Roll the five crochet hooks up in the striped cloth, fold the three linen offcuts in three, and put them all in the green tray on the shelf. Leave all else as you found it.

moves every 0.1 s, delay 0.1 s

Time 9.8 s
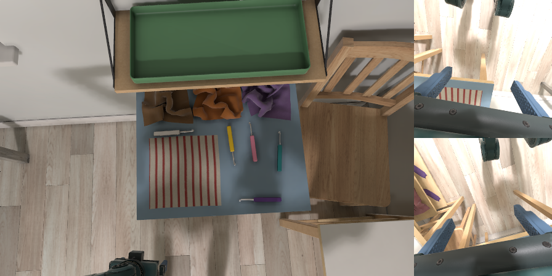C578 R527735188500600500400500506110e593690150 L454726207500600500400500506110e380676189

hold
B503498501
B510494502
B519489504
B528483507
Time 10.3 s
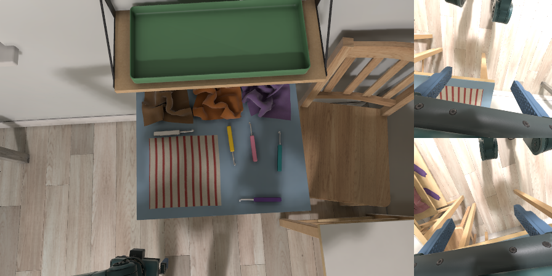C578 R529735190500600500400500505110e594690152 L455726209500600500400500505110e381676190

B537478509
B545474510
B551471512
B555468513
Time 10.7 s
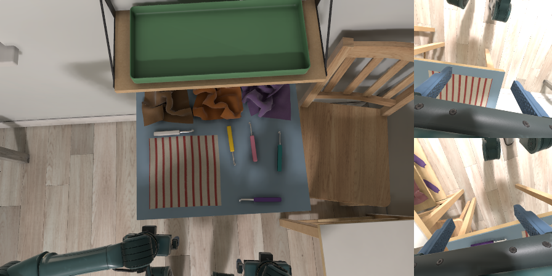C578 R537735209500600500400500502110e602690170 L463726225500600500400500502110e389676203

B557467514
B556467513
B555468513
B553469513
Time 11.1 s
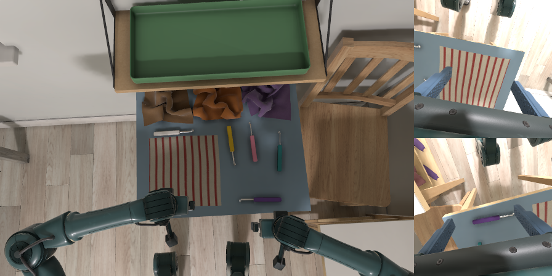C578 R548735236500600500400500498110e614690199 L474726249500600500400500498110e400676224

B550471512
B544474510
B535479508
B527485507
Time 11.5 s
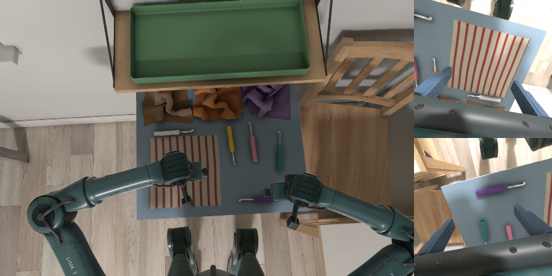C578 R557736259500600500400500495110e624690226 L482726270500600500400500495110e410676242

B518490505
B509495502
hold
hold
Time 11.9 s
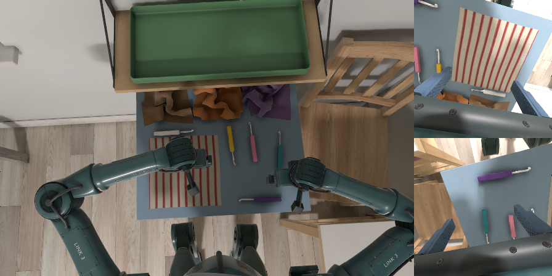C578 R559735266500600500400500494110e628690237 L484726276500600500400500494110e413676250

hold
hold
R497503497500508500494 L495508504500493500493
R494506494500515500487 L491515509500485500486
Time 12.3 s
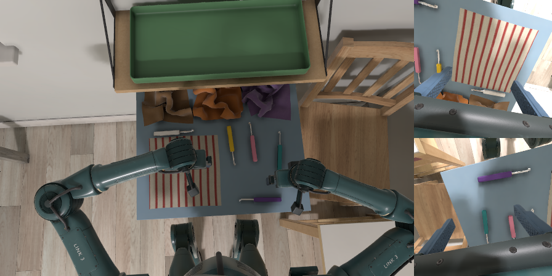C578 R559735266500600500400500495109e628690236 L484726276500600500400500493110e413676250

R493507494500517500500 L489518511500482500500
R494507494500518500494 L489517511500483500493
R494508494500518500500 L489516511500483500500
R494508494500518500494 L490516511500483500493
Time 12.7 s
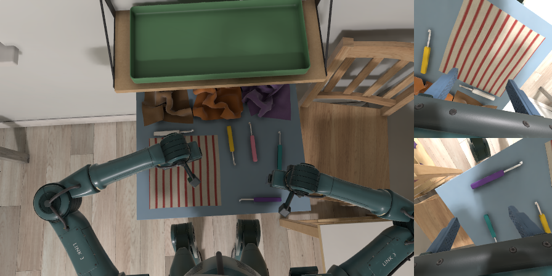C578 R556739263500600500402500522091e627691238 L479734281500600500406500467090e410679249

R494508494500518500500 L491516512500482500500
R494508494500518500494 L491515512500483500493
R494508494500518500500 L491515513500483500500
R495508494500518500494 L491514512500482500493
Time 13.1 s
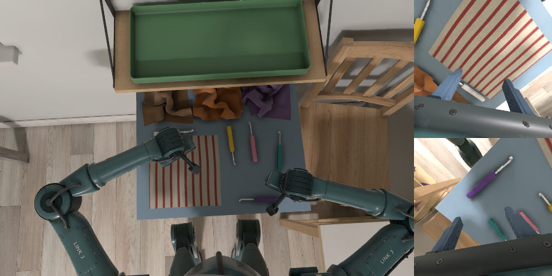C578 R553742260500600500412500547079e626693239 L475741286500600500417500444076e409683249

R495509495500518500500 L491513513501482500500
R495509495500517500493 L492513513501483500493
R495509495500517500500 L493512513500483500500
R495509495500518500494e498500503 L493512513500483500493
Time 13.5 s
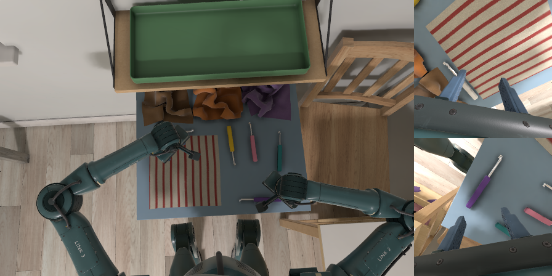C578 R551746258500600500428500569066e625695240 L471747292500600500435500424062e408686249

R496509495500518500500 L493512514500483500500
R496509495500518500494 L494511514500483500494
R496510495500518500500 L495511514500483500500
R496510496500518500494 L494511514500483500494
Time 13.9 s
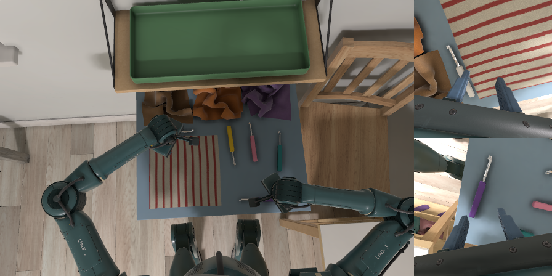C578 R549750256500600500449500586054e624696242 L468752298500600499457500410049e410688249

R496510496500518500500 L494510515501483500500
R496510496500518500493 L495509515501483500494e505502503
R497511496500518500500 L495509515500483500500e507500504
R497512496500517500494 L495508516500483500493e507502505
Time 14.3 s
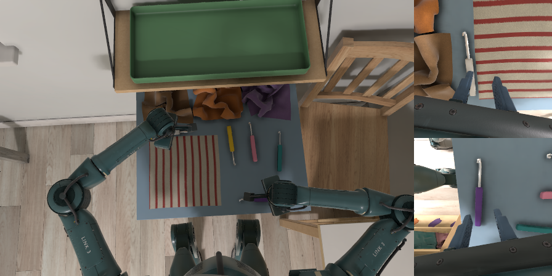C578 R547755254500600500475500597041e622698243 L466756304500600500482500402037e412690251

R497512496501517500500 L496508517500483500500
R497511496500517500500 L496508515500484500500
R498506498500511500500 L498504509501490500500
L499501503
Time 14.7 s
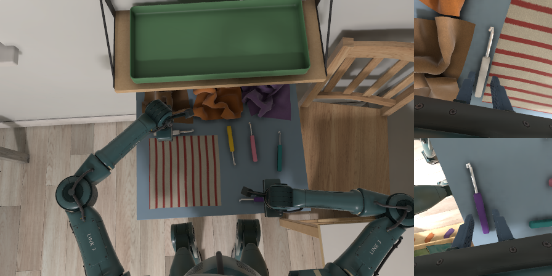C578 R546759252500600499500501600035e621702243 L464760310500600499506499400030e416692253

R500500500
L500500500500500500500
R500501500
R500504500 L500503500
R500507500 L500507499
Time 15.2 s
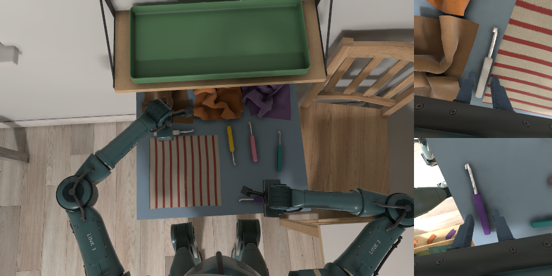C578 R546760252500600500501500600035e621702243 L464760311500600500508500400030e416692253

R500508500 L500509499
R500508500 L500508499
R500508500 L500508498
R500507500 L500508498500501500500
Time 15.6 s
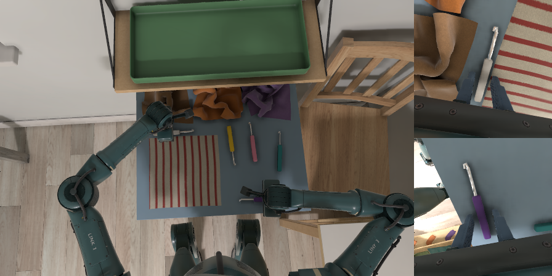C578 R546763252500600500501500600035e621704243 L464763310500600500508500400030e416694253

R500504500
R500502500 L500501500
hold
hold
R500500500500500500495 L500500500500500500495
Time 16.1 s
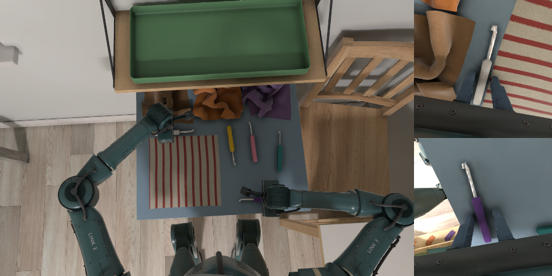C578 R546765252500600500501500600035e621705243 L464765310500600500507500400030e416695253

hold
R500500500500500500495 L500500500500500500495
L500500500500500500495
R500500500500500500495 L500500500500500500495
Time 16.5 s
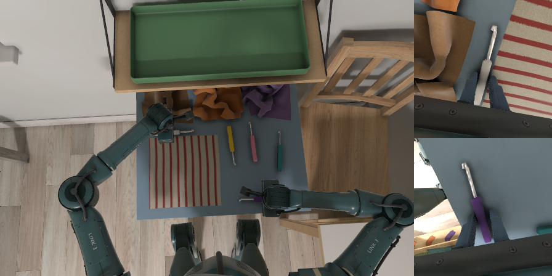C578 R546765252500600500501500600026e621705243 L464765310500600500507500400022e416695253

L500500500500500500495
R500500500500500500495 L500500500500500500495
L500500500500500500495
R500500500500500500495
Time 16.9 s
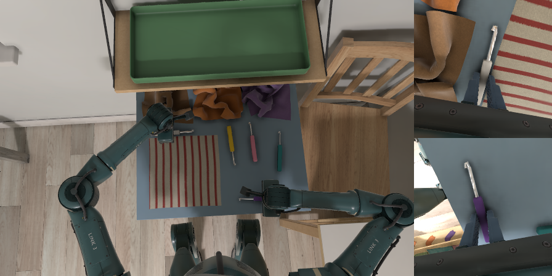C578 R546765252500600500501500600016e621705243 L464765310500600500507500400015e416695253

hold
hold
hold
R500495501500500500496 L500494499
R500489502500500500505 L500489498
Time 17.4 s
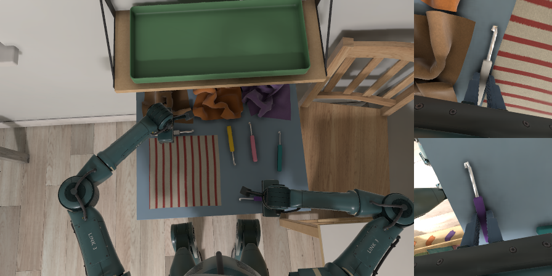C578 R546765252500600500501500600014e621705243 L464765310500600500507500400014e416695253

R500488503 L500487497
R500489503 L501490494
R500491504 L504493487
R500493504 L507494479
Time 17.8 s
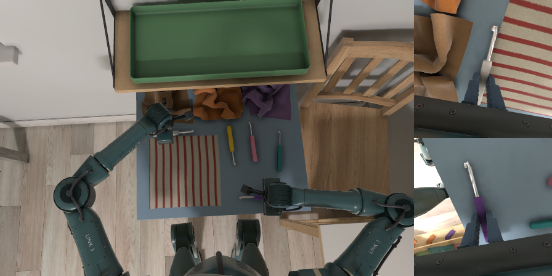C578 R546760253500600500500500600014e621703243 L464760308500600500507500400014e414692252

R499495505500499500500 L511495470
R498496506 L515496463
R498497506500499500500 L516497460
R497497506500499500500 L516499461499501500500
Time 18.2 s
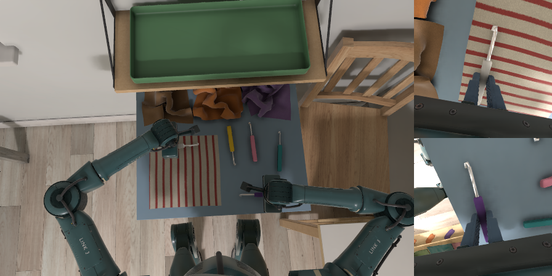C578 R545758256500600500499500600014e621701244 L470758294500600501507501400014e410691249

R496497507500499500500 L515503464
R495498508500499500500 L514507467
R494498508500498500500 L512510473
R494498509e495497506 L510511479
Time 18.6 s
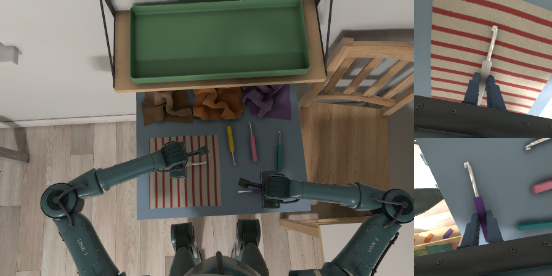C578 R544757259500600500498500600014e619701246 L476759279500600500506500400014e408691248

R493498510e494495507 L505510487
R492499510500499501500 L502508493
R492500510500498501500 L500507497
R492500510501498500500 L500506499
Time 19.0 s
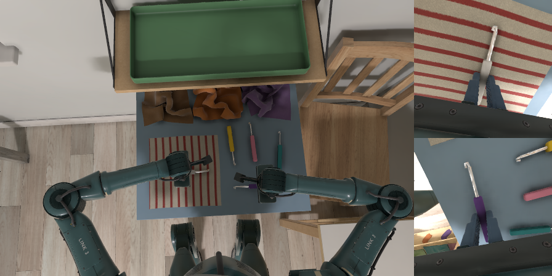C578 R540756263500600499496501600014e616700249 L478763274500600500506500400014e408693248

R495499507
L500501500
hold
hold
L500500500500500501510
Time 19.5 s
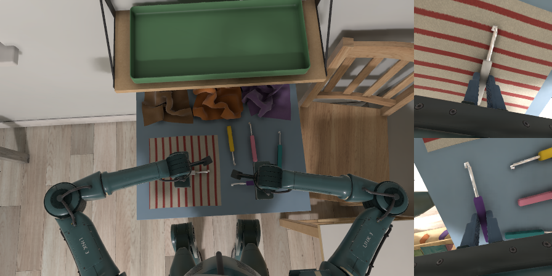C578 R539756265500600500494500600014e613700251 L478765274500600500506500400014e408694248

L500500500500500501509
hold
hold
hold
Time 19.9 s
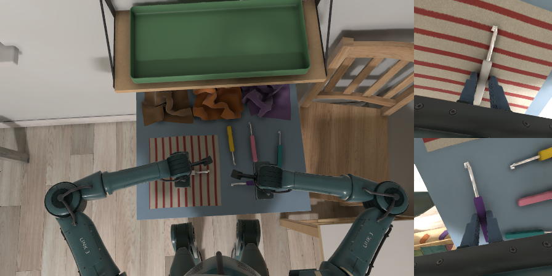C578 R539756265500600500494500600014e613700251 L478765274500600500506500400023e408694249

hold
L500493500
L500487500
L500485500
L499487500500500500503
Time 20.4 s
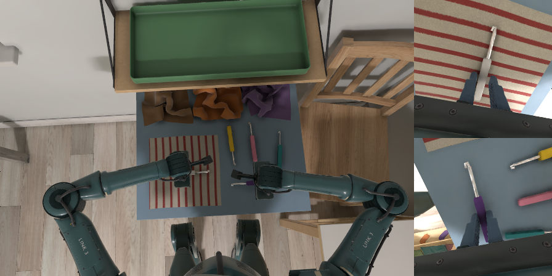C578 R539756265500600500494500600014e613700251 L478761274500600500506500400023e408692249

L496490499
R499500500 L491494496
R495501500 L484496494
R491501501 L477496492500500499503
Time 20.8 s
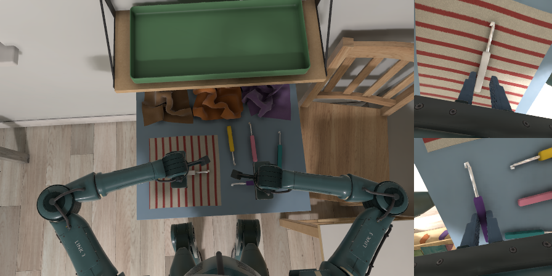C578 R538756265500600500494500600014e613700251 L475757273500600500506500400026e406690247

R483501501 L469496490
R475501501 L464497488e471496473
R468502501 L460498486e469495468
R463502501 L457498485499500500505e468497463
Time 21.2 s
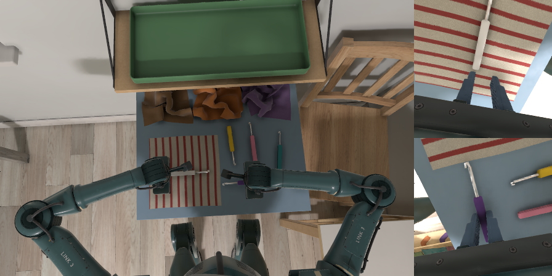C578 R530757265500600500495500600014e607701256 L461756268500600500506500400029e395689238

R458502502 L455498484
R454504502 L454499484
R453504501 L455499484
R452503501 L456498485500500500504
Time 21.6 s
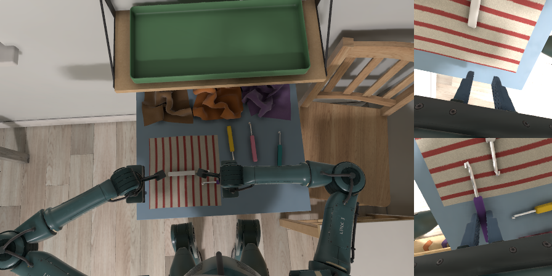C578 R511758266500600500495500600014e589703264 L442755261500600500506500400034e382689220

R453503502 L460498486
R454503502 L464498487
R458502501 L470499490
R461502501 L475499492
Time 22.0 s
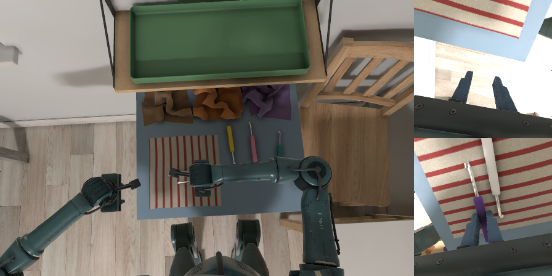C578 R490759266500600500494500600014e569704267 L425754255500600500506500400038e375690200

R467502501 L485499495
R474502501 L495500498500500500503
R485501501
hold
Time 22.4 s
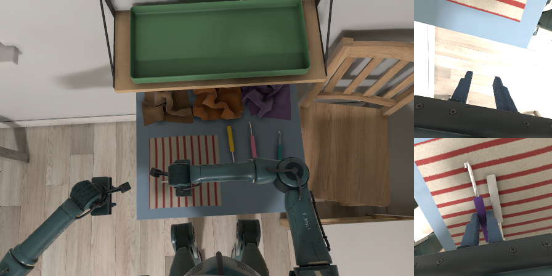C578 R477760266500600500495500600014e554704267 L419754253500600500506500400041e374690193

hold
hold
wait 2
R500503500
R500506499
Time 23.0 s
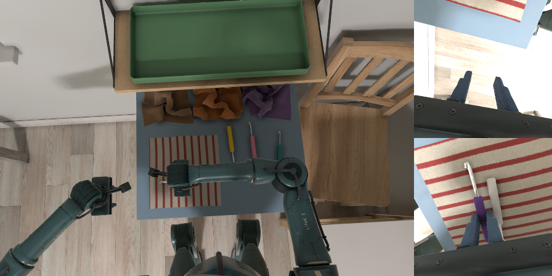C578 R477760266500600500494500600014e553704267 L419754253500600500506500400041e374690193

R500508498
R500508498
R500507499
R500506499
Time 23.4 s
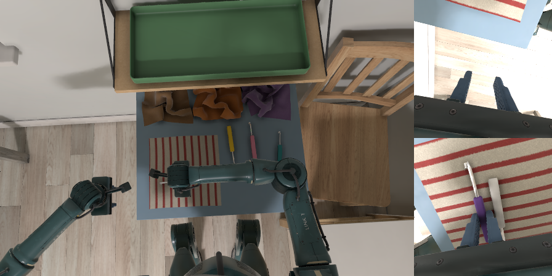C578 R477763265500600500494500600014e553706266 L419754253500600500506500400041e374690193

hold
hold
hold
R500500500500500500510
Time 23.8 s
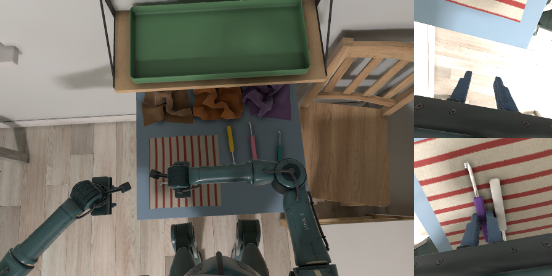C578 R477765265500600500494500600014e553707266 L419754253500600500506500400041e374690193

R500500500500500500508
hold
hold
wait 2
R500493500
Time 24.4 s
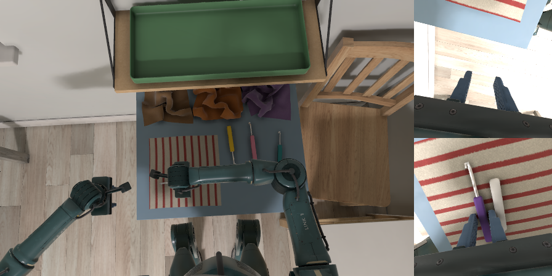C578 R477765265500600500494500600022e553707266 L419754253500600500506500400041e374690193

R500486500
R500485500
R501487500500499500500
R504490501500492500500
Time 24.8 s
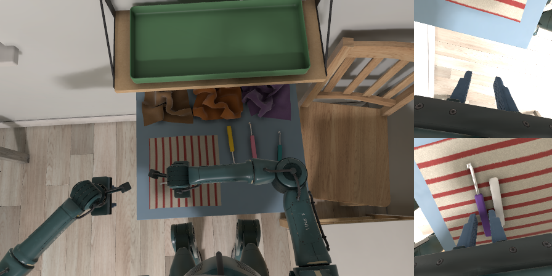C578 R477760265500600500494500600022e553705267 L419754253500600500506500400041e374690193

R509493502500485500503
R517495505500482499500
R525496507500481499503
R532497509499481500500
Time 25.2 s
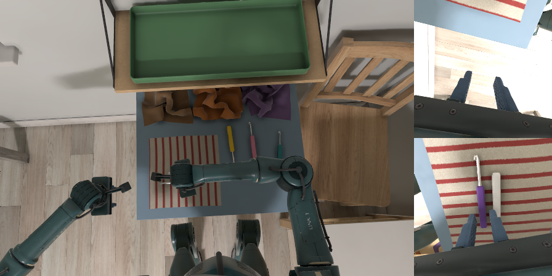C578 R481757266500600500476500597025e557702267 L419754253500600500506500400041e374690193

R537497510499482500500
R543496512500482500500
R546496513500481500503
R549497514500481500500
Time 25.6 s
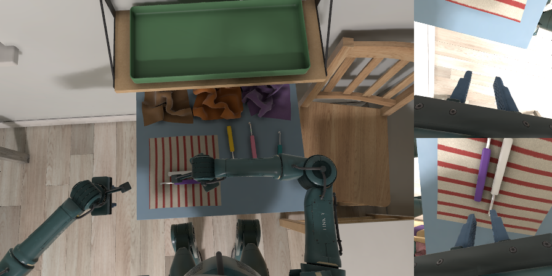C578 R497755271500600500450500587027e573700268 L419754253500600500506500400041e374690193

R550498514499482500500
R550498514499482499500
R550498514500481499504
R548499514500481500500
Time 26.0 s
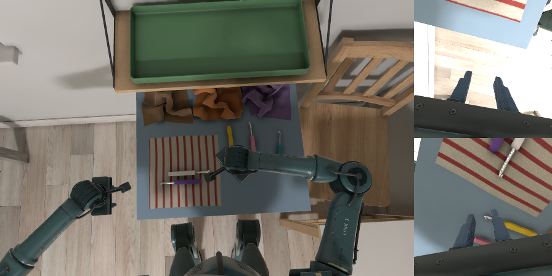C578 R519754278500600500428500569030e593698263 L419754253500600500506500400041e374690193

R546499513500481500500
R541499512500482500500
R537500511500482500500
R533502510500483499500
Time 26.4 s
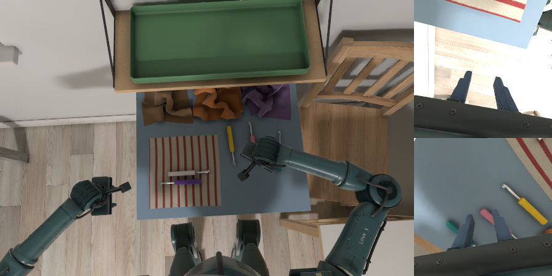C578 R539754284499600500411499546034e609697255 L419754253500600500506500400041e374690193

R531506510500485499500
R530510509500486500500
R528512508500486500500
R524511507500486500500
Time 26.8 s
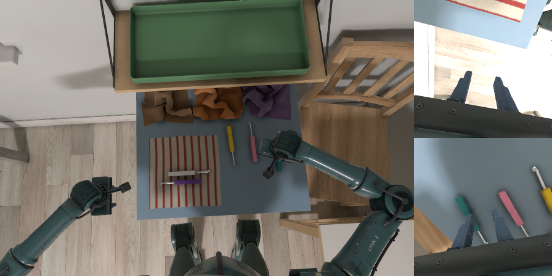C578 R552756288500600500403500524034e617697248 L419754253500600500506500400041e374690193

R519509506500487500500
R512506504500492499500
hold
hold
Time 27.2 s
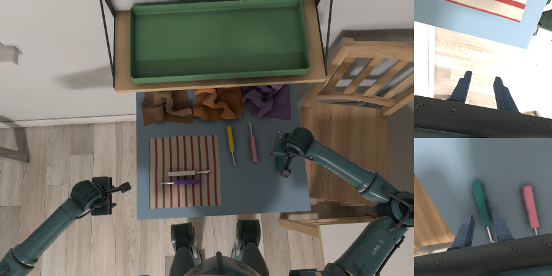C578 R561760291500600500400500507034e621698244 L419754253500600500506500400041e374690193

hold
hold
hold
R499503500
R499506500
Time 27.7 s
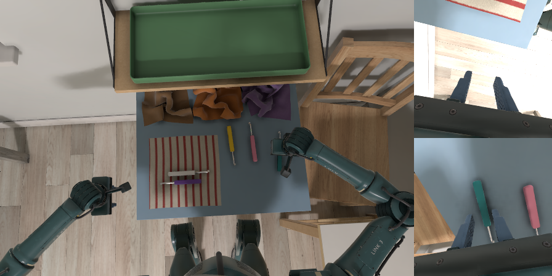C578 R561760291500600500400500507034e621698245 L419754253500600500506500400041e374690193

R499508500
R498508500
R499507500
R499506500
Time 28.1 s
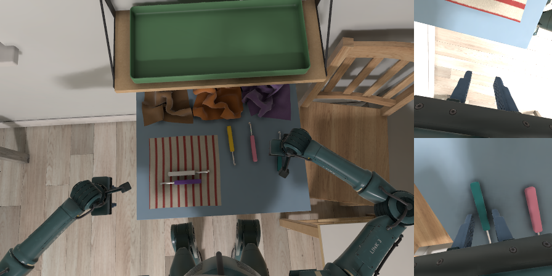C578 R560764291500600500400500507034e620699245 L419754253500600500506500400041e374690193

hold
R500501500
hold
hold
R500500500500500500495
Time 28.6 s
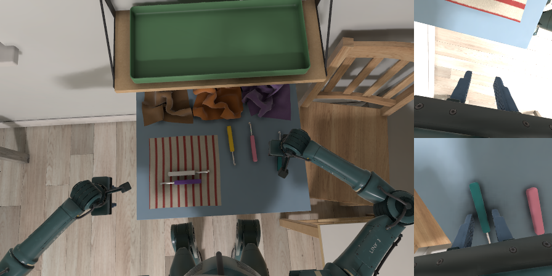C578 R560765291500600500400500507034e620700245 L419754253500600500506500400041e374690193

hold
R500500500500500500495
R500500500500500500495
R500500500500500500495
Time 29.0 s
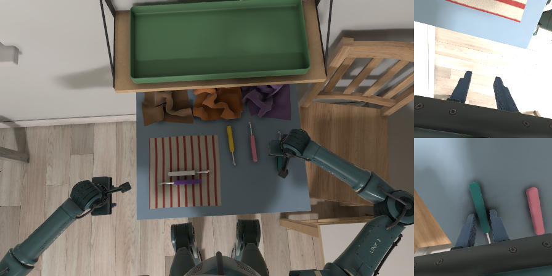C578 R560765291500600500400500507024e620700245 L419754253500600500506500400041e374690193

R500500500500500500495
R500500500500500500495
R500500500500500500495
R500500500500500500495
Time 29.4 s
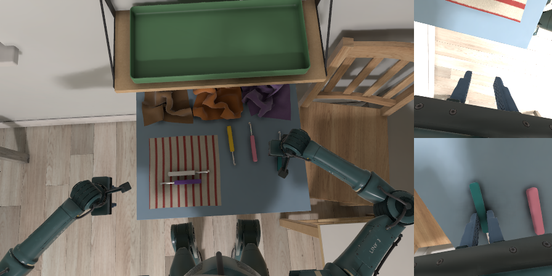C578 R560765291500600500400500507015e620700245 L419754253500600500506500400041e374690193

hold
hold
R500500500500500500496
R500500500500500500505
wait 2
R499493500500502500500
R497486500500505500500
R496484500500506500500
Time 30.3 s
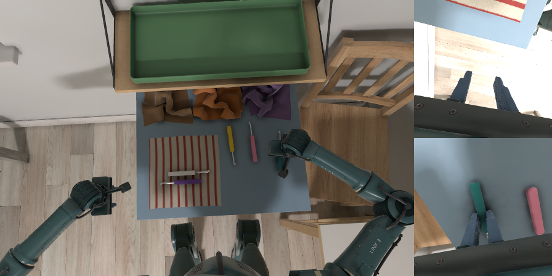C578 R560764291500600500400500508014e620699245 L419754253500600500506500400041e374690193

R495486499500507500500
R492490498500511500500
R488494497500516500500
R481496496500518500500
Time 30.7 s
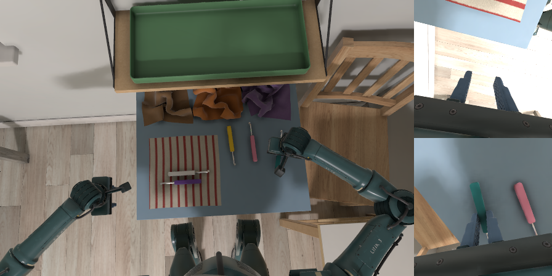C578 R558758290500600500402500520014e619697246 L419754253500600500506500400041e374690193

R475496494500518500500
R468496492500518500500
R464496491500518500500e480499517
R460497489500518500500e475499519
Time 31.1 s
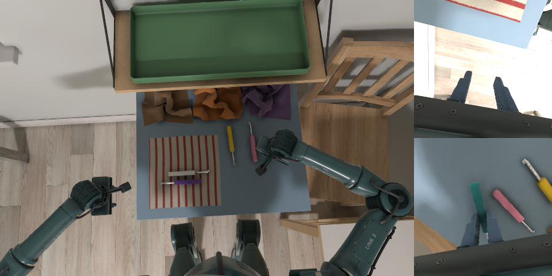C578 R547756288500600500411500546014e613698251 L419754253500600500506500400041e374690193

R456497488500519501500e470501520
R455497488500518501500
R454498488500518500500
R453498488500519500500
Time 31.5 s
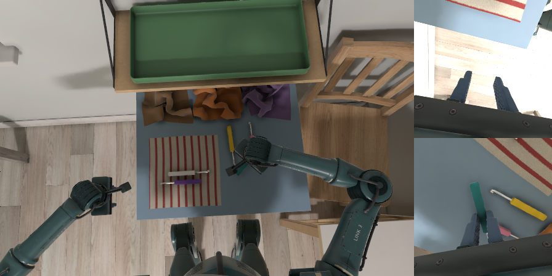C578 R528755282500600500427500568014e601698259 L419754253500600500506500400041e374690193

R453499488500519500500
R455499488500518500500
R457499488500518501500
R462499490501519501500
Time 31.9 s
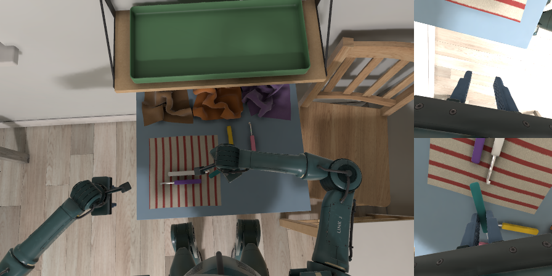C578 R508754277501600500449501586014e583699266 L419754253500600500506500400041e374690193

R464500492501518500500
R467503493500515500500
R469506493500512501500
R471509494500511501500
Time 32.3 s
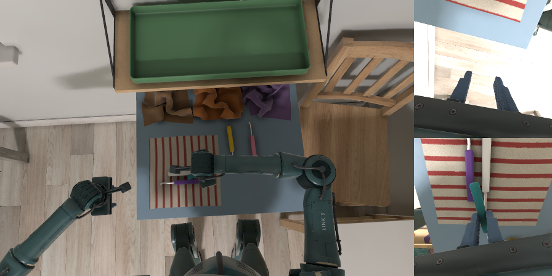C578 R492754272500600500473500596014e568701268 L419754253500600500506500400041e374690193

R473510495500511500500
R476511495500511500500
R481509496501510500500
R489505498
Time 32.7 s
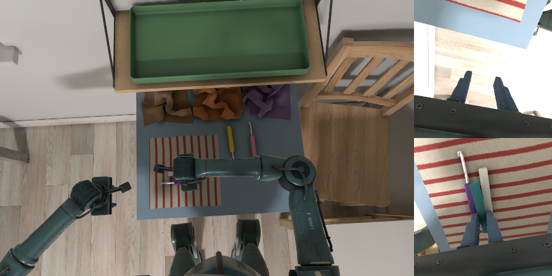C578 R480758269500600499489501599014e556703267 L419754253500600500506500400041e374690193

hold
hold
hold
R500502500500501500500
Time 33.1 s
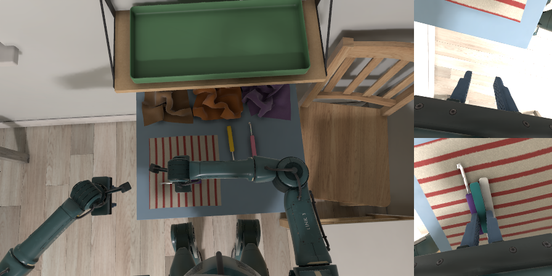C578 R478760269500600500494500600014e554704267 L419754253500600500506500400041e374690193

R500504501
R500505501
R500505501
R500504500
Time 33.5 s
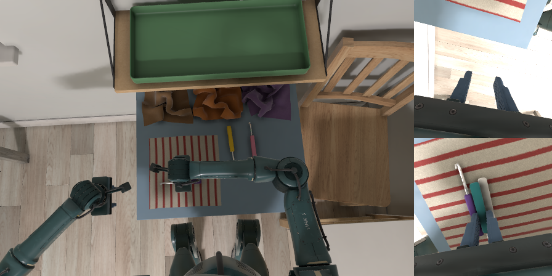C578 R478761269500600500495500600014e554704267 L419754253500600500506500400041e374690193

R500504500
hold
hold
R501504500499500500510
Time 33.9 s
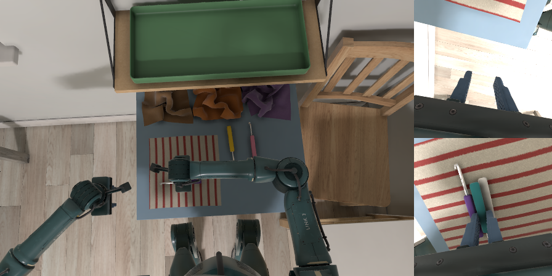C578 R477761269500600501495499600014e554705267 L419754253500600500506500400041e374690193

R501504500499500500509
hold
hold
hold
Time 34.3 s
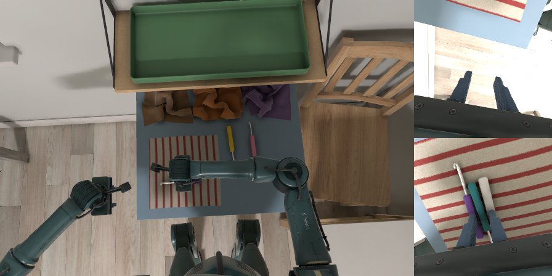C578 R478762269499600500495500600023e554705267 L419754253500600500506500400041e374690193

hold
R500493500
R500486500
R499485500
R500487500500498500510
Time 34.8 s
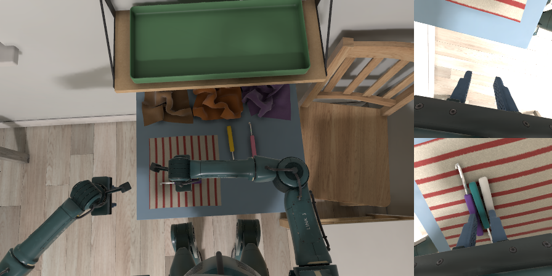C578 R478760269500600500495500600023e554704267 L419754253500600500506500400041e374690193

R503491501500491499500
R506495503500485499515
R510498506500481500500
R515498508500480500510
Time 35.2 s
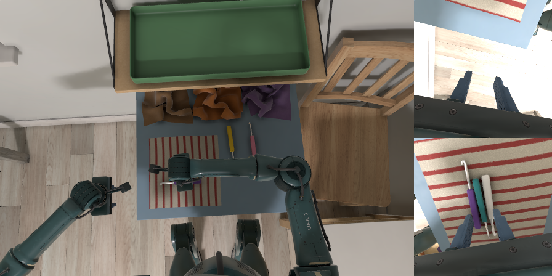C578 R479756270500600500483500598042e555701267 L419754253500600500506500400041e374690193

R520497510500480500500
R523497512500481500510
R527498514499481500500
R529499514499481500510
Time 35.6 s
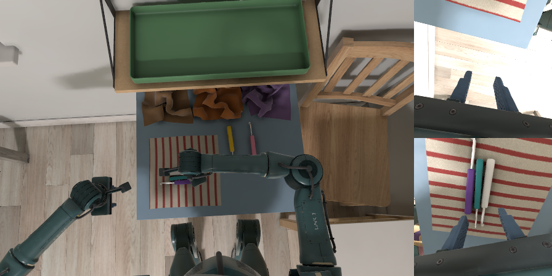C578 R487754274500600500454500589061e563700268 L419754253500600500506500400041e374690193

R530499516500480500500
R531498517500480500510
R532499517500481500500
R531499517500481500511
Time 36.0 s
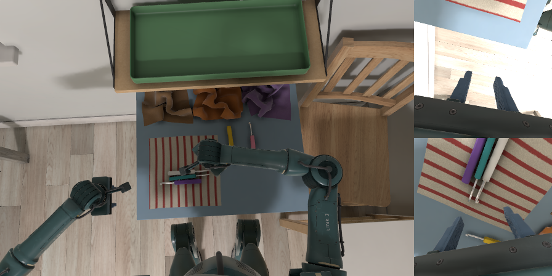C578 R500754282500600500430500572080e575698268 L419754253500600500506500400041e374690193

R529499517500480500500
R527499516500480500511
R525499515500481500500
R522500514500481499504
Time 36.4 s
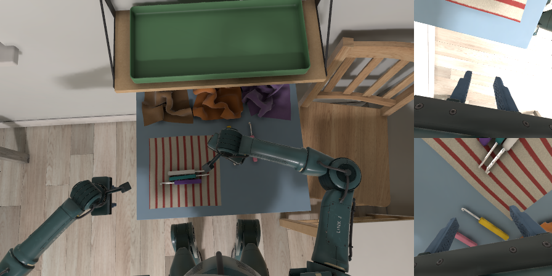C578 R513754289499600500412499548100e585697266 L419754253500600500506500400041e374690193

R519503513500481499500
R518506513500481500503
R517510513500481500500
R515512512500481500503
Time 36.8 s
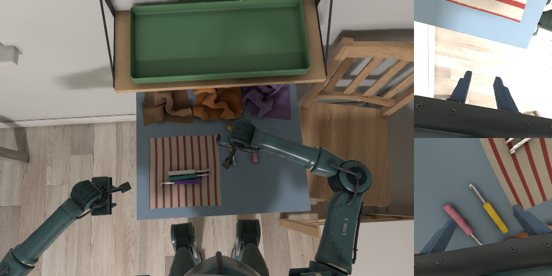C578 R521755295500600500402500521107e591697264 L419754253500600500506500400041e374690193

R513512511500481500500
R511510510500482500500
R506505506500489500500
hold
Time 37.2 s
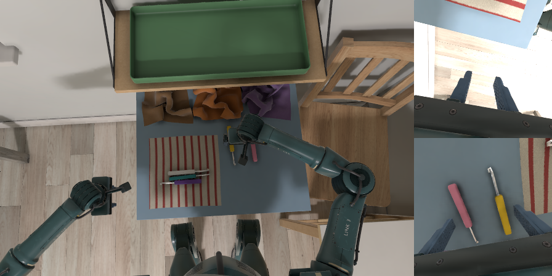C578 R527760300500600500400500493110e593699263 L419754253500600500506500400041e374690193

hold
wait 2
R499500499
hold
hold
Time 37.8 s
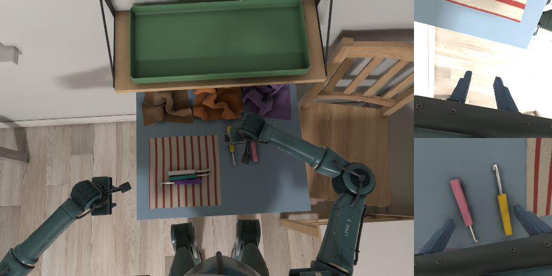C578 R528760301500600500401500490110e594699263 L419754253500600500506500400041e374690193

hold
R499503500
R499507500
R499509499
R499509499
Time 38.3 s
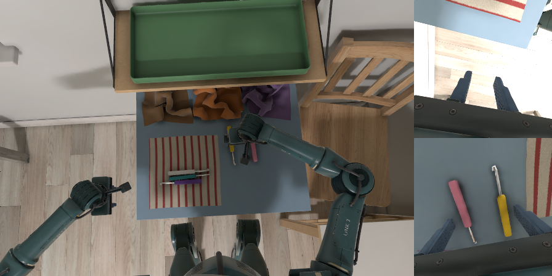C578 R527761300500600500401500490110e593700263 L419754253500600500506500400041e374690193

R499508500
R499506500
R499503500
hold
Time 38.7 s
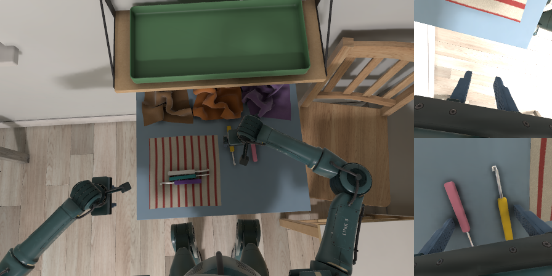C578 R527765300500600500401500490110e593701263 L419754253500600500506500400041e374690193

R500501500
hold
hold
hold
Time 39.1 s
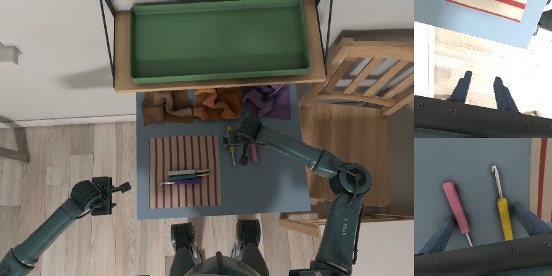C578 R527765300500600500401500490110e593702263 L419754253500600500506500400041e374690193

R500499500500499500495
hold
hold
R500500500500500500496
hold
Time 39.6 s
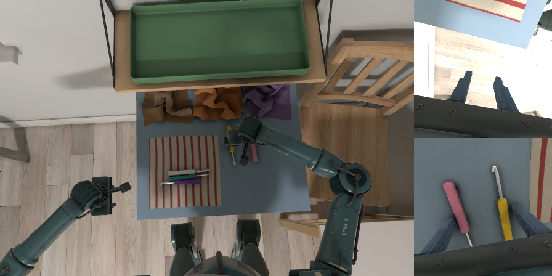C578 R527765300500600500401500489105e593701263 L419754253500600500506500400041e374690193

hold
R500500500500500500495
hold
R500500500500500500495
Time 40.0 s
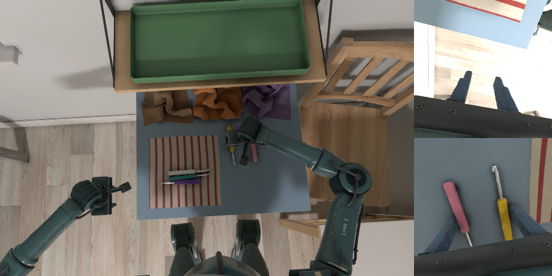C578 R527765300500600500401500489096e593701263 L419754253500600500506500400041e374690193

hold
hold
hold
R500500500500500500495
hold
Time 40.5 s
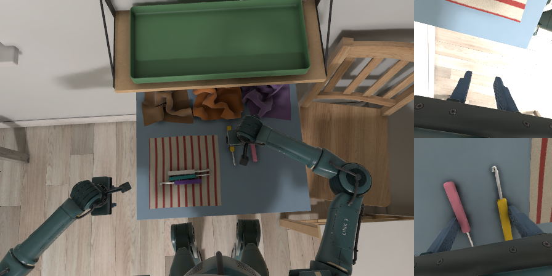C578 R527765300500600500401500489091e593701263 L419754253500600500506500400041e374690193

R500500500500500500495
hold
hold
hold
R500500500500500500495
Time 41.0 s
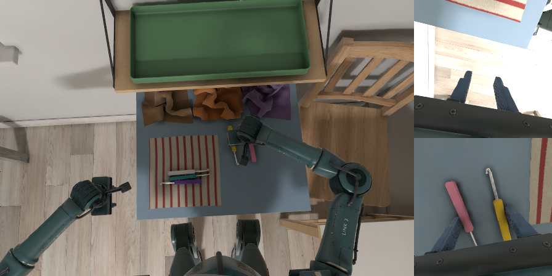C578 R527765300500600500401500489081e593701263 L419754253500600500506500400041e374690193

hold
R500501500500500500495
hold
R500500500500500500495
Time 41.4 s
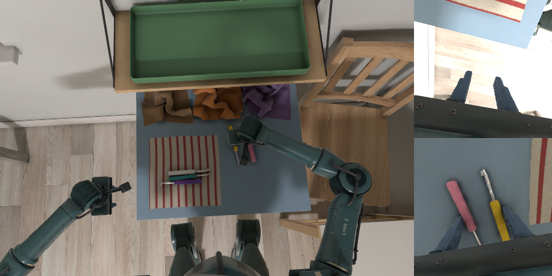C578 R527765300500600500401500489071e593701263 L419754253500600500506500400041e374690193

hold
R500500500500500500496
hold
R500500500500500500495
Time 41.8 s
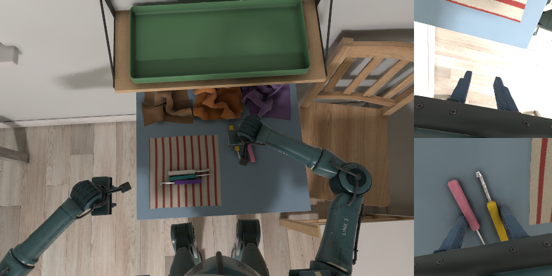C578 R527765300500600500401500489062e593701263 L419754253500600500506500400041e374690193

hold
R500500500500500500495
hold
hold
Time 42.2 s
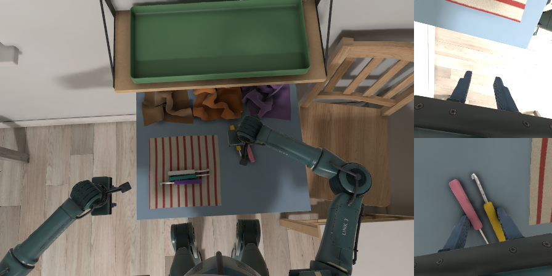C578 R527765300500600500401500489052e593701263 L419754253500600500506500400041e374690193

hold
R500500500500501500495
hold
R500500500500500500495
hold
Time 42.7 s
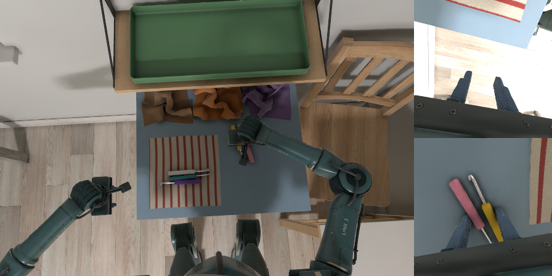C578 R527765300500600500401500490047e593701263 L419754253500600500506500400041e374690193

hold
hold
R500500500500500500495
hold
R500500500500500500495
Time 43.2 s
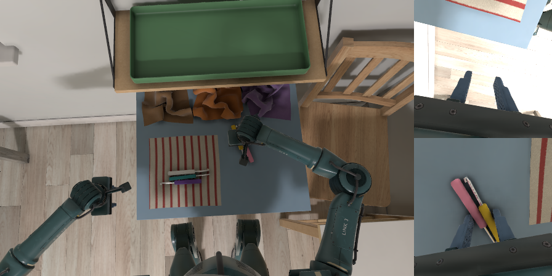C578 R527765300500600500401500490037e593701263 L419754253500600500506500400041e374690193

hold
R500500500500500500495
hold
R500500500500500500495
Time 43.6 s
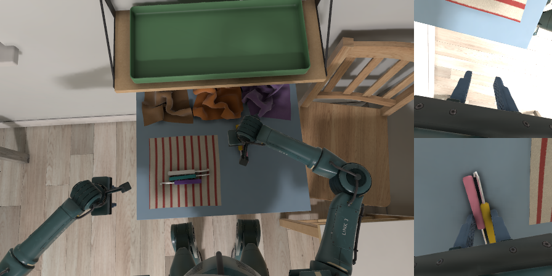C578 R527765300500600500401500490030e593701263 L419754253500600500506500400041e374690193

hold
hold
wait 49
R500493499500503500500
R500487498500507500500
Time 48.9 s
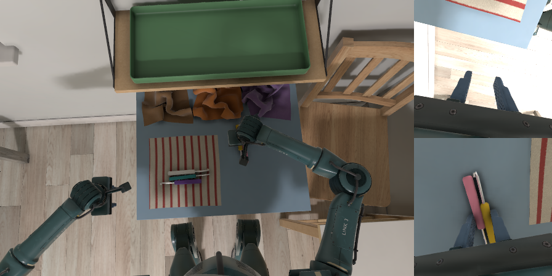C578 R527765300500600500400500490029e593701263 L419754253500600500506500400041e374690193

R500485497500508500500
R500486496500508500500
R498489495500512500500
R495493494500517500500
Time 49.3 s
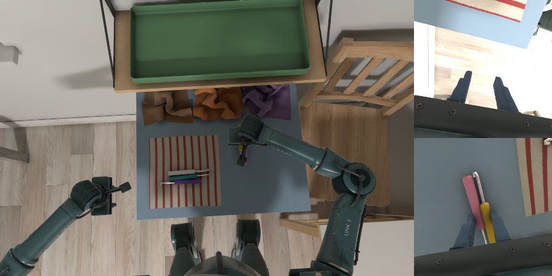C578 R527759299500600500400500503029e594699263 L419754253500600500506500400041e374690193

R491495492500519500500
R487495491500519500500
R483495489500518500500
R480496487500518500500
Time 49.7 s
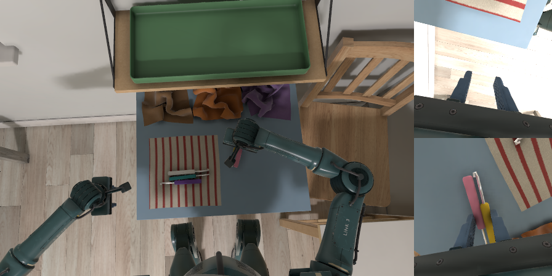C578 R522756295500600500405500531029e592698263 L419754253500600500506500400041e374690193

R477496486500518500500
R475496486500518500500
R473497485500519500500
R472497485500519500500
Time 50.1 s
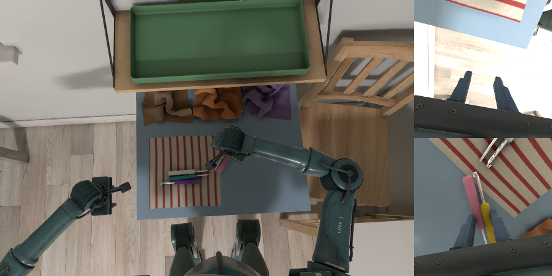C578 R512755289500600500417500556029e586698266 L419754253500600500506500400041e374690193

R472498485500518500500
R472498485500519500500
R472499485500519500500
R473499486500519500500
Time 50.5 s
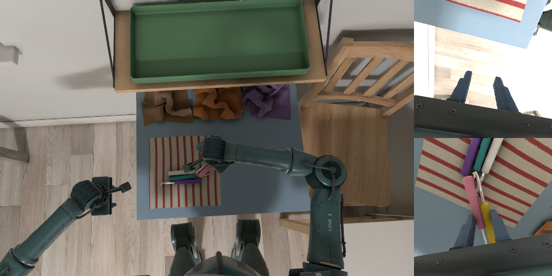C578 R500753282500600500436500577029e576699268 L419754253500600500506500400041e374690193

R474499487500519500500
R476500488500518500500
R477502489500517501500
R478504490500516501500
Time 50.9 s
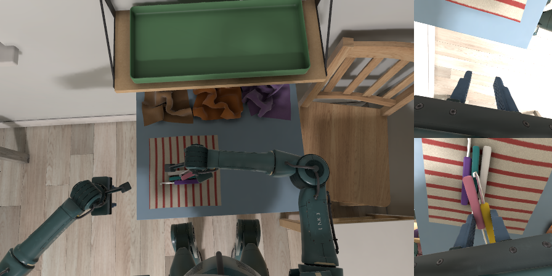C578 R489753276500600500460500592029e565700268 L419754253500600500506500400041e374690193

R478506490500515500500
R478508490500515500500
R481508491501515500500
R485507493501514500500
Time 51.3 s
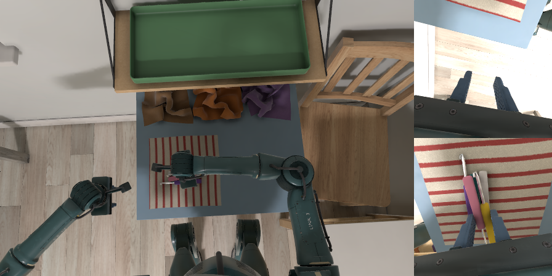C578 R479756271500600500482500598029e556701268 L419754253500600500506500400041e374690193

R491504496500509500500
hold
hold
hold
R500502500
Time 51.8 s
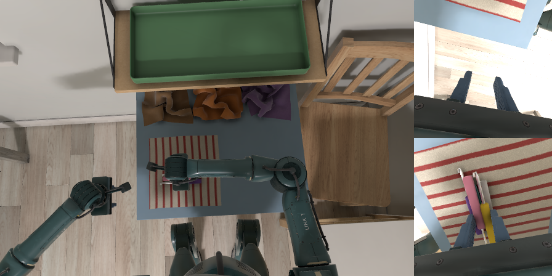C578 R476758270500600500493500600029e552703267 L419754253500600500506500400041e374690193

R500505500
R500506500
R500506500
R500506499
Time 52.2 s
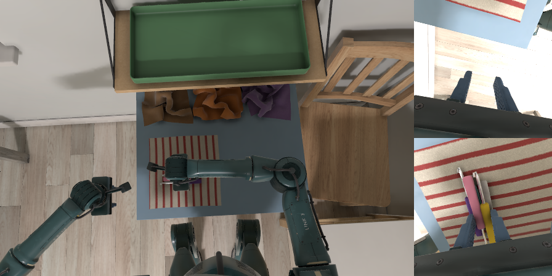C578 R476759270500600500493500600029e552703267 L419754253500600500506500400041e374690193

R500505499
hold
hold
R500501500500500500510
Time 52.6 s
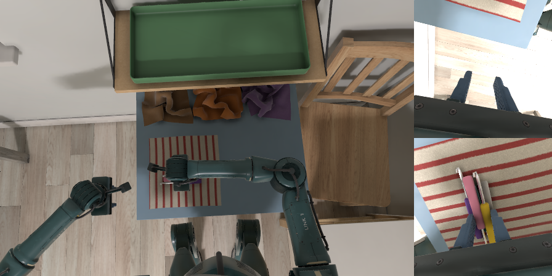C578 R476761270500600500493500600029e552704267 L419754253500600500506500400041e374690193

hold
hold
hold
hold
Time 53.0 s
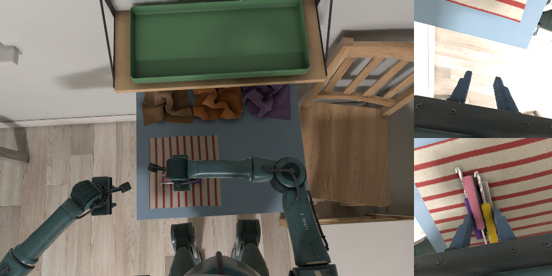C578 R476761270500600500493500600039e552705267 L419754253500600500506500400041e374690193

hold
R500493500
R500487500
R500485500
R501488500
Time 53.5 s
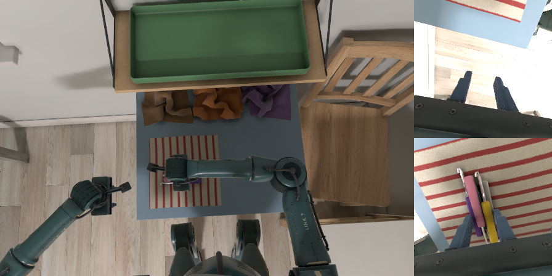C578 R476758270500600500493500600039e552703267 L419754253500600500506500400041e374690193

R505494498
R509499495500500501500 L501500500
R516500492 L503501500
R522501489500501502500 L506502499500500499497
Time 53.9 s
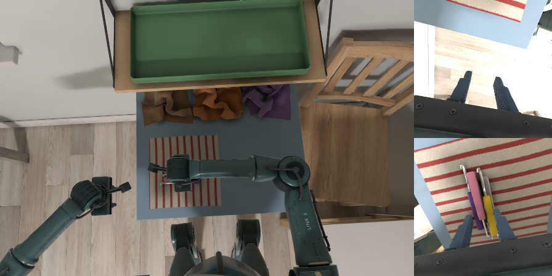C578 R478755269499600500493500600039e555702267 L419754253500600500506500400041e374690193

R526502486 L512503499
R529502484499500501497 L517504498500500499500
R529502484499500501500 L522506497500500499500
R528502484 L524507497500500499500e502499516
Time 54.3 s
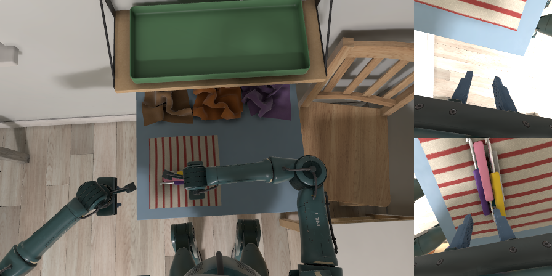C578 R489756263497600500494500600036e567703268 L424755253502600500506500400038e374691196

R523502485500501501500 L527508497500500498500e504499520
R518503487 L529508497e506500522
R513505490499500501500 L529508497500500499500e506501523
R510507492 L528508497500500499500e508501524
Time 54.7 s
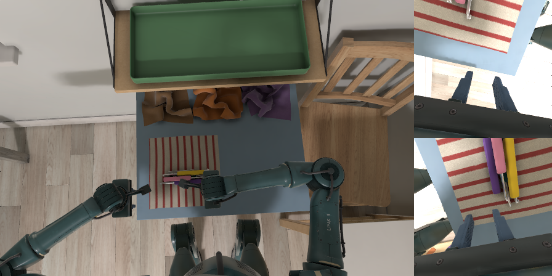C578 R499757257495600500495499600036e578704266 L436758251504600500506500400038e376691205

R508510492 L527508497500500498500
R506512493500500500500 L525508497500500498497
R505512494500500501500 L521506497
R504509495 L517505498500500499500
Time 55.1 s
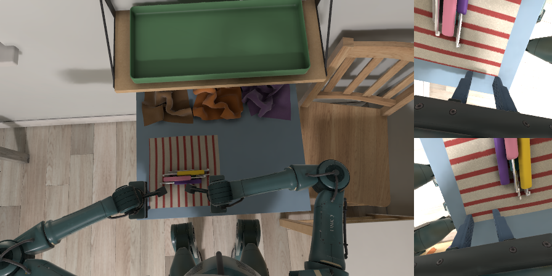C578 R503761254494600500494500600036e581707265 L448762250506600500506500400035e379692215

R502505497 L509502499
L502501500
hold
hold
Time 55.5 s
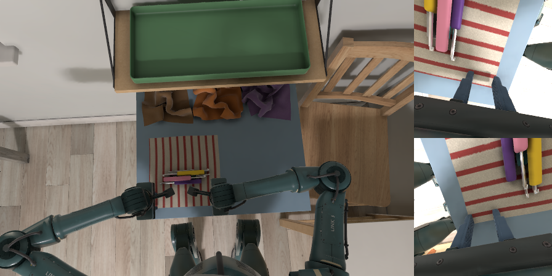C578 R504763252493600500495500600036e583708265 L452763250507600500506500400035e381693219

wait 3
R500502500 L500502500
R501504500 L499504499
R501505500 L499505499
R500506500 L499505499
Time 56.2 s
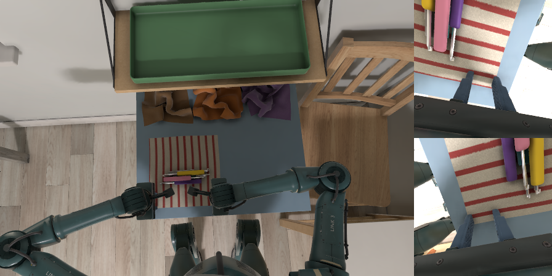C578 R504764252493600500495500600036e583709264 L452764249507600500506499400035e381693218

R500505499 L500505500
R500505499 L500504500
hold
hold
R500504500500500500495 L500503500500500499496
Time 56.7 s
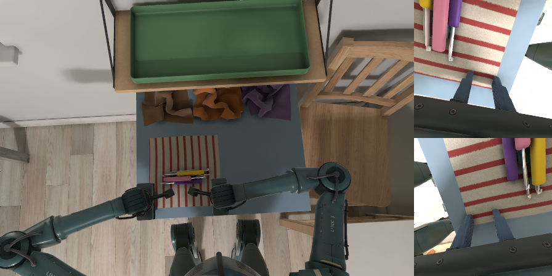C578 R504765252493600500494500600036e583709264 L452765249506600500506500400035e381693218

R500502500500500500490 L500502501500500499490
R500502501500500500490
R500502502500500500497 L500502502500500500497
hold
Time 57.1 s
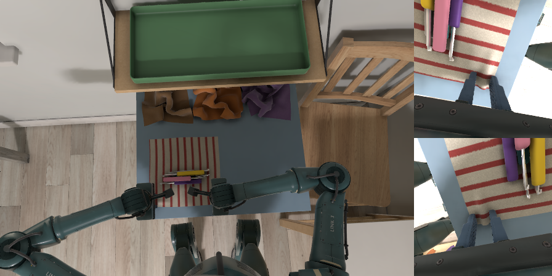C578 R504765252493600500494500600023e583709264 L452765250507600501506500400023e381694218

R500502502500500500496 L499502502500500500497
L499502502
R500502502500500500496 L500502502499500500496
R500502503 L500502502
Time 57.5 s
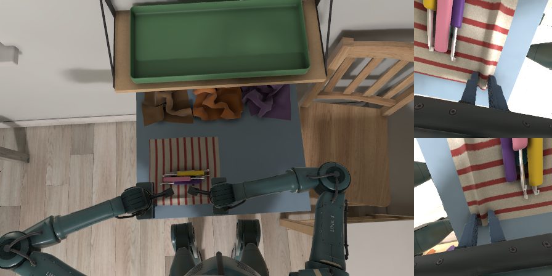C578 R504765253493600500494500600016e583709264 L452765250507600501506500400016e381693218

R500502503500501500496 L500502502500500500496
L500502502
R500502502500500500494 L500502502500500500494
R500502502500500500494 L500502502500500500494
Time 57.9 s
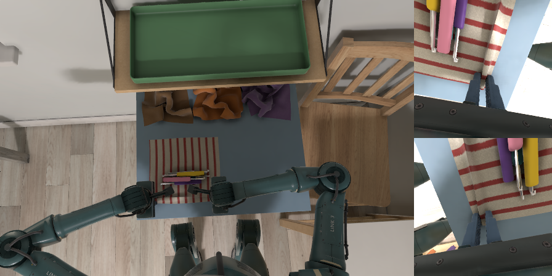C578 R504765254493600500495500600008e583709264 L452765251507600500506500400008e381693219

R500502502 L500502502
R500502502
R500502502
L499502501
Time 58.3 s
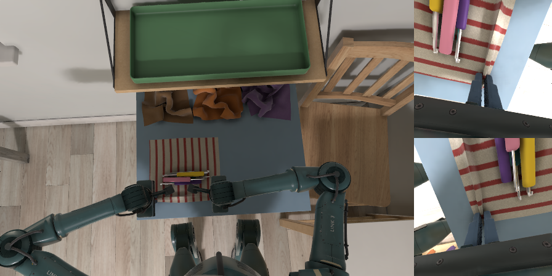C578 R504765254493600500495500600006e583709264 L452765252507600500505500400007e382693219

hold
R500502502
L500502501
hold
hold
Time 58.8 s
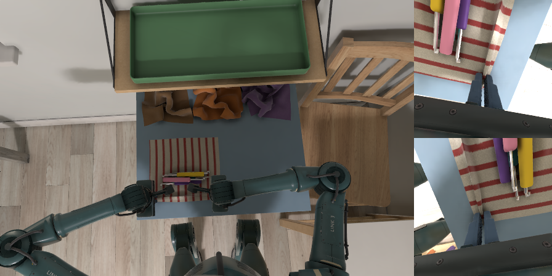C578 R504765255493600500495500600006e583709264 L452765252507600500505500400007e382693219

R500499501497500500500 L500499502497500500500
R500495503495500500500 L500495503495500499500
R500492503494500500500 L500492503494500499500
R499490503494500500500 L500490503494500500500
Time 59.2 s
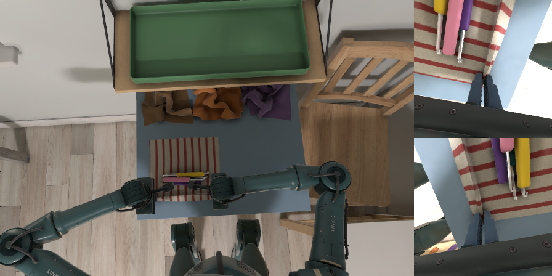C578 R504764256493600495495505600006e583709264 L452764253507600495506495400007e382693220

R499491504494500500500 L501490504494500500500
R499492504493500500500 L500491504493500500500
R499491505492500500500 L500492505492500499500
R499491506490500500500 L500492507491500499500e506495511
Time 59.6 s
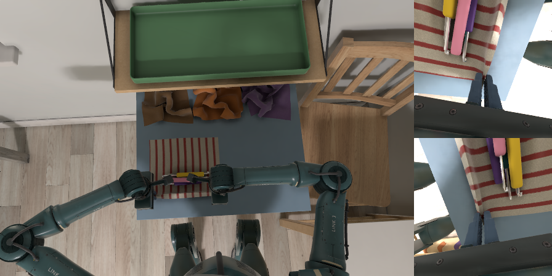C578 R504760257494599485495515599006e583708265 L452760254508599485506485401007e384692223

R500493508489500500500 L500493508490500500500e509496514
R500494509489500500500 L500493509489500500500e509498515
R500495510490500499500 L499495510489500499500e509500514
R499496510490500499500 L499497510489500499500e510500514
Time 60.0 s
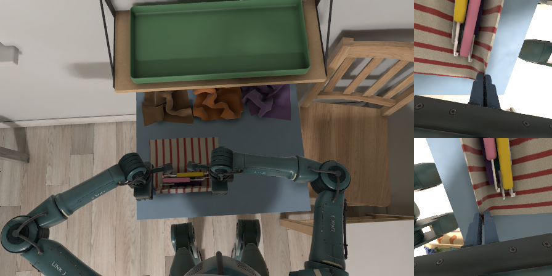C578 R503757261494595469495531595006e582708265 L452757258509595470505470405002e387690228

R499498510489500500500 L499499509489500500500
R500500509489500500500 L499500509489500500500
R500501509489500500500 L499500510489500499500
R500500510489500500500 L499500510489500499500
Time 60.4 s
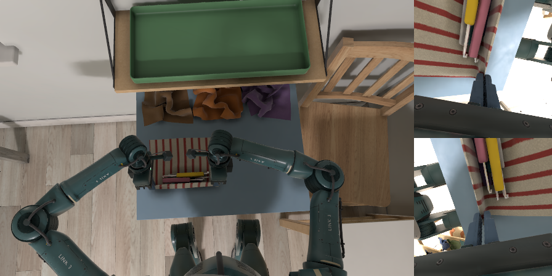C578 R503756265495589454495546589006e578709265 L451756262510589455505454411002e392691234

R500500509489500499500 L500501509489500500500
R500500508489500499500 L500501509489500500500
R500501508488500500500e486499502 L499501508489501500500
R500501507489500500500e486495503 L499500506490501500500
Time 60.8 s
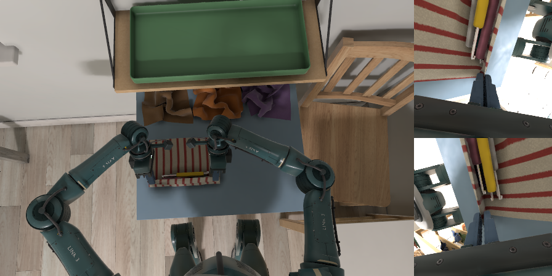C578 R503756268496579439496561579006e573710266 L451756266511579440505439421002e398694241

Re492496502 L500500503493500500500
L500500501
R500500500500500500500
hold
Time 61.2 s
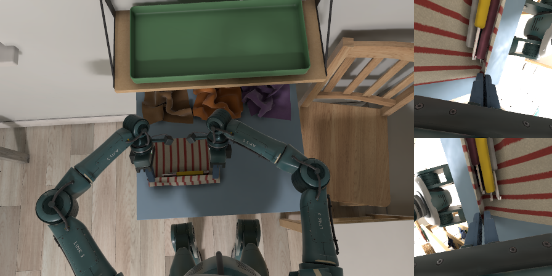C578 R503756270496574433496567574006e569709266 L451756267511574433504433426002e402695244

hold
hold
hold
R500501502498500499500 L500501502498500500500
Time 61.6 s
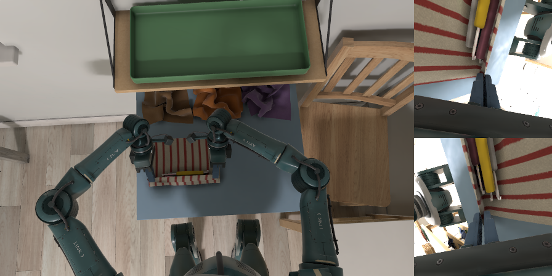C578 R503756270496574433496567574006e569709266 L451756267510574434504433426002e402695244

R500501504496500499500e493496501 L499501505496500499500
R500501505495500500500e491494502 L499502506495500499500
R500501506495500500500e490496501 L500502507496500500500
R500501507496500500500 L500502506496500500500
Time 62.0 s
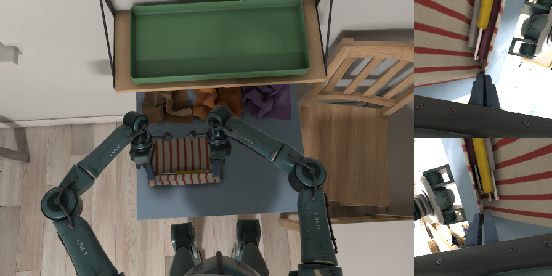C578 R503757272497570429496571570006e566708267 L451757269511570430504429430002e405697246

R500502507496500500500 L499502506495500500500e512499508
R499502505496500500500 L499501505495500500500e513496509
R500501503496500500500 L500501505496500500500e512498508
R500500502 L500501503
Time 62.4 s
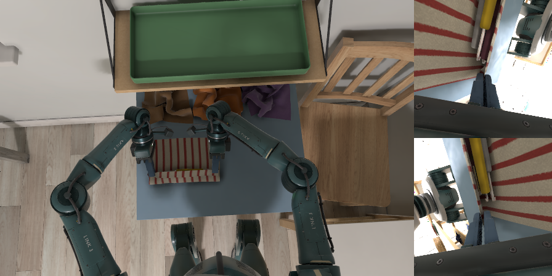C578 R503758274497565424497576565006e561708267 L451758271511565425504424435002e410697249

R500500501499500500500
hold
hold
R500500501500500500512 L499500501500500500516
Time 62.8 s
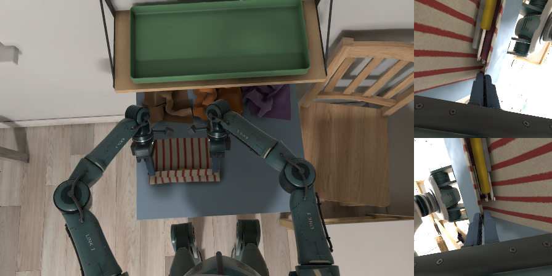C578 R503758274497564423497577564006e560709267 L451758272511564424504423436002e411697250

Re498496501
R500500501 L500500502
R500501502
R500501503e497496501 L500501502
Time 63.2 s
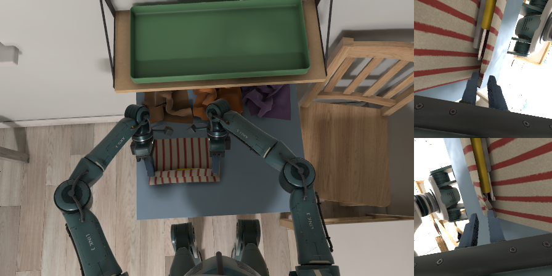C578 R503758275497564423497577564018e559708267 L451758273511564424504423436018e412697250

R500501503501500500500 L500501503
R500500505505500500500 L500500505505500500500
R500499508509500500504 L500499508509500501504
R500498511511500500500 L500498511511500501500
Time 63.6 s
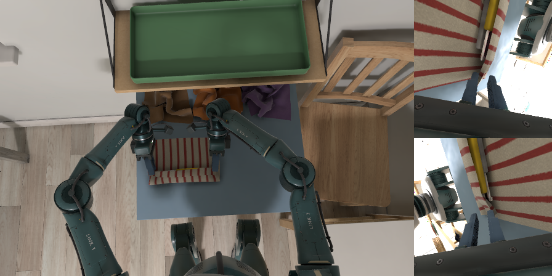C578 R503758277497568426496573568020e559706267 L451758274511568427504427432018e412697251

R499498513511500500500 L500498513512500500500
R499497514512500501500 L499497514512500500500
R500497514512500501504 L499497514512500501504
R500497513512500500500 L499498513511500501500
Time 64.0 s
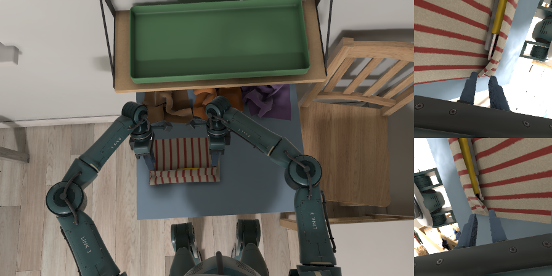C578 R502757282496579439496561579026e562701268 L450757280510579440504439421026e409693249

R499498511511500500500 L500498511511500500500
R500499506 L500499506507500500500
R500500502502500500500
hold
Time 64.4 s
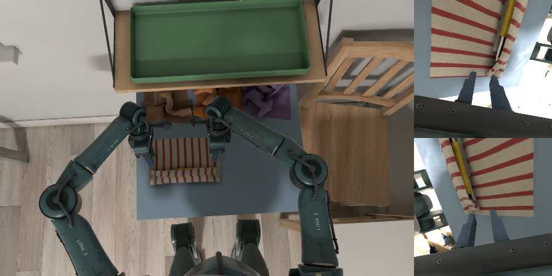C578 R502756286496586449495551586026e564698268 L450756284510586451505450413026e407690248

hold
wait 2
R500499496506501502505 L501499497507499499504
R499497493512502504509 L502498493513498497509
R499495491515502505500 L502495491516498496500
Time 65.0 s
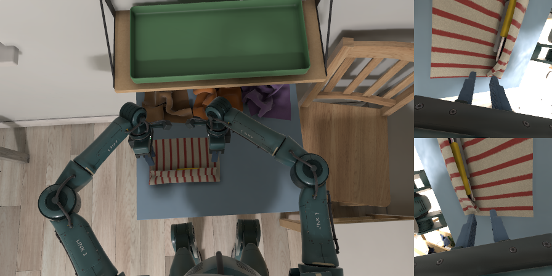C578 R502756286495588453495547588030e567697269 L450756283510588454505453412028e405690246

R499496491515502505505 L502496491516498497505
R499497490515502505500 L503496490516499497500
R499496490514501505505 L503496490516499496505
R498497491514501505500 L502497491517499496500
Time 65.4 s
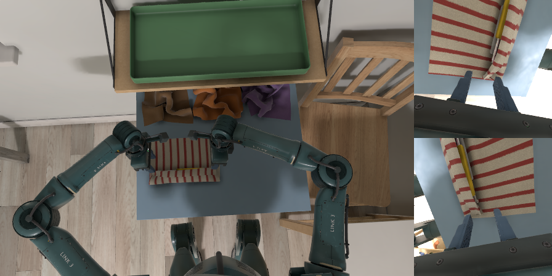C578 R501754282486596474495525597040e579694267 L451754279516596477505476403040e394687236

R498499492514501505500 L502499492516499496500e481496475
R498500492514500505500 L503500492516500496500
R499501493514500505505 L503501493516500496505
R498502494514500505500 L502502493516500496500
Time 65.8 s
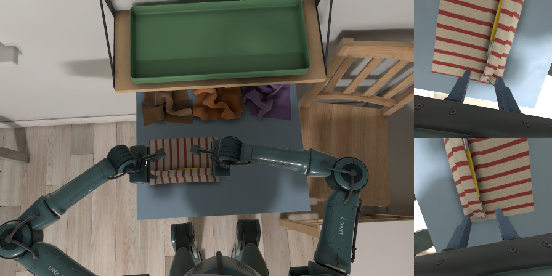C578 R501753278478597495495504600045e587691266 L453753276521598502505501400045e385686225

R498504494513500505500 L502503493516501496500
R498505494513499505500 L502504494516501496500
R498505495513499504505 L501504495516501496505
R499505496514499504500 L501504496516501496500
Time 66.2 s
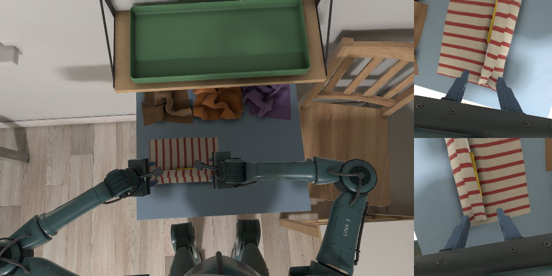C578 R500755275470594515495483598050e591691264 L453754273527593525505525403050e379689214

R499505498513499504500e506503498 L501504498515501497500e495504487
R500506500507499503500 L501504500509501498500e497503488
R500506501 L499505502
R500507503500500500500 L499507504
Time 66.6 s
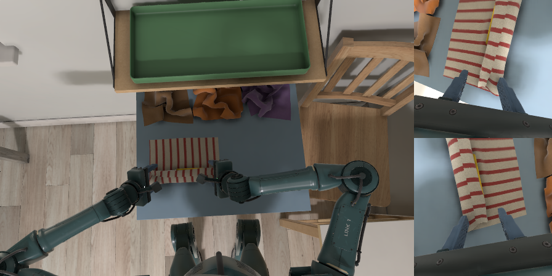C578 R499757274464588530495466594055e593693263 L454756272532585543505544410055e376691206

R500507504 L500506505
R500507504 L500506505
R500505503 L499505505
R500503502
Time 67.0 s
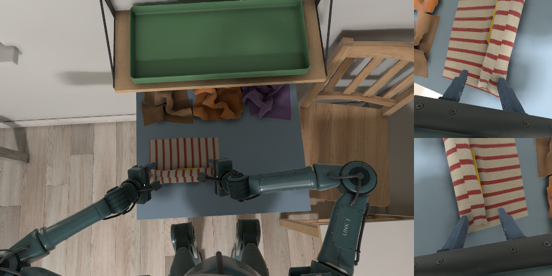C578 R499760276464588530495466594055e593695263 L454759274532585543505544410055e377692208

L500501500
R500500500
hold
hold
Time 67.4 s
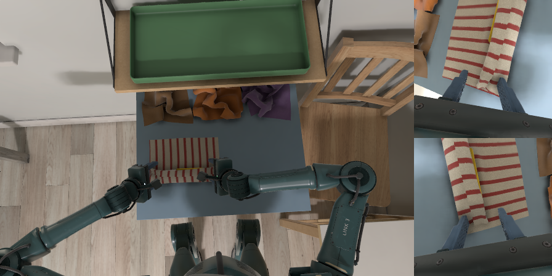C578 R499760276464588530495466594055e593696263 L454759275532585543505544410055e377692208

hold
hold
hold
R500500501501500500496 L500501502500500500495
R500501503501500500491 L500501503500500500490
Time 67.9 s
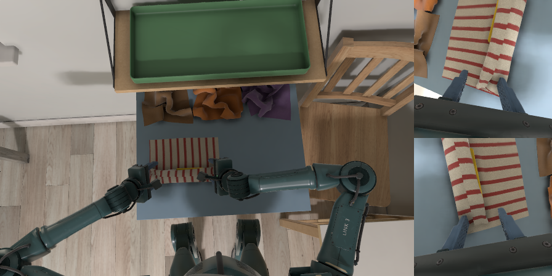C578 R499760276464588530495466594055e593696263 L454759274532585543505543410055e377692208

R500502504501500500500 L500501504
R499501504501500500496 L499501505500500500495
R499501504501500500500 L500502505
R500501504501500500496 L500502504500500500496
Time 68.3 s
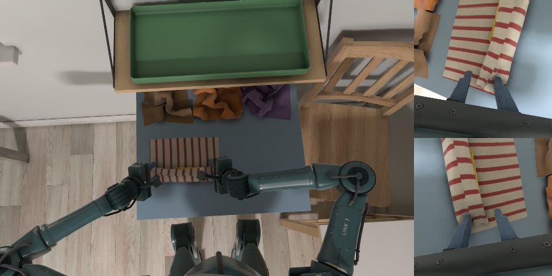C578 R499761278464588531495465593042e593696263 L453760276532585543505543410040e377692209

R500501504501500500500 L500501504
R500501503501500500500 L499501503
R500501502501500500500
hold
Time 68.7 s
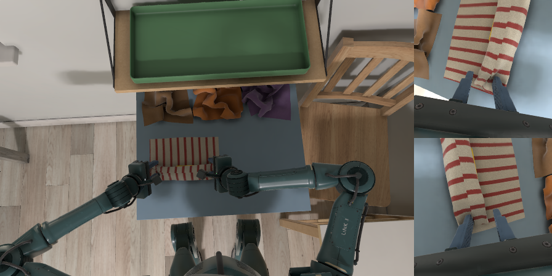C578 R499761279464587533495463593038e593696263 L453760278532585543505543410036e378693211

L500500500
hold
R500499500500500500503
R500498501 L500498502
R500497503 L500496504500500500504
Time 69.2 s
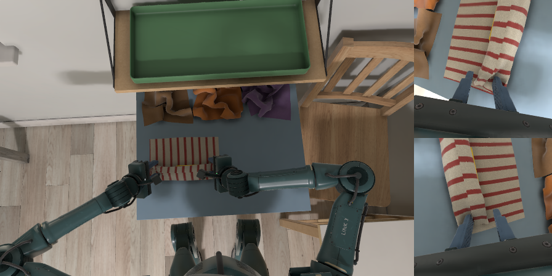C578 R499761279464587533495463593040e593696263 L453761278532585543505543410036e378693211

R500496505 L500496505
R500496506500500500503 L500496506500500500506
R500496506 L500496507
R500496506 L500497507499500500500
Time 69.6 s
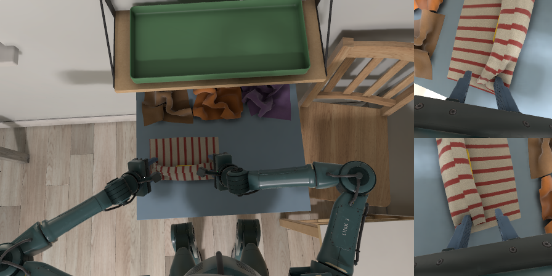C578 R499760281464587533495463593044e593695263 L453759280532585543505543410042e378692211

R499496506 L500497506498500500500
R499497505e501496500 L500498506497500500500
R500498503e500496500 Le500499503
Re501498500
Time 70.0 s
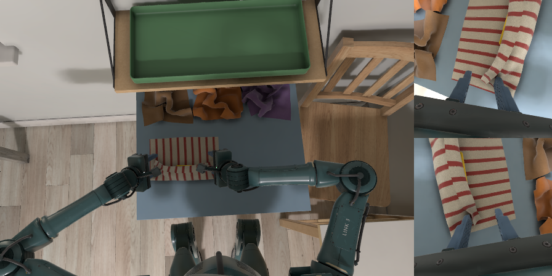C578 R499758284464587533495463593044e593694263 L453758283532586540505541409042e379691214

L499501499
hold
hold
hold
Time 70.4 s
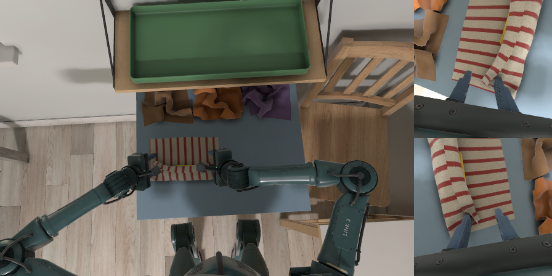C578 R499758284464587533495463593044e593694264 L453758283532586540505540409042e379691214

R500501500
L499500500
hold
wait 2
R499500503499500501500 L501501503499500500500
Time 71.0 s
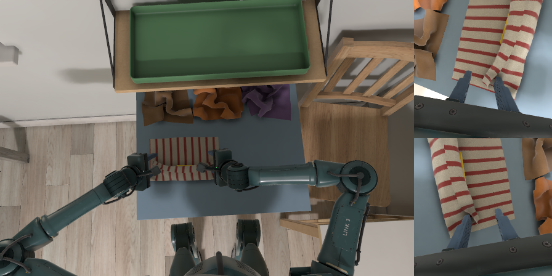C578 R499758284464587533495463593044e593694263 L453758283532586540505540409042e379691214

R499500505497500501500 L501501505497500500500
R499501507496500500500 L501501507497500500500
R498500508497500500500 L501500508497500499500
R498500508497500500500 L501500508496500499500
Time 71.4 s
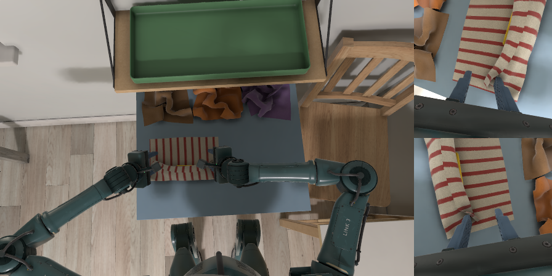C578 R499759286464588530495466594044e593694264 L453758285532587537505538407042e380691216

R498500508497500500500 L501501508496500500500
R499500508496500500500 L501501507497500500500
R499501506496500500500 L500500505497500500500
L500500503
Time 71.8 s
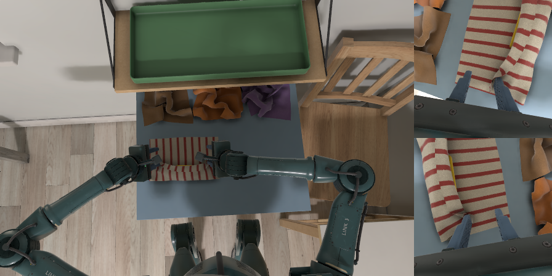C578 R498759289464590525495471596044e591694264 L454759288533589532506532406042e382691220

hold
hold
R501501501499500498500 L500501499500500500495
R501502501497501496500 L500501497500500500489
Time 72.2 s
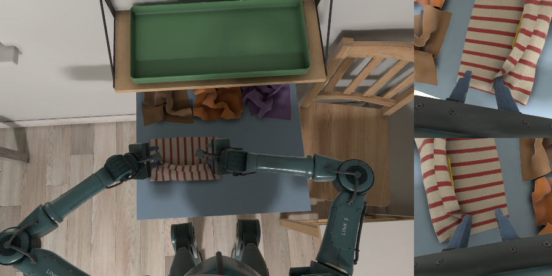C578 R497759290464590524495473596044e591694264 L454759289532589531505531405042e383691221

R501502501497501496500 L499501497
R502502501497501496500 L499502497500500500494
R502503501497501496500 L500502496
R502503501497501496500 L500502496500500500494
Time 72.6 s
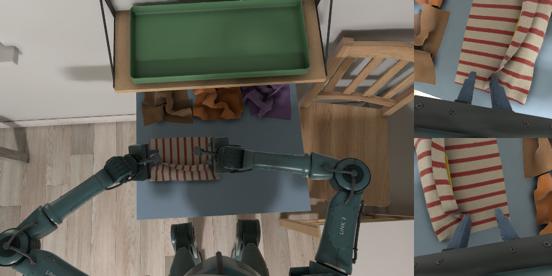C578 R498760290470593520495477597044e588693265 L454759288532589531505531405025e382691220

R502503501496501496500 L500502496
R502503501496501496500 L500502496500500500494
R502503501497501496500 L499501496
R502503501497501496500 L499501497500500500495
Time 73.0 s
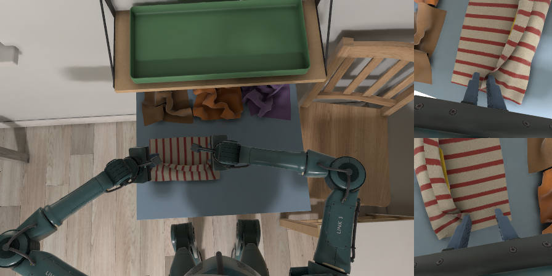C578 R499761291476596516495483598044e585693266 L454760286532589531505531405013e382691219

R502504501496500496500 L500502497
R502504501496500496500 L501502496500500500495
R502504501496501496500 L500502497
R502504501496501496500 L500501498
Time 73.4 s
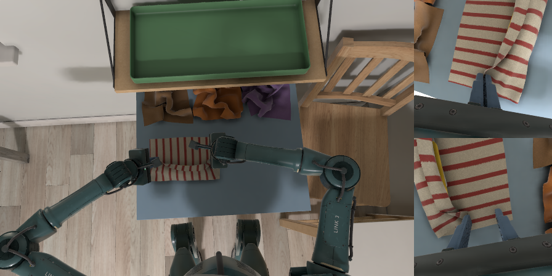C578 R500763291482598511495488599044e582693267 L453761284532589531505531405002e381692218

R502504501496500495500 L500501499
R501503501496500496500
hold
R500500500500500499500 L500500501
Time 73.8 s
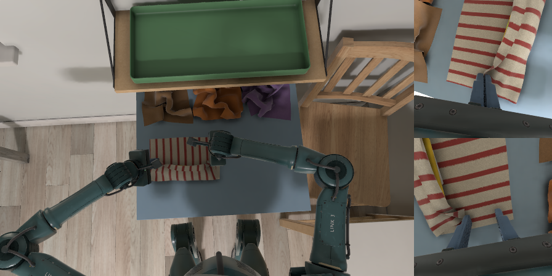C578 R501764292489599505495495600044e578693268 L453761284532589531505531405002e381692218

R501500500
hold
hold
hold
hold
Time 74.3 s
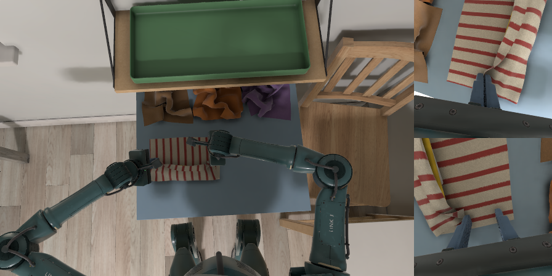C578 R501764292489599505495495600044e578693268 L453761284532589531505531405002e381692218

R500493498500495500500e502492500
R501486496501490500500 Le500497501
R501484495501489499500
R500487494501488499500
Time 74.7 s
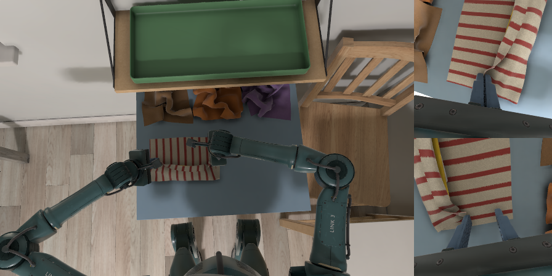C578 R501762291489599505487494599044e578690268 L453761284532589531505531405002e381691218

R499493494501486499500
R498497494500483499495
R496500493500482498500
R495500493500482498496
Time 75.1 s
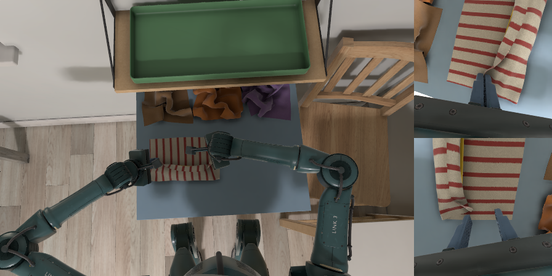C578 R501758288490599504467493594039e579688268 L453761284532589531505531405002e381691218

R495500493500481498500
R495500494500482498497
R494500494499482499500
R495500495499483499500
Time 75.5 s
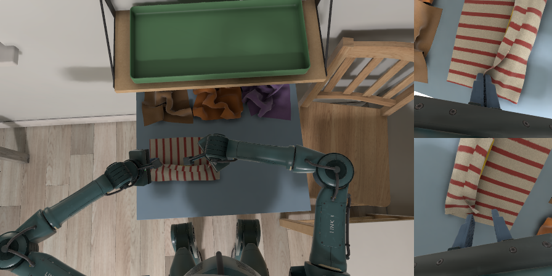C578 R499758285492600501442494581032e576688268 L453761284532589531505531405002e381691218

R498500497500490499500
hold
R500500500
R500500500500500500500
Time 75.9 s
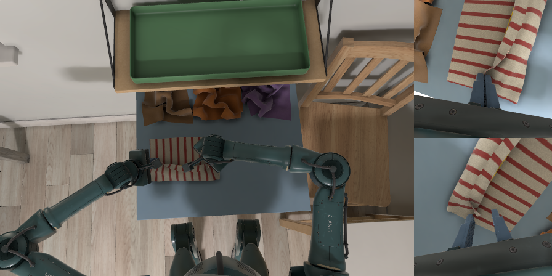C578 R497758284493600500430495571032e574689268 L453761284532589531505531405002e381691218

hold
R501503500
R502506499
R503508498
R503508497
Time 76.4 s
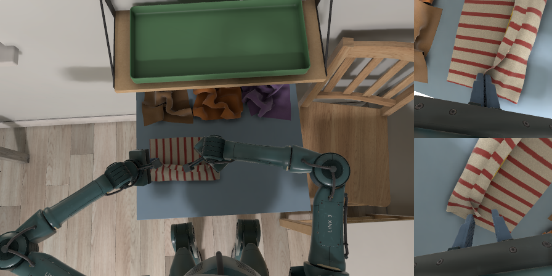C578 R498759284493600500429495571032e575689268 L453761284532589531505531405002e381691218

R503507498
R503506499
hold
hold
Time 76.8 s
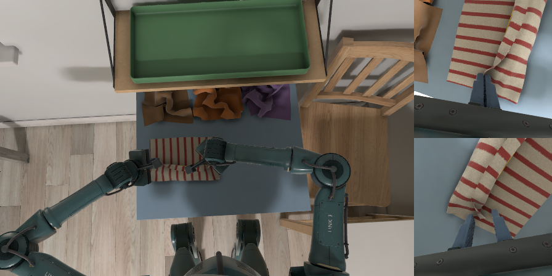C578 R499762283493600500429495571032e576691268 L453761284532589531505531405002e381691218

R499500500500500500493
hold
R500500500
hold
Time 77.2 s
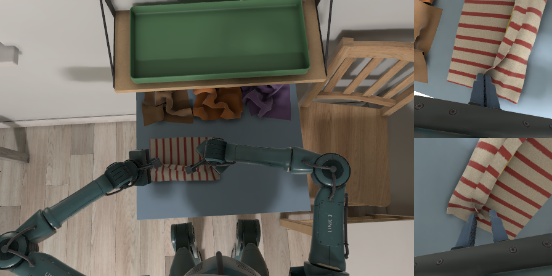C578 R499762283493600500429495571025e576691268 L453761284532589531505531405002e381691218

R500500500500500500494
hold
R500500500500500500494
hold
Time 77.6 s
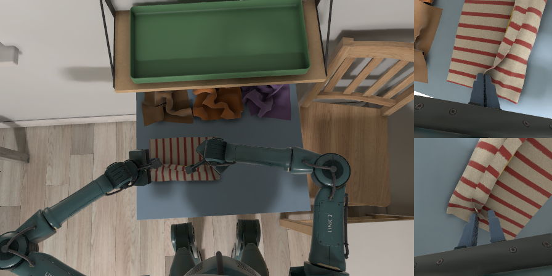C578 R499762283493600500430495571019e576691268 L453761284532589531505531405002e381691218

hold
hold
hold
hold
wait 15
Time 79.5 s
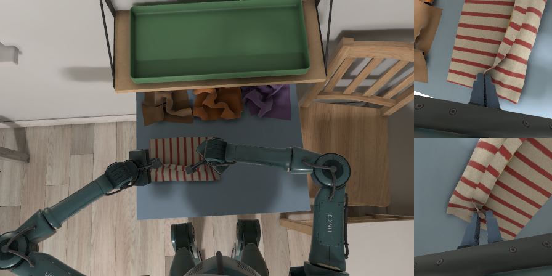C578 R499762283493600500430495571013e576691268 L453761284532589531505531405002e381691218

hold
hold
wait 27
R500500500500500500493
R500500500500500500493
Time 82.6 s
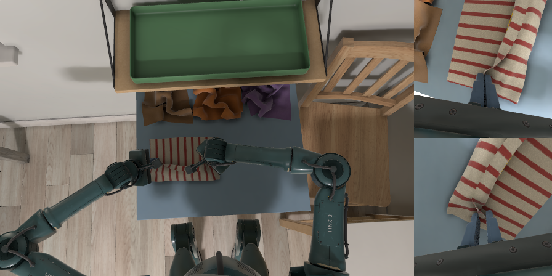C578 R499762283493600500430495571013e576691268 L453761284532589531505531405002e381691218

R500500500500500500495
hold
hold
hold
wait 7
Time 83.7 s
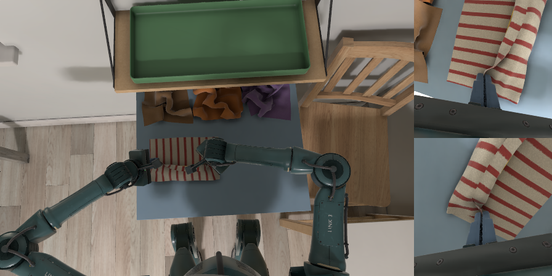C578 R499762283493600500430495571002e576691268 L453761284532589531505531405002e381691218

hold
hold
hold
hold
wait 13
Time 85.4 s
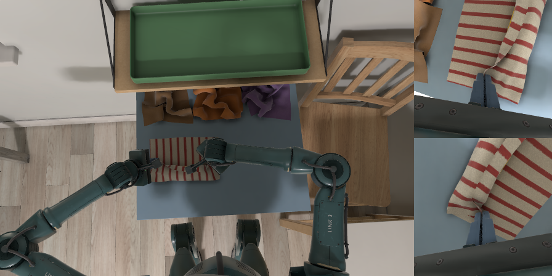C578 R499762283493600500430495571002e576691268 L453761284532589531505531405002e381691218

hold
hold
hold
hold
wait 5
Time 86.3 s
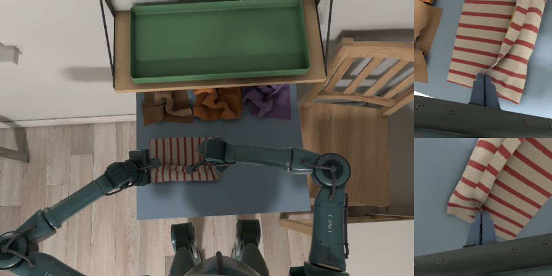C578 R499762283493600500430495571002e576691268 L453761284532589531505531405002e381691218

hold
hold
hold
hold
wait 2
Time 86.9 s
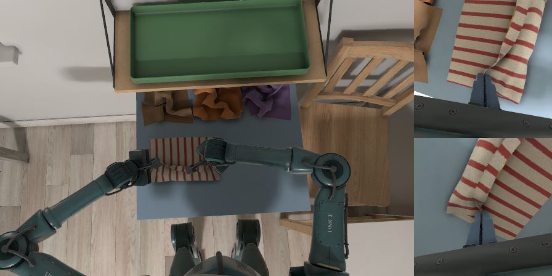C578 R499762283493600500430495571002e576691268 L453761284532589531505531405002e381691218

hold
hold
hold
hold
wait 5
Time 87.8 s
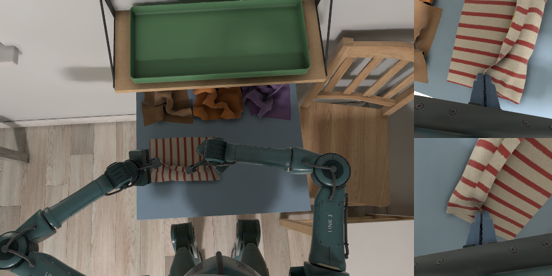C578 R499762283493600500430495571002e576691268 L453761284532589531505531405002e381691218

hold
hold
hold
R502498501497506500500 L499499499494500501500
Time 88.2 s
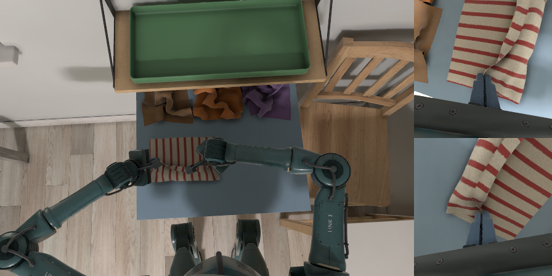C578 R499762283493600500430495571002e576691268 L453761284532589531505531405002e381691218

R504496501494511500500 L499497498488499503500
R505496502493514499500 L500496497486499503500
R505496501493514499500 L500496496486500503500
R504496501493514499500 L499496497486500503500
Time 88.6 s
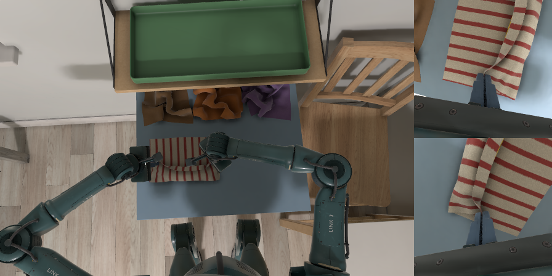C578 R501761283493600492442502581002e576691268 L453760283529594516506515401002e383690222

R505496501493513498500 L499496498486500503500
R504496501492513498500 L499497498486500503500
R503496500492513499500 L499498499487500504500
R503497500492512499500 L499498500488500504500
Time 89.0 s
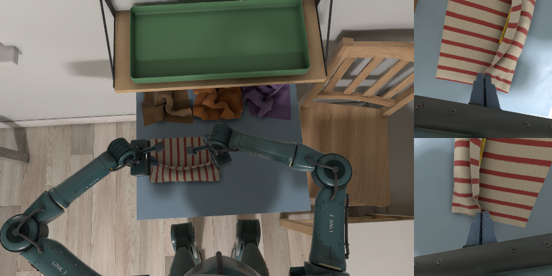C578 R502759284493598482460513591002e577692268 L453758282525597496506495400002e388688229

R504497501492512498500 L499498500489501504500
R503497501492512498500 L499498499489501503500
R503497500493513498500 L499498499488501503500
R503498500492513497500 L499499500488501503500
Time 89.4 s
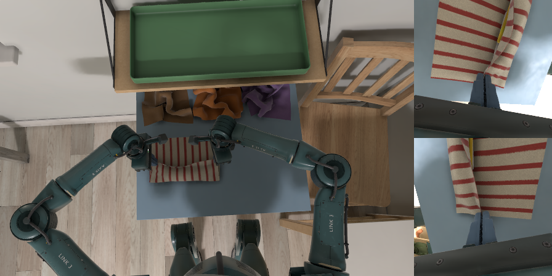C578 R504758284492596472478525594002e577693268 L452757282520596479505478403002e393688236

R502499501493511497500 L500499500489501503500
R501499500496506498500 L500500500494501502500e510497509
R500500500498502499500 L500500500498500501500
R500500500
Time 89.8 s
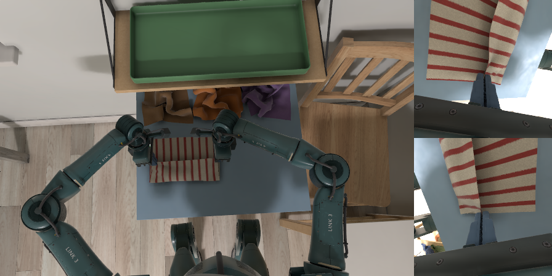C578 R505757284491593465491534594002e576694268 L452757282516593467505466406002e399687241

R500500500500500500500
hold
hold
R500501500496500500500 L500501500496500500500
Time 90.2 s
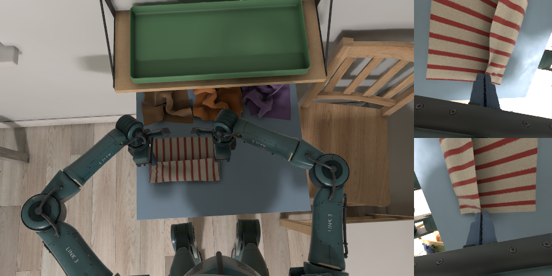C578 R505757284491593465492534594002e576694268 L452757282516593467505466406002e399687241

R500503501491500500500 L500503501491500500500
R499505502488500500500 L500505501488500499500
R499505502487500500500 L500506501487500499500
R499505501487500500500 L501505501487500500500
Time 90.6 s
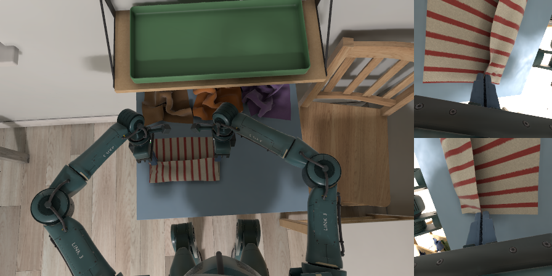C578 R505759285492588453492547588002e572697268 L452759282517587455505453412002e403689245

R499505502487500499500 L501505502487501500500
R499504502488499499500 L500504502487500499500
R499503502488499500514 L500503502488500499514
R499502502492500500500 L500502502492500500500
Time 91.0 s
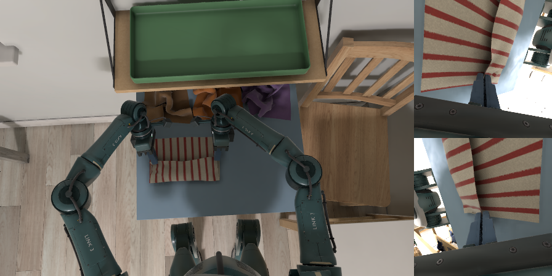C578 R504761285493577437492563577002e562702268 L452761283518577438504437423002e411695250

R499501502 L500501502
R501500502
R501500502 L499500501
R502500502 L498500502
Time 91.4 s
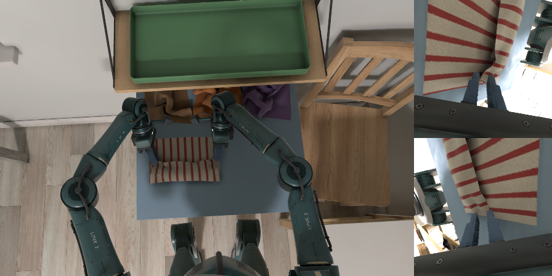C578 R504761286493574433492567574016e557704267 L452761283518573434504433426016e416697252

R502499502500500500504 L497500502
R504498502504500500500 L496499503504500500500
R505497503510500500506 L494498504510500500504
R507495503513500500500 L491496505513500501500
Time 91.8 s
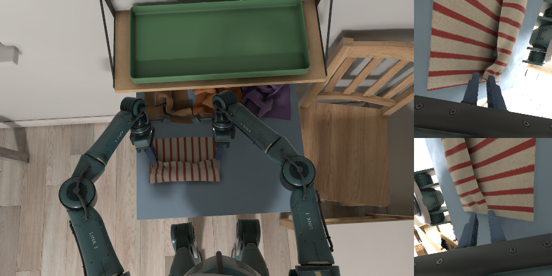C578 R506761287493577436492563577023e558703268 L451761284517576438504436423016e415696252

R509492503513500501504 L488496507513500501500
R510491503512500501500 L487495508512500500500
R511491504512500501503e526482499 L487495507512500500500
R510492503512500500500e523483498 L488495507513500501500
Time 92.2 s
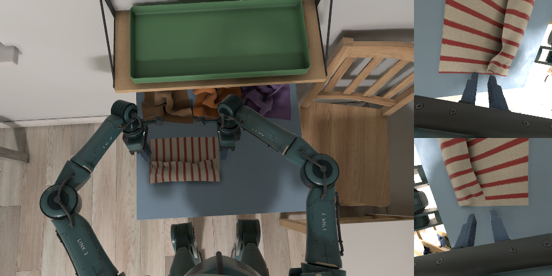C578 R509757289492587452491547588030e571697268 L446759287517587453505452412020e406692247

R508493503512501500500 L490496506513500501500
R504496501508500501500 L494498503508500500503
hold
hold
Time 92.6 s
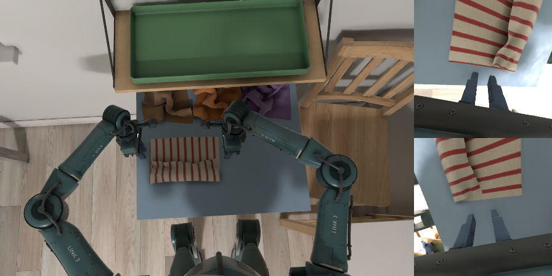C578 R512755290491593465491534594030e580692267 L442758289516593467505465406020e400688242

L500500500500500500500
R500500500
hold
hold
R498499497504502502512 L505497496504499498511
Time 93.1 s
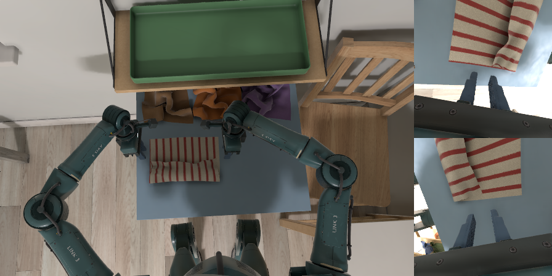C578 R512755290491593465491534594030e580692267 L442758289516593467505466406023e400688242

R495499493508503505524 L510494492508498496522
R494498490509503506500 L513492489510498495500
R493499489508503506522 L514493488509499494515
R492499489508504507500 L515494488509499494500
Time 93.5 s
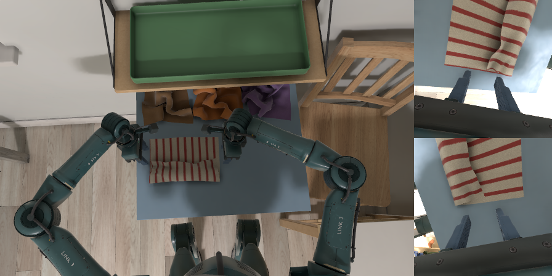C578 R510754287485595474493525597052e585691266 L446755287521595476506475403045e394687237

R492499490508503507511 L516495489509498494506e487495484
R491500491507502506500 L517498489507499495500e491498489
R490501491505501504507 L517501489505500496505e495501494
R489503491504500504500 L519503489505500496500
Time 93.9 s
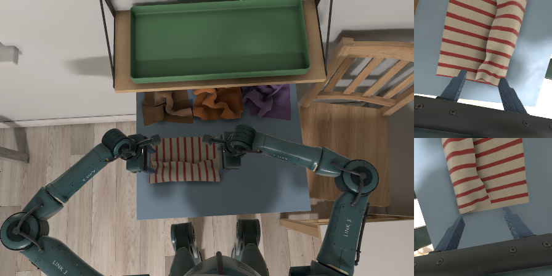C578 R507754283474596486495513599072e592690264 L453753282529595489506487401059e389686230

R488504491504500504507 L520503488505499496504
R488504492505500503500 L520503489504499496500
R488504492505500503507 L519503490504500496505
R490504494504500504500 L517503491505500496500
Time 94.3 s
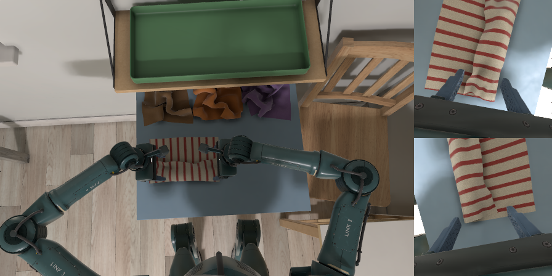C578 R502755279469595493495506600086e592691264 L461754277534594496506494400068e387687229

R492503495504500504500 L513502493505500496500
R495501497 L507501496
hold
hold
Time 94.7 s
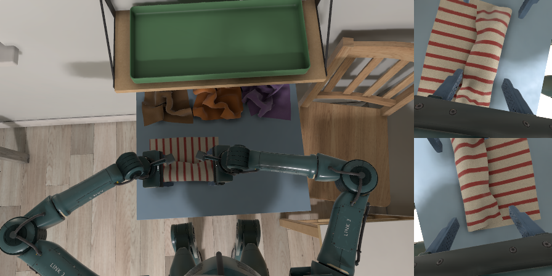C578 R498756276464593498494500600093e592692264 L467755274539592502505500400073e387688228

L500500500
R500501500 L500501500500500500497
R500503499 L500503498
R500506499 L500506496
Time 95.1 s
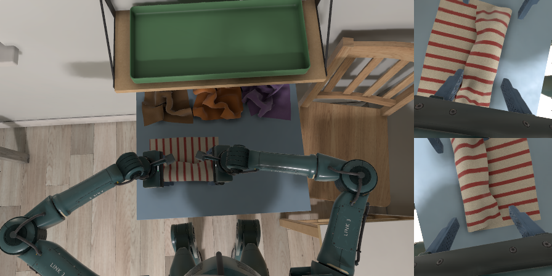C578 R498757277464593498495500600093e592692264 L467756274539592502505500400070e387688228

R500508499 L500508496
R500508499 L500509498
R499508500 L500510500
R499509501 L500510501
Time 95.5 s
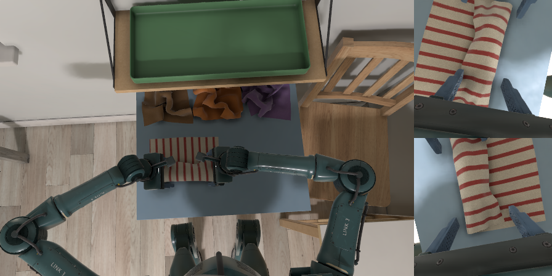C578 R498760276464593498494500600093e591693264 L467759273539592502505500400070e386690227

R499509500 L500510500
R499507500 L500509500
R499506500 L500507500
R499504500500500500490 L500504500500500500495
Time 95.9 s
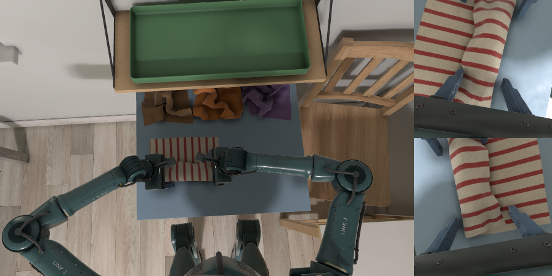C578 R498763276464593498494500600093e591695264 L467763273539592502505500400070e387692228

hold
R500500498500500500482 L501501500500500500493
R500500497 L501500499
R500500497500500500489 L501500499500500500495
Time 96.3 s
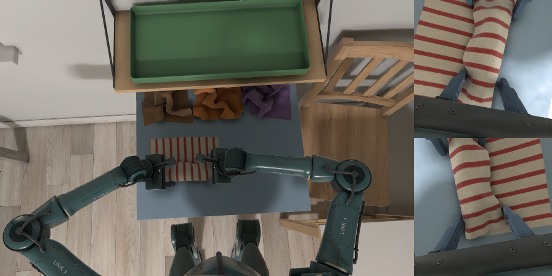C578 R497764276464593498494500600073e590696264 L467764273539592502505500400061e387692228

R500500496 L501500499
R501500496500500500490 L501500499500500500496
R501500496 L501500498
R500500497500500500497 L501500499
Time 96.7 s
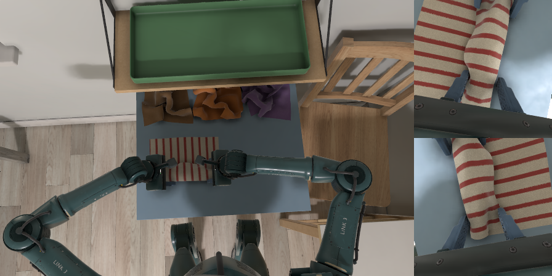C578 R498764274464593498494500600054e591696264 L468764272539592502505500400052e387692228

hold
hold
R500500499500500500497 L501500499
R500500498500500500493 L501500499500500500495
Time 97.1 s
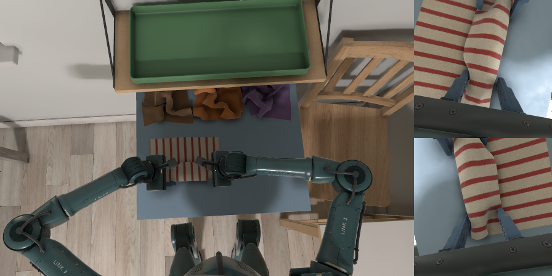C578 R498764273464593498494500600049e591696264 L468764272539592502505500400052e387692228

L502500499
R500500499 L502500499
R500500499
hold
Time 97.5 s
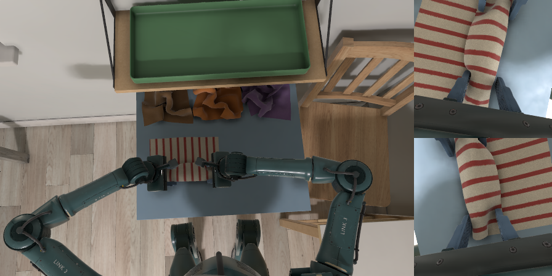C578 R498764273464593498494500600045e591696264 L469764271539592502505500400047e387692228

hold
R500500500500500500503
hold
hold
R500500500500500500497
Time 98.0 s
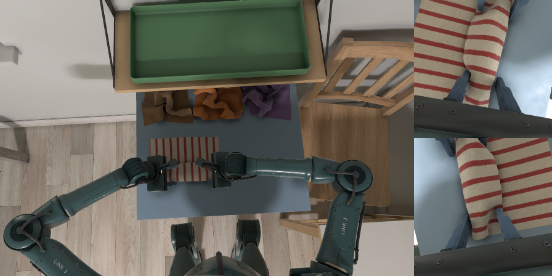C578 R498764273464593498495500600048e591696264 L469764271539592502505500400047e387692228

hold
R500500500500500500503 L500500500500500500505
R500499500
R500497499500500500504 L500499500500500500505
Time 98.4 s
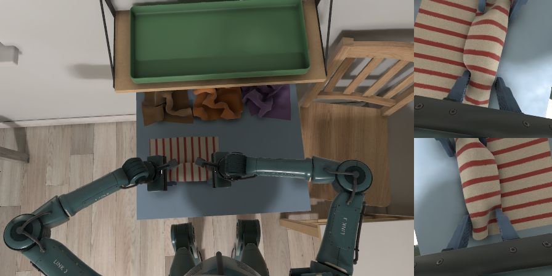C578 R498764273464593498495500600047e591696264 L469764271539592502505500400051e387692228

R500496499 L500498501
R500495499 L499496501
R501490500500500499500 L497491501500500501500
R503486501500500497500e500495501 L494485501500500503500e499489499
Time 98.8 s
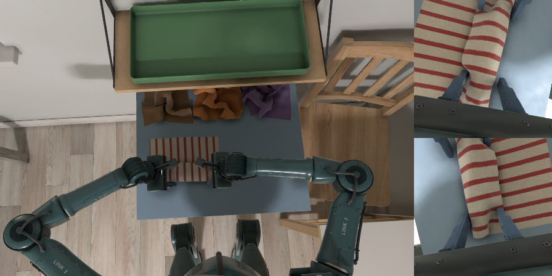C578 R498762272464593498495500600051e591695264 L468763272539592502505500400056e387692228

R504485502500500496500e497486502 L491483502500500504500
R504487504500501496496 L489485504499499504495
R504491508499506496500 L488491507498494505500
R504498511497511495493 L487498510496489506493
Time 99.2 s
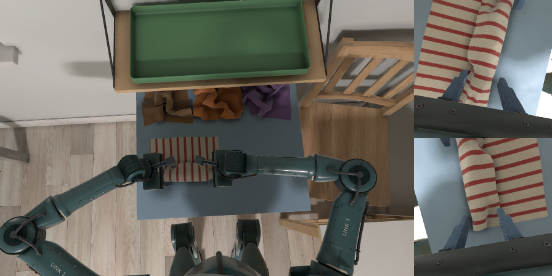C578 R499756273469595498495500600051e591690264 L465756273534594502506500400054e387687227

R504500517496514494500 L487500516495486506500
R504501521496515494496 L486501520495486506495
R505501524497514494500 L486502523496486507500
R505501526498514494496 L486502525497486507495
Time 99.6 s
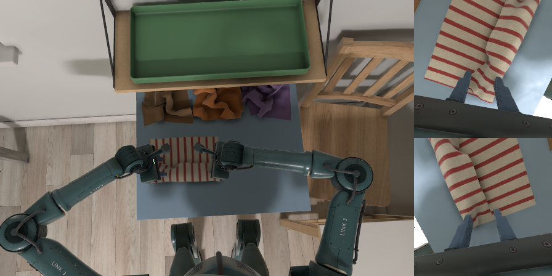C578 R501756280477597498515505599040e587688266 L459756279526597501525494403042e389685230

R503501527498514494500 L487501526497485507500
R503502526498515494496 L488502525497485507495
R502502522498515494500 L490502522498486507500
R501502519499514494500 L491502518498486507500
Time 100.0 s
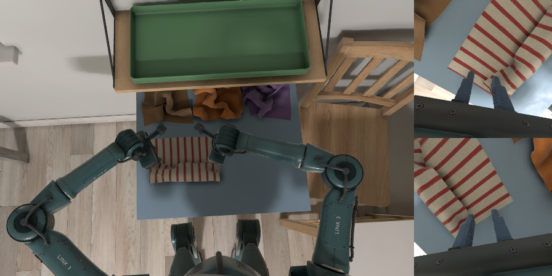C578 R502757292486599499536506593032e581688267 L453757290515599500546493412032e394684236

R501504516500512495500 L493504515499487506500
R501506513500511495497 L495506513499489505497
R500509511500510496500 L497509511499490504500
R500510509500510496500 L497511509500491504500
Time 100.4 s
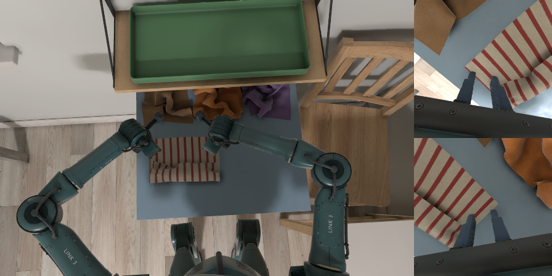C578 R503759299494600500554504584029e574688268 L450759297506600500563496422029e399684241

R500510508500510496500 L497510508500491504500
R500508506500509497500 L499507507500491503500
R500505504500505498500 L499504504500494502500
hold
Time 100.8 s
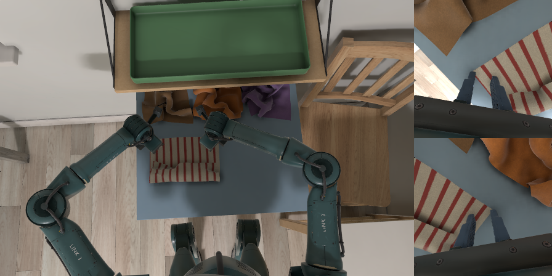C578 R503763302499600500566501575029e569690269 L449763300501600500573499432029e403685244

hold
hold
R499494496500494500505
R497488492500488500511
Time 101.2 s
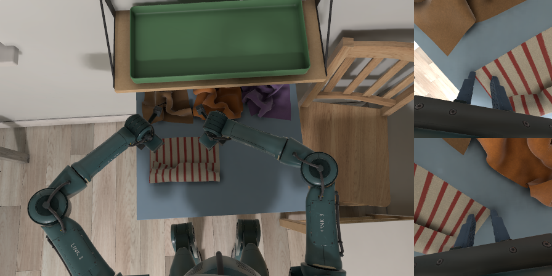C578 R503763303500600500567500575029e568690269 L449763301500600500574500433029e403685245

R495486489500485500500
R494488488500485500505
R491492485500485502500
R487496481500485504505
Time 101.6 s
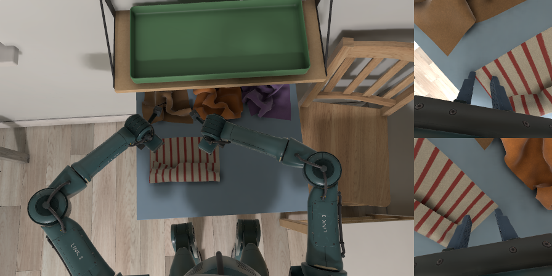C578 R501758298500600500550500586045e569687269 L449763301500600500574500433029e403685245

R483498477500486505500
R479498473500486504505
R476498471501485504500
R476499471501485505505
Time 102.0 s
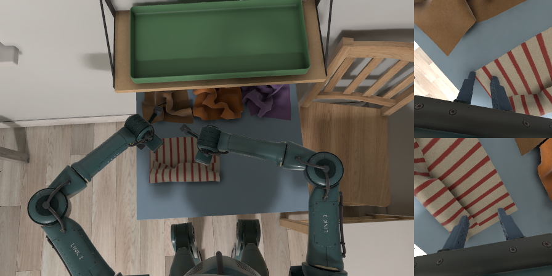C578 R494756288494600500530502595055e569687269 L449763301500600500574500433029e403685245

R478499473501485505500e493498500
R480499477501486505504 Le501498501
R484500482502486504500 L500500500
R490501488502486504500
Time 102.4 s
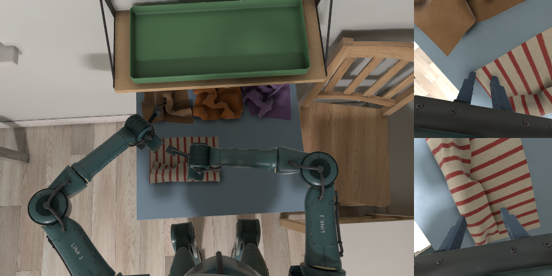C578 R484756277487599499508502600064e566686269 L449763301500600500574500433029e403685245

R495504494501491503500
R498505498
R499509499
R499512499
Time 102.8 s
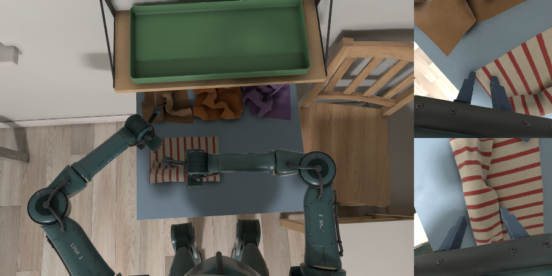C578 R481757273483598499494500600064e565687269 L449763301500600500574500433029e403685245

R499514500
R500513500
R500510500
R500507500500500500495
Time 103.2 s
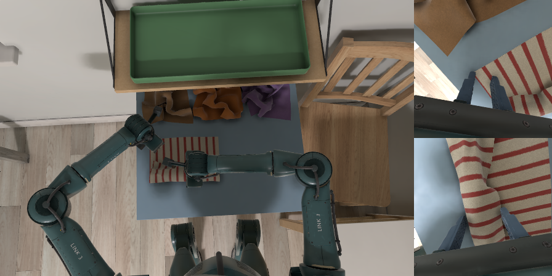C578 R481762273483598499495500600064e565690269 L449763301500600500574500433029e403685245

R500504499
R500501499500500500492
R500500499
R500500499500500500493
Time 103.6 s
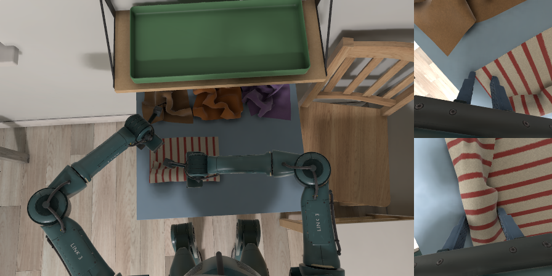C578 R481764273483598499495500600054e564691269 L449763301500600500574500433029e403685245

R500500498
hold
hold
hold
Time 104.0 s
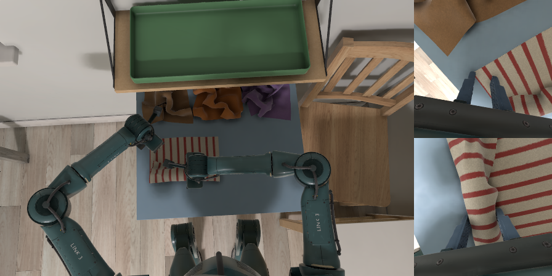C578 R481764272483598499495500600047e564691269 L449763301500600500574500433029e403685245

hold
R500500500500500500503
hold
R500500500500500500504
R500499500
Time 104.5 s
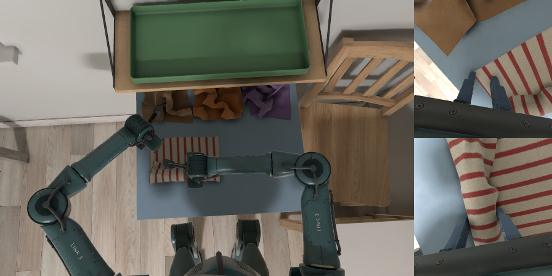C578 R481764272483598499495500600054e564691269 L449763301500600500574500433029e403685245

R500499501500500500504
R500498501
R500497501
R501491501
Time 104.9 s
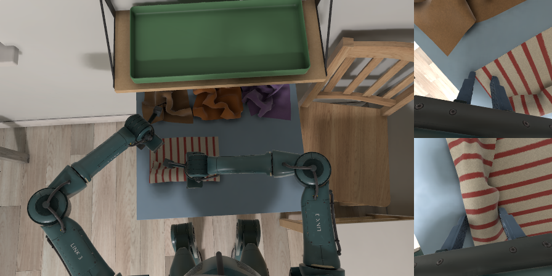C578 R481764272483598499495500600058e564691269 L449763301500600500574500433029e403685245

R502485501500500499500
R503482501
R505483502499501498495
R508490506499506498500
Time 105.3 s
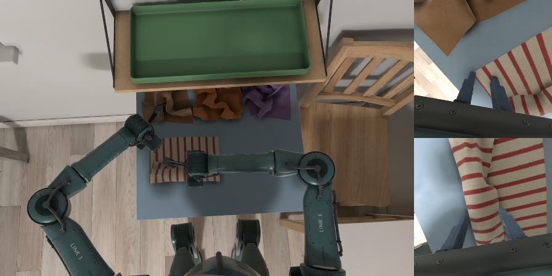C578 R482757273484599499495500600058e565688269 L449763301500600500574500433029e403685245

R511497510499512497491
R514501516498514497500
R516501520498515497495
R519501524498515497500
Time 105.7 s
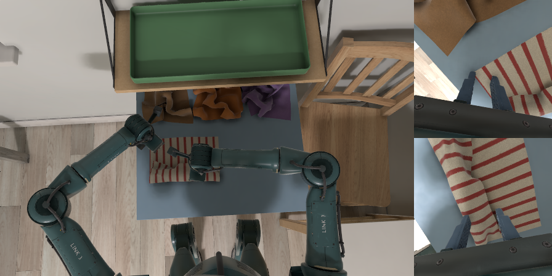C578 R487756279488599499512502599043e567686269 L449763301500600500574500433029e403685245

R520501527499515497495
R519501527499515496500
R517502525499514496495
R515502523499514497500
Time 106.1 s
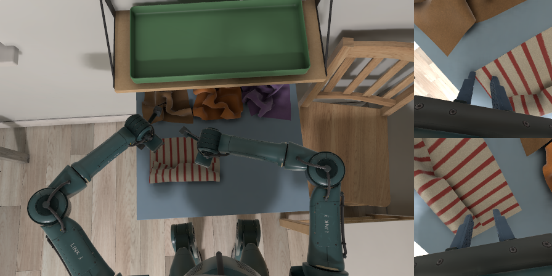C578 R495757290493600499534503594033e570686269 L449763301500600500574500433029e403685245

R513503520500514497500
R510504517500513497500
R507506514500511498496
R506509512500510499500
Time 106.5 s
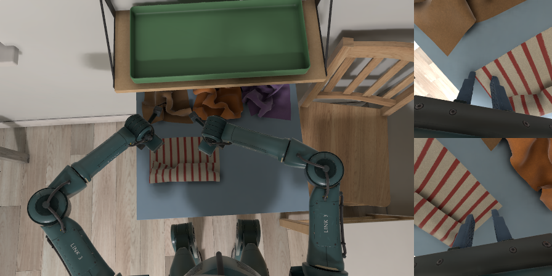C578 R500758298497600499552502585029e570687269 L449763301500600500574500433029e403685245

R505510510500510499500
R503510509500510498500
R502509507500509498500
R502505504501505499500
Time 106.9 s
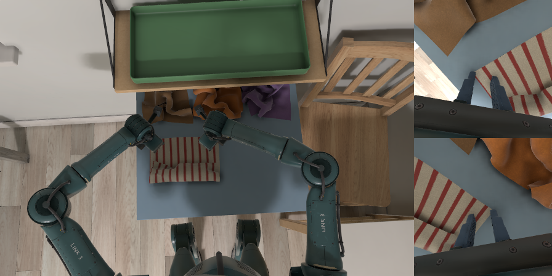C578 R502763302500600499564501576028e568689269 L449763301500600500574500433029e403685245

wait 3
R500500500
hold
R500501500 L500501500
R500503500 L500503500
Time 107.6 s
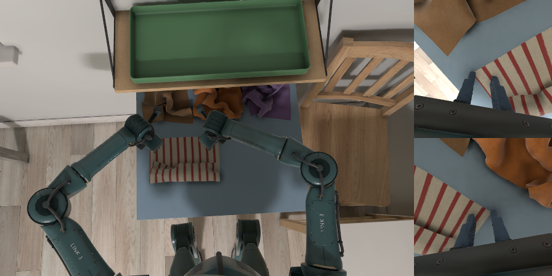C578 R502763303500600500567500575028e568690269 L449763301500600500574500433029e403685245

R499504499 L500504500
R499504499 L500505499
R499504499 L500504499
R500503499 L500503500
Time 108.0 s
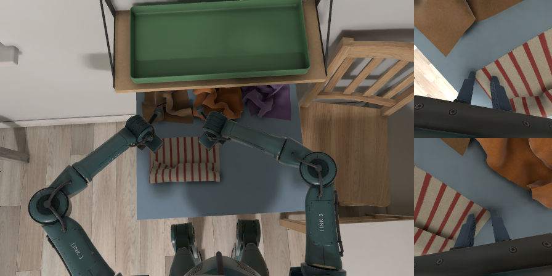C578 R502765303500600500567500575028e568690269 L449765300500600500574500433029e403686245

R499502499500500500495 L501502500500500500494
L501501499
R499501499500500500494 L502501498500500500491
R498500498 L502501498
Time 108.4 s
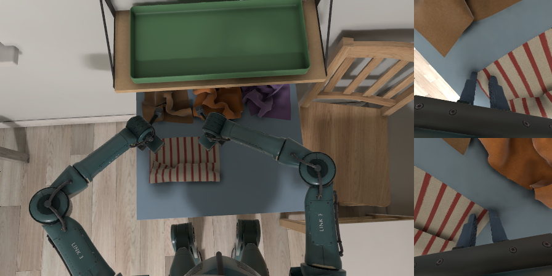C578 R502766303500600500567500575019e567691269 L449766300500600500574500433018e403686245

R498500498499500500495 L502501498500500500497
R498500498 L502501498
R498500498500500500487 L502501498500500500494
R498500498 L502501498500500500494
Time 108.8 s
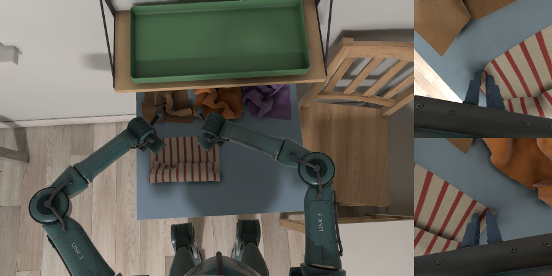C578 R501766302500600500567500575008e567691269 L450766300500600500574500433008e403686245

R498500498 L502501498
R498500498 L502501498500500500495
L502501498
R499500499
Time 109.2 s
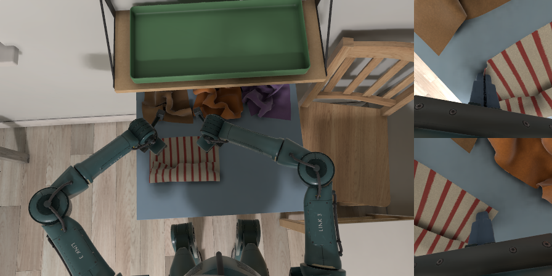C578 R500766301500600500567500575000e567691269 L451766299500600500574500433002e403686245

L501501499
hold
hold
hold
R501499502500500500510
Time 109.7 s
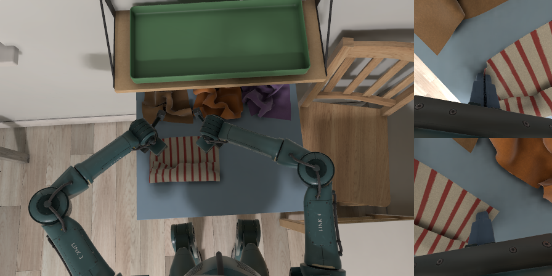C578 R500766301500600500567500575000e567691269 L451766298500600500574500433002e403686245

R503499503500500500519
R504499504
R504499504500500500520
R503498503
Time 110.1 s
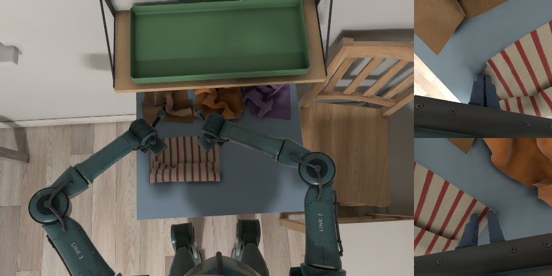C578 R501765302500600500567500575022e567691269 L451766298500600500574500433002e403686245

R502499502
R501501502
R501503501
R500505500
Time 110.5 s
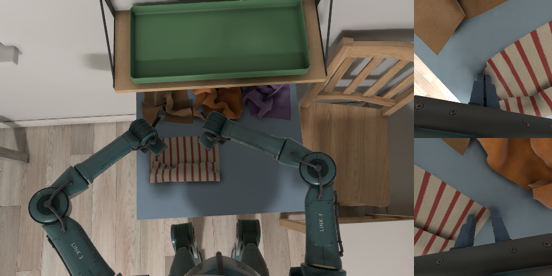C578 R502765303500600500567500575028e567691269 L451766298500600500574500433002e403686245

R500505500
hold
hold
R499503499500500500492
R499503499500500500490
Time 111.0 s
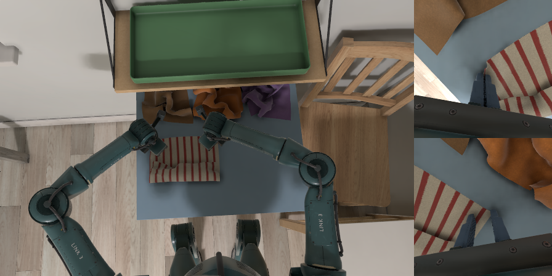C578 R502766303500600500567500575028e567691269 L451766298500600500574500433002e403686245

R499503498
R499503498500500500492
R498503498
R498503498500500499495
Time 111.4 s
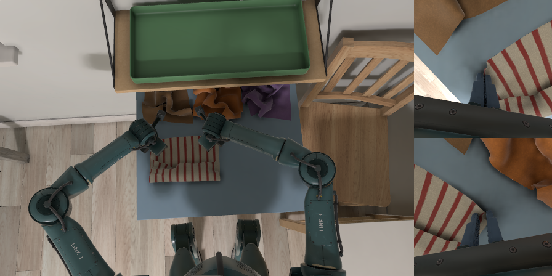C578 R501766302500600500567500575011e567691269 L451766298500600500574500433002e403686245

R498503497500500499495
R499503498500500500500
R499503498500500500495
R498503497
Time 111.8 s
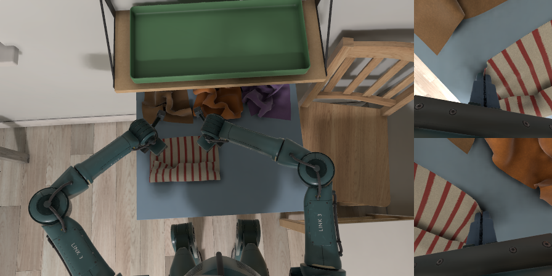C578 R501766301500600500567500574002e567691269 L451766298500600500574500433002e403686245

hold
R499503498
hold
R499503499
hold
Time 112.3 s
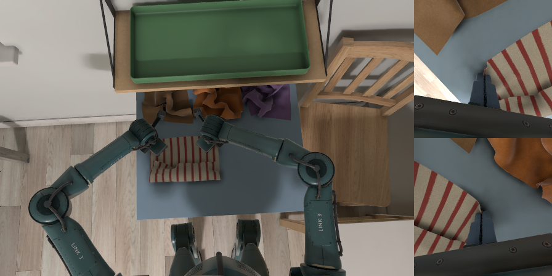C578 R500766301500600501567499574002e567691269 L451766298500600500574500433002e403686245

hold
R500499498501500500500 L500498499501500500500
R500495497503500500500 L500494498503500500500
R501492497504500500500 L499491497504500500500
R501490497504500501500 L499491496504500500500
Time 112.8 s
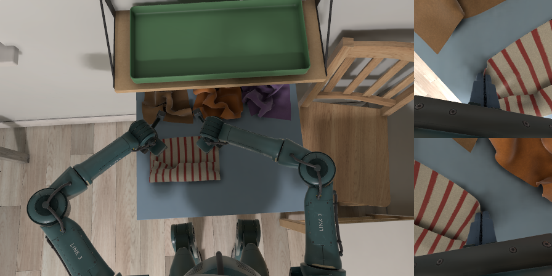C578 R500765300500600503567498574002e567690269 L451765298500600502574502433002e402685244

R501489497504500501500 L499491496504500500500
R500489496503500500500 L500490496504500500500
R500489495504500499500 L500490494505500500500
R501489493506500500500 L500489493506500501500
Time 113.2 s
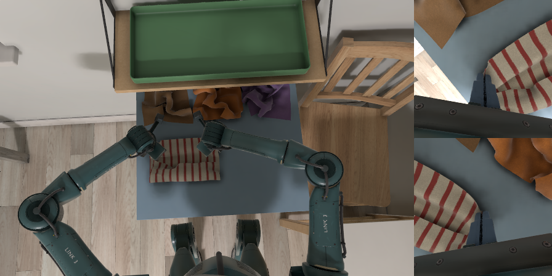C578 R501760299499600508567494574002e570686269 L451760296500600508574506433002e399683241

R501490491507500500500 L501489491506500501500
R501490489507500500500 L501490489507500500500
R500490488507500500500 L500491488507500500500
R500491488507500500500 L500491488507500500500e492493489
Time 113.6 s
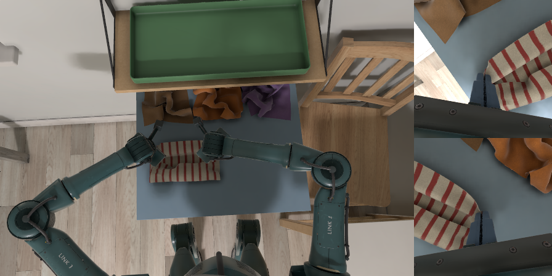C578 R501756295499598518567487573002e573682268 L451756292499598518574513434002e395680237

R501493487507500500500 L501492487507500501500
R501494486507500500500e501489498 L501494486507500501500
R501495485507500500500 L501495485507500500500
R500496485507500500500 L500496485507499500500
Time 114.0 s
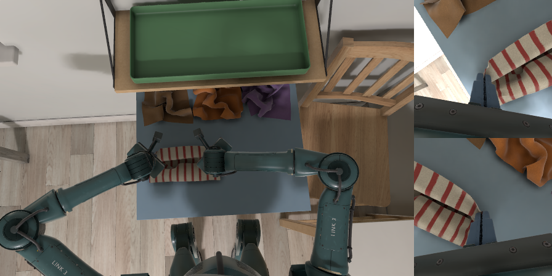C578 R501752289498596529567480571002e575677267 L452752287498596529574521436002e391678232

R501497487508500500500 L500497486507500501500
R500497489507500500500 L500498489507500501500
R500498493504500500500 L501499494
hold
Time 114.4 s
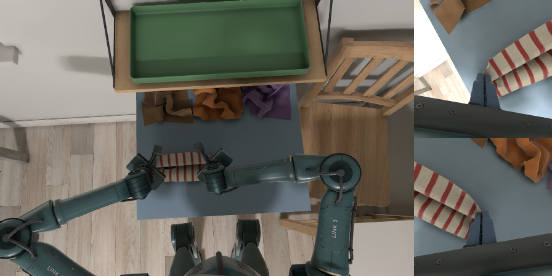C578 R501750284497592539567473569002e575674267 L452750281498592539574528439002e388678227

L500500500500500500500
hold
hold
hold
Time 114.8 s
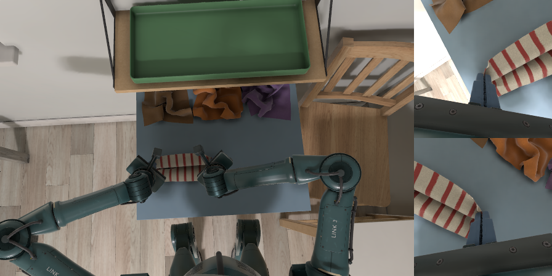C578 R501750283498592540567472569002e574674267 L452750280498592540574529439002e387679227

hold
hold
R501498499507500500500 L500498499507500501500
R501495499514500500500 L499495498514500501500
R501493498517500500500 L499493497517500501500
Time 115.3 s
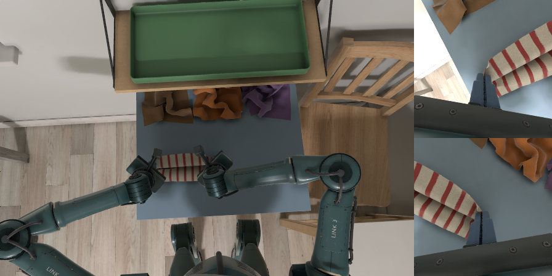C578 R502750283497590543567469567002e574674266 L452750280497590544574531440002e387679226

R501493498517501500500 L499493498516500501500
R502493498516501500500 L499493498516500501500
R502492498516500500500e485494499 L499493497516500501500e496507495
R502493498517500499500 L499494498515500501500e497507497
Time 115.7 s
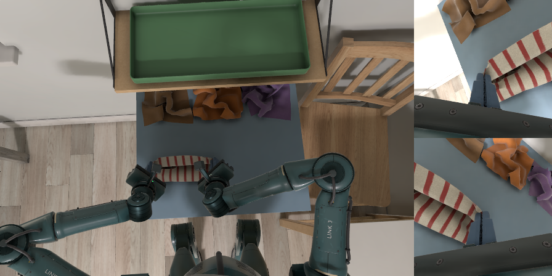C578 R502747282496577564568455558002e570672266 L452747279496577564573546450002e384683223

R501495499515500500500 L499496500511500501500e499507499
R501498499509500500500 L499499501505499500500e499504500
hold
R501500500
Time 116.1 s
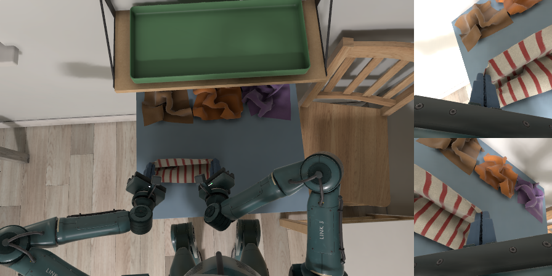C578 R502745281495562578568445548002e563671266 L452745279496565576573553458002e383685222

L499500500
hold
hold
hold
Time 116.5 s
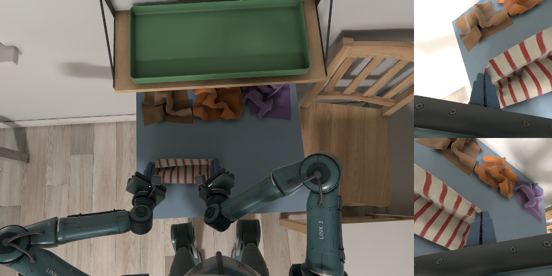C578 R502745281495562579568444548002e563671266 L452745279496565576573553458002e383685222

hold
hold
hold
Re498499501 Le501497501
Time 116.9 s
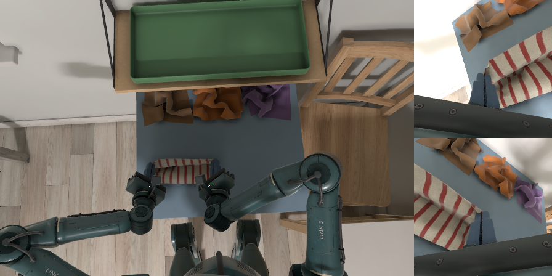C578 R502745281495562579568444548002e563671266 L452745279496565576573553458002e383685222

hold
Re498499501 L499501500500500501500e501496502
Le500496502
hold
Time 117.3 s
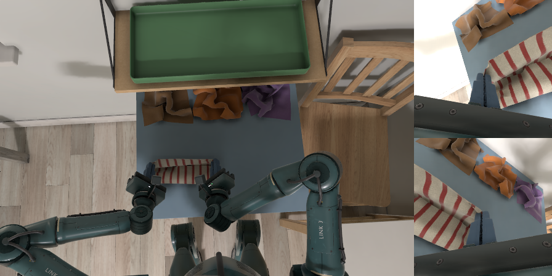C578 R502745281495562579568444548002e563670267 L452745279496565576573553458002e384684223

Re497498501 Le501497502
hold
Re497498501 Le501496502
hold
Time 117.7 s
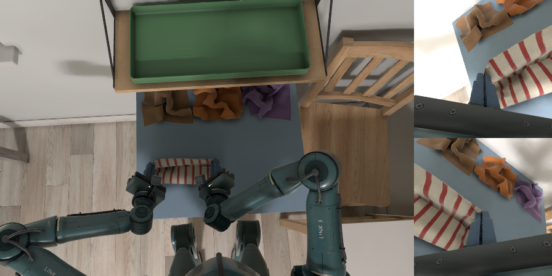C578 R502744281495562579568444548002e562669267 L452745279496565576573554458002e384683223

R501500501e498498501 L499500501e501496502
Re499499501 Le502497500
hold
Le504488506
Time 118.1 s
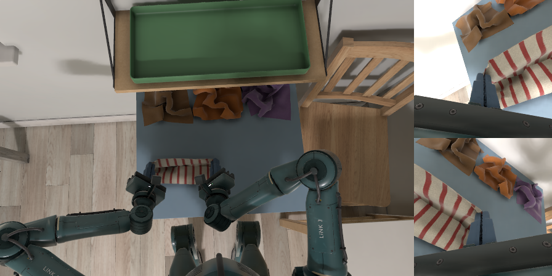C578 R502744281495562579568445548002e561668267 L452745279496565576573554458002e384681224

Le509475512
Le509477511
hold
hold
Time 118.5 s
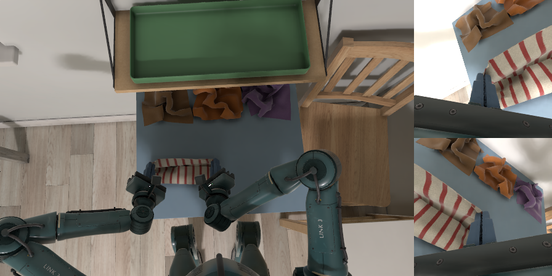C578 R502744281495562579568445548002e561668267 L452745279496565576573554458002e387674227

hold
hold
hold
R501501498501500500500 L499500497499497502500
R501501495502500500500 L499501494499494505500
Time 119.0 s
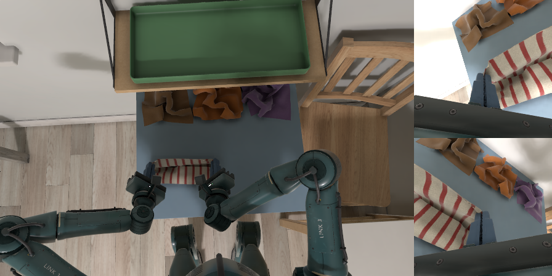C578 R502744281495562579568445548002e561668267 L451745279496565576573554458002e387674228

R502502494502500500500 L499501493498493506500
R502502493501499500500 L499501493498494506500
R502502492501499500500 L499501492499494506500
R501503492502500500500 L499502491499494506500
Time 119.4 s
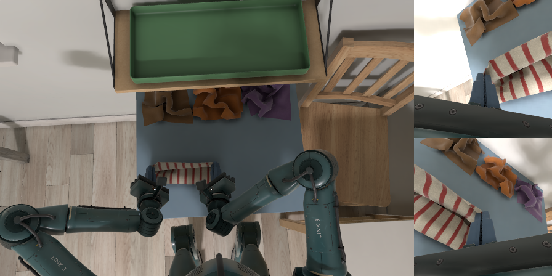C578 R502745278493559580568444547002e560669268 L452745276484566573572558463002e392674234

R501505492502500500500 L500504491500494505500
R502506492502499501500 L500505491501494505500
R502507492502499501500 L499506491502495505500
R502508491502499500500 L499507491502495505500
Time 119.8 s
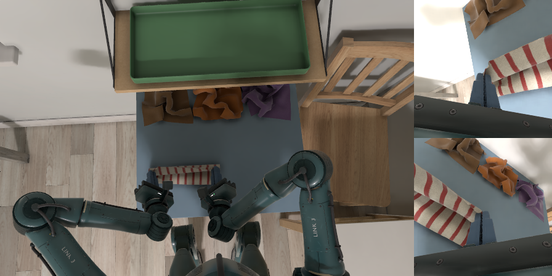C578 R502747274491557582568444547002e557672268 L452747272474564572571564469002e399677241

R502509491502499500500 L499508491502495504500
R502508492502499500500 L499509491502495504500
R501507493502499500500 L499508492502495505500
R501506494502499500500 L498506494502495504500
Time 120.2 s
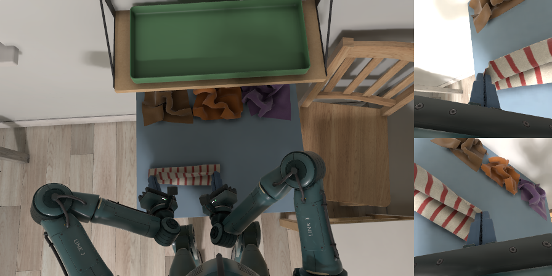C578 R502750271488554583568443546002e554676268 L452750268466560572569568476002e405683246

R502504496 L499504497501497503500
R502502499
hold
hold
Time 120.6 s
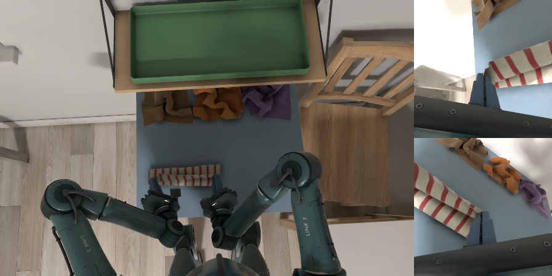C578 R502751269487552584568443546002e553678268 L453751267462558572567571479002e409686249

hold
hold
hold
hold
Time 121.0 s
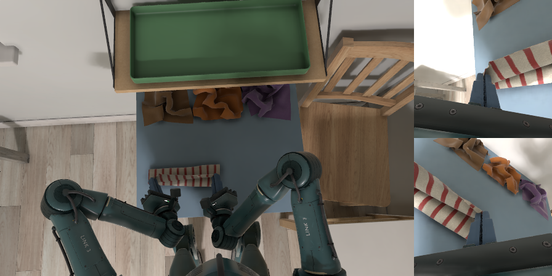C578 R502751269487553584568443546002e553678268 L453751267462558572567571479002e409686249

hold
R502503499 L498502498500499501500
R502504497 L498504496500498501500e509501504
R501505496e495503499 L499505496501497502500e512501507
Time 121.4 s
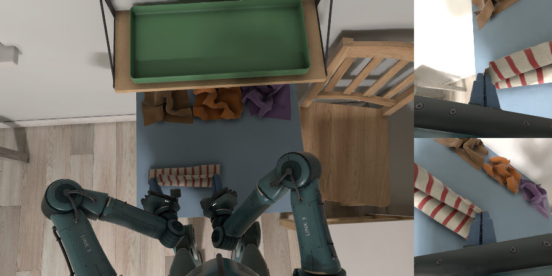C578 R502752269487553584568443546002e553678268 L452752266461557572567571480002e409687249

R502504496500501500514 L499504496501498502514e511501506
R502504497 Le509499505
R500504497 L500503497e507497504
R499503498 L500503497e510496504
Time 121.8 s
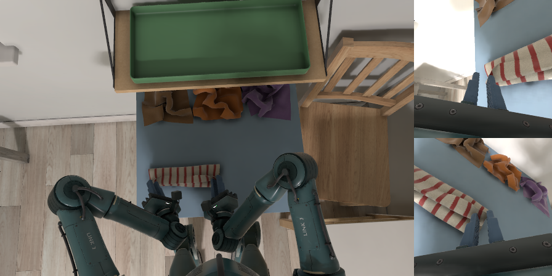C578 R503754267487552584568443546016e551679268 L452753265459556572567572482016e413686251

R500501497 L500502497e508494504
R500501497 L500501497500499500500e509496504
R500501496499500500500 L501501496499499500500e508498503
R501500495495500500503 L500500495496500500503e500494501
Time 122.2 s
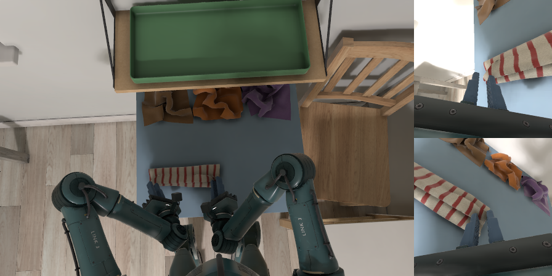C578 R503755266487553584568443546016e550681267 L452754263458556571567573482016e417684253

R502499494492500499504 L500498494492500500504
R502500492490500499500 L499499492490500500500
R503498492489500500500 L499499491490500499506
R504498492489500500500 L499499491490500499500
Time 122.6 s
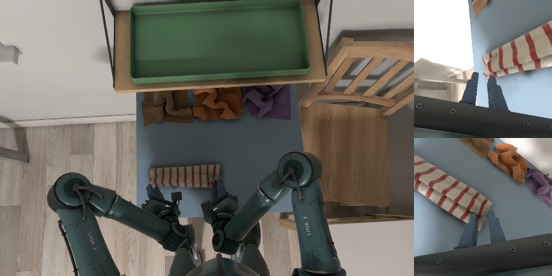C578 R504754263488563577568448553020e554679268 L452754260458564565567570474022e416681253

R504498491490500500504 L499498492490500499500
R503499492490500500500 L499498493490500499500
R502499494490500500500 L499499494491500499500
R501499497494500500500 L500499496495500500500
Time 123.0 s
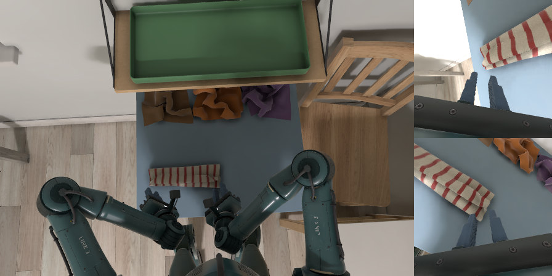C578 R505753260488574566567457560024e561677268 L452753257459573554568564464022e411678250

L500499499498500500503
L500500500
hold
hold
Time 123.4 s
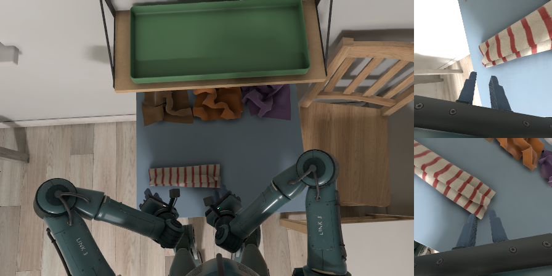C578 R506753259488576564567459562024e563676269 L452753256460575552568563462025e410677249

hold
R500499500497497497503 L500500502494505499500
R500497501493494495504e508486498 L500499504488510498505
R499495502492493494500 L501497505486511497500
R499495502492492495500 L501497505485511497505
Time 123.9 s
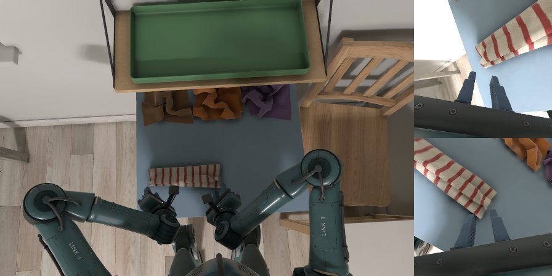C578 R506752260489580558561459568028e565673268 L451752257465582546565557449030e406673246

R500495502492492495500 L500498505486512496500
R500494502492492495504 L500497506486512495500
R499494502493492495500 L500497506487511495500
R499495502493492496500 L501497506487511495505
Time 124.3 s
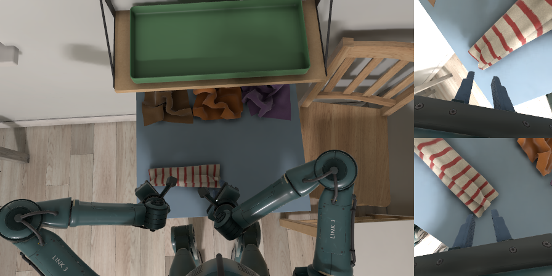C578 R505750261489587547549463579032e570667267 L451751260478592533557540428033e397668237

R499496502492492496500 L501498506487511495500e489493487
R499496502492491496503 L501498506487512494500e490495488
R499497503493491496500 L501499505488511493500e492499490
R500498503493491497500 L500499505489510493504
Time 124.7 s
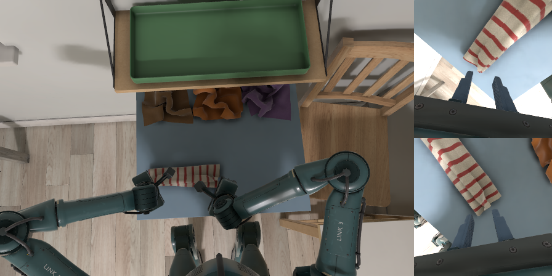C578 R505748262490593536536470588035e574663266 L452750262490598517546520413038e392665231

R499500503492492497500 L500499505489510493500
R499500505493493498500e505496498 L501500505489509492500
R499500505494493498500 L501501505489508491500
R499500506494492499503 L500501505489508491500
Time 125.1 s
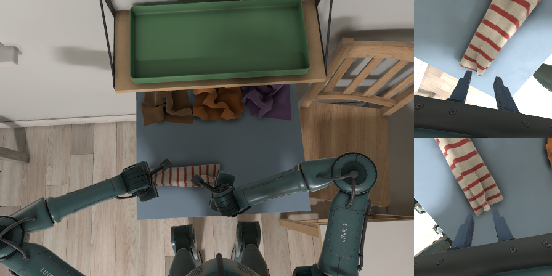C578 R505748263490596525524478595035e577662265 L452750265503600501534500406042e389667229

R498500506494492499500 L501501505490507491500
R499500506494493499500 L501501505491507491504
R499500506494493499500 L500502504491507491500
R498501506494492499500 L500502504491506491504
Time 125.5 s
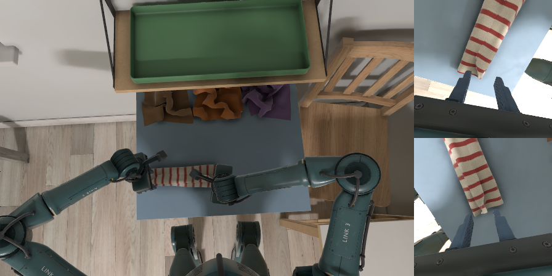C578 R504748266490598515512486598038e579663265 L452751267516598485523482404046e389670229

R498501506494492499500 L501502503490506490500
R499501505494493500500 L501502503491505490500
R499501503494493500500 L500503502491504490500
R500502502494493500500 L500503502492504491500
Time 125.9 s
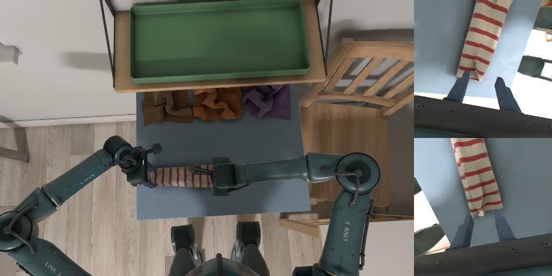C578 R504748268490599505501495600038e580665265 L452752268528591470511466407047e390675231

R500504501496495500500 L500504501495503494500
R500507500 L500505500
R500511500 L500507498
R500514500 L500508498
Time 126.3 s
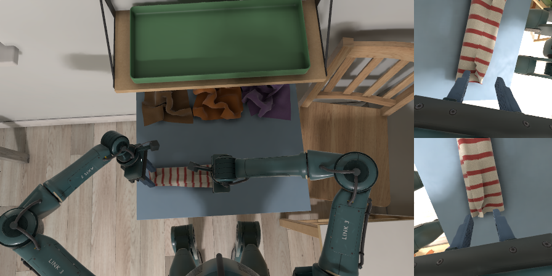C578 R503751269490599499495500600038e580668266 L452754268533587463505459409047e390678232

R500513500 L500508499
R500511500 L500506499
R500507500 L500504499
Le501498501
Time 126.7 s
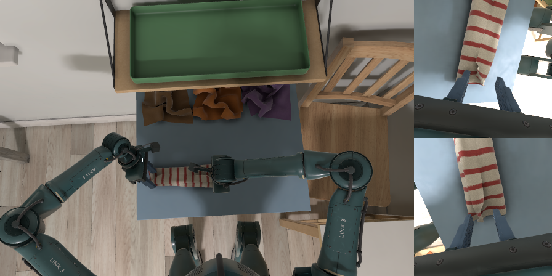C578 R503756269490599499495500600038e580671267 L452757268533587463505459409047e391680233

hold
hold
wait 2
R500499500
hold
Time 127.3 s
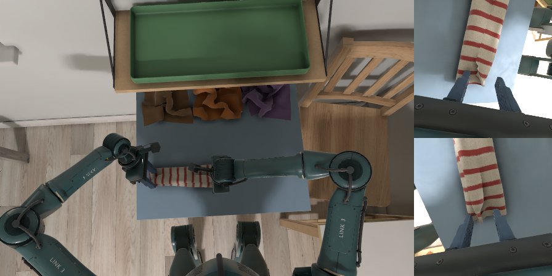C578 R503756269490599500495500600038e579672267 L452757267533587463505459409047e391679233

hold
R500500501
hold
R500500500
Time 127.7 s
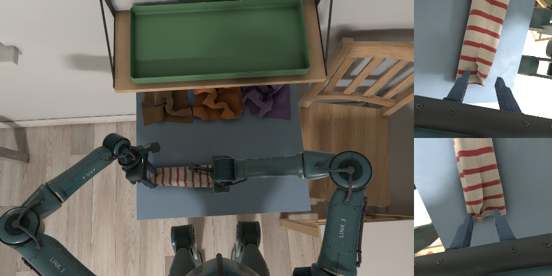C578 R503756269490599500495500600038e579671267 L452757267533587463505459409047e391679233

R500500499500500500495 L500500500500500500494
L500501500
R499500499500500500495 L500502500501500500489
R499500498 L501502500
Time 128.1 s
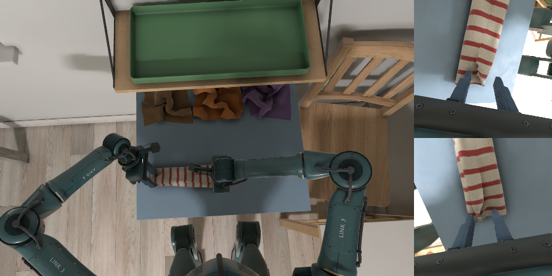C578 R503756269490599500495500600029e580671267 L452757267533587463505459409037e391679233

R499500498500500500495 L501502499501500500493
R499500498 L501502499
R499500498500500500495 L501502499501500500494
L501502499
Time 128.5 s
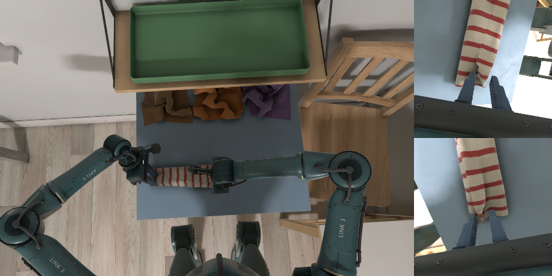C578 R503756268490599500495500600019e579671267 L453758267533587464505461408022e391679233

R500500499500500500495 L501502500501500500492
L500502500
R499501500500500500493 L500502500502500501494
R499500501500500500493 L500503500503499501494
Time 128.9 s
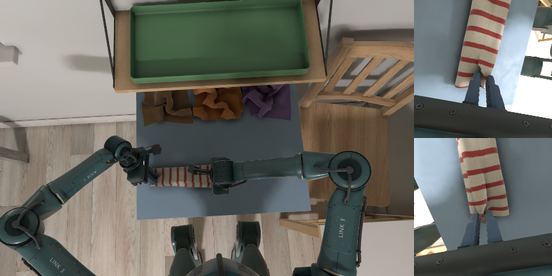C578 R503756267490599500495500600009e579671267 L453759267533588466505462408008e390680232

R500500502 L500501500503499500495
R500500502500500500495 L500500499
R500500502 L500499499
R500500502 L500499499
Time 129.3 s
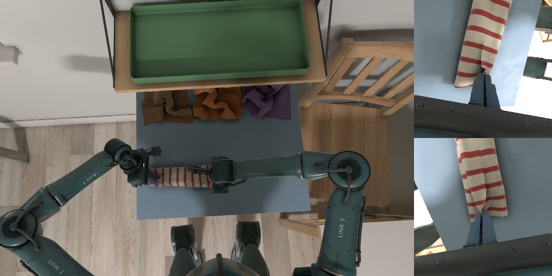C578 R503756268490599500495500600002e579672267 L453759267533589469506465406002e389679231

hold
hold
hold
R501497501499500500500 L500495500504501502500
R503493502497500500500 L500491501507502504500
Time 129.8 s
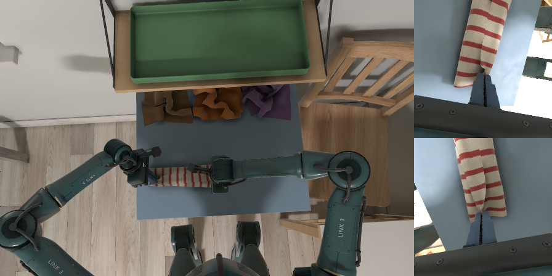C578 R503756268490599500495500600002e579672267 L453759267533589469506465406002e389679231

R503491503497500500500e502495499 L500488502508501505500
R503490504497500500500 L500488502507501505500
R503490505497500500500 L499487503507501505500
R503490506496500500500 L499487504507501505500
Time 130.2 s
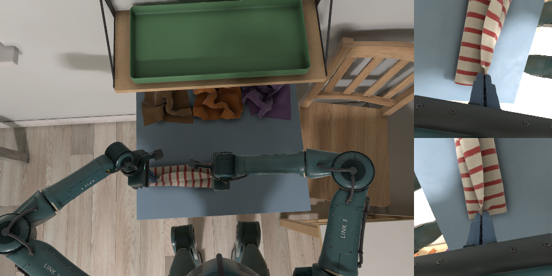C578 R504752270490599496495504600002e580670266 L453754267526594478506476403002e388675229

R502488510496500499500 L499486508
R501487515496500499500 L498486513
R500488519496500500500 L498488518
R501491521495500500500 L498491521
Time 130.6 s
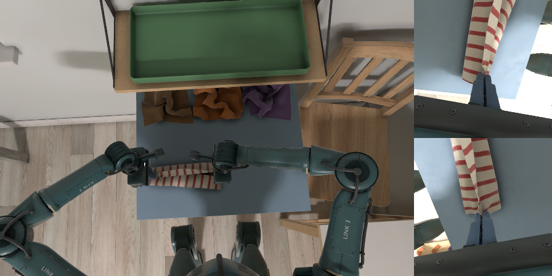C578 R504747274490599490495510599002e581669266 L453748271522596484506482402002e389672229

R501496521495500499500 L499496521499501502500
R500500521495500499500 L498500520497501504500
R500504520496500499500 L498503519497501505500e518495518
R501506519496500499500 L498505518497501505500e519497518
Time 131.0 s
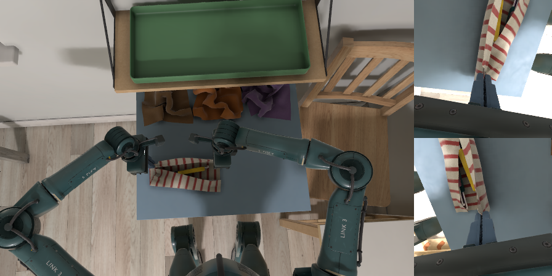C578 R504745283490598482495517598002e579672267 L452746280520596482506480402002e393671235

R501506519496500500500 L498506519497501505500
R500508520496500500500 L498508519497501505500
R501512521 L497511519498501503500
R501516521 L497515520
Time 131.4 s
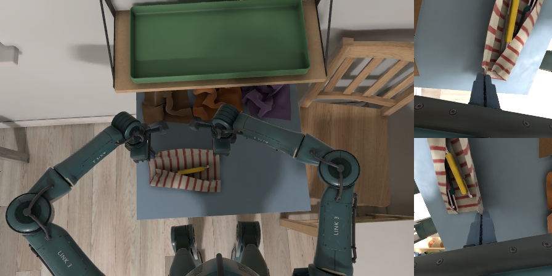C578 R504748291490597476495523597002e574677268 L452748288513596477506476403002e401671242

R501519520 L497518519500500501500
R501521518500500499500 L498520517
R502520515498500499500 L498519514498500501500
R502518512497500498500 L497517511496500500500
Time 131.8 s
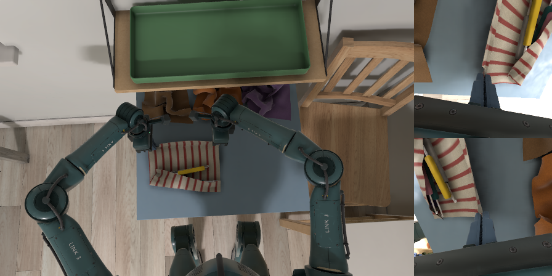C578 R503755300490596475495525597002e567683269 L451755295513596476506475403002e407676248

R501516510496500498500 L497515508496501500500
R502513508496500499500 L498513506496501501500
R502507505 L498508503497500501500
R502503502
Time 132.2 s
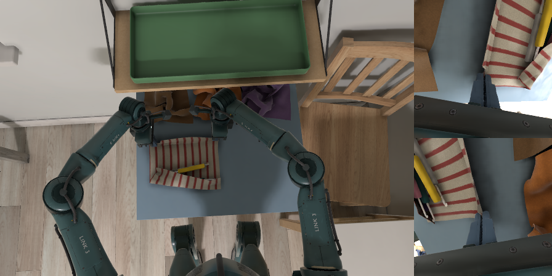C578 R503761304490595469495531595002e559689268 L451762299513595471506470405002e413682252

hold
hold
hold
R503500502500500499516
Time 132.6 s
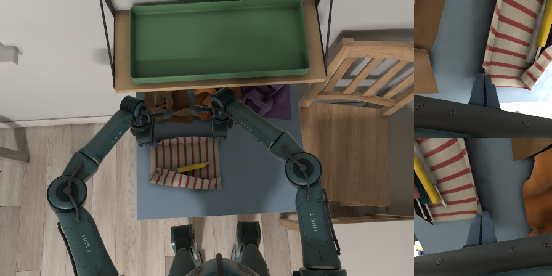C578 R503762304490594469495531595002e559690268 L451762299513594470506469405002e414683252

R503499502501500499522
R504494501503500499500
R503487498506500500519
R503484496507500500500
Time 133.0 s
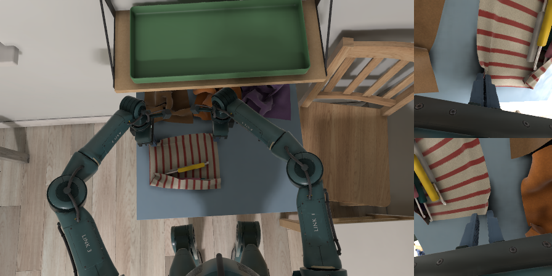C578 R504761304491595470496529595020e560689268 L450763299512594470506469405002e414683252

R503486494507500500513e519481501
R500492491505500500500e514484499
R495498487504500501515
R490501482504500502500
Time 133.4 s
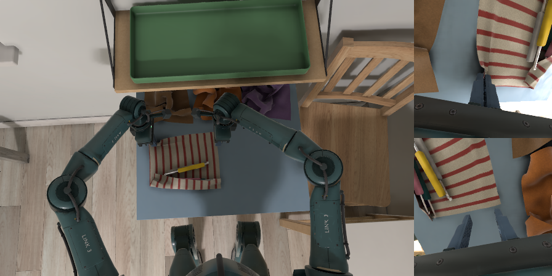C578 R505755302490598480495519598042e568681269 L451762299512594470506469405002e414683252

R486500478505500502515
R483500474505501501500
R480500470504501501515
R478500469504500502500
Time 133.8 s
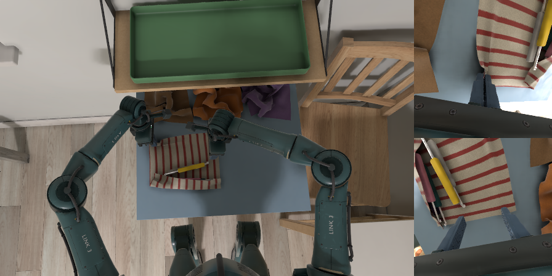C578 R499755292488598487496512599066e571678268 L451762299512594470506469405002e414683252

R478501470504500502515
R478501471504500502500
R479500473504500502515
R483500477505500501500
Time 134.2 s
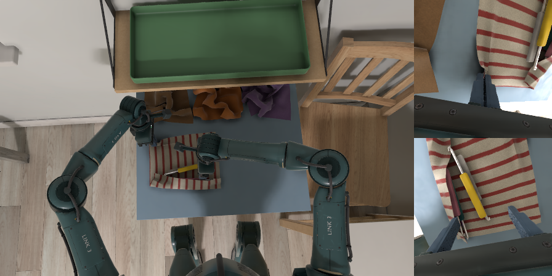C578 R490755279485599494495506600090e568675268 L451763299512594470506469405002e414683252

R487500481504500501500
R493500489502500501500
hold
R500500500
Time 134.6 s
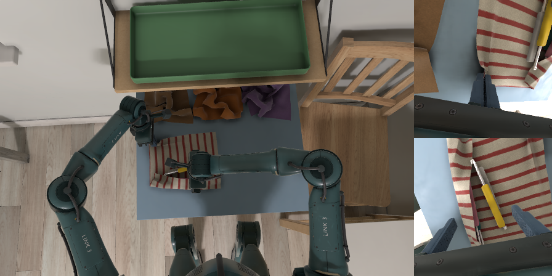C578 R484755271483599499495500600102e564673268 L451763299512594470506469405002e414683252

hold
R499501500
R499505500
R499509500
R498512500
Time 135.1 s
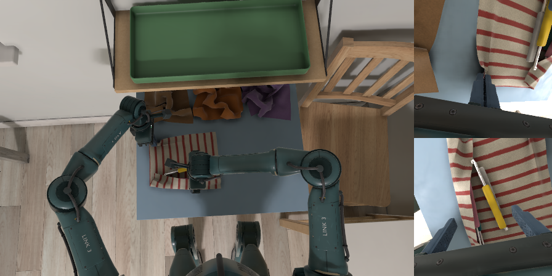C578 R484757271483599499495500600102e564673268 L451763299512594470506469405002e414683252

R498513500
R498513499
R498511500500500500497
R499509500
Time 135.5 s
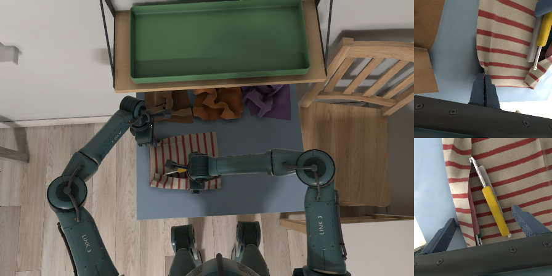C578 R483762271483599499495500600102e562677269 L451762299512594470506469405002e414683252

R499506500
hold
R500501500
R500500500501500500496
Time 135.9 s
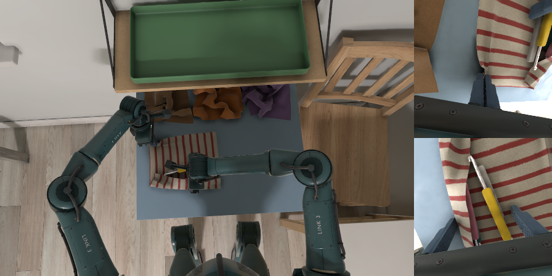C578 R482764271483599499495500600099e561678269 L451763299512594470506469405002e414683252

R500500499
R500500499500500500495
R500500499
R500500498500500500495
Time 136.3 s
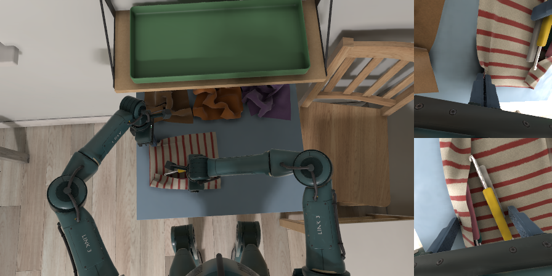C578 R482764270483599499495500600090e561678269 L451763299512594470506469405002e414683252

R500500497
R501500498500500500494
R501500498
R500500498500500500495
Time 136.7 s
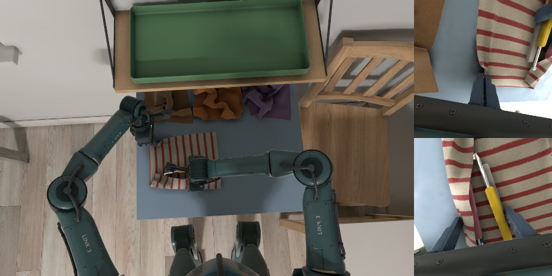C578 R483764269483599499495500600079e561678269 L451763299512594470506469405002e414683252

R500500497
R500500496500500500495
R500500497
R500500497500500500495
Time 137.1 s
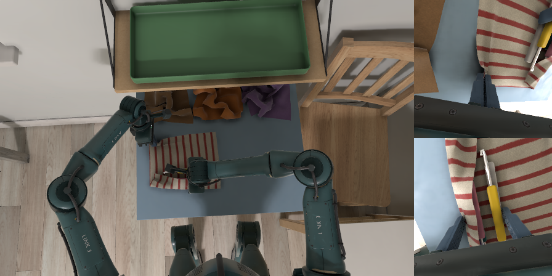C578 R483764268483599500495500600069e561678269 L451763299512594470506469405002e414683252

R500500497
R500500497500500500495
R500500498
R500500498500500500495
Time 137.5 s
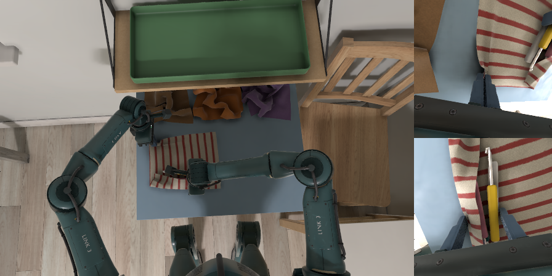C578 R483764267483598500495500600059e561677269 L451763299512594470506469405002e414683252

R500500498
R500500498
hold
hold
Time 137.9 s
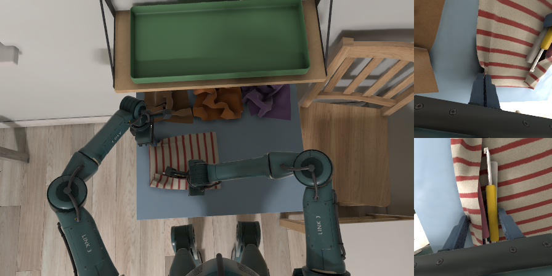C578 R483764266483598500495500600054e561677269 L451763299512594470506469405002e414683252

hold
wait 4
R499500500500500500497
R498500499500500500496
R498500499500500500497
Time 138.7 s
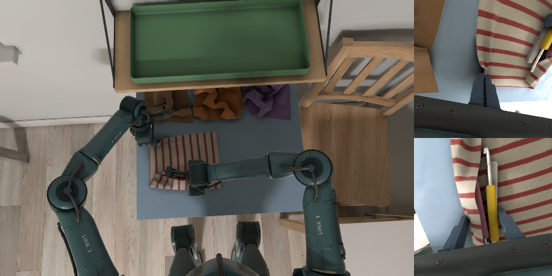C578 R483764266483598500495500600051e561677269 L451763299512594470506469405002e414683252

R498500500
R497500500500500500497
hold
hold
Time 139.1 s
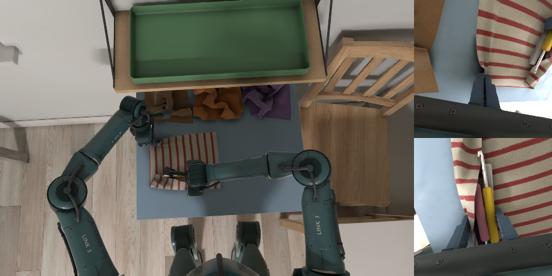C578 R482764266483599500495500600045e560678269 L451763299512594470506469405002e414683252

hold
hold
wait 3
R500500500500500500504
R500499501500500500510
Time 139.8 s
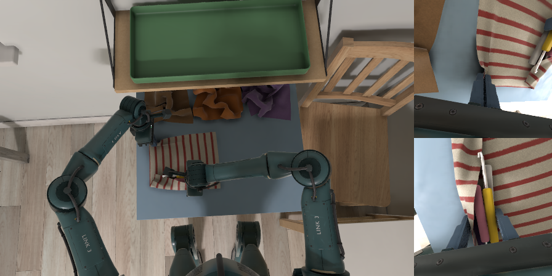C578 R481764266483599500495500600045e560678269 L451763299512594470506469405002e414683252

R499498501
R500498501
R501496501
R502494501
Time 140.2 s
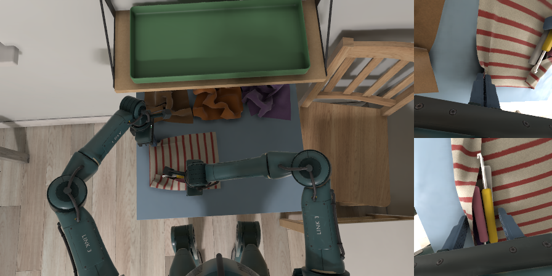C578 R481764266483599500495500600055e560677269 L451763299512594470506469405002e414683252

R503492501
R504490501500500500503
R505491501e504490499
R504493502e503491499
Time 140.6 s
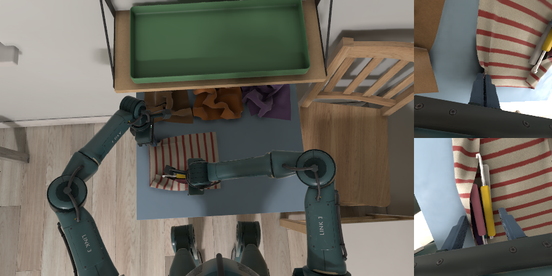C578 R483760267483598500495500600058e562675268 L451763299512594470506469405002e414683252

R503495505e504498500
R502496508e504500500
R502499512
R502499515
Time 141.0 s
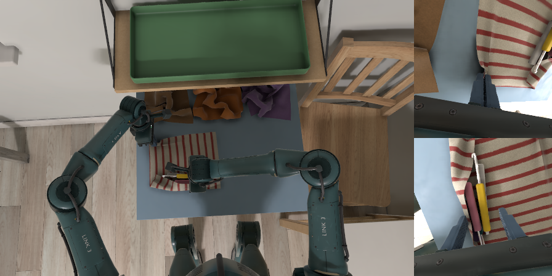C578 R484758269483599500495500600058e564673268 L451763299512594470506469405002e414683252

R502498513
R504497511500500500490
R510495507500500501500
R518493505500500503482
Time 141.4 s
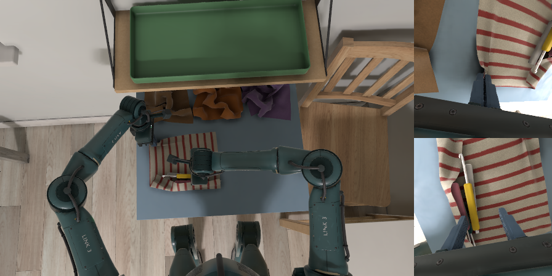C578 R486757275483599500495500600053e565674268 L451762299512594470506469405002e414683252

R528490503500500504500
R535489502500500503490
R534490502499500503500
R528492502499500503500
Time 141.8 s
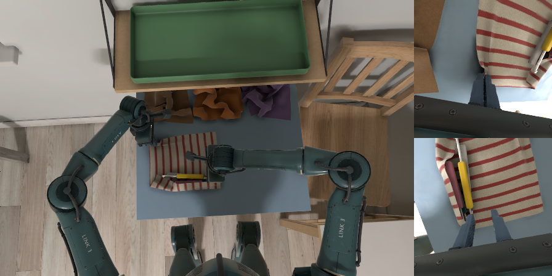C578 R498753276478598500495499600030e579672267 L451762299512594470506469405002e414683252

R516495501
R505498500
hold
hold
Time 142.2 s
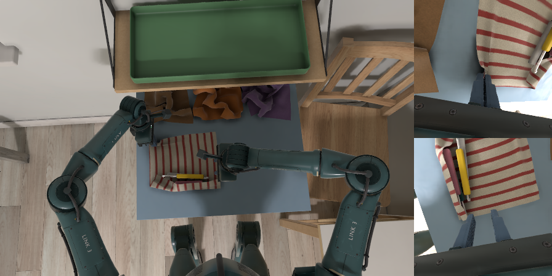C578 R504751277476597499495500600030e588671264 L450763299512594470506469405002e414683252

R504503496500500506494
R508506493500500512488e527509491
R511508491500500515500
R511509490499500515493
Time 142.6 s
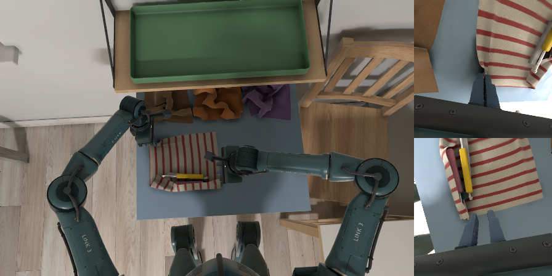C578 R506752275465594499496500600018e594673263 L451762299512594470506469405002e414683252

R512510490499500514500
R512509490500500515497
R511509490500500515500
R510509490499499515493
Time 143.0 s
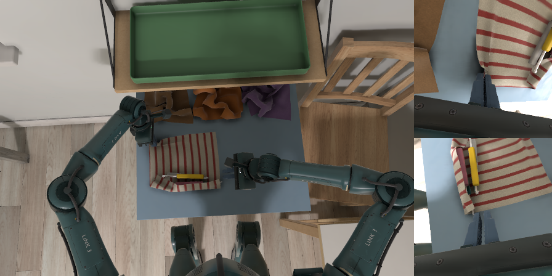C578 R512756271445583498496500600007e609681255 L451763299512594470506469405002e414683252

R507509492499499515500
R504508495500500514500
R500508497500501510500
R495507498500500506500
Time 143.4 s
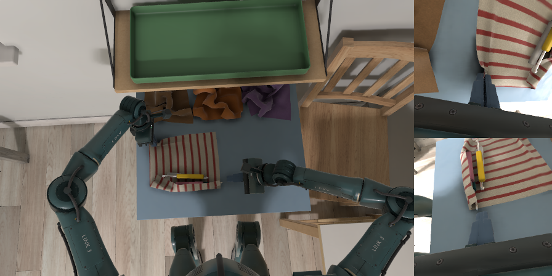C578 R514760268429570497495500600000e619691246 L451762299512594470506469405002e414683252

R492506498500500505500
R492505498500500505500
R495503499
R498501500
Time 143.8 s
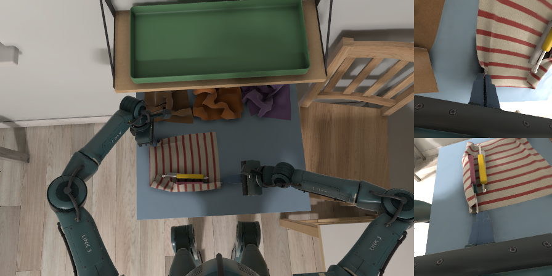C578 R511762267424565497495500600000e619696245 L451762299512594470506469405002e414683252

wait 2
R501500499
R501500498
R501501497
R500501497
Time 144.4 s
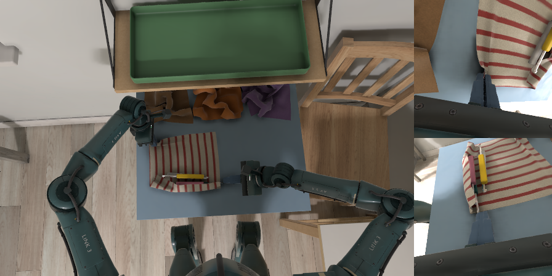C578 R511763266424564497495500600000e619696245 L451763299512594470506469405002e414683252

hold
R498500500
R497500500
R496500500
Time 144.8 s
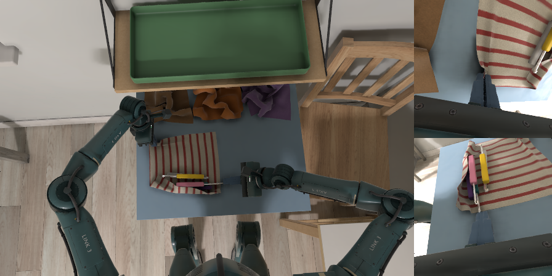C578 R511763266424564497495500600000e619696245 L451762299512594470506469405002e414683252

R495500500
R493500500
R492500500
R493500500e493497507
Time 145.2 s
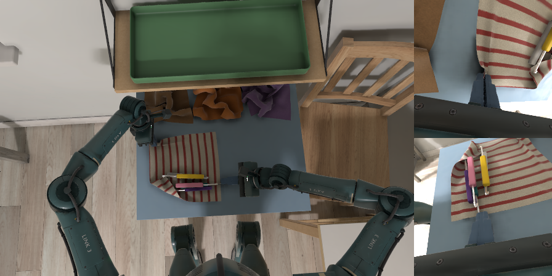C578 R509763266424564497495500600000e617696247 L451763299512594470506469405002e414683252

R493500500e493496507
R492500500
R493500500
R494500500
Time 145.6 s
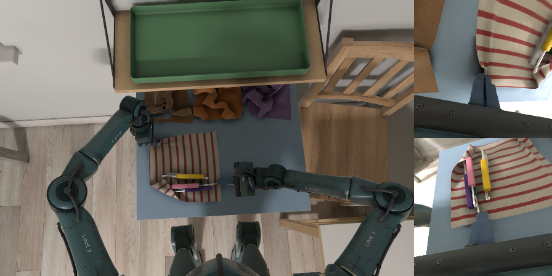C578 R506763266424564497495500600000e614695250 L451762299512594470506469405002e414682252

R495500501
R496500501
R497500500
hold
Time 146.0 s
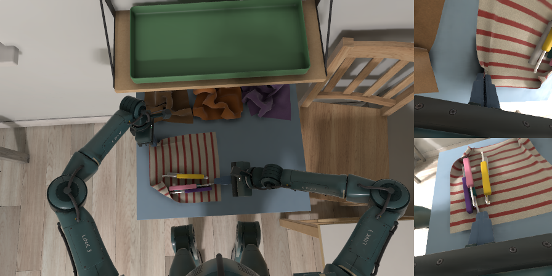C578 R503763266424564497495500600000e612695251 L451763299512594470506469405002e414683252

hold
hold
hold
hold
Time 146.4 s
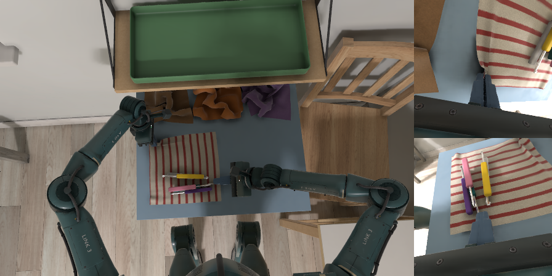C578 R503763266424564497495500600000e612695251 L451763299512594470506469405002e414683252

hold
hold
hold
R505496500500500497500
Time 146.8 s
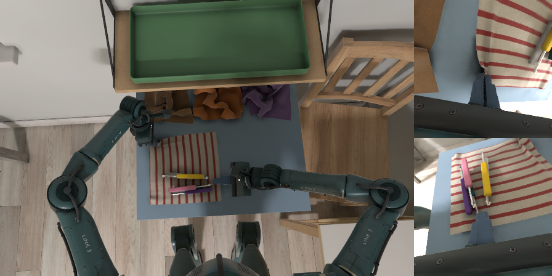C578 R503763266424564497495500600000e612695251 L451763299512594470506469405002e414683252

R510492500500500494500
R510489500500500493500
R507490500500500493520
R501490500500500490500
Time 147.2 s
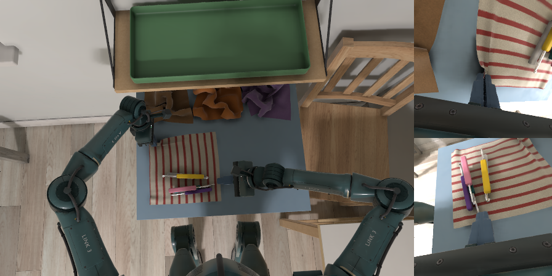C578 R507759266429571497495500600000e613690251 L451762299512594470506469405002e414683252

R494491499500500486540
R488491499500500484500
R484492500500500484540e463476522
R482494500501500484533
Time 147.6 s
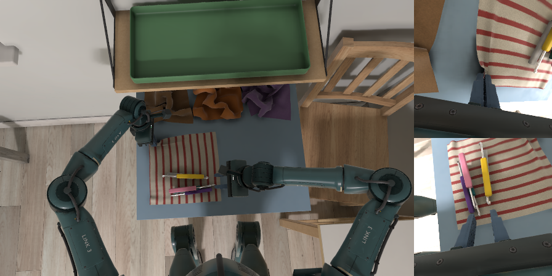C578 R503755266445583497495500600032e606682257 L451763299512594470506469405002e414683252

R480497499501500484534
R478499500500500485500
R476501500500500486526
R474503499501500487500
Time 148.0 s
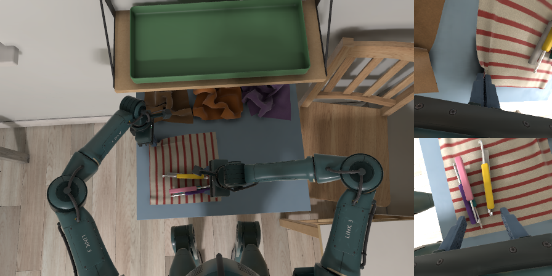C578 R494754265465594498495500600068e586674265 L451762299512594470506469405002e414683252

R474504499501500486518
R476504500501500486500
R479504499500500487500
R488502499500500492500
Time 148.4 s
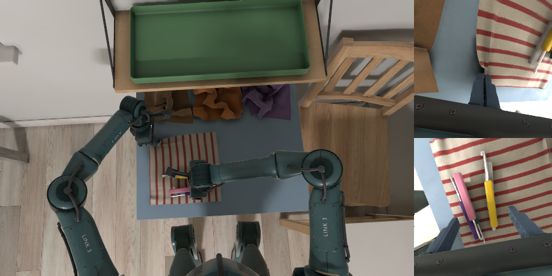C578 R483756265486599499495500600090e564671268 L451763299512594470506469405002e414683252

hold
hold
hold
hold
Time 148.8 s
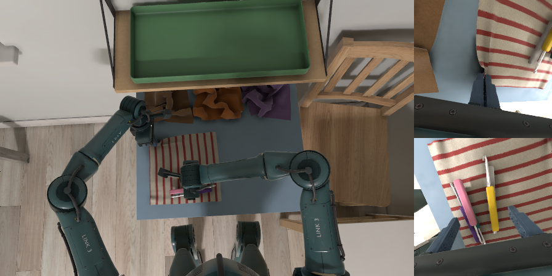C578 R482756264490600499495500600090e557672268 L451763299512594470506469405002e414683252

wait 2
R498501496500499499483
R495501491500498498466
R493501488501497497500
R494501488501497497460
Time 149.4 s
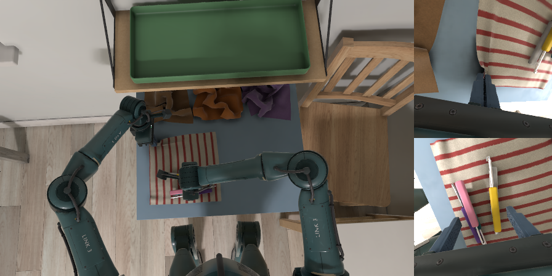C578 R481757262492600499494500600080e555672268 L451763299512594470506469405002e414683252

R496501491500497497500
R497502494500498497500
R498504497500499498500
R499507498
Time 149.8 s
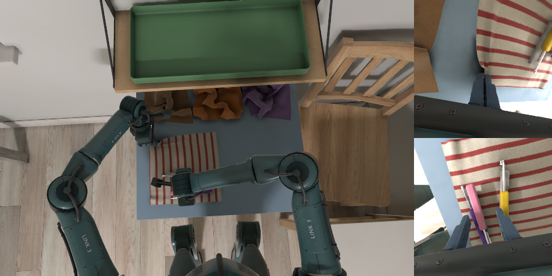C578 R479757258496600500490499599044e550671267 L451763299512594470506469405002e414683252

R500508500
R500508500
R500506500
hold
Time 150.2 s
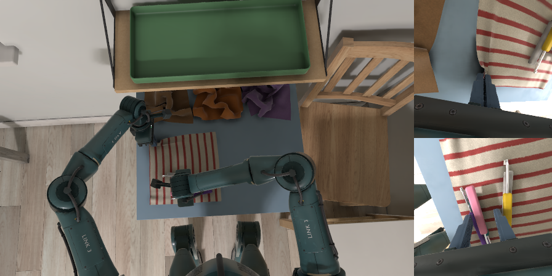C578 R478760258497600500489500599040e549673267 L451763299512594470506469405002e414683252

hold
hold
R500499500500500500495
hold
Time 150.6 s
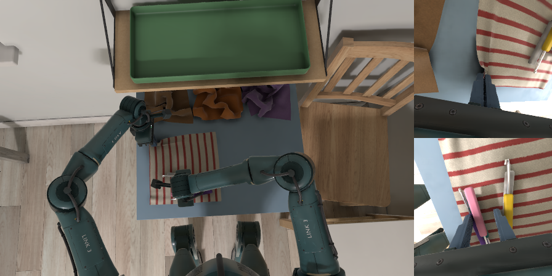C578 R478761258497600500489500599040e549674267 L451763299512594470506469405002e414683252

hold
R500500500500500500495
hold
R500500500500500500495
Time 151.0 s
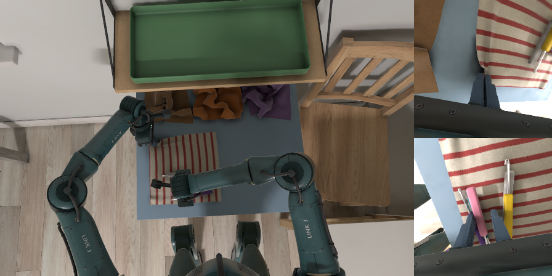C578 R478761258497600500489500599030e549673267 L451763299512594470506469405002e414683252

hold
R500500500500500500495
hold
R500500500500500500495
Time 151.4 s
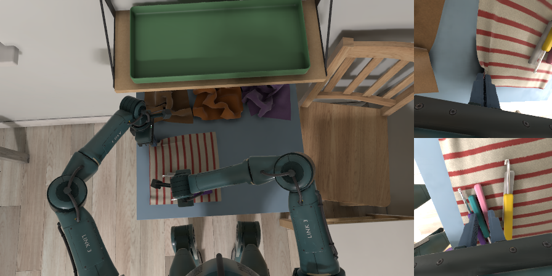C578 R478761258497600500489500599020e549673267 L451763299512594470506469405002e414683252

hold
R500500500500500500495
hold
R500500500500500500497
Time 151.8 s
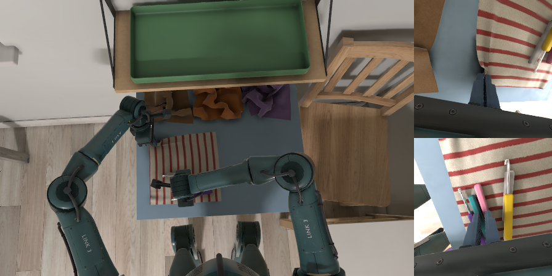C578 R478761258497600500489500599009e549673267 L451763299512594470506469405002e414683252

hold
R500500500500500500497
hold
hold
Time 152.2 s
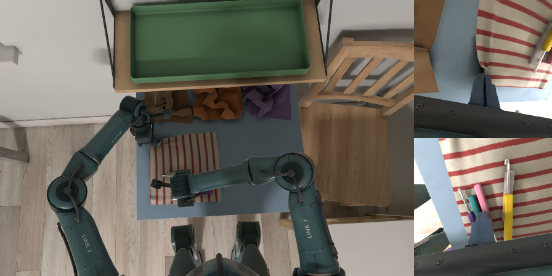C578 R478761258497600500489500599000e549673267 L451763299512594470506469405002e414683252

R500495502500500500509e499493499
R500490504500500500515e501491499
R500489505
R500491506500500500515
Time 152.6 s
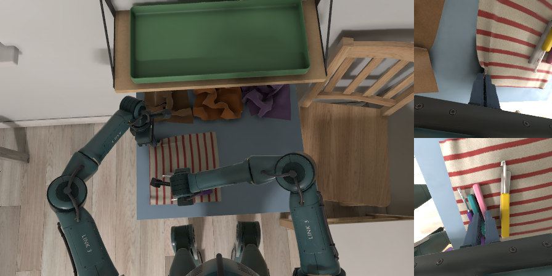C578 R478758259497600500489500599013e549671266 L451763299512594470506469405002e414683252

R500495510500502500500
R500499513500504500508
R501502515500505500500
R501502517500505500509
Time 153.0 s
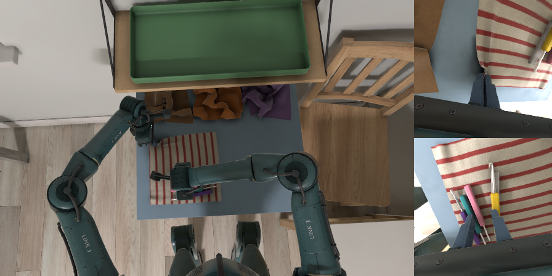C578 R478756264497600500493500600031e550671267 L451763299512594470506469405002e414683252

R501501516500505500500
R501501514500505500500
R501501508
hold
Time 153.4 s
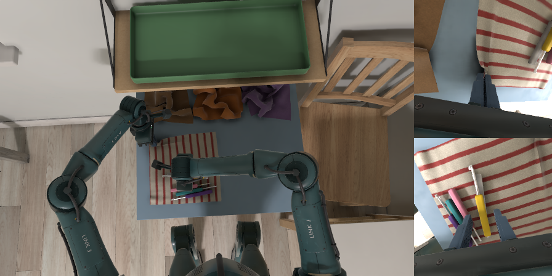C578 R479757270497600500500500600040e551672267 L451762299512594470506469405002e414683252

hold
R500503500500500502496 L500500501500499496505
R500506500500501504500 L500500501501497491500
R500508499500501505495 L500500500501496490500
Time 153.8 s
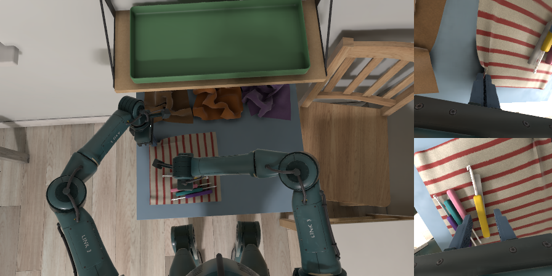C578 R479758270495600500501500600037e551673267 L451762300517594470506469405002e413683252

R500508499499501505495 L500500499501497490500
R500507500499501504500 L500500500500497490500
R500505500500500504497 L500500501500497490500
R500502499500500503500 L500500500501498494500
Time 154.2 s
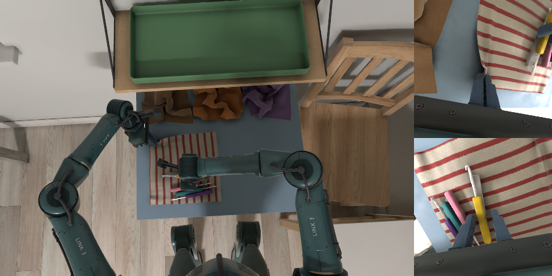C578 R479761270488599499502501600028e555675268 L451762300532590472506469405002e408686248

hold
L500499500500500500500
R500500501500500500495
hold
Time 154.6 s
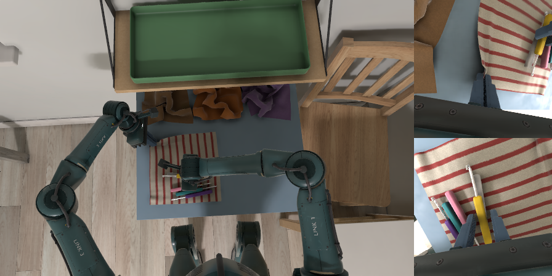C578 R479761270486599499502501600024e556676268 L450762299536589473506469405002e406687247

R500500500500500500495
hold
R500500500500500500495
hold
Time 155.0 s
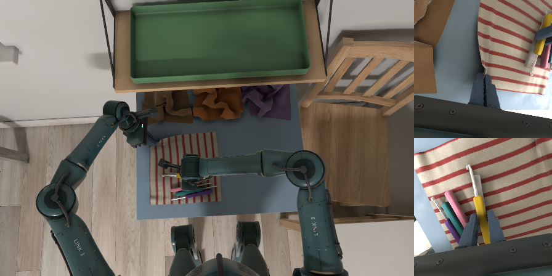C578 R479761270486599499502501600015e556676268 L451762299536589473506469405002e407687247

R500500500500500500495
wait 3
R500496502
R499493504
R499495509501499500500
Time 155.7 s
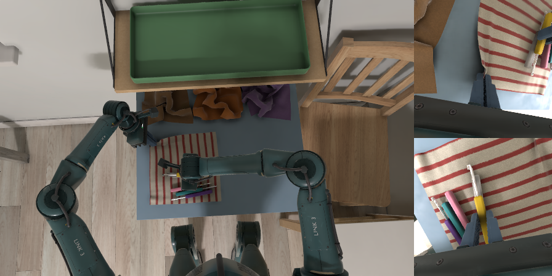C578 R479760271486599499502501600014e556676268 L451762299536589473506469405002e407687247

R499499514501497500500
R499501519500497500500
R498502523500497500500
R497503522501497500500
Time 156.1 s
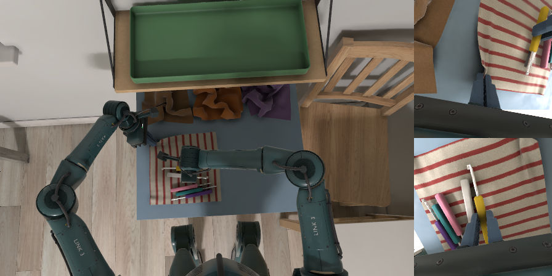C578 R478760277486599499499500600014e556676268 L451762299535589473506469405002e407687247

R498504518501497500500
R499505512
R500507507
R500508505
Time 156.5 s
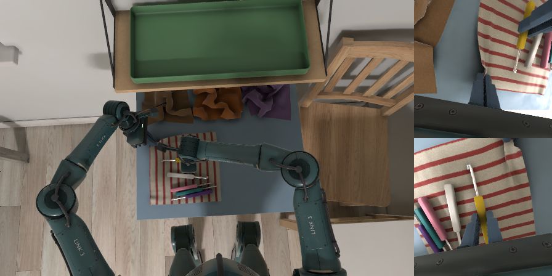C578 R477762284487599499495500600014e554680268 L451762299535589473506469405002e407687247

R500507503500500500513
R500504501
hold
R500500500
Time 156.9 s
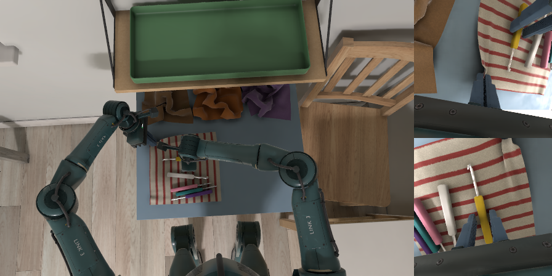C578 R477764285487599499495500600027e554682268 L451762299536589473506469405002e407687247

hold
hold
R500494500
R500489500
R500488500
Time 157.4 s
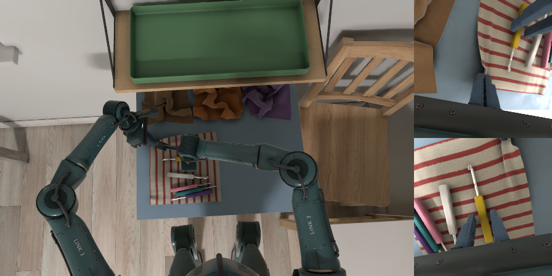C578 R477763285487599500495500600027e554681268 L450762299536589473506469405002e407687247

R500491499
R499495494500502500500
R498498488499505500503
R498500481499506500500
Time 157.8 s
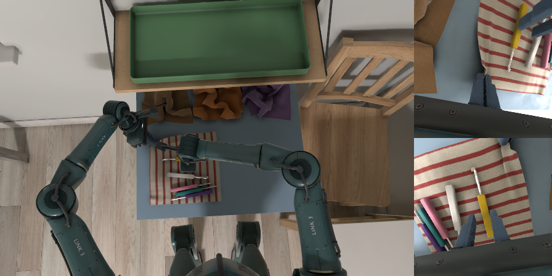C578 R477759283486599500498500600027e555679268 L451762299536589473506469405002e407687247

R497500476499506500500
R497500476499506500500
R497501478499506500500e496493499
R498501487e497494499
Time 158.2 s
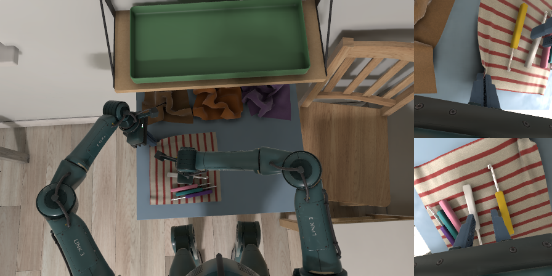C578 R476759274486599500507501600030e554677268 L451762299536589473506469405002e407687247

hold
hold
hold
R500505499
R500510498500501500497
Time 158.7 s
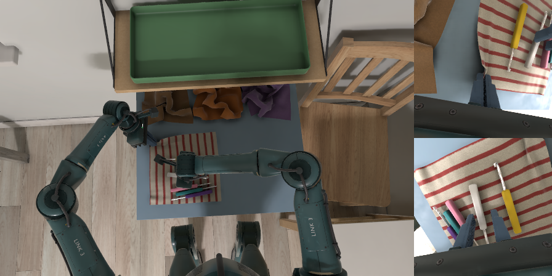C578 R476759272486599500509502600030e553675268 L451762299535589473506469405002e407687247

R500512497
R500509498500500500500
R500505499
hold
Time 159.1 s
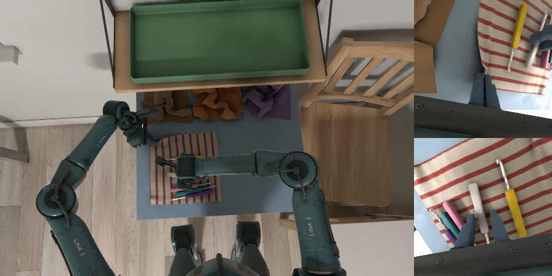C578 R476764271486599500509502600027e553677268 L451762299536589473506469405002e407687247

hold
R500500499500500500495
hold
R500500500
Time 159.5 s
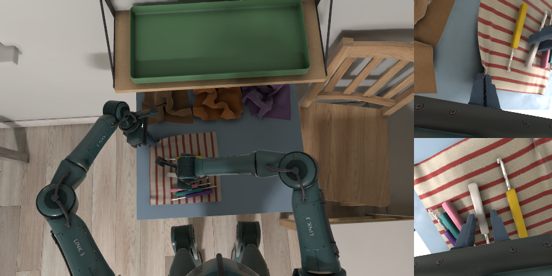C578 R476764270486599499509502600026e553678268 L450762299536589473506469405002e407687247

R500500501500500500495
hold
R500500500500500500495
hold
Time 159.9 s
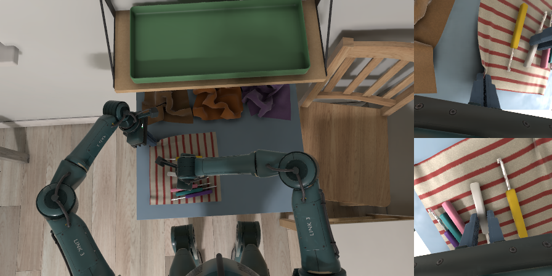C578 R476764271486599499509502600017e553678268 L450762299536589473506469405002e407687247

R500500500500500500495
hold
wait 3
R500494502500499500500
R500488504500498500500
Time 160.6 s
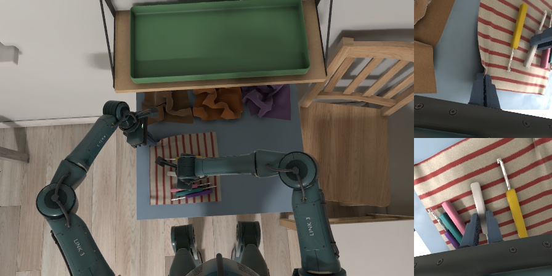C578 R476764271486599499509502600014e553678268 L451762299536589473506469405002e407687247

R500486506500498500500
R499489508500497500500
R500494513497496500500
R501498518493496500500
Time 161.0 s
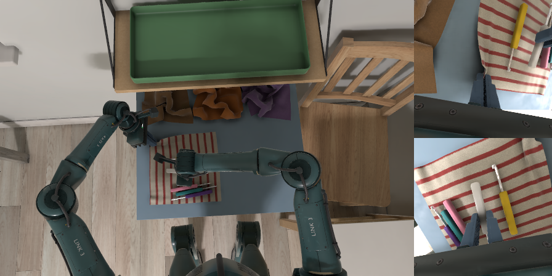C578 R476759274487599498505502600014e554676268 L451762299536589473506469405002e407687247

R502500524492496500500
R501500526492495501500
R501501523492495501500
R500502519492496501500
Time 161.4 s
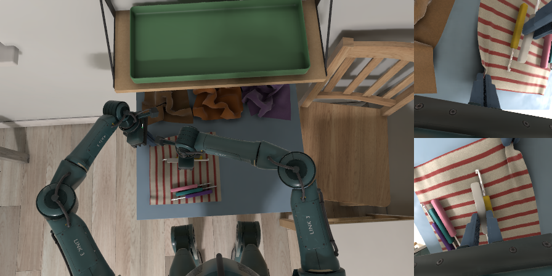C578 R476759284487598485498515599014e553682268 L451762299535589473506469405002e407687247

R500504514494497500500
R500506509496499500500
R500507505497500500500
R500506503497500500510
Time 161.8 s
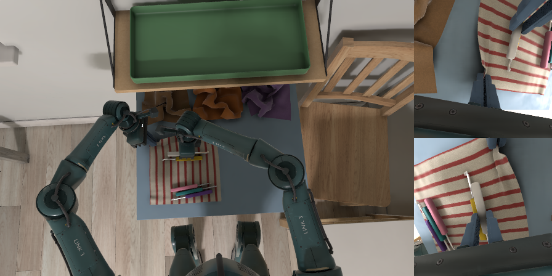C578 R476761289487596476495523597014e548688267 L450762299535589473506469405002e407687247

R500504501498500500509
hold
hold
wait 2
R500495499502500500500
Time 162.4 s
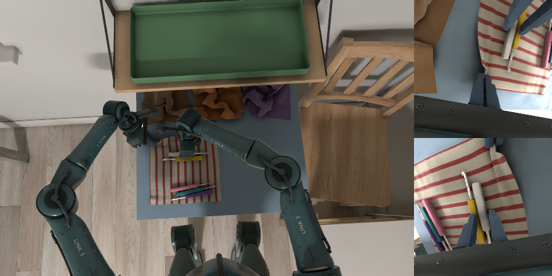C578 R476762290487596474495526596023e546690266 L450762299536589473506469405002e407687247

R500490498503500500500
R500490497503500500500
R500492495503500500509
R502495489505498500500
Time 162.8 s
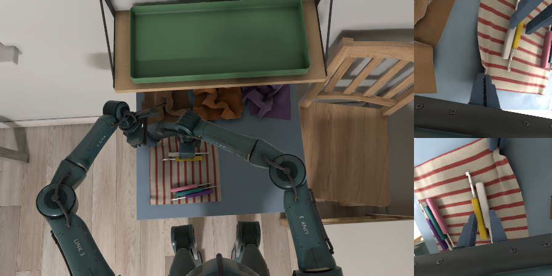C578 R476759289487597478495522597023e548687267 L451762299536589473506469405002e407687247

R504499480507496500517
R506501469507496501500
R508501461507496501509
R509500458507496500500e515478500
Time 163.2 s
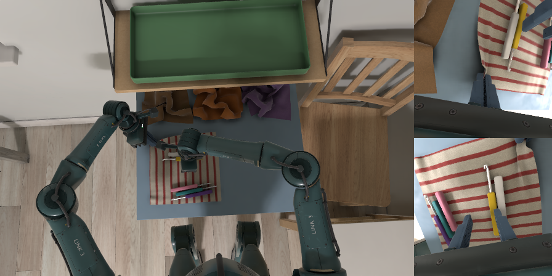C578 R478758279487598487490512599045e555682268 L451762299536589473506469405002e407687247

R508500457507495500509
R508501460507495500500 L500500500
R507501468507496500500
R504500482
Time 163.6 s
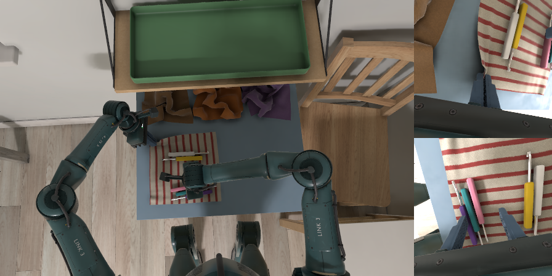C578 R482758261486599498483500599058e559673268 L451762299536589473506469405002e407687247

hold
hold
hold
R499506499500500500497
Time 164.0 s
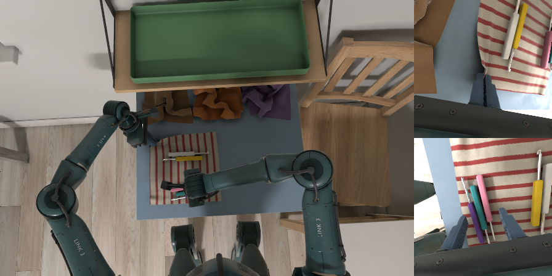C578 R483758258486599499482498598058e559671268 L451762299536589473506469405002e407687247

R499513499
R499514499500499500497
R499511498
R500506499500500500500
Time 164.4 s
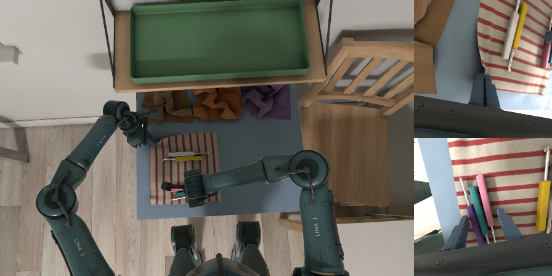C578 R482763258486599499481498598052e558673268 L451762299535589473506469405002e407687247

R500502500
hold
R500500500500500500497
hold
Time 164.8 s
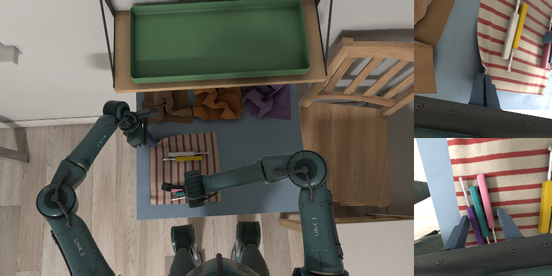C578 R482764257486599499481498598049e557674268 L451762299536589473506469405002e407687247

R500500500500500500497
hold
R500500500500500500497
hold
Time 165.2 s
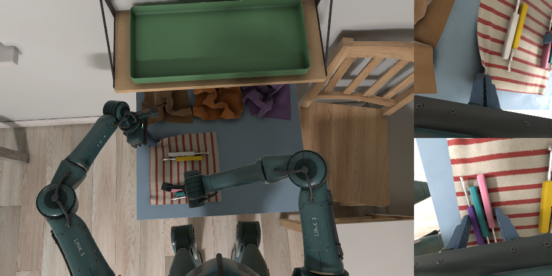C578 R482764257486599499481498598043e557674268 L451762299536589473506469405002e407687247

R500500500500500500497
hold
R500500500500500500497
hold
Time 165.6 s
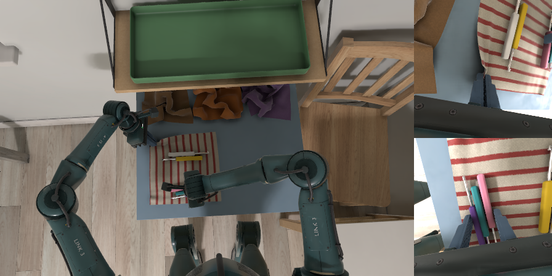C578 R482764257486599499481498598037e557674268 L451762299536589473506469405002e407687247

R500500500500500500497
hold
R500500500500500500497
hold
R500500500500500500497
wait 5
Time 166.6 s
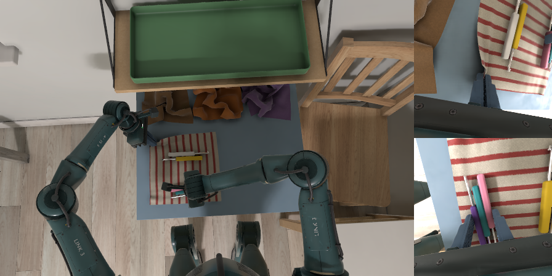C578 R482764257486599499481498598035e557674268 L451762299536589473506469405002e407687247

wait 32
R500500500500500500497
hold
R500496502
R500491504
R499489507
R499489509
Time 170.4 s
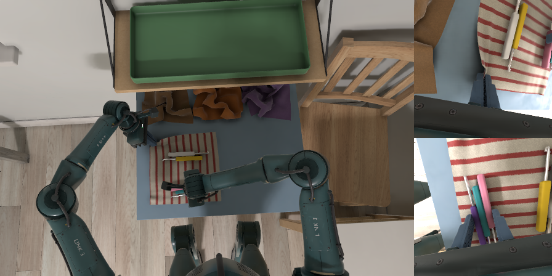C578 R482762258486599499481498598035e558674268 L451762299536589473506469405002e407687247

R498493514500501500500
R496497519500503500500
R493499526499504500500
R490499532499505500500
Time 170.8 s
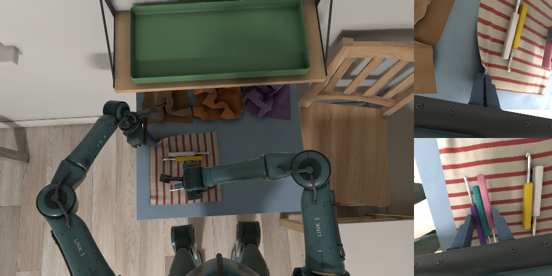C578 R481759264486599500484498599035e558673268 L451762299535589473506469405002e407687247

R489499535500505500500
R489499535500504501500
R491499531500504501500
R493500525500504500500
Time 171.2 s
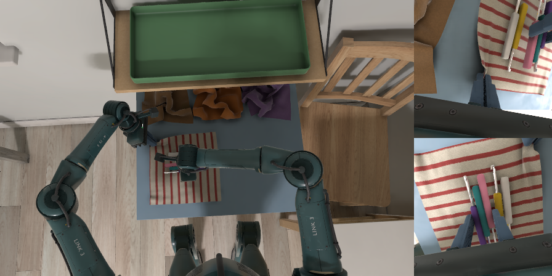C578 R476759279486599499490499600035e555677268 L451762299535589473506469405002e407687247

R496502517500503500500
R498504510
hold
R500501502
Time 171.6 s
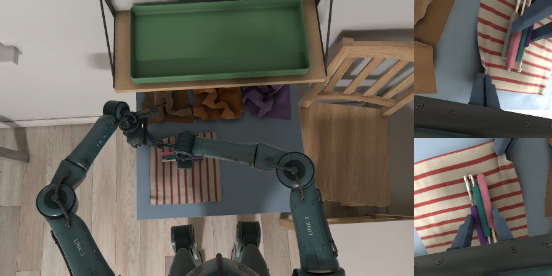C578 R474760287486599499495500600035e551680268 L451762299535589473506469405002e407687247

hold
hold
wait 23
R500501499
R500503499
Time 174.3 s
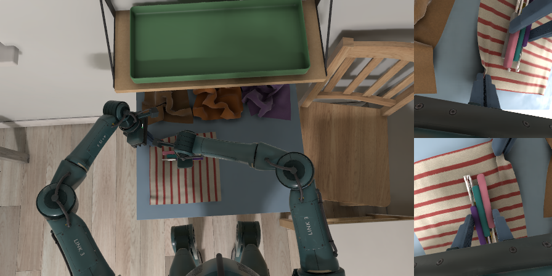C578 R474760287486599500495500600035e551680268 L451762299536589473506469405002e407687247

R500503500
R500502500500500500508
R500501500
hold
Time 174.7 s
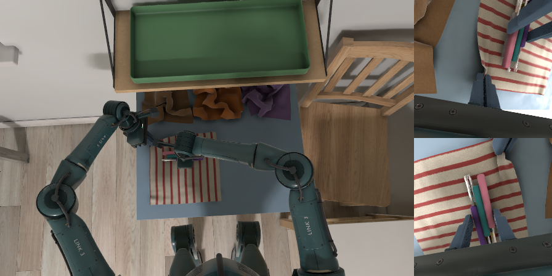C578 R474761287486599500495500600043e551681268 L451762299536589473506469405002e407687247

hold
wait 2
R500493500
R500487500500500500503
R500486500
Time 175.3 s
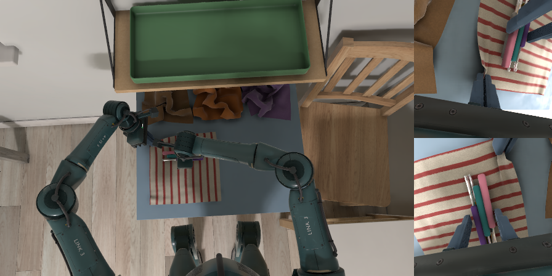C578 R474760287486599500495500600043e551681268 L451762299536589473506469405002e407687247

R501489500500501500496
R506493504499508498500
R513498509498515497494e503493500
R522500516498518497500
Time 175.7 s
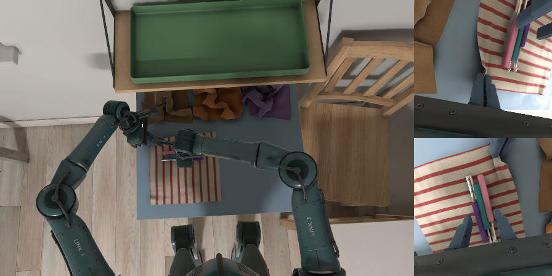C578 R475755288487599500500500600041e552677268 L451762299536589473506469405002e407687247

R529500521498518497495
R534501524498519497500
R535501525498519496495
R531501523499518496500
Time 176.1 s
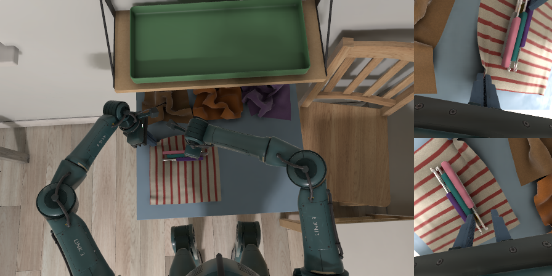C578 R487755296492600500527502596031e558676268 L451762299536589473506469405002e407687247

R525502519500518497500
R518505514500517497500
R513509511500516497495
R509513508500515498500
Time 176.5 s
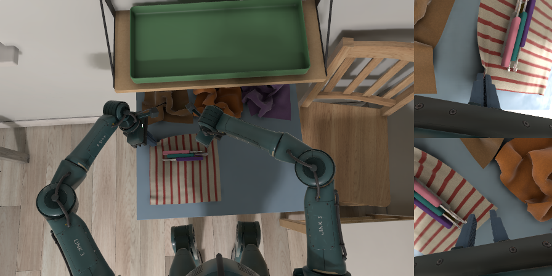C578 R498757305497600500552501585026e562676269 L451762299535589473506469405002e407687247

R506513506500513498500
R504508504500508498500
R501502501
hold
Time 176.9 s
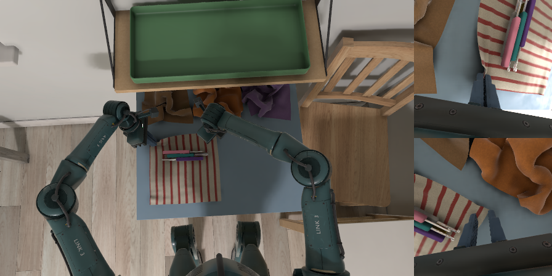C578 R501761308500600500567500574021e560679269 L451762299535589473506469405002e407687247

hold
R499503501
R499506501
R499509501
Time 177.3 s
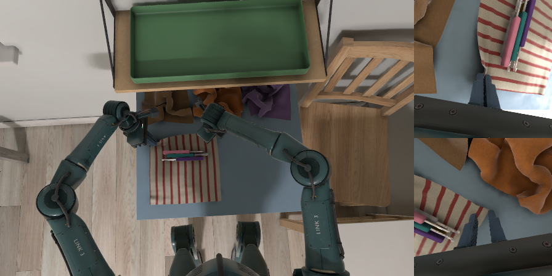C578 R501762308501600500567499574021e560679269 L451762299536589473506469405002e407687247

R499509501
R499507501
R499506501
R500504501
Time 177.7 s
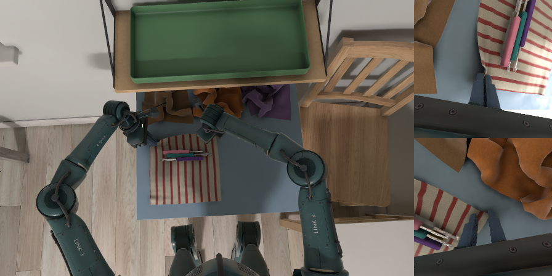C578 R500765308501600500567499574021e559682269 L451762299536589473506469405002e407687247

hold
hold
R500501500500500500494
R500502499500500500490
R499502499
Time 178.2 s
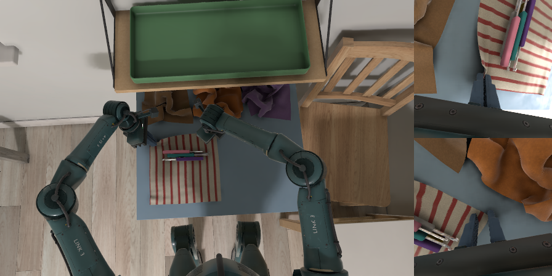C578 R500766308500600500567500574015e558682269 L451762299536589473506469405002e407687247

R499502499500501500494
R499502499500501500495
R499502498500500500495
R499502498
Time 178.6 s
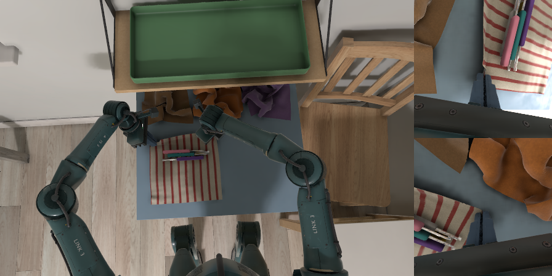C578 R500766308500600500568500574002e558682269 L451762299536589473506469405002e407687247

R499502498
R499502498
R499502498
hold
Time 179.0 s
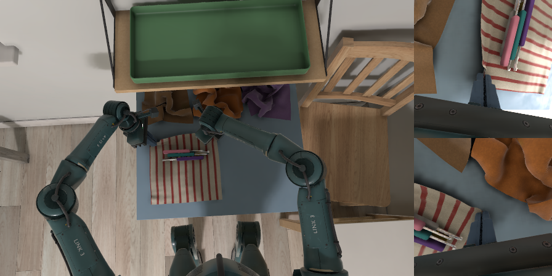C578 R499766307500600501567499574001e558682269 L451762299536589473506469405002e407687247

hold
R500499498
R500496498
R500493499
R500493499
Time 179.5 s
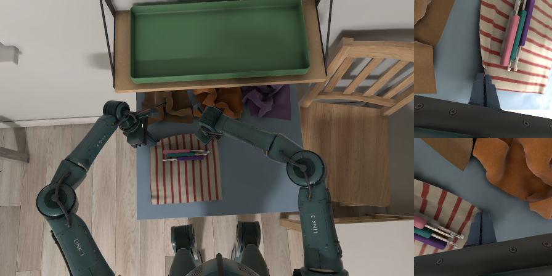C578 R499765307500600500567500574001e559681269 L451762299536589473506469405002e407687247

hold
R500498500
hold
hold
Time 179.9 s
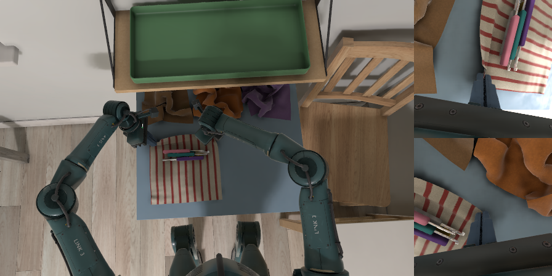C578 R499763307500600500567500574001e559680269 L451762299536589473506469405002e407687247

R501499500500499500500 L500500500501500500500
R501494498504495502500 L500497499505500502500
R501488495508490503500 L500494497510501504500
R501485493509487504500 L501491496513501505500
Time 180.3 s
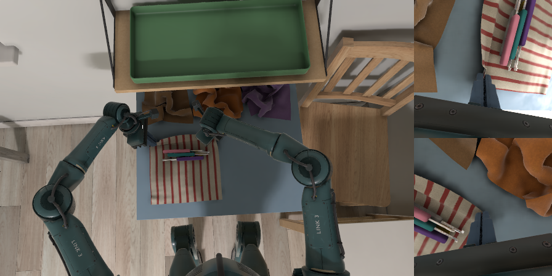C578 R499762306498600504563498577001e561679269 L451762299534591478506474404002e405686246

R502485492509487504500 L500491495514501505500
R502487491510487503500e517479496 L500492494514500506500e484481486
R502489490511486502500 L500493493515500507500
R502491490511485501500 L500494493516500507500
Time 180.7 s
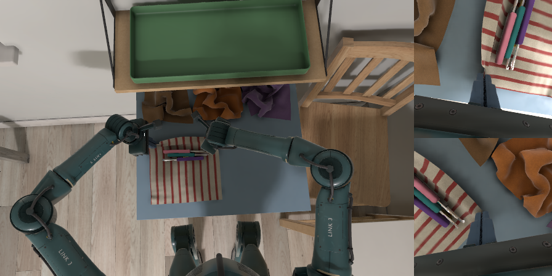C578 R500755302490598518547488588001e569670268 L451758297525597498507496400002e398678240

R502493489512486501500 L500495492516500507500
R502495488512486500500 L499496491515499507500
R502497488512486500500 L499497490515499507500
R501499489513486499500 L500499491515499507500
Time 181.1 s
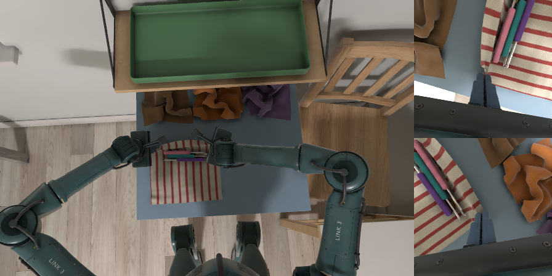C578 R500752297483593532527473592001e575664266 L451755294515597521506520402002e393672234

R502499490512486499500 L500499493515498506500e491507491
R501499495507492499500 L499499496509499504500
hold
R501502500500500499500
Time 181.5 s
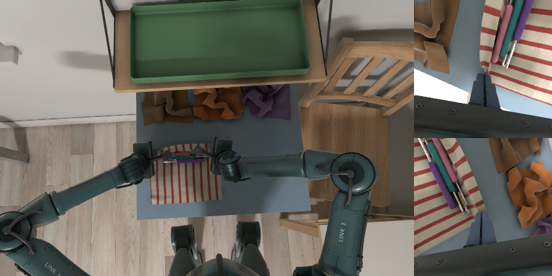C578 R500752294477588542513460591001e577661265 L451755291509592537505537407002e389673231

hold
hold
R501500501
hold
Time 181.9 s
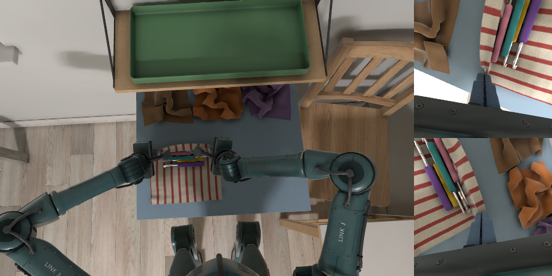C578 R501752294477588541512460591001e577661265 L451755291509592537505537407002e389673231

hold
hold
hold
R501501500501500499500 L499500500501499501500
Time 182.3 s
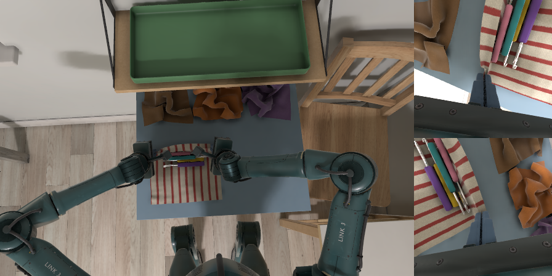C578 R501752294477588541512460591001e577661265 L451755291509592537505537407002e389673231

R502501497506496499500 L499500497506498504500
R502502492512491499500 L499500494510497507500
R502502489514488499500 L499500492513496509500
R502503489514488499500 L499500492513496509500
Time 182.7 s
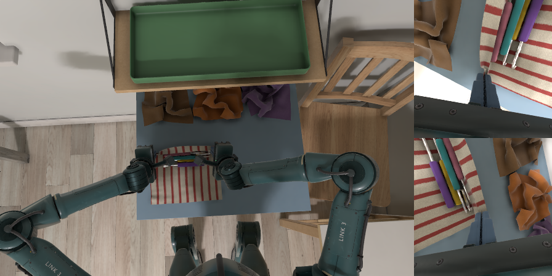C578 R501752291472583549503450586001e578662265 L451755289501588547506547412002e389674231

R502506490513491499500 L499502492513495508500
R502509490512493498500e503522503 L499505492514495508500
R502511492512494498500e505529503 L499507492514495508500e511514515
R502510494511495499500e506525503 L499506493513495507500
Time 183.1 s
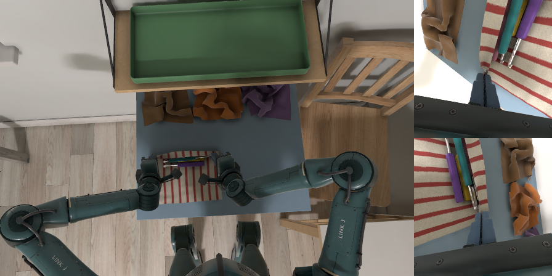C578 R501754286465573559491435575001e581668266 L452756285488576564505564424002e392679234

R502506497507497499500 L499503496508496504500
L499502499
R501502500
hold
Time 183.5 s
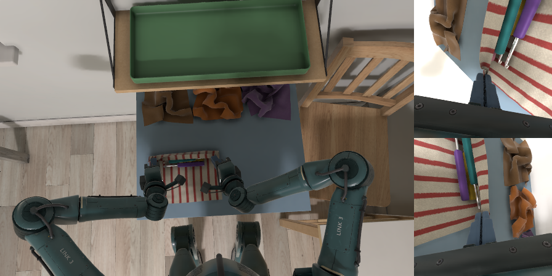C578 R501756285462568563488429569001e582675267 L452757284482569570505572431002e395683238

hold
L499500500500500501514
hold
L499501500499500500500
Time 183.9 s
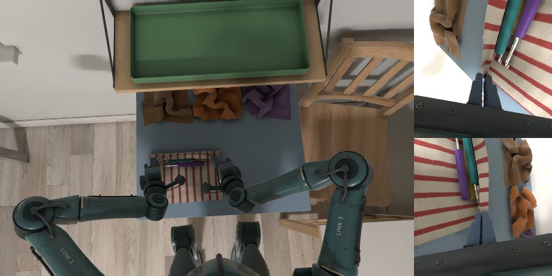C578 R501757285463568563488429569001e582675267 L452757284482568571504572431009e396683238

hold
hold
L501497497
L502495494
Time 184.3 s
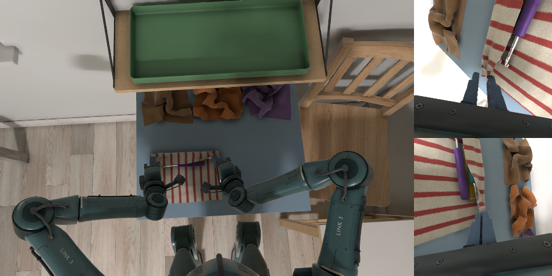C578 R501757285463568564488429569001e582675267 L451757284482569570504572430016e395683238

L502492492
L503490491500500500503
L504491494495502498500
L506492497489504495507
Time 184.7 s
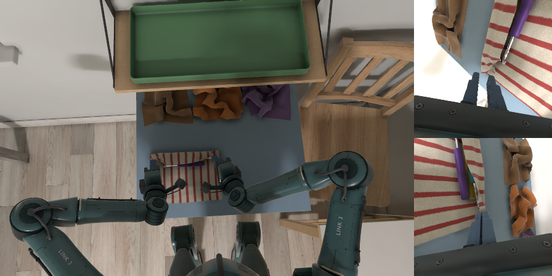C578 R501757285463568564488429569001e582675267 L453753280482570569504571430019e395682238

L508492499486505493500
L509493500486505492503
L509494500486505492500
L508494500486505492500
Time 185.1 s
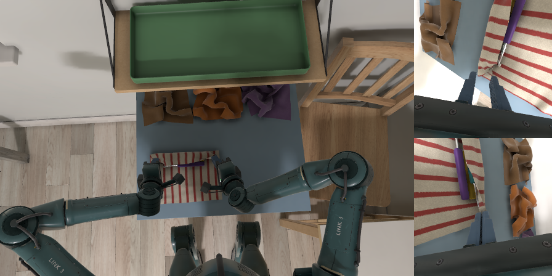C578 R501757285463568564488429569001e582675267 L456750280495584555505555417026e391676233

L505495500491503494500
L502498500
hold
hold
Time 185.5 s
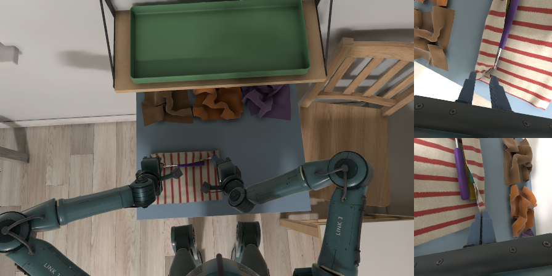C578 R501757285463568564488429569001e582675267 L458749280502589545506545411026e390673231

R500500500500500500515
hold
hold
hold
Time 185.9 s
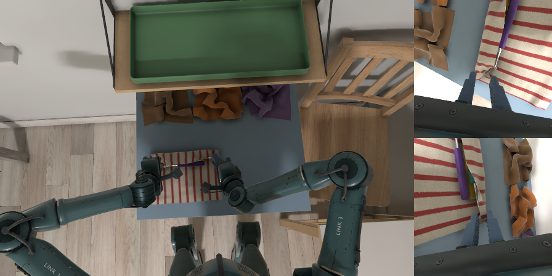C578 R501757285463568564488429569016e582675267 L458749280502589546506545411026e390673231

R501499499
R502495496
R504492493
R505491491
R504492492
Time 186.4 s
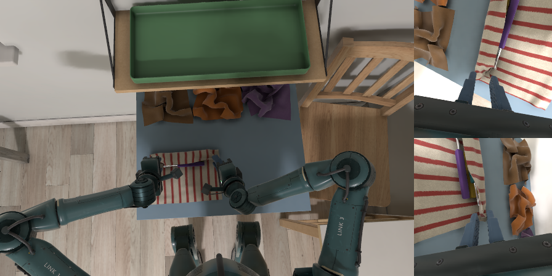C578 R502755283463568564488429569016e583674266 L458749280502589546506545411026e390673231

R502495496
hold
hold
hold
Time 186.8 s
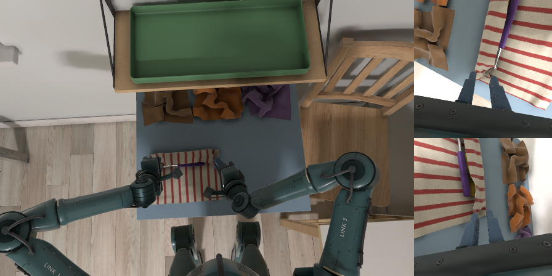C578 R503753281463568564488429569016e584673266 L458749280502589546506545411026e390673231

R500500499 L500500499499501500500
R501500494496498495500 L499501493496505502500
R501501488492496490500 L498503487494509505500
R500500485491495489500 L497503483493511506500
R500501484491495489503e483476498 L497503481492512505497e499492496
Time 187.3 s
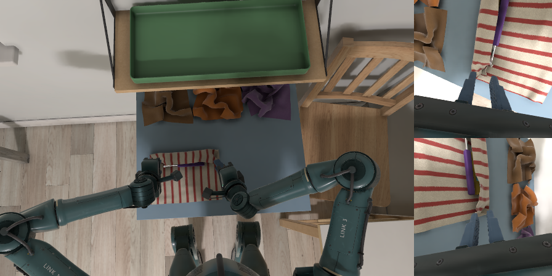C578 R504753279467574559481434572016e582669266 L457749277502591541498541409026e389672230

R501501483490495488500e482476497 L496503480492512504500
R501501481490494488500e484479497 L496504479492512504500
R500500481489493489500e485480496 L496504479492512504500
R500501482489492490500e487483496 L496504479492513504500
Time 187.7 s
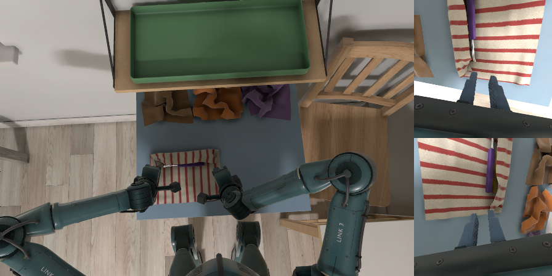C578 R504753271476586545464449578019e575659265 L456751269502595530478529407023e388670228

R501501483489492490500e487486496 L496505479492513504500
R501502482489492490500 L497506479492512503500e496504496
R500502483488491491500 L497506481492512502500e496506496
R500503484488490491500 L497507482492513502500
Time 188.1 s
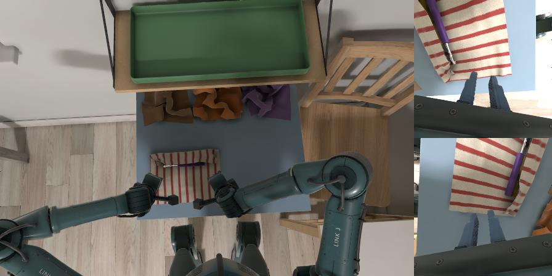C578 R505754263486595528448469579019e569653263 L454753259501598518460517410023e387670226

R500507484489490492500 L497510484492513502500
R501512484489489493500 L497513485493512502497e501508502
R501515487488489494500 L498514486493512502500e500509503
R500515489489490495500 L498513489493512501500e500511502
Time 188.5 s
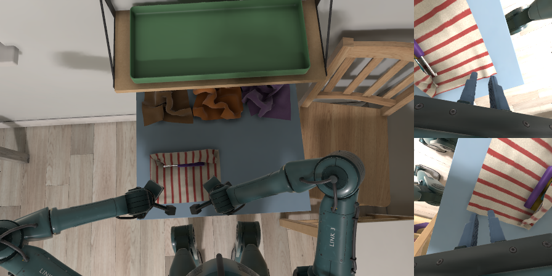C578 R505757256496599511433489574019e566654264 L453757252501600506443505418020e386672226

R500509493493494497500 L499508494e500508501
L500503498499502500500
hold
L500500500
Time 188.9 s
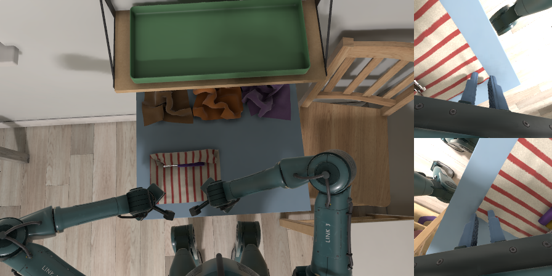C578 R505761253500600500426500567019e565659265 L452761249500600500434500425020e387675227

R500501501
R501504500 L499502500
R501506500 L499506501
R502508500 L498508501
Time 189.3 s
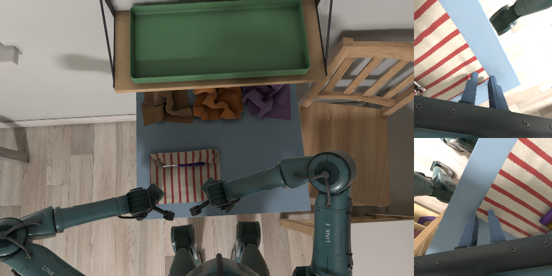C578 R506762253500600500426500568019e565660265 L452762249500600500434500425020e386675227

R502508500 L498508501
R502508500 L499507501
R501506500 L499506501
R500503500
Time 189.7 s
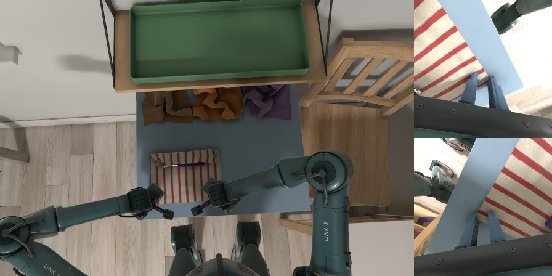C578 R506765253500600500426500568019e564662266 L452765249500600500434500425020e387677227

R500501500
L500501500
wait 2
R500502500
R500503500500500500497 L500502500500500500496
L500502501
R500503501500500500495 L501502501500500500496
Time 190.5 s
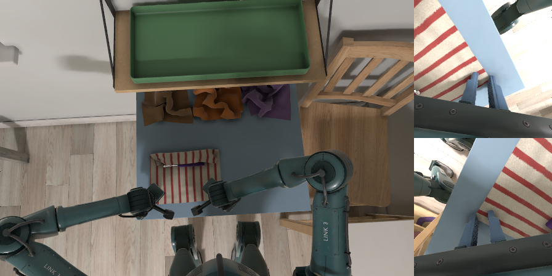C578 R506765253500600500426500568017e564662266 L451765249500600500434500425016e387677227

R499503501 L501502501
R499503501500500499494 L501502501499500500494
R499503502500500499494 L501502502499500500494
R499503502e496499500 L501502502
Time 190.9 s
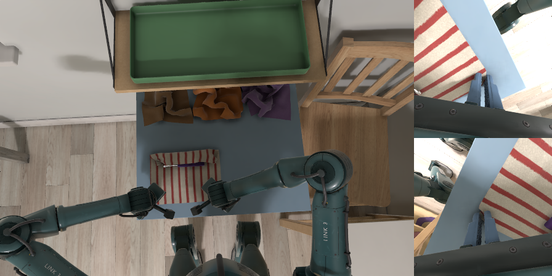C578 R506765253500600500426500568003e564662266 L452765250500600500434500425004e387677228

R499503502500500500495 L501502502500500500495
R499503502 L501502502
R499503502
R499503502 L501502501
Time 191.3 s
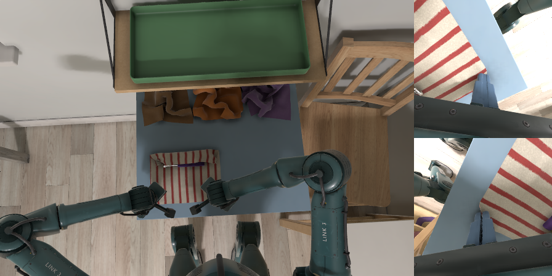C578 R505765254500600500426500567002e563662266 L452765250500600500434500425000e388677229

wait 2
L500502501
L500502501500500500500
R500502501 L500501501
R500498501 L500498501
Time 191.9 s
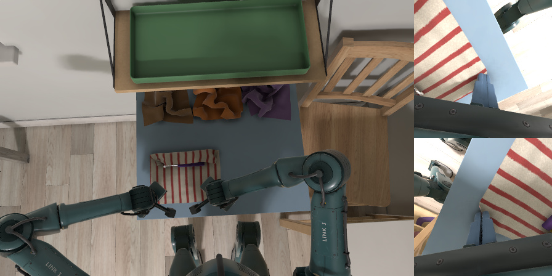C578 R505765254500600500426500568002e563662266 L453765251500600500434500425000e388677229

R500494501 L500494501
R499491501 L500491501
R499491501 L500492501
R500495501 L500495501
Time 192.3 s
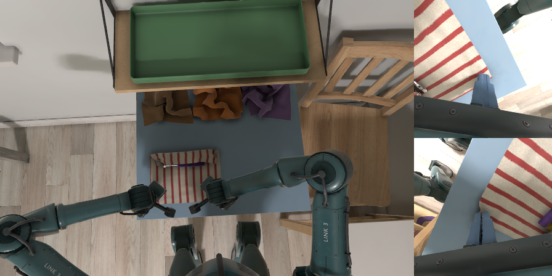C578 R505763255500600500426500568002e563661266 L453763251500600500434500425000e387676228

hold
R500500500
hold
L500501500500500500526
hold
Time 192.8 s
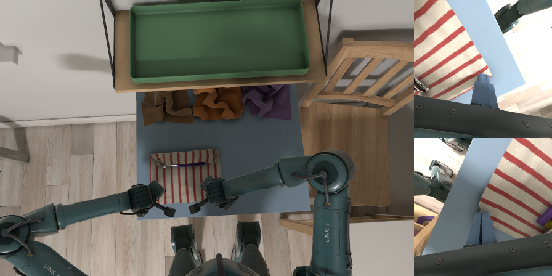C578 R505762255500600500426500568002e564660266 L453762251500600500434500425000e387676228

hold
hold
hold
hold
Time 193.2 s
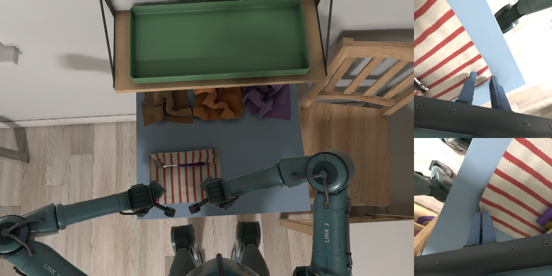C578 R505762255500600500426500568002e564660266 L453762251500600500434500425026e387676228

hold
L500503499
L500507499
L501509499
L501509499
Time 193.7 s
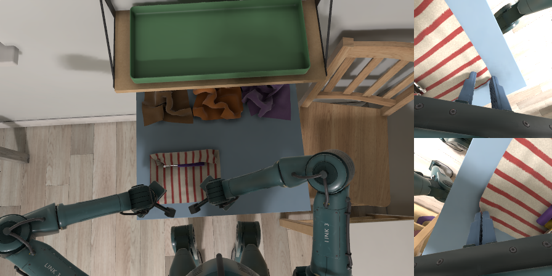C578 R505762255500600500426500568002e564660266 L453764251500600500434500425026e388676228

L500506499
hold
R500500500
hold
L500502499500500500494
L500502500
L500502501500500500490
L501502501
L501502502500500500490
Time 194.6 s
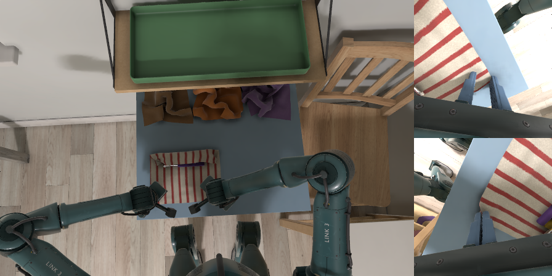C578 R505762255500600500426500568002e564660266 L453765251500600500434500425026e388678229

L502502502
L502502502500500500490
L502502502500500500492
L501502501499500500494
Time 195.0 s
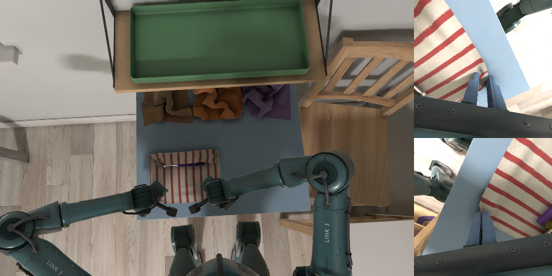C578 R505762255500600500426500568002e564660266 L454765252500600500434500425012e389678230

L501502501
L501502501500500500500
L501502501
L501502501500500500495
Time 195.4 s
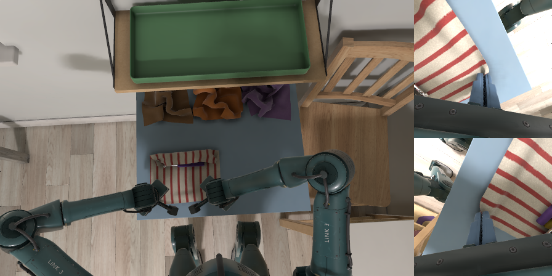C578 R505762255500600500426500568002e564660266 L454765252500600500434499425003e389678231

hold
hold
R500493504499503502500 L500493504499497498500
R499487508498506504500 L500482508498493496500
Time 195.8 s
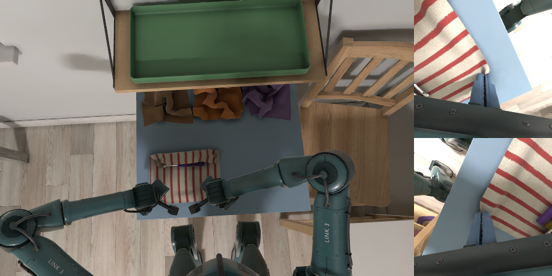C578 R505762255500600500426500568002e564660266 L455765252500600500434499425002e390678231

R499483510497508505500 L500475511498492495500
R498481511497508505500 L500475511498492495500e495489491
R498479514497510505500 L499475515497490495500
R499478517496511505500 L499476518496489495500
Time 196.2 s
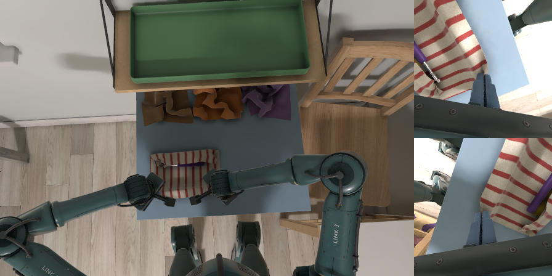C578 R504755259494600496434499575002e571658265 L454756256506600497443501418002e387674227

R499480519495511505500 L500479520495489494500
R499481521495512505500 L500482521495489495500
R499486520495511504500 L499487519496489496500
R499490519496509503500 L499490518497490496500
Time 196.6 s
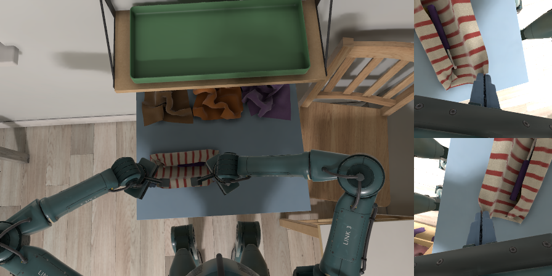C578 R504746267486599491448500585002e580658263 L454747265515599492457499410001e387672226

R499494517496508503500 L498493516496491497500
R500494517496509503500 L499495516496492497500
R500496517496509503500e503503500 L499497516496492497500
R500498518496509502500 L499498516496491497500
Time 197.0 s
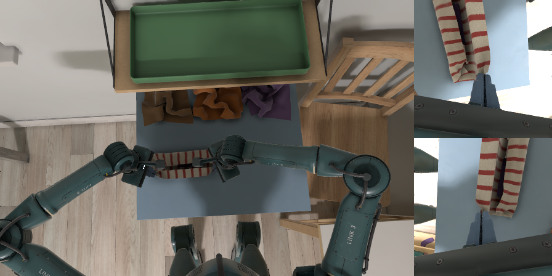C578 R503743275480597487460504592002e583660264 L453743272522597489470496405001e388672228

R500500519497509502500 L499499518497491497500
R500502519497509503500 L499502519497491497500
R499503518496509504500 L499504518497490497500e506502508
R499503516496509503500 L498504516497491497500e505500506
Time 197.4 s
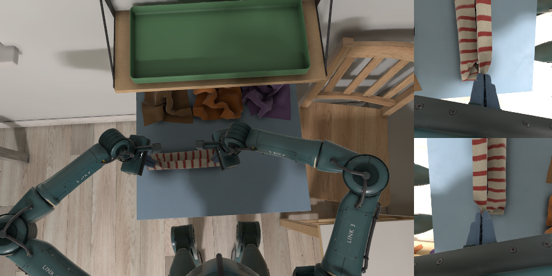C578 R503742283474595485472508596002e584663264 L453743280528595487483492402001e390673231

R500502509498506502500 L499502509498495498500e503502504
R500501503 Le501500501
hold
hold
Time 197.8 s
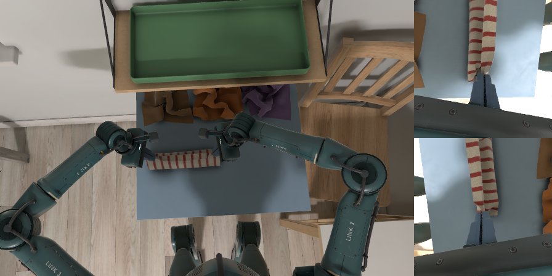C578 R503743287470594484481511598002e584666265 L453744284532594486491489401001e391674233

hold
hold
hold
hold
hold
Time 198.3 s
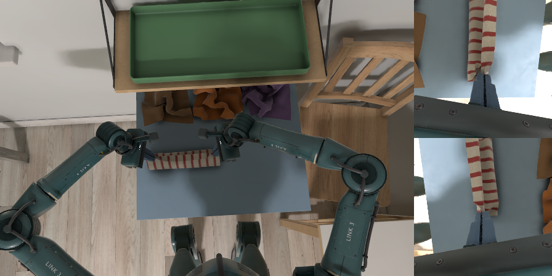C578 R503743287470594484480511598002e584666265 L453744284532594487491489401001e391673232

hold
R500503505499503500500 L499503505499497499500
R500507510497506501500 L499507509497494498500
R500509513496507502500 L499509511496492498500
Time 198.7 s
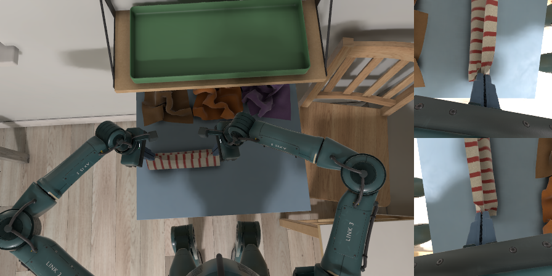C578 R503744289469594483483512598002e584666265 L453745285533593487494488401001e391674233

R500509513496507503500 L499509512496493498500
R500510511495507502500 L500510511495494498500
R501511511494506501500 L499512510494494498500
R500512509493506501500 L499512509493494499500
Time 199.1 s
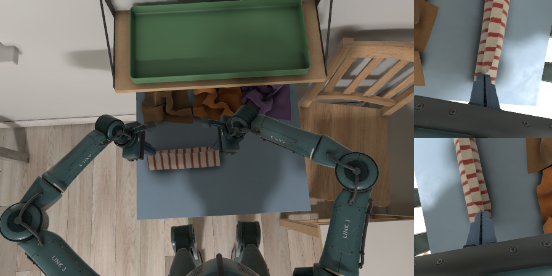C578 R502749294464591480493519598002e583672266 L452749290538591483503481402001e394677236

R500512507491506500500 L499512507492494499500
R500512506488505500500 L499512505488495499500
R500513505486504500500 L499511504485496499500
R501513503484503499500 L500510504484497500500
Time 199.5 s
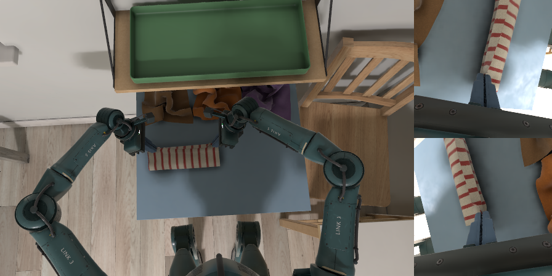C578 R502754297462587469501534594002e579679267 L452755293542587473510465407001e399681241

R500509502485503499500 L500508503485497500500
R500505501491502500500 L499504501491498500500
hold
L500500500
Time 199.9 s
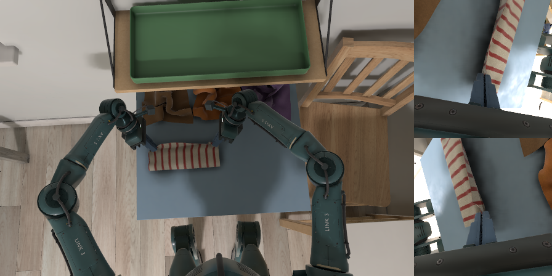C578 R502758297461581455504550587002e572688268 L452757294543580459513450415001e407687248

hold
hold
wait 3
R500501502 L499500502
R500501504 L499501503
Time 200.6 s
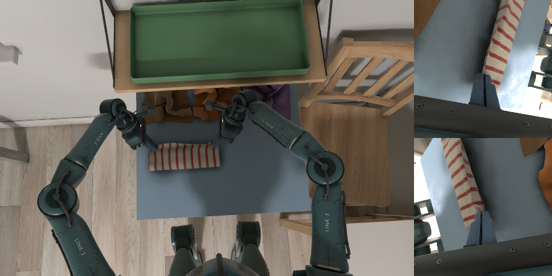C578 R502757297461581456504550587002e572688268 L452758294543581460513450414001e407687248

R500502504 L500502503
R501502503500500500515 L500502503500500500516
hold
hold
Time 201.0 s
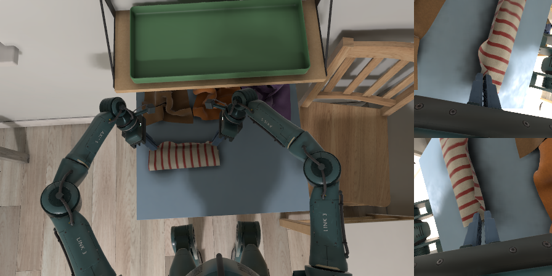C578 R502758299461581456504550587012e570689268 L452758295543581460514450414008e408688248

hold
hold
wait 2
R502496502505499499504 L498496502504501501503
R506492503509499498507 L496492503509501502507
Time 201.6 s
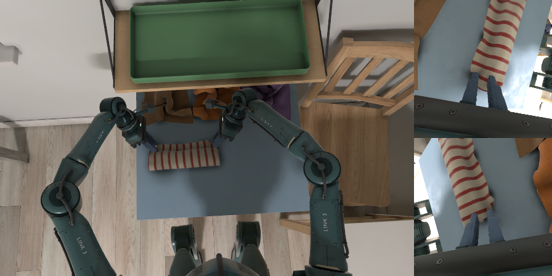C578 R502758299461581456504550587017e570689268 L452758295543581460514450414017e409688249

R509489503511499498500 L496489503512501503500
R510490502512499498500 L497490502512501503511
R513491501511498497500e518478496 L503492500512502506500
R517491499510498496500e516477496 L509494495513503508514
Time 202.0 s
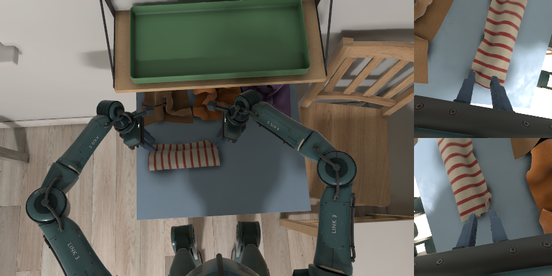C578 R506754300464588469504535594024e578681268 L450754296539588472514465407033e402682244

R521490498509497496500 L518495490514504509500
R524490497509497495503 L524495486514504509514e498478496
R527491495509497495500 L528496484513503510500
R529492495509497495503 L530497484513502510514
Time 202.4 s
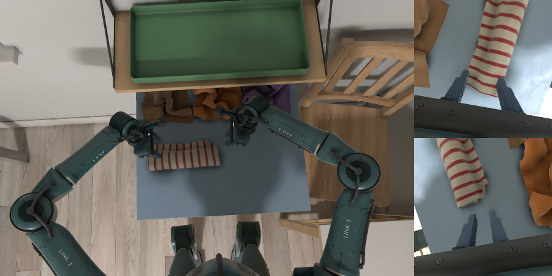C578 R515750300471594481501520598025e586672265 L458752293526596490511486402056e400674241

R531492495509498495500 L530498485513502510500
R530492494509498495500 L526499487513502510508
R528492494509498495500 L522501489511501509500
R525493495509498495500 L519504490508500508505
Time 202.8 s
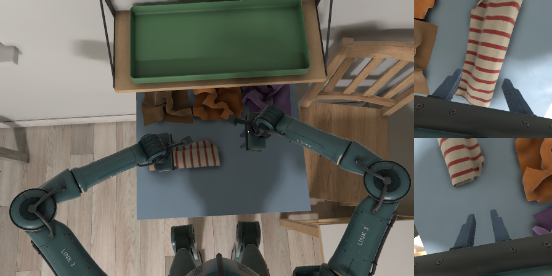C578 R528746298478597494499506600028e597664259 L470751287511599509508508401075e405665244

R522494496509498495500 L516506493506499507500
R518495497508498495500e515496490 L512506495505499506500
R510497499505499497500e510501494 L507503496504500504500
hold
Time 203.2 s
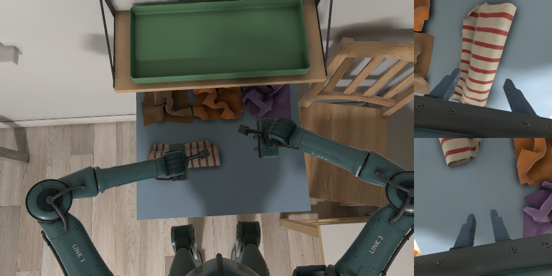C578 R537743296485599507495493600028e605660254 L477753283500598519507519402080e415662249

R500500500500500499500
L500500501
L500501501
L500507502
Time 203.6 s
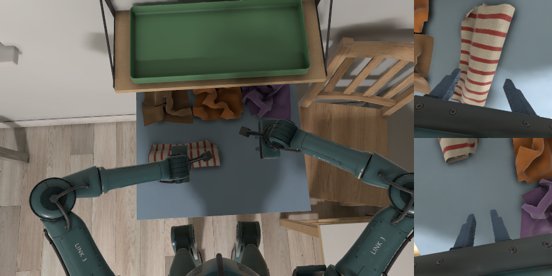C578 R538743296486599508495491599028e605660253 L478753283499598521507521402080e416662250

L500513503500500500497
L500517504
L499517504e507507505
L499514503e506506504
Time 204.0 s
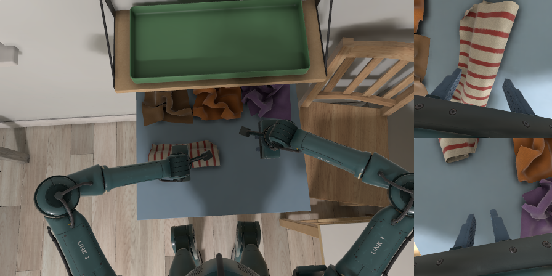C578 R538743296486599508495491599028e605660253 L478758284499598521507521402077e417665251

L500510503
L500505502
hold
L500500500
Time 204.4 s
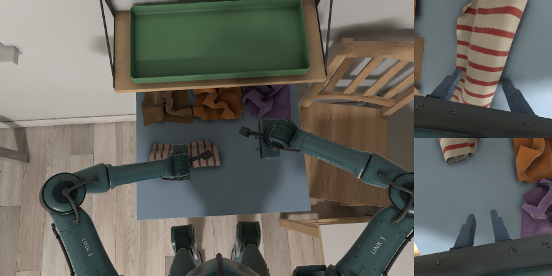C578 R538743296486599508495491599028e605660254 L478762285499598521507521402077e418667252

L500500500500500500497
hold
L500500500500500500497
hold
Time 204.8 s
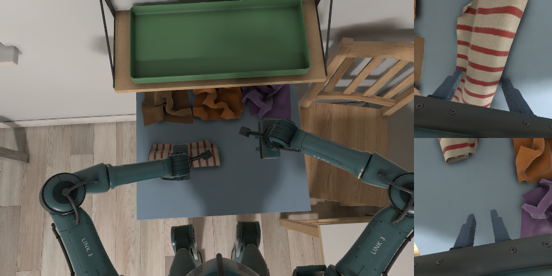C578 R538743296486599508495491599028e605660254 L478762285499598521507521402071e418667252

L500500500500500500497
hold
L500500500500500500497
hold
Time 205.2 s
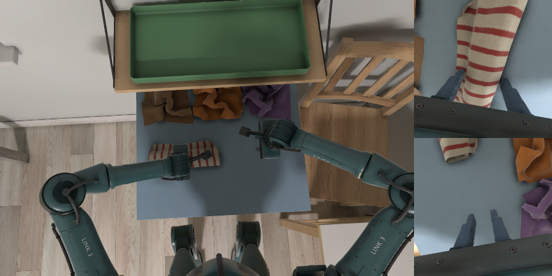C578 R538743296486599508495491599028e605660253 L478762285499598521507521402065e418667252

L500500500500500500497
hold
L500500500500500500497
hold
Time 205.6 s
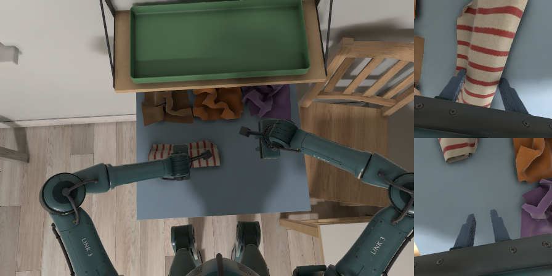C578 R538743296486599508495491599028e605660253 L478762285499598521507521402059e418667252

L500500500500500500497
hold
L500500500500500500497
hold
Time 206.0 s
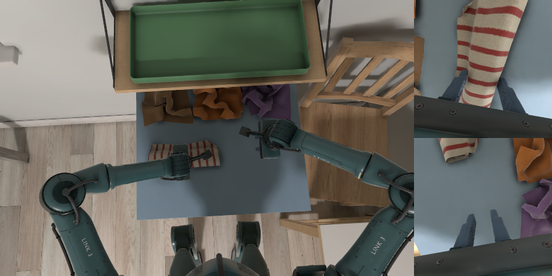C578 R538743296486599508495491599028e605660253 L478762285499598521507521402053e418667252

L500500500500500500497
hold
L500500500500500500497
hold
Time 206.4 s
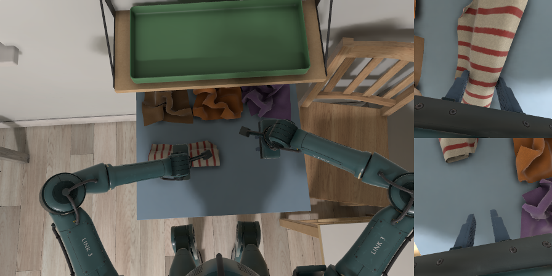C578 R538743296486599508495491599028e605660253 L478762285499598521507521402047e418667252

L500500500500500500497
hold
L500500500500500500497
hold
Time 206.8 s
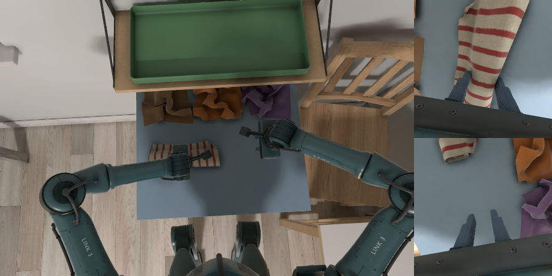C578 R538743296486599508495491599028e605660253 L478762285499598521507521402042e418667252

L500500500500500500497
hold
L500500500500500500497
hold
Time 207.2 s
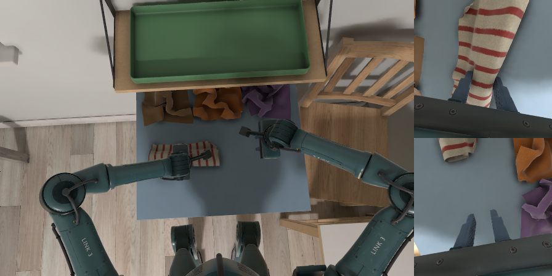C578 R538743296486599508495491599028e605660254 L478762285499598521507521402036e418667252

L500500500500500500497
hold
L500500500500500500497
hold
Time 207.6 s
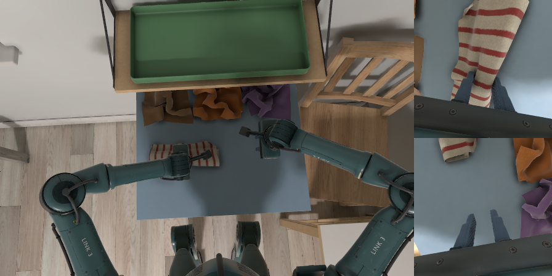C578 R538743296486599508495491599028e605660254 L478762285499598521507521402030e418667252

L500500500500500500497
hold
L500500500500500500497
hold
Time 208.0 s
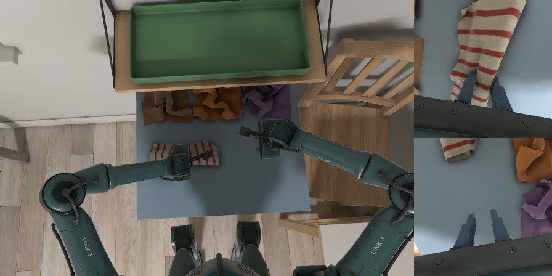C578 R538743296486599508495491599028e605660253 L478762285499598521507521402026e418667252

hold
hold
hold
L500494499497500500500
L499487499494500500500
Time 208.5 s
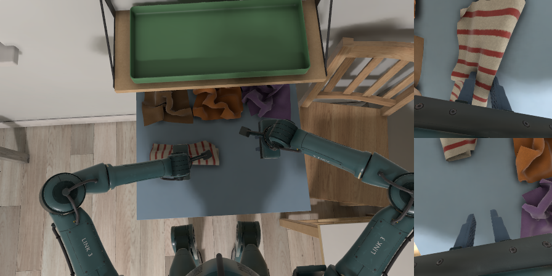C578 R538743296486599508495491599028e605660253 L478762285499598520507520402026e418667252

L499483499493500500500
L499482498493500499500
L498481498493500499500
L498482498493500500497
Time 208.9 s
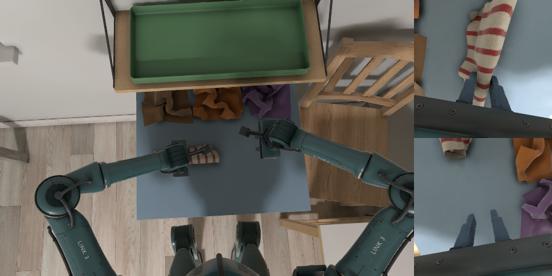C578 R538743296486599508495491599028e605660253 L477755285500599510507510401025e417665251

L499485498493500500500
L499488499494500500497
L499493499496500500500
L499498500498500500497
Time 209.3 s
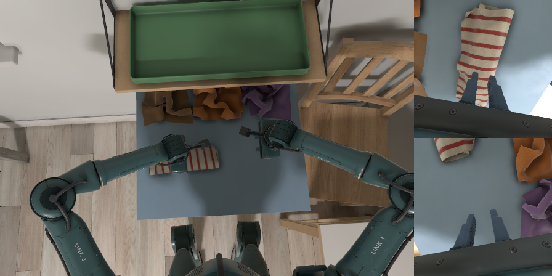C578 R538743296486599508495491599028e605660253 L477749284500600500507500400019e416663250

hold
L500500500500500500497
L500500500
L500500500500500500497
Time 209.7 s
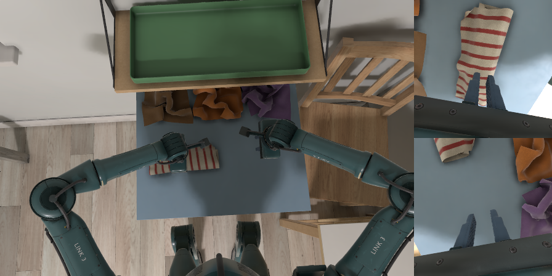C578 R538743296486599508495491599028e605660254 L476748284500600500507500400013e416663250

hold
L500500500500500500497
hold
L500500500500500500504
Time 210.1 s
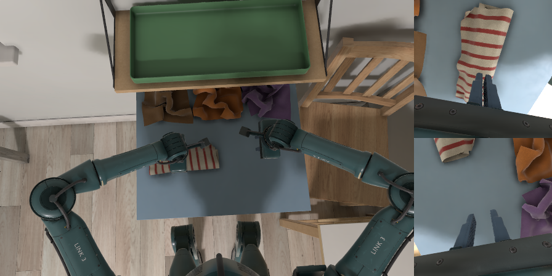C578 R538743296486599508495491599028e605660254 L476748284500600500507500400004e416663250

R491503501498501501500 L494502503499499498500
R479507502495503501500 L485504507498497496506
R469510504494504501500 L478507510497496495500
R464512504493505502500 L475508512496495494506
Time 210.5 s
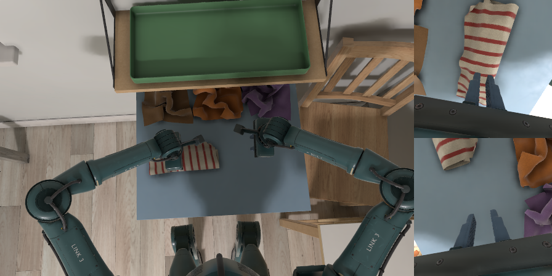C578 R532745297485599504498496600028e602661256 L472750286504600498510497401012e413665249

R463512504493505502500 L474508512496495494500
R462512504494504502500 L473508512496496494506
R462513504494505502500 L473508512496496495500
R464512505494505501500 L475507512496495495506
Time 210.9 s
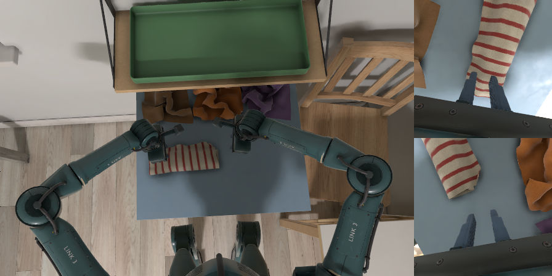C578 R516751298483598495505506600028e588667264 L460753291513599492516490402024e405671245

R468510504493505501500 L478506511497495495500
R473508503493504502500e474513506 L481506509497495495500
R483506502496503501500 L488504505497497496500
R493503501
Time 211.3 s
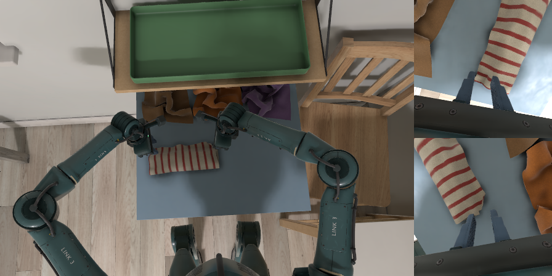C578 R503755299480597486512517598028e574674268 L451756295521597488522483404030e401676243

L500500500500500500500
R501500500500500501500
hold
hold
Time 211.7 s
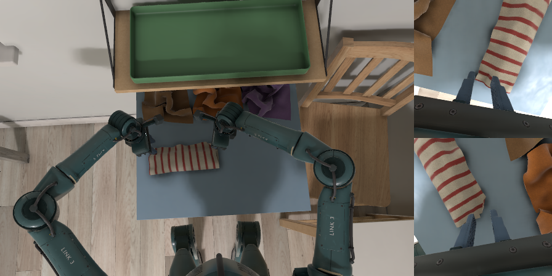C578 R502755299480597485512517598028e572674268 L451756295522597487522482404030e400676242

hold
L500499500
R501500501 L501499501
hold
hold
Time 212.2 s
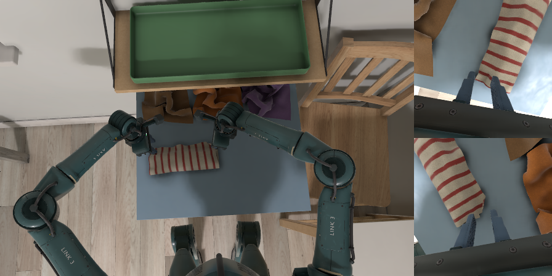C578 R502755299480597486512517598028e573674268 L451756296522597487522483404030e400676242

hold
R498502501499507498500 L498505498503502503497
R496504501499514496495 L496510497505504507495
R494506501499516495500 L496512497506505508500
R495506501498516495497 L498512498506505507500e504496503
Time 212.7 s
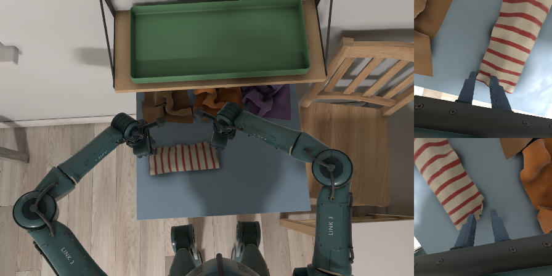C578 R501756300481597487523518596023e571674268 L450758295516598490520487403025e400676242

R495507501498516496500 L499512499503503505500e504498503
R496509501499516496500 L499511500501501502500e504503504
R497513500499514497500 L499511500e502504502
R499516500499512498500 L500509500
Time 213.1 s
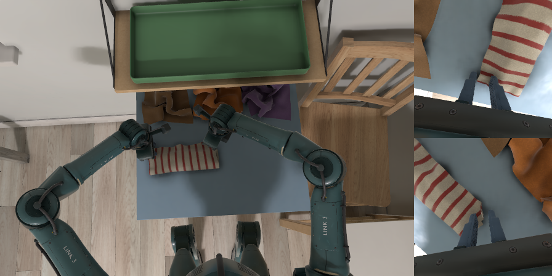C578 R499759300485598488546517587020e566674268 L450763294509599495516494401025e402675244

R500511500
R500504500500502500500 L500501500
R500500500
hold
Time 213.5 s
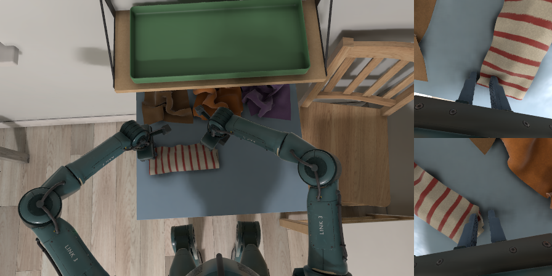C578 R499764300485598489556517581020e564676269 L450765294509599495516494401025e402676244

hold
hold
hold
hold
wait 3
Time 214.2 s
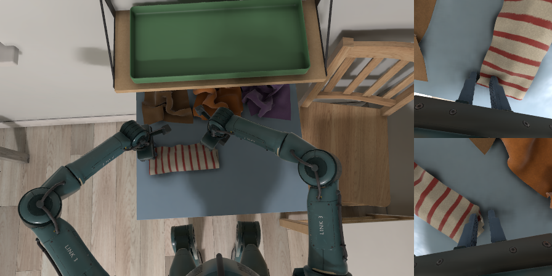C578 R499764300485598489556517581020e564676269 L450765294509599495516494401025e402676244

hold
hold
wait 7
R500500500500500500497 L500501499500500500496
L500501499500500500492
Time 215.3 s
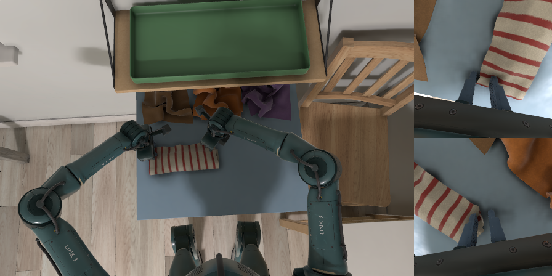C578 R499764300485598489556517581020e564676269 L450765294509599495516494401025e402676244

R500500499 L500501498
R500501499 L500501497500500500494
hold
R499500499500500500483 L500501497499500500494
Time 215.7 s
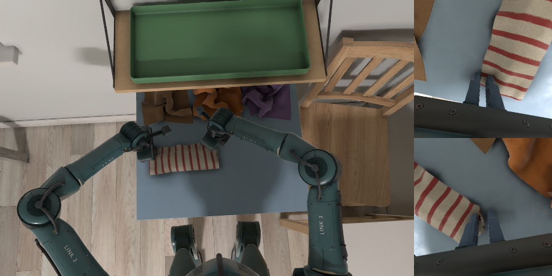C578 R499764299485598489556517581017e565676269 L450765294509600496516494401011e402676244

L500501497499500500494
R499500499 L500502498
L500502498
R499500500
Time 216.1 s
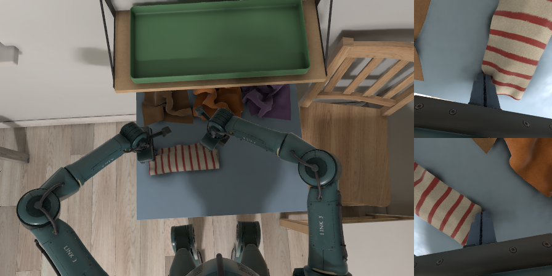C578 R499764299485598489556517581001e564676269 L450765293509599495516494401002e402676243

R499500500 L500501499
hold
hold
hold
R502494499501495502500 L499494500500501498500
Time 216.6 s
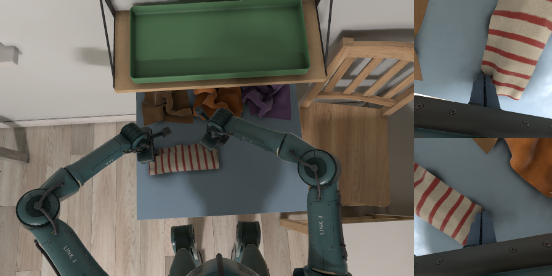C578 R498764299485598489556517581001e564676269 L450765292509599495516494401002e401676243

R504487498501491504500 L499486501501502496500
R505483497502489505500 L500480502501503495500
R505482496502489505500 L500479501501504495500
R505481494502489505500 L500479498501503495500
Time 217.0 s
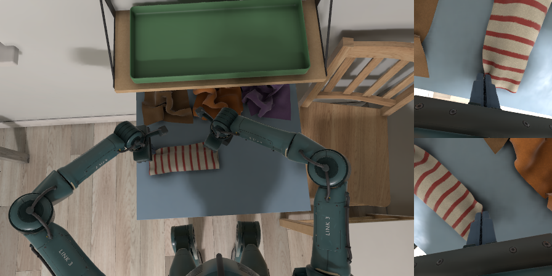C578 R500759298481598489544518588001e569674268 L450759293514599495512494401002e399675241

R504479491502488505500 L501478494501502495500
R504479488503488504500 L501479490501502495500
R503479485503488504500 L500481487500502495500
R502481482502488504500e516487494 L501482483500502496500
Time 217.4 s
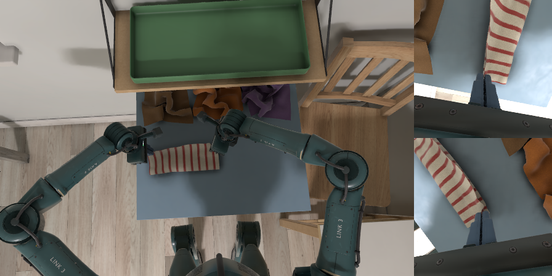C578 R502750294476597489526517595001e577669267 L450750290522598496508495400002e394672236

R502483480502489504500e514487494 L501483481500501497500
R501485479503489504500 L501485481500501497500
R501488481503490503500 L501488482500501496500
R500493489501494502500 L501494490
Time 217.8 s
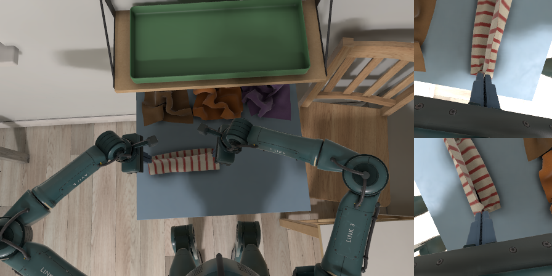C578 R503742285472595489509514599001e584664264 L450743282526596496506495400002e388671229

L501498497
hold
L500500500
hold
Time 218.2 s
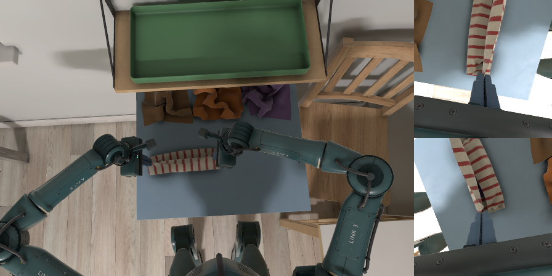C578 R503741284471595489505513599001e585663263 L451742280528596496506495400002e387671226

hold
L499501500
hold
hold
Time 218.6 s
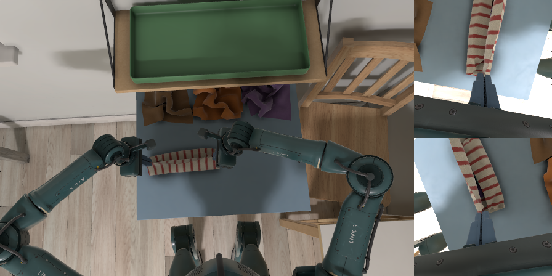C578 R503741284471595489505514599001e585663263 L450742280528596496506494400002e387671226

hold
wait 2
R500498500 L500498501
R500496501 L500495501
R500494502 L500493502
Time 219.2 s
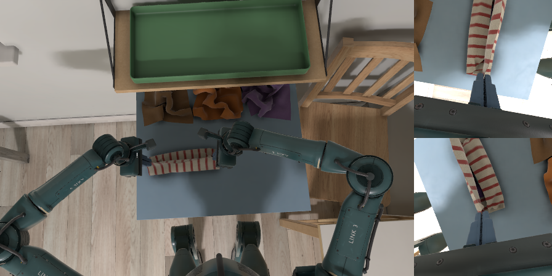C578 R503741284472595489505514599001e585663263 L450742280528596496506494400002e387671226

R500493502 L500493502e501494500
R500494502 L500493502
R500495502 L500494501
hold
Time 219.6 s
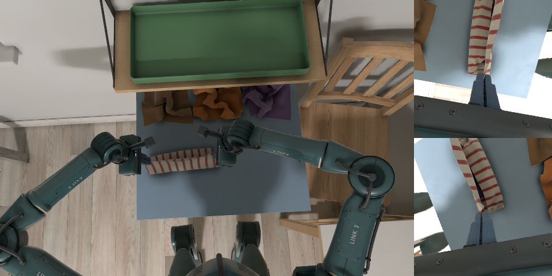C578 R503738285472595489505513599001e585662263 L450739281528596496506495400002e387669226

hold
hold
hold
hold
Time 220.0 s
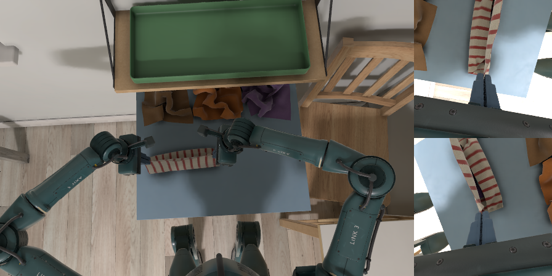C578 R503738285472595489505514599001e586662263 L450738281528596496506494400002e387669226

hold
hold
hold
hold
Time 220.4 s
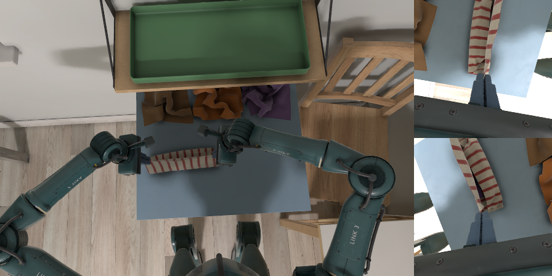C578 R503738285472595489505514599001e586662263 L450738281528596496506494400002e387669226

hold
hold
hold
hold
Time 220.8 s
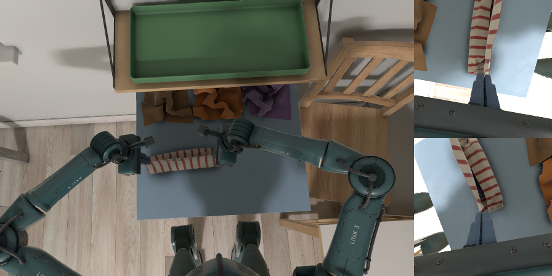C578 R503738285472595489505514599001e585662263 L450738281528596496506494400002e387669226

hold
hold
hold
hold
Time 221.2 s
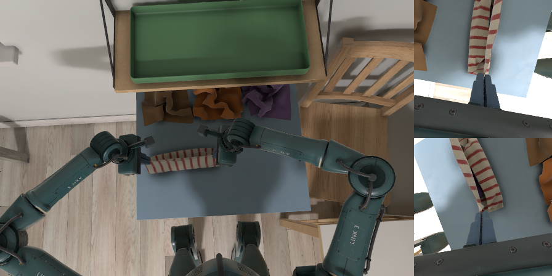C578 R503738285472595489505514599001e585662263 L450738281528596496506494400002e387669226

hold
R500499502 L500499502
R500498504 L500497504
R500497506 L500496504
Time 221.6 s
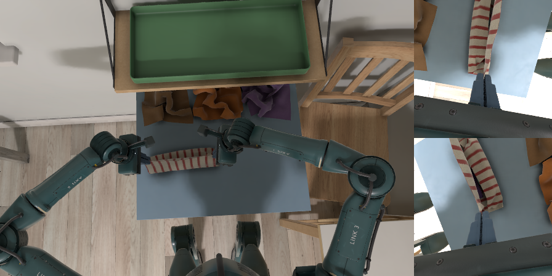C578 R503737285472595489505514599001e585662263 L450738281528596496506494400002e387669226

R500497506 L500497504
R500497505 L500497504
R500498505 L500497503
R500498503
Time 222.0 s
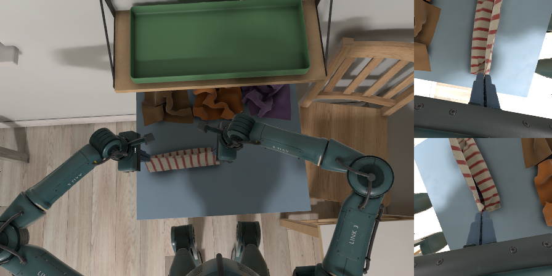C578 R503736288472595488505514599001e585662263 L450737283528596496506494400002e388668227

L500500501
hold
hold
hold
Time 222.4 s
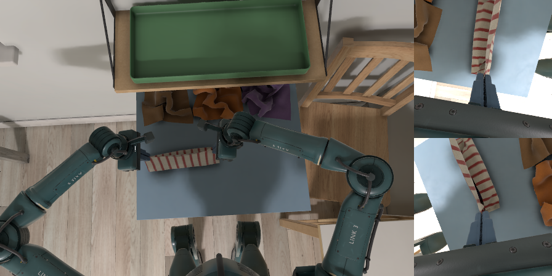C578 R503736288472595489505514599001e585662263 L450736284528596496506494400002e388668227

hold
hold
hold
hold
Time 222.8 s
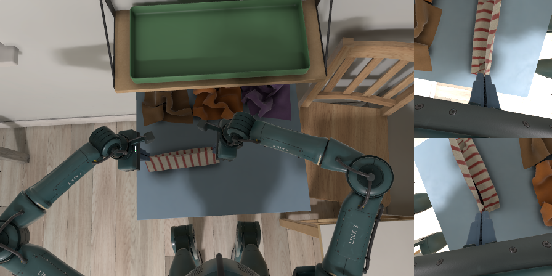C578 R503736288472595489505514599001e585662263 L450736284528596496506494400002e388668227

hold
hold
R500504506502501501500 L499503506501499499500
R500508513504503502500 L499506512502498497500
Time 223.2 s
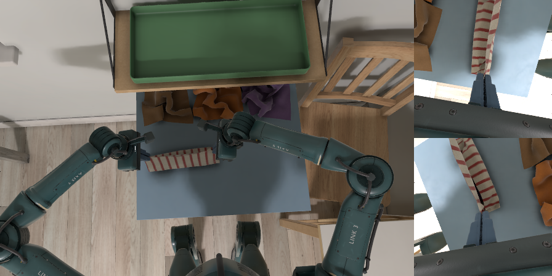C578 R503736289471595489506513599001e585662263 L450736284528596496506495400002e388668227

R500510516504505502500 L499509514502498497500
R499509516504505502500 L500509515502498497500
R499509515503503503500 L500509515502499496500
R500510514502501503500 L499510514501499496500
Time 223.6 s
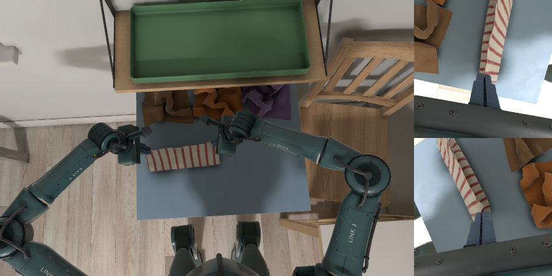C578 R502740295468595496512508599001e585664264 L450740290533595500509497400002e389671229

R500510513502500503500 L499510512501500497500
R499511511501499504500 L499510511501500497500
R500511511500500503500 L499512510500500497500
R500513509498500502500 L500513510498500497500
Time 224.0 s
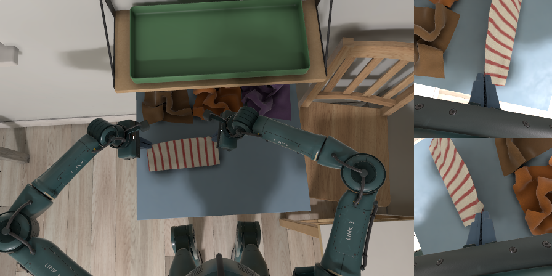C578 R502745300463593497511507599001e585669265 L449745295537593501509498400002e390674231

R500514508497500502500 L500513508497500497500
R500514507496500502500 L499514506497500498500
R500514505493500502500 L499515505493500498500
R500515503489500502500 L499515504489499499500
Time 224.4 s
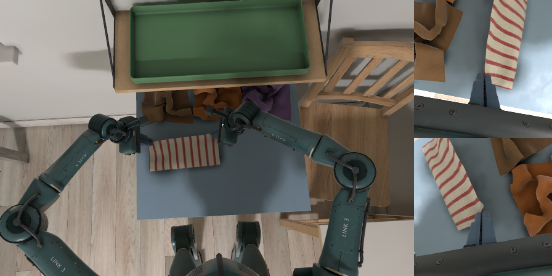C578 R502751304460591492511513599001e584675266 L449751298541591496508492401002e393678235

R500515503488500501500 L500514503488499499500
R499512502489500501500 L500512502489500498500
R500507501493500500500 L500507501493500499500
R500502500497500500500
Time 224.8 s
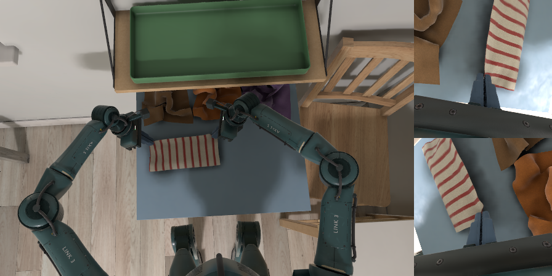C578 R502756305459588477511530595001e578684268 L449757299544588481509475404002e399683242

hold
hold
hold
R500506500495500500500 L500506500495500499500
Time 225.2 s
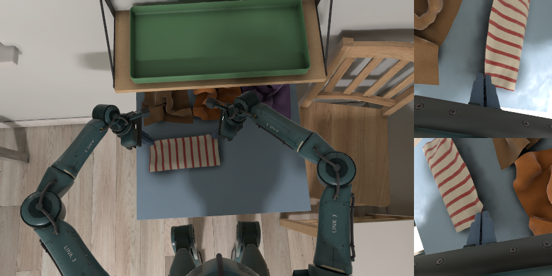C578 R502757305459588476511531594001e577685268 L449757299543588481509474404002e400684243

R500511501490500500500 L500511501490500499500
R500513501488500499500 L500513502489500500500
R500510500490500499516 L500510501489501500515
R500505499494500500500 L500505500
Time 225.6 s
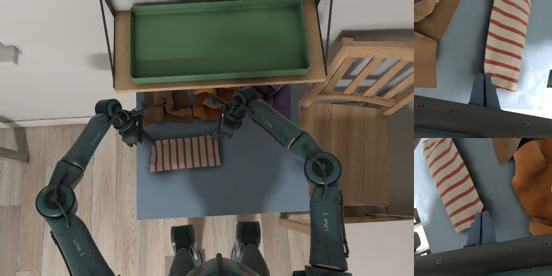C578 R502761305460584464512543589002e571690268 L449761300544584469509462408002e406688247

R500502500 L501501500498500500500
hold
R500499500 L499500500501500500500
R503497501505500500500 L497497501504500500500
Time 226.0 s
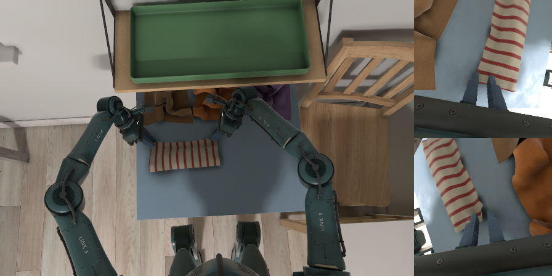C578 R502762305460583461512547588017e567693268 L449762299544583465508458410017e410690249

R506493502509500500500 L495493503508500500500e486486491
R508490503511500500500 L494490504510500500500e484486490
R507490503511500500500 L493490504510500500500
R504494502507500501500 L495494503
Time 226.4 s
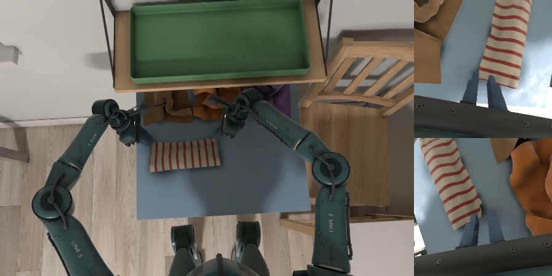C578 R504758306460587473511535593017e575688268 L447759301544586475508469405017e405686246

L498497501502500500500
R500500500
L500500500
hold
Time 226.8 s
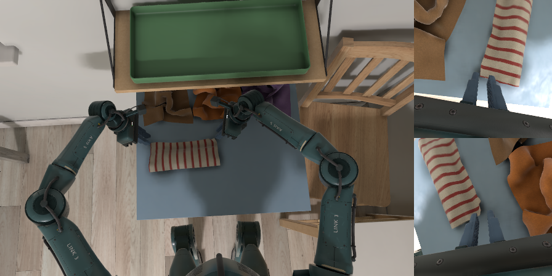C578 R505757306459588476511531594017e579686268 L446757301544587479508473404017e402684244

hold
R510497497504498498503e510488499 L507494496504501505512
R520494494508496496505 L515488491508501510523
R526491492510496495500 L519486488510501511500
R528491491510496494508 L522490487509502510528
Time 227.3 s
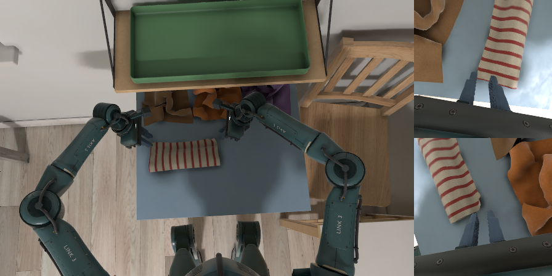C578 R509756305462590480509525596017e583682267 L449755300537591484509479403028e400680242

R529491491509496495500 L527496486507501511500
R530491491509496495510 L532499484505500511525e516479510
R529491492509496494500 L537501483504500511500e523480514
R527491492509496494500 L539502483504500511523
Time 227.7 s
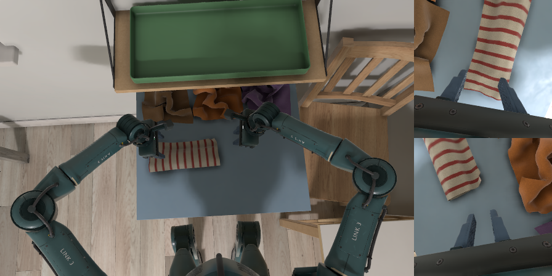C578 R522752302470595492504509599028e595673262 L461752294521597494510492401064e402671243

R524493493509496494500 L536502484503500511500
R519494495508497495500 L529501487503499510500
R510497497505498497500 L516501493502499506500
R503499498502500498503 L505501497501500502500
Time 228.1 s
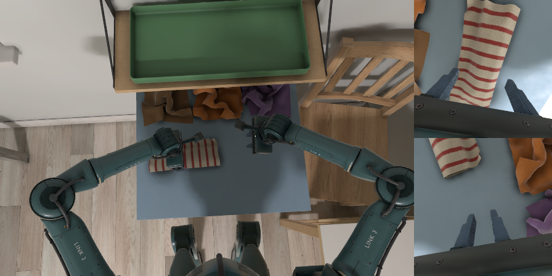C578 R532749299478597504499495600028e603667257 L476753287505600499511499401087e415665250

R500500500500500499500
L500500500
hold
hold
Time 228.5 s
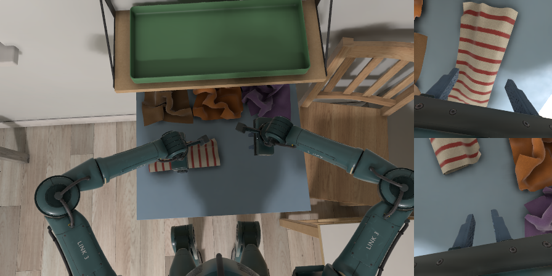C578 R533748299479598506498494600031e604666256 L478753286504600500511500401087e417664251

hold
L500507500502500501497
L500514500505501502495
L500518499506501502500
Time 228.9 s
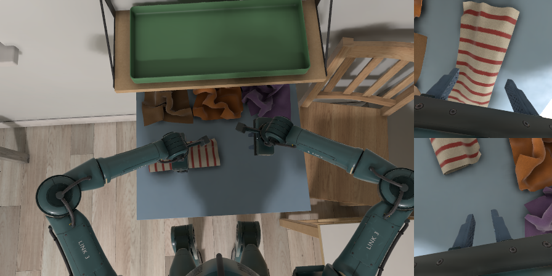C578 R533748299479598506498494600031e604666256 L478755286503600502511502401082e417665251

L500518499506500502495
L500516499506500502500
L500513500506501502496
L500508499502501501500
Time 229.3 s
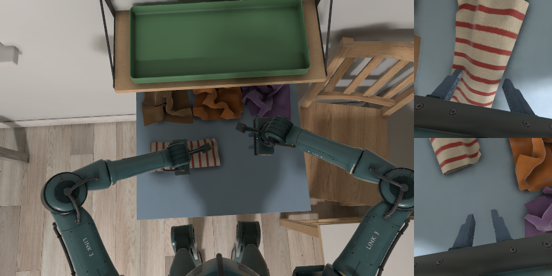C578 R533748299479598506498494600031e604666256 L478762286500599512509512401073e419666253

L500504499498500500495
L500502499496500500500
L500502499496500500496
L500501499496500499500
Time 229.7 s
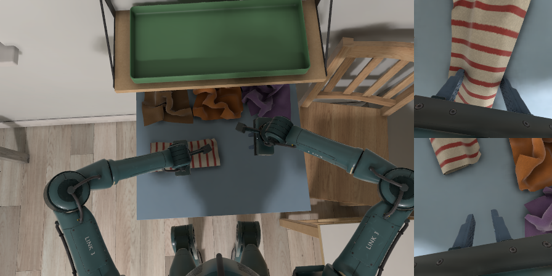C578 R533748299479598506498494600031e604666256 L478764286499600509509509401064e420668253

L500501499496500499495
L500501499496500500500
L500501499496500500500
hold
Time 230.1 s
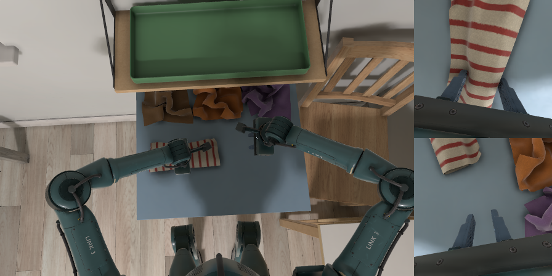C578 R533748299479598506498494600031e604666256 L478765285500600503509503400059e420669254

hold
hold
L500500500499500500495
hold
L500500499499500500495
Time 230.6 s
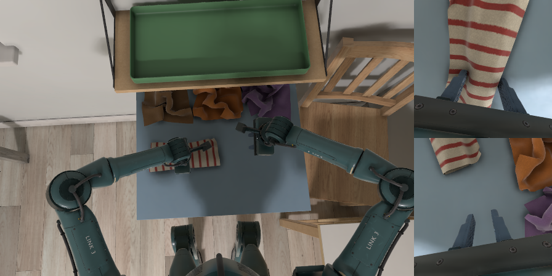C578 R533748299479598506498494600031e604666256 L478765285500600501509501400056e420670254

L500500499499500500495
L500500499499500500495
L500500500500500500495
L501500500500500500495
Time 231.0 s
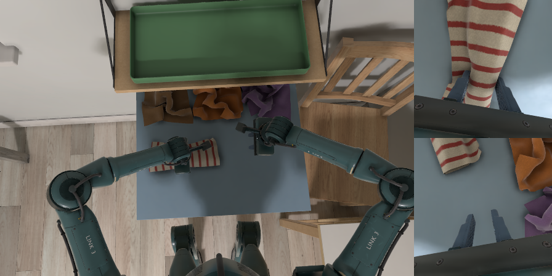C578 R533748299479598506498494600031e604666256 L478765285500600500509500400047e420670254

hold
L500501499500500500495
hold
L500501500500500500505
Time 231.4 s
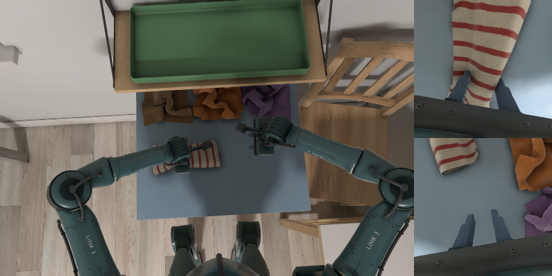C578 R533748299479598506498494600031e604666256 L478765285500600500509500400044e420670254

hold
hold
hold
hold
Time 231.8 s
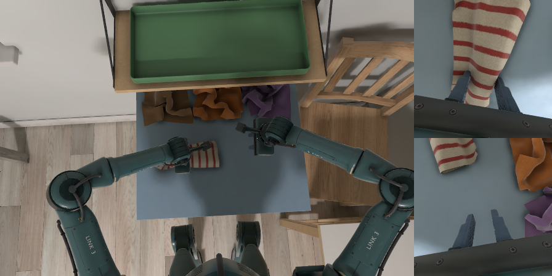C578 R533748299479598506498494600031e604666256 L478765285500600500509500400044e420670254

hold
hold
hold
hold
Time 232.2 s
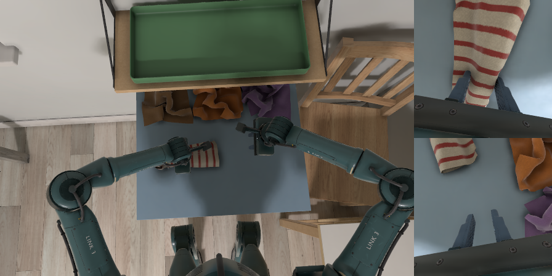C578 R533748299479598506498494600031e604666256 L478765285500600500509500400044e420670254

hold
hold
hold
hold
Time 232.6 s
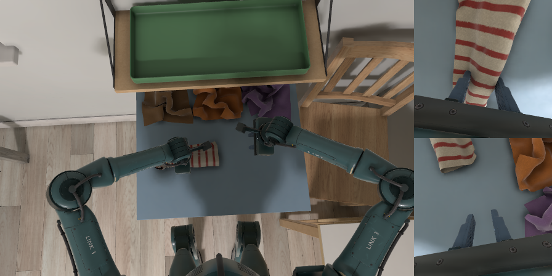C578 R533748299479598506498494600031e604666256 L478765285500600500509500400044e420670254

hold
hold
hold
hold
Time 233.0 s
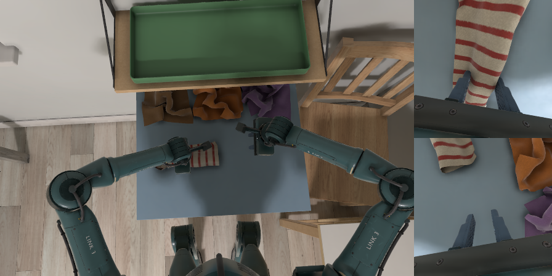C578 R533748299479598506498494600031e604666256 L478765285500600500509500400044e420670254

hold
hold
hold
hold
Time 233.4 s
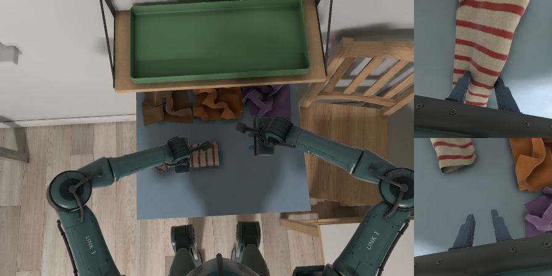C578 R533748299479598506498494600031e604666256 L478765285500600500509500400044e420670254

hold
hold
hold
hold
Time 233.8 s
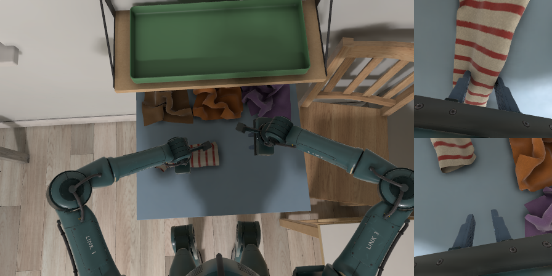C578 R533748299479598506498494600031e604666256 L478765285500600501509501400044e420670254

hold
hold
hold
hold
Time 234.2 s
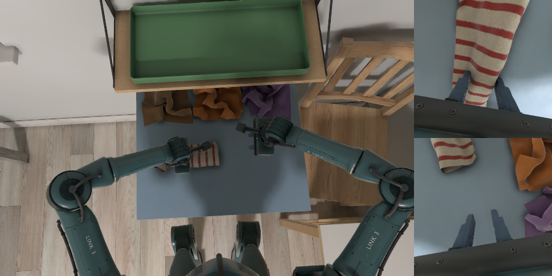C578 R533748299479598506498494600031e604666256 L478765285500600501509501400044e420670254

hold
hold
hold
hold
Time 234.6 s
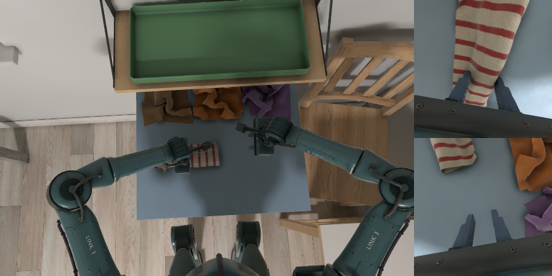C578 R533748299479598506498494600031e604666256 L478765285500600500509500400044e420670254

hold
hold
hold
hold
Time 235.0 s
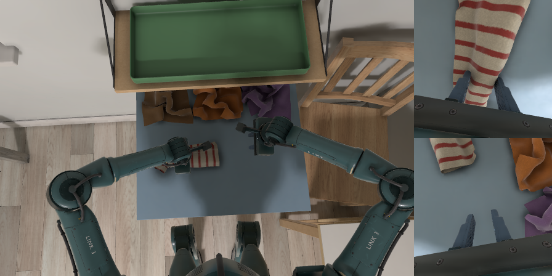C578 R533748299479598506498494600031e604666256 L478765285500600500509500400044e420670254

hold
hold
hold
hold
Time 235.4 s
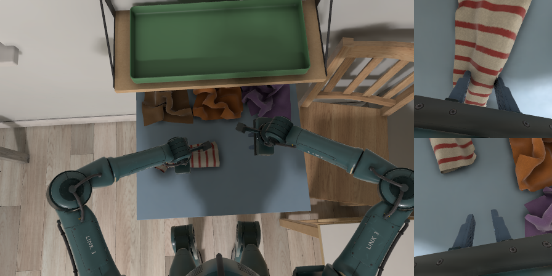C578 R533748299479598506498494600031e604666256 L478765285500600501509501400044e420670254

hold
hold
hold
hold
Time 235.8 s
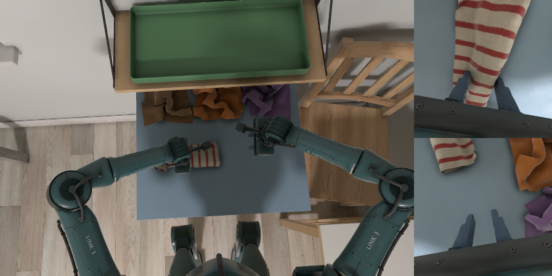C578 R533748299479598506498494600031e604666256 L478765285500600500509500400044e420670254

hold
hold
hold
hold
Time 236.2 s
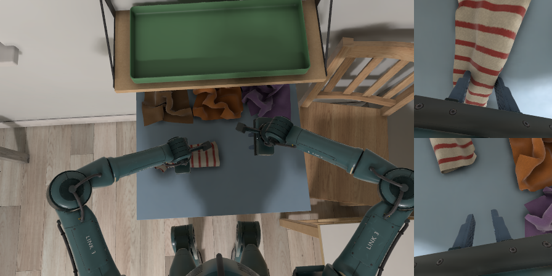C578 R533748299479598506498494600031e604666256 L478765285500600500509500400044e420670254

hold
hold
hold
hold
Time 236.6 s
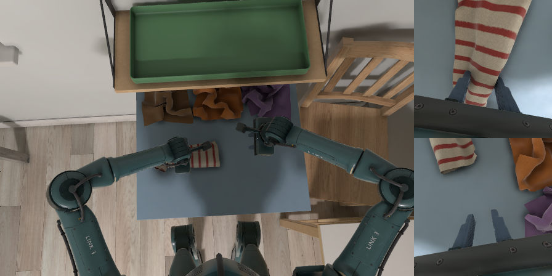C578 R533748299479598506498494600031e604666256 L478765285500600500509500400044e420670254

hold
hold
hold
hold
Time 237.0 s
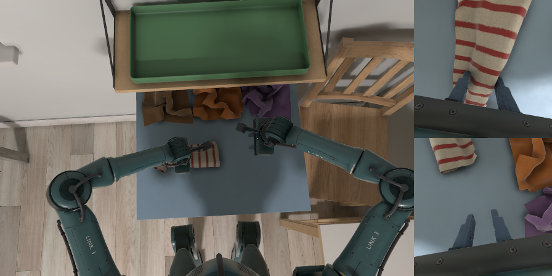C578 R533748299479598506498494600031e604666256 L478765285500600500509500400044e420670254

hold
hold
hold
hold
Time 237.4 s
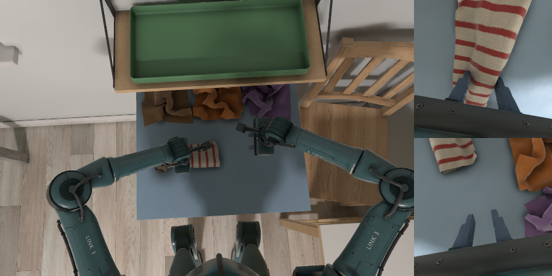C578 R533748299479598506498494600031e604666256 L478765285500600500509500400044e420670254

hold
hold
hold
hold
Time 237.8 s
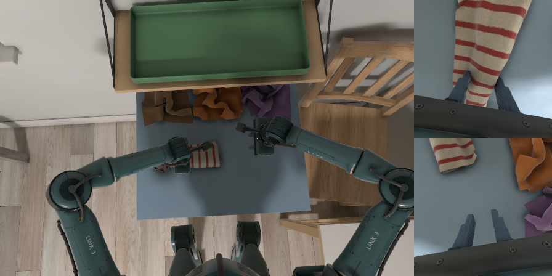C578 R533748299479598506498494600031e604666256 L478765285500600500509500400044e420670254

hold
hold
hold
hold
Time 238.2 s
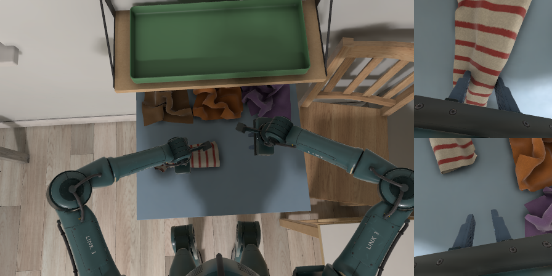C578 R533748299479598506498494600031e604666256 L478765285500600500509500400044e420670254

hold
hold
hold
hold
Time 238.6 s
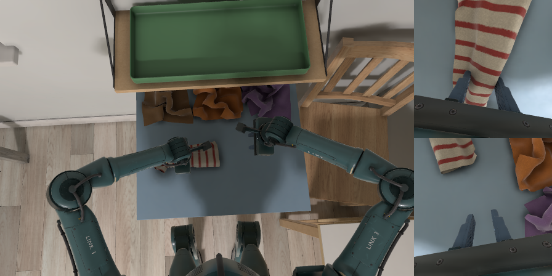C578 R533748299479598506498494600031e604666256 L478765285500600500509500400044e420670254

hold
hold
hold
hold
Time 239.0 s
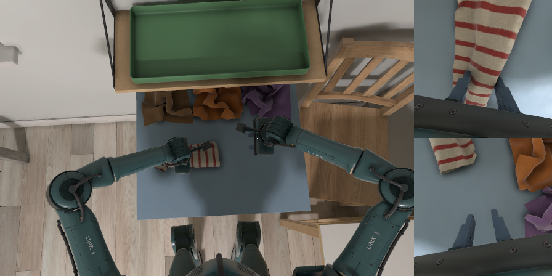C578 R533748299479598506498494600031e604666256 L478765285500600500509500400044e420670254

hold
hold
hold
hold
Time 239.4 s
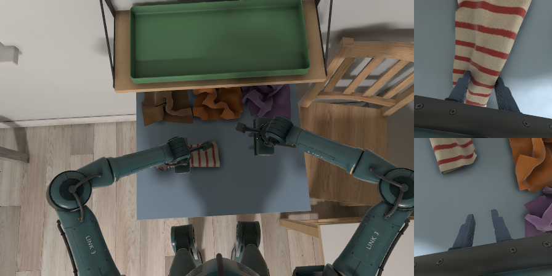C578 R533748299479598506498494600031e604666256 L478765285500600500509500400044e420670254

hold
hold
hold
hold
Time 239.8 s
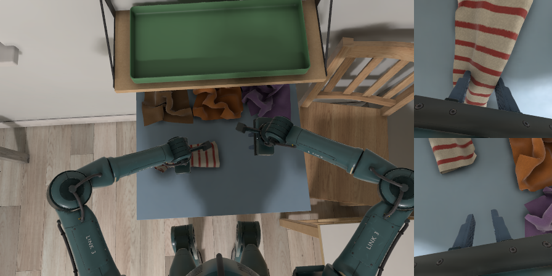C578 R533748299479598506498494600031e604666256 L478765285500600500509500400044e420670254

hold
hold
hold
hold
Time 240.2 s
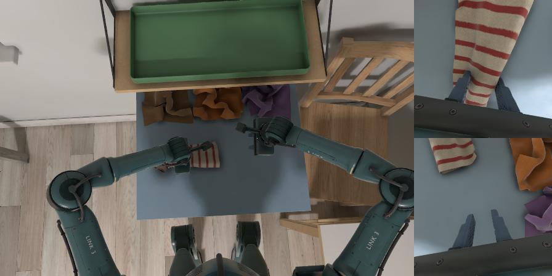C578 R533748299479598506498494600031e604666256 L478765285500600500509500400044e420670254

hold
hold
hold
hold
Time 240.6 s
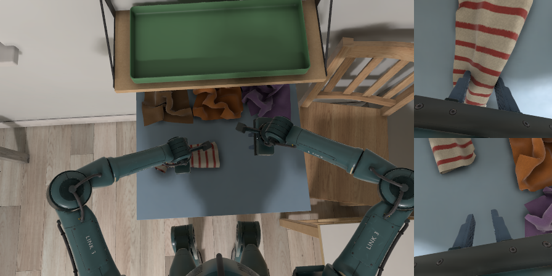C578 R533748299479598506498494600031e604666256 L478765285500600500509500400044e420670254

hold
hold
hold
hold
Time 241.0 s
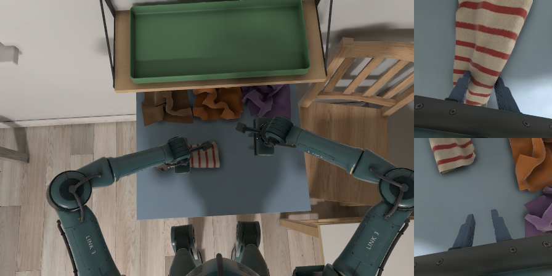C578 R533748299479598506498494600031e604666256 L478765285500600500509500400044e420670254

hold
hold
hold
hold
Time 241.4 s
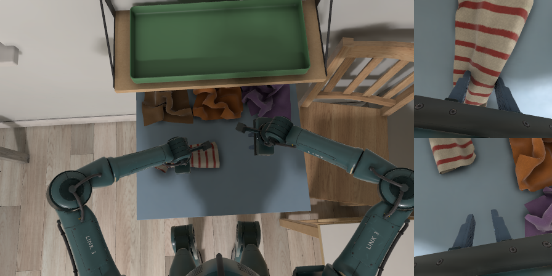C578 R533748299479598506498494600031e604666256 L478765285500600500509500400044e420670254

hold
L500501500
hold
hold
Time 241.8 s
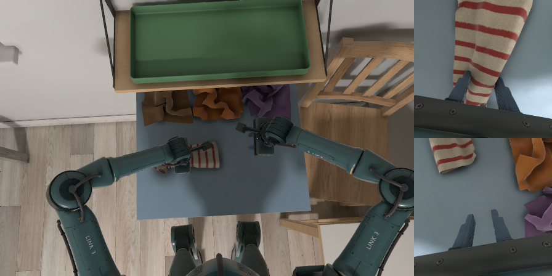C578 R533748299479598506498494600031e604666256 L478765285500600500509500400044e420670254

hold
hold
hold
hold
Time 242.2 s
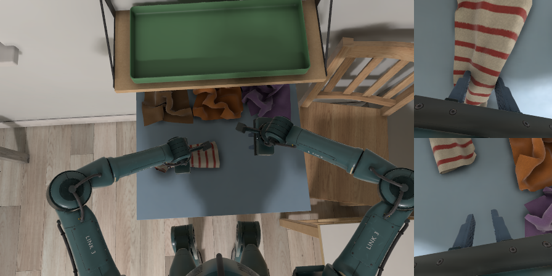C578 R533748299479598506498494600031e604666256 L478765285500600500509500400044e420670254

L500494500499497500500
L500487500499494500500
L500485500500493500500
L500487500500492500500
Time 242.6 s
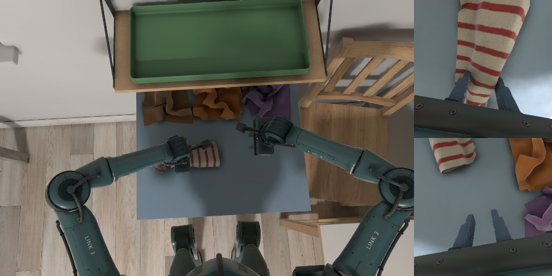C578 R533748299479598506498494600031e604666256 L478762285500600500513500401044e420669253

L500491501500489500500
L501496500500485500500
L501498500500483500500
L502499500500482500500
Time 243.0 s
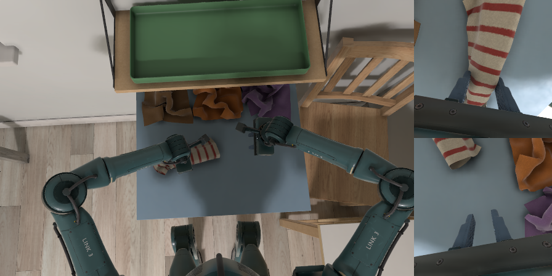C578 R533748299479598506498494600031e604666256 L478758285500600500530500405044e419666253

L502499500500482500500
L503499500500483500500
L503498500500483500500
L504499501500482500500
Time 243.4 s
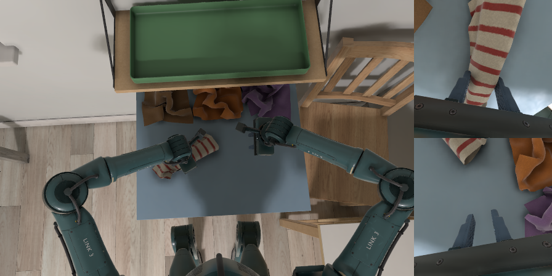C578 R533748299479598506498494600031e604666256 L479758285500600500554500416044e420666253

L504499501500482500500
L504499500500483500500
L504499500500483500500
L504499500500483500500
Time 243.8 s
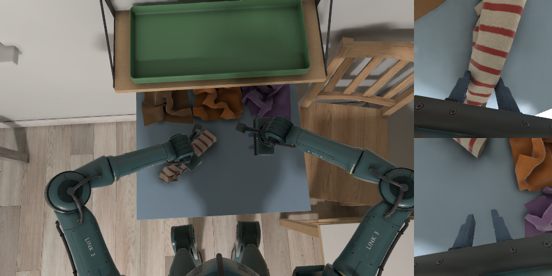C578 R533748299479598506498494600031e604666256 L480758285500600500575500433044e422665254

L504499500500483500500
L505499500500482500500
L505499500500482500500
L504500500500483500500
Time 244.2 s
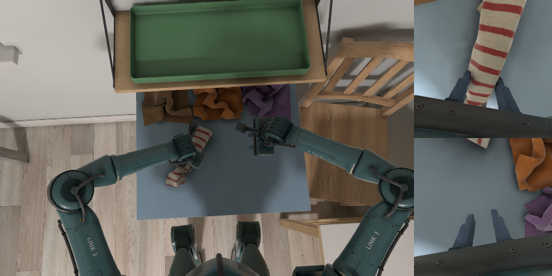C578 R533748299479598506498494600031e604666256 L482757285500600500589500455044e424664254

L503500500500483500500
L504500500500483500500
L504499500500483500500e506496501
L503500500500482500500e505494500
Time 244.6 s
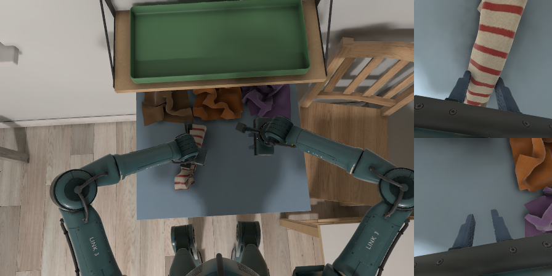C578 R533748299479598506498494600031e604666256 L484757285500600500598500480044e426664255

L502500501500483500500
L502499501500484500500
L501499500500490500500
hold
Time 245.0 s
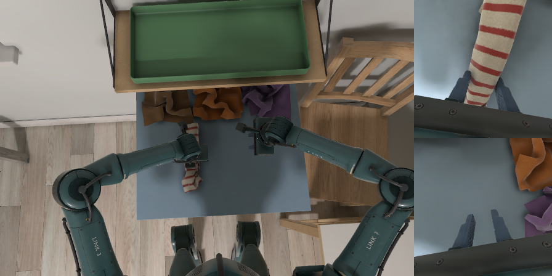C578 R533748299479598506498494600031e604666256 L485757285500600499600500506044e428662255

hold
hold
hold
hold
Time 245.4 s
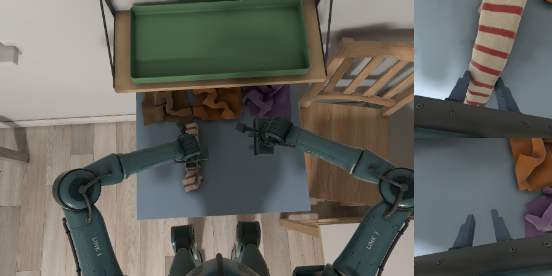C578 R533748299479598506498494600031e604666256 L485757285500600499600500509044e428662255

hold
hold
hold
hold
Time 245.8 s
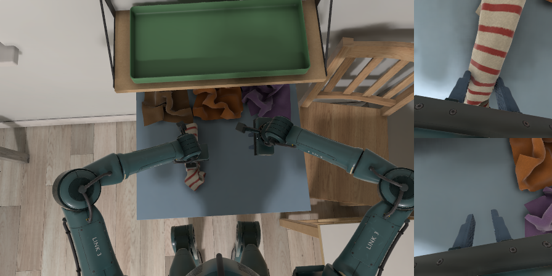C578 R533748299479598506498494600031e604666256 L485757285500600499600500509044e428662255

hold
hold
hold
hold
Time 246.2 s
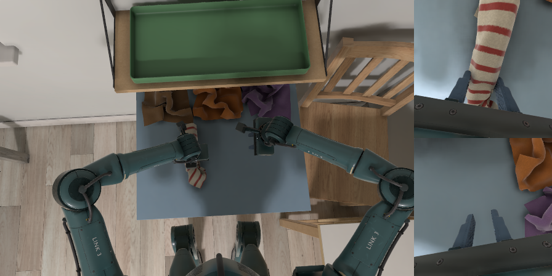C578 R533748299479598506498494600031e604666256 L485757285500600499600500509044e428662255

hold
hold
hold
hold
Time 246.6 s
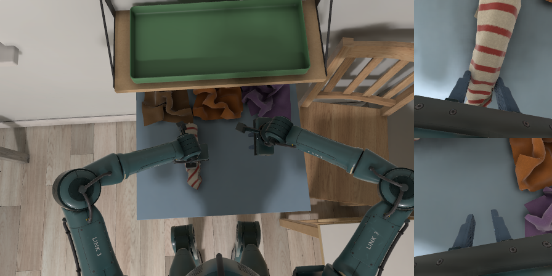C578 R533748299479598506498494600031e604666256 L485757285500600499600500509044e428662255

hold
hold
hold
hold
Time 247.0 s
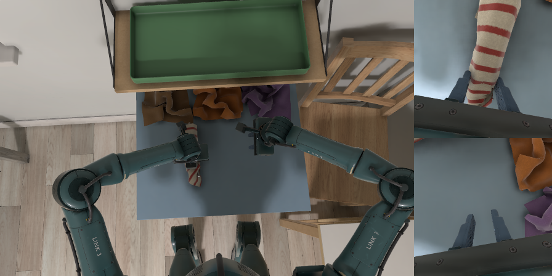C578 R533748299479598506498494600031e604666256 L485757285500600499600500509044e428662255

hold
hold
hold
hold
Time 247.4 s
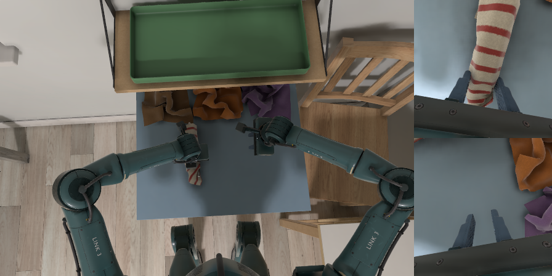C578 R533748299479598506498494600031e604666256 L485757285500600500600500509044e428662255

hold
hold
hold
hold
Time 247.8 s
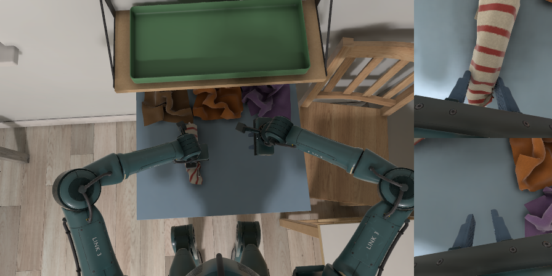C578 R533748299479598506498494600031e604666256 L485757285500600499600500509044e428662255

hold
hold
hold
hold
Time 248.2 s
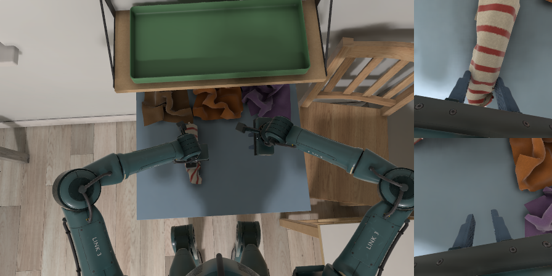C578 R533748299479598506498494600031e604666256 L485757285500600500600500509044e428662255

hold
hold
hold
hold
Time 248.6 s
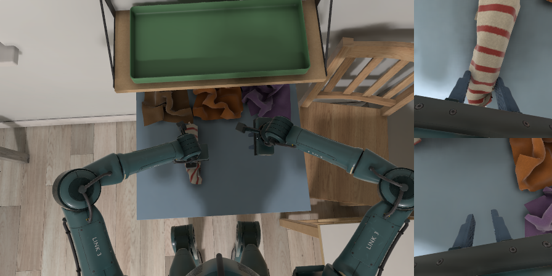C578 R533748299479598506498494600031e604666256 L485757285500600499600500509044e428662255

hold
hold
hold
hold
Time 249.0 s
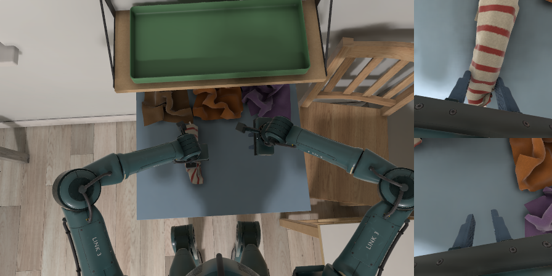C578 R533748299479598506498494600031e604666256 L485757285500600499600500509044e428662255

hold
hold
hold
hold
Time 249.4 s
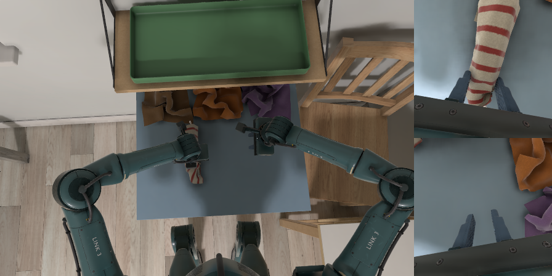C578 R533748299479598506498494600031e604666256 L485757285500600499600500509044e428662255

hold
hold
hold
hold
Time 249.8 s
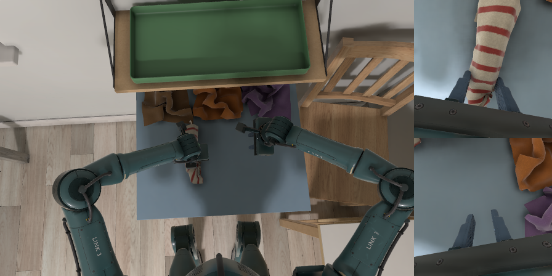C578 R533748299479598506498494600031e604666256 L485757285500600499600500509044e428662255

hold
hold
hold
hold
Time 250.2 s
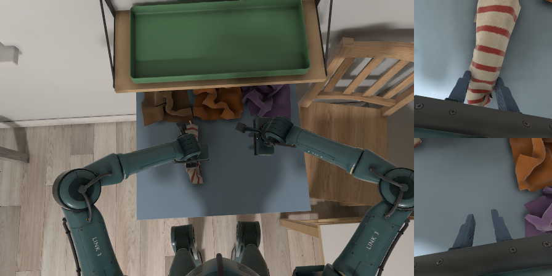C578 R533748299479598506498494600031e604666256 L485757285500600499600500509044e428662255

hold
hold
hold
hold
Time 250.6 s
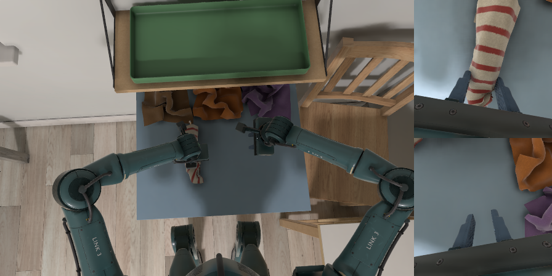C578 R533748299479598506498494600031e604666256 L485757285500600499600500509044e428662255

L500500500500500500505
hold
hold
hold
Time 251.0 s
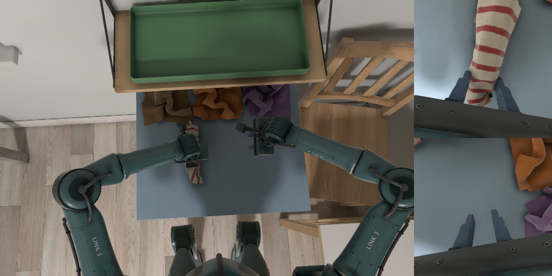C578 R533748299479598506498494600031e604666256 L485757285500600499600500509044e428662255

hold
hold
hold
hold
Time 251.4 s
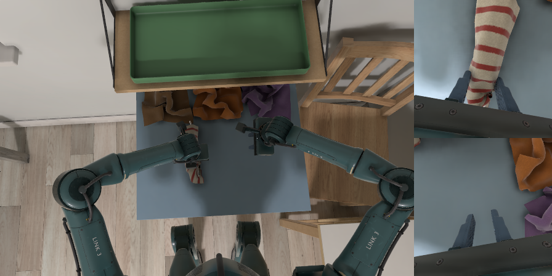C578 R533748299479598506498494600031e604666256 L485757285500600499600500509044e428662255

R497499492502493499500
R493497484504486498503
R491496479505483498500
R491496477505483498503 L500499500
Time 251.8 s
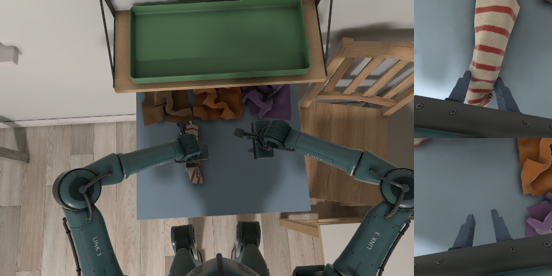C578 R532748295480598507488491599032e604665256 L485757285500600499600500509044e428662255

R491496475505483498500e500490497
R490496474505483498500
R489496475505483497500
R489496475505483497504
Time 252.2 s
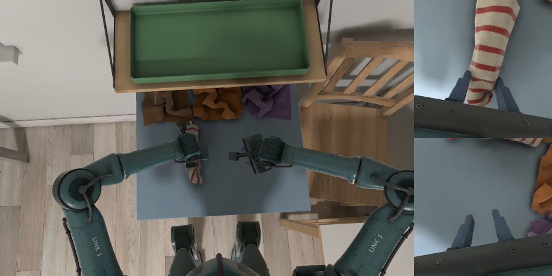C578 R528746285481598509463484591035e604661255 L485757285500600499600500509044e428662255

R488496476505483497500
R488496478504482497500
R487497482504482497500
R487498486504483497503
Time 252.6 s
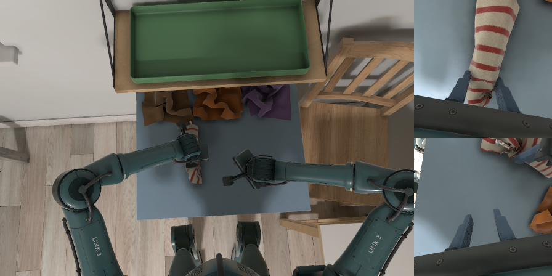C578 R523744274482598512440480577039e601658255 L485757285500600499600500509044e428662255

R486499488505483497500e486492505
R485499490505483498500
R483499492505483498500
R482499493505484497503
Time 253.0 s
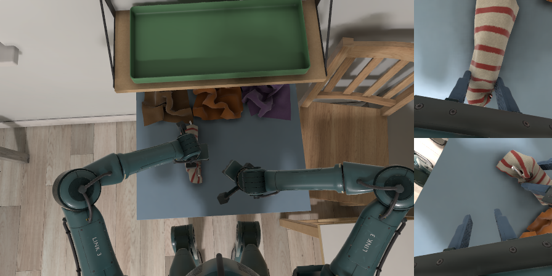C578 R517743269482597514421477557042e595656258 L485757285500600499600500509044e428662255

R481499493505484497500
R480498493505483497500
R480499494506483497500
R481499495506483497504e477494504
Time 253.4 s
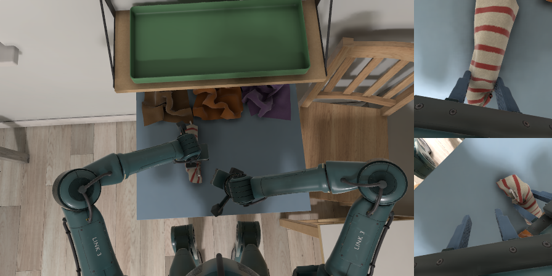C578 R508743265482597517408477533045e586654260 L485757285500600499600500509044e428662255

R483499495505483497500e479493502
R484499495505483497500
R486500496505483496500
R488499497505484496500
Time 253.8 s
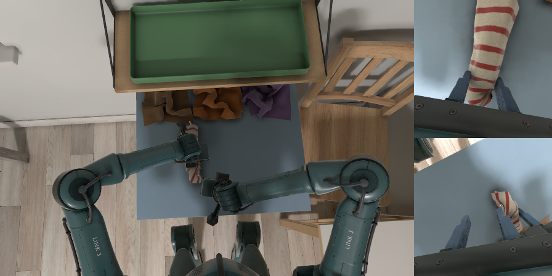C578 R501742263482596521402480507049e576652262 L485757285500600499600501509044e428662255

R493500498503490498500
R498500499
hold
hold
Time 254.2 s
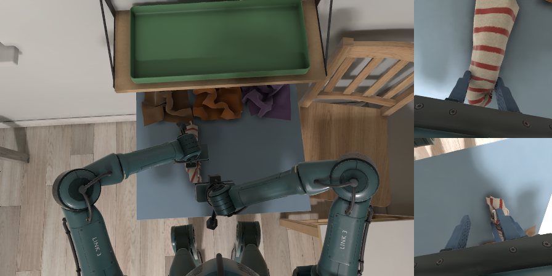C578 R497742262482596523402484490049e572651262 L485757285500600499600500509044e428662255

hold
hold
hold
hold
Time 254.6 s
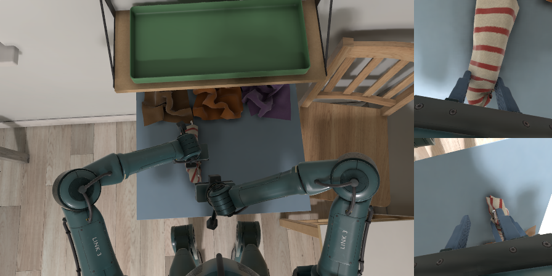C578 R497742262482596523402483491049e573651262 L485757285500600499600500509044e428662255

hold
hold
hold
hold
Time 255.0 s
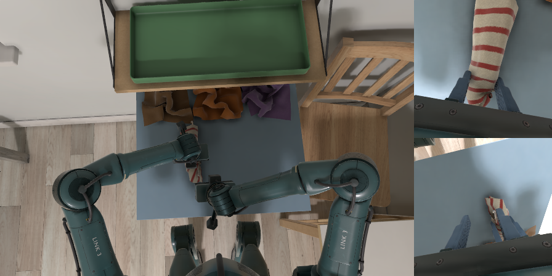C578 R497742262482596523402483491049e573651262 L485757285500600499600500509044e428662255

hold
hold
hold
hold
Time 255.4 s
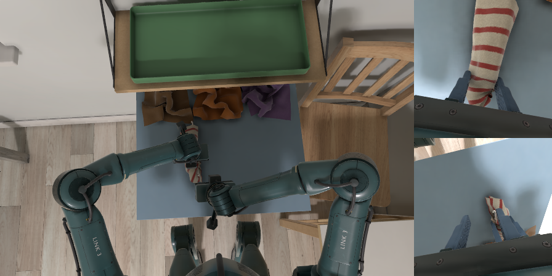C578 R497742262482596523402483491049e573651262 L485757285500600499600500509044e428662255

hold
hold
hold
hold
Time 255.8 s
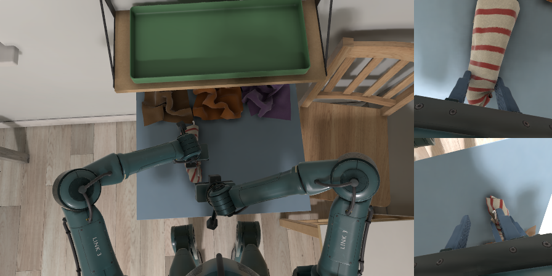C578 R497742262482596523402483491049e573651262 L485757285500600499600500509044e428662255

hold
hold
hold
hold
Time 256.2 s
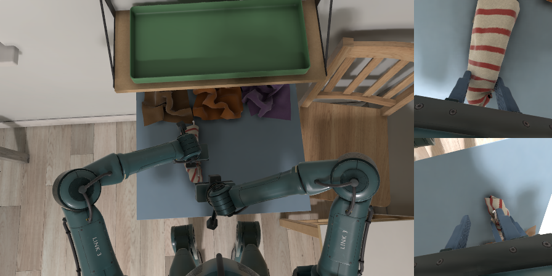C578 R497742262482596523402483491049e573651262 L485757285500600499600500509044e428662255

hold
hold
hold
hold
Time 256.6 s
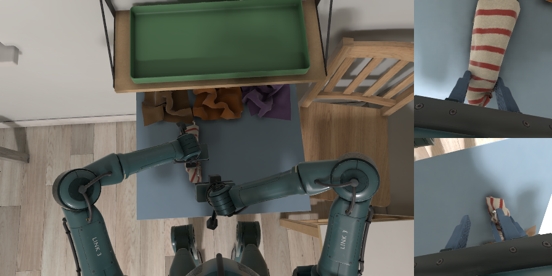C578 R497742262482596523402483491049e573651262 L485757285500600499600500509044e428662255

hold
hold
hold
hold
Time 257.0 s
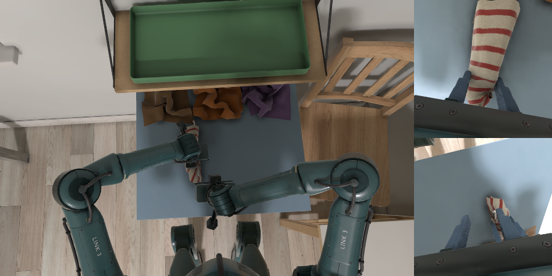C578 R497742262482596523402483491049e573651262 L485757285500600499600500509044e428662255

hold
hold
hold
hold
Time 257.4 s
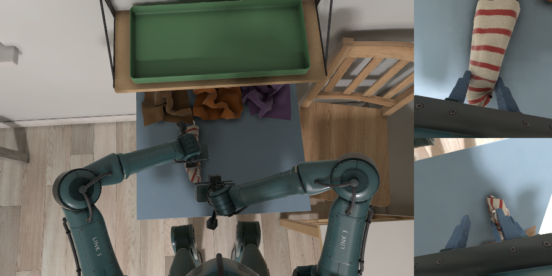C578 R497742262482596523402483491049e573651262 L485757285500600499600501509044e428662255

hold
hold
hold
hold
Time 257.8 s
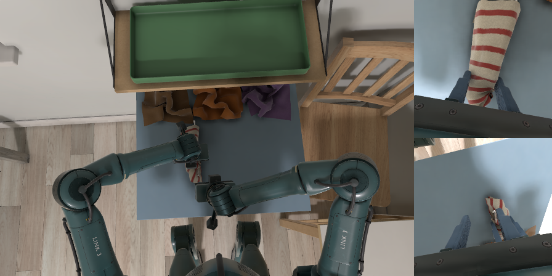C578 R497742262482596523402483491049e573651262 L485757285500600499600500509044e428662255

hold
hold
hold
hold
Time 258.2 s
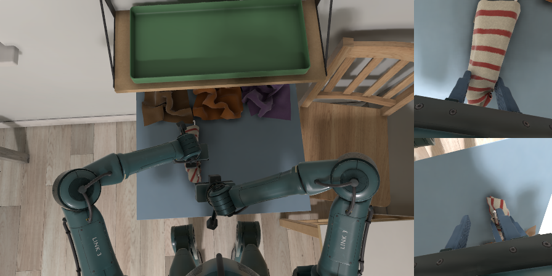C578 R497742262482596523402483491049e573651262 L485757285500600499600500509044e428662255

hold
hold
hold
hold
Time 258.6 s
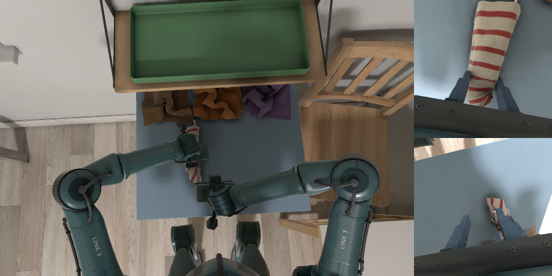C578 R497742262482596523402483491049e573651262 L485757285500600499600500509044e428662255

hold
hold
hold
hold
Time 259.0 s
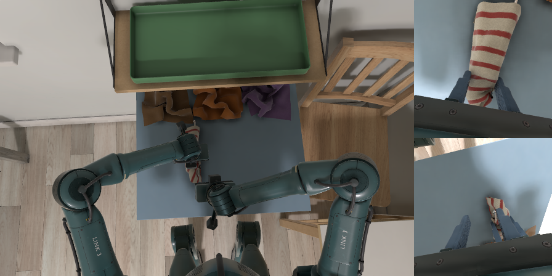C578 R497742262482596523402483491049e573651262 L485757285500600499600500509044e428662255

hold
hold
hold
hold
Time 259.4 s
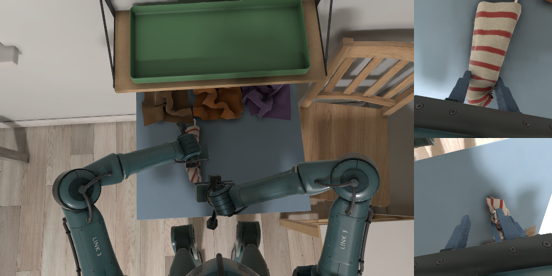C578 R497742262482596523402483491049e573651262 L485757285500600499600500509044e428662255

hold
hold
hold
hold
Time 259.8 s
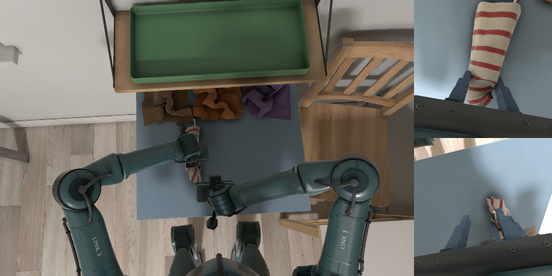C578 R497742262482596523402483491049e573651262 L485757285500600499600500509044e428662255

hold
hold
hold
hold
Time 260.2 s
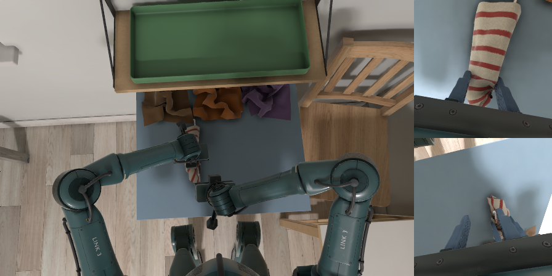C578 R497742262482596523402483491049e573651262 L485757285500600499600500509044e428662255

hold
hold
hold
hold
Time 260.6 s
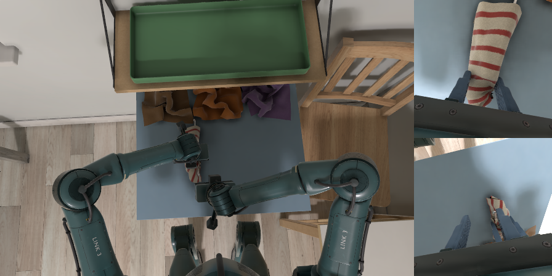C578 R497742262482596523402483491049e573651262 L485757285500600499600500509044e428662255

hold
hold
hold
hold
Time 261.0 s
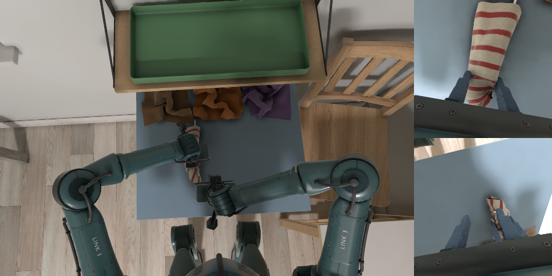C578 R497742262482596523402483491049e573651262 L485757285500600499600500509044e428662255

hold
hold
hold
hold
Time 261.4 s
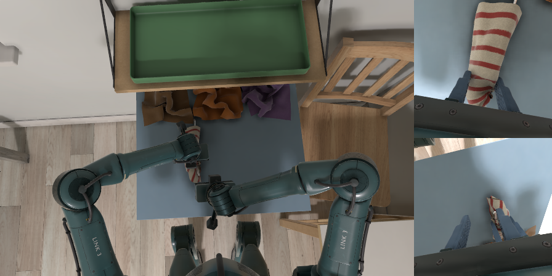C578 R497742262482596523402483491049e573651262 L485757285500600499600500509044e428662255

hold
hold
hold
hold
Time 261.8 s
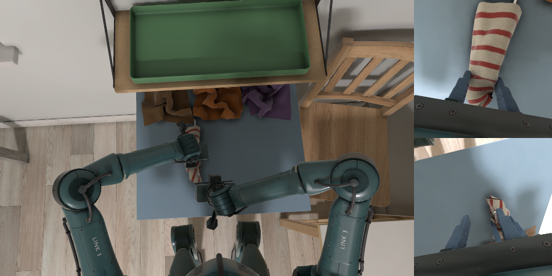C578 R497742262482596523402483491049e573651262 L485757285500600499600500509044e428662255

hold
hold
hold
hold
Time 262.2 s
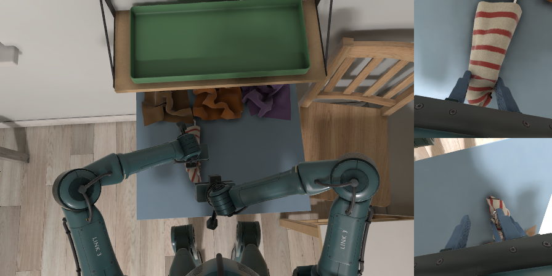C578 R497742262482596523402483491049e573651262 L485757285500600499600500509044e428662255

hold
hold
hold
hold
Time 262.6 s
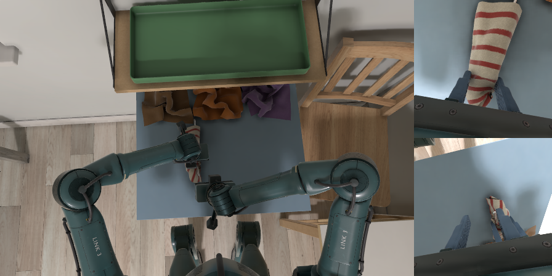C578 R497742262482596523402483491049e573651262 L485757285500600499600500509044e428662255

hold
hold
hold
hold
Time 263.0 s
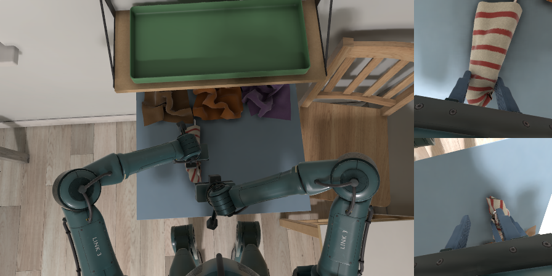C578 R497742262482596523402483491049e573651262 L485757285500600499600500509044e428662255

hold
hold
hold
hold
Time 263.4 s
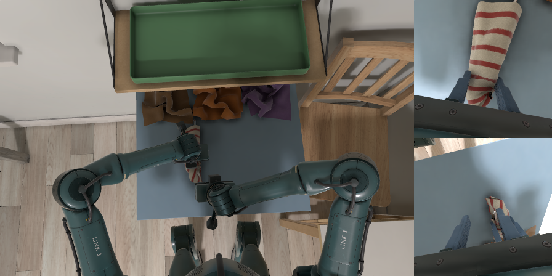C578 R497742262482596523402483491049e573651262 L485757285500600499600500509044e428662255

hold
hold
hold
hold
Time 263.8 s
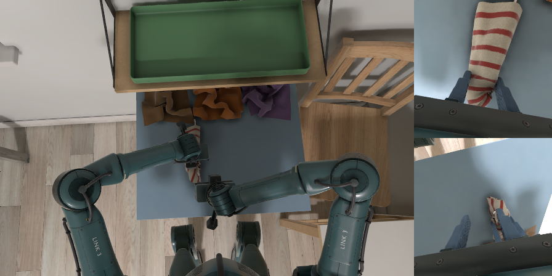C578 R497742262482596523402483491049e573651262 L485757285500600499600500509044e428662255

hold
hold
hold
hold
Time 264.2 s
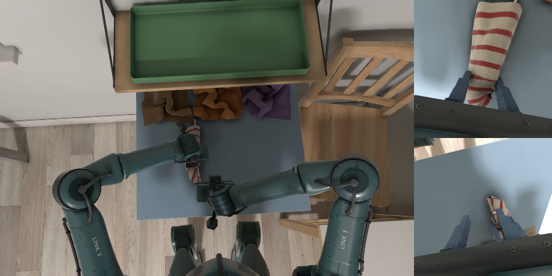C578 R497742262482596523402483491049e573651262 L485757285500600499600500509044e428662255

hold
hold
hold
hold
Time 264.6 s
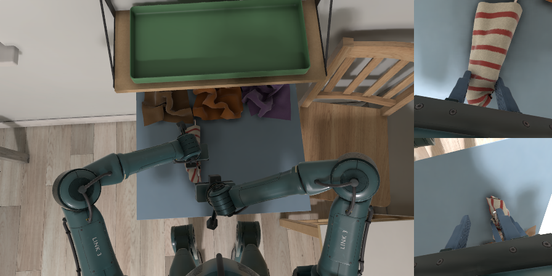C578 R497742262482596523402483491049e573651262 L485757285500600499600500509044e428662255

hold
hold
hold
hold
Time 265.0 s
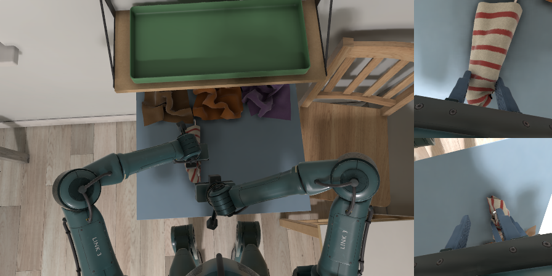C578 R497742262482596523402483491049e573651262 L485757285500600499600500509044e428662255

hold
hold
hold
hold
hold
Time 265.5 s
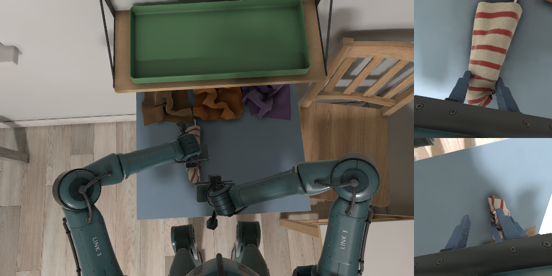C578 R497742262482596523402483491049e573651262 L485757285500600499600500509044e428662255

hold
hold
hold
hold
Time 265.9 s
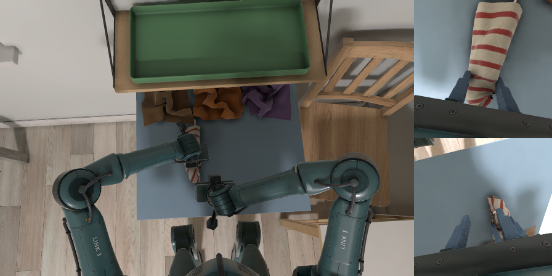C578 R497742262482596523402483491049e573651262 L485757285500600499600500509044e428662255

hold
hold
hold
hold
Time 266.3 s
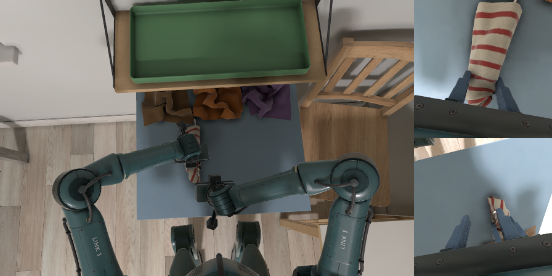C578 R497742262482596523402483491049e573651262 L485757285500600499600500509044e428662255

hold
hold
hold
hold
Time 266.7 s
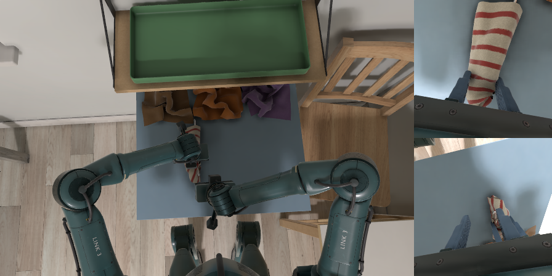C578 R497742262482596523402483491049e573651262 L485757285500600499600500509044e428662255

hold
hold
hold
hold
hold
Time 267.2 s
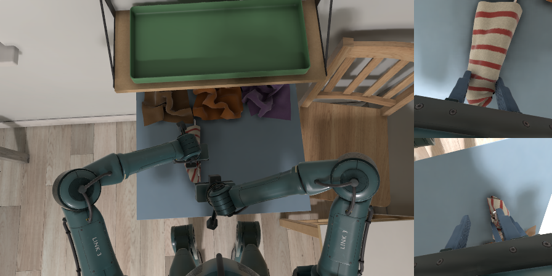C578 R497742262482596523402483491049e573651262 L485757285500600499600500509044e428662255

hold
hold
R511500500498506503500 L500498495501497500500
R522500500495512505500 L501496491501494500500
R529500501493514507500 L501496490500493500500
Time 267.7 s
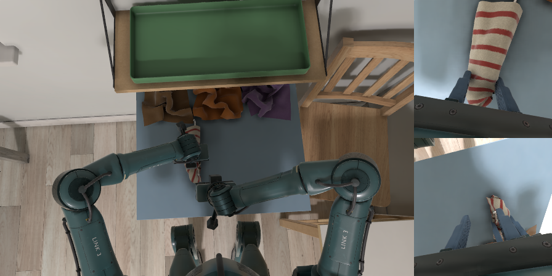C578 R499742262481596522402482494049e575652262 L485757284500600500599500511044e428661255

R531500501493514507500 L501496491500492500500
R531500500493513506500 L500498493500488500500
R529500500493513505500e538506486 L501499496500484500500
R523500500492513505500e531505486 L501500498499483500500
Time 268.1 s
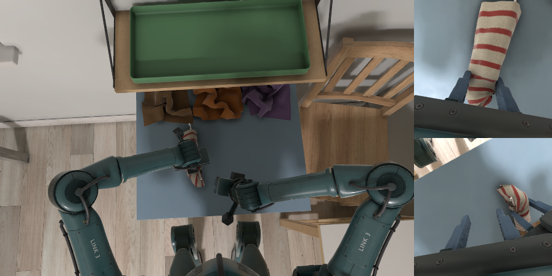C578 R512742263476596517405473517049e593655258 L485755281500600500597500524044e428659254

R517500501492514505500e525506488 L501500498500482500500e499501500
R510500501494514505500e517506492 L501500498500482500500
R506501502494513504500e511505495 L501500498500482500500
R504501503494512503500 L502500499500482500500
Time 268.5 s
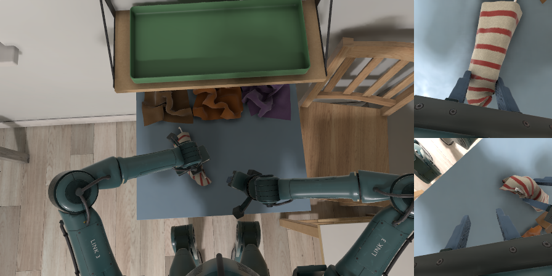C578 R520742263472595512413469539049e605658253 L486756280500600500587500549044e428658254

R503501505494512503497 L502500499500483500500
R503501507495512503500 L501500499500483500500e499502500
R503501508495512503500 L501500499501482500500e495507501
R502501509494513503500 L502501499501482500500
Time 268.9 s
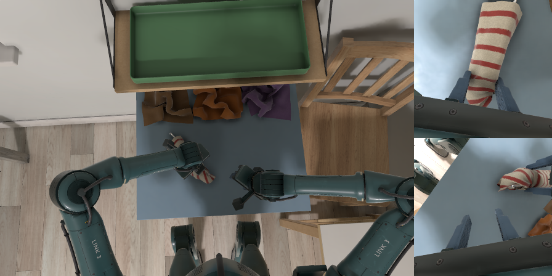C578 R522743265469595509423470557046e608660252 L487756279500600499571501570044e429658254

R502501510494513503500 L502501499500482500500
R502502510494512503500 L502501499500482500500
R502502511494512503496 L501501499500483500500
R501502512494512503500 L501501499500483500500
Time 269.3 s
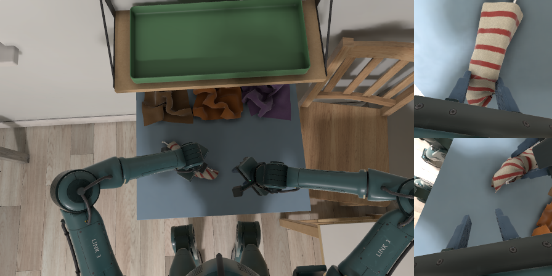C578 R523743269467594506437473573046e610662251 L487756279500600500549500587044e429659254

R501502512494512503500 L502501499500482500500
R501501513494512503500 L502500500500482500500
R501501513493513502500 L501500500500482500500
R501502512493513502500 L500501500500482500500
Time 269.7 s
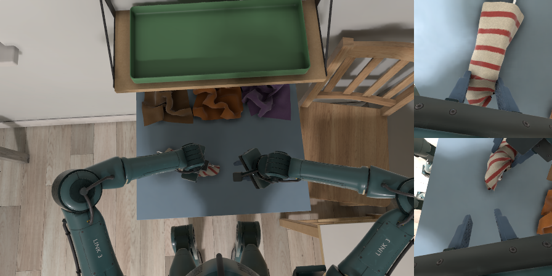C578 R523744275464593504453478585042e611665251 L488757278500600500524500597044e430658254

R501502511494512502496 L500502500500484500500
R501502511494512502500e499501501 L500504502500490500500
R501502511493512502500e499500501 L500507504
R501501510493512502500 L500510505
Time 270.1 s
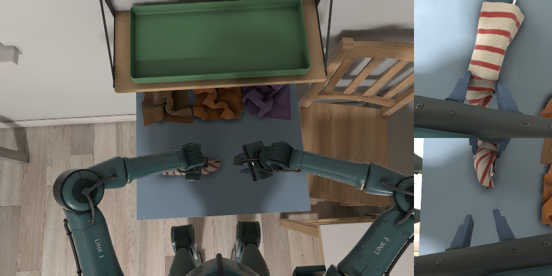C578 R524745280462592501471486595038e610666252 L488758279500600500502500600044e431658255

R501502508493512502500 L500513506
R501502507493512502500 L499513507
R501501506493511502497 L499511506
R500500504496507501500 L499507503
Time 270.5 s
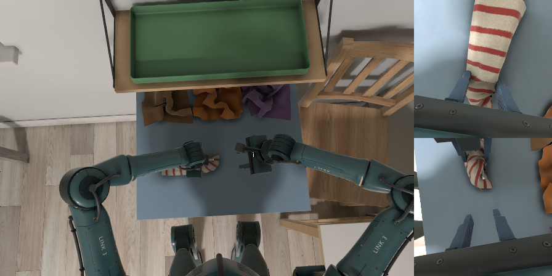C578 R524746283459591499489497599038e610667253 L488762281500600500502500600044e433662256

L500504501
hold
hold
hold
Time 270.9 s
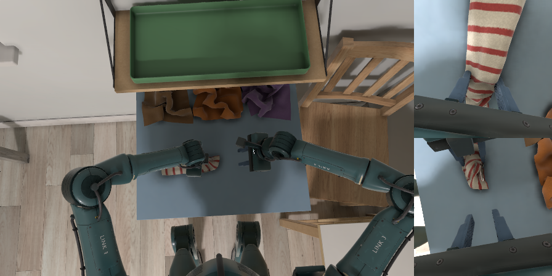C578 R524746284458591498495500600035e610668253 L488764282500600500502500600044e433663256

hold
hold
hold
hold
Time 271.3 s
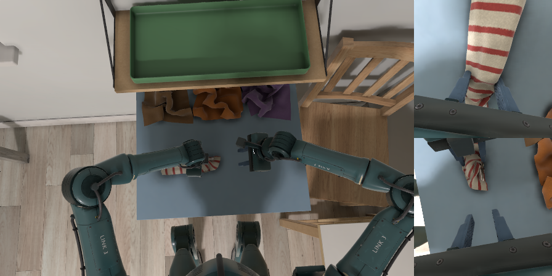C578 R524746284458591498495500600035e610668253 L488764282500600500502500600044e433663256

hold
hold
hold
hold
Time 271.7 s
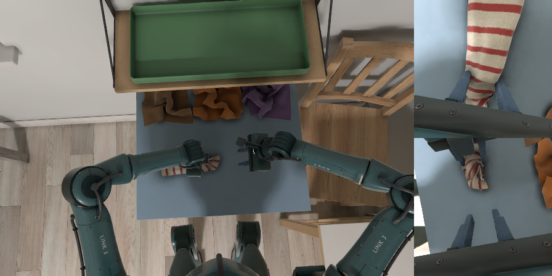C578 R524746284458591498495500600035e610668253 L488764282500600500502500600044e433663256

hold
hold
hold
hold
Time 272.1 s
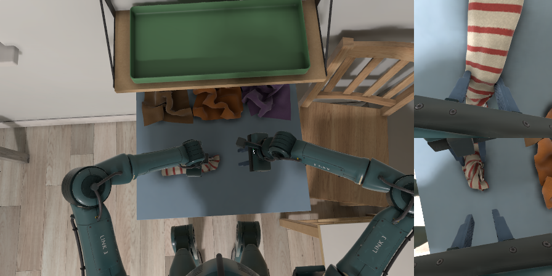C578 R524746284458591498495500600035e610668253 L488764282500600500502500600044e433663256

hold
hold
hold
hold
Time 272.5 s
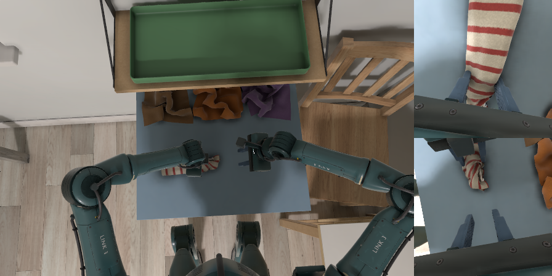C578 R524746284458591498495500600035e610668253 L488764282500600500502500600044e433663256

hold
hold
hold
hold
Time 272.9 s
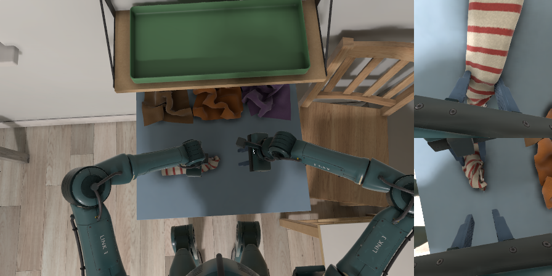C578 R524746284458591498495500600035e610668253 L488764282500600500502500600044e433663256

hold
hold
hold
hold
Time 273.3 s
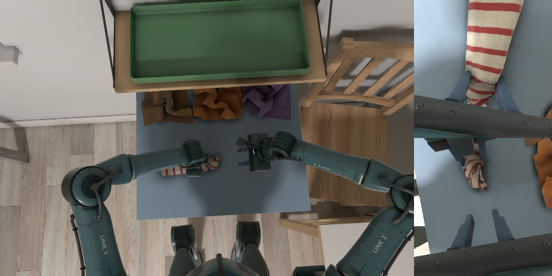C578 R524746284458591498495500600035e610668253 L488764282500600500502500600044e433663256

hold
hold
hold
hold
hold
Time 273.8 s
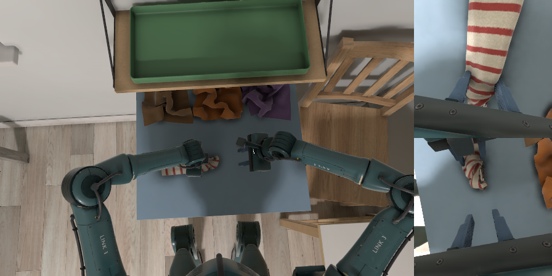C578 R524746284458591498495500600035e610668253 L488764282500600500502500600044e433663256

hold
hold
hold
hold
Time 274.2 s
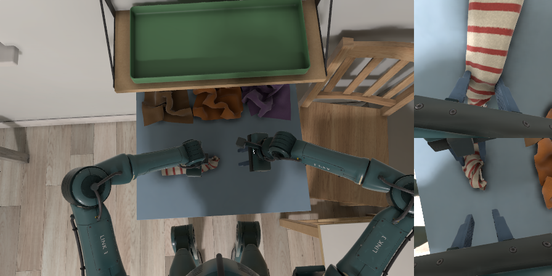C578 R524746284458591498495500600035e610668253 L488764282500600500502500600044e433663256

hold
hold
hold
hold
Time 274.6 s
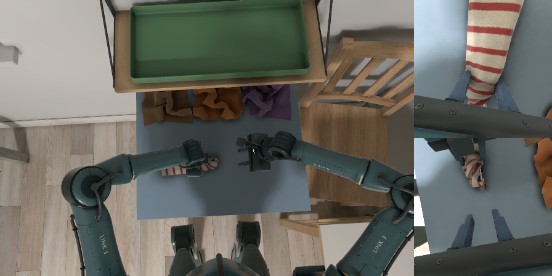C578 R524746284458591498495500600035e610668253 L488764282500600500502500600044e433663256

hold
hold
hold
hold
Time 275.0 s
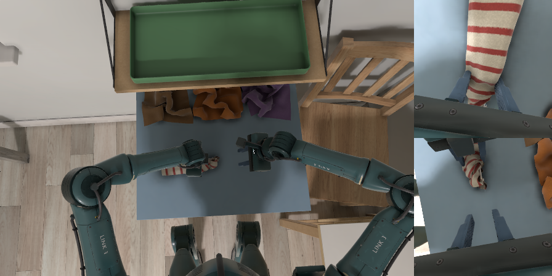C578 R524746284458591498495500600035e610668253 L488764282500600500502500600044e433663256

hold
hold
hold
hold
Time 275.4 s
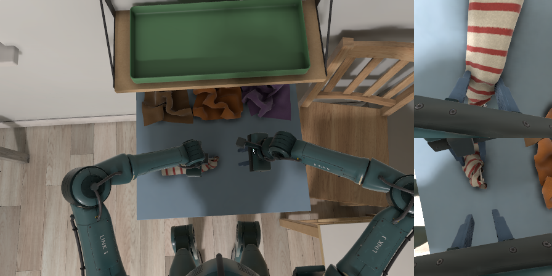C578 R524746284458591498495500600035e610668253 L488764282500600500502500600044e433663256

hold
hold
hold
hold
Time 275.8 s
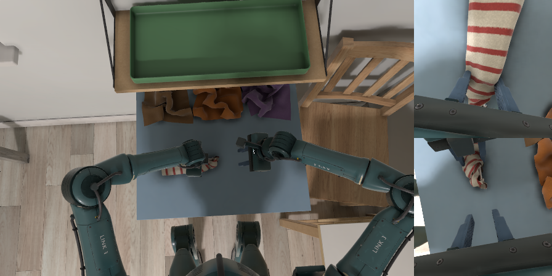C578 R524746284458591498495500600035e610668253 L488764282500600500502500600044e433663256

hold
hold
hold
hold
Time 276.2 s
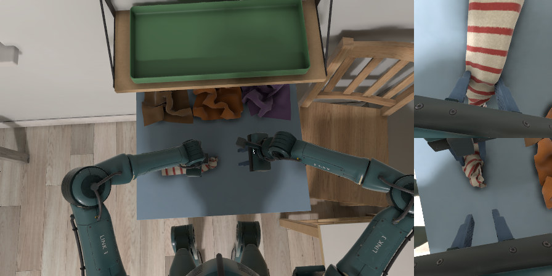C578 R524746284458591498495500600035e610668253 L488764282500600500502500600044e433663256

R494505502500500503497 L500501500
R486511503500500505494 L500500500
R481514504500500506500
R480514504500500506497 L500499499
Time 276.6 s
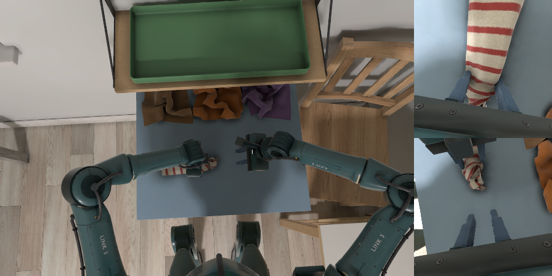C578 R521748285455589498495500600029e609670254 L488764282500600500502500600044e433663256

R480515504500500506500
R481515504500500505496
R483513504500500505500
R486510504500500506500
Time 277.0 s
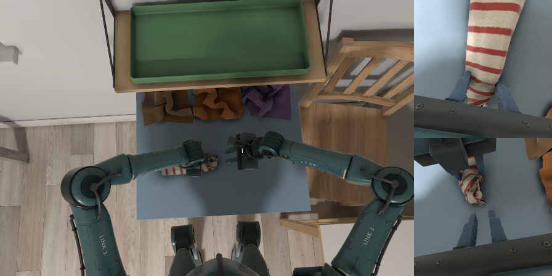C578 R512754286448585497495500600022e604677258 L488764282500600500502500600044e433663256

R493506502
hold
hold
hold
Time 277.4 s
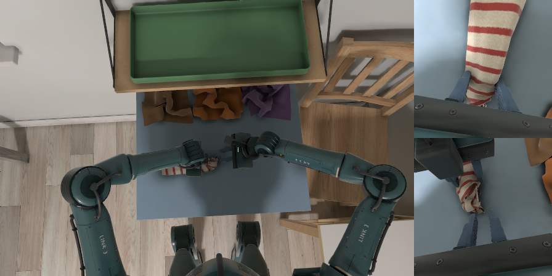C578 R508757287443582497495500600022e602681259 L488763282500600500502500600044e433663256

R500500500
hold
hold
hold
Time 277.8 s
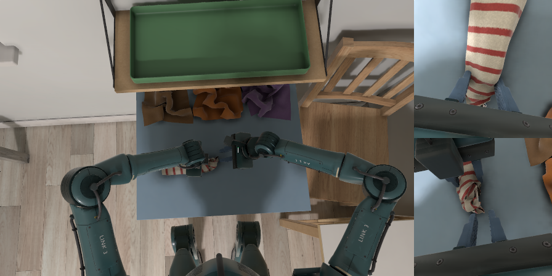C578 R508757287443582497495500600022e603680259 L488764282500600500502500600044e433663256

hold
hold
hold
hold
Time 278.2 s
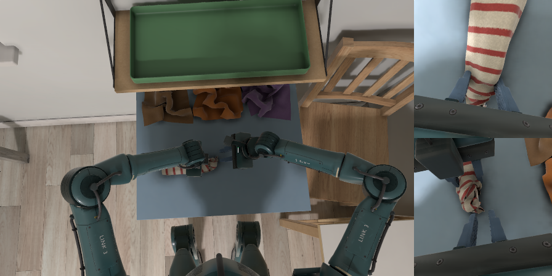C578 R508757287443582497495500600022e602680259 L488763282500600500502500600044e433663256

hold
hold
hold
hold
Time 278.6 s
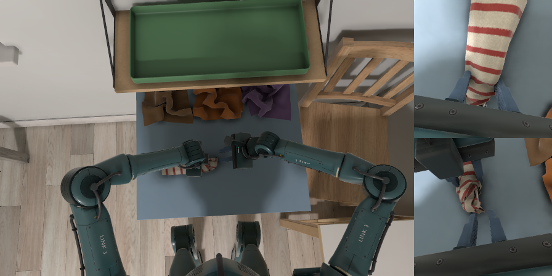C578 R508757287443582497495500600022e602680259 L488763282500600500502500600044e433663256

hold
hold
hold
hold
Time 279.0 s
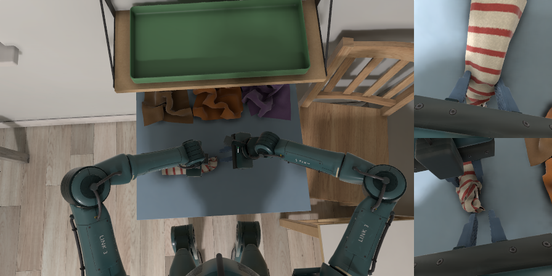C578 R508757287443582497495500600022e602680259 L488763282500600500502500600044e433663256

hold
hold
hold
hold
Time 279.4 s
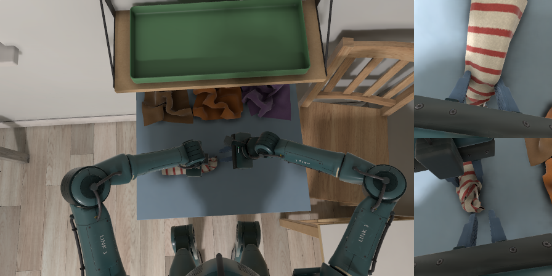C578 R508757287443582497495500600022e602680259 L488763282500600500502500600044e433663256

hold
hold
hold
hold
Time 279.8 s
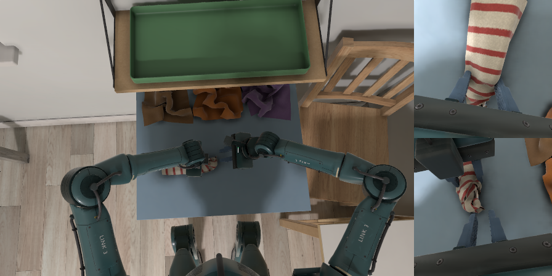C578 R508757287443582497495500600022e602680259 L488763282500600500502500600044e433663256

hold
hold
hold
hold
hold
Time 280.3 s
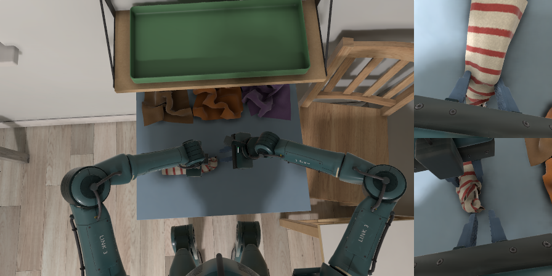C578 R508757287443582497495500600022e602680259 L488763282500600500502500600044e433663256

hold
hold
hold
hold
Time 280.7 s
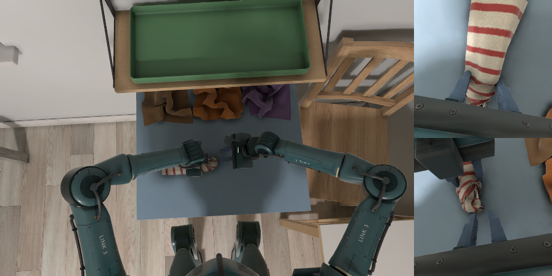C578 R508757287443582497495500600022e602680259 L488763282500600500502500600044e433663256

hold
hold
hold
hold
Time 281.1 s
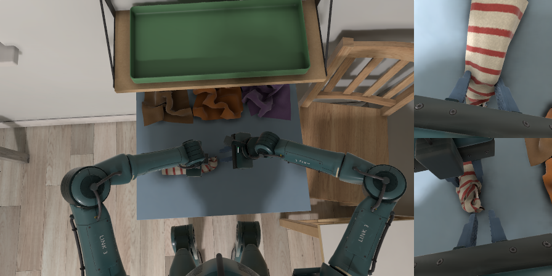C578 R508757287443582497495500600022e602680259 L488763282500600500502500600044e433663256

hold
hold
hold
hold
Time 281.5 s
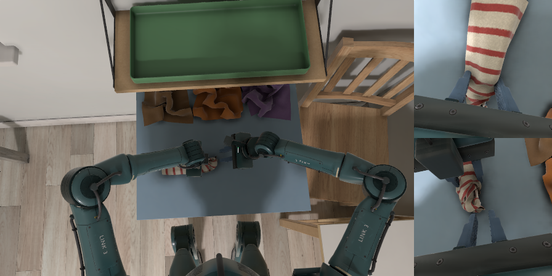C578 R508757287443582497495500600022e602680259 L488763282500600500502500600044e433663256

hold
hold
hold
hold
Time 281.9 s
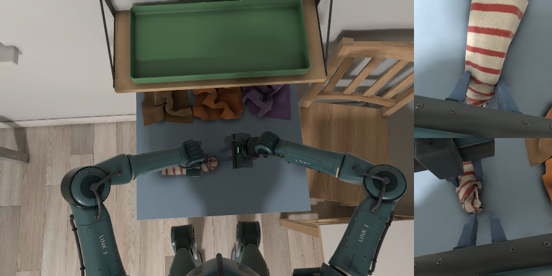C578 R508757287443582497495500600022e602680259 L488763282500600500502500600044e433663256

hold
hold
hold
hold
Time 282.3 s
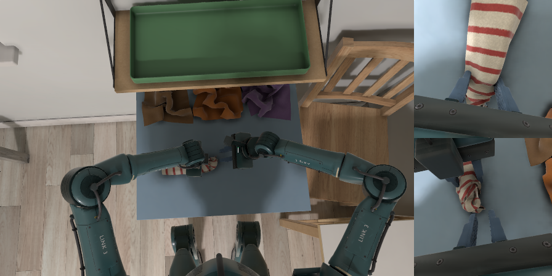C578 R508757287443582497495500600022e602680259 L488763282500600500502500600044e433663256

hold
hold
hold
hold
hold
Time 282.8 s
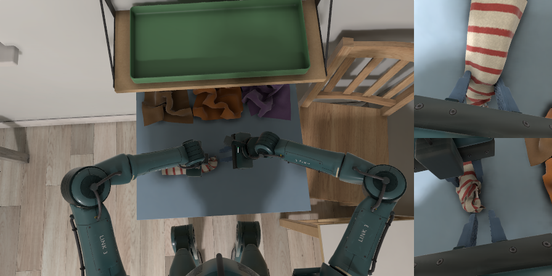C578 R508757287443582497495500600022e602680259 L488763282500600500502500600044e433663256

hold
hold
hold
hold
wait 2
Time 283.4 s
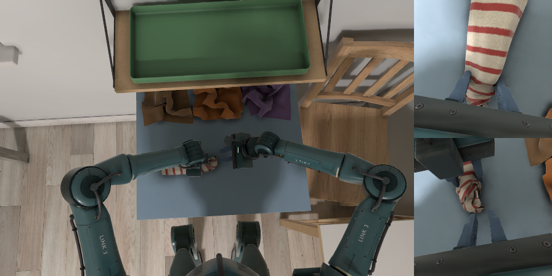C578 R508757287443582497495500600022e602680259 L488763282500600500502500600044e433662256

hold
hold
hold
hold
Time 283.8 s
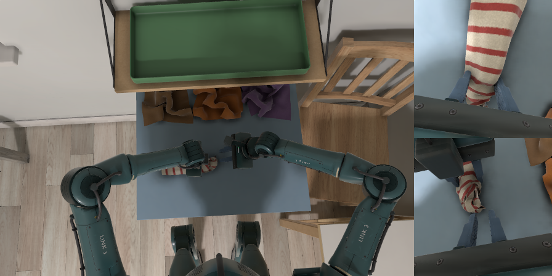C578 R508757287443582497495500600022e602680259 L488763282500600500502500600044e433663256

hold
hold
hold
hold
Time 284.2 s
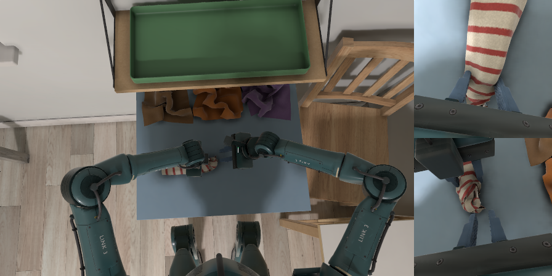C578 R508757287443582497495500600022e602680259 L488763282500600500502500600044e433663256

hold
hold
hold
hold
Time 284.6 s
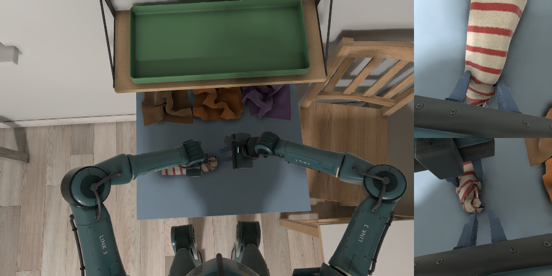C578 R508757287443582497495500600022e602680259 L488763282500600500502500600044e433663256

hold
hold
hold
hold
hold
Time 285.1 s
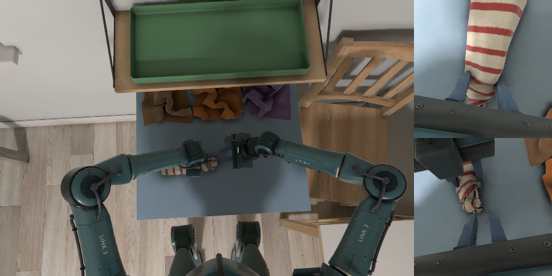C578 R508757287443582497495500600022e602680259 L488763282500600500502500600044e433663256

hold
hold
hold
hold
hold
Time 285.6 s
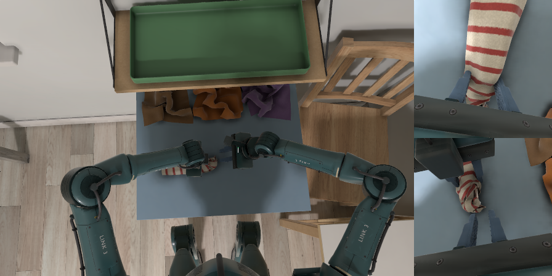C578 R508757287443582497495500600022e602680259 L488763282500600500502500600044e433663256

hold
hold
hold
hold
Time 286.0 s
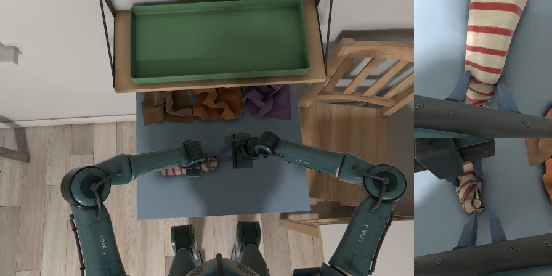C578 R508757287443582497495500600022e602680259 L488763282500600500502500600044e433663256

hold
hold
hold
hold
hold
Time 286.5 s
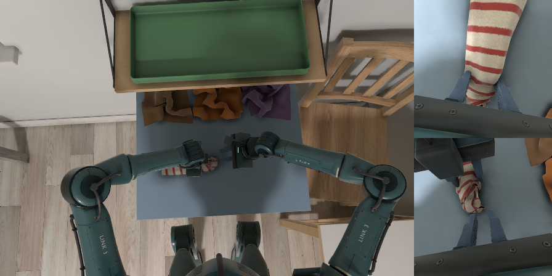C578 R508757287443582497495500600022e602680259 L488763282500600500502500600044e433663256

hold
hold
hold
hold
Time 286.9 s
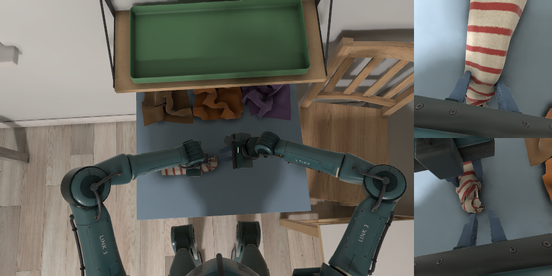C578 R508757287443582497495500600022e602680259 L488763282500600500502500600044e433663256

hold
hold
hold
hold
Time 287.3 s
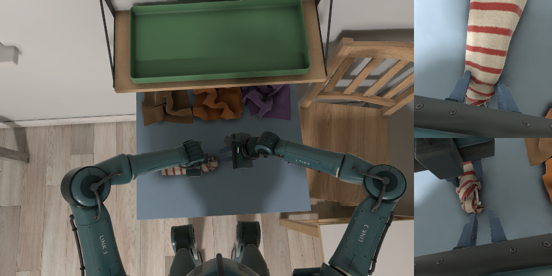C578 R508757287443582497495500600022e602680259 L488763282500600500502500600044e433663256

hold
hold
hold
hold
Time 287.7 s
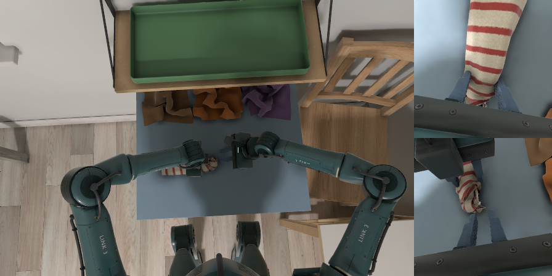C578 R508757287443582497495500600022e602680259 L488763282500600500502500600044e433663256

hold
hold
hold
hold
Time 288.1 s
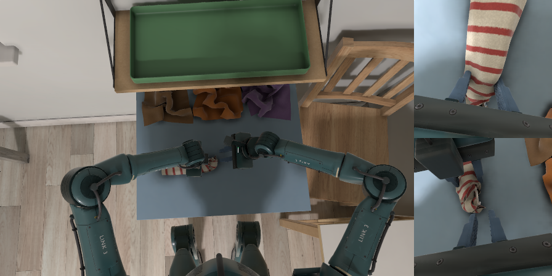C578 R508757287443582497495500600022e602680259 L488763282500600500502500600044e433663256

hold
hold
hold
hold
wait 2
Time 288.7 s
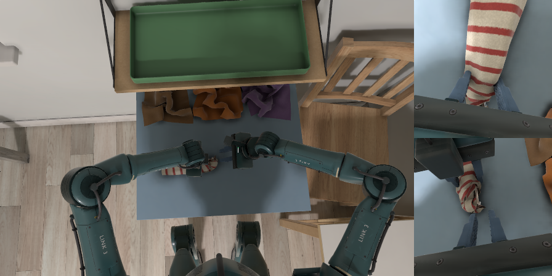C578 R508757287443582497495500600022e602680259 L488763282500600500502500600044e433663256

hold
hold
hold
hold
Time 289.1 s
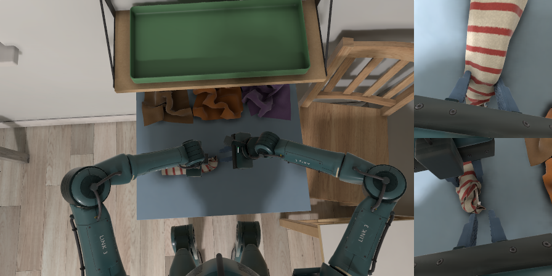C578 R508757287443582497495500600022e602680259 L488763282500600500502500600044e433663256

hold
hold
hold
hold
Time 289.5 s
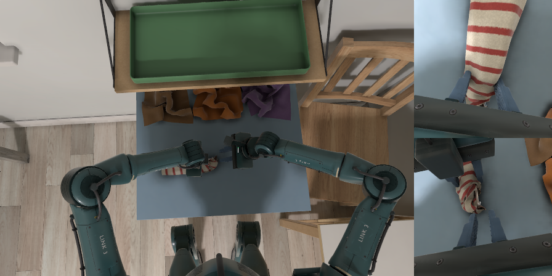C578 R508757287443582497495500600022e602680259 L488763282500600500502500600044e433663256

hold
hold
hold
hold
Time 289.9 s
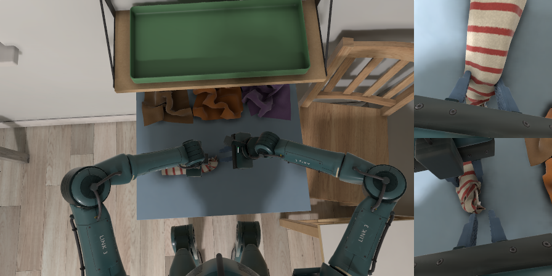C578 R508757287443582497495500600022e602680259 L488763282500600500502500600044e433662256

hold
hold
hold
hold
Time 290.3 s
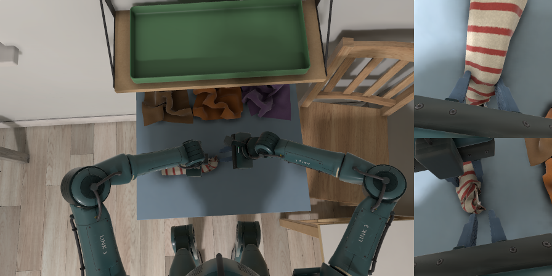C578 R508757287443582497495500600022e602680259 L488763282500600500502500600044e433662256

hold
hold
hold
hold
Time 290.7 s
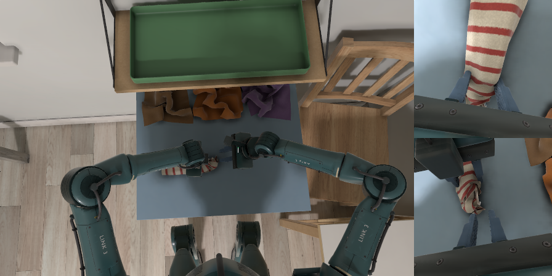C578 R508757287443582497495500600022e602680259 L488763282500600500502500600044e433663256

hold
hold
hold
R497498498500500500510
R494495497500500500520
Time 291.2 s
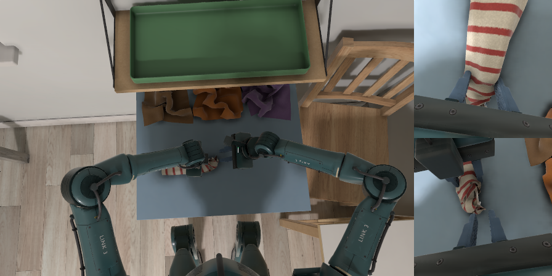C578 R508757287443582497495500600022e602680259 L488763282500600500502500600044e433663256

R493494496
R493496497
R492502499
R492508500
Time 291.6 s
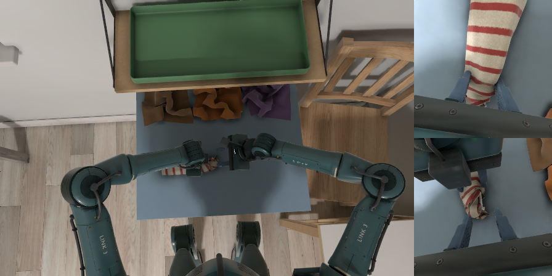C578 R505755286443582497495500600042e601679260 L488763282500600500502500600044e433662256

R493511500
R495510500e492502504
R497506500
hold
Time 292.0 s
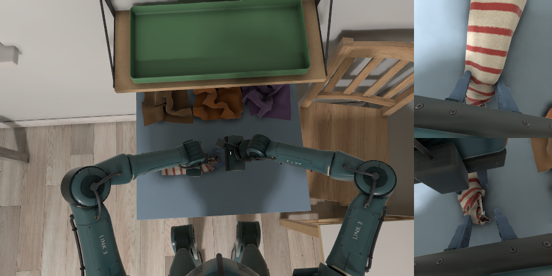C578 R502760285443582497495500600042e598680262 L488763282500600500502500600044e433662256

hold
R501500500500500500493
hold
R500500500500500500493
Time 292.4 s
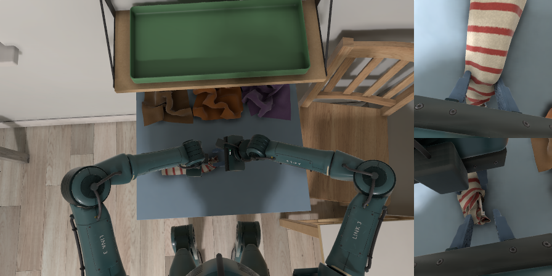C578 R502760286443582497495500600035e597680262 L488763282500600500502500600044e433662256

R500500500500500500493
R500500500500500500493
R500500500500500500493
R500500500500500500493
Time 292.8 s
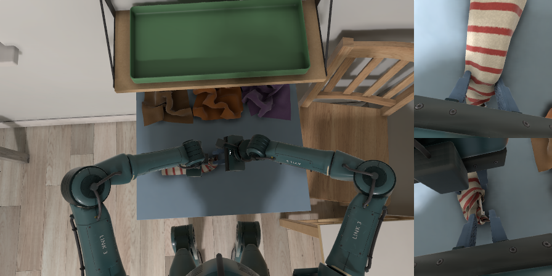C578 R502760285443582497495500600021e597680262 L488763282500600500502500600044e433662256

R500500500500500500493
R500500500500500500493
hold
R500500500500500500497
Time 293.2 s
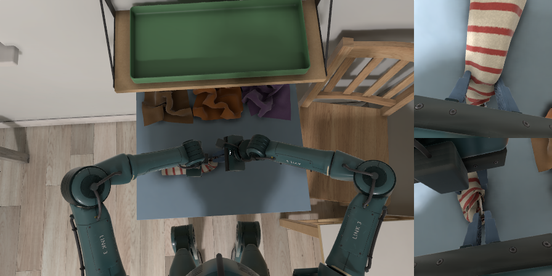C578 R502760285443582497495500600008e597680262 L488763282500600500502500600044e433662256

hold
hold
hold
hold
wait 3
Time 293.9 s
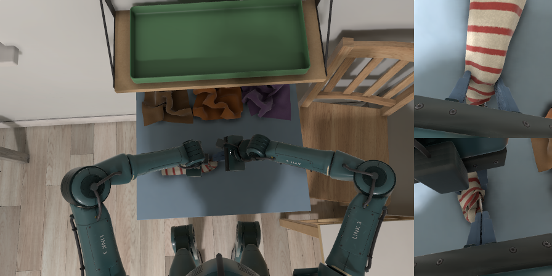C578 R502760285443582497495500600000e597680262 L488763282500600500502500600044e433662256

hold
hold
hold
hold
hold
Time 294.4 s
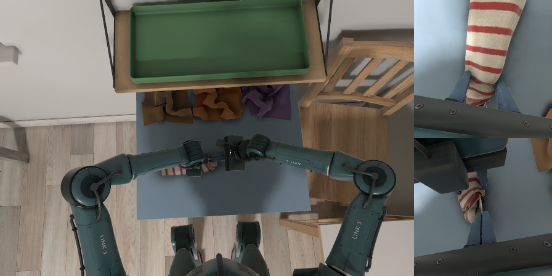C578 R502760285443582497495500600000e597680262 L488763282500600500502500600044e433662256

hold
hold
hold
hold
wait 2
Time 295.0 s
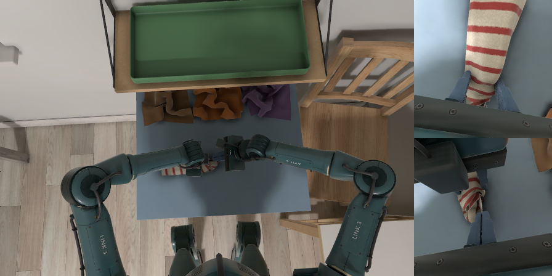C578 R502760285443582497495500600000e597680262 L488763282500600500502500600044e433662256

hold
hold
hold
hold
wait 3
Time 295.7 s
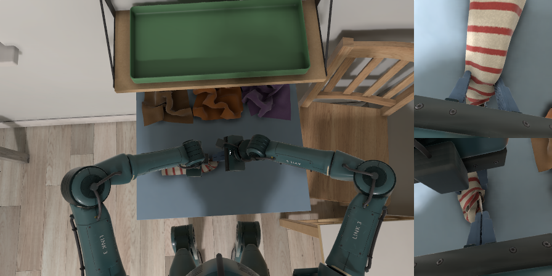C578 R502760285443582497495500600000e597680262 L488763282500600500502500600044e433662256

hold
hold
hold
hold
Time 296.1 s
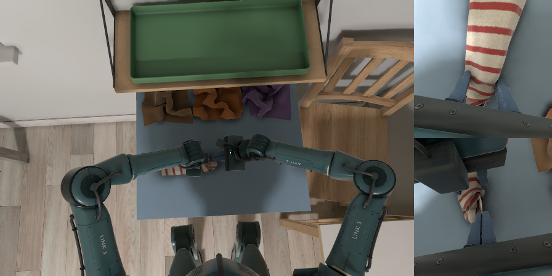C578 R502760285443582497495500600000e597680262 L488763282500600500502500600044e433662256

R505499499
R510497499
R513496499
R514496498
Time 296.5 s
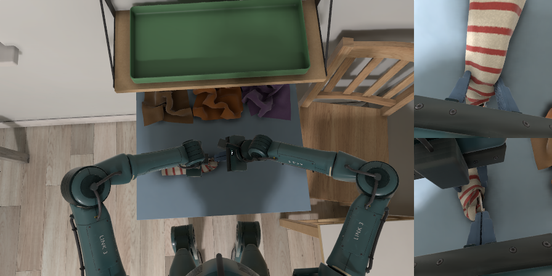C578 R505759285443582497495500600000e599680261 L488763282500600500502500600044e433662256

R514497498
R514497498
R512497498
R510497499
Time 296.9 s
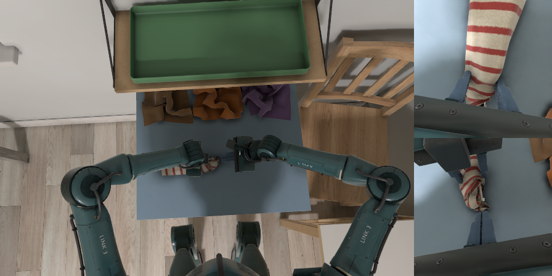C578 R511758285443582497495500600000e605680258 L488763282500600500502500600044e433662256

hold
hold
hold
hold
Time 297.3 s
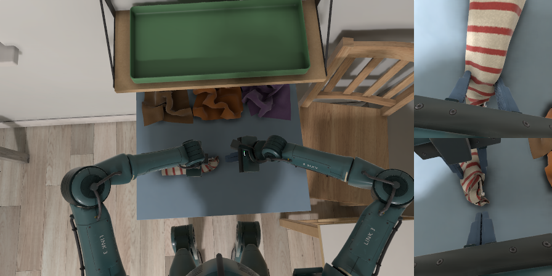C578 R513757284443582497495500600000e607679256 L488763282500600500502500600044e433662256

hold
hold
hold
hold
L500500500500500500500
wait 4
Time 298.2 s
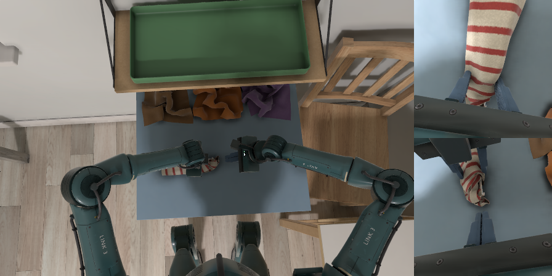C578 R513757284443582497495500600000e607679256 L488763282500600500502500600044e433662256

hold
hold
hold
hold
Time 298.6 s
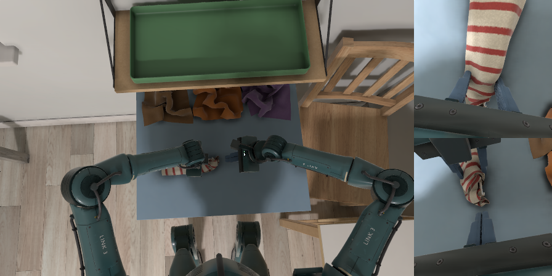C578 R513757284443582497495500600000e607679256 L488763282500600500502500600044e433662256

hold
hold
hold
hold
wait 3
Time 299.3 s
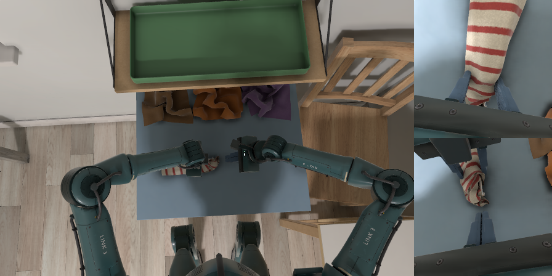C578 R513757284443582497495500600000e607679256 L488763282500600500502500600044e433662256

hold
hold
hold
hold
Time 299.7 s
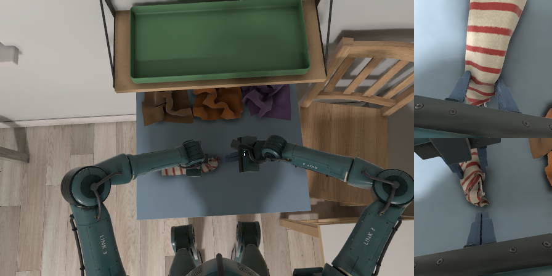C578 R513757284443582497495500600000e607679256 L488763282500600500502500600044e433662256

hold
L500501500500500500490
L500502500500500500510
hold
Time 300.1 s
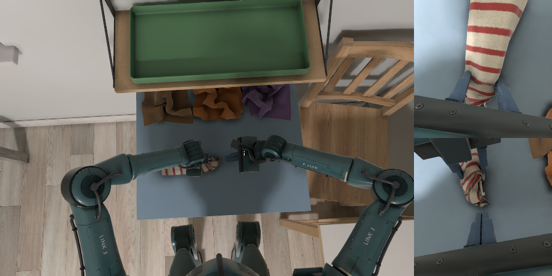C578 R513757284443582497495500600000e607679256 L488763282500600500502500600043e433662256

hold
hold
L500500500500500500518
hold
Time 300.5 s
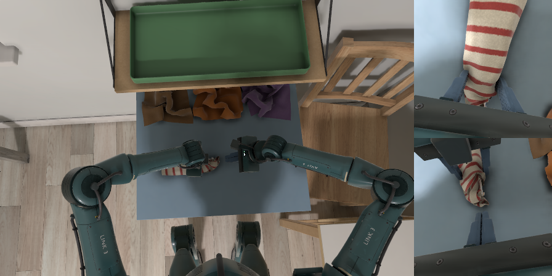C578 R513757284443582497495500600000e607679256 L488764282500600500502500600054e433663256

hold
hold
L500499500
L500489500
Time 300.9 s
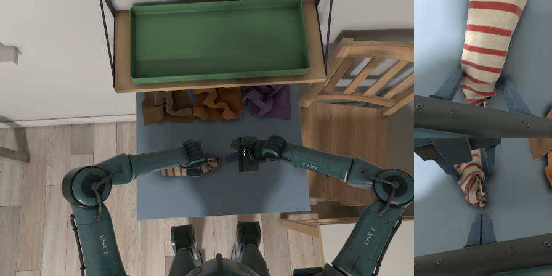C578 R513757284443582497495500600000e607679256 L488764282500600500502500600072e433663257

L500478500
L500473500
L499475499500500499490
L494485497500502496500
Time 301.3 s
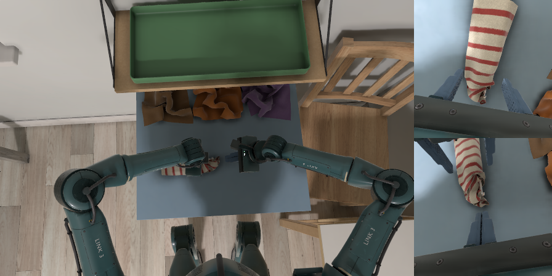C578 R513757284443582497495500600000e607679256 L488755282500600500502500600072e431658255

L487495495500505493481
R500500500 L476500491501506492500
L467500487501506491488
L464500485501506491500e447509473
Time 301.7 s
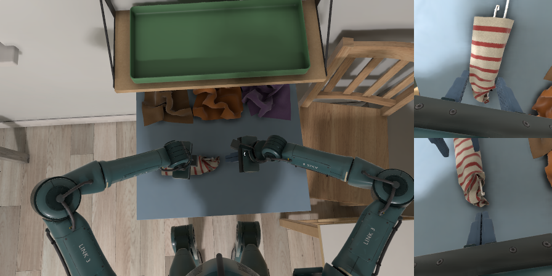C578 R513757285443582497495500600000e607679256 L480752279510599501508499600047e420657250

L463501485501506491488e443522468
L467501486501505492500e447530466
L472500489501505492500e458525467
L484500494501503495500e477513479
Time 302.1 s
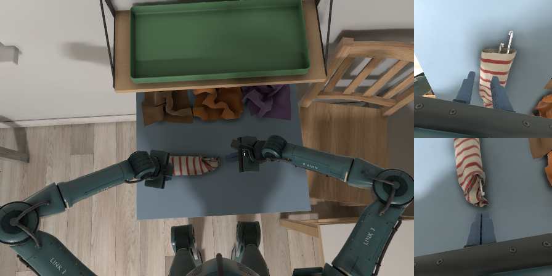C578 R513757284443582497495500600000e607679256 L465752273523597501516495599030e397665236

hold
hold
hold
R496493499497504496512
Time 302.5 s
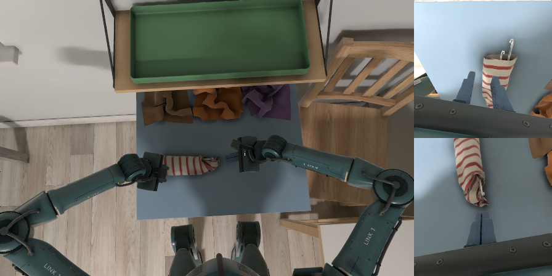C578 R513757285443582497495500600000e607679256 L462752272526597502518494598030e391668231

R492487498495509491524
R489485498495510489500
R489489499495511489513
R488494499494512490500
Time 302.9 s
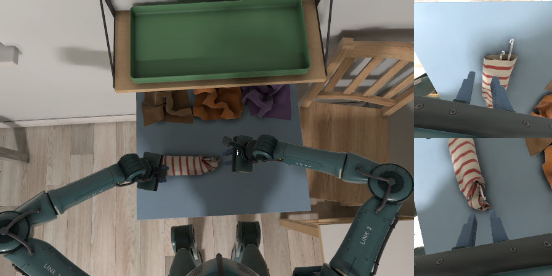C578 R510752284454589498507506600028e601672259 L462752272526597501518494598030e391668231

R487499499494514491503e469481509
R485501499494515491500
R485501499495515490503
R485501498495515491500
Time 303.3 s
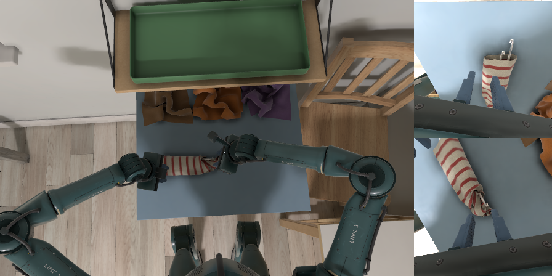C578 R504751283467594498529512595035e588663263 L462752272526597501518494598030e391668231

R485502499496516491503
R487502499497516491500
R489501499497515491500
R494500499498509495500
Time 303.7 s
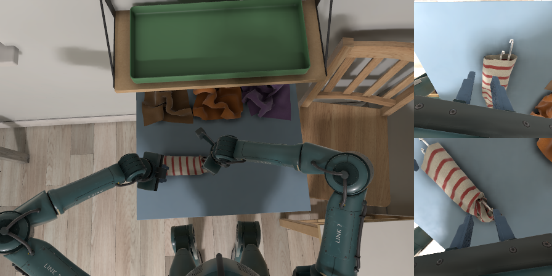C578 R498752282480598499552511585038e574659265 L462752272526597501518494598030e391668231

hold
hold
R500500500500500500500
R500500501500499500503
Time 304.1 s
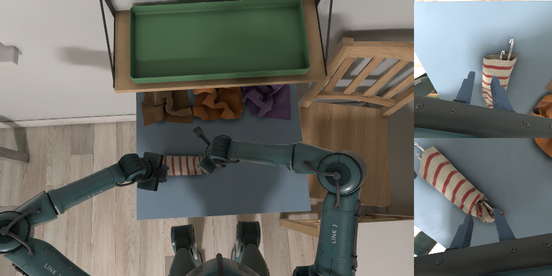C578 R497752282483598499557511582038e569658265 L462752272526597501518494598030e391668231

R504501502501493499500
R508502503502487499500
R510502503503484499500
R511503504503483499500
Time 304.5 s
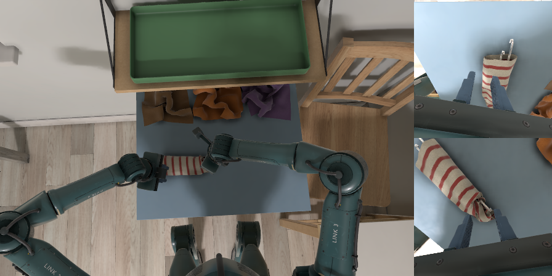C578 R499753283484599499546508588041e571659265 L462752272526597501518494598030e391668231

R511503505503483499500
R511503505502484499504
R511503504502484499500
R510504503503484499500
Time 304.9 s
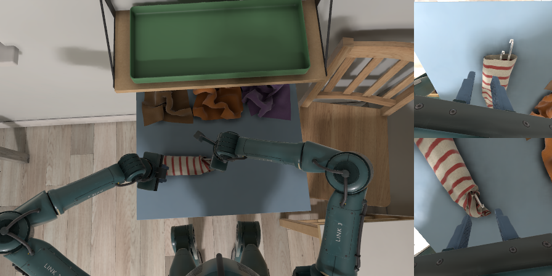C578 R504754285485599499522504597045e575661265 L462752272526597501518494598030e391668231

R507505502503483499500
R505506502502485499500e501503501
R502511501501491500500
R500517500
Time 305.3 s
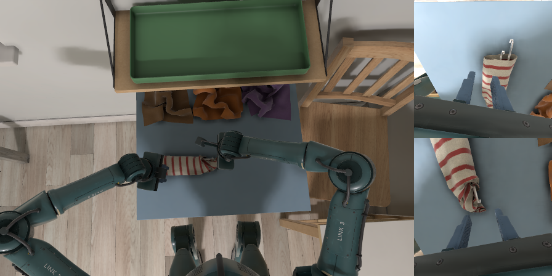C578 R507756286487599500500500600045e577663265 L462752272526597501518494598030e391668231

R500520500
R500518501
R501511500
R500504500
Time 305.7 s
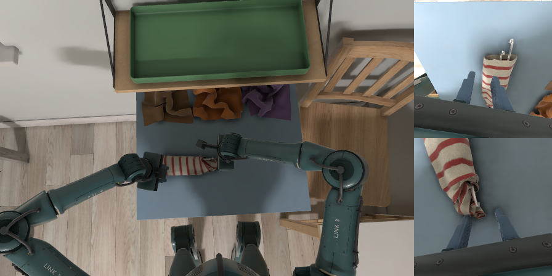C578 R507764286486599499499501600045e576668267 L462752272526597501518494598030e391668231

hold
hold
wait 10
R500500500500500500491
R499500500500500500480
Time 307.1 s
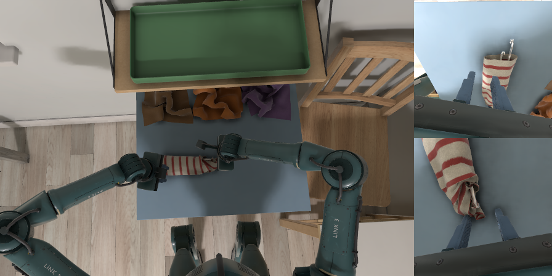C578 R507765286486599499499500600045e575668267 L462752272526597501518494598030e391668231

R498500500
R498500499
hold
hold
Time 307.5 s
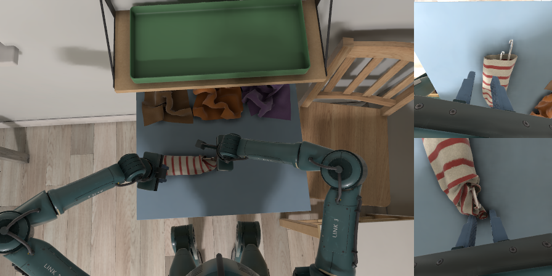C578 R506764286486599499499500600025e575668267 L462752272526597501518494598030e391668231

R500500500500500500489
R499500500
hold
hold
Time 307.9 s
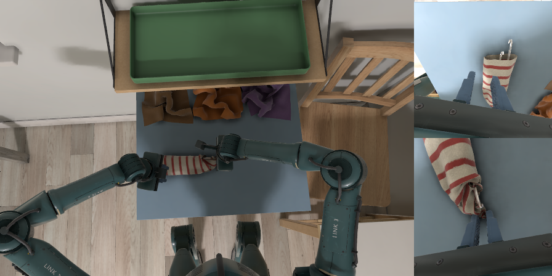C578 R506764286486599499499500600014e575668267 L462752272526597501518494598030e391668231

R500501500500500500493
R500501500500500500493
R500500500
R500500500500500500495
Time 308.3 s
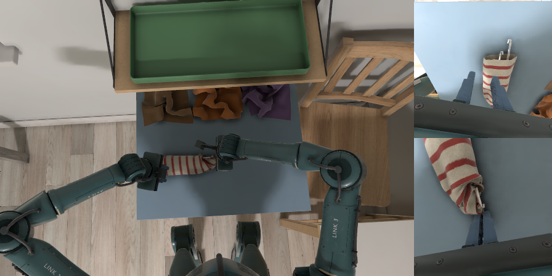C578 R506765286486599499499500600004e575668267 L462752272526597501518494598030e391668231

hold
hold
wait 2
R505497500500500502500 L498499500502508500500
R510493500500500503500 L495498499504515499500
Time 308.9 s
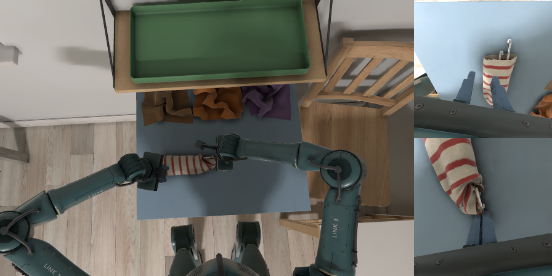C578 R506765286486599499499500600002e575668267 L462752272526597501518494598030e391668231

R513491500500500504500 L494497498505517499500
R514491500500500505500 L494496498505517499500
R513490501500500505500 L493496498505517499500
R510489500499500505500 L493496498505517499500
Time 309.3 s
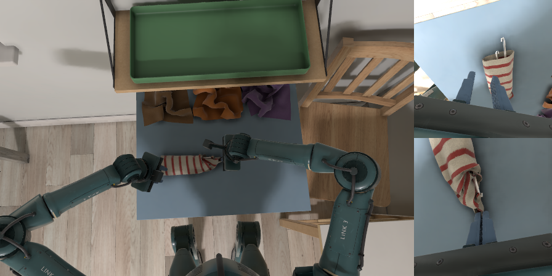C578 R511761286480598499499500600002e583667265 L460751271527596502540487591030e388669228

R507487500499499504500 L493496498505517499500
R505486500500499504500 L493496498505516500500
R504484499500500505500 L492496497505517500500
R504483498500500505500 L492496497505517499500
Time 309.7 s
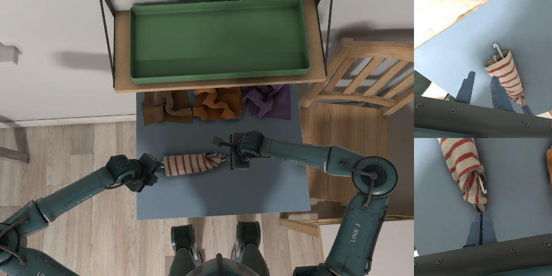C578 R515756286474596499498501600002e591666262 L457749270529596501561480577030e386671224

R503482498500500505500 L492496498505517499500
R502482498499500505500e512493492 L492496498506516499500
R502482498499500504500e511493492 L493496498506516499500e495499491
R501481498500500504500 L493495498506517499500
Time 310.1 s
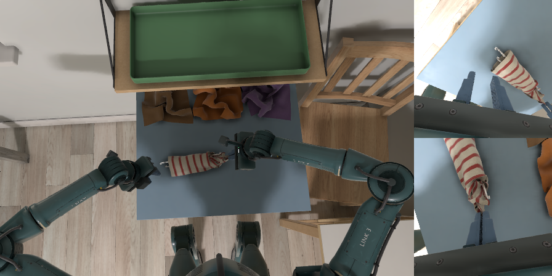C578 R516748286466594498498501600002e598664259 L453747269530595502578474557030e383672220

R500481499500500505500 L493495498505517499500
R500481499500500505500 L492496498505517499500
R500481498500500505500 L493497498506516500500
R499481498499500505500 L494497498506516500500
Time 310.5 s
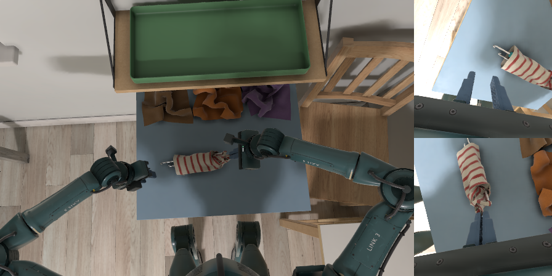C578 R516740285460592498498501600002e603662256 L450745268532595501589469533030e381672216

R500482498499500504500 L494497498506516499500
R500482498500499504500 L495497499506516499500
R500484498500500505500 L495497498506517499500
R500487499500500505500 L496498498505516499500
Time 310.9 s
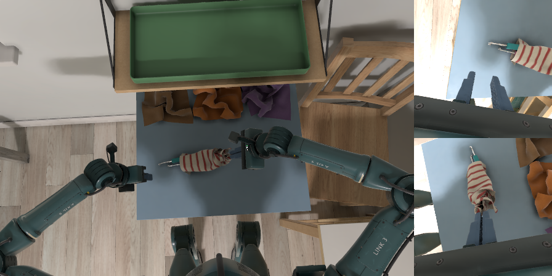C578 R516732284454589498498502600002e607662253 L447744268533594502594467507030e379674212

R500493500 L498499500503509500500
L499500501501503500500
L500500500
hold
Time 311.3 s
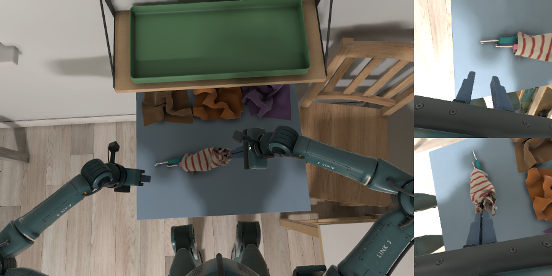C578 R516728284451587498498502600002e609662251 L446743267534594502594466491030e378674211

R500499500 L500500500501501500500
R501495499500500502500 L500500500503506500500
R501491499500500503500 L499499500505512500500
R502488499500500503500 L499499500505515499500
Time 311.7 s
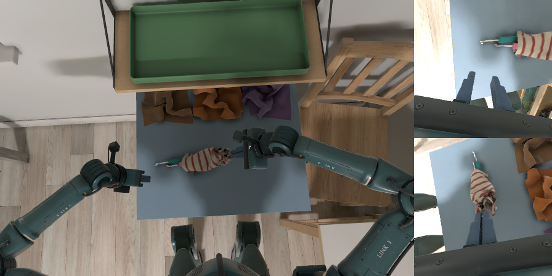C578 R516727284450586498498502600002e610662251 L446744267534594502593466487030e378675211

R502486499500500502500 L499499500506516499500
R502485498500500502500e505495494 L499499500506516499500e500498498
R501485498500500503500e505495494 L499499500506516499500
R502486499500500503500 L499499500506515499500
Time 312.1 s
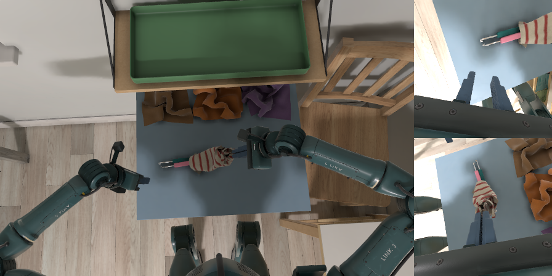C578 R517722284447584498498502600002e612661249 L446743267536593502587467462030e378675210

R503487499499500503500 L499499500506515499500
R503488499499500503500 L499499500506515500500
R503490499500499503500 L499499500507515500500
R505492499 L498499500507515499500
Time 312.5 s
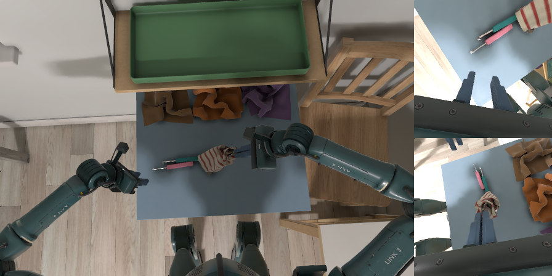C578 R518716283443582497498502600002e615661246 L445743267537593502575471441030e378675209

R508494499500500502500 L498498500506515499500
R511495499500500502500 L499498500506516499500
R515496499500500502500 L499499500507515499500
R517495499 L499499500507515499500
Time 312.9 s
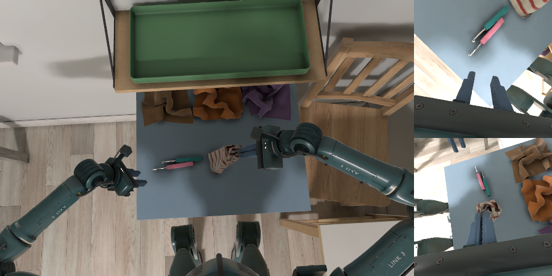C578 R522713283440580497498502600002e619662243 L445742267539592502558477422030e377676208

R518495499500500502500 L499499500507515499500
R519496500 L499499500507515500500
R520497500499500501500 L499499500507515500500
R519497499500500501500 L499499500507516499500
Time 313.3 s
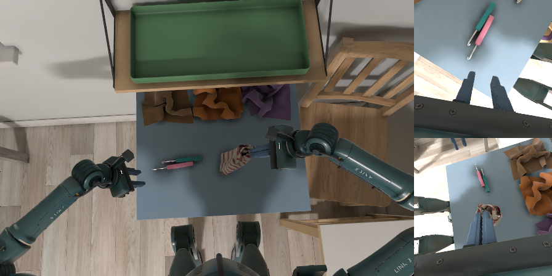C578 R530711283438579497498502600002e624665238 L444741267540592503539486409030e377677207

R517497499500500502500 L499499500507515499500
R514498499 L500499500507515499500
R511498500500500501500 L500500500506514500500
R507499500500500501500 L499500500504509500500
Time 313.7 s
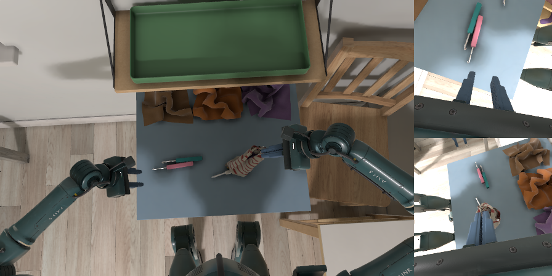C578 R537710283437577497498502600002e628667233 L444741267542591503516495401030e376678206

hold
hold
hold
hold
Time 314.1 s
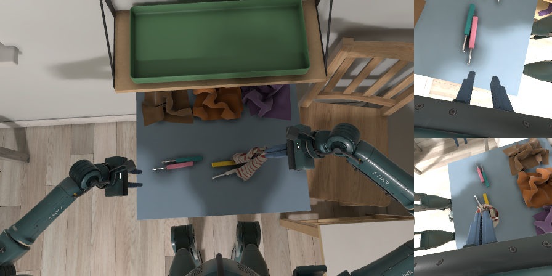C578 R539710283436577497498502600002e629668232 L444741267542591502508499400030e376678206

hold
hold
hold
hold
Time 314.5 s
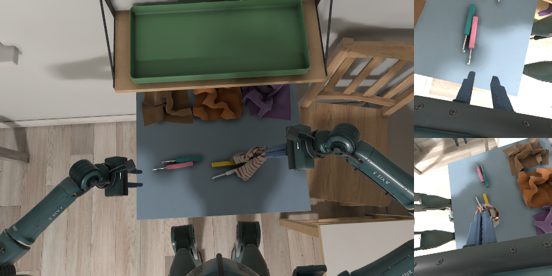C578 R539710283436577497498502600002e629668232 L444741267542591502508499400030e376678206

hold
hold
hold
hold
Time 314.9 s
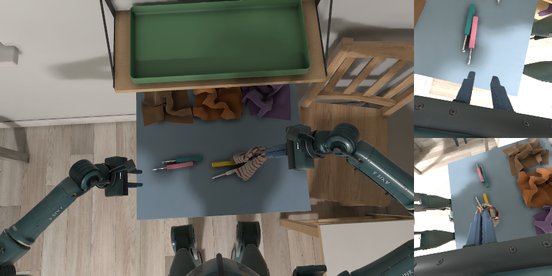C578 R539710283436577497498502600002e629668232 L444741267542591502509499400030e376678206

hold
hold
hold
R500499500 L503499500500500499500
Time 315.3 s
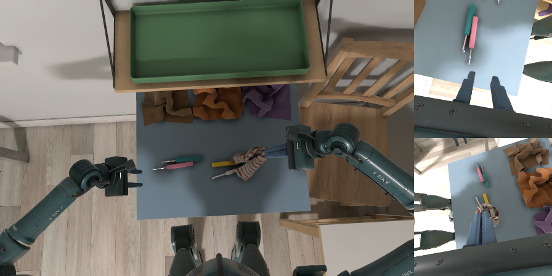C578 R539710283436577497498502600002e629668232 L444741267542591502509499400030e376678206

R499495501500500501500e499495500 L516495503500500493500e502497505
R498491502 L531491506501500487500
R498489502500500502500 L540487507501501484500
R498488502 L545486507501501483500
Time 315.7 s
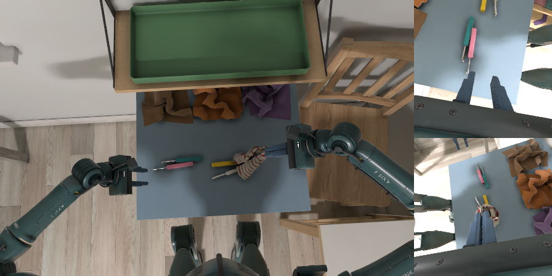C578 R538708283435576497498502600002e629667232 L451739269551586503508499400030e377678208

R498487502500500502500 L549485509501500483500
R498486502 L551484510502500483500
R498487502500500502500 L551484510502501483500e513504526
R497487502 L550484509501501483500
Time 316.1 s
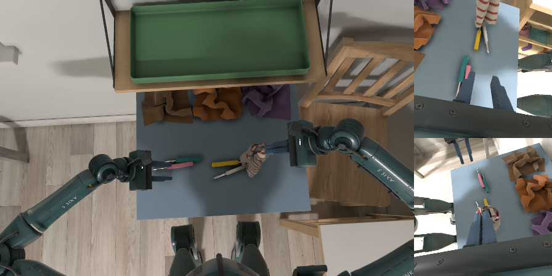C578 R538702284434575497498502600002e629666232 L472733272571571504507498400030e381680217

R498487502500500502500 L548485509502500483500
R498488501 L543487508502500484500
R498490501500500502500 L537488507502500483500
R499492501 L530490506501500484500
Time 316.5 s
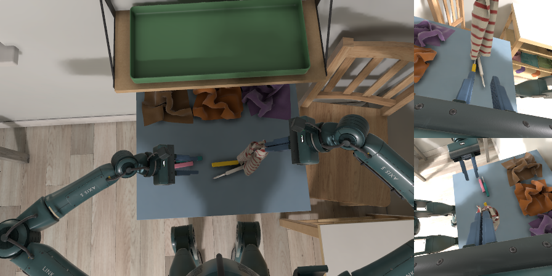C578 R537697285432573497498502600002e628664233 L492726276586551504506499400030e387684227

R499495501 L517495504501500490500
hold
R500500500
hold
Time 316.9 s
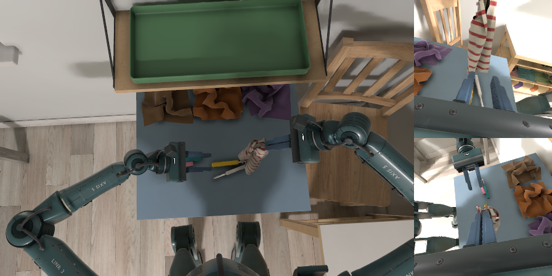C578 R536694285431572497498502600002e628663233 L501724278593538505505500400030e390691231

hold
hold
hold
hold
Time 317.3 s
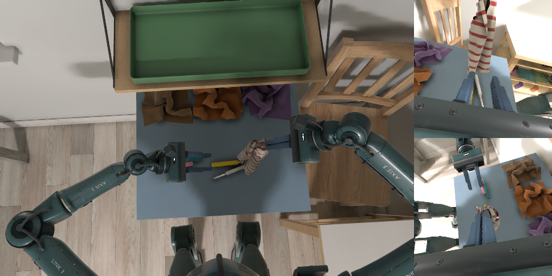C578 R536694285431572497498502600002e628664233 L501724278593537505505500400030e390691230

hold
hold
hold
hold
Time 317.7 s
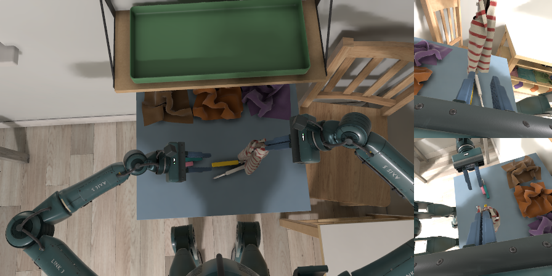C578 R536694285431572497498502600002e628664233 L501724278593537505505500400030e389691230

hold
R508500503 L504506500498499507504
R517500506 L508513500497499513508
R524500508e502503497 L511516501497499516500e517466521
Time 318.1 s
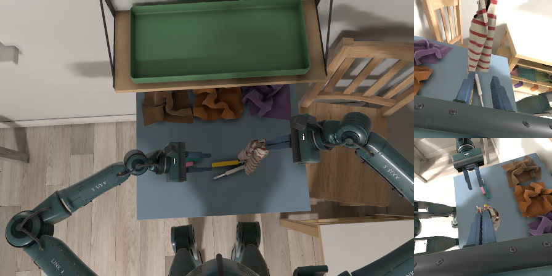C578 R537694286431572497498502600002e628664233 L501725278591541505506499400033e390689232

R525500509e504505494 L510517501497498516504
R526499510e504505494 L510518502497498516500
R526500510 L511519501497498517504
R525500509 L511520502497498517500
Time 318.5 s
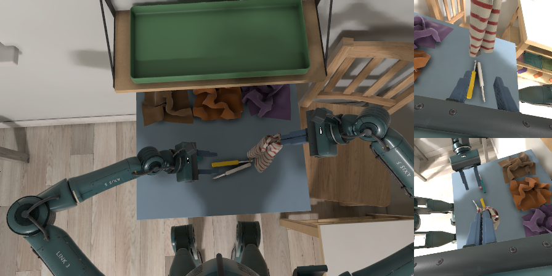C578 R548694290431572497498502600002e630666230 L506732278579561504508496400042e399676241

R521500508 L511521501497498517504
R515500506 L511521501497497516500
R510500504 L512521502498497516504
R505500502 L511521501498498516500
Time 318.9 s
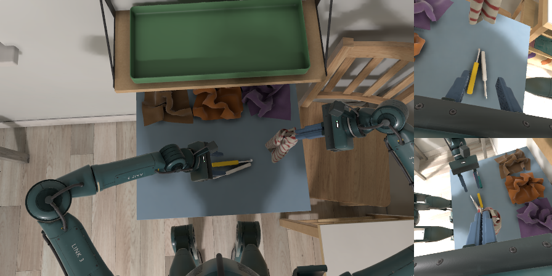C578 R557694293431572497498502600002e631667229 L511741279561579503513494401050e415663250

L510521501498497517504
L509520501498497517500
L509519501499497516504e547492506
L508520501498497516500e547495504
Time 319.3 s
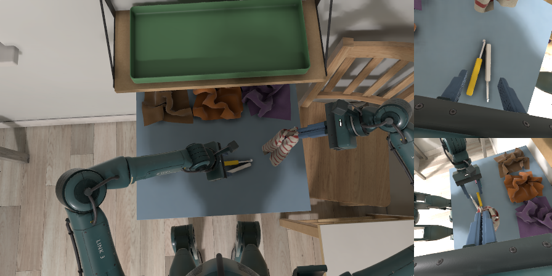C578 R558695294431572497498502600002e631668229 L515750279540592502518494402058e435656255

L506519501498498515500
L505518500499499510500
L504519500500499505500
L503518500500500503500e509514504
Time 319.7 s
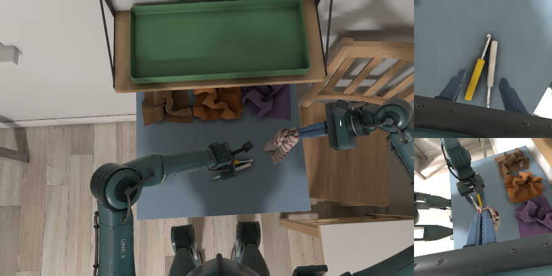C578 R558695294431572497498502600002e631667229 L519759280520598501522496403062e452657257

L503514500500500502500e503515504
L502509500e500511503
hold
hold
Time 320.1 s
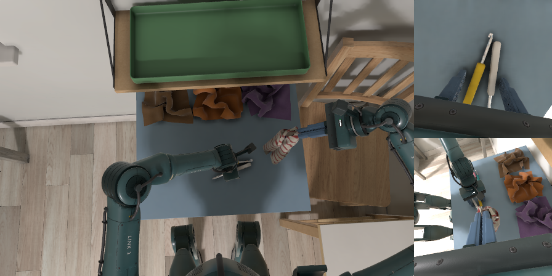C578 R558695294431572497498503600002e631668229 L520765279517598500523496403062e455662258

hold
hold
hold
L500500500500500500495
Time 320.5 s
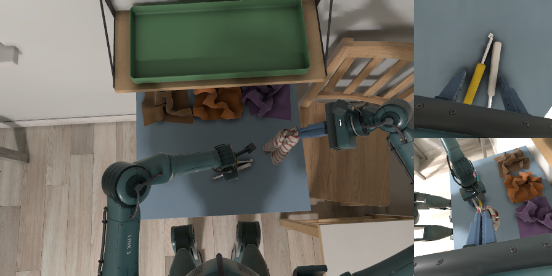C578 R558694294431572497498502600002e631667229 L520765280517598501523497403062e455662258

hold
L500500500500500500495
hold
L500500500500500500495
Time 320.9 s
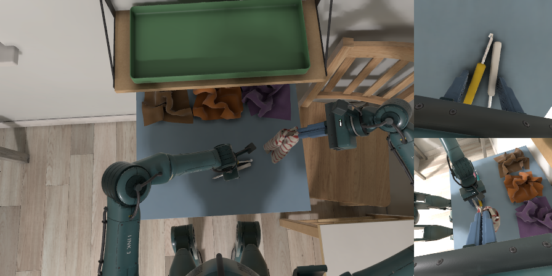C578 R558694294431572497498502600002e631667229 L520765280517598501523497403052e455662258

hold
L500500500500500500495
hold
L500500500500500500495
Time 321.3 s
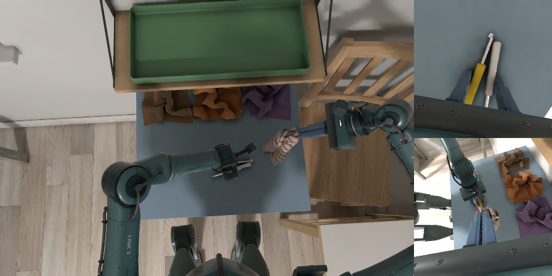C578 R558694294431572497498502600002e631667229 L520765280517598501523497403042e455662258

hold
L500500500500500500495
hold
L500500500500500500495
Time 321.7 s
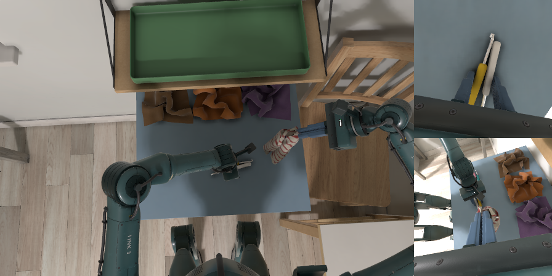C578 R558694294431572497498502600002e631667229 L520765280517598501523497403032e455662258

hold
L500500500500500500495
hold
L500500500500500500495
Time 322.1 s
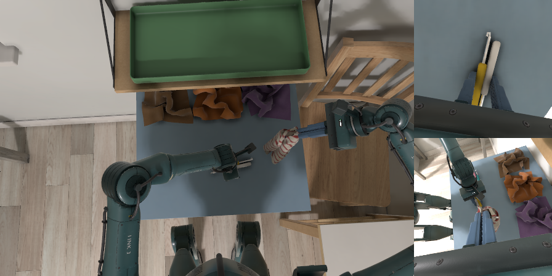C578 R558694294431572497498502600002e631667229 L520765280517598501523497403026e455662258

hold
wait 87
L497494497500500500474
L494488494
L492487492
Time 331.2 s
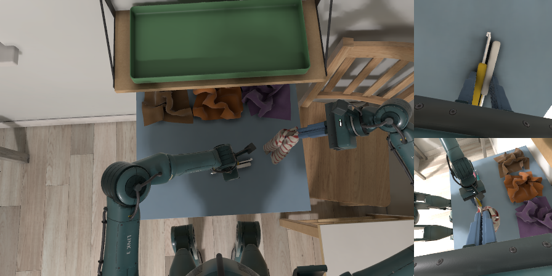C578 R558695294431572497498502600002e631668229 L519764279517598501523496403026e454661258

L489490491
L482495489500502500500
L475499487501504500500
R495500500 L465500484501505500500e466496496
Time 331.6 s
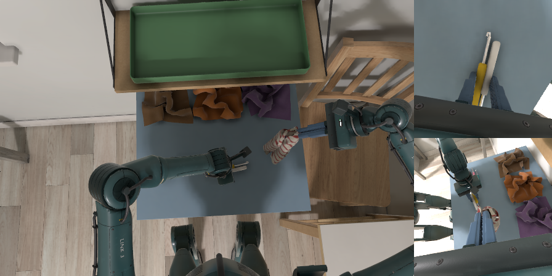C578 R558694294431572497498502600002e631668229 L514760275517598501522497402026e449656256

R488500501 L458500482500505500500e450506496
R477500502 L453501481500504500500e440513493
R468501502 L451502481500504501500e439517488
R461502503 L453502482500505500500e438522482
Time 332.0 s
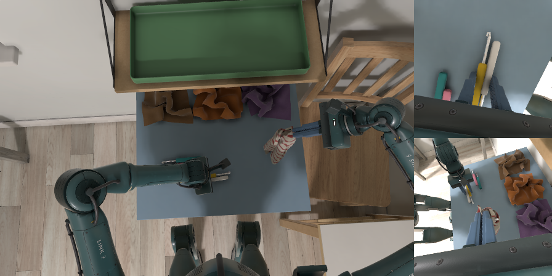C578 R553694294431572497498502600002e629666231 L496760268518598501515498401026e430657254

R455502504 L456502483501505500500e441525477
R451501505 L465502487501505500500e455522478
R450502505 L474502490500504501500e466518481
R452502505 L483504494500502501500e481514488
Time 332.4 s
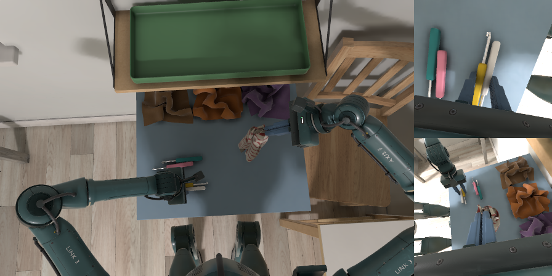C578 R534695295431572497498503600002e622663240 L478760261518598501508500400026e405666244

R454503504 L489508497e488511493
R458503504 L494509498e492511496
R465504503 L496508499500500500514e494510497
R475504502 L498505499e496507498
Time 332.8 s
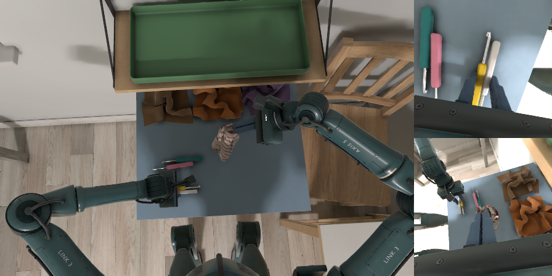C578 R513697297431572497498502600002e610659250 L472763259517599501506500400026e399672240

R484505501 L500500500
R493512501 L500492500
R499520501 L500484500
R500525501 L501479500
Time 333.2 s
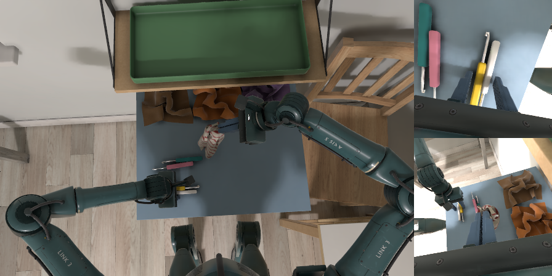C578 R505700297431572497498502600002e605659254 L472763259517599501506500400040e398673240

R503526500e501508502 L500478500
R514523502 L500481501500500498500
R527516503 L500487503500501496497
R539514504 L499490506500500496500
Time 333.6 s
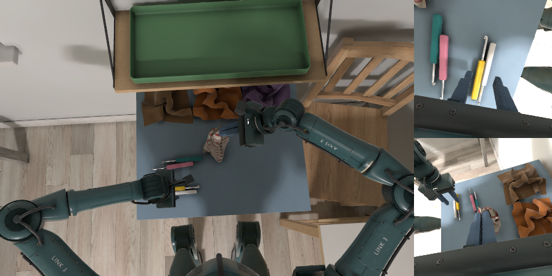C578 R508710298431572497498502600002e607664254 L472754259518598501506500400040e396669237

R544515504 L499491508500500496497
R540518504 L499491510500500495500
R533521504 L498492512500500495500
R529524504 L497493514500500496500
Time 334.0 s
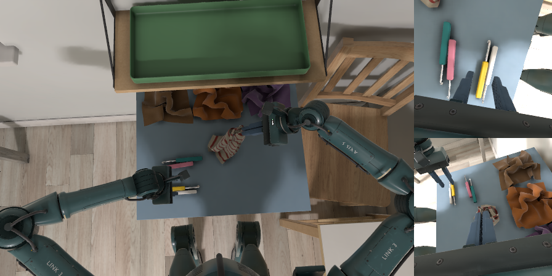C578 R525717300430572497498502600002e617670248 L471750262525597501506500400036e392669233

R527526503e509511493 L498494515500500496500
R525529503e508510493 L498494515500500496497
R524531502 L497494516501500495500
R523534502500500502500 L497495516501500495500
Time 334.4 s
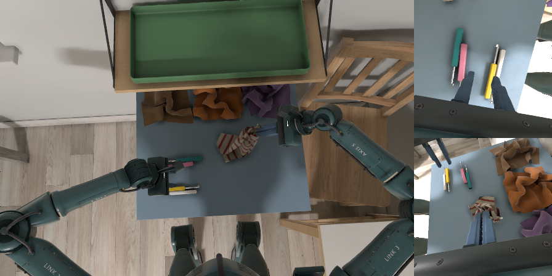C578 R537729301431572497498502600002e621675244 L470747268531595501506499400033e391670232

R522537502500500503500 L498495515500500496500
R522541502500500504500 L498496514500500496500e499499499
R521541501500500504500 L498496512501500496497
R518538501500500505500 L498496511501500496500
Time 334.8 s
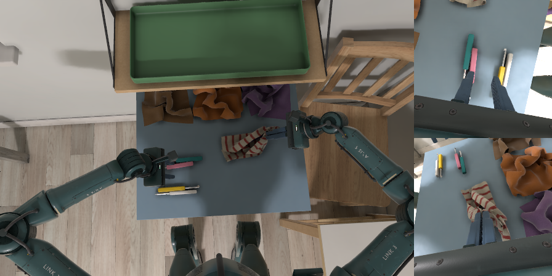C578 R547745302428569496497502600002e624684242 L469745275537593502505500400033e390671231

R514531501500501504500 L498497508500500496500
R508518501500501502500 L499498505
R503506500500500501500 L500499502500500499500
R500500500 L500500500
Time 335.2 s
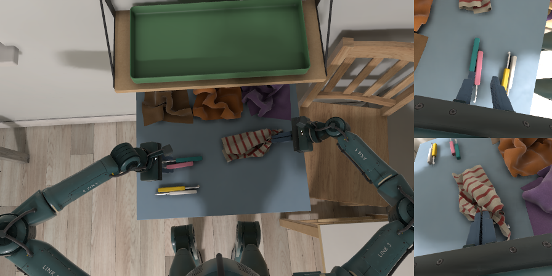C578 R553758302424565497498503600002e624692241 L468744279542591502505500400030e389672230

hold
hold
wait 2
L501499500
hold
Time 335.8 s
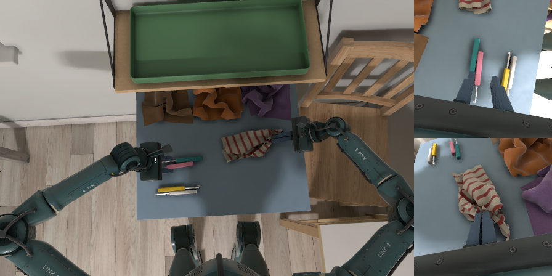C578 R553758302424564496497503600002e624692241 L468744278542591502505500400030e389672230

hold
hold
L512502502502497502500
L525504504503494504500
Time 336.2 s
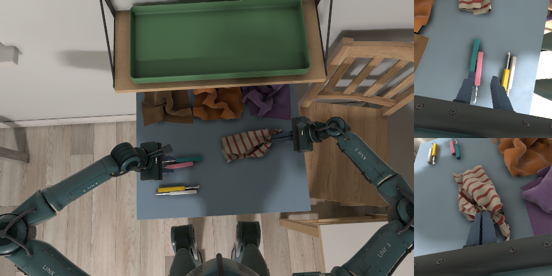C578 R553758302424564496497503600002e624692241 L469743279542591503506500400030e389672230

L534504505504493504500
L537504506505493504500
L539504507505493504500
L540505507504493504500e539488527
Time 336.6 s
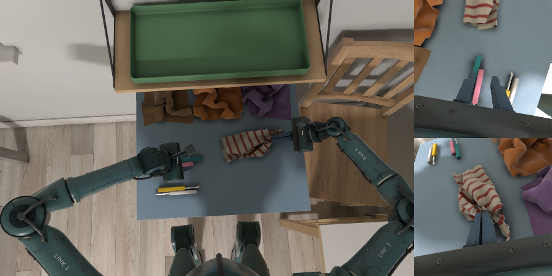C578 R553758302424564496497503600002e624692241 L484745281535593512516507402030e399669240

L542505507505492503500
L541505507505492503500
L541504507505492503500
L540504507505492503500
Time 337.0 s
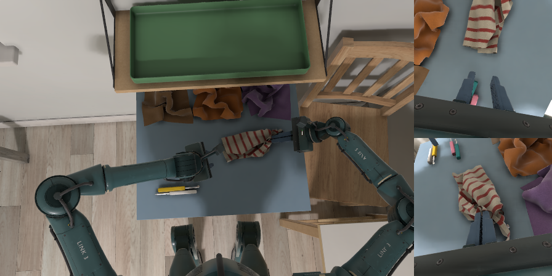C578 R553758302424564496497503600002e624692241 L502748284529593522526515405030e417665251

L537504507506492502500
L534504506506492502500
L529503505505492502500
L524503504505492502500e533499504
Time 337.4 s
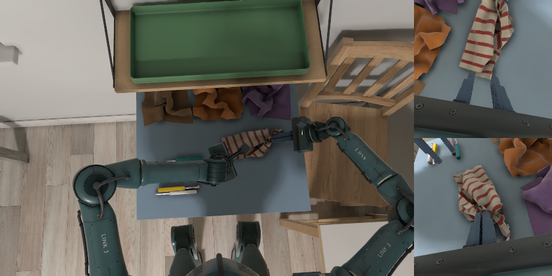C578 R553758302424564496497503600002e624692241 L518749287522592533537523410030e436665258

L513501502504495501500
hold
L500500500
hold
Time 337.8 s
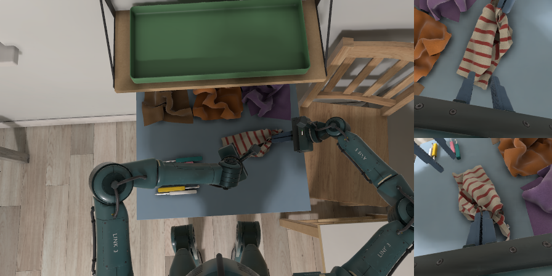C578 R553758302424564496497503600002e624692241 L523750288518591538542528413030e445665259

L501502501
L505507503497503503500
L511513506495506506500
L513516507494507507500
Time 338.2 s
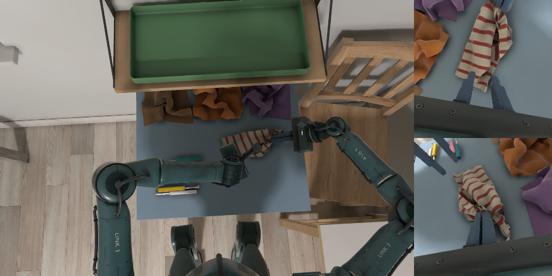C578 R553758302424564496497503600002e624692241 L524752289517592535538526411030e447666259

L510517506495507506500
L506517505497505504500
L502516504
L500514503500500500500
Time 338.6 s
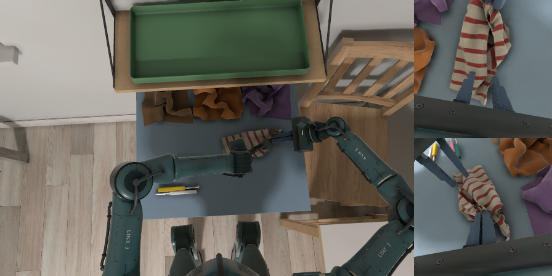C578 R553758302424564496497503600002e624692241 L528759291512595528529523407030e454673260

L499510503500500500495
L500506501500500500500
L500503499500499500490
L500501498
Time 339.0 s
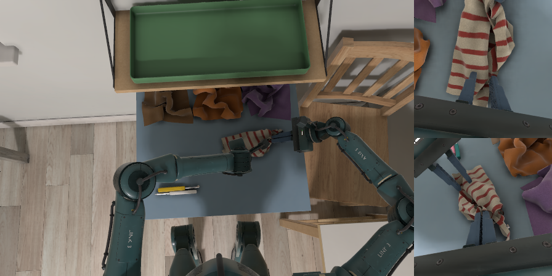C578 R553758302424564496497503600002e624692241 L528763292512595528529523407020e456676261

L500500497500500500496
L500500497
L500500498501500500494
L500500498500500500494
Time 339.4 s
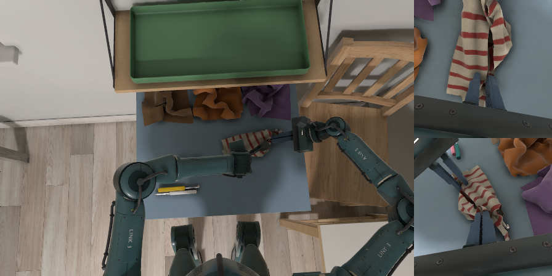C578 R553758302424564496497503600002e624692241 L528763291512595528529523407008e456676261

L500500497
L500500498500500500495
L500500498
hold
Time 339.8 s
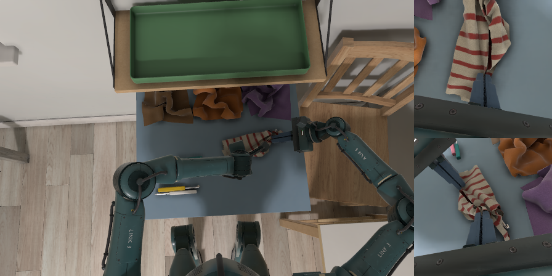C578 R553758302424564496497503600002e624692241 L528763290512595528529524407002e455675261

L500500499
hold
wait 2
L499493502497500499500
L498486504495500499500
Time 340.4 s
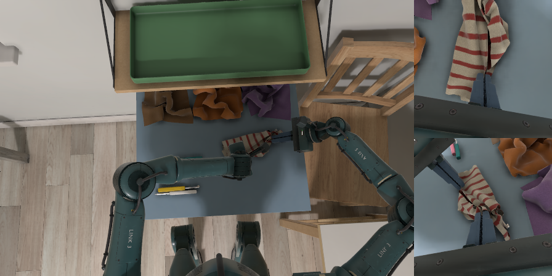C578 R553758302424564496497503600002e624692241 L528763289512595527529523407002e456675261

L497481506494500500500
L497481506494500500500
L497483506494500499500
L498486504494500499500
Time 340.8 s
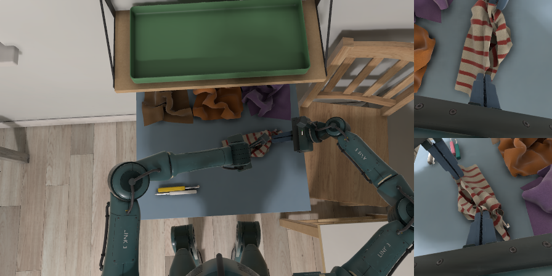C578 R553758302424564496497503600002e624692241 L527755292513597519530515406002e453674261

L499492502496500500500
hold
hold
hold
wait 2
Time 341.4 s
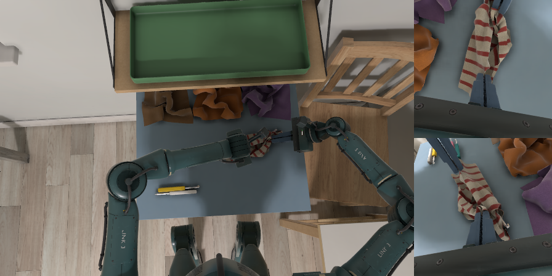C578 R553758302424564496497503600002e624692241 L526752293513598514530510405002e451673261

R501492496500500499500 L496489501498501498500
R503484491500500497500 L492476502496501496500
R504480488500500497500e510484489 L490469502496500495500
R504479486500500497500 L490468501495500495500
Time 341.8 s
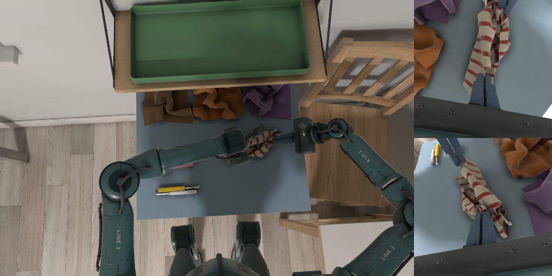C578 R554754300425567497498502600002e626690239 L524746293517598511529506405002e448672260

R504480485500500497500 L490470501495501495500
R504483483500499497500 L491474499496501495500
R505486478 L493479490
R505489473 L496483479e490484495
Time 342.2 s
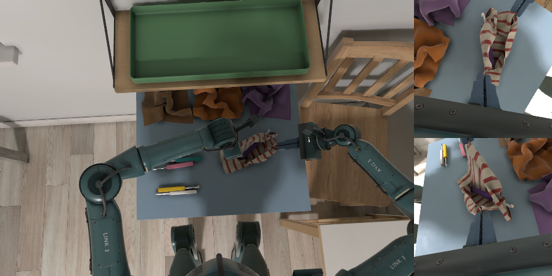C578 R556745293428570497498502600002e630684233 L520733293524597505529498404002e439668259

R505490468 L497485468
R505491467 L497487461
R504494473 L498490464499500500500
R503497482 L499495475
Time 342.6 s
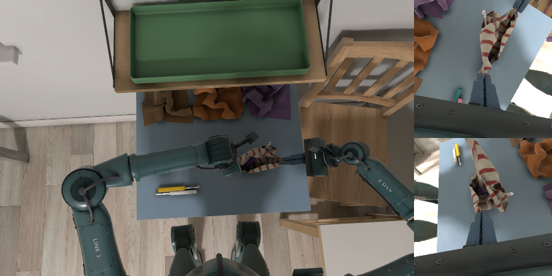C578 R559741280428570497498502600002e637683221 L519727279524597506529498404002e434661256

R502503491 L500503493498500498500
R500510499 L499511511498500496500
R500518503 L498519525498500495500
R500522505 L499524533499500495500
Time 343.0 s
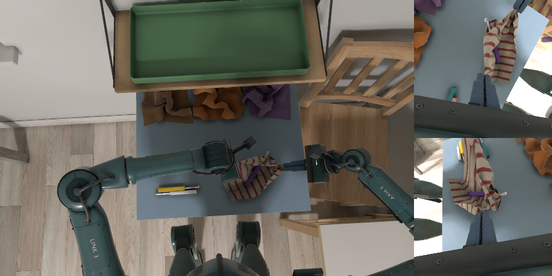C578 R559744277428570496497502600002e638683217 L518729278528596503528495404002e431662256

R500523506 L499528534499500495500
R500521505e496502511 L499529533499500496500
R500518505500501499500 L498530530498500496500
R501515505500501497500 L499531527497500496500
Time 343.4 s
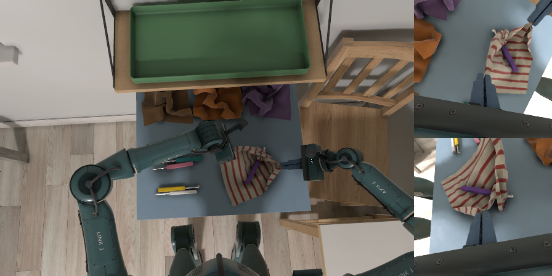C578 R559753279428570496497502600002e636685221 L518742293534594501528491404002e432673258

R500514504500500496500 L499533525496499496500
R500512504500500497500 L499534523496499497500
R500510504500500497500 L499530520496500497500
R500508503500500497500 L500524516496500497500
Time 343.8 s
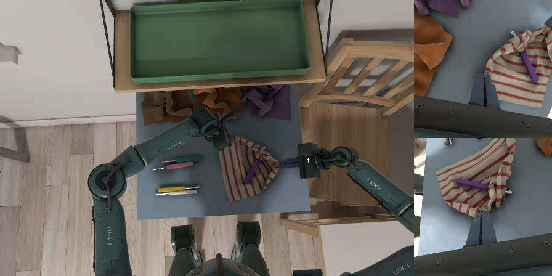C578 R559759281432573497498503600002e635686225 L517756303539592495528483405002e437686260

R500505502 L500514509
L500505503500500499500
hold
hold
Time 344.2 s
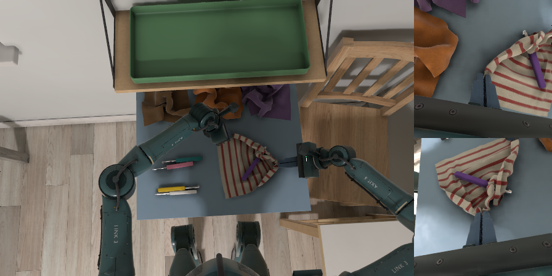C578 R559761281433574497498502600002e634686226 L517761306541591493527480406002e441693260

L500501501500499500510
L500501501500500500509
L500502501
L500502501500500500505
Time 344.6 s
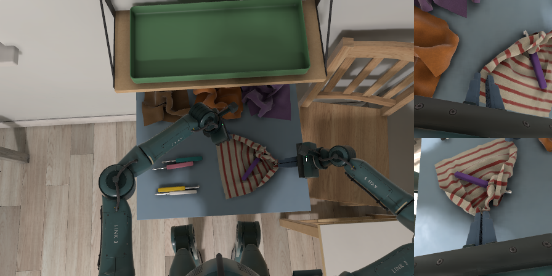C578 R559761281433574497498502600002e634686226 L517761306541591493527480406011e441693260

hold
L499499501500500500505
L498493501
L497487501500500500504
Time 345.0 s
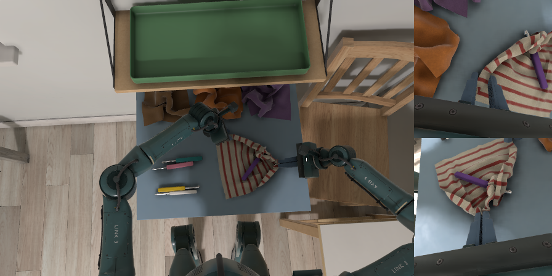C578 R559761281433574497498502600002e634686226 L517762307541591493527480406020e441693260

L496484500
L496484499500499501500
L499490497500495502500
L503497493500491504503
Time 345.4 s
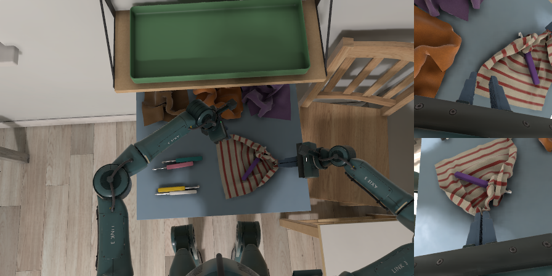C578 R559761281433574497498502600002e634686226 L515755307540591494529481406024e439689260

L507501488501489506500e501485501
L509501483501489506500e502481501
L512501478501489505500e504484501
L513501475502489504500e506484501
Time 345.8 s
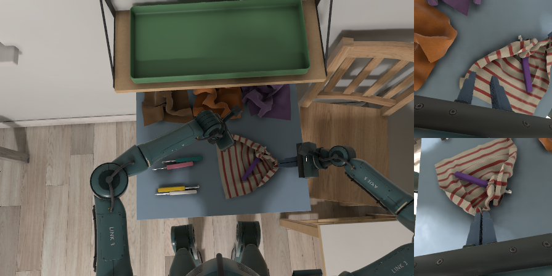C578 R559761281433574497498502600002e634687226 L518755301534594501545485412027e439683260

L515502473502488504500
L516502471502488504504
L516501470502488504500
L516501471502488504505
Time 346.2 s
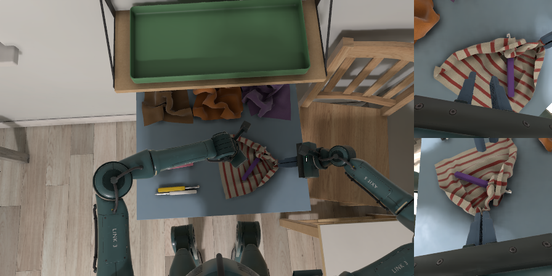C578 R559761281433574497498503600002e634686226 L525756289527596509560491421031e442676260

L515501473502487504500
L513501476503487503500
L511501479503487503500
L509501483503488503500
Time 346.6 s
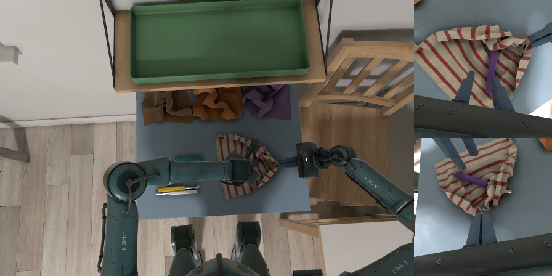C578 R559761281433574497498502600002e634686226 L532756278520596518574497433032e452669260

L505501490502493502503
L502500497501497500500
hold
hold
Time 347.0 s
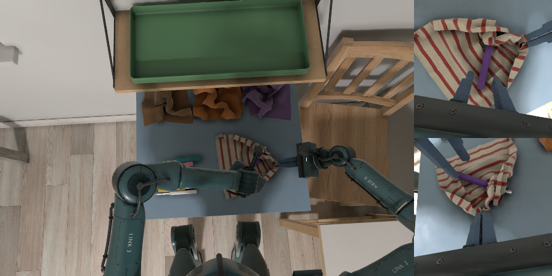C578 R559761281433574497498502600002e634686226 L534756274516596522580500440035e458667259

L502504502498500502494
L504508504496500503500
L505510504496500503495
L504511503497499503500
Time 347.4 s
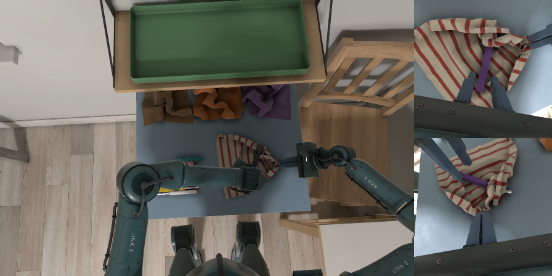C578 R559761281433574497498502600002e634686226 L535758275513597518580500440025e459669259

L502511502498499502500
L501510502498500501500
L501509502
L501507501499500500500
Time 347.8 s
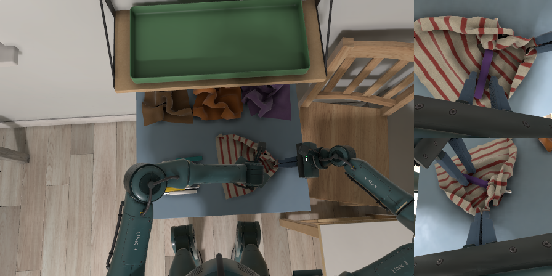C578 R559761281433574497498502600002e634686226 L536763276511598515581500441025e462674260

hold
L500501500500500500497
L500500500500500500504
L500500500500500500504
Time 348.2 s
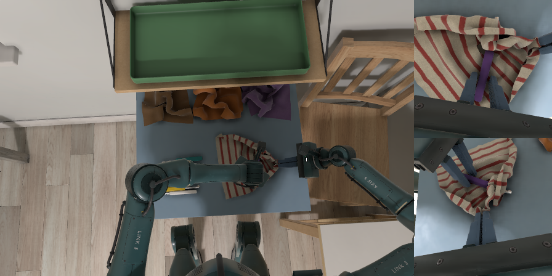C578 R559761281433574497498502600002e634686226 L536764276511598514581500441019e463675260

L500500500500500500504
L500500500500500500504
L500500500500500500504
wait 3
R501499501 L500496500500502501500
R503497502 L500493500500504501500
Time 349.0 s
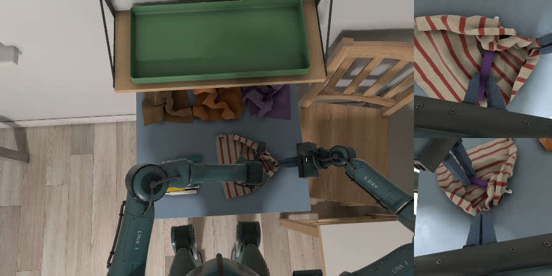C578 R559761281433574497498502600002e634686226 L536764276511598514581500441014e463675260

R504496504 L500492500501505500500
R504497504 L499494500501505500500
R503498505 L500495500500506500500
R503498506 L500496500499507500500
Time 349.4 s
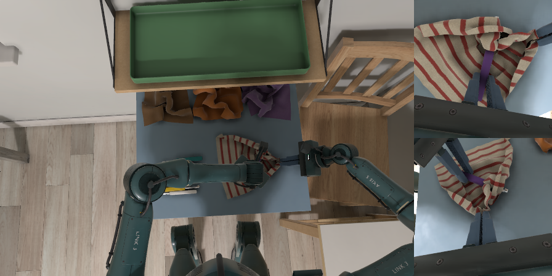C578 R560759283433574497498502600002e634686226 L536761276511598515576501436014e462673260

R503499507 L499497500499507500500
R503499508 L499498500500507500500
R503499508 L498498500500508500500
R504499509 L498498500500508500500
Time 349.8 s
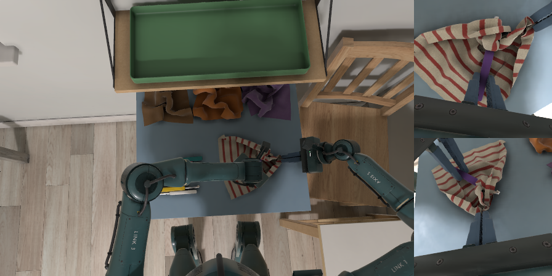C578 R562759286433574497498503600002e633686228 L536760276512598512569501428014e460673260

R503499509 L498499500499508500500
R503499508 L498499500499508500500
R503499507 L498499500500507499500
R502499505 L499499499500507499500
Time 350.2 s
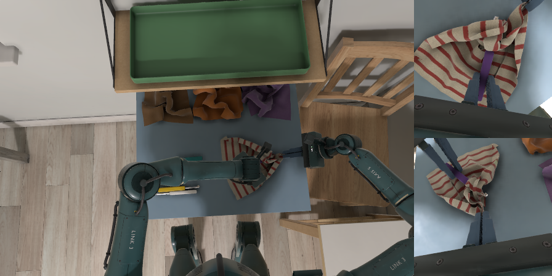C578 R563758290433574497498503600002e632686230 L535759276514599510560500420014e458674260

hold
R500500501
hold
hold
L500500500500501500500
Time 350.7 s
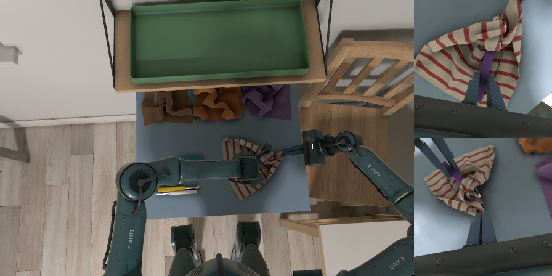C578 R564758291433574497498503600002e632686231 L534759276515598509555500416014e457674260

hold
hold
R501500500 L497499499
R501500501 L495499497
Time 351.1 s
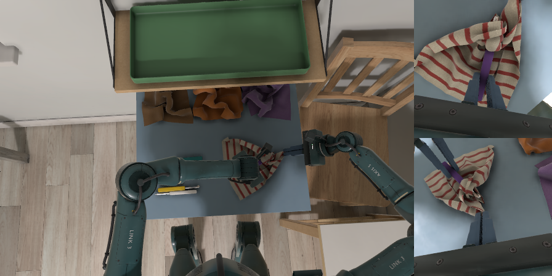C578 R563758291433574497498503600002e632686231 L534759276515598509554500416014e457674260

R502500501 L493499496500501500500
R502500501 L492499496
R502500501 L491499496500501500500
R502500501 L491500495
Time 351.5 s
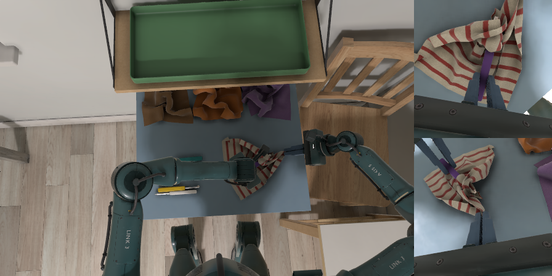C578 R564758291433574497498503600002e632686231 L532759275515598509553500415014e454673260

R502500501 L491500495500501501500
R502500501 L491499495e495493499
R502499502 L491499495500501501500
R502499502 L491500495500501500500
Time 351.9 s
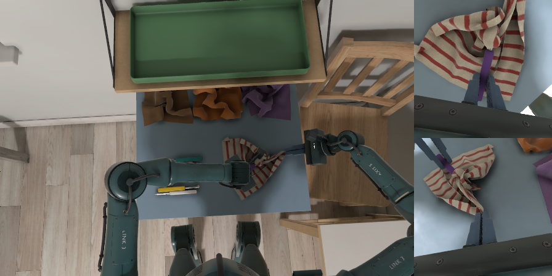C578 R565758292433574496498503600002e632687231 L528758272515598509552500415014e451671260

R502499502 L491500495500501500500
R503500501 L492499496
R503500501 L493500496500501501500
L494500496
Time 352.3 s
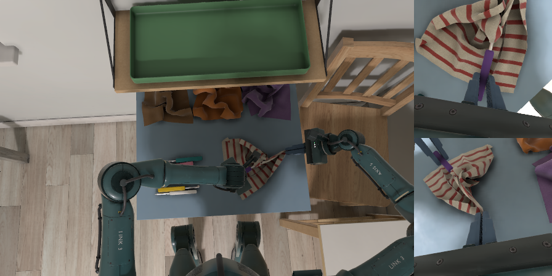C578 R565758292433574496498503600002e632687231 L525758271516598509551500414014e448669260

R502500501 L496500497
hold
hold
hold
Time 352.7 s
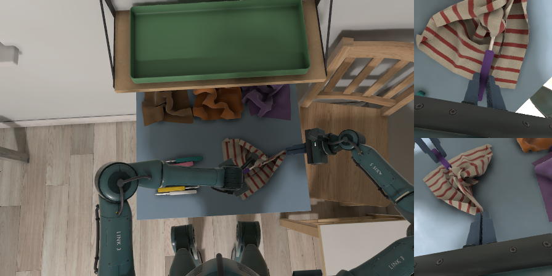C578 R566758292433574496498503600002e632687231 L523758270515598510550501413014e447669260

R501499501
hold
L499500500
L497500499
L495500498500501500500
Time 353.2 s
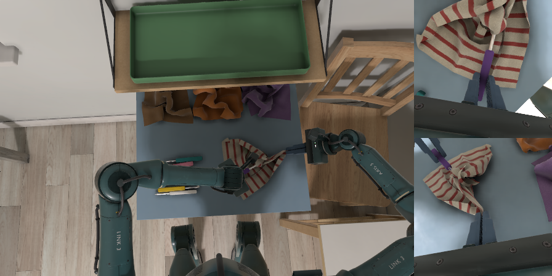C578 R566758292433574496498503600002e632687231 L523758270515598509550501413014e447669260

L494500497
L494500497
L494500497
L493500496
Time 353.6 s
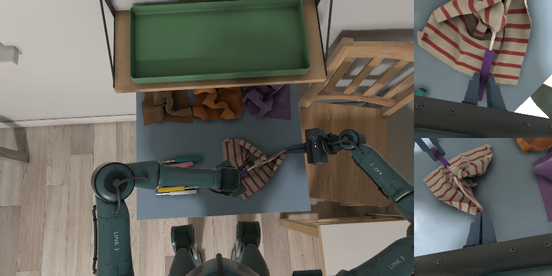C578 R566758292433574496498503600002e632687231 L521758269516598510549501413014e445668260

L493500496
L493501496500501501500
L492501496
L492501496
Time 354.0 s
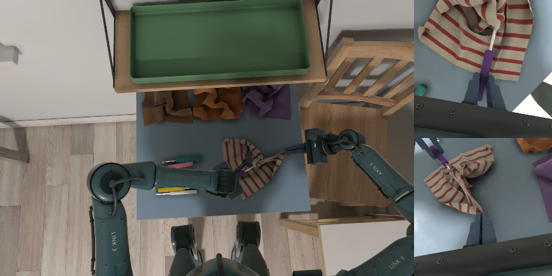C578 R565758292433574496497503600002e631687231 L519758268516598510549501413014e443668259

L493501496
R504500502501501499500 L494501496
hold
hold
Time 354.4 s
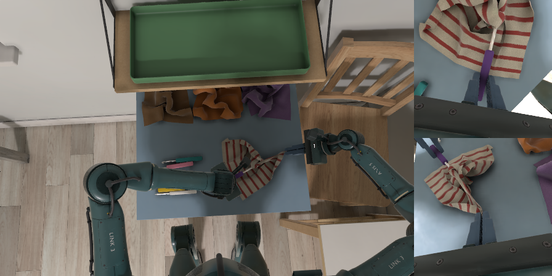C578 R565758292433574496497503600002e631687231 L517757267516598510548501413014e441667259

hold
hold
hold
hold
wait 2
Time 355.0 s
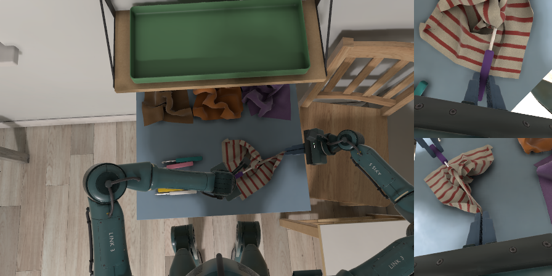C578 R565758292433574496497503600002e631687231 L517757267517598510548501413014e441667259

hold
L496501497
hold
hold
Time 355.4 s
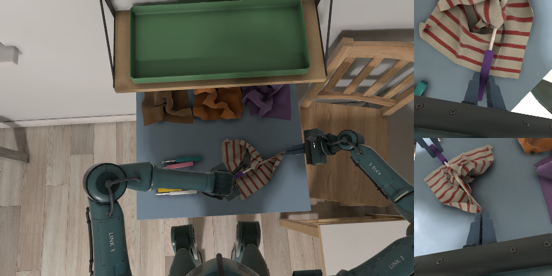C578 R565758292433574496497503600002e631687231 L517757267517598510548501413014e441667259

hold
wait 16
L494502501499505502500
L493502504498509502500
L492501506498510502500
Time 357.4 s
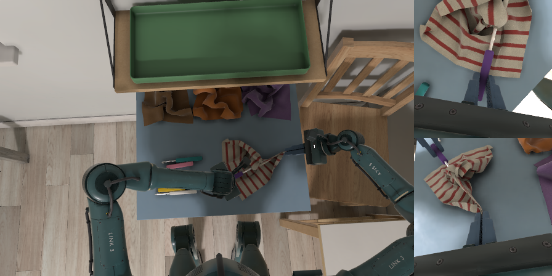C578 R565758291433574496497503600002e631687231 L517757268517598510544501410014e441667259

L492501506499511502500
L492501507499511501500
L492502507498511501500
L495501508499511501500
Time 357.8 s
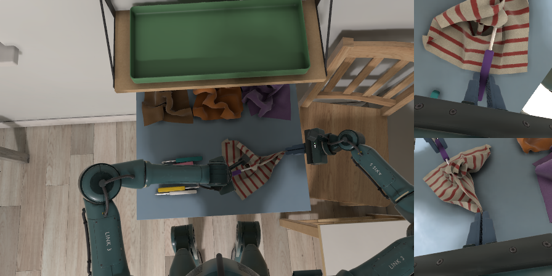C578 R565758292433574496497503600002e632687231 L515757271518598506530500405014e438669259

L496501508500511501500
L496500508499511501500
L496500509499511501500
L497501509500511501500
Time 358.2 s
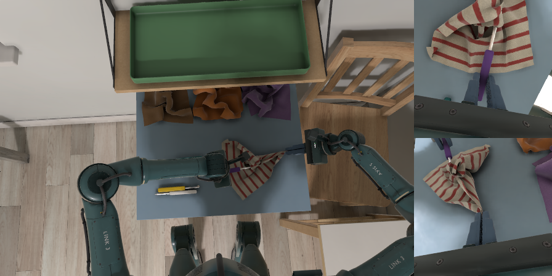C578 R565758292433574496497502600002e632687231 L514757275519598502514500401014e436671259

L497501508500511501500
L498501509500511501500
L498500509499512501500
L499500509499512501500
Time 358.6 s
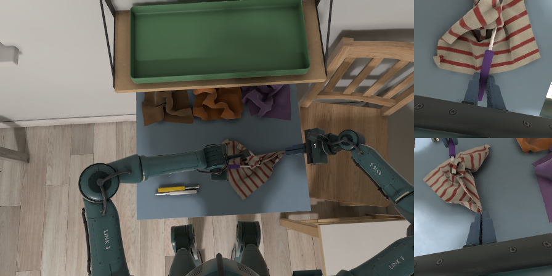C578 R565758292433574497497502600002e632687231 L513758279519598500499500400014e435674259

L499501509500512501500e505501501
L500501509500511501500e505502501
L500500508500510500500e503504501
L500500504500507500500
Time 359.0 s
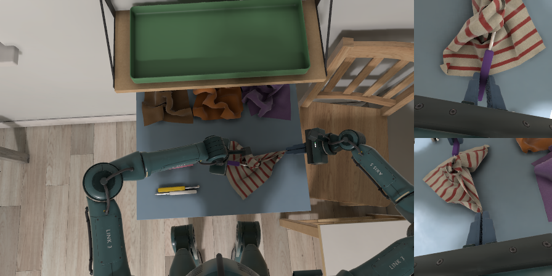C578 R566758292433574497498502600002e632687231 L513758283518598497483500402014e437675260

hold
hold
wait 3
L498500499
L496500499
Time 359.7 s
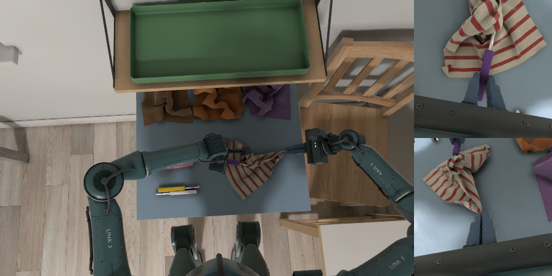C578 R566758292433574497498502600002e632687231 L513758283518598496479500402014e437676260

L495500499500502501500
L495500498
L494500498
L494499498500501500500
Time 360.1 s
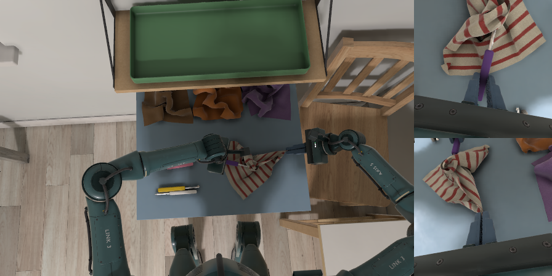C578 R566758292433574497498502600002e632687231 L512758283517598496478500403014e436676259

L494499498
L495500498
L495500498499502500500
L495500499
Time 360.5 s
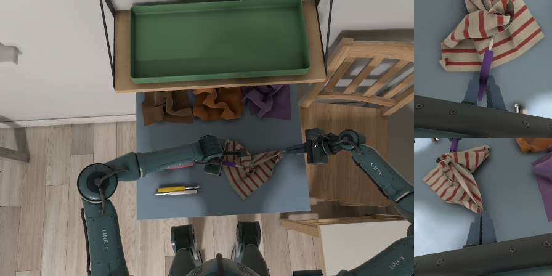C578 R566758292433574497498502600002e632687231 L510757282518598496477500403014e434675259

L495500499
L496500499500501501500
L497500499
hold
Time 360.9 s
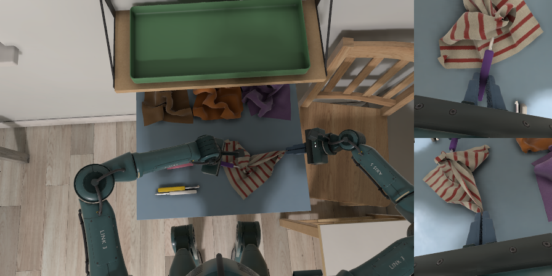C578 R566758292433574497498502600002e632687231 L508757282518598495476500403014e432675259

hold
hold
hold
L498500499
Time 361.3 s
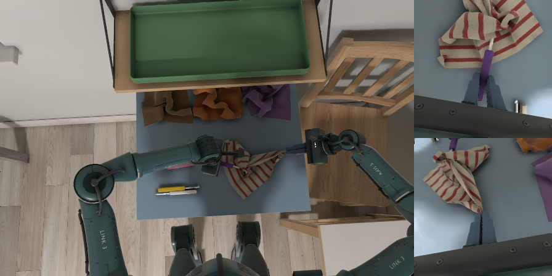C578 R566758292433574497498502600002e632687231 L508757282517598495476500403014e432675259

L496500499500502500500
L494500498
L494500497
L493500497500502501500
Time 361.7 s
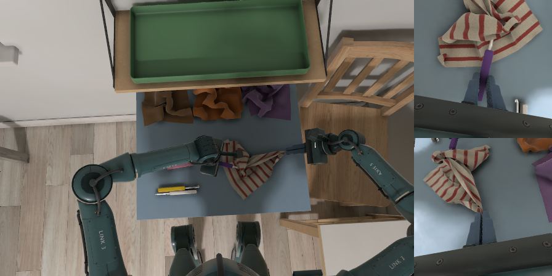C578 R565758292433574497497502600002e632687231 L507757281518598496475500403014e431675258

L493500498
L492501497499503502500
L492501497
L491501497
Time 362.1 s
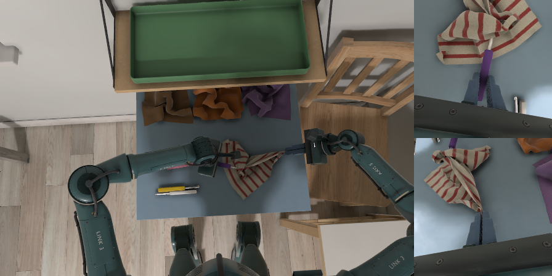C578 R565758292433574496497503600002e631687231 L505757281518598496475501403014e429675258

L491501497
L492501497499503502500
L493502497
L493502497499503502500
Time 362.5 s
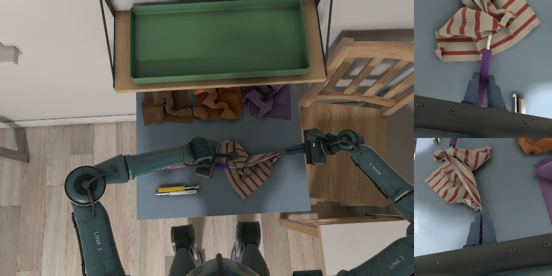C578 R564758292433574496497503600002e631687231 L504757280519598496474501403015e428674257

hold
hold
L495502498499503502504
hold
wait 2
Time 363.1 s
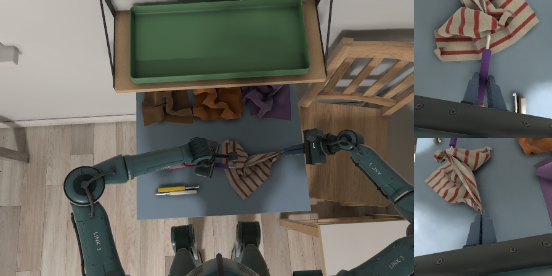C578 R564758292433574496497503600002e631687231 L504757280519598495474501404016e427675257

hold
hold
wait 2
L495501501500506502490
L496500503500510502500
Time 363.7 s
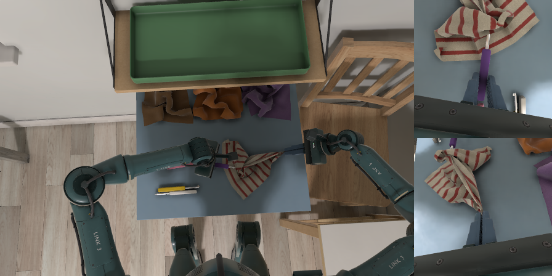C578 R564758292433574496497503600002e631687231 L504757280519598495473501404016e427675257

L497501504499512502493
L498501505499512502493
L498500505499512502493
L498500505499512502500
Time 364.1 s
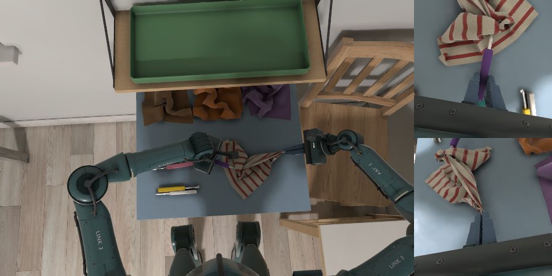C578 R564758292432574496497503600002e631687231 L504756283518598494461501408014e429676258

L499501505499512502500
L499502505499512502500
L499502504499512502500
L499501504499512502500
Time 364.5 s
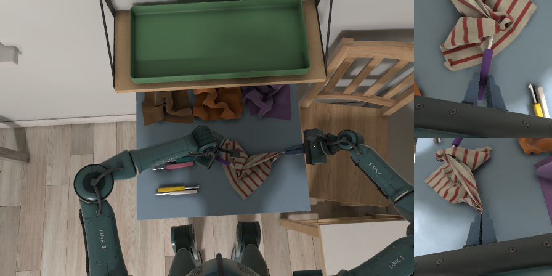C578 R564758292433574496497503600002e631687231 L506756286517598491448501414014e431678259

L500501504499512502500
L500501504499513502500
L500501504499513502500
L501501504499512502500
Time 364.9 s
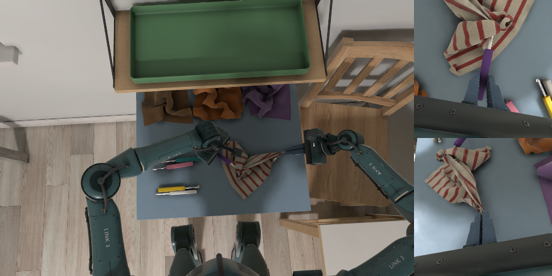C578 R564758292433574496497503600002e631687231 L507756289515598489437501422014e435679259

L501501504499512502500
L501501504499513502500
L501502503499513502500
L500502502499512502500
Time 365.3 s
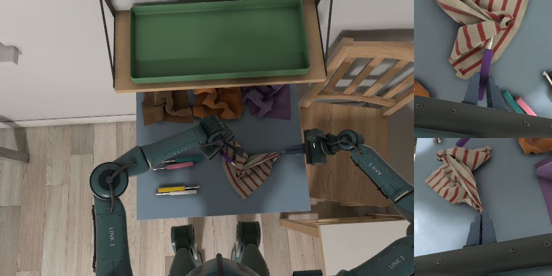C578 R565758292433574496497503600002e631687231 L510756291513598487427501432014e439681260

L499501500
L497501499499505502500
hold
L495501498
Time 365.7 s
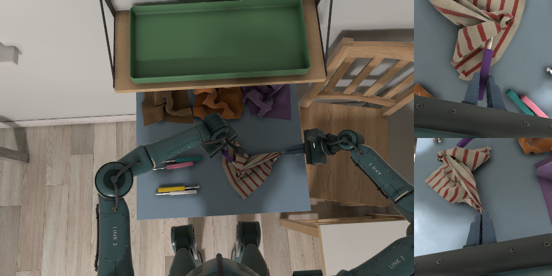C578 R565758292433574496497503600002e631687231 L511756292513598486423501437014e442682261

hold
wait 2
L493501495500498502500
L490501493500493502500
L488501492499491502500
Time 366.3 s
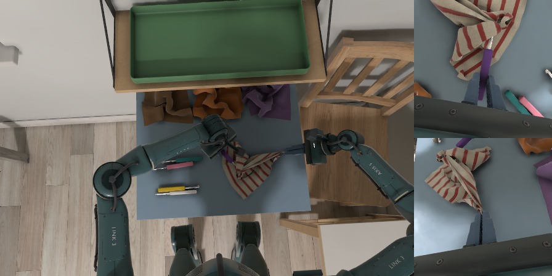C578 R565758292433574496497503600002e631687231 L510756291513598488426502433014e441681260

L488501490498491502500
L487501490499491502500e486493497
L487501490499491502500e487492497
L488501489498491502500e488494497
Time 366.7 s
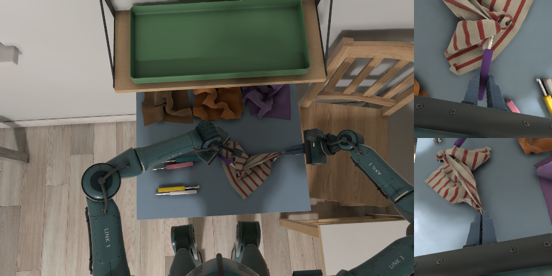C578 R564758292432574496497503600002e631687231 L507756288515598490439502421014e435679259

L488502489498491502500e489494497
L488502488499491502500e489495497
L488501488499491502500e487494496
L488502487498491503500
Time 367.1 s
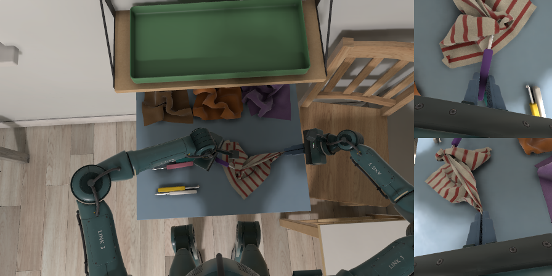C578 R564758291432573495496503600002e631687231 L504756284518598493454502411014e430676258

L488502487498490503500
L488502486499491503500
L488502486499491502500
L488502486498491502500
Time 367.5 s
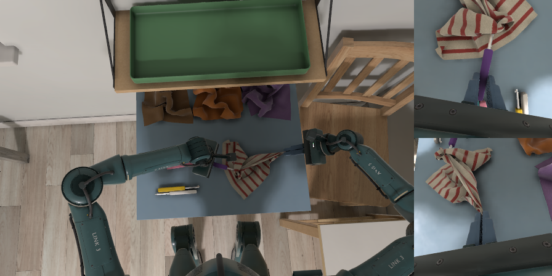C578 R564758291432573495496503600002e631687231 L502756280519598496471502404014e426674257

L488502486498491503500
L488502486498492503500
L489503486498493503500
L488503486498493504500
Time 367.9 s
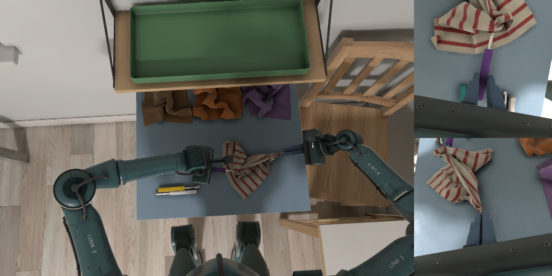C578 R563758291432573495496503600002e631687231 L501756276521598499488502401014e423672255

L488503486498494504500
L488502485498494504500
L488503485498494504500
L492502487498493502500
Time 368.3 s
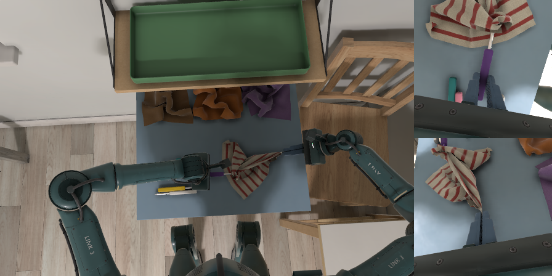C578 R565758292433574496497503600002e631687231 L498756271518598501500500400014e421670254

L496500490499491501500
L497500492500491501500
L497500494500492500500
L497500496499495500500
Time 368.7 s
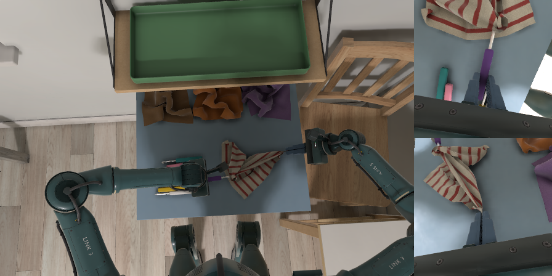C578 R566758292433574497498502600002e632687231 L497756267518598503513500401014e420669253

hold
hold
hold
hold
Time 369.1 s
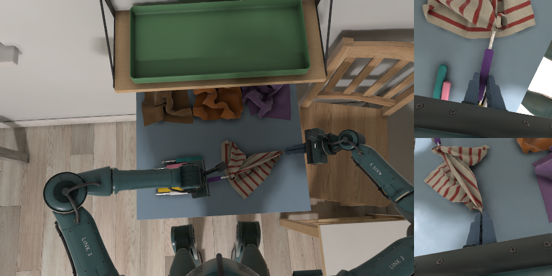C578 R565758292433574496497502600002e632687231 L497756266519598503516500401014e419669253

hold
hold
R501501500500500499510 L500500501500501501500
R499501499500500499515 L502499503500502501500
R496501498 L504497505500503501500
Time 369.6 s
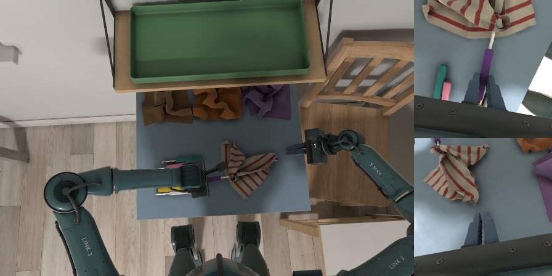C578 R566758292433575496498503600011e632687231 L497756267518598502515500401014e419669253

R494502497500500500510 L505496506500503500500e507497502
R493502496 L506496506
R493501495500500500505 L505496505500502500500
R493499494 L504495505500502500500
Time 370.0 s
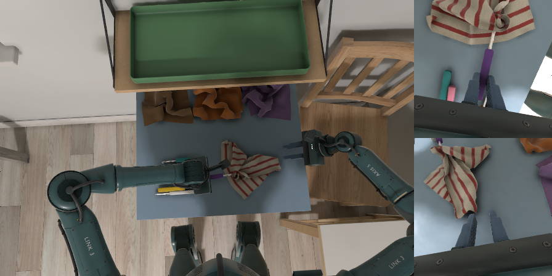C578 R563759291433575497498502600029e631687231 L499755269517598502512500401014e422668254

R492496493501500500505 L504494505
R490493491 L504493505500501500500
R490491490501499500505e503492496 L504492505500502500500
R490489489 L504491505
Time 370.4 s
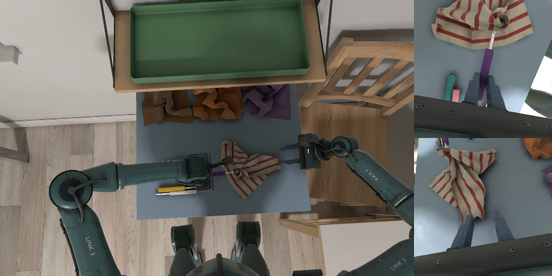C578 R559757287434575497497501600039e632686229 L500752271517598501509500400014e423667254

R490486489500499500505 L504490504500501499500
R490487488500499500500 L503490504500502500500
R491487489501499500505 L503491504
R492489490 L503493503500501500500
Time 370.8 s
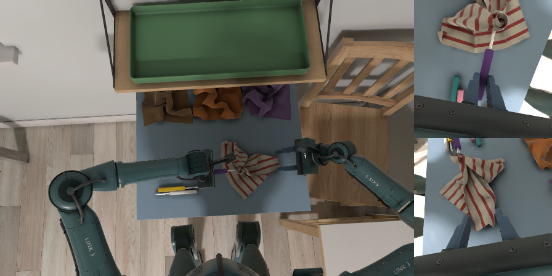C578 R555751282434575497496501600049e634683227 L502748273518598501507499400014e424666254

R493491493 L502495502
R496495496 L501497502500501500500
hold
hold
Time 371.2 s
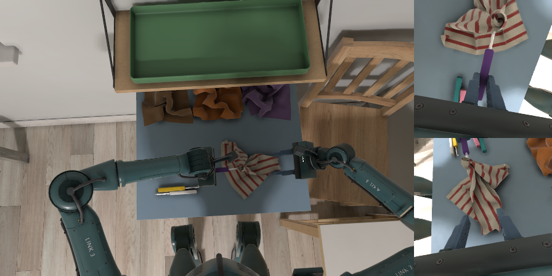C578 R553748280434575497496500600050e635682225 L503746274518598500505500400014e424665254

hold
R491498498
R482496495
R477494494
R476494494
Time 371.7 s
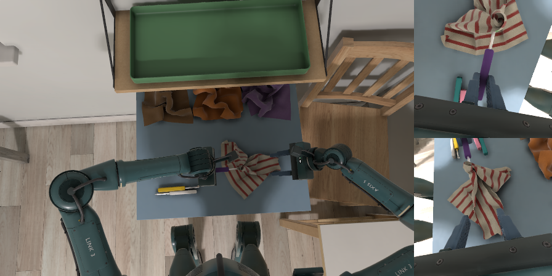C578 R549747279434575497496500600050e634682227 L503746274518598500506499400014e424665255

R476495495
R477497495
R479502497
R481506498
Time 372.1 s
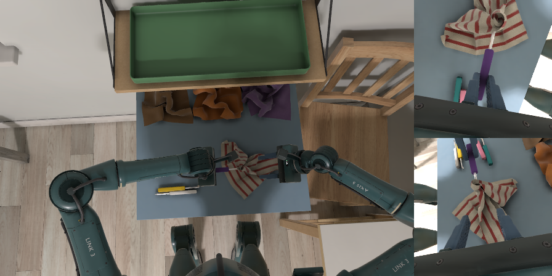C578 R539745276434575497496500600050e631681231 L503746274518598500506499400014e424665255

R483511498e491499514
R484514499e491500514
R486514500e489502514
R489512499
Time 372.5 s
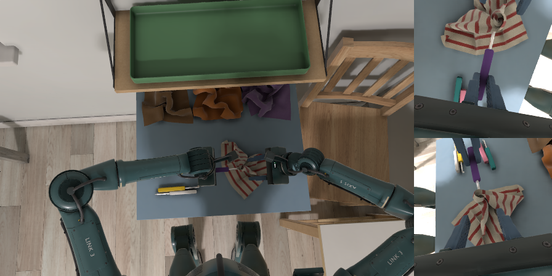C578 R531749275433575497495500600050e627681238 L503746274518598500506499400014e424665255

R494506499
hold
hold
L500500500
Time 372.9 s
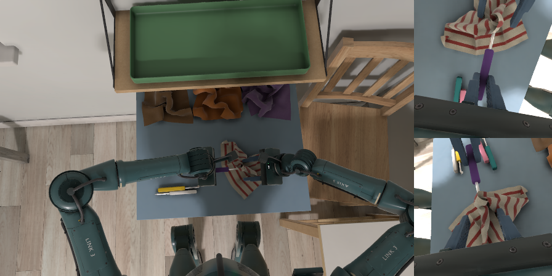C578 R528752275433574497495500600050e625682241 L503746274518598500506499400014e424666254

R500500500500500500460
R500500500500500500460
R500500500500500500460
R500500500500500500463
hold
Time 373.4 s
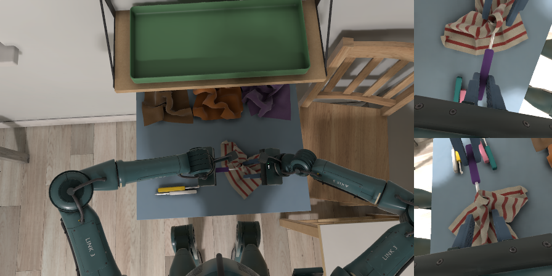C578 R528752275433574497495500600028e625682241 L503746274518598500506499400014e424666254

hold
hold
hold
hold
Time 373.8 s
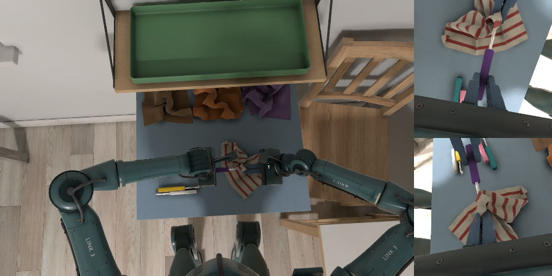C578 R528752275433574497495500600002e625682241 L503746274518598500506499400014e424666254

hold
L497501500
R501499500 L494501500500501500500
R501498500 L491502500
R501498500 L490502500500501500500
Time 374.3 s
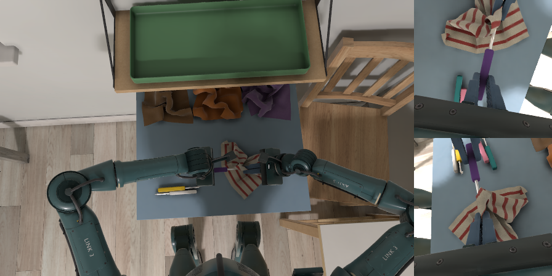C578 R528752275433574497495500600002e625682240 L501746274518598500505500400014e423666254

R502499500 L490502500500501500500
R503499501 L489502501500501501500
R504499501 L489502501500501501500
R505500501 L489502501
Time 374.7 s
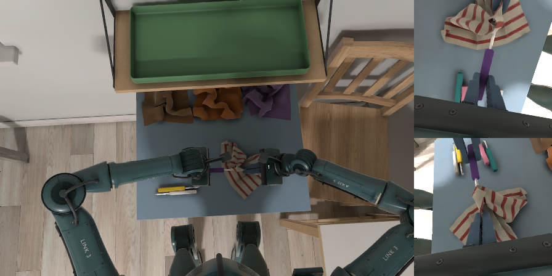C578 R527751275433574497495500600002e625682240 L498747274519598500502500400014e420667253

L490502501
hold
hold
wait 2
L486500500
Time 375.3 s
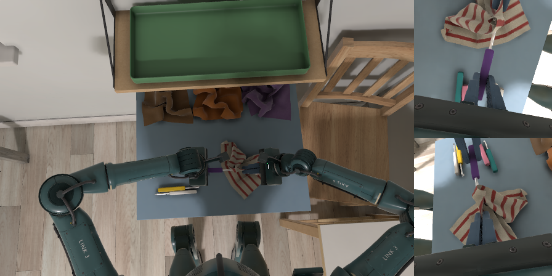C578 R527751275432574497495500600002e625682241 L498747274520598500502500400014e418667252

L480500500e490494494
L477500500
R510502501 L477500500
L482500500
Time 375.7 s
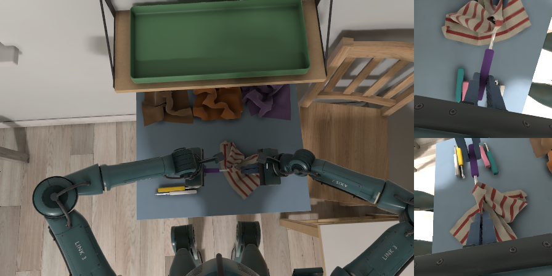C578 R526751275432573497495499600002e624681241 L494747274521598500502500400014e415666251

hold
hold
hold
hold
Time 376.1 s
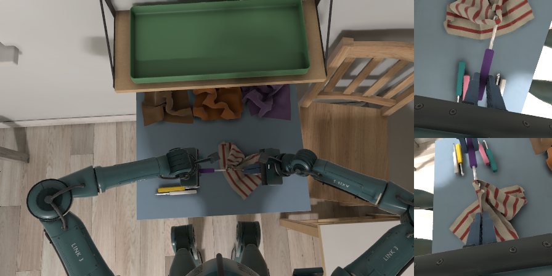C578 R527751275433574497495500600002e625681240 L491747274520598500502500400014e413666249

hold
L487501500
L480501500
L476501500
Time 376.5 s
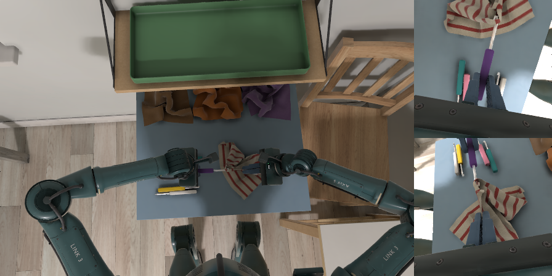C578 R527751275432574497495500600002e625681240 L489747274520598500502500400014e412666249

L478500500
L487499500
hold
hold
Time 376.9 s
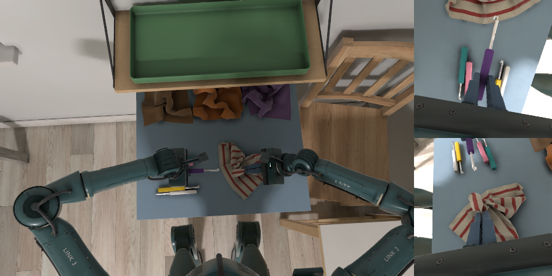C578 R529751275433574497495500600002e626681240 L482747274518598500503500400014e407666245

hold
R505500503500500499500 L491504499
R510499506 L482508498500498500500
R514499508500500498500 L476511496
R515500509 L474512496500498500500
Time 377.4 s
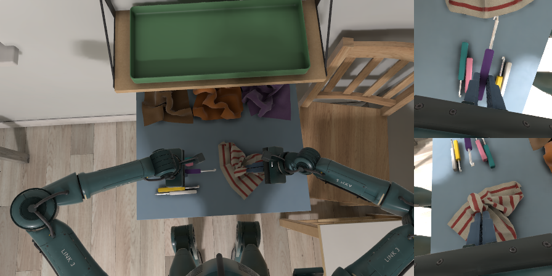C578 R531751276434575497495500600002e626681239 L478749273518598500504500400014e404667244

R516500510500500498500 L474513497500498500500
R517500509500500498500 L476513497500497500500e484503486
R518499510500500498500 L480513497500497500500
R517499510500500498500 L484512498
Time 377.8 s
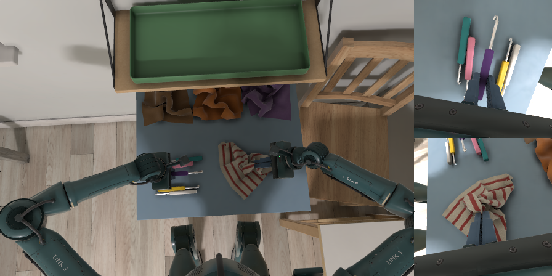C578 R538751280436577497495500600002e628682237 L467754272518598501507500400014e396670237

R517499510500500498500 L489513499500499500500
R517500510500500497500 L493514499
R515500509 L496513499
R513500508501500498500 L497512500
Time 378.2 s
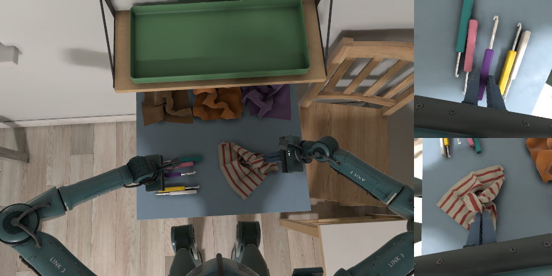C578 R545751285439579497495500600002e629682235 L462760271518598501509500400014e393673235

R512500507500500498500 L498510500
R510499506500500498500 L498507500500500500510
R506499503 L499504500500500500507
R502500501
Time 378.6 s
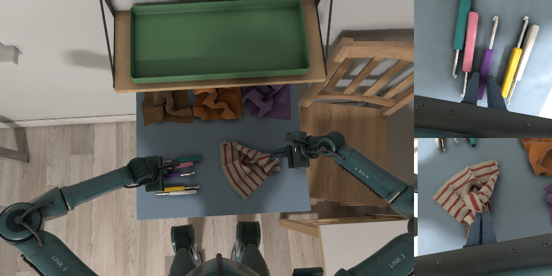C578 R551751288441581497495500600002e629681234 L461764271518598501509500400020e393675235

hold
hold
hold
L501491500
L502482500500500500503
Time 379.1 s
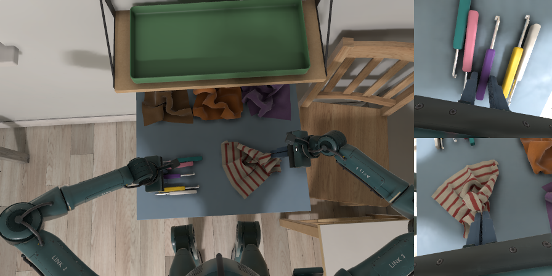C578 R551751288442581497495500600002e629681234 L461765271518598501509500400021e393675235

L503480500
L505484500500500500504
L508491502499498499500
L513497506498497498500
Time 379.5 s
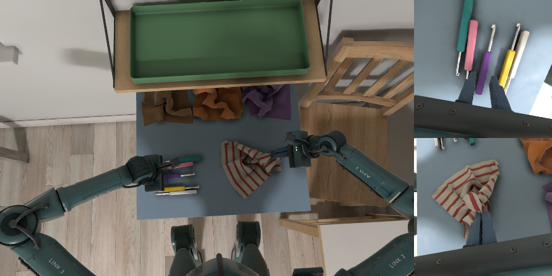C578 R551751288441581497495500600002e629681234 L462757271518598502509500400025e393672234

L520500511498497498500
L527501515498496497500e521500520
L533501519498496497500
L537500522498496498503
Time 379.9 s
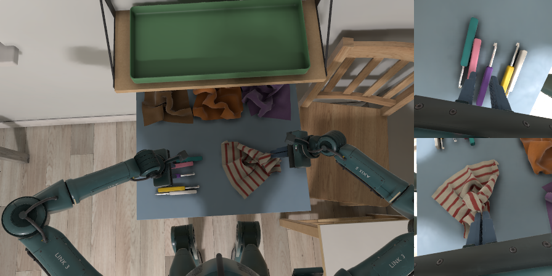C578 R551751288442581497495500600002e629681234 L471757275521598500514497401025e399672240

L540500524498496498500
L542500525498496497500
L542500526498496497500
L542500526498496497500
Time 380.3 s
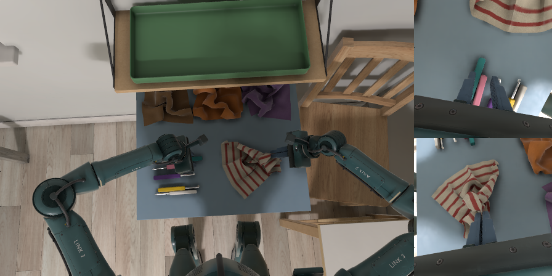C578 R551751288442581497495500600002e629681234 L488757285525597497520492402028e413675251

L539501524498496497500
L536501522498496497504
L530500519498496498500
L524500514499496498500
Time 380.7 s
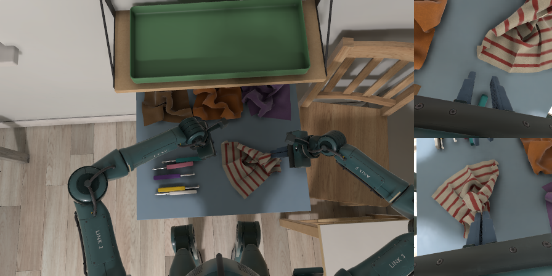C578 R551751288442581497495500600002e629681234 L505757296529596495525487404032e429680258

L513500508e514501503
L504500503500499499500
hold
hold
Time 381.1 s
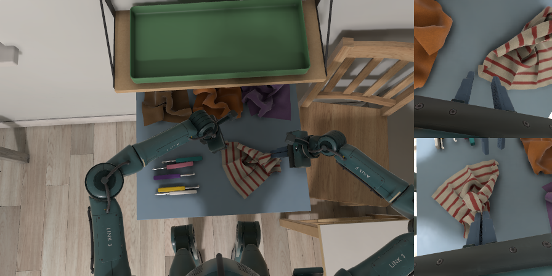C578 R551751288441581497495500600002e629681234 L511757300531595495529485405032e436681260

hold
hold
L501506501501501503497
L502513501501501507496
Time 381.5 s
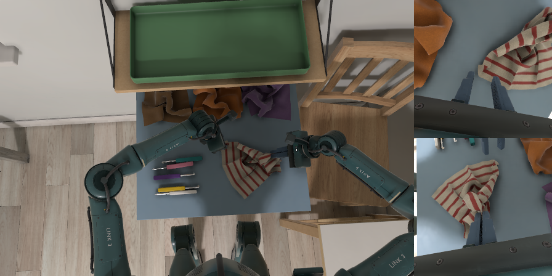C578 R551751288441581497495500600002e629681234 L511757300531595495529486405032e436681260

L503517500501500508500
L502517500501500508500
L501514500501501508500
L502510501501500507500
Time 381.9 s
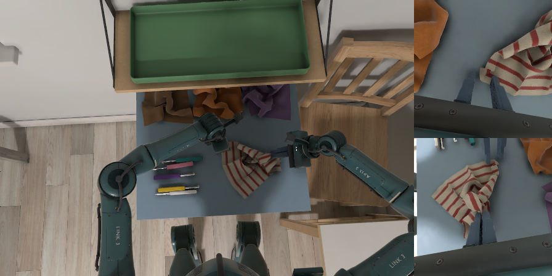C578 R551751288442581497495500600002e629681234 L512764300519598496529490405028e443683261

L501505501501500505500
L501504500501500501491
hold
L501504499
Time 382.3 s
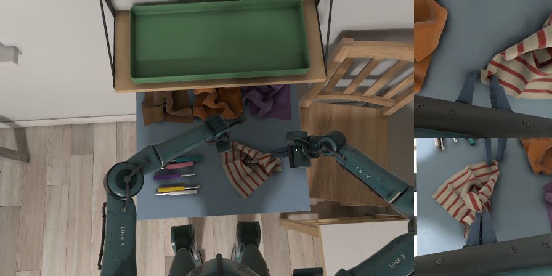C578 R551751288441581497495500600002e629681234 L512765301514599498530494405022e447683261

L501504496499501500500
L501504496499501500493
hold
L502503496498500499493
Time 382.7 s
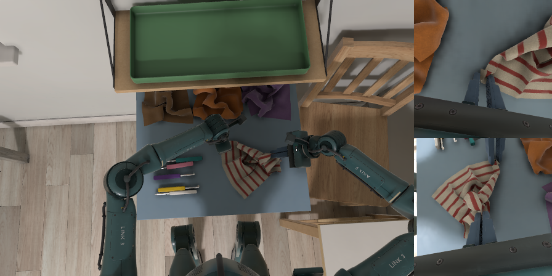C578 R551751288441581497495500600002e629681234 L512765301513599499530495405013e447682261

L501503495498500499493
hold
L500504498500500500495
hold
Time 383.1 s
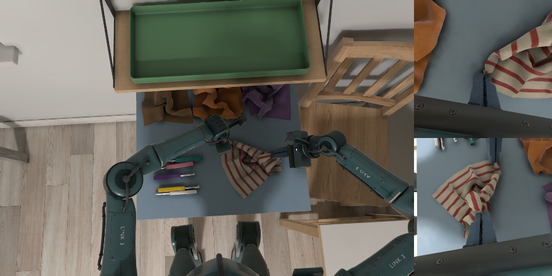C578 R551751288441581497495500600002e629681234 L513765300514599497530493405002e447683261

hold
L499504498
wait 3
R502501501496506500500 L499500499
R503502502492511499500e499496501 L499496499
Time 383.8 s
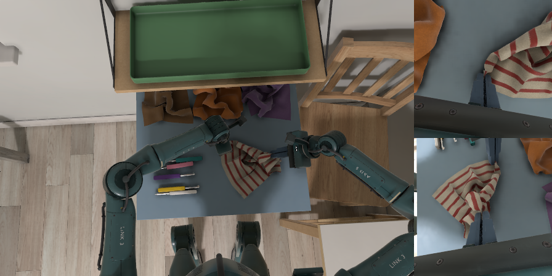C578 R551751288441581497495500600002e629681234 L513765299514599498530494405002e447682261

R504503502490513499500 L500492499
R505503501490514499500 L500491500
R506504501491514499500 L500493500499499499500
R506504502491513499500 L500495501499498498500
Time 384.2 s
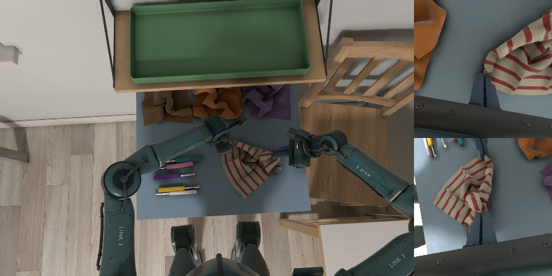C578 R553752289442582497514513598002e629680235 L512763299514599498530493405002e446681261

R506504502490513500500 L500496501500498497500
R506503502490514500500 L500496501500497497500
R506504501491514499500 L500497502500497497500
R506504502491513499500 L500497503500497497500
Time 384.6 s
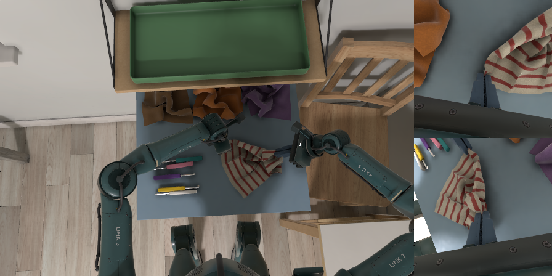C578 R555753290442582497534527590002e629680234 L512761299518598497533492406002e444680261

R506504502490513499500 L500498503499498498500
R506504502490514499500e499496501 L500498503499498498500
R505503502491514499500e499494501 L500498502500497497500
R505503501491513499500 L499498502500497497500
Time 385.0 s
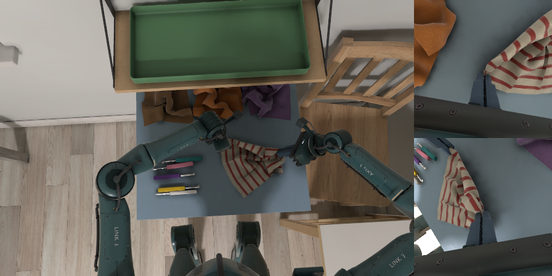C578 R558755290443582497552538577002e629680234 L512760301521598497536489407002e442681261

R505503501490513499500 L500498503500497498500
R504503501490514500500 L500499502499497498500
R503502501491514500500 L500499502499497497500
R503502501492513499500 L499499502499498497500
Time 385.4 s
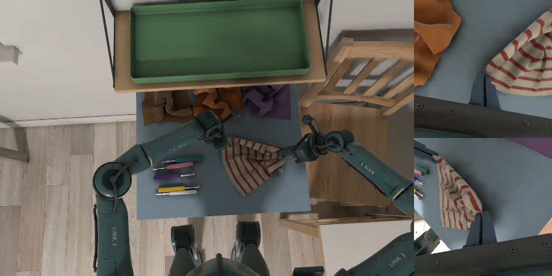C578 R560756291444583497566547559002e629679235 L512759302525597498539488409002e440681260

R502501501495508499500
L500500500500499500500
R500500500
hold
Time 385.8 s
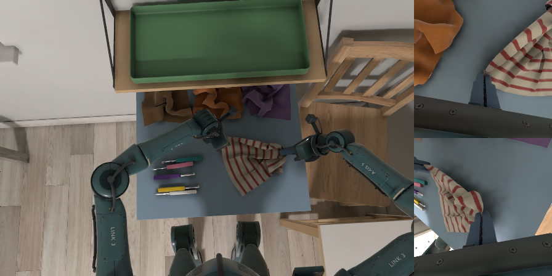C578 R561757291445583498573550546002e629678235 L512759302528596498541486410002e439681260

hold
hold
hold
hold
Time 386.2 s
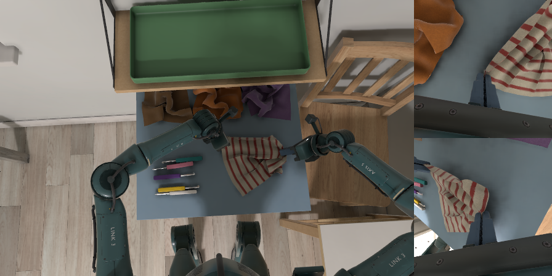C578 R561757291445583498573550546002e629678235 L512759302527596498541486410002e439681260

hold
hold
hold
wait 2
R501495497 L500493497
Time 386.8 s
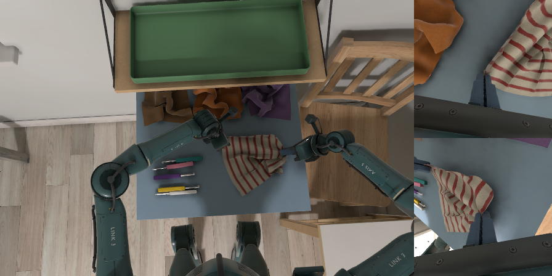C578 R561757291445583498573550546002e629678235 L512759302527596498541486410002e439681260

R501490494 L501486493501500500500
R501486492499500500500 L501482491
R501485491 L502481491501500500500
R501485491 L502480491
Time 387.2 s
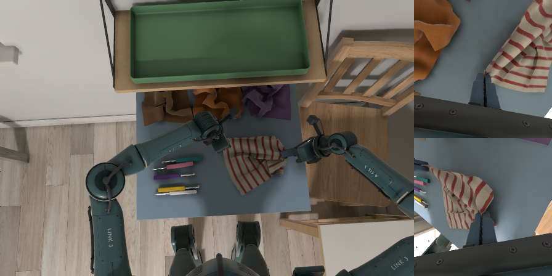C578 R561753289445583498573550546002e631677232 L512754300527596499541487410002e437678260

R501484491 L502479490
R501483491 L502478489501500500500
R501483490 L502478488e495481496
R501482489 L502477487e497480496
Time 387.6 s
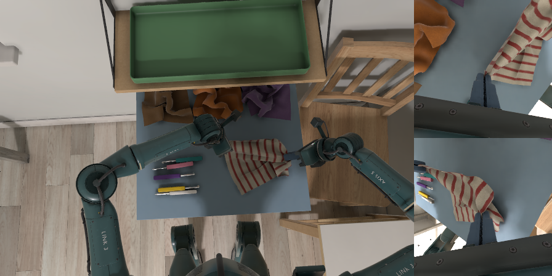C578 R562746285445583497574550546002e633676227 L513745296528596500541489410002e435671259

R502482488500499501500 L501476487501500500500e495482495
R502481487502497502500 L502475484501501499500
R501479484503495503500 L502472481501503497500
R501477482503494504500 L503469478501503496500
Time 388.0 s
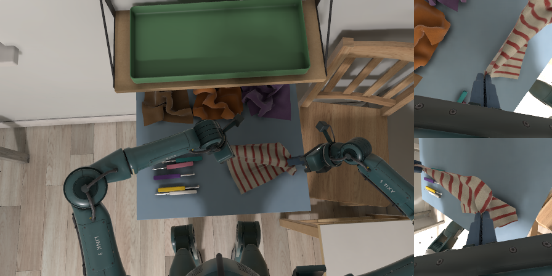C578 R563738280444583498572550548002e636676221 L514734290528596502541490409002e432663256

R501476481503494504500 L502467476501503496500
R502476480504495504500 L503466474501503497500
R502476480504495504500 L503466472500503497500
R501477480504494504500 L503468473500504497500
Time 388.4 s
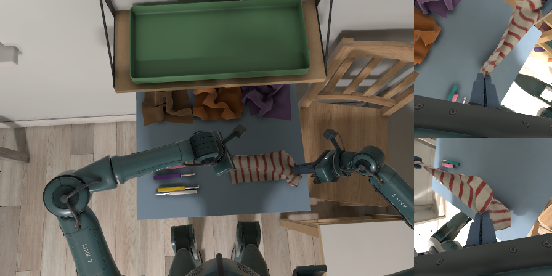C578 R564728272439580498565551556002e640678211 L515720280534594503536490407002e426656252

R501478482504494504500 L502470475501504496500
R501481484504494504500 L502474478501503496500
R501485487504495504500 L502479482501502497500e492489492
R501492493502497503500 L501489490500502498500e496493495
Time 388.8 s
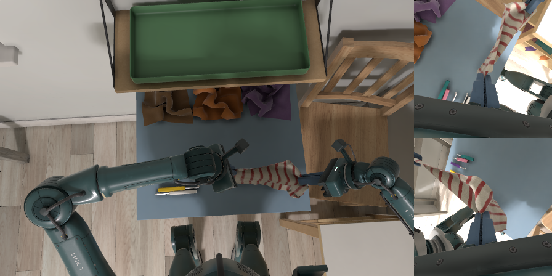C578 R565718264435576497557551564002e642682202 L516706269539592502531489405002e422650248

R500497498 L500496498500501499500
L500500501
hold
hold
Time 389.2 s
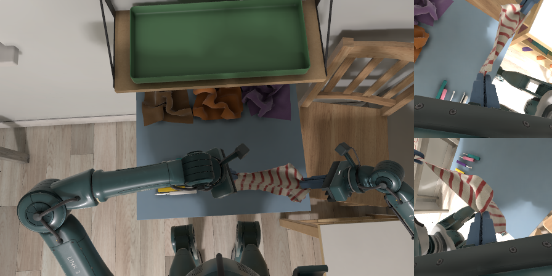C578 R565716263433574497554551567002e642682201 L517703266540591502529489405002e421648247

hold
hold
hold
hold
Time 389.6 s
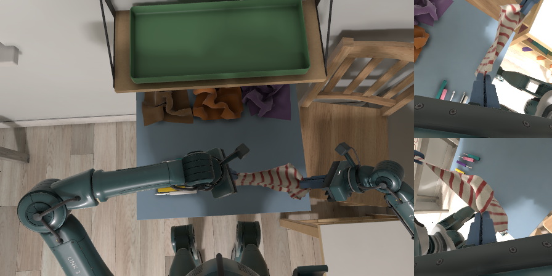C578 R565716263433574497554551567002e642682201 L517703266540591502529489405002e421648247

hold
hold
hold
hold
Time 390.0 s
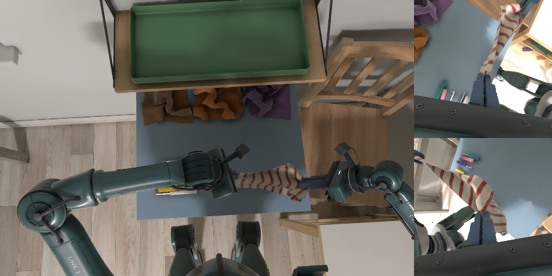C578 R565716263433574497554551567002e642682201 L517704266540591502529489405002e421648247

hold
hold
hold
hold
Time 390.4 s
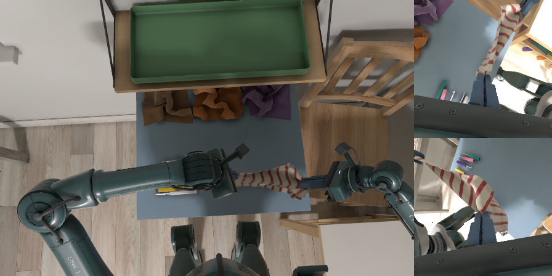C578 R565716263433574497554551567002e642682201 L517704266540591502529489405002e421648247

hold
R501506490 L501505489
R501513480 L502511479
R502517475 L502514473
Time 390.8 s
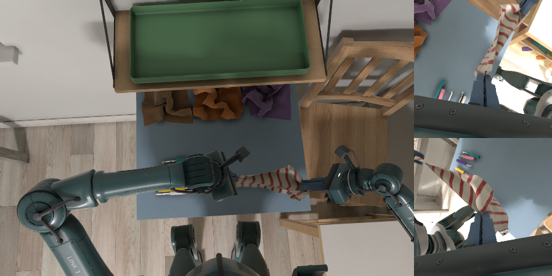C578 R565718260433574497554551567002e642683199 L517705263540591502529489405002e421648246

R502518475e499517474 L502515473
R502518480e498516479 L502516478
R502518486 L502518484
R501518496499501500500 L501519496
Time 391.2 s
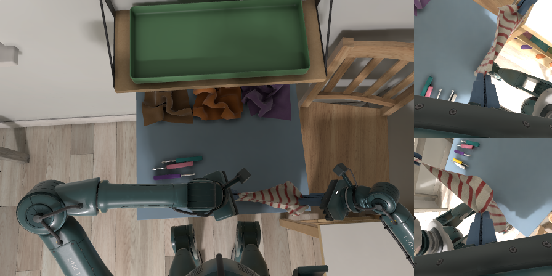C578 R566725250433574497554551567002e642690188 L518712253541591502529489405002e421647246

R501518505498502500500 L500521507
R501518514497503499500 L500523519
R502518520496504499500 L500525525
R502518523497504500500 L500525530
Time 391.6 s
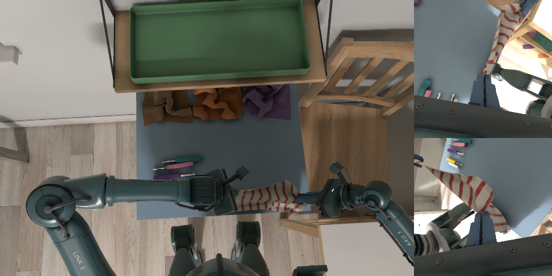C578 R566733253434575497557553563002e642689189 L518721257540591502529489405002e422651249

R501517526497504500500 L499525533
R501516526497504500500 L499525533e505517508
R501515525497503499500 L499525532
R501514525497504499500 L499524530500500501500
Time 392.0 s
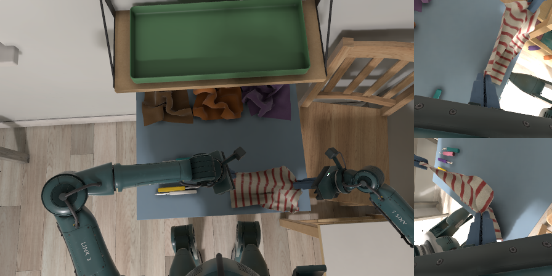C578 R567741264433574496560556557002e642684201 L518733271540591502529489405002e424660253

R501513525497505499500 L499523529498500502500
R501512525497505499500e494497525 L500522529498500502500
R501512526496504499500e493499527 L500522530498500502500
R501511526496504499500 L500522529498500502500
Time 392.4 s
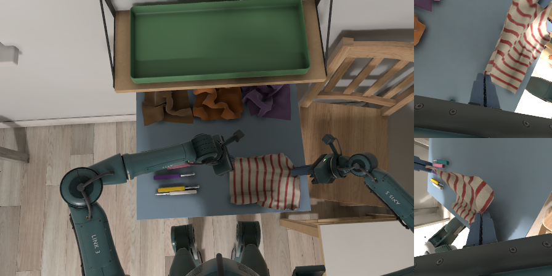C578 R567747275434575497564558550002e639680213 L518743284538592499529487405002e428669257

R501511526497505498500 L500521528498500502500
R501510524497505498500 L500520526498500502500
R501508522496505499500 L500517524498499502500
R500507521496505499500 L499516522498498501500
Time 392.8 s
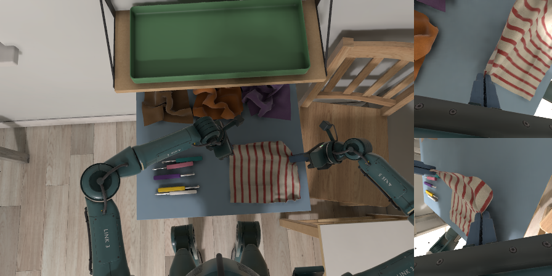C578 R567751286436577497568559543002e635680224 L517752295535593495529484406002e435678259

R500506519496506499500 L499514521498497501500
R500505518495506500500 L499513519498496500500
R501505517495506500500 L499511517498496500500
R500505513495506500500 L499510514498496500500
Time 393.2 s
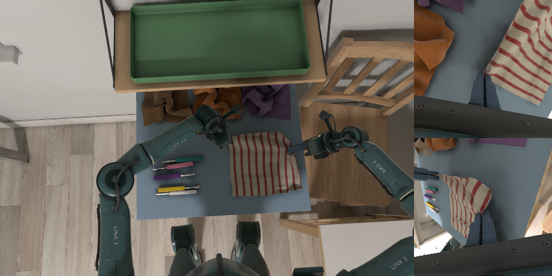C578 R566754294436577496572562533002e631681232 L517758304535594493534481408002e442685261

R500506508496506500500 L500509510497497500500
R500510502496505500500 L499507504
R499514497497504500500 L499506499500499500500
R497516495497504500500 L498505497
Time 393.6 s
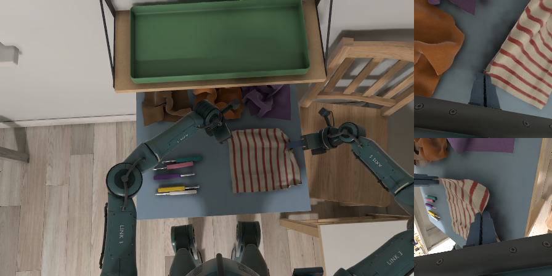C578 R566758297436577497574563523002e629682235 L517762307535593491537478410002e446689261

R497514494497504499500 L498503497
R498509496 L499502498
hold
L500500500
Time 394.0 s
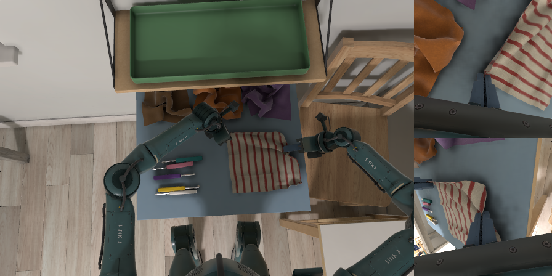C578 R565762295436577497575563518002e628683236 L516763306535593492537478410002e444689261

hold
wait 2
R502500500500500500510
R503499500500500500512
R503499500
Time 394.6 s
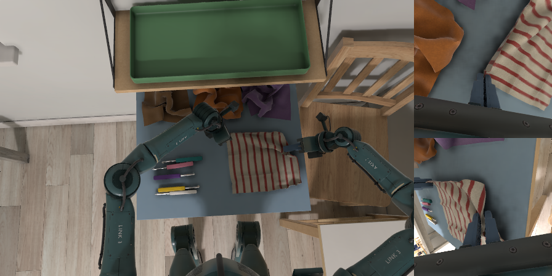C578 R566762295436577497576563518013e628683236 L516763306535593492537478410002e444689261

R504498500500500500503
R508495500
R511492500500500501504e504496496
R514488500e503493493
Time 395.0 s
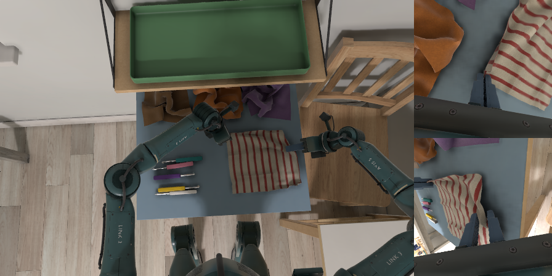C578 R569761295436577497575563518021e629683235 L516763306535593492537478410002e444689261

R516486500500500500503
R513487501
R510489501500499499500
R505492501503495496500
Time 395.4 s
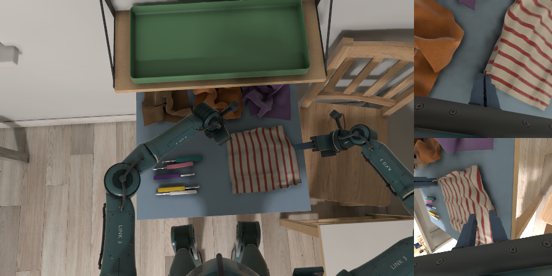C578 R574755295436577497575563518024e631681232 L516763306535593492537478410002e444689261

R501494503505491492500
R498496505506489490500
R497497506506488490503
R496497508505487491500
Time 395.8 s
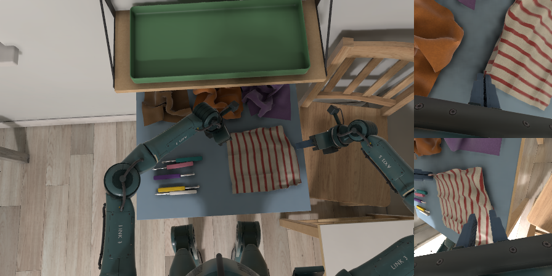C578 R575753297446584495579552533024e630678233 L516763306535593492537478410002e444689261

R496497510505487491500
R496498511505487491500
R497498510504487491500
R496498510503487491500
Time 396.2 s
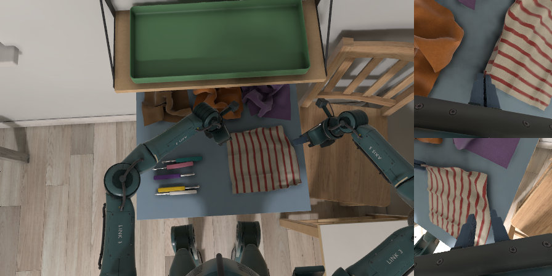C578 R573752301459591492576539552027e625675239 L516763306535593492537478410002e444689261

R497498510503487491503
R497498508503486491500
R498499506502486492500
R498499504501491495500
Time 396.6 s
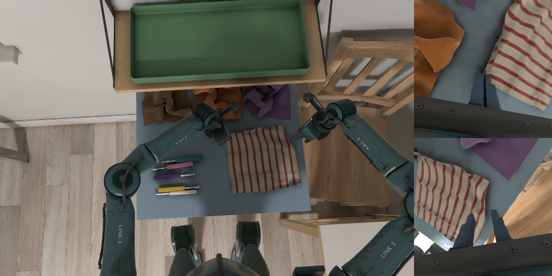C578 R572751305473596489568527568030e619673246 L516763306535593492537478410002e444689261

hold
hold
hold
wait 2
R506500499500501501500 L500500501500500500510
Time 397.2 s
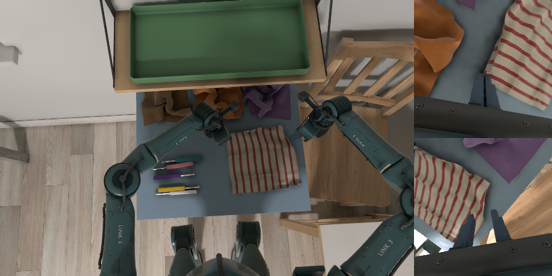C578 R571751306476596488565524572030e617672248 L516763306535593492537478410002e444689261

R511499498500501503500 L500501502500500500516
R514498497500500504500e509501491
R515498497500500504500e508500492 L500499501500500500509
R516498497500500504500 L498492501
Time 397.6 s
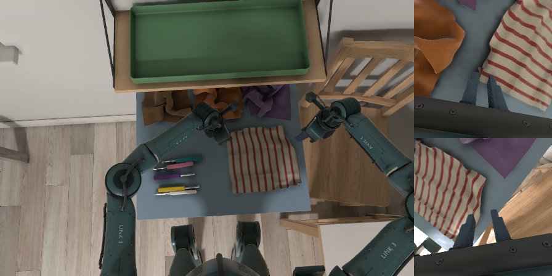C578 R576750305472595489564527572030e620673245 L516763307535593492537478410022e445689261

R517498497500500504500 L496485500500500500506
R517498497500501504500 L494483499
R516498498500501504500 L492484498500501501507
R515498498500500504500 L491490494502504504500
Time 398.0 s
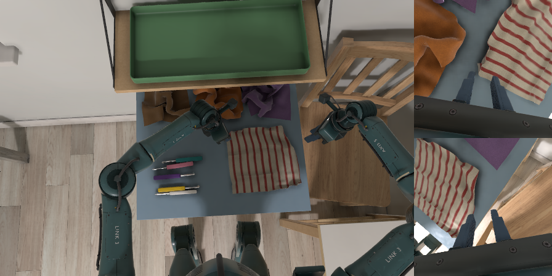C578 R584749304466594489563531571030e624674241 L514757307535593492537478410035e442686261

R515498498500500503500 L489498489504507506506
R512498498500500503500 L488502481505508507500
R510498498500500504500 L486503475504509507507
L485503470504509508500e487482497
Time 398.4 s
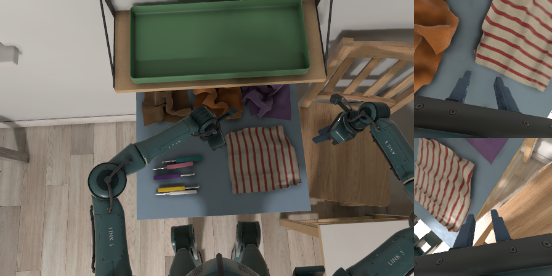C578 R589748303461592489561535571030e626675238 L509756300526597495529487405048e438681260

L485504467504509508506e488480496
R500500500 L485504466503509508500
L486504468503509508507
R500500500 L488503472503509508500
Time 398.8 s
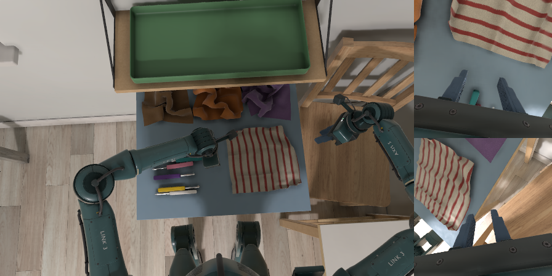C578 R591748303460591489561536571030e627676238 L503758286514599498517495402061e433673258

L490503478503508507500
L494501488501505505500
hold
hold
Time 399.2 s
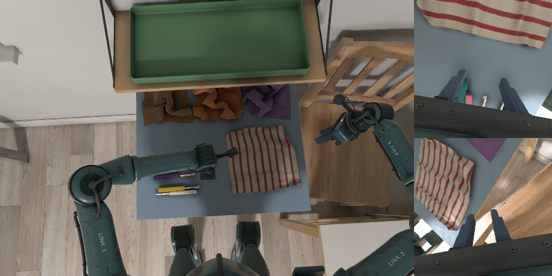C578 R591748303460591489561536571030e627676237 L500758279505600500507500400063e432669258

hold
L500508499
L500514498
L499515497
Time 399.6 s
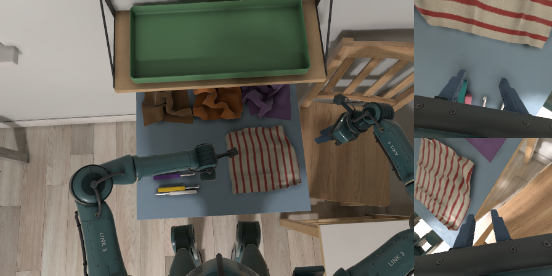C578 R590748303460591489561536571030e627676237 L500761278505600500507500400063e432670258

L499512497
L497507499
L495502499
L491500499
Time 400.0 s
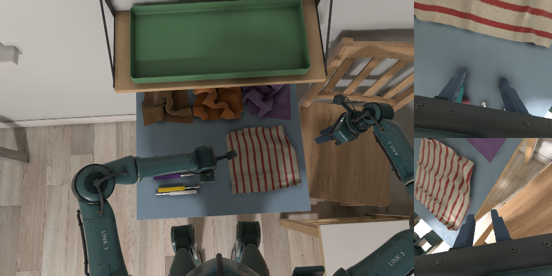C578 R590748303460591489561536571030e627676237 L499765278505600500507499400063e433672258

L489500499
L487500500
L487500499
L488500499
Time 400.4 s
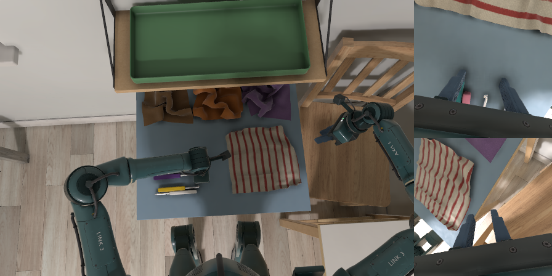C578 R590748303460591489561536571030e627676237 L494765277505600500507499400063e429672257

L489500500
L491500500
L494500500500500500510
L498500502
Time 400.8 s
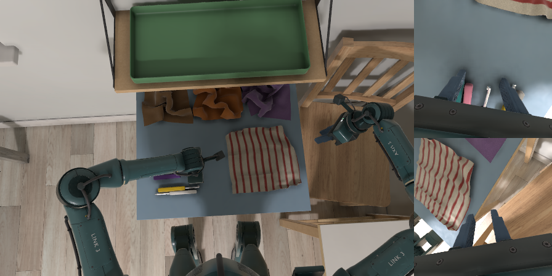C578 R590748303460591489561536571030e627676237 L490765277505600500507500400064e425672256

L501500504500500500516
L503499504
L502499504
L496500502e499495499
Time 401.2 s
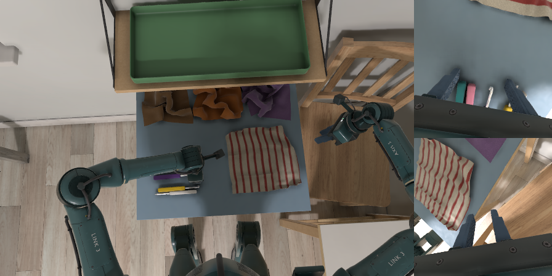C578 R590748303460591489561536571030e627676237 L490764278505600500507500400084e425672256

L489500500e493496497
L480500499e482498493
L473500498e476499490
L469500498e475497488
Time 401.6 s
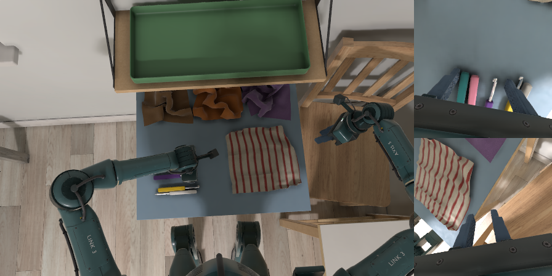C578 R590748303460591489561536571030e627676237 L483765278505600500507500400084e421671254

L468500498e475497487
L472500498e479497488
L477500498
L487501499
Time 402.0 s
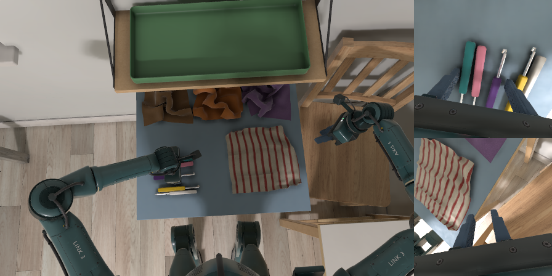C578 R590748303460591489561536571030e627676237 L471764278505600500507500400084e411669249

hold
hold
hold
L500500500500500500496
L500500501
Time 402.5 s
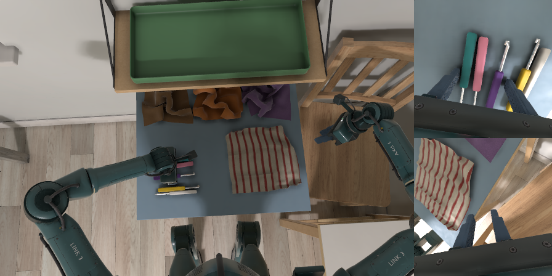C578 R590748303460591489561536571030e627676237 L468765277505600500507500400084e408669247

hold
L500500501500500500496
hold
hold
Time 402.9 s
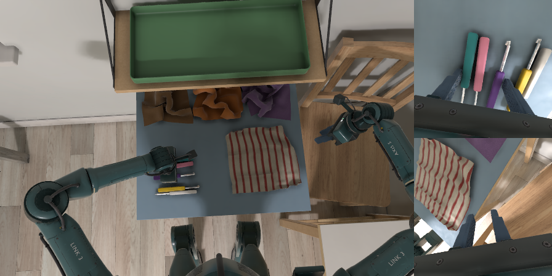C578 R590748303460591489561536571030e627676237 L468765278505600500507500400076e408670247

L500500500500500500496
hold
L500500500500500500496
L500500501
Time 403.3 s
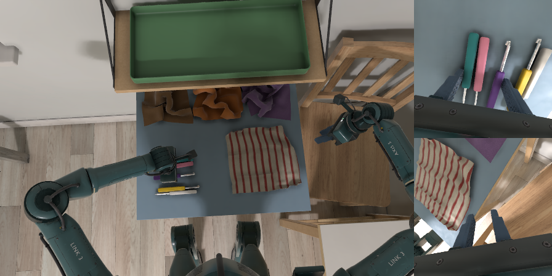C578 R590748303460591489561536571030e627676237 L468765278505600500507500400068e408670247

L500500501500500500496
L500500501
L500500501500500500496
hold
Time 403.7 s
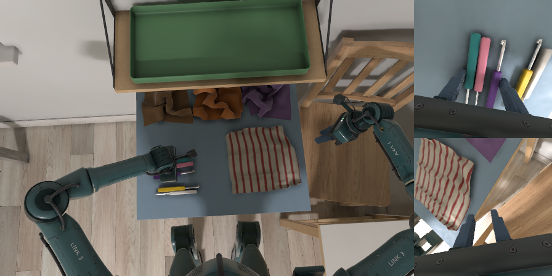C578 R590748303460591489561536571030e627676237 L468765278505600500507500400060e409670247

L500500500500500500496
hold
L500500501
L500500501500500500496
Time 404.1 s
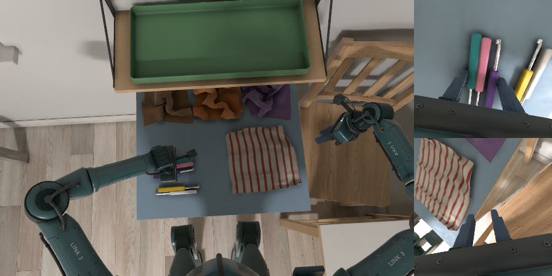C578 R590748303460591489561536571030e627676237 L468765278505600500507500400056e409670247

L500500501
L500500501500500500496
hold
hold
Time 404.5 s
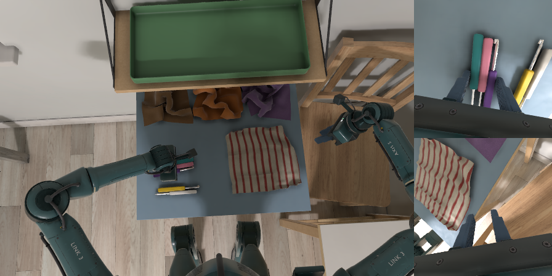C578 R590748303460591489561536571030e627676237 L468765279505600500507500400048e409670248

L500500500500500500496
hold
L500500500500500500496
hold
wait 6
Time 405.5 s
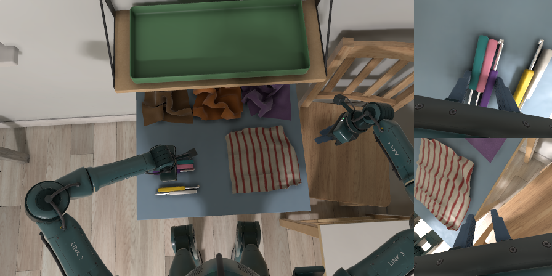C578 R590748303460591489561536571030e627676237 L468765279505600500507500400044e409670248

hold
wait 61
L500494500
L500488500
L500486500
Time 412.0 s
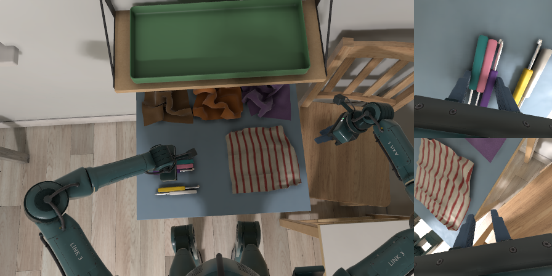C578 R590748303460591489561536571030e627676237 L468763279505600500507500400044e409669247

L501488500
L504491501
L510493502
L519495503
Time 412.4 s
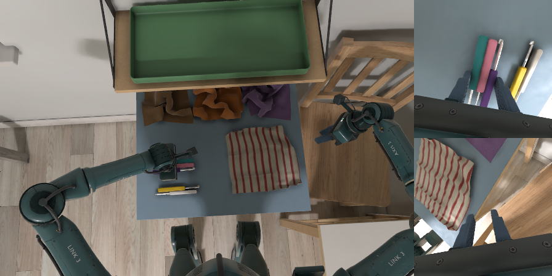C578 R590748303460591489561536571030e627676237 L469758279505600500507500400044e408667247

L526495504
L533496505
L539496506
L543497506e536500515
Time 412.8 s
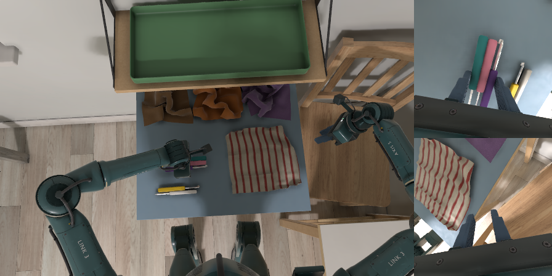C578 R590748303460591489561535571030e627676237 L482756281505600500507499400044e416667251

L545497507e540500514
L546497507
L547497507
L545499507501501500500
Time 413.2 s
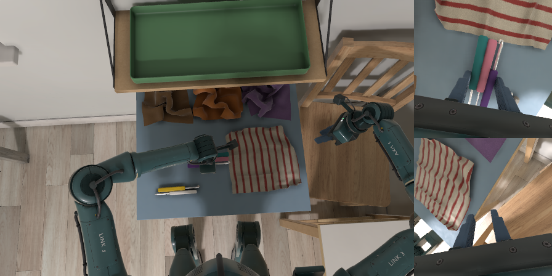C578 R590748303460591489561535571030e627676238 L502755284505600500507499400044e433667258

L543499506
L540501506
L541502506
L542504506
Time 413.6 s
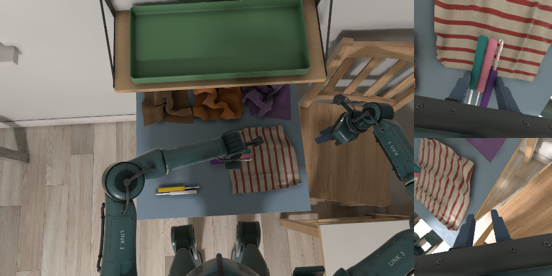C578 R590748303460591489561535571030e627676238 L520755287505600500506500400044e450671260

L543505505
L541505505
L538505506
L534505505
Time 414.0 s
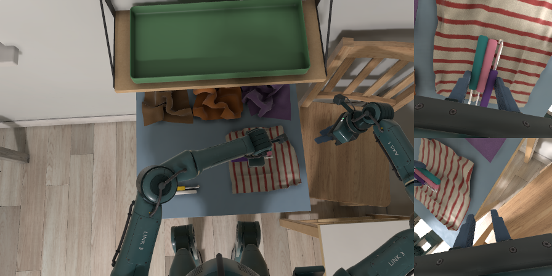C578 R591748303460591489561535571030e627676238 L539757289505600500507499400044e468678259

Re500501500 L529504504e529525489
L516502503e515522494
hold
hold
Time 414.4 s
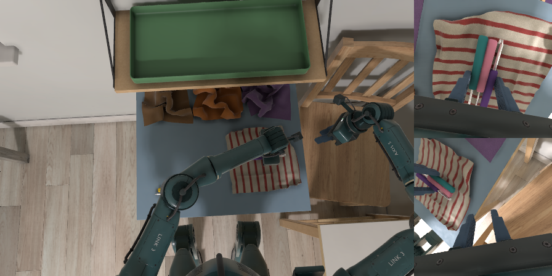C578 R591748303460591489561536571030e627676237 L548759291505600500507500400044e481687255

hold
hold
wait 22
L500504499500500500490
L500508499e499508499
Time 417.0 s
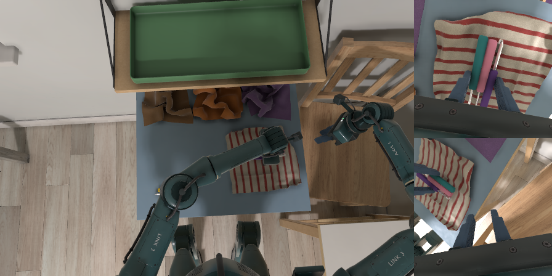C578 R590748303460591489561536571030e627676237 L548759291505600500507500400044e480687255

L500511499e500513499
L500511500e499513498
L500509500e501511499
L500506500500500500510e501508499
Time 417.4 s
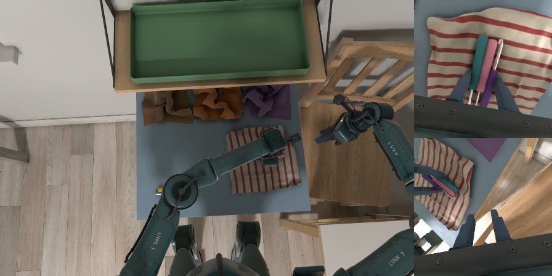C578 R590748303460591489561536571030e627676237 L548763290505600500507500400043e480692255

L500503500500500500509e500504499
hold
hold
hold
hold
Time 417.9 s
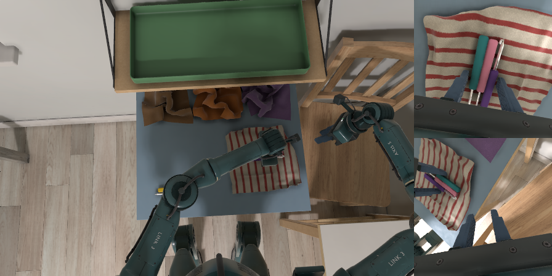C578 R590748303460591489561536571030e627676237 L548764290505600500507500400052e481694254

L500492499
L500484499500500500503
L500482500
L499487500
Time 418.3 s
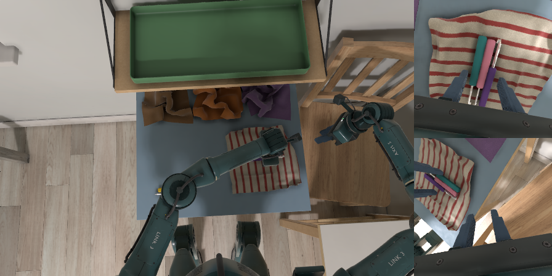C578 R590748303460591489561536571030e627676237 L548760290505600500507500400055e480692255

L496493499
L491497497500500500497
L483500493
L474501490
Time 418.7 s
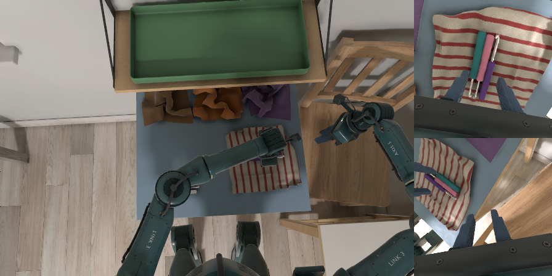C578 R591748303460591489561536571030e627676237 L545757289505600500507500400052e476689256

L467501487
L462500484
L456500482
L452501481499500501496
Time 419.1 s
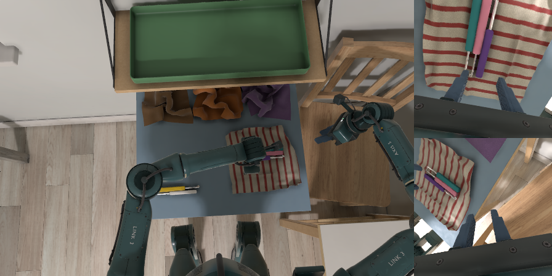C578 R590748303460591489561536571030e627676237 L531757283506600501507501400052e459687260

L449501479
L447501478499500500496
L446501478
L447501478
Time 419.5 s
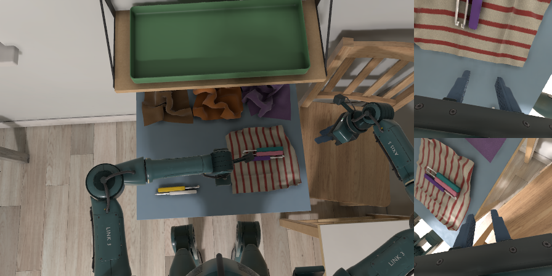C578 R590748303460591489561536571030e627676237 L508758274506600501507500400048e436685260

L449500479
L451501480
L454501482499500501497
L459501484
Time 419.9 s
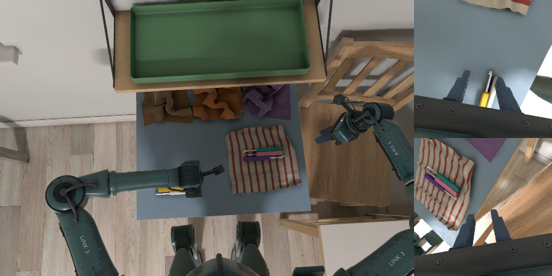C578 R590748303460591489561536571030e627676237 L487758265506600500507500400045e414683252

L465501486
L472501488500500500500
L484500494
L495500498
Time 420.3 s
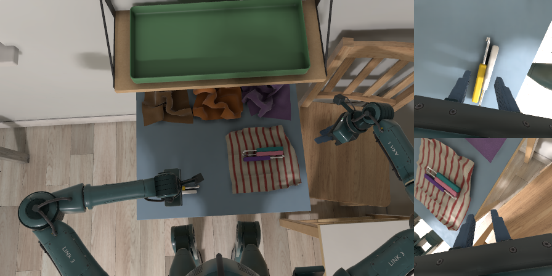C578 R590748303460591489561536571030e627676237 L473758259506600500507500400045e400683242

hold
hold
L499507499500500500497
L499513499500500500496
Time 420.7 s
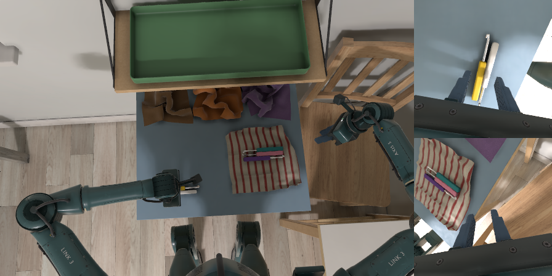C578 R590748303460591489561536571030e627676237 L473758259505600500506500400045e399683241

L498515499e502505501
L499513499e503502502
L500508500e501502501
L500503500
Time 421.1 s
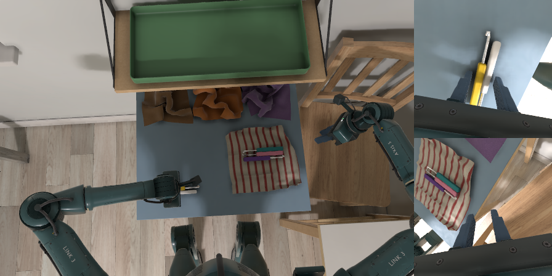C578 R590748303460591489561536571030e627676238 L472764258505600500506500400041e399685242

hold
hold
L500500500500500500496
hold
L500500500500500500496
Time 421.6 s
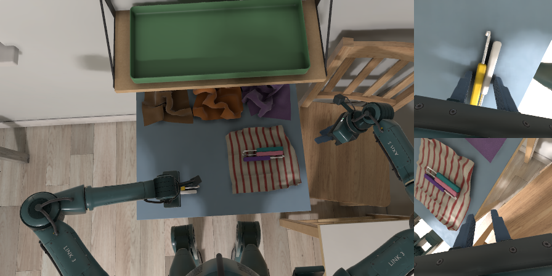C578 R590748303460591489561536571030e627676237 L472765259505600500506500400038e399685242

hold
L500500500500500500496
hold
L500500500500500500496
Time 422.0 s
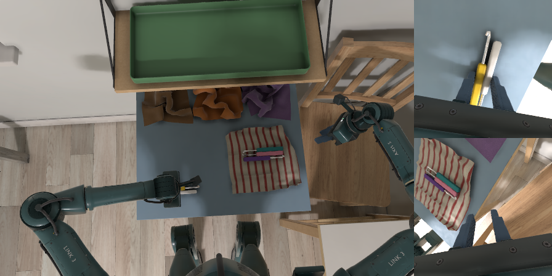C578 R590748303460591489561536571030e627676237 L472765259505600500506500400030e399685242

hold
L500500500500500500496
hold
hold
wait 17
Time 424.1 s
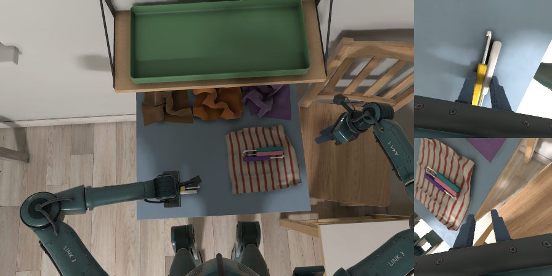C578 R590748303460591489561536571030e627676237 L472765259505600500506500400026e399685242

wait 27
L500494500
L500488500
L500485500
L501487500
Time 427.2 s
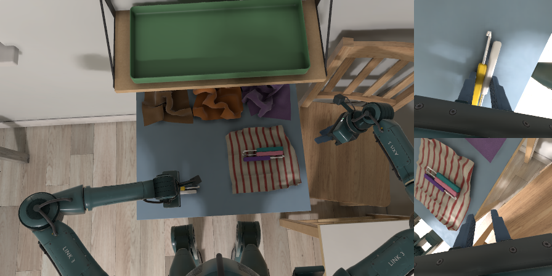C578 R590748303460591489561536571030e627676237 L472762259505600500506500400026e399684241

L504490502
L509492504
L517494507
L524495511
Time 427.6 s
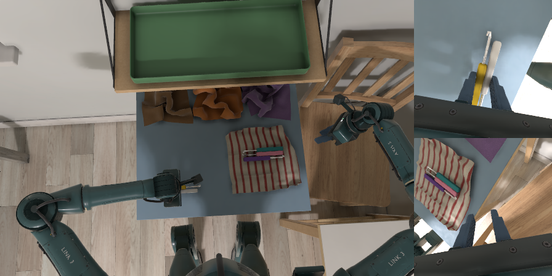C578 R590748303460591489561536571030e627676237 L474757259505600500506500400026e400682242

L531495514
L536495515
L540496517500500500500
L543496518
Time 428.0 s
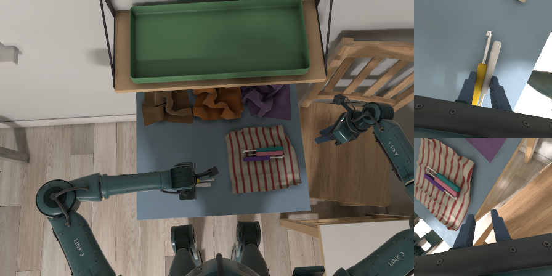C578 R590748303460591489561535571030e627676237 L487755265505600500507500400026e412682251

L543497518e544500517
L544498519e544499514
L542498518
L541499517
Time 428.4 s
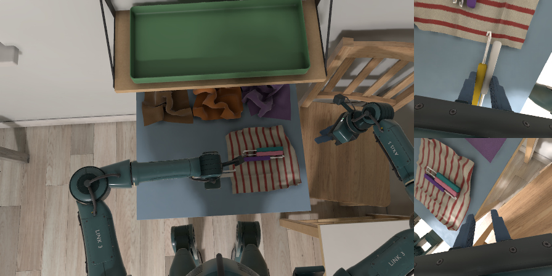C578 R590748303460591489561535571030e627676238 L506754273505600499507499400026e430682258

L539500517
L539502517
L541504517
L543505517
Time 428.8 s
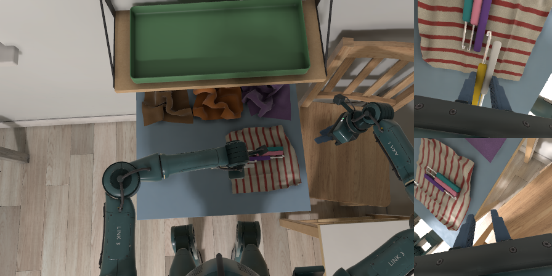C578 R590748303460591489561535571030e627676237 L523754280505600499507499400026e448684261

L542506517
L539506516
L534505514
L527504512
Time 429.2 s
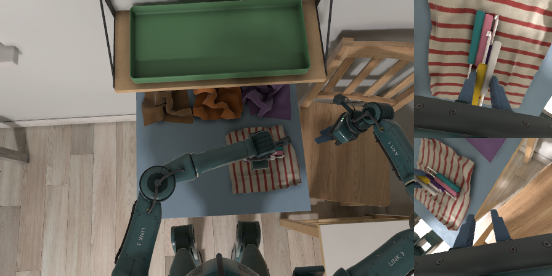C578 R590748303460591489561535571030e627676237 L541757287505600499507499400026e470688258

L516503508
hold
hold
hold
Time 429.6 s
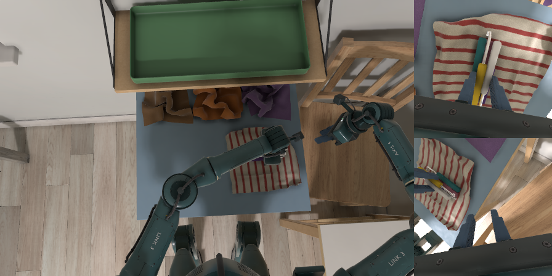C578 R591748303460591489561535571030e627676237 L549758290505600500507499400026e480690255

hold
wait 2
L500499501
hold
hold
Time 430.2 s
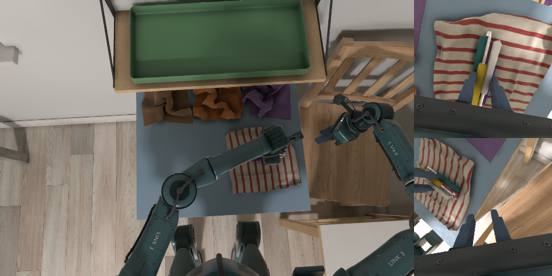C578 R590748303460591489561536571030e627676237 L548758291505600500507499400026e480690255

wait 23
L500504500500500500474
L500508500
L500508500
L500506500500500500510
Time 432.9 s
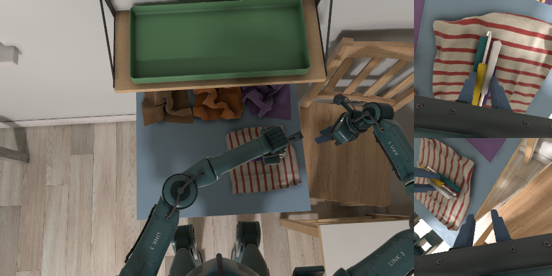C578 R590748303460591489561536571030e627676237 L548759291505600500507499400026e481691255

L500504499500500500509
hold
hold
hold
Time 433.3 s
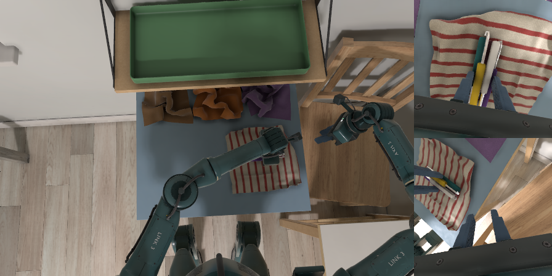C578 R590748303460591489561536571030e627676237 L549761290505600500507499400035e481692254

hold
hold
hold
hold
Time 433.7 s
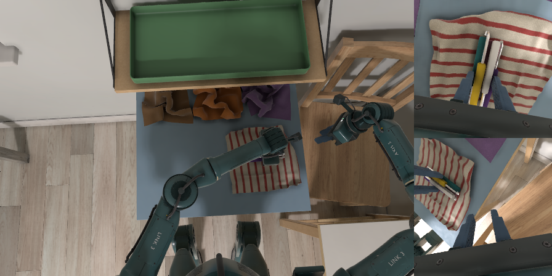C578 R590748303460591489561536571030e627676237 L549761290505600500507499400035e481692254

hold
hold
hold
hold
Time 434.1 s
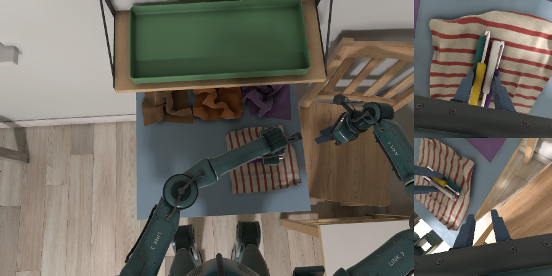C578 R590748303460591489561536571030e627676237 L549761291505600500507499400035e481692254

hold
hold
hold
L500492500
L500484500
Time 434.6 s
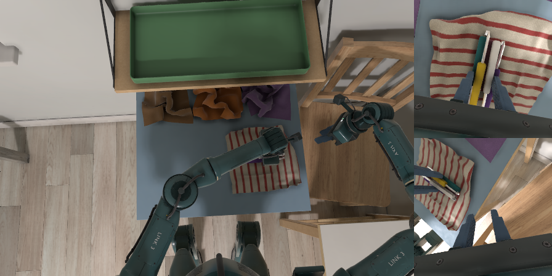C578 R590748303460591489561536571030e627676237 L548761291505600500507499400035e481692254

L500482500
L500485500
L497492502500496500500
L493498504500492499500
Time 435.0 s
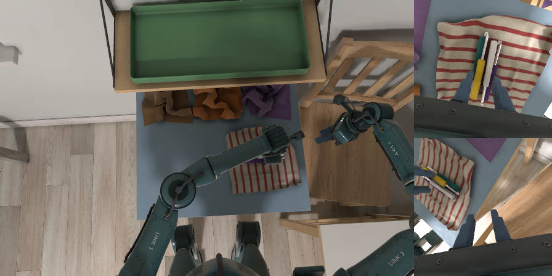C578 R590748303460591489561536571030e627676237 L549754290505600500507500400035e480688255

L488501507500490499500
R499500500 L483502509500490499497
R496502502502500498500 L479503512500490499500
R491504504504500495500 L476503514500490499500
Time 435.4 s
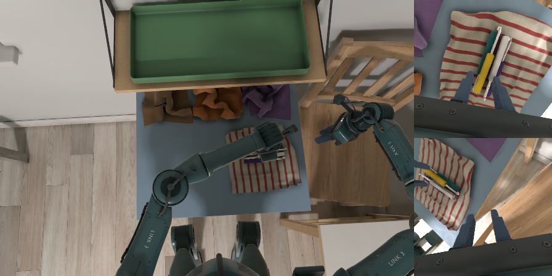C578 R590748303460591489561536571030e627676237 L544754293506600501520500402032e474688257

R485506507504500494500 L473503515500490499500
R478509509504500495500 L471503516500490499500
R474512511505500495500e488494514 L471504516500490499500
R472512513505500494500e485495517 L472504516500490499497
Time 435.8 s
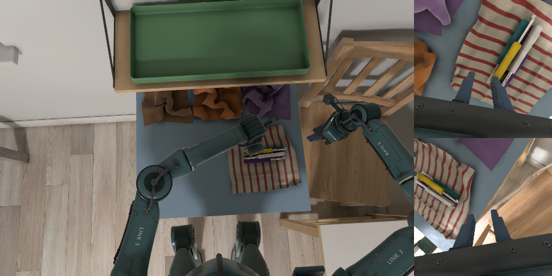C578 R584751305467594494563527573030e625675240 L532756300508600502535499406032e464688260

R471511514505500494500e483496518 L473503515500491499500
R472512513505500495500 L476503514500490498500e479505501
R476510511505500495500 L479503512500490498500
R482508508504500495500 L484502509500491499500
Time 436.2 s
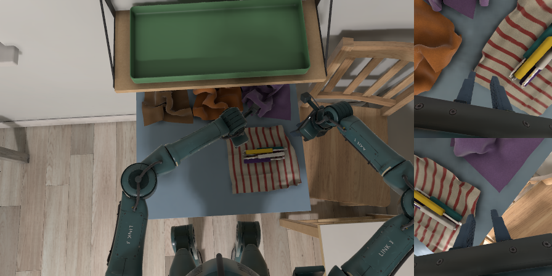C578 R571756311474597502565516575030e618673247 L520757306509599503549498413029e455689261

R490504505503501497500e495503505 L492500505500495500500
Re500504501 L497500501500498500500
hold
R500499500
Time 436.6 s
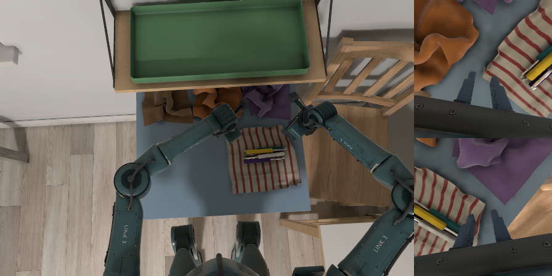C578 R566758313479598506566510575030e614674250 L516758309510599504556498417029e451690261

R499500500 L500501500500501500500
R497505501501500498500 L501506500500503500500
R495511503502500497500 L502512500501505499497
R493515504502500496500 L502516500502507499500
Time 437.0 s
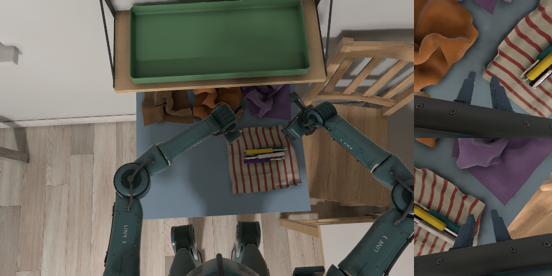C578 R566759313480598507566508575030e614674251 L516759309510599504555498416029e451690261

R493515505502500496503 L502516500502507499500
R494511504503500496500 L502513499501507499500
R495508502503501497490 L502509499501506499494
R496504500 L501504500501504499500
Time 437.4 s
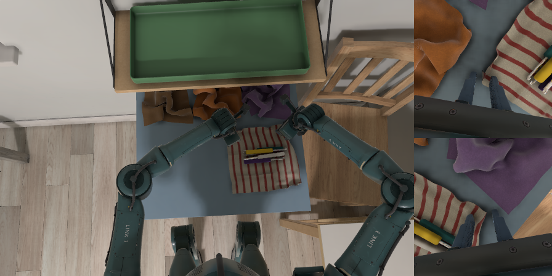C578 R563765315486598510566502575033e610675254 L517765308512599505545499411026e452694260

R498502499500500499485 L500504500501502500493
R499502499 L500504499500500500500
R499502498500500499493 L499504499500499500494
R498502498500500500494 L499504499500500500494
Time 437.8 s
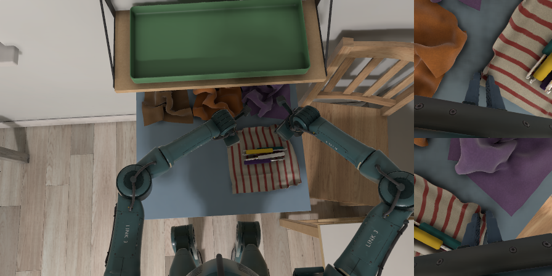C578 R561766315487598512567500575013e609675255 L518765308514599506542499409013e451694260

R499502498
R499502499500500500495 L499504500500500501495
R499502499
L499504499
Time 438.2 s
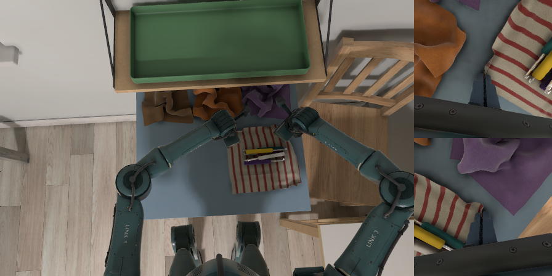C578 R561765314487598512567499574002e609675255 L518765308514599506542500409002e451694260

hold
hold
hold
hold
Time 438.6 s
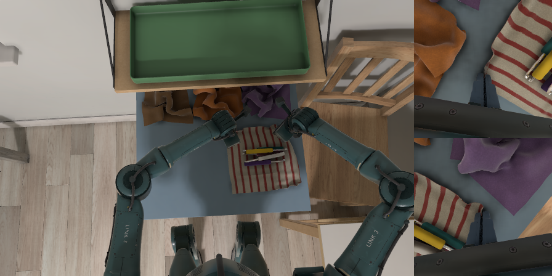C578 R561765314488598512567499574002e609675255 L518765308513599506542500409002e451694260

hold
hold
hold
hold
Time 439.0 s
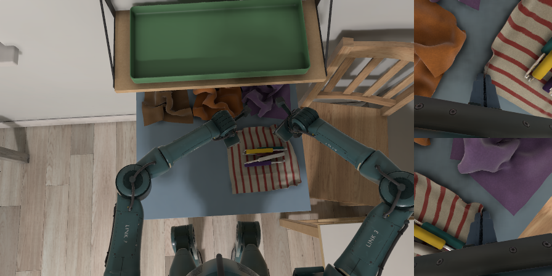C578 R561765314488598512567499574002e609675255 L518765308513599506542500409002e451694260

hold
hold
hold
hold
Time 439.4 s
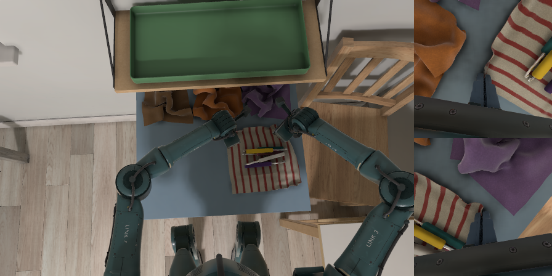C578 R561765314488598512567499574002e609675255 L518765308513599506542500409002e451694260

hold
hold
hold
hold
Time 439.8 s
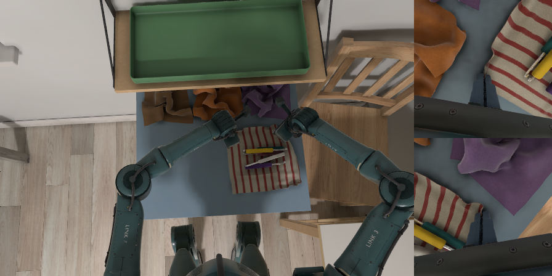C578 R561765314488598512567499574002e609675255 L518765308513599506542500409002e451694260

hold
hold
hold
hold
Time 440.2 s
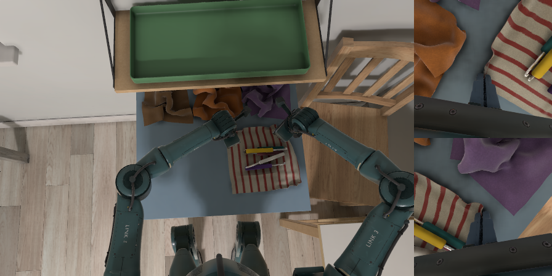C578 R561765314488598512567499574002e609675255 L518765308513599506542500409002e451694260

hold
hold
hold
hold
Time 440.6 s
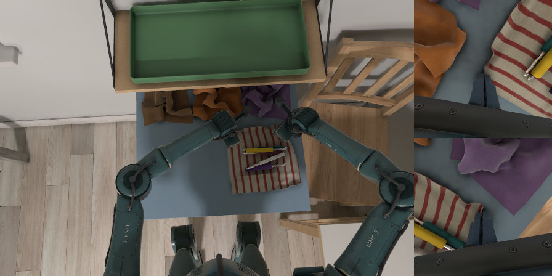C578 R561765314488598512567499574002e609675255 L518765308513599506542500409002e451694260

hold
hold
hold
hold
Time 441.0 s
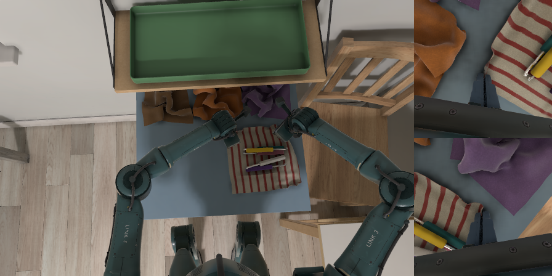C578 R561765314488598512567499574002e609675255 L518765308513599506542500409002e451694260

hold
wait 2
R500500499 L499503500499499500510
R500498499 L499502500499499500517
R500496500 L499501500500500500500
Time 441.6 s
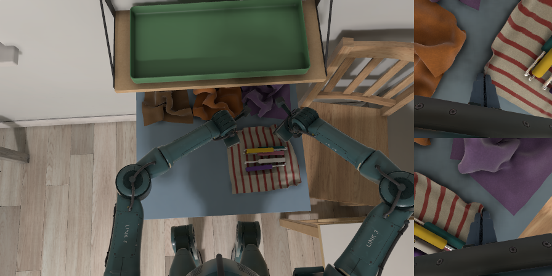C578 R561765314488598512567499575002e609674255 L518765308514599506542500409005e451694260

R499495500499500501500 L500498500500500500506
R500496501498499506500 L499490501
R501498501496498511500 L499482501
R502499500495499513500 L498479500
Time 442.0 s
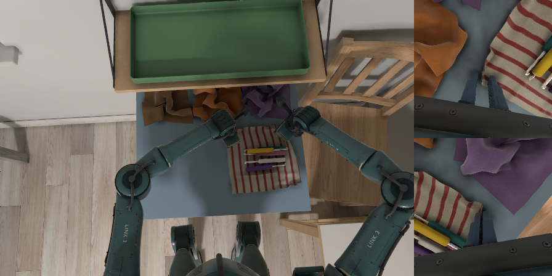C578 R560764314484598510566503575002e610675254 L517764308514599506542499409020e450693260

R501499500495499513500 L499482498500501500500
R501499501496499513500 L501489496500503500500
R501500501495499514500 L505497492500505500503
R502500501495500514500 L510501485500507501500
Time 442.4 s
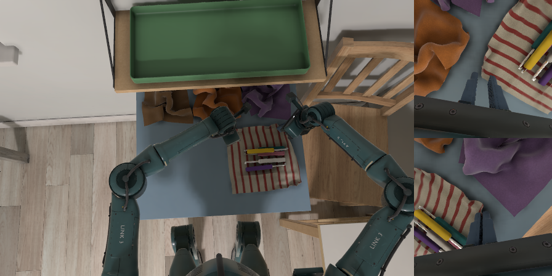C578 R561763314466594503563521575002e614681251 L517756307514599506541500409020e449689261

R502499500495500513500 L514502479500507501500
R501499500495500513500 L518502474500507500500
R501499501496500513500 L520503471500507500500
R501500501498500508500 L521503468499507500500
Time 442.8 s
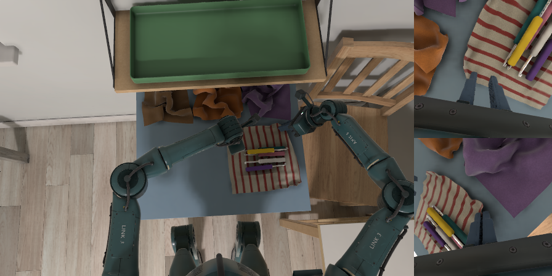C578 R562763314448585495557539572002e615687250 L523757299514599505531500405023e450689261

R500500500499500503500 L521503467499507500500
L520502469500507501500
L519502471500506501500
L516502475500506500500
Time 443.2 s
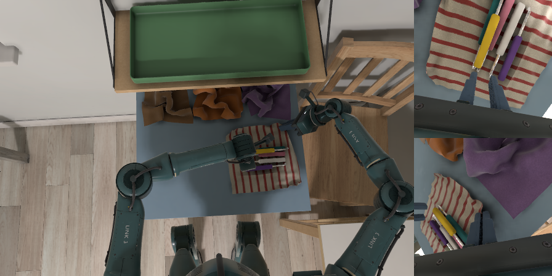C578 R562763314441581493554545571002e614690250 L532758285514599503521500402023e453689261

R500500500 L512502481500506500500
L507501489499504500500
hold
L501500500
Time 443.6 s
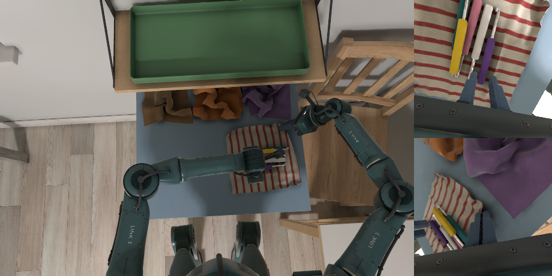C578 R562763314441581493554545571002e614690250 L537758277513599502513500401023e457690260

hold
hold
L500504500
L501508500
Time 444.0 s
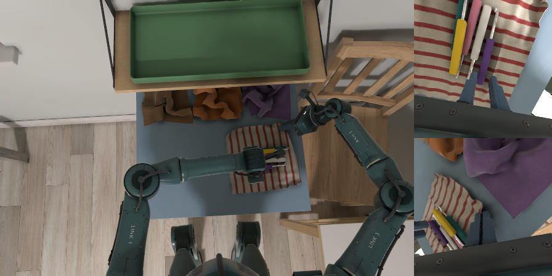C578 R562763314441581493554545571002e614690250 L538758277514599501513499401023e457690260

L502511500
L502512500
L502510500
L501507500
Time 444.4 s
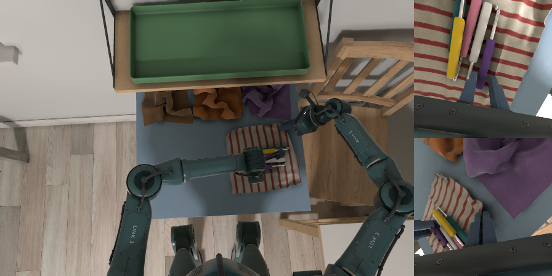C578 R562763314441581493554545571002e614690250 L538762277514599501513499401023e458692260

L500504500
hold
hold
L500500500501500500477
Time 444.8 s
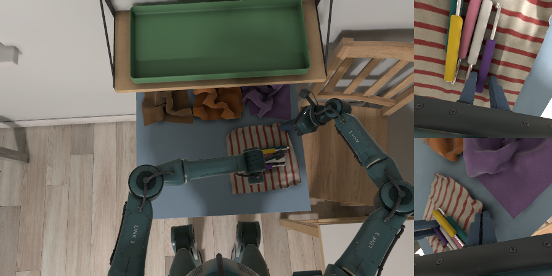C578 R562763314441581493554545571002e614690250 L539764277514599501513499401023e459693260

hold
hold
hold
hold
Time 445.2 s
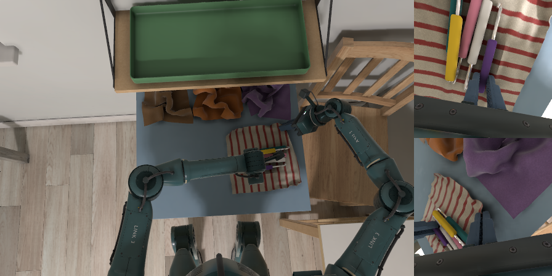C578 R562763314441581493554545571002e614690250 L539764277514599502513500401014e459693260

hold
hold
hold
hold
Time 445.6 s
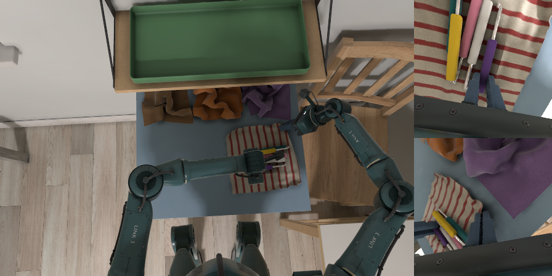C578 R562763314441581493554545571002e614690250 L539764277514599502513500401014e459693260

hold
hold
hold
hold
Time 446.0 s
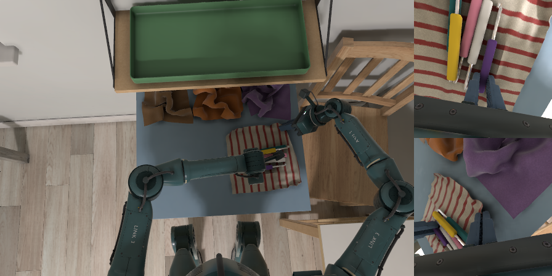C578 R562763314441581493554545571002e614690250 L539764277514599502513500401014e459693260

hold
hold
R500500500504496501500 L500500501500504500500
R500500500507491501500 L499499501500507500510
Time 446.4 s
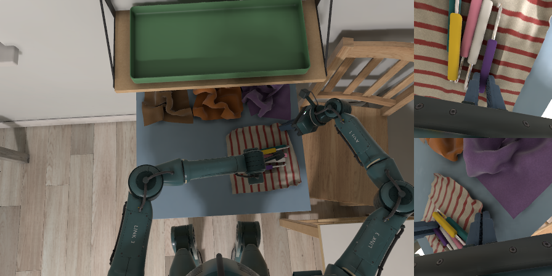C578 R562763314441581493554545571002e614690250 L539764277514599502513500401014e459693260

R501500500509489502500 L499499501500504500507
R501500500509489502500 L499499501501501500506
R501500500509490502500 L500494501
R500500500509489502500 L500488501
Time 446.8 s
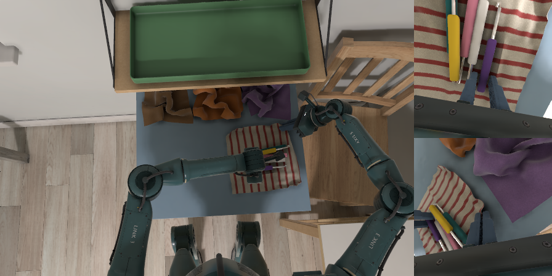C578 R562763314440580494541537583002e615691250 L538764277514599502507501400023e459693260

R501500500510489502500 L500485503
R501500500510490502500 L501487505
R500500500509490502500 L504492509499498500503
R500500500509489502500 L509497514499496500500
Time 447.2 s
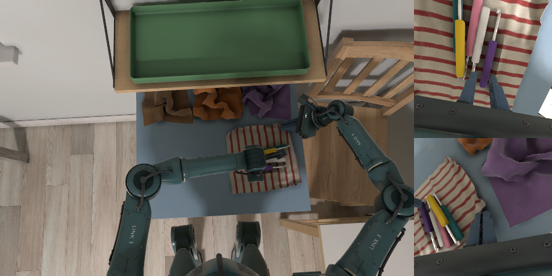C578 R562763314438579496526525593002e616692248 L538759279514599502507501400023e458690260

R501500500510489502500 L514501520500495500500
R501500500509491502500 L517501523500495500500
R500499500506494501500 L516501520500495500500
R500500500 L512501516500496499500
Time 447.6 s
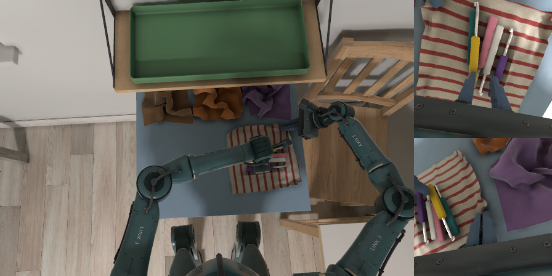C578 R563763314436577497510513599002e617694247 L544758286513599502513500401026e466691259

L507504509
L502507504501499500500
L500508501
L500507500
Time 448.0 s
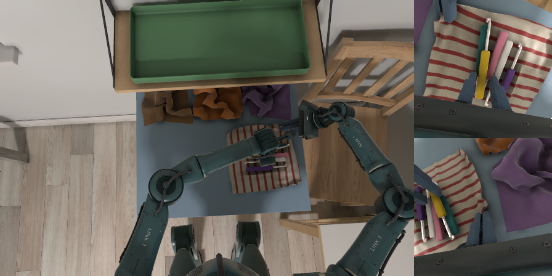C578 R563763314436577497508511599002e617694247 L547760291514599502517500402026e472692257

L500505500
hold
hold
L500500500500500500474
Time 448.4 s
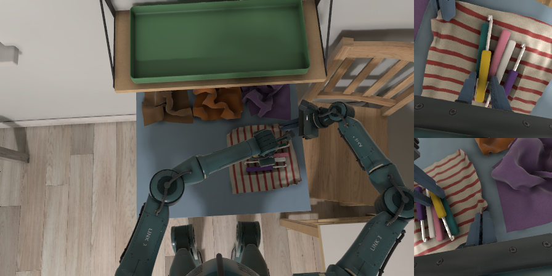C578 R562763314436577497508511599002e617694247 L547762291514599503517500402026e472693257

hold
hold
hold
hold
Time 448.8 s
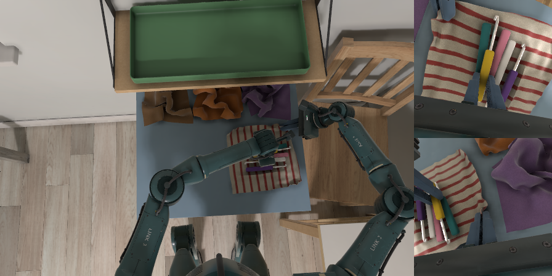C578 R562763314436577497508511599002e617694247 L547762291514599503517500402014e472693257

hold
L500495500
L500491500
L500491500
L500493499
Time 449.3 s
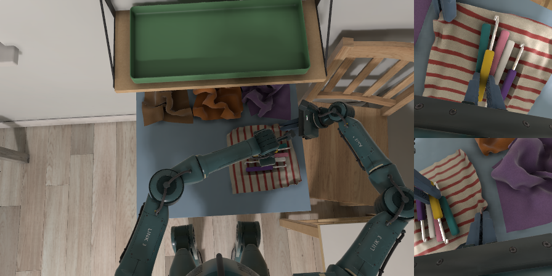C578 R562763314436577497508511599002e617694247 L547760291513599503517500402014e472692257

L499496495499502500500
L497500489499504500500
L494502481500505500500
L491503475500505500500
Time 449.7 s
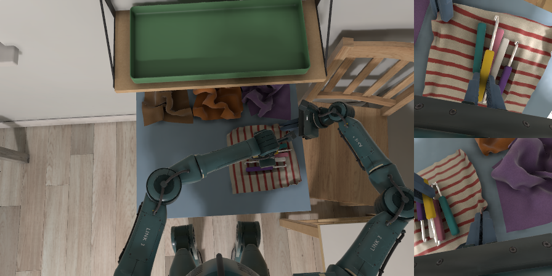C578 R562763314436577497508511599002e617694247 L546758288514599502514500401014e470691258

L491503476499504500500
L493503479499504500500
L496502488
hold
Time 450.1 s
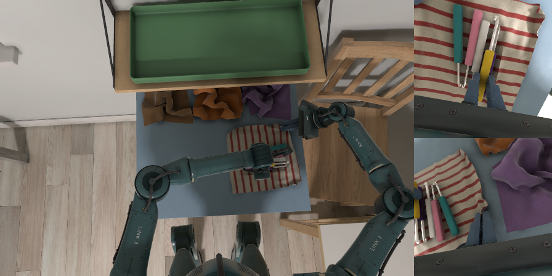C578 R562763314436577497508511599002e617694247 L543760278514599501508500400014e463691260

L500500500
hold
hold
hold
L500502500
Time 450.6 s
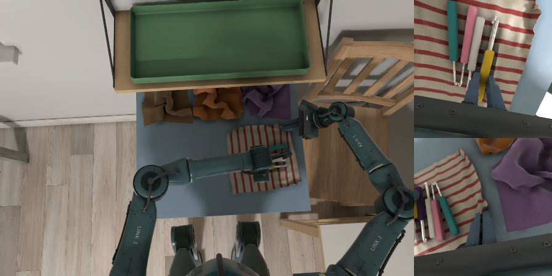C578 R562763314436577497508511599002e617694247 L543760278514599500507499400014e463691260

L500504500
L500505500
L501504500500501500510
L500502500500501500507
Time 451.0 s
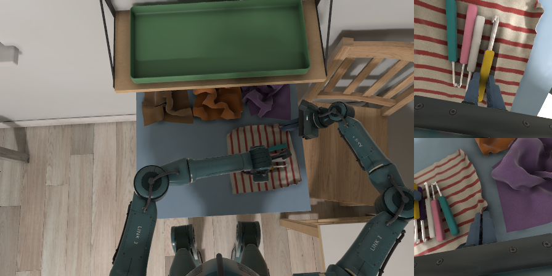C578 R562763314436577497508511599002e617694247 L543761278514599500507499400014e463692260

hold
L500500500
hold
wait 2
L500494499500500498500
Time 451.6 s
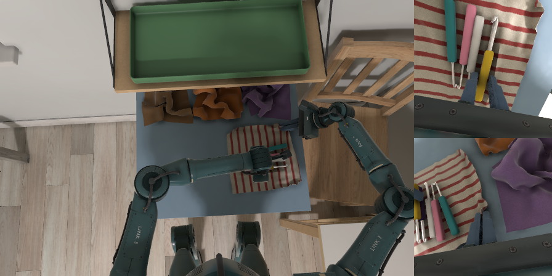C578 R563763314436577497508511599002e617694247 L543762278514599500506499400021e463692259

L500488499501500496503
L500487500501499496500
L500490501500499495500
L504495506501498493500
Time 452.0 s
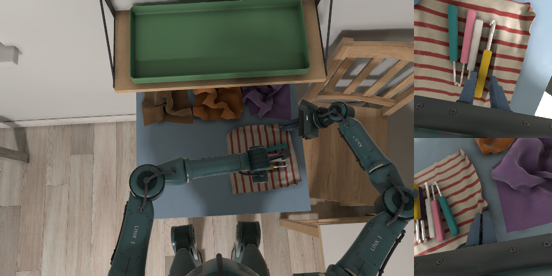C578 R562763314436577497508511599002e617694247 L543758277518598501507500400024e460691260

L509499511502496491500
L516502518502495491500
L522503525502495490500
L525503527501495490500
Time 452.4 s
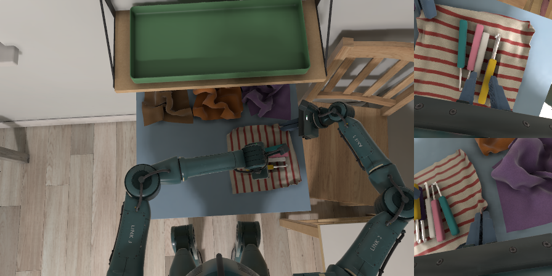C578 R562763314436577497508511599002e617694247 L547757282530595505512501401024e458693260

L525503527501495490500
L522504522502496489500
L518505517502496490500
L513508510502497493500
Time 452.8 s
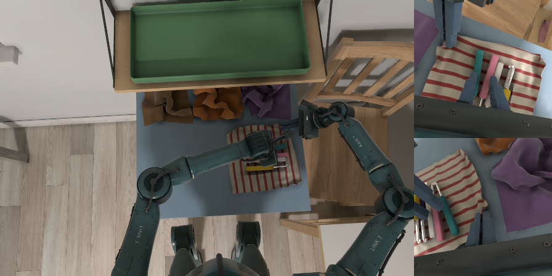C578 R563763314436577497508511599002e617694247 L557758293543590509519500402024e464698258

L510511504
L506512502501500499500
L504510502501500499500
L502507501
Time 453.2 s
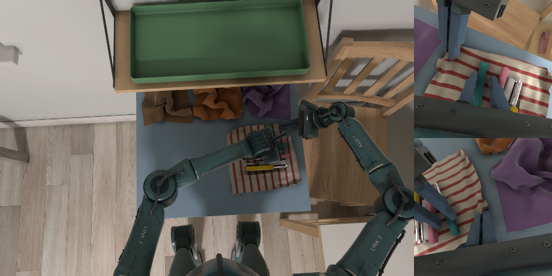C578 R562763314436577497508511599002e617694247 L561762296549587511521501402024e468702257

hold
L500500500500500500497
L500500500500500500490
L500500500500500500490
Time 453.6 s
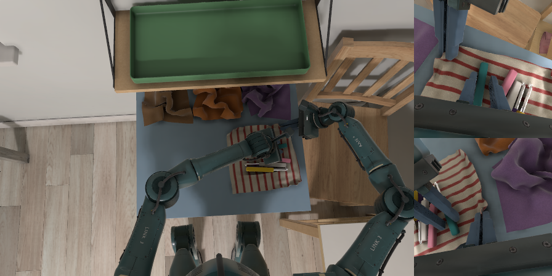C578 R562763314436577497508511599002e617694247 L562764296549586512522501402022e468703256

L500500500500500500493
L500500500500500500493
L500500500500500500493
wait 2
L499493500
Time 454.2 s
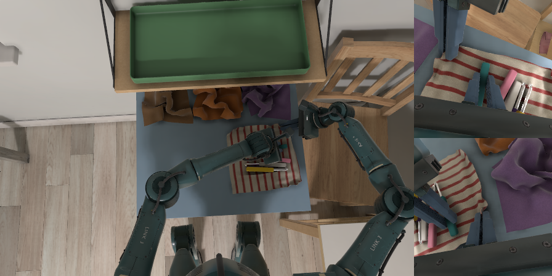C578 R562763314436577497508511599002e617694247 L562764296549586512522501402014e468703256

L498486499
L497483498
L497486498
L498492499
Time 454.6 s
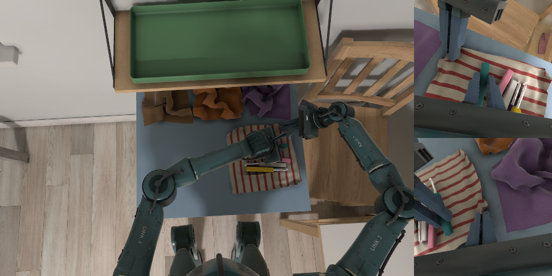C578 R562763314436577497508511599002e617694247 L561759296549586512522501402014e466700257

hold
hold
hold
L500501493500503500500
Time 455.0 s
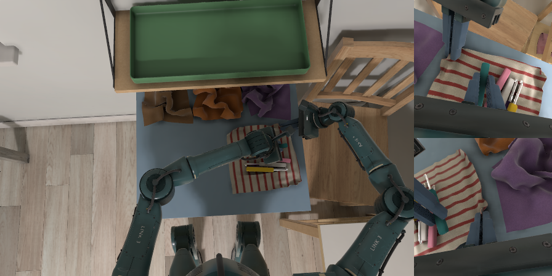C578 R562763314436577497508511599002e617694247 L561757296549586512522501402014e465699258

L500502486499506500500
L499502482499508500500
L499502480499508500500
L498503480499507500500
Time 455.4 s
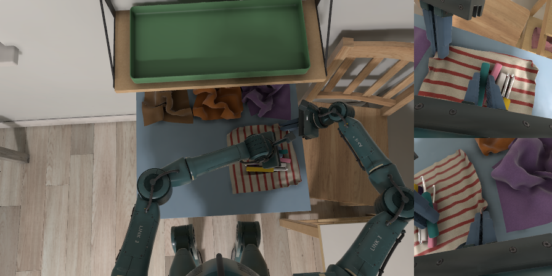C578 R562763314436577497508511599002e617694247 L561758290550586507513501401014e464700258

L498503481499507500500
L499502483499507500500
L499502487499507500500
L500501492
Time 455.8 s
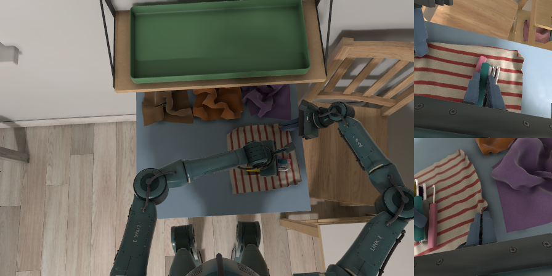C578 R562763314436577497508511599002e617694247 L560759282551586501502499400014e461701258

hold
hold
hold
L500501501
L500502502
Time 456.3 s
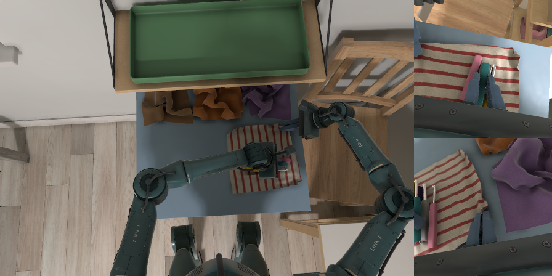C578 R562763314436577497508511599002e617694247 L560759281551586499500499400014e461701258

hold
L500501501500500500510
L500501501500500500506
hold
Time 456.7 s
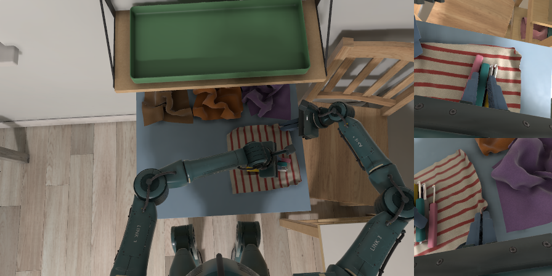C578 R562763314436577497508511599002e617694247 L560760281551586499500499400023e461702258

hold
hold
hold
R500500501500500500510 L498494500
R500501501500500500514 L495489500
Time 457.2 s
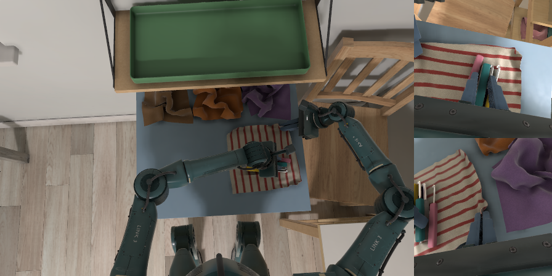C578 R563763314436577497508511599003e617694247 L560760281551586499500499400020e461702258

R500501501 L493488500500500500503
R501500501500500500505 L493490499500501500500
R504494501 L489494498502504502500
R508487500500500500505 L485497496505508504500
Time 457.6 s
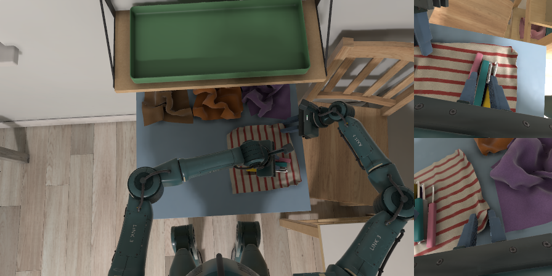C578 R563763315436577497508511599021e617694248 L557755281550586499499499400023e458699259

R511483500 L479499493506509505500
R511484499500500499504 L474499490505509505500
R509491496501499495500 L469500487504510505500
R507497491502498490504 L466500485504510505500
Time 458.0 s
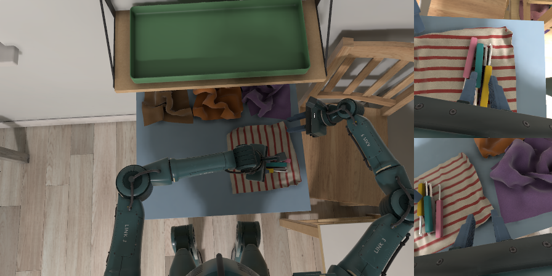C578 R567757315437578497509510599030e619692246 L547754277544590500485507401023e451696260

R505501483502498487500 L464499484505509505500
R506502476502498486504e513483488 L461499482504510505500
R505503470501497486500 L461500481504510505500
R505503466501497487504 L460500482504510505500
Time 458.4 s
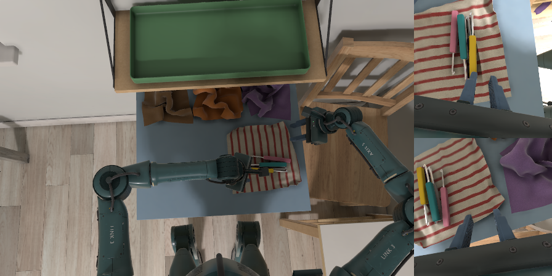C578 R570757306454589498506505600038e624686242 L531754270538593500470512405023e438693259

R504502463501497487500 L461500482503510505500e469489493
R504503463501497487504 L463500482503510505503e471489492
R504503464501497486500 L465500483503510505500e475489492
R504503467501497486504 L468500485503510505500
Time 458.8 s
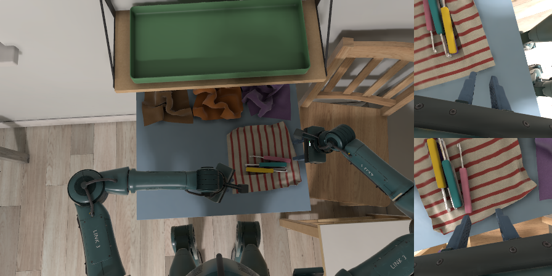C578 R572758291472596499503502600046e630681234 L514754262531595501455515412026e424689256

R503502471500497487500 L473499488503510505500
R502502477500498488500 L479500490503509505500
R502501488500498492500 L488500494501505503500
L496500498500502502500
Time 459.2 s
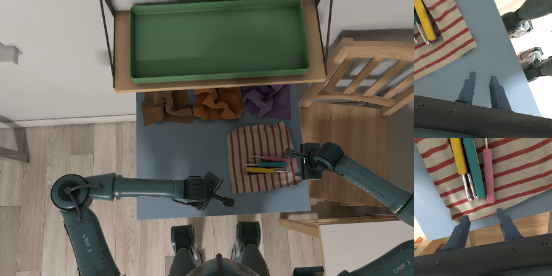C578 R574758280491600500499500600050e632679230 L504754257525597502443516420026e416685253

R500500500
hold
R499501499
R499507498
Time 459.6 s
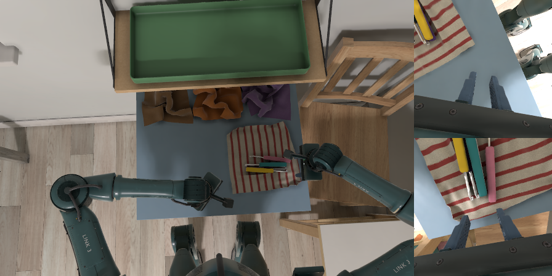C578 R574758279492600500498500600050e632679230 L503754257524597501442515420026e416685253

R500513497
R500514497
R499511498
R497507499
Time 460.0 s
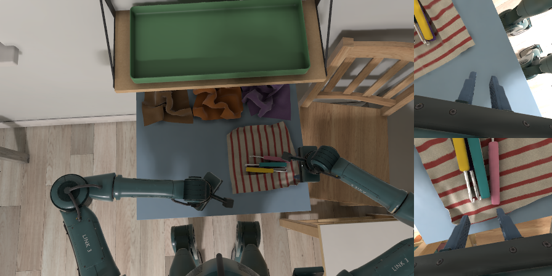C578 R574763278491600500498500600050e631680231 L503754257524597501442515420026e416685253

R494502500
R490500500
R488500501
R490500501
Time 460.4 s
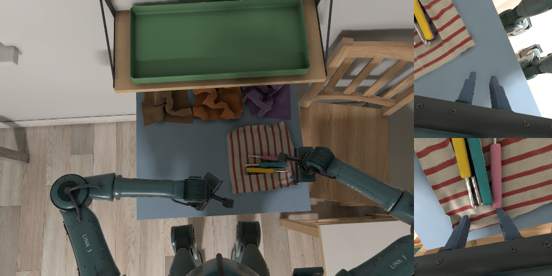C578 R571764278491600500498500600050e630681233 L503754257524597501442515420026e416685253

R493500502500501500508
R496500504
R499499507500500500510
R501499508
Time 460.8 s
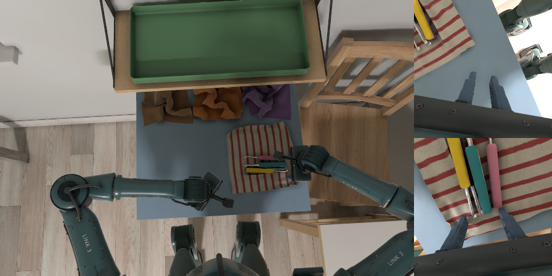C578 R568764280491600500499500600063e628681236 L503754257524597501442515420026e416685253

R500499508500500500503
R490499506500499500500
R479500504500498500500e488497516
R467500502500498500500e482496522
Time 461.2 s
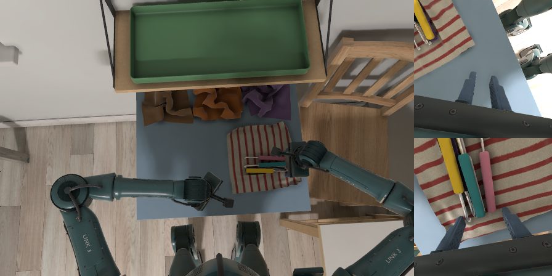C578 R565764282491600500498500600069e626681238 L503754257524597501442515420026e416685253

R460500501500498500505
R464500501500497500500
R473500500
R485500500501499500500
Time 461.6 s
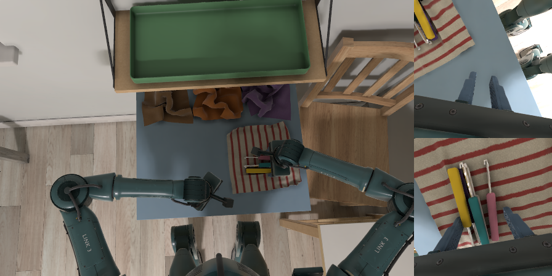C578 R550764283491600499494500600074e617680248 L503754257524597501442515420026e416685253

hold
hold
R501500500500500500492
hold
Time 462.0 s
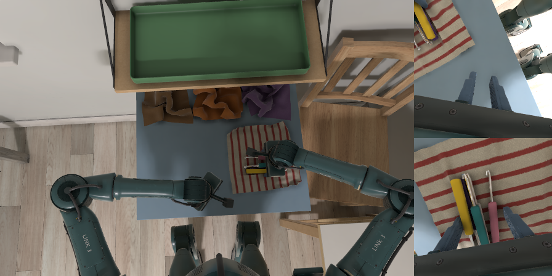C578 R547764283491600500494499600074e615680250 L503754257524597501442515420026e416685253

hold
hold
R500500499500500500493
hold
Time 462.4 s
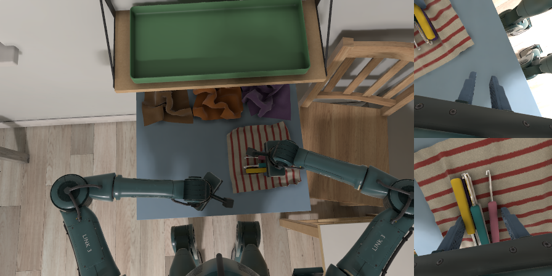C578 R547764282492600500494500600061e615680250 L503754257524597501442515420026e416685253

R501500499500500500494
hold
R500500499500500500496
R500500499500499500500
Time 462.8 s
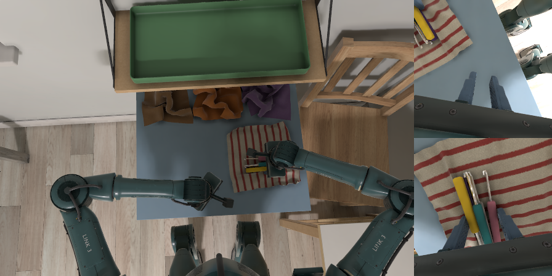C578 R548764282492600500494500600049e615680250 L503754257524597501442515420026e416685253

R500500499500499500496
R499500499500499500500
R499500499500499500500
hold
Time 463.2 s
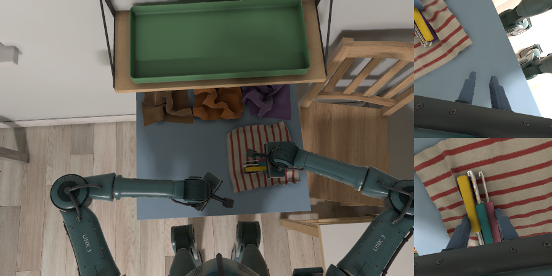C578 R547764282492600500492500600045e615680250 L503754257524597501442515420026e416685253

hold
hold
hold
hold
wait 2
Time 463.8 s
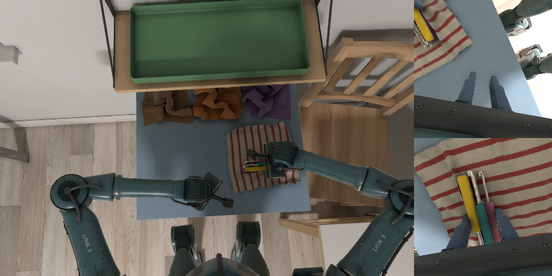C578 R547764281492600500492500600045e615680250 L503754257524597501442515420026e416685253

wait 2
R500500499500500500508
R500500498500500500517
R500500497
R500500496500500500510
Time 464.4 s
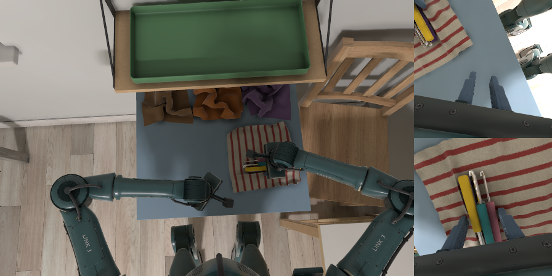C578 R547764281492600500492500600060e615680250 L503754257524597501442515420026e416685253

R500500497
R501499498500500500497
R502491498
R503483499500500500495
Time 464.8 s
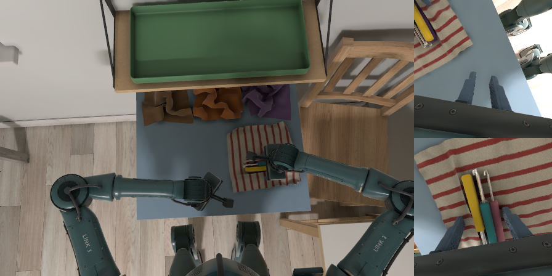C578 R548764280492600500492500600070e616680250 L503754257524597501442515420026e416685253

R506478500
R508480500500499500494
R511488498500493500500
R513496496500488500495e508496491
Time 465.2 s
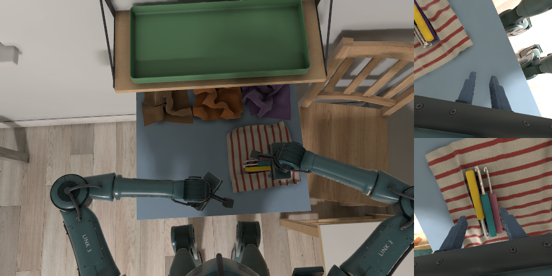C578 R550756280492600500491499600059e619677246 L503754257524597501442515420026e416685253

R515500494500486500500
R518501491500486500494
R521500488500486500500 L504502501499501502500
R522500487500485501494 L509503502499502505500
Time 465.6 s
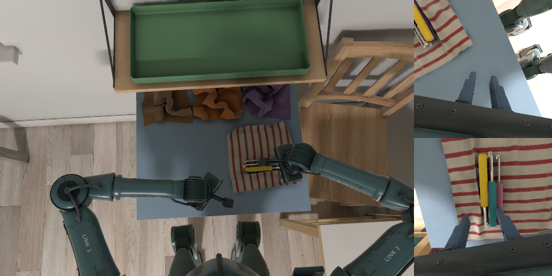C578 R557755277492600498472499596048e624677241 L503754257524597501442515420026e416685253

R522500486500485501500 L515504502499503506500
R522500486500486500494 L520505503498503506500
R521500486500486500500 L523506504498503507500
R519501487500485500494 L524507504499503507500
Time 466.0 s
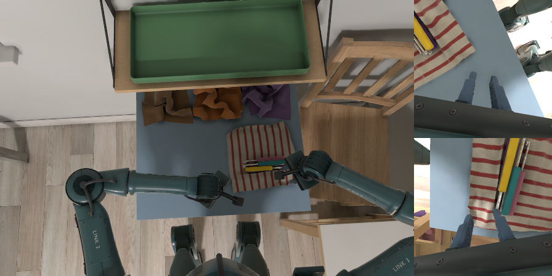C578 R567754272491600497452499588036e631678231 L509755258516599498438508422026e426685257

R517501489500485500500 L522506503499503506500
R513500491500487501500 L517505503498503505500
R507500495500492501500 L510502502499502503500
hold
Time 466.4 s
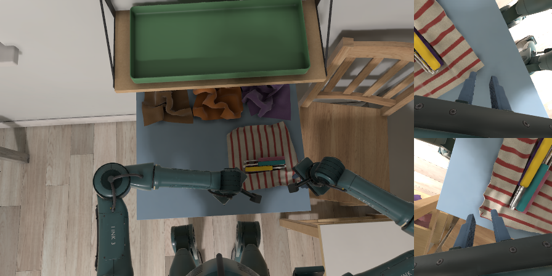C578 R574754267491600495434498575030e636679223 L519758259506600495434500425026e441686260

L500500500
hold
hold
hold
R501507500499503499500 L503506500
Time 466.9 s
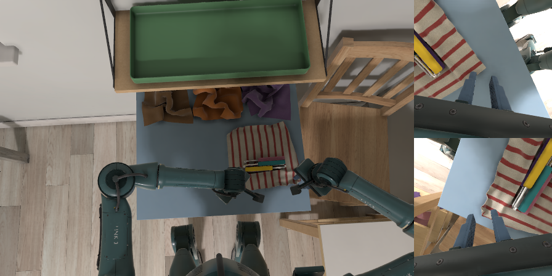C578 R575755266491599495432498573030e636680222 L520758260505600495433500425026e442686261

R501515500499507499500 L506511501
R501519501499508500500 L508515501
R501518500499508500497 L508515501
R501515500500508499500 L506512501
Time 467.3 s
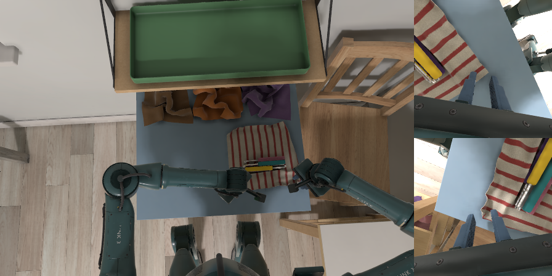C578 R575760266492599494438499578030e635681224 L522762260505600495433500425026e445689261

R501511500500507499493 L505508501500500500496
R501506500500504500500e499498502 L503505501e504502500
hold
L501504500
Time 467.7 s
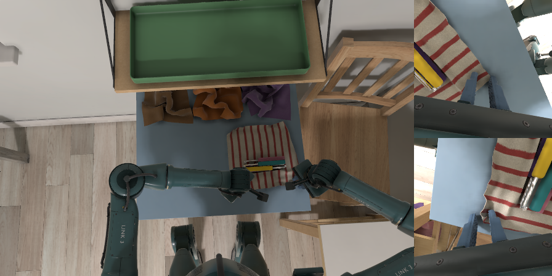C578 R575765266492600495446500584022e635681225 L524765260505600495434500425022e447690261

hold
R500500500500500500496 L501504499499500500494
L500504499
L499504499
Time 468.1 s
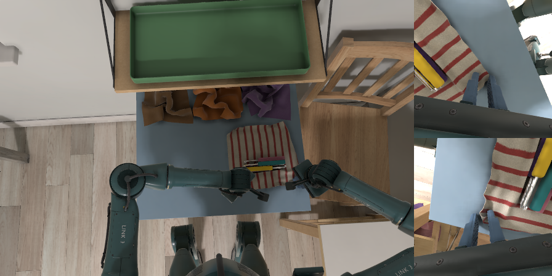C578 R575765266492600495446500584018e635681225 L524765261506600496434500425016e448690261

hold
R500500500500500500495 L500504499499500500497
L500504499499500500497
R500500500500500500487 L500504499499500501494
L500504500499500501494
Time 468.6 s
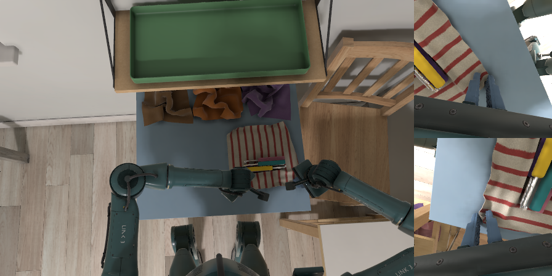C578 R575765266492600495446500584013e635681225 L525765261506600495434500425013e448690261

hold
R500500499 L500504500500500500495
hold
hold
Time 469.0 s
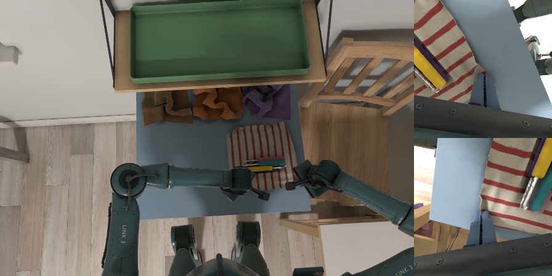C578 R575765266492600495446500584002e635681225 L525765261505600496434500425001e448690261

L500504500
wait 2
R500496500498503501500 L499500500498495499500
R500492500497506502500 L499495500497491498500
R500489500497508503500 L499490500496489497500
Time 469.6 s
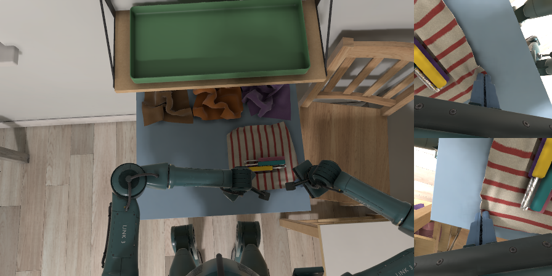C578 R575764266491599494447500585002e635681225 L525765261506600495436500423001e448690261

R500488499497508503500 L499487501497488497500
R500490499496508502500 L499487501497488498500
R500492500496507502500 L500490500497489498500
R500495500498505501500 L500494501498493499500
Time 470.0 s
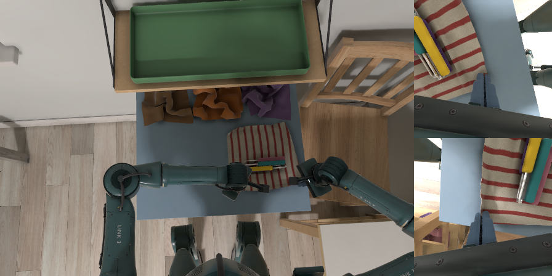C578 R575759266487599490458503591002e636681222 L524760261511599491450498413001e444689261

hold
R500500500500500500500 L500500500
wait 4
L500501499
hold
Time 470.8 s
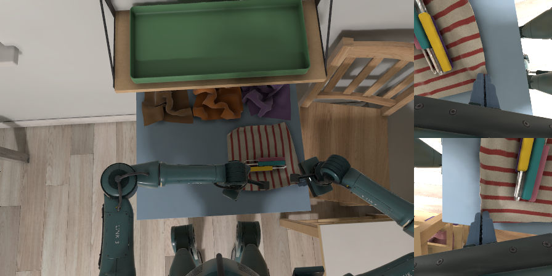C578 R575758266485598489461504592002e636680222 L524759262512599490455497411001e443689260

hold
hold
R500496504497504501500 L500495504497494498500
R500491508495508502500 L500490508494488497500
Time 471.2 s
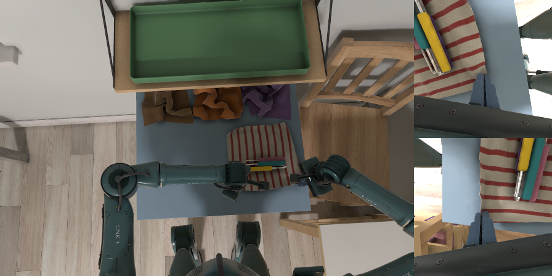C578 R575758266485598489462505592002e636680222 L524759261513599490456496410001e443689260

R500489510494510502500 L499489511493486497500
R500489511493510502500 L499490511493486497500
R499490514492509501500 L499491513492486498500
R499492516492509500500 L500493515491486499500
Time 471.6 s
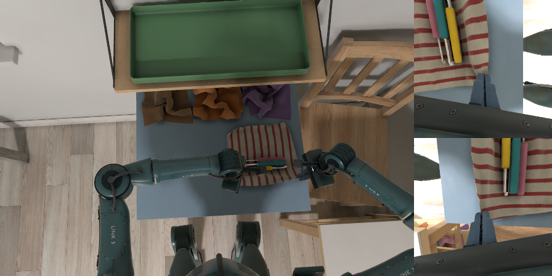C578 R575753270480596482475513596002e635679225 L524754266520596483475488404001e440690260

R500494518491509500500 L500495516491485499500
R500496518491509500500 L499496516490486499500
R499499518491509499500 L499498516490488501500
R499502516491509497500 L500501515490489502500
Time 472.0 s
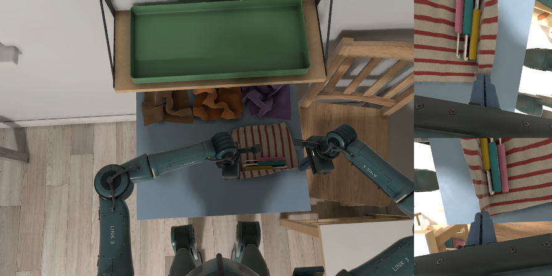C578 R575751278477593472489526596002e630678233 L523752273526593474496474404001e439692260

R500504515490509496500 L500504514489489503500
R500505513490508496500e483499521 L499505513489490504500
R500507511491506497500 L500505511490491503500
R501507509492505498500 L500507508492493502500
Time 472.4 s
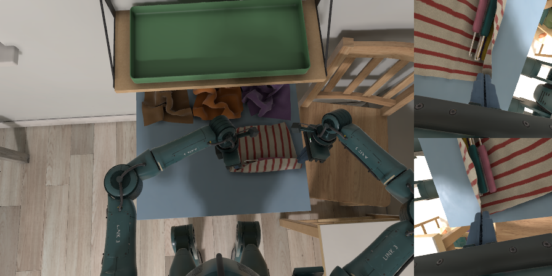C578 R575753284478589461502541591002e623679242 L523754279526589463512459410001e444694260

R501509507492505498500 L500508507492494503500
R500509507493504498500 L500508507492495503500
R500509505494502498500 L500509505494496501500
R500508504496500499500 L499509504496498498500
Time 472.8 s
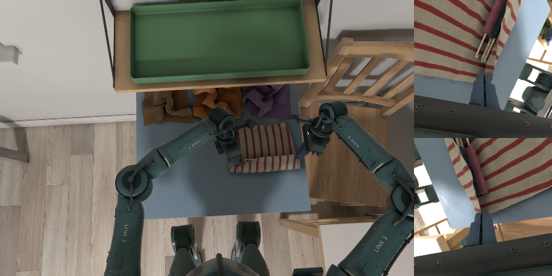C578 R575757287478585452509551586002e617681249 L523757282527585454521448417001e450697260

R499507503497500500500 L499507504497499498500
R500506503497500500500 L500505503497499498500
R500504502 L501503501
hold
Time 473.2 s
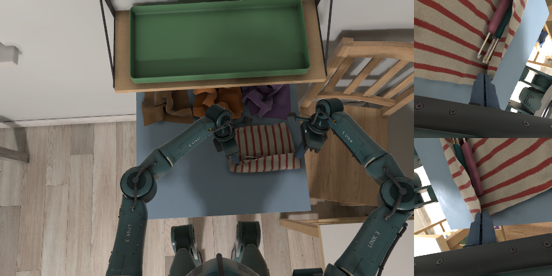C578 R574760289479583448509555583002e613684252 L523760283530581450521444420001e453700259

R500500500 L500500500
hold
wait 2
R500501501 L500502503
R500502502 L500504505
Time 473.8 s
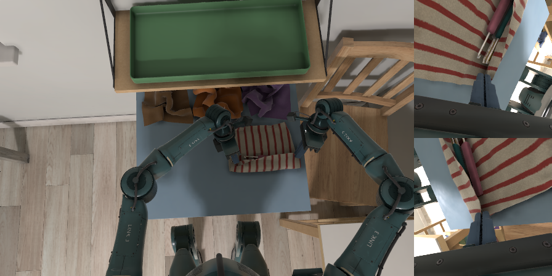C578 R574760289479583448509555583002e612684252 L523760283530582451521444420001e453701259

R500502502 L500505505
R500502501 L499504505
hold
L500501501
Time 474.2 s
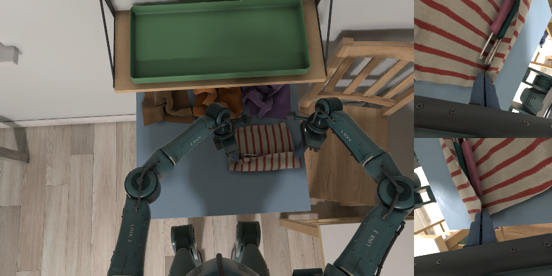C578 R574761289479583448509555583002e612685253 L523762286530582451521444420001e456701259

hold
hold
hold
hold
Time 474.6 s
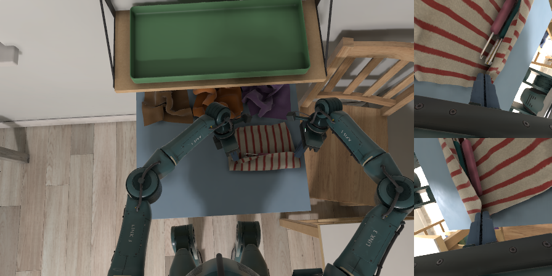C578 R574761289479583448509555583002e612685253 L523762286530582451521444420001e456701259

R500500502499500500510 L500500501500500500510
R500499504499500500514 L500499503500500500515
R500498505500500500500 L500499504
R500497505501500500505 L500498505500500500506
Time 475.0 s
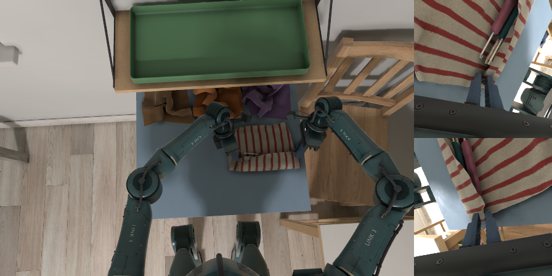C578 R574761290479582447509555583015e611685254 L523762286530582451521444420013e457701259

R500495507504500500500 L498495506503500501500
R501493509507500500504 L497492507506500501503
R503490510509500500500 L494489508508500502500
R504488512510500500504 L493487510508501502504
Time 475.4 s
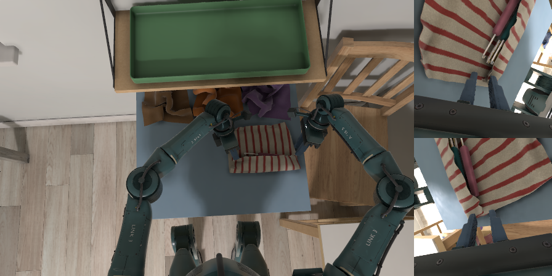C578 R574759293479585452509551586024e611684253 L522760289529584454522447418022e456699259

R503490513509500501500 L493488511507501502500
R501493514509501500500 L494492511507500502500
R498497516510505498500 L495496513509497504500
R495500518511510495500 L497500514510493506500
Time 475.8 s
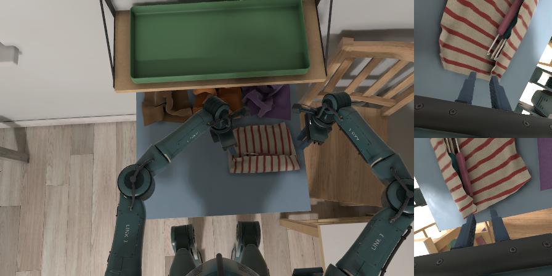C578 R576755299478591465509538592028e614680251 L519755294526590464523458412026e452694260

R491502520512512494500 L497503515511490508500
R489503520511513495503e498492501 L497504516511490507500
R487504521511513496500 L497504516512490507500
R487504520512513496500 L498504515512489506500
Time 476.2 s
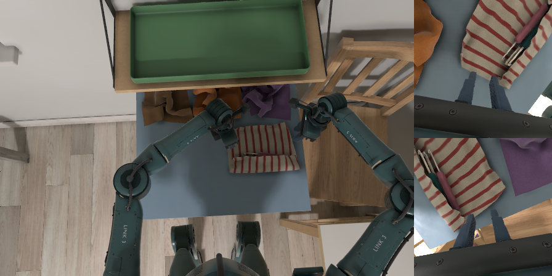C578 R572755307480597484527521594031e614678251 L518756300520596482537475411026e451691261

R489504517512514497500 L498505513512489505500
R491502515512513498500 L498504511511490505500
R495501509507508499500 L499501506507493503500
hold
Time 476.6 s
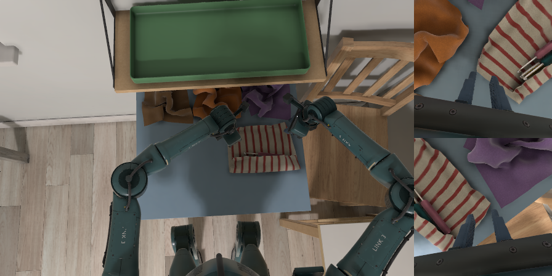C578 R567757315484599505546503589031e614676251 L517758306513599502552495415026e450687261

hold
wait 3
R500500499
hold
R500500500501500500500
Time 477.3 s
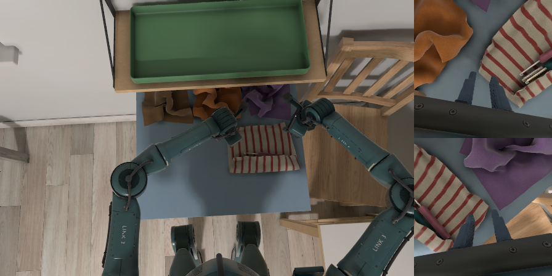C578 R566757315484598507548501588031e614676251 L517758306512599504555497416026e450687261

hold
R500500500
R500501500500501500500 L500502501
R499506501500507500500 L501507502
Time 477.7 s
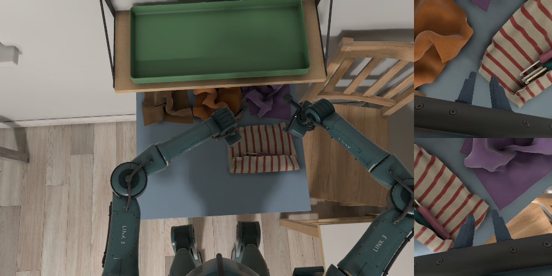C578 R566757315484598508548500588031e614676251 L517758306512599504555497416026e450687261

R498513501499513499500 L502512504500500501500
R498517501499516499500 L503515506501500501500
R498517502500516499500 L503516506501500501500
R498514502501516500500 L503513505501500501500
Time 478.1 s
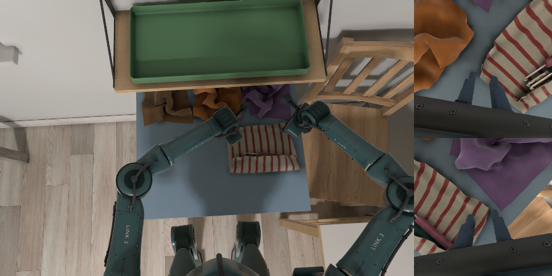C578 R566761316486599510562501579031e613677252 L518762308511599504555498416026e453690261

R498510501501515500492 L502509503501500501493
R498505500500510500500 L501504502
R498502500500503500483 L500504501500500500492
R499502500
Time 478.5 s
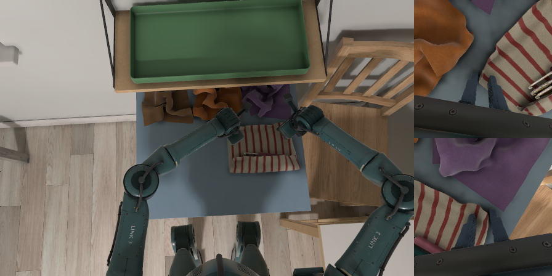C578 R565766316489598513576500565023e611678253 L519765309510599505554499416020e456692260

R500502499500500500493 L499504500500500500493
R499502499500500500493 L499504500501500500493
R499502499 L498504500
R499502499500500499495 L498504500500500501495
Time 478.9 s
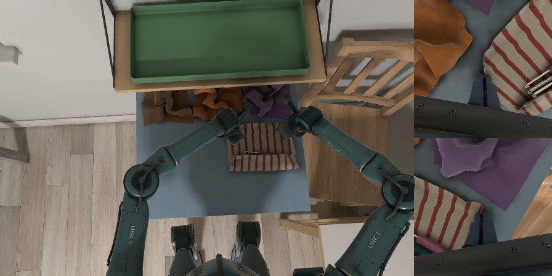C578 R564766316489598514577500564003e611678253 L519765309511599505554499416003e456692260

hold
R500502499 L499504499
hold
hold
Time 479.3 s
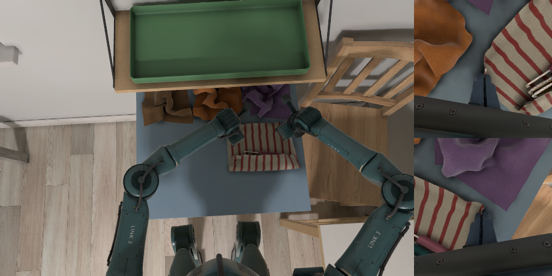C578 R564765315489598514577499564002e611678253 L519765309510599506554499416002e456692260

R501494499501494501500 L499498498501500499500
R502485497502488502500e509492492 L499491498502500497500
R503478497502486502500 L499485498502500496500
R503476496503487501500 L499482496502500497500
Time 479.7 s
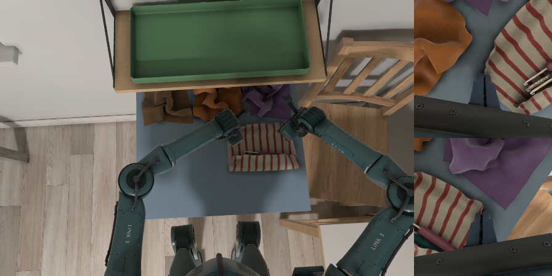C578 R564761315486598515569499572002e613676252 L519763308513599508554500416002e453690261

R503477493503487501500 L499482494503504498500
R503477489503486501500 L499482492504508498500
R503478486503486501500 L499484490505509498500e484485500
R504480482504486501500 L499485487505509498500
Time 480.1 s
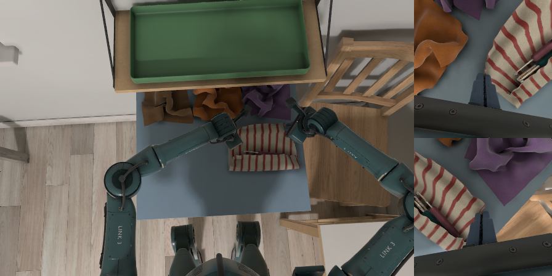C578 R565751311481597516553497584002e619673246 L519755306518598512548502412002e446686261

R504483478504486501500 L498487484504509499500
R503486475503487500500 L498490482503508500500
R503488472502488499500 L499492480503508500500
R504489471502488499500 L499493479503508500500
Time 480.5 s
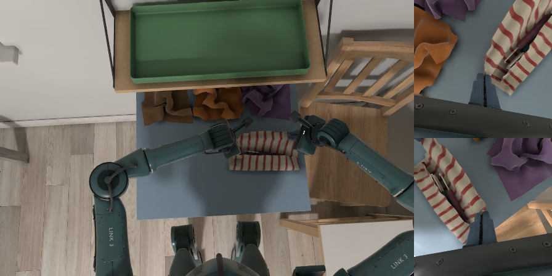C578 R566744301476596517536493593002e626672237 L519749299522596516536507407002e440680260

R503491472503487500500 L499493481503508500500
R503493477503488500500 L499495484503507500500
R502496487501493499500 L498498491
hold
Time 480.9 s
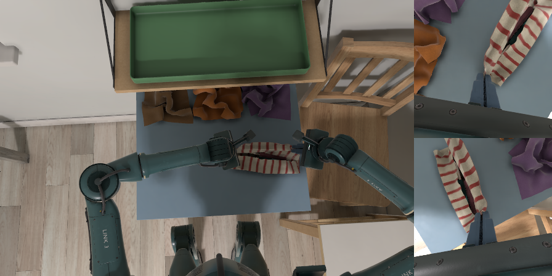C578 R567740291473595516519489597002e633673228 L520747291526595518526511404002e435678259

L498501501500500501500
L498501501
hold
R502501499501499499500 L498500498501501501500
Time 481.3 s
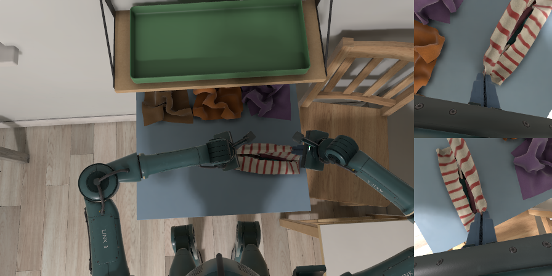C578 R567740290473595516519489598002e633673227 L520746291526595518526511404002e435677259

R502501497502497499500 L498498495502503502500
R502501495503496498500 L498497493503503502500
R502501495503496498500 L499496492503503502500
R501502495503496499500 L499496492502503502500
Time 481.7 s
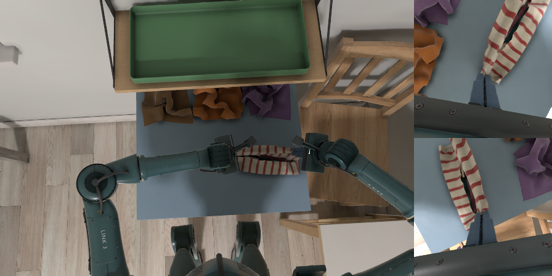C578 R567740289473595518514486598002e634674226 L520745288525595520522515404002e434676259

R501502495503496499500 L499496492502503502500
R501501496503495498500 L499496492502503502500
R501501497503496498500 L499497494502503501500
R501501498502497499500 L499498496502502501500
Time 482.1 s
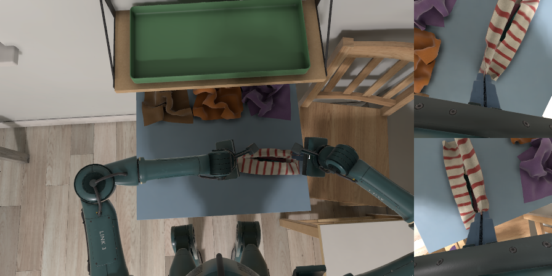C578 R567741287473594520507481598002e635675223 L520743285525594522517518403002e434674259

L499499499501501501500
hold
L499501500
hold
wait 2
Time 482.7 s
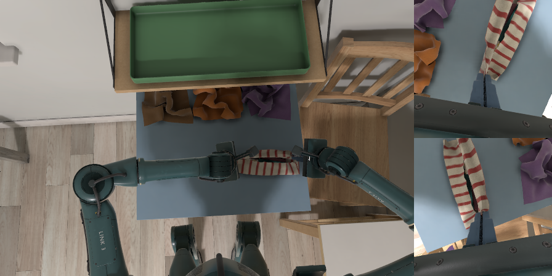C578 R567741286473594521505480598002e636675222 L520743284525594523516519403002e434673259

hold
R502503492501499500500 L499503495502501501500
R502506484503497500500 L499506489503503501500
R502509479504495501500 L499507486504503501500
R501510477504495501500 L499508485504503501500
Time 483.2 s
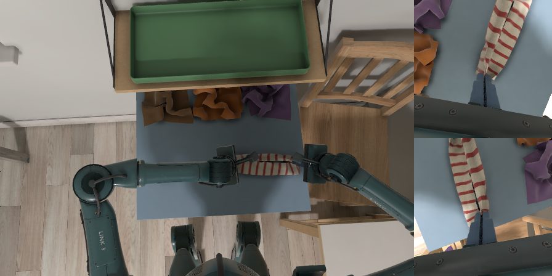C578 R567742282471593523502477597002e637677219 L521744281526593525513523403002e433673259

R501511479503495501500 L500508485504503501500
R501511482503495500500 L500509487503503501500
R502512485503496499500 L499511488504503501500
R502513487504496499500 L499512490505503501500
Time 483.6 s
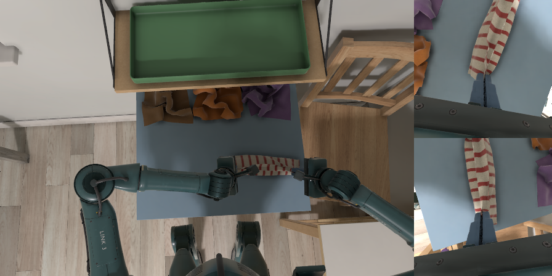C578 R568747273468591525495472596002e640681210 L521748275526592529508528404002e434674259

R502514490504496499500 L500513491505502502500
R502516491503496498500 L500515492504502502500e507503502
R501517494503496498500 L499515494504503502500
R501516496504496498500 L499515496504503502500
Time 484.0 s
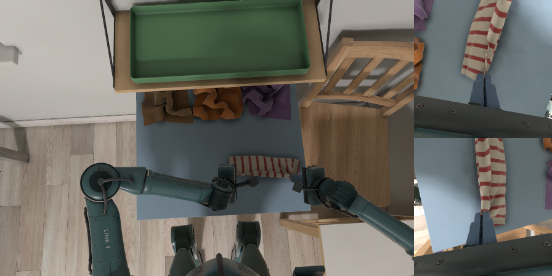C578 R568753269467590528488467594002e641683206 L521753271526590535504535406002e436676259

R502517499503498499500 L499515497504501502500
R502517502503500499500 L499513499503500501500
R502517503 L499512500503500501500
R501514503502500499500 L499511500
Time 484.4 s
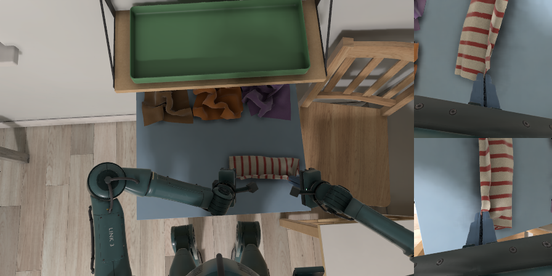C578 R568760269467589531485463592002e641684206 L521759270526589539502539408002e438680260

R501509502 L499507500
hold
L498500500501500500500
hold
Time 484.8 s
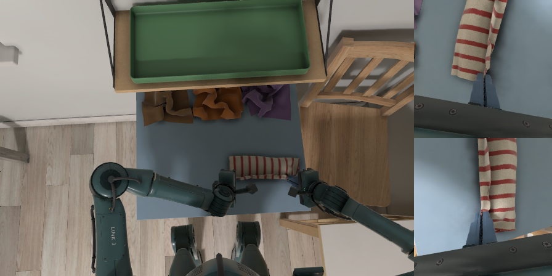C578 R568763269467589533485461591002e641684208 L521761270526588540502541409002e438682260

L499501501
L499501501
R502501501 L499502501
R502502501 L499504501
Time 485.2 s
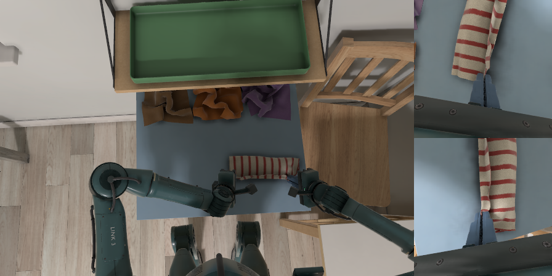C578 R568763269467589533485461591002e641684208 L521761270526588540502541409002e438682260

R502503502 L499506501
R501503502 L498506501500499501500
R501503501 L498505501
hold
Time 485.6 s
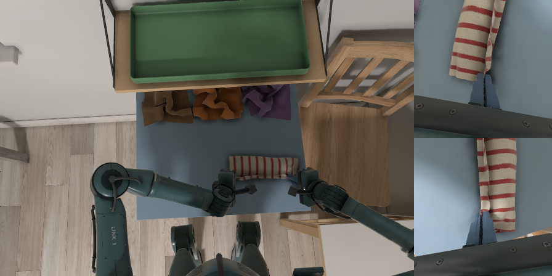C578 R568763270467589533485461591002e640684209 L521763270526588540502541409002e438683260

hold
hold
R502501498500501500510 L499500499500500501510
R502500497500501500516 L499499498500500501516
R500498495 L500499495
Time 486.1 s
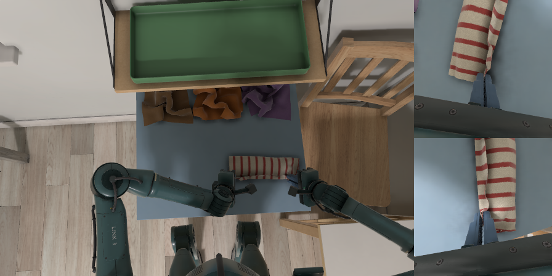C578 R568764270467589533485461591009e641684208 L521763270525588541502541409006e439684260

R500499493 L500500493499500500505
R503496494497500500500 L498497492497500500500
R506492494494500500504 L496494491494500500503
R509488493494500500500 L494489490493500499500
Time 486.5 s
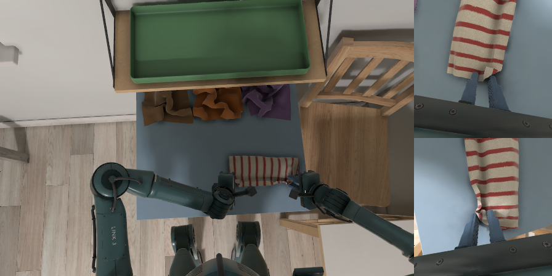C578 R569762267468589531486463592018e641684206 L520762268525589539502540408020e438683260

R512486492494500500500e501501491 L491486489493500499500e488486497
R514485492494500500500e502502483 L489485489493500500500
R514486492494499500504 L489486489493500500504
R513487493493499500500 L490487490493500500500
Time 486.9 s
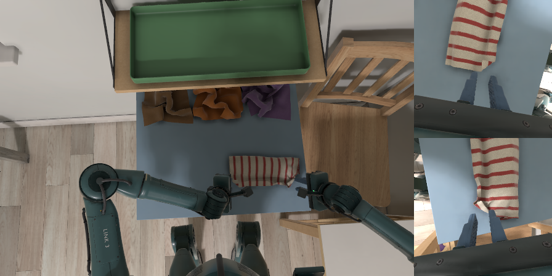C578 R574757264468592523486471595022e642684199 L517757263526592530502530405022e433678259

R510489494494500500500 L492489492493500500500
R505494497496500500500 L495494496
R502498499
L500500500
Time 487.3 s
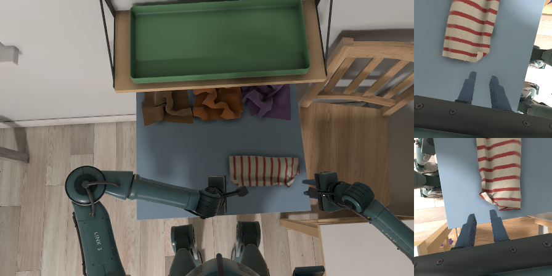C578 R579752262468594515485479597026e642685195 L513752260526594521502522402026e428675257

hold
R500501501500501500512 L500501501499500500514
R498502509498503498500 L502502509497500500500
R496503517495504497519 L504503517495499501529
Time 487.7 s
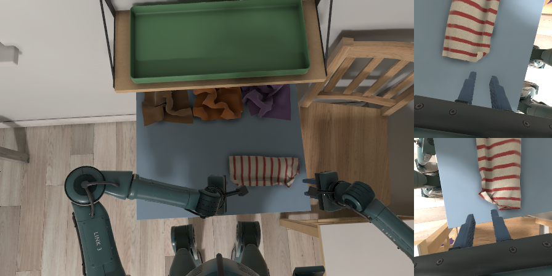C578 R579752262469594515486480597035e642685196 L513753260526594520502521402031e428675257

R495503522494505497500 L506503523494499502500
R496504524494506497515 L506503525494500502525
R496504524494505497500 L506504524495500502500
R495504522494505497516 L506505523495500502522
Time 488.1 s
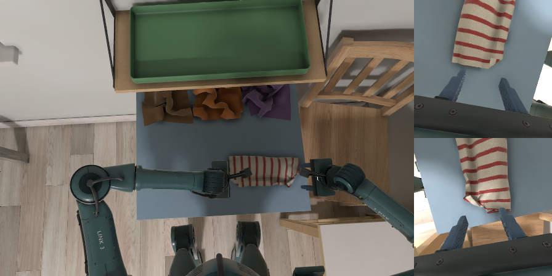C578 R576754272474596509493489599062e640682210 L515754270523597512502512401067e430676258

R495505519495505497500 L506506519494500502500
R495507514495505497500 L505507514494500502500
R496512508496503498500 L505512509496500501500
R497517504497501499500 L505516506498500500500
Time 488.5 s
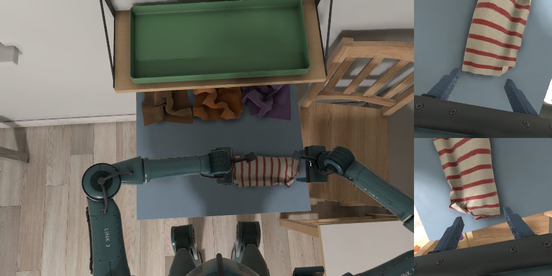C578 R574757279479598502500497600075e635680224 L518757278520598504502504400084e435680260

R497519502 L504518503498499500500
R497517502499500500500 L503516502498499500500e507508501
R499511501 L502511501
R500504501499500500500
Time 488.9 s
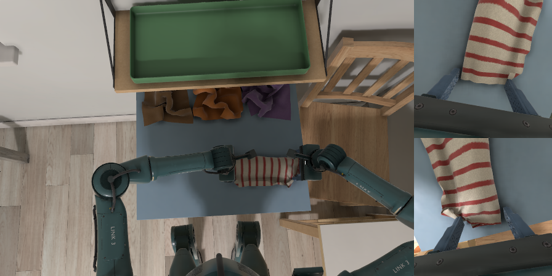C578 R573764280479598500500500600075e633682229 L520765279520598501503500400084e439685260

hold
hold
R500500500500500500491 L500500500500500500490
hold
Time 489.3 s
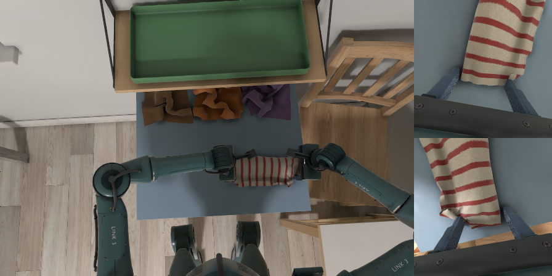C578 R573765280479598499500501600075e632682230 L520765279520598501503500400084e439685260

R499500500
L500500501
R500500500500500500490 L500500501500500500490
R500500500500500500492
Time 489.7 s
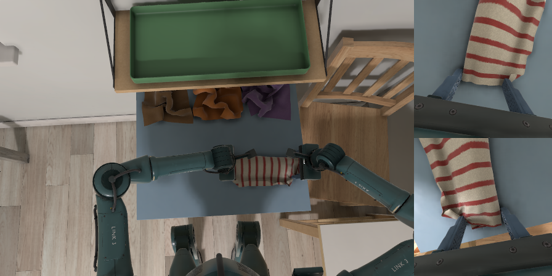C578 R572765280479598499500501600061e632682230 L520765279520598501503500400070e439685260

R500500500500500500490 L501500500500500500490
R499500500500500500490 L501500501
R499500500500500500490 L501500501500500500490
R499500501500500500490 L501500501
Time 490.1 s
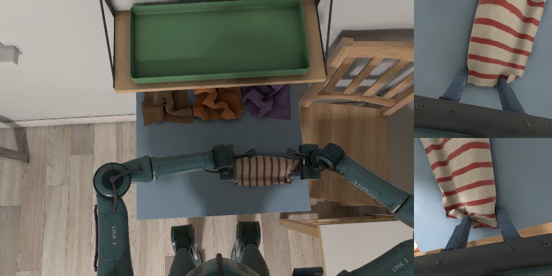C578 R572765280479598499500501600047e632682230 L520765280520598501503500400051e439685260

R499500501500500500490 L501500501500500500490
R499500500500500500493 L501500501
R499500500500500500490 L501500501500500500490
L501500501
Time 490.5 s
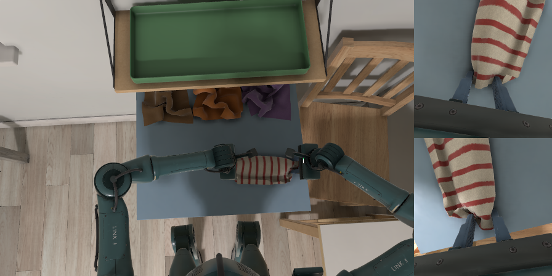C578 R572765280479598499500501600026e632682230 L520765280520598501503500400032e440685260

R499500501500500500490 L502500501500500500490
R499500501500500500490 L502500501500500500490
R499500500500500500496 L501500501500500500493
hold
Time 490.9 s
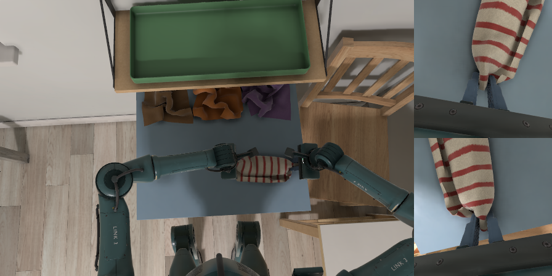C578 R571765281479598499500501600015e632682231 L521765280520598501503500400013e441685260

R499500500500500500492 L501500500500500500494
R499500500500500500492 L501500500500500500494
R499500500500500500492 L501500500
L501499501
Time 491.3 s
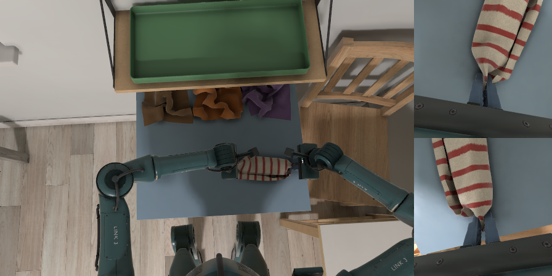C578 R571764281479598499500501600006e632682231 L521765280520598501502500400004e441686260

R500500500
R500499500 L500499500
Re499496501 L500498500
hold
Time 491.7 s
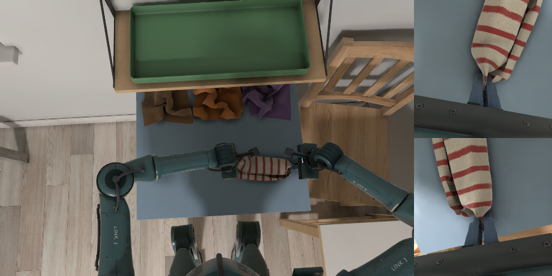C578 R571764281479598499500501600005e632682231 L522764280520598501502500400004e441685260

hold
hold
R500496500 L500497499
R500493499501499500500 L499494497
R501491499501498500500 L499491497500499500500
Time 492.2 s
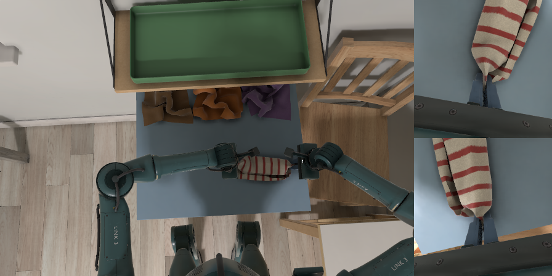C578 R571764281479598499500501600005e632681231 L522764280520598501502500400004e441685261

R501490499500498500495 L499490496
R501490499500499500500 L499490496500499500500
R501490499500499500500 L499490496
R501490499500499500500 L499490497500499500500
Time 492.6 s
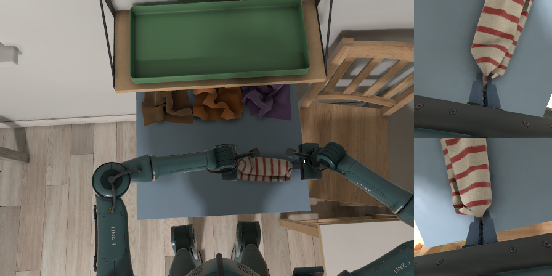C578 R571760280479598499498500600004e632680229 L521759279520598501504500400004e440682260

R501490498500499500500 L499491497
R501492499501498500500 L499492497499499500500
R501494499 L500493498
L500496499
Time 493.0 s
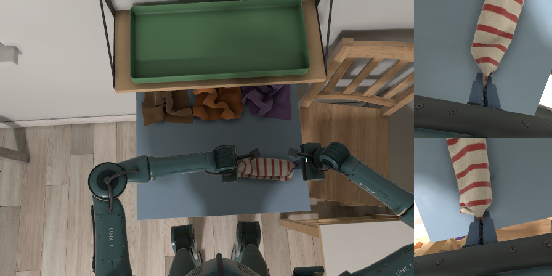C578 R571755280479598499496500600004e633679228 L521756278521598501505500400004e439680260

R500498500
hold
hold
hold
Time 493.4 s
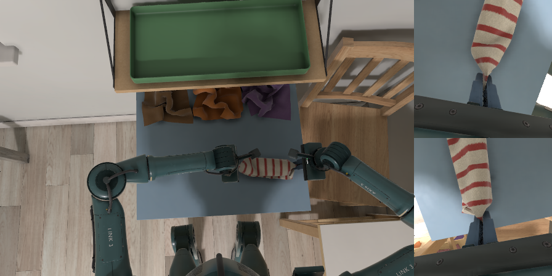C578 R572754280479598499495500600004e634679227 L521755277521598501505500400004e438679260

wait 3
R500501504506500500500 L499500503506500500500
R500501507512500500500 L499500507512500501500
R500500509514500500500 L500499509514500501500
R501499510514500500500 L500500509515500501500
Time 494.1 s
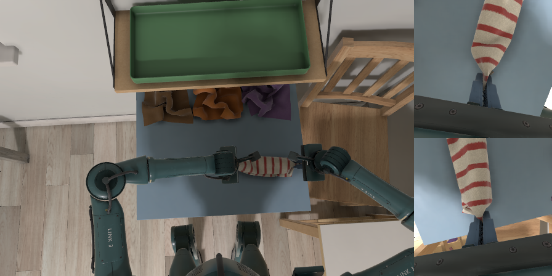C578 R571755282479597510495488599004e635680225 L521755279520597512505511401004e439678260

R500500511515500500500 L499500510515499501500
R500500510515500501500 L499500509515499501500
R500500507515500501500 L499500507514500501500
R501500504514500500500 L499500504513500501500
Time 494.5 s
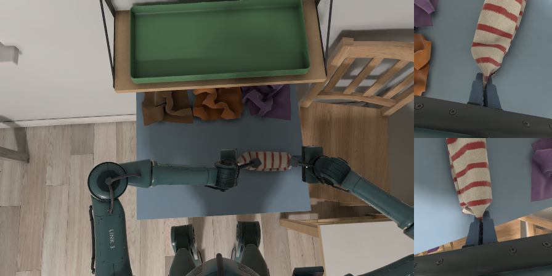C578 R571755286478592531495467594004e637681220 L521755283518593533505533406004e440674260

R500501500508500500500 L499501500508500500500
R500503496 L500503496503500500500
R501505493 L500505493
R501506490 L500507490
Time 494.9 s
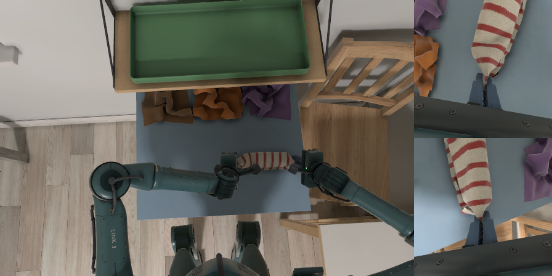C578 R571756285477589540495458591004e638683216 L521755283518589542505542409004e441674260

R500507489 L500508489
R500507489 L500507489e504501500
R501507490e503500494 L500506489
R501506490 L501505489
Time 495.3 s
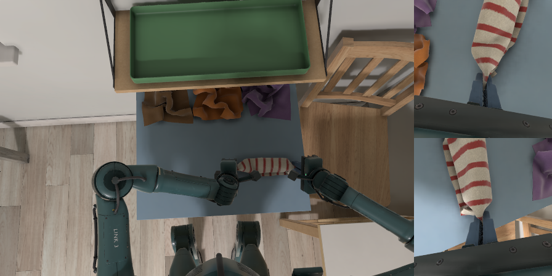C578 R571759281477589540495458591004e639684214 L521759278518589542505542409004e443675260

R500505491 L500506490499500500500
R501506490499500500500 L500507491
R501505490 L500505491
R501505490 L500505490499500500500
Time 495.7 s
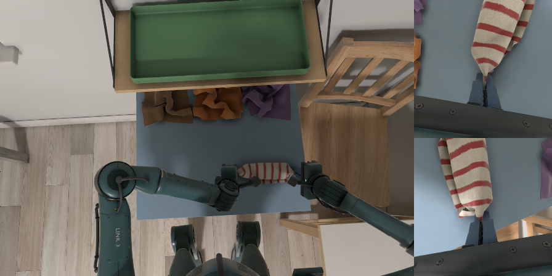C578 R572761277477589539495459591004e640684211 L521761274518589541505541409004e444677261

R500505491499500499500 L500505491
R500505492 L500505492499500500500
R501505493499500500500 L500504492
R501504493498501500500 L500503493499500500500
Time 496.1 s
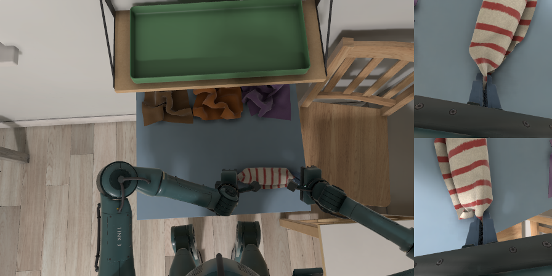C578 R572763273477590538495460591004e640685210 L521763270519590540505540408004e445678261

hold
L499502499
hold
hold
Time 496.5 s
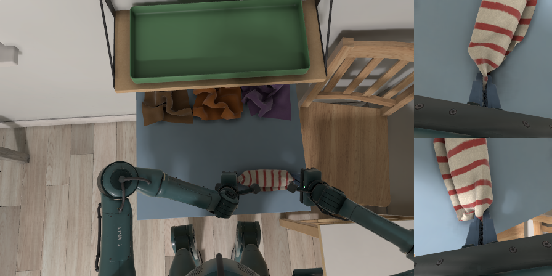C578 R572764271477590537496461592004e640685209 L521764268519590539505539408004e445679261

R501497498494500499500 L500496499493500501500
R501493496487500499500 L500492497487500500500
R501490496485500500500 L500489496485500499500
R500489495485499500500 L500488495484500499500
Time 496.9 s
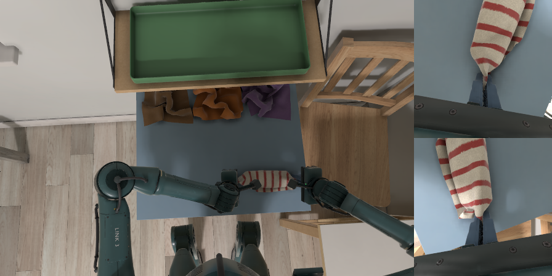C578 R572762270478594526496472596004e640684211 L521762267519594528505527404004e443678261

R500490495484499500500 L501490495484500499500
R500492496484500499500 L501493496485500499500
R500495497484500498500e492492522 L500496496484500500500
R500498497483500498500e490492525 L500498497483500501500e500503500
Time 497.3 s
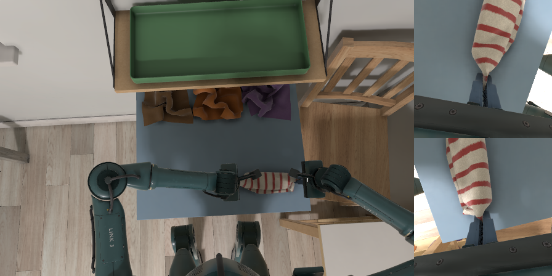C578 R572758268480598503495496600004e638682217 L522758265520598505505504400004e439678260

R500500497482500498500 L500499497482500501500e500514501
R500499497482499498500 L501499497481500501500
R500499497482499497500 L500499497482500501500
R500499497482500497500 L500500497482500501500
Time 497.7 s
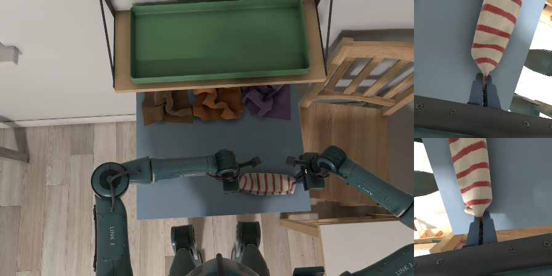C578 R572757267483596477495522597003e633679228 L522757264519596478506477403004e439683260

R501499498482499498500 L500499498482501501500
R501500499482499498500 L500499498482501501500
R500500499482499498500 L500500499482501501500
R500500499483499498500 L500501499482501500500
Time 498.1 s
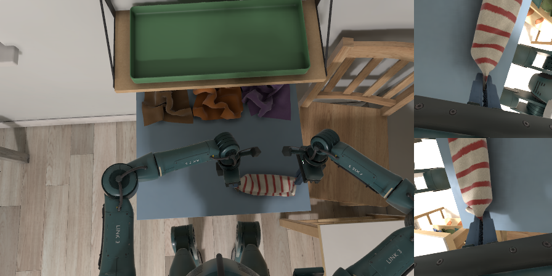C578 R572757266487587452496548588003e627680238 L522757263517586453505451413004e443690260

R500501500485499498500 L500501500485501500500
R500503501487499498500 L500503501487501501500
R500505501488499498500 L501506501488501501500
R501507501488499498500 L500507501488501501500
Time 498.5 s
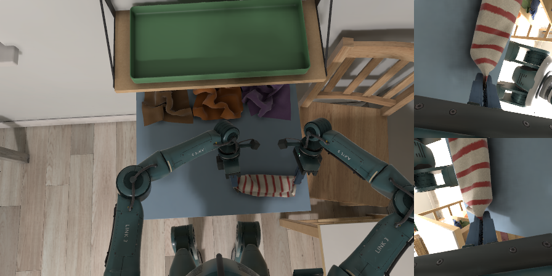C578 R572758266491574434496566575003e619683247 L522758263516574434504433426004e450697260

R501507501488499498500 L500507501488501501500
R500506501488499499500e480509516 L500506501489501500500
R500504500493499499500e488505509 L500504501494500500500
Re497502502 L500501500498500500500
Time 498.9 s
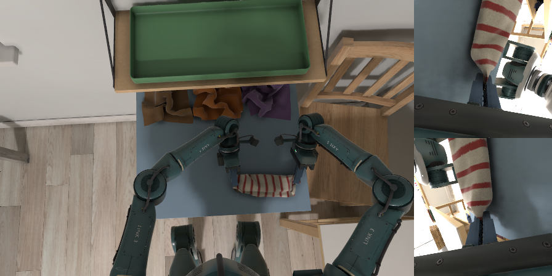C578 R572761266493562422497578562003e611687253 L522761264515561423503421438004e460704258

L500500499
R500500500
hold
hold
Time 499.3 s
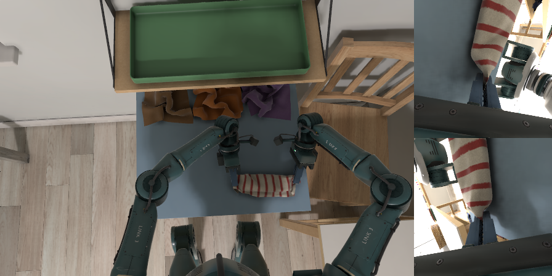C578 R572761266494562422498578562003e610688254 L522761263515561422503421439004e461704257

R501499500500500500510 L499499501500500500507
R501499500500500500519 L499499501500500500518
R501498500 L499498500
R502498500500500500504 L499498499500500500509
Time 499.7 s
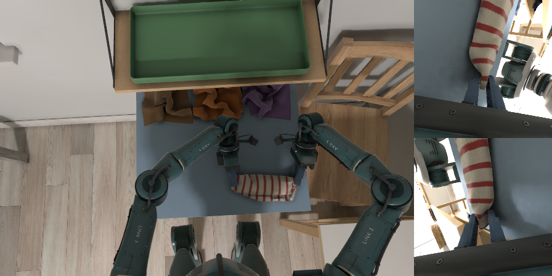C578 R573761266494562422498578562022e610688254 L521761264515561422503421439018e460704257

R505498500501500501500 L495498500502500500500
R509498500503500501500 L491498500504500501500
R513497501505500500500 L487497499504500501500
R517497501505500500500 L484497498504500500503
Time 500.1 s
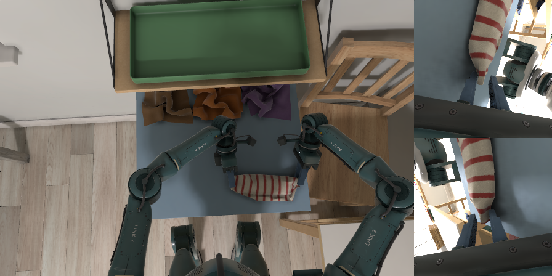C578 R575760266493564424497576564024e613687252 L519760263514564425504423436023e456703258

R517497500504500500500 L483497499505500500500
R515497500505500500503 L484496500505500500500
R511495502509500501500 L486494502509499500500
R508492504513501502500 L488492503513499499500e472481501
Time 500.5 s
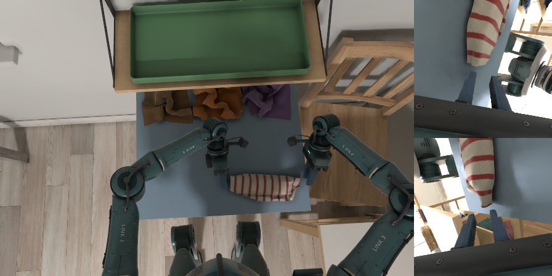C578 R582758267493570429497571570027e618684248 L512758263515570430504429430026e446700259

R507489507515502502500 L489489506515499499500e475477501
R506487510515502502500 L490488509514499499500
R505486511515501502500 L491487511515499499500
R504486511514501502500 L491486511515499499500
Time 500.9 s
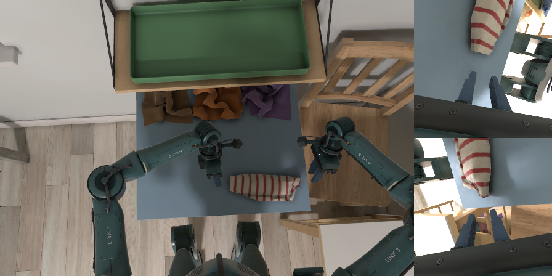C578 R585753271489584447496553585027e626680239 L507754266517583447505446416026e435691259

R504487510515501503500 L492487510515499498500
R503490508514501503500e512494480 L494490508513499498500
R502495504508501502500 L497494505508499499500
R501499502502500500500
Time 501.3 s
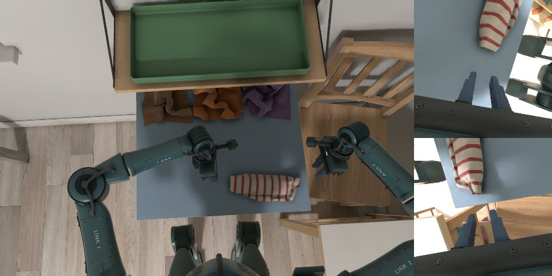C578 R587748275484592465496535594027e632677231 L504748270519592466505465407026e426683257

L500501500
R500500500500500500500
R498499500501501500500 L498500501501501500500
R490498504503506498500 L487501508505505501500
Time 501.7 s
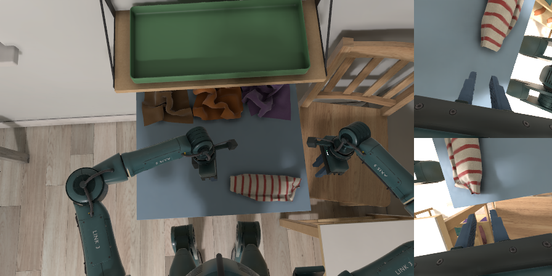C578 R587748275484593466496534594027e632677230 L504749271519592467505465406026e426683257

R480497508504511495500 L475502515509510502500
R474496510505514494500 L468502520510512502500
R471496511506514494500 L464501522510512502500
R469495511506514495500 L462501523510512502500
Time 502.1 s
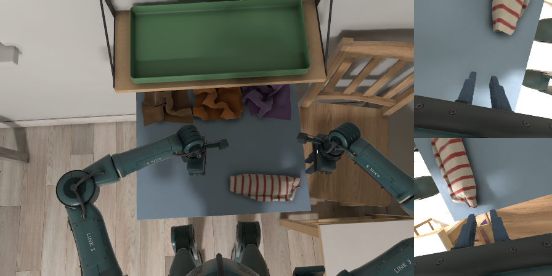C578 R578747278486596475514527595027e630676232 L493749278513596477492478403026e421681255

R468494512506515496500 L462502524510512503500
R467495513507515497500e487491516 L461503526510512504500
R467496513507515497500e485489517 L462503526510512504500
R467496513506515497500 L464502525510512504500e488494493
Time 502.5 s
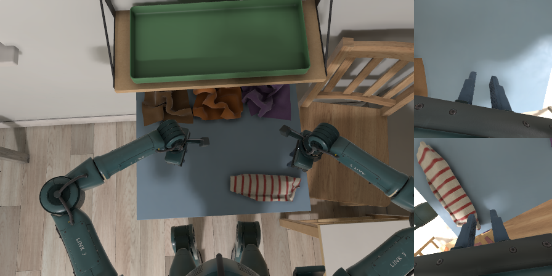C578 R563745283488598488535516592027e625673239 L476750288505599490475491404026e413679251

R467496514506515498500 L466503525509512504500
R468497514507515499500 L468505526507511505500
R469499514507516499500 L470507527506511506500
R469500515506516499500 L472509528505511506500
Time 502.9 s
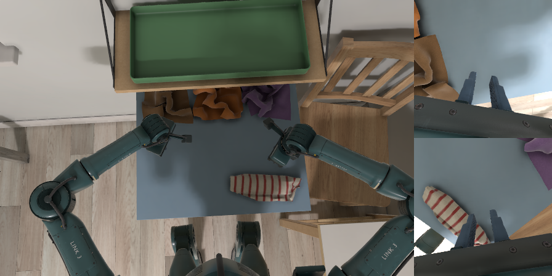C578 R549743289489599500556506583027e617669247 L461752299497600501458500409026e408678248

R469501516506516499500 L472510529505511506500
R469502516506516500500 L473512528504511506500
R467504517505516500500 L475512526504511506503
R467505518505516501500e467496518 L478510523504511507500
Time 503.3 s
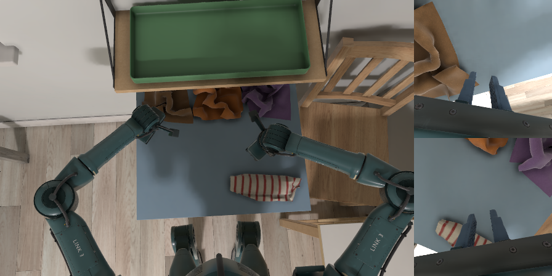C578 R535744296491599511574499567027e606668255 L449757311489599509443501418026e409680249

R467505518506515501500 L482508518504510507500
R468505518506516501500 L490504510
R468506518506516502500 L497501503
R469507518506516503500 L500500501500500500500
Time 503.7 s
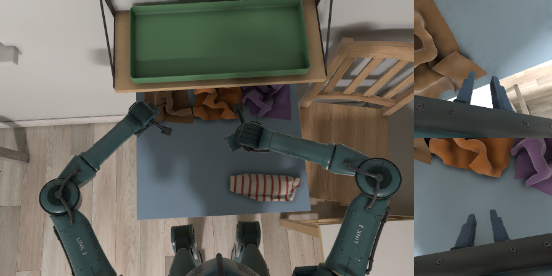C578 R520747303494598521588496547027e592667262 L442760318484598514434500424029e411682250

R471507517506515503500
R473506515506515503500
R475505514506516503500
R478504513507516504500
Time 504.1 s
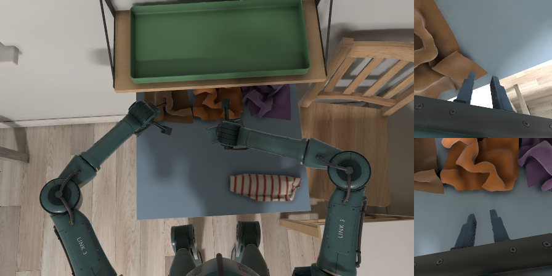C578 R507750310495595530597497525027e578670267 L442760318484598514434500425029e411682250

R482504510506514504500
R490502506504508502500
R497500502502503501500
hold
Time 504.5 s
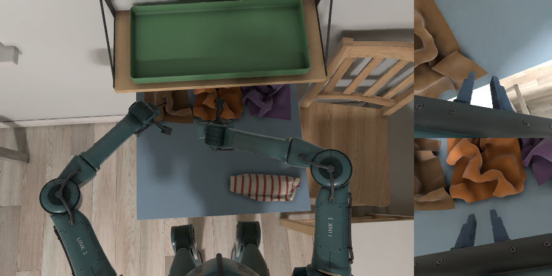C578 R501751313497593537600500509027e569671268 L442760318484598514434500425029e411682250

hold
L500508502500498500500
L501515504500495500497
L501517505500494499500
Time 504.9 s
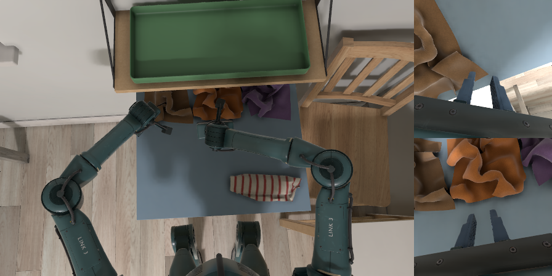C578 R501751313496593538600500509027e570671268 L442762318483598513436500423029e411683251

L501513505500495499496
L501507503
R500501500 L501504501500499500496
L501504501
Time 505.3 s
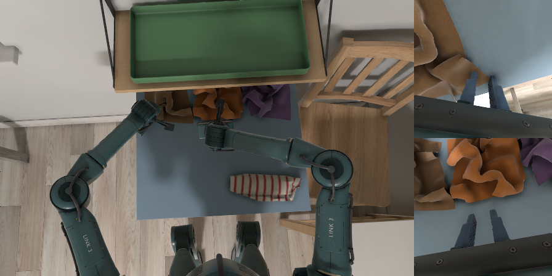C578 R501751313496592538600500509027e570671268 L443765320484598513441501419018e414686252

L500504500499500500493
hold
L500504499499500501495
L500504500500500501495
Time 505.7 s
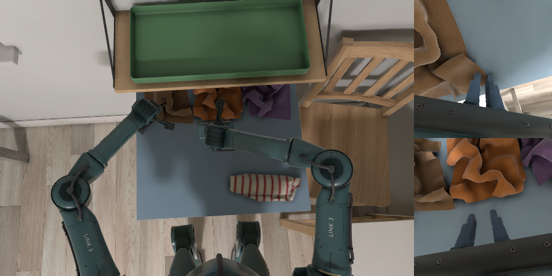C578 R501751313496593538600500509027e570671268 L443765321484598513441501419007e415686252

L500504501
L500505501499500500495
hold
L500505499
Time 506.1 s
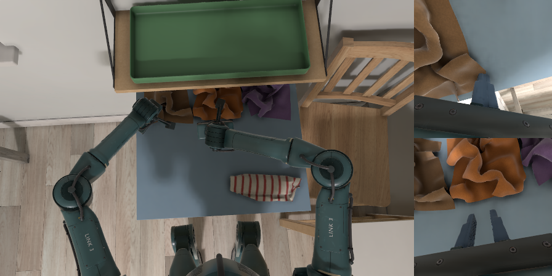C578 R501751313496593538600500509027e570671268 L444765321483598512441500419000e416686253

hold
L500505500
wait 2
L500499499
L500493499500501500520
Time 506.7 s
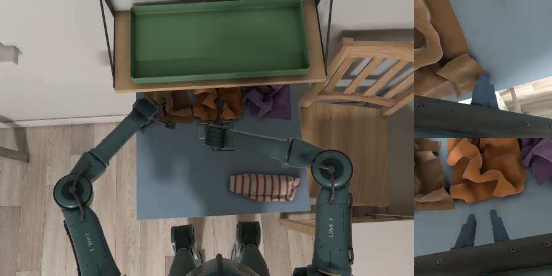C578 R501751313496593538600500509027e570671268 L444765321483598512441500419000e416686253

L500490500499501498500
L501491500498500497540
L500494501497500497500
L501496501497501497500
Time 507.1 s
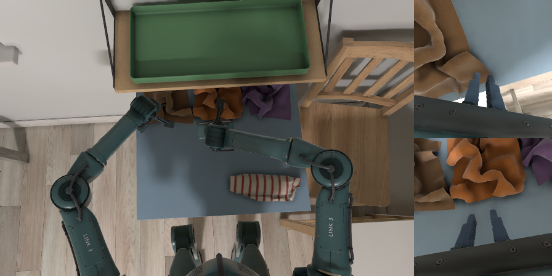C578 R501751313496593538600500509027e570671268 L444762321486598511441500419018e415685253

hold
L500500500499500499500
L500500500
hold
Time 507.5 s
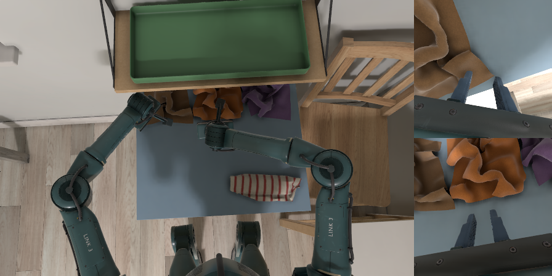C578 R501751313496593538600500509027e570671268 L444761321489599508440500420040e416685253

L500501500
L500506500499500499500
L500512501498500497500
L501513501498500496500
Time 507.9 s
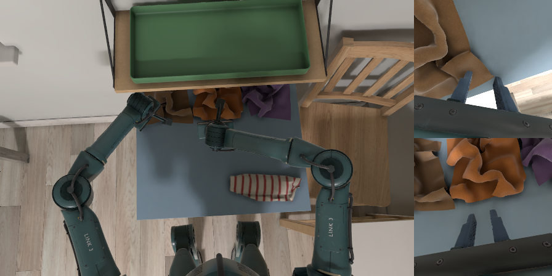C578 R501751313496593538600500509027e570671268 L444763321490599507441499420040e416686253

L501510501499500497494
L501506501499501498500
L501503501499500499490
hold
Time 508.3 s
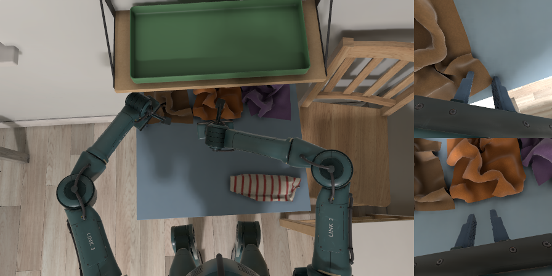C578 R501751313496593538600500509027e570671268 L445766322495600505440501420030e417689253

L500503500500500501494
L500503501
L500503501499500501495
L501503501499500500500
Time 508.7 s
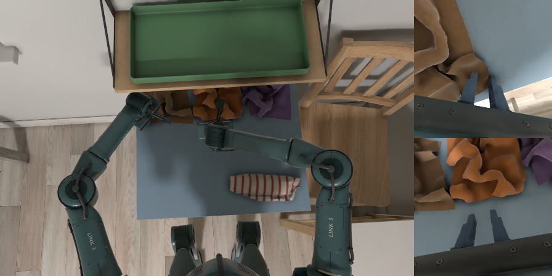C578 R501751313496593538600500509027e570671268 L445766323494600505440501420017e418689254

L501503501500500500495
hold
L500503501500500501494
L501503502500500500494
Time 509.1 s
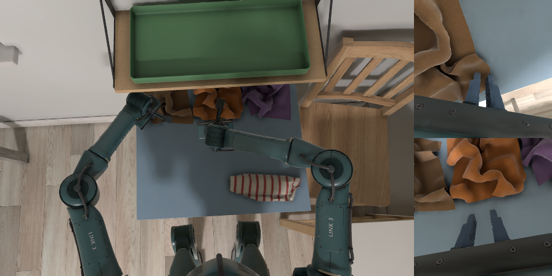C578 R501751313496593538600500509027e570671268 L445766323495600505440501420008e419689254

hold
L501503501
hold
hold
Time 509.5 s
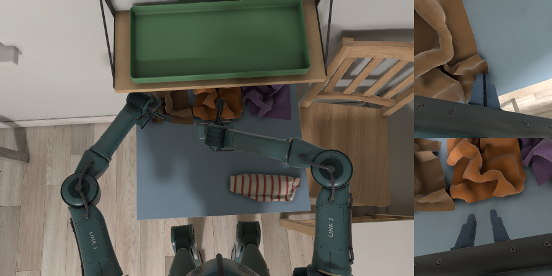C578 R501751313496593538600500509027e570671268 L446766324495600505441501420002e419689254

hold
L501503501
hold
hold
hold
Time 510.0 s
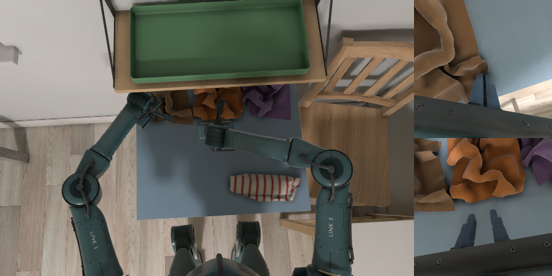C578 R501751313496593538600500509027e570671268 L446766324495600505440501420002e420690254

L497500496502500499500
L495496492505501498500e478490491
L493492490506501497500
R499500500500500500504 L493491489505499496500
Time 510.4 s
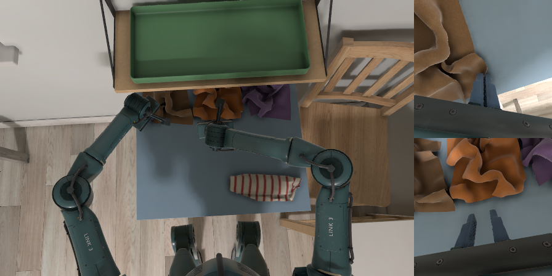C578 R501751313496593538600500509027e570671268 L445764322497599510440506420002e415688252

R495503502499501500500 L492493490504493494500
R488505504498501500503 L491493491504487491500
R480508507498501499500 L490494491503485489500
R473511510499501499503 L489495491502485489500
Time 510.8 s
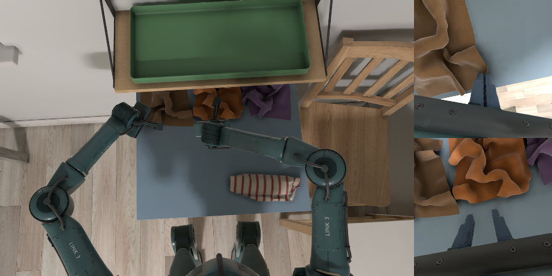C578 R498752314497593536600500508033e567673268 L441761318505598517452517414002e404685246

R469513511499501500500 L490496492502485489500
R468513511499501500503 L490496492501485489500
R471512510498501500500 L491497493500485489500
R477509508499501500500 L493497495500486489500
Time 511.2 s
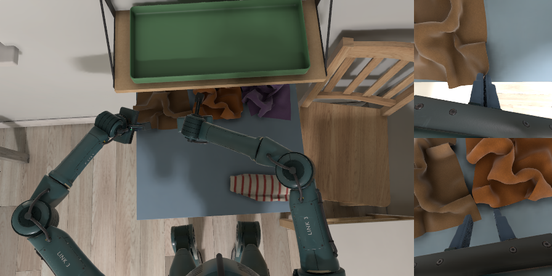C578 R484758318499594533600499506039e551680268 L436759314517596522476526406002e395686237

R487505505 L496498497501492493500
hold
L501500500500500500500
hold
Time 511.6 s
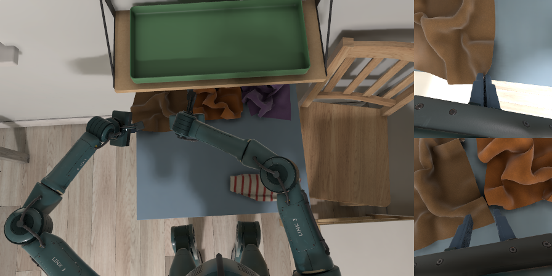C578 R479760320499594533600499505039e543685266 L435758313523594525488528405002e391687233

hold
hold
R499507498499500500500
R498514496498500500500
R497515495497500500500
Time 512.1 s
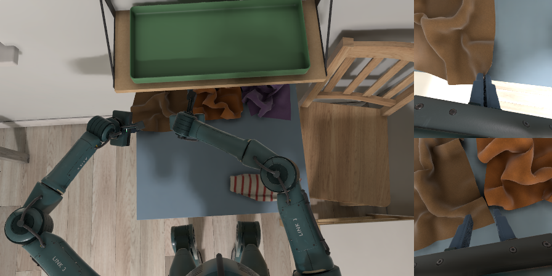C578 R479761320499595533600500505039e543685266 L435758313523594525488528405002e391686233

R497512495498500501495
R497507497499500501500
R498503499499500500490
R498504499
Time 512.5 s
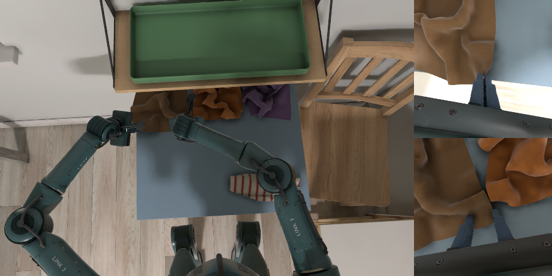C578 R478765318498595530600501505034e541688265 L435758313522594525488528405002e391686233

R498504499500500500494
R498503499
R498503499499500500495
hold
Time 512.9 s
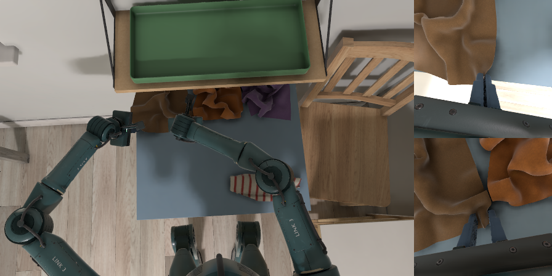C578 R477765318498595530600501505022e540689265 L435758313522594525488528405002e391686233

R498503499500500500494
hold
R498503500500500499494
R498504500499500500494
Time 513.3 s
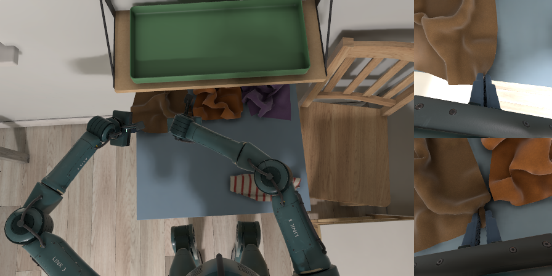C578 R477765318498595530600501505011e540689264 L435758313523594525488528405002e391687233

R498504499
hold
R498503499
hold
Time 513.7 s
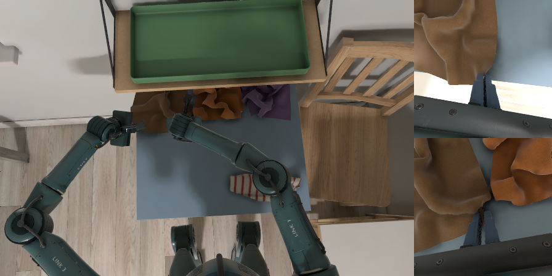C578 R476765318498596529600501505008e539689264 L435758313522594525488528405002e391686233

hold
hold
R502497492 L502496493
R505490484499499501500 L505492486
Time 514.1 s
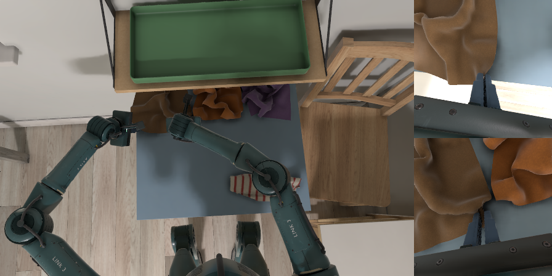C578 R476765318498596529600501505008e538689264 L435758313523594525488528405002e391686233

R508483480 L507490481
R508480478499500502500 L508489479
R508480477 L508488478
R509479477499500501500 L508487479
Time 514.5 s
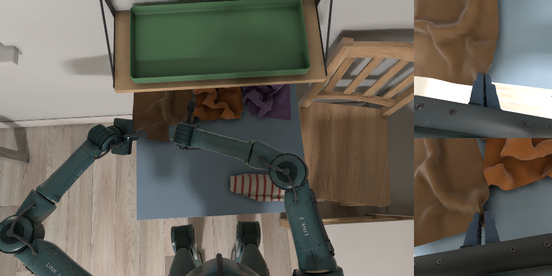C578 R479758309496596529600503506008e548682267 L438754304522594525488528405002e387684229

R508478478499499501500e517477501 L507486480
R507476479499499501500 L507484480499500499500
R506474479498500501500 L506481480498499498500
R505472479497500502500 L505477481497497497500
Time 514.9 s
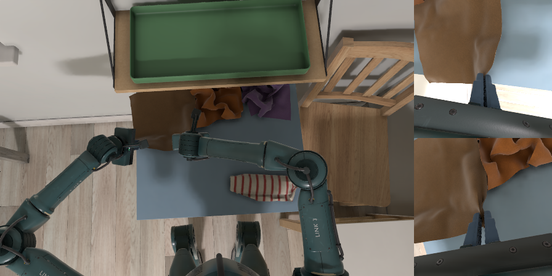C578 R483748299494596528600505507008e556672268 L441747296523594524489528405002e384682223

R505469480496499502500 L505472481497497497500e494489488
R505466480496499502500 L505468481497497497500e496487490
R505463480496500501500 L505465481496497497500
R504462480497500501500 L505463481496497497500
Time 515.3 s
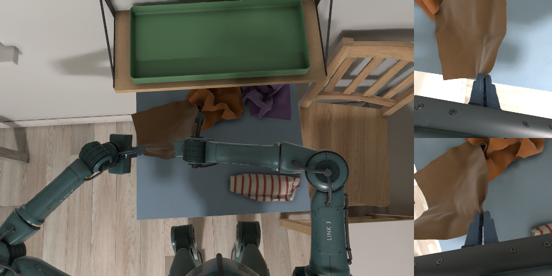C578 R485734291490597523599508507004e563664267 L443734287526594522495524403002e381678218

R503463481497499502500 L505463483496497497500
R503463481496499502500 L505463483496497497500
R504465483496500501500 L504465484496497497500
R503469485497500501500 L503468486497497496500
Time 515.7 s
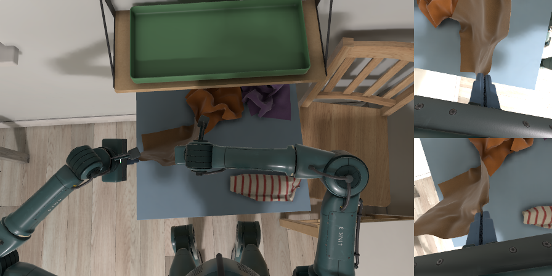C578 R487717283488598518599511507003e568656264 L446718280529594518500519402002e380674214

R502473486497499502500 L503472488497497496500
R502478489497499502500 L503478490496498497500
R502487494498500501500 L501487494
R500496498
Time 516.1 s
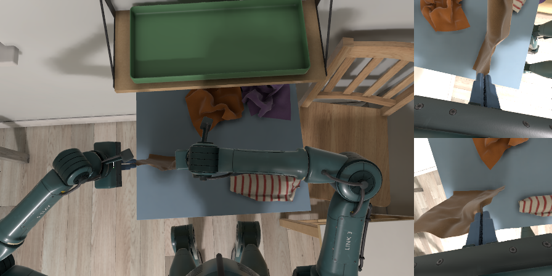C578 R488706277486598514599514507003e572652262 L447706275533593515505514401002e379671211

hold
R500500500499500500500
hold
hold
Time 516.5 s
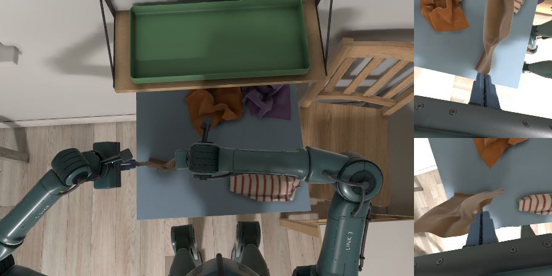C578 R488706277486598513599514507003e572651262 L447706275533593514505514401002e379671211

hold
hold
hold
hold
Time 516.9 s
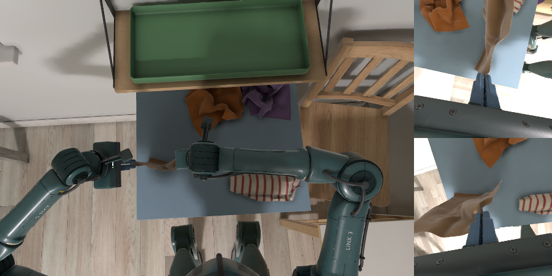C578 R488706277486598513599514507003e572651262 L447706275533593514505514401002e379671211

hold
L501500500500499500500
hold
hold
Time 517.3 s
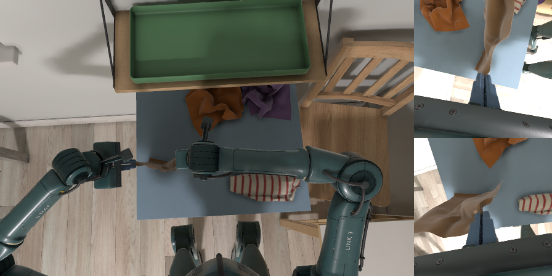C578 R488706277486598513599514507003e572651262 L447706275533593515506514401002e379671211

hold
hold
hold
hold
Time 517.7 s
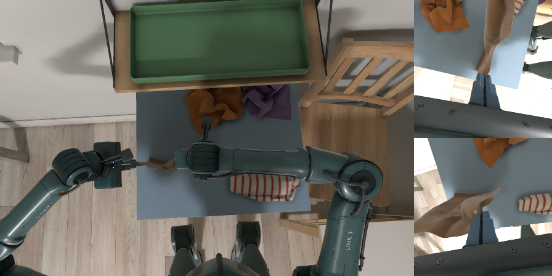C578 R488706277486598513599514507003e572651262 L447706275533593515506514401002e379671211

hold
hold
R502503493 L499501494499500500500
R505505486499500501500 L499503486
R507506482498500501500 L499503481498500500500e495500487
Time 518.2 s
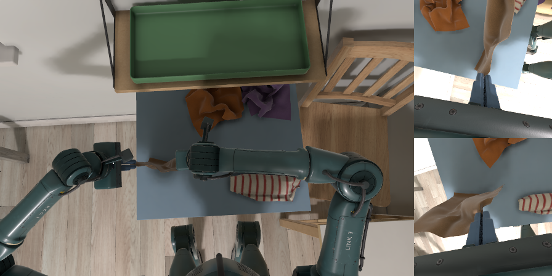C578 R488706276486598513599514507003e572651262 L447706274533593514506513401002e379671211

R507506480498500501500 L499504480
R507507479498500500500 L499504479498500500500
R508507479498500500500 L499504478498500500500
R508507480498500501500 L499504479498500500500
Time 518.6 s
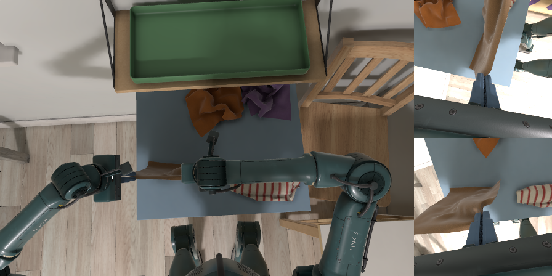C578 R492709268484598510599515506003e576652261 L446708265533594512506511401002e377672205

R507506481498500501500 L499504480498500500500
R506505483497500501500 L499504483497500500500
R505505486 L499503487
R504503493 L499502493
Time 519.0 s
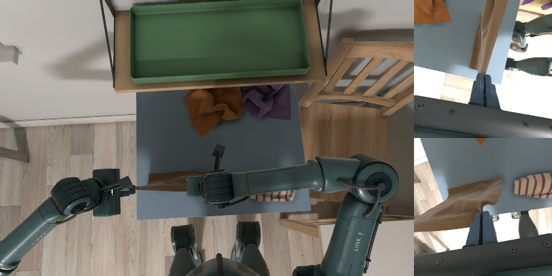C578 R494711260482598507598517506003e580652261 L446709257534594510506508400002e375674200

hold
L499500500
R501500500
hold
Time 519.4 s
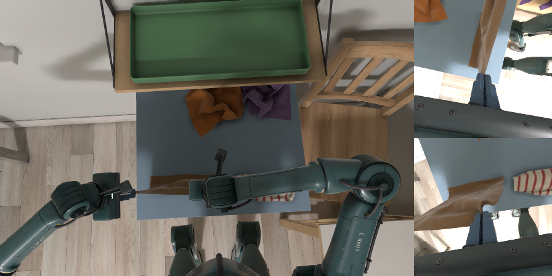C578 R495712258482598507598518506003e581653261 L446710255534594509506507400002e375675198

hold
hold
hold
R501507496499500499500e499499500 L500506496499500500500
R501515490498500499500 L500514491498500500500
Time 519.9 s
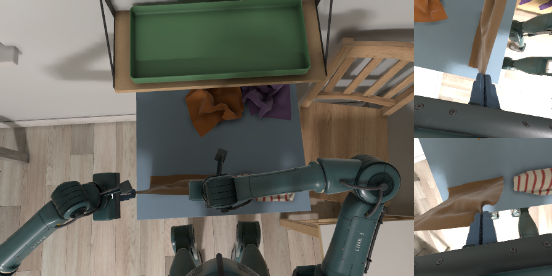C578 R495712257482598506598517506003e581653261 L446710255534594509506507400002e375675198

R501519487497500500500 L500518487497500500500
R502521486 L501519487497500500500
R502521486498500499500 L501520487
R501521487498500499500 L501520488498500500500
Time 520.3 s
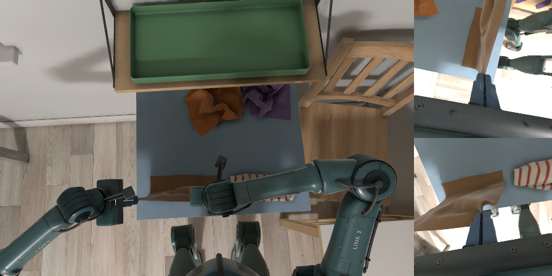C578 R496720252482598503598518505003e580655262 L447717250534594505506503400002e374677195

R501520490497500499500 L500520491497500500500
R501519494 L500518495
R501516502499500500500 L500516502499500501500
R500513510 L499513510
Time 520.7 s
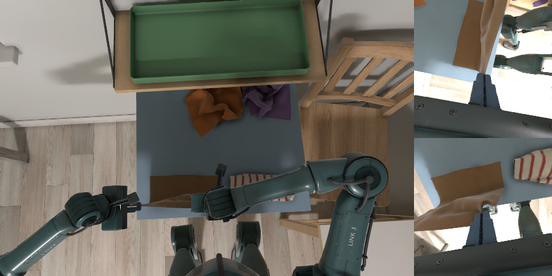C578 R496728248483599500598517504003e578659264 L447725246534594502506500400002e374680193

R500512520 L498511520
R499512526 L498511526
R500512528 L498512528e505496521
R500513528 L498513528e505495520
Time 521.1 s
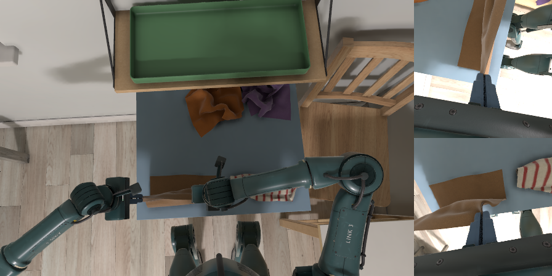C578 R496734255483598500598517504003e579663265 L447731253534594502505500400002e375680199

R500514527500499500500 L498514527500500501500
R500517525 L498517525500500502500
R500520524 L498520524500500503500
R500521523 L498520524501499504500
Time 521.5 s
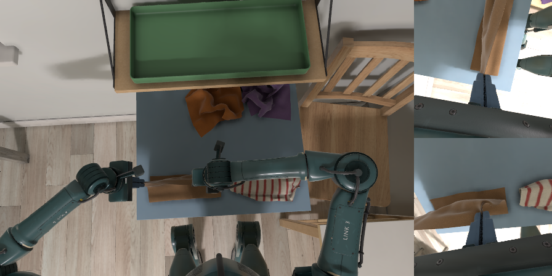C578 R495740266483598499598517505003e579668266 L446737264533594501505499400002e377679208

R500519521 L497518521501499504500
R500515517 L498514517500500503500
R500508510 L498509510500500502500
R500502504
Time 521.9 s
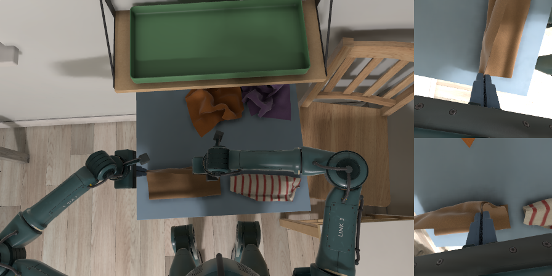C578 R495748275483599499598517505003e578674267 L446745273528596501505499400002e380680217

hold
hold
R501502494502500500500e501493499 L501502493502500500500
R501504488505500500500e501492499 L502504486505500500500
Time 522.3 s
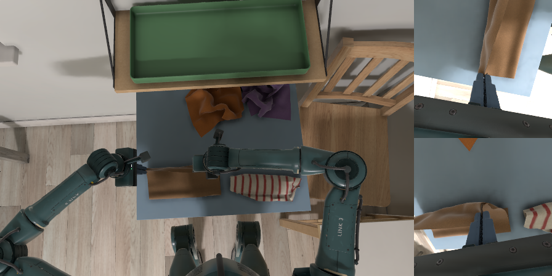C578 R495749276483599499598517505003e577674267 L446746274528596501505500400002e381680217

R502505484506500500500 L502505481506500500500
R502506484505500500500 L502506480505500501500
R502506484505501500500 L502508480505500501500
R501507484505500500500 L501509481505500500500
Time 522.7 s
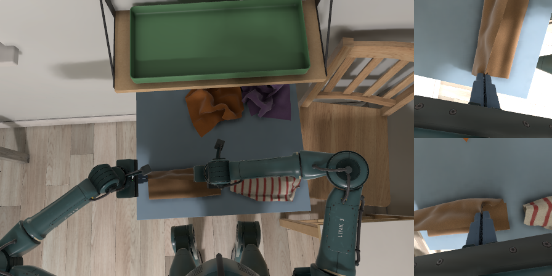C578 R496751270483598507598517507003e578672267 L447748267527596509505507400002e378681211

R502510485505500500500 L501512482505500500500
R502513486505500500500 L501515483504500500500
R502515486505500500500 L502517484504500500500
R501516486504500500500 L502519484504500500500
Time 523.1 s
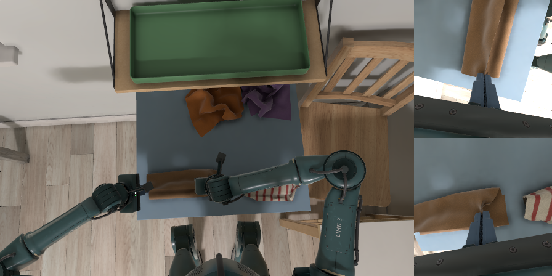C578 R497755263482597514598517508003e576673267 L447753259527595516505515401002e376683203

R501515488504500500500 L502517486505500500500
R501513491504500500500 L501514489504500500500
R501507495503500500500 L500508493503500500500
hold
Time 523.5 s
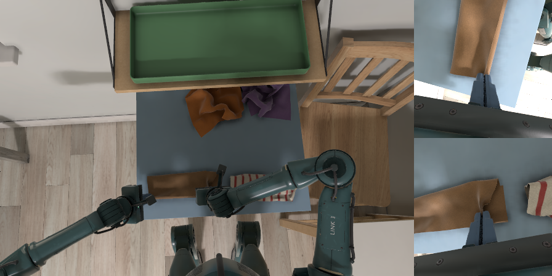C578 R497761258482596521598517509003e573676268 L448761253527594522505521402002e375686199

R500500500 L500500500
hold
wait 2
R500501498 L500501498
R501501496500500500511 L500501497500500500507
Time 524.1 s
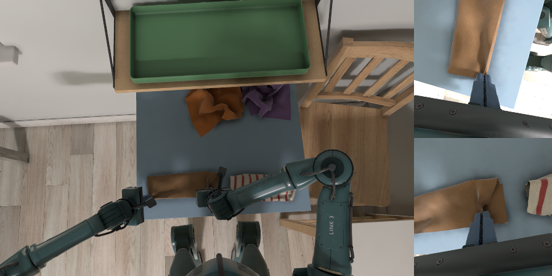C578 R497762258482596522598517509003e573677268 L448761252527594523505522403002e374686198

R503500496 L499501496
R506499498500500500520 L499500497500500500512
R508499499e507496499 L498499498
R510497500500499499508e509493499 L498497499499500501504
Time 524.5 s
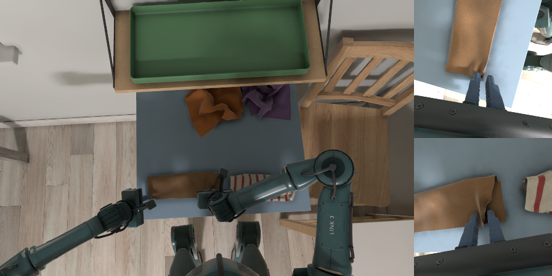C578 R498762256481596522598517509022e574677268 L448762251527594523505522403016e374686197

R512491503499495499500e512488496 L496493502498499502500
R514485506498491498500 L495488506497499503504
R515478509498490498500 L494482510496499504500
R514472512498489498504 L494477512496500505504
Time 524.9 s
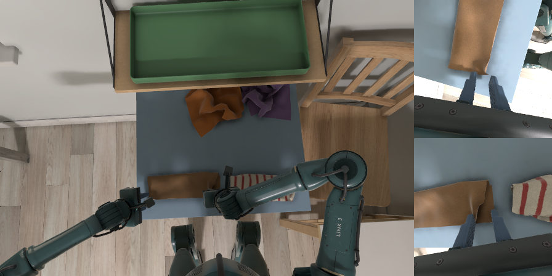C578 R504758258482596519598515516030e579672267 L446759252524595521506520402024e374685197

R513473512498489498500 L494477512496500505500
R511477510498490498500 L495481510496499504500
R506487506499493499500e509495495 L497489506e502492509
Re502494498 L499497502499500501500
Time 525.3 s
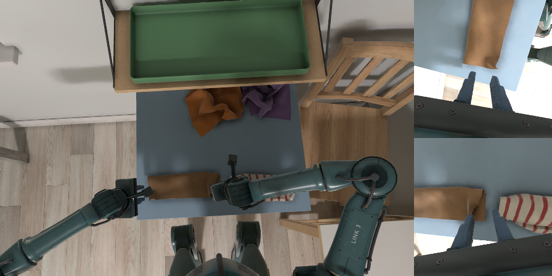C578 R509747263482597514594513531034e589664263 L443749257517597515506514401028e375683202

R500500500 L500500500
hold
R501500501500499500500 L502500502
R506501510502493499500 L510503511500501501500
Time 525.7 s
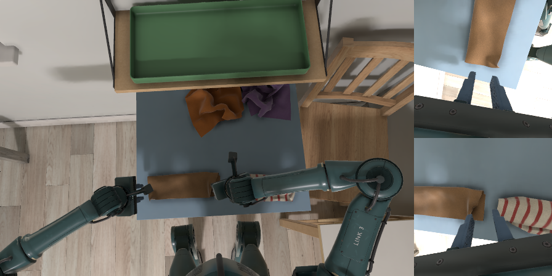C578 R510746263482597513594513533034e590662262 L443748257516598514505513401028e375681203

R512501520504486498500 L518505521499502502503
R515501526505483498500 L525506528498503503500
R516501528505483499500 L528505530498503503500
R518501530505482499500 L531506532498502503500
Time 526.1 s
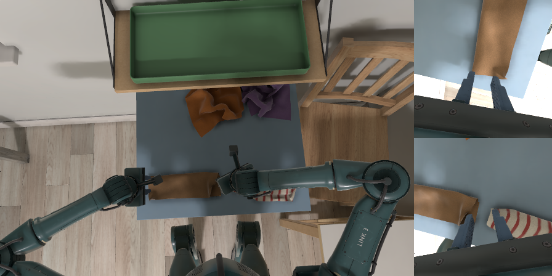C578 R514746271482597515587509549034e594663260 L450750265514598512502512401031e381681217

R519501533506482498500 L532507534498502502500
R519501534506483498500e512501494 L533507536498503502500e537499542
R519501534506483498500 L533506537499503502503
R520500534506483498500 L534506536499503502500
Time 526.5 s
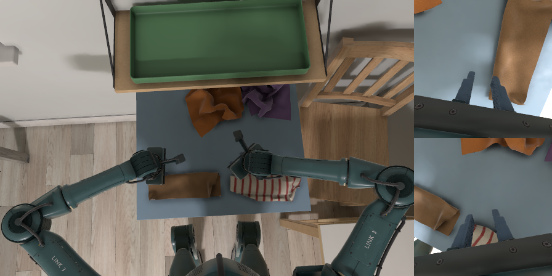C578 R522747285480596518571502571034e601665257 L464753280511599508498508400031e395681238

R520501534506483497500 L533507535498503502500
R520501535506482497500 L532507535498502502500
R519502533506482497500 L530506533499502502500
R518501531506483497500 L528505530499503502500
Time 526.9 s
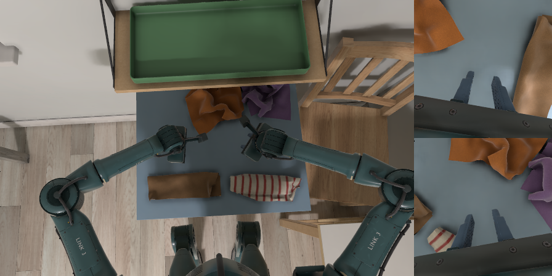C578 R530747300478595520550493586034e605668256 L479756295508600504494504400034e414683252

R517500530507483497500 L526505528499503502500
R516500528507483497500 L522505525499503502503
R515501526507483497500 L518504521499503502500
R513501523507482497500e499503501 L511502513499502501500
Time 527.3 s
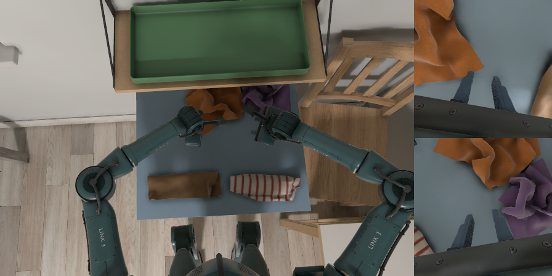C578 R538748313476594523526483595034e607671255 L490759307505600501490501401037e432686259

R511500519506484497500e499502501
R506499511504490497500
hold
hold
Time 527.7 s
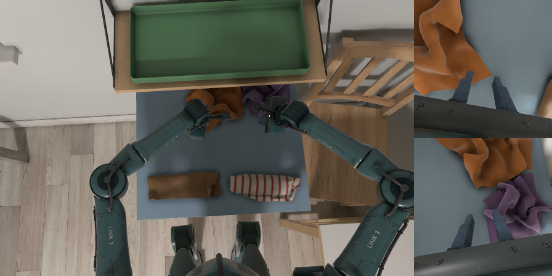C578 R542748321475593526504475597034e607673256 L493759310504600500488500401037e437687260

hold
L499508501
L499516502
L500518502
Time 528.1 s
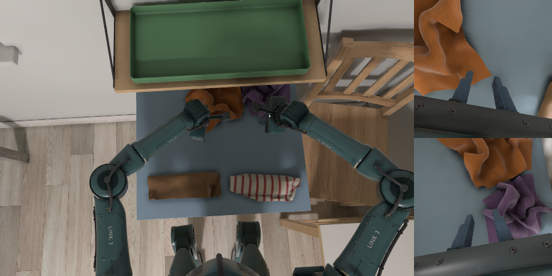C578 R542748321475593526504474597034e607673256 L493760311504600500488500401037e437688260

L500514503500500500495
L500508502
L499504501500500501492
L499504501
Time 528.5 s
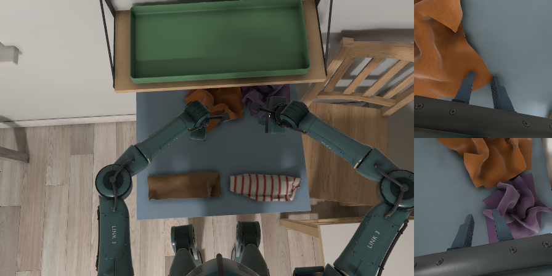C578 R542748321475593526504474597034e607672256 L493766312504600500488500401032e439691260

L499504501500500500497
hold
L500504501499500500494
L500504502
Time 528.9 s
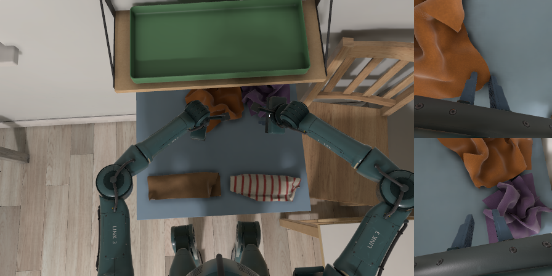C578 R542748321475593526504474597034e607673256 L493766312504600501488501401022e440691260

L500504501499500500496
L500504501500500500500
L500504501500500500494
L500504501500500500494
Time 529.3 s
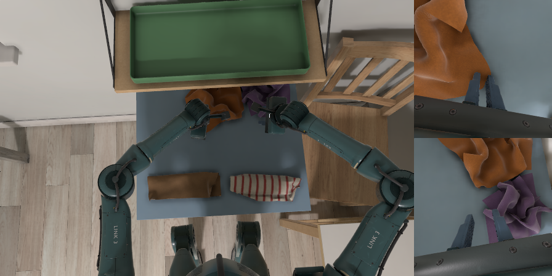C578 R542748321475593526504474597034e607673256 L493766313503600500488501401012e441691260

L500504501
L500504501499500500495
L499504501
L499504501
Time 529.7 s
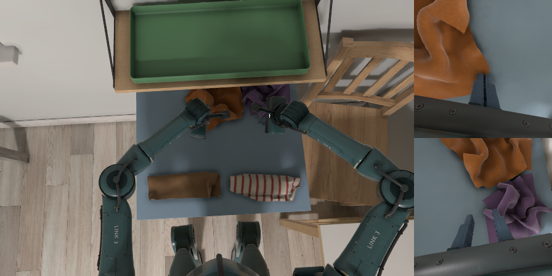C578 R542748321475593526504474597034e607673256 L493766314503600500488500401001e441691260

hold
hold
L497497497503500498500
L495490493505500496500
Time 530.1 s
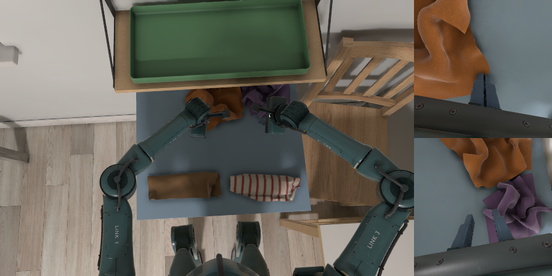C578 R542748321475593526504474597034e607673256 L493766314504600500488501401001e442692260

L493483490506500496500
L492480489506500496500
L489480489504500496500
L486481488502499496500
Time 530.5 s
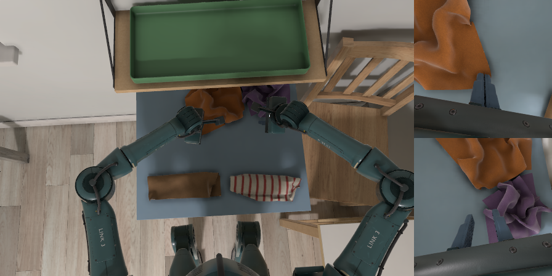C578 R542748321475593526504474597034e607673256 L490758310510599509488510401001e429687258

L482479487501498496500
L478479487500498496500
Re500501500 L475479487500499496500e468487484
L474480487501499496500
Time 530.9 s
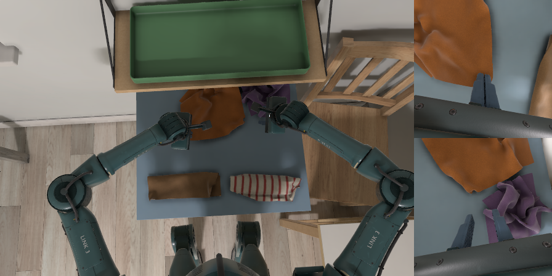C578 R542748321475593526504474597034e607673256 L481749304515598511492513401001e416682253

L475481488501499496500
L476483488501499496500
L480485490501499496500
L484487492500499497500
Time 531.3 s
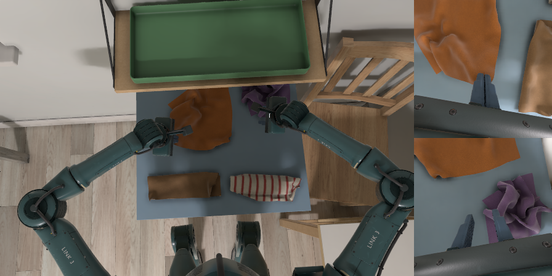C578 R542748321475593526504474597034e607673256 L471741299521597514494516401001e402678244

L491493495500499498500
L497498498
hold
hold
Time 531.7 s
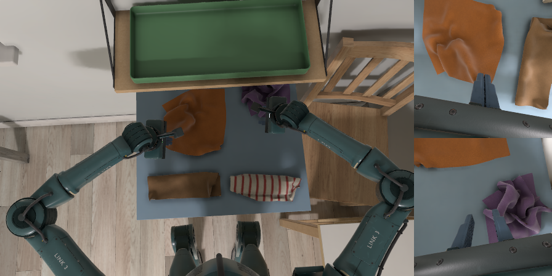C578 R542748321475593526504474597034e607673256 L467738297523596515495516401001e397678240

hold
hold
hold
hold
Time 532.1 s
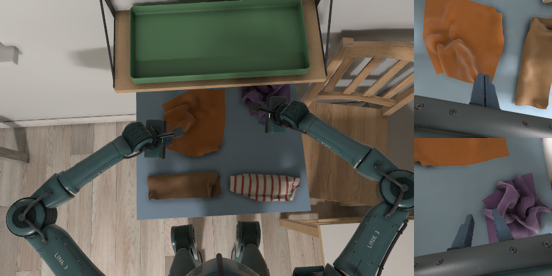C578 R542748321475593526504474597034e607673256 L467738297523596515495516401001e397678240

hold
hold
hold
hold
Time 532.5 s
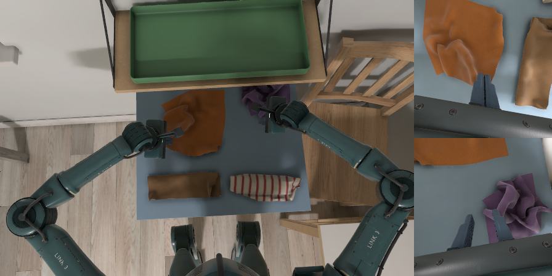C578 R542748321475593526504474597034e607673256 L467739297523596515495516401001e397678240

hold
hold
hold
hold
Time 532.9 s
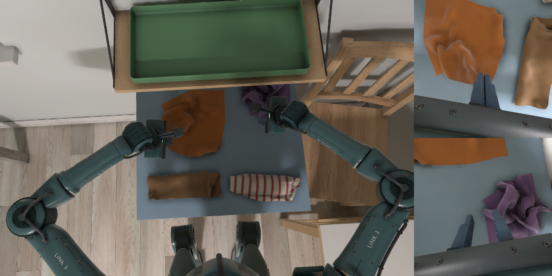C578 R542748321475593526504474597034e607673256 L467739297523596515495516401000e397678240

hold
hold
hold
hold
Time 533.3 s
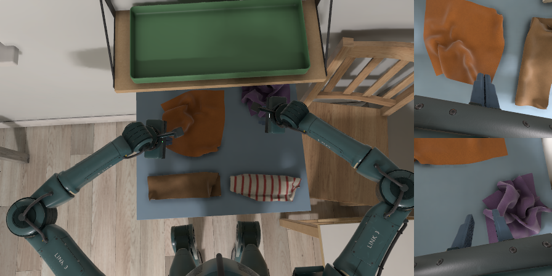C578 R542748321475593526504474597034e607673256 L467739297523596515495516401001e397678240

hold
hold
hold
hold
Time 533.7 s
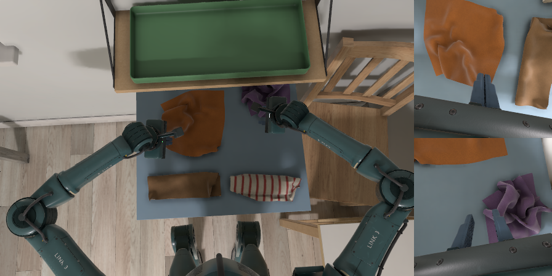C578 R542748321475593526504474597034e607673256 L467739297523596515495516401001e397678240

hold
hold
hold
hold
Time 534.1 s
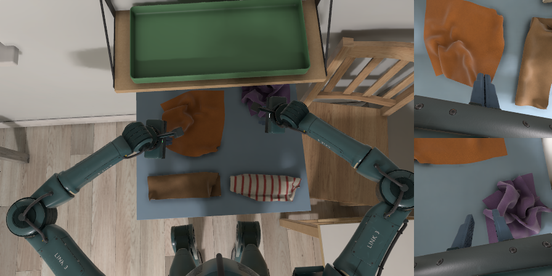C578 R542748321475593526504474597034e607673256 L467739297523596515495516401000e397678240

hold
hold
hold
hold
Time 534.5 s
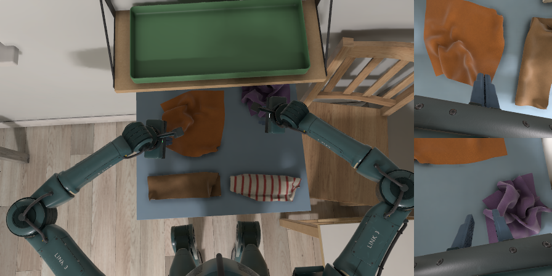C578 R542748321475593526504474597034e607673256 L467739297523596515495516401001e397678240

hold
hold
hold
hold
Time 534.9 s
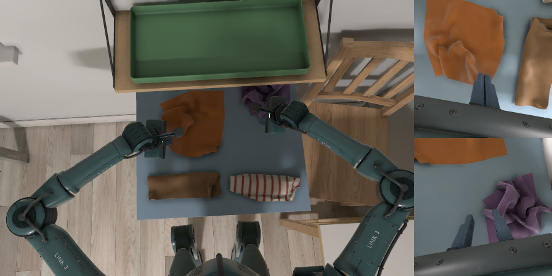C578 R542748321475593526504474597034e607673256 L467739297523596515495516401001e397678240

R488503495497499499495 L496510500499504503500
R476506491494498497491 L491520501498508506500
R469509488493498495500 L488527501498509507500
R467509486493498495495 L487529501498509507500
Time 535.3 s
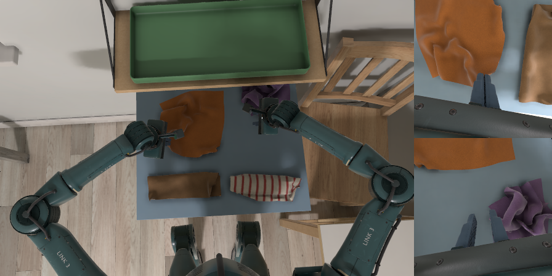C578 R535750319478595520501480598025e603673258 L465744298519598511487514402001e398679241

R466509486492498496500 L487530501498509507500
R466509487492498496496 L487531501497509507500
R469510488493498496500 L487528501497510506500
R472509490493497497500 L489525500497510506500
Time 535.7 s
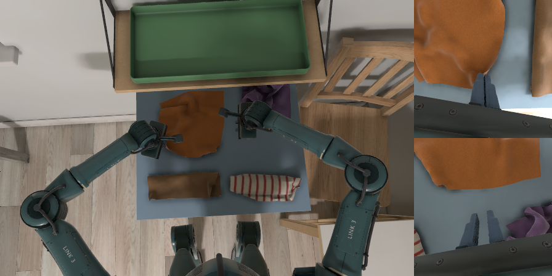C578 R521754312484598508497491600016e589674264 L459757298510599505472508404001e401684243

R475508491495498497500 L492519500497510506500e509503507
R479508493498500497500e477502505 L495512501497509506512
R482509494499500498500e480502504 L498505502
R483508495499500498500e482504503 L500503501500502501524
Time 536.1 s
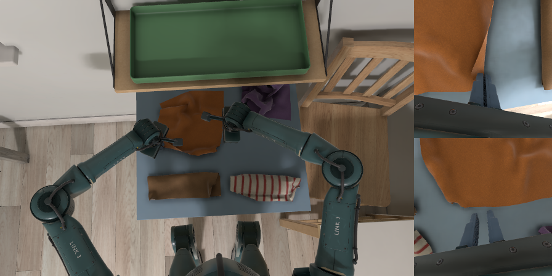C578 R510758308488599502495498600016e577677268 L456765298502600500459501409007e404686246

R485507495498500498500e483503502
R487506496499500498500e484503502 L501501500500500500500
R493503498
hold
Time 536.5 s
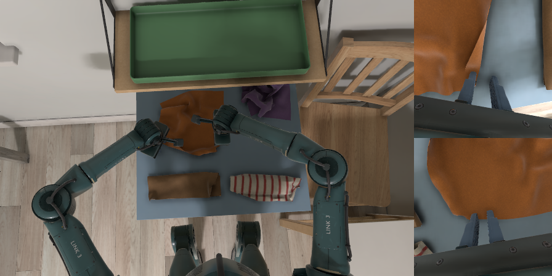C578 R504761306491600500495500600016e570678269 L456765298501600500458501409026e405686246

R500500500500500500500 L500500500
hold
R500501501
R501506501500500498500 L498499496
R501511501500500497500 L497499492
R501512501500500497500 L496499489
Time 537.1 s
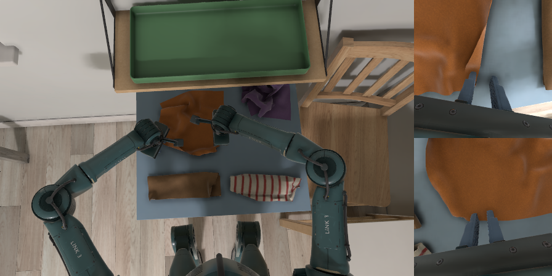C578 R504762306493600500495500600016e569679269 L456765297502600500458501409026e405686246

R502510502500500497500 L496498489
R502506504 L496497491
R502502507501500499500 L497497494
R502501512 L498493498
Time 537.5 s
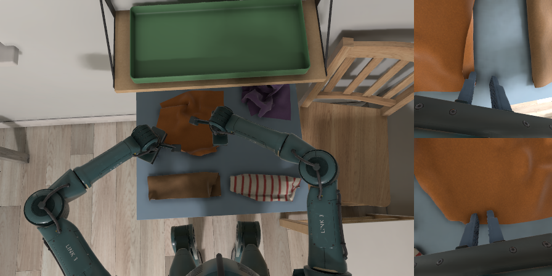C578 R505766307496600500495500600016e566681269 L454764293502600500458501409026e401685243

R502501515501500500497 L499488502
R502501517501500500496 L500485504
R503501518 L500486504
R503501518501500500503 L500491503
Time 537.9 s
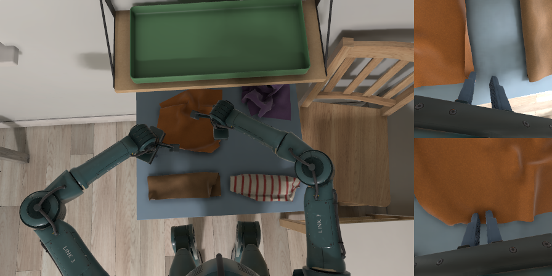C578 R506766313497600501495499600013e563683269 L454760293502600500458501409026e400683243

R502501516502500500500
R502501513
R503500509502500500500
R503496503
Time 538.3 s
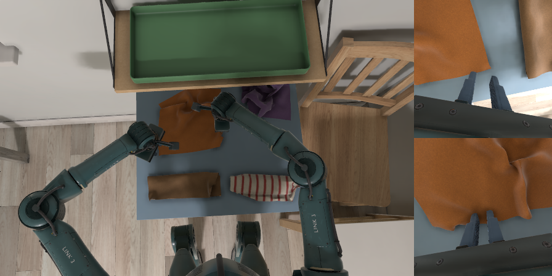C578 R507766320497600503495497600016e560685269 L454757294502600500458501409026e400682243

R503491498502500501500
R502487494503500501500
R503486492503499500506
R503489491501493499500
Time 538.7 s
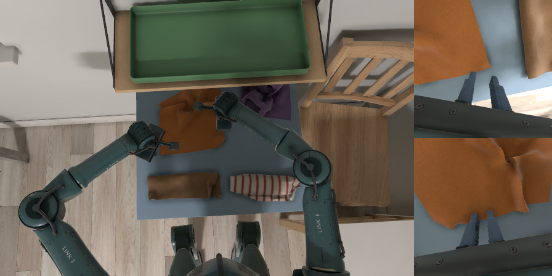C578 R508763319496600506495494600016e564682269 L454757294502600500458501409026e400682243

R503494489499486499507
R504497486498483500500
R504497484498482500505
R504497483498482500500
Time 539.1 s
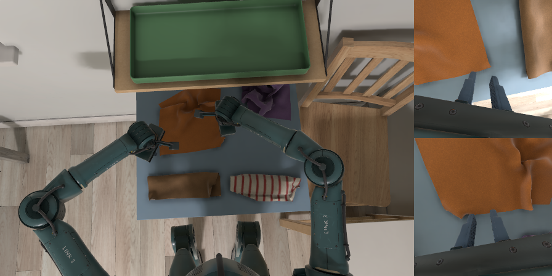C578 R509759315496600505478494597027e569678269 L454757294502600500458501409026e400682243

R503498483498483500505
R504498485498483500500
R503498488498484500500
R501499493499490500500
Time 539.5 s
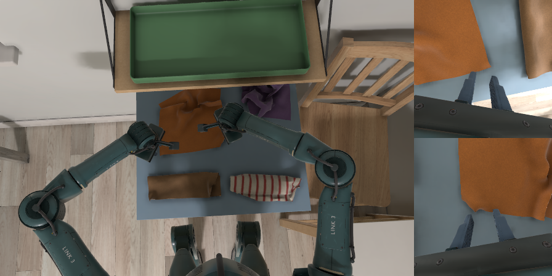C578 R511758308495600502453496588037e574677268 L454757294502600500458501409026e400682243

R500500498499497500500
hold
R500501500
hold
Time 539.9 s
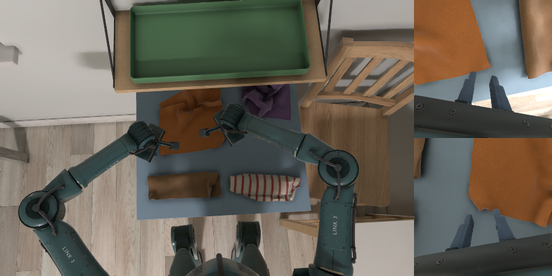C578 R511758306495600500446497584037e575677268 L454757294502600500458501409026e400682243

hold
R497506498498493501500 L503507500499504499503
R494512496496487502500e492509502 L507513499498509498507
R492515496495484503500 L509517499498511498500
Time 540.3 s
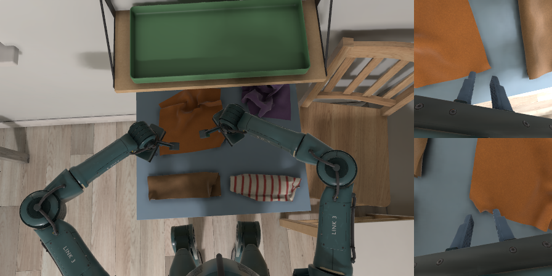C578 R511760305494600497440499580037e575678268 L455759294502600499454500411032e401683243

R492515496495484504497 L509517499498511498504
R493513496495484504500 L508514499498511498500
R494509497496485504500 L506510499499510498500
R497504498498491503500 L503505500500506498500
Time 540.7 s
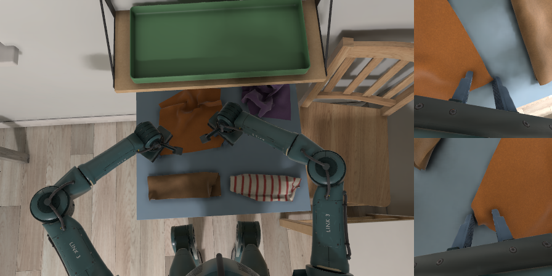C578 R507765304491599488423500564034e571684269 L458765294505600495440499420037e404687245

R499503499
hold
R500503500499500499496 L500504498499500500493
hold
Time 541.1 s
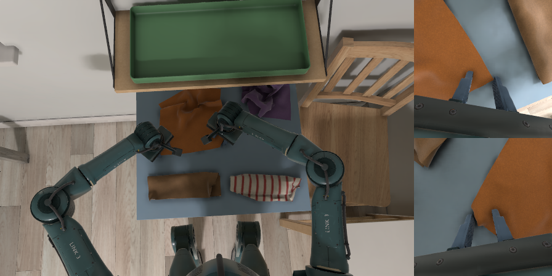C578 R507766303489598486420499559034e571686269 L459765294506600496437501422037e404687245

L500504499
hold
hold
R501503499500501500495 L500504498499500501496
R500503500 L500504499
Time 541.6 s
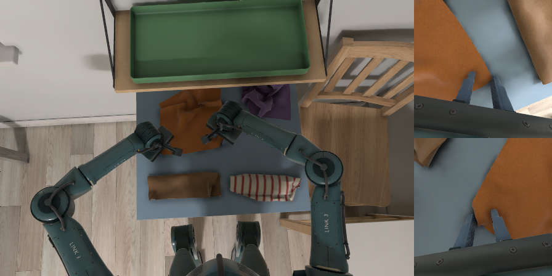C578 R507766303489598486419500559030e570686269 L459765294507600496437501422030e404687245

hold
hold
R501503500499500499496 L500504498498500500495
L500504499
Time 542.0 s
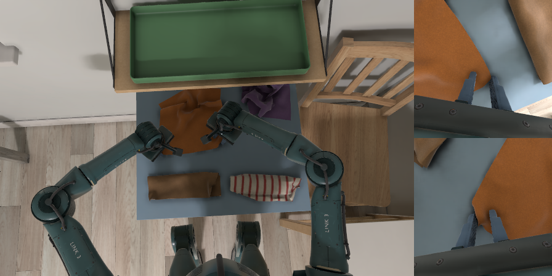C578 R507766304489598487420499559025e570686269 L459765294506600496437501422026e404687245

hold
hold
R500503500500501499495 L499504499499499500495
hold
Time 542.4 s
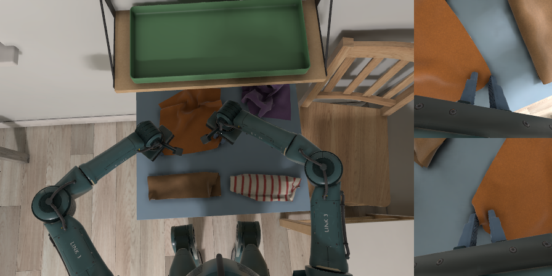C578 R506766304489598486419500559021e570686269 L459765294506600495437500422021e404687246

L499504499
hold
R501503500499500500496 L499504499499500501495
hold
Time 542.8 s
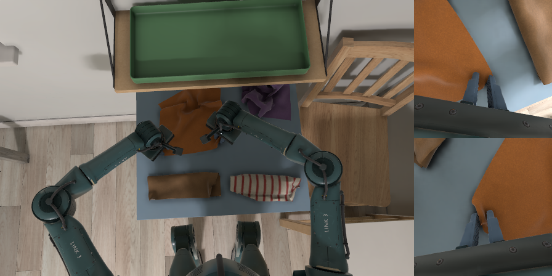C578 R506766304489598486420500559012e570686269 L459765294507600495437501422012e404687246

R501503500 L499504499
R500503500500501499500
hold
hold
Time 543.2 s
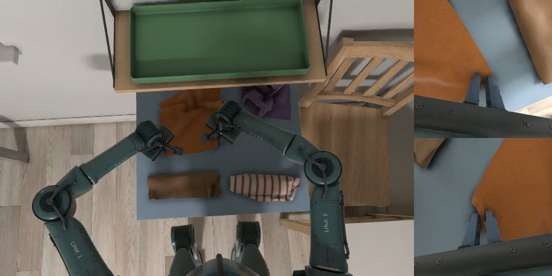C578 R506766304489598486420500559012e570686269 L459765294506600495437500422012e405687246

R501503500500500500494 L499504499499500500494
R500503500500500500494 L499504499499500500494
R500503500499501499495 L499504500500499500494
R501503500499501499500
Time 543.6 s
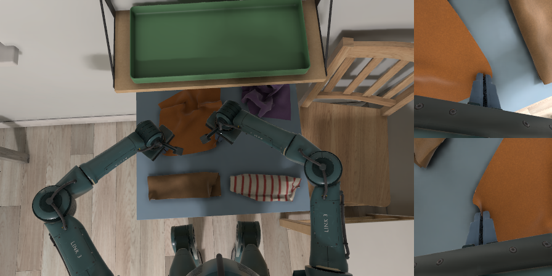C578 R506766304489598486419499559003e570686269 L460765294506600495437500422002e405687246

L499504499
L499504499499500501495
hold
hold
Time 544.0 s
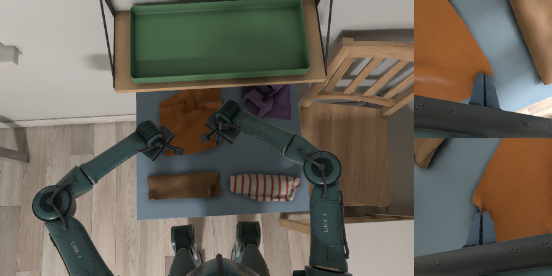C578 R506766304489598486420500560002e569686269 L460765294506600496437500422001e405687246

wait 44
R500503500
L499504500
hold
hold
R500498499 L500499499
R500493498 L500494499
R501488498 L500489500
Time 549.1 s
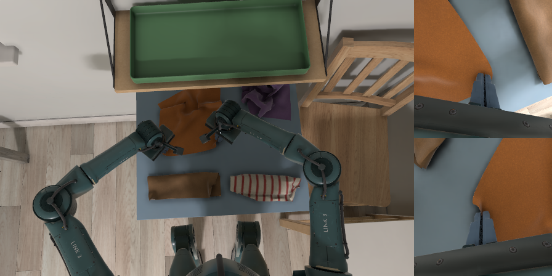C578 R506765304490598486420500560002e569686269 L460765294506600495437500422001e405687246

R501486498 L500486500
R500487498 L501487499
R500490499 L501489499
R500494499
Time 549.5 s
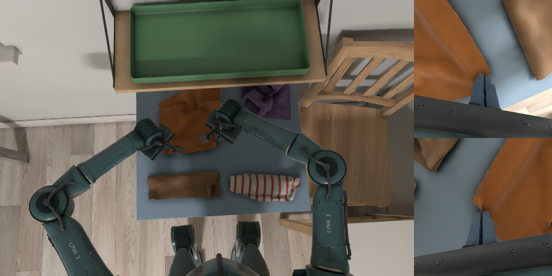C578 R506760303490598486420500560002e571683269 L460760294506600495437500422001e404685246

hold
R500500500
L500500500
R500499500500501500500 L500499500500499500500
R500494497501506500500 L499493499500495499500
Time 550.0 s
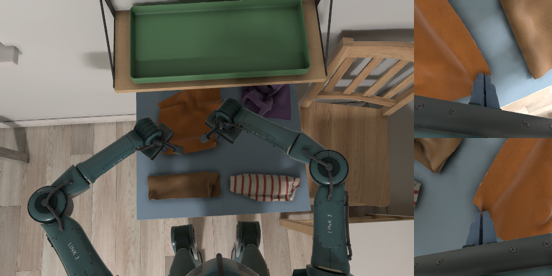C578 R506758303490598486420500560002e571682269 L460759294506600495437500422001e404684246

R499487494501511501500 L498487497500490497500
R499483492501514501500 L498483496500488496500
R499481492501515501500 L498481496500487497500
R499480492500514501500 L497480496500487497500
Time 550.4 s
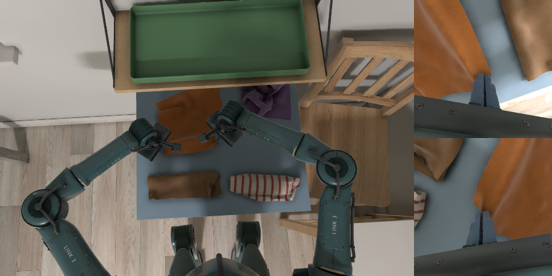C578 R506753301487599489429499571002e575678268 L459754293510599496448502415001e401683243

R500479492500514502500 L497478496500487496500e490490491
R499478492500514502500 L497478496499487496500e491488491
R499477492500514501500e509482495 L496477496499488497500e491490491
R499475493499514501500e509481494 L496476496499489497500
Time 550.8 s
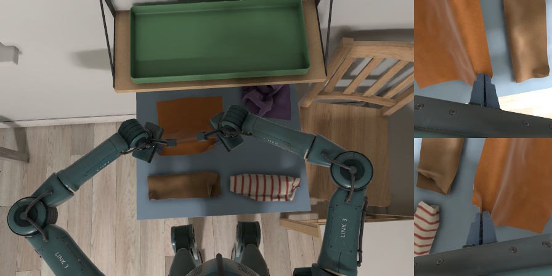C578 R505744297482598493446496584002e580672267 L458744292516599499466504406001e397678239

R498472493499514502500 L496473496499489496500
R497470493499514502500 L496470496498489495500
R497468493498514502500 L495468496498490495500
R497468494498513502500 L494467496498490496500
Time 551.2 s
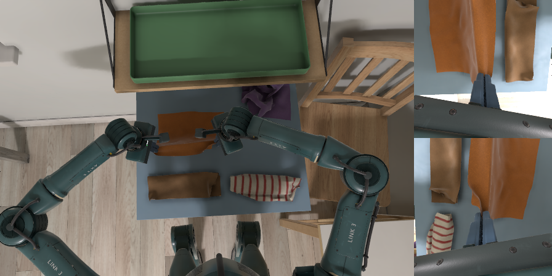C578 R504732294478598496465496594002e584664264 L457733290522598500482504402001e393675235

R497469494498513503500 L495469496498490496500
R497473495498513503500 L495473497498490496500
R497478496498513502500 L496479497497491496500
R499488498499508501500 L497487499
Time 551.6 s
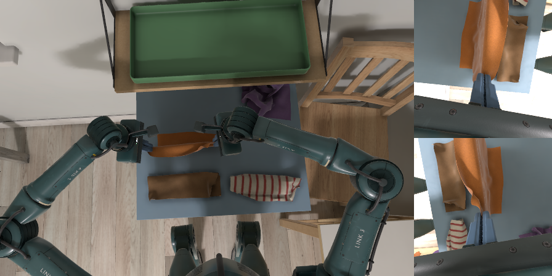C578 R503719292474596498485498599002e586658261 L455719288529596501497502400001e389672230

L499496500500498499500
hold
hold
hold
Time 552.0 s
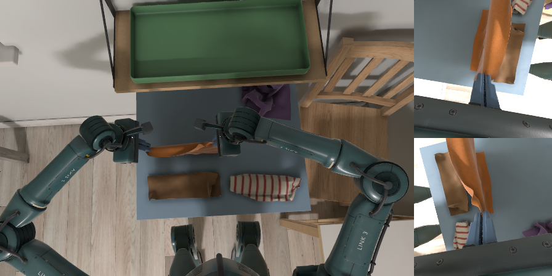C578 R502716291472596499492499600002e587656261 L454716288531595502502501400001e389671229

hold
hold
hold
hold
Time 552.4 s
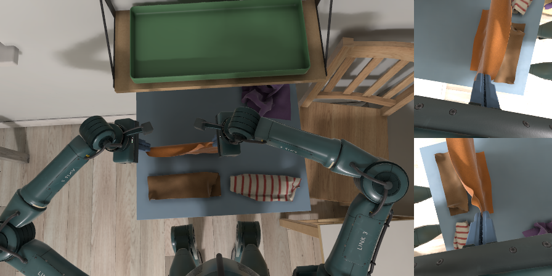C578 R502716291472596499492499600002e587656261 L454716288531595502502501400001e389671229

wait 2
R501502499 L499502499
R502510489 L501509490
R504520478e508500497 L503517481e493502491
R506526471e509501497 L504522475
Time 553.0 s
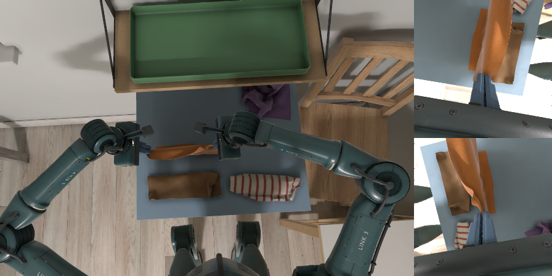C578 R503719288472596499492499600002e588656260 L455718285531595502502501400001e388672228

R506527470e509503498 L504522475
R505527475e506505499 L503523478
R503524483 L502521486
R502520497 L501518497499500501500
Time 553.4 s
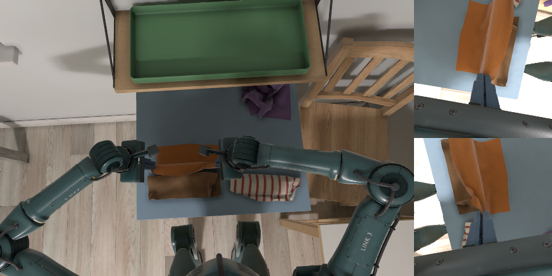C578 R505729276472596499492498600002e592657259 L457727275531595502502501400001e384674223

R502516509 L500515509
R501514519 L499513519
R500513526 L499513526
R501513528 L498512528
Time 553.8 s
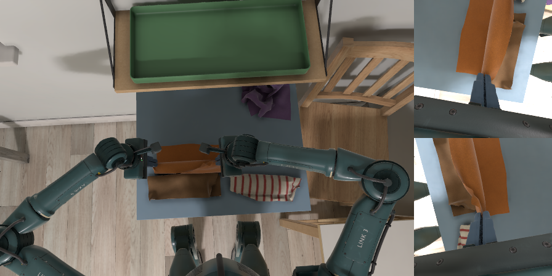C578 R505736281472596499492499600002e591661261 L457734280531595501502500400001e385677225

R501514528 L498513528
R501516526500500499500 L499515527
R501518525 L499518525
R501521524 L498520524
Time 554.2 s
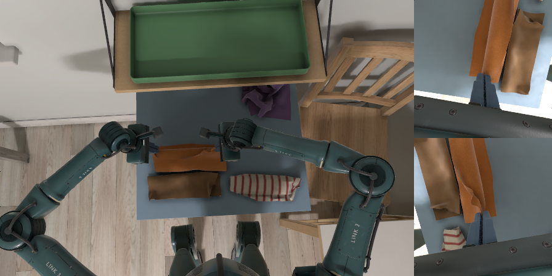C578 R505742292472596499492499600002e588667264 L456740291531595501502500400001e390679232

R501521523 L498521523
R502519521 L499519521
R502517517 L499516517e510504510
R501511510 L499509510
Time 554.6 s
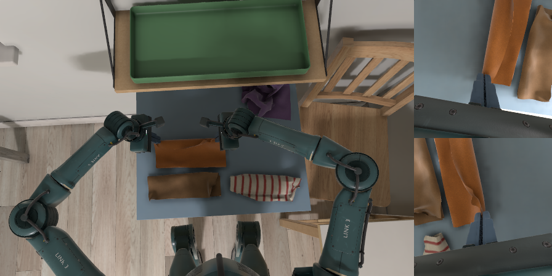C578 R505750301472596498492499600002e584673266 L456748300531595501502500400001e395683238

hold
hold
L499501500
R502501500501499499500 L499502499501501501500
R502502496502493499500 L499503495502505502500
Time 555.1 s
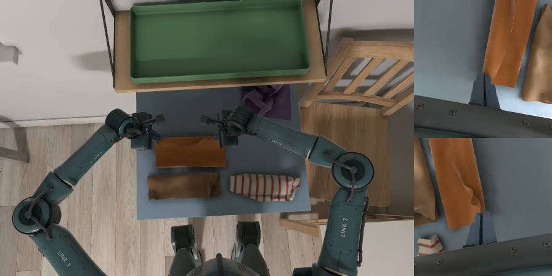C578 R504751303472596499492499600002e582675266 L456749302531595501502500400001e397683240

R502504491503488498500e499495500 L499504490503509504500
R502505488504485497500e499495500 L500505486503512505500
R502505487504484497500 L500505484503512506500
R503506486504484497500 L500506483503512506500
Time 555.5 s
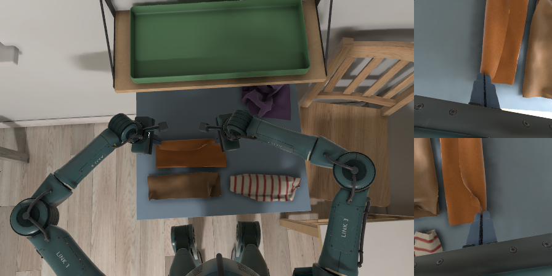C578 R505752299474597499478495597002e583674266 L457750298527596501491504401001e396683239

R503507485504485497500 L500507483503512505500
R503508484505485497500 L500509482502513505500
R503510483505484497500 L500512481502514505500
R502511485506483496500 L500514483502514505500
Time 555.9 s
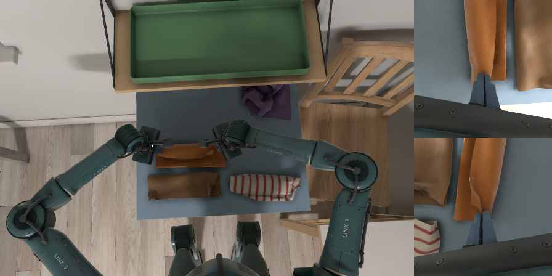C578 R505754293478597500456490589002e584673266 L457753291520598501472507404001e394683237

R501513487506483496500 L499516486502514505500
R501515491504484497500 L499517490502513505500
R502515494502487497500 L500516494501511503500
R501510498502492498500 L500510498501507502500
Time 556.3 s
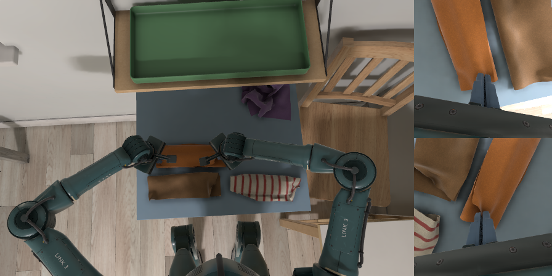C578 R506760287481598503436486576002e583674266 L457760284513599501453507412001e394684237

hold
hold
hold
R501500500500500499511 L500499500500500500511
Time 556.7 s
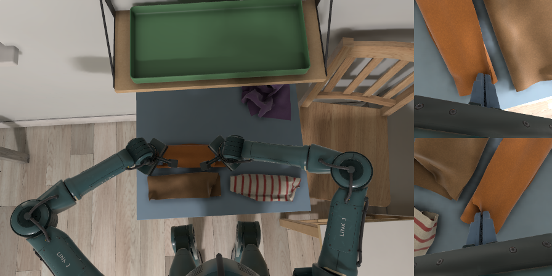C578 R506762287482598503431485571002e582675267 L457762284512599501448507415001e395685237

R501499500500500499524 L500499500500500500523
R500498500 L500499500
R499496500500500501514 L500498500500500500516
R500489501499505501500 L500494500
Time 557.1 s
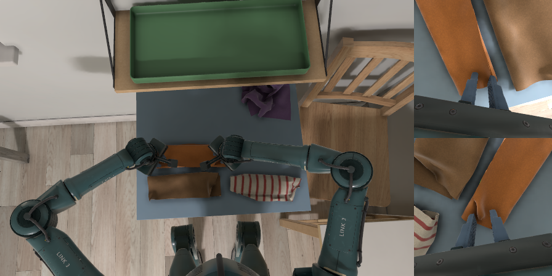C578 R506762287483599503431486571031e582675267 L457762284512599501448507415024e395685237

R502482502498511500505 L500490500500500500504
R503480503497513500500 L500485500
R504481504497514501500 L500480500500500500503
R507488506498515500500 L500478500
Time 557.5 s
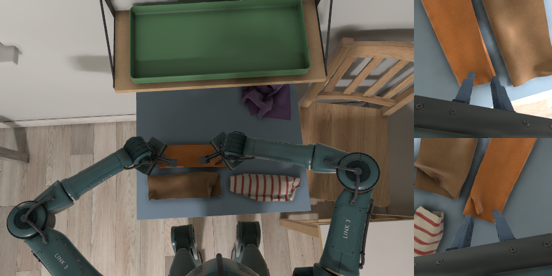C578 R507754288483598503443488581037e584672266 L457757284512599501448507415034e394683237

R509496509499516498500e499493499 L499478500500500500503
R513501513499516497500e500494499 L499480500e499489498
R516502515499516497500 L500484501e501490500
R519503518500516498500 L500491500
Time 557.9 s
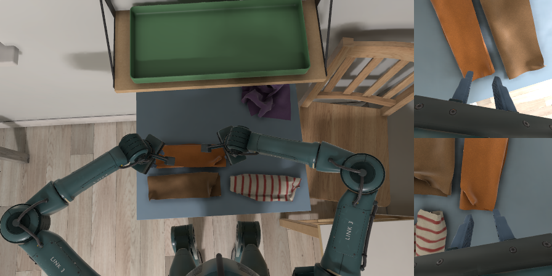C578 R512752293487599505463491593037e585669265 L457747284512599501448507415037e393679235

R521504519500516498500
R522503522500516498500
R521504522500516498500
R520504521500516498500
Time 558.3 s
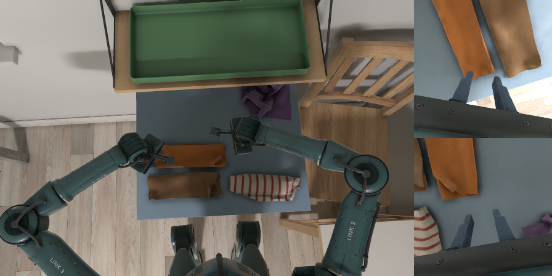C578 R521754302491599507487492599037e587669264 L457746284512599501448507415037e393678235

R518505520500516498500
R516506521499517499500
R515508522498517501500
R514510523498517502500
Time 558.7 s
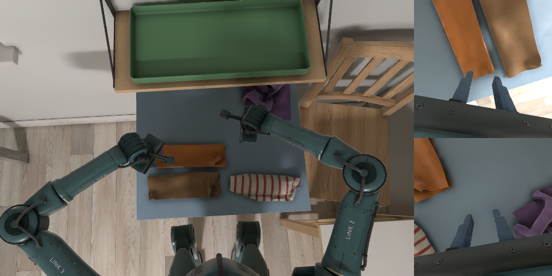C578 R528756311495600507512493599037e588671265 L457746284512599501448507415037e393678235

R514511523498518501500e492509504
R512511521498518501500
R509509517499516501500
R506505509499510500500
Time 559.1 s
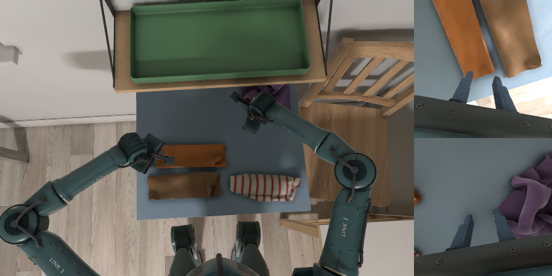C578 R534761320495600505538497593037e585676266 L457746284512599501448507415037e393678235

R501501503500503500500
hold
hold
R503502506500499500500
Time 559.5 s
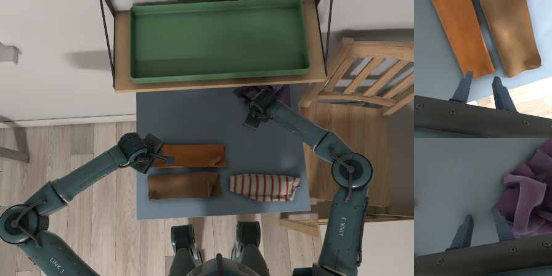C578 R534762322495600505543498590037e584678266 L457746284512599501448507415037e393678235

R505503512499498500500
R505504515498497500500
R505504515
R506504514499498500500
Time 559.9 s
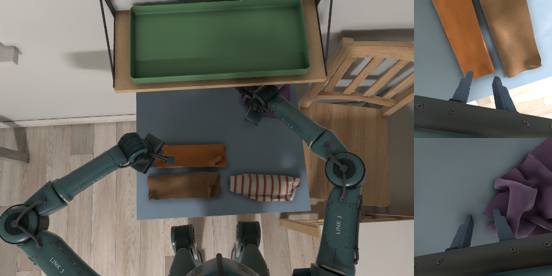C578 R536764327495600503540499592037e581681267 L457746284512599501448507415037e393678235

R506503513500499500500
R503504508
R501504503
R500503500
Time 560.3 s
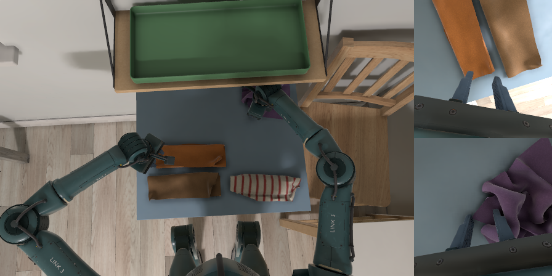C578 R538765331495600502539500592037e577685268 L457746284512599501448507415037e393678235

R500503500
hold
hold
R500501500500500500492
hold
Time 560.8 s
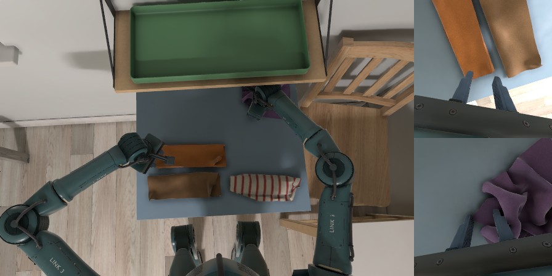C578 R538766331495600503539499592037e577685268 L457746284512599501448507415037e393678235

hold
hold
R500500500500500500497
hold
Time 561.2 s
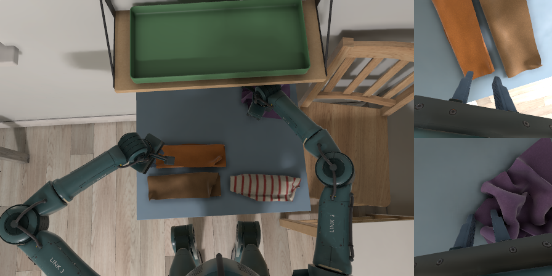C578 R538766331495600503539499592029e577685268 L457746284512599501448507415037e393678235

R501500501500500500495
R501500502
R501501502500500500495
R501500502
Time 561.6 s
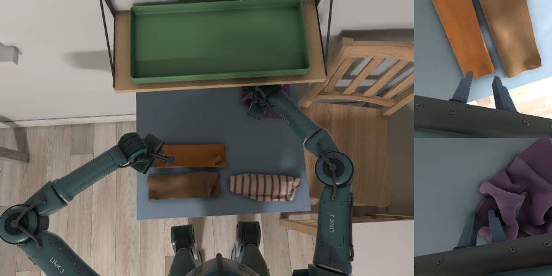C578 R538766331495600503539499592021e577685268 L457746284512599501448507415037e393678235

R501500502500500500496
hold
R500500502500500500494
R501500502500500500494
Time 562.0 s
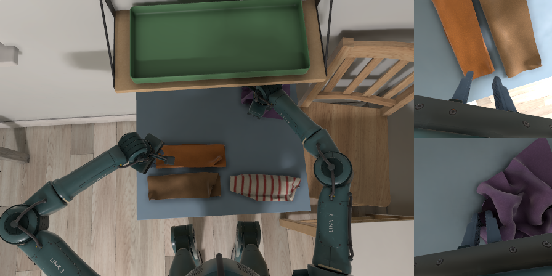C578 R539766332495600503539499592012e576686268 L457746284512599501448507415037e393678235

R501501502
R501500502500500500495
hold
hold
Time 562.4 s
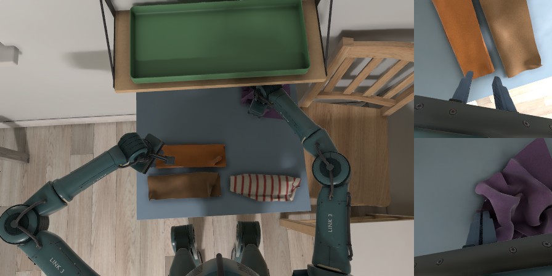C578 R539766333495600503539499592002e575686268 L457746284512599501448507415037e393678235

hold
hold
R498501497
R496501494
R495501491
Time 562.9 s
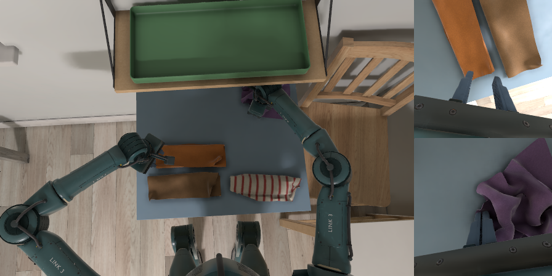C578 R538766332495600503539499592001e576686268 L457746284512599501448507415037e393678235

R494501490
R493501489
R492501488
R491501487499502500500
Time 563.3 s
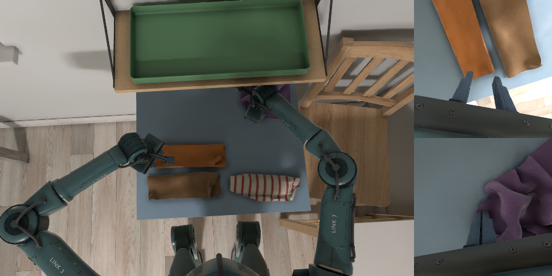C578 R536766328495600503539499592001e578684268 L457746284512599501448507415037e393678235

R489501485499503500500
R487501483500503500500
R486501482500502500500
R484501481499502500500
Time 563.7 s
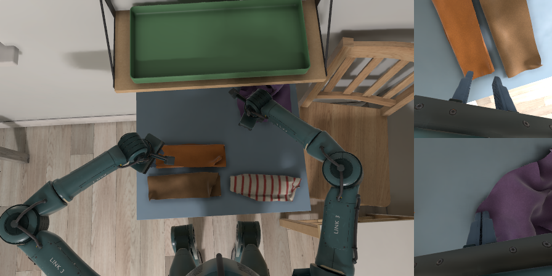C578 R531766321495600503543499590001e580681267 L457746284512599501448507415037e393678235

R484501481499503500500
R484502481500503501500
R485502482500503501500
R488502485499503500500
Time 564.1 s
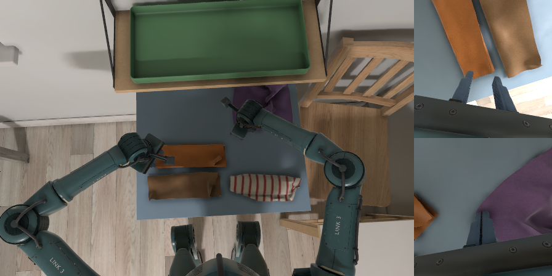C578 R524766313495600503546499589001e580679267 L457746284512599501448507415037e393678235

R489502487499502500500e494494501
R493502492e495496501
hold
hold
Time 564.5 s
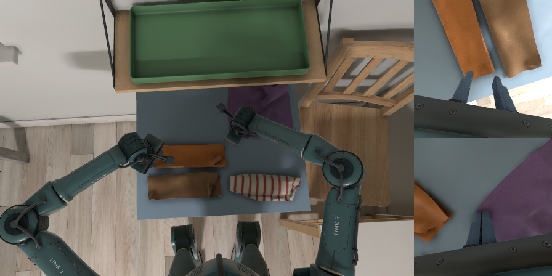C578 R520766309495600503548500588001e579676267 L457746284512599501448507415037e393677235

hold
R500500500500501500510 L502500501
R501497500500501500516 L504500502
R502493501 L505500502
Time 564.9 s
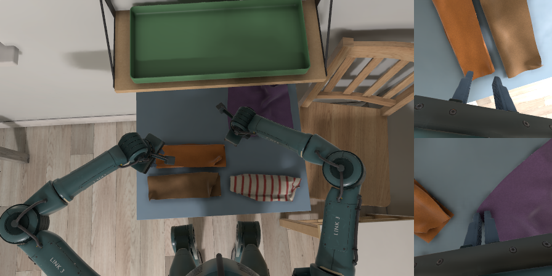C578 R520766308495600503549500587012e579676267 L457746284512599501448507415037e393678236

R503489501500500500509 L505500502
R504489500 L506500502
R505490500500498500500 L508500503
R509491500500492500500 L512501504500501500500
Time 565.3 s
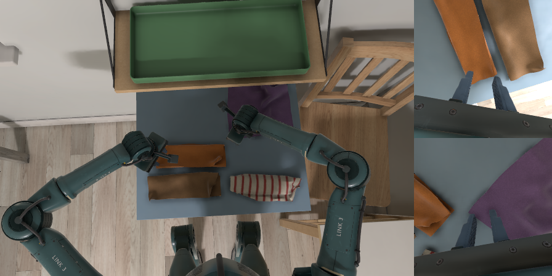C578 R522762308495600503549500587025e580674267 L460746285512599501448507415037e395678237

R515493500500485500505 L516501505500502500500
R521495500500482500500 L521502507500502500500
R526496500500482501500 L526502509500502500500
R530496500500482501500 L531503510500503500500
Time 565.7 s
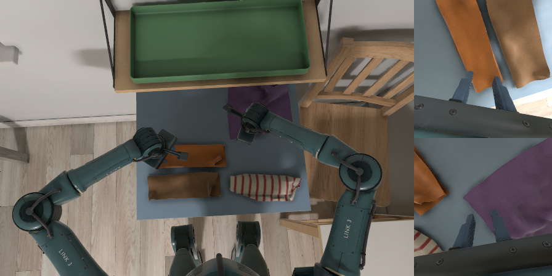C578 R529759309495600502529500596030e586673265 L468747288512599500446507416037e400678242

R533497500500481500505 L534504511501503500500
R533497500501482500500 L534504511501502500500
R533498500501482500503 L535505512501502500500
R530498500500482500500 L534505511500502500500
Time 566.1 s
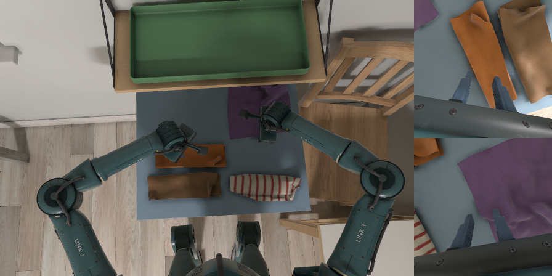C578 R544757309494600501501499600038e597673261 L482748293512599500443507418037e412679251

R527499500500482500500e516500491 L531505511500502500500
R524500501500482500500e512500493 L529505511500502500500
R522501502500483500500 L529507511500502501500
R519503502500484499500 L528508511500502501500
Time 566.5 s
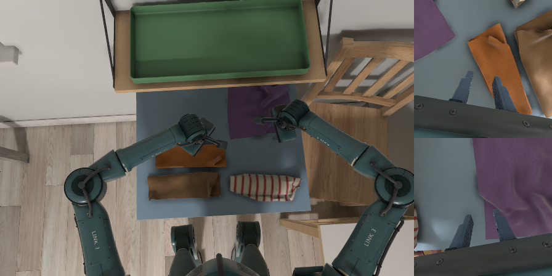C578 R555757310493600499474499597038e605673257 L496751298511599499440506420037e425682257

R519502503500483499500 L528509512500502501500
R518502504499483500500 L527510512500502501500
R518503504499484500500 L527510511500502501500
R516504504500484500500 L525509510500502501500
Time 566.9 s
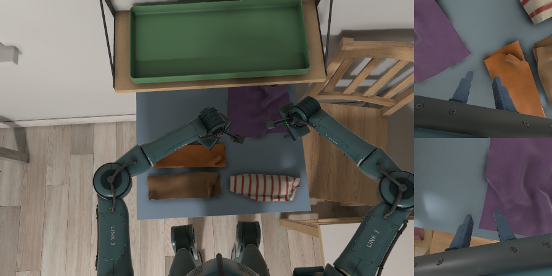C578 R563758311494600497451500587038e608675255 L508755303509600498437504422037e440685260

R514503504500483500500 L524509510500502501500
R512502503500484500500 L520508509500502501500
R511502502500485500500 L517507507500502501500
R507501501500490500500 L510503504500501501500
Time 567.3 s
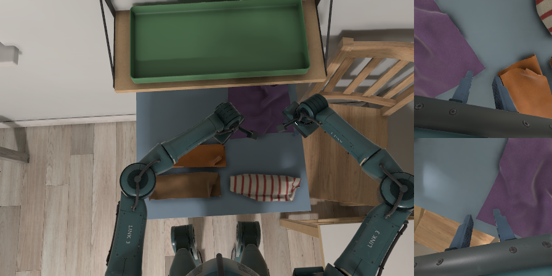C578 R569759313495600495431500573038e610677254 L518759306508600497435502424037e455689261

hold
hold
hold
hold
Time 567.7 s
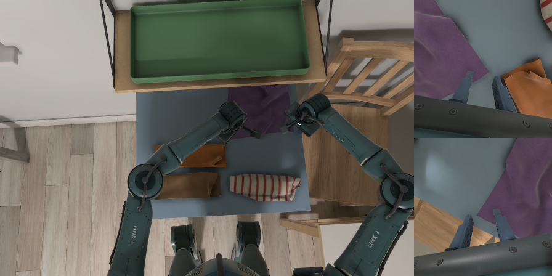C578 R570759313495600495427500568038e610678254 L519759307507600497435502424037e459690260

hold
R499505503498497501500 L504506502499502500500
R497509506497494502500 L508511504498504499500
R497512507496492503500 L509513503498504499500
R498510505497492503500 L506511503498504500500
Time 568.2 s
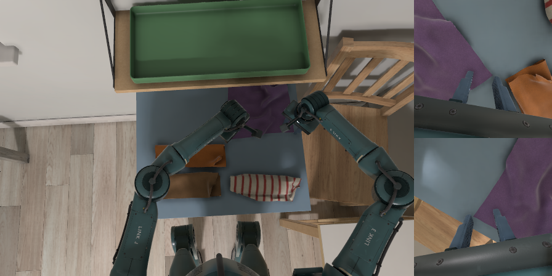C578 R570762314493599491423500564038e608680256 L521762308507600494432501427037e463692260

R499509502 L504510501
R500507501 L502507501
R500505500500500500500 L500505501
R500504500 L500505500
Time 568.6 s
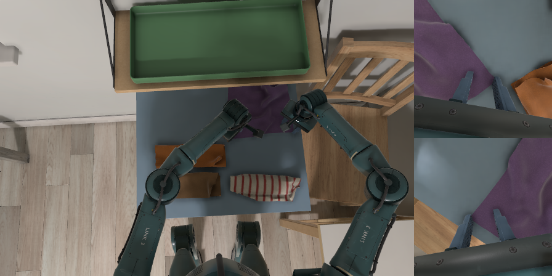C578 R569765315492599489420500560038e605683258 L523765308507599493430500429037e469695258

hold
hold
R500502501500500500492 L500505500500500500495
hold
hold
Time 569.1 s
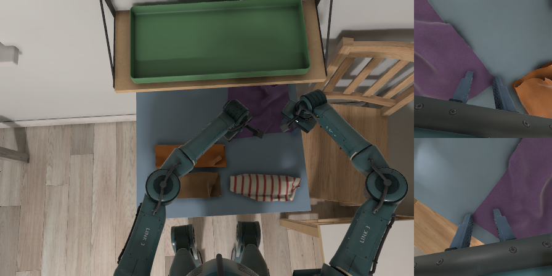C578 R569766315492599489420500560035e605684258 L523765308507600493430500429035e469695258

hold
R500502500499500500497 L500505500499500500494
hold
L500505500
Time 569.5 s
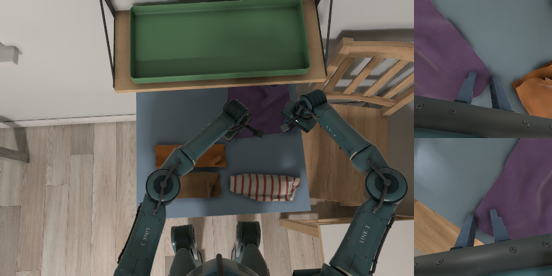C578 R569766315492599489420500559027e605684258 L523765309507600493430500429026e470695258

R500502500
R499502500500500499494 L500505500500500500496
R499502501
R499502501500500500495 L501505501500500500494
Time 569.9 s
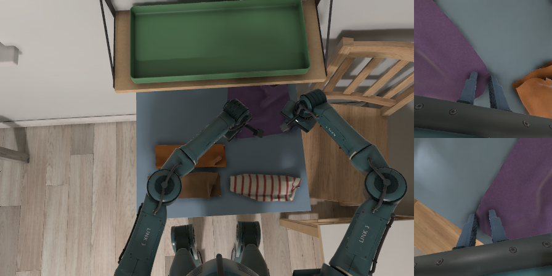C578 R569766316492599489420500559021e604684258 L523765309507600493430500429023e470695258

hold
R499502500499500500495 L501505500499500500495
R499502501 L501505501
R500502501500500500494 L500505500500500500494
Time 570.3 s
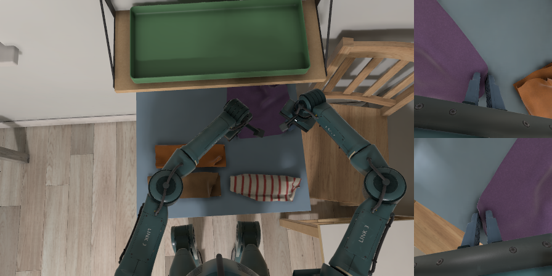C578 R568766316492599489420500559012e604684258 L524765309507600493430500429012e472695257

R499502501500500500494 L500505500500500500494
L499505500
hold
L499505500
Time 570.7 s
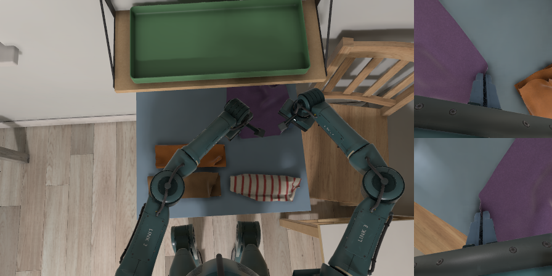C578 R567766316492599489419500559002e603684259 L524765310508599493429501429003e472695257

hold
R501502501
L499505500
hold
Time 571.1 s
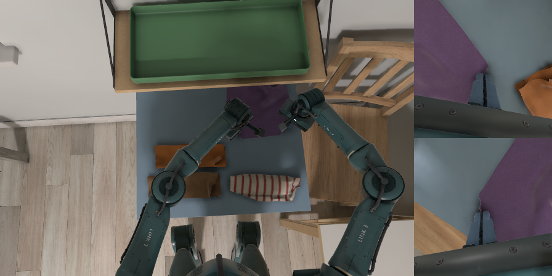C578 R567766316492599489419500559002e603684259 L524765310507599493429500429003e473695257

hold
R502499495501503500500 L499502497500497499500
R503496489502506501500 L499499493501494498500
R503493486502508502500 L498496489502493498500
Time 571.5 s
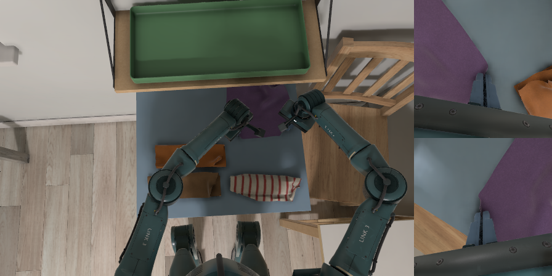C578 R568766315491599490421499561002e604683258 L524765309509599494432502427002e471695257

R503491485503508502500e519488486 L498492488502494498500
R504490485503507501500 L498490489501494497500
R504488486502508501500 L498488490501493497500
R504485486501511502500 L497485490500489497500
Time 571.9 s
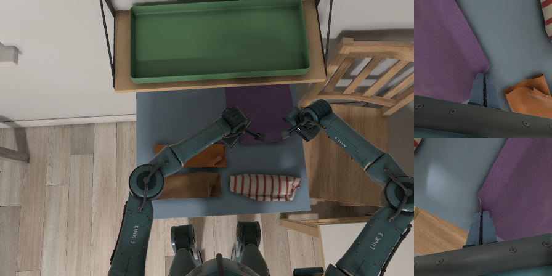C578 R569761309487599495428494569002e613679252 L525762304513599498439507421003e460692260

R504481487499514503500 L497481490499486497500
R504477487498515503500 L497476490498484496500
R504473488498515502500 L498473490498484496500
R503471490499515502500 L498471491498485496500e483482501
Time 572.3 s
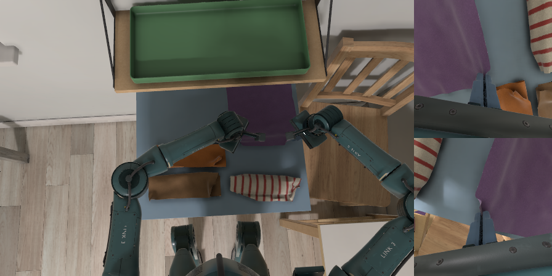C578 R570753303483598497444492582002e620676245 L524753300520598500456509410002e451687261

R502470492499516503500e507495492 L498470494497485496500e485481500
R502469495497514503500e507488489 L499469496497487496500
R502468497497512503500 L499467497497488496500
R501466497497511502500 L498466498497489497500
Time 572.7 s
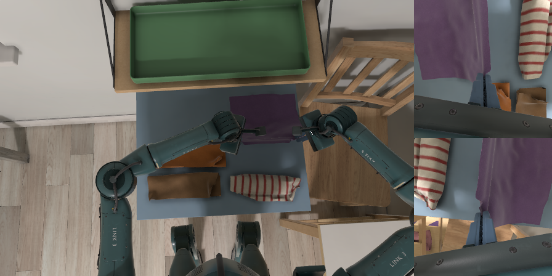C578 R571739301478598499463493593002e625671240 L524740297526597501476508403002e444680261

R500465498497512502500 L499465499497490497500
R501466499497512502500 L499467499497491497500
R501468499497511502500 L499468499497490497500
R500472499497511502500 L499472499497490497500
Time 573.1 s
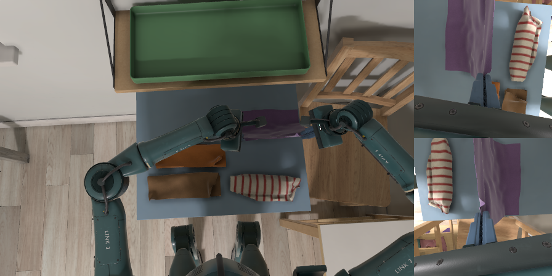C578 R571725300475597499480496598002e626667237 L524725297531595502491504400002e441673260

R500477499497510502500 L500477498497491497500
R500487499498506501500 L499487499498494498500
R501496500 L500496500499498499500
hold
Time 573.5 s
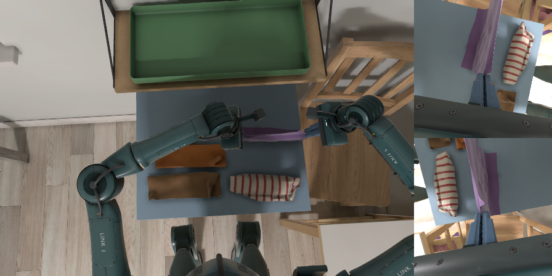C578 R571717299473596499492499600002e626665235 L524717297534594502503501400002e439669259

hold
hold
hold
hold
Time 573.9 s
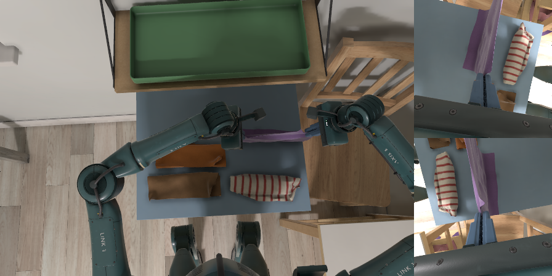C578 R571717300473596499492499600002e626665235 L524717297534594502502501400002e439669259

hold
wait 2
L499500500
R500500499
R501501496 L500496496
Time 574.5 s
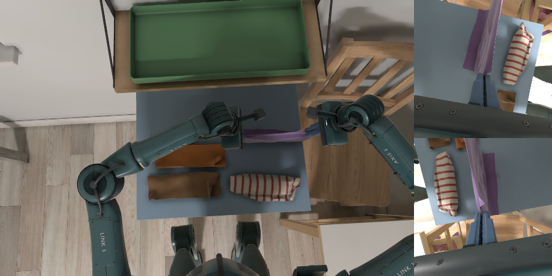C578 R571717299473596499492499600002e626665235 L524717297534594502502501400002e439669259

R502501492e503497494 L501492492
R502501490e504498493 L501490490
R501501491 L501491491
R501501494 L501494495
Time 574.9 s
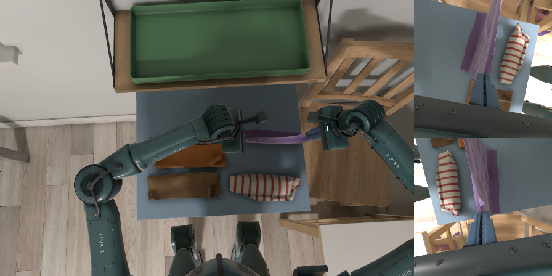C578 R571717296473596499492498600002e628664233 L524714294534594502502501400002e438668259

L500498498
hold
hold
hold
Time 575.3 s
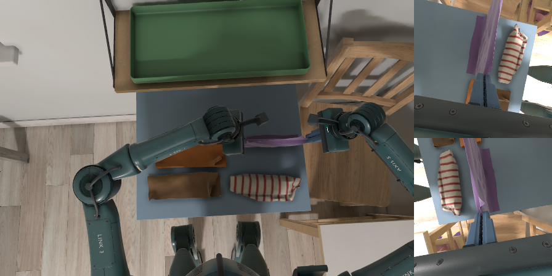C578 R572717295473596499492498600002e629665232 L525713293534594502502501400002e438667258

hold
hold
hold
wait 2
R501508492 L500507491
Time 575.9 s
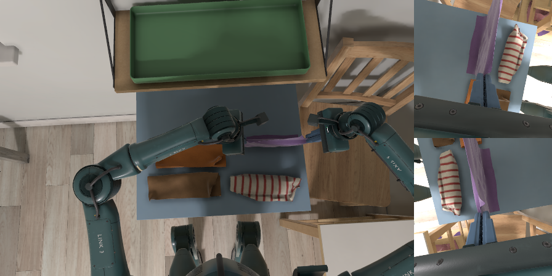C578 R572717295473596499492498600002e629665232 L525713293534594502502501400002e438667258

R502515484 L501514483
R502519479 L501519479
R502520478 L501520478
R502520482 L501520482
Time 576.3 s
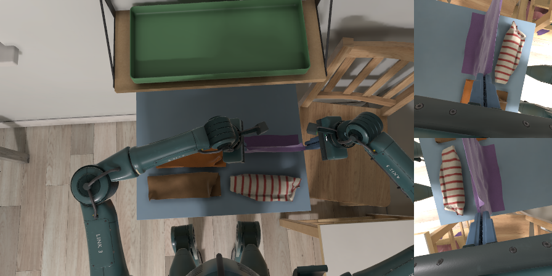C578 R572722290473596499492498600002e632668228 L525718287534594502502501400002e435668258

R501519489 L501518489
R501517499 L500517499
R501514510501500500500 L500514509502500500500
R500513520503500500500 L499513520
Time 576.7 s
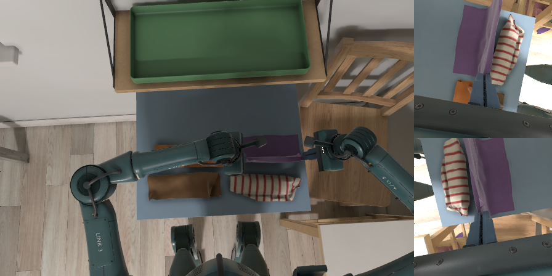C578 R573731285473596499492498600002e634671225 L526726282534594502502501400002e434672259

R500512526 L499512526502500501500
R500512529502500500500e488496520 L498512529503500501500
R500513529503500500500 L499513528503500500500
R501515527504501499500 L499516527503500500500
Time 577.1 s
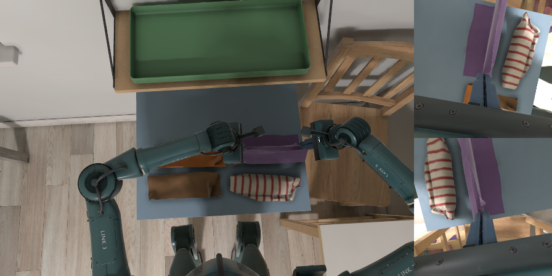C578 R572736295472596502491496600002e630671232 L525732292534594505502505400002e437675260

R501518525505501499500 L499518525504500500500
R501520524505500500500 L498521524505500500500
R501520523505500500500 L498522524505500501500
R501519521505500500500 L499520521505500501500
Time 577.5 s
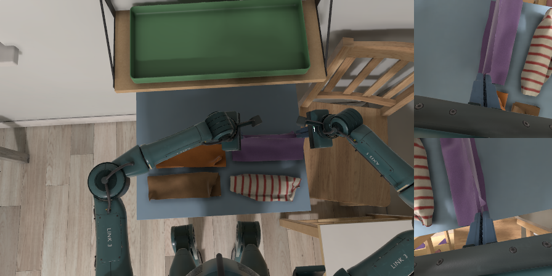C578 R572744306472596508492490599002e626673238 L525740303534593510502510401002e440680260

R501516518505500500500 L499516517505500500500
R501509510 L498509510
R501502504502501499500
L500499501501500501500
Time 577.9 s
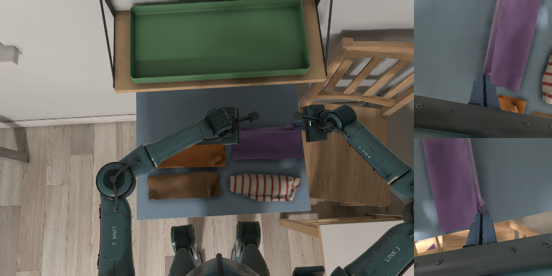C578 R572751313471595513491484598002e623676242 L525747310534593515502516401002e443685261

hold
R502500499500499500500 L499500499
R501502495501494498500 L499502495501505502500
R502503490502489496500 L500503490502510505500e503494501
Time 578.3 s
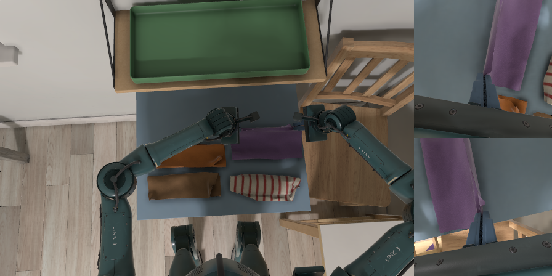C578 R572751313472595514491483598002e623676242 L525747310533593516502516401002e443684261

R502504486502486495500 L501505486502512506500
R502504484501485495500e503497496 L501505484502512506500
R502505483501485495500 L500507483501513506500
R502505483502486496500 L500508483501513506500
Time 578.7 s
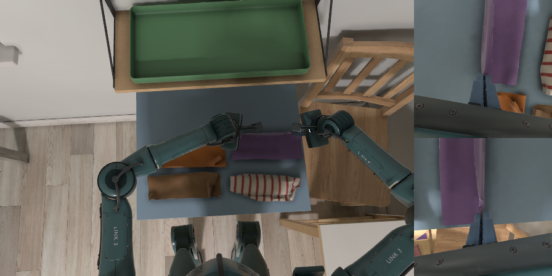C578 R572753307475596511472482594002e625676240 L525749304529595514484519403002e444683261

R502507482501485496500 L501511480500514507500
R502509481500484496500 L501514479500515508500
R502512481500484496500 L501517480500515507500
R502513484500485496500 L500519483499515507500
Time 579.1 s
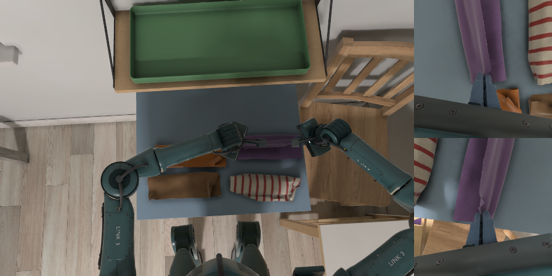C578 R573756300478597507450482585002e627676238 L526753296522597509463517409002e446683261

R501513489501486496500 L500519488500513506500
R501513493502487496500 L500517494501511504500
R501508497501492498500 L499510498501507502500
hold
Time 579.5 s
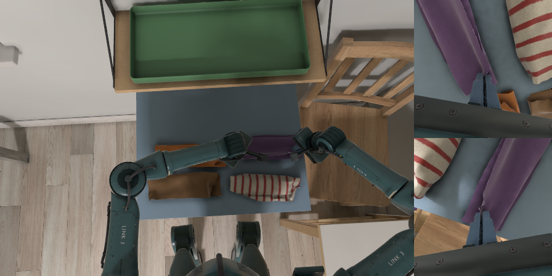C578 R573761294482598505432484572002e627678237 L526761290516599506444514418002e449686261

L499501500
hold
R501500500500500499511 L499500501500499500511
hold
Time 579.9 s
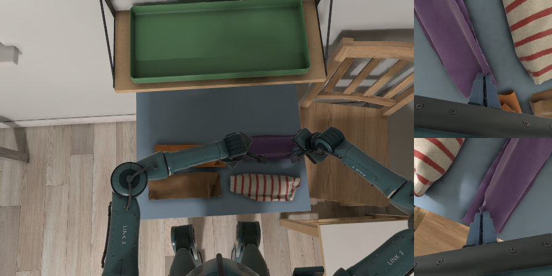C578 R573762294482598504430484570002e627678237 L526762290516599506442514420003e450687261

R500498500500500500523 L499498501500500500518
L500497500
R499496500500501500510 L500496500500499500509
R498489499500503500500 L499489499499497500500
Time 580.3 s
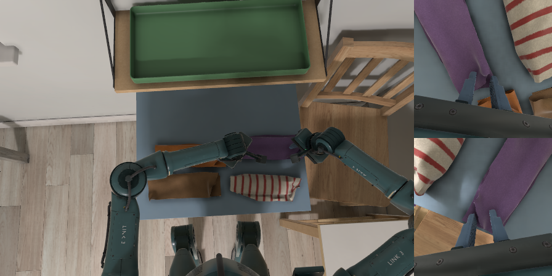C578 R574762294483598504430485570026e627678237 L526762290515599506442514420026e449686261

R498481498499505501505e502491496 L496481498499496500505
R496477497499507501500 L493477497499495500500
R494477496499507500500 L491478496499494500500
R490483494498508501500 L487484494499493499500
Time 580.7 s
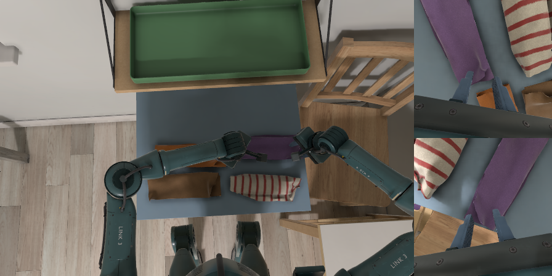C578 R573754294482598505436485575036e628675236 L524755290515599506447513416036e447682261

R485490492498509502500 L482491492499492498500
R477494489498509501500 L474495489498491498500
R469495486498510501500 L468495486498491498500
R462495483497510502500 L463496483498491499500
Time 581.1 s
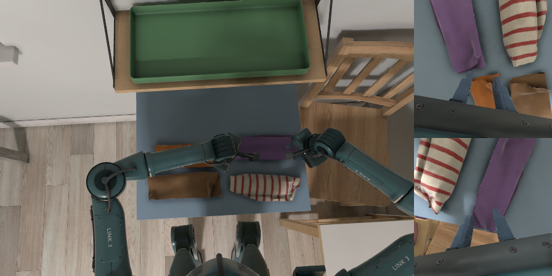C578 R566749290482598505446486583036e628673236 L516750286517598506457513410036e437679260

R459496481498509502500e485490516 L460497480498491499500
R455497480498509501500e481488520 L456498478498491498500
R452496479498510501500 L454498478498491498500
R451497479497510502500 L455498477498491499500
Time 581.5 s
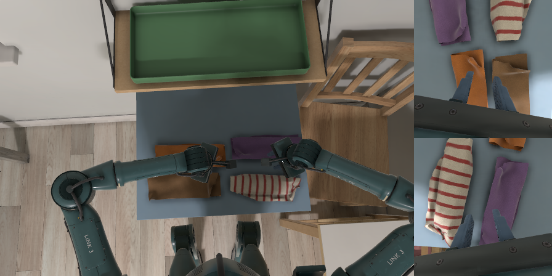C578 R548747282480598505459487590036e621669243 L499748278519598506471512405036e418677253

R452499479497510502500 L457499477498491499500e459495472
R454500479498510502500 L459500479498491499500
R455500480498509502500 L461501480497492499500
R456504481498508502500 L463504480497492499500
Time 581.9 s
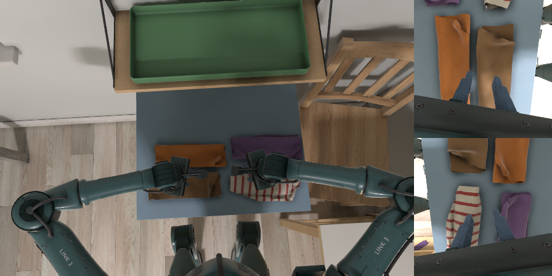C578 R527746272479598504473490596036e609667253 L480747268520598507484510402036e399675241

R456510481498508502500e460500522 L465508481498493499500
R455516481499507502500 L466514481499494499500
R457520482499507502500 L468518482498494499500
R461521483498507502500 L472518483498493499500
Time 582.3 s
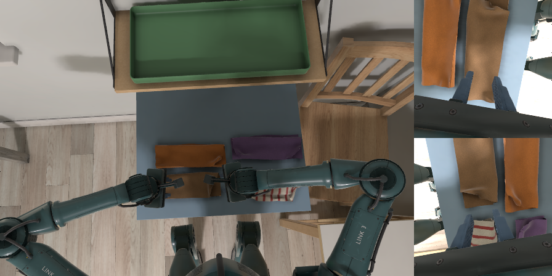C578 R508750263477597504485492598036e591667263 L464751260521598507495508400036e385678226

R469517486498506502500 L477515487499493499500
R482509492499504502500 L487509492
R494503498 L496503498499499500500
L500500500
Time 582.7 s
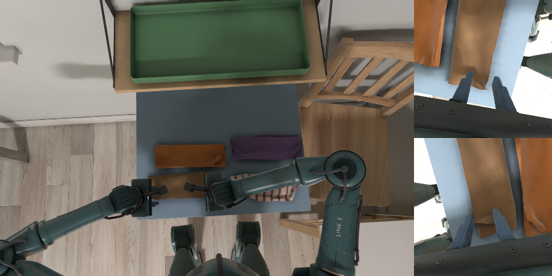C578 R494757256475597504493494600036e577673267 L454757254522597507504506400036e379682214

hold
hold
hold
R500506498 L500507500
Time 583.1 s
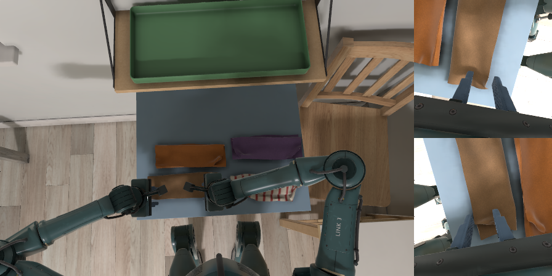C578 R494757257474596504494494600036e577673267 L454757254522597506504505400036e379682214

R500513497 L500513499
R500516497 L500515498
R501514497 L500513499501500500500
R501511498 L500511499
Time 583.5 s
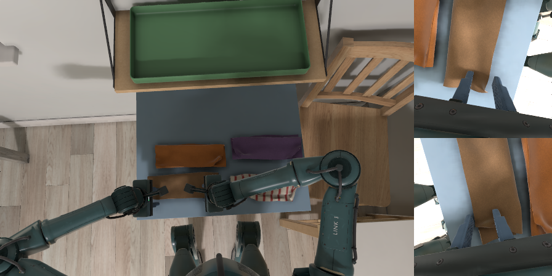C578 R494762255474596504493494600036e576676268 L454762253522597506504505400036e380683215

R500508500500500500497 L500508500
R500505500 L500505500
R500505501501500500495 L500503500500500500493
R500505502 L500504501
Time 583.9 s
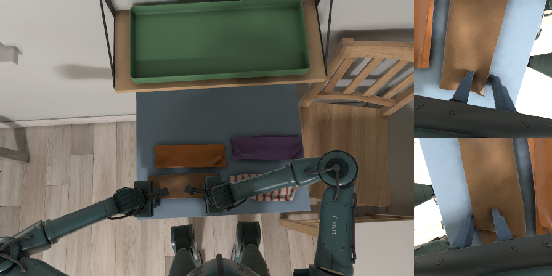C578 R494765254474596503493495600031e576678268 L454765253522597507504506400036e380685215

R500505504500500499492e496500500 L499504502500500500489
R500505505e497499500 L499503503e502498502
R500505503500500500496 L499503502499500500492
R500505504 L499504504
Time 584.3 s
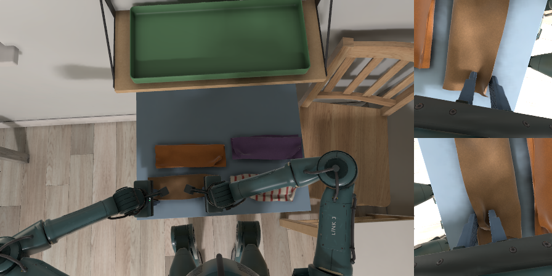C578 R494765256474597504493494600019e575678268 L454765254522597507503507400021e380685215

R501505504500501500493 L499504503499499500495
R501505505 L499504503
R501505505500500499493 L499504503499500500493
R501505504500500499493 L499504503500500500493
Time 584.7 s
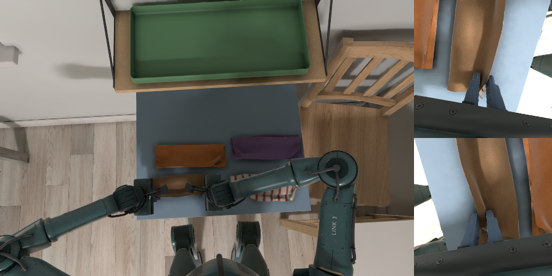C578 R494765257474596504493494600010e576678268 L454765255522597507504506400009e380684216

R501505504 L499504502
L499504502
R501505503
R501505503 L499504502499500500490
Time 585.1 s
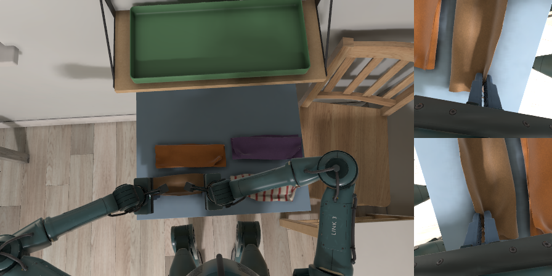C578 R494764257474596505493493600007e575678268 L454765256522597507504506400005e380684217

hold
L499503502
hold
R502505502
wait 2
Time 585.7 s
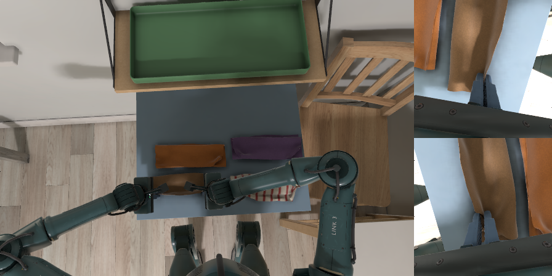C578 R494764258474596505493493600007e576678268 L454765256523597507504506400003e381684217

R501503502 L499502502
R501497504 L499496504501500501500
R501490507502500500500 L499488507502500501500
R500483509503500500500 L499482508503500500500
R500479509503500500495 L499480508503500500500
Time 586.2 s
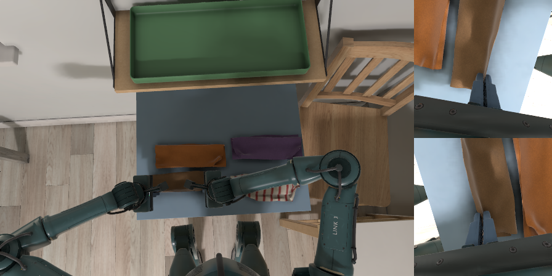C578 R494762260474596506493492599004e576676268 L454761258522597509504508400002e380683217

R500481508503500500500 L499481508503500500500
R500485506503500500500 L500485506502500500500
R500491503 L500491504
R500497501
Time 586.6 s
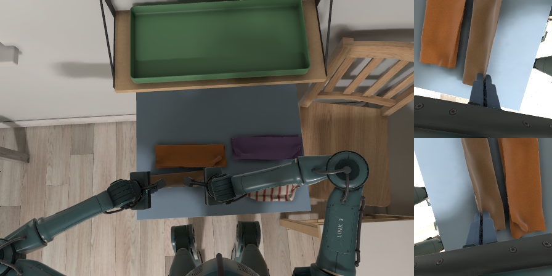C578 R494754263474596510493487599003e578671267 L454754261522597512504512401002e380681215

L500500500
hold
R500500500
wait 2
R500499500e498495500 L500499500
R500495500e498491500 L500495500e500492501
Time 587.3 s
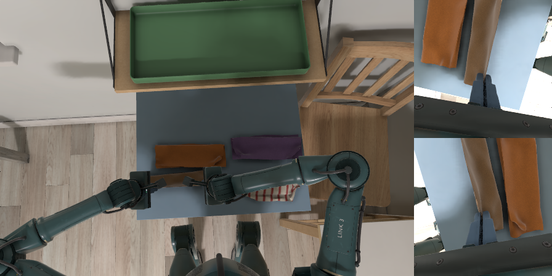C578 R494754263474596510493487599003e578671267 L454753261522597512504512401002e380681215

R500489500e500488500 L500490500e500487500
R500484500e500484500 L500484500501500500500e500483500
R500479500e500479500 L500478500e500479500
R500475500e501476500 L500474500e500476500
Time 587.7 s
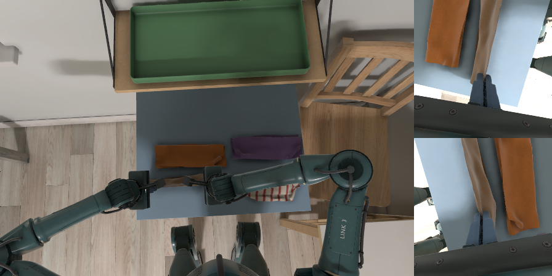C578 R494749263474596510493488599003e577665267 L454749261522597513504512401002e380676215

R500472500e501475499 L500472500e500476499
R500477500e501478499 L500477500e500479500
R500482500e500482500 L499482500e500483500
R500482500e500481500 L500482500e500482501
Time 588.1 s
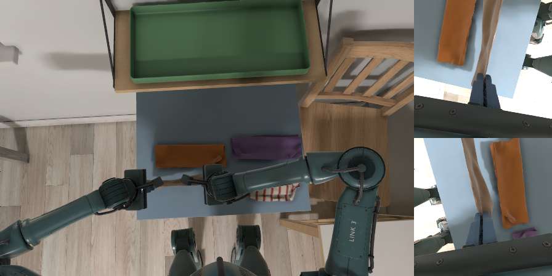C578 R494738263474596510493487599003e578655266 L454738261522597513504512401002e380665215

R500481501e500481500 L500481500e500481501
R501480500e500480500 L500480500e500481501
R500479500e500479500 L499480501e500479500
R500480500e500480500 L500481500e500479501
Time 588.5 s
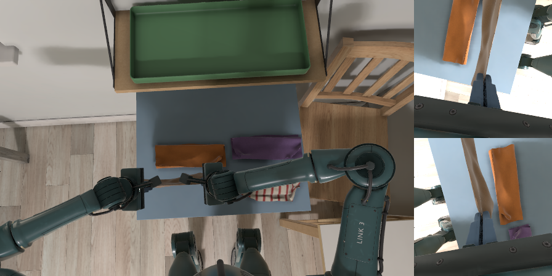C578 R494730263474596510493488599003e578647267 L454729261522597513504512401002e380657215

R500481500e500480500 L500480500e500480501
R500480500e500480500 L500480500e500480501
R500479500e500479500 L500479500e500479500
R500479500e500479500 L500479500e500479500
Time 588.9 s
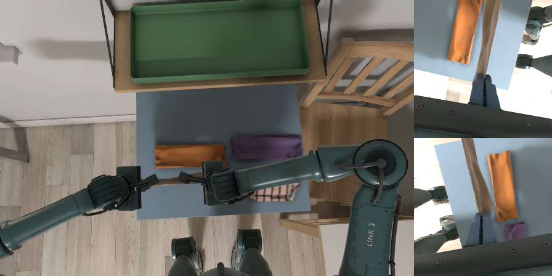C578 R494721263474596510493487599003e578638267 L454721261522597513504512401002e380648215

R500480500e500479500 L500480500e500480500
R500480500e500480500 L500480500e500480500
R500481500e500480500 L500480500e500480500
R500482500e500481500 L500482500e500481501
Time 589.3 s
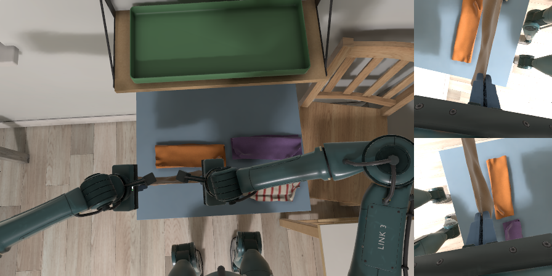C578 R494712263474596510493487599003e578629267 L454712261522597513504512401002e380639215

R500487500e499484501 L500488500e501483502
R500494500 L500494500e500490501
hold
R500500500
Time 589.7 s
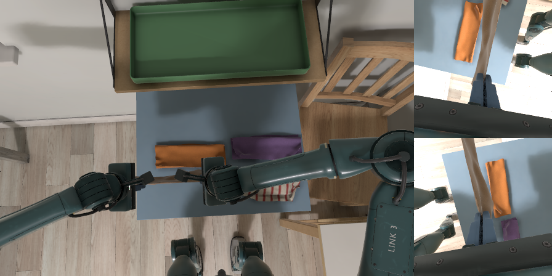C578 R494706263474596510493487599003e577622267 L454706261522597513504512401002e380632215

hold
hold
hold
hold
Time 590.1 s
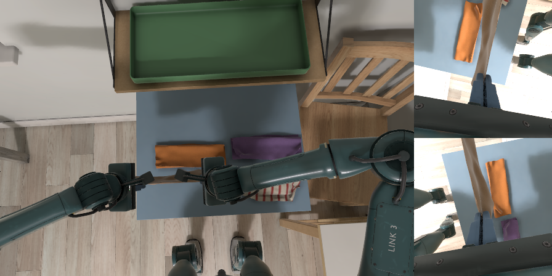C578 R494706263474596510493487599003e577622267 L454706261522597513504512401002e380633215

hold
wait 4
R501485508504500500500 L501485508503500501500
R502469517508500500500 L502469517507500501500
R504459521509500500500 L503460521509500501500
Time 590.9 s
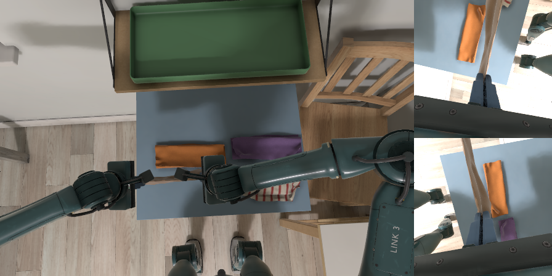C578 R494702266474595514493483598003e578621266 L454702264521596516504516401002e380632215

R504456522509500501500 L503458522509500500500
R503456525509500501500 L503457524509500500500e504483503
R503455527509500500500e509476489 L503456527509500500500
R503458527508500500500e507477489 L503459527509500501500
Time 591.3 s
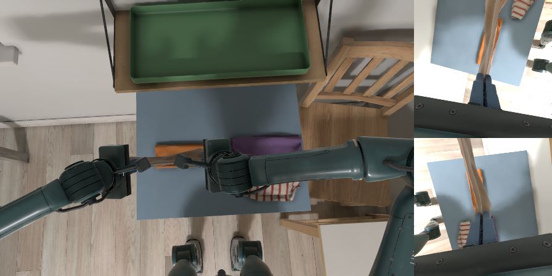C578 R495683276473592527494470595003e583611263 L455683274521593529504529404002e381626216

R504462528508500500500e507483491 L503462528508500501500
R504465529508500500500 L503465530508500500500
R504467530507500500500 L504467531507500500500
R504468532506500500500 L504468532506500500500
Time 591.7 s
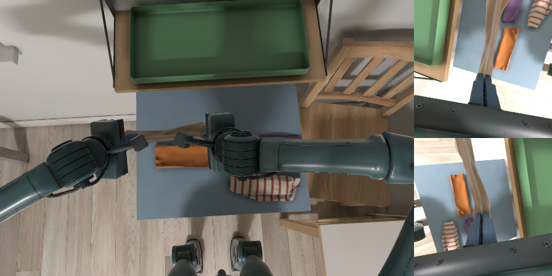C578 R497667289473589537494460591003e586603259 L457667286520590540503540408002e384620220

R505468534506500501500 L504468534506500501500
R505471535506500501500 L504472535506500501500
R504474536506500500500 L504475537506500500500
R503482536506500500500 L502482537507500500500
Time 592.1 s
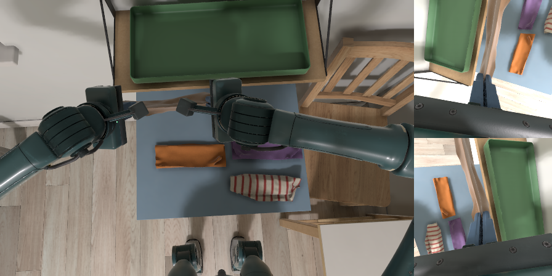C578 R499654304472585544494452588003e587601257 L459654301520586547503547412002e389615226

R503488537506500500500e494501502 L501489537507500500500
R502495538505500501500e493504504 L501495537505499501500e515496515
R502499539504500501500 L501499539503499501500
R502503540502499501500 L500503541502499501500
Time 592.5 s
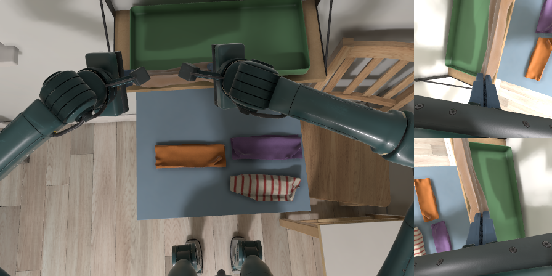C578 R499649320471582550494446584003e584602259 L459650318519583553503554416002e395613233

R501505543502499502500 L500506542502499501500
R501506544502499502500 L499507543502499501500
R501507543502499502500 L499507544502499501500
R500507542503500502500 L499507542502499502500
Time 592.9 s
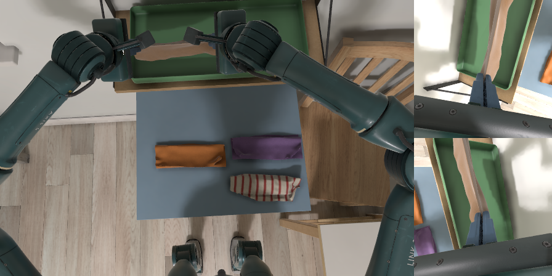C578 R499652338468580551494445583003e578609263 L460652336518582555503555417002e405615243

R500507542503500501500 L499508541503499502500
R501507539502499501500 L498508538
R500506535502499502500 L498507535502499501500
R500505532503499501500 L498505532502499502500
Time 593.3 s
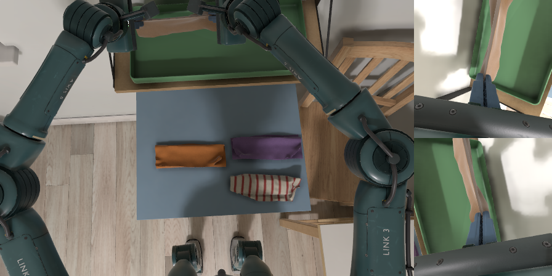C578 R499655355466578552494443582003e567617267 L459655353516581557503557418002e418619252

R501504526503500501500 L498505525503499502500
R501502515 L498503515502499501500
hold
hold
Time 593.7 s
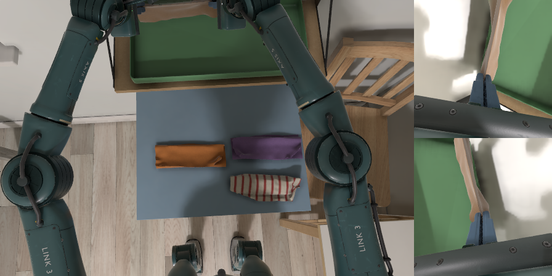C578 R499657364464576554494441580003e552623267 L459657362515580558502559419002e430622257

hold
R501500500500500500500
hold
hold
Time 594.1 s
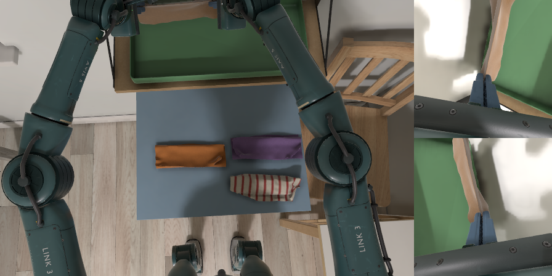C578 R499657364464576554494441580003e552623267 L459657362514580558502559419002e431622257

hold
R500500501
hold
hold
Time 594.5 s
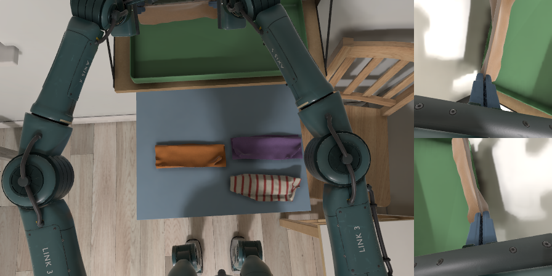C578 R499657364464576554494441580003e552623267 L459657362514580558502559419002e431622257

hold
R501500500
hold
hold
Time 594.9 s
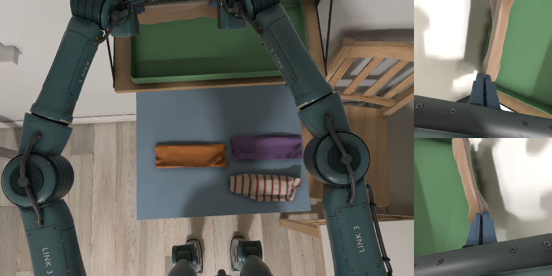C578 R499657364464576554494441580003e551623267 L459657362514580558502559419002e430622257

hold
hold
R501505505504500501500 L499504504504499501500
R501509510507499501500 L498509509507499501500
R501513512508499501500 L498513512508499501500
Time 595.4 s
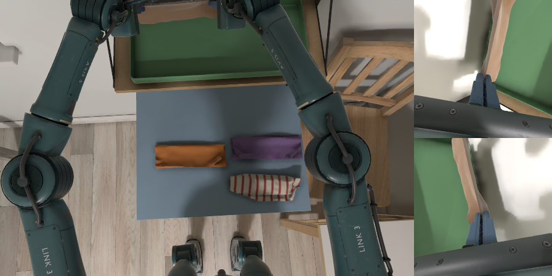C578 R499657364464575556495439579003e553623267 L459658362514579560503560420002e430622257

R500513513509500501500 L497514512509499501500
R501514511509500501500 L497514509509499502500
R501514507508499501500 L498514506508499501500
R502514502503499501500 L498515501503499500500
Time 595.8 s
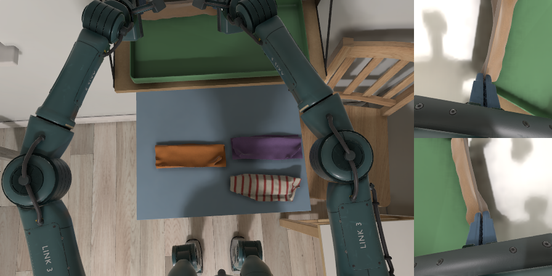C578 R499663369462567564495429571003e556628268 L459663367512571570502570429002e428626257

R501514496497500501500 L498515496497500500500
R501513492495501500500 L498514492494500500500
R502514489494500500500 L499514488494500500500
R502515487492500500500 L499515486493500500500
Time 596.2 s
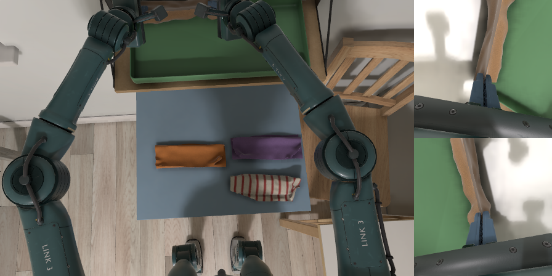C578 R498669368461567563495430571003e559630268 L459669366512571569502569428002e426628257

R502515485491500499500 L499516484491499500500
R502514485491500499500 L499515484490499500500
R502512486491500500500 L499512486491500500500
R501507491494501500500 L499507491494500500500
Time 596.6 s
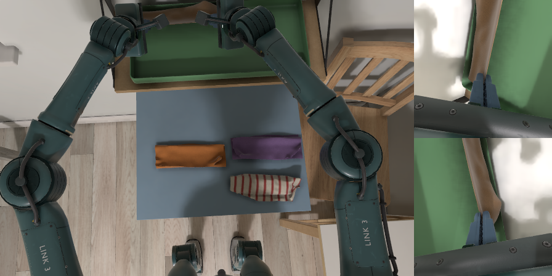C578 R499675362461574554494439579003e562631269 L459675360512579560503560420002e424629256

hold
hold
hold
hold
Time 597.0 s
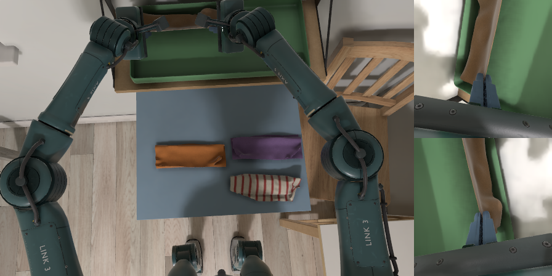C578 R499676360461577551495443582003e562631269 L460677357513582556503556417002e424629256

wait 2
R501504495496500500500 L498504495496500501500
R501507491493500500500 L499508491493500500500
R501508490492500499500 L499509490492499500500
R501508490492500499500 L499508490492499500500
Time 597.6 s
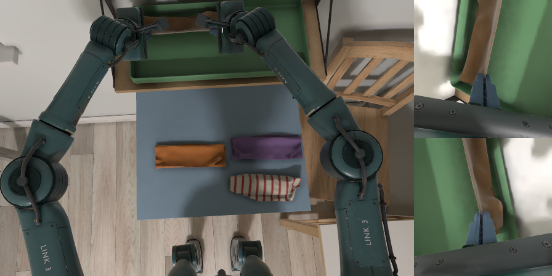C578 R499678358461579547494447585003e562631269 L460678356513584552503552415002e425629257

L499505493495500500500
R501502498498500500500
hold
hold
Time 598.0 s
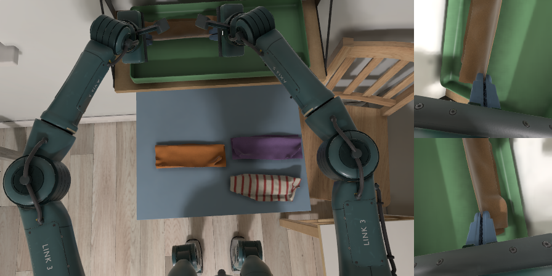C578 R499680356462583541494453588003e560632269 L460680353513588546503546411002e426630257

hold
R501499498499500500510 L498500498498500500510
R501499495498500500521 L499500495497500500522
R501499494497500500500 L500499494
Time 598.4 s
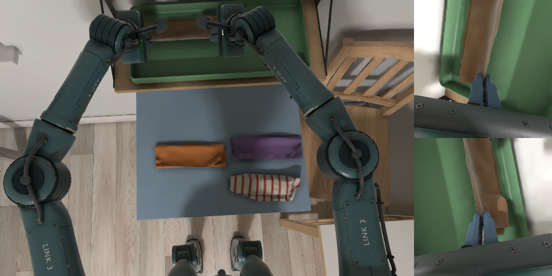C578 R500680355462583540494454589010e560632269 L459680352513589545503544411009e426630257

R500499493497500500513 L501498493498500500514
R499498492498500500500 L500498492497500500500
R500497490498500500503 L500498490497500500503
R500496488497500500500 L501497488498500500500e491491496
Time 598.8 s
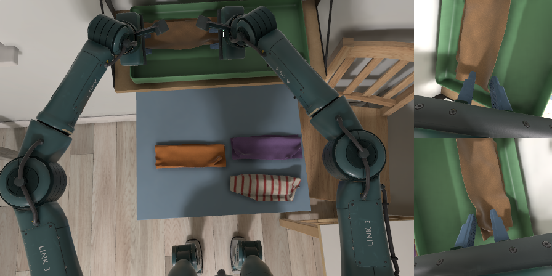C578 R500679352462585537494457590030e563631269 L460679349513590541503541409030e424629256

R500494487497500500504 L501494487498500500504e490491495
R500488484 L501487485e488490494
R501481482500500500504 L501481482499500500504
R501476482e517479496 L501476482
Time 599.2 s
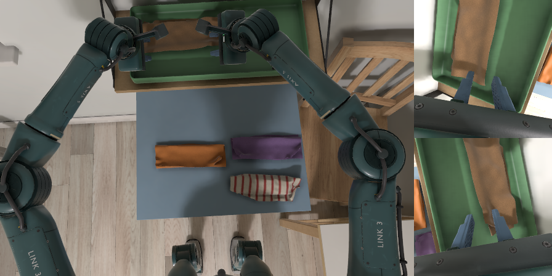C578 R500675346462586535494460591038e569628268 L460675343513591540503540408038e420625254

R500476484 L501476484
R500485490 L501485490
hold
hold
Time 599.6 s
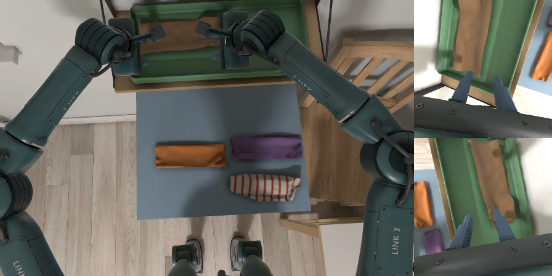C578 R500667340462585535494460591038e575620267 L460667338513591540503540408038e415620251

L500501501
hold
hold
R509501485499500499500 L508502485499500499500
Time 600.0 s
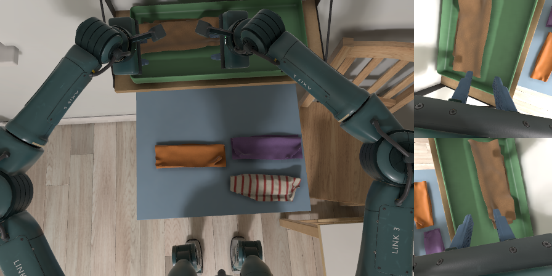C578 R500667340462586535494460591038e575620267 L460667338513591539503539408038e415620251

R518503468498501498500 L517503469498501499500
R525503458498501497500 L522502458498501499500
R526504454497501497500 L524503454498501498500
R527505454497501498500 L524505455497500498500
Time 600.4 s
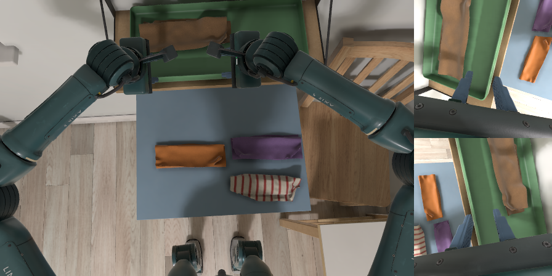C578 R509668327465587534494462592038e586617264 L468668324515592537503537407038e410618248

R527505456497501498500 L525505457497500498500
R528506461497501498500 L526505462497501498500
R527507467497500497500 L526507468497501498500e503496501
R526511475496500497500 L525511476496501498500
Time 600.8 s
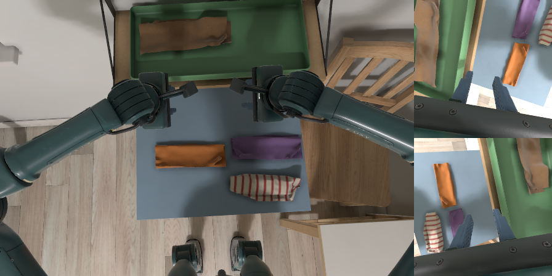C578 R521670309468589531494465594038e603615256 L479670307518592534504534406038e406617245

R527515480496501498500 L525516481496501498500
R527523483495501498500 L526522484496501498500
R527529484495500498500 L527528484496500498500
R527534486496500498500e518511487 L527534486496500498500
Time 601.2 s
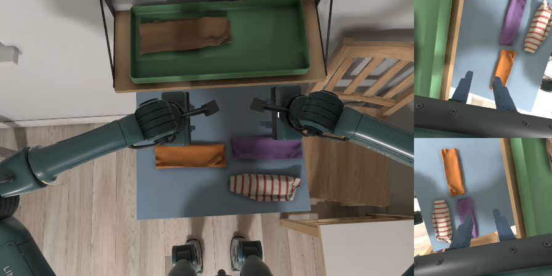C578 R532678301472592526494471595038e613618250 L490678298521593529503529404038e410618248

R527537487496501498500 L527538488496501498500
R527541489496501498500 L526541489496501498500
R526544490496500498500 L526544490496500498500
R525545491496500498500 L525545492497500498500
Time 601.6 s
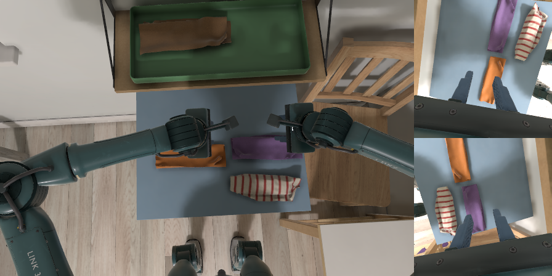C578 R544695296474594521494477597038e620624245 L502695293524594523503523403038e418626253

R525546492496501497500 L524546493497501498500e523524510
R523545495496501498500 L523544494497500498500
R521544496496500498500 L522543496496500498500
R520544497497500498500 L520544497496500498500
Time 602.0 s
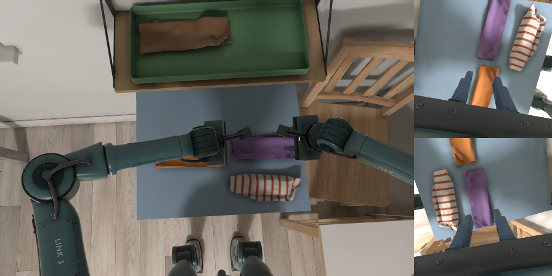C578 R555714293477596515494483598038e623632242 L513715290527595518504517402038e428636258

R519544498497500498500e497515503 L518545498497500499500
R518547499497500499500e494516506 L518547499497500499500
R518548499497501499500e493519506 L518548500497500499500
R517548499497501498500e492521506 L517549499497500499500
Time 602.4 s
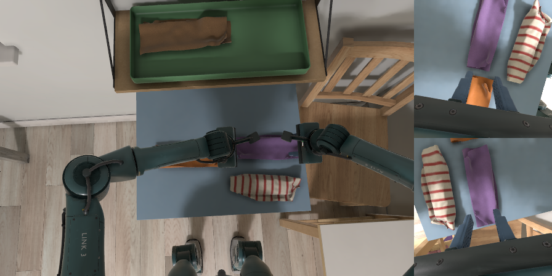C578 R563735292480597510493488599038e622639243 L521735289529595512504511401038e438650259

R515544500497500498500e490521507 L515545499497500499500
R513539500497500499500e489519508 L513540500497500499500
R511532500497500499500 L510532500498500499500
R507518500 L506518500499500499500
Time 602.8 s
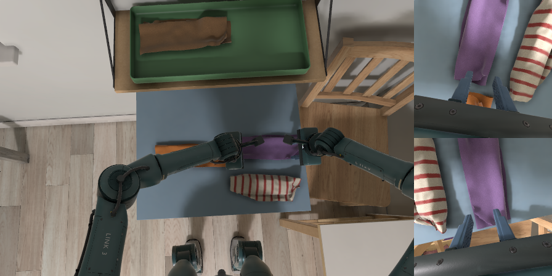C578 R569753292482598505493493600038e618648246 L528754289530595507504506400038e450664255

R502506500
L500500500
hold
hold
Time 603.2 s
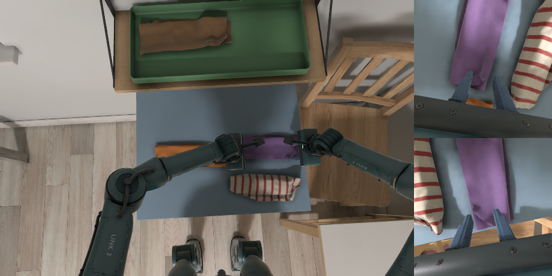C578 R570756291482598505493494600038e617650247 L528757288530595507504506400038e453668254

hold
R500499500 L500499501
R500499501
hold
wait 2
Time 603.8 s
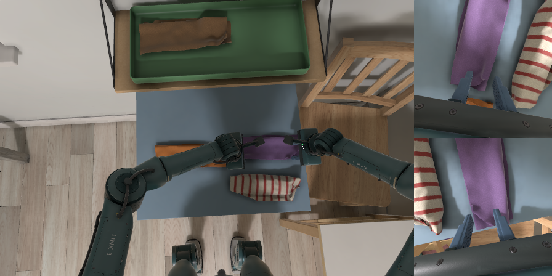C578 R570756292482598505493494600038e617650247 L528756289530595507504506400038e453667254

R499507498 L502507499
R498514495500500501500 L503514498500500499497
R498517495 L502517497
R499515497499500501500 L501515498500500499500
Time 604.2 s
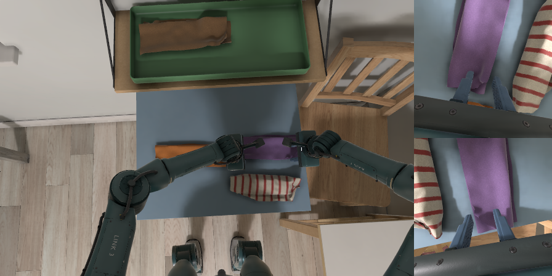C578 R569760290482598505493494600038e616652247 L529760288531595507504506400035e454669253

R499512498 L501511499
R500508499 L501508500
R500505500 L500505500
R500504501501500500493 L500504500500500500495
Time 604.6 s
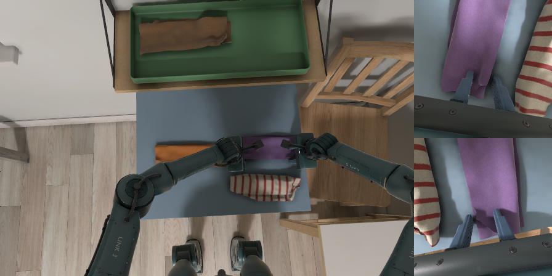C578 R569765290481598504493495600038e614656248 L530764288532595507504506400035e457673251

hold
R500501501500500500491 L500504501500500500490
R500501502 L499504501
R500501503499500500492 L499504501499500500492
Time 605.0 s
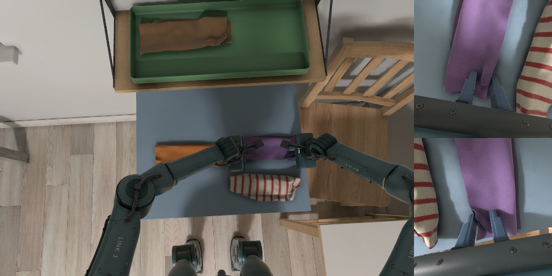C578 R569765290481598504493494600026e614656248 L530764288532594507504506400025e457673251

R500501503 L499504502
R500501503500500500494 L499504502500500500494
R500501504 L499504503
R500501504500500500494 L498504503499500501493
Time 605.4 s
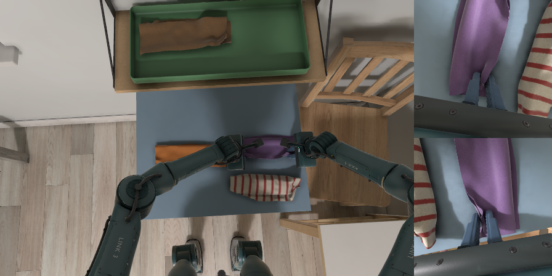C578 R569765291481598504493494600013e613656248 L530764289533594507504506400013e457673251

R500501503500500500494 L498504502499500501494
L499504502
R500502502
R500502502 L498504502
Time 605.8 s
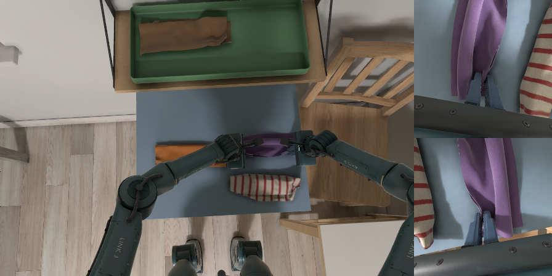C578 R569765292481598504493494600005e613657248 L530764290532594507504506400009e458673251

R501501502
hold
hold
R500502501
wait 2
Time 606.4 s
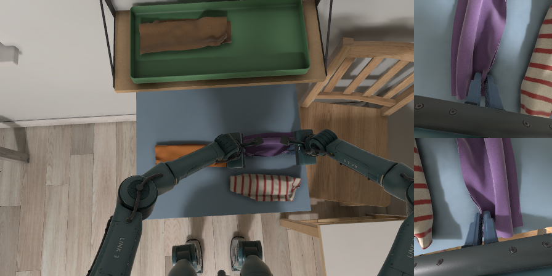C578 R569765293481598504493494600005e613657248 L530764290532594507504506400009e458673250

R501495503501500500500 L498498503501500501500
R500489505502500500500 L498492506502500501500
R500484506502500500500 L500485507502500500500
R500482506502500500495 L500482506502500500500
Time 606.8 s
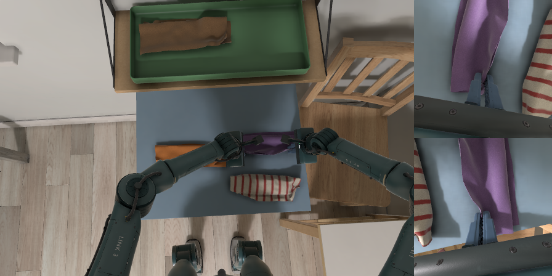C578 R569762294481598506493493599004e613655248 L529762292532595508504507400008e457672251

R500480506503500500500 L499480505503500500500
R499477505 L499478504
R499472503502500501500 L500472503502500500500
R499468502503500501500e511480494 L500467502503500500500
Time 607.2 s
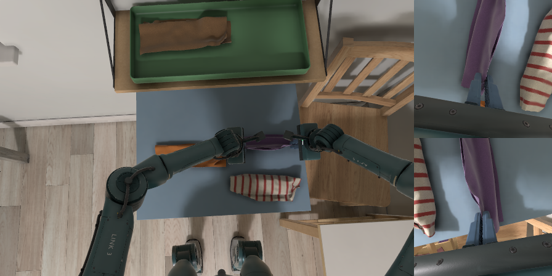C578 R569752297481598509493489599003e616650247 L529753294532594511504511401008e454667254

R500467501504500500500 L500466501504500500500
R500470501503500500500 L500470500503500501500
R500482500502500500500 L500481500e496485504
R500494500 L500494500500500500500e500493502
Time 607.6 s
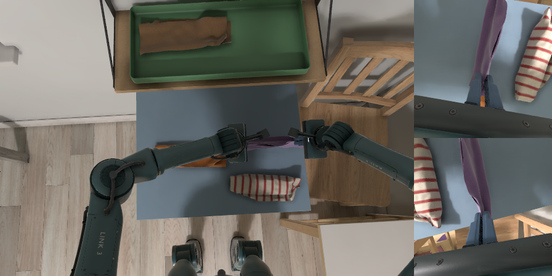C578 R569739297480597515493484598003e622642244 L529739295531594516504516401008e449657258

hold
hold
hold
hold
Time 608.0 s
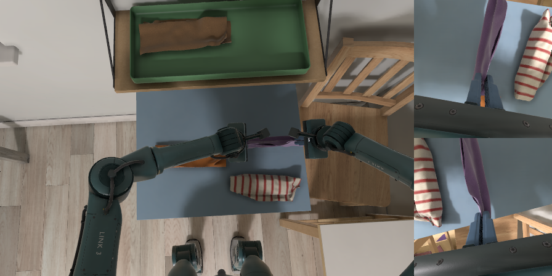C578 R569738297480597515493484598003e622641243 L529738295531594516504516401008e448655258

hold
hold
hold
hold
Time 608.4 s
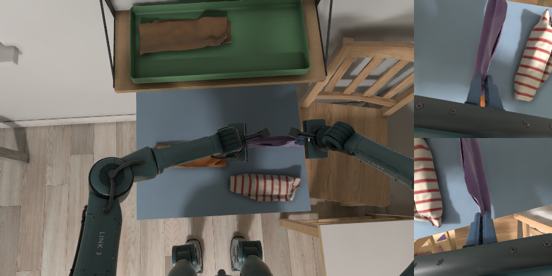C578 R569738297480597515493484598003e622641243 L529738295531594516504516401008e449655258

hold
hold
R498482500503500500500 L499483500503500500500
R497464500505500500500 L498464500506500499500
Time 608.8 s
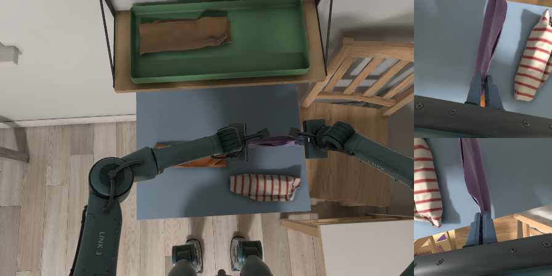C578 R569738297480597515493483598003e622641243 L529738295531594516504516401008e449655258

R496452501506500499500 L496452501506500499500
R496450500506500499500 L496449500506500500500
R496448501506500500500 L496447501506500500500
R496445501506500500500e509481485 L496445501506501499500
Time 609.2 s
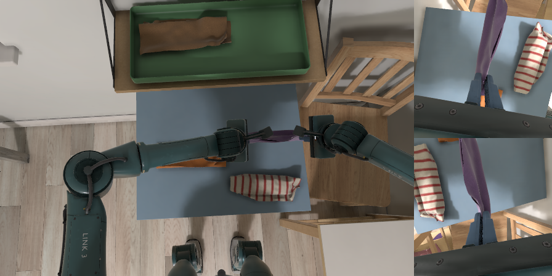C578 R567717298481595524493474596003e627635237 L528717295532591526504526403008e442644260

R495444501505500499500 L495445501505501499500
R495445501505500499500 L495445501505500500500e489466497
R495450502506500499500 L496449502506500500500e491468496
R495452503506501500500 L495451503506500499500e491472495
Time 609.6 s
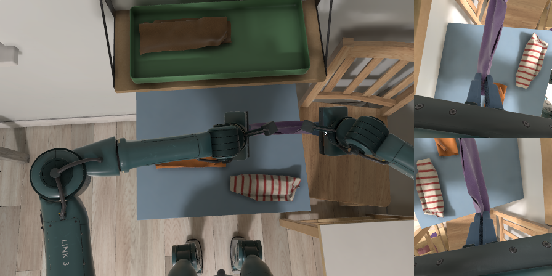C578 R565693299482593532493466594003e631627231 L525693296533588533504534406008e436629259

R494453506506501500500 L494453506506500500500
R493452510506500500500 L493453510506501500500
R492453515506499500500 L493454515506501500500
R492453521507500500500 L492452521506500500500
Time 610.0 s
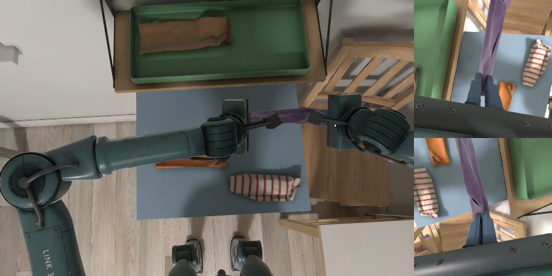C578 R563672302482590541494458590003e631622230 L523672299534585541503543410008e432618257

R492456525507500500500 L492455525506500500500
R492462527507500500500 L491462527506500501500
R492471529507500500500e487485512 L491472529507500501500
R492481530507500500500 L492481530507500500500
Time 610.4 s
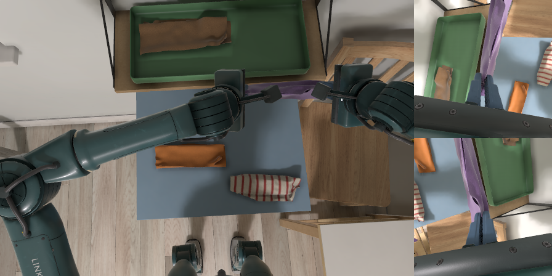C578 R559654313482585549494449586003e626616235 L519654310533581549503551414008e430611255

R493491532506501500500 L493491531506500499500
R493498534506501500500 L493498534506501499500
R494501538507501499500 L493502538506501499500
R494502542507501499500 L493503542506501498500e507509504
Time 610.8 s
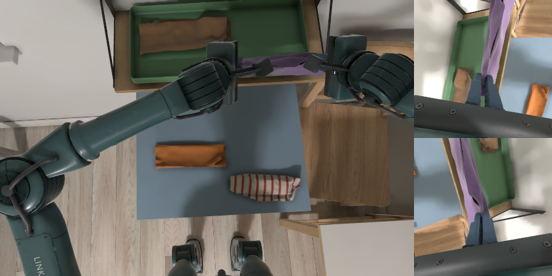C578 R555651327482581557494442581003e620612241 L515651324534576556502558419008e431612255

R493503546506501499500 L493503545507501498500
R494503547506501499500 L493502546507501499500
R494503546507501499500 L493503546506501499500
R494502546507501499500e471503521 L493503546506501498500
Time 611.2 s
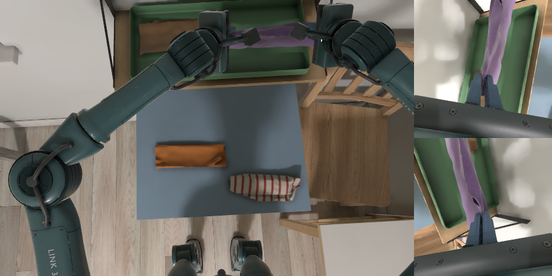C578 R552652347484576563495435576003e610614251 L512653344536570562502565424005e436618258

R495502544507501499500 L494502544506501498495
R495502540507502499500 L495502540507501499500
R496503534507502499500 L496501535507501499500
R497501528507501499500 L496501529506501499500
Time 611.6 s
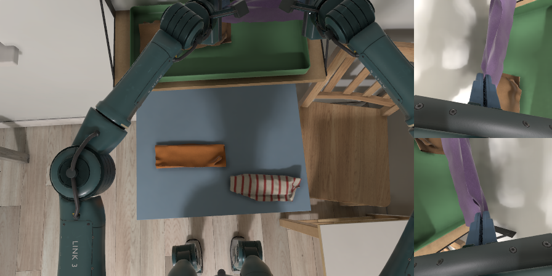C578 R549653364486570570495429570003e597616259 L509654362539564567502572430003e447625260

R499501516 L498501516504501499500
hold
R500499500 L500499500
R500499500
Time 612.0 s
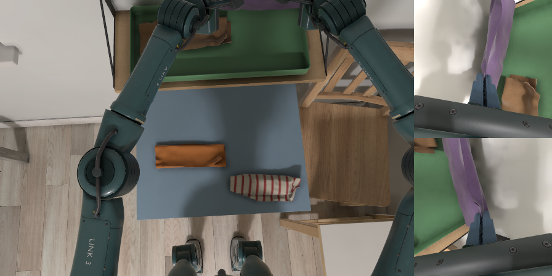C578 R548654370487566574495425566003e591619262 L508655368540560569502575434003e457628261

hold
hold
hold
hold
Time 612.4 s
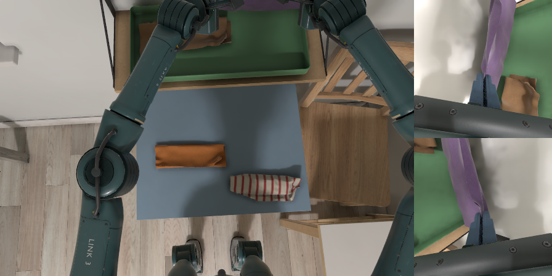C578 R548654370487566574495425566003e591619263 L508655367540560569502575434003e457628261

hold
hold
hold
hold
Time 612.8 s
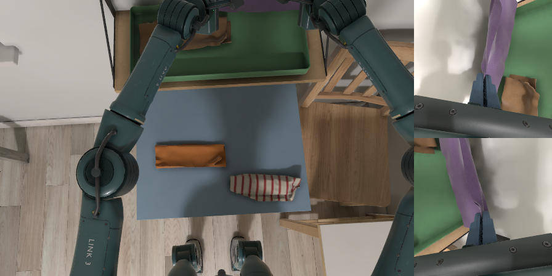C578 R548654370487567574495425567003e591619263 L508655367540560569502575434003e457628261

hold
hold
hold
hold
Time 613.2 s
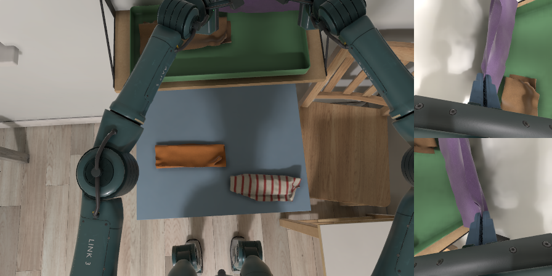C578 R548654370487567574495425567003e591619263 L508655367540560569502575434003e457628261

hold
R499506504 L499505501501500500500
R498513507 L498510502
R496517509 L496514504502500500500
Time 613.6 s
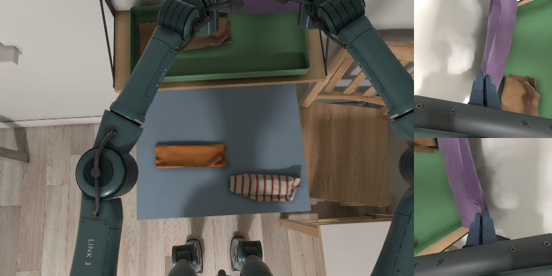C578 R548656371487567573495426567003e590619263 L508656367540560569502575434003e456628261

R497517510 L496515504
R498517508 L497515502502500500500
R499517505 L499514501
R500516499499501500500 L499515498498500500500
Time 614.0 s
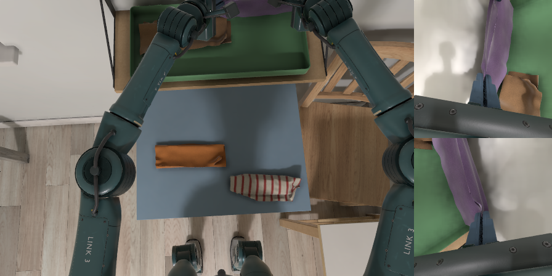C578 R547663375487567573495426567003e586624265 L507662369540558571502577436003e454632261

R501516494497501499500 L500515495495500500500
R501514489496500499500 L500514491494500500500
R500514486495500500500 L500514489494500500500
R500514484493500500500 L500513487493500500500
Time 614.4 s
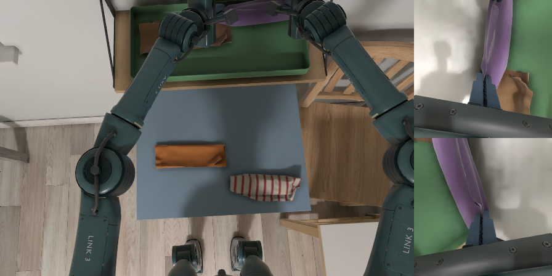C578 R547670371488570570495429570003e587626265 L507668366540563567502572431003e453634261

R501513484491500500500 L501513486491500500500
R501512484491500500500 L500511487489500499500
R501510486492500500500 L501509489490500499500
R500506491494500500500 L501505493494500500500
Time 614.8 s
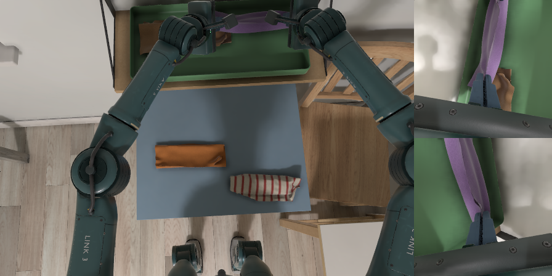C578 R547675364488578561495438578003e590626264 L507674361541571558503562422003e451635261

R500502497
hold
hold
R500500500 L500500500499500500500
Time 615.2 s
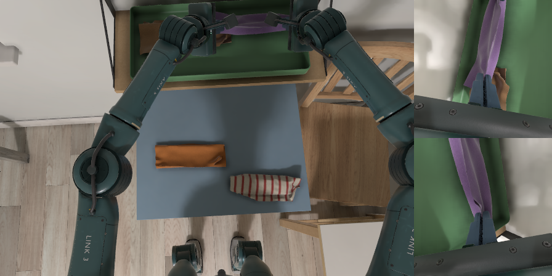C578 R547676363488580558495441580003e590626264 L507674359541573555503559420003e452635261

R500502496497500500500 L500502496497500500500
R500505492494500499500 L501504492495500500500
R500506489493499499500 L500505491493500500500
R500506488493499500500 L500506490492500499500
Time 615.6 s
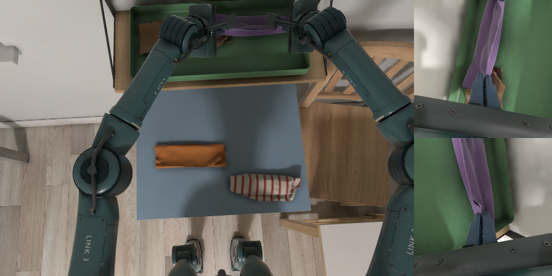C578 R547678361489583554494445584003e589626264 L507676357541576551503555417003e452634261

R501506489493500500500 L501505490493500499500
R500505491493500500500 L500505492494500500500
L500503495496500500500
R500501498498500500500 L501501498498500500500
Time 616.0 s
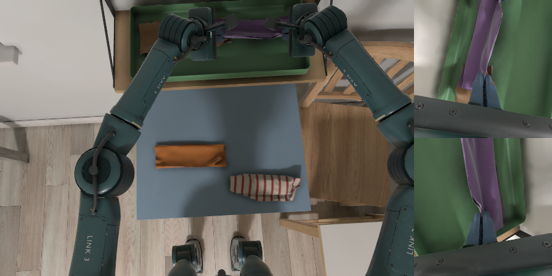C578 R547680356488588546494454588003e589626264 L508678354541580544503547412003e453634261

hold
hold
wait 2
L499500501
L498500501
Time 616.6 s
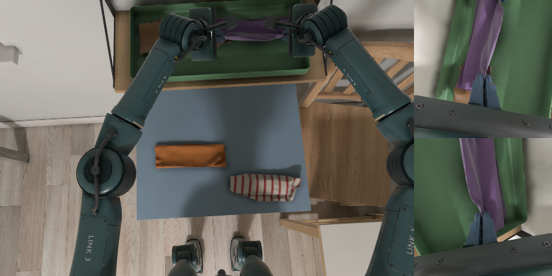C578 R547680356489589545494454589003e589626264 L508678353541580543503546411003e454634261

hold
hold
L500500500
hold
R500500500500500500510 L500499499500500500510
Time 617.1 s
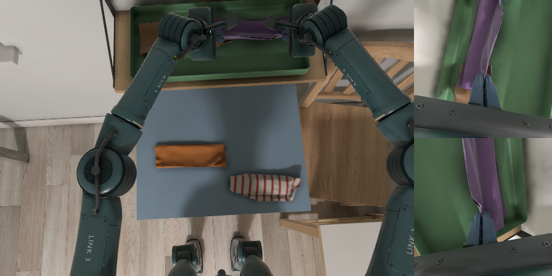C578 R547680356488589545494454589003e589626264 L507678354541580543503546411003e454634261

R501500498498500500509 L500498497499500500509
R501499496497500500516 L500497496498500500516
R500498494497500500500 L501498494497500500500
R500498492497500500511 L501498492497500500514
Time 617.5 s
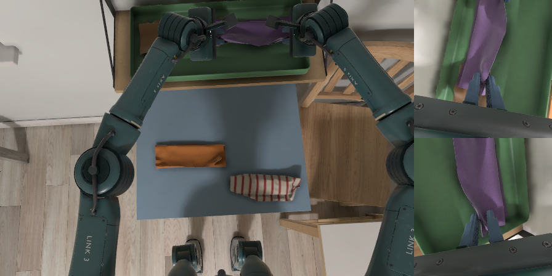C578 R548680355489590542494457590021e589626265 L507677352541581542503544410013e453634261

R500498490496500500500 L500498490498500500500
R500498488496500499503 L500499488498500500516
R500497486496500499500 L500499486497500500500
R501493484497500500504 L501496484497500500504
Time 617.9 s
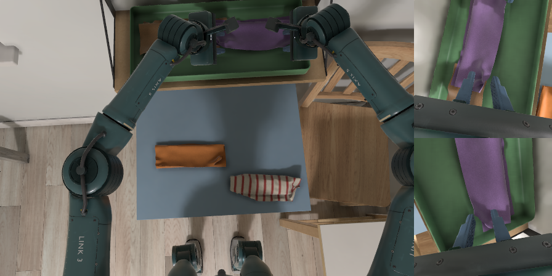C578 R548679351489592538493462592030e590625264 L508676348541582539504541409030e448633261

R501485483 L501489482
R501478482501500500504 L501482482500501500504
R500474483e514482489 L500478483
R500477487 L500480487
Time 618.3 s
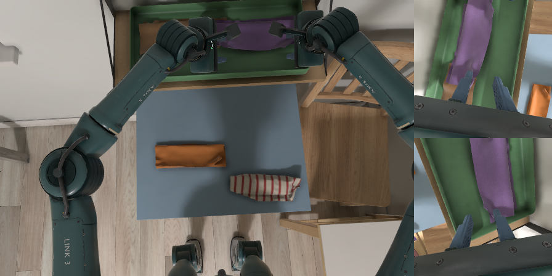C578 R548671343489592537493462592038e596621261 L508670341541583538503540408038e440630260

R500489494 L500490494
R500498499 L501498499
hold
R500500500
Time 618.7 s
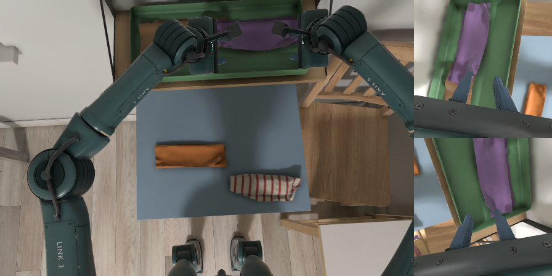C578 R548667341489592537493462592038e599617259 L508666338541583537503540408038e437627260

hold
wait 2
L501500500
R500500499
hold
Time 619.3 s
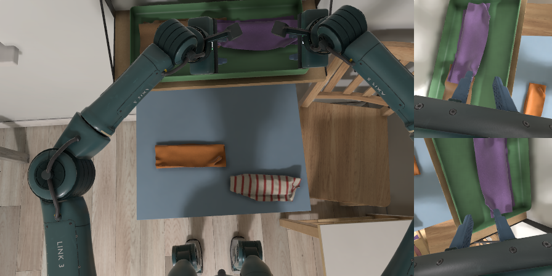C578 R548667341489592537493462592038e599617259 L508667338541583537503540408038e437627260

R500500500
R499500499 L499500499
R494501488500500501500 L494501488499499501500
R488502474499500502500 L487503473498498502500
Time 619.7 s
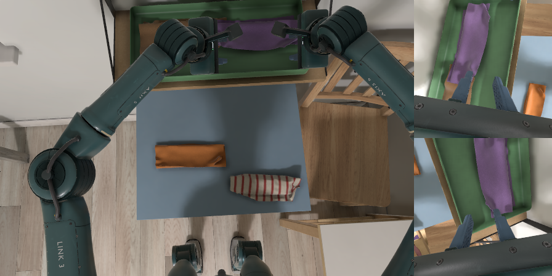C578 R548667340489592537493462592038e599617259 L508667338541583537503540408038e437627260

R483503463498499502500 L482503462497499503500
R481503458498499502500 L480503457497499503500
R480504458498499502500 L480504457497499503500
R479504458498499502500 L479506457497499503500
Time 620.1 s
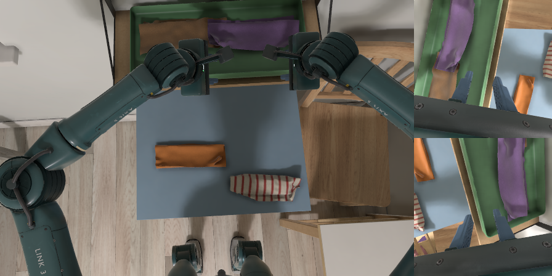C578 R542668326486593535494464593038e605615255 L502667324538585536504537407038e423625255

R479504461498499502500 L479505461497499503500
R479506465497499502500 L478506465497499503500e475494485
R480509471496499502500 L479510470496499503500
R480514476496499502500e495499503 L480515475496499503500
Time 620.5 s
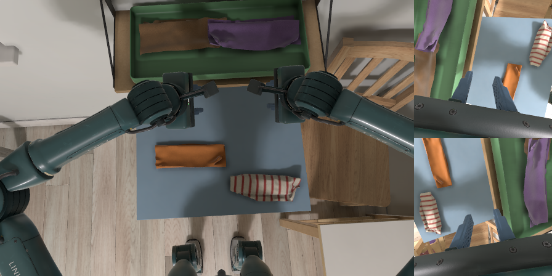C578 R533670309483593533494466594038e608615252 L493670307533588533504534406038e410623248

R480521480496499502500 L480521479495499503500
R479527480496500502500 L479527480495500502500
R479533481495500502500 L479533482496500502500
R480537483496499502500 L479538483496499502500
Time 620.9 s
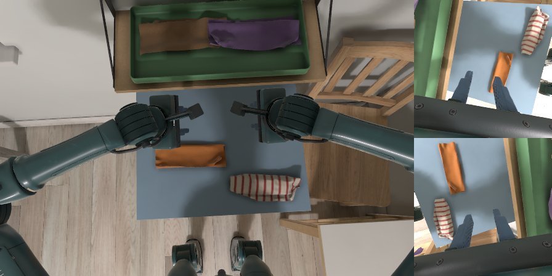C578 R524678299480594527494471596038e605616255 L484678297530591528504528404038e402625243

R480542485496499502500 L480541484496499502500
R481545486496499502500 L481544485496500502500
R482546487496499502500e485521511 L482546486495500502500e492515494
R483546489496500502500e485522510 L483546488495499502500
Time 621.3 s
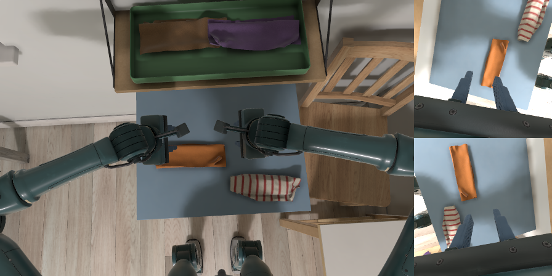C578 R516696292477595521493477597038e599624260 L475696289527594523504523403038e396633238

R485545491496500503500e484525509 L484545491496499502500
R487545492496500503500 L485544493496500502500
R488544494497500502500 L487544494497500502500
R489545495497501501500 L489545495497500502500
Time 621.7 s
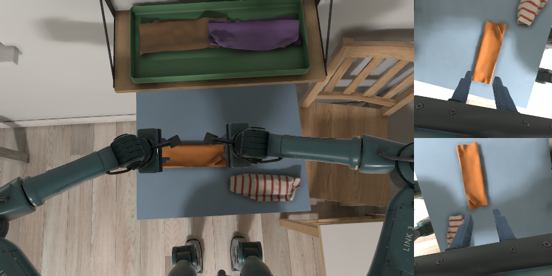C578 R509716287474595515494483598038e593635264 L468716285524596517504516401038e394639237

R490547496496501501500 L490546497497500501500
R492549496496501501500 L491548497497501501500
R493548497497502500500e481527501 L492548497497501501500
R493546498497502500500 L492546498497501501500
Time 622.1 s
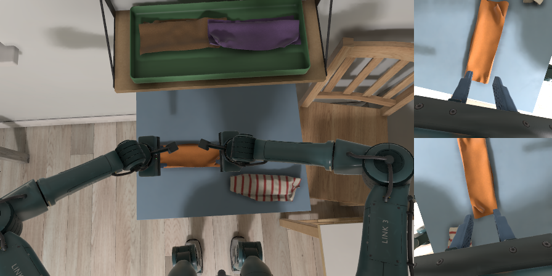C578 R504736285473596509495489599038e585648265 L464736283522597512503512401038e396649237

R493541498496501501500 L493541498497500501500
R494534498496501501500 L494533499497500501500e511513505
R497521499 L497521499
R499507500 L498508500
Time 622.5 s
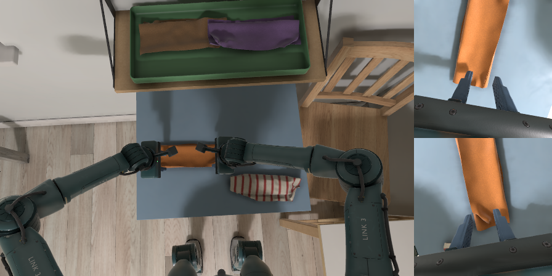C578 R501754283472596504497495600038e578660264 L461754282521598507502507400038e401657239

hold
L500499500
hold
hold
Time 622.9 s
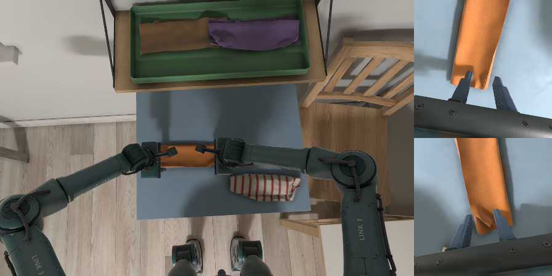C578 R501756283472596504497495600038e577661263 L461756282521598507502506400038e401658239

hold
R501500501
L500499501
hold
L500500500
hold
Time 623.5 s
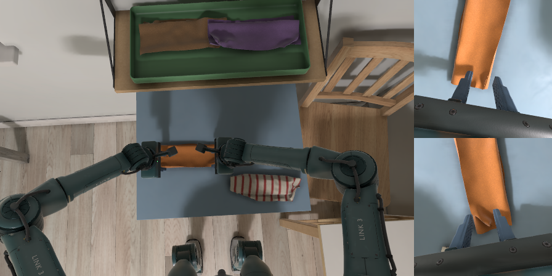C578 R501756284472596504497495600038e577661263 L461756282521598507502507400038e401658239

R499503499 L500503499
R496509496 L498509498
R494515494499501500497 L496515497499500501497
R494516495 L496516497
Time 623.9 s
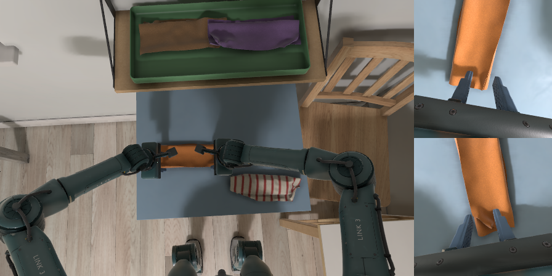C578 R500759282472596504498495600038e576662263 L460759281521598506501506400038e402659239

R496514496500500500500 L497514497500500500500
R498511498 L498511499
R500507499 L500507500
R501504500 L501505500
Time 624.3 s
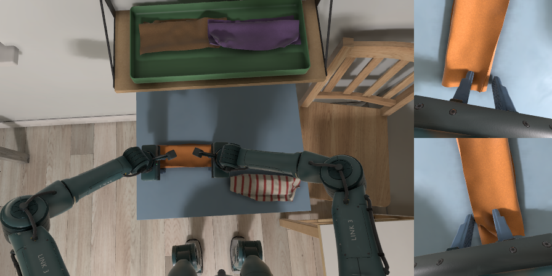C578 R499764281472596503498496600035e573666262 L459764280520598506501506400035e403662238

R501503501500500500495 L500503500500500500495
hold
R500503500500500500493 L499502502500500500494
R500503501
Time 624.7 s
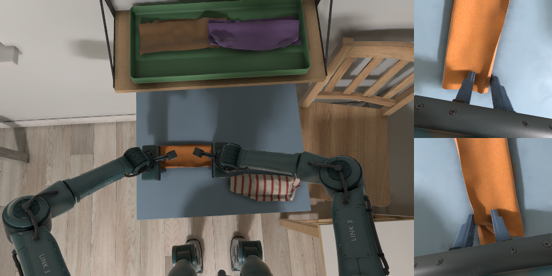C578 R499765282472596504498495600026e573667262 L459765280520598506501506400026e403663238

R500503501499500500494 L500502502500500500493
R500503502 L499502503
R500503502499500500495 L499502503499500500495
R500503503 L499502503
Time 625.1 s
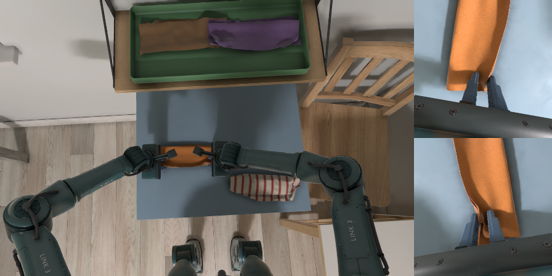C578 R499765283472596504498495600014e573667262 L459765282521598507501507400014e404663239

R501503502499500499493 L499502503500500500493
R501503502500500499493 L499502503500500500493
R501503502500500500500
R501503502 L499502501
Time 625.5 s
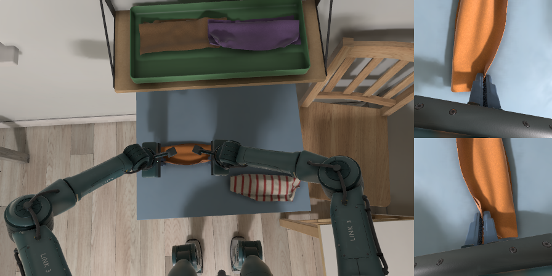C578 R498765283472596504498495600005e572667262 L459765283521598507501506400003e404663239

R501503502
L499502501
R502503501 L499502501
hold
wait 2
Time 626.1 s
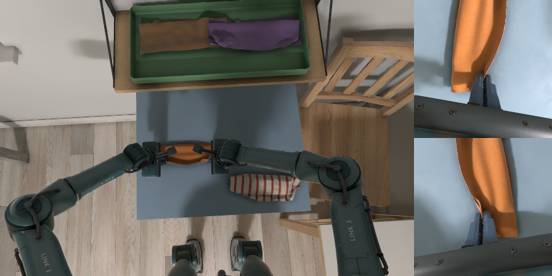C578 R498765284472596504498496600005e572667262 L459765283521598506501506400003e405663239

R501497503501500499500 L498496503501500501500
R501490505502500499500 L498489505502500501500
R501485507502500500500 L499484505502500500500
R501482507502500500500 L500482505502500500500
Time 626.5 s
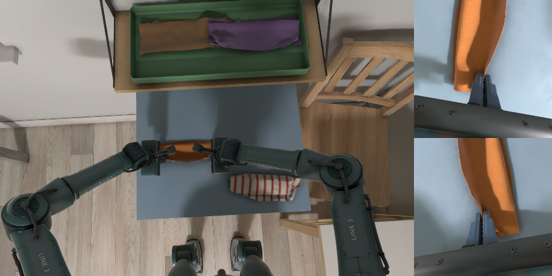C578 R499762285472596505498494600003e573666262 L459762285520598508501508400003e404662239

R500480506503500500495 L500480505502500500500
R500477506503500500500 L499478504502500500500
R500472506502500500500 L499472503502499500500
R501467506503499500500 L500467503502498500500
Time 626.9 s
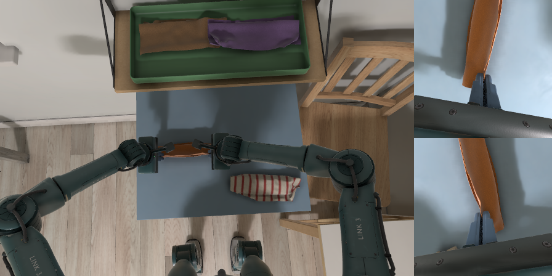C578 R499752288472596509498490599003e575660264 L458752286520597511502511401003e401657238

R501466505503498500500e508476505 L500466503502498500500
R500469504502497499500 L500469502502498500500
R500482502501498499500 L500482500
R500494500 L499495500
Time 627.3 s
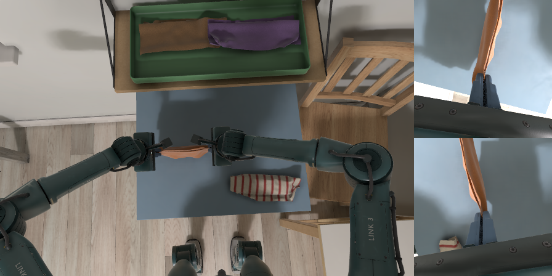C578 R499739291472595512494486599003e579651266 L459738288520597515505515401003e396650237

hold
hold
hold
hold
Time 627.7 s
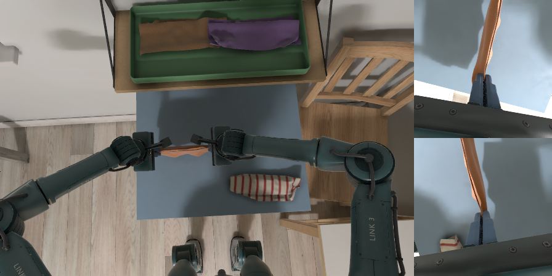C578 R499738290472595512494486599003e579650266 L458738288520597515505514401003e396650236

R500501500
L500501499
hold
hold
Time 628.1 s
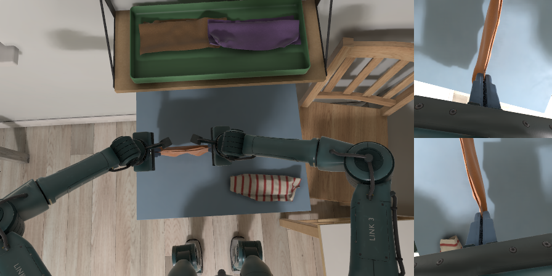C578 R499738290472595512494486599003e579650266 L458738287520597515505514401003e396650236

hold
hold
hold
R501482501502500500500 L500482501502500500500e496488499
R501464501505500500500 L501464502504500500500
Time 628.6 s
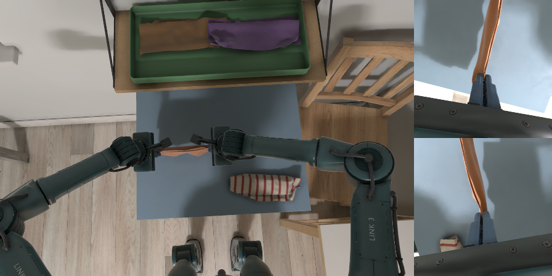C578 R499738290472595512494486599003e579650266 L458738287520597515505514401003e396650236

R501453502506500500500 L501453502505500501500
R501450502505500500500 L501450501505500501500
R501447502504500500500 L501447503505500500500
R501445502504500500500e510466497 L501445503505500500500
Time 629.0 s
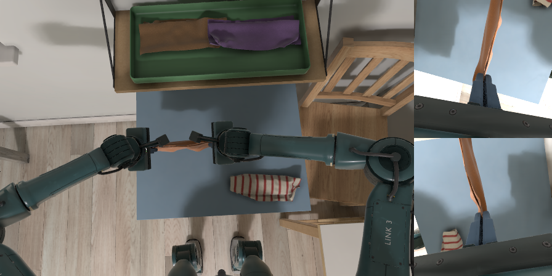C578 R499717292471594520495478597003e584639266 L459717289519595523504522403003e391641233

R500445503505500500500e509467496 L501445503504500501500
R500446504505500500500e507469495 L501447503504500501500
R501449504505500500500 L501450504505500500500
R501452505505500500500 L501453505505500500500
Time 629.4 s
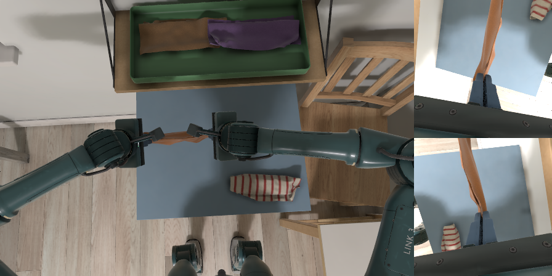C578 R500693293471592527495470595003e588625265 L459693290519594530504529404003e388632230

R500454508504500500500 L501453508504500500500e501480498
R500453511504500500500 L502453511504500500500
R501453515504500500500 L502454515503500500500
R501452519504500500500 L501453519503500500500
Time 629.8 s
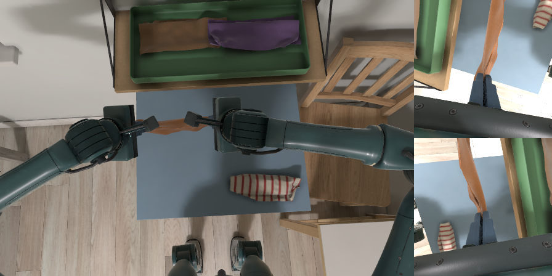C578 R500673297471590533495464593003e589615262 L460673294519592536505535407003e388624228

R500456522503500501500 L500457523503501501500
R500463524503500501500e494486497 L500463525504500501500
R500472527504500500500 L501472527504500500500
R500481529504500500500 L500482529504500500500
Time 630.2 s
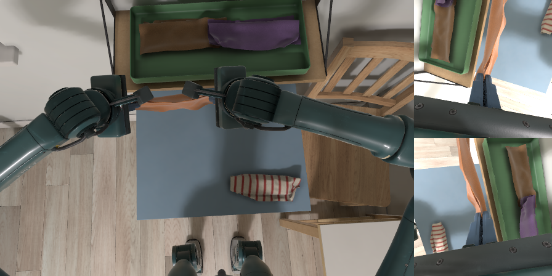C578 R500655307470588537495460592003e588609260 L460655304518590540504540408003e393617232

R500492533 L499492534502500500500e515495514
R500499539 L499499540e520497518
R500503546 L499503546
R499504551 L499505550500500500500
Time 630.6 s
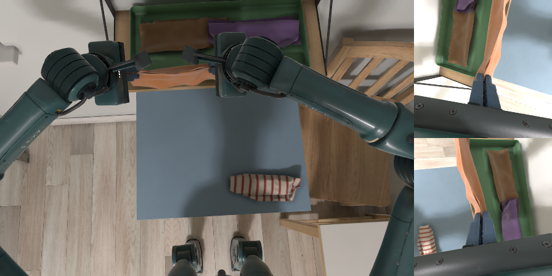C578 R500652323470587538495459591003e583609262 L459652320518589542504542409003e400615239

R499504551 L498505550
R499504548501500500500 L498504548
R499502540 L499503540
R499502531501500500500 L499503530
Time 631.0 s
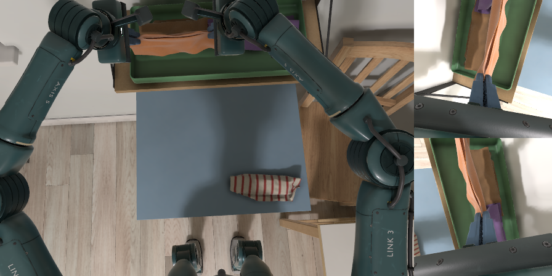C578 R499654344470588537495459591003e567615266 L459654341519589541504541409003e414617250

R499501525 L499502524
R499501515 L499502515500500500500
hold
hold
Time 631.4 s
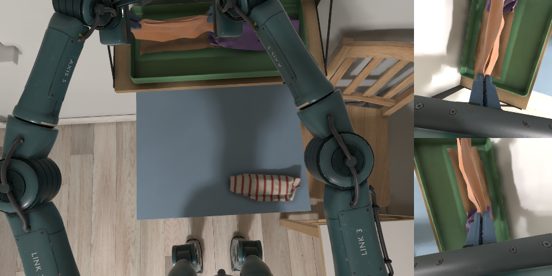C578 R498655352470588538495459591003e551619266 L458655349519590540504540409003e426619255

L500499500
hold
hold
hold
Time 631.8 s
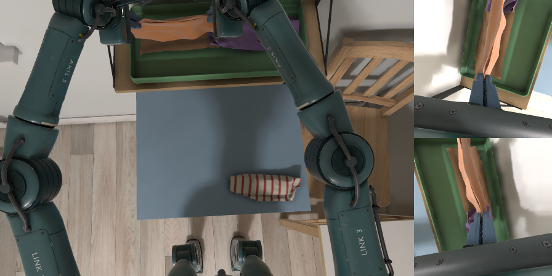C578 R498655352470588538495459591003e551619266 L458655349519589541504541409003e427619255

hold
hold
hold
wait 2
R500509498499500500500 L500509497499500500500
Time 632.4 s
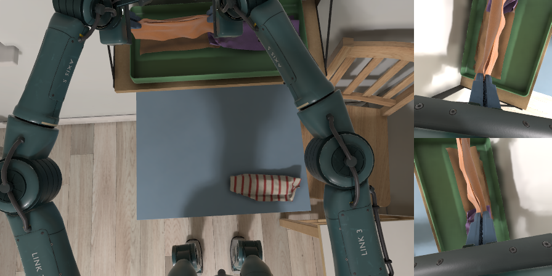C578 R498655352470588538495459591003e551619266 L458655349519589541504541409003e427619255

R501518495498500500500 L500518494498500500500
R501523493498500500500 L500523493498500500500
R501522492498500500500 L500522492497499500500
R500522489496500500500 L500521489496500500500
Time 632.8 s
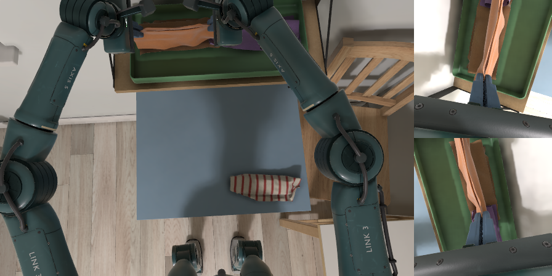C578 R499662349470589536495461592003e556621267 L458662347519590538504538408003e423622255

R500520486495500500500 L500520486496500500500
R501518486495500500500 L500519485496500500500
R501514487496500500500 L500514487496500500500
R501509492 L501508492497500500500
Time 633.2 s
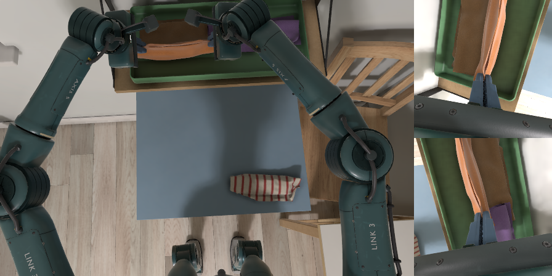C578 R499670344470591530495467594003e562624268 L459671341519592533504533406003e419625254

hold
R500500500
hold
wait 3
R500499500
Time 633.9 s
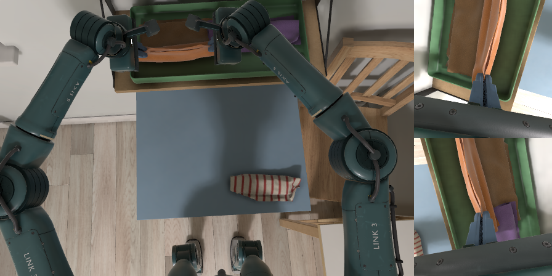C578 R499672343470591529495468595003e563625268 L459672340519593532504531405003e418626253

hold
hold
hold
R500507493497500499500 L500507493497500500500
R500514486495500499500 L500514486495500499500
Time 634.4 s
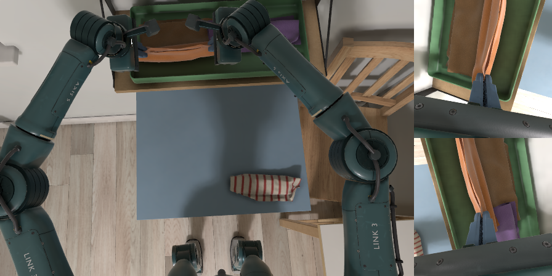C578 R499672343470591529495468595003e563625268 L459672340519593532504531405003e418626253

R501516484494500500500 L500516484494500499500
R501515486494500500500 L500514485494500500500
R501509492 L500508491
R500503497
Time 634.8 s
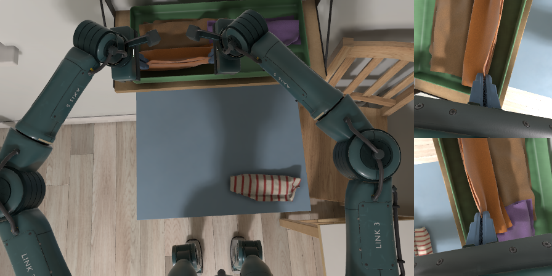C578 R499678337471593522495476597003e566627268 L459678333519595524505524403003e415628252

L500501500
hold
L500500500
hold
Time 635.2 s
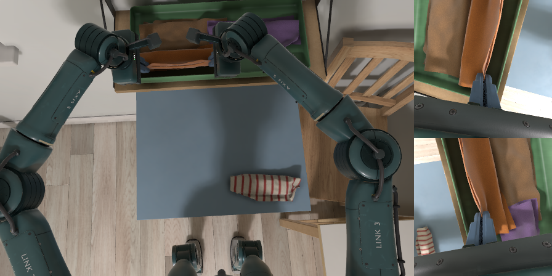C578 R499678336471593521495477597003e567627268 L459679333519595523505523403003e415628252

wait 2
R500503499497500500500 L500503500497500500500
R500506498494500500500 L500507499494500500500
R500508498493500500500 L500508498493500500500
R500507498493500500500 L500507498493500499500
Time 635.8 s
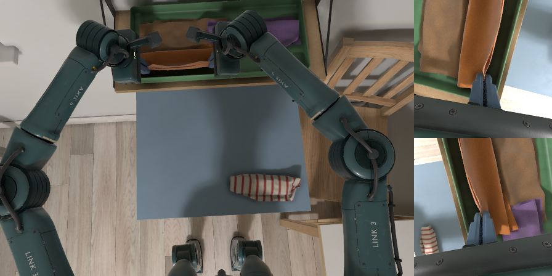C578 R499680335471595516495482598003e565628269 L459681332519596518505517402003e417629253

R500504499 L500504499
hold
hold
hold
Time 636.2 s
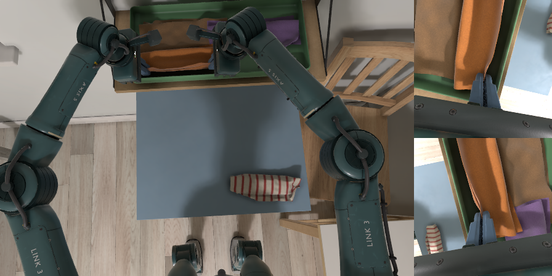C578 R499681335471595511495487599003e561630269 L459682332520597513505512401003e420630254

hold
R500499501499500500510 L500499502500500500506
R500498503499500500515 L500498503500500500514
R500497504 L500497504
R500496503501500500507 L500496503500500500505
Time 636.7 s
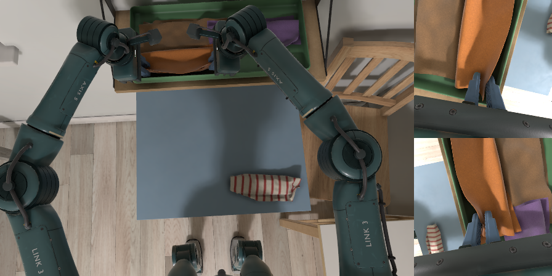C578 R499681335472595510495488599014e560629268 L459682332520597513505512401017e420630255

R499492500 L500492501501500501500
R500488499502500500505 L500488499502500501504
R500484498502500500500 L500484498502500500500
R500482496502500500509 L500482496502500500510
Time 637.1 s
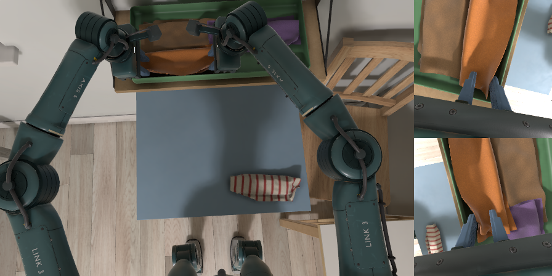C578 R499678336472595512495486599026e560628268 L459678333519597514505514401026e421628255

R500481490503500500500 L501481490503500500500
R501482484504500500510 L501481484504500500510e478487487
R501483480505500500500 L501482480505500500500
R501485480504500500500e524484495 L501485480504500500500
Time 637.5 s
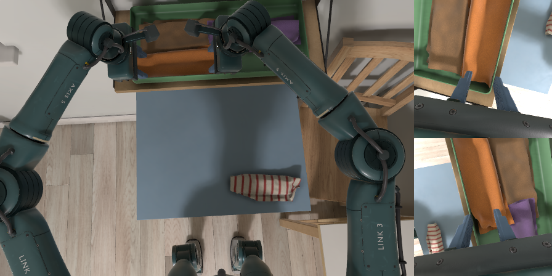C578 R499670332472594517495481598044e567623268 L459670329519596519505519402045e414623251

R501491488502500500500 L501492487502500500500
L500498496
R500501500
hold
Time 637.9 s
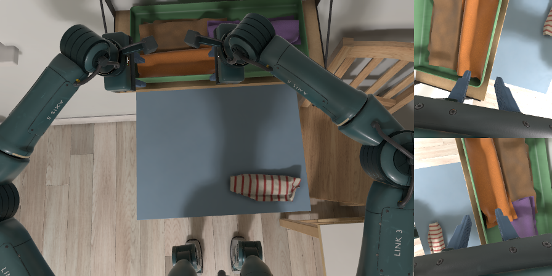C578 R500665327471594521495477597045e574618267 L460666324519595523505523403045e408621247

R501501497500500500504 L502501498500500500503
R508504486 L507504486
R516508474501500500504 L512508473500500500506
R522510466 L516509465501500500500
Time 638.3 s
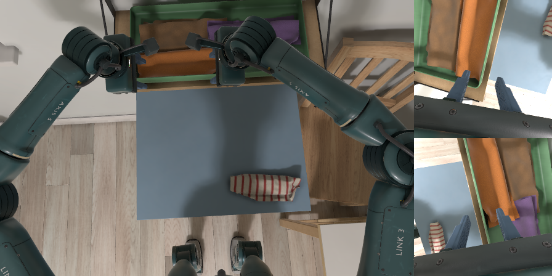C578 R501666324471594521495477597049e577618266 L461667321519595523505523403048e407621246

R524512462500500500504 L519511461501500500504
R524513463500500500500 L519513463
R525515466500500500504 L519515466
R526517469499500499500 L520517470499500500500
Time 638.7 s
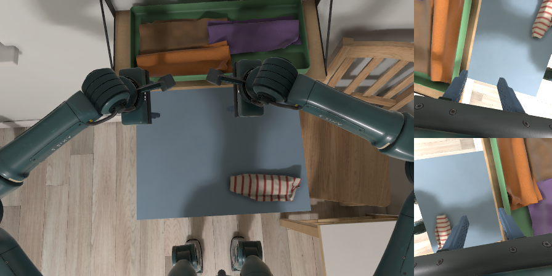C578 R511671309471593522495475597055e595619261 L469671306519595525505524403056e401622242

R526520472497500499504 L521518474498500500505
R527522475497500499500 L521521477497500500500
R528524476497500499505 L522524478496501500503e509505508
R529527477497500499500 L523526479497500500500e511504509
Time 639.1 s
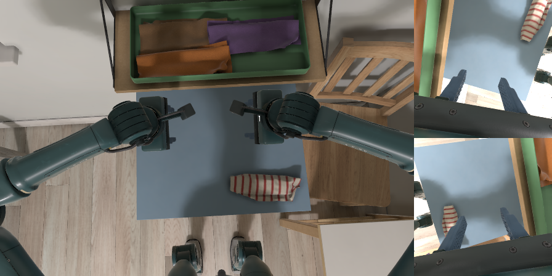C578 R523679297472594521495477597063e608622254 L478679294519595523505522403061e402624243

R529529477496500499504 L523528480497500500503
R530530479497500498500e522510481 L523530481497500500500
R530532479497500498504e521510480 L523532482497500500503
R529533480497500499500e519512480 L523533483498500500500
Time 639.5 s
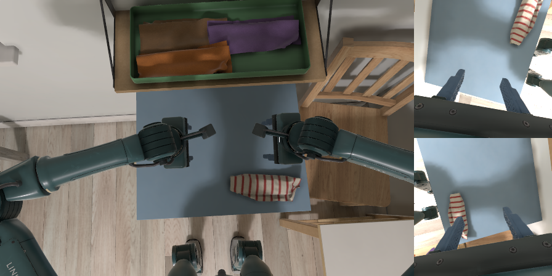C578 R536691287474595516495482598072e619627246 L488691285519596518505518402067e407627248

R529534481497500499504 L523534483498500499503
R528533483497501499500 L522534484497500499500
R527534482497501499505 L521534486497500500500
R525534483497500499500 L520533487497500500500
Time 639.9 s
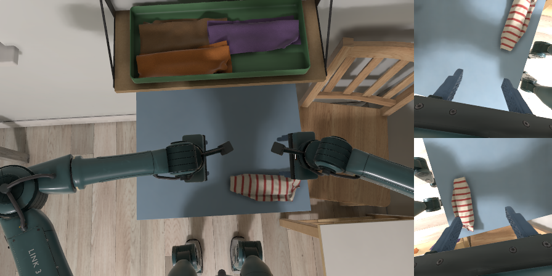C578 R549706279475596513495486599080e627633237 L498706278520597515505514401073e415635253

R524535483497500499500 L520534486497500500504
R523536485497501499500 L519536487498501500500
R521537485497502499505 L518538488498501500500
R521540485496502499500 L517540488497501500500
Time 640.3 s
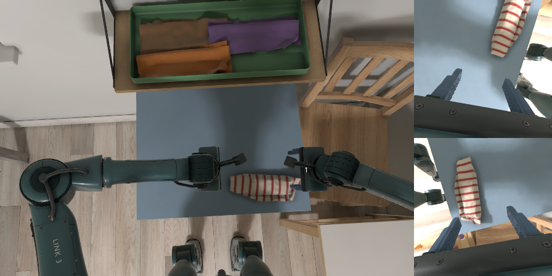C578 R560721272477597508495490599085e632638230 L507721272520597510504510401077e425644256

R521542486496503499503e501508497 L517542489497502500500
R520542487496503499500 L517542490497502499500
R517538489496502499503 L515539491497501499503
R515534489496502499500 L513534491497501500500
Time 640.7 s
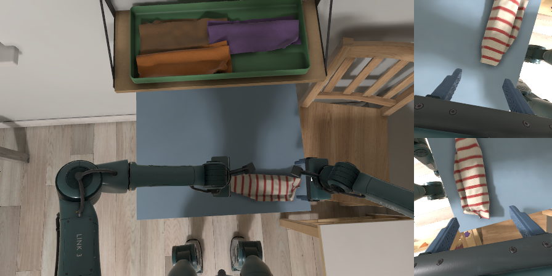C578 R569739265478598504499496600093e633643228 L515739267520598505502505400077e434656256

R512528491497502499500 L511527493497501500500
R507516495498502500500 L506515496
L501505499
R500499500500500500500
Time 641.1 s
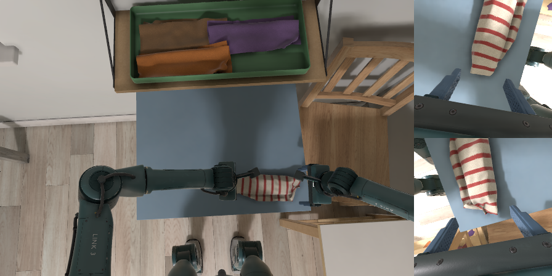C578 R574751262479598499502501600096e632647229 L519751264520598501501501400080e440664255

hold
hold
hold
R499511500500500500497 L502511500e506503500
R498523500 L504522499500501500497
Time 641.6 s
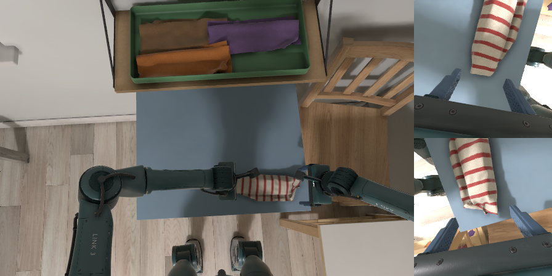C578 R574751262479598499502501600096e632647229 L519751264521598501501501400080e440664255

R498527499 L505526499
R498523499 L503523500
R499517500 L502518500
R500512501 L500512500
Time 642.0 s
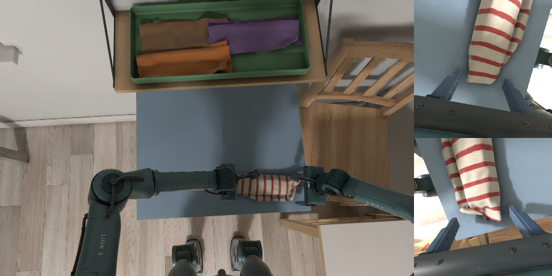C578 R573761261479598499501501600093e628652233 L521761263521598501500501400077e444669253

R500507500 L500507500
R500504500 L500504500
L500503500
R500501500
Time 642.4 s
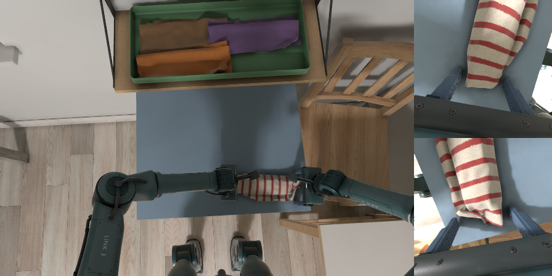C578 R573765261479598499501501600093e627654234 L521765263521598501500501400077e446671252

hold
R500500500500500500488 L500501500500499500491
hold
hold
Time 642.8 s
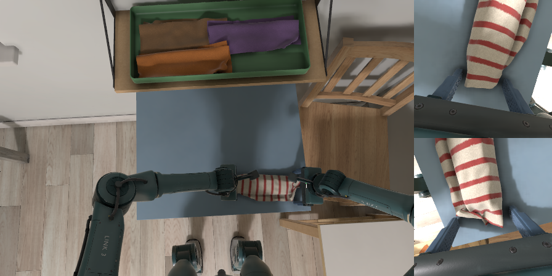C578 R573765261479598499501501600088e627654234 L521765263521598500501500400070e446672252

R500500501
R500500501500500500489e498499503 L500501501501500500491
Re498498504
R499500501500500500487 L501501502501500500491
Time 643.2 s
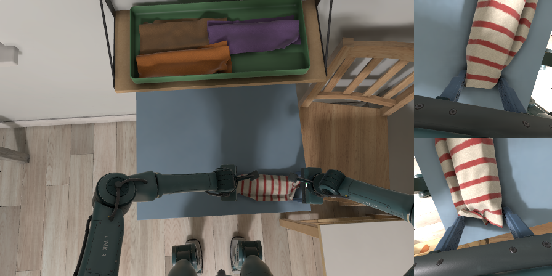C578 R573765261479598499501501600070e627654234 L521765263520598501501501400059e446672252

R499500502
R499500502500500500487 L501501502500500500491
R499500502 L502501501
R499500502500500500490 L502501501501500500490
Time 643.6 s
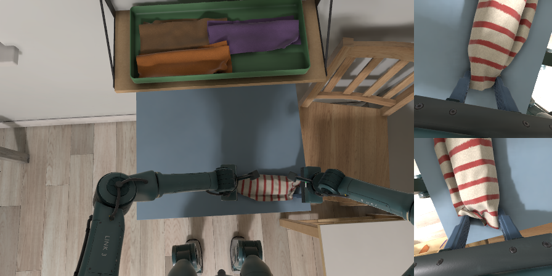C578 R572765262479598499501501600048e626654235 L521765263520598500500500400042e446672252

R499500503500500500490
R500500503500500500490 L502501501501500499490
R499501502500500500490 L502501501500500499490
R499501502500500500490 L502501501500500500490
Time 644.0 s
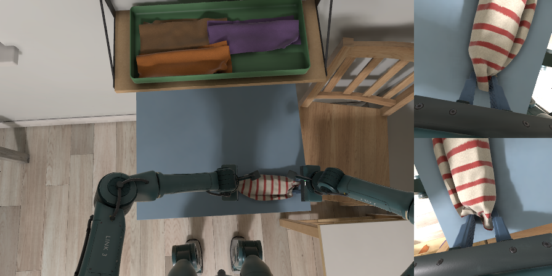C578 R572765263479598499501501600028e626654236 L522765263521598501500501400022e446672252

R499500502500500500490 L502501500500500500490
R499500501500500500490 L501501500500500500493
R499500501500500500491 L501501500500500500494
R500500501500500500495 L501500501
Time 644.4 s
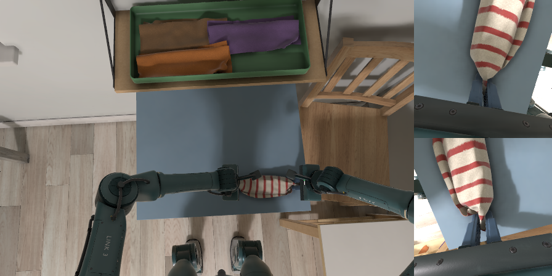C578 R571765264479598499501501600009e625654236 L523765263520598501500501400004e447672252

R500500501500500500495
hold
hold
R500499500
hold
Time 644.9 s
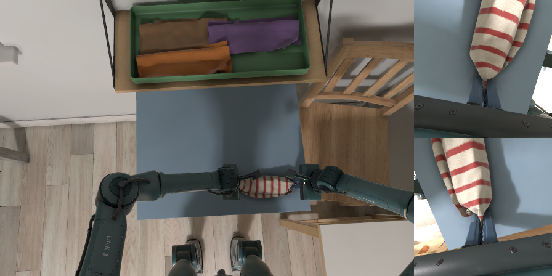C578 R571765264479598499501501600004e625654236 L523765264520598501500501400004e447672252

R500500500500500500490
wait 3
R500496501501500500500 L500496500501500500500
R500491502 L500491501502500500500
R501488503502500500500 L500489502502500500500
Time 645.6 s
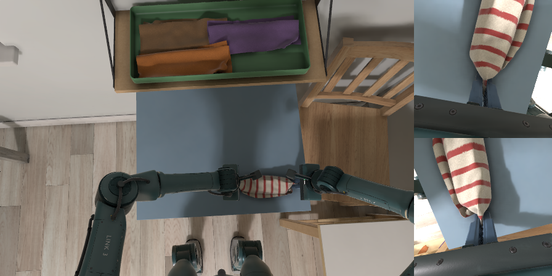C578 R571764264479598500501500600004e625654236 L523764264520598502500502400004e447672252

R501488503 L499488502
R500488503502500500500 L499487502502500500500
R500488503 L499488502
R500489503502500500500 L500490502502500500500
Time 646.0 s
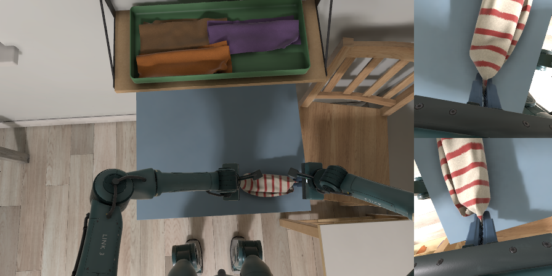C578 R571758265479598503501498600004e628651234 L523758265520598505500505400004e445668253

R500491503 L500492501
L500495500
hold
hold
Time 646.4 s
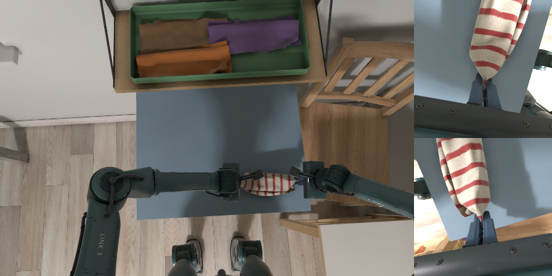C578 R571755266479598504501496600004e629649233 L523755265520598506500506400004e444666254

hold
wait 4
R499490503502500500500 L499490504502500500500
R498480506504500500500 L498480507503500500500
R497474508504500500500 L497474508503499500500
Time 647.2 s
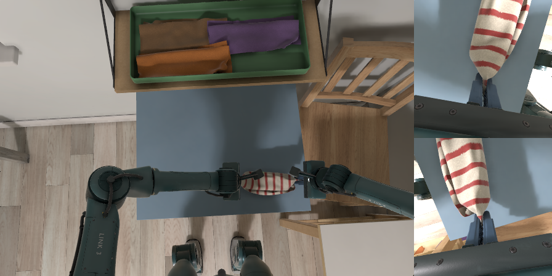C578 R571753267479598506501494600004e629649232 L522753266520598508500508400004e444666255

R497473508503500500500 L497473508503499500500
R497471509503499500500 L497471509504500500500
R497471509503499500500e506487493 L497470509504500501500
R496469510504500501500e504486495 L498469509503500501500
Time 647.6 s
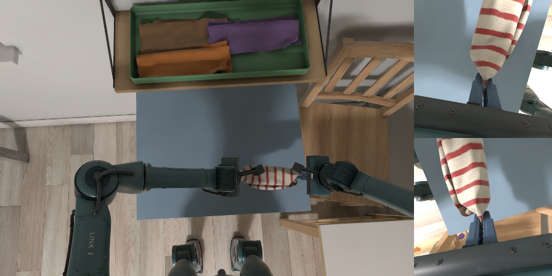C578 R570740271479597511501489599004e632645229 L521740270520597513501513401004e440658257

R496468511504500501500e503489495 L497468510503499500500
R496468511503499500500 L497468511503499500500
R496467512503499500500 L497467511503500500500
R496467512504500500500 L497467512503500500500e495476503
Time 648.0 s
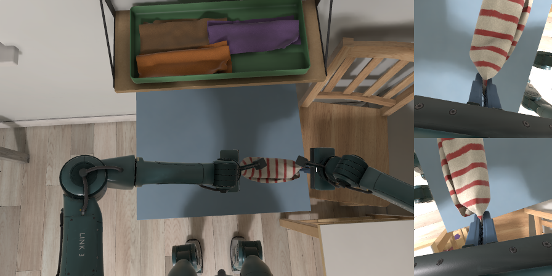C578 R568726276478596516500484599004e634640226 L520726274520596518502518402004e437650259

R496466513504500500500 L496466513503500500500e494476502
R496465513503499500500 L496464513503500500500
R495461515504499500500 L496461513504499500500
R495458515504499500500 L496458514504499500500
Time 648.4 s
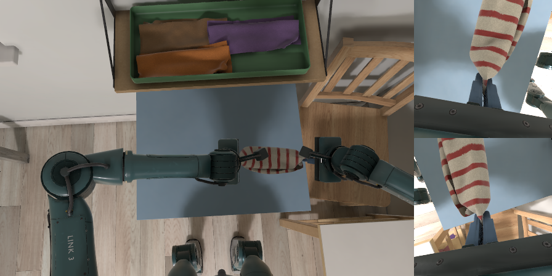C578 R566711282478595521499479598004e635636225 L518711280520595523502523403004e434640259

R495455516504499500500 L496455516503500500500
R495453517503500500500 L496454516503500500500
R495453519503500500500e496484507 L495453518503499500500
R495455519504499500500 L495454519503499500500
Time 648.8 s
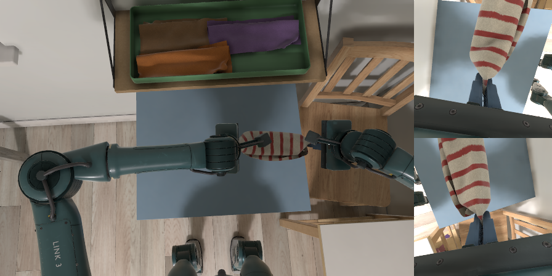C578 R564691289478594526499474596004e634632226 L516691287519594528503528404004e431630258

R495457520504499500500 L495456519504500500500
R495462521504500500500 L495462520504500500500
R495467522504500500500 L495468522503499500500
R495475524504499500500 L495475523503499500500
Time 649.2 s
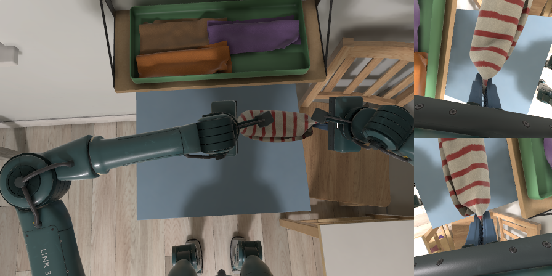C578 R562673298478593531498468595004e631625230 L513673296519593533504533406004e430621257

R495482525504499500500 L495483523503500500500
R495490528e487493517 L495489527503500500500
R494494532e484493520 L494494531502500499500
R494497536501501499500e481493522 L494497535
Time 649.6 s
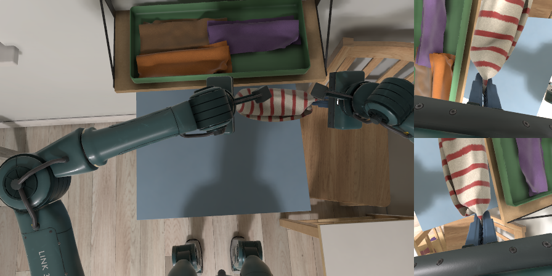C578 R559666310478591534497465594004e627622236 L511666307519591536504536407004e431618257

R494498539502501499500 L493497539
R494497541 L494497541501500499500
R495497541501500499500 L494497541
R495497540 L494497540501501499500
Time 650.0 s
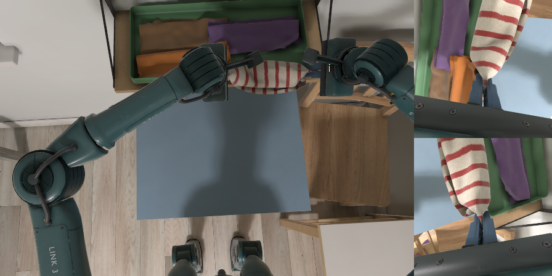C578 R556665327479591535498464593004e617620247 L508666324520591536504536407004e435621258

R495497538502501499500 L494497538502501499500
R496497533502501499500 L496498532502500499500
R497498526 L497498526501500499500
R498499515 L498499515
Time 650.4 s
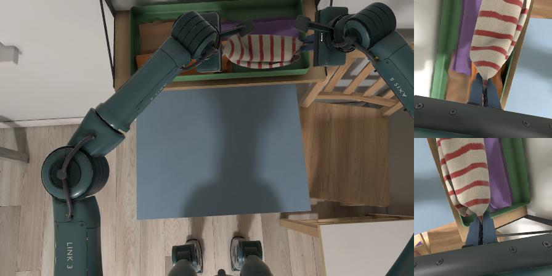C578 R554665342480591535498463593004e605620256 L505665339521590537504537407004e445623260

hold
hold
hold
hold
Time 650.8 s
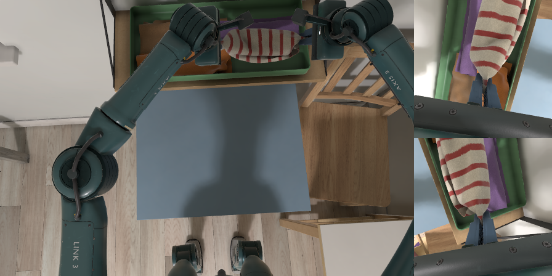C578 R553665344480591536498463593004e601621258 L505665341522590537504537407004e449624260

R500503503506500500500 L499502503506500500500
R500506505511500500500 L499505505511500500500
R500508505513500500500 L499507505513500500500
R500508506513500500500 L499507506513500501500
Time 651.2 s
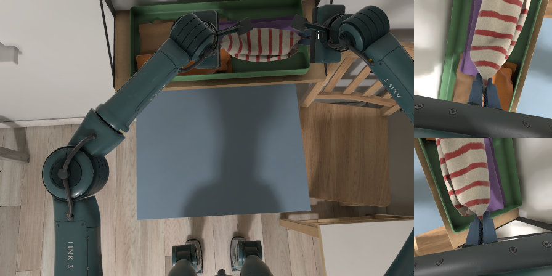C578 R553666346480587545498453588004e604621257 L505666343522586547504547412004e445624260

R499509506513500501500 L499508506512499501500
R499508506513500501500e511504493 L499507506512499500500
R500507505513501501500 L499506505513500500500
R500505504512500500500 L499505504512500501500
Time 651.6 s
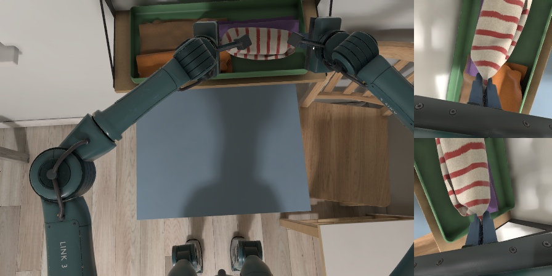C578 R553670348479576561498437578004e609624254 L504669346520576562504563422004e438626260

R499503502507500500500 L500503502507500500500e495499499
hold
R500500500
hold
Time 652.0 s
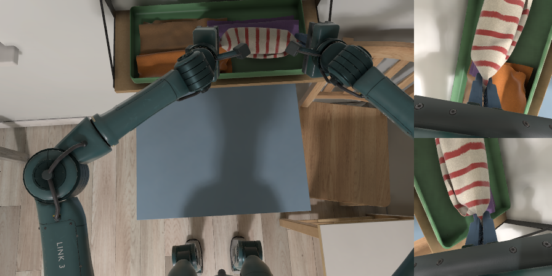C578 R553671349479571568499431572004e612625252 L504670346520570569504570428004e436626259

hold
hold
hold
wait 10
R500503500501500500500 L499503499501500501500
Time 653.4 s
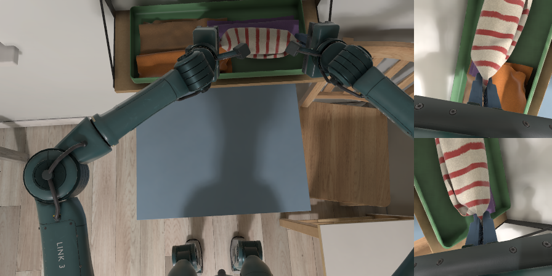C578 R553671349479571568499431572004e612625252 L504670346520570569504569428004e436626259

R500507499502500500500 L499506499
R501510499502500500500 L500509498502500500500
R501510499502500500500 L501509498
R500510498 L500508498502500500500
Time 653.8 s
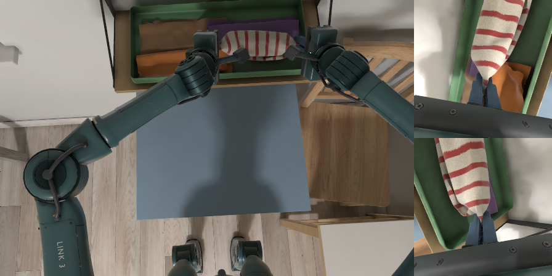C578 R553674349479569569499429571004e612627252 L504673346520569570503571430004e435627259

R500509498501500500500 L499507498
R500507497500500500500 L500507496499500500500
R500506496498500500500 L500506495498500500500
R501505495497500500500 L500504494497500500500
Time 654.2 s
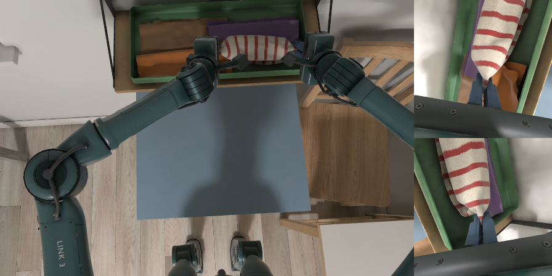C578 R553678348479569569499429570004e613628252 L505676344520569570503571430004e434628259

R501505494497500500500 L500504494497500500500
R500505494497500500500 L500503494497500500500
R500504495497500500500 L500503494497500500500
R500502497 L500502497
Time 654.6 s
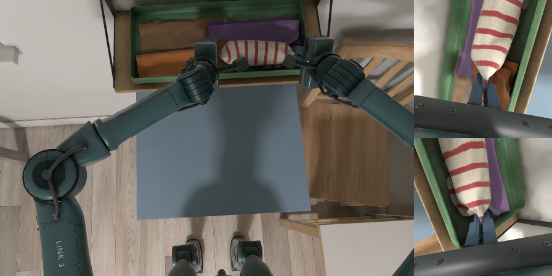C578 R553680345479572566499432574004e613629251 L504678342520571567503568427004e434629259

hold
hold
hold
R500500501499500500510 L500499500499500500505
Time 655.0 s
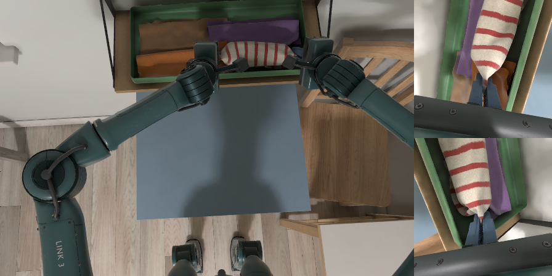C578 R553680345479573565499433574004e613629251 L505678341520572566503567426004e434629259

R500499501499500500512 L500499501499500500512
R500498502 L500498502499500500500
R500498502499500500510 L500498502499500500511
R500498503 L500498503499500500500
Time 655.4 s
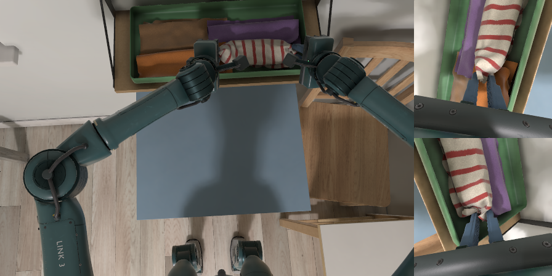C578 R553680345479574564499434575020e613628252 L505678342520573565503566425021e434628259

R500498503499500500508 L500498503499500500508
R499498502499500500500
R499498501499500500500 L500499501499500500500
R500499501
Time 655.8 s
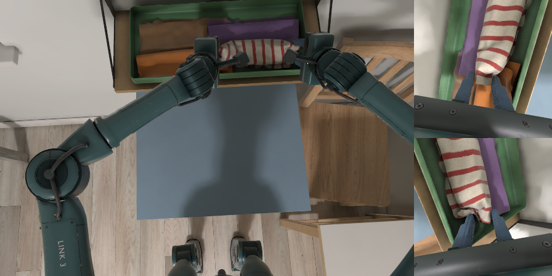C578 R553679346479575563499435576032e612628253 L505677343520574564503565424032e435628259

hold
L500500500
hold
R500499499 L499499500500500500503
R502495497499500500500 L495495498499500500500
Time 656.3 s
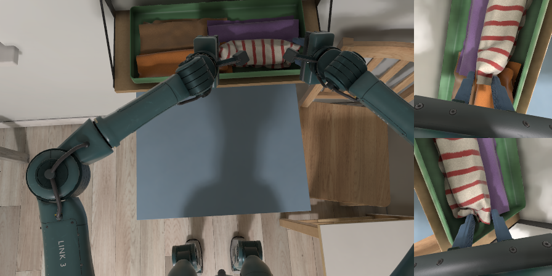C578 R553679346479575563499436576032e612628253 L504677343520574564503565424032e435628259

R504490495498500500500 L491490495498500499500
R504487493497500500500 L489487493497500499500
R504485492498500500510 L488485491497500500509
R505482489498500500500 L488483489
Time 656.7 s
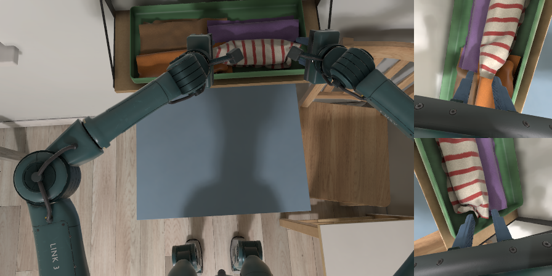C578 R554675344479577560499438578033e613626252 L501673341521576561504562422040e432626258

R505480486497500500514 L489482486498500500508
R504478484e507487491 L488479483497500500500
R504477483498500499509 L488479482497500500508
R503479484497500499500 L490480483498500500500
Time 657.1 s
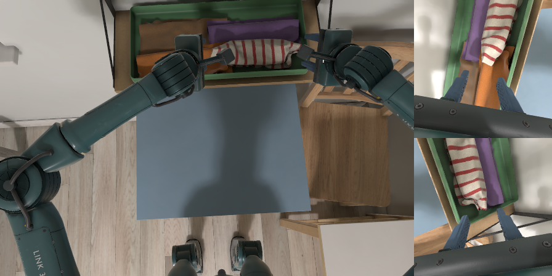C578 R557665338479579558499440580056e616622248 L495664334521578559504560420056e425622256

R503483487497500500500 L493485486498500500500
R502490493 L496491493
hold
R500501500
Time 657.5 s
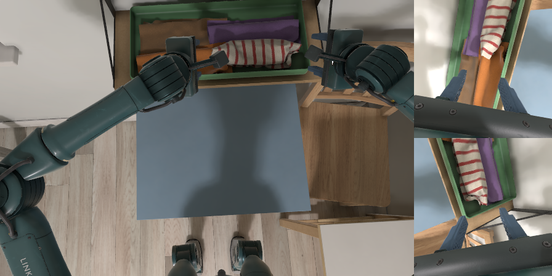C578 R558659333480580556498442582060e618619245 L493658329521579557504558419060e420618253

hold
R500500498500500500508 L499500497499500500508
R502498487499500500500 L492499486
R504497474499500500512 L483498473499500500512e475492486
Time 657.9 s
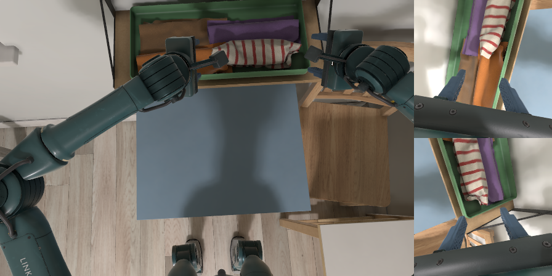C578 R558659333480581556498443582067e619619245 L492658328521580557504557418067e420618253

R505496464499500500500 L478497463498500500500e468493481
R506496460498499500508 L476497459498500500507e467497479
R506496461497499500500 L476498459498500500500e466498476
R505497463497500500507 L477498461498500500508
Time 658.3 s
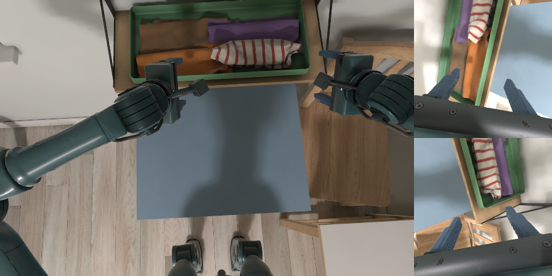C578 R561657317480581554498444583083e626619236 L483657313521581555504556417082e407616245

R504497466 L479498465497500500500
R504497473498500500500 L484499472
R502498485 L491499484
hold
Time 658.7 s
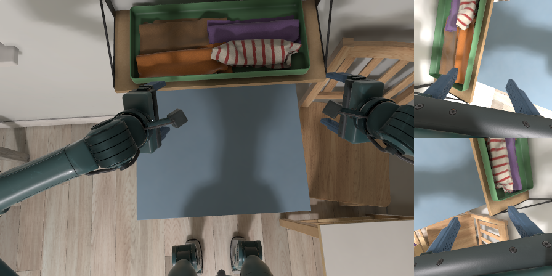C578 R563656304480583552498446584090e632621228 L475656299521582554504554416090e396616236

R500501500 L500501500
L500501500499500500500
hold
L500500500
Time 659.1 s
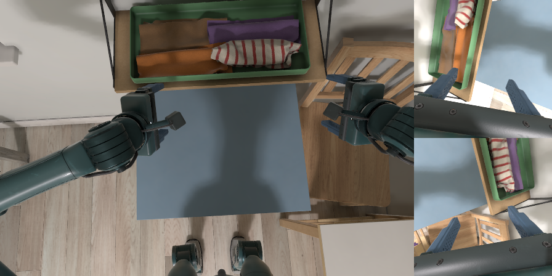C578 R563656304480583552498447585090e632621227 L474656298521582553504553415090e395616235

hold
hold
hold
hold
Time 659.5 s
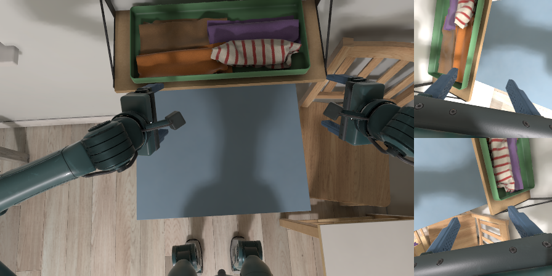C578 R563656304480583552498447585090e632621227 L474656298521582553504553415090e395616235

hold
hold
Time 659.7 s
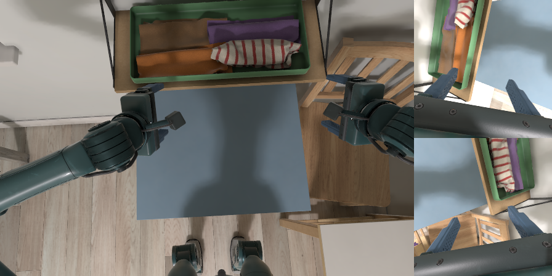C578 R563656304480583552498447585090e632621227 L474656298521582553504553415090e395616235

hold
hold
hold
hold
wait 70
done
